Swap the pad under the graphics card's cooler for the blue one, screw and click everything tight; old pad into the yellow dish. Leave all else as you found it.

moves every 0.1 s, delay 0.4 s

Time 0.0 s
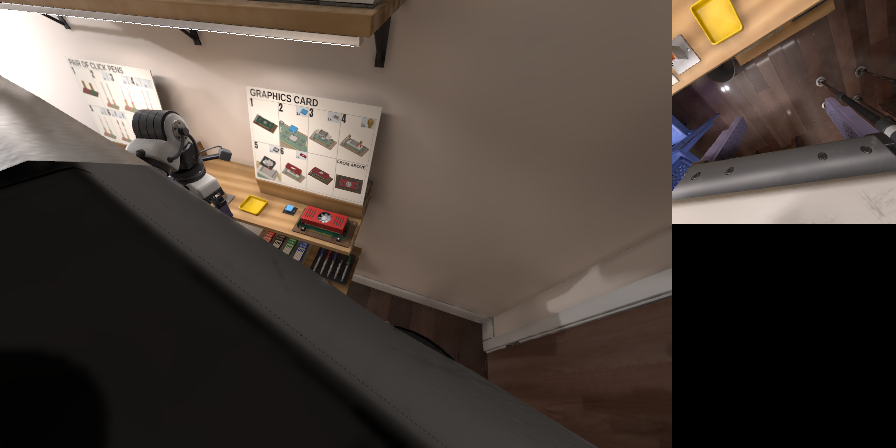C552 R423614346500600500583499444110e423590264

hold
B500501500
B500505500
B499511500
B499517500
B499522500
B499527500
B499531500
B498535500
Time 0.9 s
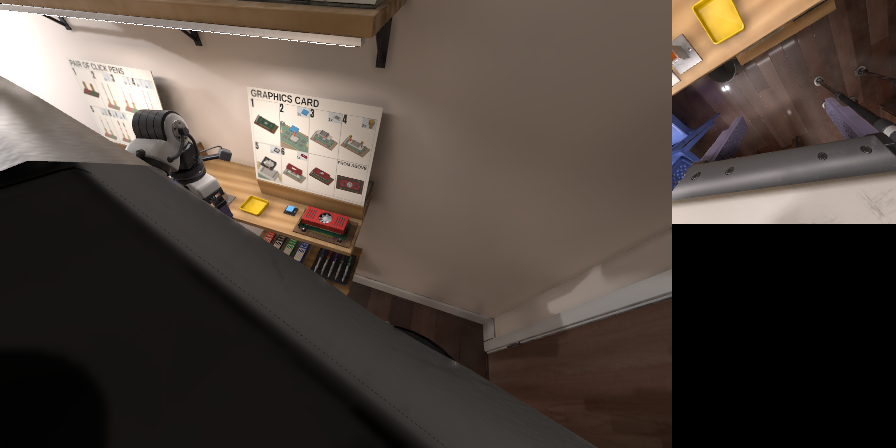C552 R423614346500600500583500444110e423590264

B498539500
B498542500
B498544500
B498545500
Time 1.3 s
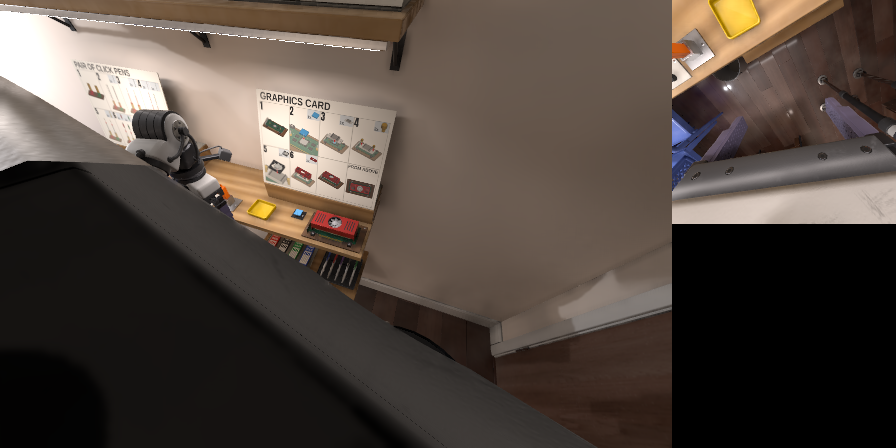C552 R423614346500600500583500444110e423590264

B498545500
B498545500
B498545500
B498544500
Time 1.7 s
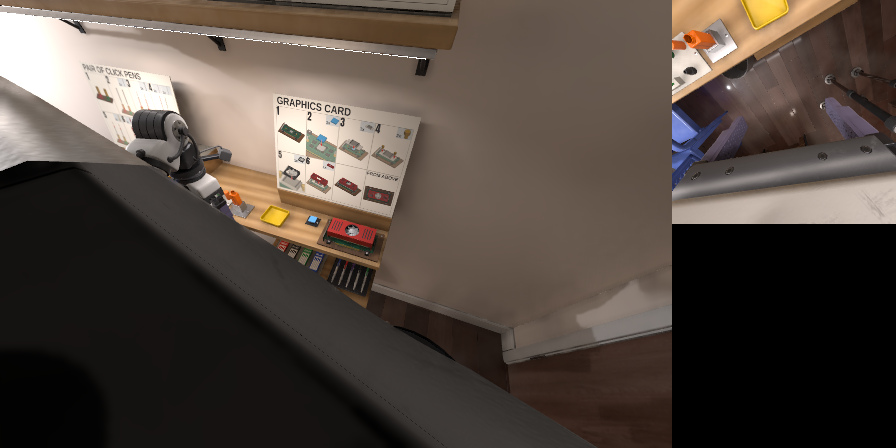C552 R423614346500600500583499444110e423590263

B498541500
B498538500
B498535500
B499531500
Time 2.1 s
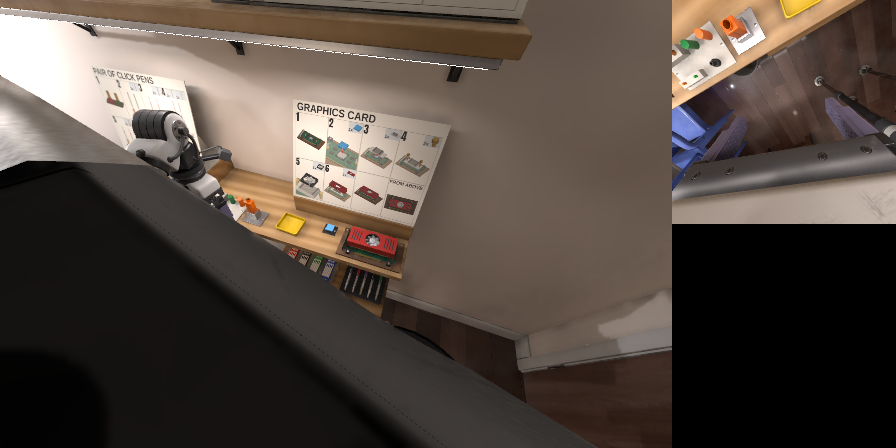C552 R423614346500600500583499444110e423590264

B499527500
B499522500
B499516500
B500510500
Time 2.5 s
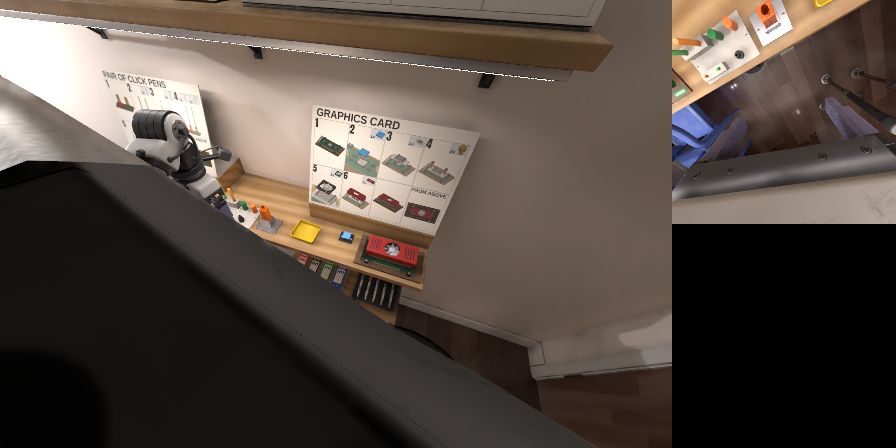C552 R423614346500600500583499444110e423590264

B500505500
hold
hold
R507501499500497500500
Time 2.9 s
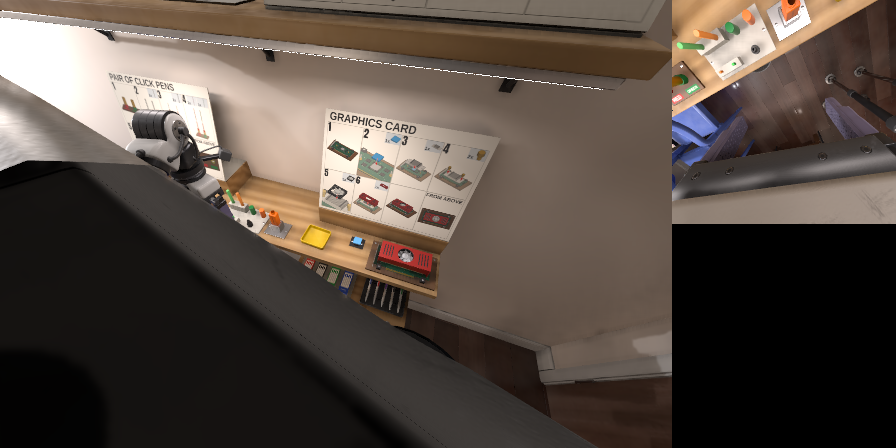C552 R423614346500600499583499444110e423590263

R515502498500494500496
R530505497500489500500e501508499
R543507496500483500493e501507499
R557509495500478500500e501504501
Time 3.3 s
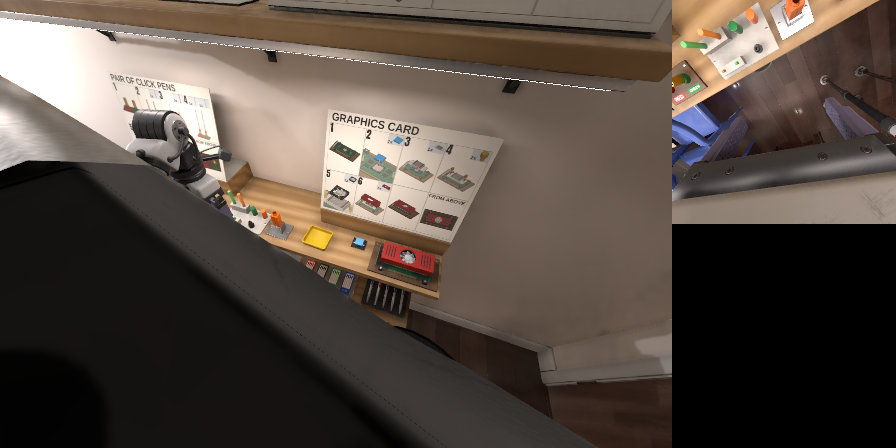C552 R423614346500600500583499444110e423590264

R564509494500475500490e499493501
R568510493500474499500e497478502
R568510493500473499497e496462504
R569510493500473499500e498449510
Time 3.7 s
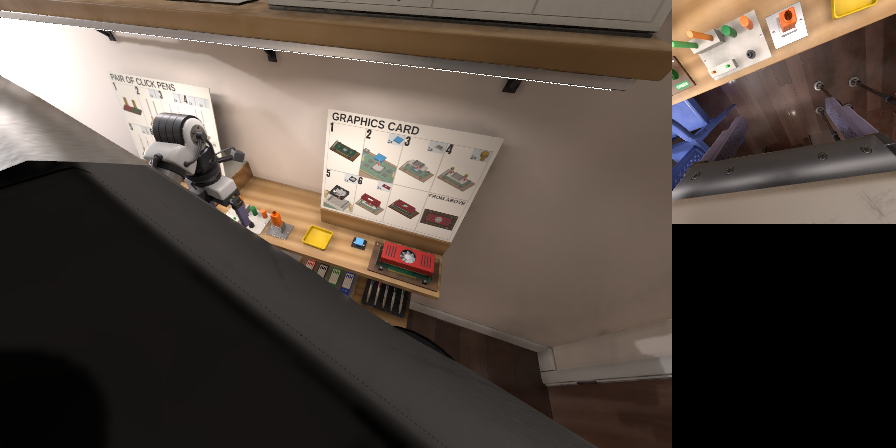C552 R434616345500600500590500457109e424593263

R569510493500474499496e503451518
R569510493500474499500e506471526
R569510493500473499497e510490535
R569510493501473499500e515497542
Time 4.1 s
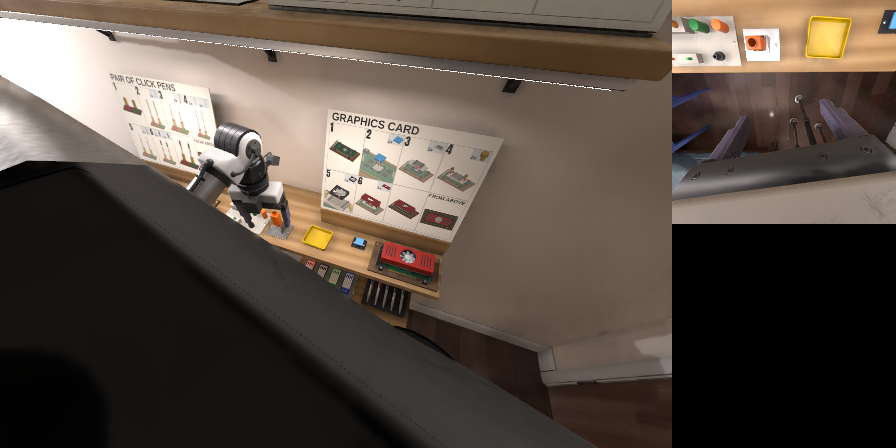C552 R460620342499600500600501491096e423585264

R569510493500473499496e519497546
R569509494500474499500
R569510494500474499497
R569510493501473499500
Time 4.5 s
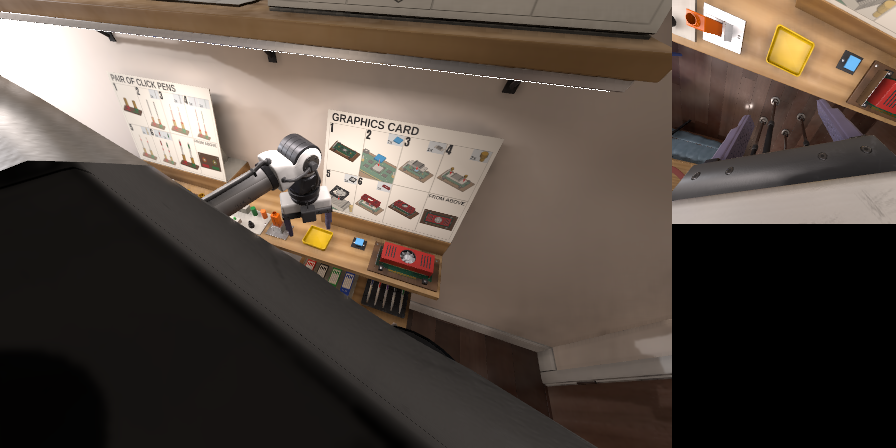C552 R487624339499600500596501528089e425572275

R569510492500473499496
R568510493500473499500e547499551
R566511494500474499500e551499547
R557514494501477499500
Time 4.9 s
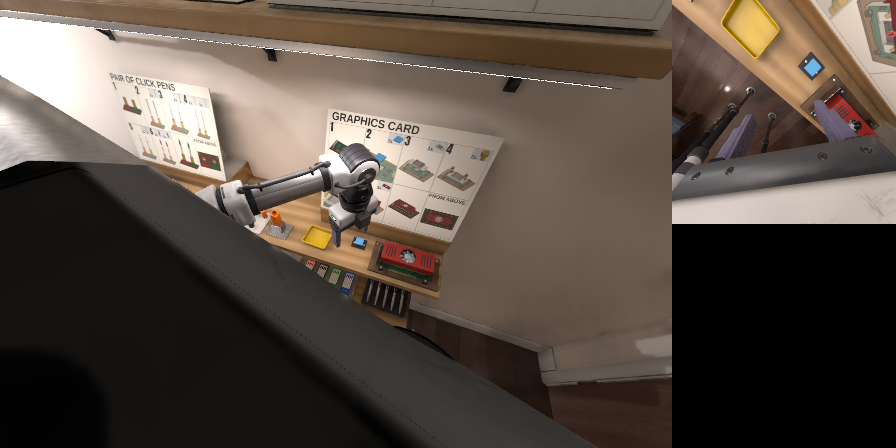C552 R515627336499600500579501561082e435571295

R544517495500482499500
R526518498500489499500
R512516499500496499497
R503510500501499499497
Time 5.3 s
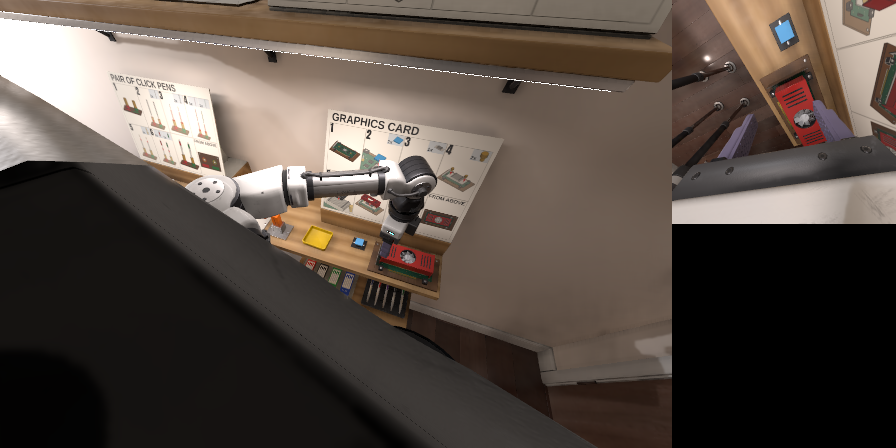C552 R542632333499600500551501586078e454571316

R500504500500500500497
hold
hold
hold
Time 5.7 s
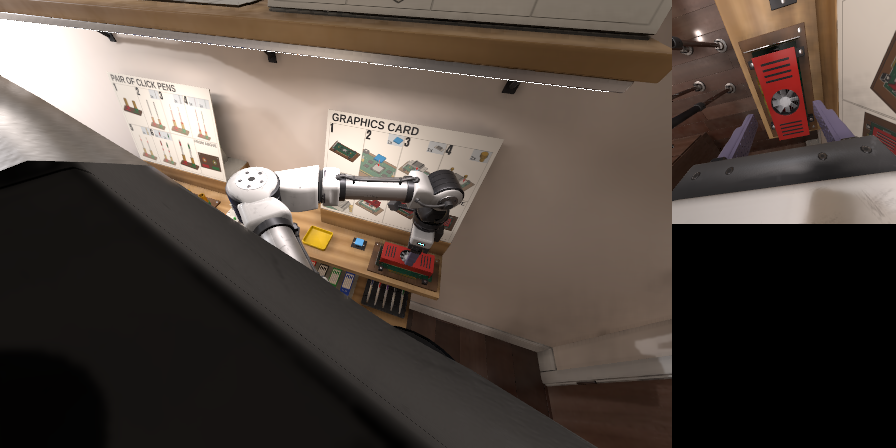C552 R555639332500600500536500593078e465575324

R499505501501500500496
R499512502501500500494
R499521502
R499526501500499500500e500510500
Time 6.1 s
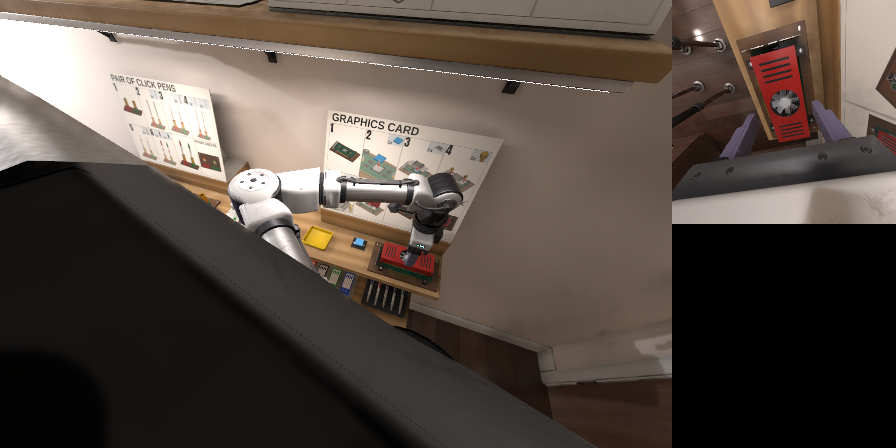C552 R555640332500600500536500593075e465576324

R500523501
R500516501
R500508500
hold
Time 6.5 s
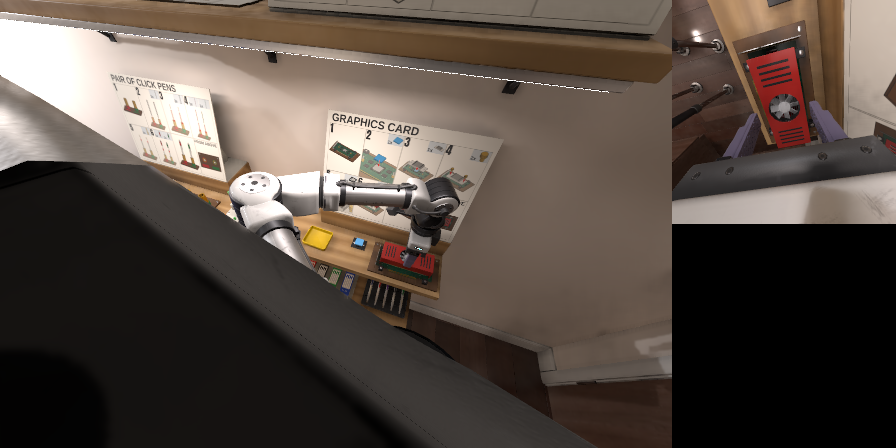C552 R555645332500600500536500593069e465578324

hold
R500500500500500500483
hold
hold
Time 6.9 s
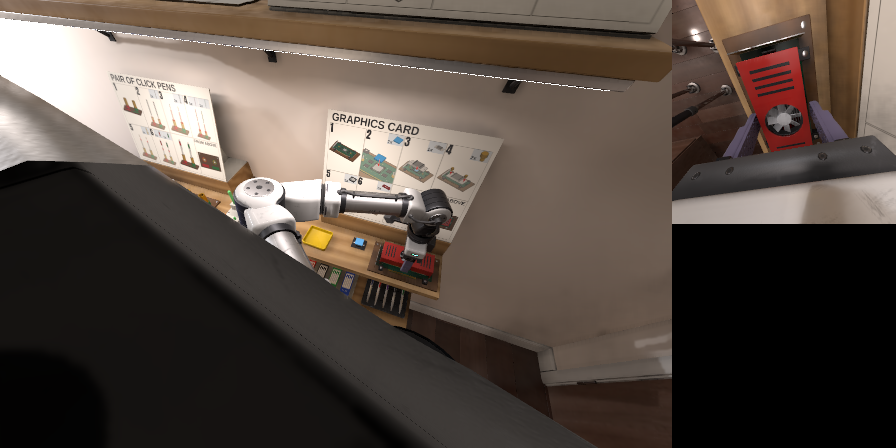C552 R554652333500600500535500594069e465581324

hold
hold
hold
R500500500500500499492
hold
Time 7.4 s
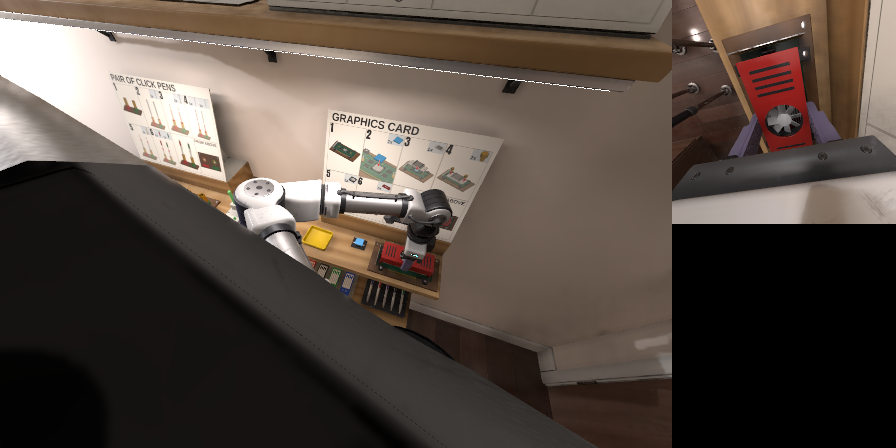C552 R554652333500600500535500594059e465581324

hold
R500496500
R500492500
R500486500
R499483500
R495474502
R487467505
R468470512e475480482
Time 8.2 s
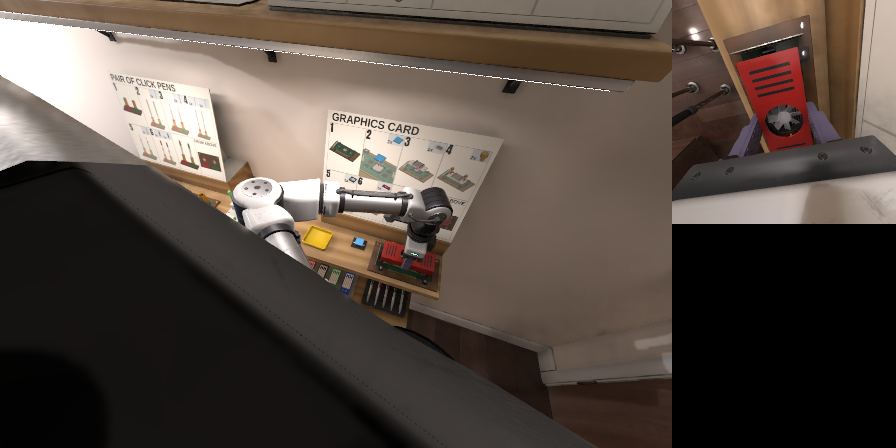C552 R554650333501600501535499594059e465581323

R450479519499500501500e463485472
R439486524e456492464
R437488525e459495462
R437489525e465494463
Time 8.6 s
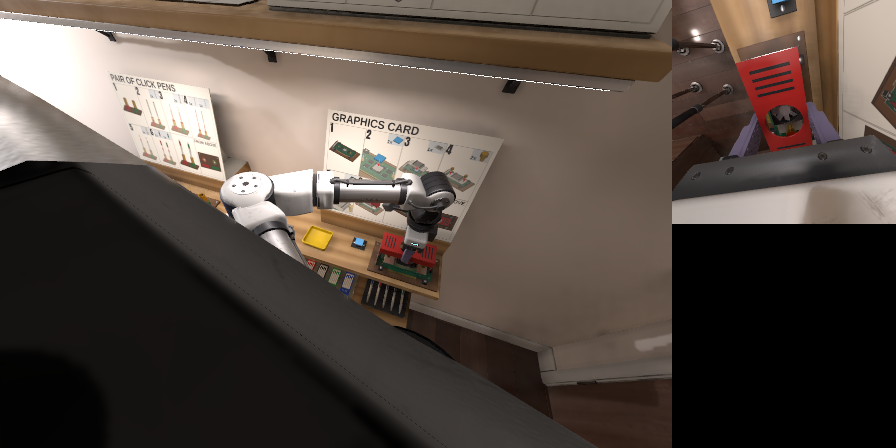C552 R551639334501600501535499594059e462576322

R438489525e469496464
R438490525e474495466
R437492525e479498470
R437493525e483500474
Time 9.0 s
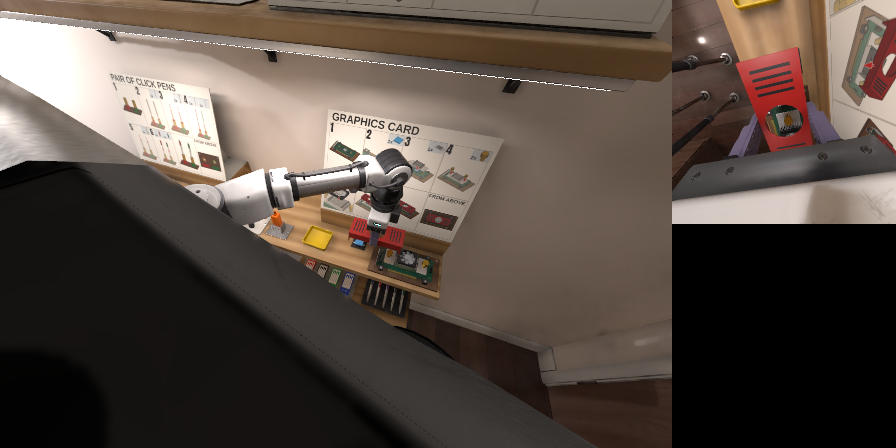C552 R527633344500600500535500594059e446572309

R437495526e486499477
R438498527e490499482
R439499530e494501489
R444499536e500501500
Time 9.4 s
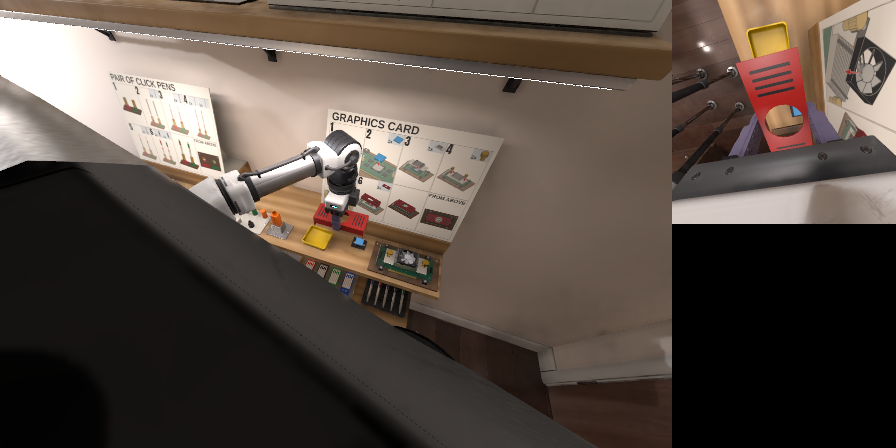C552 R502629354500600500535500594059e435571295

R449500543e507502513
R458500551e515500525
R466502554
R476509548
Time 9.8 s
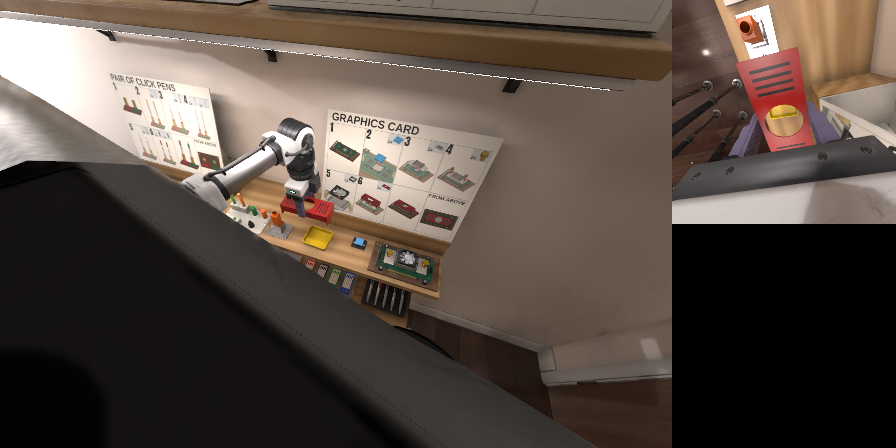C552 R477628365501600500535500594059e431571288

R483518537
R491528522
R497535510e506516508
R501539503e502517502
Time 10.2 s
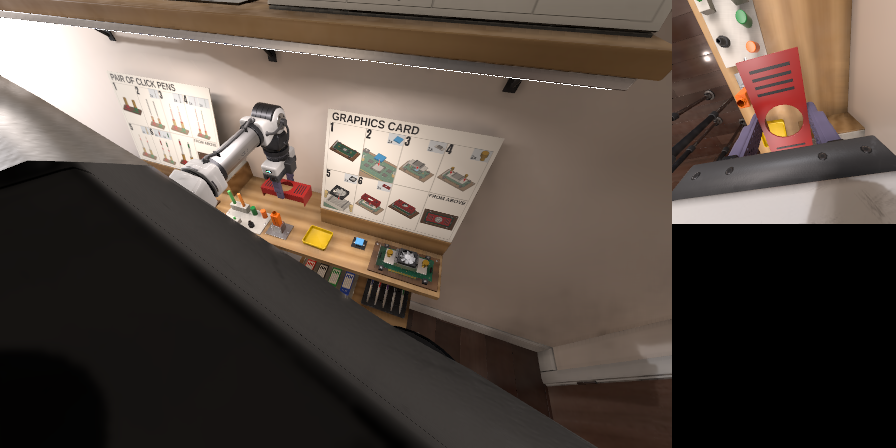C552 R460628385501600499535501594059e436571296

R501538501e502518502
R501535500e501517499
R501531500
R500522500
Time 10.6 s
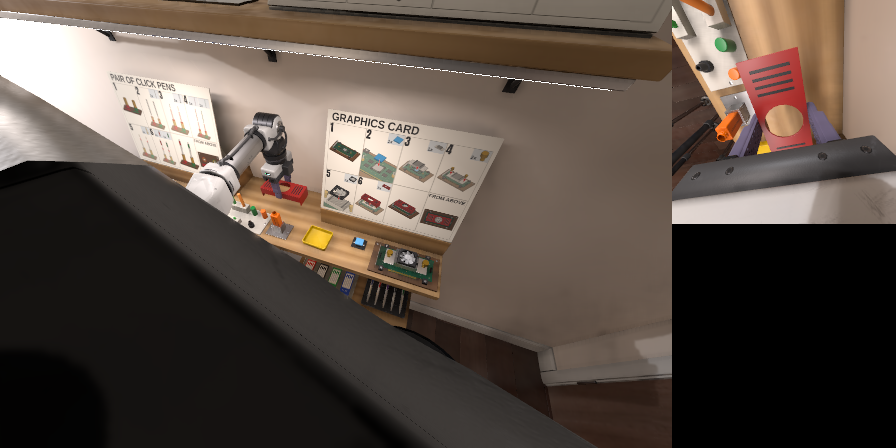C552 R457640393500600499535501594059e442577304

R500514500500500500510
R500506500500500500509
hold
hold
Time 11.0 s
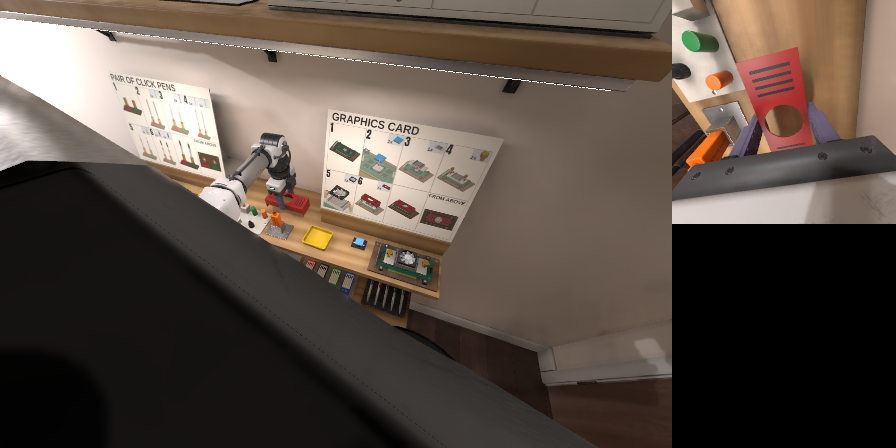C552 R457654393500600500535500594059e442584304

hold
hold
hold
hold
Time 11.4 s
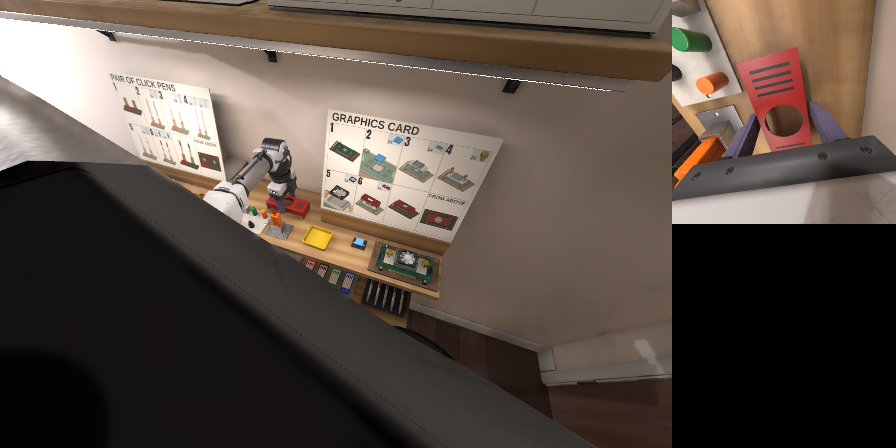C552 R457656393500600500535500594068e443586305

R500493500
R500485500
R500470500501500500500
R501459499501501500496e496479498
R503453494500508500500e494473495
R507456487499518500485e492476490
R511472477499534500500e487486483
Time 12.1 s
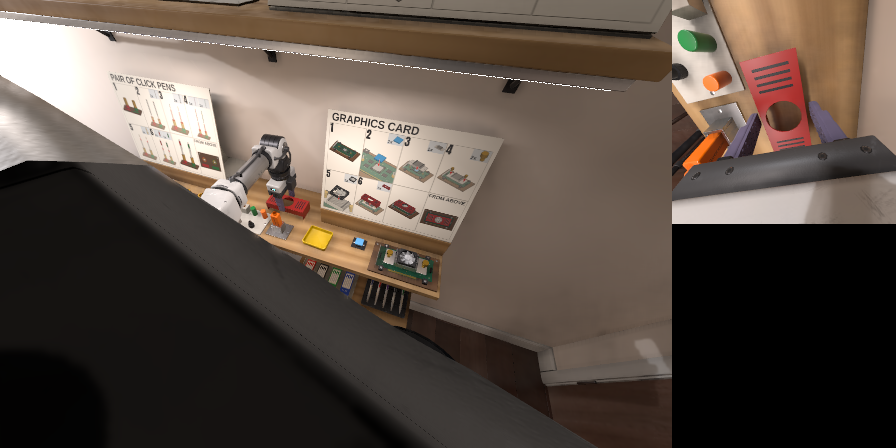C552 R457653393500600500535500594068e443585305

R514487470500548500488e484494479
R517498465500556500500e483499476
R519500465500558501489e485501477
R522501467499558501500e488501480
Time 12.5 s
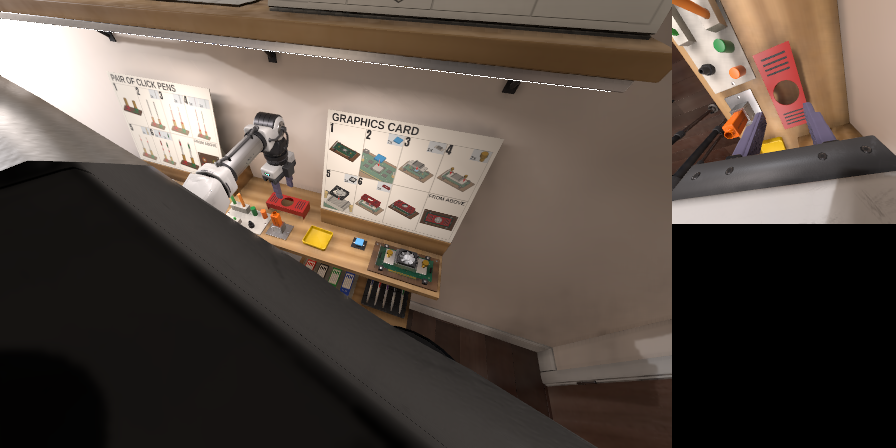C552 R459635390500600500550500587053e440576302

R524502469499558501500e491501484
R527501473499558500500e494501489
R529501475499558500500e497501494
R532500479499558500500e499499498
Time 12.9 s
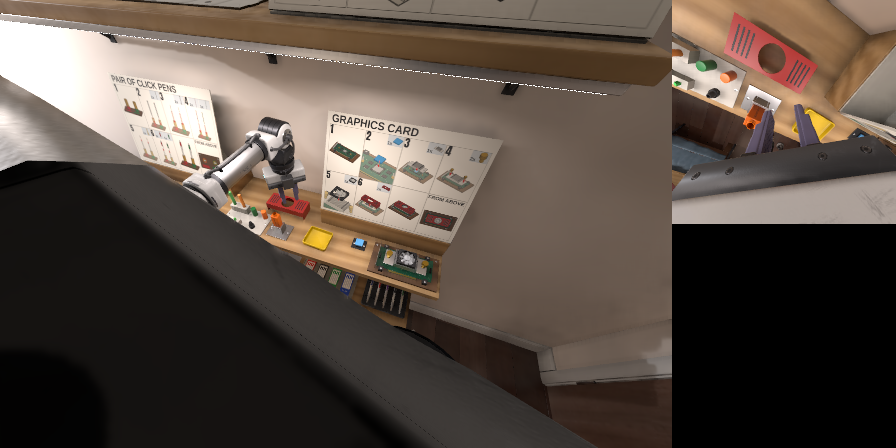C552 R466634376500600501596500527029e433575292

R534501481499557500500e501499502
R537500483499557500500e503500506
R538501484500558500500e504502508
R538501484500558500500e507503512
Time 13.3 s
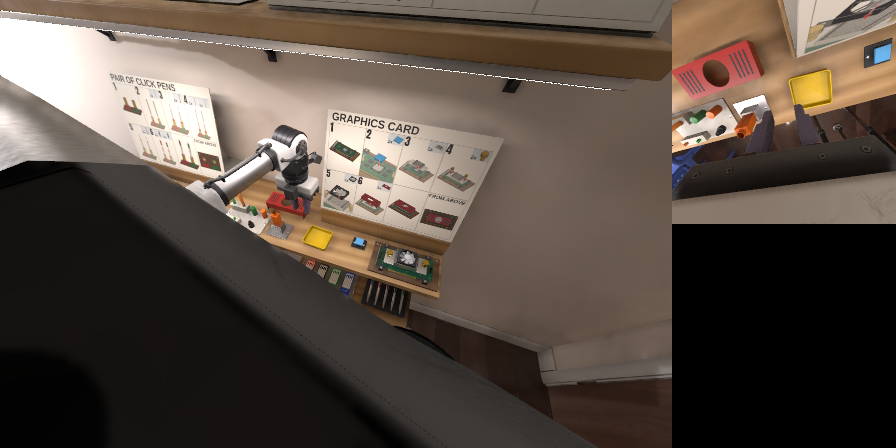C552 R477633365500600501586500449029e431574287

R537502484500557501500e506502511
R537504484500557501500e509504515
R537504485500558500500e511502516
R538504485499558500500e511503518
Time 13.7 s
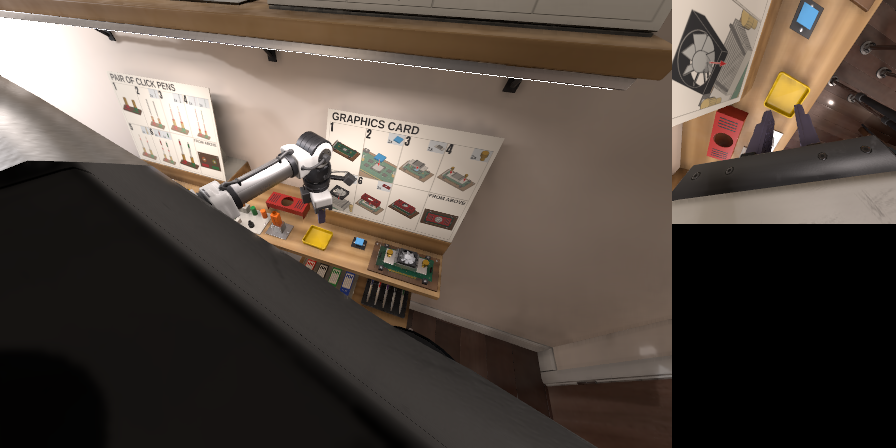C552 R491634358500600501522500402029e432575289

R537508485499557500500e512505518
R538506486500557500500e515503520
R538508485500558500500e515503520
R537507485500558500500e517502521
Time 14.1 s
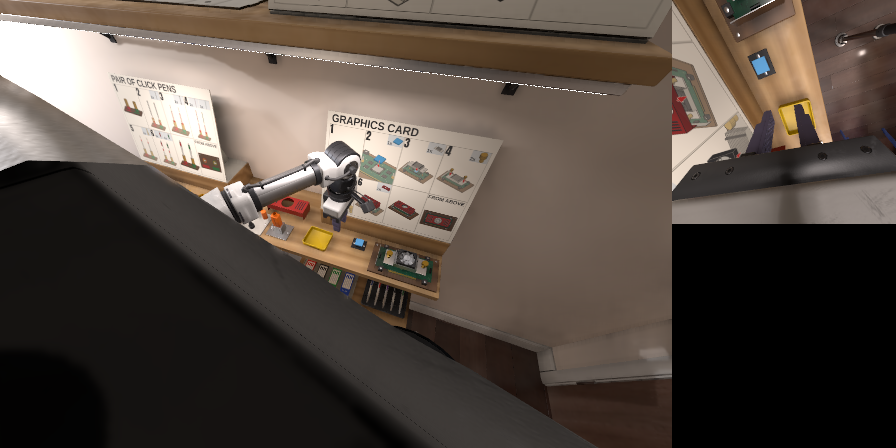C552 R506635352500600500445500417029e435575295

R537507485500557500500e519502522
R537507485500557500500e520503522
R536508485500557500500
R530507488500552500500
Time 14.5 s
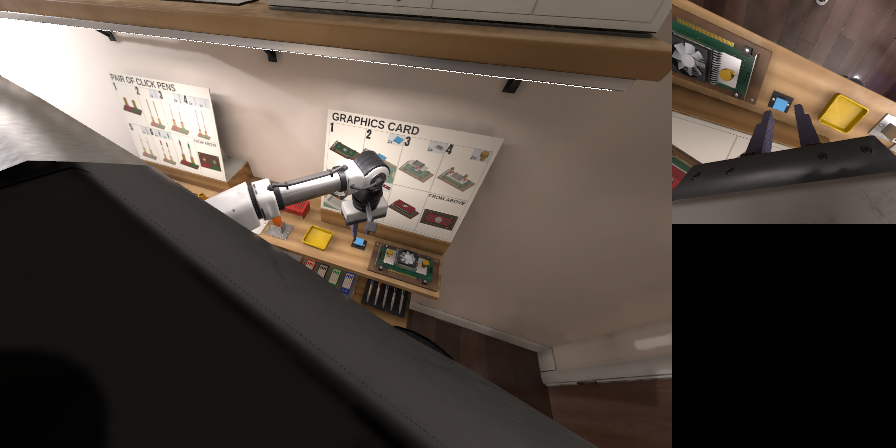C552 R522637346500600500401500483029e441576303

R523507491500543500500e516501514
R516509494500526500500
R510510496
R505507498
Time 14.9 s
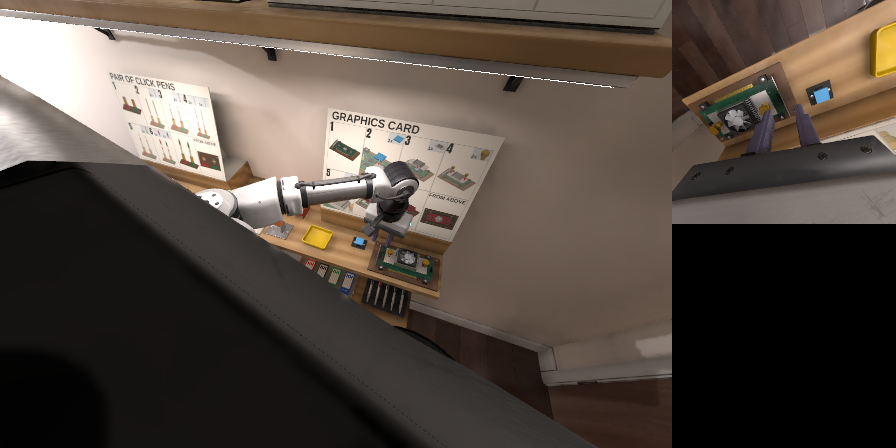C552 R536640340500600500419500558029e449577311

hold
hold
R500500500
hold
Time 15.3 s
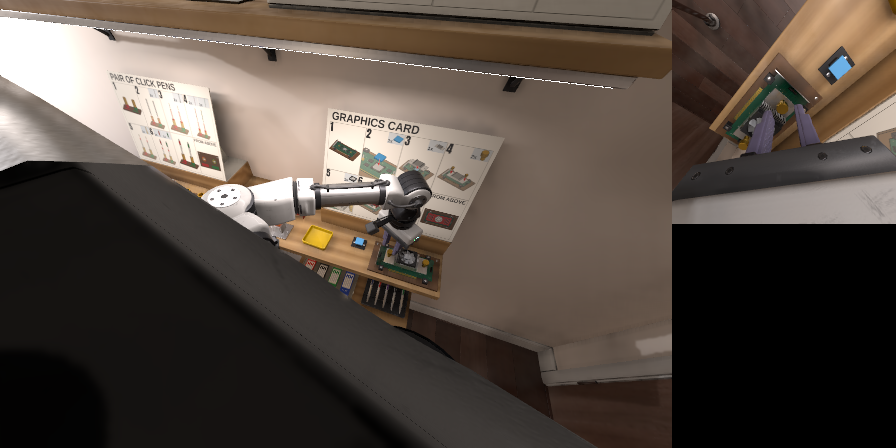C552 R542643337500600500441500581029e454578316

hold
R500506500500500500497
R501512499
R501514499
R501512500
R500508500
hold
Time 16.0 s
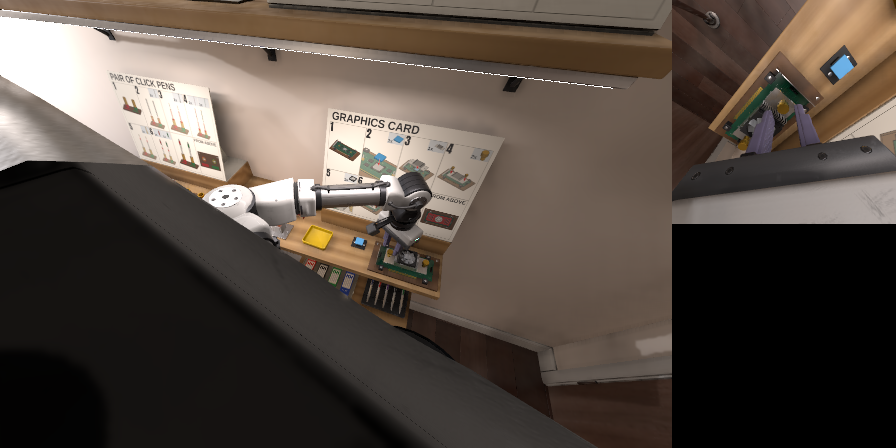C552 R542644337500600500441500580029e454579316

hold
R499501500500499500473
hold
hold
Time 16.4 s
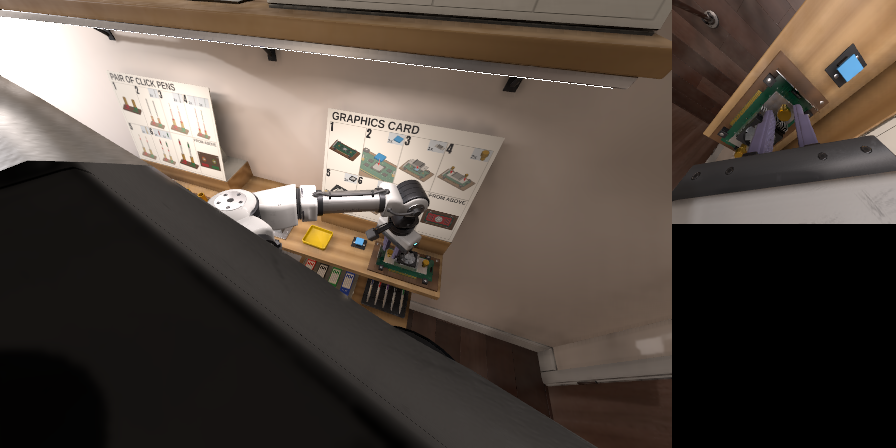C552 R543649337500600500441500580026e455582317

hold
hold
hold
R500501500499476500500
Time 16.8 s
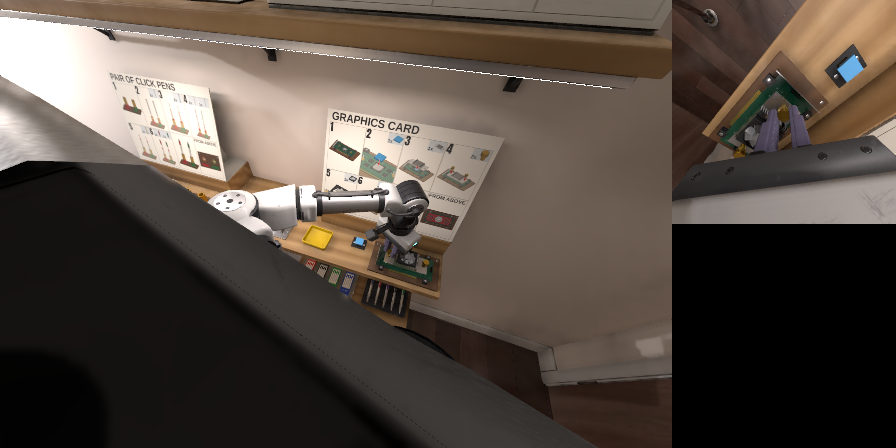C552 R543649337500600500440500580015e455582316

R500501500499452500500
R500501500500438500500e499508499
R500501500500437499500
R500501500500436499500
R500501500500437499500e500512498
R500501500500437499500
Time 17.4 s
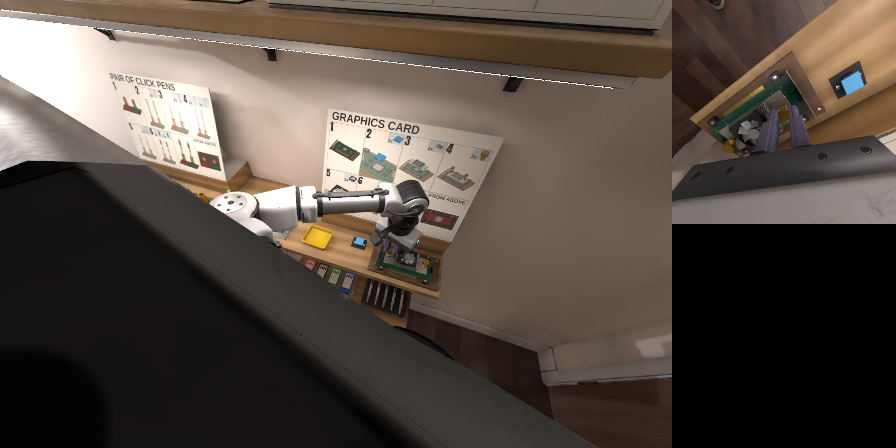C552 R543649337500600500419500558015e455584316

R500501500500437499500
R500501500500437499500e500514497
R500501500500437499500
R500501500500437499500e500513497
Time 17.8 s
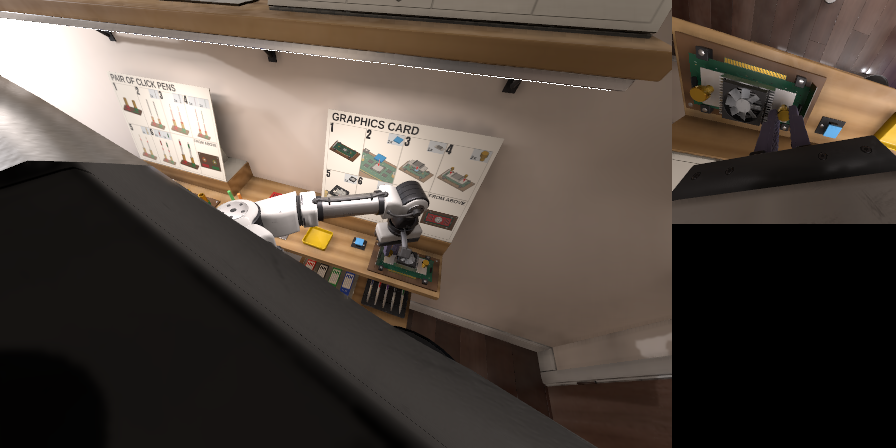C552 R543650337500600500403500474015e455588316

R500501500500436499500
R500501500500437499500
R500501500500437500500e502515497
R500501500500437500500
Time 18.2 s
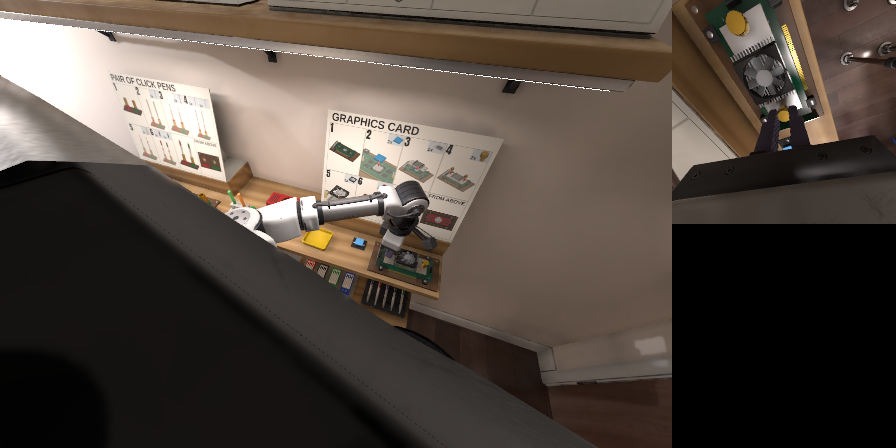C552 R543650337500600500458500409015e455593315

R500501500500437500500e501505499
R500501500500437500500e499498500
R500501500500437500500
R500501500500437500500e499503499
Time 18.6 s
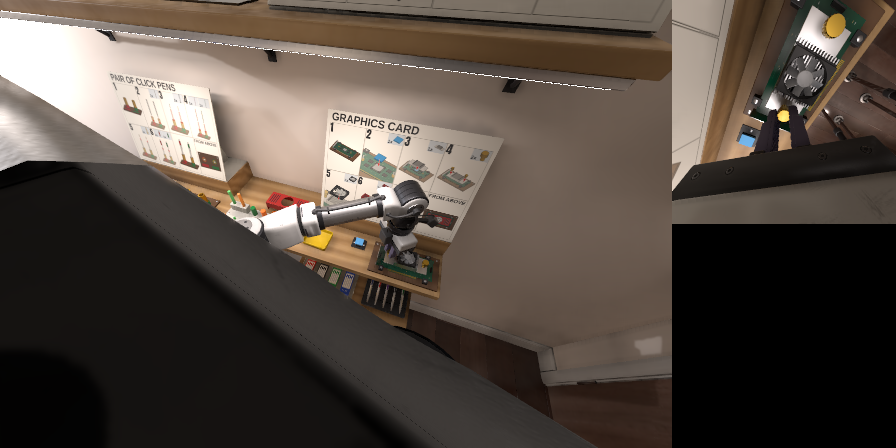C552 R543649337500600500543500410015e456599314

R500501500500437499500e498497500
R499501500500437499500
R500501500500437499500e498499499
R500501500500437499500e499496500
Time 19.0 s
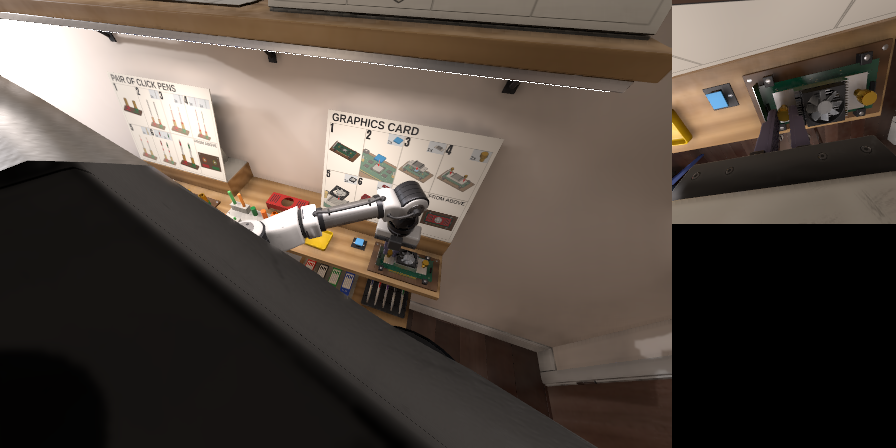C552 R543650337500600500597500476015e456601313

R500502500500441500500
R499502500500461500500
hold
R499502500500497500500
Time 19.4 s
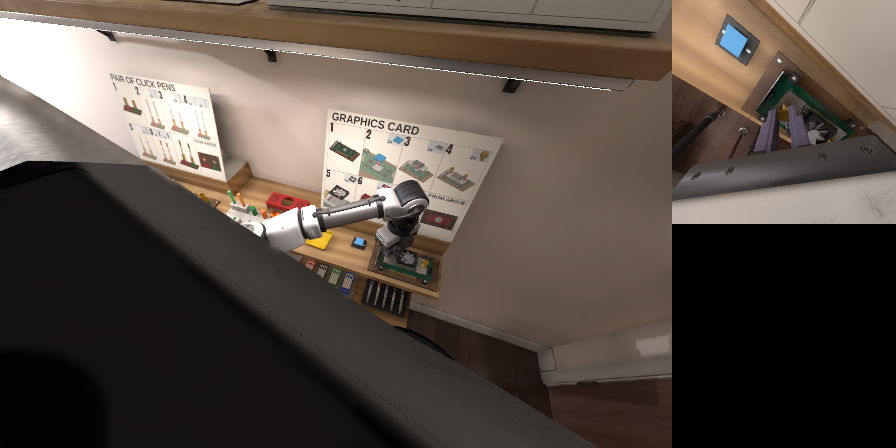C552 R543649337500600500580500559015e456601313

hold
hold
R500500500
hold
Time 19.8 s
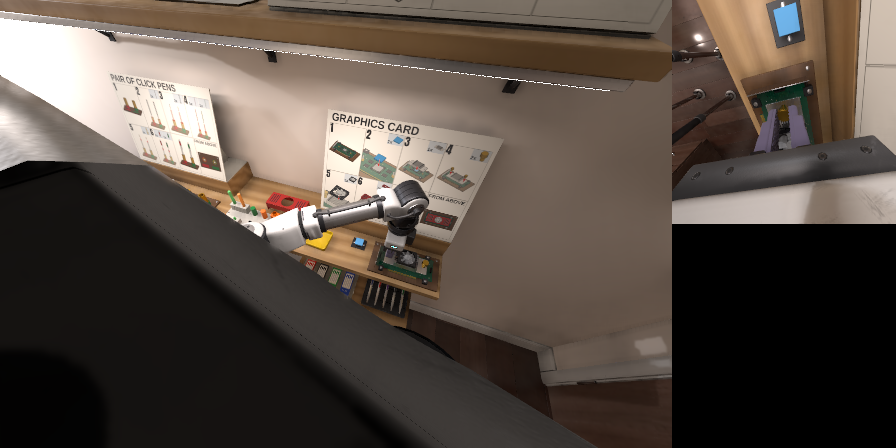C552 R543649337500600500536500593015e456602313

hold
hold
R500500500500500500510
hold
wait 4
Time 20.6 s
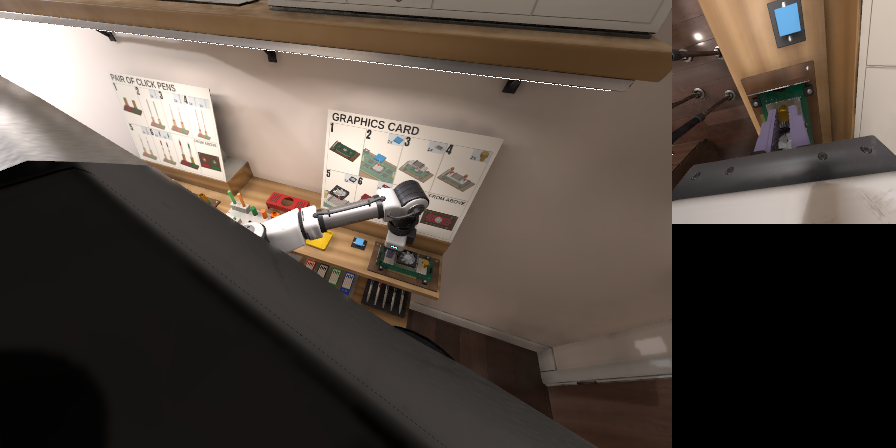C552 R543649337500600500536500593015e456602313

R500500500500510500500
R499501500500532500500
R499501500500552500500e496485502
R499501500500561500500
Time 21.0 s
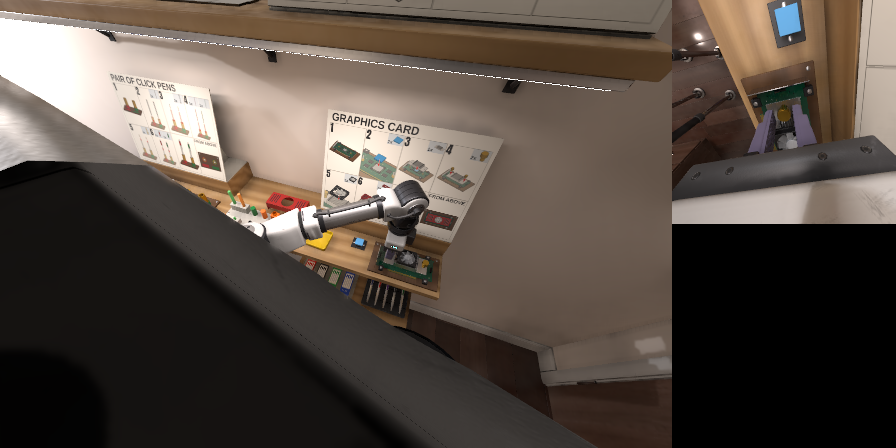C552 R543649337500600500536500593025e456602313

R500500500500563500500
R500500500500563500500e498484503
R500500500500563501500
R500500500501563501500
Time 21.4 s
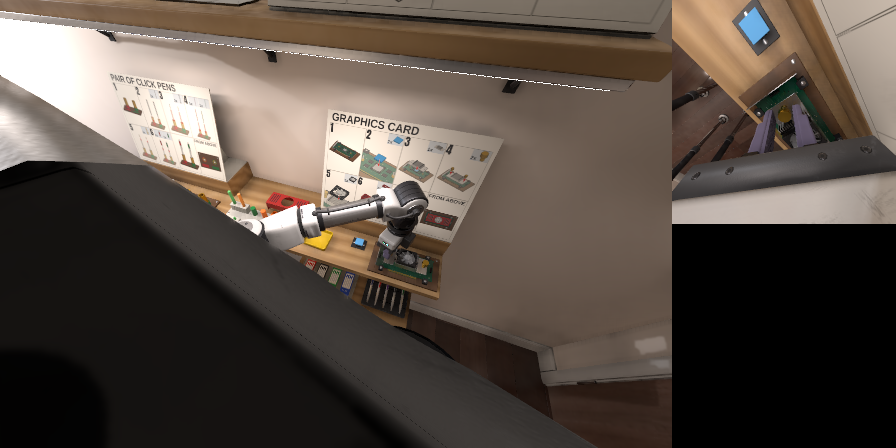C552 R542650337500600500576500565025e456600313

R500500500500563500500e499486502
R500500500500563500500
R500500500500563500500
R501500500500563500500e500487502
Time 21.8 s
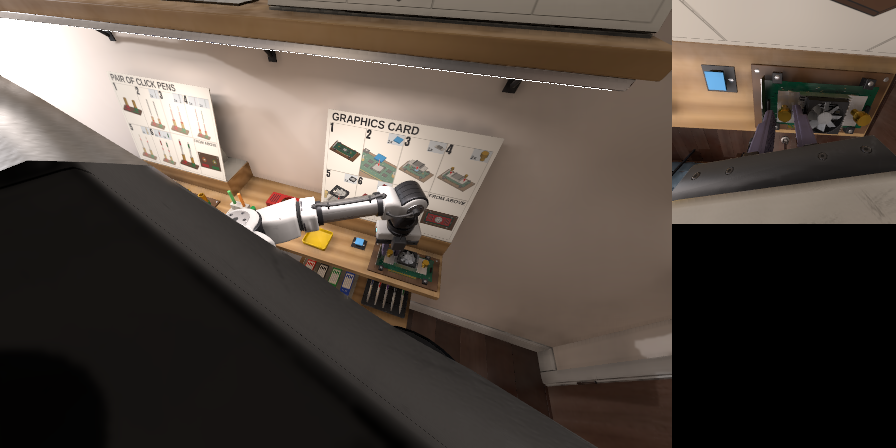C552 R542650337500600500599500483025e455593315

R500500500500562501500
R500499501500562501500
R500500500500563500500
R500500500500563500500e500489501
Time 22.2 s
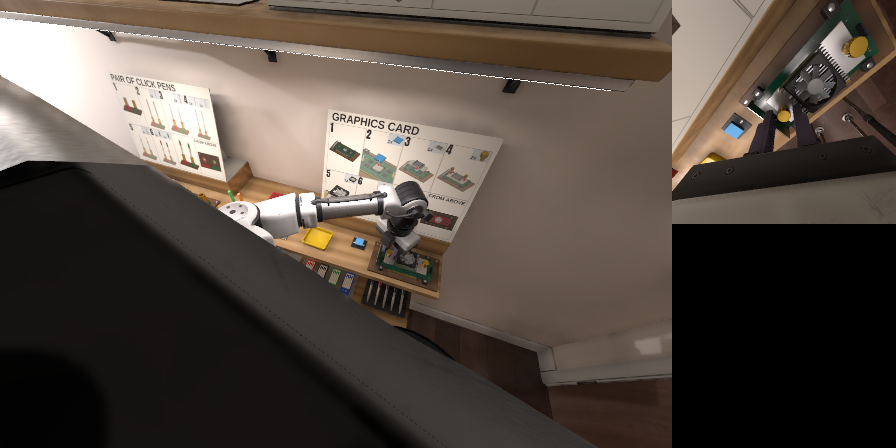C552 R542650337501600500549500413025e454589315

R500500500500563500500
R500499500500563501500
R500500500500563500500e501491501
R500500500500563500500
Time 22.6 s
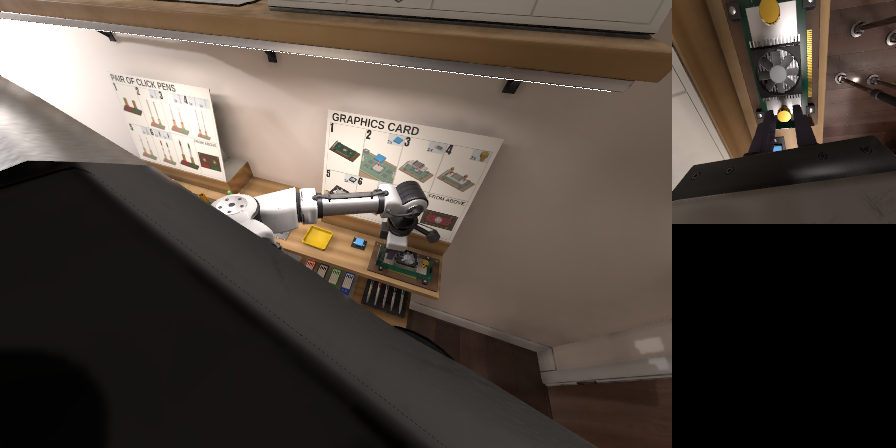C552 R542650337500600500465500406025e455584316

R500500500500563500500
R500500500500563500500e501491501
R500500500500563500500
R500500500501562500500
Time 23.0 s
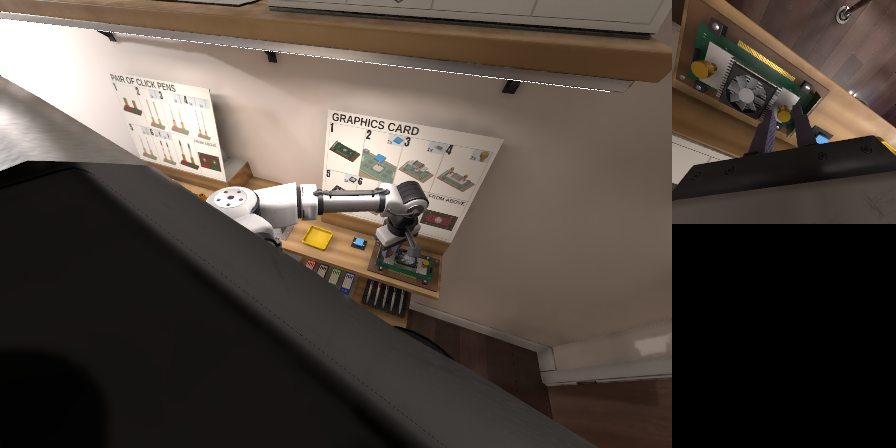C552 R542650337500600500406500467025e455580317

R500500500500553500488
R500500500500531500500
R500500501500511500500
hold
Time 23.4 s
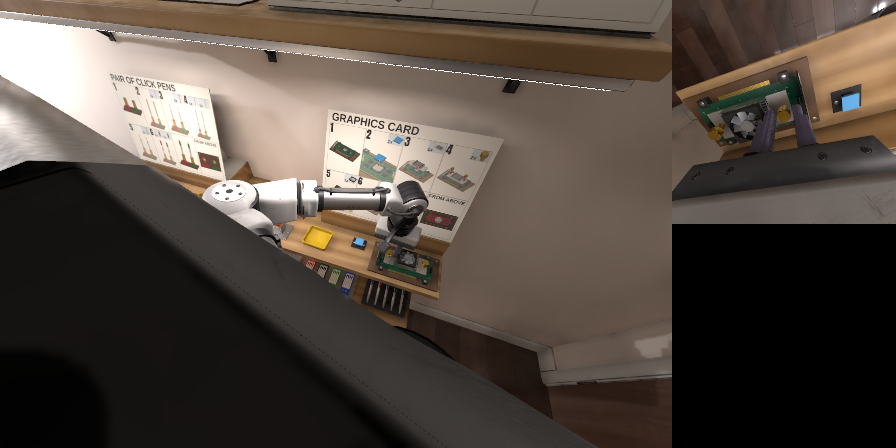C552 R542650337500600500415500552025e455577317

hold
R500500500
hold
hold
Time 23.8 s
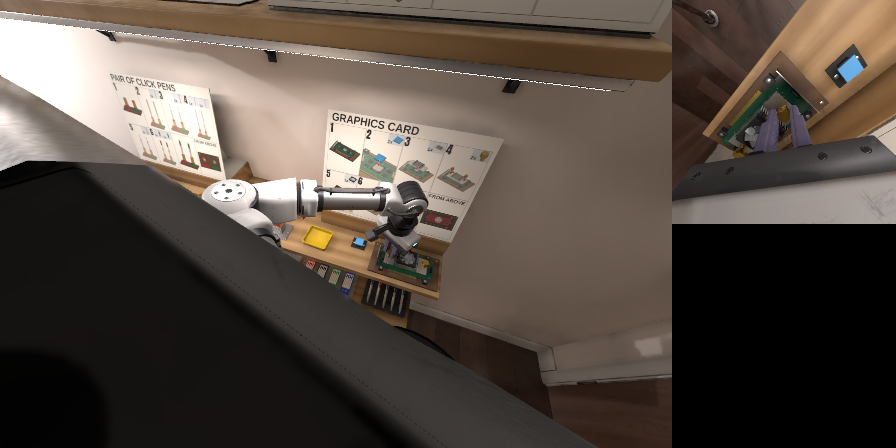C552 R542650337500600500440500580016e455576317

R500500500500476500500e502497501
R500500500500451500500
R500500500500438500500
R500500500500438500500e498509499
R500500500500437500500
R500500500500437499500e499505499
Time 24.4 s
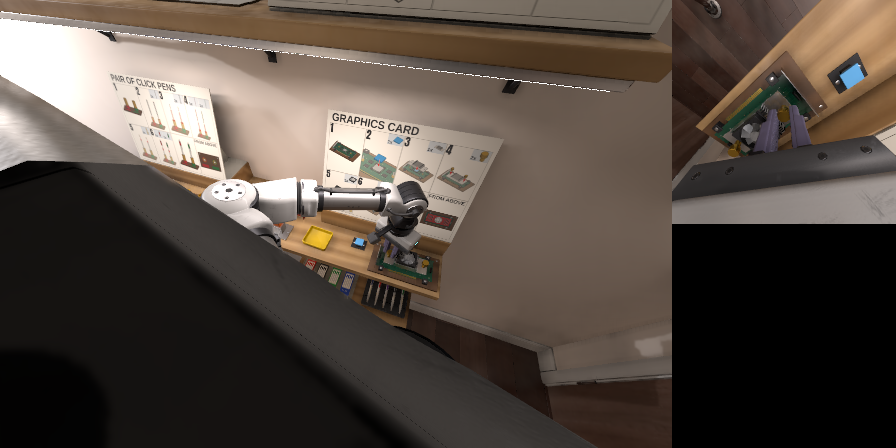C552 R542650337500600500425500566016e455576317

R500500500500437499500
R500500500500437500500
R500500500500437500500
R500500500500437500500e499508499
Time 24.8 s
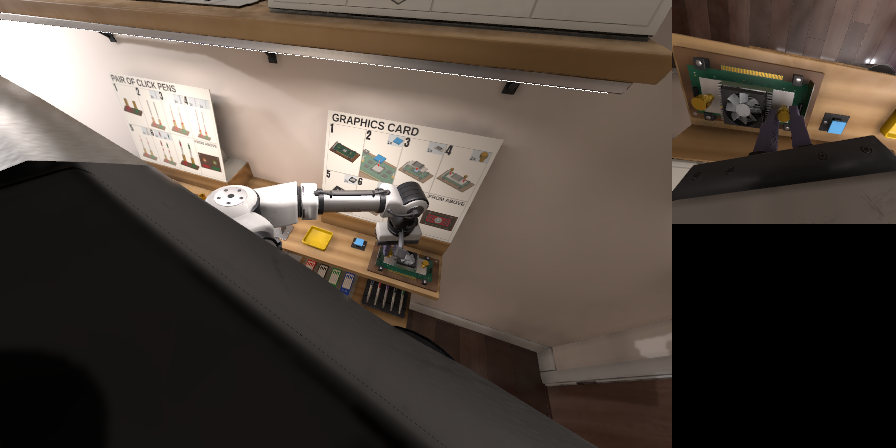C552 R542650337500600500401500484016e455580317

R500500500500437499500
R499500500501437499500
R499500500501437500500e498509498
R499501500500437500500
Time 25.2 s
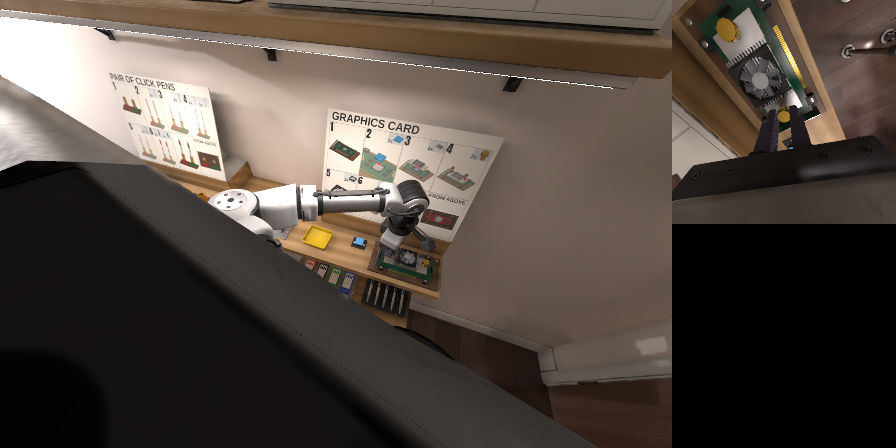C552 R542649337500600500449500414016e455582317

R500501500500437500500
R500501500500437500500e500511499
R499501500500438499500
R499501500500438499500e499511497
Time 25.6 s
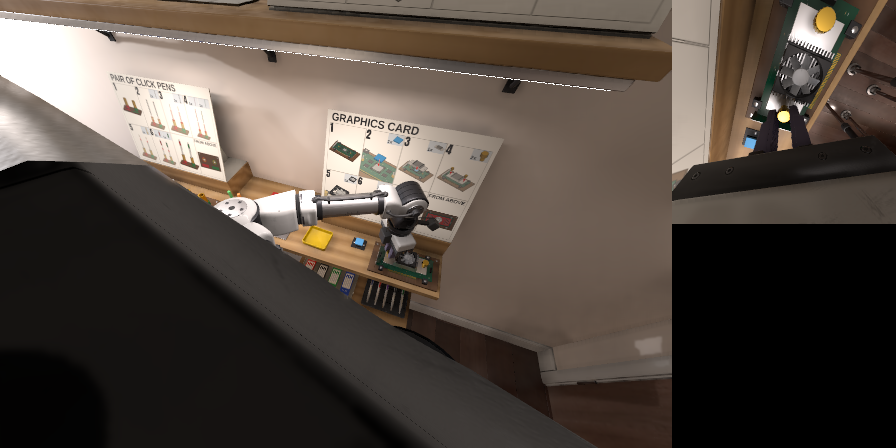C552 R542650337500600500534500406016e454586316

R499501500500437499500
R499501500499437500500
R499501500499437500500e502514498
R499501500500437500500
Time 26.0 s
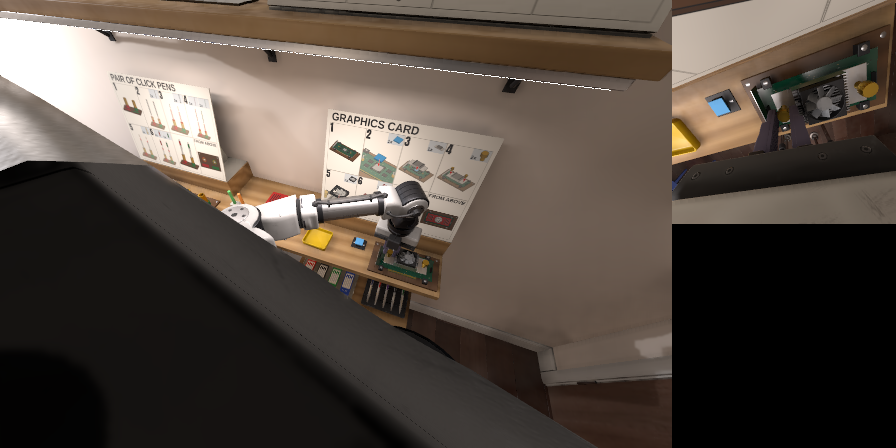C552 R542649337500600501594500465016e455591315

R499501500500437500500e502514497
R499501500500441500510
R499501500500461500508
hold
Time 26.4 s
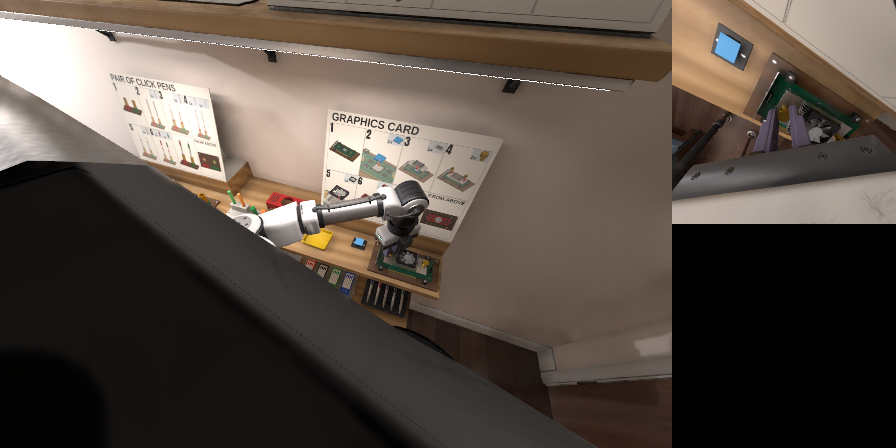C552 R542650337500600500587500550016e455596314

hold
hold
hold
R501500500500524500500e498491502
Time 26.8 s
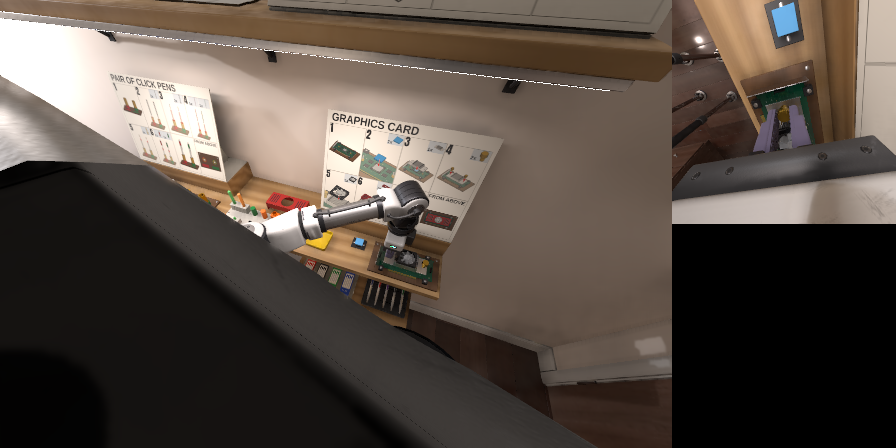C552 R542650337500600500537500593020e456602313

R501500500500549500500
R500500500500562500500e497483503
R500499500500563500500
R500499500500563500500e498483503
R500500500500563500500
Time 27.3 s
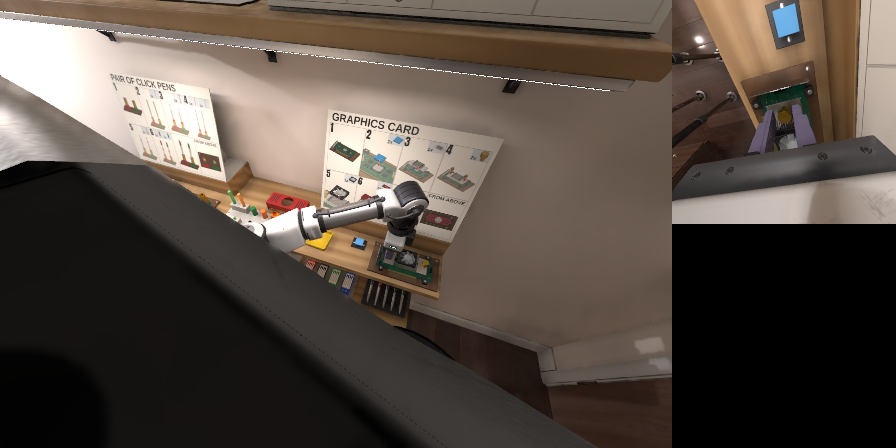C552 R542650337500600500546500589024e456601313

R500500500500563501500
R500500500500563501500e500486503
R500500500500563500500
R500500500500562500500e500486502
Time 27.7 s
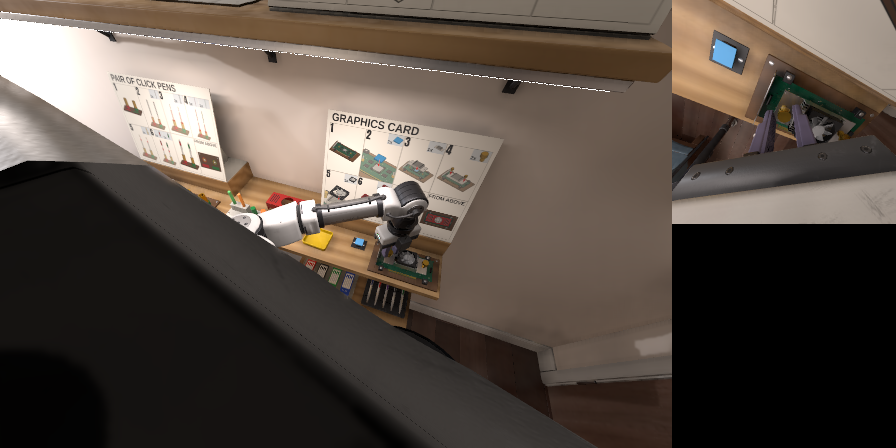C552 R542650337500600500598500522024e455595314

R500499500500562500500
R500499500500563501500
R500500500500563501500e500487502
R501500499500563501500
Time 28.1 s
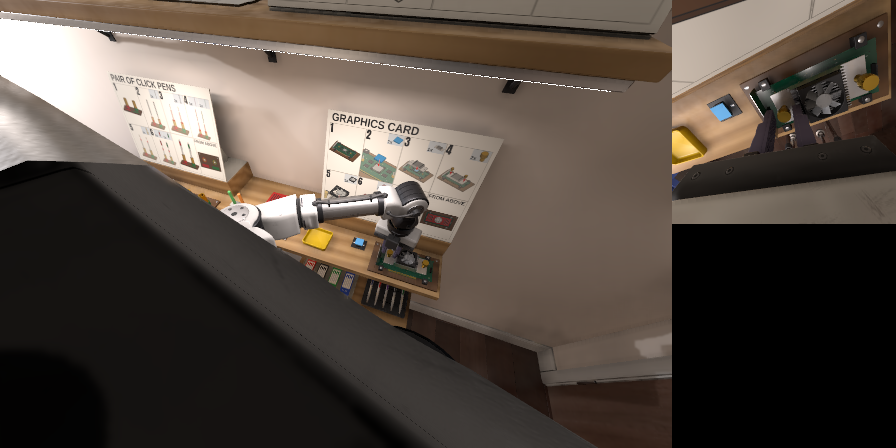C552 R542650337500600500579500439024e455590315

R500500500500563500500
R500500500500563500500e499492500
R499500501500563500500
R500499500500563501500
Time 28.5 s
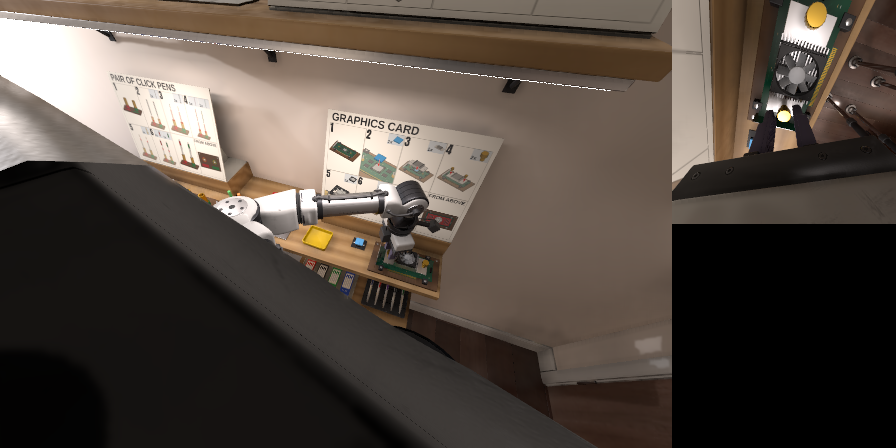C552 R542650337500600500504500400024e455585316

R501500500500562501500e501490502
R501500500500562500500
R500500500500563500500e500492500
R500499500500563500500
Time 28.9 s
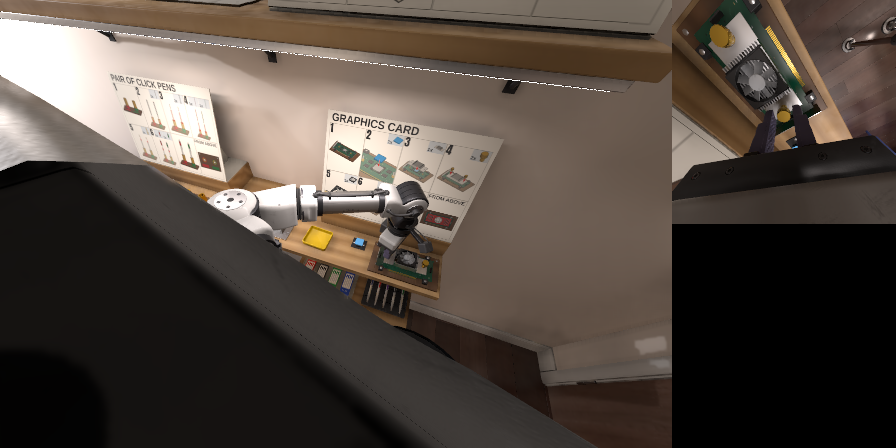C552 R542650337500600500425500434024e455581317

R500500500500563501500e501492501
R500500500500559501489
R500500500500539500500
hold
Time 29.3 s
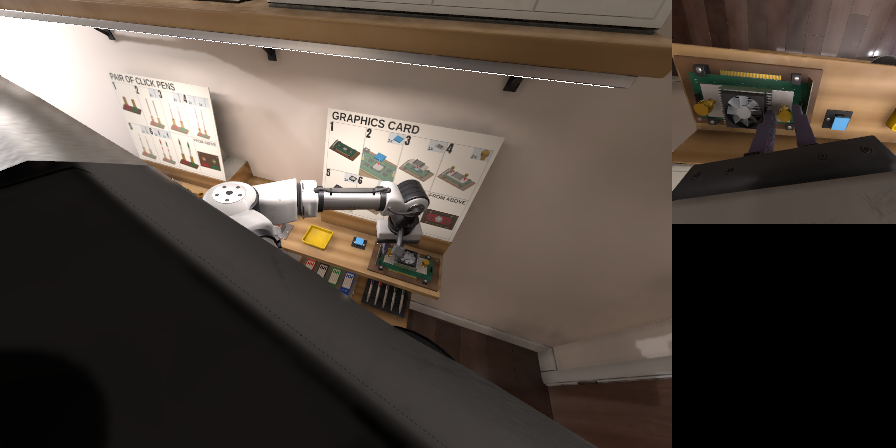C552 R543649337500600500401500515024e455577317

hold
R500500500500500500500
hold
hold
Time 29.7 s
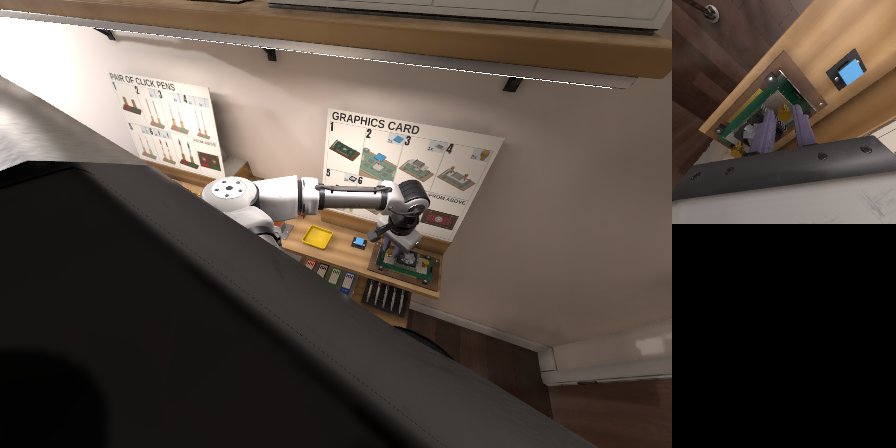C552 R543649337500600500439500579024e456575317

hold
hold
hold
R500500500500500500496
hold
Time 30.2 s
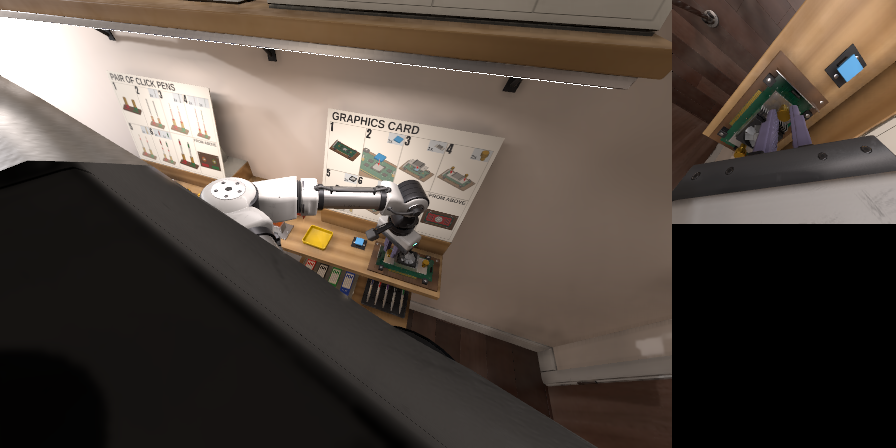C552 R543649337500600500440500580017e455575317

hold
R500500499500476500500e499500500
R500500499500451500500
R500500499500438499500e500504500
R500500499500437499500
R500500499500437499500
R500500499500436499500e499506499
R500500499500436499500
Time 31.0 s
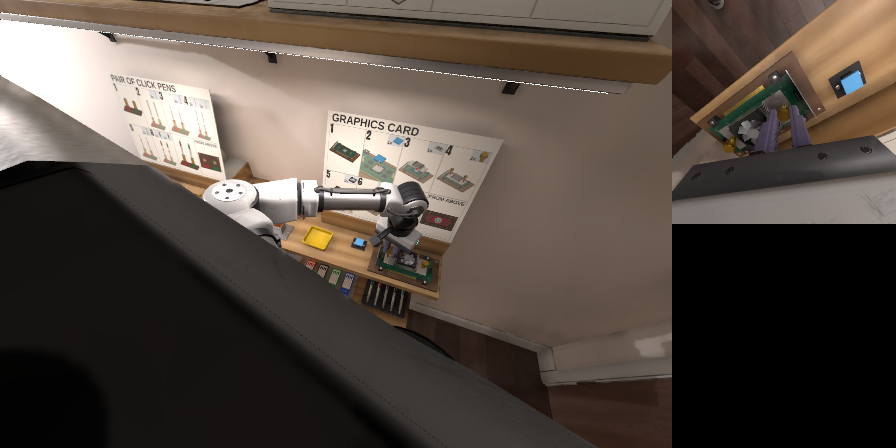C552 R542650337500600500418500558016e455577317

R500500499499437499500
R500500499499437499500e500510499
R500500499500437499500
R500500499500436499500e501509499
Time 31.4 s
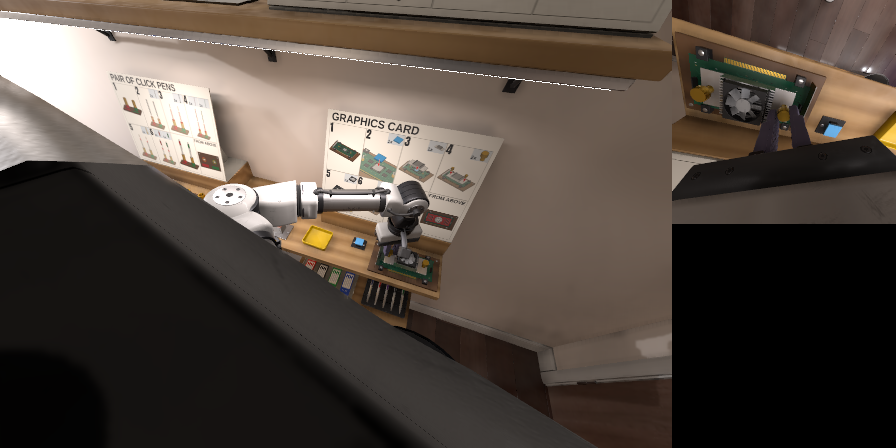C552 R542649337500600501403500474016e455579317

R500500499500436499500
R500500499500437499500e501509499
R500500499500437499500
R500501499500437499500
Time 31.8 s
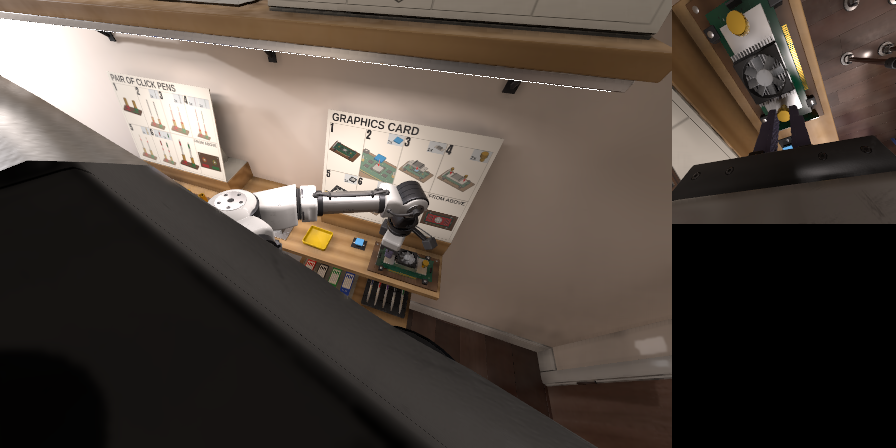C552 R542650337500600500458500409016e455582316

R500501500500437499500e502511499
R500501500499437499500
R500501500499437499500
R500501499499437499500e502513498
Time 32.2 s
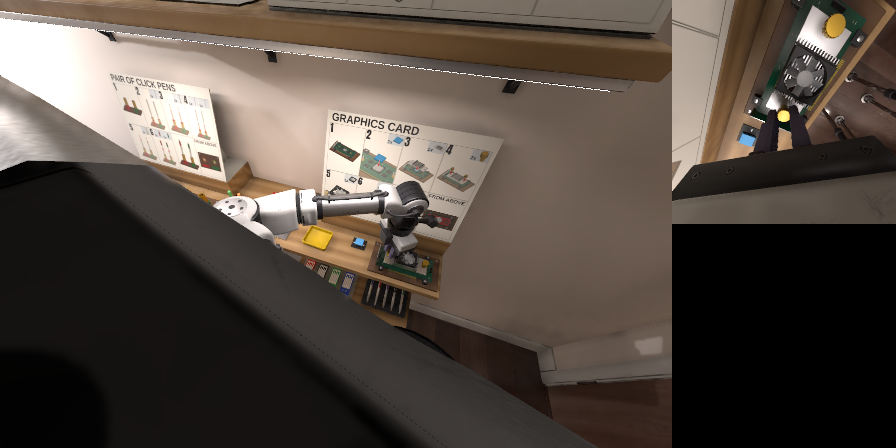C552 R542649337500600501543501410016e454586316

R500501500500437499500
R500501500500437499500
R500501500500437499500e501515497
R500501499500437499500
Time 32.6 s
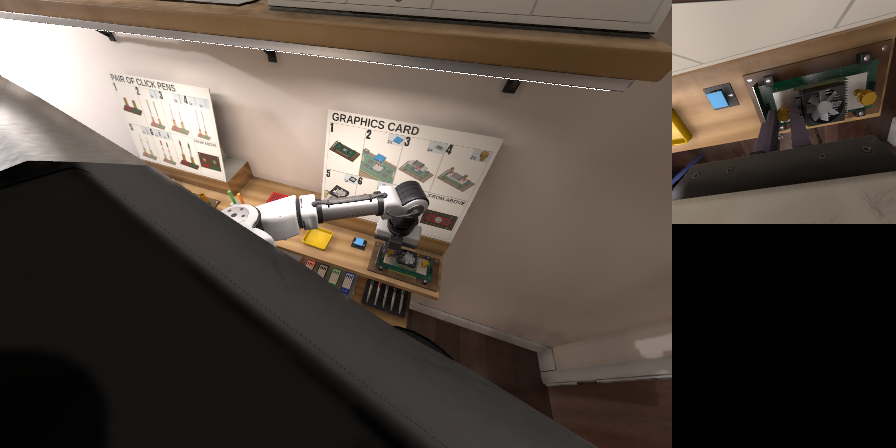C552 R543649337500600500597500476016e455591315

R500501499500441500510
R500501499500462500508
R500501499500484500500
hold
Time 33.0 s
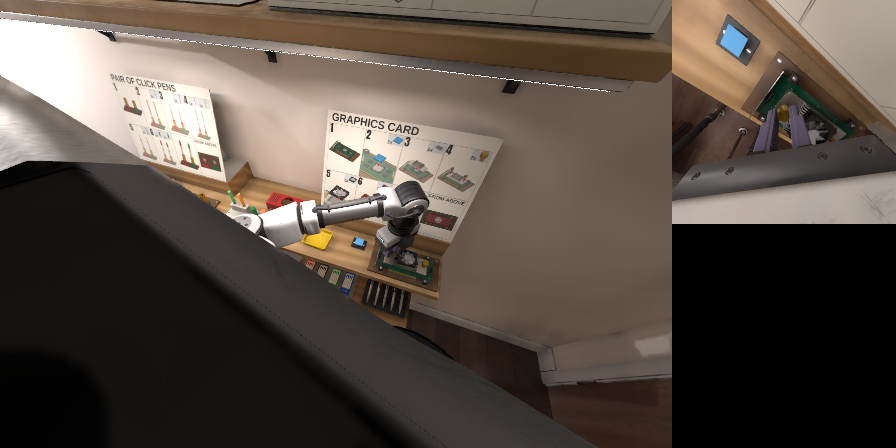C552 R543649337500600500580500560016e455597314

hold
hold
hold
hold
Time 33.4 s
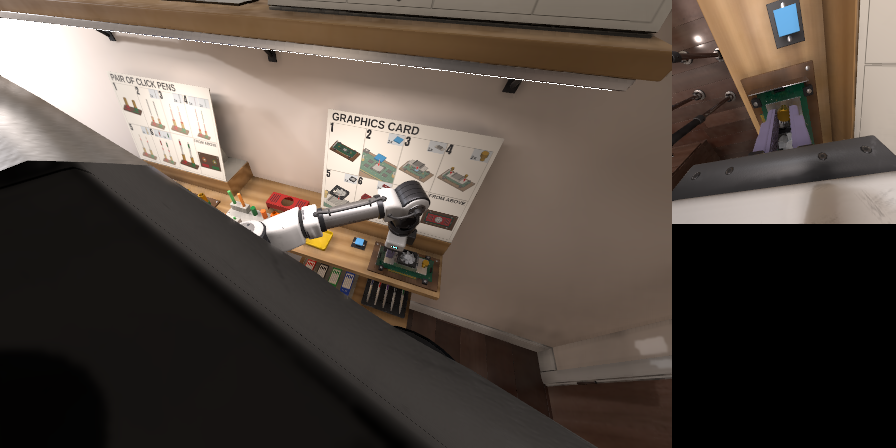C552 R543649337500600500536500593023e456601313

R500500501499525500500e498490502
R500500501499549500500
R499500500500562500500e496482502
R500500500500563500500
R500499500500563500500
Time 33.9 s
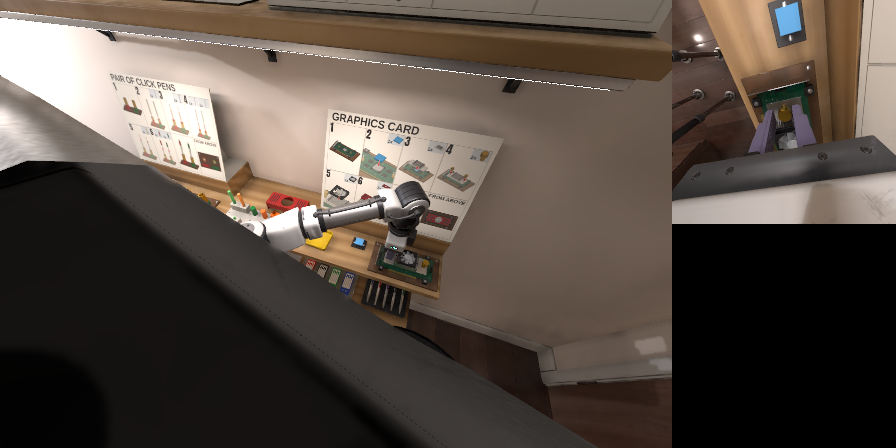C552 R543649337500600500538500593024e456601313

R500500500500563500500e498486502
R500500500500563500500
R500500500500563501500
R500500500500563501500e501487503
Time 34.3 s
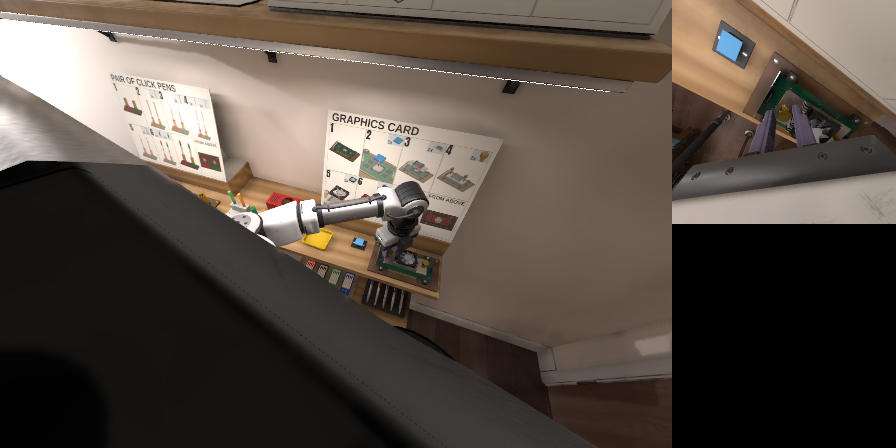C552 R543650337500600500595500533024e455596314

R500500500500563500500
R500499501500563500500e498487501
R500500500500562500500
R500500500500562501500
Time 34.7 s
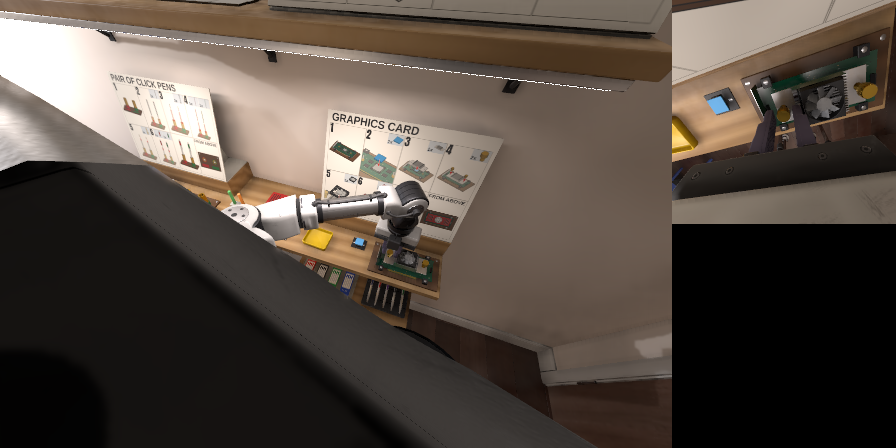C552 R543650337500600500585500448024e455590315

R500500500500563501500e501489502
R500499501500563500500
R500500500500563500500e500489501
R499501500500563500500
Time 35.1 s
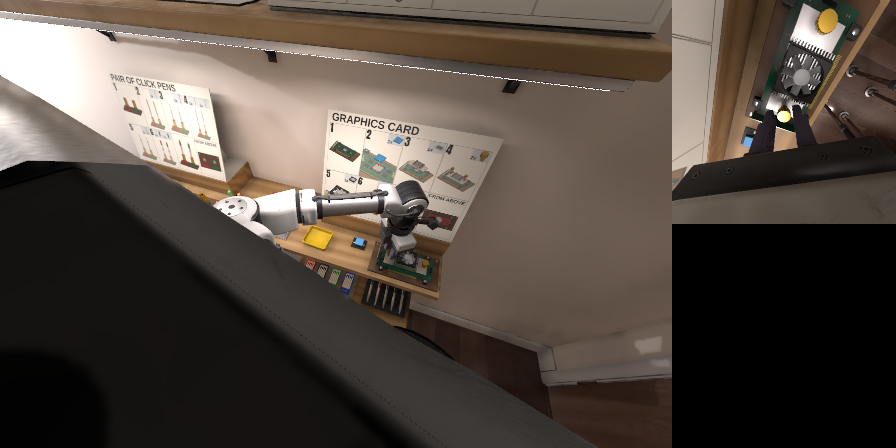C552 R543650337500600500515500401024e454586316

R500500500500563500500
R500499500500563500500e499492500
R500500500501563500500
R500500500501563500500e501489501
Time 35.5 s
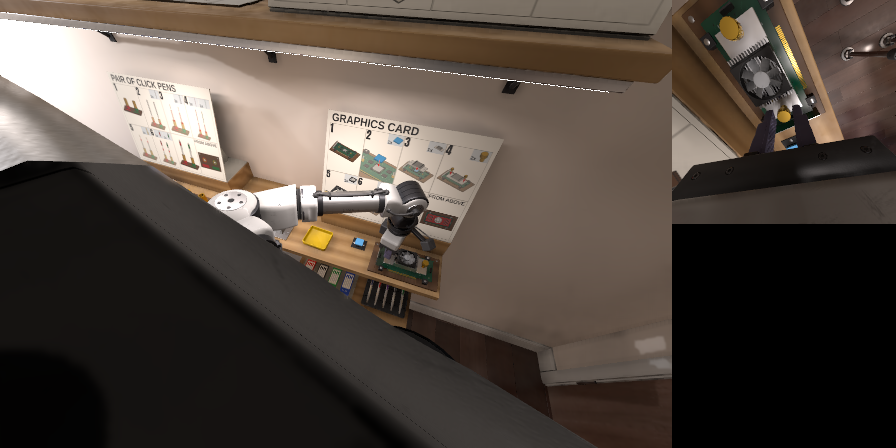C552 R542650337500600500433500426024e455582317

R500500500500562501500
R500500500500563501500
R500500501500559500489
R499500501500538500500e501496500
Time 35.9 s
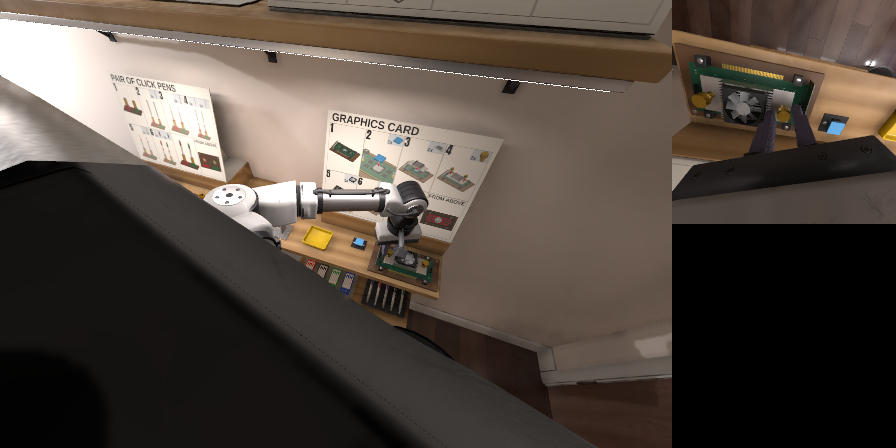C552 R542650337500600500400500504024e455579317

R499500500500516500500
hold
hold
hold
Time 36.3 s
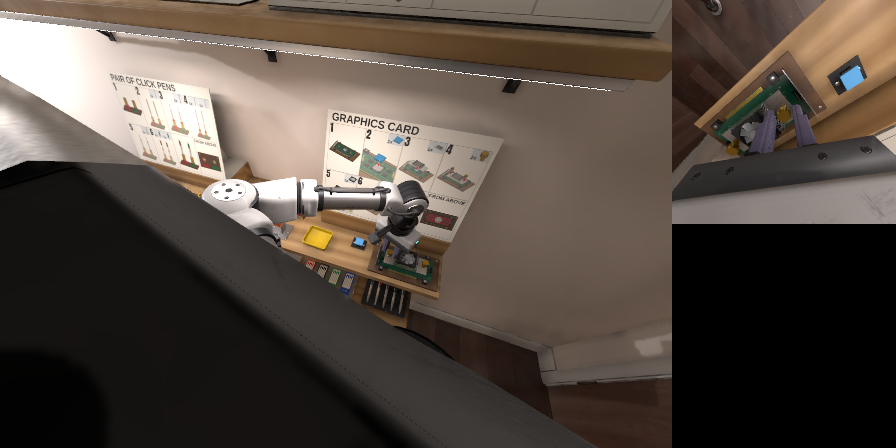C552 R542649337500600500436500577024e455576317

R499500500500475500496
R499500500500450500500e500504500
R499500500500437500500
R499500500500436500500e500505500
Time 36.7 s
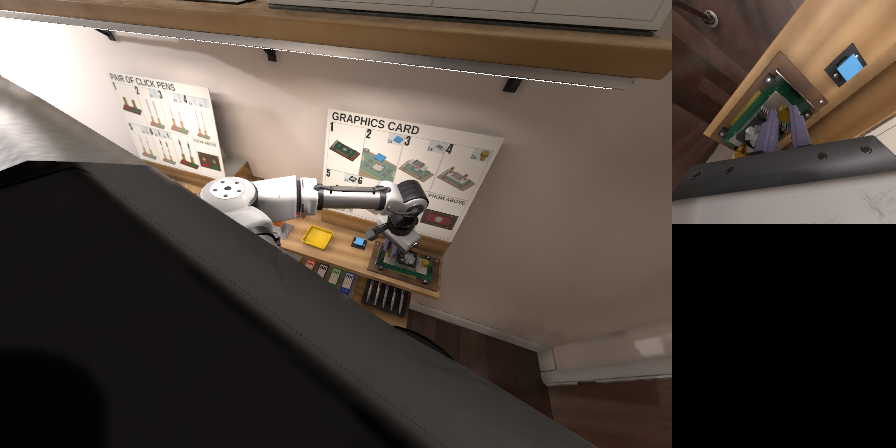C552 R542649337501600500441500581016e455575317

R499500500500436499500
R499500500500437499500e500507499
R499500500500437499500
R500500500499437500500e500507500
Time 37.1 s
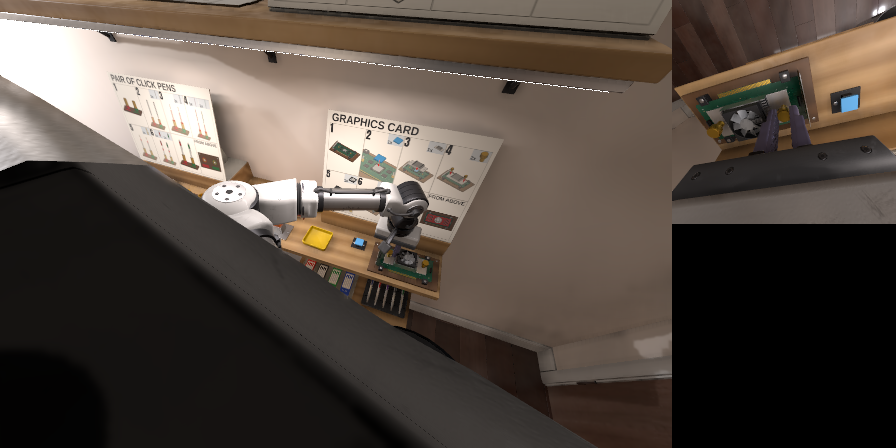C552 R542650337500600500404500529016e455577317

R500500500499437500500
R499500500500437500500
R499500500500437500500e500508499
R499500500500437500500
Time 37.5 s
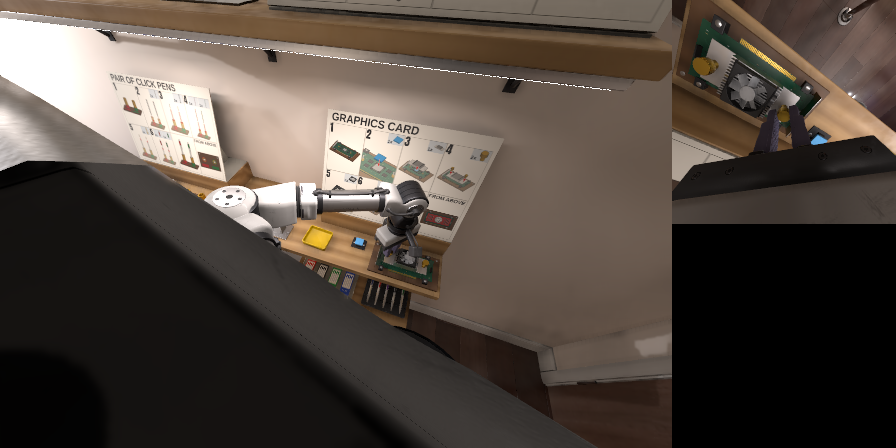C552 R542649337500600500417500444016e455580317

R500500500500437499500e499509498
R500500500500437499500
R500500500500437500500e500509499
R499500500500437500500
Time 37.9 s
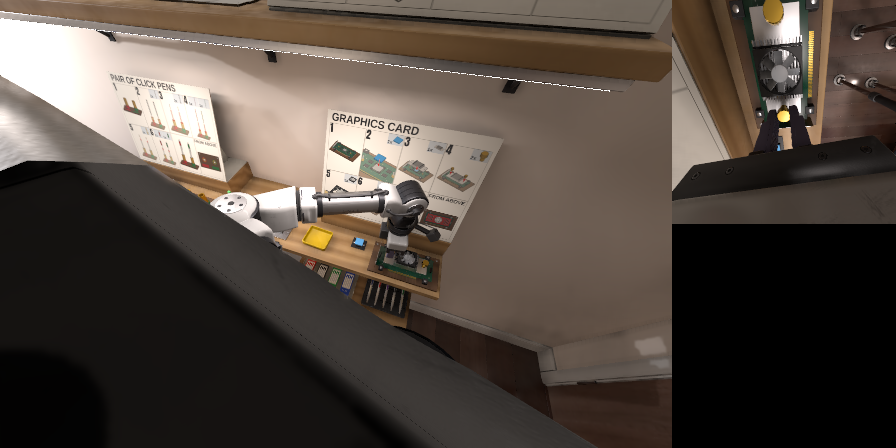C552 R542650337500600500490500401016e454584316

R499501500500437500500e499511498
R499501500500437500500
R499501500500437499500e502512498
R499501500500437499500
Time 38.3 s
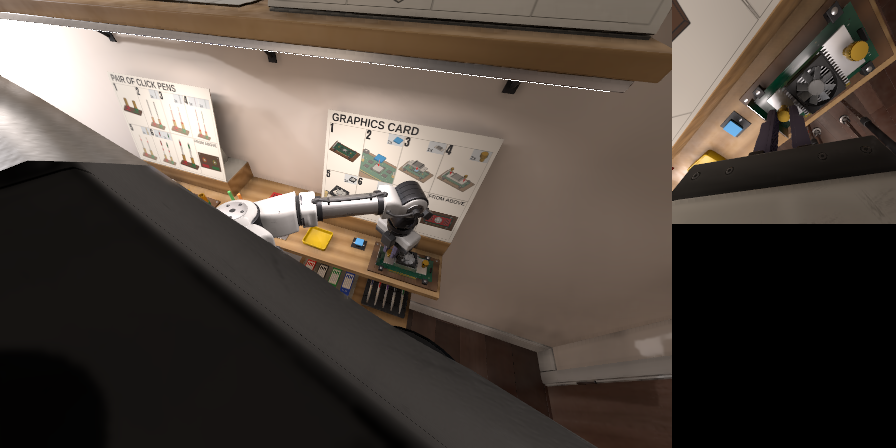C552 R542650337500600500570500429016e454588316

R499501500500437499500e501513497
R499501500499437500500
R499501500499437500500e501515497
R499501500500441500510
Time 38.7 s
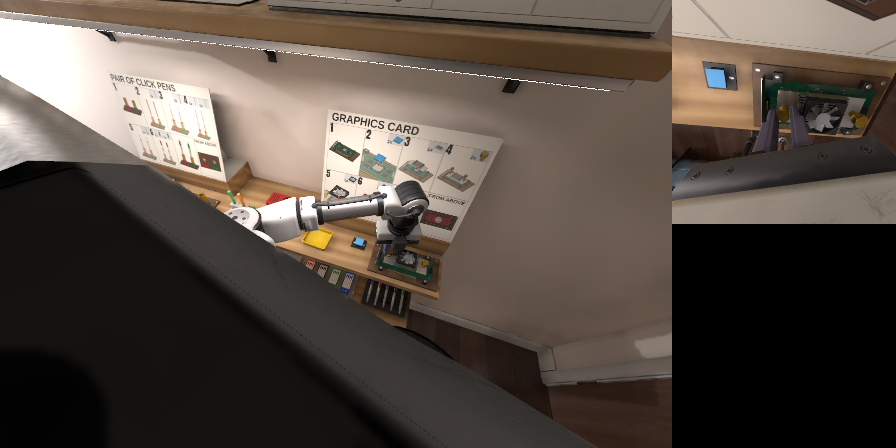C552 R542649337500600500600500509016e455592315

R499501500500461500508
hold
hold
hold
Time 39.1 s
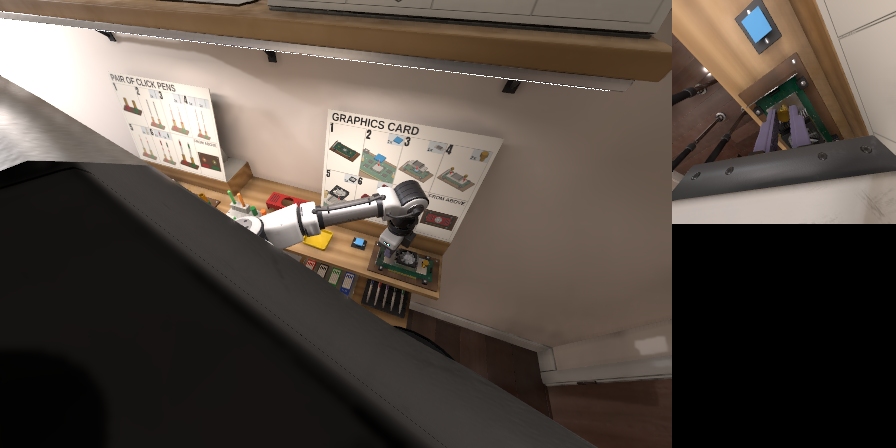C552 R543649337500600500557500582016e455598314

R500500500500500500500
hold
hold
R500500500500525500500e498490502
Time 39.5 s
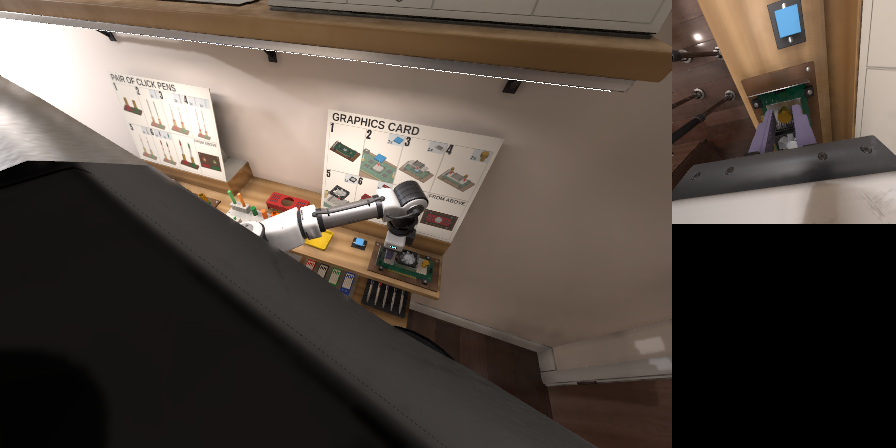C552 R542650337500600500536500593024e456601313

R500500500500549500500
R500499500500562500500e499482504
R500499500500563501500
R500500500500563501500e498484503
R500500500500563500500
R500500500500563500500
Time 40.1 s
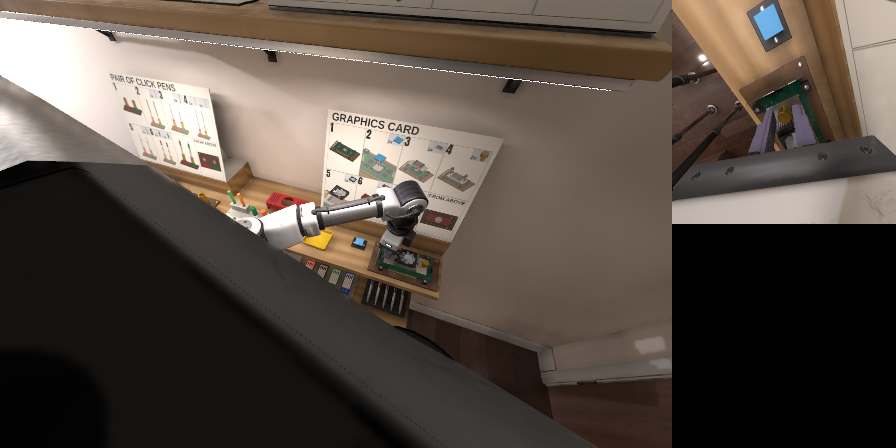C552 R542649337500600500564500577024e455598314

R500500500500563500500e500487502
R501500500500563501500
R500499500500562501500
R500500500500562500500e499489501
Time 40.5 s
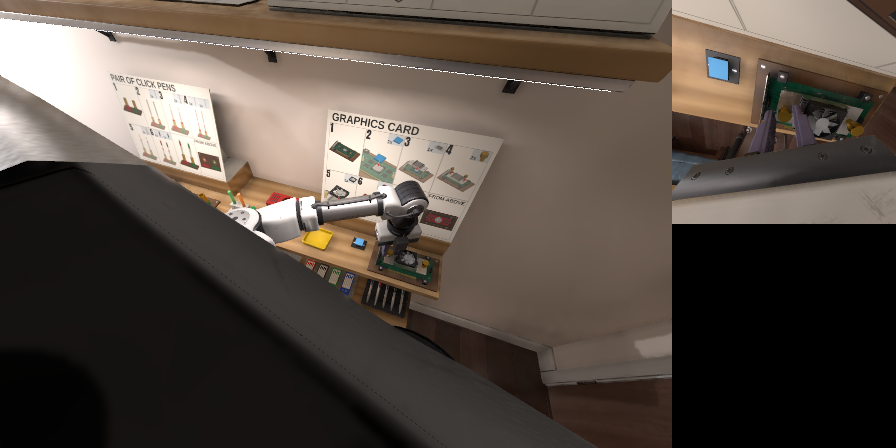C552 R542650337500600500600500500024e455592315

R500500500500563500500
R500500500500563500500
R500499500500563501500e501489502
R500500501500563501500
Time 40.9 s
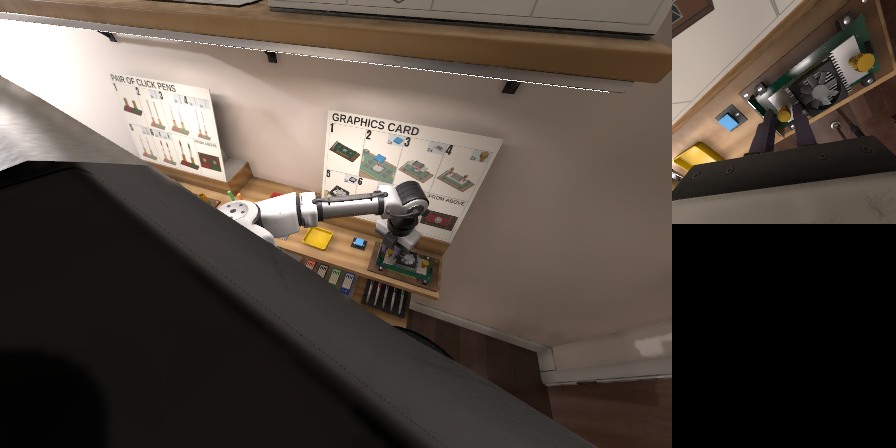C552 R542650337500600500564500423024e455588316

R501500500500563500500
R500500500500563500500e501490501
R499499500500563500500
R500499500500563500500
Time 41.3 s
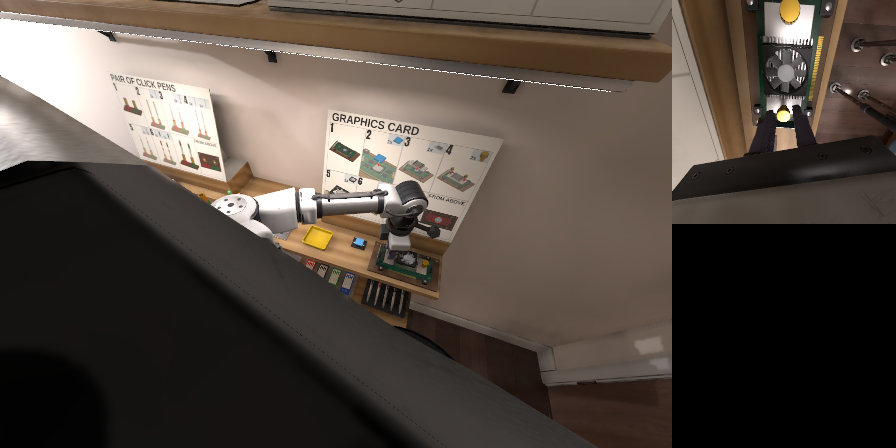C552 R542650337500600500482500402024e454583316

R500500500500563500500e502492501
R500500500500563500500
R500500500500562500500
R500500500500562500500e500494500
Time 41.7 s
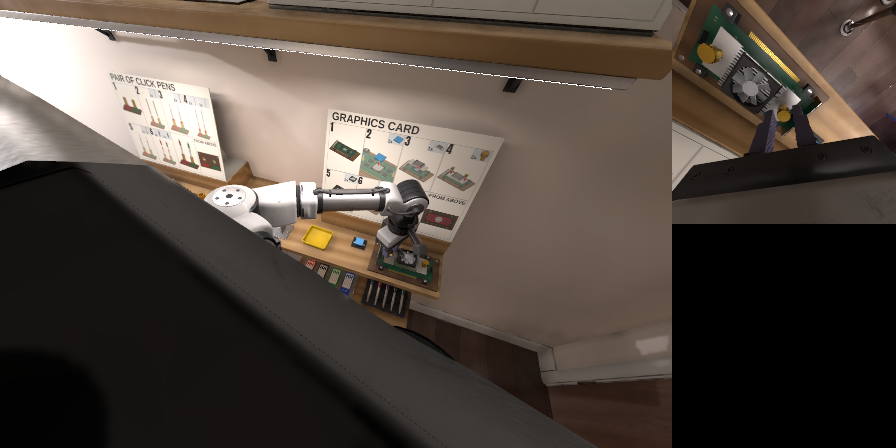C552 R542649337500600500413500451024e455579317

R500500500500559501489
R500500500500539500500
R500500500500516500500
hold
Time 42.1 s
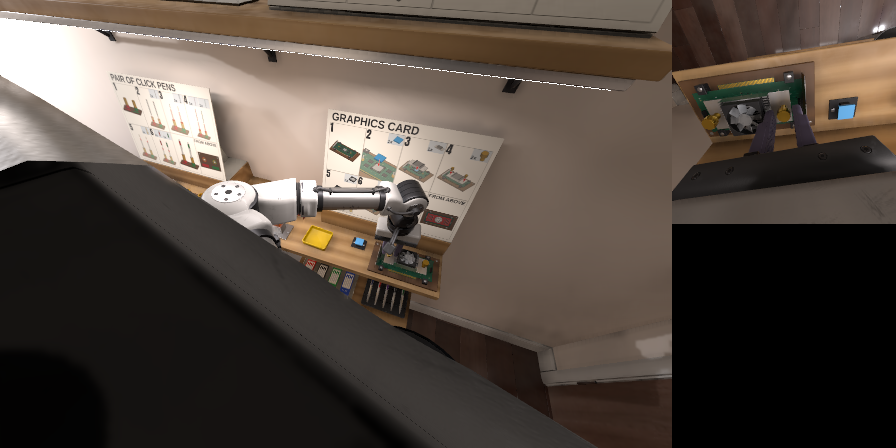C552 R542649337500600500407500536024e455577317

hold
hold
hold
hold
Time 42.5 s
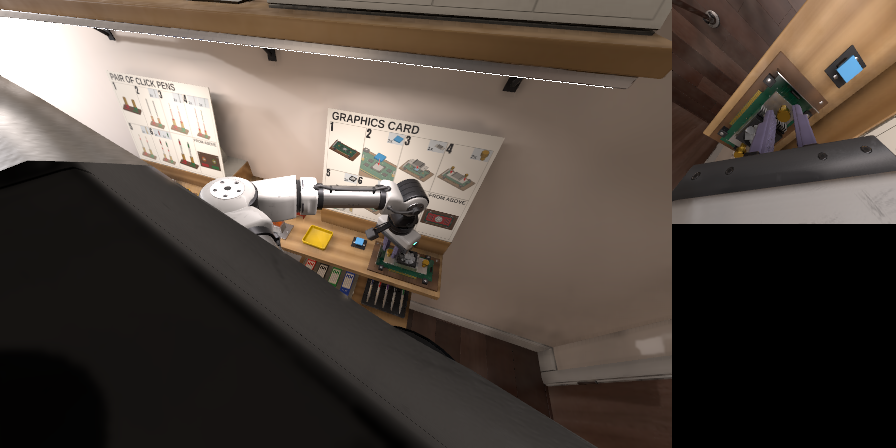C552 R542649337500600500440500580024e455575317

hold
hold
R500500501500476500496
R500500501500451500500e499504500
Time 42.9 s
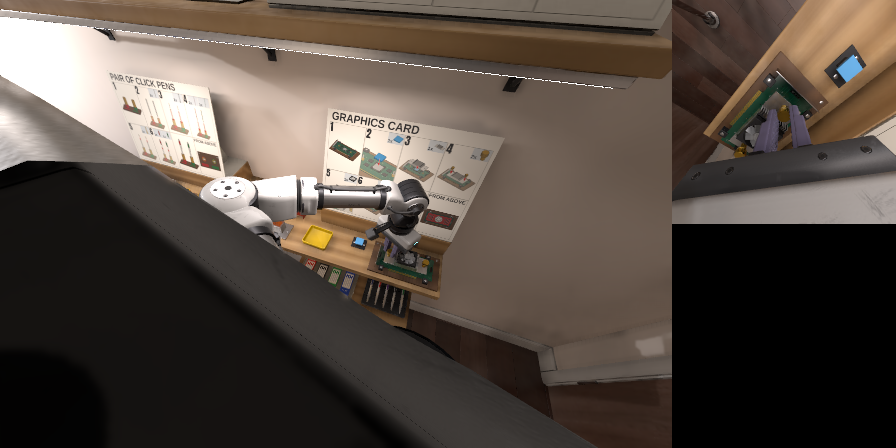C552 R542649337500600500440500580016e455575317

R500500501501438500500
R500500501501437500500e500504500
R500500501501437499500
R499500501500437499500e498507498
R499500501500437499500
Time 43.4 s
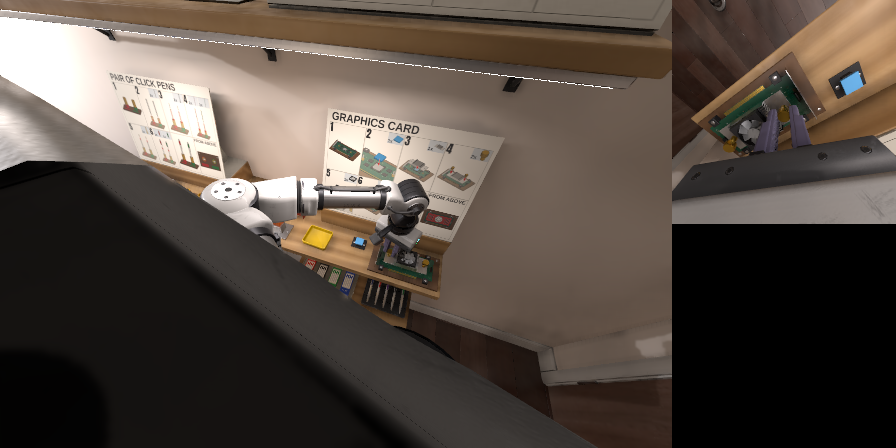C552 R542649337500600499418500558016e455576317

R499500501500437500500e501506500
R499500501500437500500
R499500500500437500500e499505499
R499500500500437500500
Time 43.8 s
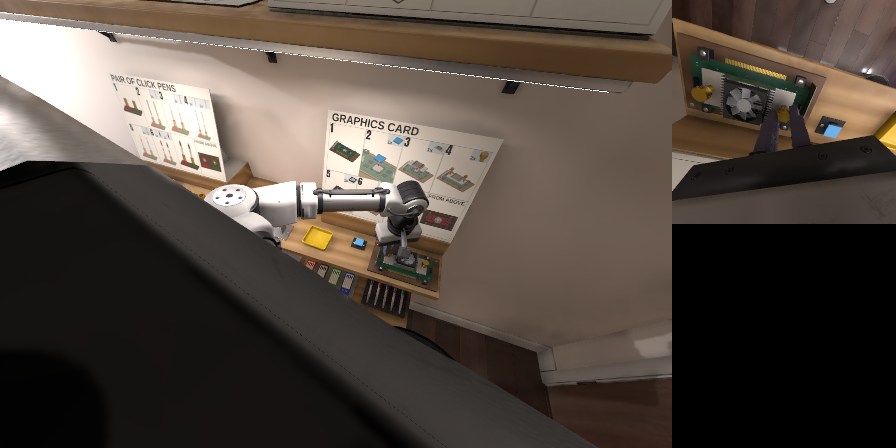C552 R542650337500600500403500474016e455579317

R499500500500437500500
R499500500500437500500
R499500500500437500500e500509499
R499500500500437500500
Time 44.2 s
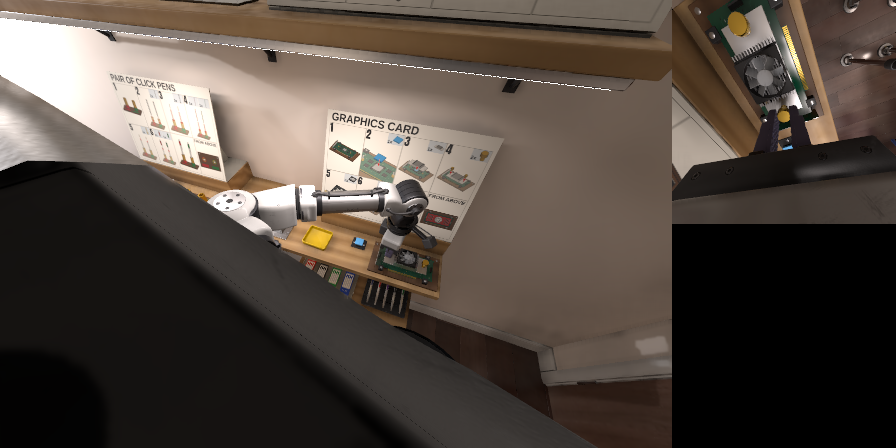C552 R542649337501600500458500409016e454582316

R499500500500437500500
R499501500500437500500e501509499
R499501500500437500500
R499501500500437500500
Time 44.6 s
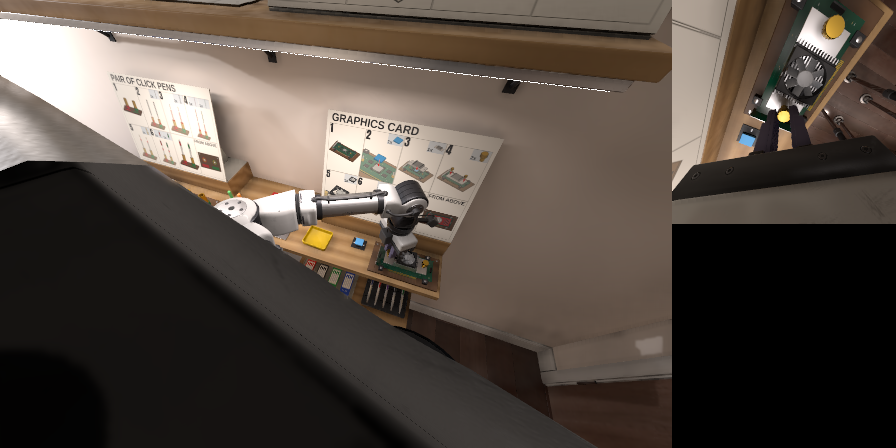C552 R543649337501600500543500410016e454586316

R499501500500437499500e500514497
R499501500500437499500
R499501500500437499500e501513497
R499501500499437500500
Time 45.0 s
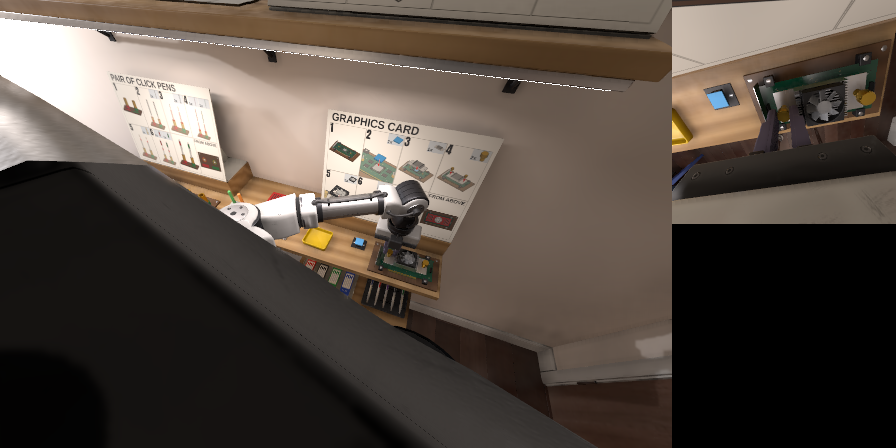C552 R543649337500600501597500476016e455590315

R499501500499442500500
R500499500500462500500e502508499
R500498500501484500500
hold
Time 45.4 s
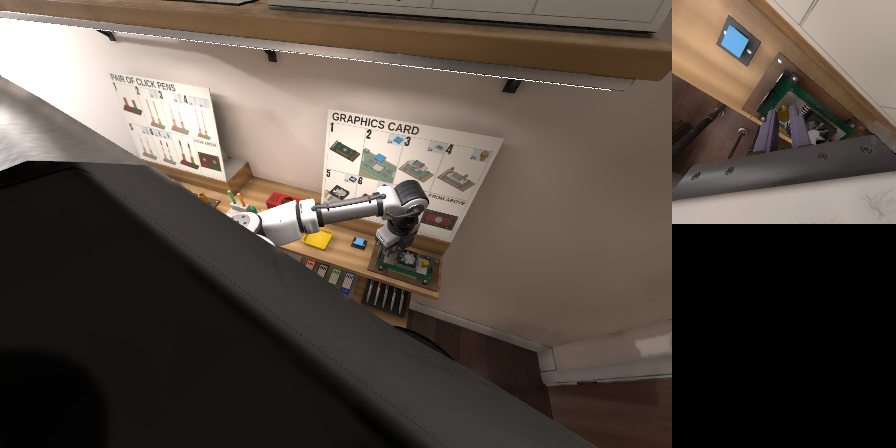C552 R542649337500600501580499560016e455596314

R500499500500500500500
hold
hold
hold
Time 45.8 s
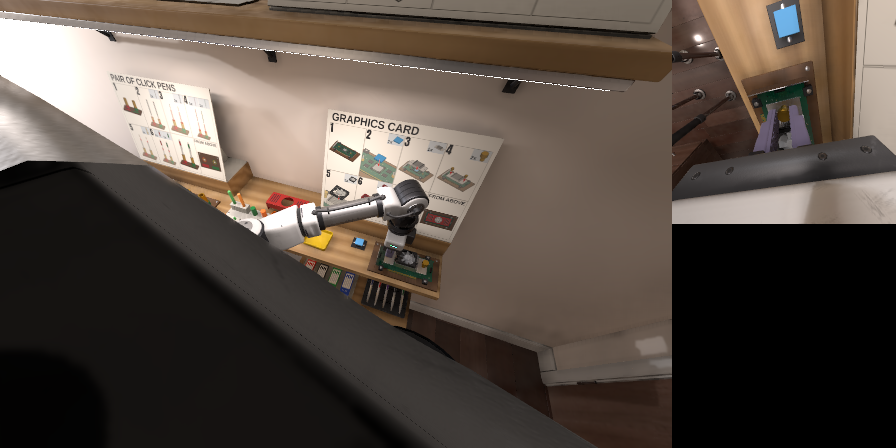C552 R542649337500600500536500593016e455599314

R500501500
R500503500
hold
hold
R500501500500500500510
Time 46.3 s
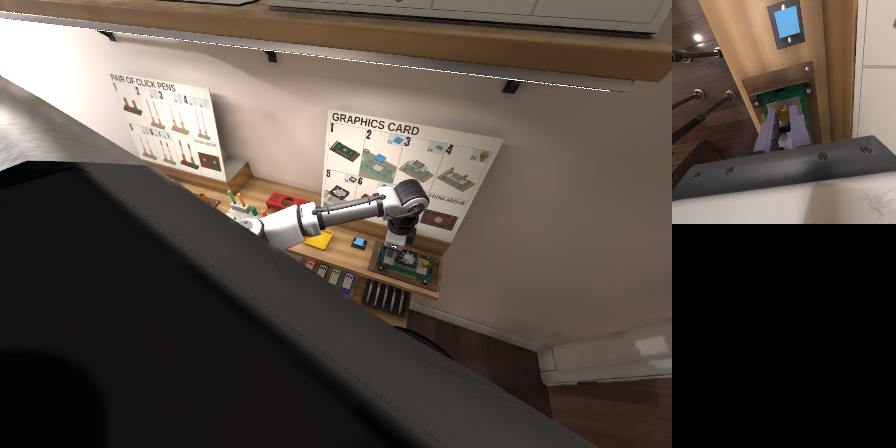C552 R542648337500600500536500593016e456599314

R500501500500500500508
hold
hold
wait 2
R500500500500504500500
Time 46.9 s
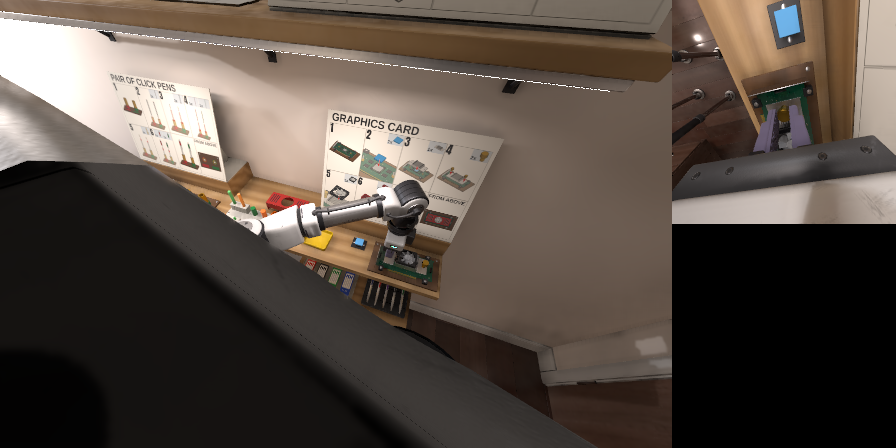C552 R542649337500600500536500593016e456600314

R500500500500524500500
R500500500500547500500e498488502
R500499500500559501500
R500499500500562501500
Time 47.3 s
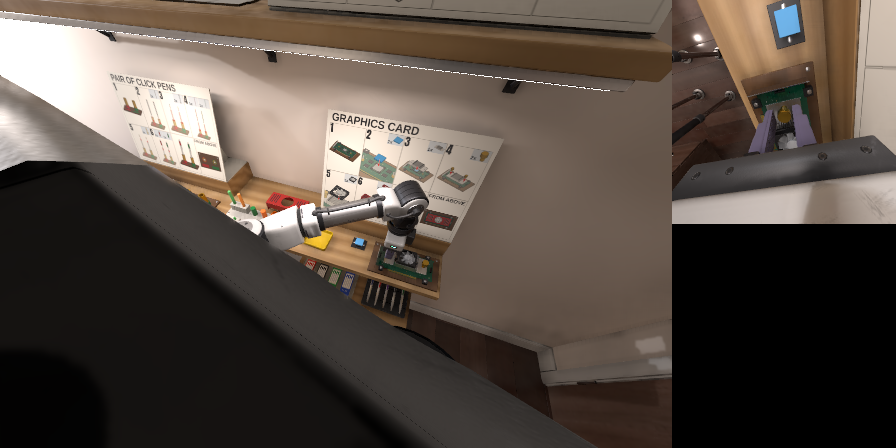C552 R542649337500600500536500593024e455600313

R500500499500563501500e499485503
R500500500500563500500
R500500500500562500500
R500500500499562501500e500486503
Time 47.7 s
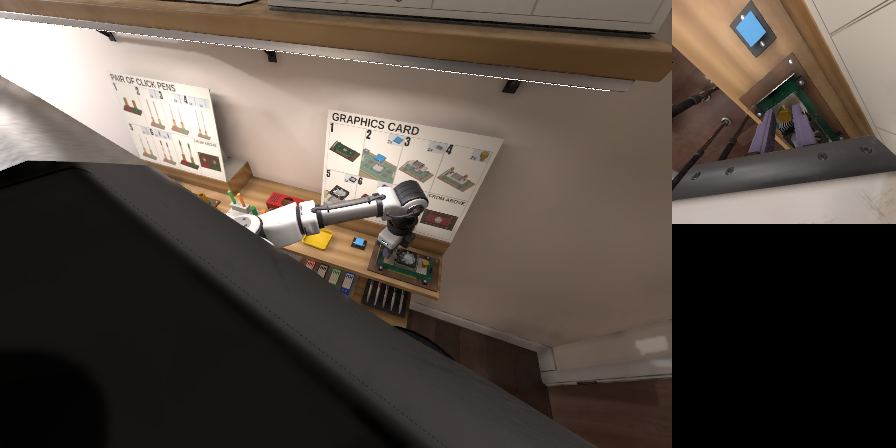C552 R542649337500600500579500562024e455596314

R500500500500562501500
R500500500500563501500
R500500500500563500500e500490501
R500500500500558500489
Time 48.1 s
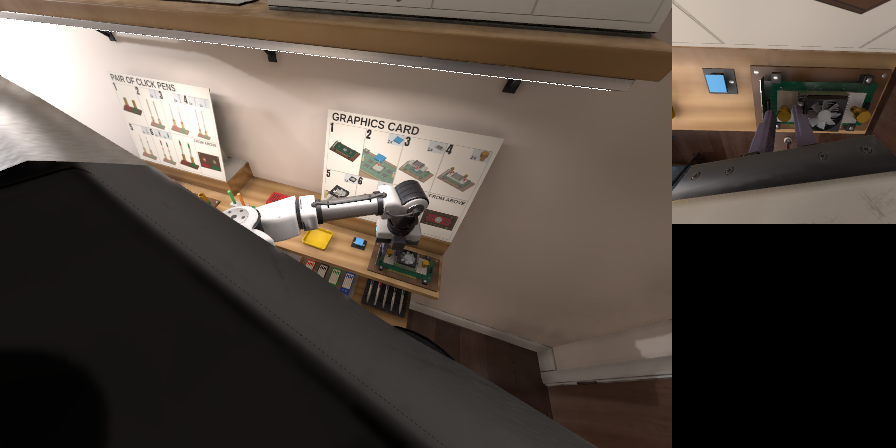C552 R542649337500600500598500480024e454591315

R500500500500538500500
hold
R500500500500503500500
hold
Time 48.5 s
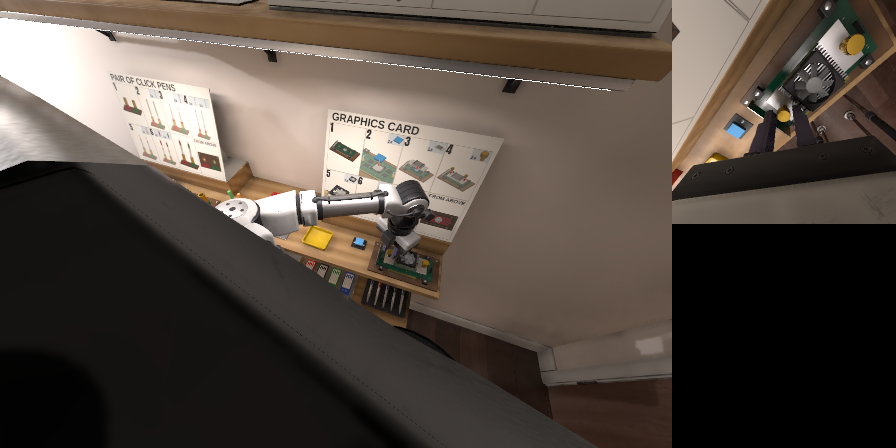C552 R542649337500600500547500412024e455586316

hold
R500500500500475500496e500501500
R500500500500451500500
R500500500500438500500
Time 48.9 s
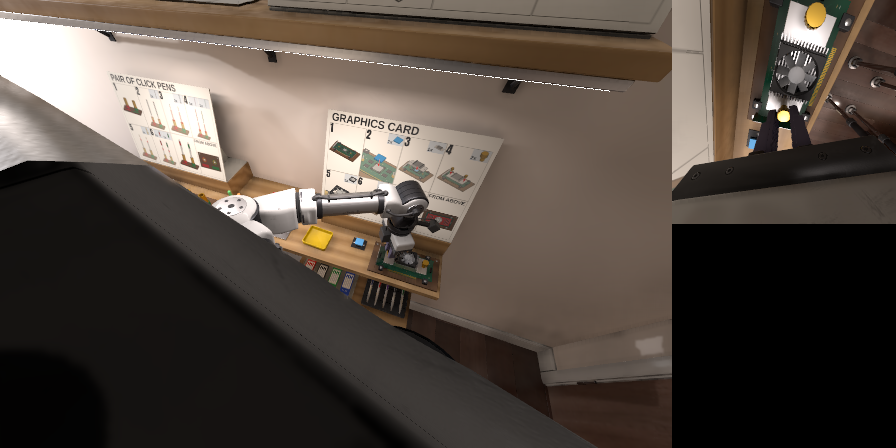C552 R542649337500600500515500401016e454585316

R500500500500438500500e500510499
R500500500500438500500
R500500500500438500500e501510499
R500500500500437499500
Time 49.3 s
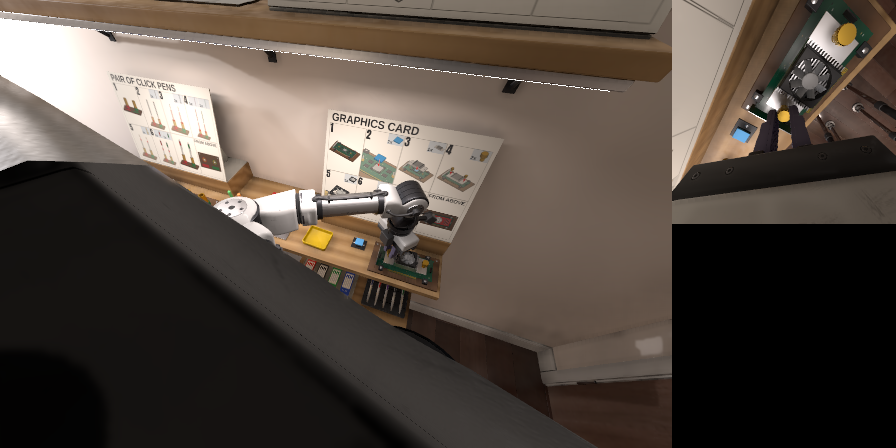C552 R542649337500600500555500416016e454586316

R500500500500437499500e500512497
R500500500500438500500
R500500500500438500500
R500500500500438500500e500514497
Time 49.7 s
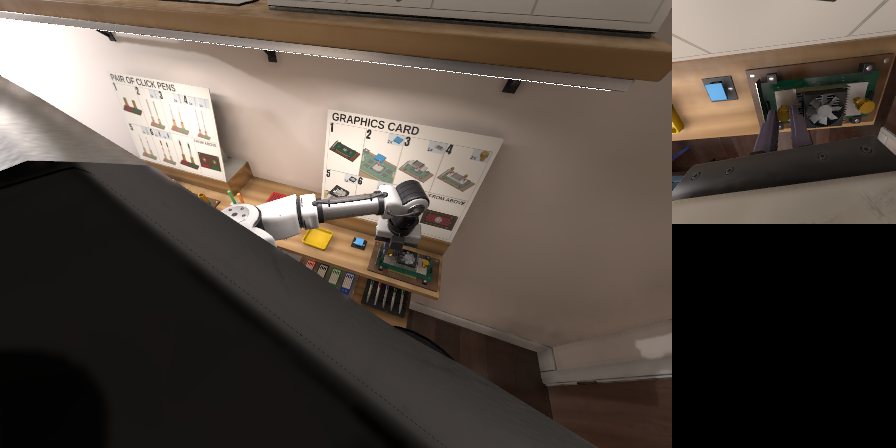C552 R542649337500600500599500488016e455590315

R499500500500441500500
R499498500500462500500
R499497500500484500500
hold
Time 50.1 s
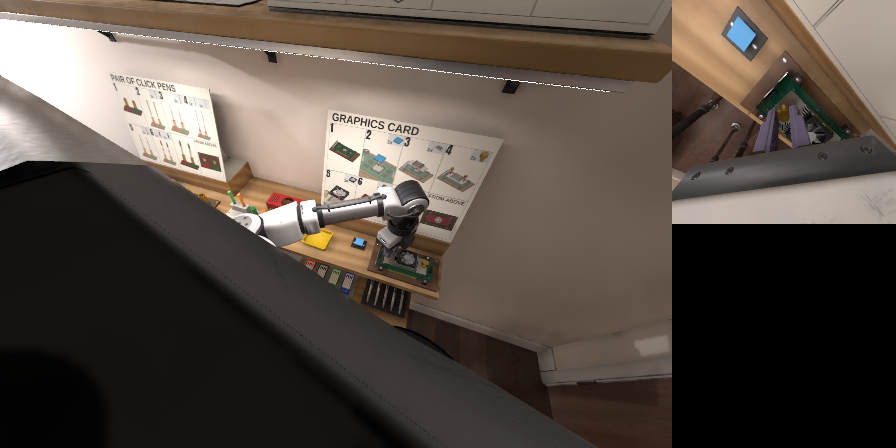C552 R543649337500600500573500568016e455596314

hold
hold
R500501500
R500503500
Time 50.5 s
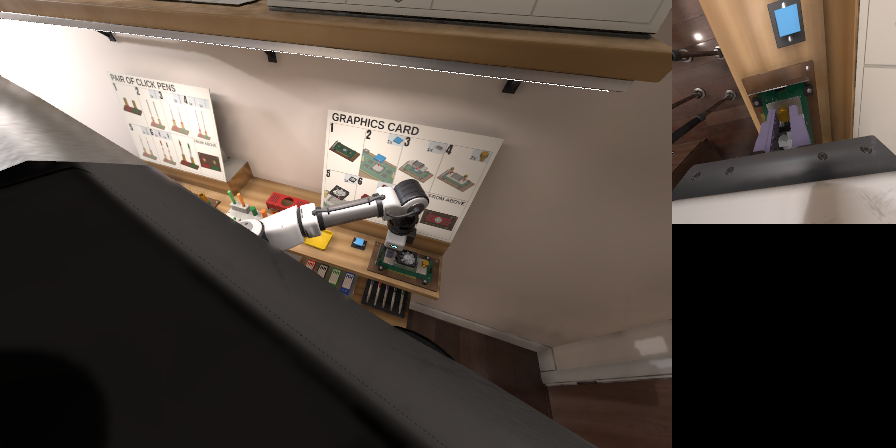C552 R542649337500600500536500593016e456600313

hold
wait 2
R499500500501500500510
R499500500501504500508
R499500500500524501500e498491502
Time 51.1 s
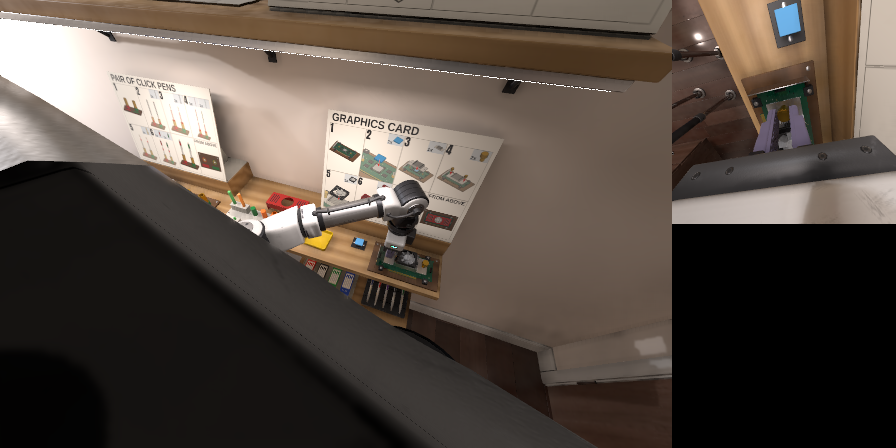C552 R543649337500600500536500593016e456600313

R500500500500547501500
R500500500500560501500e499483504
R500500500500562501500
R500500500499562501500
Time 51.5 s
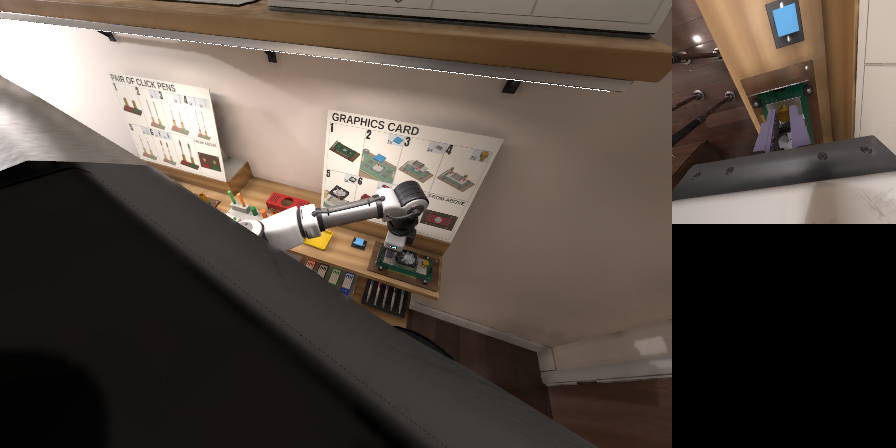C552 R542649337500600500540499592016e455600313

R501500500499562500500e500486503
R500500500500563500500
R500500500500563500500
R500500500500563501500e499487502
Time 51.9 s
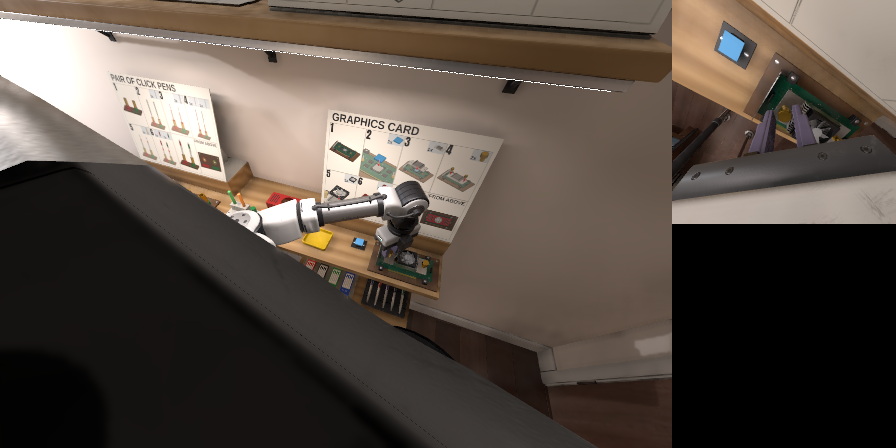C552 R542649337499600501594500534024e455594315

R500499500500562501500
R500499500500562501500
R500500500500558500489e501491501
R500501500500538500500
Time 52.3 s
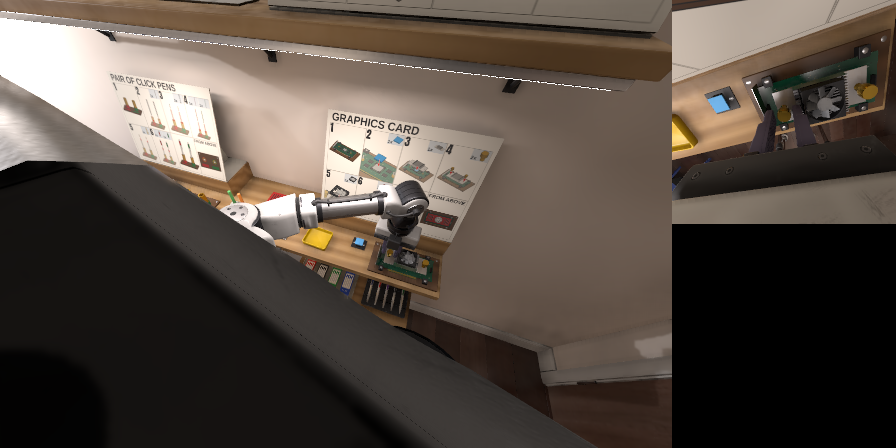C552 R542649337500600500586500449024e455590315

R500500500500516500500
hold
hold
hold
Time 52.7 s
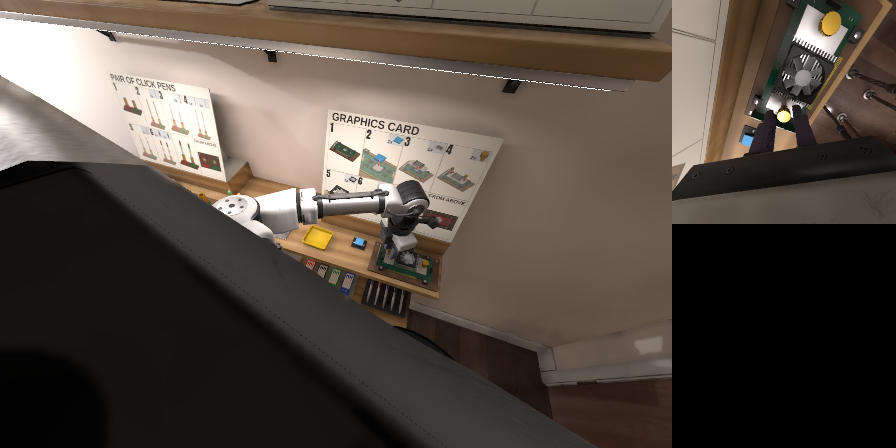C552 R542649337500600500521500402024e455585316

R500500500500500500496
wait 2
R500500500500476500500
R500500500500451500500e499508499
R500500500500438500500
R500500500500438499500e499509498
R500500500500438499500
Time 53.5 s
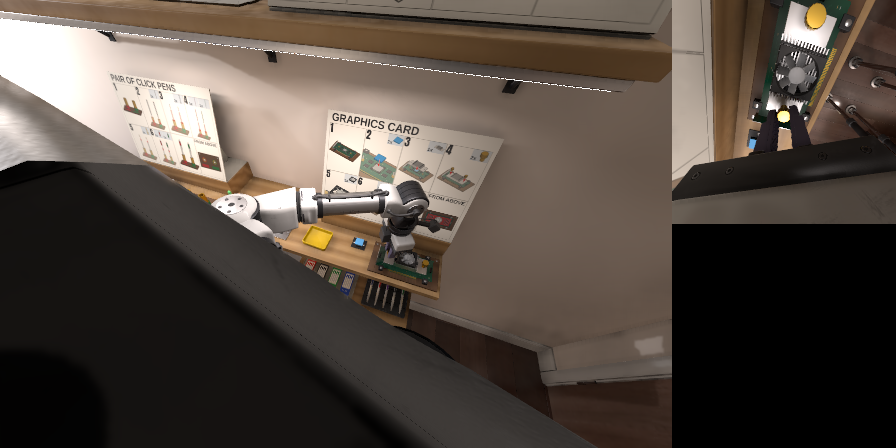C552 R542649337500600500515500401016e455584316

R499500500500438499500e501510498
R500500500500438500500
R500500500500437500500
R500500500500437500500e501513498
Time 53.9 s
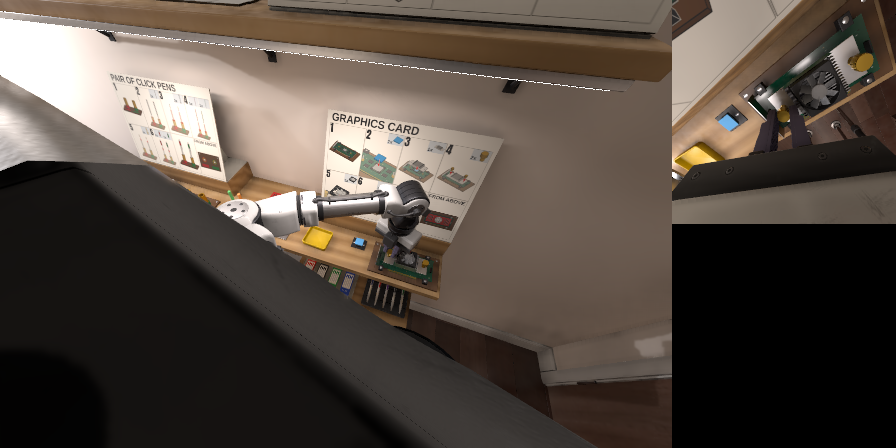C552 R543649337500600500579500438016e455588316

R499500500500438499500
R500500500500438500500e501511498
R500500500500441500500
R499499500500461500500
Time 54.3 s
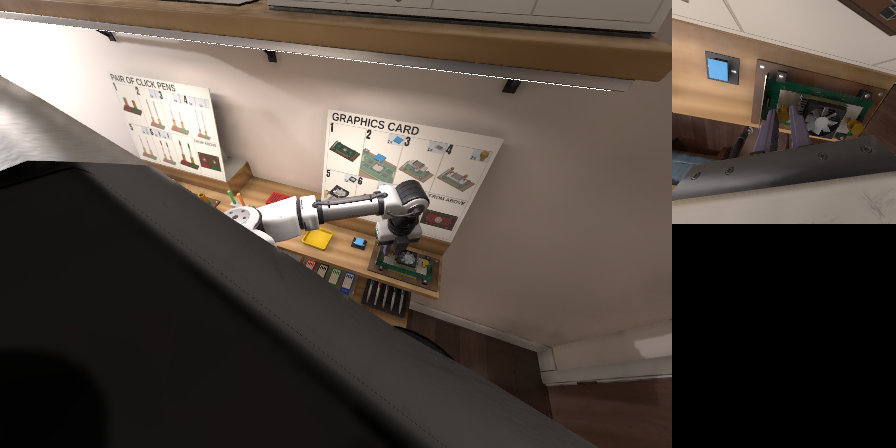C552 R542649337500600500598500520016e455593315

R499497500
hold
hold
hold
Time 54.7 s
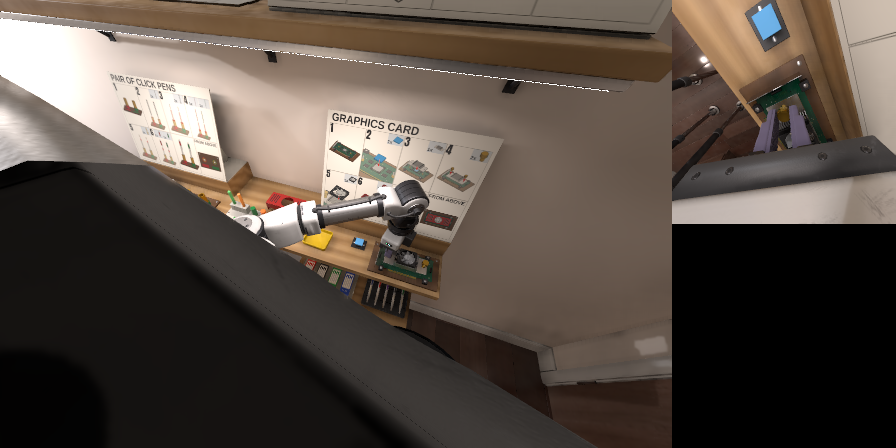C552 R543649337500600500549500587016e456598314

R500501500
R500503500
hold
hold
hold
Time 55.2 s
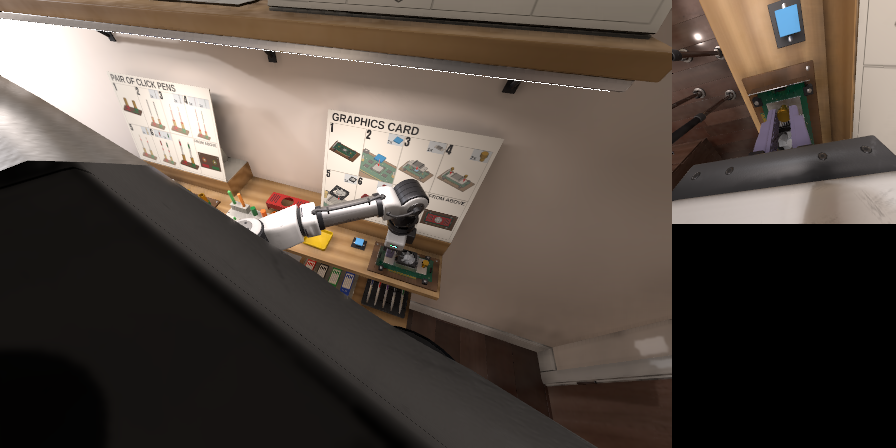C552 R542649337500600500536500593016e455599314

R499500500500500500510
R499500500500504501508
R500500500500524501500e500491503
R500500500500546501500
R500500500500559500500e498484503
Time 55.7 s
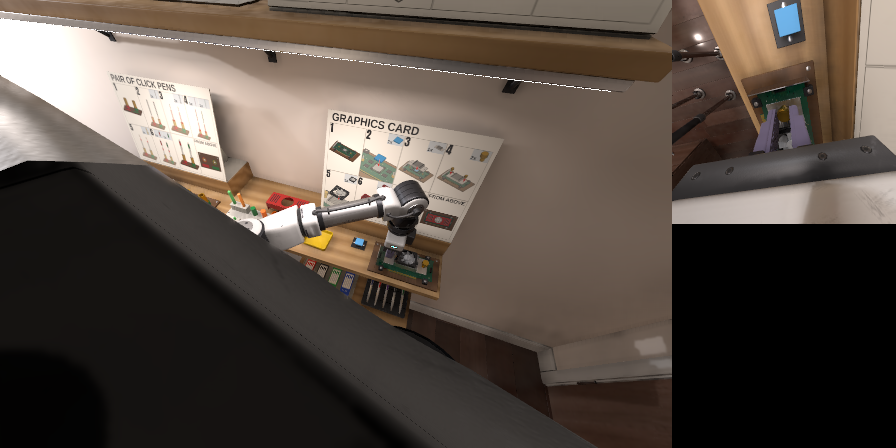C552 R543649337500600500536500593016e456600314

R500500500500562500500
R499500500500563501500
R500499500500563501500e498486502
R500500500499563501500
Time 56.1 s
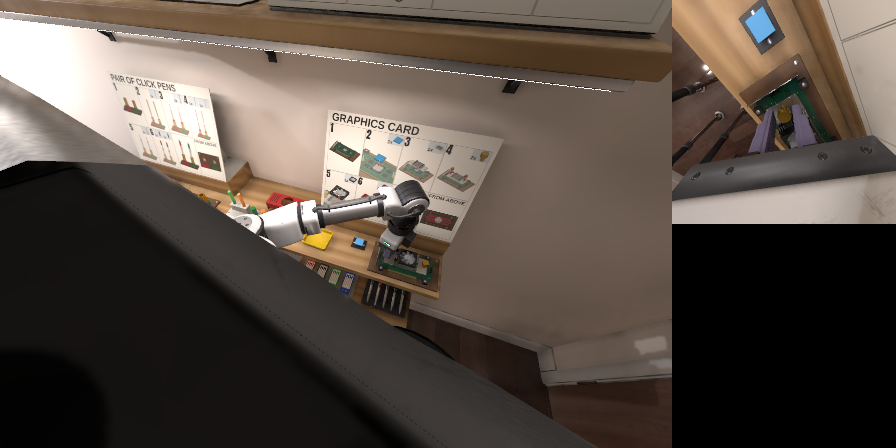C552 R542649337500600500571500570024e455597314

R500500500499562500500e500486502
R500500500499562500500
R500499500500562500500
R500500500500563501500e500489502
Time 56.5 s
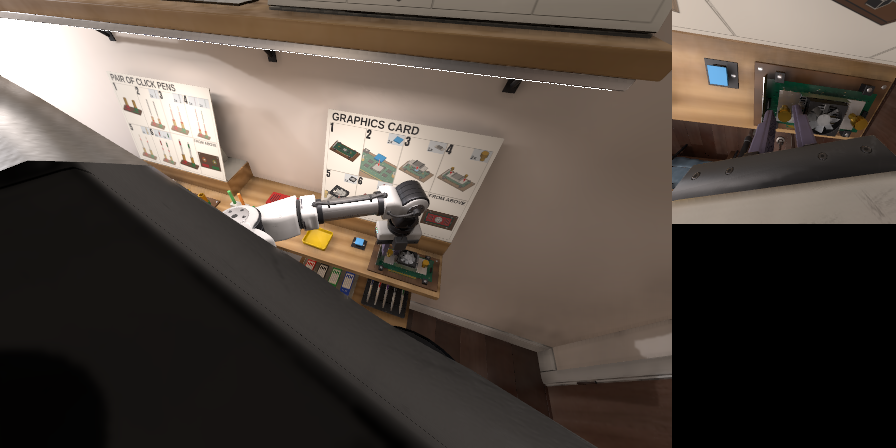C552 R542649337500600501600501490024e455591315

R500500500500559501489
R500500500500538500500
R500500500500515500500
hold
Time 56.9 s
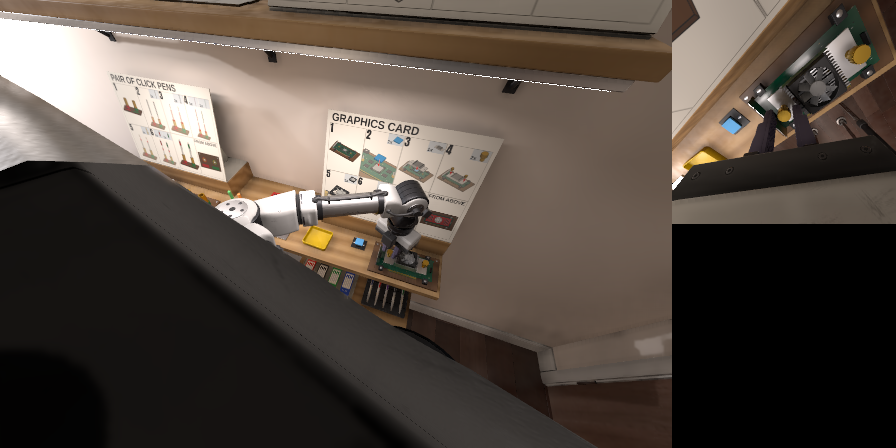C552 R542649337500600500557500418024e455587316

R500500500500500500500
hold
R500500500500500500496
hold
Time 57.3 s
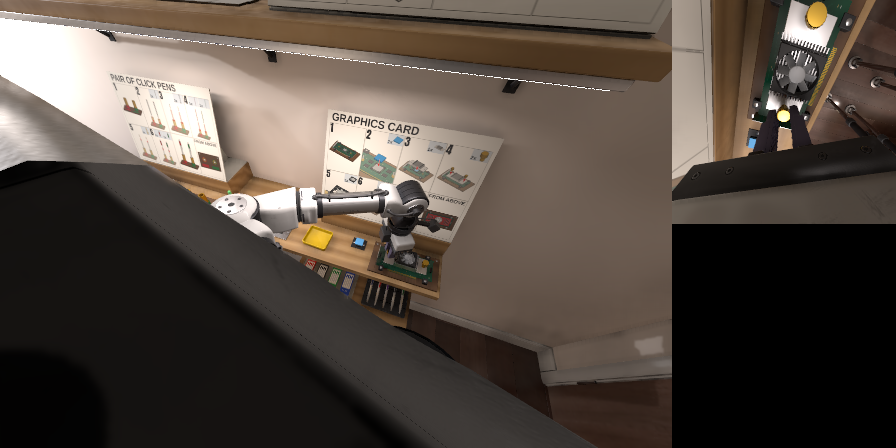C552 R542649337500600500515500401017e455584316

hold
R500500500500476500500e498503499
R500500500500452499500
R500500500500439499500e499509498
R500500500500438499500
R500500500500437500500e500509499
R500500500500437500500
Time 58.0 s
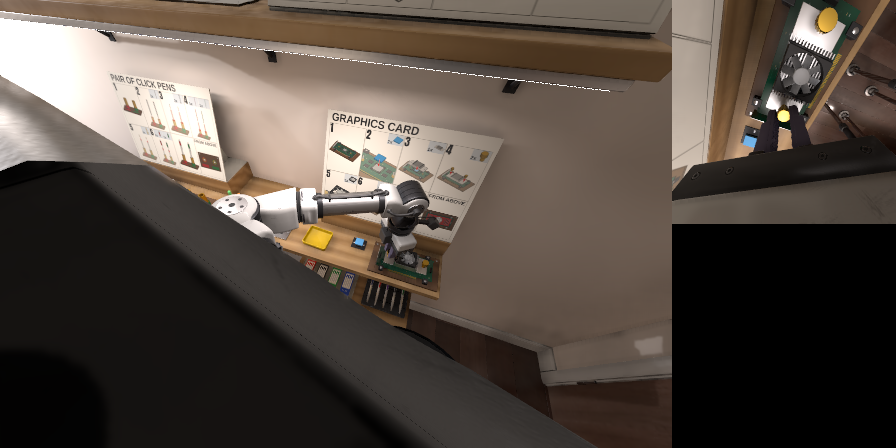C552 R542649337500600500535500406016e455585316

R500500500500438500500e501510499
R500500500500438500500
R499500500500437500500
R499500500500437500500e500513497
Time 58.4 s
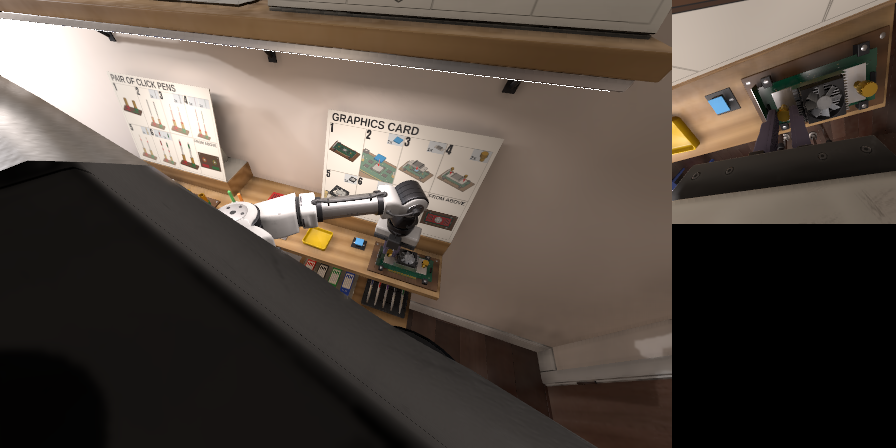C552 R542649337500600500594500467016e454589315

R499500500501438500500
R499500500500442500500e502511498
R499499500500462500500
R499497500500484500500
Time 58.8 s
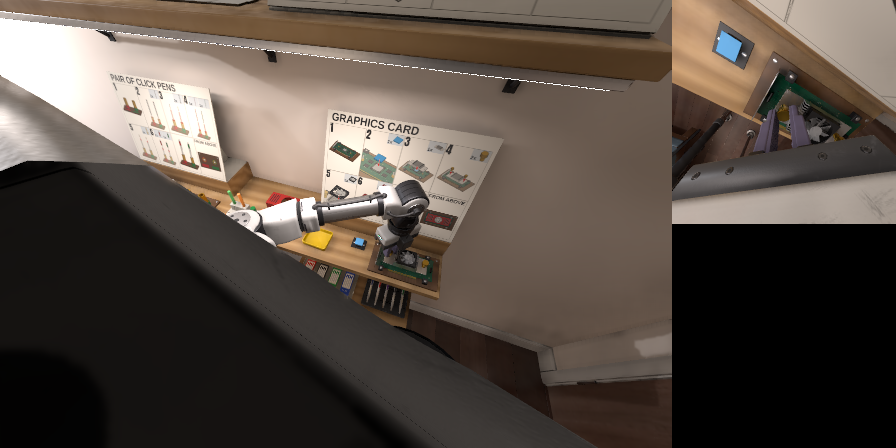C552 R542649337500600500586500551016e455594315

hold
hold
hold
R499501500
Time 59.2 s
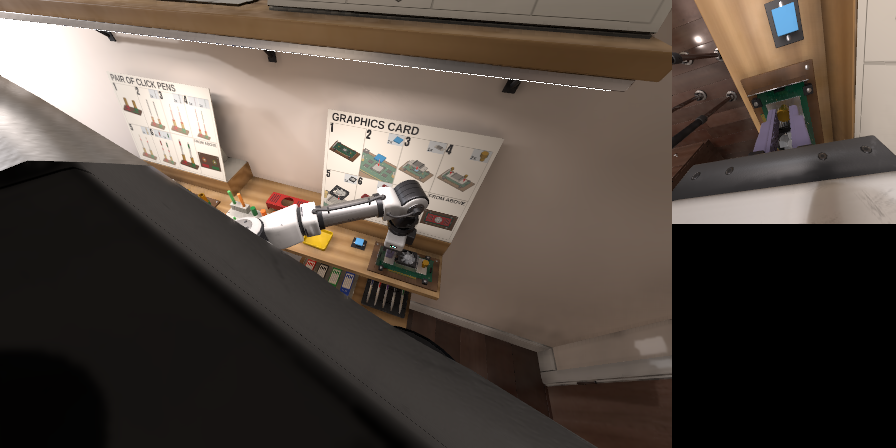C552 R543649337500600500537500593016e455599314

R499503500
hold
hold
hold
R499495500
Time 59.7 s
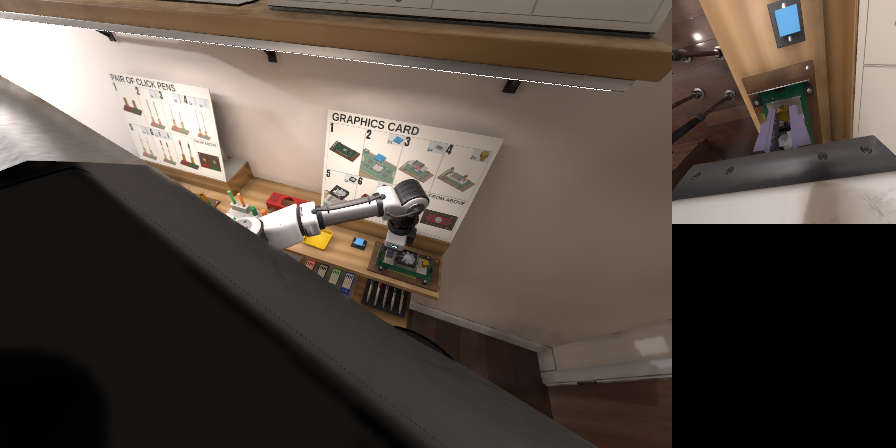C552 R542648337500600500536500593016e455599314

R498489500
R494478501
R487472503
R468478510e478486484
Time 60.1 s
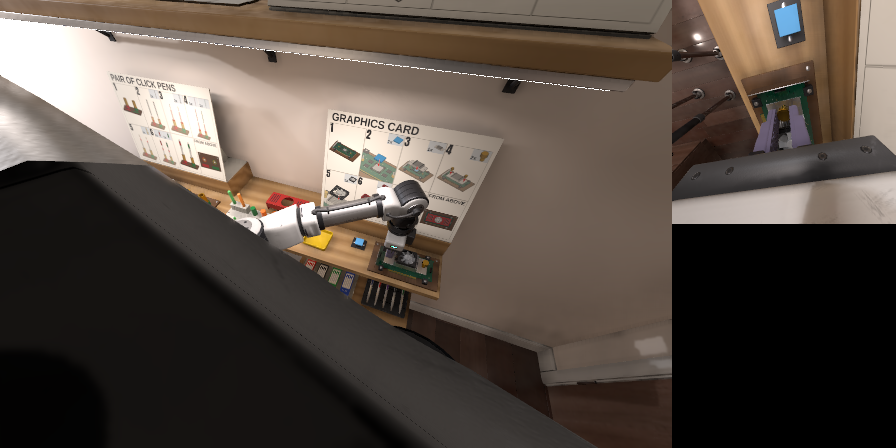C552 R542649337500600500536500593016e455599314

R450489515e468492471
R439497518500499500500e464494463
R437499518e468497462
R436500519e471497462
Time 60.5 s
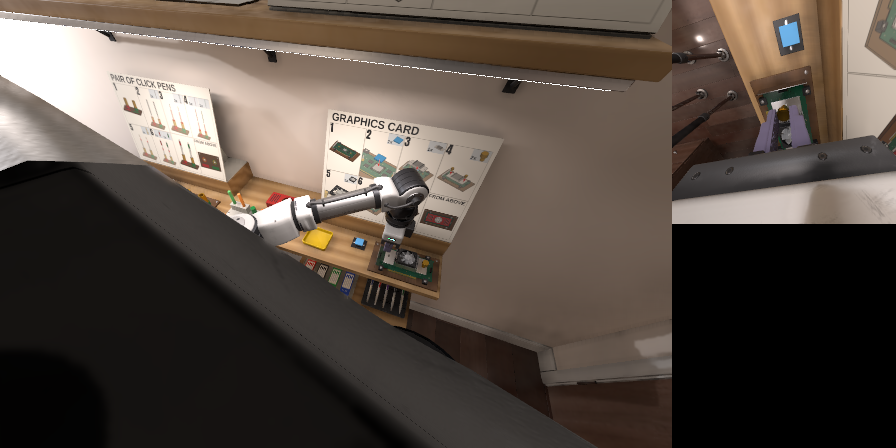C552 R539640338500600500536500593016e454596313

R437500519e476496465
R437500519e480496468
R437500519500499501500e484494473
R437500518e487495476
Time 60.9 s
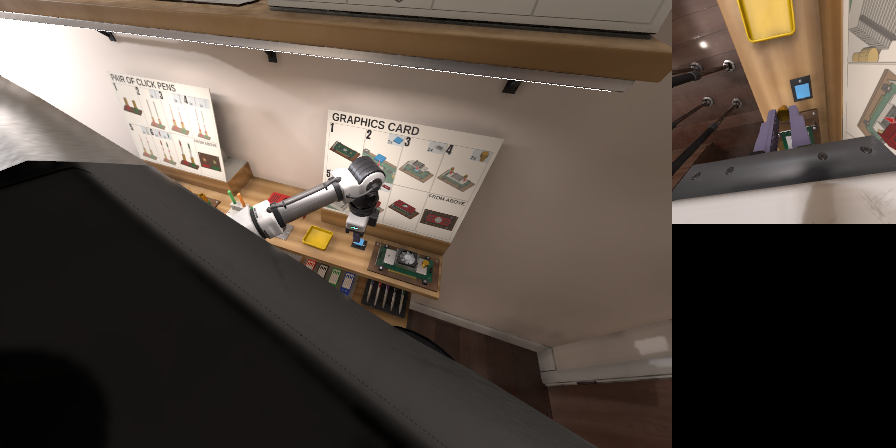C552 R515639345500600500536500593016e440593300

R439500518e490496480
R448506515e493500484
R460514512e496504489
R477525507e499509494
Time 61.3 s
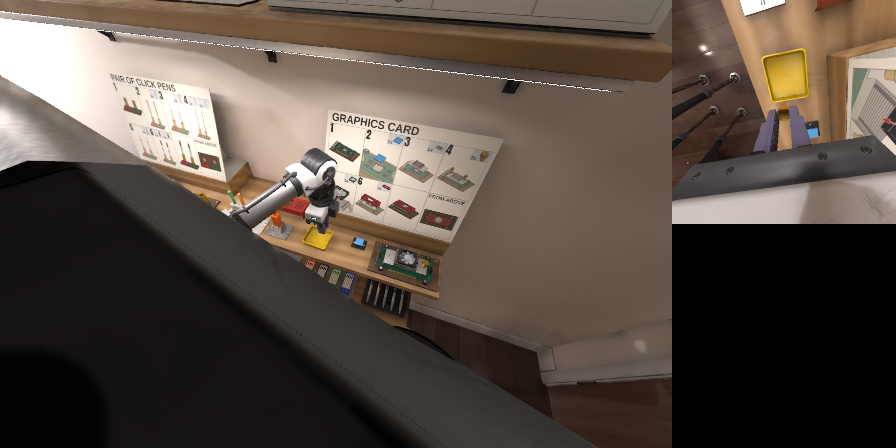C552 R489639353500600500535500594016e431592286

R490532503e501513496
R498533501
R500528500
R500520500
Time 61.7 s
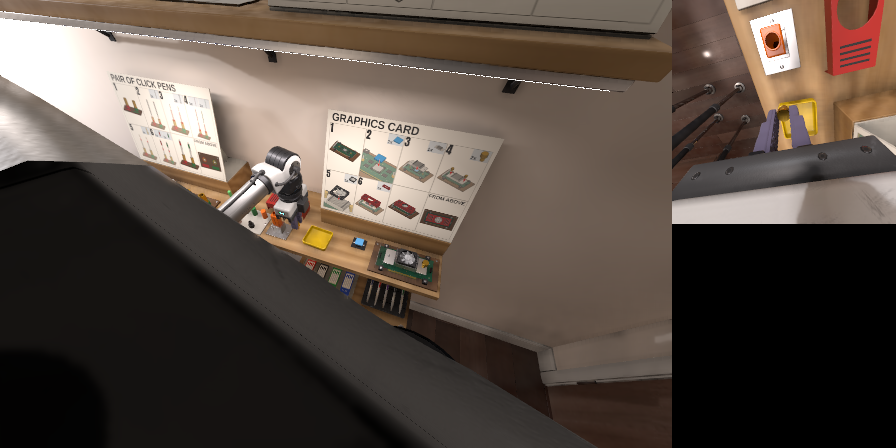C552 R470643359500600500535500594016e428591279

R500513499500500500513
hold
R500501500
hold
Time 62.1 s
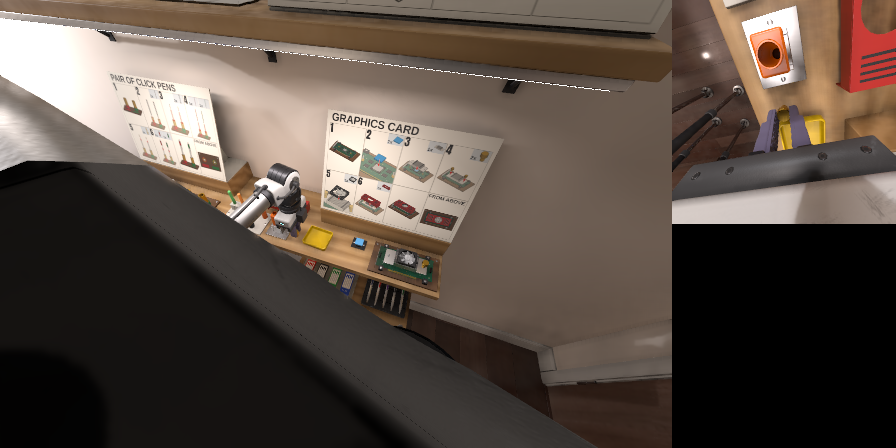C552 R469655359500600500535500594016e429597278

hold
hold
hold
hold
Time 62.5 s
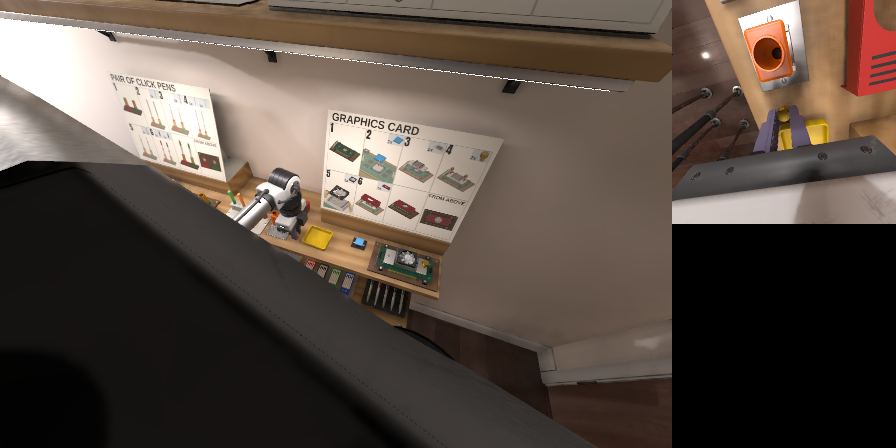C552 R469657359500600500535500594020e429599278

R500494500
R501485500
R502471500e497483503
R505462498500503500500
R514467496500521500500
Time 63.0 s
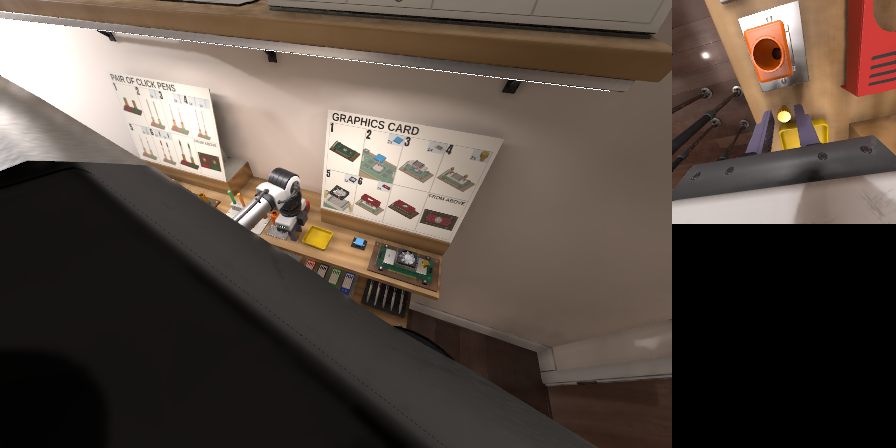C552 R469657359500600500535500594029e429599278

R524480493499540500500
R531492491499553501500e502490509
R534498490500557501500e503491510
R536500489500558500500e504493511
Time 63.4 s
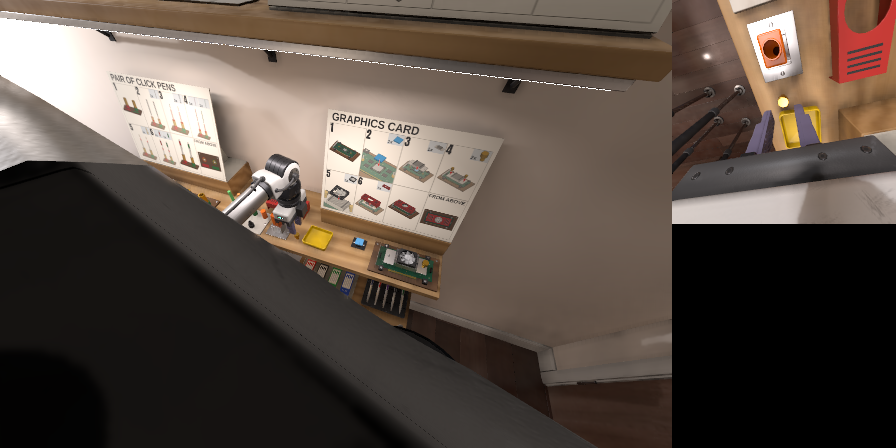C552 R470645359500600500538500592029e428593279

R536500489499558500500e504496511
R536500489499558500500e506496514
R536501489499558500500e507497515
R536501489499558500500e508495517
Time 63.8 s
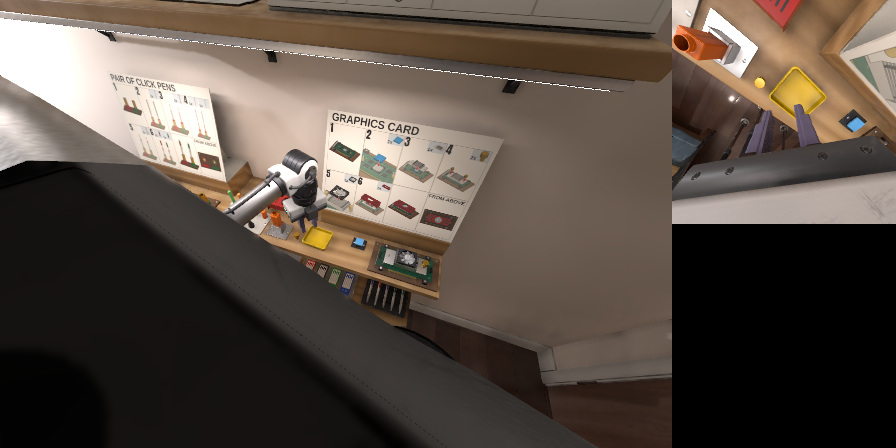C552 R482642355499600500590500543029e429589282

R535500489500557500500e509495517
R535500489500557500500e510495518
R536500489500558500500e511495519
R536500489500558500500
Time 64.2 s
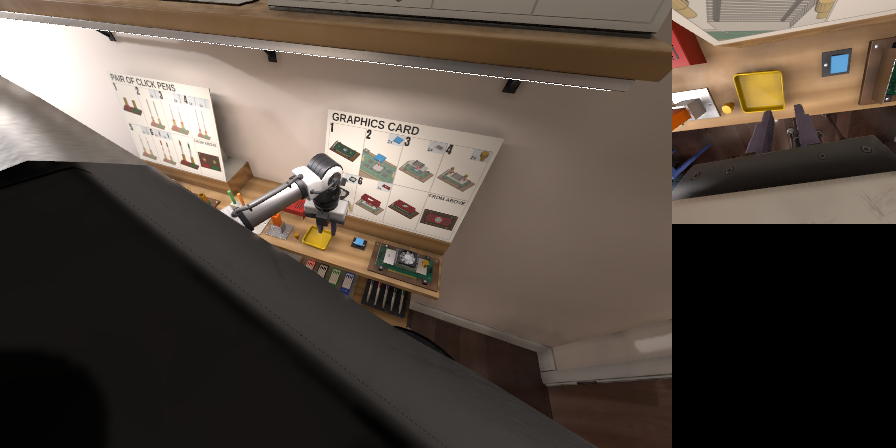C552 R497642350500600500593500464029e431588287

R536500489500558500500
R535500489499558500500e516496522
R536500489499558500500e518496523
R536500489500558500500e519494523
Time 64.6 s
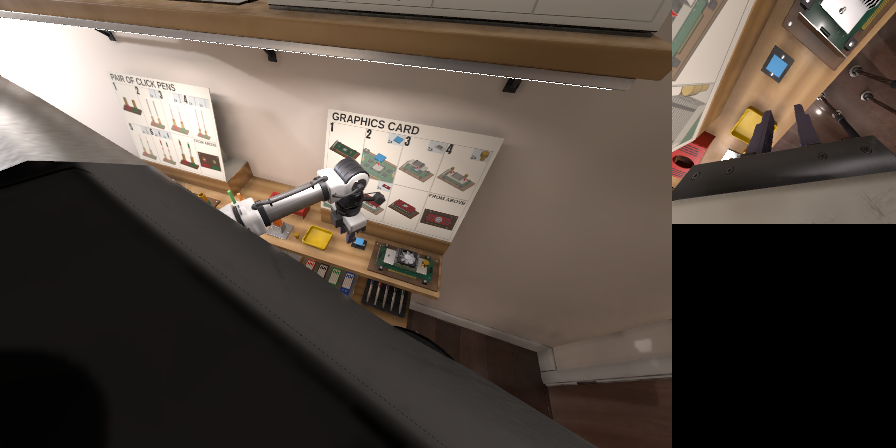C552 R511641346500600500538500407029e435585295

R536500489500558500500e520495523
R535500489500558500500e523497523
R536500489500557500500e525499523
R536501489500557500500e527498523
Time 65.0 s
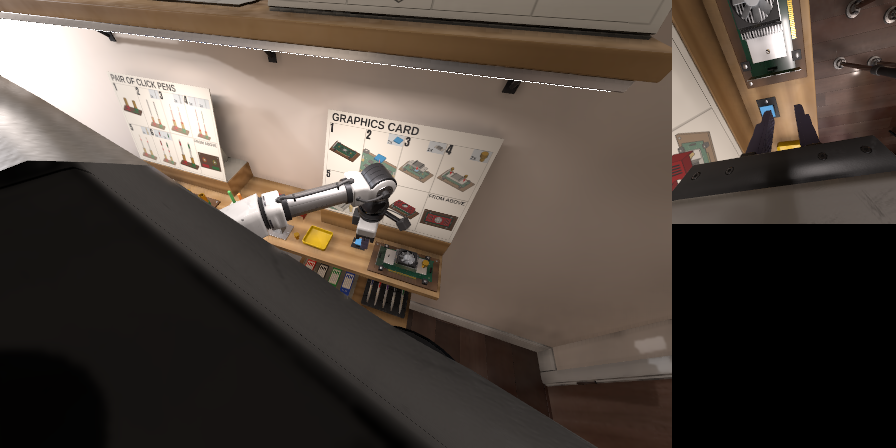C552 R526642341500600500459500409029e442584304

R536500489500558500500e527497522
R535500489500558500500e529497521
R536500489500558500500e529497520
R536500488500558500500e530497519
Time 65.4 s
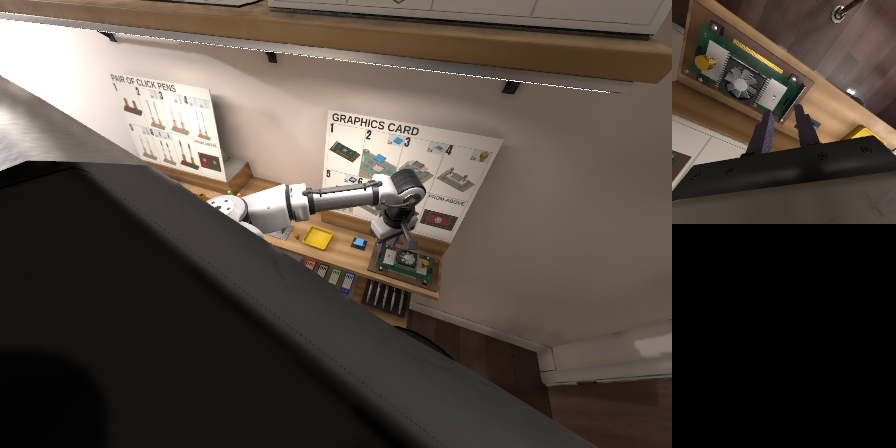C552 R540642337500600500406500467029e451583313

R535500489500557500500e532495518
R529501491500551500500
R522502494500543500500
R515505495500527500500
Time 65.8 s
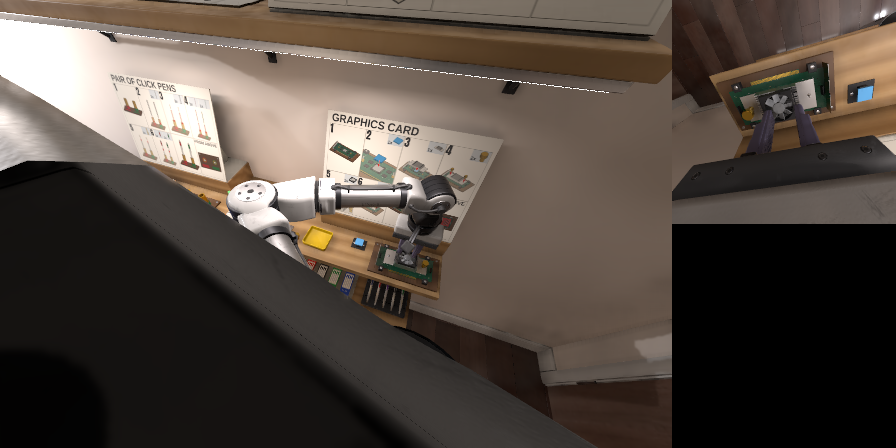C552 R554643332500600500411500546029e463582322

R510508496500512500500
R505506498
R502503500
hold
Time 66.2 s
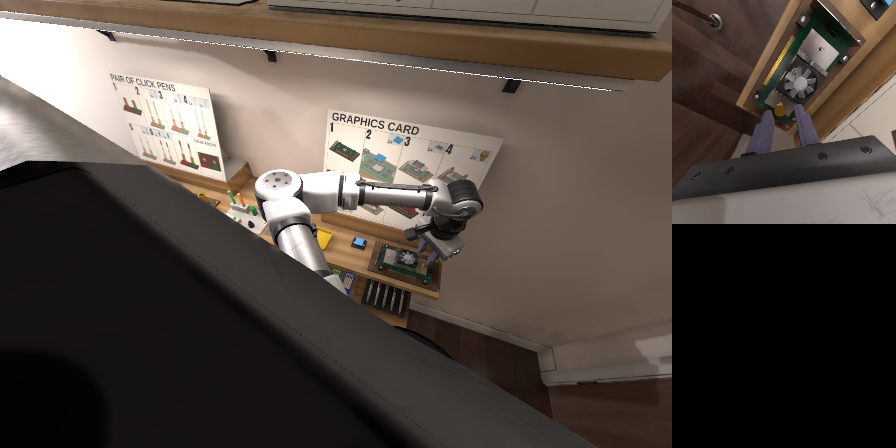C552 R565642329500600500460500591029e474580328

hold
hold
R500505500500499500497
R500511500
R500514500500499500500
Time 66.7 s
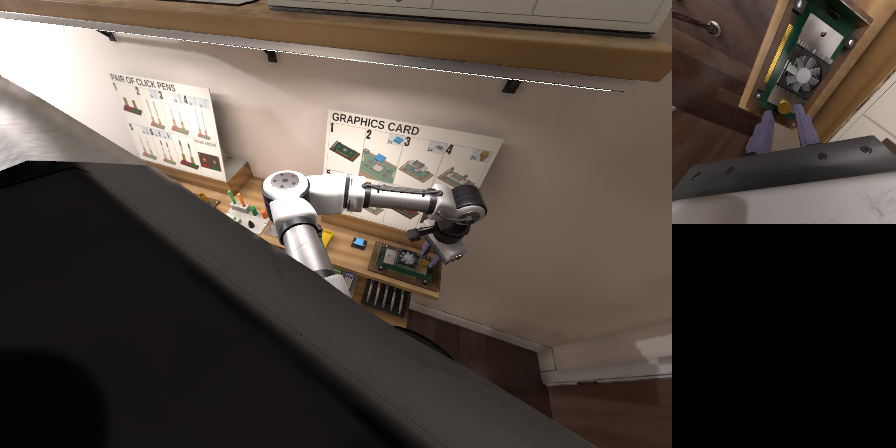C552 R567645328500600500464500593029e477581329

R500512501500499500500
R500507500
R500503500
hold
R500500500500500500474
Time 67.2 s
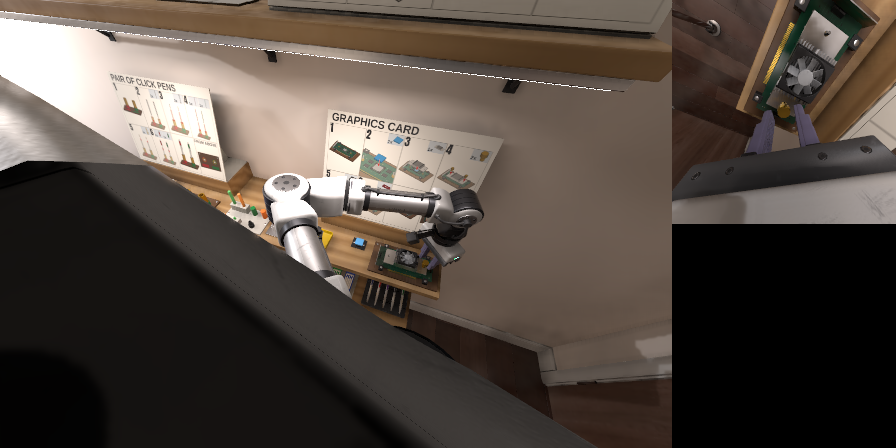C552 R567648328500600500463500593026e477583329

hold
hold
hold
hold
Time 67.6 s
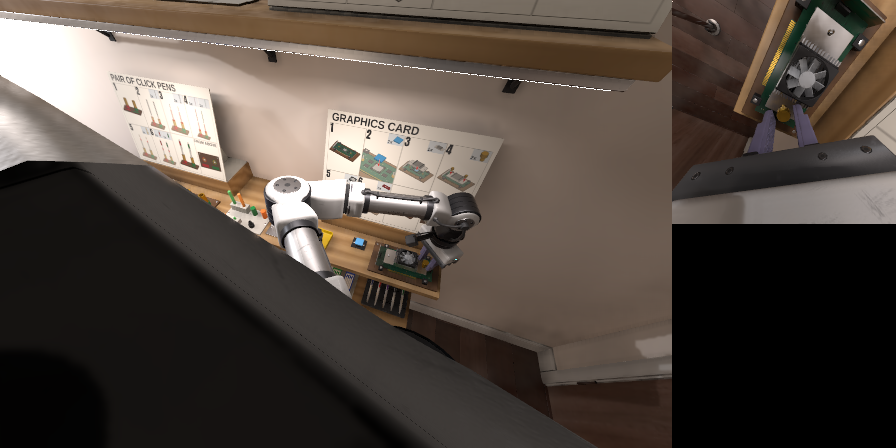C552 R567650328500600500463500593026e477584329

hold
R500500500500475499500e498502499
R500500500500450499500
R500500500500438499500
R500500500499437499500e499510498
R500500500499437499500
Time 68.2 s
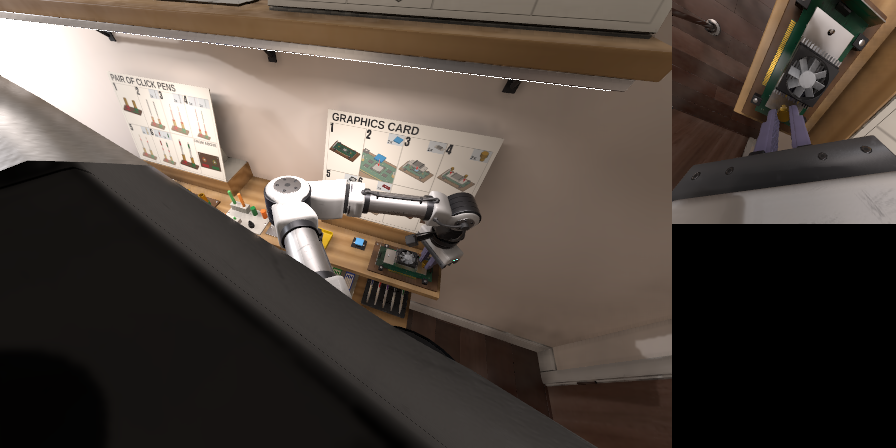C552 R567650328500600500461500592016e477584329

R500500500500437499500
R500500500500437500500e500510499
R500500500500437500500
R500500500500437499500
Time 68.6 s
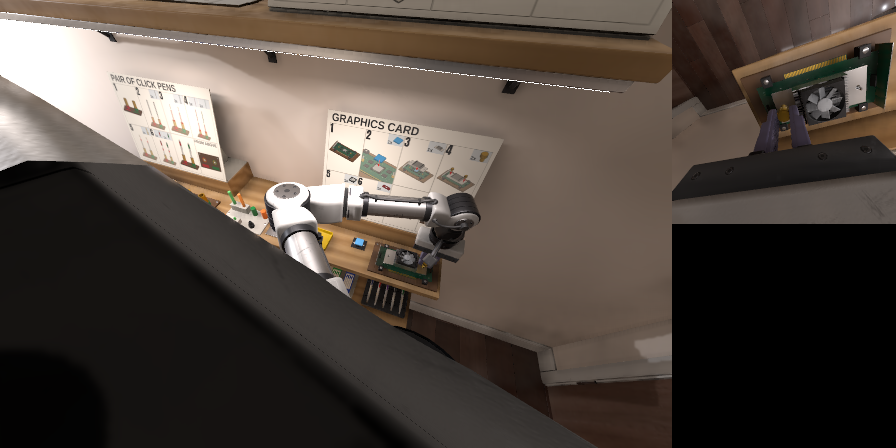C552 R567650328500600500405500531016e477588329

R500500500500437499500
R500500500500437499500e501512497
R500500500500437499500
R500500500500437500500
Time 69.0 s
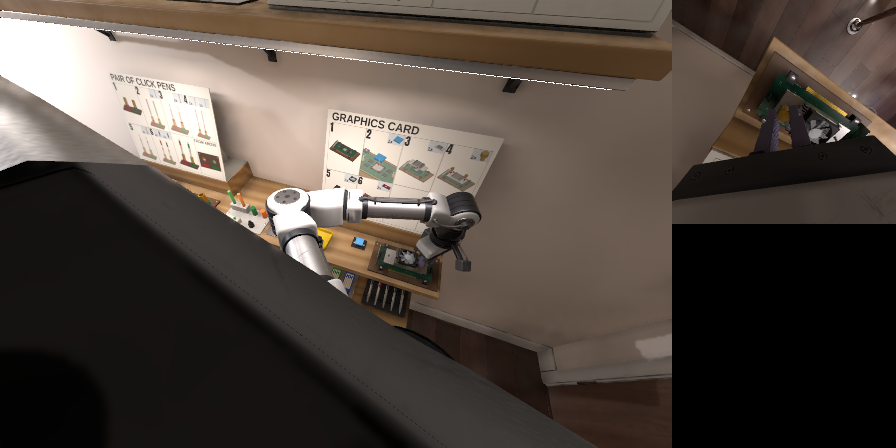C552 R567650328500600500416500447016e477592328

R500500500500437500500
R500500500500438500500e500508498
R500500500500438499500e499494501
R500500500500437499500
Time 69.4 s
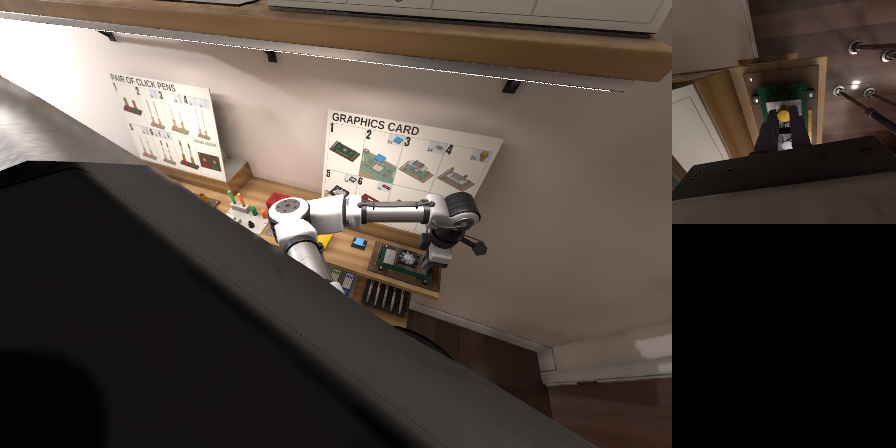C552 R567650328500600500487500401016e477597327

R500500501500437500500e500504499
R500500501500437500500e500497501
R500500501500437500500e499497501
R500501501500437499500e501503499
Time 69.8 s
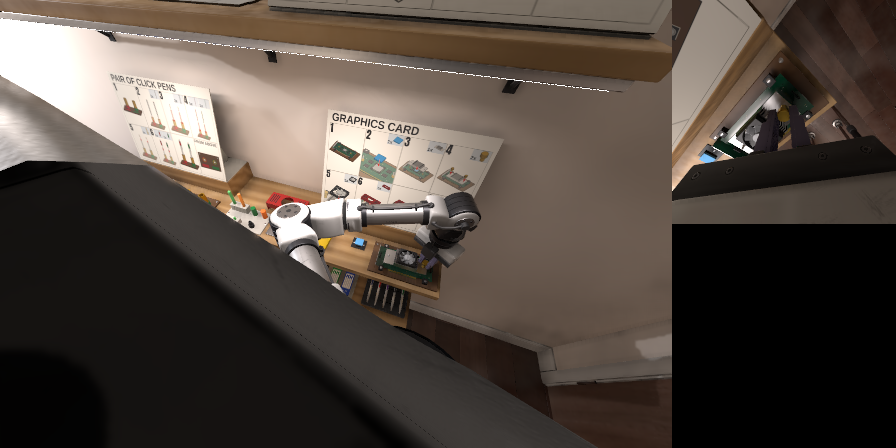C552 R567650328500600500568500427016e477601326

R500501501500437499500e499497500
R500501501500437499500
R500501501500441500500e500506498
R500501501500461500500
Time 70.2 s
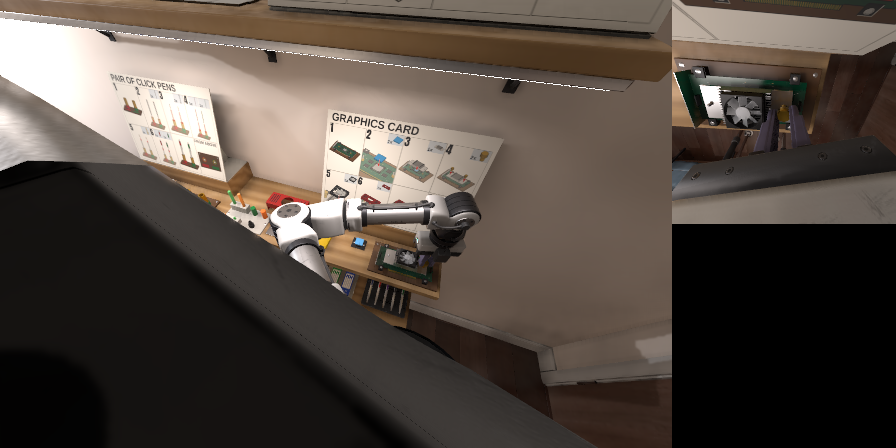C552 R567650328500600500600500506016e477601326

hold
hold
R500501501501500500500
hold
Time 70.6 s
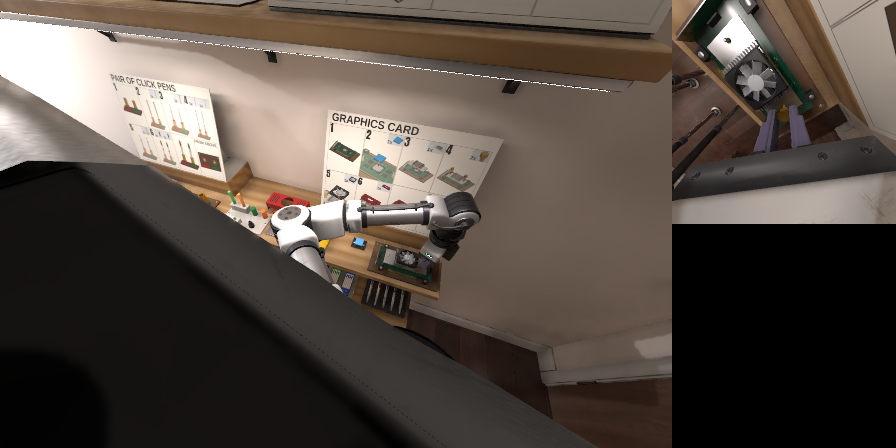C552 R567650328500600499563501578016e478602326

hold
R500501501500501500510
R500501501500501500509
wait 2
R500500500
hold
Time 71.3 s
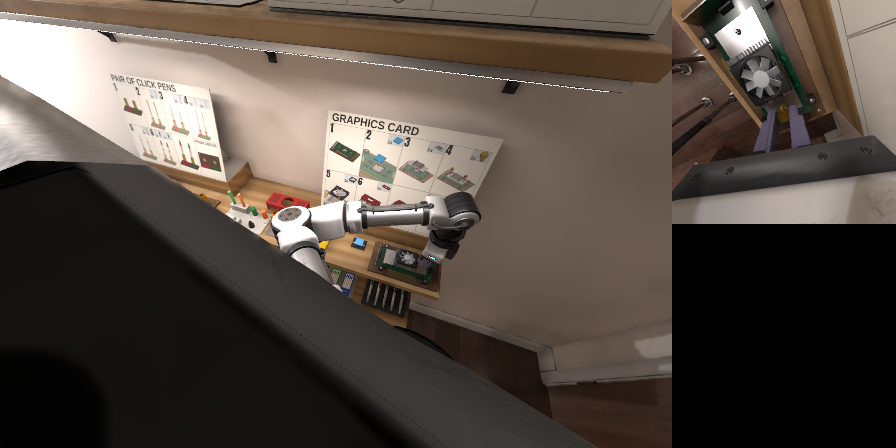C552 R567650328500600499558501581016e478603326

R500500499500513500500
R500500500500536500500e498490503
R500500500500555500500
R500500500500562500500e498483504
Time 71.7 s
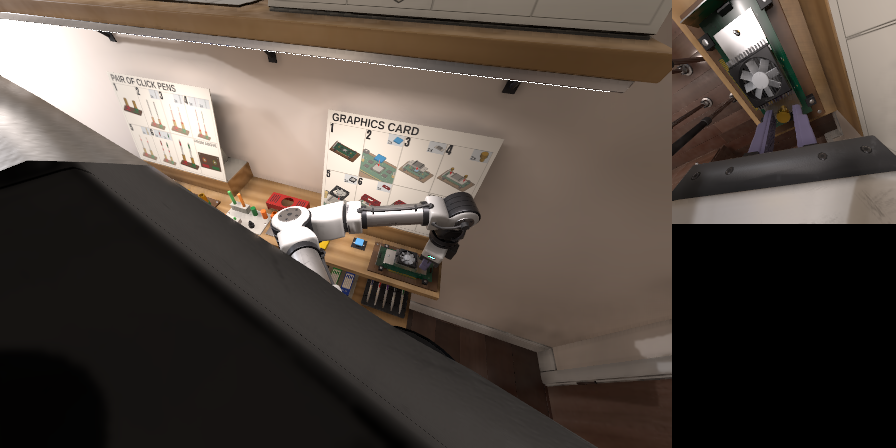C552 R567650328500600499558500581025e478603326

R500500499500563500500
R500499500500563500500
R500500500500563500500e500485503
R500500500500563500500
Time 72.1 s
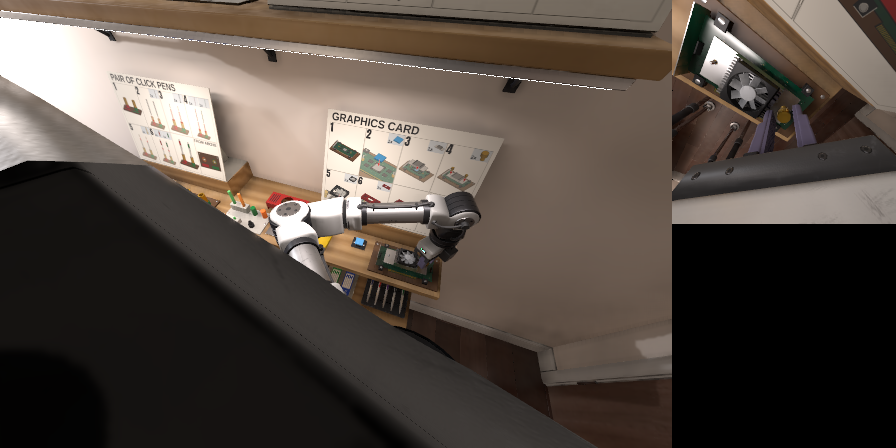C552 R567650328500600500592500540025e477599327

R500500500500563500500
R500500500500563500500e500487502
R500500500501562500500
R500500500501562500500
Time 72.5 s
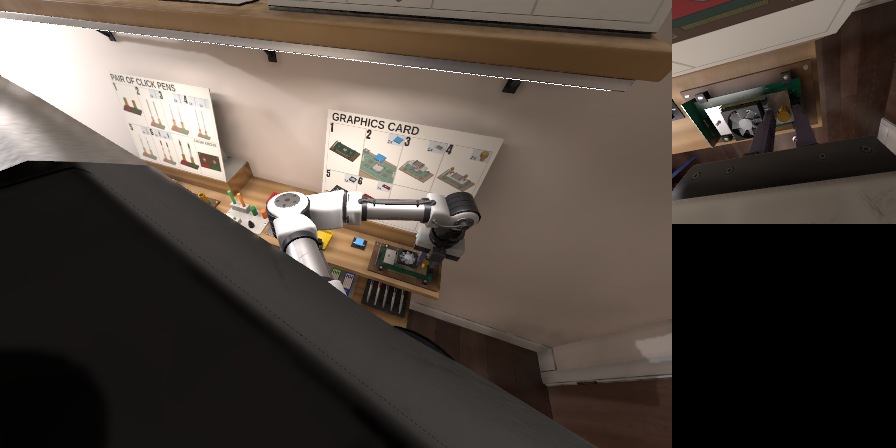C552 R567650328500600500589500455025e477594328

R500500500500563501500e501490502
R500500501500563501500
R500500500500563500500e500489501
R500500500500563500500
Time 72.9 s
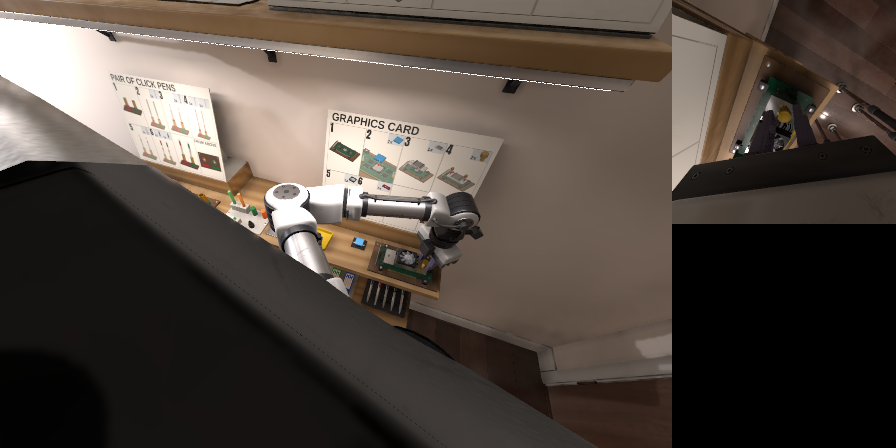C552 R567650328500600500523500403025e477588329

R500499500500563500500
R500500500500563500500e501491501
R500500500500563500500
R500500500501563500500e502489501
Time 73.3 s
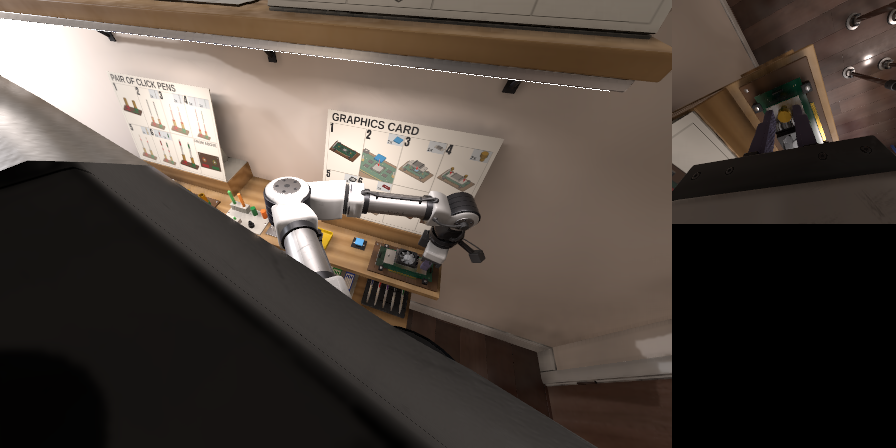C552 R567650328500600499439500420025e477585329

R500500500500562500500
R500500500500562500500
R500499501500563500500e500494500
R500500500500563500500
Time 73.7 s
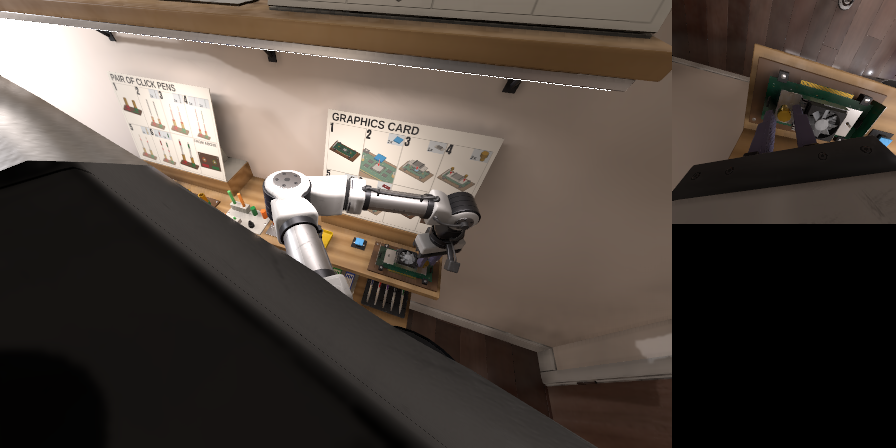C552 R567650328500600500400500496025e477581330

R500500500500550500488
R500501500500527500500
R500500500
hold
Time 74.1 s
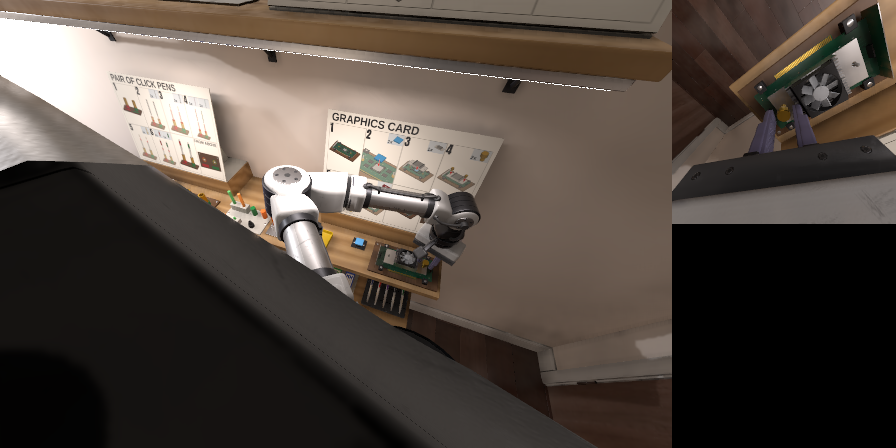C552 R567650328500600500433500574025e477579330

hold
hold
hold
hold
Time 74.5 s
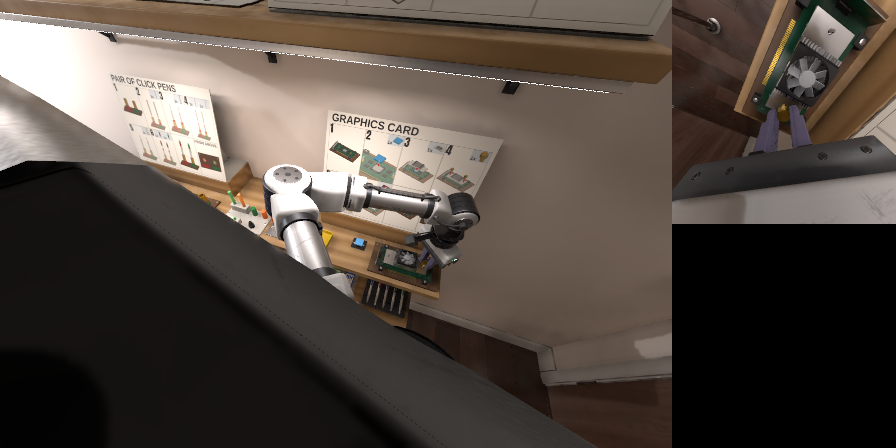C552 R567650328500600499462501593016e478578330

R500500500500475500500e501497501
R500500500501451500500
R500500500500438500500
R500500500500438500500
R500500500500437500500e500506500
R500500500500437499500
R500500500500437499500
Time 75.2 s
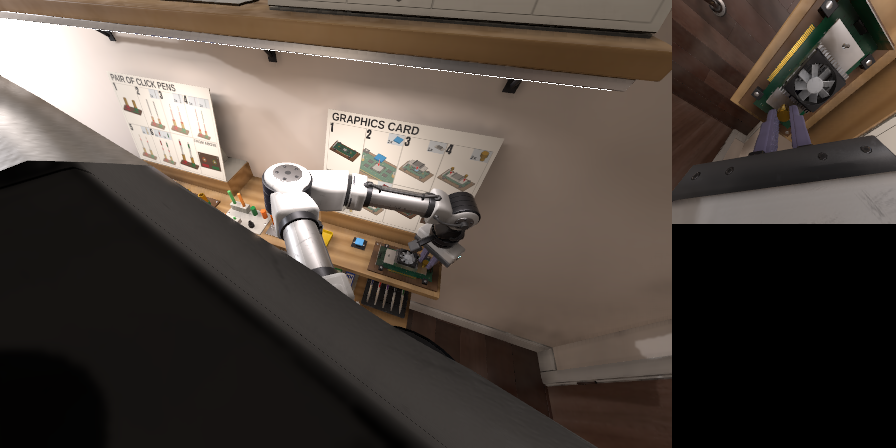C552 R567650328500600500435500576016e478577330

R500500500500437499500e500506499
R501500500500437499500
R501500500500437499500
R501500500500437499500e500510499
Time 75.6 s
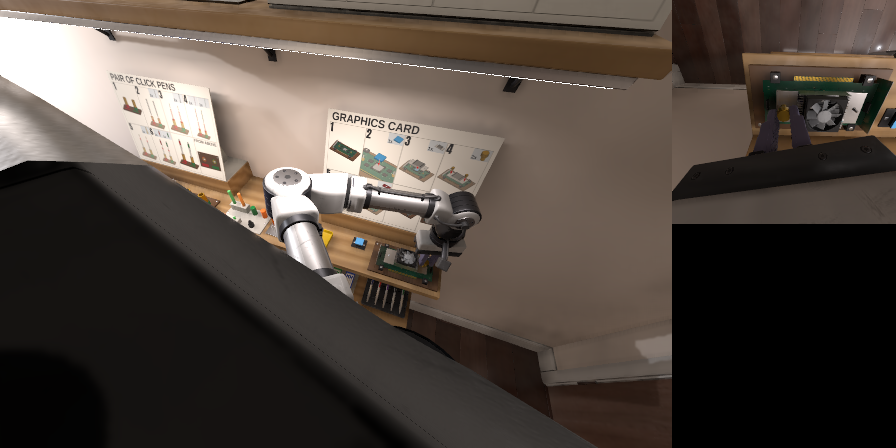C552 R567649328500600500400500499016e477580330

R501500500500437499500
R501500500500437499500
R501500500500437499500e499511498
R501500501500437499500
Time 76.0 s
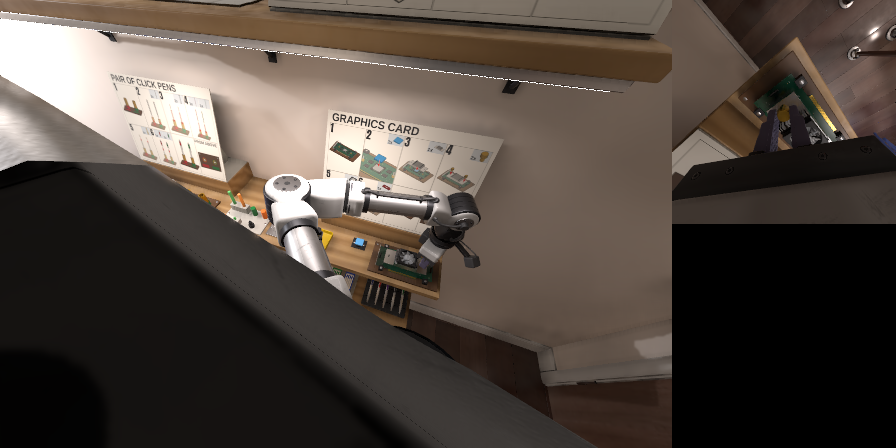C552 R567650328500600500437500422016e477584329

R501500501500437499500
R501500501501437499500e500512498
R501500501501437499500
R501500501500437499500e501511498
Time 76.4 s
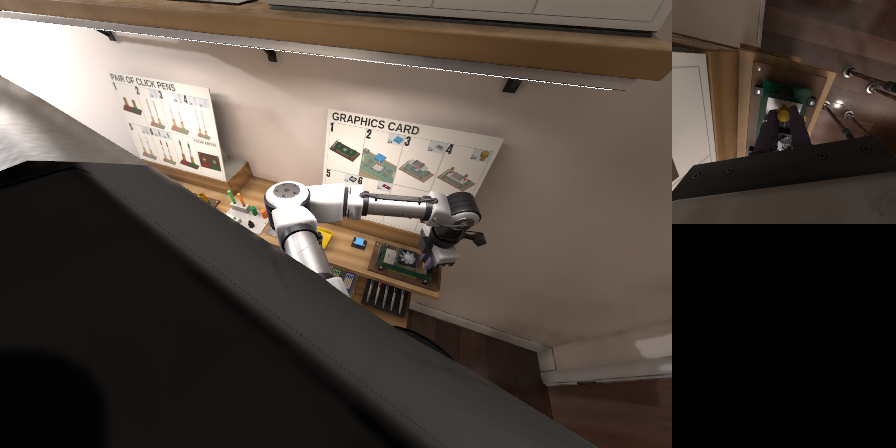C552 R567650328500600500520500402016e477588329

R501501501500437499500
R500501501500437499500
R500501501500437499500e500515496
R500501501500437499500
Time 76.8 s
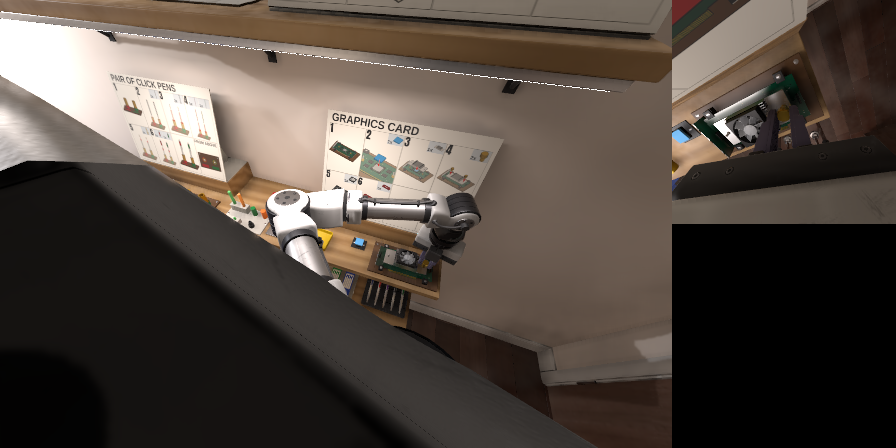C552 R567650328500600500588500453016e477593328

R500501501500441500510
R499501501500461500508
hold
R499501501
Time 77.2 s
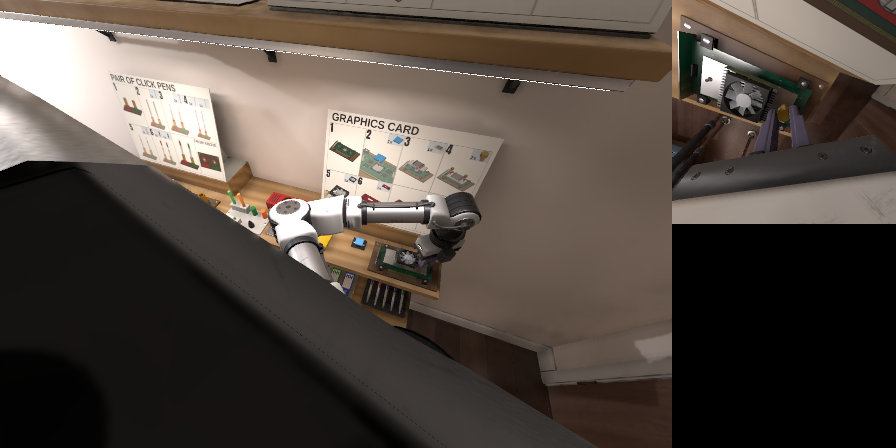C552 R567650328500600500593500538016e477599327

hold
hold
hold
hold
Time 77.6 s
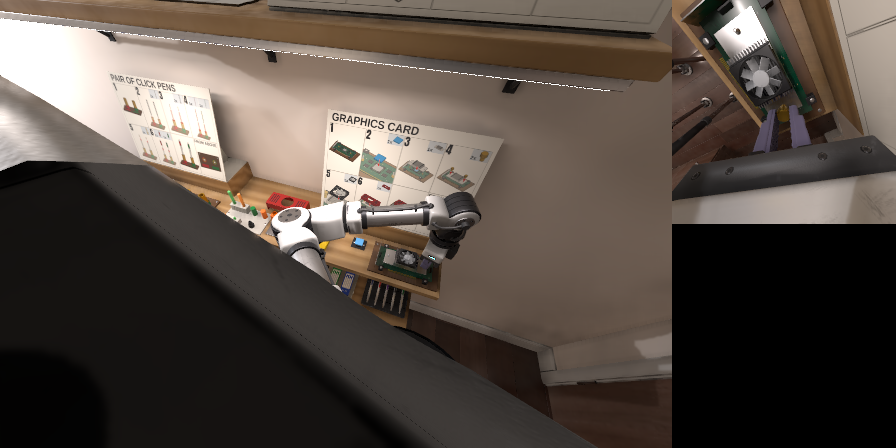C552 R567650328500600500558500582022e478604326

R500500500501524500500e500489503
R501500500501549500500
R500499500500562500500
R500500500500563501500e499484504
R500500500500563501500
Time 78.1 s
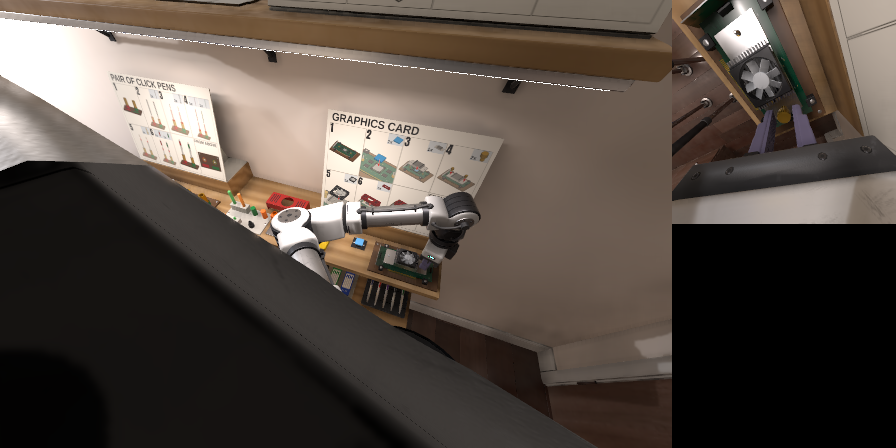C552 R567650328500600500560500580024e478604325

R501499500500563501500e500483504
R500499500500563501500
R500500500500563500500e499486502
R500500500500563500500
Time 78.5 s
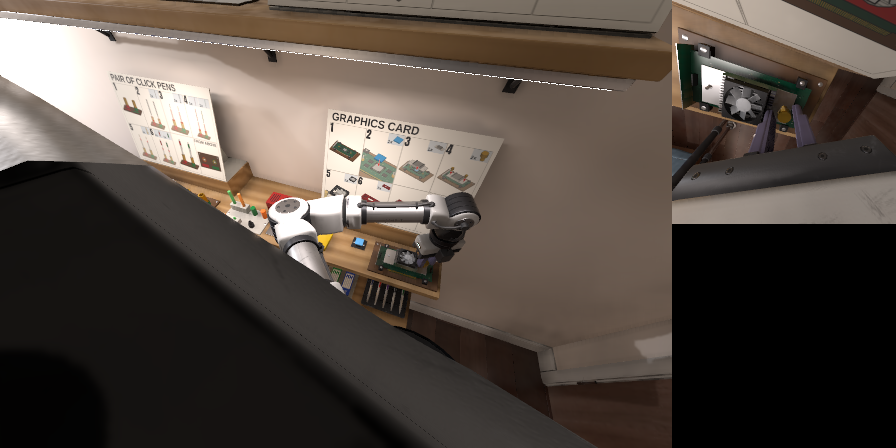C552 R567650328500600501600500508024e477597327

R500500500500562501500e499488502
R500500499500562501500
R500500500500563501500e500488502
R500500500500563500500
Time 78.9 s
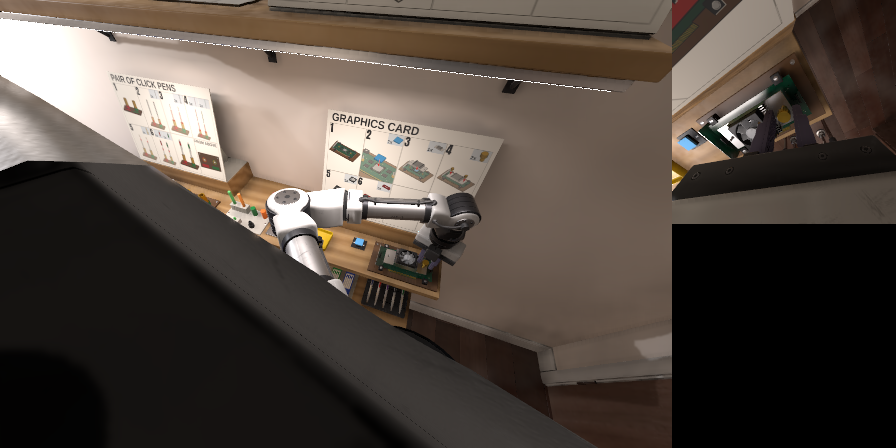C552 R567650328500600500570500428024e477592328

R500499500500563500500e500488501
R500500500500563501500
R500500500500563501500
R500500500500563500500e501489501
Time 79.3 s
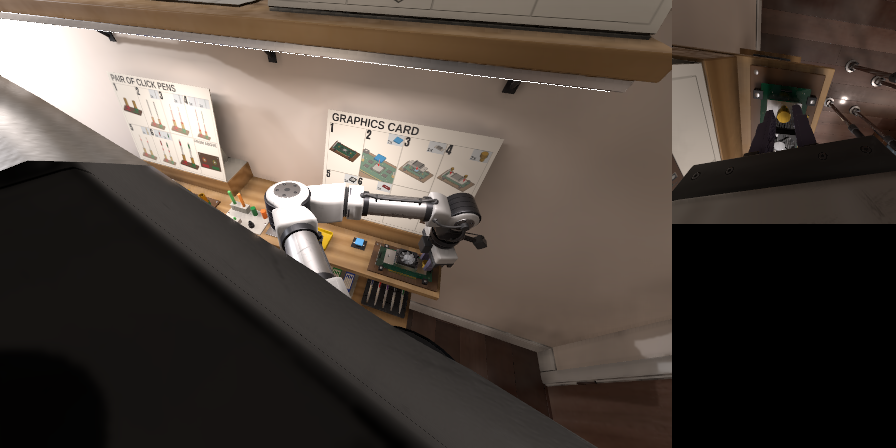C552 R567650328500600500490500401024e477587329

R500499500500563500500
R500499500501563500500
R501500499500563501500e500494501
R500500500500562501500
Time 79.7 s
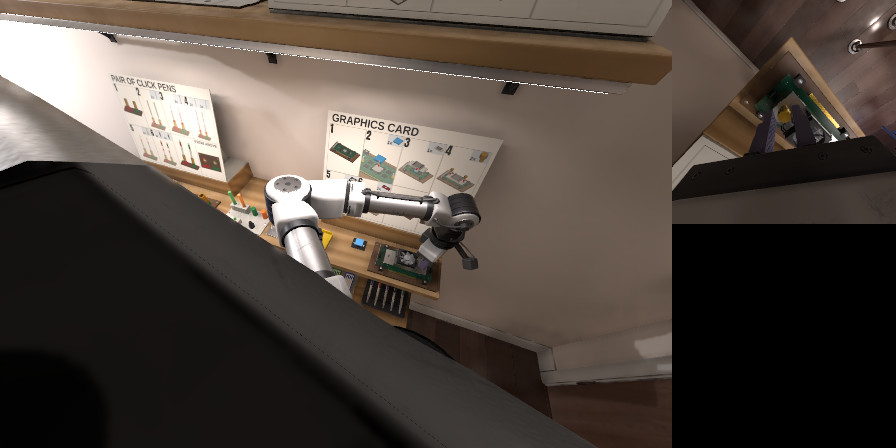C552 R567650328500600500417500444024e477584329

R500500500500562501500e501490501
R500500500500563500500
R500500500500559500489
R500500500500539500500
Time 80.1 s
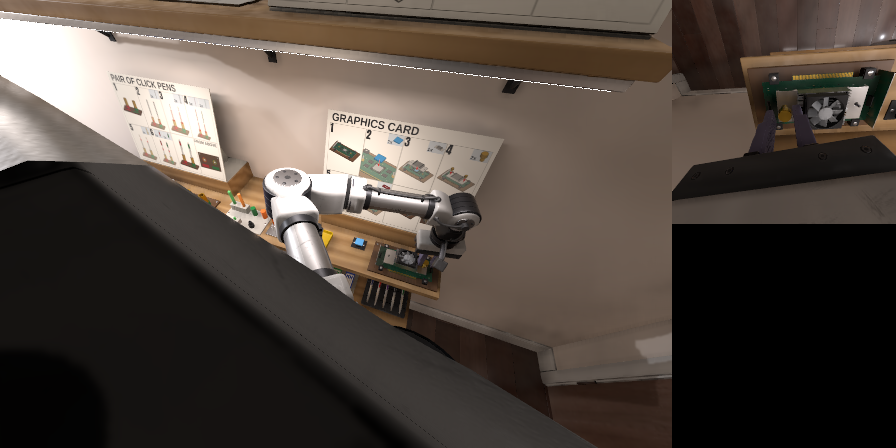C552 R567650328500600500404500529024e478580330

hold
hold
R500500500500500500500
hold
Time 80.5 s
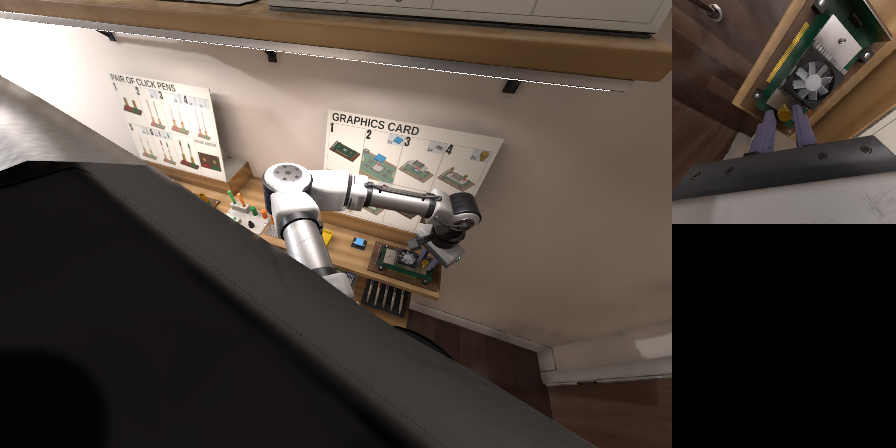C552 R567650328500600500456500590024e478577330

R500500500500500500496
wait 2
R501500499500476500500e501499501
R500500499500451500500
R500500499499438499500e500503500
R500500499500437499500
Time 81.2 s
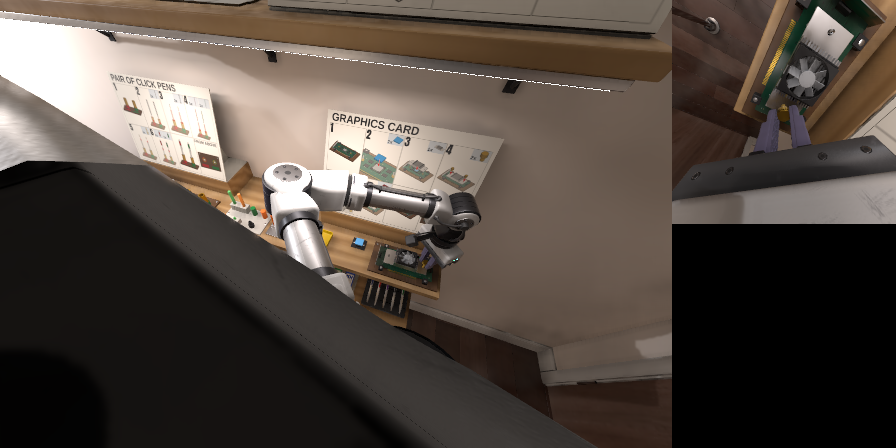C552 R567650328500600500462500593016e478577330

R501500499500437499500
R501500499499437499500
R501500499499436499500e498509499
R501500499500436499500
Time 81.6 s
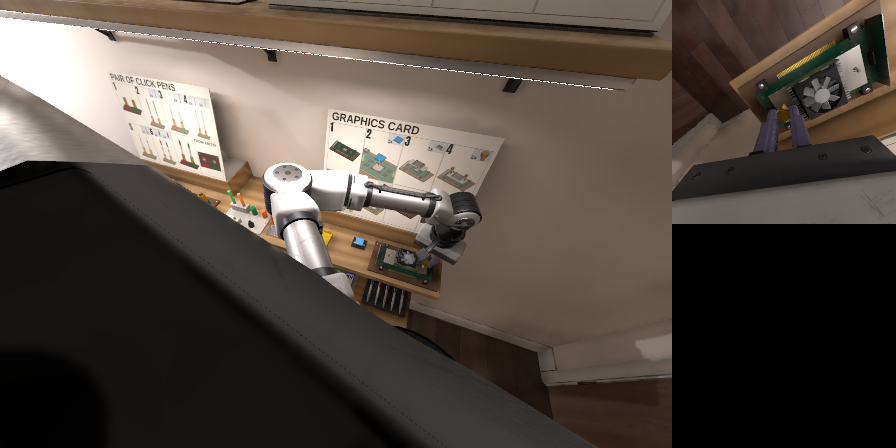C552 R567649328500600500414500552016e478577330

R501500499500437499500e498508499
R501500499500437499500
R501500499500437499500e498510499
R501500499500437499500e499508499
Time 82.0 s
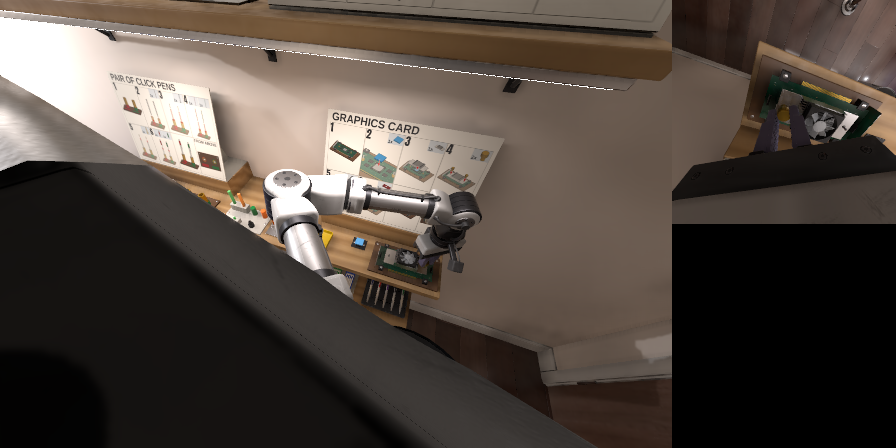C552 R567650328500600500406500467016e477581330

R502500499500437498500
R502500499500436499500e499510499
R502500500500436499500
R501500500500437499500
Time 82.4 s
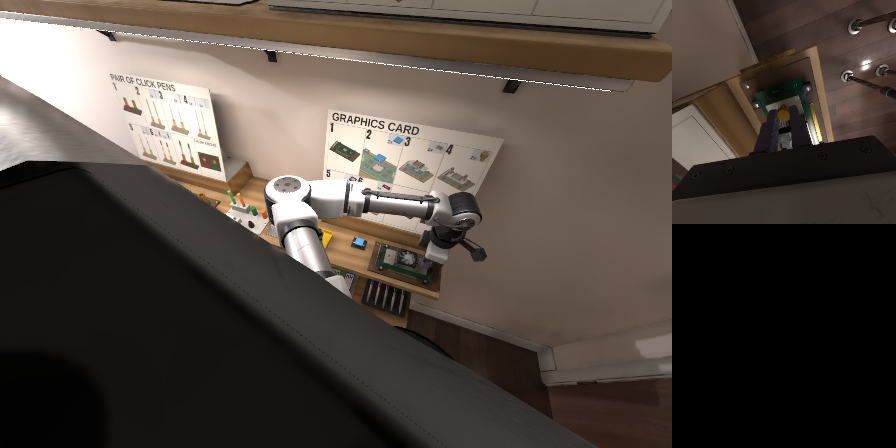C552 R567650328499600500465500406016e477584329

R501500500500437498500e499513497
R501501500500437498500
R501501500500437499500e500512498
R501501500500437499500
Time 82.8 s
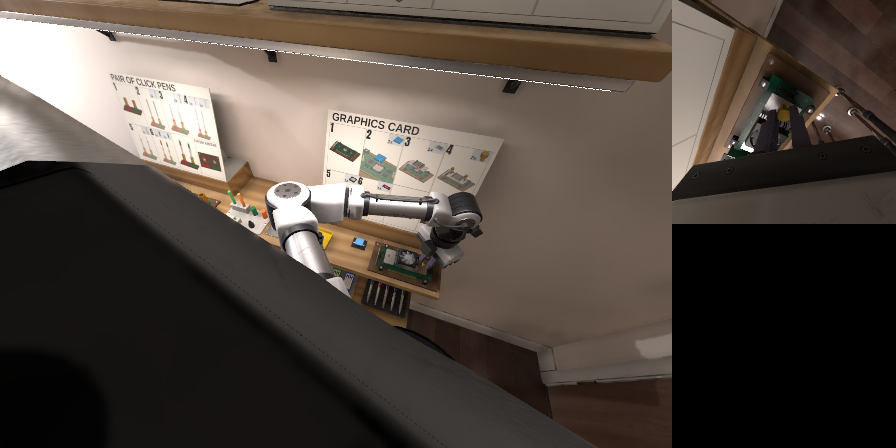C552 R567649328499600500550501414016e477588329

R501501500500437499500e500514497
R501501500500436499500
R500501500500436499500e501516496
R500501500500441499510
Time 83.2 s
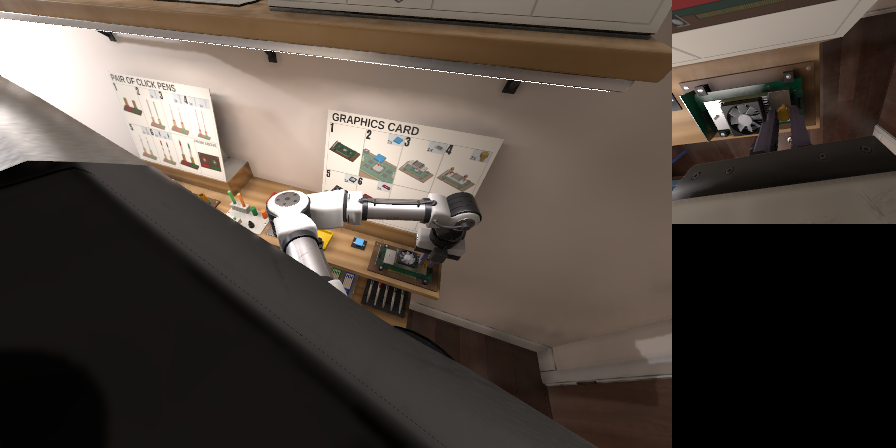C552 R567649328500600500599500483016e477593328

R500501500500462499508
R500501500500484499500
R500501500500497500500e498499500
Re500497501
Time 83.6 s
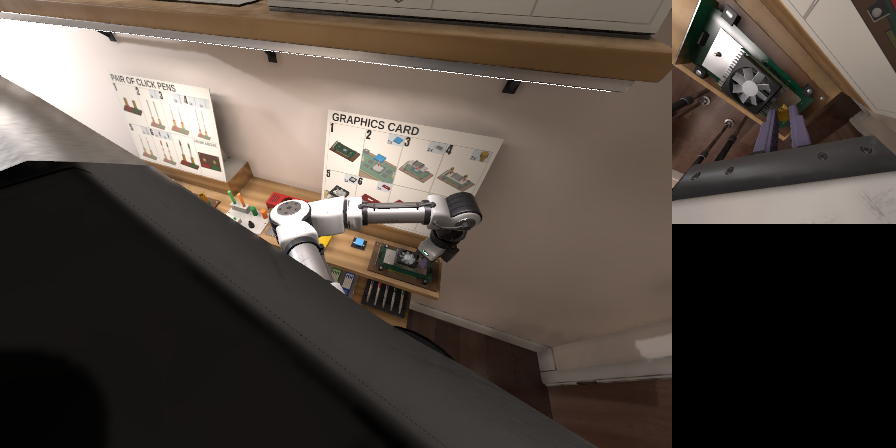C552 R567649328500600500576500566016e478599327

hold
hold
hold
R500500500500525500500
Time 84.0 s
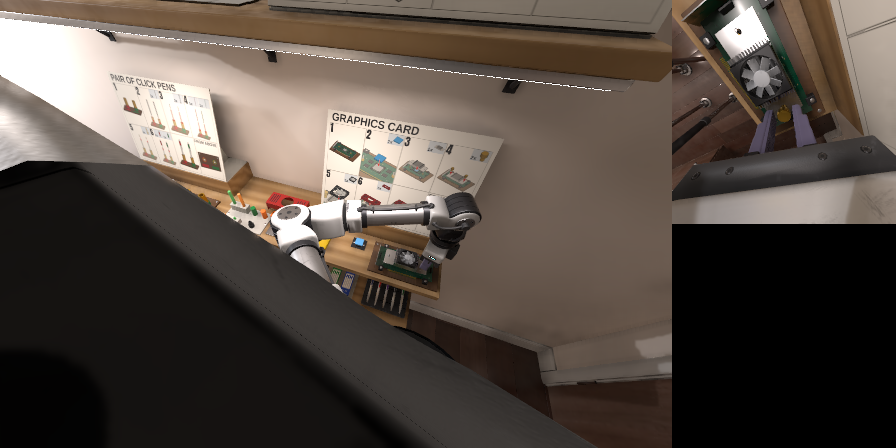C552 R567650328500600500558500582024e478602326

R500500500500549500500e498486503
R500500500500562500500
R500499500500563500500
R500499500500563500500e500485503
R500500500500563501500
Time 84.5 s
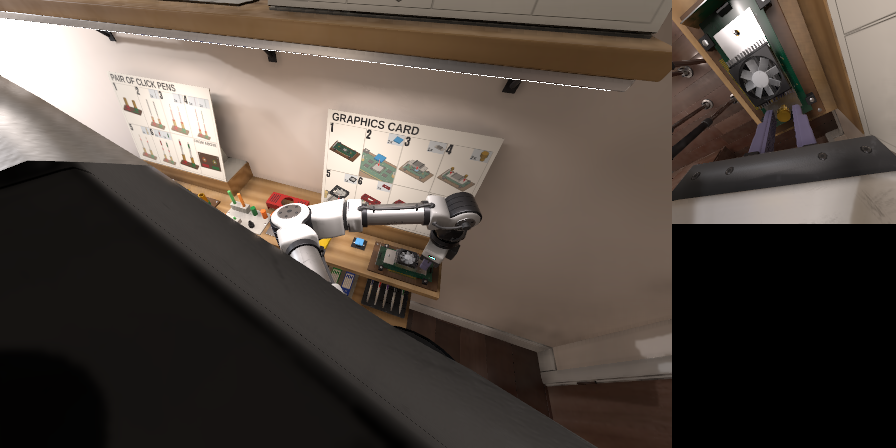C552 R567650328500600500566500575024e478601326

R500500500500563501500
R500500500500563500500e500486502
R500500500500563500500
R500500500500563500500
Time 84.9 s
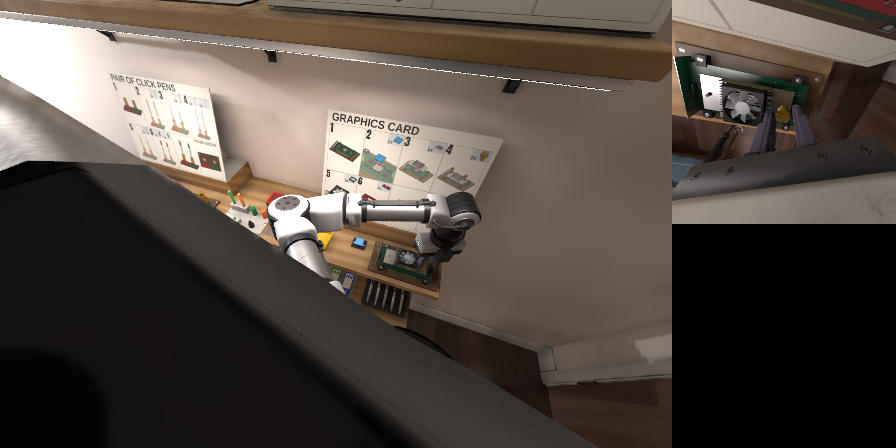C552 R567649328500600500600500497024e477595328

R501500500500563500500e502489502
R500499500500562501500
R500499500501562501500
R500500500500563500500e501490501
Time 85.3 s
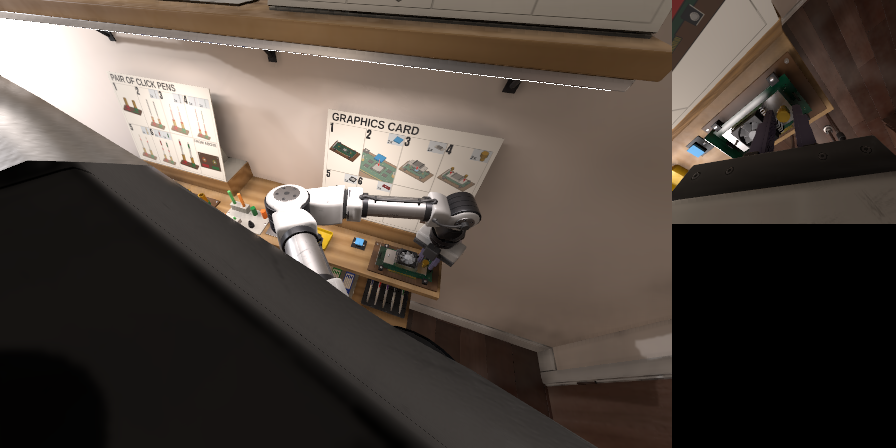C552 R567650328500600500561500421024e477589329

R500500500500563500500
R500500501500563500500
R500500500500563500500e500493500
R500500500500563500500
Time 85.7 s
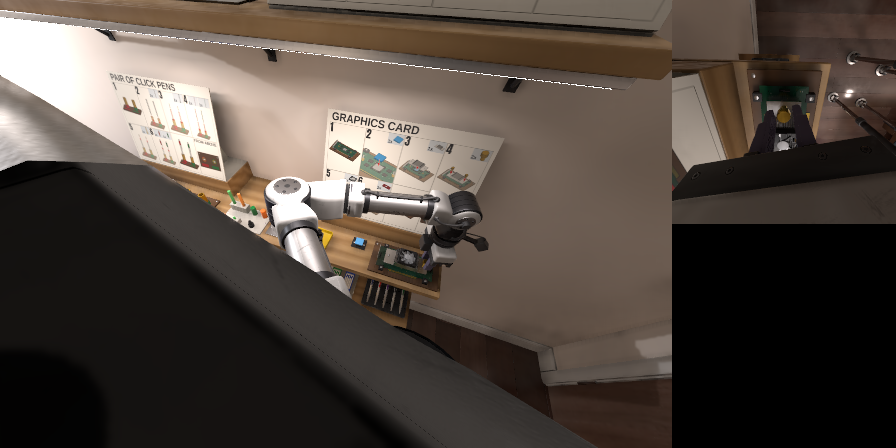C552 R567649328500600500479500402024e477585329

R500499500501563500500
R500500500501563500500e502491501
R500499500500563501500
R500500500500563501500e501491502
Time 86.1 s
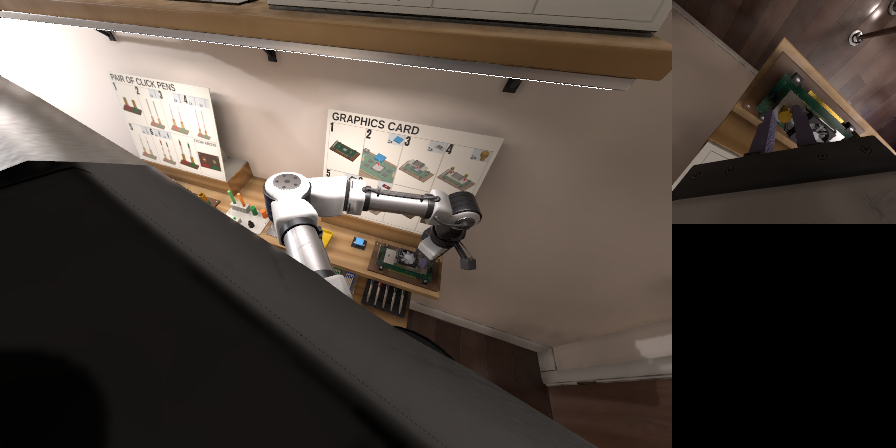C552 R567650328500600500411500454024e477582329

R500499500500563500500
R500500500500559500489
R500500500500538500500
R500500500500516500500
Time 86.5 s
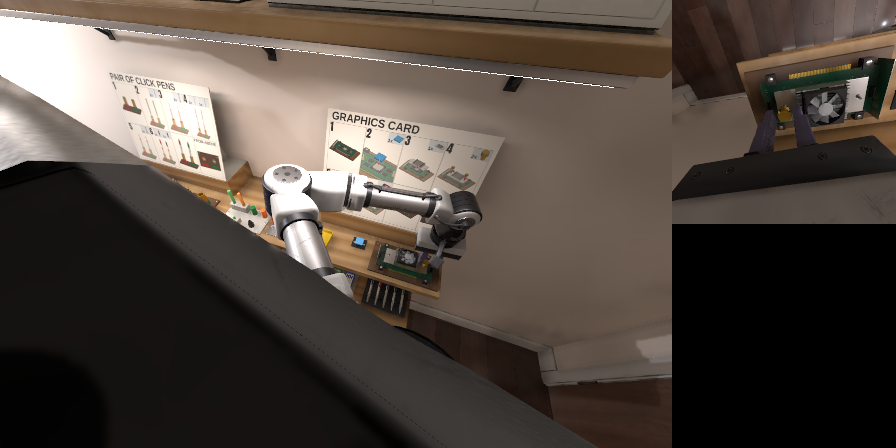C552 R567648328500600500408500539024e478577330

hold
hold
hold
R500500499500499500496
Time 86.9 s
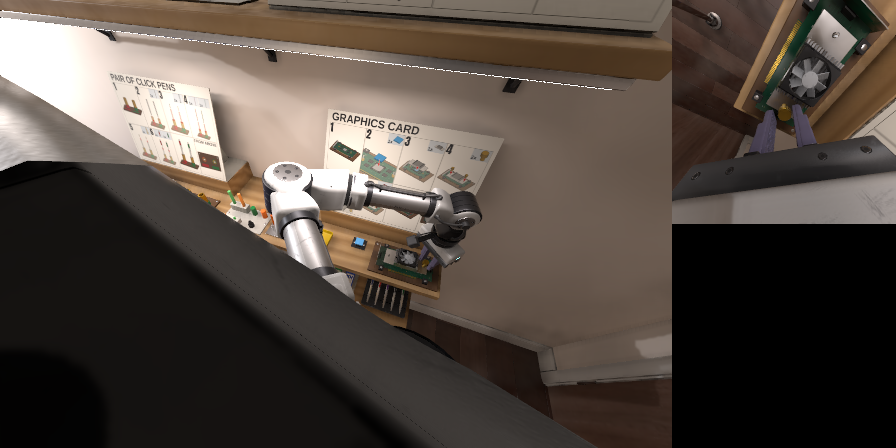C552 R567649328500600500460500592024e478577330

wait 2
R500500499500475500500e501499501
R500500499500451500500
R500500499499438500500e499505500
R500500499499437499500
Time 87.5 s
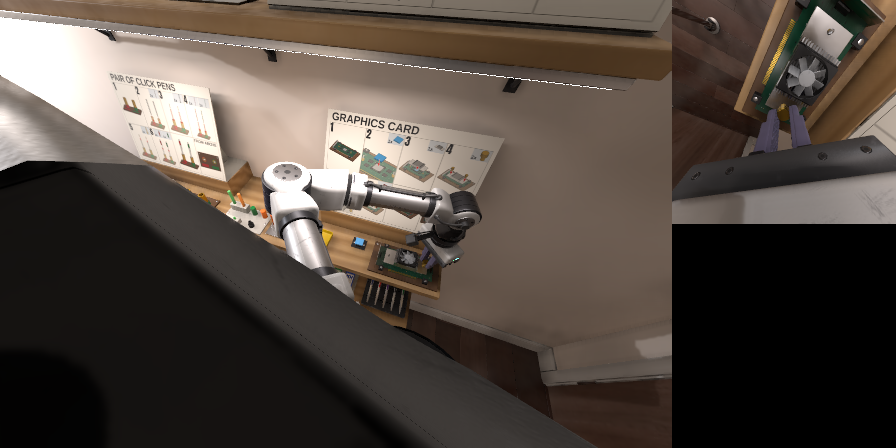C552 R567649328500600500462500593016e478577330

R500500499500436499500e498506499
R501500499500436499500
R501500498499436499500e500506500
R501500498499436499500
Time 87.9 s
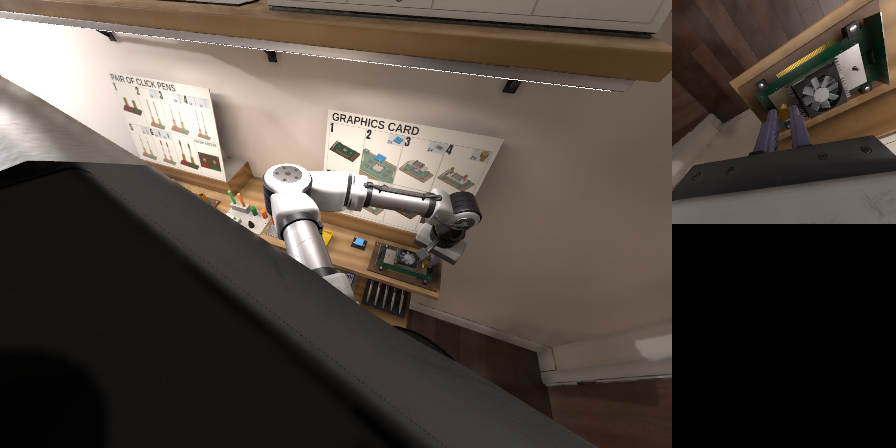C552 R567649328500600500415500552016e478577330

R501500498499436499500
R501500499500436499500e500509499
R502500499500436499500
R502500499500436499500e499509499
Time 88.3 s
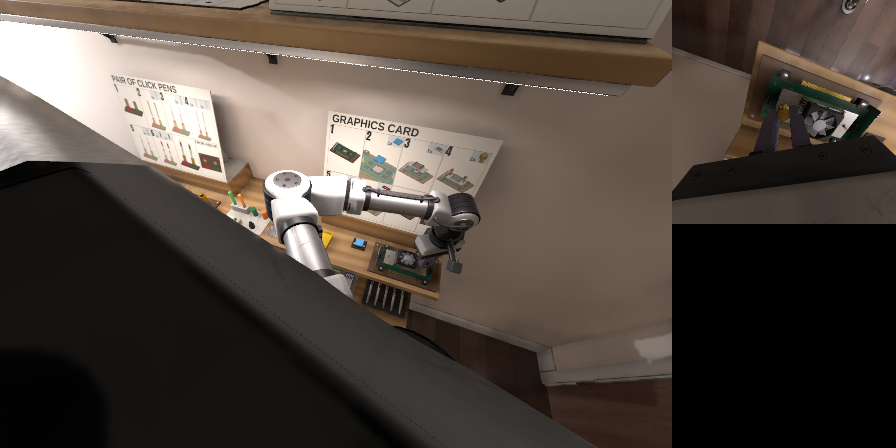C552 R567649328500600500405500468016e478580330

R502500499500436498500
R502501499500436498500e500508499
R502501499500436499500
R502501500500436499500
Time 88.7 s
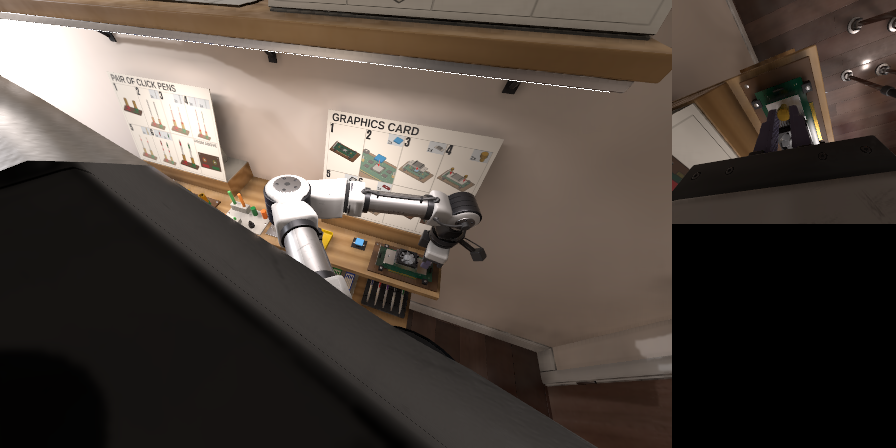C552 R567649328499600500465500406016e477584329

R502501500500436499500
R502501500500436499500e499511498
R502501500500436499500
R501501500500436499500
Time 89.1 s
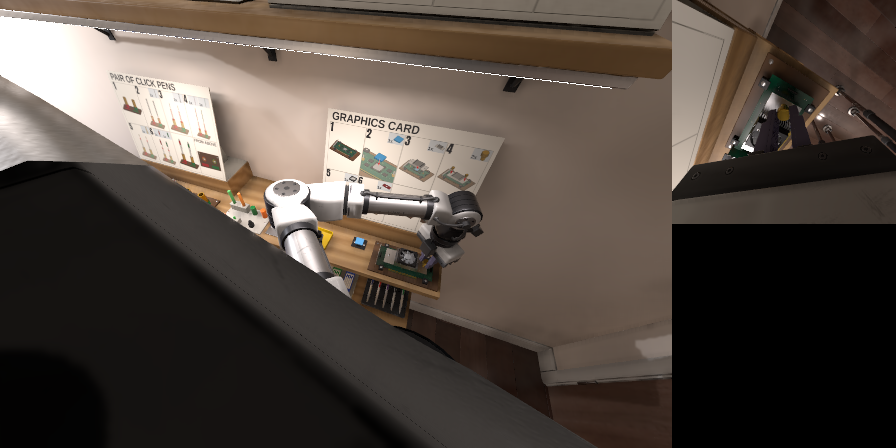C552 R567648328499600500549500413016e477586329

R501501501500436499500e498517496
R501501501500436499500
R501501501501436499500e500514497
R500501500501440499510
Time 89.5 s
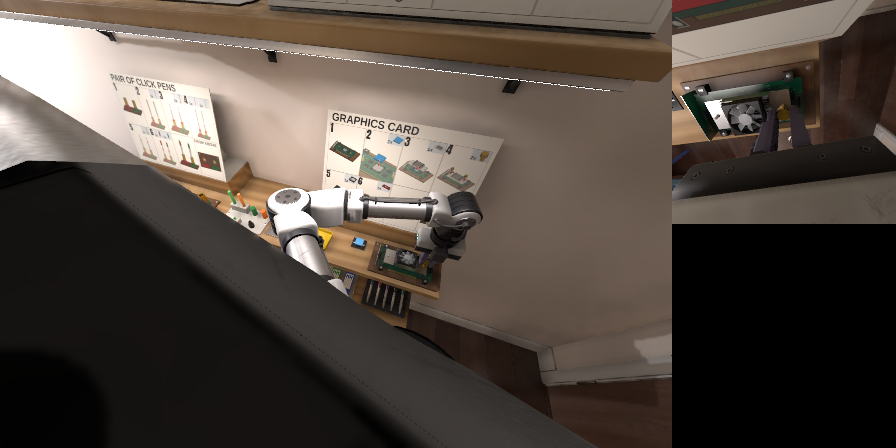C552 R567649328499600500598501482016e477592328

R500501500500460499508
hold
hold
hold
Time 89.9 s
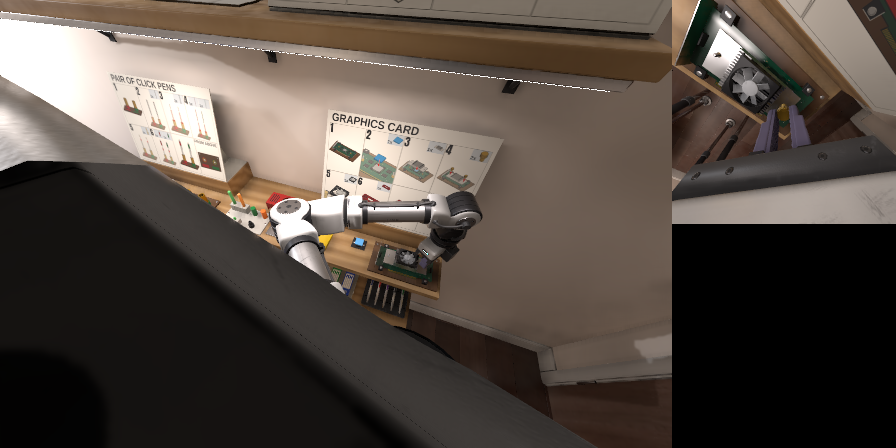C552 R567649328500600500576500564016e478598327

hold
hold
hold
R500500500501524501500e500489503
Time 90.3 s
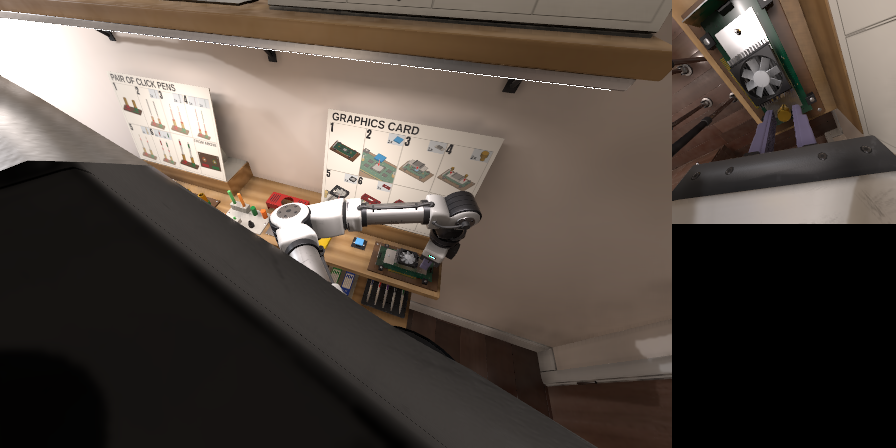C552 R567649328500600500559500581024e477601326

R500500500501548501500
R500500500500561501500
R500500501500562500500e500485503
R501500501500563500500
R500500500500563500500
R500500499500563501500e499488502
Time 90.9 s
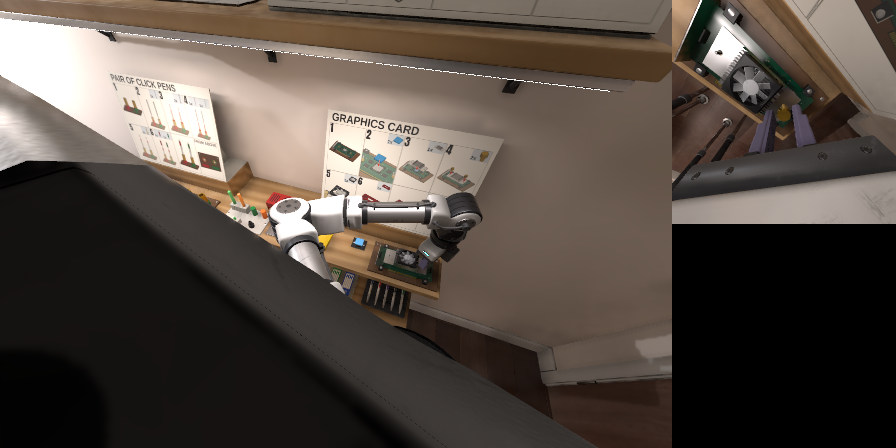C552 R567649328500600500587500550024e477598327

R500499500500563501500
R500499500500563501500e500487502
R500500500500563501500
R500500500500563500500e501486502
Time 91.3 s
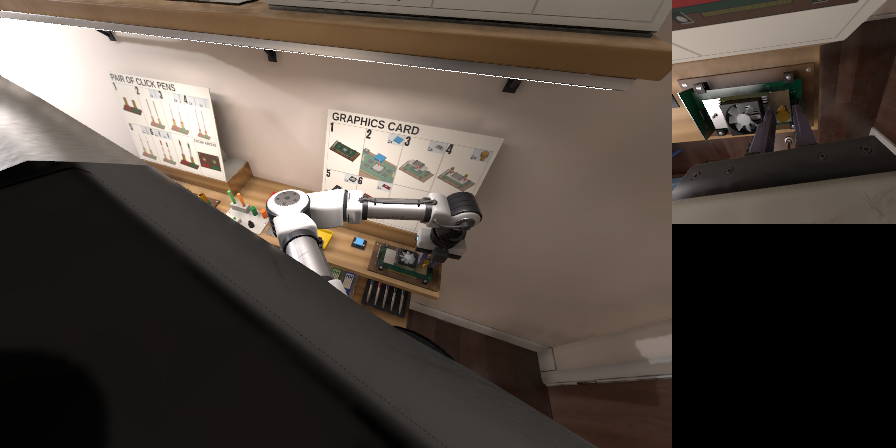C552 R567649328500600500594500465024e477593328

R500500500500563500500
R500500501500563501500
R500500500500563501500e501492501
R500500500500563501500
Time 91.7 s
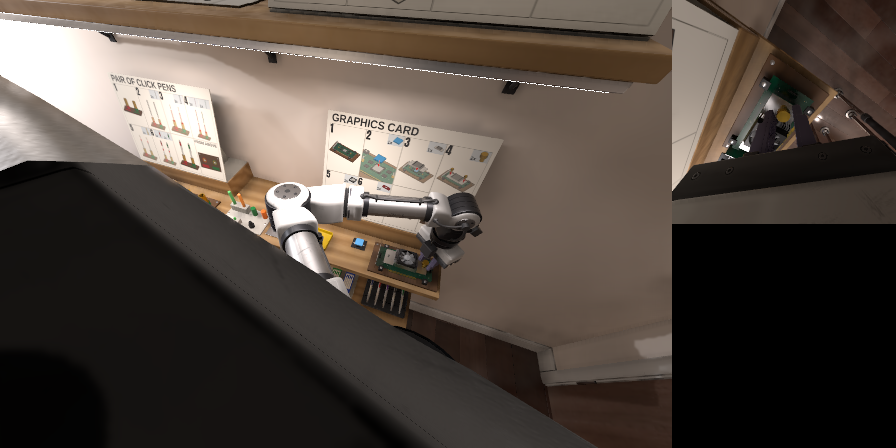C552 R567650328500600500533500406024e477588329

R500500500500563500500e499491500
R500500500500563500500
R500500500500562500500e500490501
R500500500500562501500
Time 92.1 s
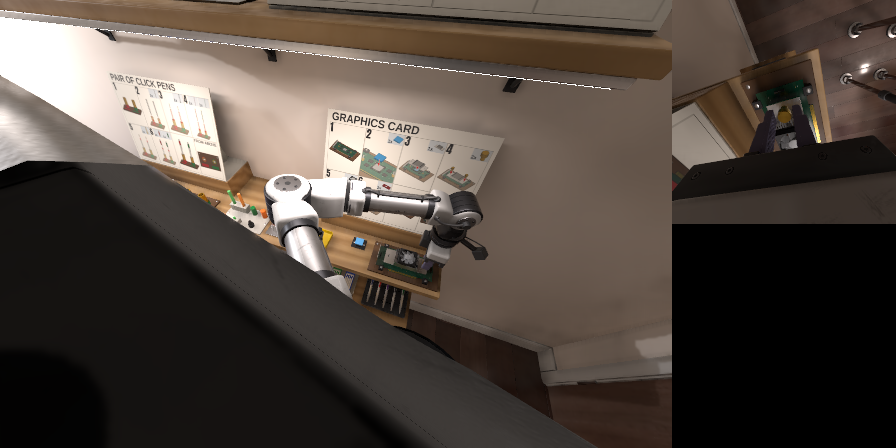C552 R567649328500600500448500414024e477584329

R500500500500563501500e502491501
R500498500500563500500
R500500500500563500500
R500501500500563500500e499496500
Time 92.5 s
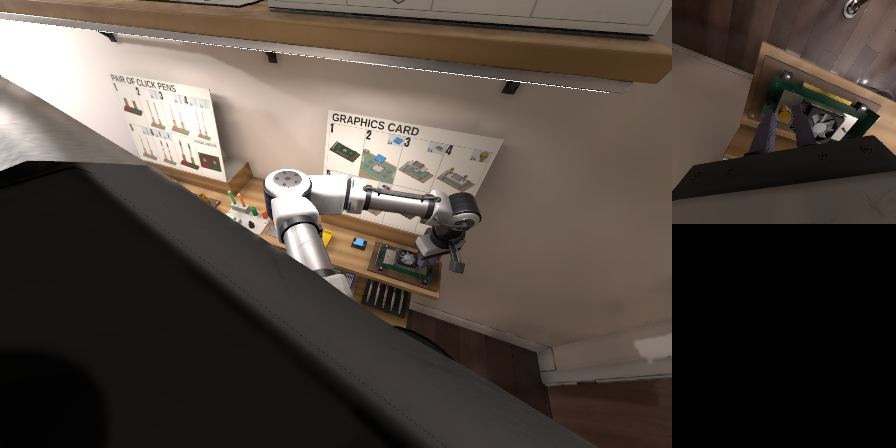C552 R567649328500600500401500485024e478579330

R500500501500559501489
R500500500500538501500
R500500500500516500500
hold
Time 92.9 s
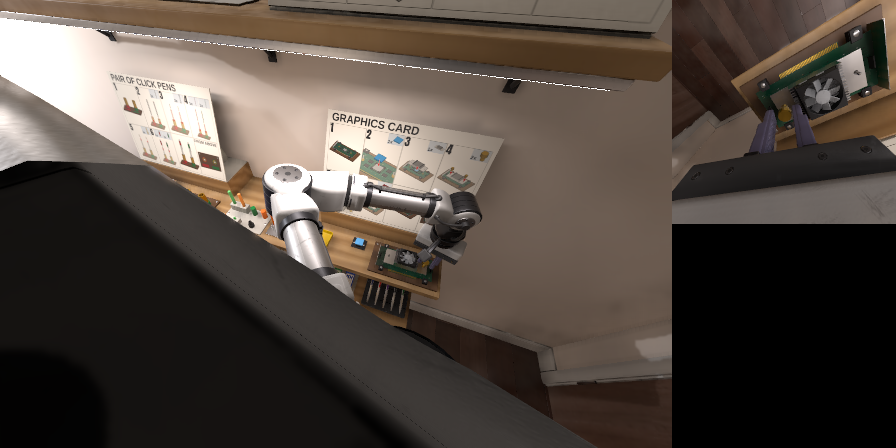C552 R567649328500600500425500567024e478578330

hold
hold
hold
R500500499500500500496
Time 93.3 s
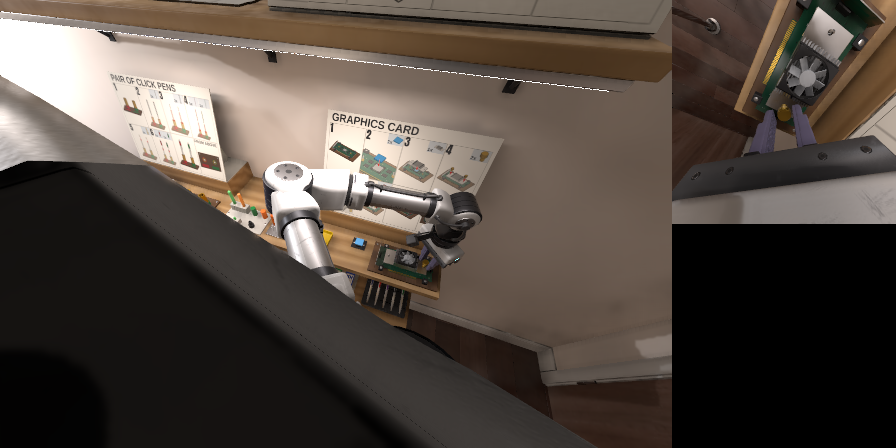C552 R567649328500600500462500593020e478576330

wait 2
R500500499500476500500e499500500
R500500499500451500500
R500500499500438499500e501503500
R500500499500437499500
R500500499500436499500
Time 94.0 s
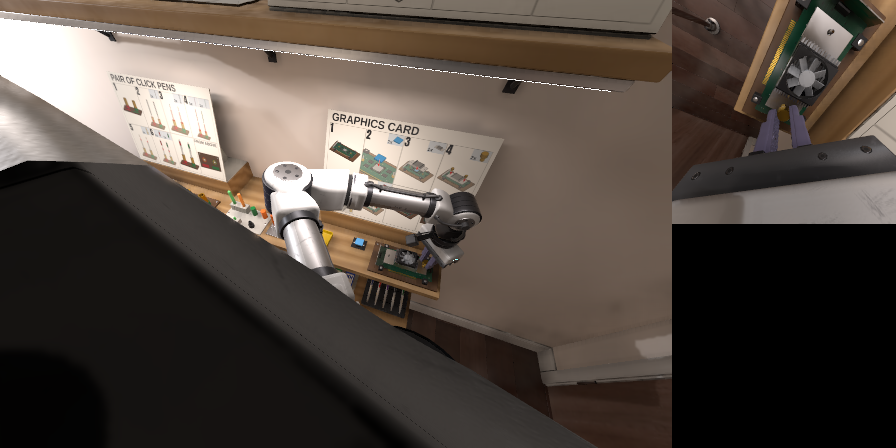C552 R567649328500600500461500592016e478577330

R501500499499436499500e499508499
R501500499499436499500
R501500499500436499500e500506500
R501500499500436499500
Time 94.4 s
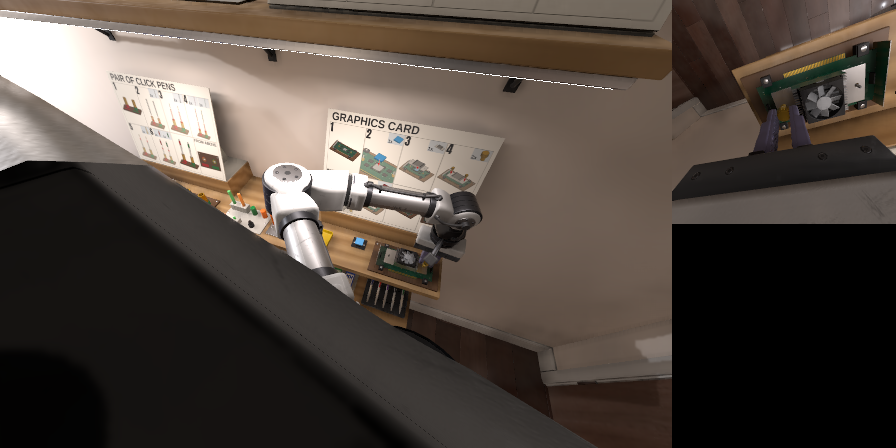C552 R567649328500600501405499532016e478577330

R501500499500437499500
R501500499500437498500e499509498
R502500499500436498500
R502500499500436499500e498509499
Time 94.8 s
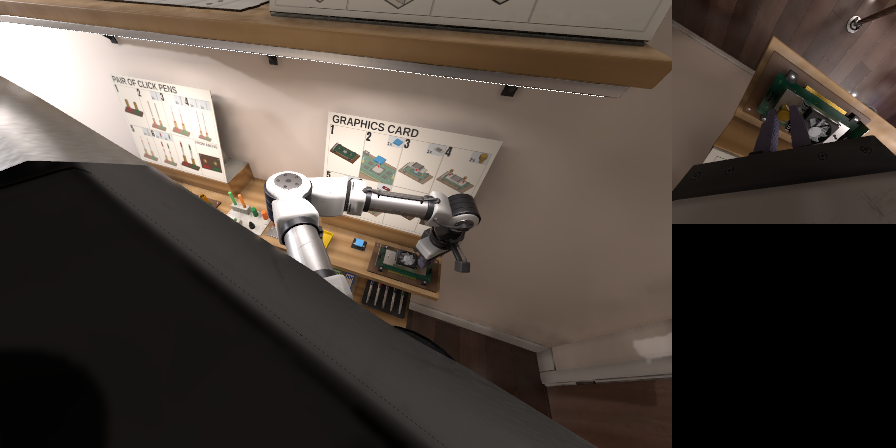C552 R567649328499600501415500447016e478581330

R502500499500436499500
R502500500500437499500e498510499
R502500500500437498500
R501500500500436498500e499509498
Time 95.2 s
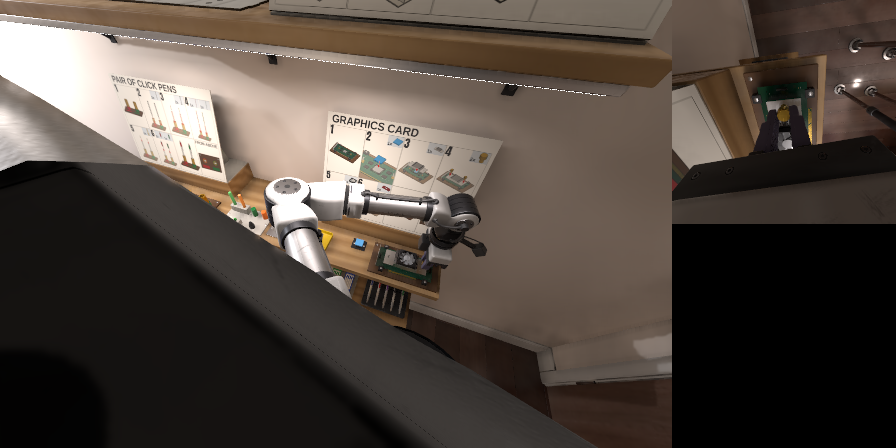C552 R567650328499600500487500401016e477585329

R501500500500436499500
R501501500500436499500
R501501500500437499500e499515497
R501501500500437499500
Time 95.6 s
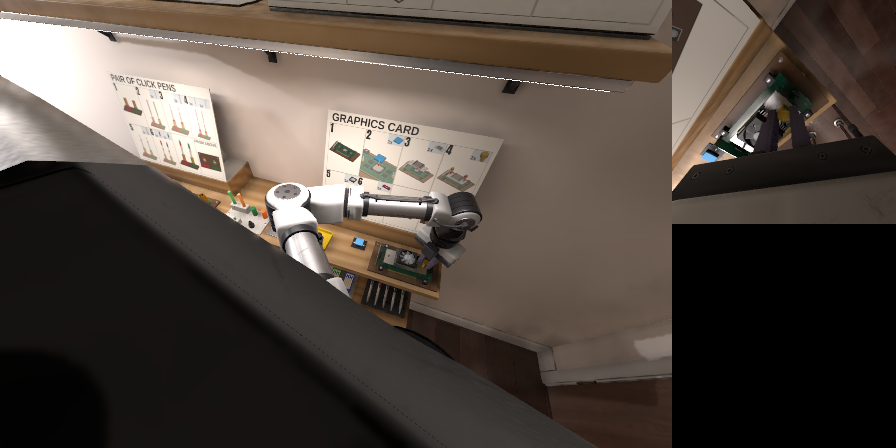C552 R567649328499600500567500426016e477589329

R501501500500437499500e500514497
R500501500500437499500
R500501500500441499500e501513497
R500499500500461500500
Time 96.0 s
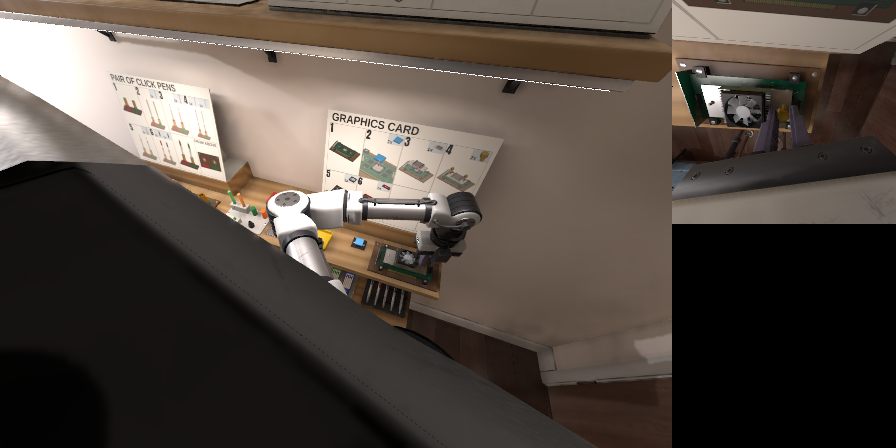C552 R567649328500600500600500505016e477593328

R500498500
R500498500500497500500
hold
hold
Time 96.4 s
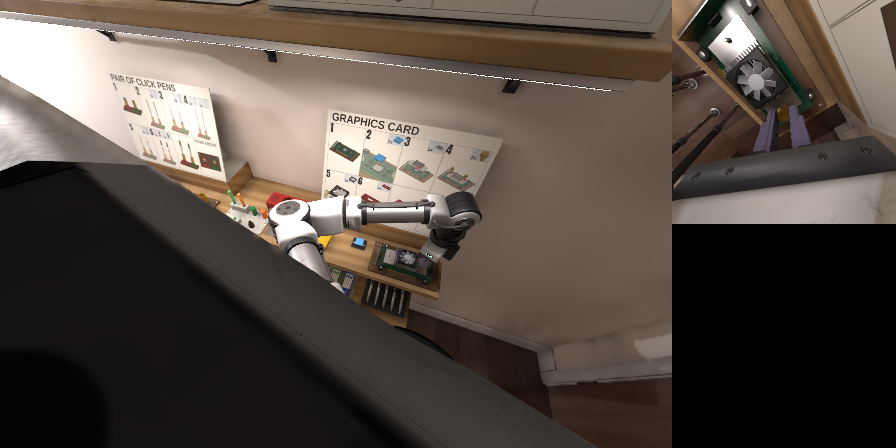C552 R567649328500600500563500578016e477599327

hold
R500494500
R499488500
R493479503
R483474507500499500500e483476498
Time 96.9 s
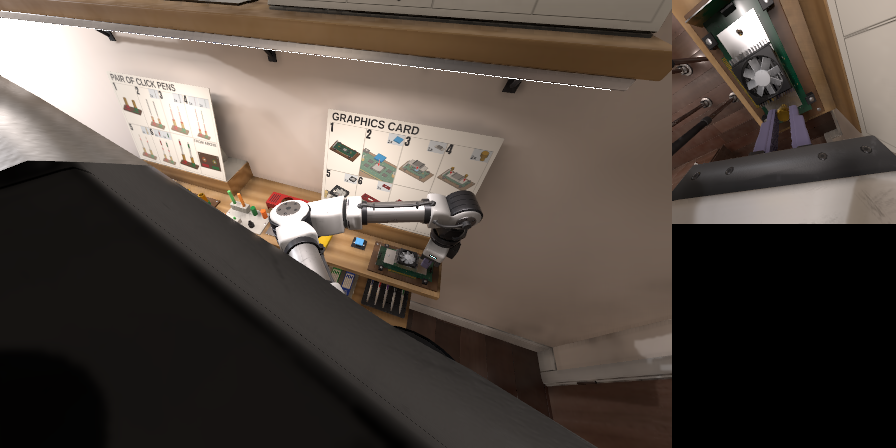C552 R567648328500600500558500581016e477599327

R466480515500496500500e466470490
R450491521500493500500e454479479
R440499525499492500500e447495469
R438500526500492500500e452499466
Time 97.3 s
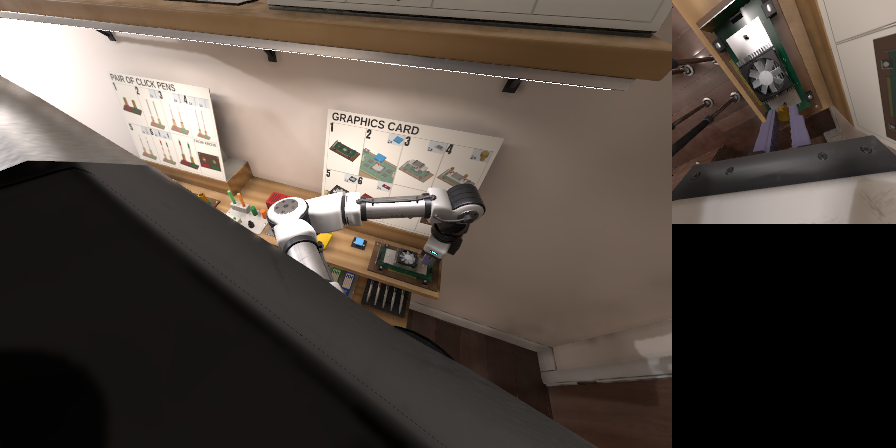C552 R565642329500600500558500581016e477597327

R438500526500492501500e456499465
R438500526500492501500e461497465
R439500526500493500500e467498466
R441501525500493500500e473498469
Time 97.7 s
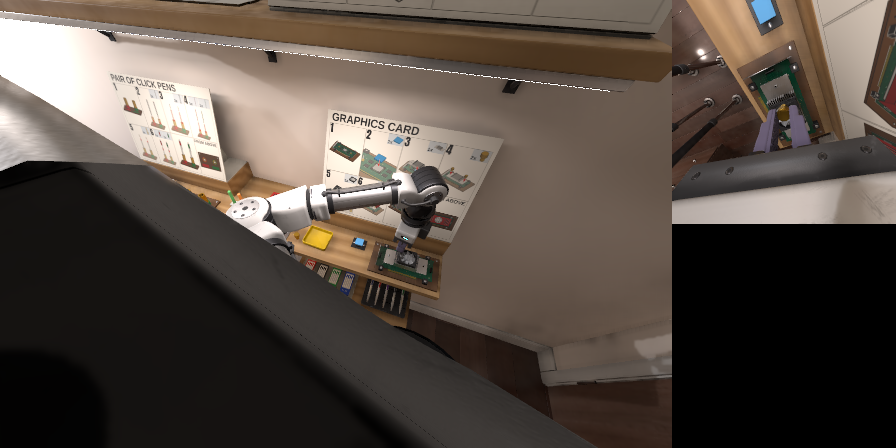C552 R546639337501600500550500586016e460590319

R449506521500493501500e479501474
R459513517500494501500e485503480
R476524510
R489531505
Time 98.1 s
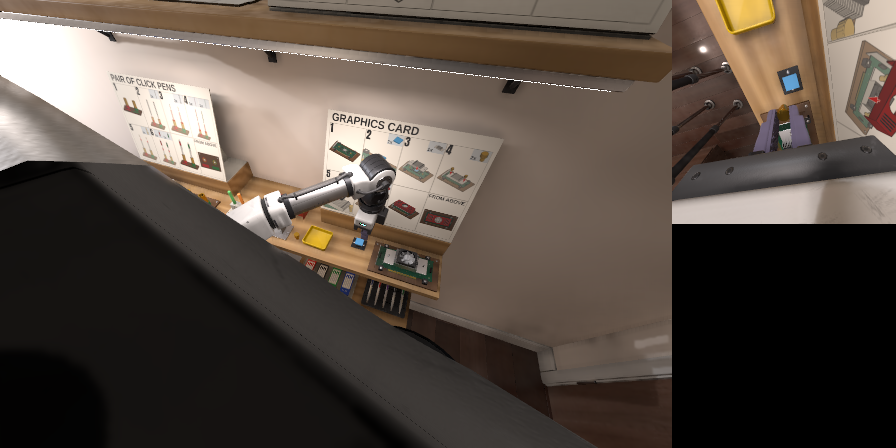C552 R521639348501600500541500591016e444589305

R498533501
R500529500
R500521500
R500513500501500500513
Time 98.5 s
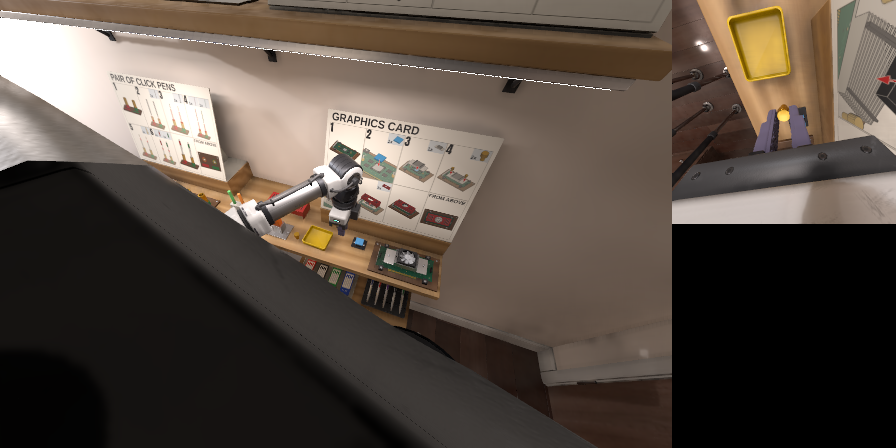C552 R507646354500600500535500594016e437591296

hold
R501502499500500500500
R500501500
hold
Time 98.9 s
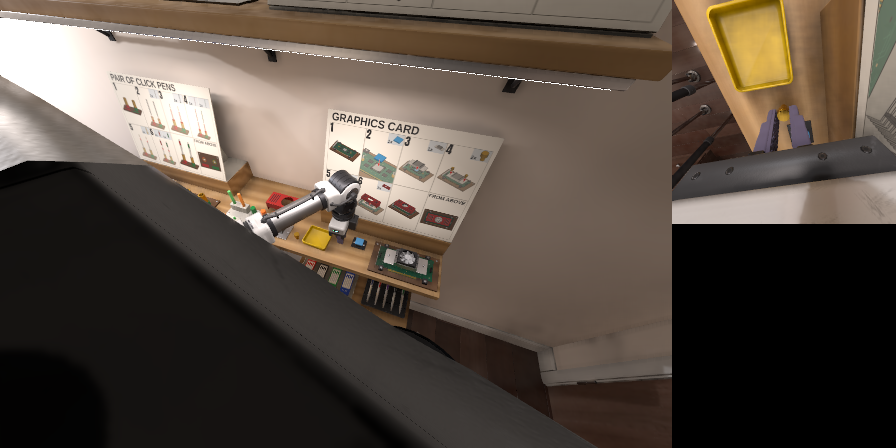C552 R507656354500600500535500594016e438597295

hold
hold
hold
R500494500e499494501
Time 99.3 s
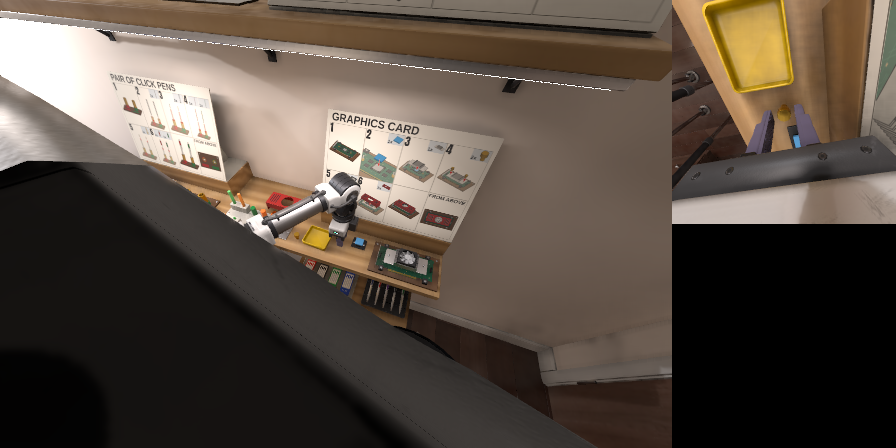C552 R507657354500600500535500594029e438598295

R501486500e499490502
R503472499e499485504
R508463496500500500510e500483506
R525468489e507487514
R545481481500500500519e516494523
R558493475e524500530
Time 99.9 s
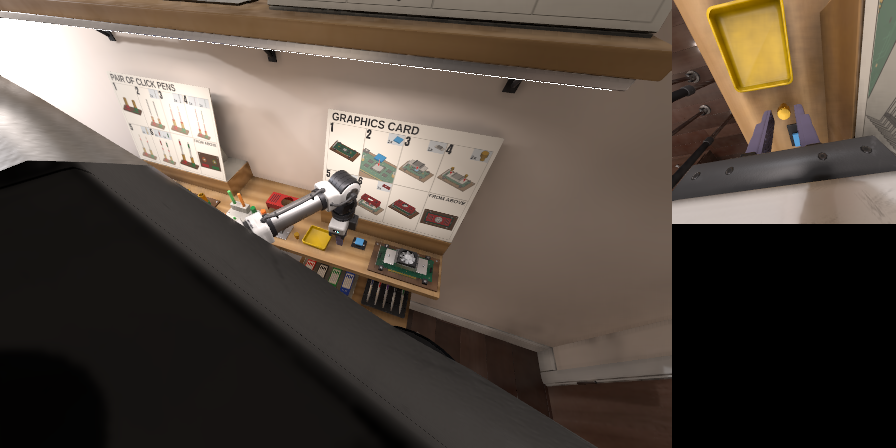C552 R507655354500600500535500594029e438596295

R561498474499500500528e529502533
R562500473e535504535
R560500474500500499508e537505533
R554501476e537505529
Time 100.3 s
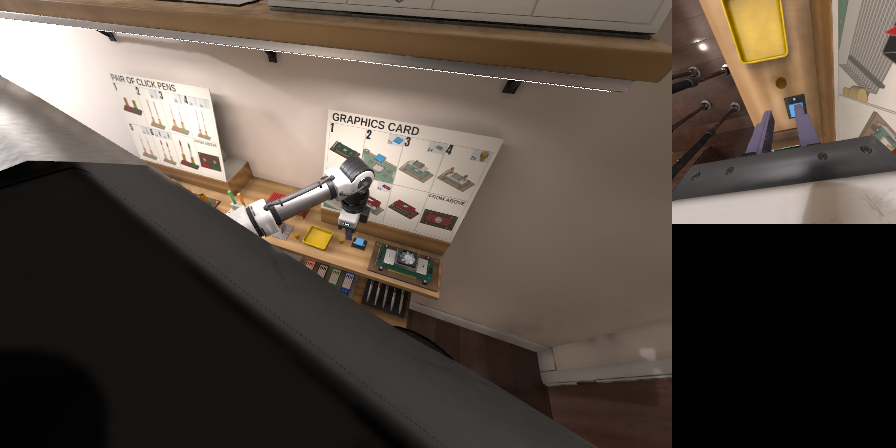C552 R516643350500600501535500594030e440591301

R546502480e536503525
R531505486
R518507492
hold
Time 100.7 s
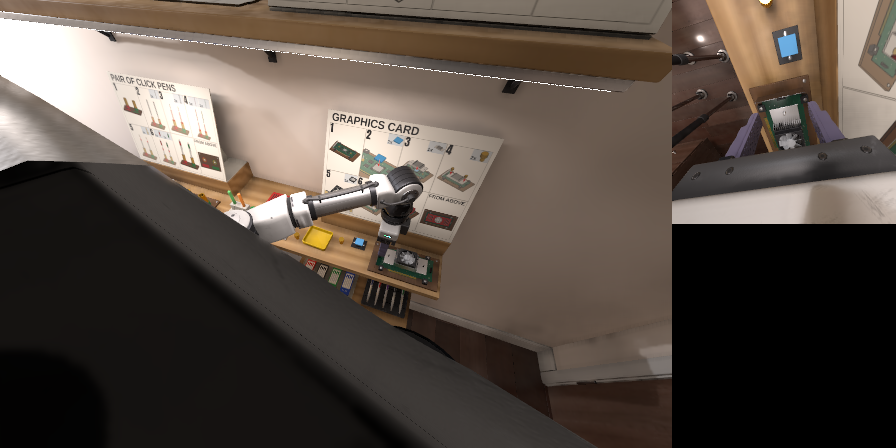C552 R540642339500600500535500594066e454592314

R502502500
hold
R500500500
hold
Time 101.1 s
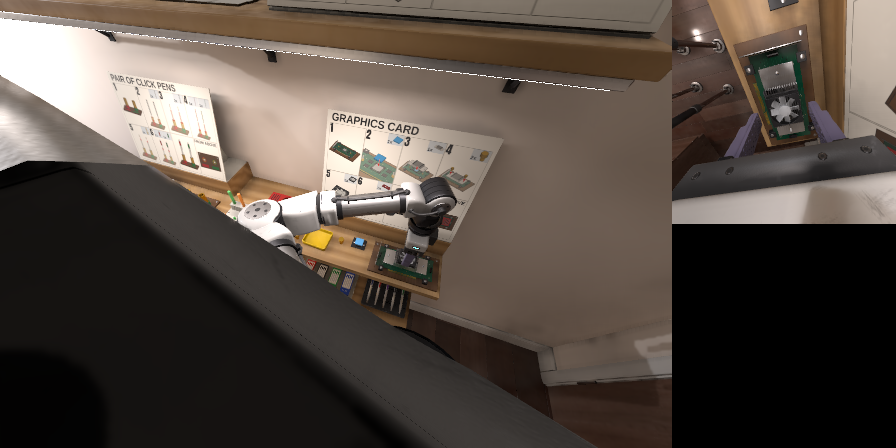C552 R554644333500600500535500594066e465594322

hold
R500505500
R500511500500500501497
R500518500
R500522500
R500520500
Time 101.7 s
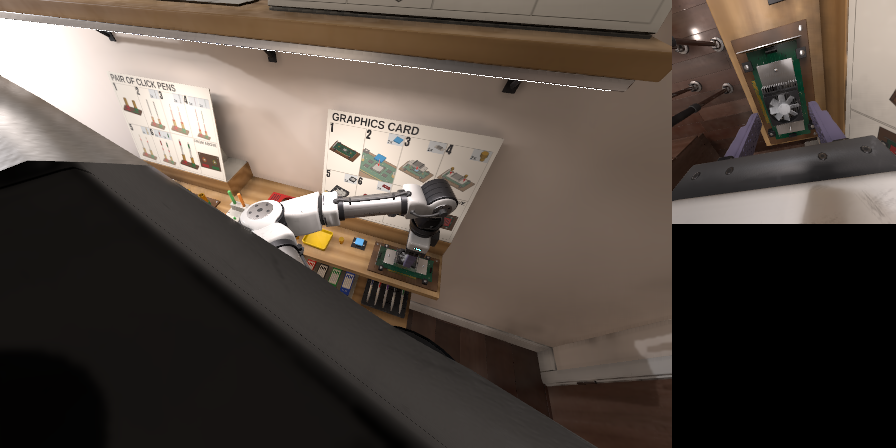C552 R555644333500600500535500594066e465594322

R500514500
R500506500
hold
hold
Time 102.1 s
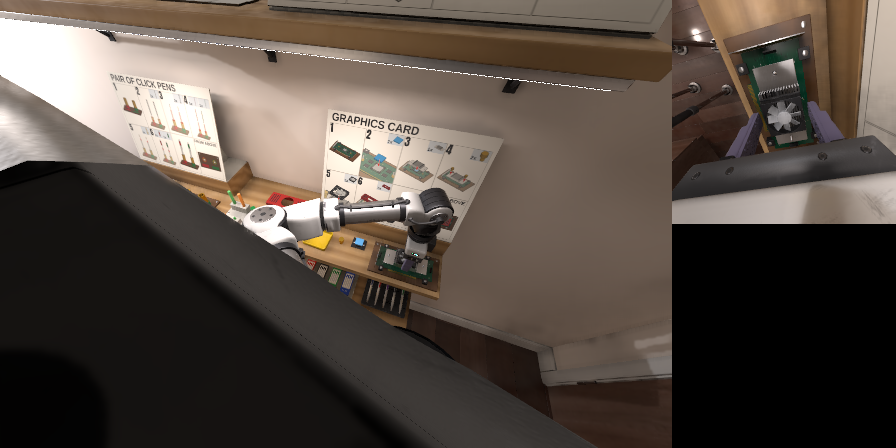C552 R555652332499600500535500594063e465597321

R500500500500500500484
hold
hold
hold
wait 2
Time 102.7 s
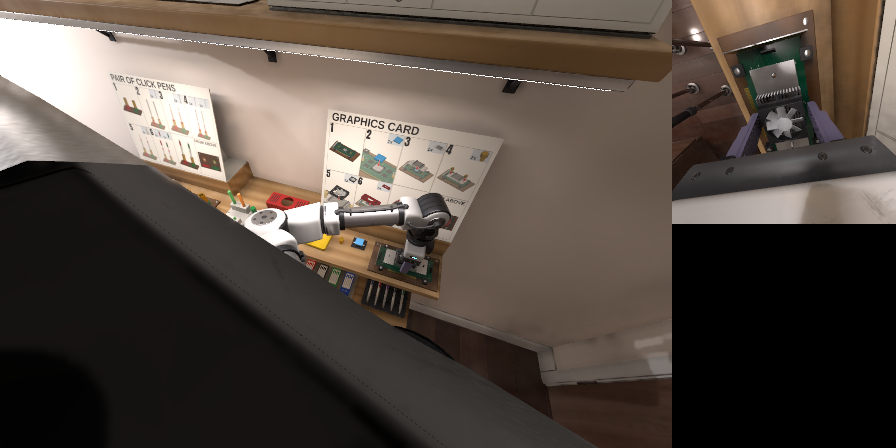C552 R555654332500600500535500594063e465599321

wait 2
R501495500
R501490500499500499500
R500483500e499490502
R497479500
R483477502
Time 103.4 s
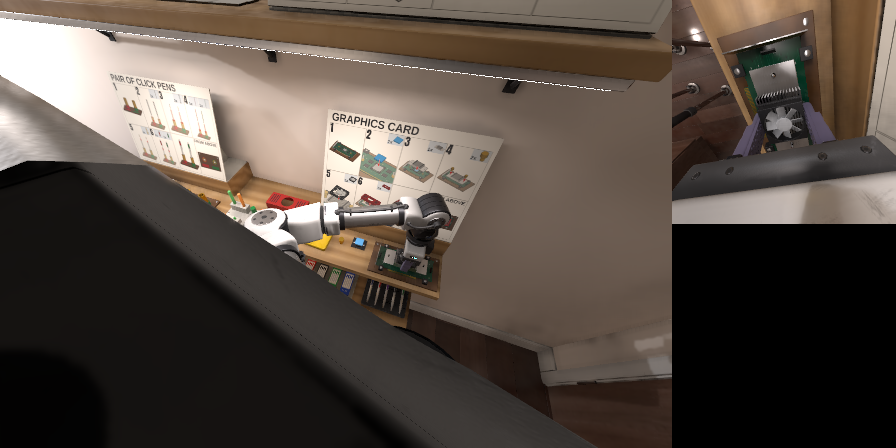C552 R555654332500600500535500594052e465599321

R467479504
R449486507
R439494508e452493461
R434500509e453494455
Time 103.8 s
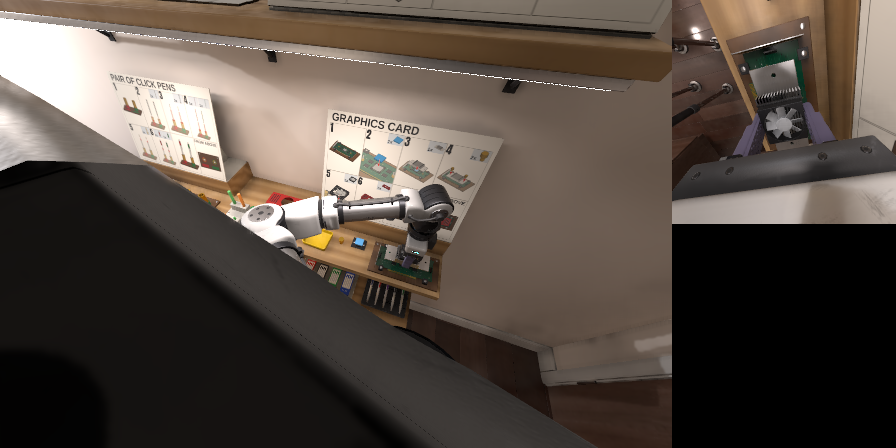C552 R554647332500600499535500594052e465596321

R435501509500500501500e458494454
R442505507e467500457
R453512506e475501464
R472523504
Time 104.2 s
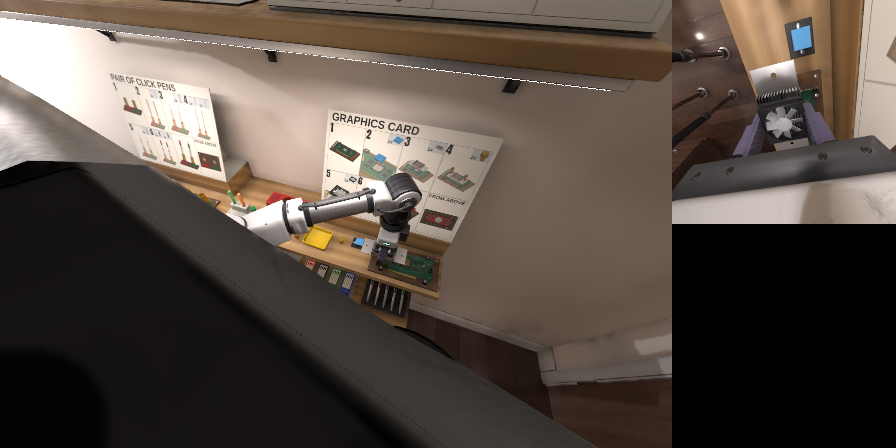C552 R533643335501600500535500594052e450593310

R487531502
R497532500
R500528500
R501520500
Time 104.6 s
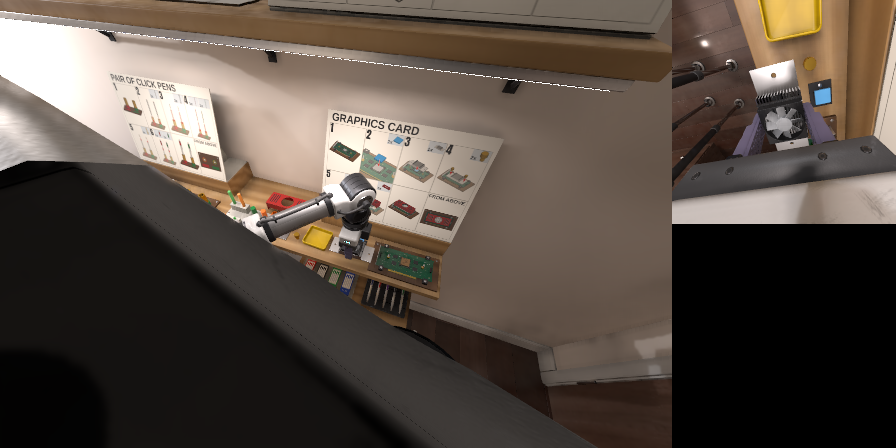C552 R512646338501600500535500594052e435593293

R501513500500500500511
R500506500
hold
hold
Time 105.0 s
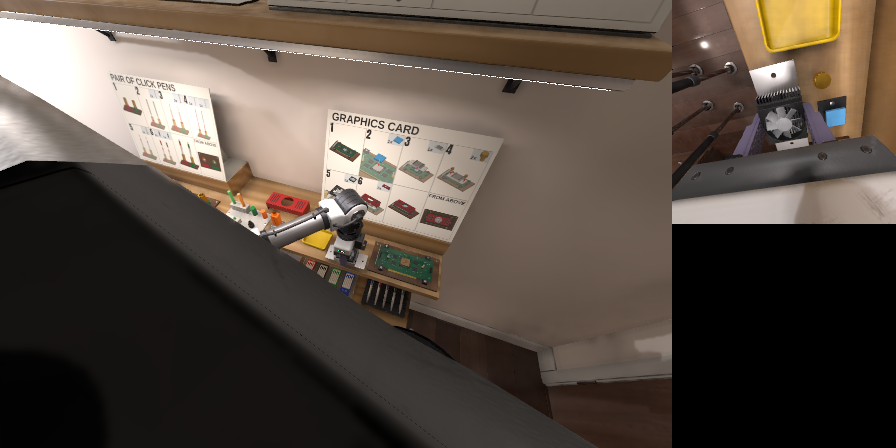C552 R510658339500600500535500594052e435598289

hold
hold
hold
hold
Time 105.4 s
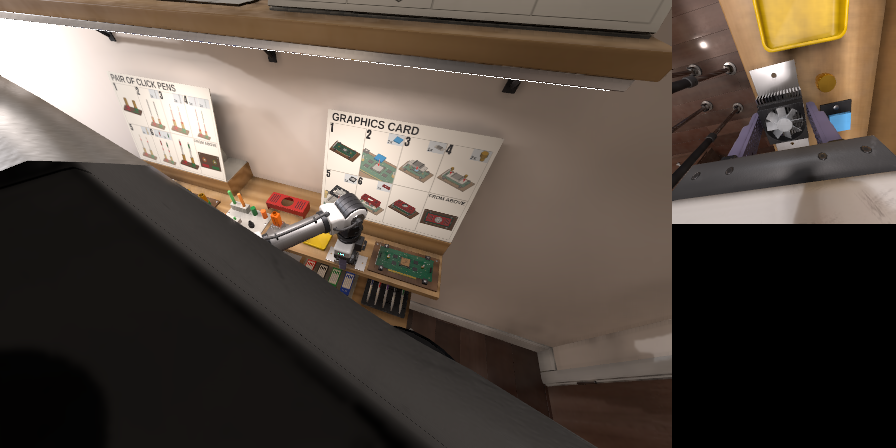C552 R510661339500600500535500594063e435600289

R500495500
R500487500
R501475500e498485504
R505466500501500501494
R521468498501500503500
R539477495502500505487
R553489493502500507500e536492551
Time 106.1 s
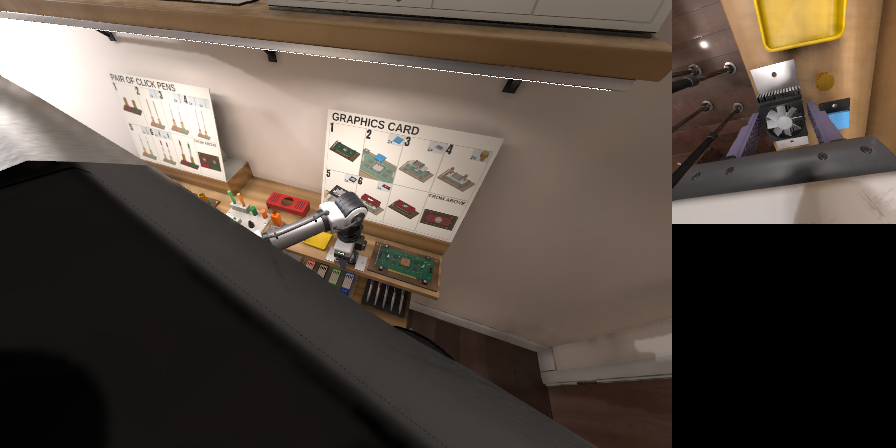C552 R510659338500600499535500594063e435600289

R558496493503500507493e546493554
R560499493503500507500e556494554
R558500493503500507494e561488550
R551503493503500507500e558488541
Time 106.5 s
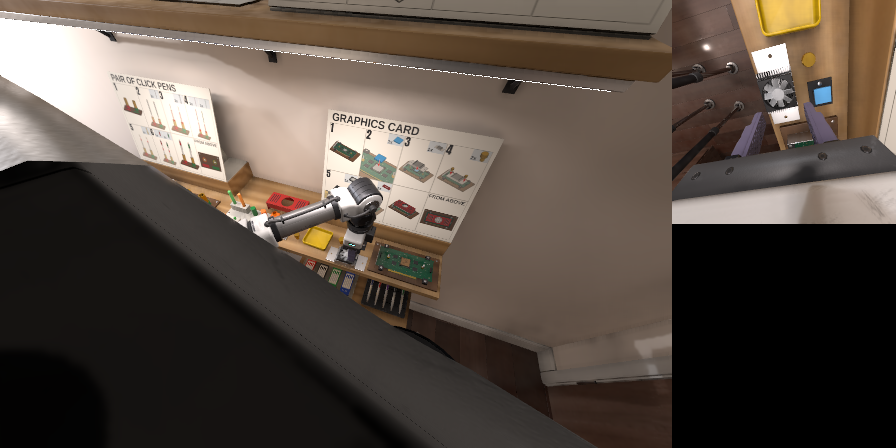C552 R518647338497600501535500594050e439594298

R541505494502500505500e550493529
R526508497501500503500e531501516
R512510499
R503507500
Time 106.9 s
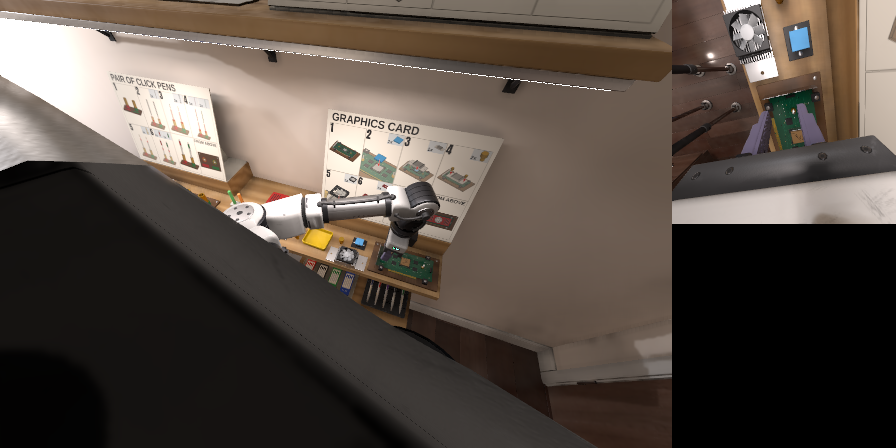C552 R541646335486599505535500594037e460590319

R501503500
hold
hold
hold
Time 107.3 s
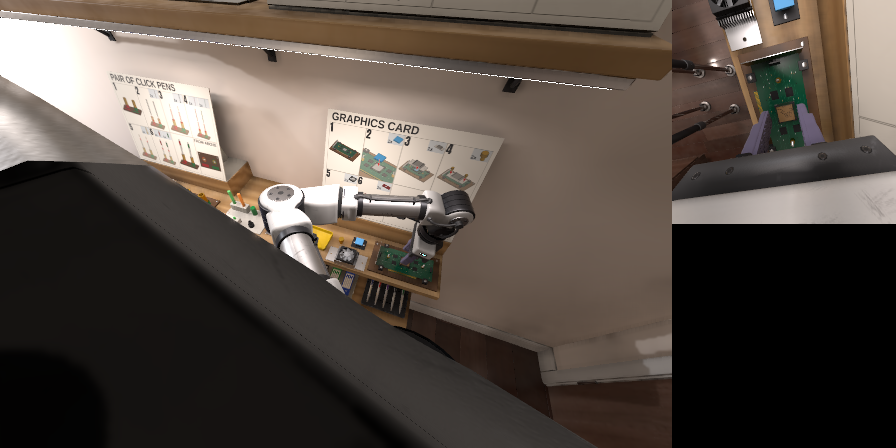C552 R553648333480598507535500594037e474589328

R500506500
R501512499
R501515499
R500514500
R500508500
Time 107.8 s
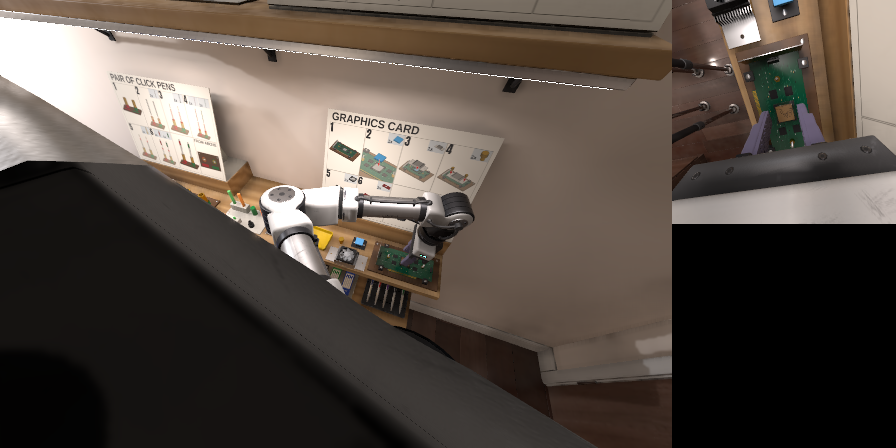C552 R553649333480598507535500594037e474589328

hold
R500500500
R500500500500500500487
hold
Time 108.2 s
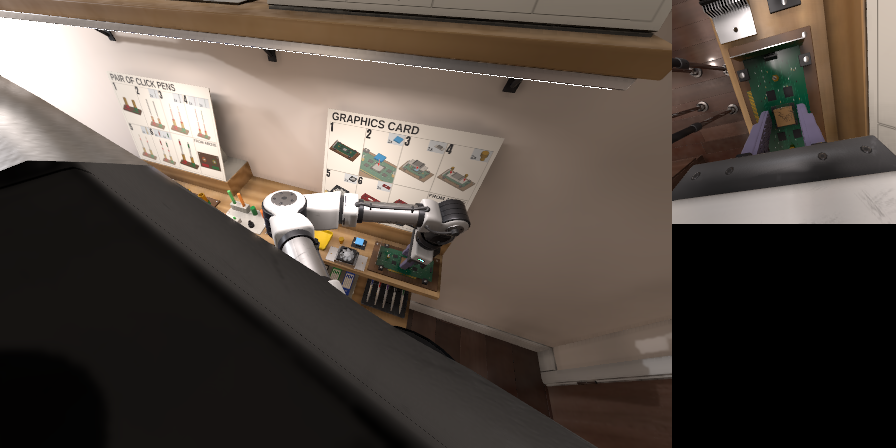C552 R553655333480598507535500594037e475592327

hold
hold
hold
hold
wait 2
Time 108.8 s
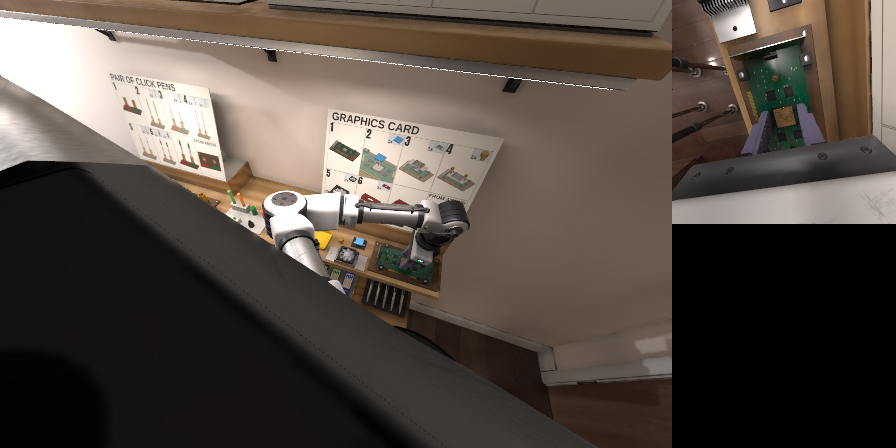C552 R554655333480598507535500594032e475592327

R500495500
R499488500
R492477502
R482472505e482483494
R463479511e465484484
R446492516e449489472
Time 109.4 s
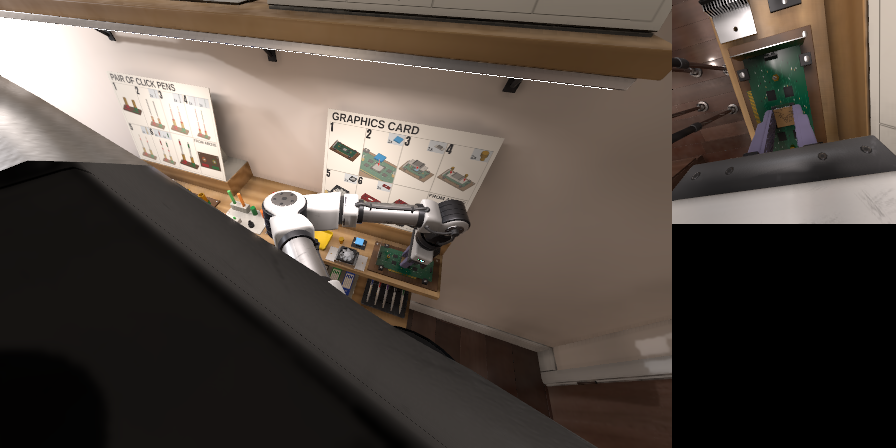C552 R554654333480598507535500594025e475592327

R435501518e444494463
R433502519e447493459
R434502518e453492458
R434501518e457492456
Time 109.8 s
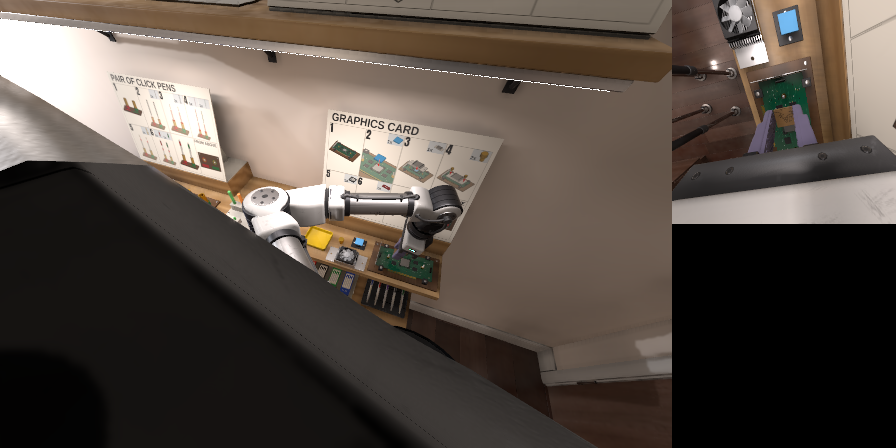C552 R543646336481598507535500594025e467587324

R434501519e463492457
R435501519e469493459
R441501517e477495465
R449501514e483495472
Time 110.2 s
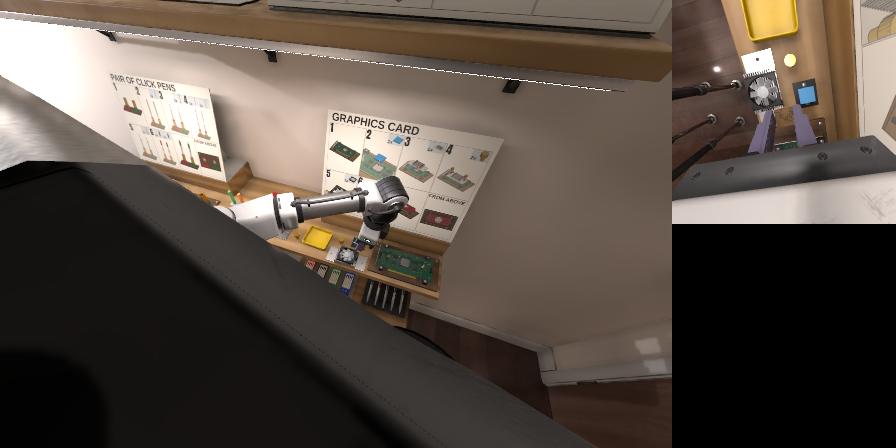C552 R517646343481598507535500594025e446584308

R464501510
R477501506
R490499503
R496500501
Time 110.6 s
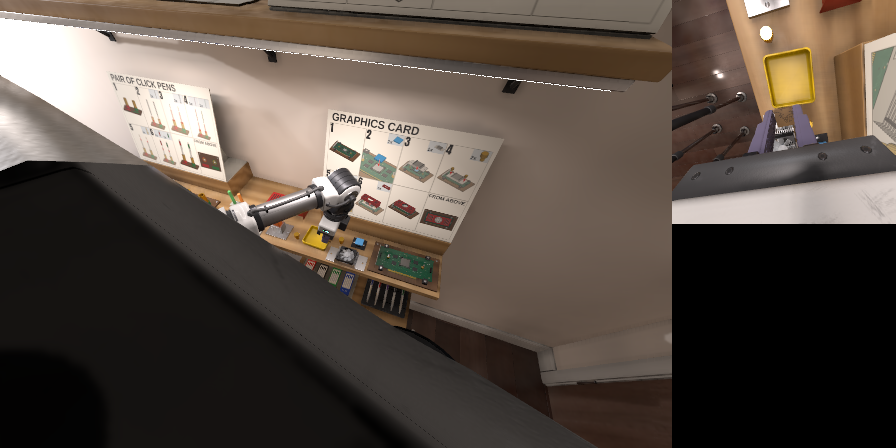C552 R492647351481598507535500594025e433582292

hold
hold
hold
R501503502
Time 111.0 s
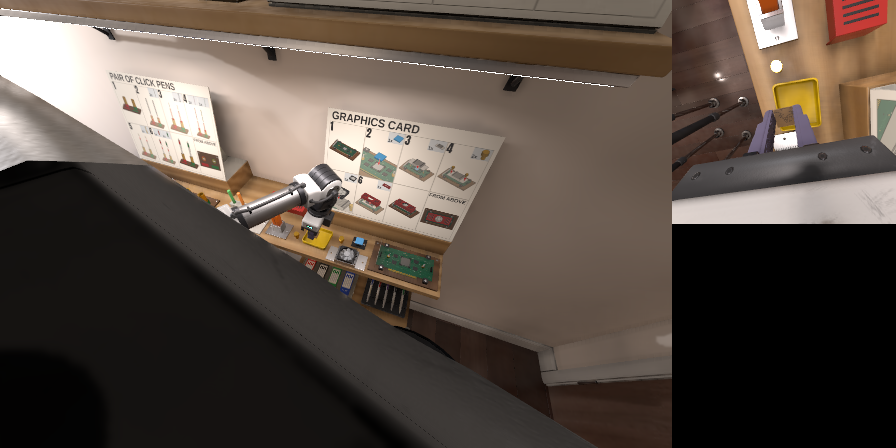C552 R484646353481598507535500594025e430580286

R502508505
R503515510
R504519512
R503521510
R502521506
R501517503e503506503
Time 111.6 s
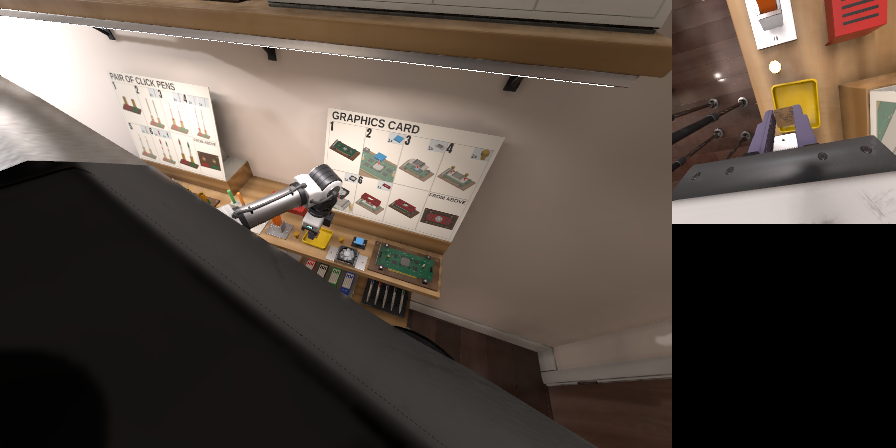C552 R484647354481598507535500594025e430581287

R501511501500500500506
R500505500
hold
hold
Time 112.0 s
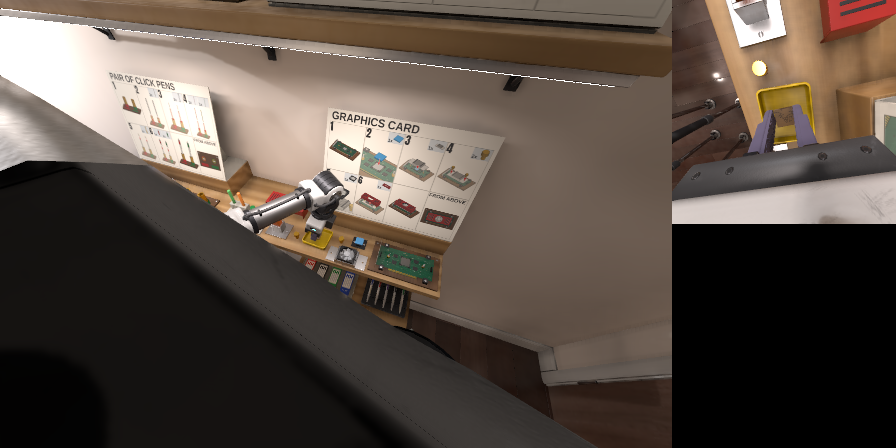C552 R485656358481598507535500594025e433586290

hold
hold
hold
hold
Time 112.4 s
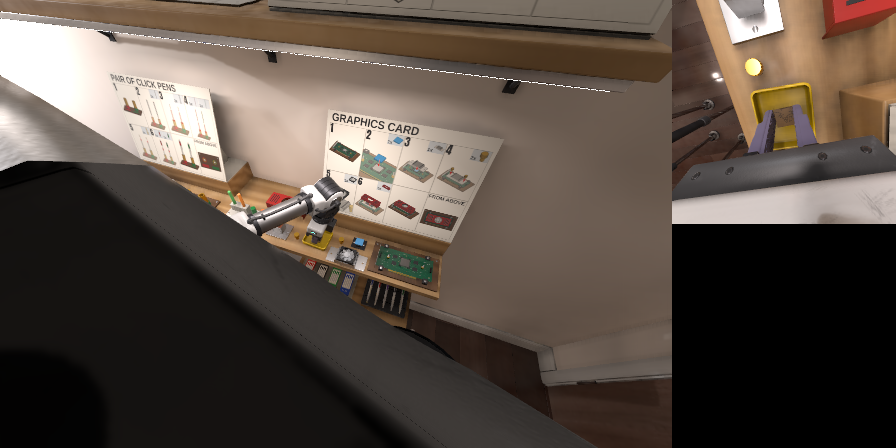C552 R485660358481598507535500594028e433588291

R500493500
R501485500501501501500
R504472500501503501500
R510464499500509500500e500479503
R523471498499527500500e501481504
R536485497499546500503e502487506
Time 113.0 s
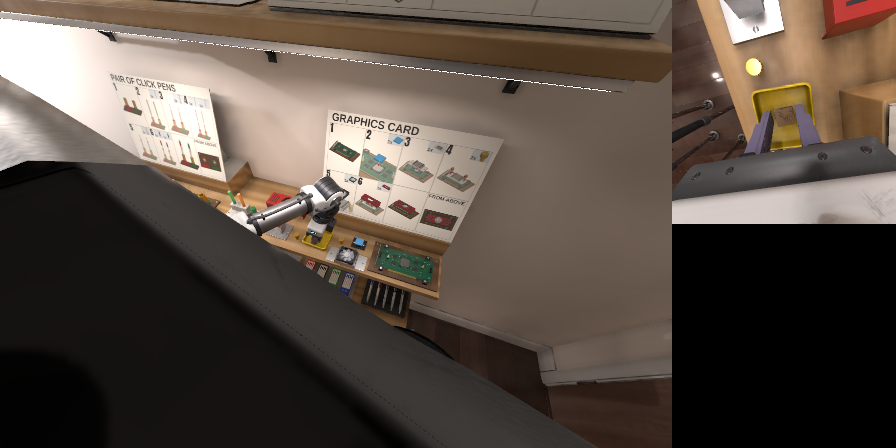C552 R485659358481598507535500594031e433587291

R545496497500558500500e506492509
R548501496500560501505e507495511
R549499496500560500500e509494513
R548502494499558500500e508497513
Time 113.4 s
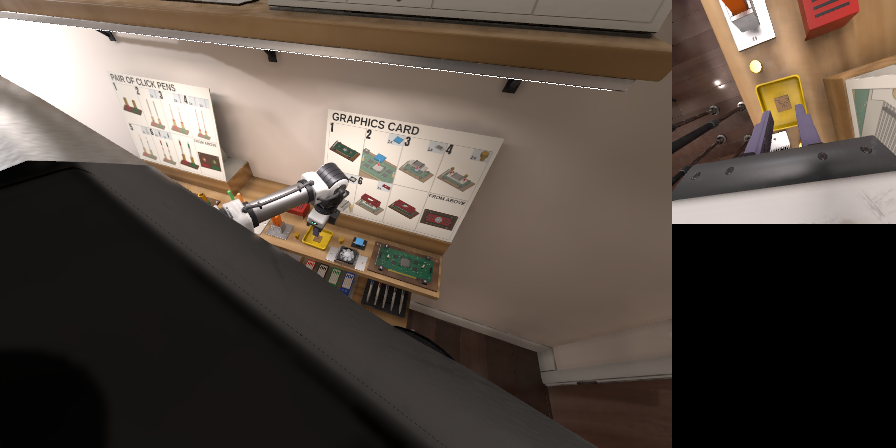C552 R489647357482598510550500587031e433581292

R541505495500551500500
R531510496500541500500
R518514497500524500500
R508515499
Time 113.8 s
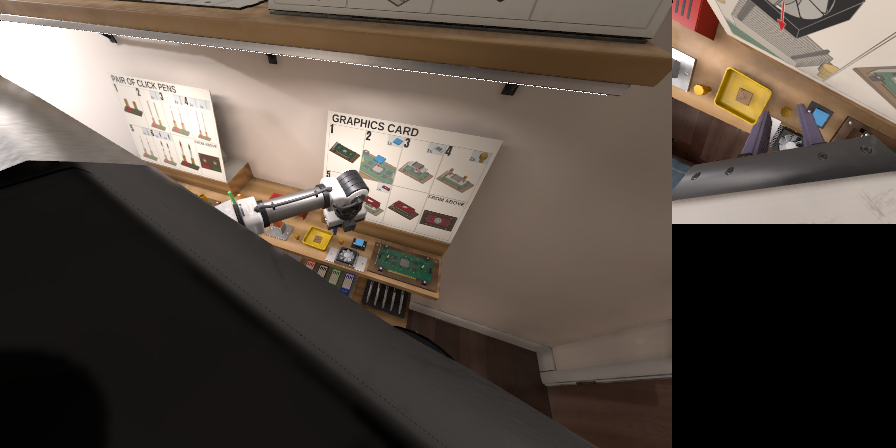C552 R508647356495598521597500523036e435578296

R502510500
hold
R500500500
hold
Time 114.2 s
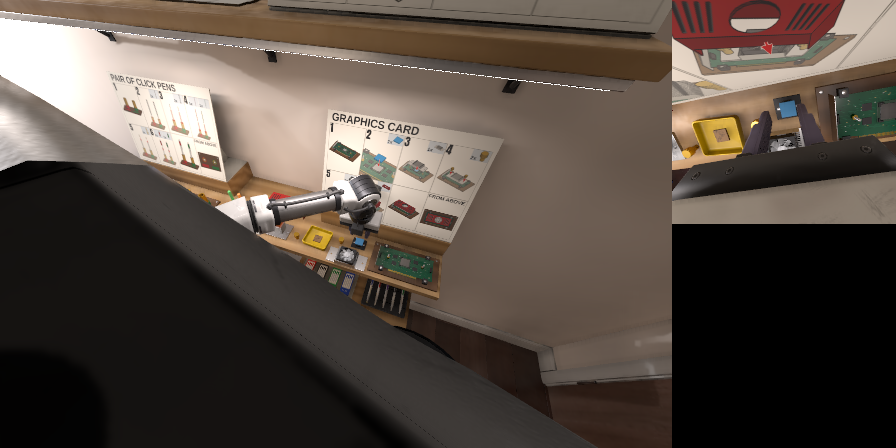C552 R521649354507598520594500466036e438579300

hold
R500506500
R500512500
R500515500
R500514500e501504501
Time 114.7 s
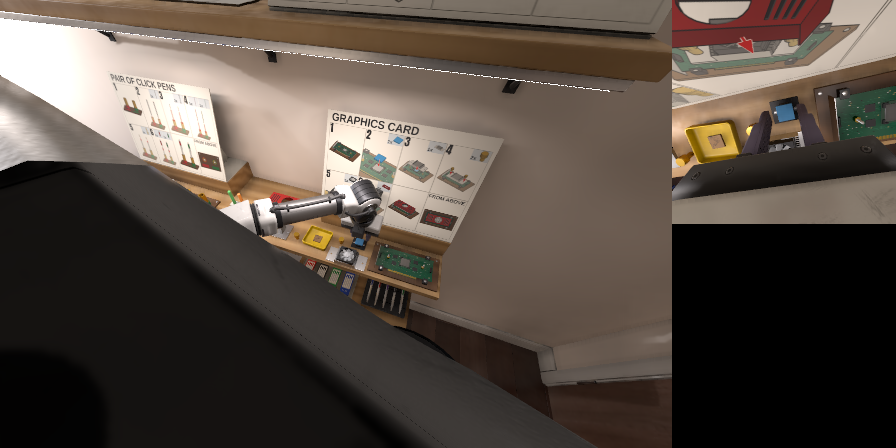C552 R522652354507598520594500465036e439581300

R500509500
hold
hold
R500499500500500500487
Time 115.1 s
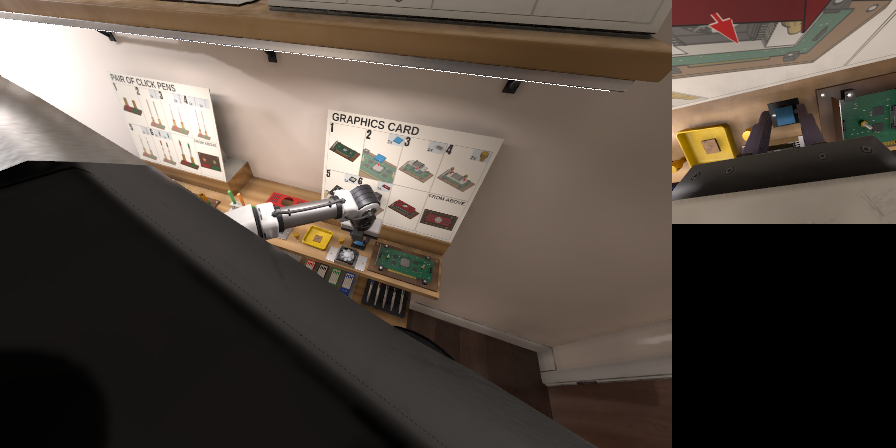C552 R522656354507598520594500465036e439583300

hold
hold
hold
hold
hold
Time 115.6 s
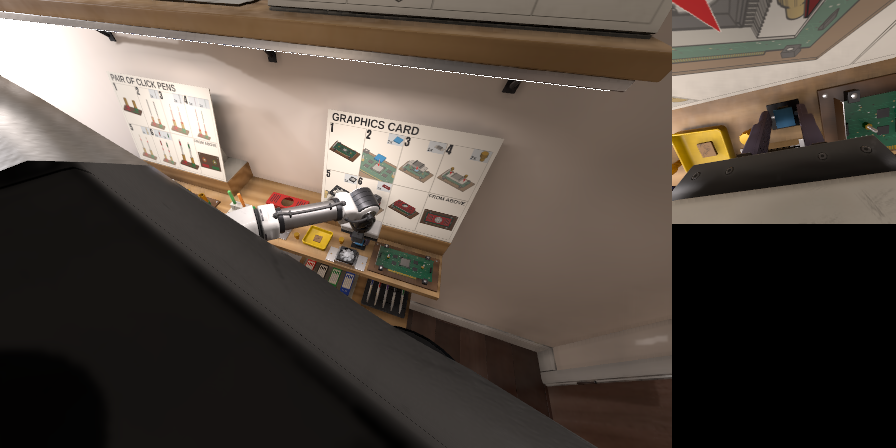C552 R522658354507598520594500465036e439584301

R500495500
R500489500500499500500
R501478499
R506470496500500501500
R521473487499500503500e513481517
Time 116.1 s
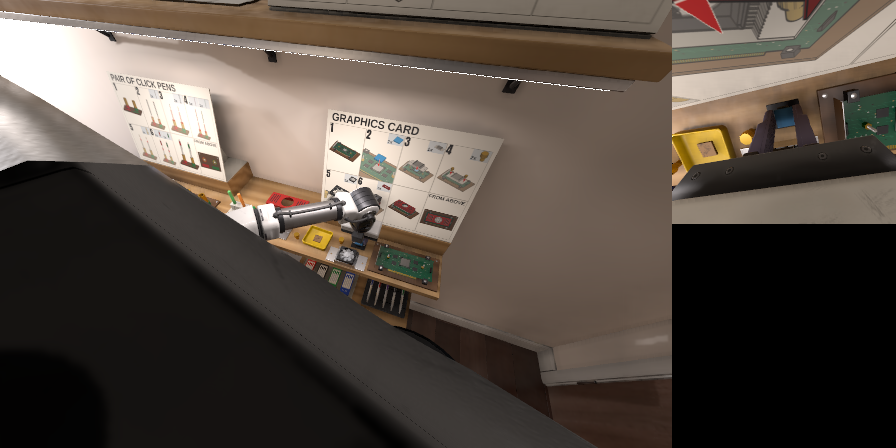C552 R522658354507598520594500465025e439583301

R538483477498500505500
R549493470498500505500
R551498468498500505500e544497540
R549501469497500505500e546500539
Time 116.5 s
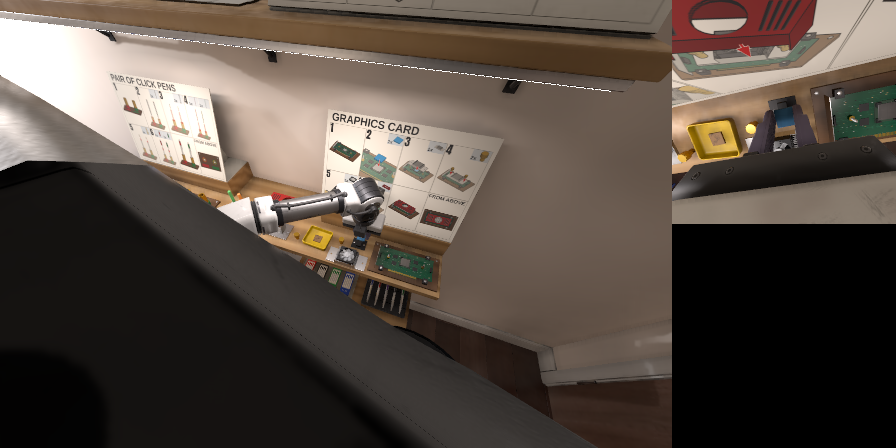C552 R524648353506598520594501466025e439580301

R544504472497500504500e545503534
R533512480
R520520487
R509521495499500500500
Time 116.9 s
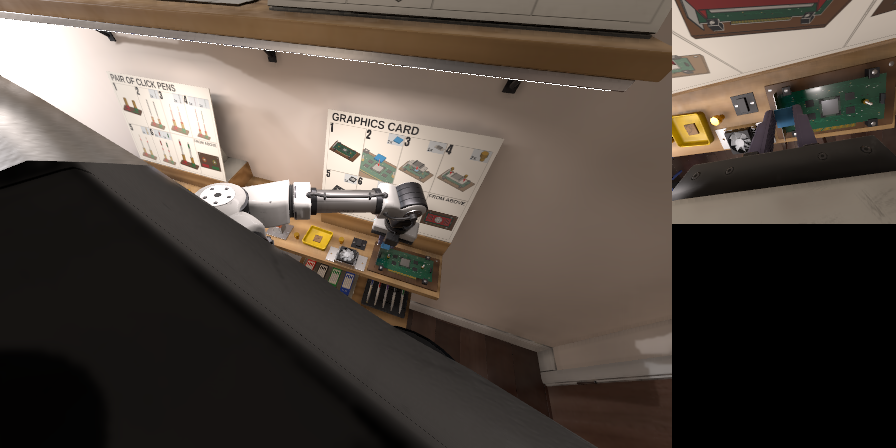C552 R542645341499598517594507466025e452576314

R503518498
R500512501
R500508500
R500504500
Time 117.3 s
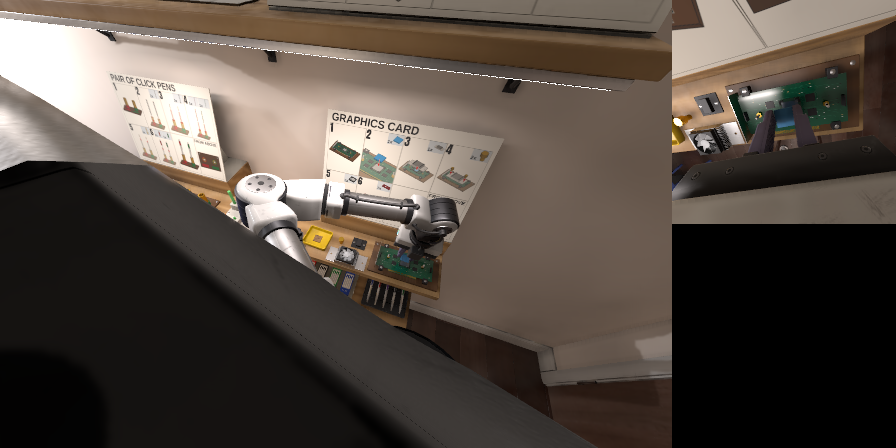C552 R554651333496599515593509466025e466579324

hold
hold
hold
hold
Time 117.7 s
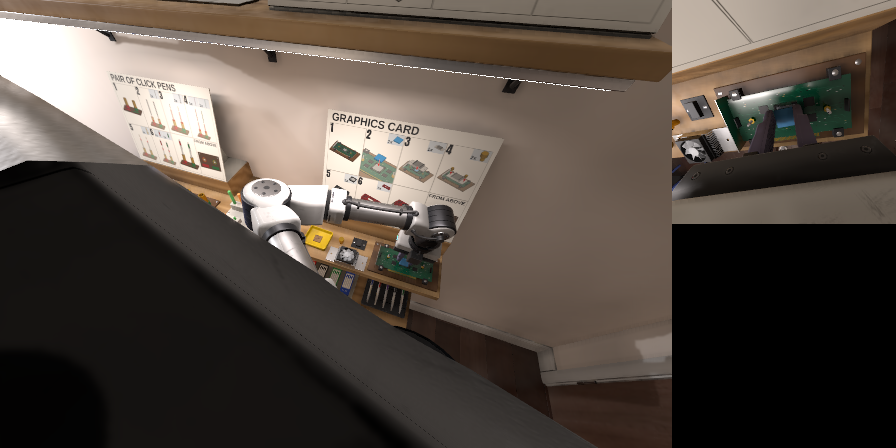C552 R554655334496599514593509466025e468582325

R502501501
R504501502e505497503
R505501502
R505501502500500499500
R503502501501501496500
R502502501503501493500
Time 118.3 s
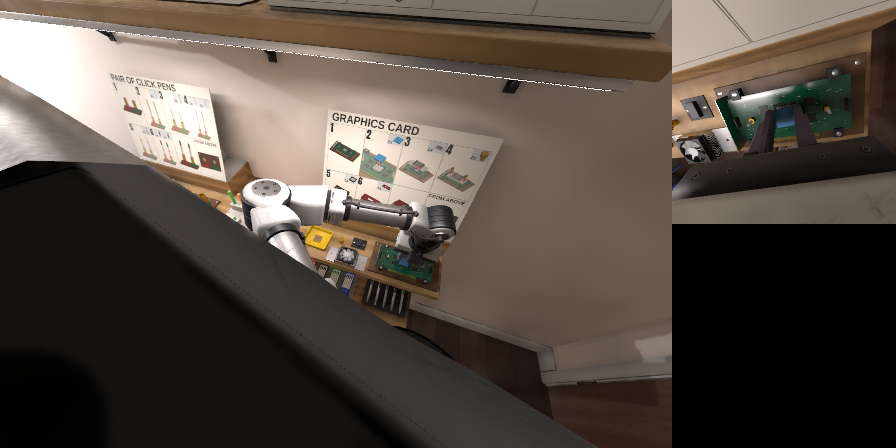C552 R555655334496599515593509466025e468583325

R501502501504500492500
R500502501504500492500
R499502500
hold
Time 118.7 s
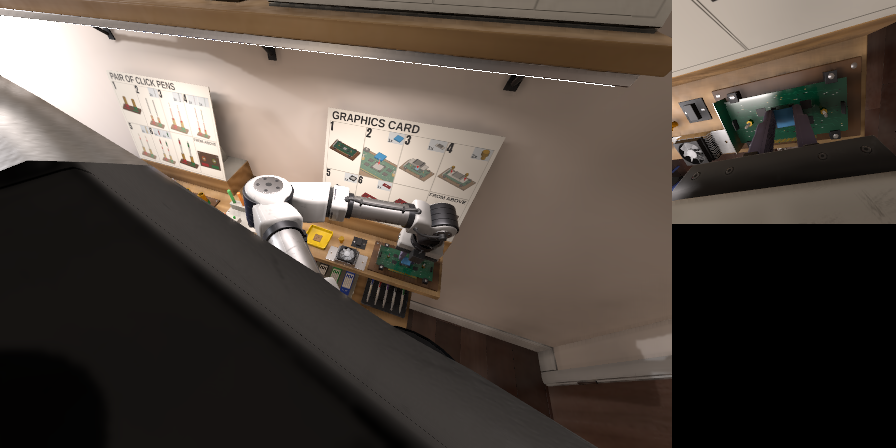C552 R556654334497599515594508465025e468581325

R498502499
R498502499500500500508
hold
hold
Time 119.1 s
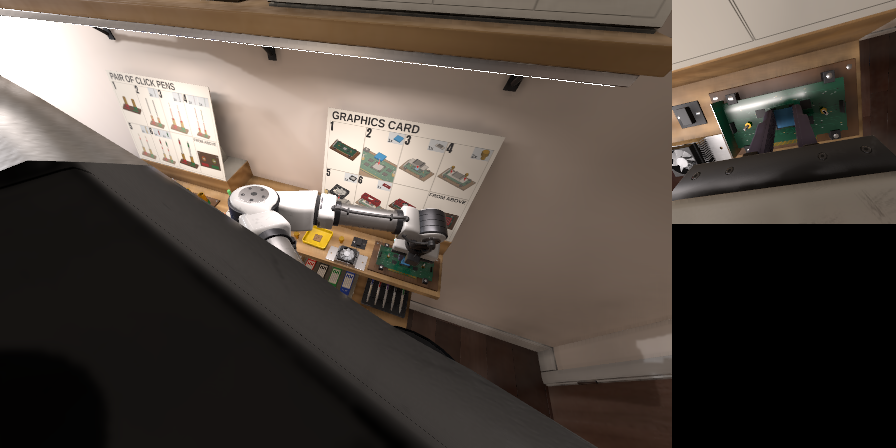C552 R556654334507598520594500465025e462584322

hold
hold
hold
hold
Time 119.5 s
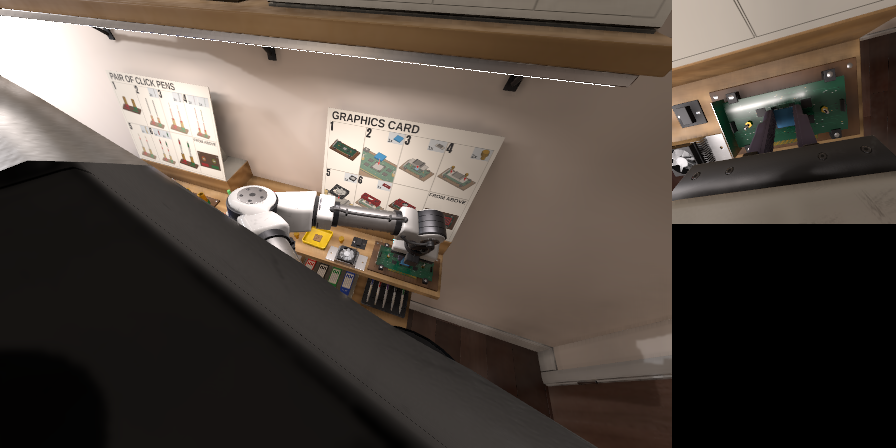C552 R555654334507598520594500465025e462584321

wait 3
R500494500
R499486500500499500503
R493476501499494500500
R483472502498486500510
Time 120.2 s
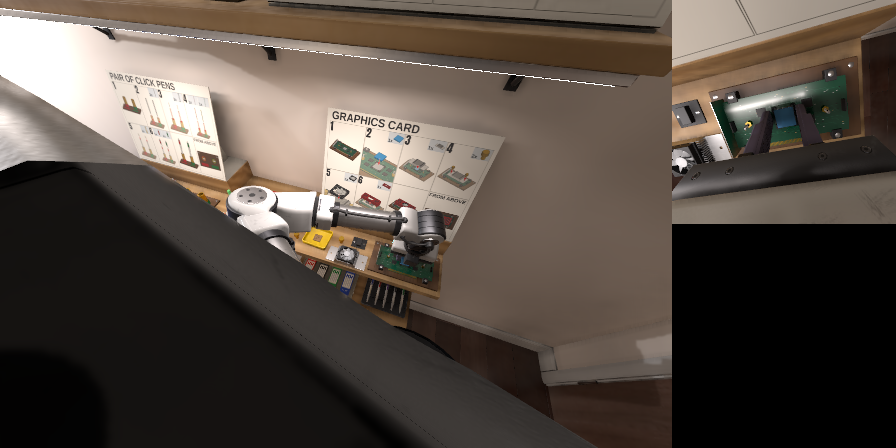C552 R555655334507598520594500465033e461584321

R467479504496469500500e481490486
R453491505494454500513e473497479
R445499506492446499500e468505472
R444501506492444498508e465509467
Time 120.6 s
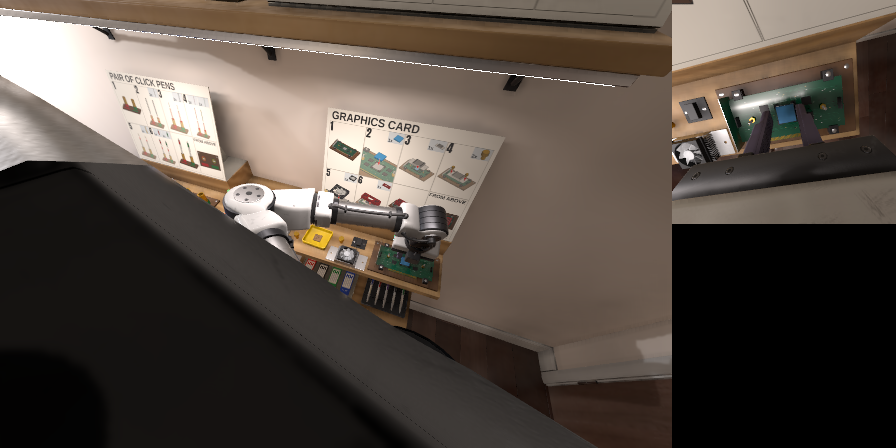C552 R554650334506598519595500468033e460581321

R444500506493444497500e465508463
R447501505494445496506e466509460
R454503504496450495500e471511461
R464505504497459495500e480512468
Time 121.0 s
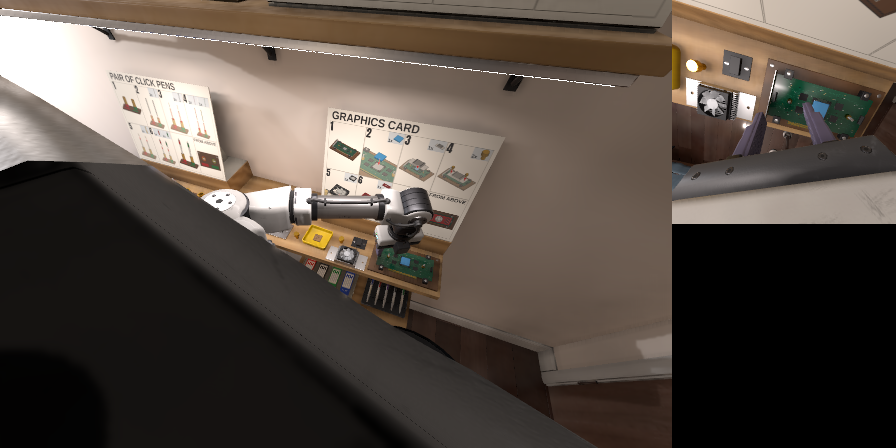C552 R537644336498599513597499523052e450580312

R478509503498476497500e487509479
R489511502499491499500
R496509501
hold
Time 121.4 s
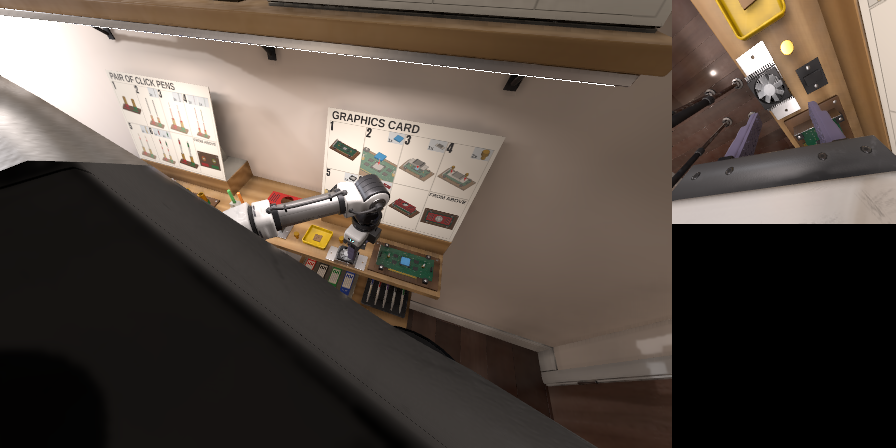C552 R516645338498600502554500584066e437584297

hold
hold
hold
R500505500
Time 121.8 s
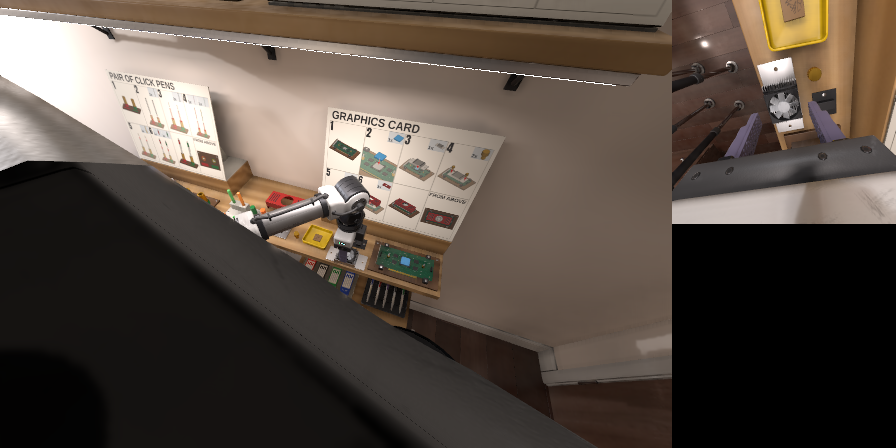C552 R510648339501600500535500594066e433587291

R500512500500500501497
R500520500
R500524500
R500522500
R500515500
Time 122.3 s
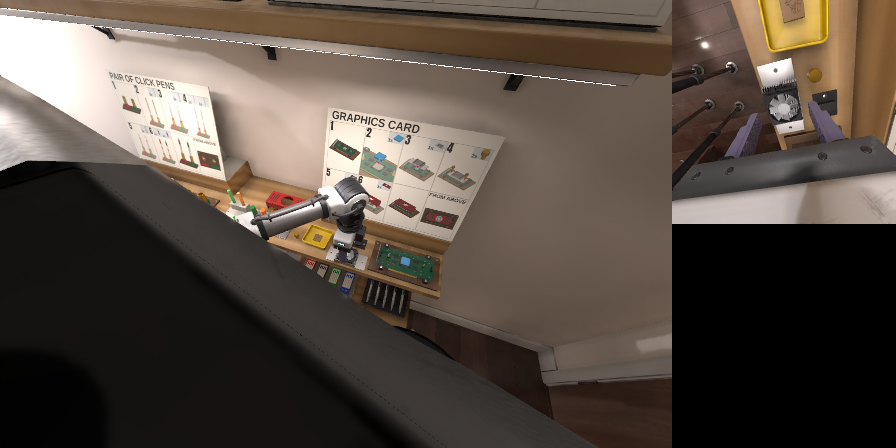C552 R510650339500600500535500594066e433587291

R500508500
hold
hold
R500500500501500500485
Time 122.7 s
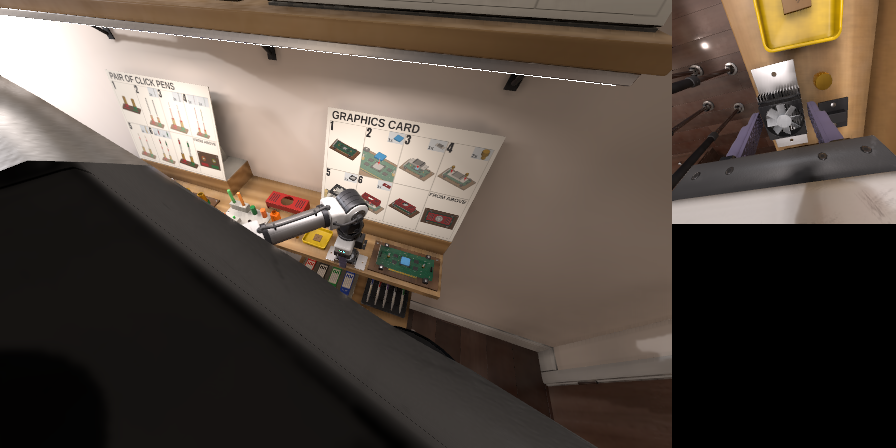C552 R510658339500600500535501594063e434592291

hold
hold
hold
hold
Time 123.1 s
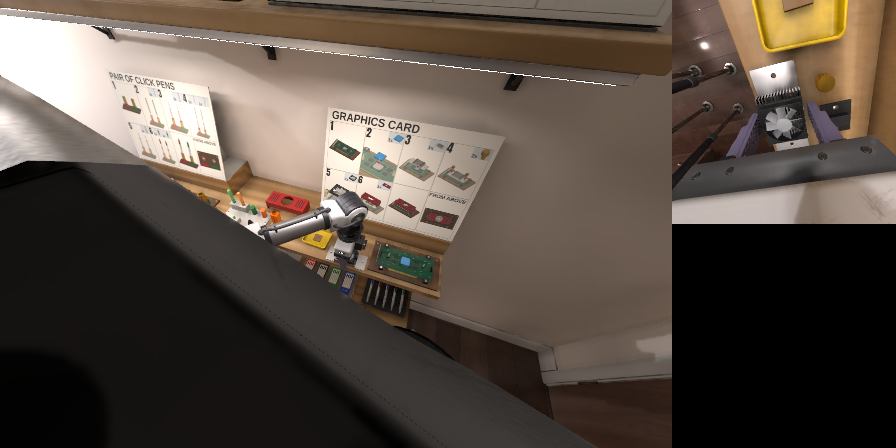C552 R510659339500600500535500594063e434593291

hold
R500500500500500500495
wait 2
R500493500
R500485500499500500500e499489502
R500470500
R504460499
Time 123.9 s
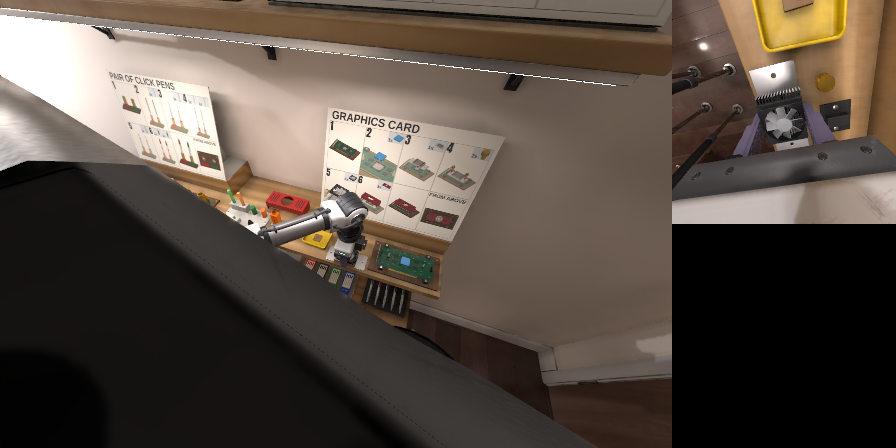C552 R510659339500600501535500594052e434593291

R523464497
R545475494500500500500e522491535
R561489492e533496546
R565496492e540499548
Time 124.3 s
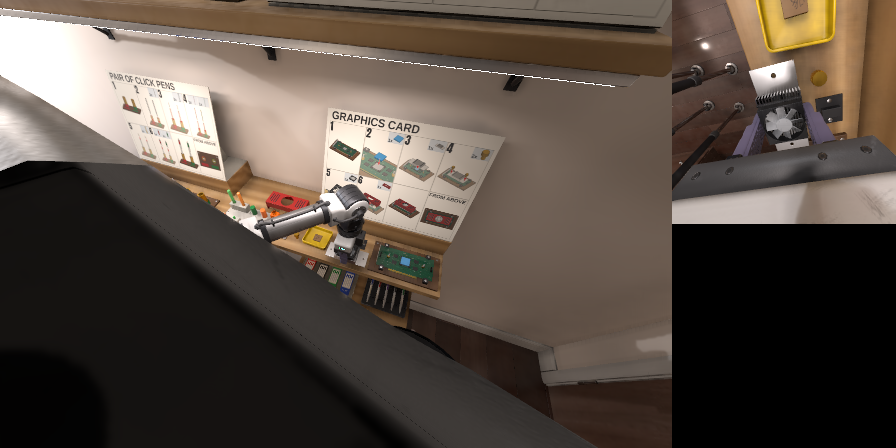C552 R510652339500600500535500594052e434589291

R566499492500500499500e546504546
R562500492e548504541
R551505493
R537510495
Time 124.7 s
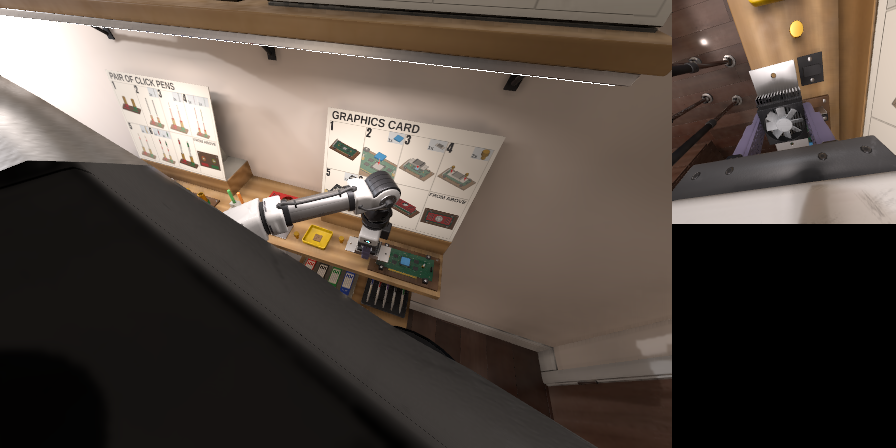C552 R528643336499600500535501594052e441585303

R520514497
R508514499
R501509500
hold
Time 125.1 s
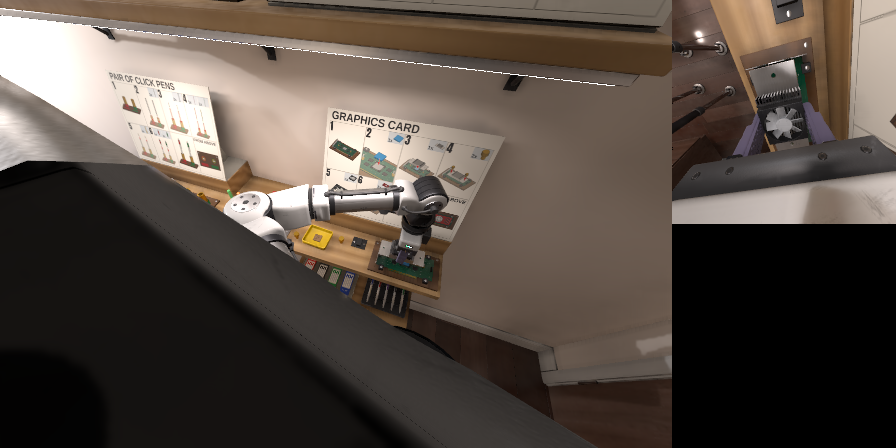C552 R551644333499600500535501594052e460586320

hold
hold
hold
R500501500
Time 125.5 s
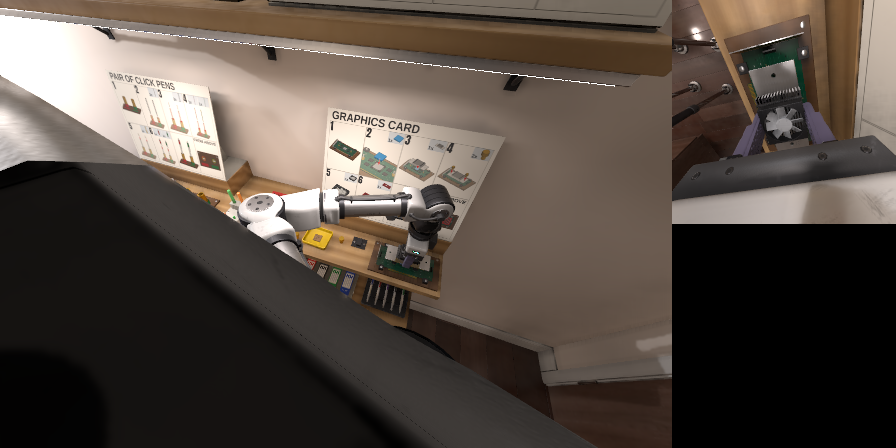C552 R555649333500600500535500594052e465590322

R500503500
R499505500
R499506500
R499506500
R500506500
R500506500
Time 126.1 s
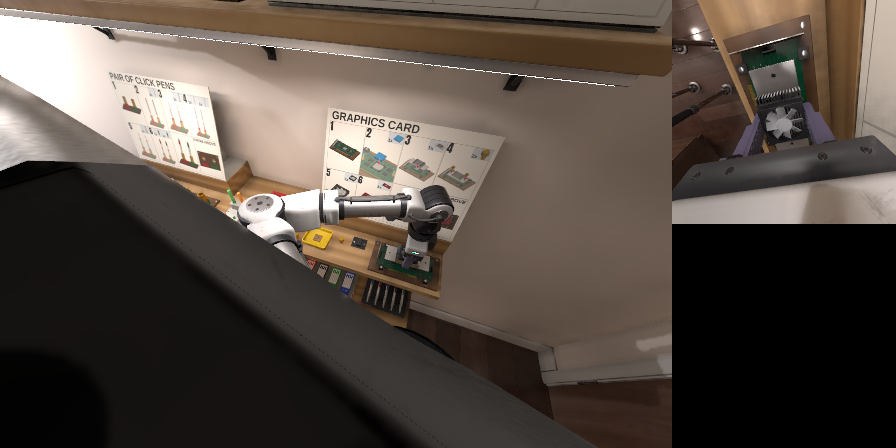C552 R555649333500600500535500594052e465590322

R500506500
R500506500
hold
hold
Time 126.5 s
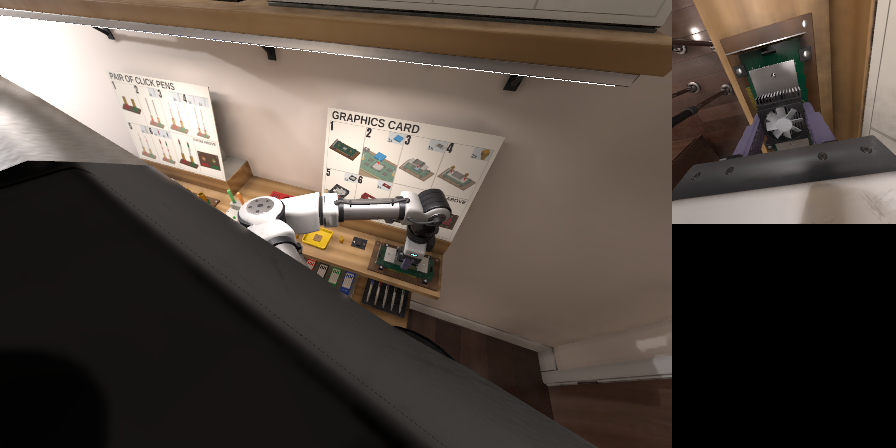C552 R554652333500600500535500594052e465592322

hold
R500500500
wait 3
R500500500500500500512
hold
hold
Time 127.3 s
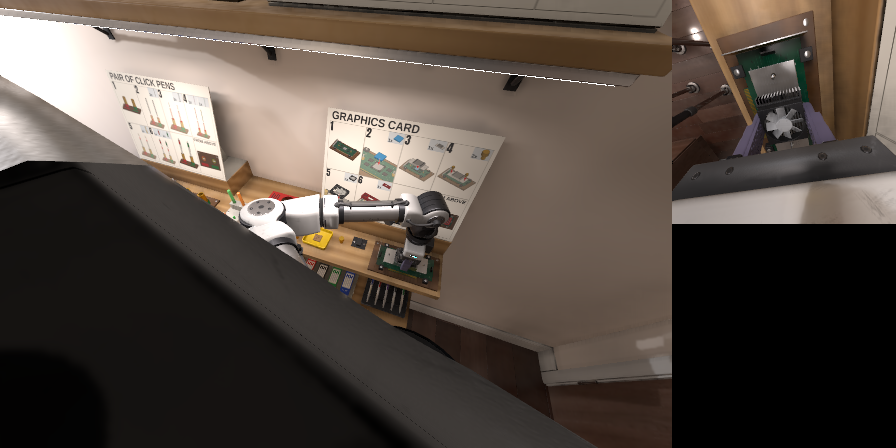C552 R554653333500600500535500594052e465593322

hold
hold
hold
R500496500
R499490500
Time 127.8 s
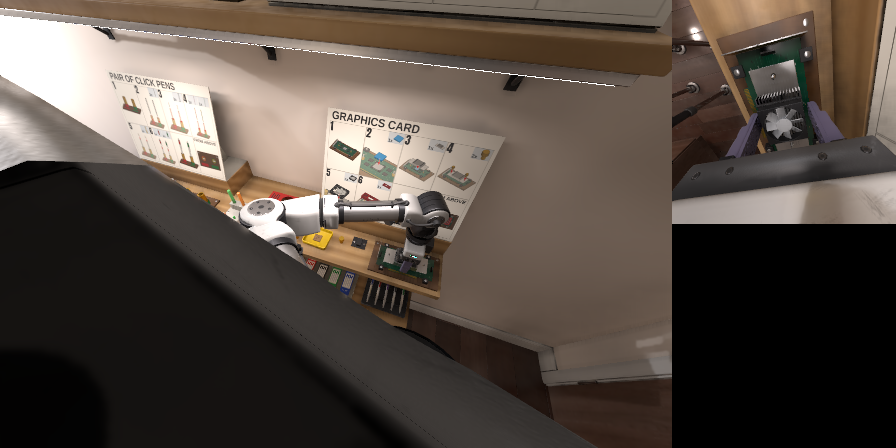C552 R554654333500600500535500594064e465593322

R497478501
R492470503500500500492
R476473511e479485489
R458484518500500500484e466487478
R447494523e460494470
R444499524500500500476e463497468
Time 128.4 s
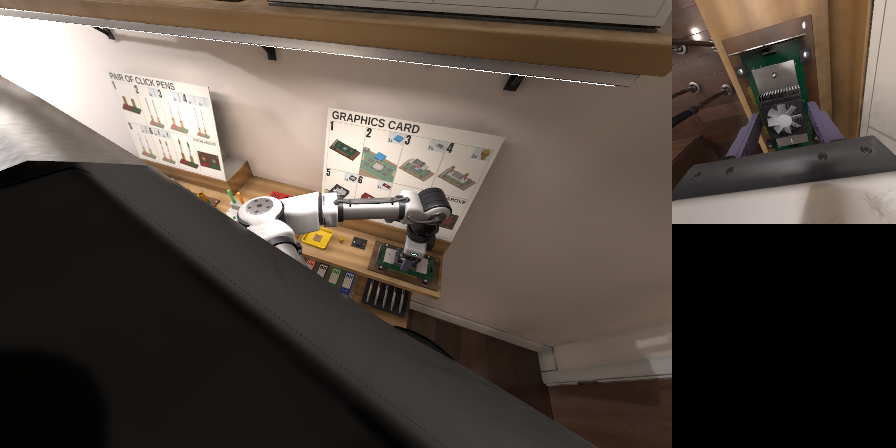C552 R554649333500600500535500594064e464591322

R444500525e465497467
R444500524500500501492e470496469
R446500523e474497471
R450503521e480499475
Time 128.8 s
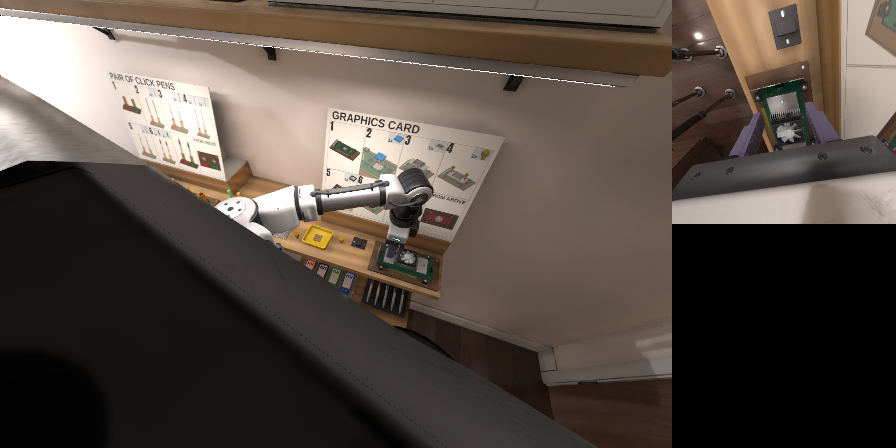C552 R540642339500600500535500594051e453586314

R462512516e487503482
R476520510
R489522505
R497516502
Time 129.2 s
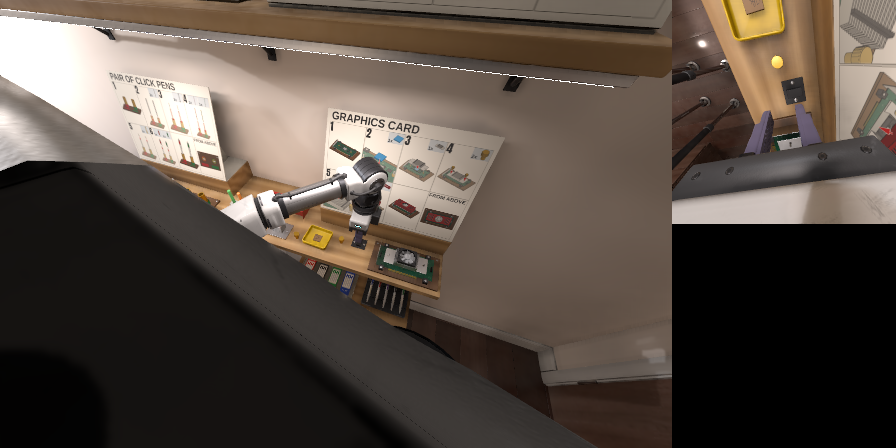C552 R518642349500600500535500594032e440585302

R500508500
R501503500
hold
R500500500
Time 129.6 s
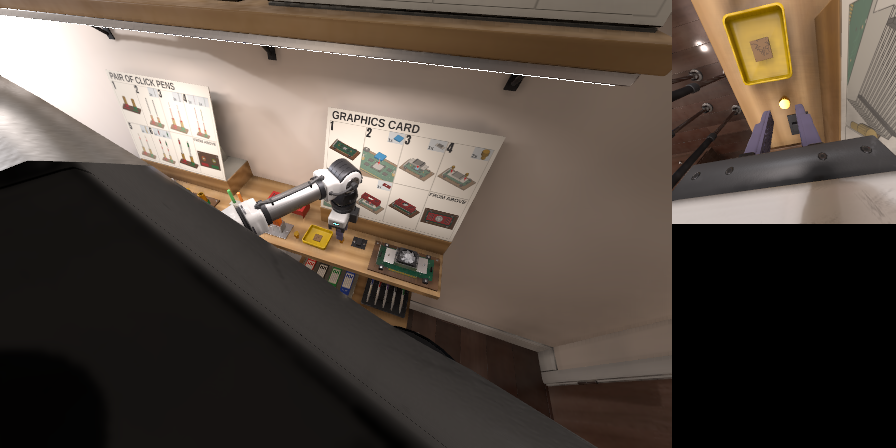C552 R506648354500600500535500594032e437588296

hold
hold
hold
R500506500500500500497
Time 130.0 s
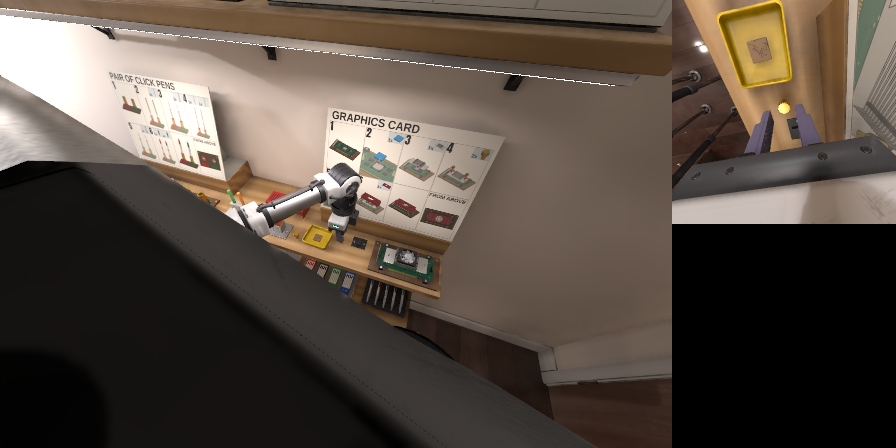C552 R506650354500600500535500594032e437589296

R499512500
R499515500
R499513501
R500508501
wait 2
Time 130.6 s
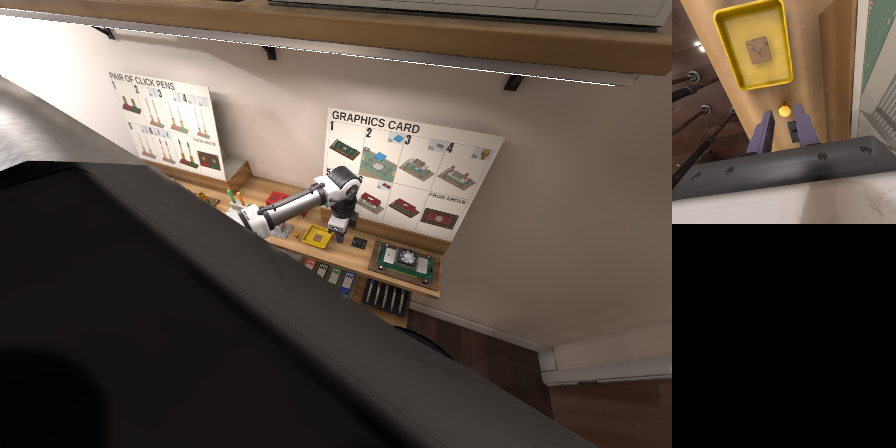C552 R506653354500600500535500594029e437590296

R500500499500500500484
hold
R500500500
hold
hold
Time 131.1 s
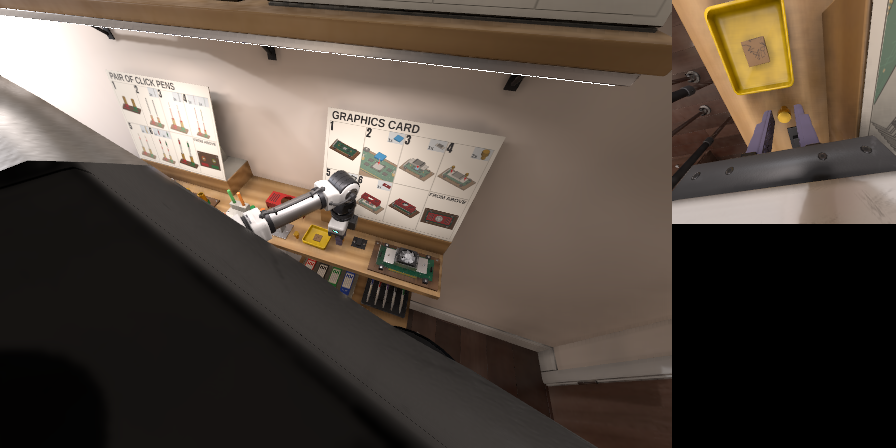C552 R506656354500600500535500594029e437592296

hold
hold
hold
R500494500
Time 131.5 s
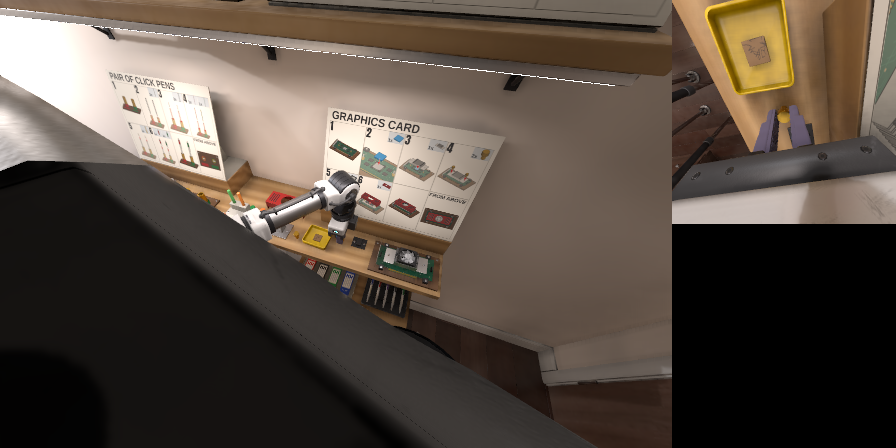C552 R506656354500600500535500594016e437592296

R500486500e498490500
R500472500e497484500
R503462498e498481502
R518462492500502500500e503481509
R536471485500504500500e511486518
R551484479500506500500e519492526
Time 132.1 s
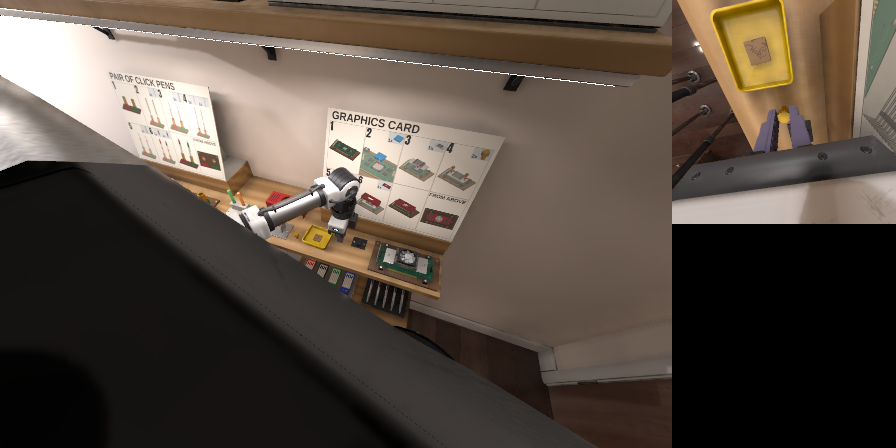C552 R506653354500600500535500594016e437591296

R558494476500506500500
R561500475500507500500
R561501475500507499500e537503535
R561500475500507499500e541501535
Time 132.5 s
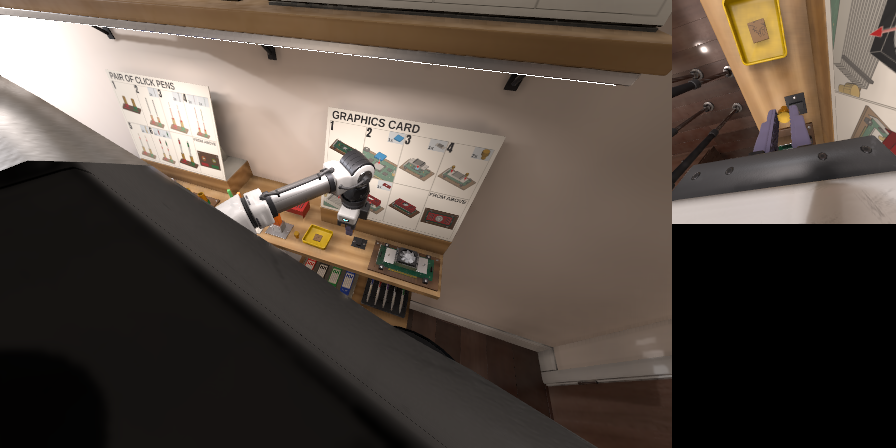C552 R515639350500600500538500592016e438584299

R560500475500506499500e545499534
R558500476500506500500
R553501478500506500500
R541507483500505499500
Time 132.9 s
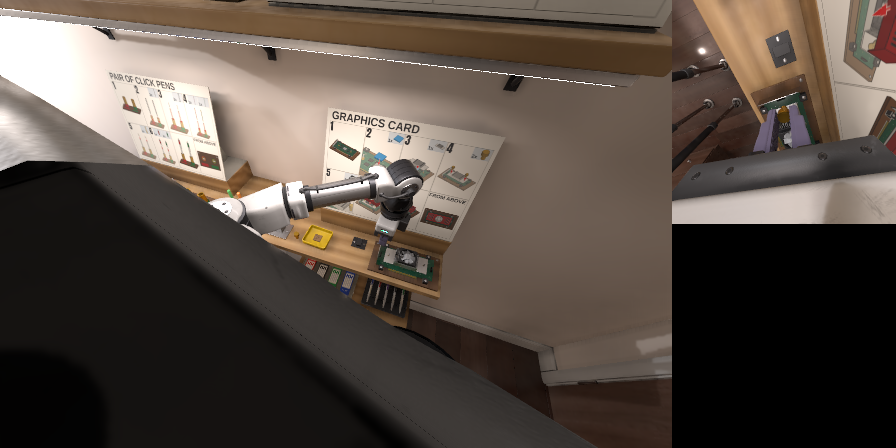C552 R540638340500600501547500588016e451584313

R527514488
R513517494499501499500
R505515498e505505501
R501509500
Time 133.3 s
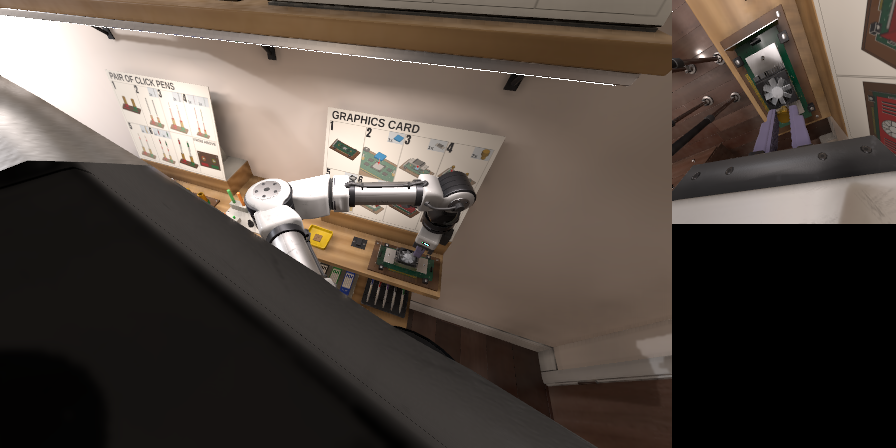C552 R562638330499600501554500584016e470584326

hold
R499501500
hold
hold
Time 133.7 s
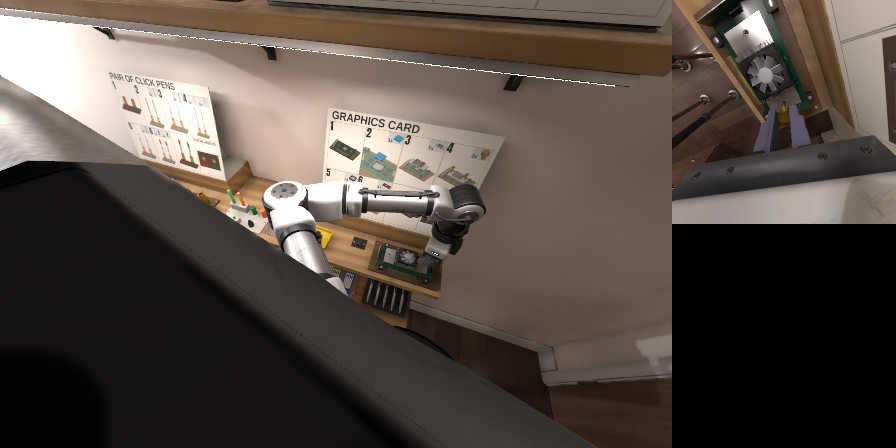C552 R567645328500600500555500583016e476588329

hold
R500501501
R500503501
R500505501
R500506501
R500506500
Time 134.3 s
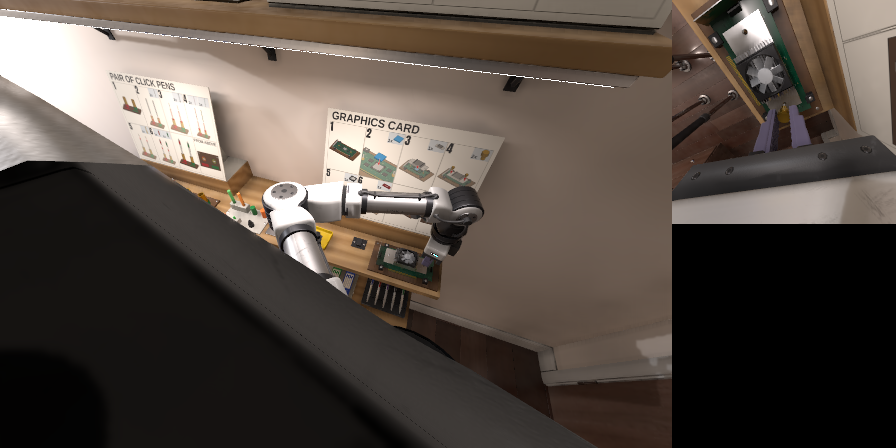C552 R567646328501600500555500583016e476588328

R500505500
R500503500
R499501500501500501500
hold
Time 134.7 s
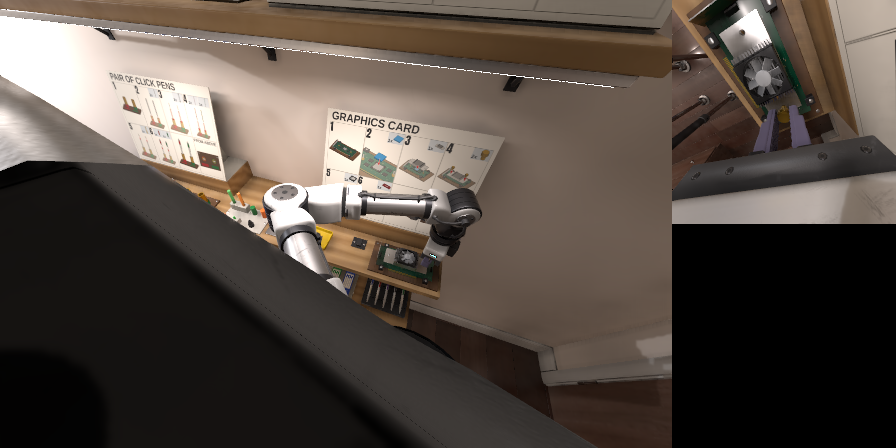C552 R567648328500600500555500583016e476589328

hold
R499501501500525500500
R500501501500550501500e501491502
R499501500500563501500
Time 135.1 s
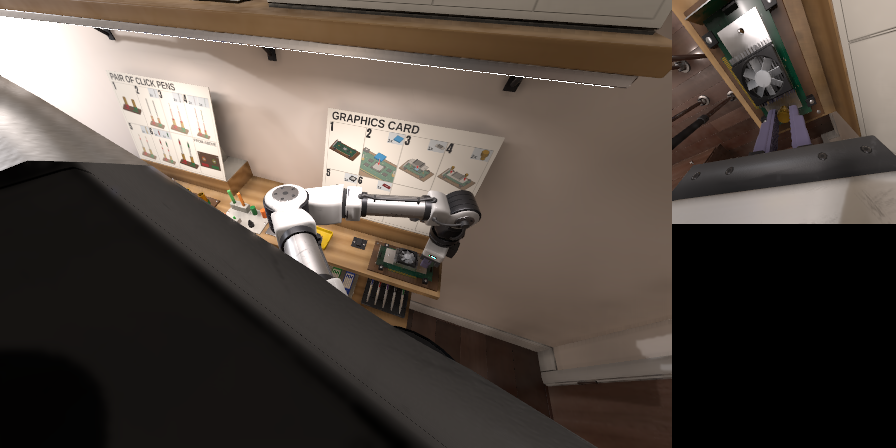C552 R567648328500600500555500583016e476589328

R499501500500564501500e502487502
R499501500500564501500
R499501500500564501500e500489501
R499501500501564502500
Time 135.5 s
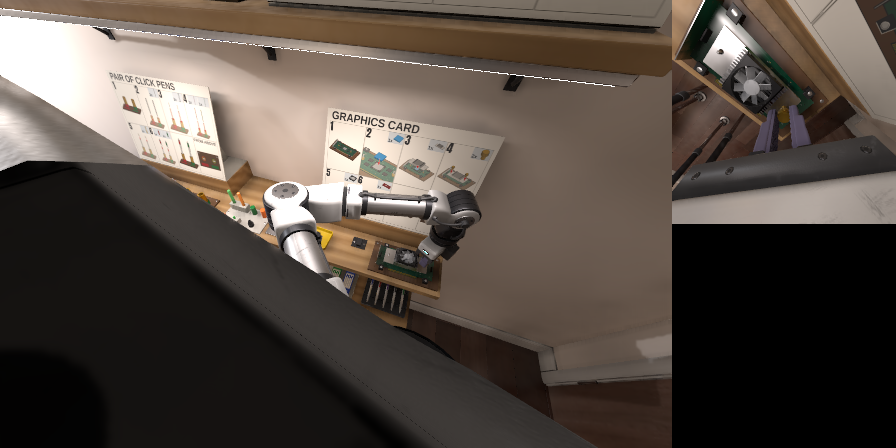C552 R567648328500600500585500552016e476587329

R498501500501564502500
R498501500501564502500e501492501
R498501500500564502500
R498501500500565502500e502490501
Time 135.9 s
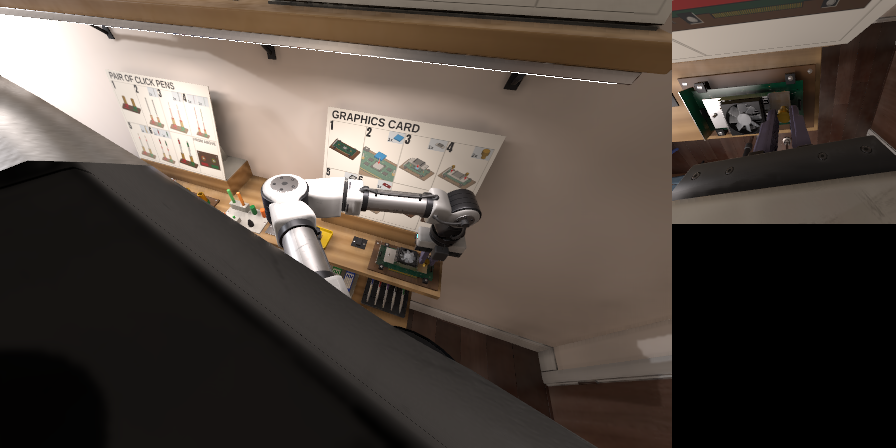C552 R567648328501600500594499467016e476584329

R498501501500565502500
R498501501501564502500
R498501501501564501500e501491501
R498501501501564501500
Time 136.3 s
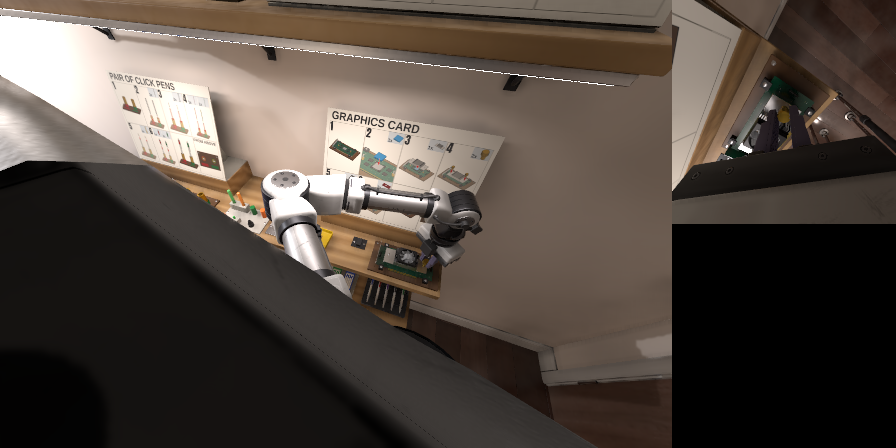C552 R567648328501600500534500406016e477581329

R498501502501564501500e500492500
R498501502501564501500
R498501502501564501500e500493500
R498501502501564501500
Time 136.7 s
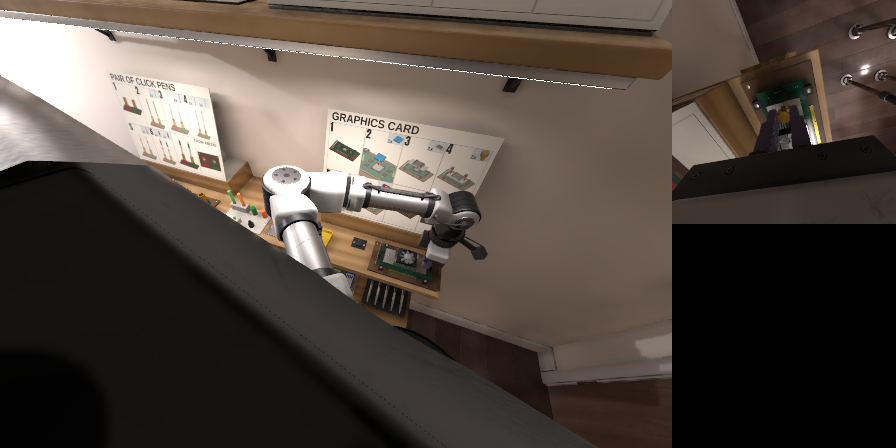C552 R567648328501600500448500415016e477578330

R499501502501564501500e502492501
R499501503501564501500
R499501503501564501500
R499502502501564501500e501495500
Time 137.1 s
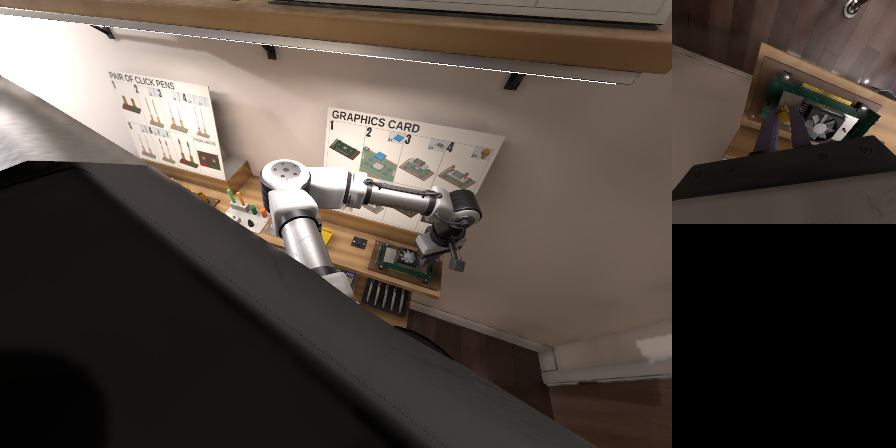C552 R567648328501600500401501486016e477575330

R499502502501560501510
R500502502501540501508
R500502502501517500500
hold
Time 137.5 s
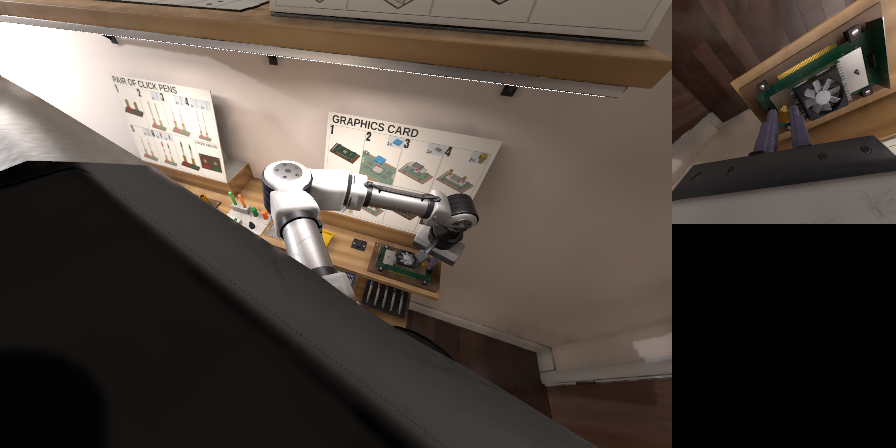C552 R567651328500600499427501568016e478576330

hold
R500499500
hold
hold
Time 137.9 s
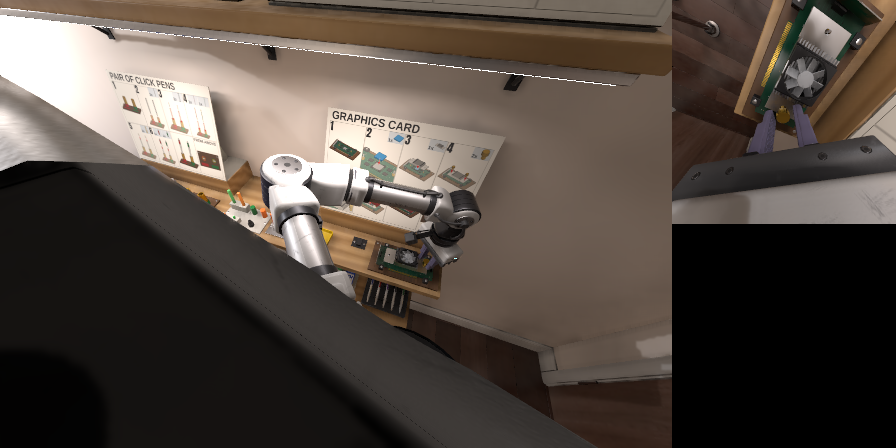C552 R567649328500600500465500594026e478572330

hold
R500500500500476500500e500499500
R500500500500451500500
R500500500499437500500e501503501
R500500500499436499500
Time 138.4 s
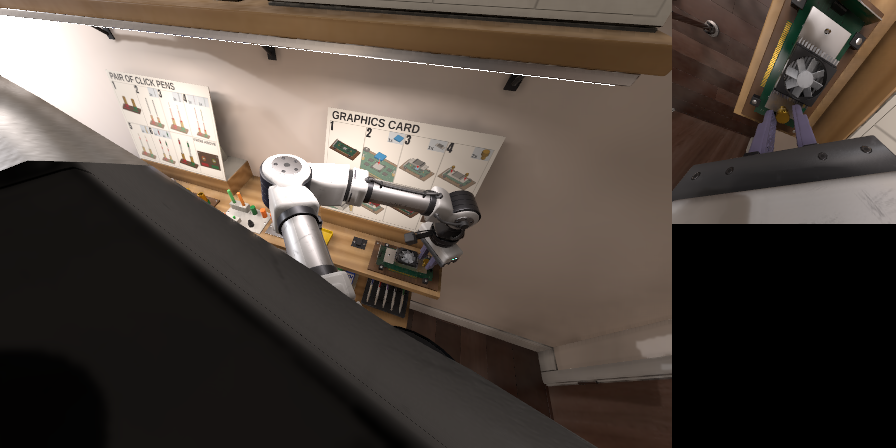C552 R567649328500600500465500594024e478572330

R500500499500436499500e500503499
R500501499500437500500
R501499500500437500500
R500498501500436500500e500504501
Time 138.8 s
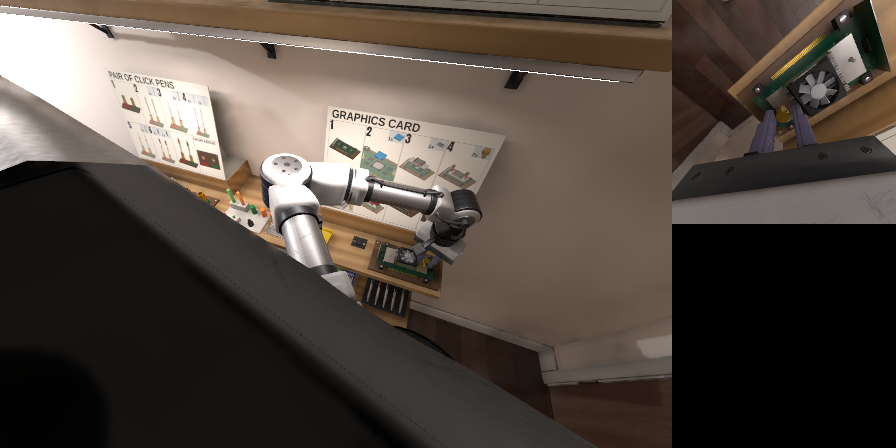C552 R567649328500600500422500563024e478573330

R500500500500436499500e500503500
R500500500500436499500
R500502499500436500500e500505501
R500499500500436500500
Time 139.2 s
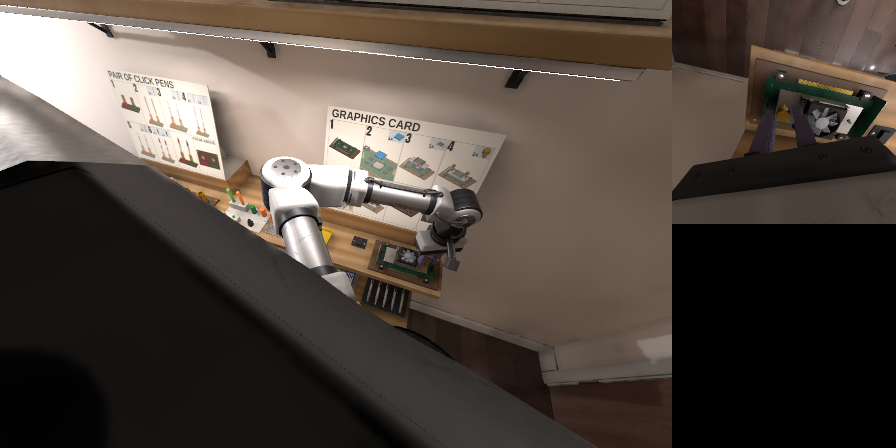C552 R567647328500600500402500479024e478574330

R500499500500437500500
R500499500500437499500e499504500
R500501500500436499500
R500500500500436500500
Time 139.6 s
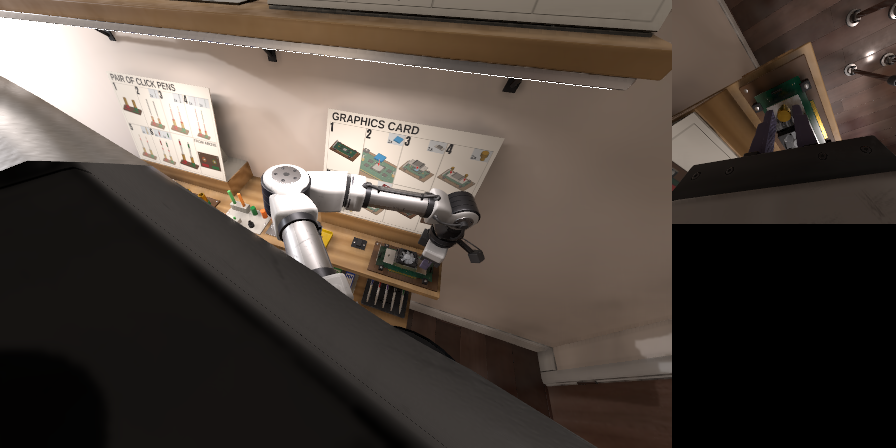C552 R567649328500600500455500411024e477577330

R500499500500436500500
R500500500500436499500e499506499
R500500500500436499500
R500500500500437499500e499506499
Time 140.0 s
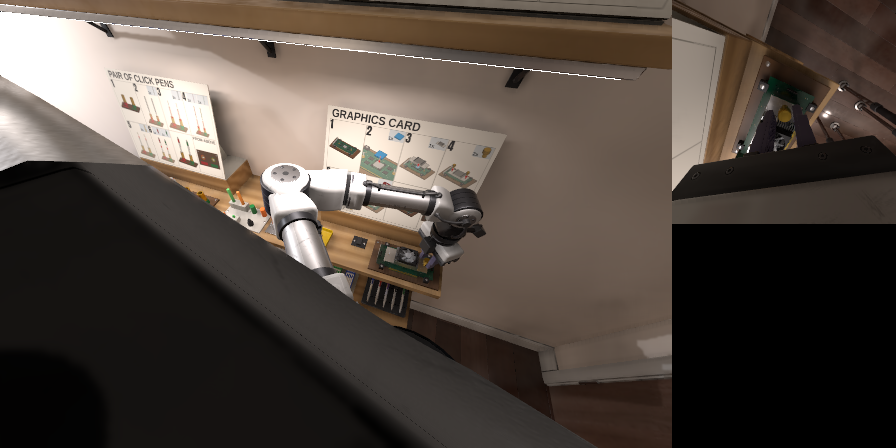C552 R567647328500600500541500409024e477577330

R500501500500437500500
R500500500500436500500e499509499
R500500500500436499500e500508499
R500500500500440499489
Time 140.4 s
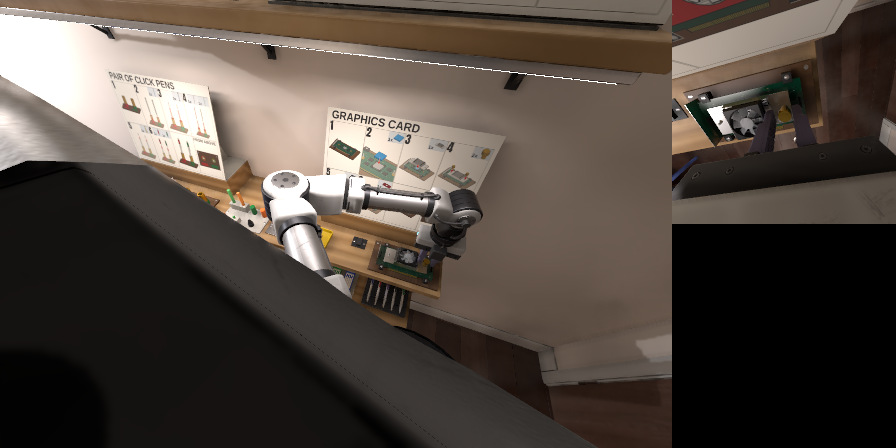C552 R567648328500600500597500475024e477582329

R500500500500461499500
R500499500500484500500
hold
hold
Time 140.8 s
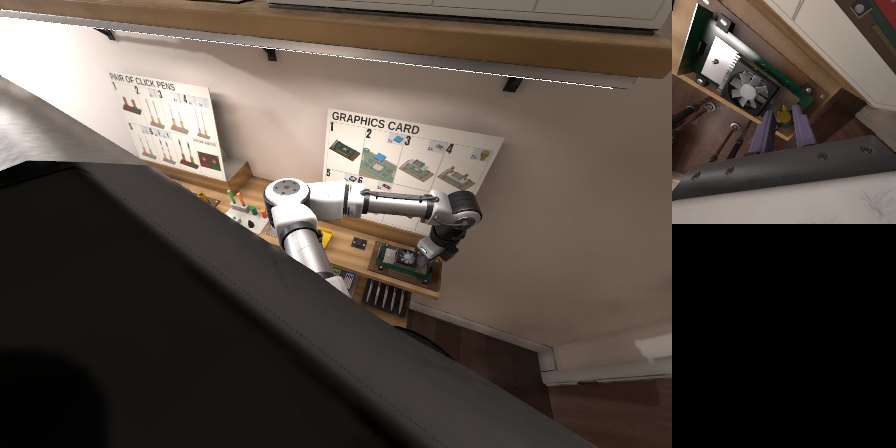C552 R567649328500600500581500559024e477586329

hold
hold
R501500500500500500496
hold
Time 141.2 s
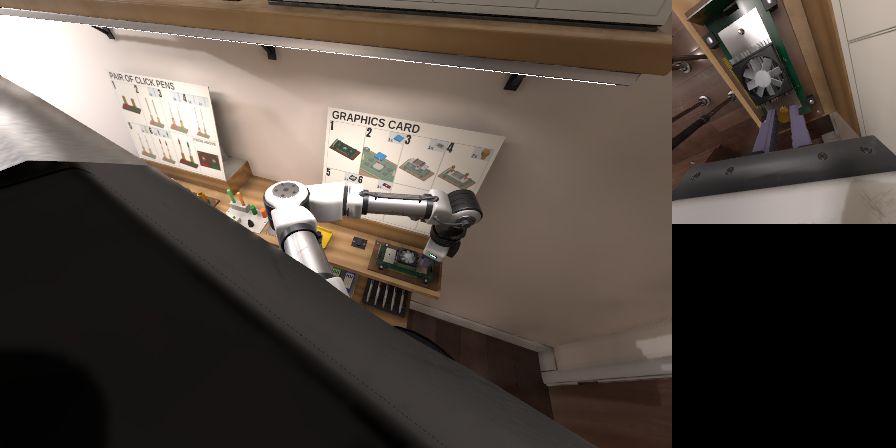C552 R567648328500600500555500583017e477587329

hold
R500500500500525500500e499496500
R500501500500549500500e501490501
R500501500500563500500
R500501500500563501500
R500501499500564501500e501491501
R500501499500564501500
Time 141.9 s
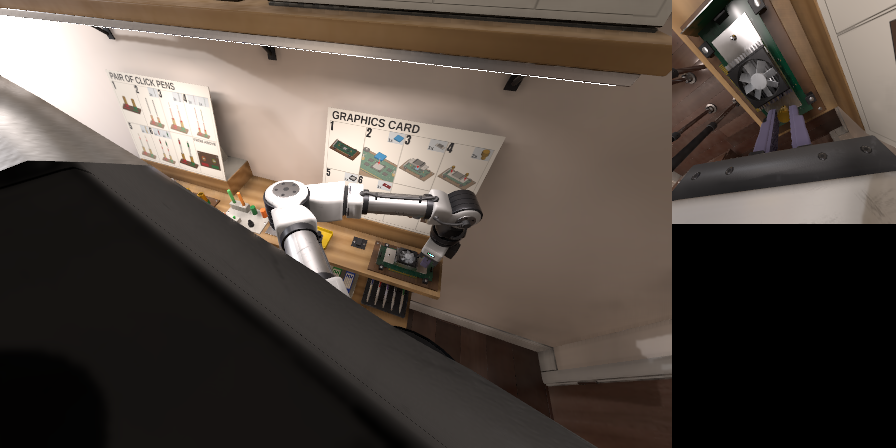C552 R567648328500600500572500569016e477587329

R500501499500564501500e501491501
R499501499500564501500
R499501499500564502500e501492501
R499501500500563502500
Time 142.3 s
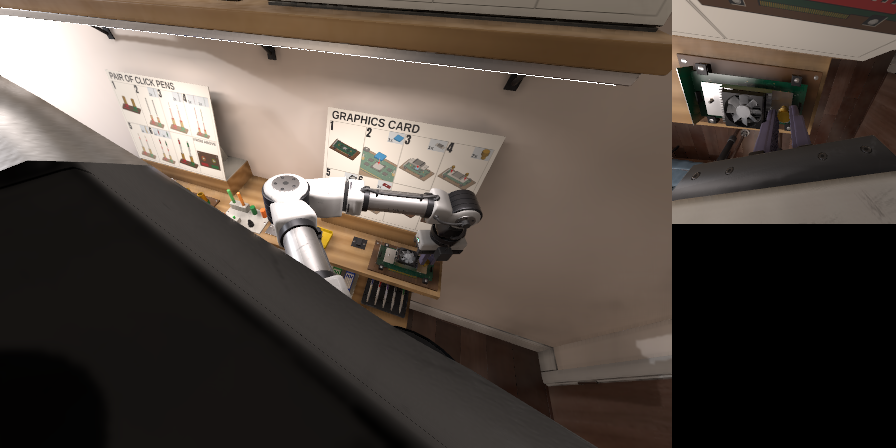C552 R567648328500600501599500488016e477583329

R499501500500563502500e502489502
R499501500500564501500
R499501500500564501500
R498501501500564501500e500494500
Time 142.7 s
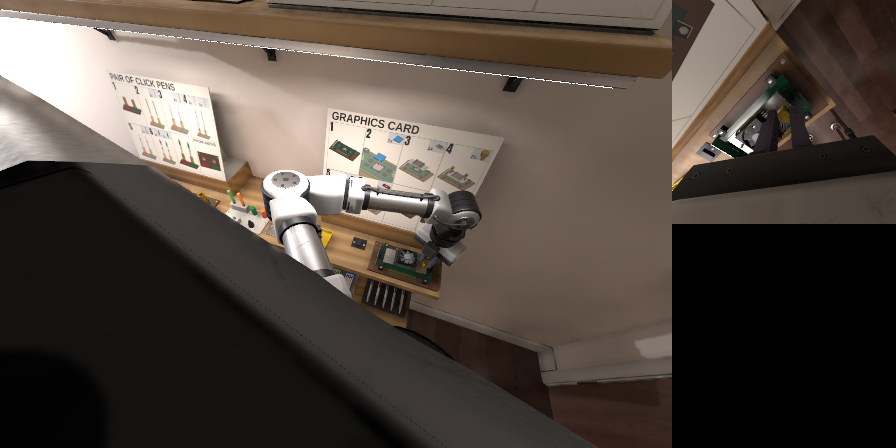C552 R567649328500600500553500415016e477582329

R499501501501564501500
R499501501501563501500e501492501
R499501501501563501500
R499501502500564501500
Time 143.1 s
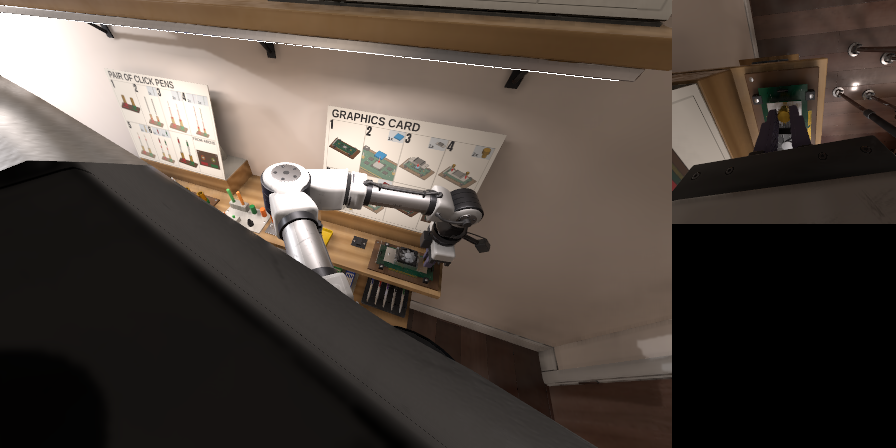C552 R567647328500600500468500405016e477577330

R499501502500564501500e500495500
R499501502501564501500
R500501502501563501500e501493501
R500501502501563501500
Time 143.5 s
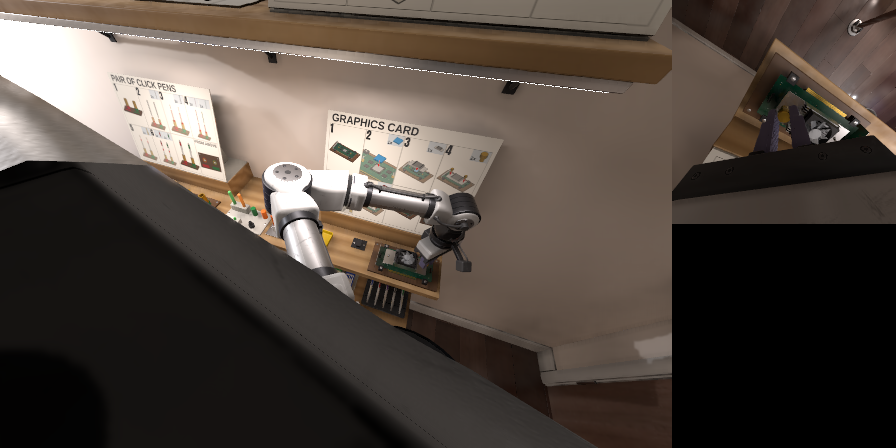C552 R567650328500600500406500465016e478577330

R500501502500564500500
R501501502500560500510e500497499
R501501502500539500508
R501501501501516500500
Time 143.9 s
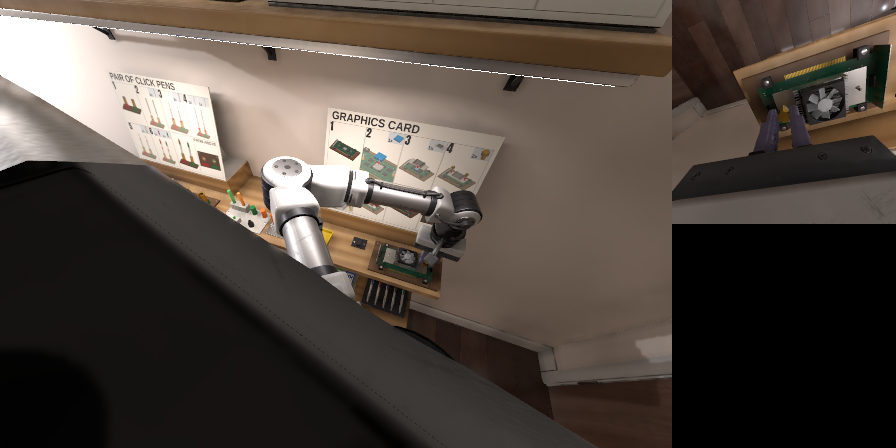C552 R567650328500600500414500551016e478575330

hold
hold
hold
hold
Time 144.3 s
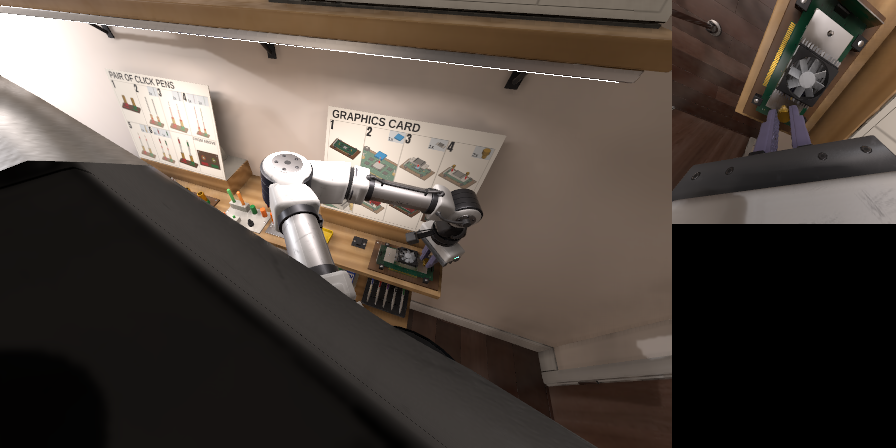C552 R567647328500600499465500594016e478571330

hold
R500499500500475500500
R500499500500451500500e498502500
R500500500500437499500
R500500500500436499500e500502500
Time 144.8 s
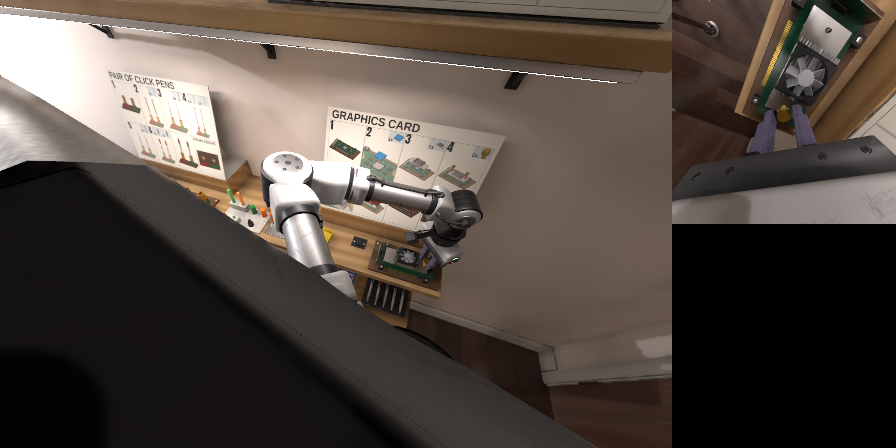C552 R567648328500600500465500594024e478571330

R500500500500436499500
R500500500500437500500e500503500
R499501500499437500500
R500500501500436500500e499504501
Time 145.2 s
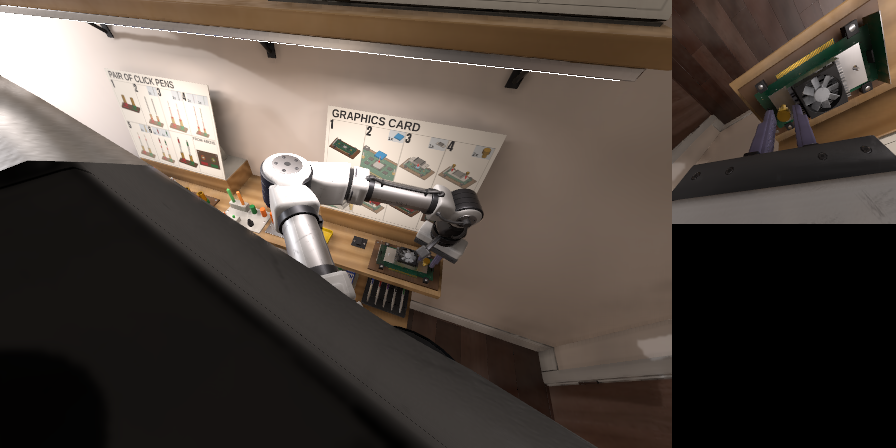C552 R567647328500600500415500553024e478572330

R500499500500436499500
R500500499500436499500e500504500
R500502500500436500500
R500500501500436500500e501501501
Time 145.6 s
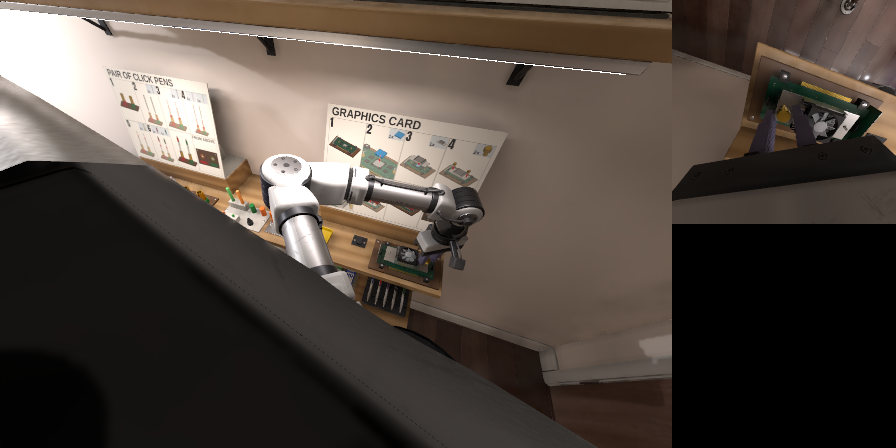C552 R567646328500600500405500468024e478572330

R500500500500437500500
R500499500500437499500
R500499500500436499500e498508499
R500500500500436500500
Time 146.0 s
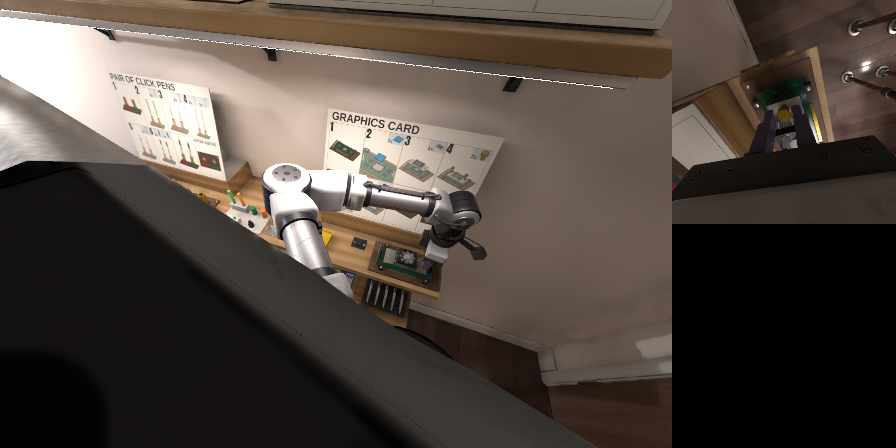C552 R567649328500600500466500406024e477577330

R500500500500436500500e500505500
R500500500500436499500
R500500500500436499500e498506499
R500500500500437500500
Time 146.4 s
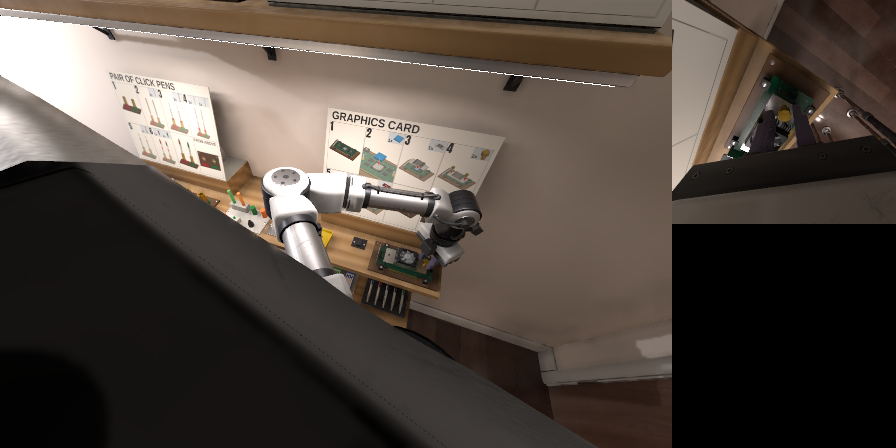C552 R567648328500600500551500414024e477579329

R500500500500437500500e501506500
R500500500500436499500
R500500500500436499500e499507499
R500500500500440499489
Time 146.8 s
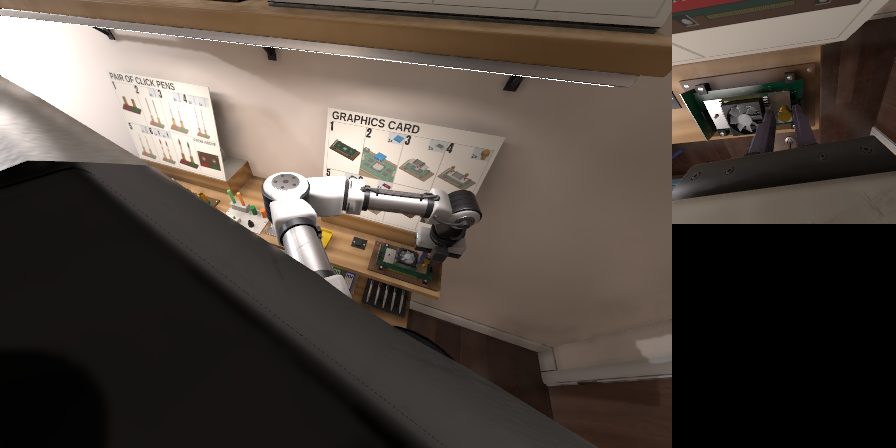C552 R567648328500600500599500486024e477582329

R500500500500461500500
hold
hold
R500500500500500500500
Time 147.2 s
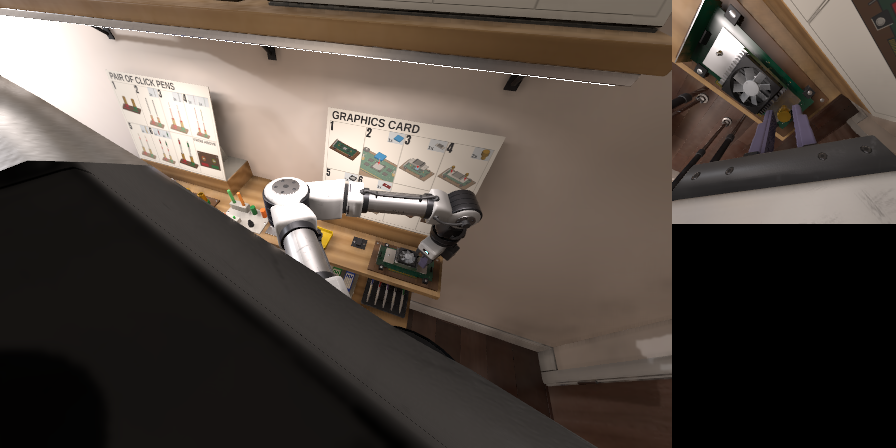C552 R567648328500600500574500568024e477585329

hold
R500500500500500500496
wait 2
R500500500500525500500e499496500
R500500500500549500500e501490501
R500500500500563500500
R500500500500563500500e501490501
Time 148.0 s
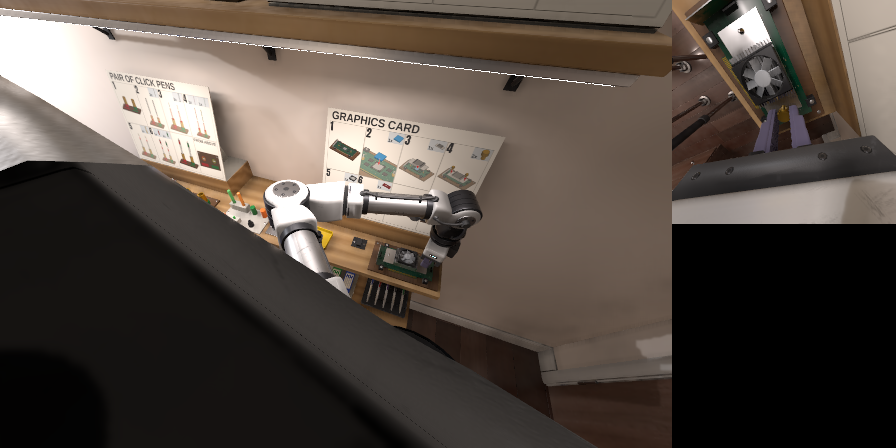C552 R567648328500600500556500583016e477587329

R500500500500564500500
R500500500500564501500
R500500500500564501500e500493501
R500500500500563501500
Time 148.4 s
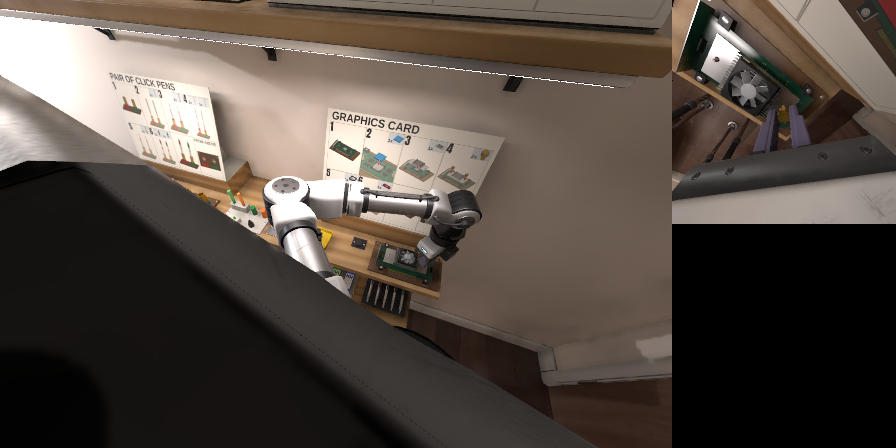C552 R567648328500600500590500543016e477584329

R499500500500563501500e502492501
R499500500500564500500e501490501
R499500500501564500500
R499500500501564501500
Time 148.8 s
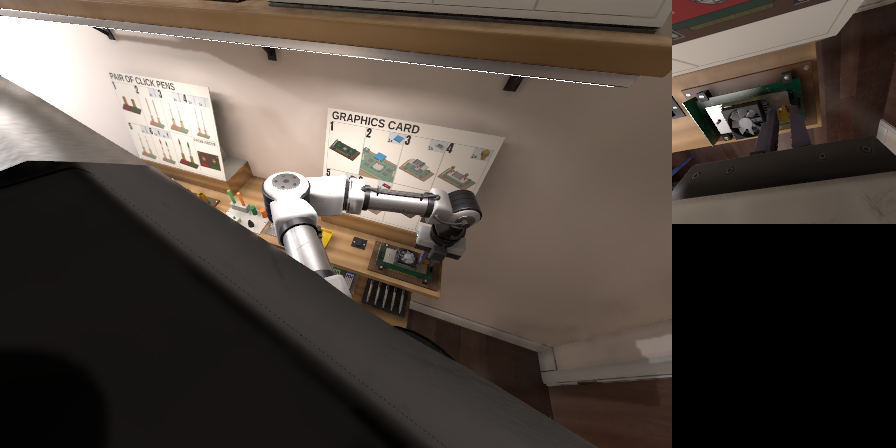C552 R567648328500600500590500456016e477582329

R499500500501564501500e501493501
R499500501501564501500
R499501501500563501500e501493501
R499501501500563501500
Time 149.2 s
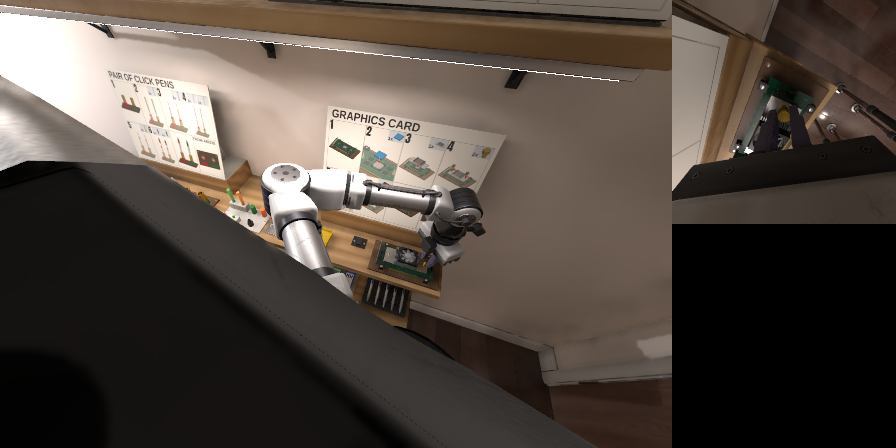C552 R567647328501600499523499403016e477577330

R499501501501564501500
R499501501501564500500
R499501501501564500500
R500501502500564500500e500491500
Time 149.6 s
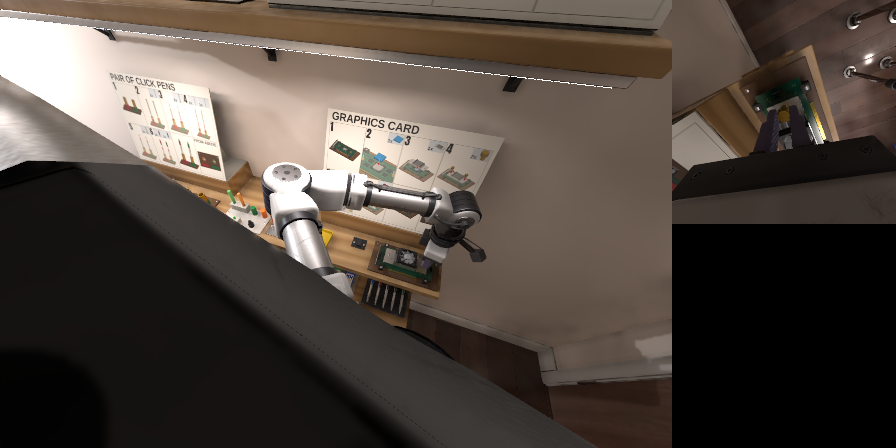C552 R567649328500600500439500421016e478577330

R500501502500564501500
R500501502501563501500e503492501
R500501502501563500500
R500501501501560500510
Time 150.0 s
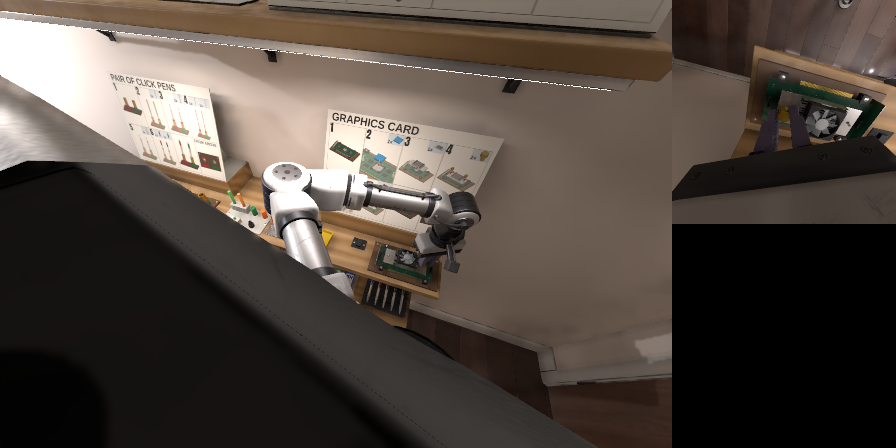C552 R567649328500600500400500498016e478577330

R501501501501539500508
R501501501500516500500
hold
hold
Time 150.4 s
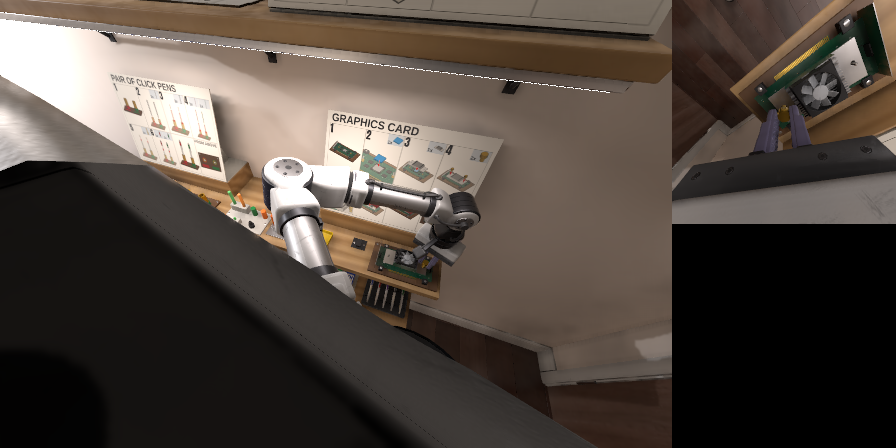C552 R567650328500600499435500576016e478574330

R500499500
hold
hold
hold
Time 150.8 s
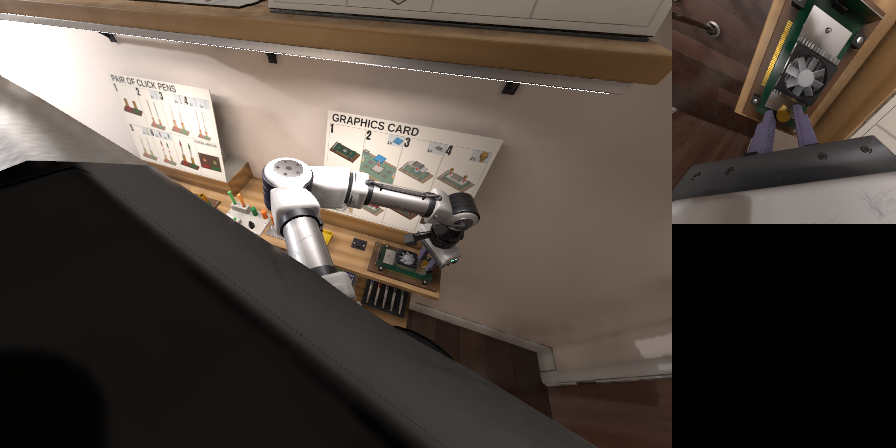C552 R567650328500600499465501594024e478574330

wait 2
R500500500500476500500
R500500500501451500500
R500500500500437499500e499506500
R500500500500437499500
R500500500500436499500e499503500
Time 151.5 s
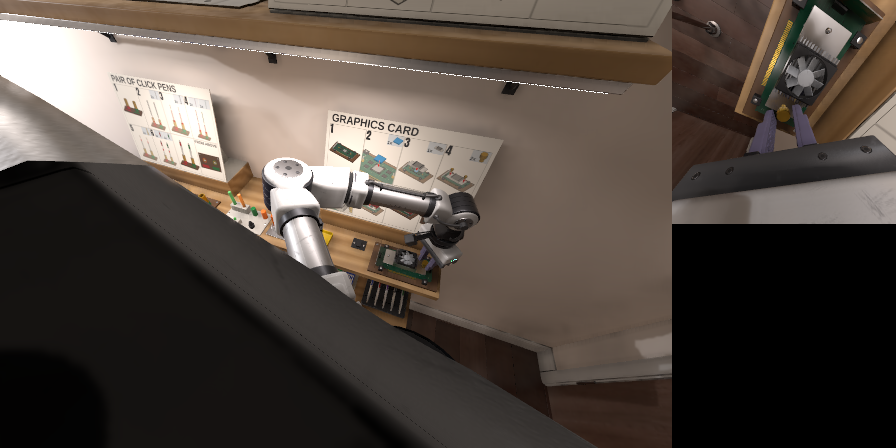C552 R567650328500600500463500593024e478574330

R500501500500436500500
R500500500500436500500
R500500500500437500500e500507500
R500500500500437499500
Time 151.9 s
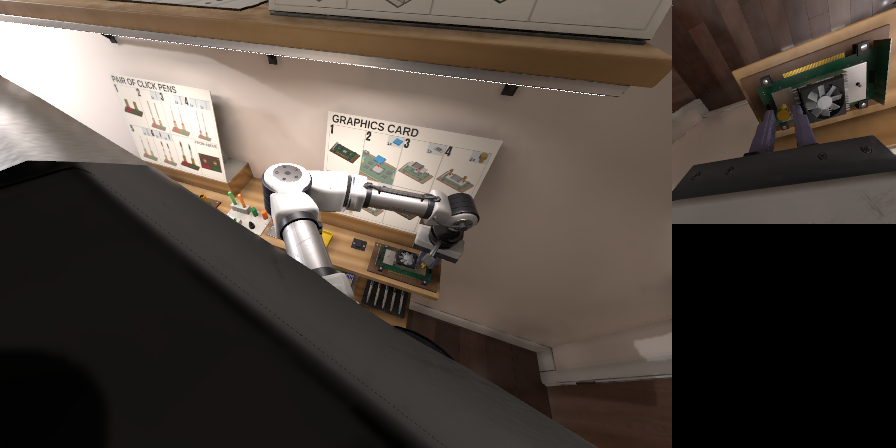C552 R567651328500600500406500534024e478577330

R500500500500436499500e498507499
R499500500500436499500
R499501500499436500500e498508499
R500501500499436500500
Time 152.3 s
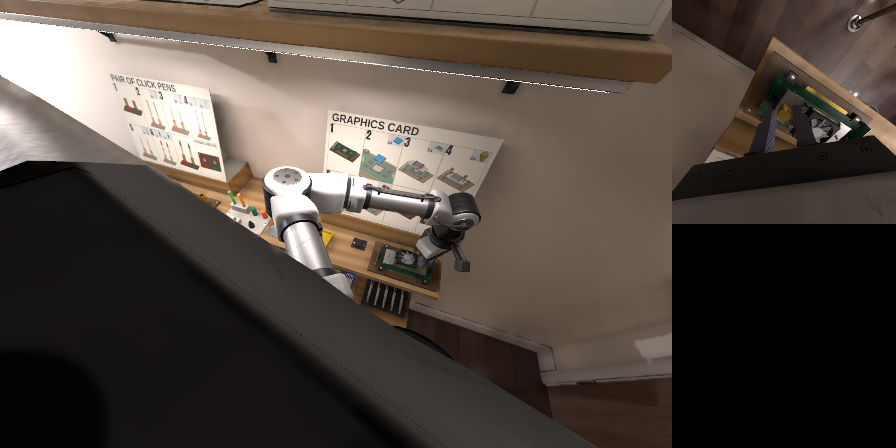C552 R567650328500600500414500448024e478579330

R501500500500436500500e500507500
R500500500500437500500
R500500500500437499500
R500500500500436499500e498511498
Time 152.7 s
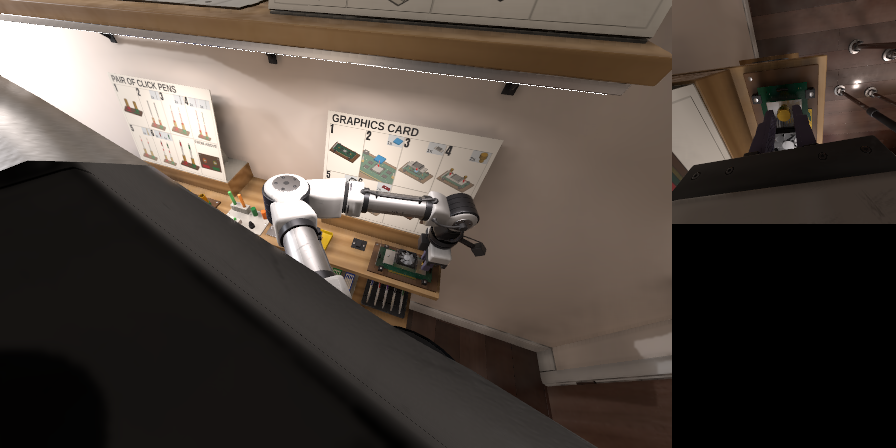C552 R567650328500600500487500401024e477583329

R500500499500436500500
R500500500500436500500e500509499
R500500500500437499500
R500500500500437499500e500510498
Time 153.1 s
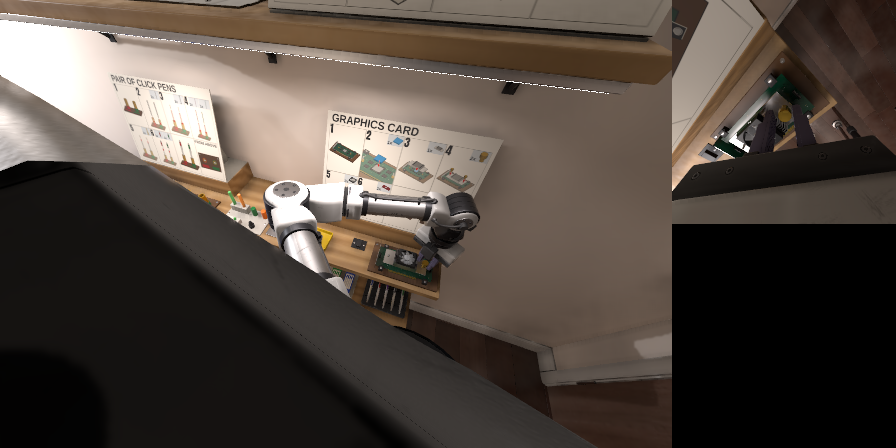C552 R567650328500600500569500427024e477587329

R500500500500436499500
R500500500500436500500
R500500500499440500489e500515497
R500500500500461500500
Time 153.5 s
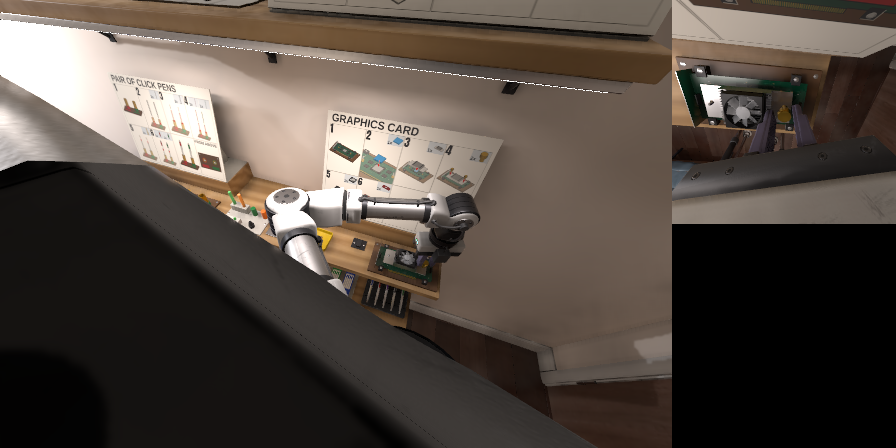C552 R567650328500600500600500507024e476591328

R500501500500484500500
hold
hold
hold
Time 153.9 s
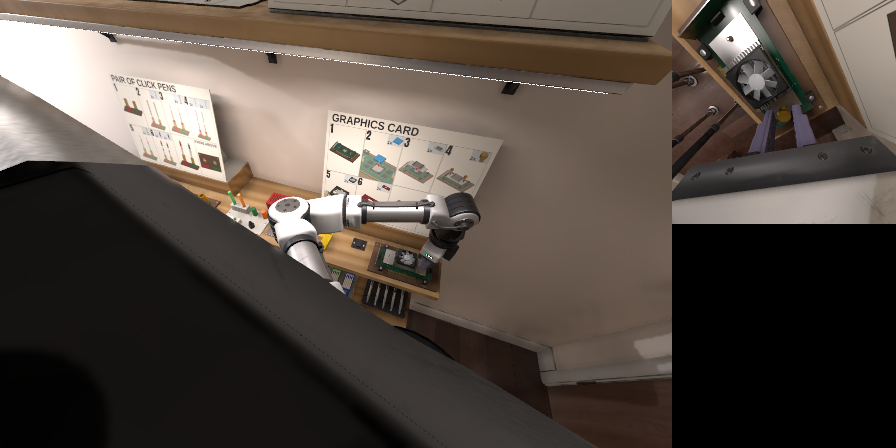C552 R567650328500600500560500580024e477597327

R500500500500525500496
R500500500500550500500e497488502
R500500500500563500500
R500500500500563500500e499484503
R500500499500563501500
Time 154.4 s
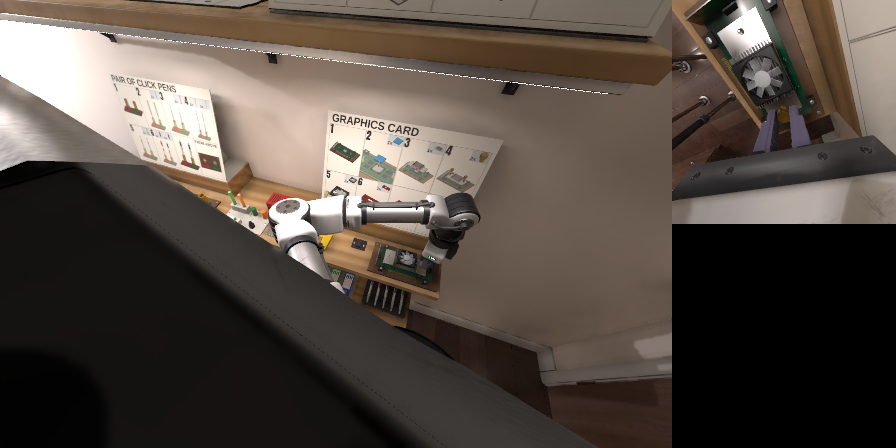C552 R567650328500600500556500583016e477598327

R500500499500564501500e501486503
R500500499500564501500
R499500499500564501500e500486502
R499500500500564501500
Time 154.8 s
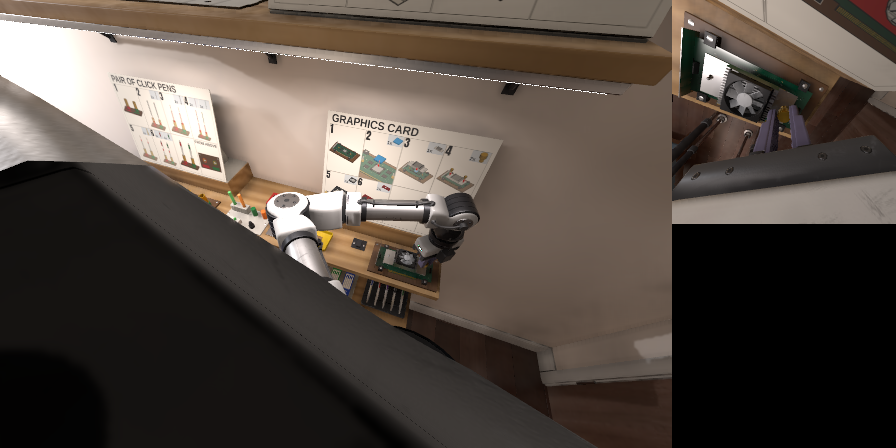C552 R567650328500600500598500521016e476593328

R499501500500564501500e502487502
R499501500501563501500
R499501500501563501500
R499500500501564501500e501491501
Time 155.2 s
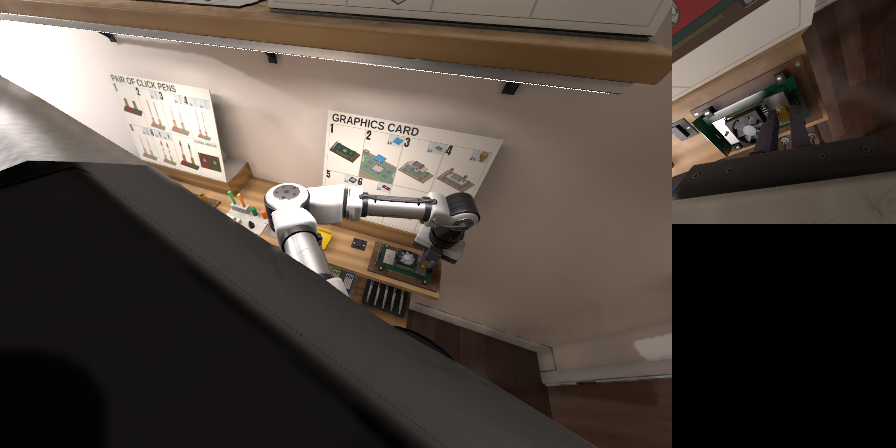C552 R567650328501600500578500438016e477588329

R499500501500564501500
R499500501501564501500e501489501
R499500501501563501500
R499501501501563501500e501489501
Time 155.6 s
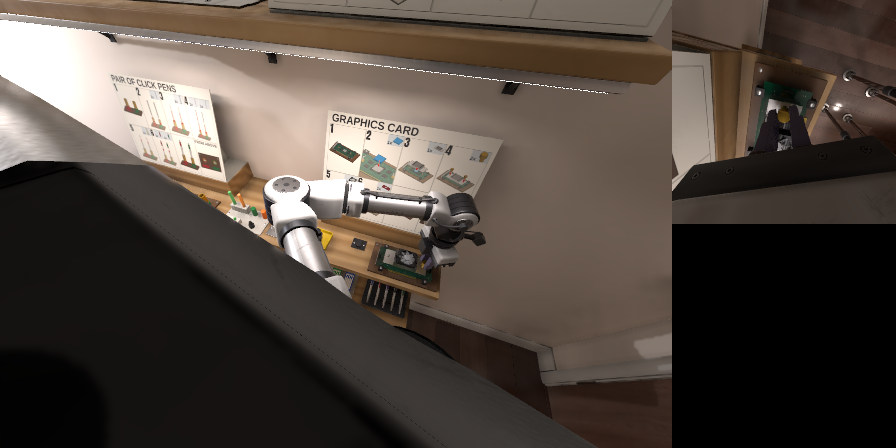C552 R567650328501600500501500400016e477584329

R499500502500564501500
R499501502500564501500
R500501502501563501500e501494501
R500501502501563500500
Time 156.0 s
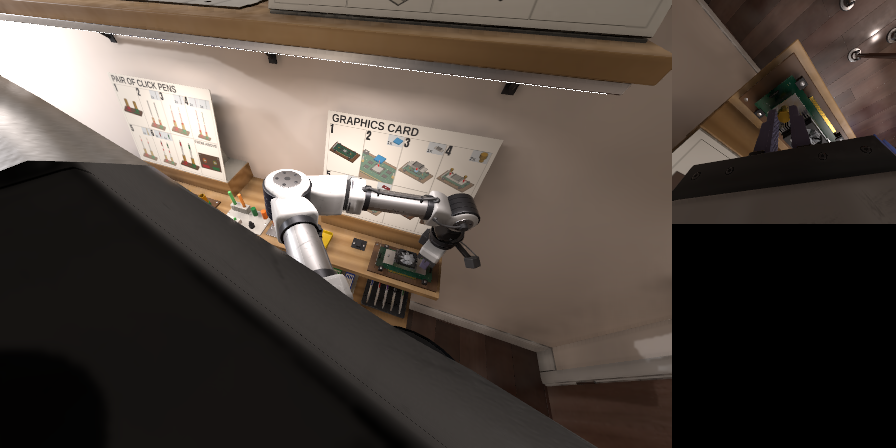C552 R567650328500600500423500437016e477580330

R500501502501564500500e500492500
R500501502501564500500
R501501502501560500500e501493500
R501501502501539501500
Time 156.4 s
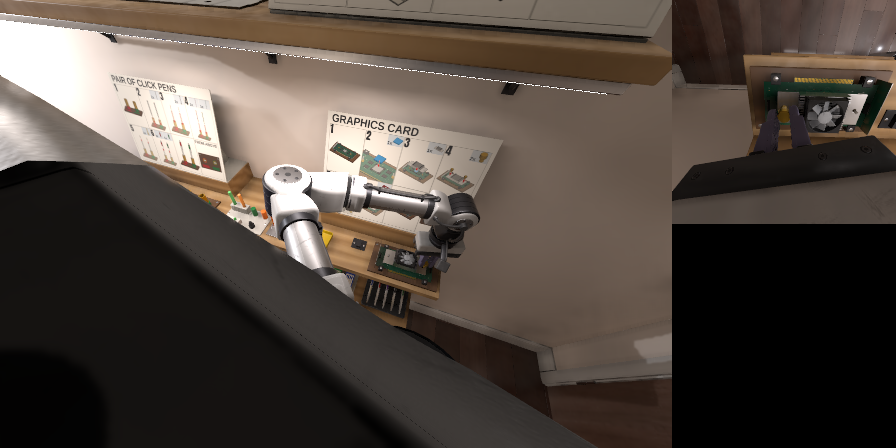C552 R567650328500600500402500520016e478578330

hold
R501500501500503500500
R501500501500500499500
hold
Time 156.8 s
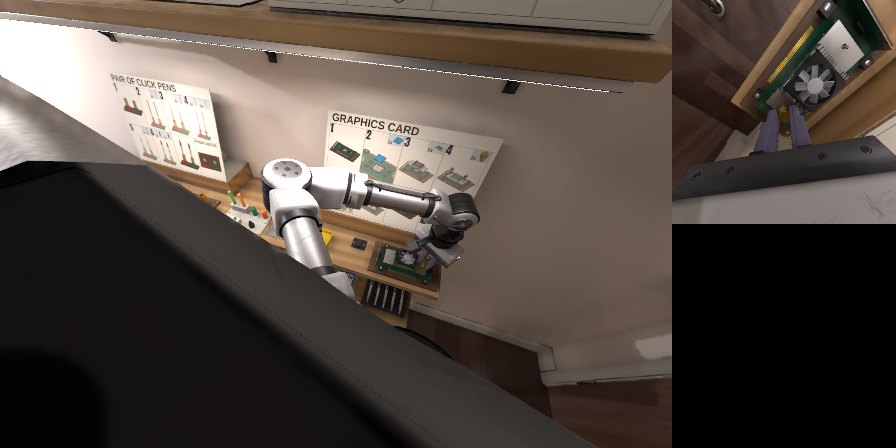C552 R567649328500600500453500588016e478574330

R501500501500499499510
R501500501500499500508
hold
hold
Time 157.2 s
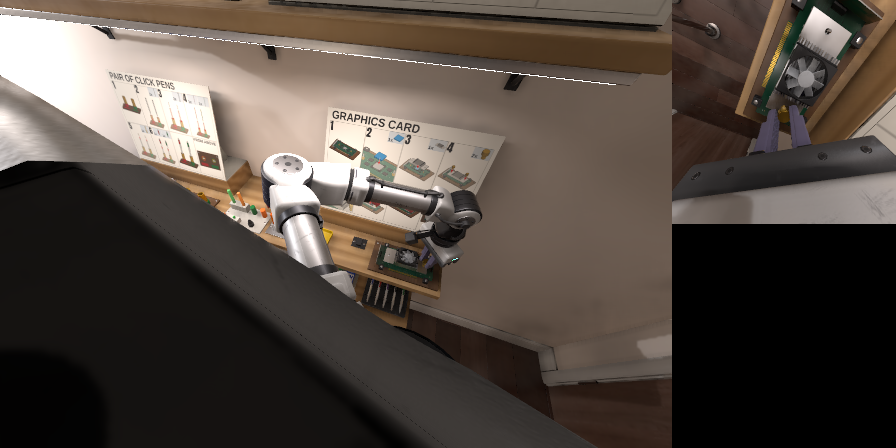C552 R567648328500600500466500594016e478572330

hold
hold
R500500500500487499500
R500500500500463499500
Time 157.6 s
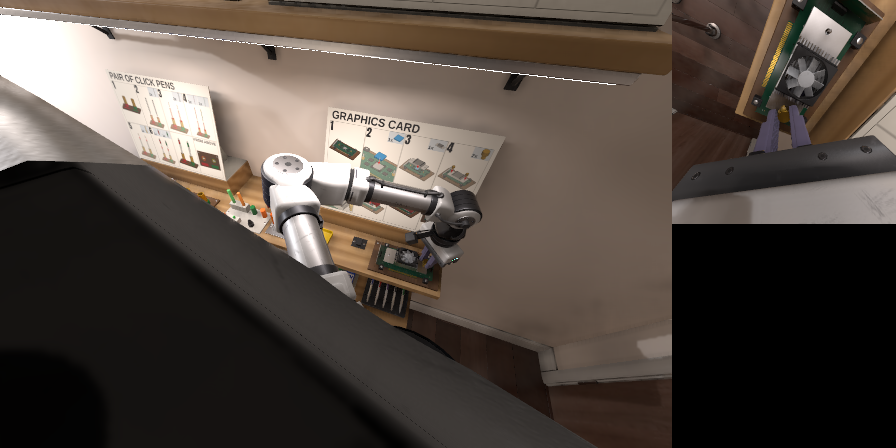C552 R567648328500600500466500594023e478572330

R500501500500444500500e499503500
R500501500500437500500
R500500500500436500500
R500499500500436499500e500502500
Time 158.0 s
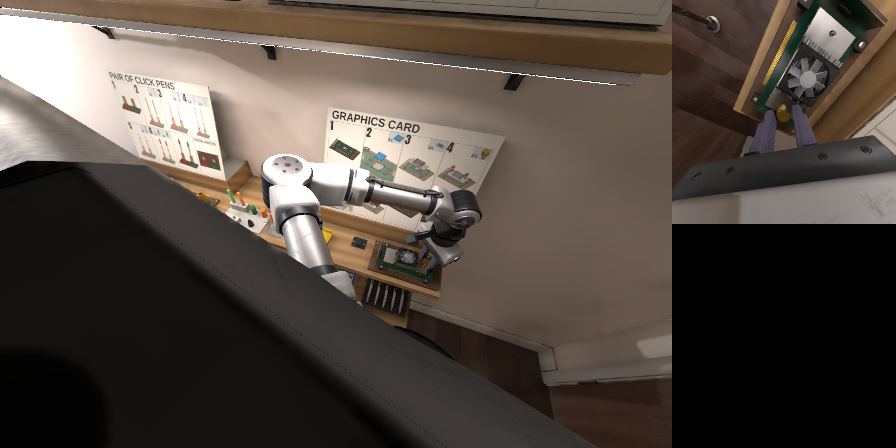C552 R567648328500600500455500589024e478572330

R500500500500436499500
R500500501500437499500
R500502500500437500500
R500500501500436500500e501503501
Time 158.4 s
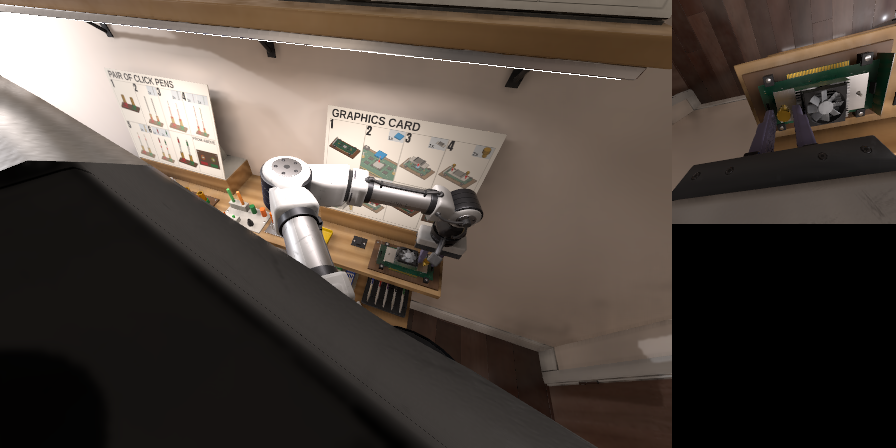C552 R567647328500600500403500523024e478573330

R500500500500436500500
R500499500500436499500e500502500
R500499500500436499500
R499500500500436499500
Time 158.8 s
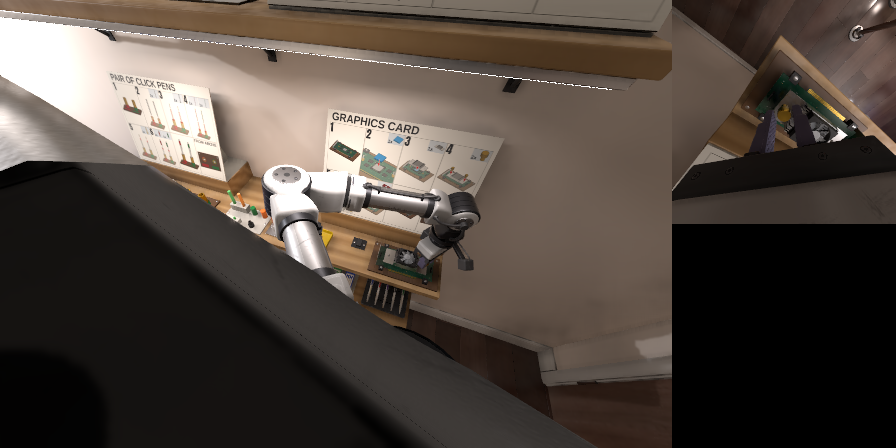C552 R567650328500600500421500439024e477578330

R500500499499437499500e498507499
R500501499499437499500
R500501500500436500500e500505500
R500501500500436500500
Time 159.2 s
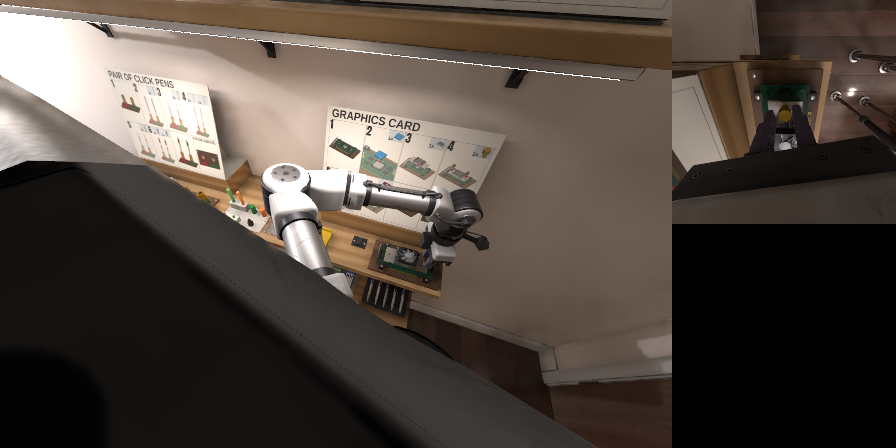C552 R567647328500600501498501400024e477577330

R500499501500436500500e501506500
R500500500500437499500
R500500500500437499500e499508499
R500500500500436499500
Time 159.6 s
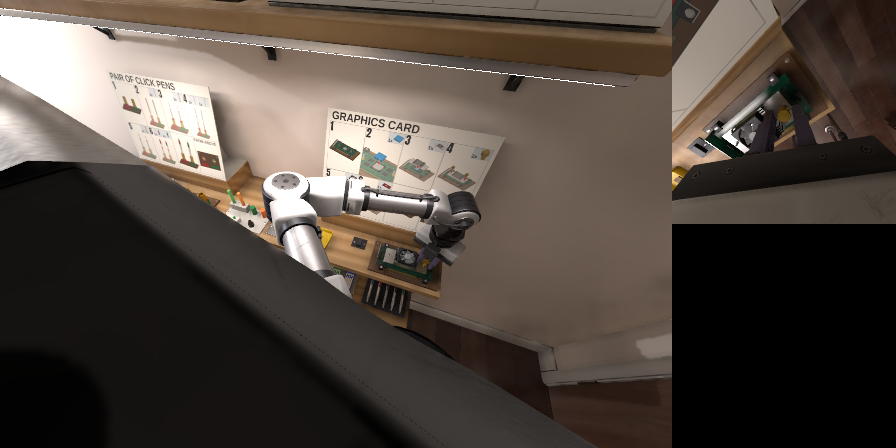C552 R567649328500600500576500436024e477582329

R500500500499436499500e501507499
R500500500499436499500
R500500500500450500476
R500500500500473500500
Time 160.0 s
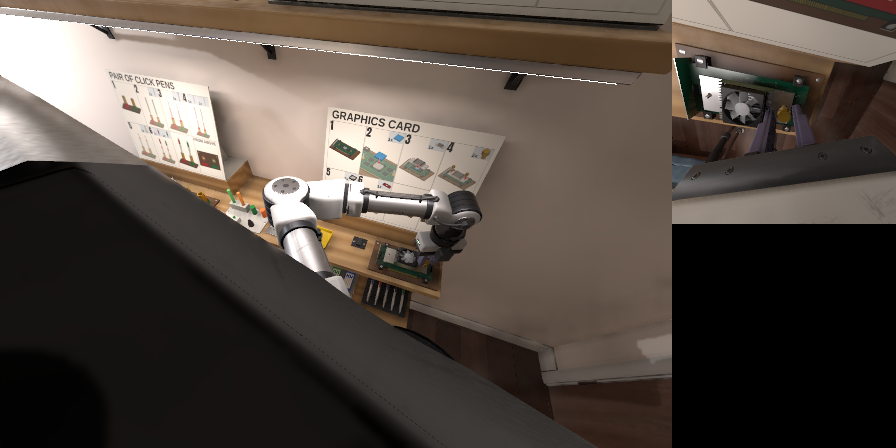C552 R567648328500600501598500518024e477585329

hold
hold
hold
hold
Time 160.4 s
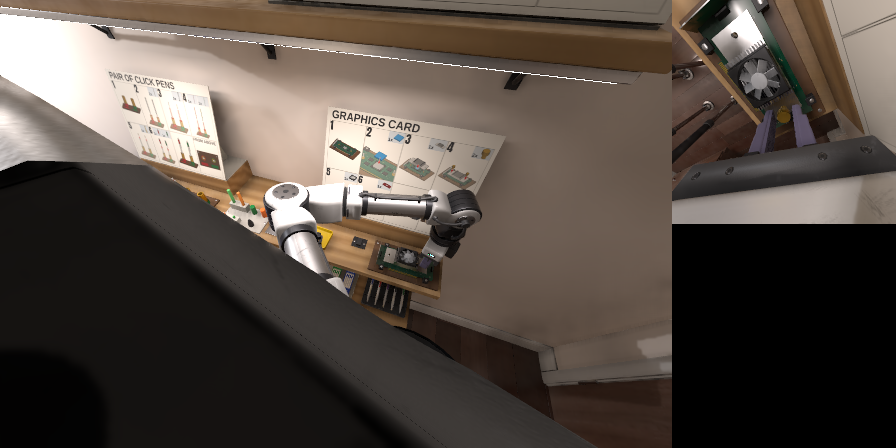C552 R567648328500600500558500582024e477588329

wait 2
R500500500500524500500
R500500500500549500500e500490501
R500500500501562500500
R500500500501563501500e502487502
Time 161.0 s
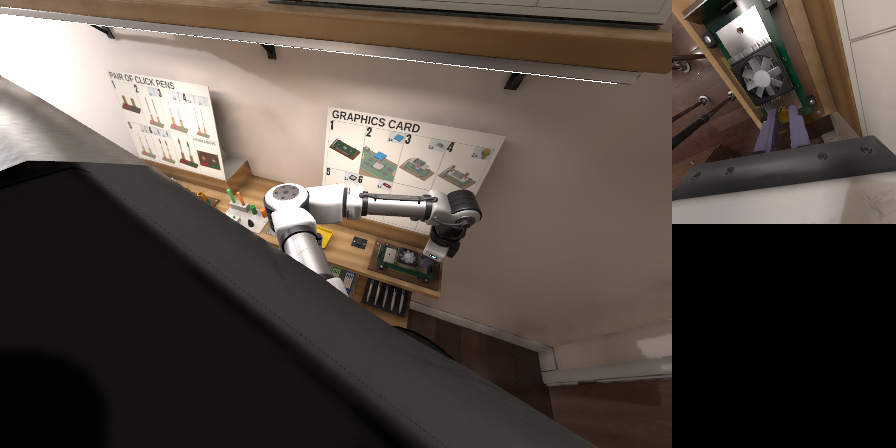C552 R567648328500600500556500583015e477589329

R500500500500563501500
R500500500500563501500e500491501
R500500500500562501500
R500500500500562501500e500491501
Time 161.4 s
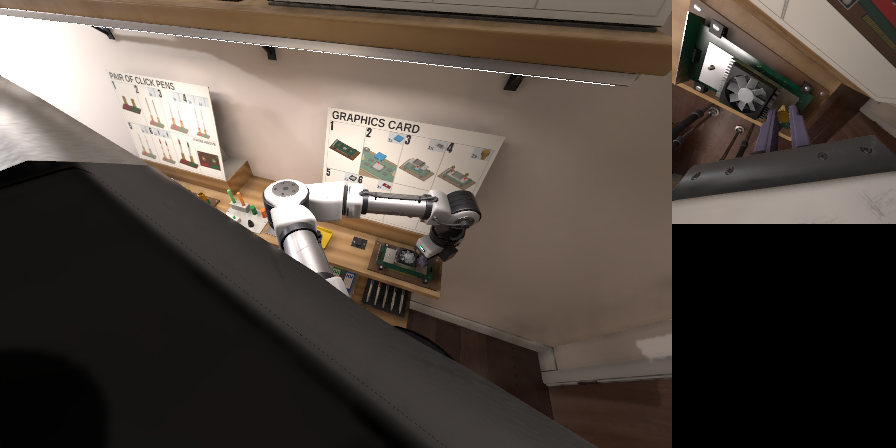C552 R567649328500600500594500533016e476586329

R499500500500563501500
R499500500501563501500e502489502
R499500500501563501500
R499500500501563501500e502491501
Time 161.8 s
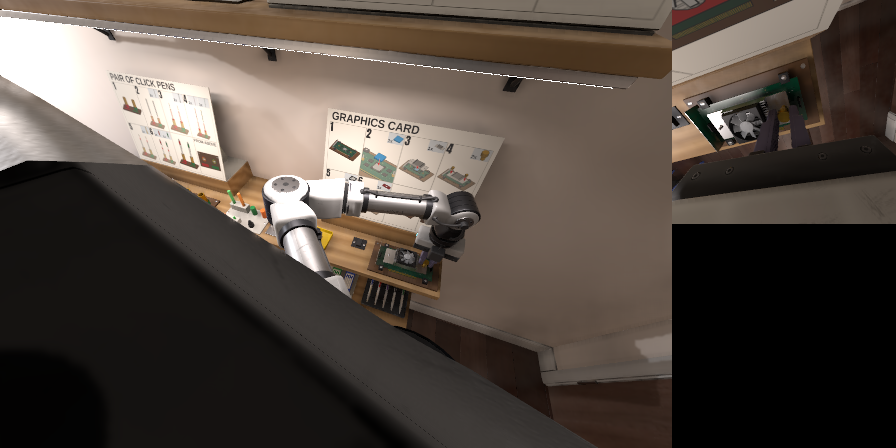C552 R567649328501600500586499449016e477584329

R499500500501563501500
R499500501501562501500e502491501
R499500501501562501500
R499500501501563501500e501493501
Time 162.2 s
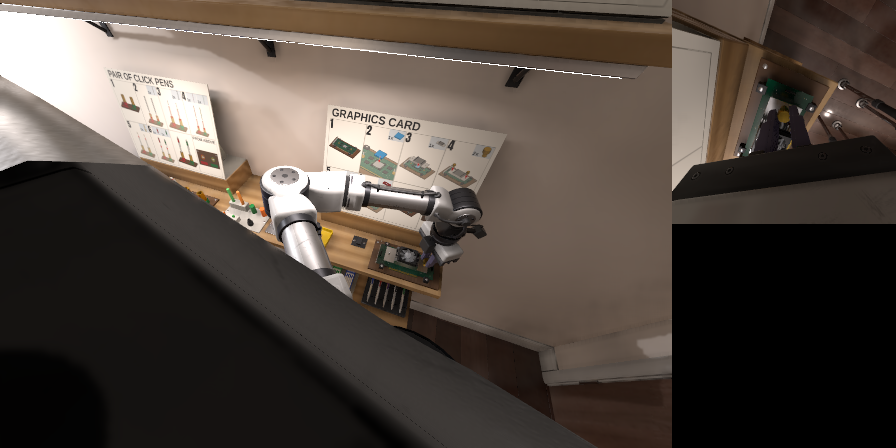C552 R567647328501600499515499401016e477579329

R499500501501563501500
R499500501501561500500e501492500
R500500501501551500500
R500500501501541500500
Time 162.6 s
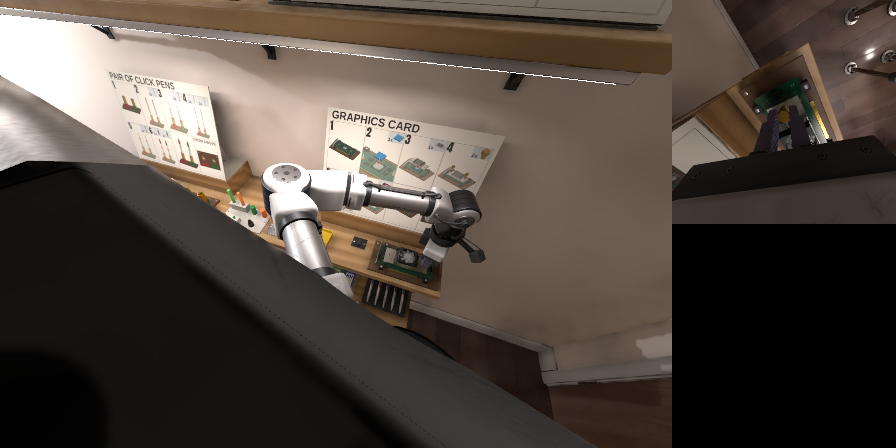C552 R567648328500600499434500425016e477577330

R500500502501535500500
R500500502501534500500
R500500502501534500500e502495500
R500500502501535500500
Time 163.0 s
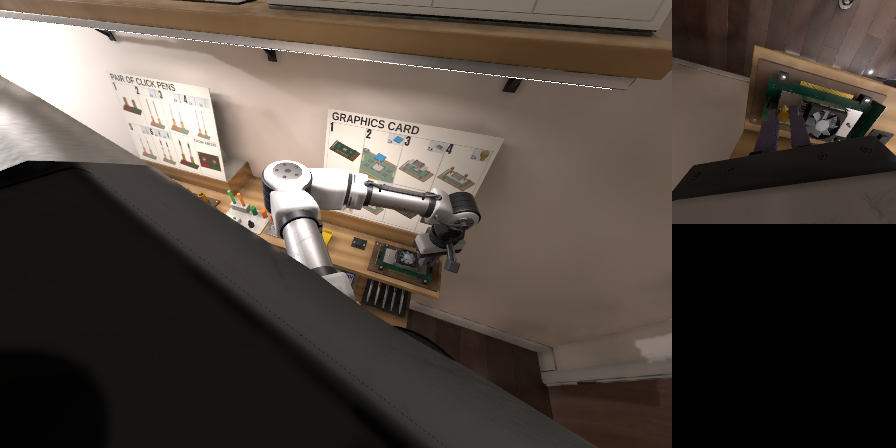C552 R567650328500600500400500492016e478576330

R500500501501535500500
R500500500500532501500
R499500500500521501500
hold
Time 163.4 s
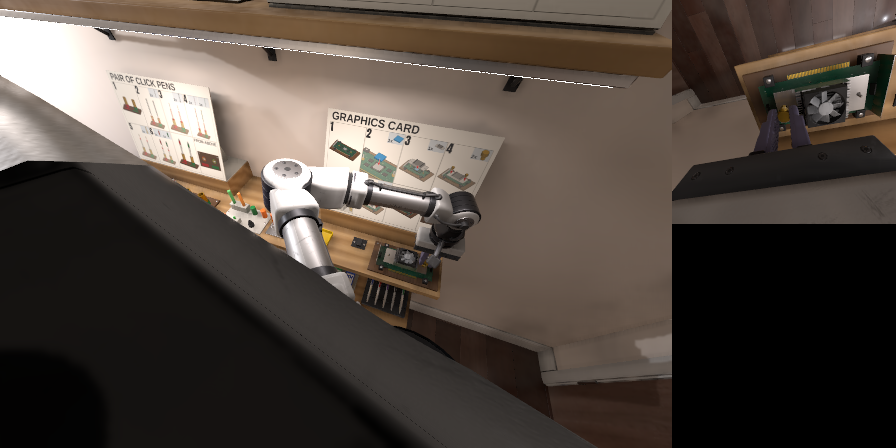C552 R567649328500600500408500539016e478574330

hold
hold
R500500500500500500511
hold
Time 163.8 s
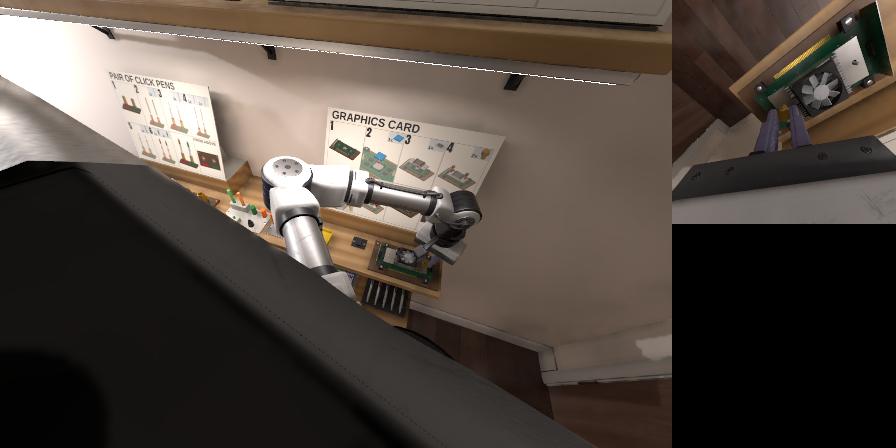C552 R567649328500600500427500569016e478574330

hold
hold
hold
hold
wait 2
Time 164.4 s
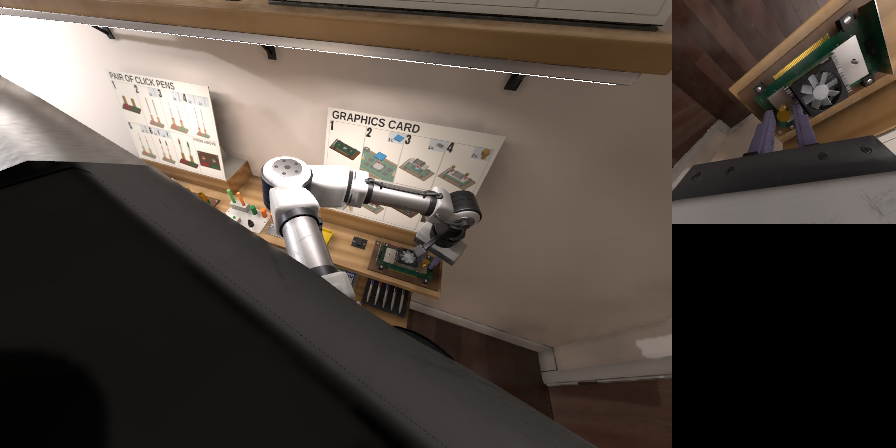C552 R567649328500600500428500569026e478574330

R499494500
R498487501500499500500
R492482503500490500500e493488496
R485482505500477500500e486486493
R474487508500462500500e476490488
R467494510500450500500e468495484
R463499512500444499500e467498481
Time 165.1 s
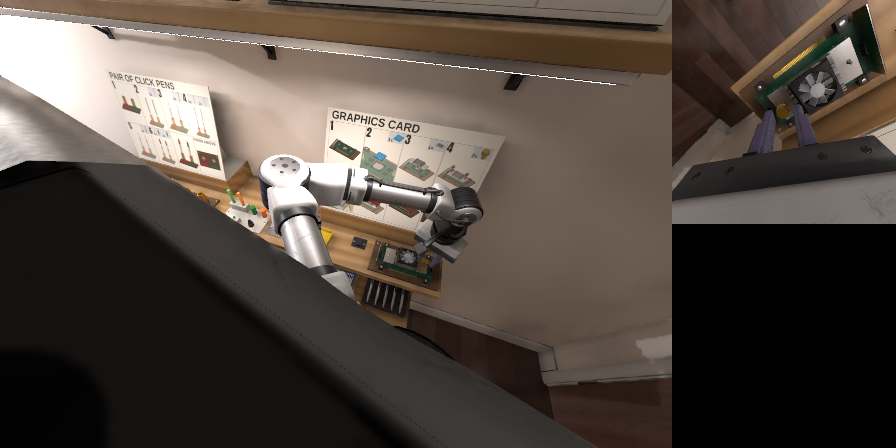C552 R567645328500600500427500568026e477573330

R462500512500443499500e467496479
R461500512500443500500e467498478
R461500512499443500500e469497477
R461500512500443500500e472498477
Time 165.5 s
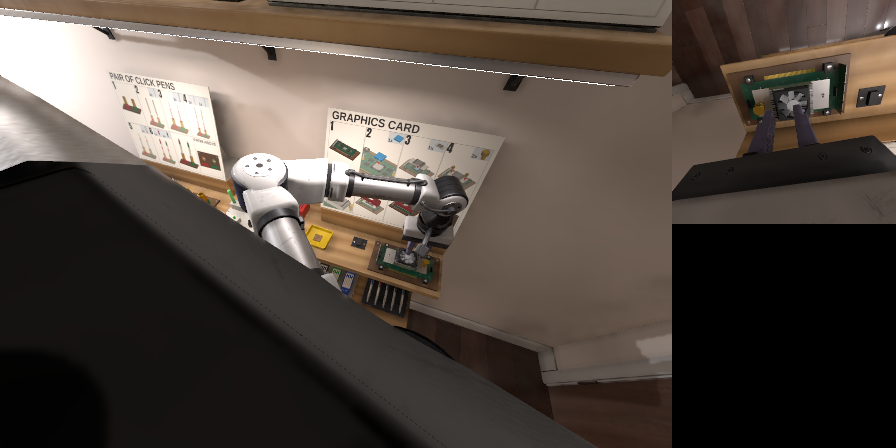C552 R556641332500600500402500518026e468569325

R461500512500443500500e473497476
R462500512500443500500e475497476
R462500513500443500500e477496476
R462500512500443500500e480497477
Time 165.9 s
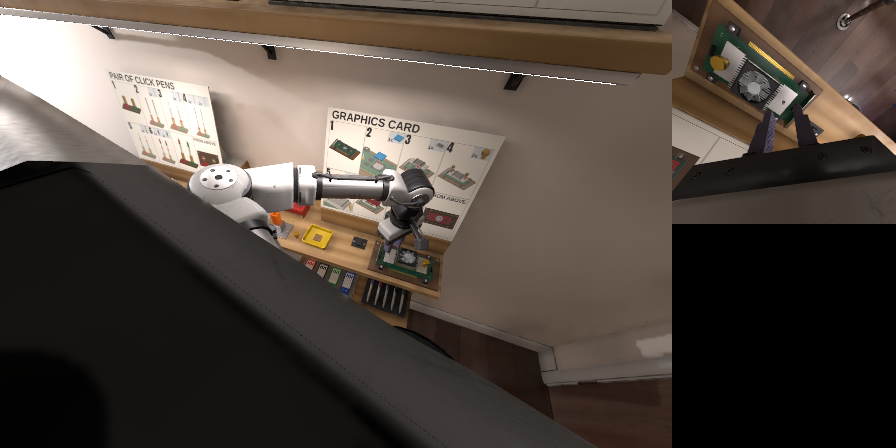C552 R540641337500600500419500442026e455568316

R462500512500443500503e479499476
R461500512500442500500e482498477
R461500512500442500500e483498477
R462500512500443500500e485496478
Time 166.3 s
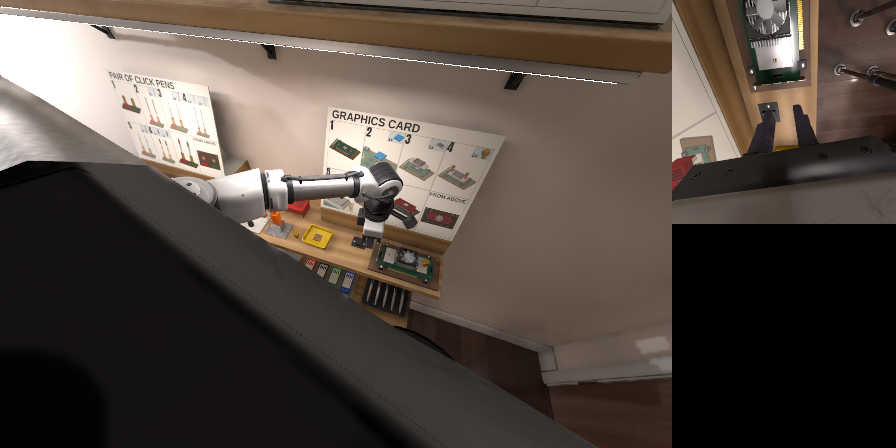C552 R525641342500600500485500401026e445566306

R462500512500443500500e488496480
R462500512500443500500e489496481
R461500512500443500500e490497482
R461500512501443500500e491498483
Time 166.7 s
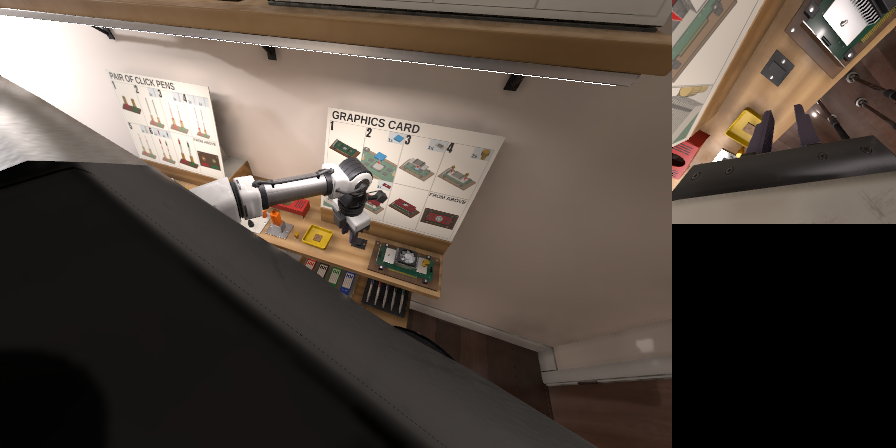C552 R509641347500600500562500421029e437566297

R462500512501443500500e492497484
R462500512501443500500e493499486
R462500512500443499500e495499489
R464501512500444499500e496499491
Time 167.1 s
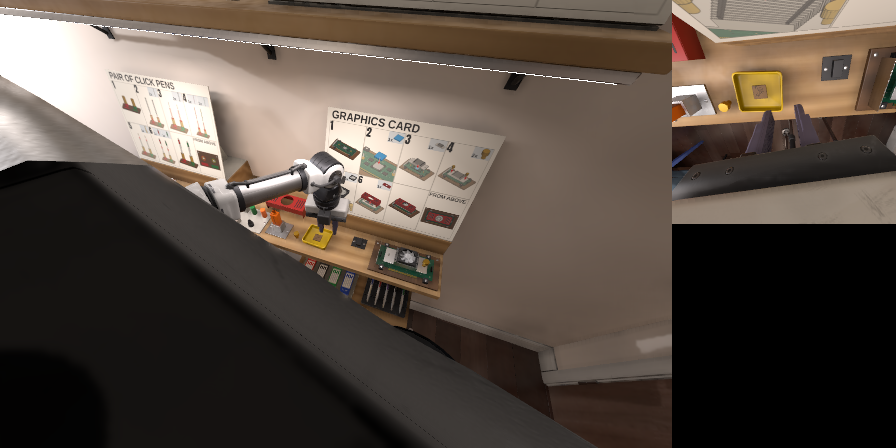C552 R494641352500600500599500489029e432564289

R466503511500447500500e497499493
R474510508500460500500e498502496
R482518506501475500500e499508500
R491520503501488500500
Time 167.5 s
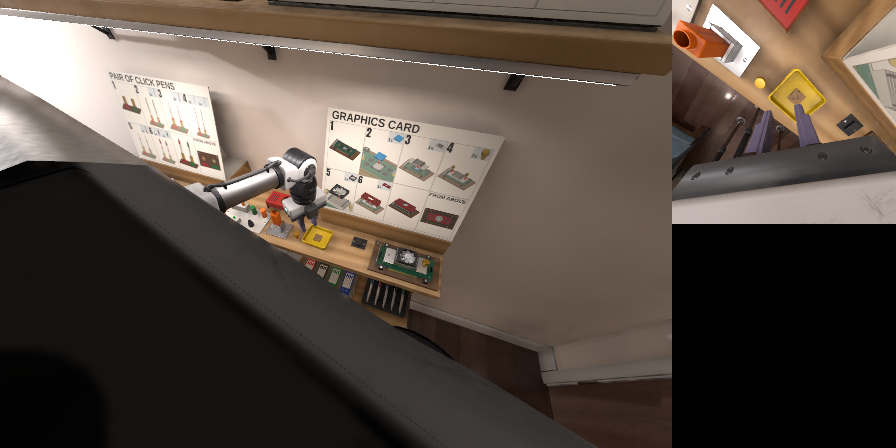C552 R479641356500600500577500564029e430564283

R497517501
R500509500
R500504500
hold
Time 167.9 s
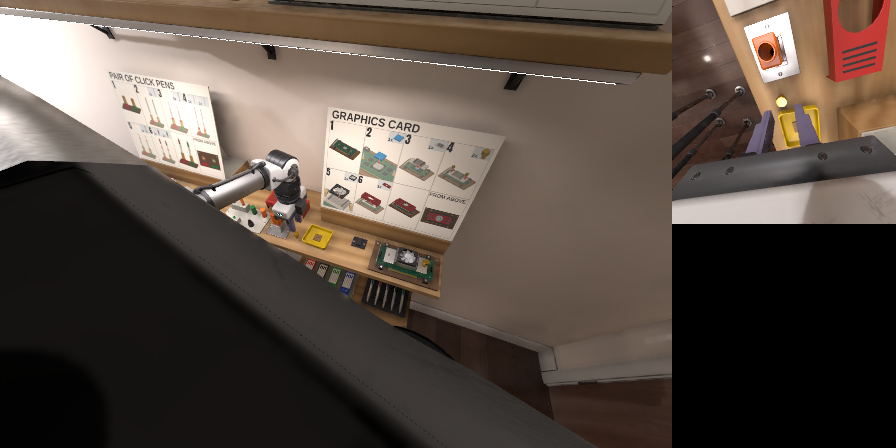C552 R469646360500600500536500593029e429565281

hold
hold
R501506498
R501512497
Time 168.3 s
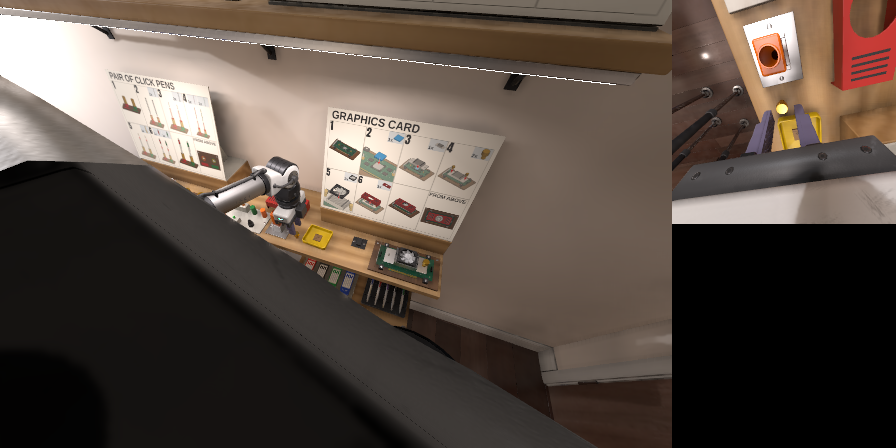C552 R469650360500600500535499594029e428568282

R500515497499500500500
R500513499
R500508500
hold
R500500500
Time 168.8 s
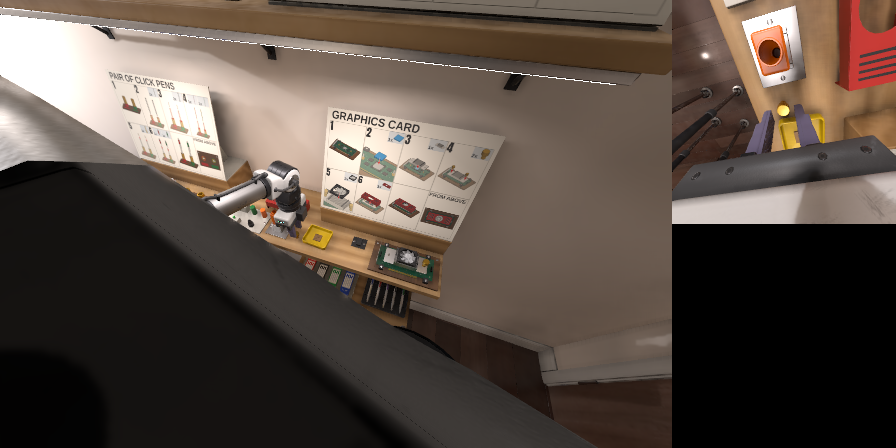C552 R469653359500600500535500594029e428569282

R500500500500500500484
hold
R500500500
hold
hold
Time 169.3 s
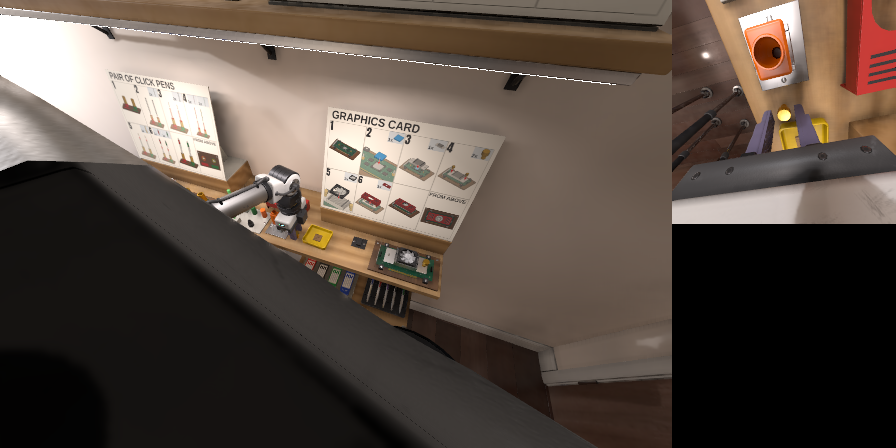C552 R469655359500600500535500594029e428571282

hold
R500494500500500500497
R500487500501500500497
R500474500501500500497e500482496
R503464499500500500497
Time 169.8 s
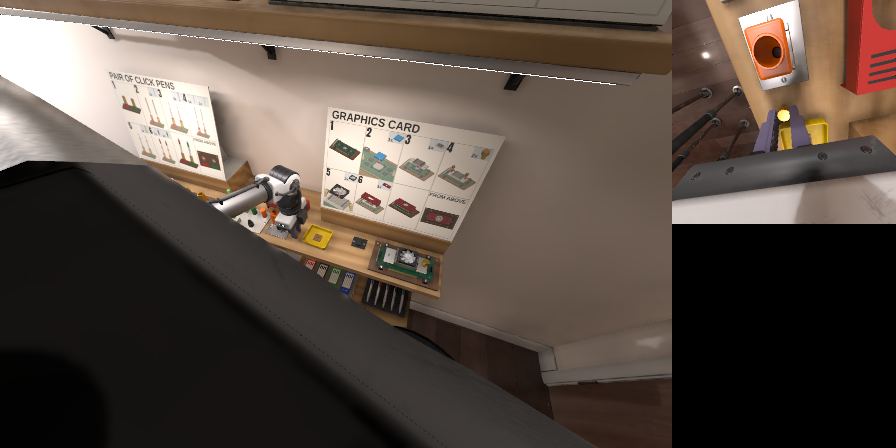C552 R469655359500600500535500594016e428571282

R517462495500500500497
R534470490
R550483486e508486512
R557494484
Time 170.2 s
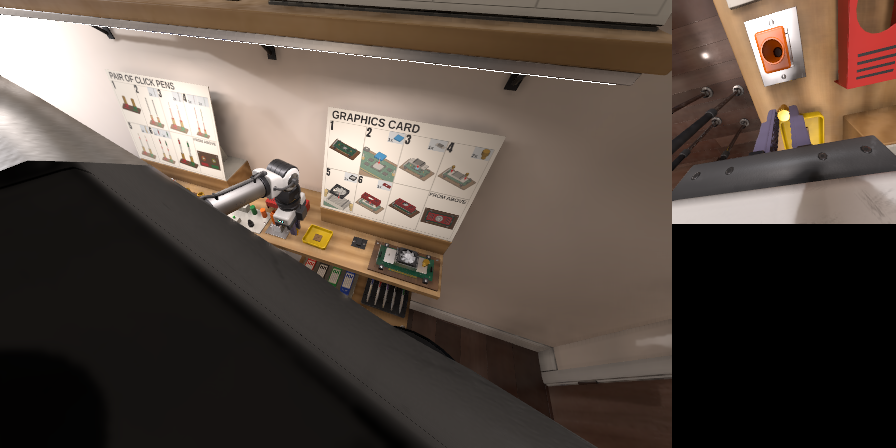C552 R469648359500600501535499594016e428568281

R561500483499500500497
R561501482499499500497e516497528
R562501482500499500497e519497531
R562501482500499499497e521498532
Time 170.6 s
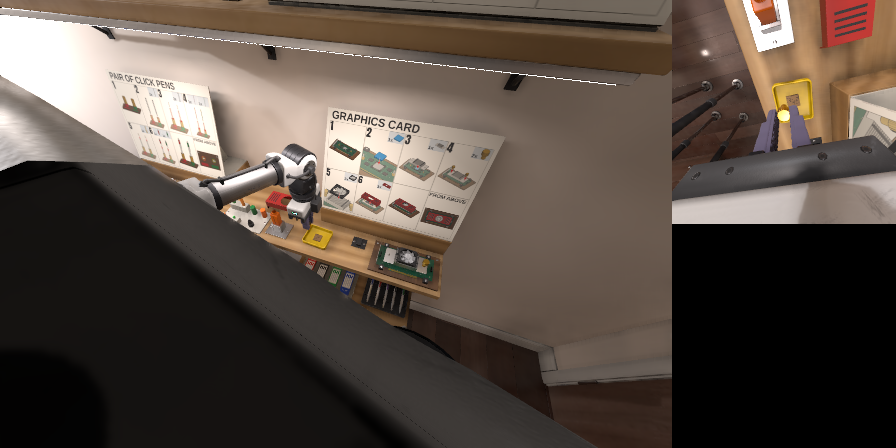C552 R484638354500600501535499594016e430561282

R561500483500500499497e526499535
R560500483500500500497e530501537
R558500483500500500497e532501536
R554502484e532502533
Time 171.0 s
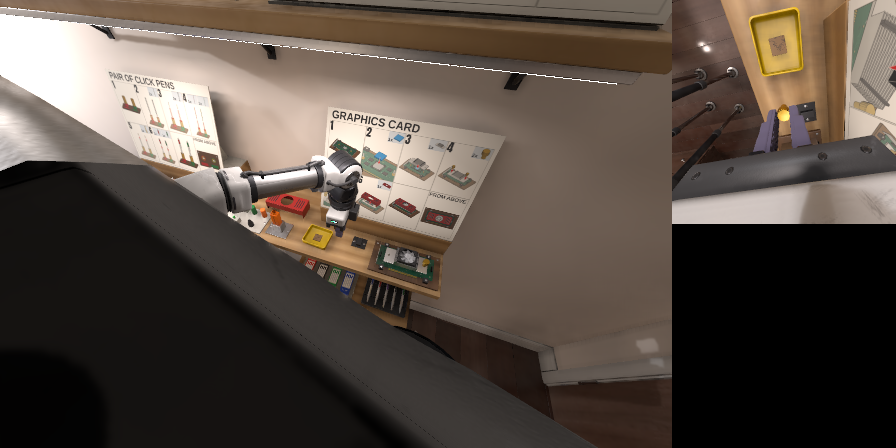C552 R508638347499600500534500594016e436559294

R541507488e528504526
R528513492500500499497e519508518
R514516496500500499497e510509510
R506514499500500499497
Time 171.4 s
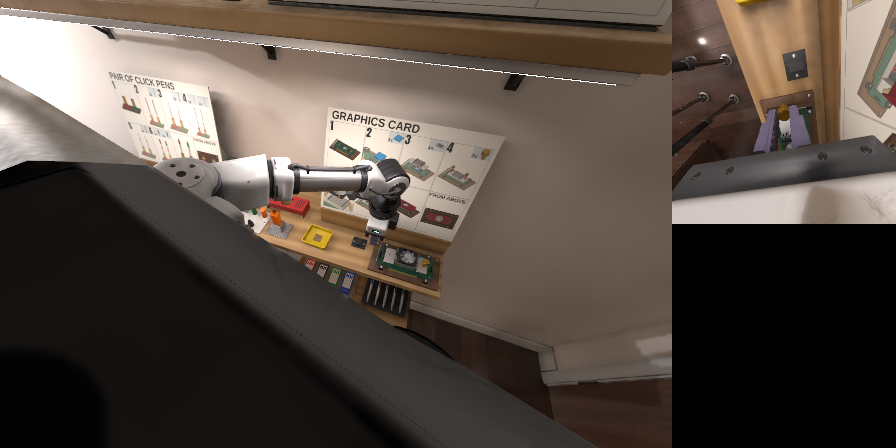C552 R532638340499600500534500594016e448559308

R501509500500500500497
R500503500500500500500
hold
hold
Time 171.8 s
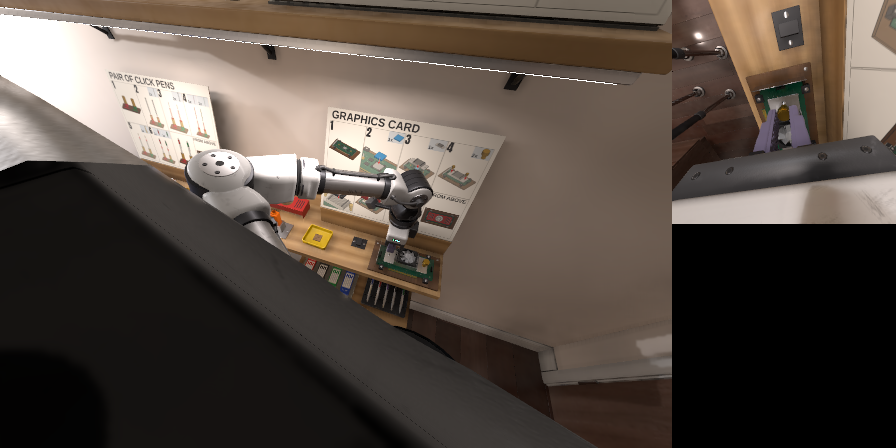C552 R542643337500600500534500594016e457561317

hold
R500501500
R500503500
R500506500
R500506501500499500500
R500506501
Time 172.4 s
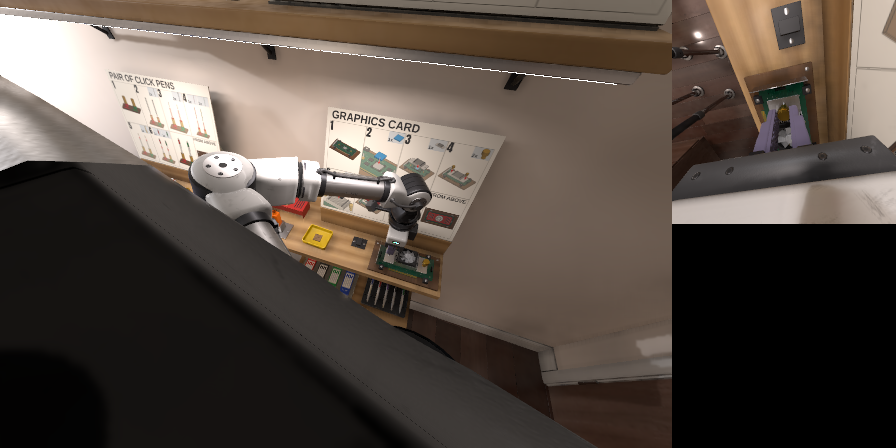C552 R542645337500600500533500594016e457562317

R500505501
R500503501500500500506
hold
hold
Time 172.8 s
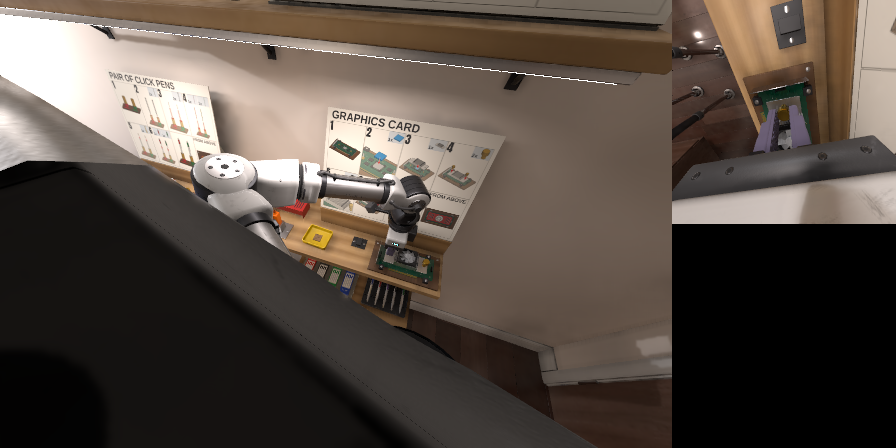C552 R542646337500600500533500594016e457564317

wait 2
R499502501501525500500e501500500
R499502501501550500500
R499502501501563501500e500499500
R499502501500564501500
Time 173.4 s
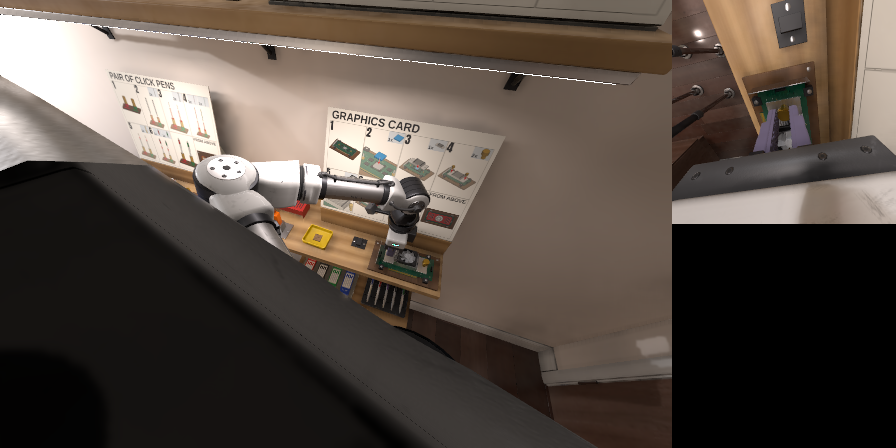C552 R542647337500600499533501594016e457564318

R499502501500564501500e500498500
R499502501500564501500
R499502501500564501500e500498500
R499502501500564501500
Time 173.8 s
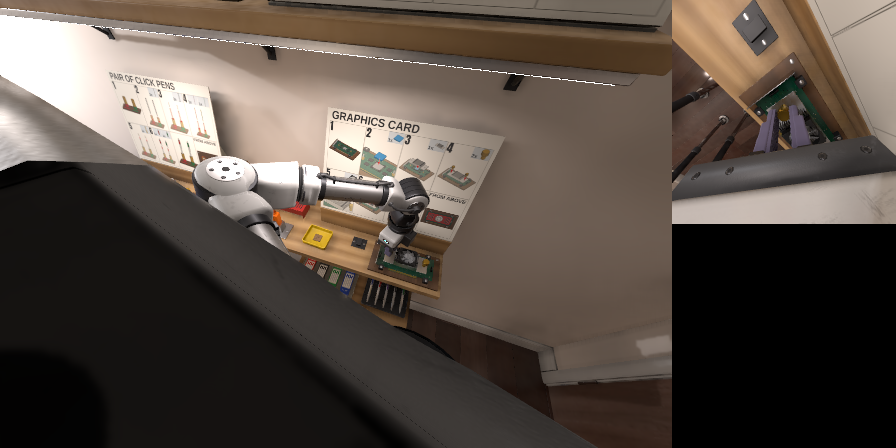C552 R542648337500600500577500564016e457565318

R499502501501564501500e500499500
R499502501501565501500
R499502501501565501500e503498501
R499502501500564501500
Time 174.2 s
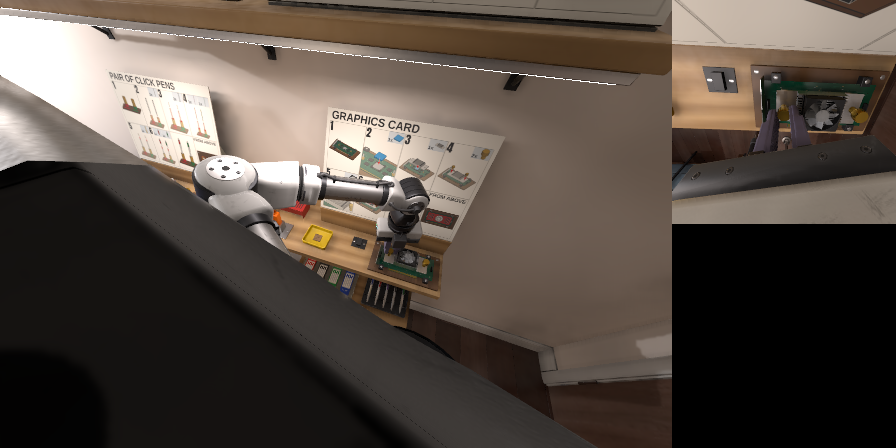C552 R542647337501600500598499481016e457564318

R499502501500564501500e502498501
R499502501501564501500
R499502501501564501500e500499500
R499502501501564501500
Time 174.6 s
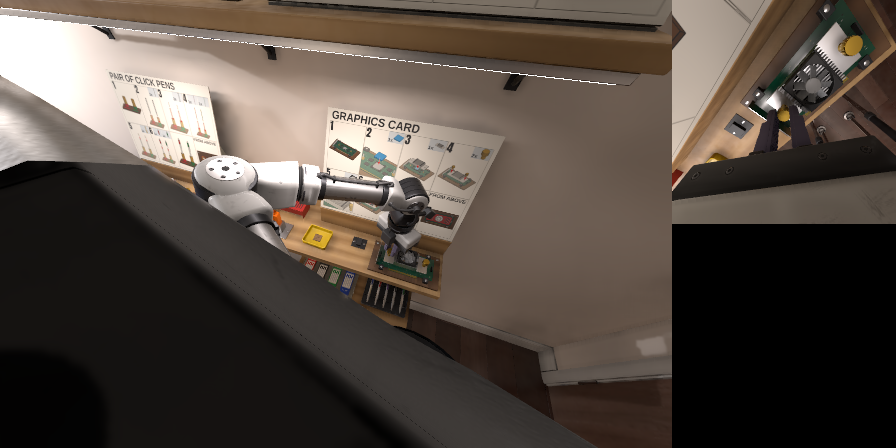C552 R542647337501600500547500412016e457564318

R499502501500565501500e502500501
R499502501500565501500
R499502501500564501500e502498501
R499502501501564501500
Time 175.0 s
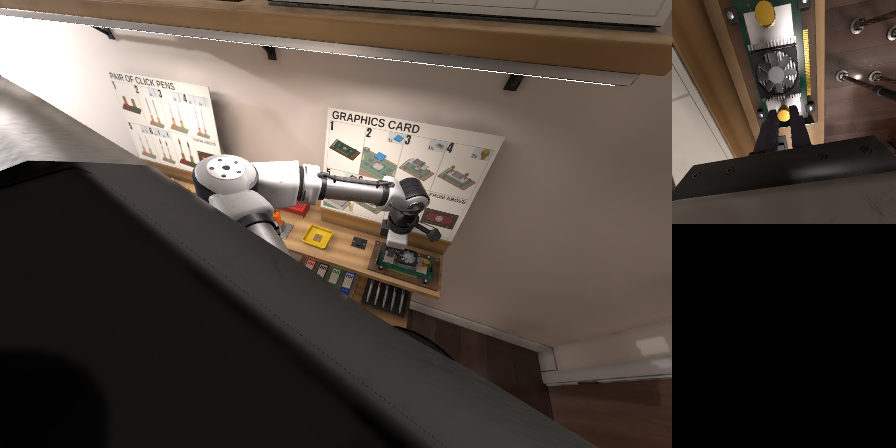C552 R542648337500600500461500408016e457564318

R499502501500564501500e500499500
R499502501500564501500
R499502501500565501500e500499500
R499502501500561500510
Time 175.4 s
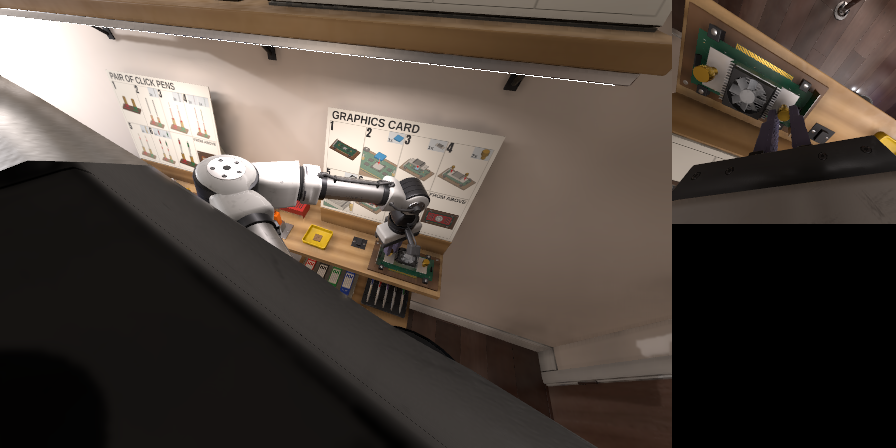C552 R542648337500600500404500472016e458564318

R499502501500540500508
hold
hold
hold
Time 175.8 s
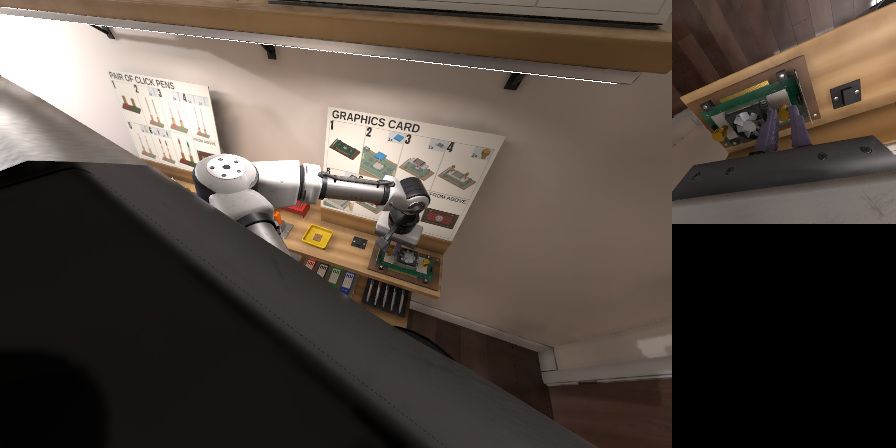C552 R542647337500600500418500557016e458564318

hold
hold
hold
R500500500500476500500e503497501
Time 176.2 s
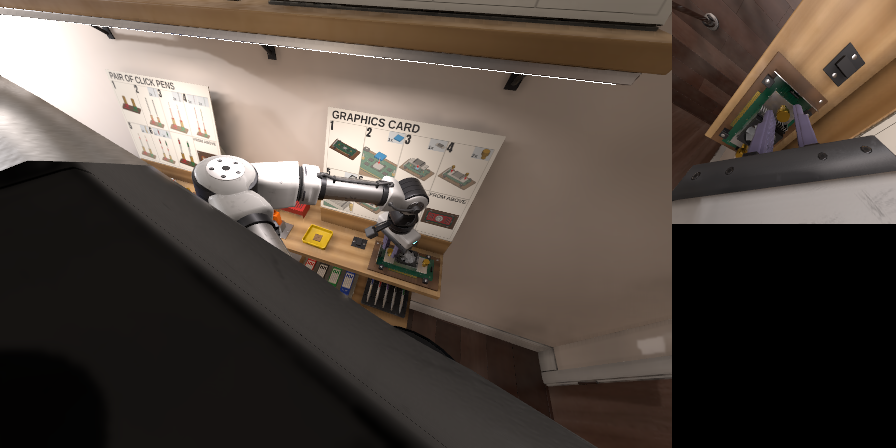C552 R542648337500600500443500582024e457564317

R500500500500451500500
R500500500500438500500e502499501
R500500500501437500500
R500500500501436500500e500497500
R500500500500436499500
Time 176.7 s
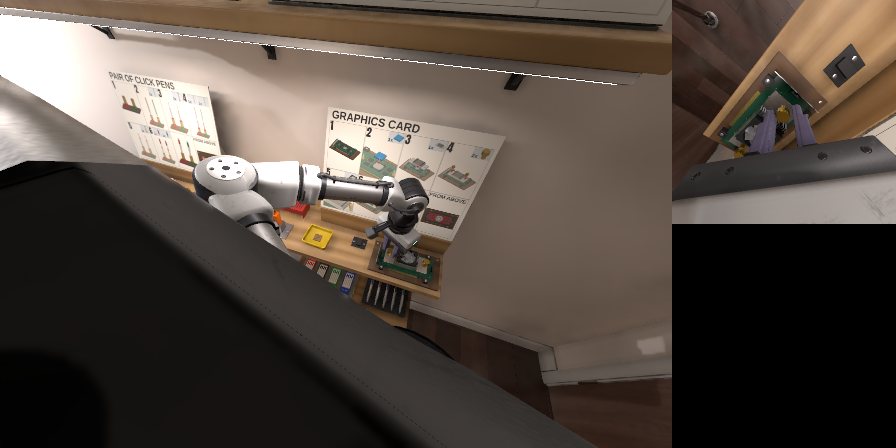C552 R542648337500600500434500576024e457564318

R500500500500436499500e500500500
R500500500500436499500
R501500500500437500500e501499501
R500500500500437499500
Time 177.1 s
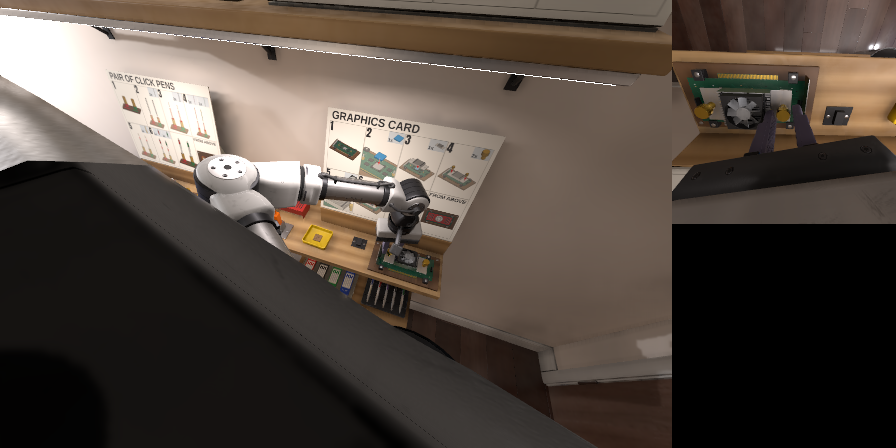C552 R542648337500600500400500498024e458564318

R500500500500436500500e500497500
R500500500500436499500
R501500500500436500500
R500500500500436500500e499499500
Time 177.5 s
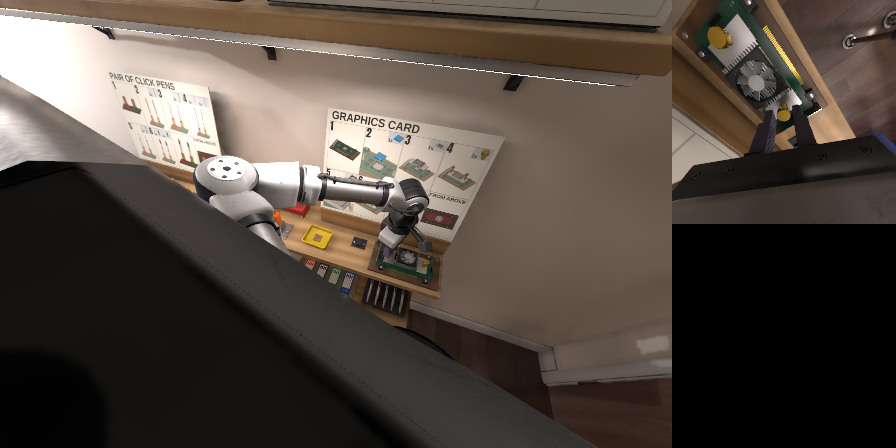C552 R542648337500600500439500421024e457564318

R500500500500437499500
R500500500500437499500e501498500
R500500500500436499500
R500500500500436500500
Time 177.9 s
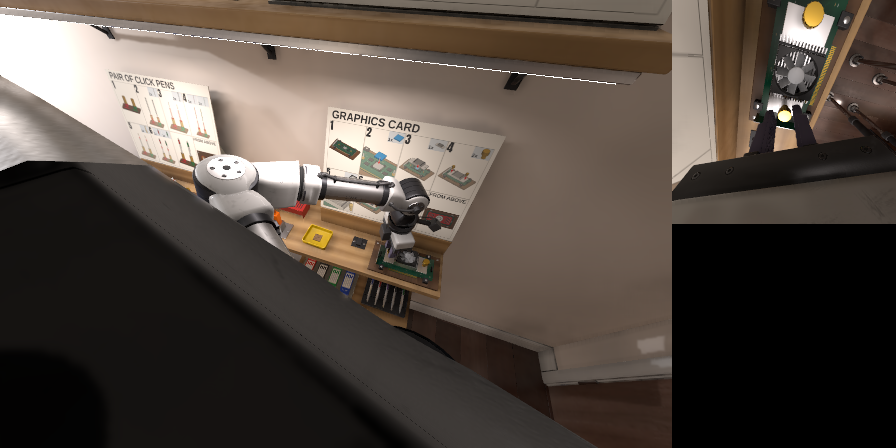C552 R542648337500600500523500403024e457564318

R500500500500436500500e499500500
R500499500500436499500
R500499500500436499500e501500500
R500500499500437499500
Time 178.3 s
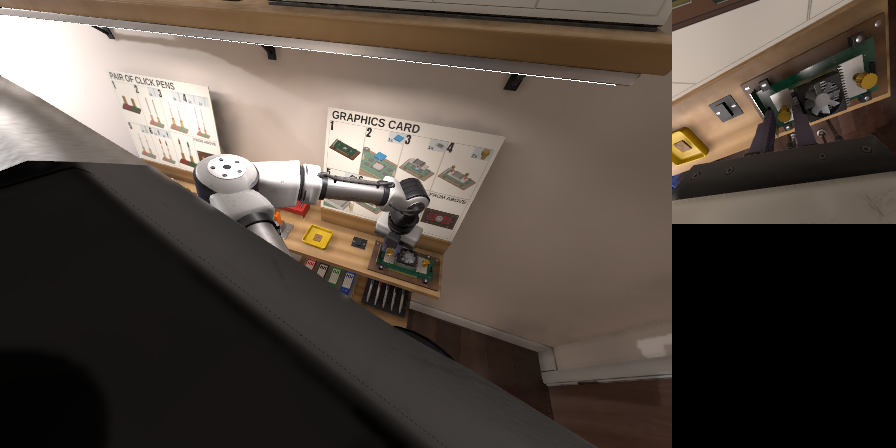C552 R542648337500600500590500456024e458564318

R501500500500437500500e501499501
R500500500500440500489
R500500500500461500500
R500500500500484500500
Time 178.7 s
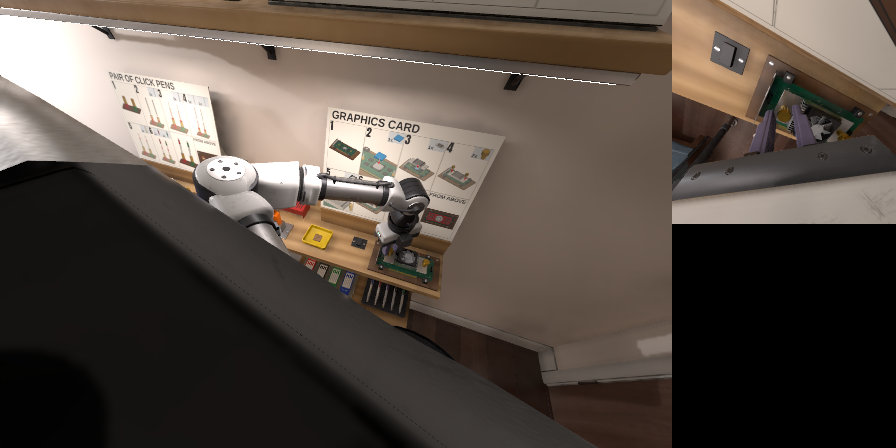C552 R542648337500600500590500543024e457565318

R500500500
hold
hold
hold
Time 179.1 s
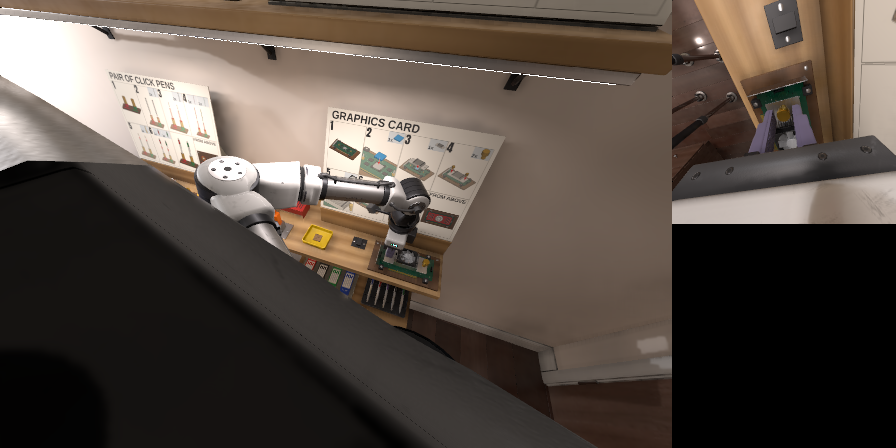C552 R542648337499600500535500594024e457565318

R500500500501500500496
hold
hold
R500500500500525500500e501498500
R500500500500549500500
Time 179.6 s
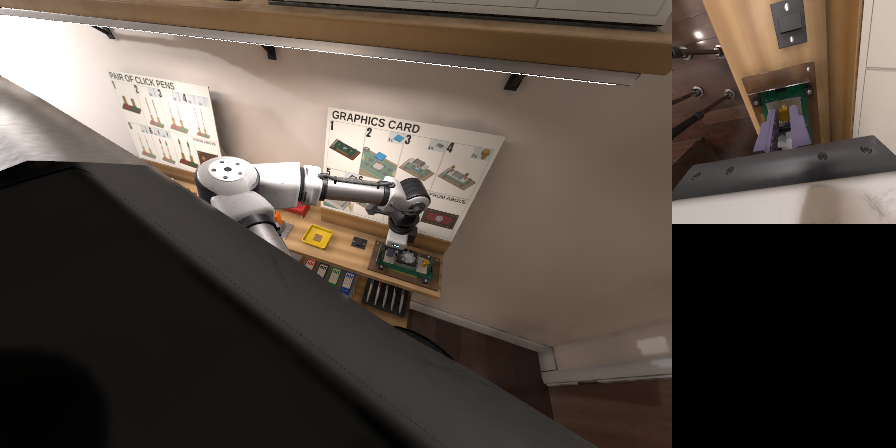C552 R542648337499600500533500594016e458565318

R500500500500562500500e499499499
R500500500499563500500
R500500500500564501500e500499500
R500500500500564501500e503497501
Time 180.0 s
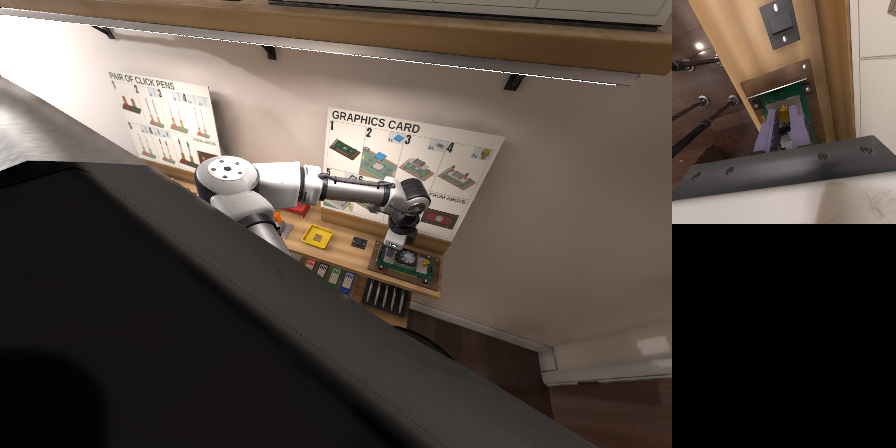C552 R542648337500600500553500585016e458565318

R500500500500564501500
R500500500500564501500e500499500
R500500500500564501500
R500500500500564501500e502498501
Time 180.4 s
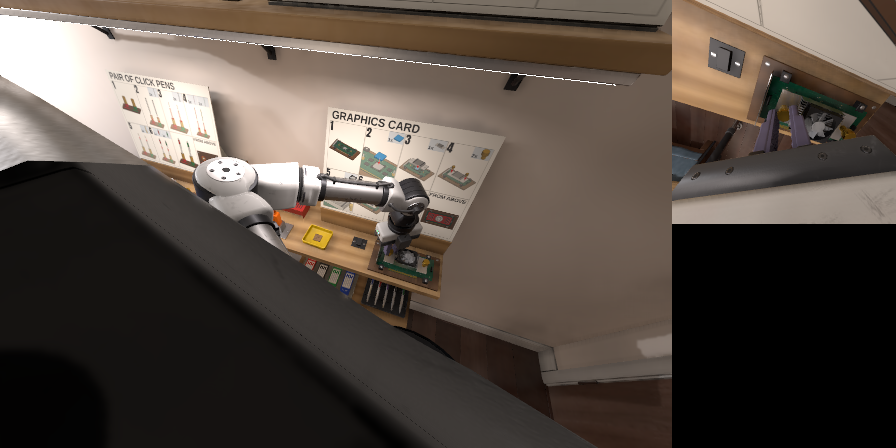C552 R542648337500600500599500514016e457565317

R500500500500564501500
R500500500500563501500e502498501
R500500500501563501500
R500500500501564500500e502498500
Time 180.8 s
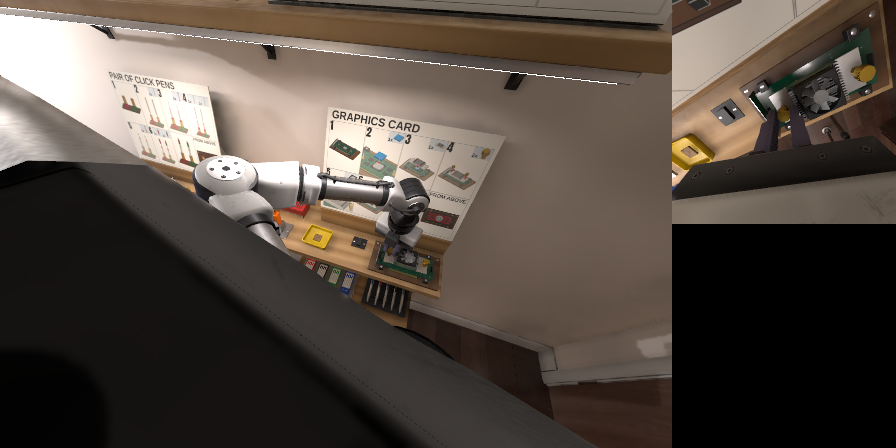C552 R542648337500600500573500431016e457565318

R500501501500564500500
R500501501500564500500e501498500
R500501501500564501500
R500501501500564501500e502499501
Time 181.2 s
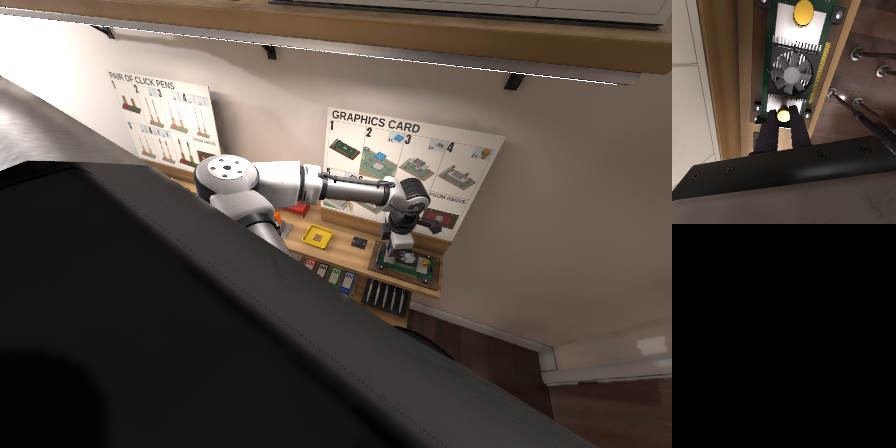C552 R542648337500600500493500400016e458564318

R500501501500563500500
R500501501500563500500e500500500
R500501501501564500500
R500501501501564500500e501499500
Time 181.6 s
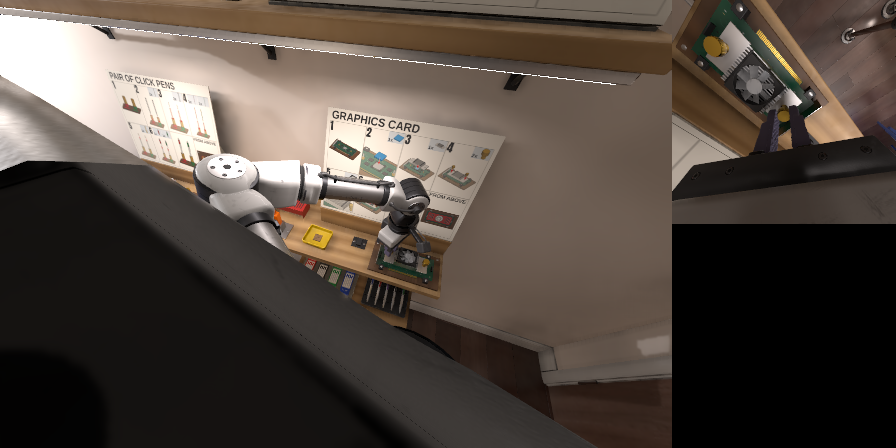C552 R542648337500600500418500443016e458564318

R500501501500564501500
R500501501500559501510e502499501
R500501501500539500508
hold
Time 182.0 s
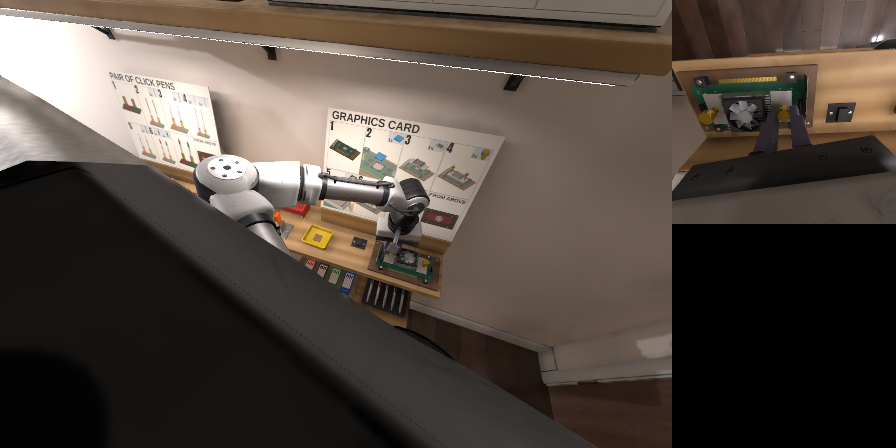C552 R542648337500600500404500528016e458564318

R500501501501503500500
R500500500
R500500499500500500500
hold
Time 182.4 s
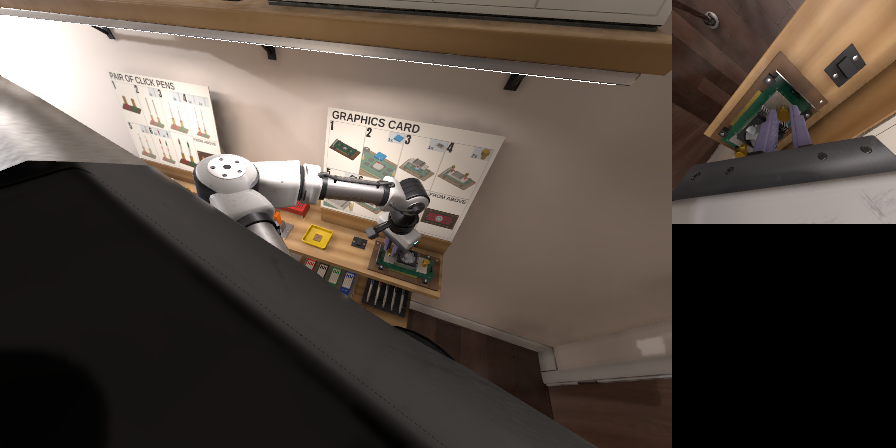C552 R542648337500600500443500582025e458564318

R500500500
hold
hold
hold
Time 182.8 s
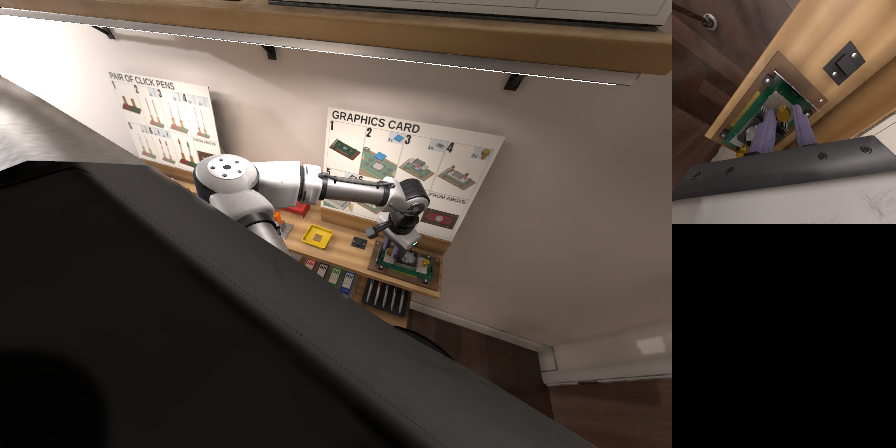C552 R542648337500600500443500582024e458564318

hold
R500500500500475500500e500498500
R500500500500450500500
R500500500500437500500e502499501
R500500500500437499500
R500500500500436499500e501500500
R500500500500436499500
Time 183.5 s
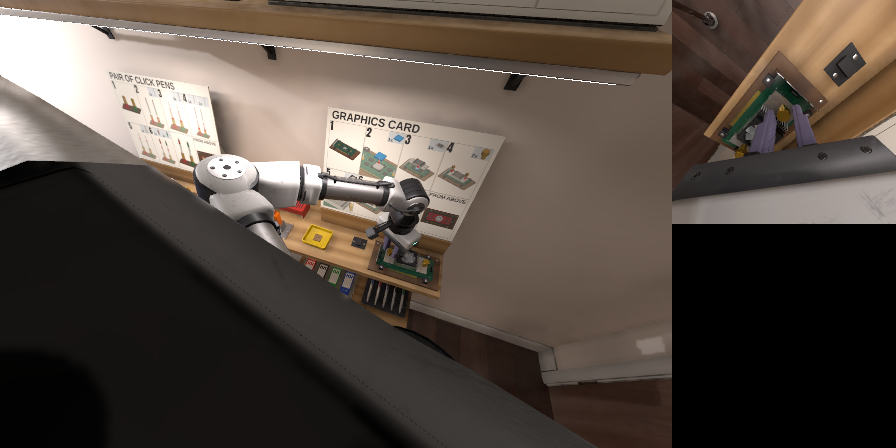C552 R542648337500600500435500576024e458564318

R500500500500436500500e502500501
R500500500500437500500
R500500500500437500500e502498501
R500500500500436499500
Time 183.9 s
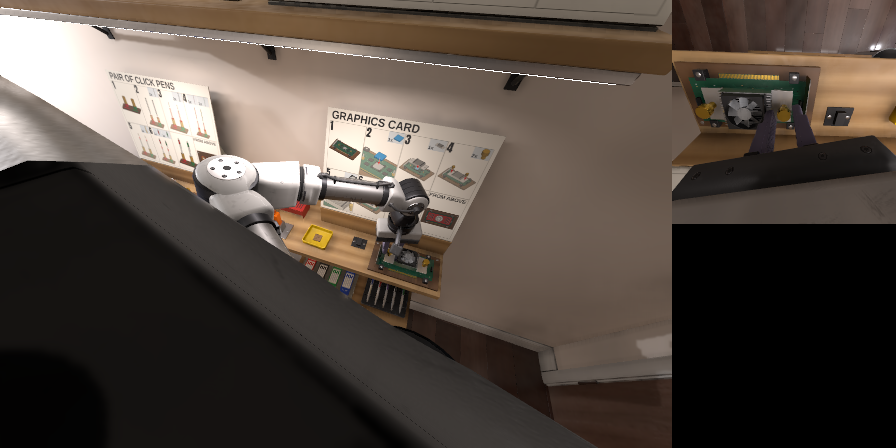C552 R542648337500600500400500498024e457564318

R500500500500436499500e501500500
R500500500500436499500
R500500500500436500500e502499501
R500500500500436500500
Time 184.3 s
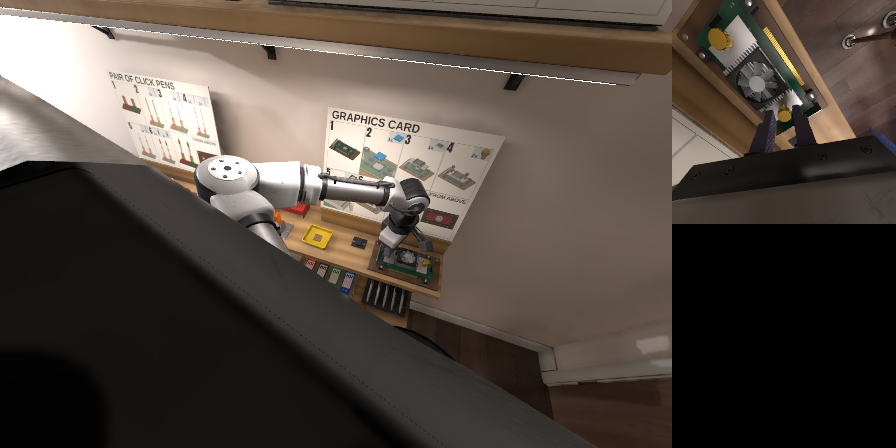C552 R542648337500600500439500421024e458564318

R500500500500437500500e502498501
R500500500500437499500
R500500500500436499500e501499500
R500500500500436499500
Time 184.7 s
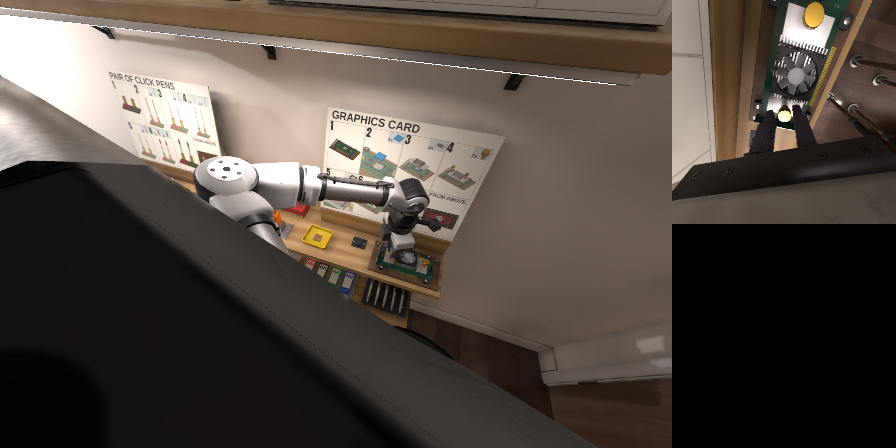C552 R542648337500600500523500403024e457565318

R500500500500436499500e501499500
R500500500500436499500
R500500500500437500500
R500500500500437499500e500502500
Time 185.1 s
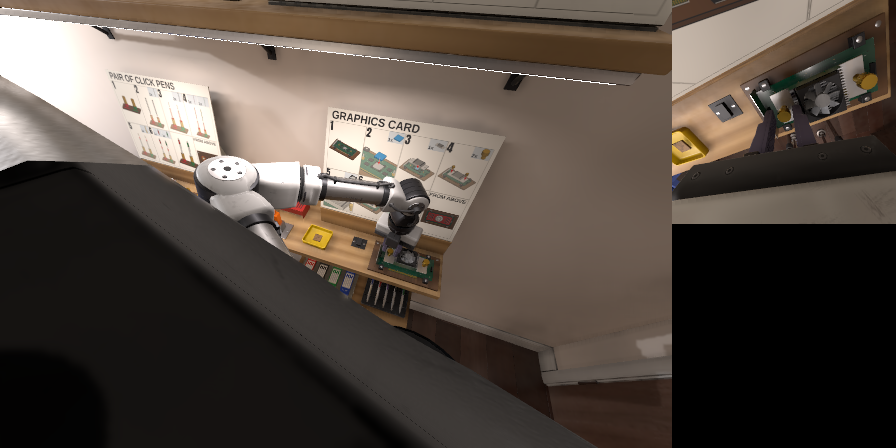C552 R542648337500600500590500457024e457565318

R500500500500436499500
R499500500500440499489e499498499
R500500500500461500500
R500500500500484500500
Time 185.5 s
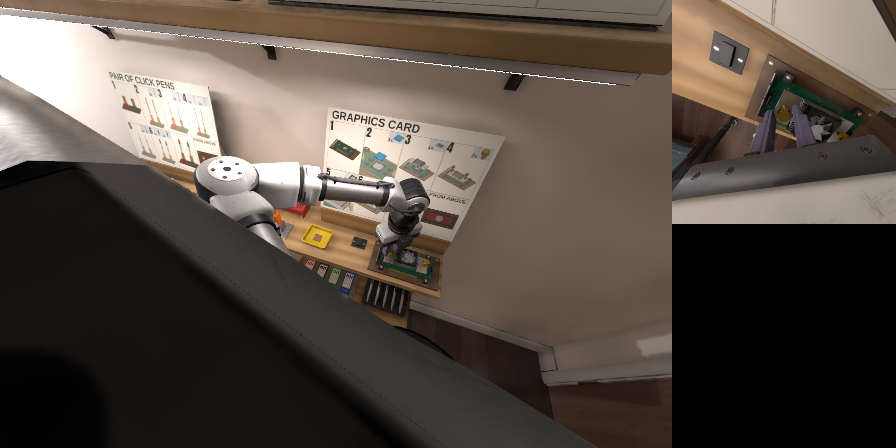C552 R542648337500600500590500543024e457565318

hold
hold
hold
hold
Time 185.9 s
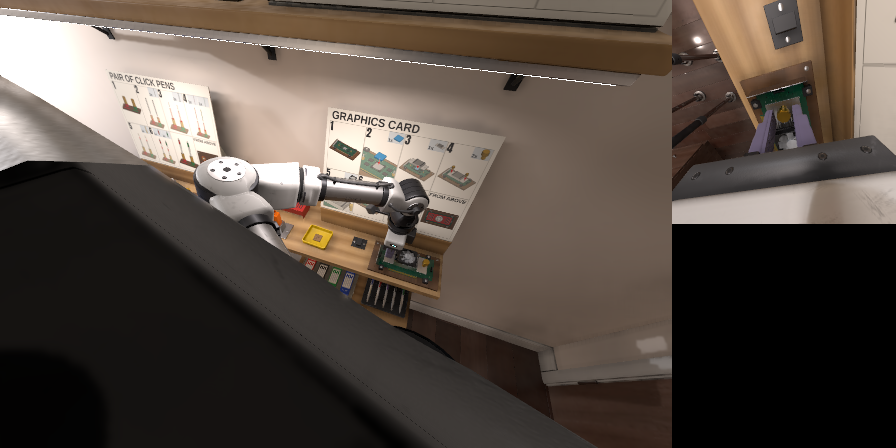C552 R542648337500600500535500594024e457565318

R500500500500500500496
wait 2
R500500500500525500500
R500500500500550501500e502499501
R500500500500563501500
R500500500500563501500e500497500
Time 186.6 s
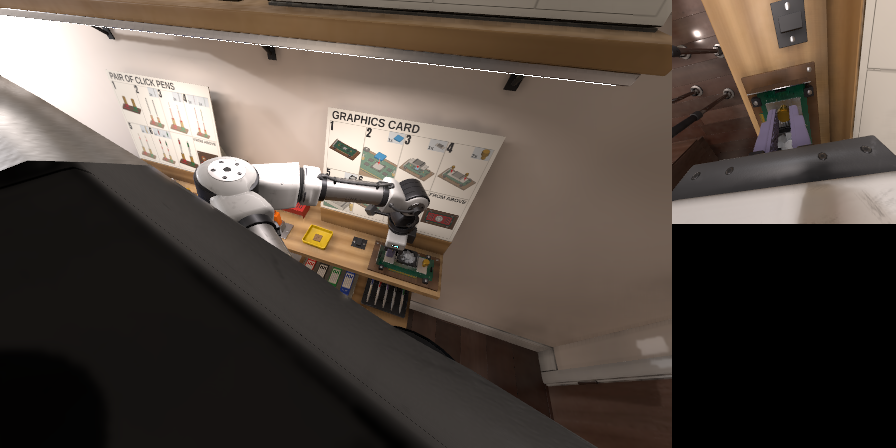C552 R542648337500600500533500594016e457565318

R500500500500563500500
R500500500500564501500e500497500
R500500500500564501500
R500500500500564501500e502498501
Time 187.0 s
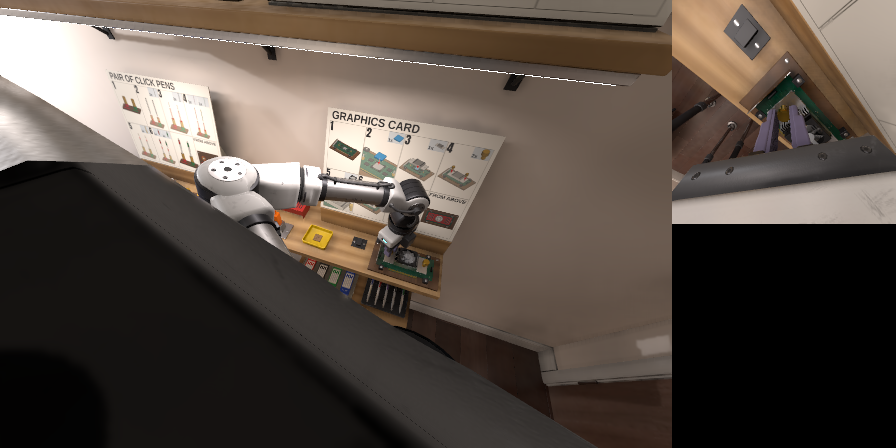C552 R542648337500600500584500555016e457565318

R500500500500563501500
R500500500500564501500e502498501
R500500500500564501500
R500500500500564501500e500496500
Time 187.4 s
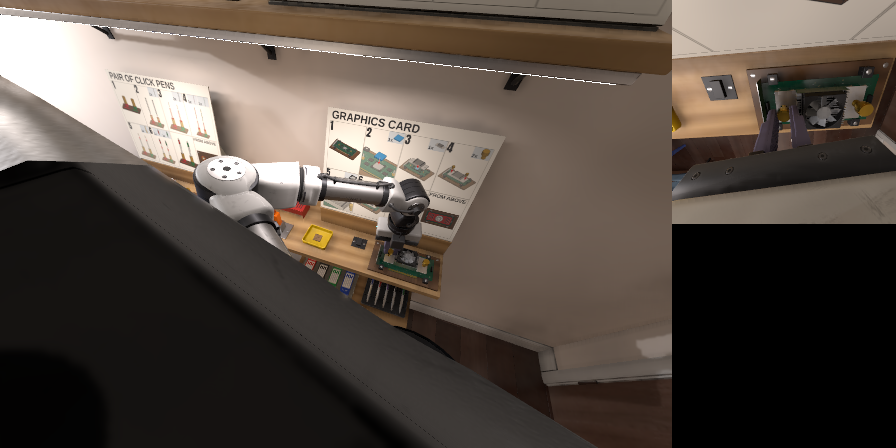C552 R542648337500600500595500470016e457565318

R500500501500563501500
R500500501500564501500e502498501
R500500501500564500500
R500500500500564500500e501499500
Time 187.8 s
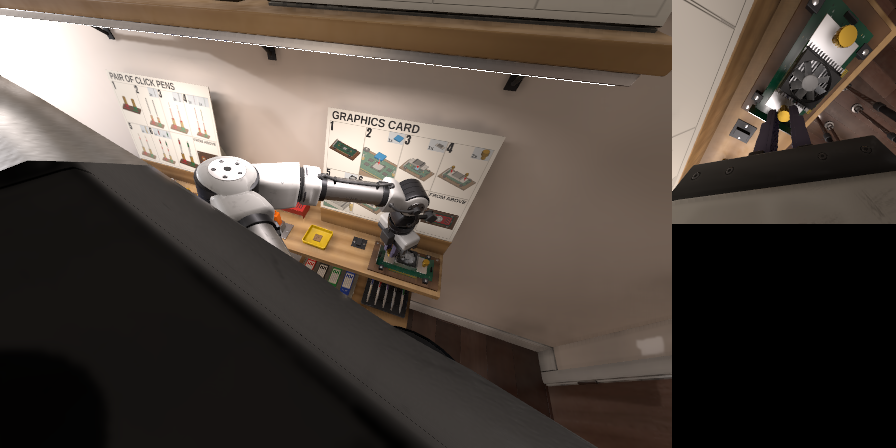C552 R542648337500600500536500407016e457565318

R500500500500563500500
R500500500501564500500e502499500
R500500501500564500500
R500500501500564500500e501498500
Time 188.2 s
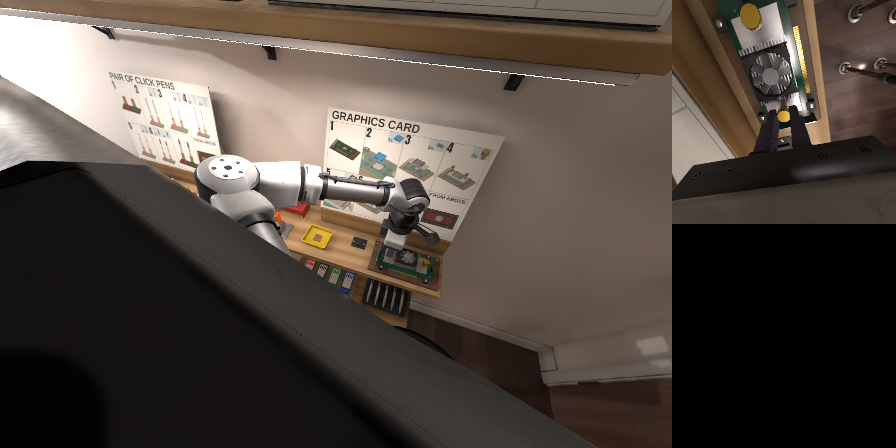C552 R542648337500600499450500413016e458564318

R500500501500563501500
R500501501501564501500e500496500
R500501501501564500500
R500501501500560500510
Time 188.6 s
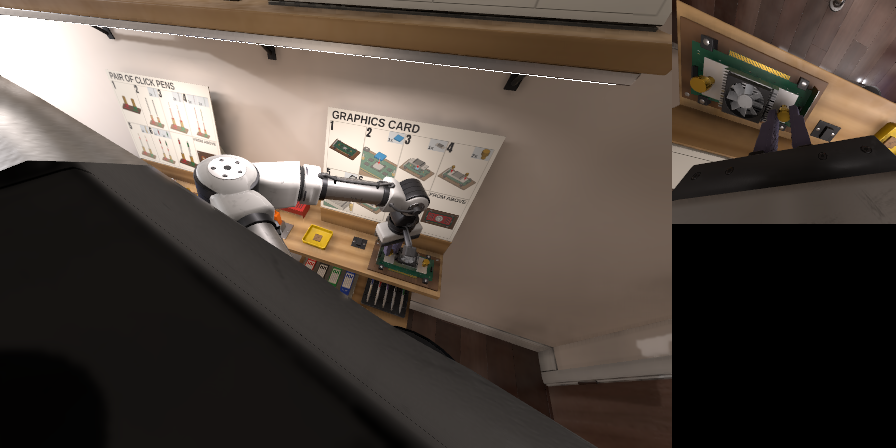C552 R542648337500600500401500484016e458564318

R500501501500539501508e501500501
hold
hold
hold
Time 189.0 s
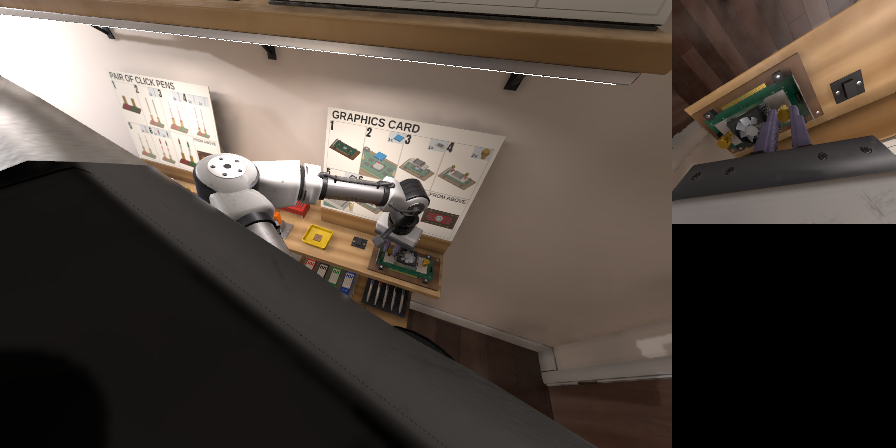C552 R542648337500600500425500566016e458564318

R500500500500500500500
hold
hold
hold
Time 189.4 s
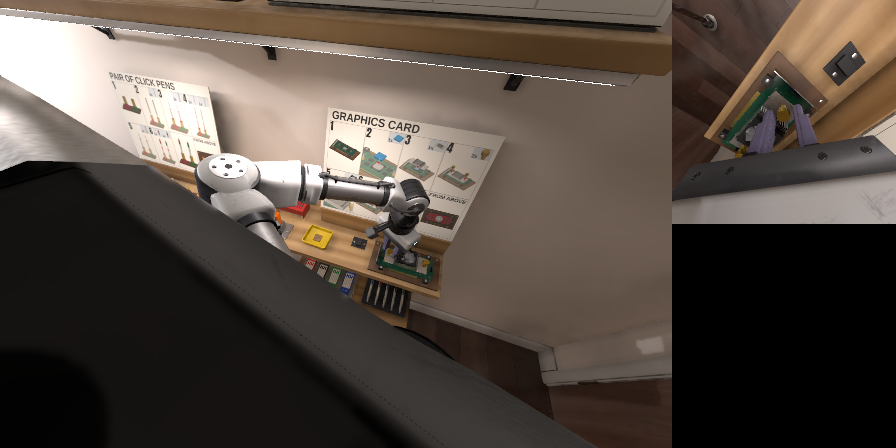C552 R542649337500600500443500582024e458564318

R500500500500475499500
R500500500500450499500e499499499
R500500500500437499500
R500500500500437500500
R500500500500437500500e499499500
R500500500500436499500
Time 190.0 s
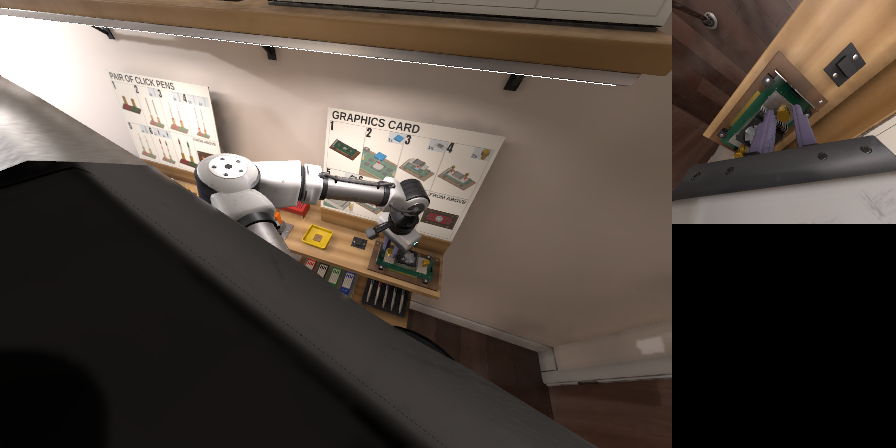C552 R542648337500600500435500576024e458564318

R500500500500436499500e501499500
R500500500500436499500
R500500500500436500500e502498501
R500500499500436500500
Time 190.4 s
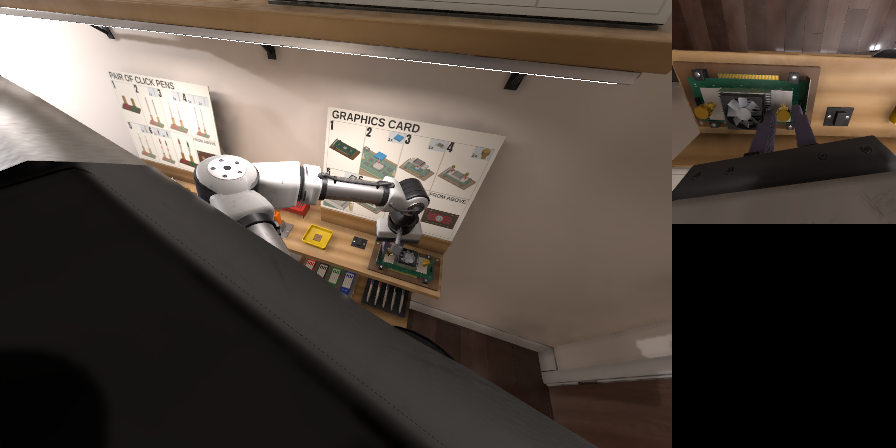C552 R542648337500600500400500498024e458564318

R501500500500437499500
R500500500500437499500e500502500
R500500500500436499500
R500499500500436499500e501498500
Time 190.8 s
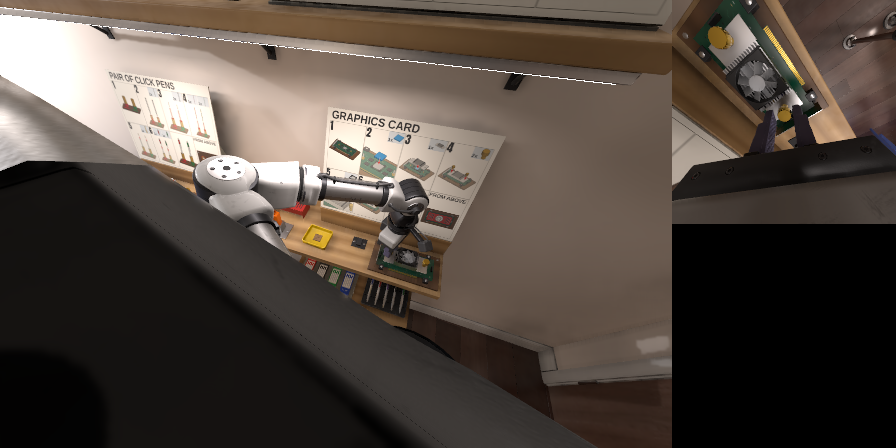C552 R542648337500600500439500421024e457564318

R500500500499436499500
R500500500499437499500e500500500
R500500500500436499500
R500499500500436500500e500497500
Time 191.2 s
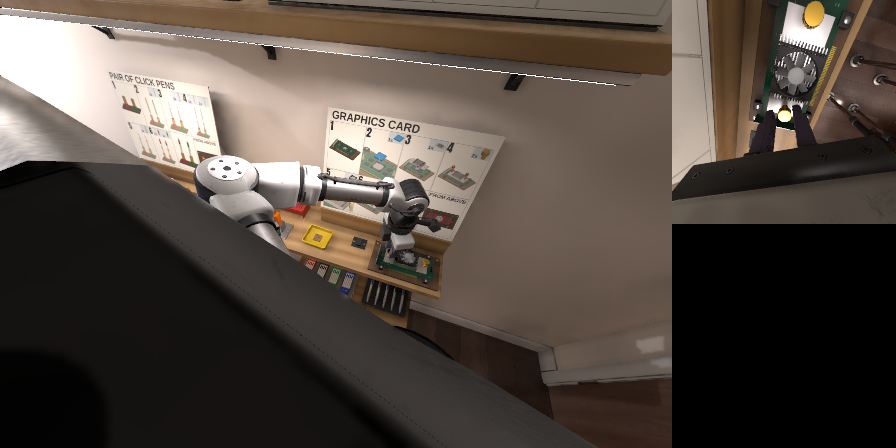C552 R542648337500600501523501403024e457565318

R500500499500436500500
R500500500500437499500e501499500
R500500500500437499500
R500500500499436499500e500500500
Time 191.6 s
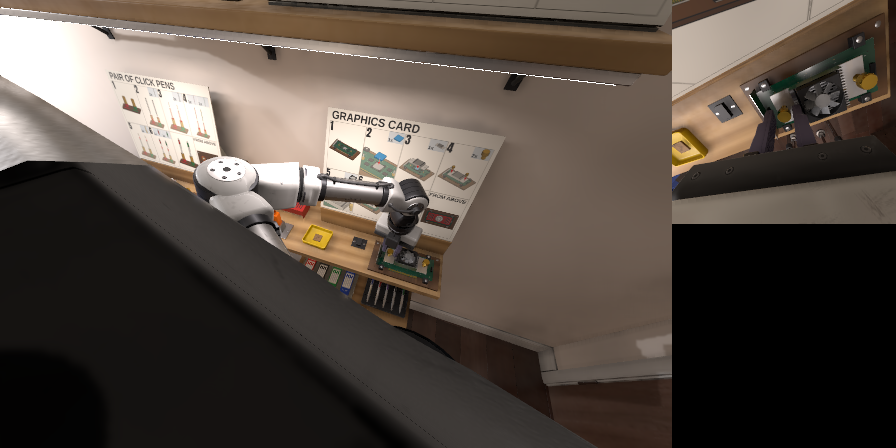C552 R542648337500600500590500457024e457565318

R500500500499436499500
R500500500500440499489
R500500500500461500500
R500500500500484500500
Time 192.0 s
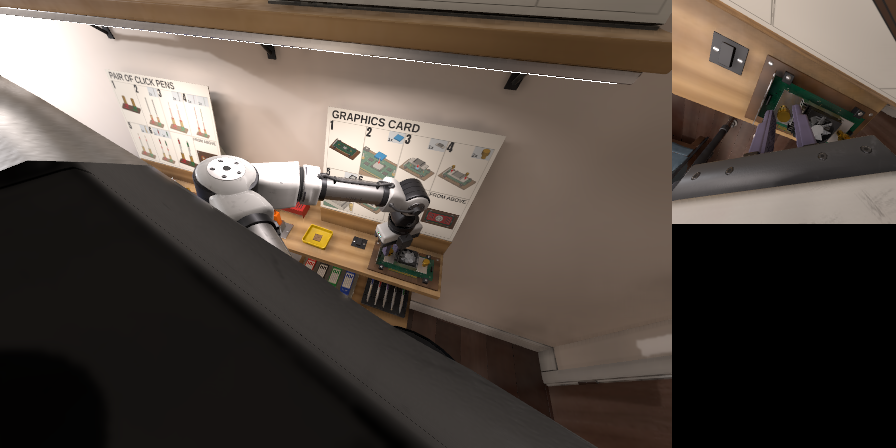C552 R542648337500600501590500543024e457565318

hold
hold
hold
R500500500501525500496e501497500
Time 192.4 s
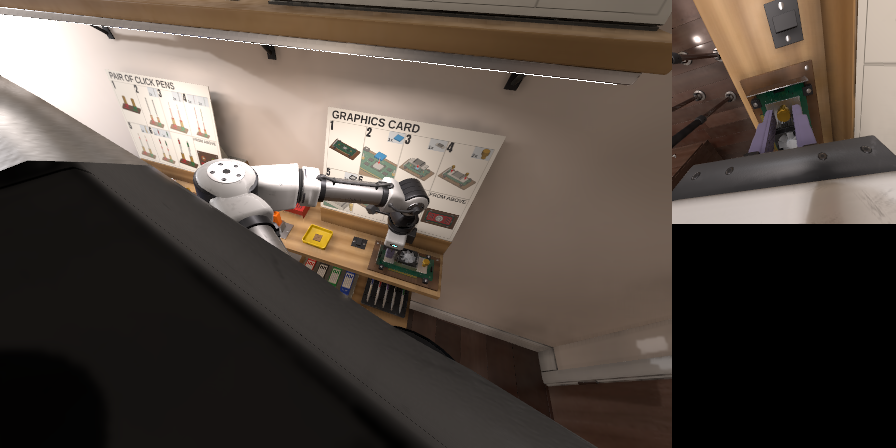C552 R542648337500600500535500594024e457566318

R500500500501550500500
R500500501500563501500e502496501
R500500501500563501500
R500500501500564501500e500496500
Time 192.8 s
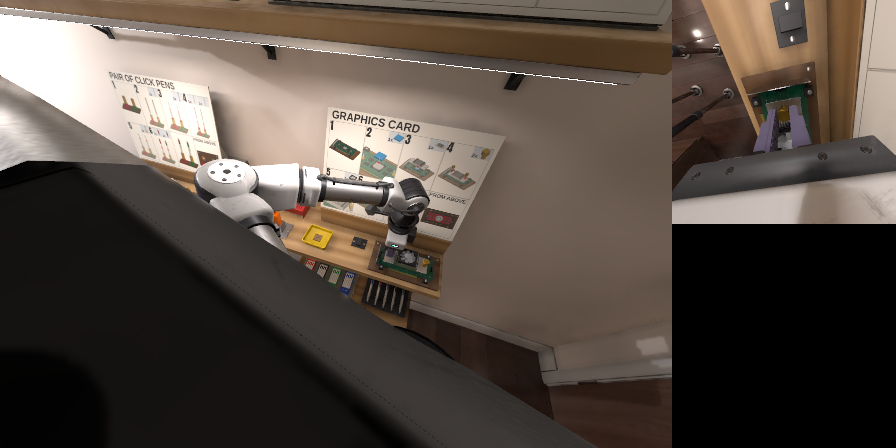C552 R542648337500600500535500594016e457566318

R500500500501564501500
R500500500501564501500e500499500
R500500500500563501500e502498501
R500500501500563501500
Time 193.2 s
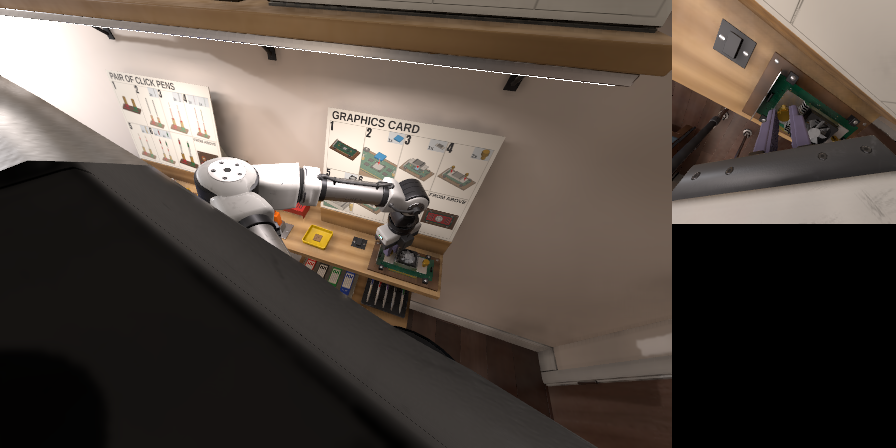C552 R542648337500600500594500535016e457565318

R500500501500564501500e500497500
R500500501500564501500
R500500500500564501500e502498501
R500500500501564501500
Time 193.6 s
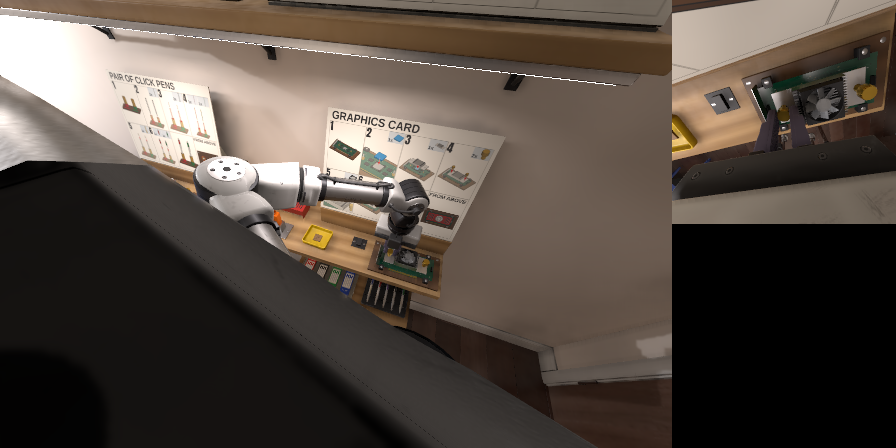C552 R542648337500600500586500449016e457565318

R500500501501564500500e499498499
R500500501500563500500
R500500501500563501500e500497500
R500500501501564501500
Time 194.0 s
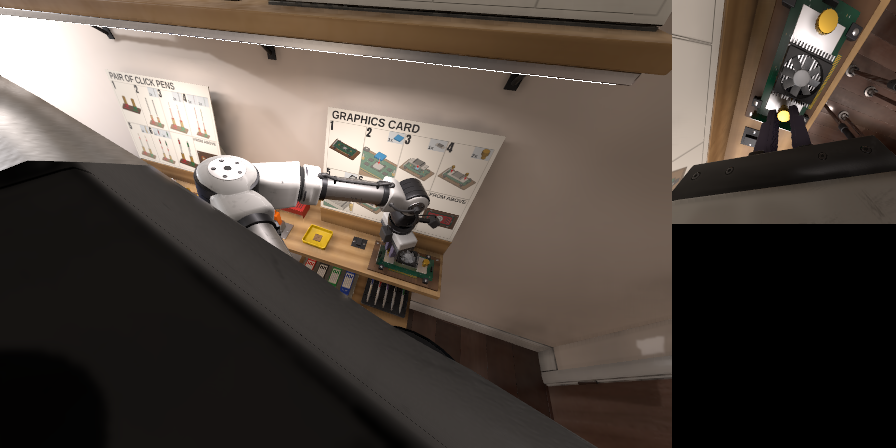C552 R542648337500600500515500401016e458565318

R500500501501564501500e500497500
R500500501500564500500
R500501501500564501500e502498501
R500501501500564501500
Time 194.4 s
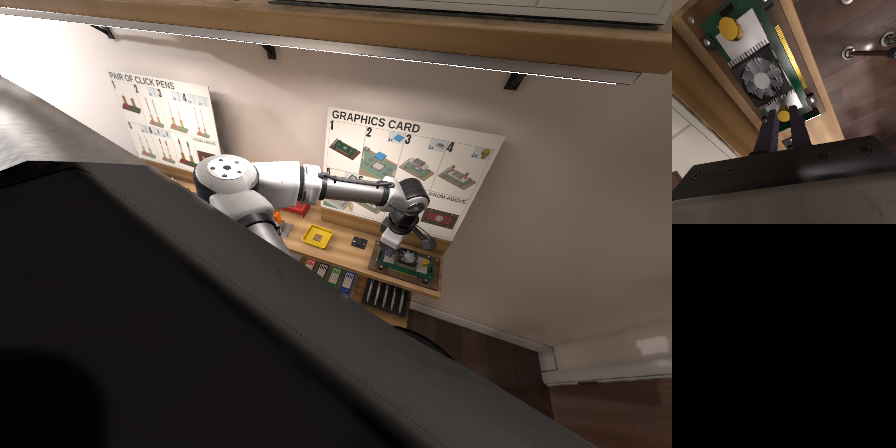C552 R542648337500600500433500426016e457564318

R500501501501563501500e500497500
R500501501500563500500
R500501501500560500500e501499500
R500501501500539500500
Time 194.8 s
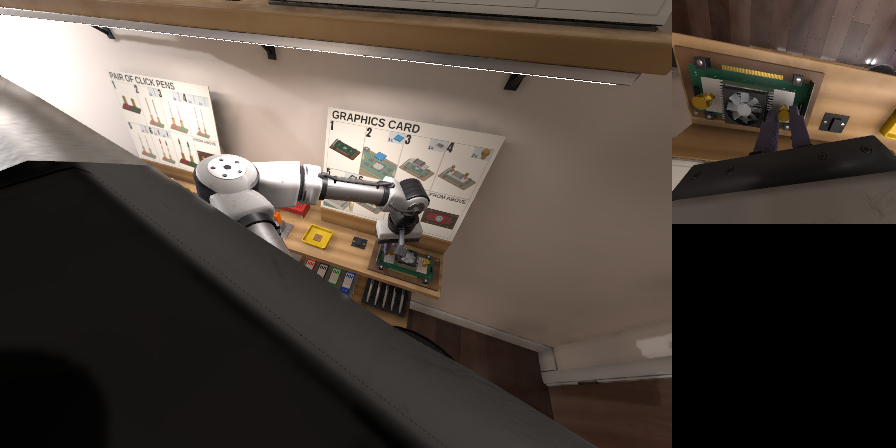C552 R542648337500600500400500506016e458564318

R500501501501516500500
hold
hold
R500501501500500500510
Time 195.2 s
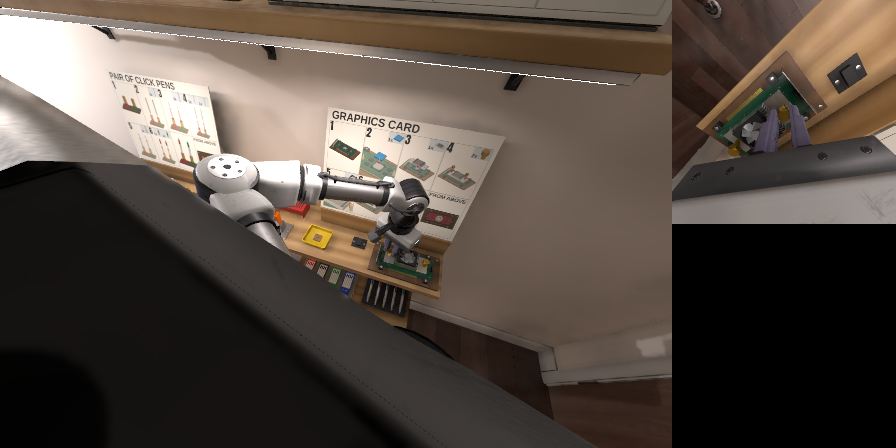C552 R542648337500600500438500579016e458564318

R500501501500500500508
hold
hold
R500500500500495500500
R500500500500475500500
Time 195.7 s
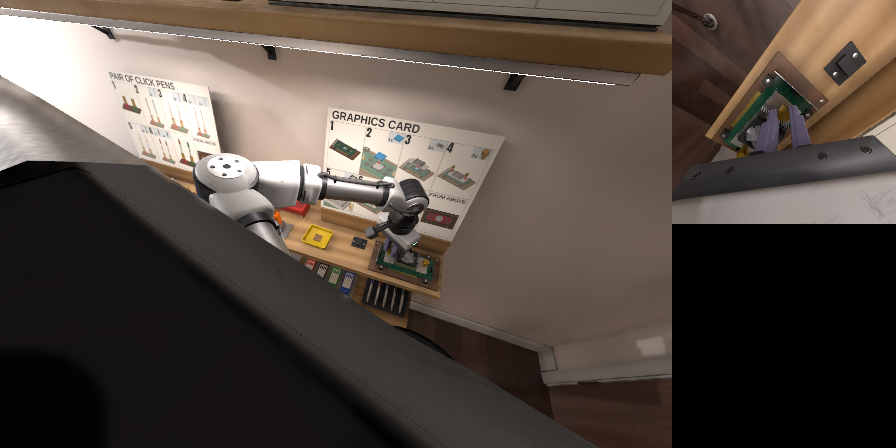C552 R542648337500600500444500583016e458564318

R500500500500452500500e502499501
R500500500500439500500
R500500500500437499500e501500500
R500500500500436499500
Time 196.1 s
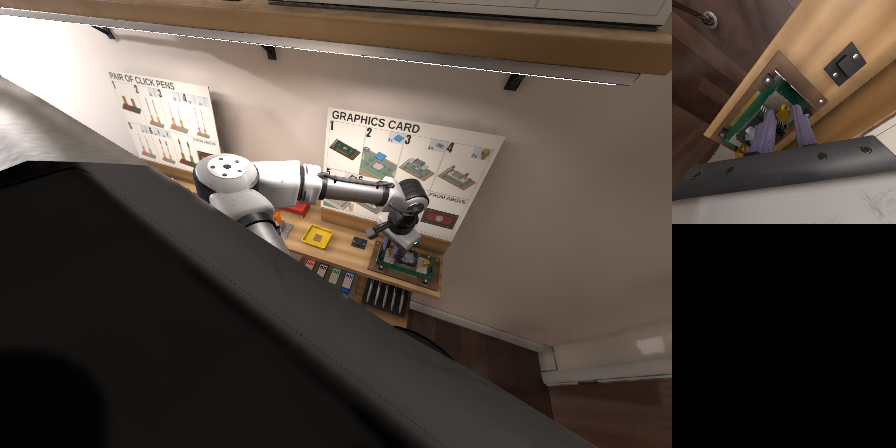C552 R542648337500600500439500580024e458564318

R500500500500436499500e501500500
R500500500500436500500
R500500499500437500500e502499501
R500500499500437499500
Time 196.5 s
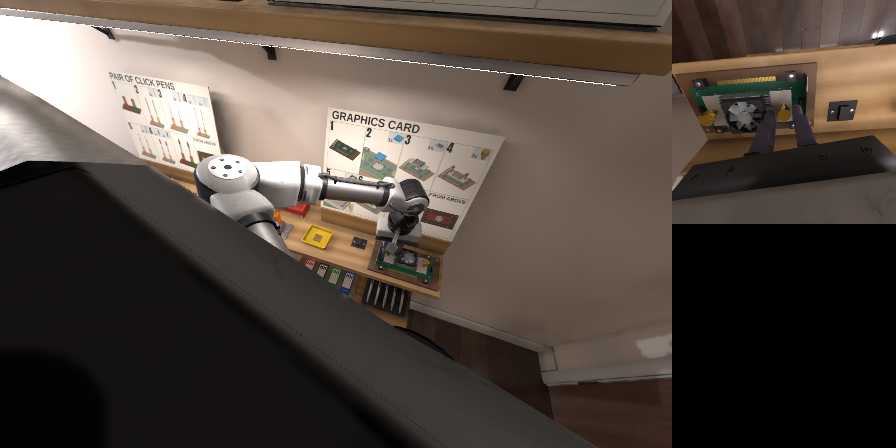C552 R542648337500600500400500509024e458564318

R500500500500436499500e501499500
R500500500500436499500
R500500500500436499500e501499500
R500500500500436499500
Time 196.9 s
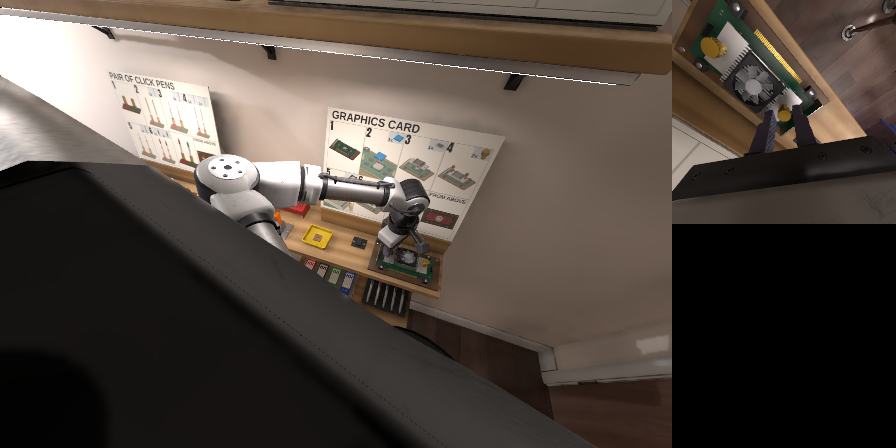C552 R542648337500600500430500428024e458564318

R500500500500436499500e500500500
R500500500499437499500
R500500500499437499500e500500500
R500500500500436500500
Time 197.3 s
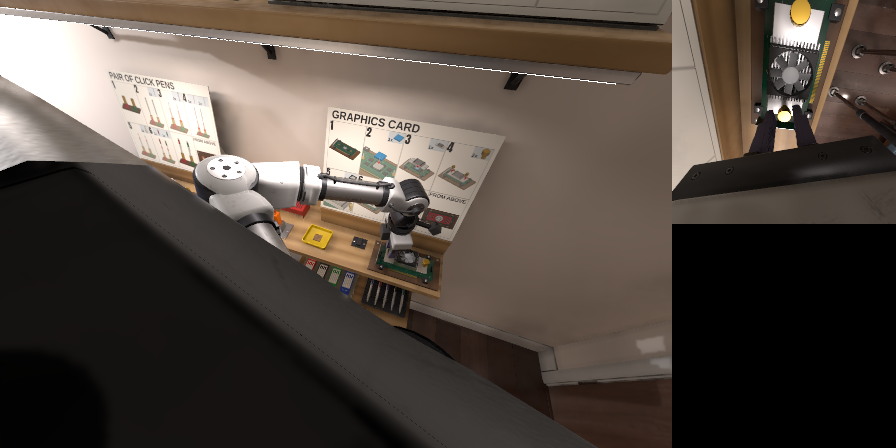C552 R542648337500600501512501401024e457564318

R500500500500436500500e501500501
R500500500500436499500
R500500500500436499500e500501500
R500500500500437499500
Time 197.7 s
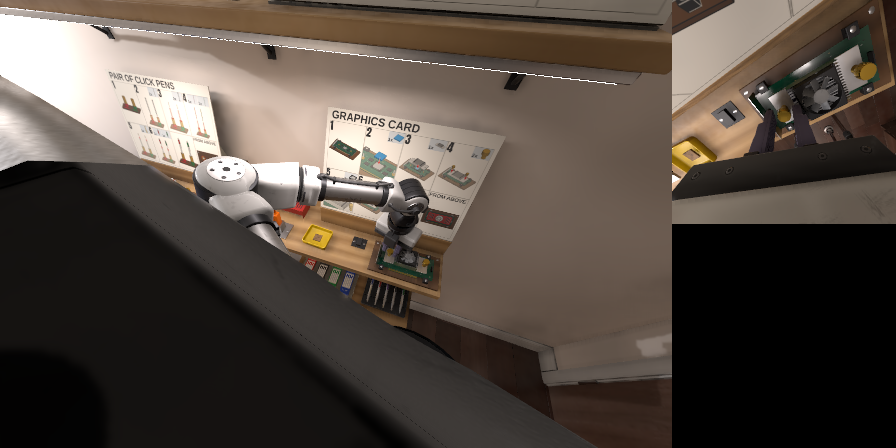C552 R542648337500600500585500447024e457565317

R500500500500437499500e501500500
R500500500500436499500
R500500500500440499476e501499500
R500500500500461499500
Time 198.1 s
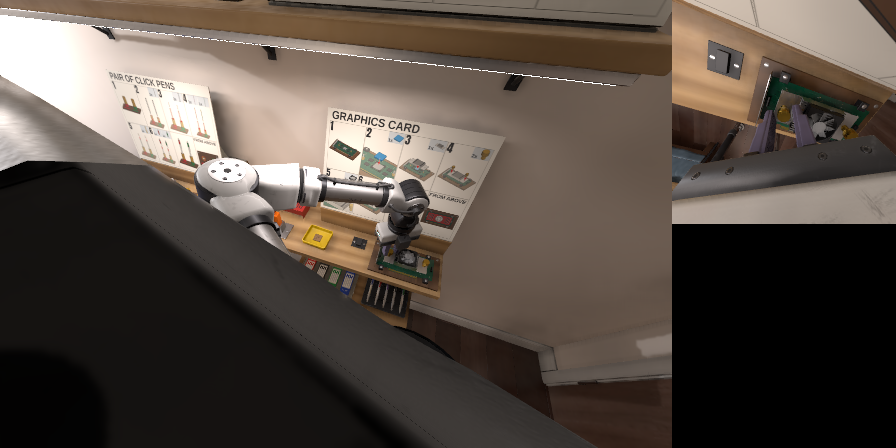C552 R543648337500600500595500533024e457566318

R500500500500484500500
hold
hold
hold
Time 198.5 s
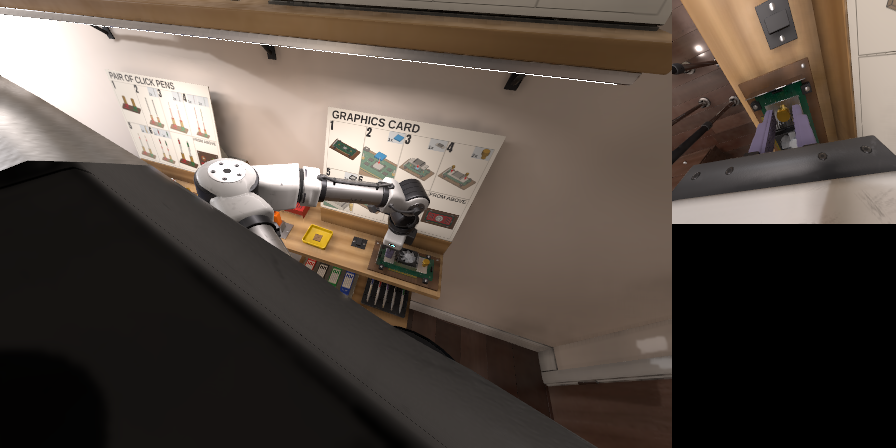C552 R542648337500600500539499592024e457566318

R500500500500525500500
R500500500500549500500e501500500
R500500500500562501500
R500500500500562501500e502498501
R500500500500563501500
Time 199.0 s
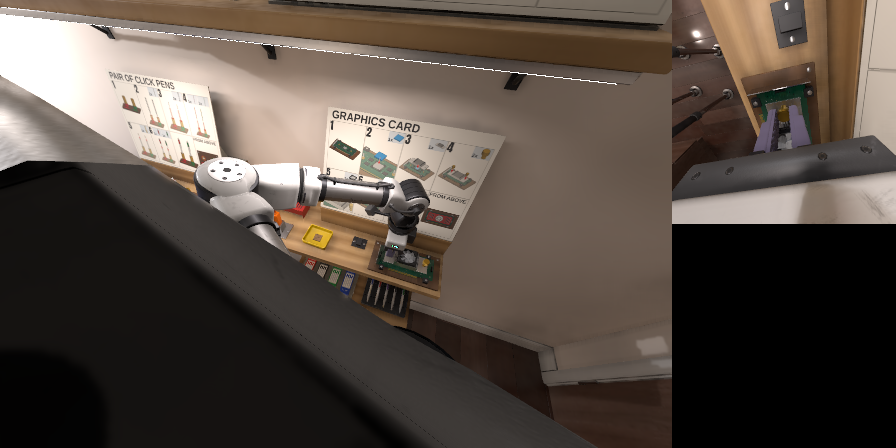C552 R542648337500600500533500594016e457565318

R500500500500563501500e503497501
R500500500500563501500
R500500500500563501500e503495501
R500500500501563501500
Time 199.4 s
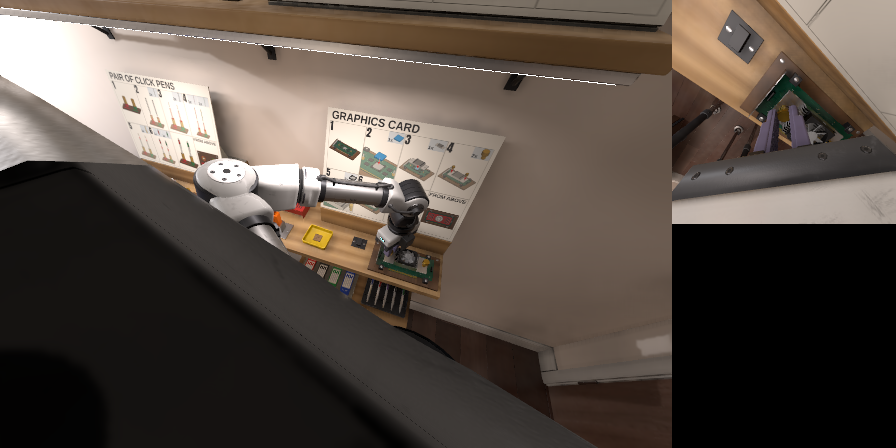C552 R542649337500600500589499546016e457566318

R500500500501562501500
R500500500501562502500e501498501
R500500500501563502500
R500500500501563501500e503497501
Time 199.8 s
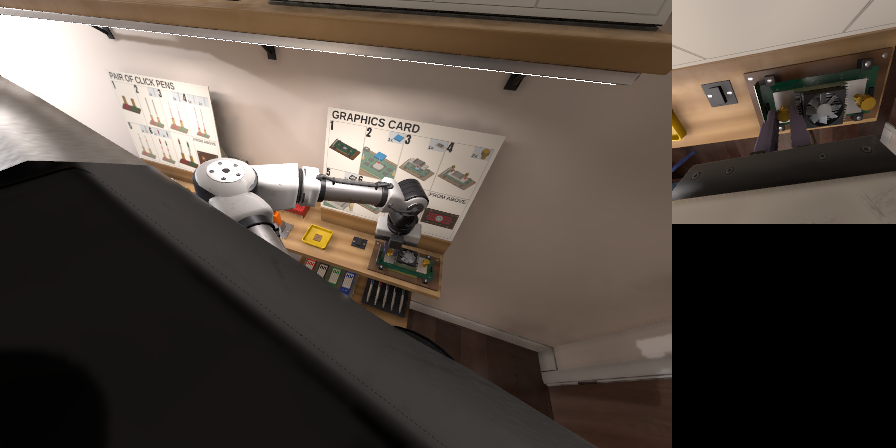C552 R542648337501600500592499461016e457565317

R500500501500563501500
R500500501500563501500e502497501
R500500501501563501500
R500500501501562500500e499498499
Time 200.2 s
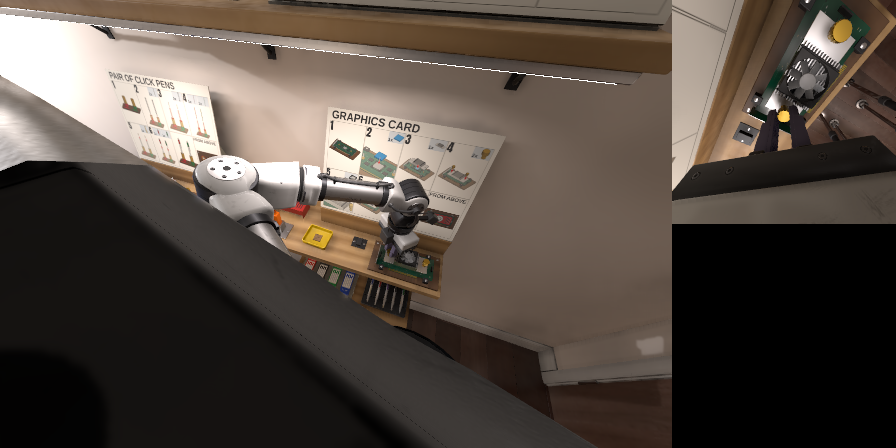C552 R542648337500600500529500404016e457565318

R500500501500561500500
R500500501500552500500
R500500501500541500500e501498500
R500500501501535501500
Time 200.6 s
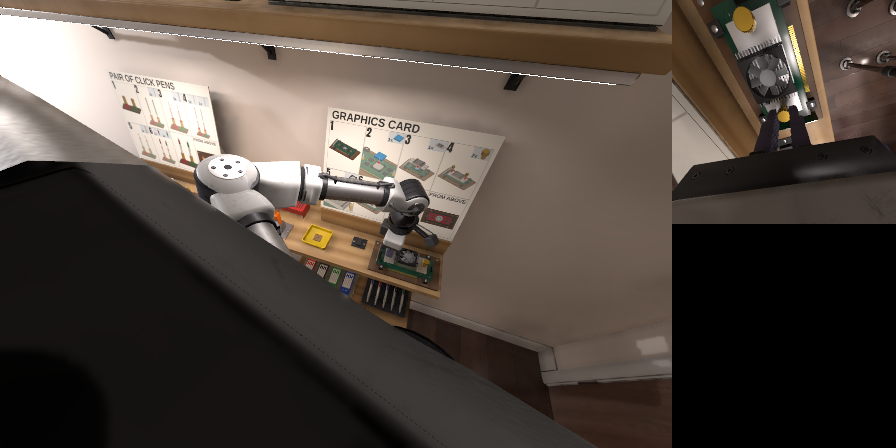C552 R542648337500600500445500416016e458564318

R500500501501534501500
R500500501500534501500
R500500501500534500500e501498500
R500500501500534500500
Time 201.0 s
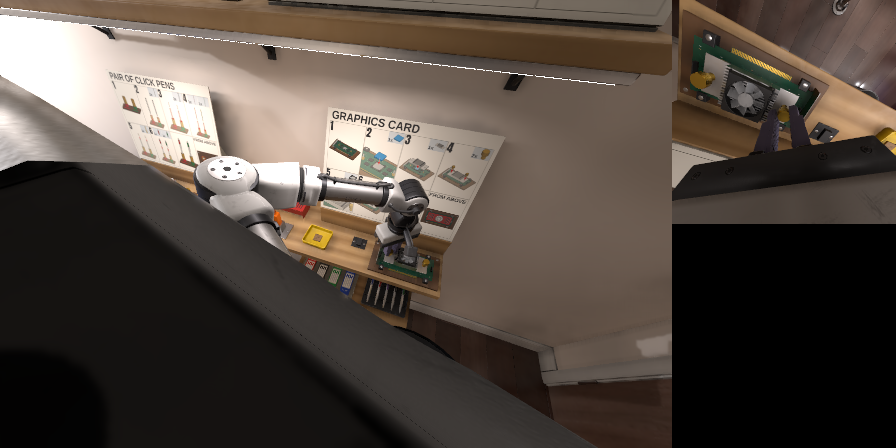C552 R542649337500600500403500474016e457564318

R500500500500532500500
R500500500500521500500
hold
hold
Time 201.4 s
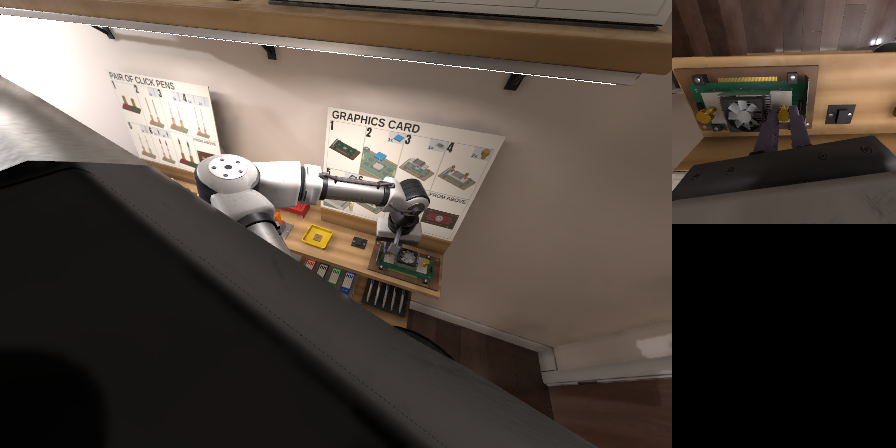C552 R542648337500600500402500520016e458564318

R500500500500501500500
hold
R500500500500501500510
hold
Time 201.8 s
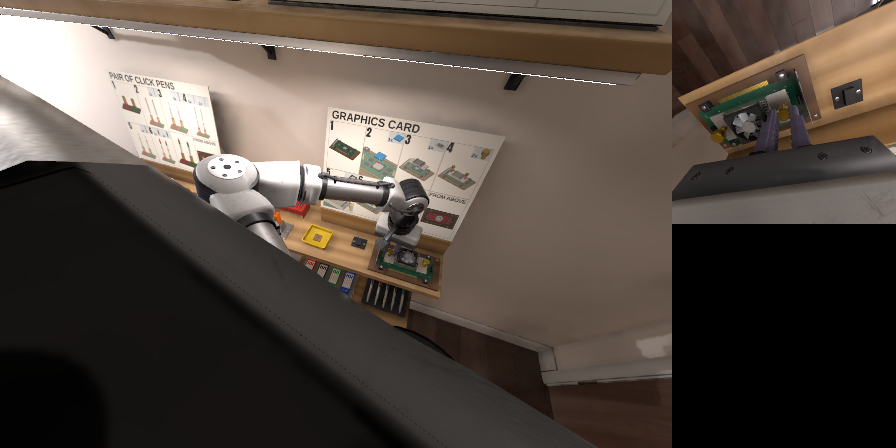C552 R542648337500600500412500548016e458564318

hold
hold
hold
hold
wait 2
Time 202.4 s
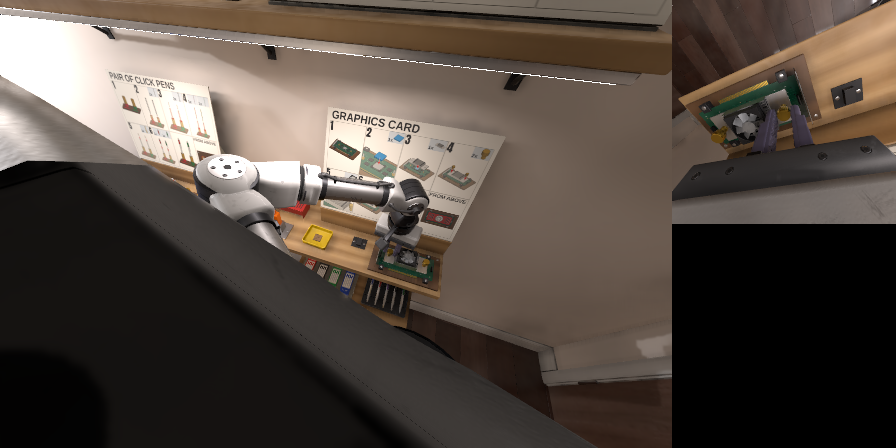C552 R542648337500600500413500549025e458564318

R499494500
R498487500500499501505
R492480503500490501500
R485478506500478500513e490484488
R474482511500463500500e482486482
R466487514500451499509e478487477
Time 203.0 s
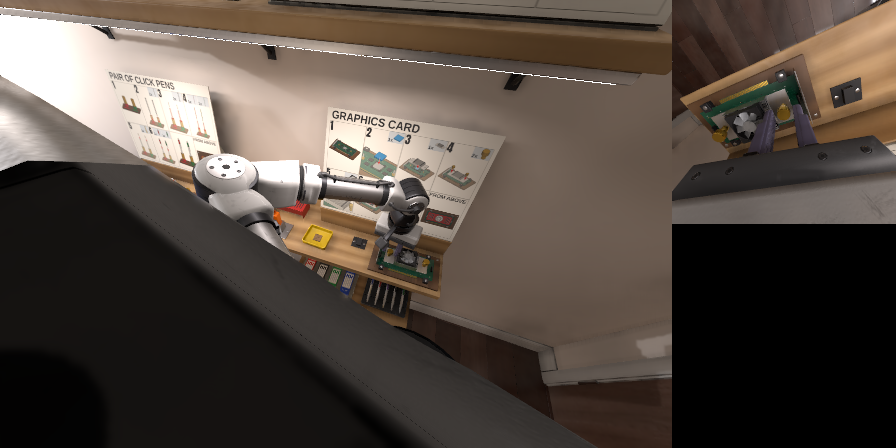C552 R542647337500600500413500549026e457564317

R461491515500445499500e477489475
R460491516500443500510e480489476
R460491516500443500500e483489477
R460491517500443500509e484489477
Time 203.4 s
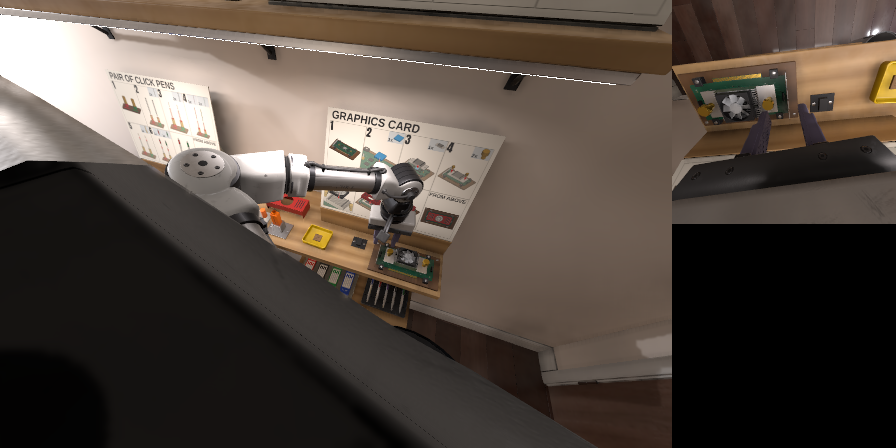C552 R535639340500600500401500514046e453558313

R459492517501444500500e486489478
R460493516501444500505e489489480
R460494516500443500500e490489481
R460494517500443499500e489499483
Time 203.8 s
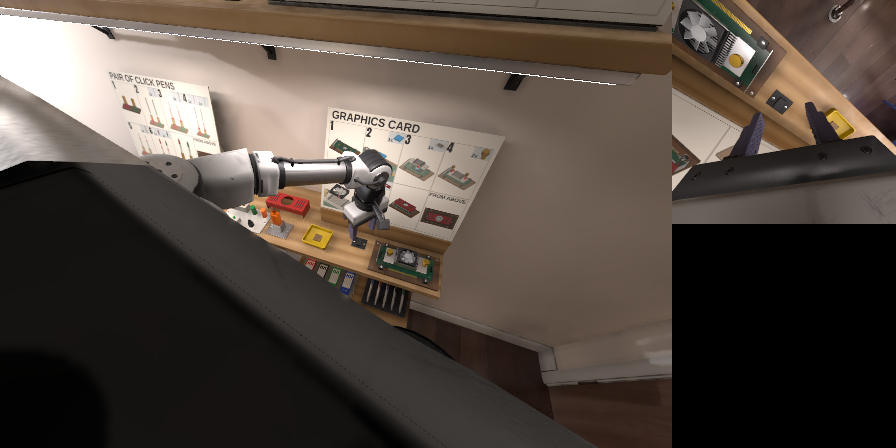C552 R519636347500600500421500439065e445554303

R460496517500443499500e487509485
R460497517500444500500e490507488
R460499517500444500500e495499491
R460499517500443500500e497495492
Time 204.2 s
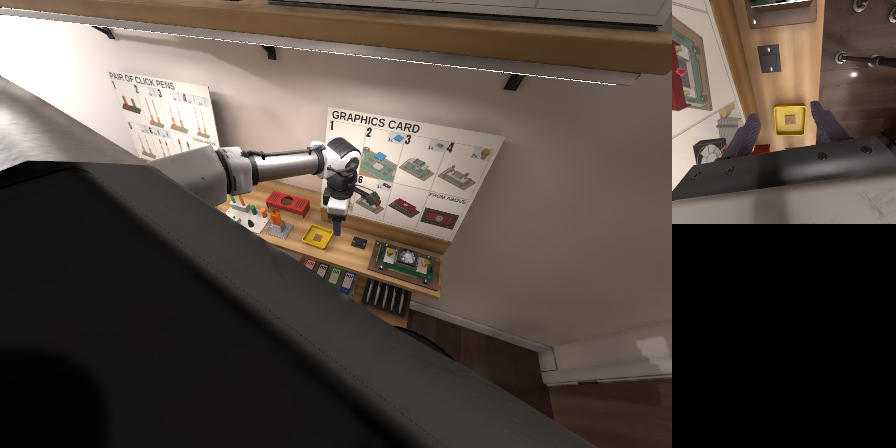C552 R503633354500600500489500401072e440550295

R461499518501443500500e499494495
R463499521501443500500e501495499
R466500524500444500500e504496504
R469500527500444499500e507499511
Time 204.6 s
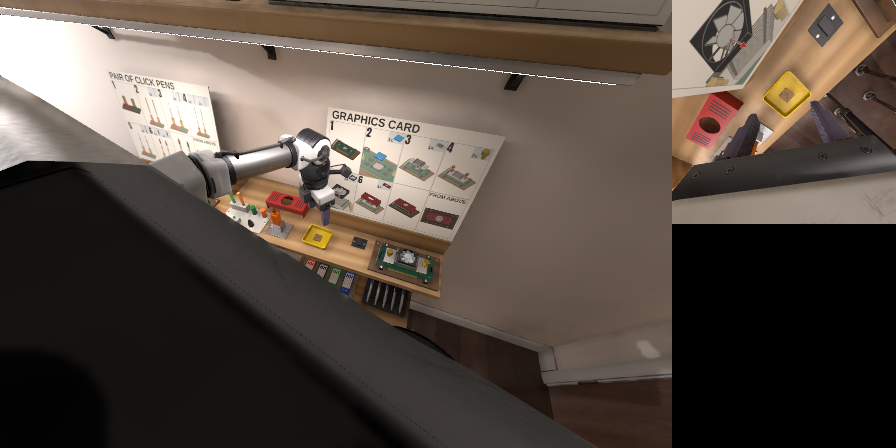C552 R486632361500600500563500422072e436551289

R473499531501444500500e509500515
R475499534501443500500e512501519
R478500536501443500500e515504524
R481500537501444499500e517506526
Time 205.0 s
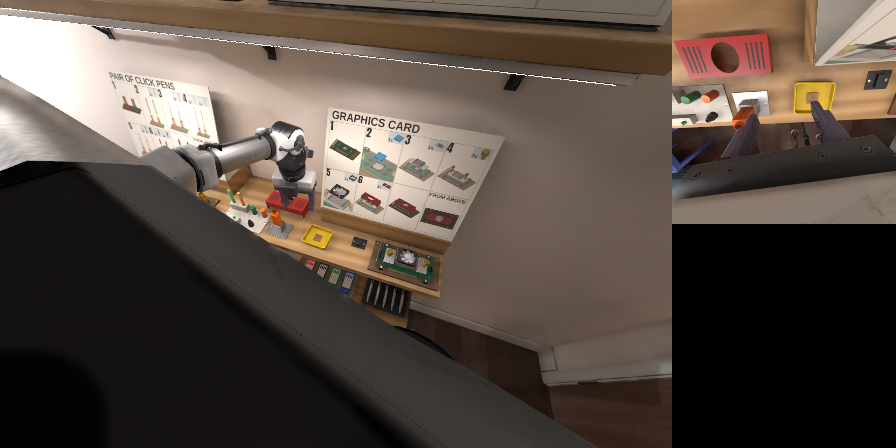C552 R472632369500600500600500491072e436550289

R485504533501450499500e516508524
R488510526501458500500e514509521
R493521517500474500500
R496528510
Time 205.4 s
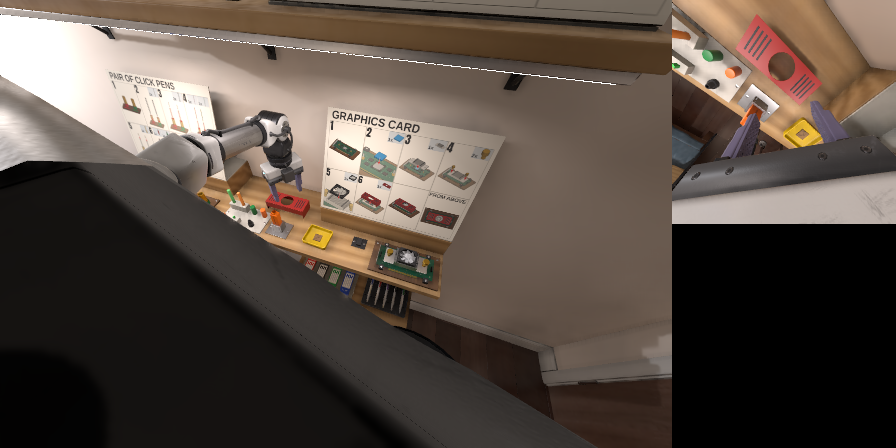C552 R462632383500600500576500565072e441550296

R498527504
R499519501
R500510500
hold
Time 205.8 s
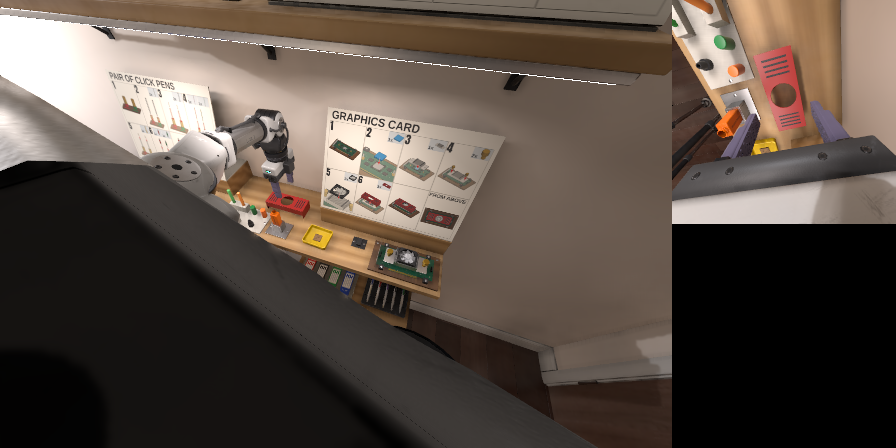C552 R458638393500600500535500594072e446555305

hold
R500500500
hold
hold
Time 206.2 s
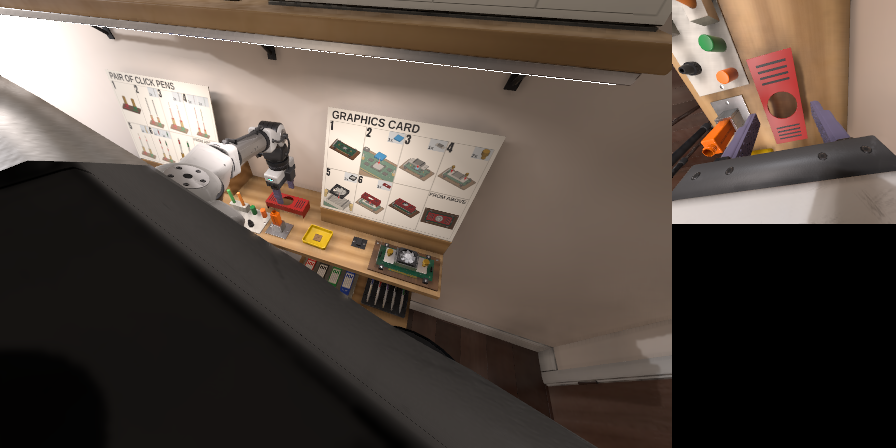C552 R457644393500600500536500593072e446560307

R500505499500499500497
R499511499500499500496
R499520499
R499525499e501510503
R500522499
R500515500
R500507500
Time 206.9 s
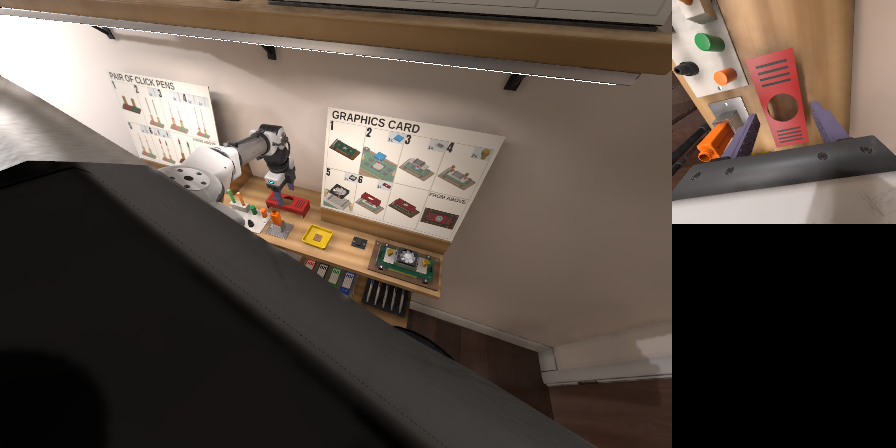C552 R457647393500600500535500594071e446561307

hold
hold
R499499500500500500484
hold
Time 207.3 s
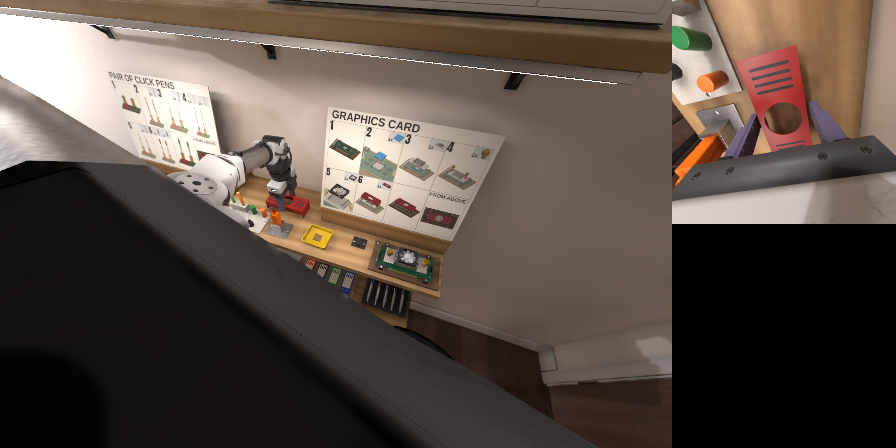C552 R457655393500600500535500594068e447565308

hold
hold
hold
hold
hold
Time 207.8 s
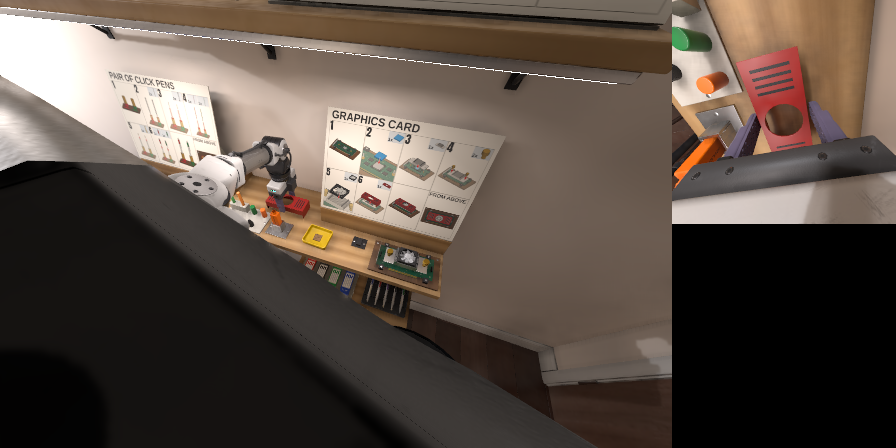C552 R457655393500600500535500594068e446565308

hold
R500494500
R500486500
R500472500
R501460500
R502448499e501471492
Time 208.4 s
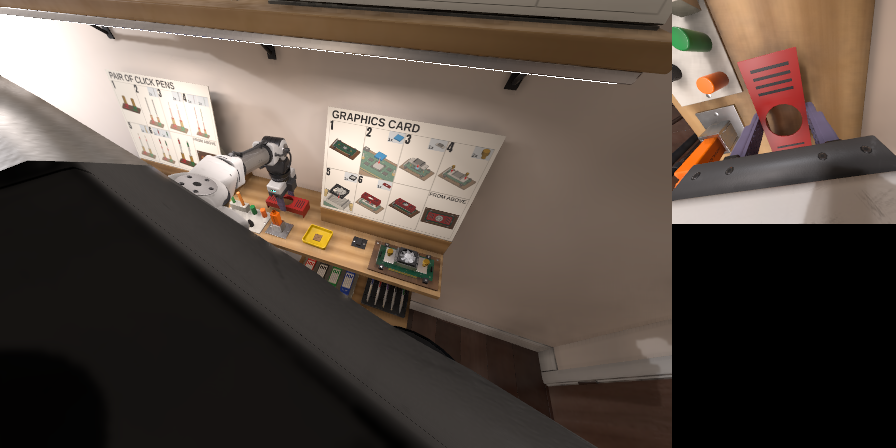C552 R457655393500600500535500594056e446565308

R504443494500500500500e501465489
R511455477e493465478
R520475458e480480466
R529492447e473496462
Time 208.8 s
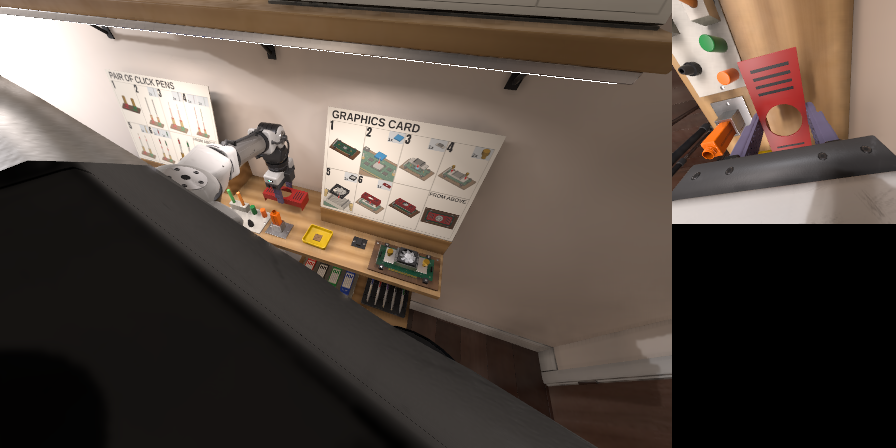C552 R457642393500600500535500594056e446560306

R535499447e473510465
R543501453e483507477
R550502459e494498488
R556501466e499503500
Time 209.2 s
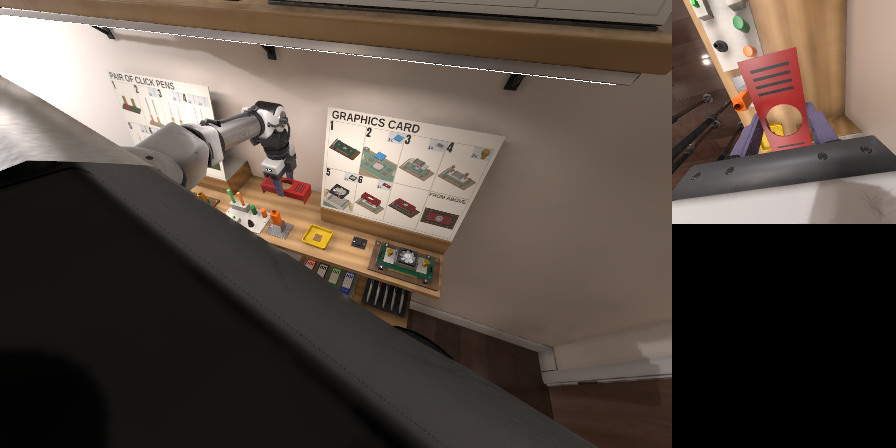C552 R462627382499600501535499594056e443548298

R559502471e502509509
R561503475e507506516
R561505475e513500521
R561507475e518497525
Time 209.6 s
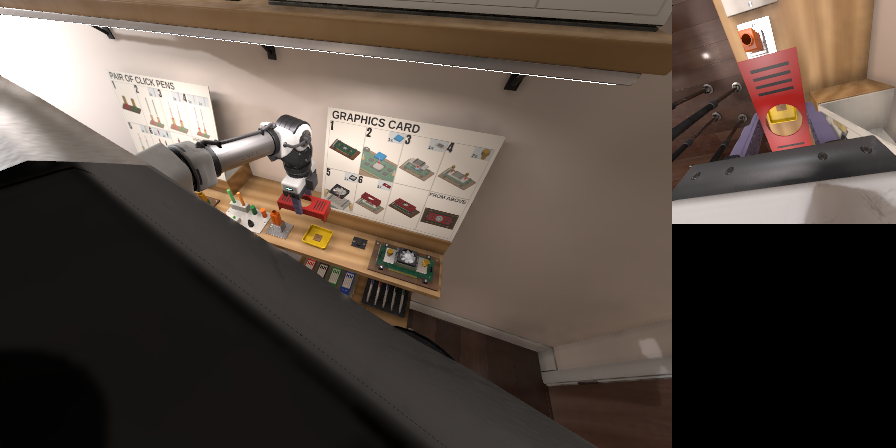C552 R480627363499600501535499594056e435549287

R561509476e521498528
R560511476e525499531
R560511476e528501533
R560511476e533502535
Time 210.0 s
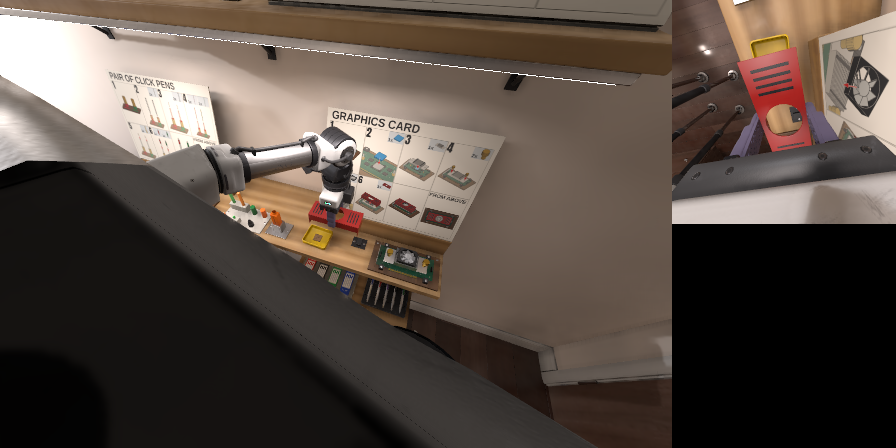C552 R504628353499600501535500594056e438550292

R560511477e537504536
R556511478e539505534
R550512480e538506530
R537515485e531509523
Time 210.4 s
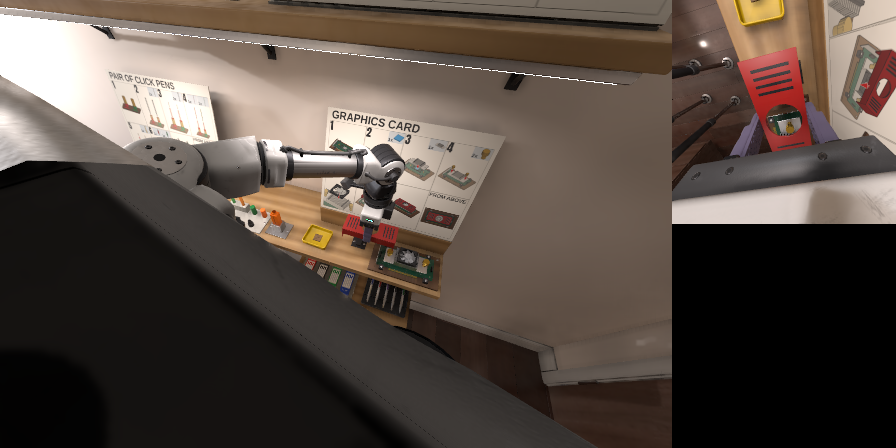C552 R528632343499600501535500594056e448549305

R524519491e521511516
R512519496e512512510
R505516498e506509506
R501509500e501504502
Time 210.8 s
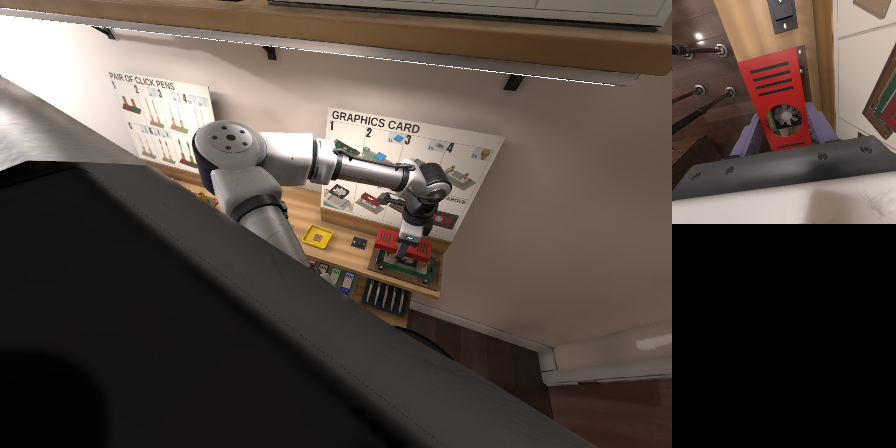C552 R550637334499600501535500594056e463551318

hold
hold
hold
hold
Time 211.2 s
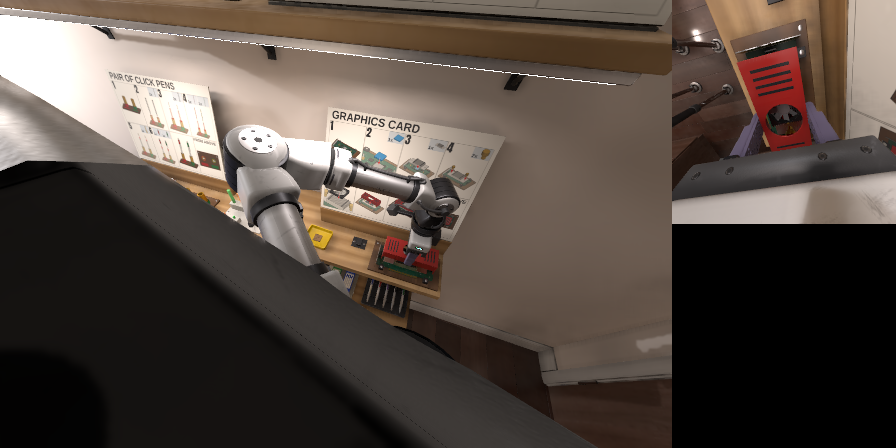C552 R555644332499600500535500594057e470556323

R499505500
R499509500
R500513500
R500513500500501499504
R500512500
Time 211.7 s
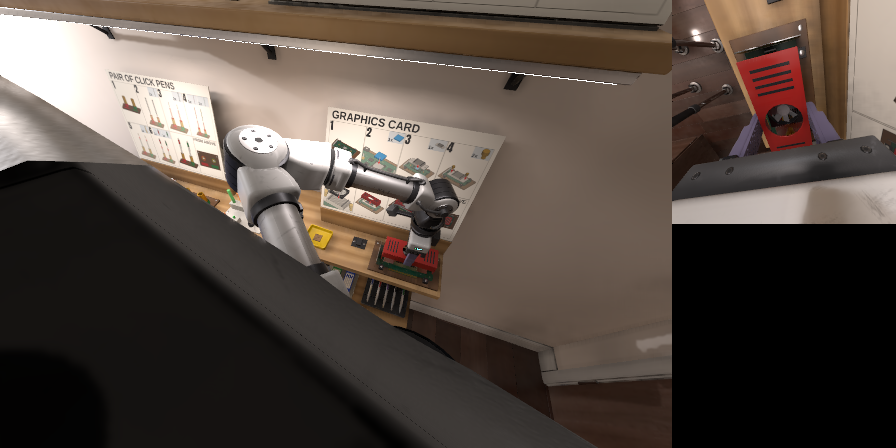C552 R555644333499600501535500594058e470555324

R499510501500500500500
R500510500
R500513500
hold
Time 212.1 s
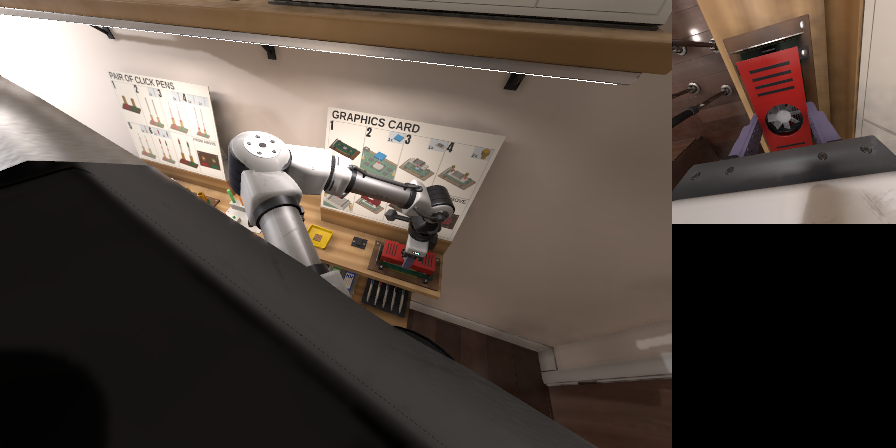C552 R554649332500600500536500593059e470558324

hold
hold
R500509500
R500505500
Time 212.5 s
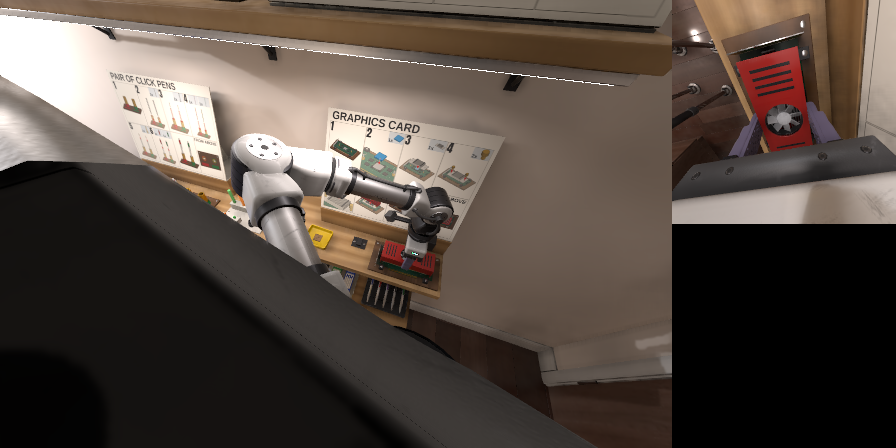C552 R555650333500600500536500593059e471560325

R500501500e499496499
R500498500
R500497500
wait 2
R500498500
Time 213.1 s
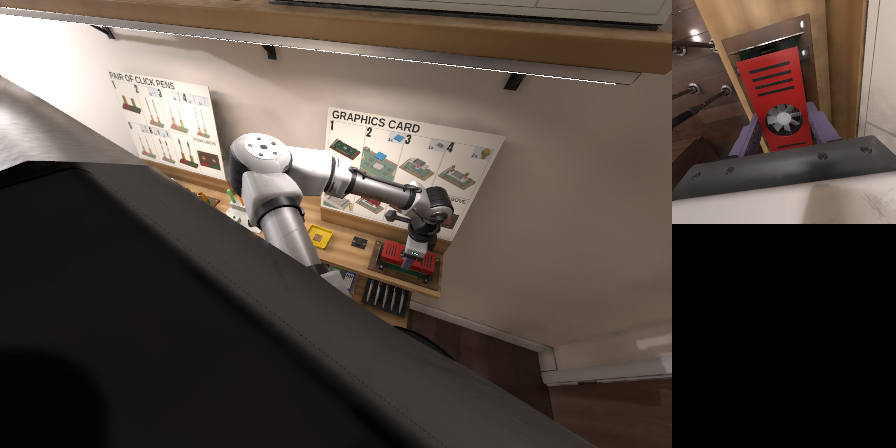C552 R554650333500600500536500593059e470559325

R500500500500500500521
hold
hold
hold
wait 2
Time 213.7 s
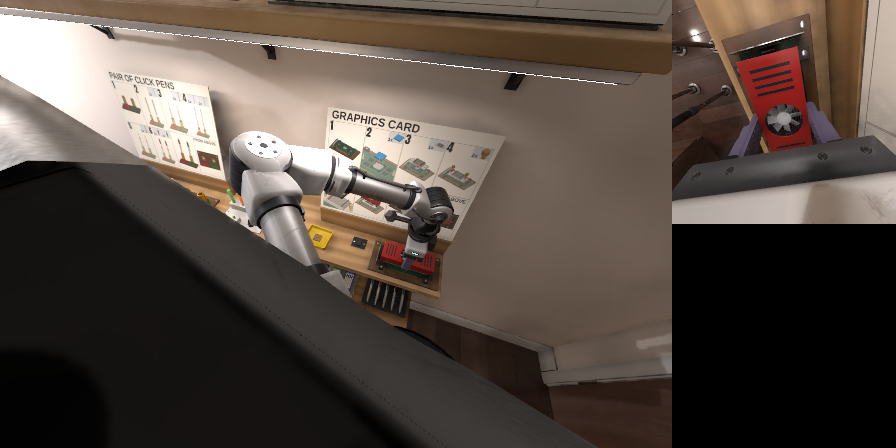C552 R554650332500600500536500593059e470559325

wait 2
R500494500
R500486500
R499472499
R497461496500499500507e490477489
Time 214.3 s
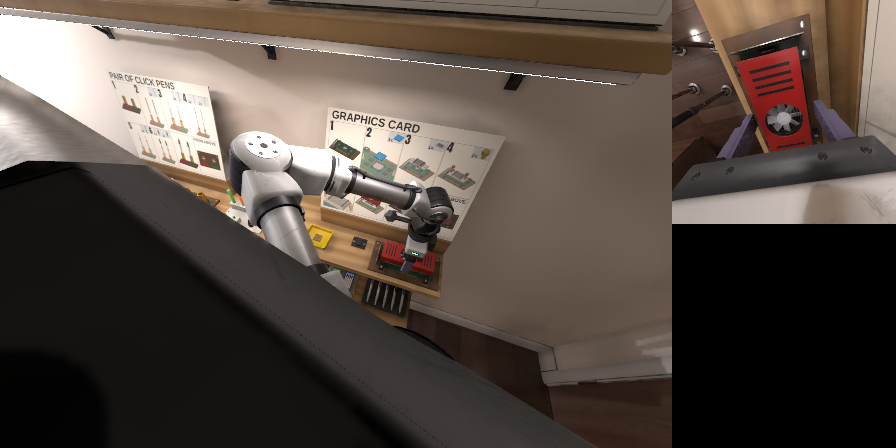C552 R554650332500600500536500593080e470559325

R489453487e482471481
R479453477500500500513e474471473
R474460472e466486472
R474469473499500500500e467502476
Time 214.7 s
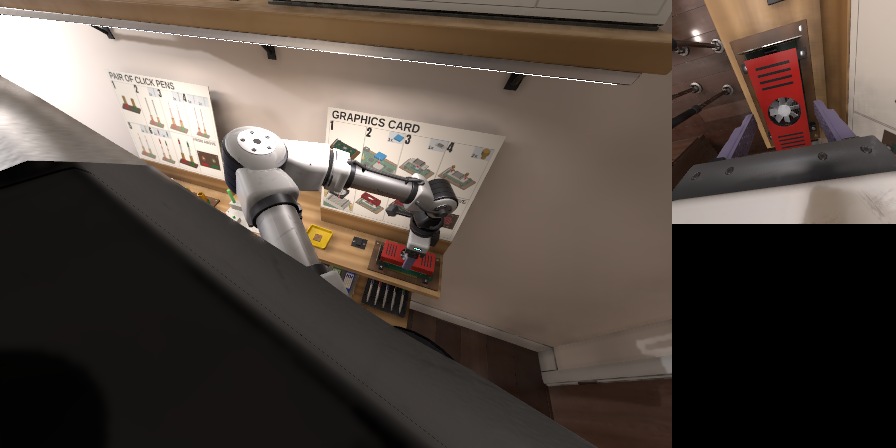C552 R554642332500600500535500594080e469556323

R480480480
R487489487
R494495493
R498498497500500500503
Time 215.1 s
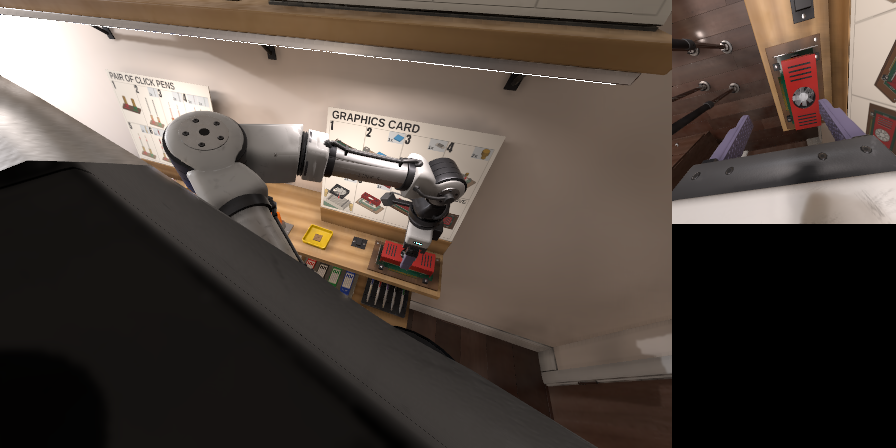C552 R546625324500600501535499594093e460546314

R500500500500500500500
hold
hold
hold
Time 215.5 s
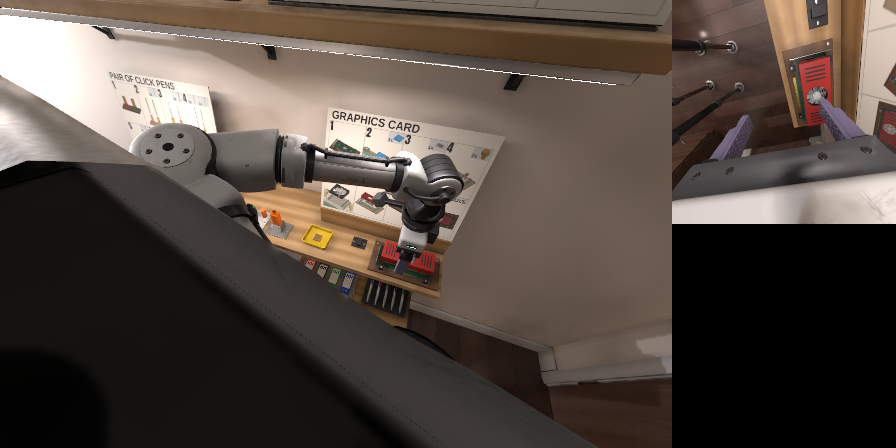C552 R541620319500600500535500594093e453547308

hold
hold
hold
hold
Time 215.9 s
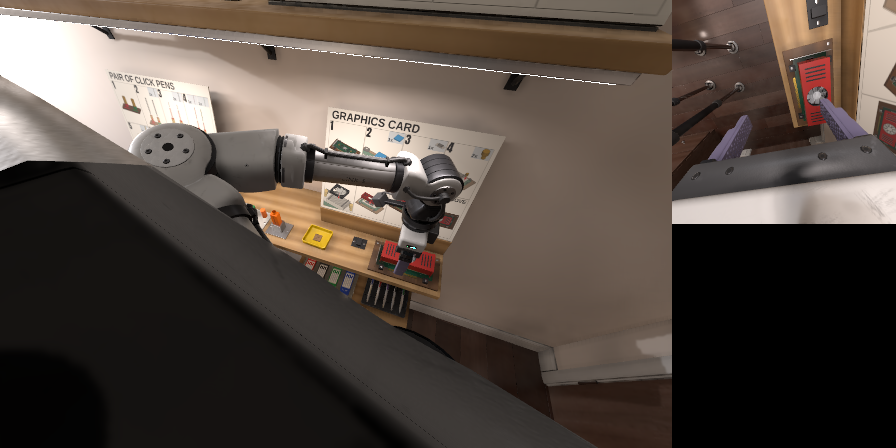C552 R541620319500600500535500594096e453547308

hold
hold
hold
hold
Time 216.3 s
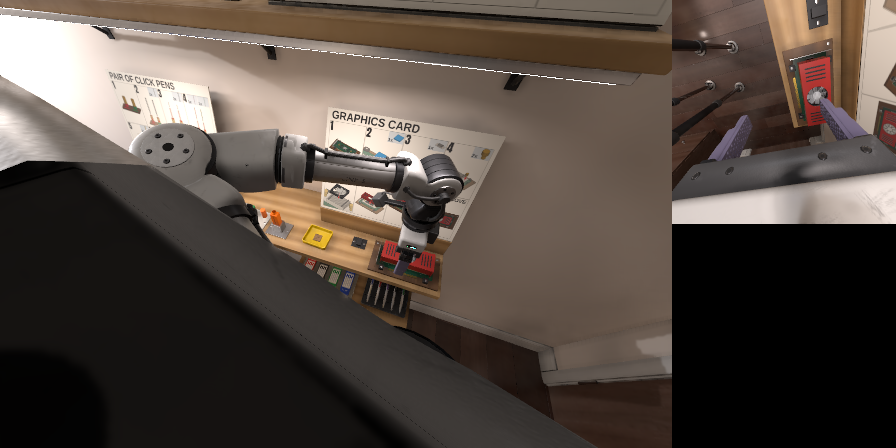C552 R541620319500600500535500594096e453547308

hold
hold
hold
hold
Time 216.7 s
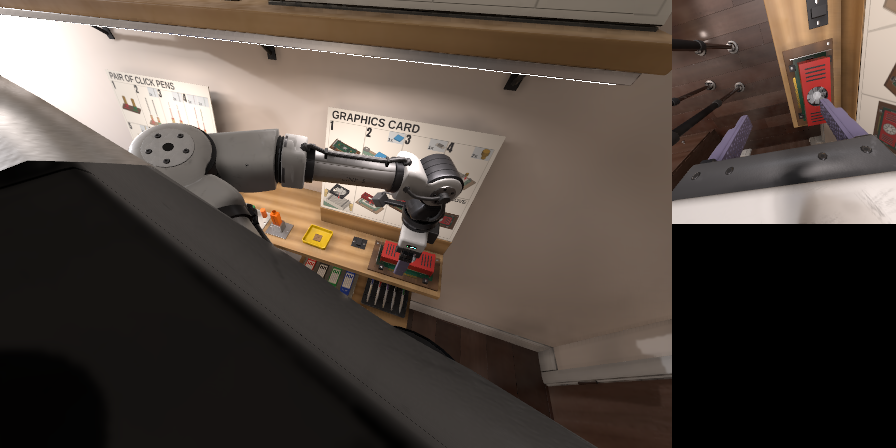C552 R541620319500600500535500594096e453547308

done
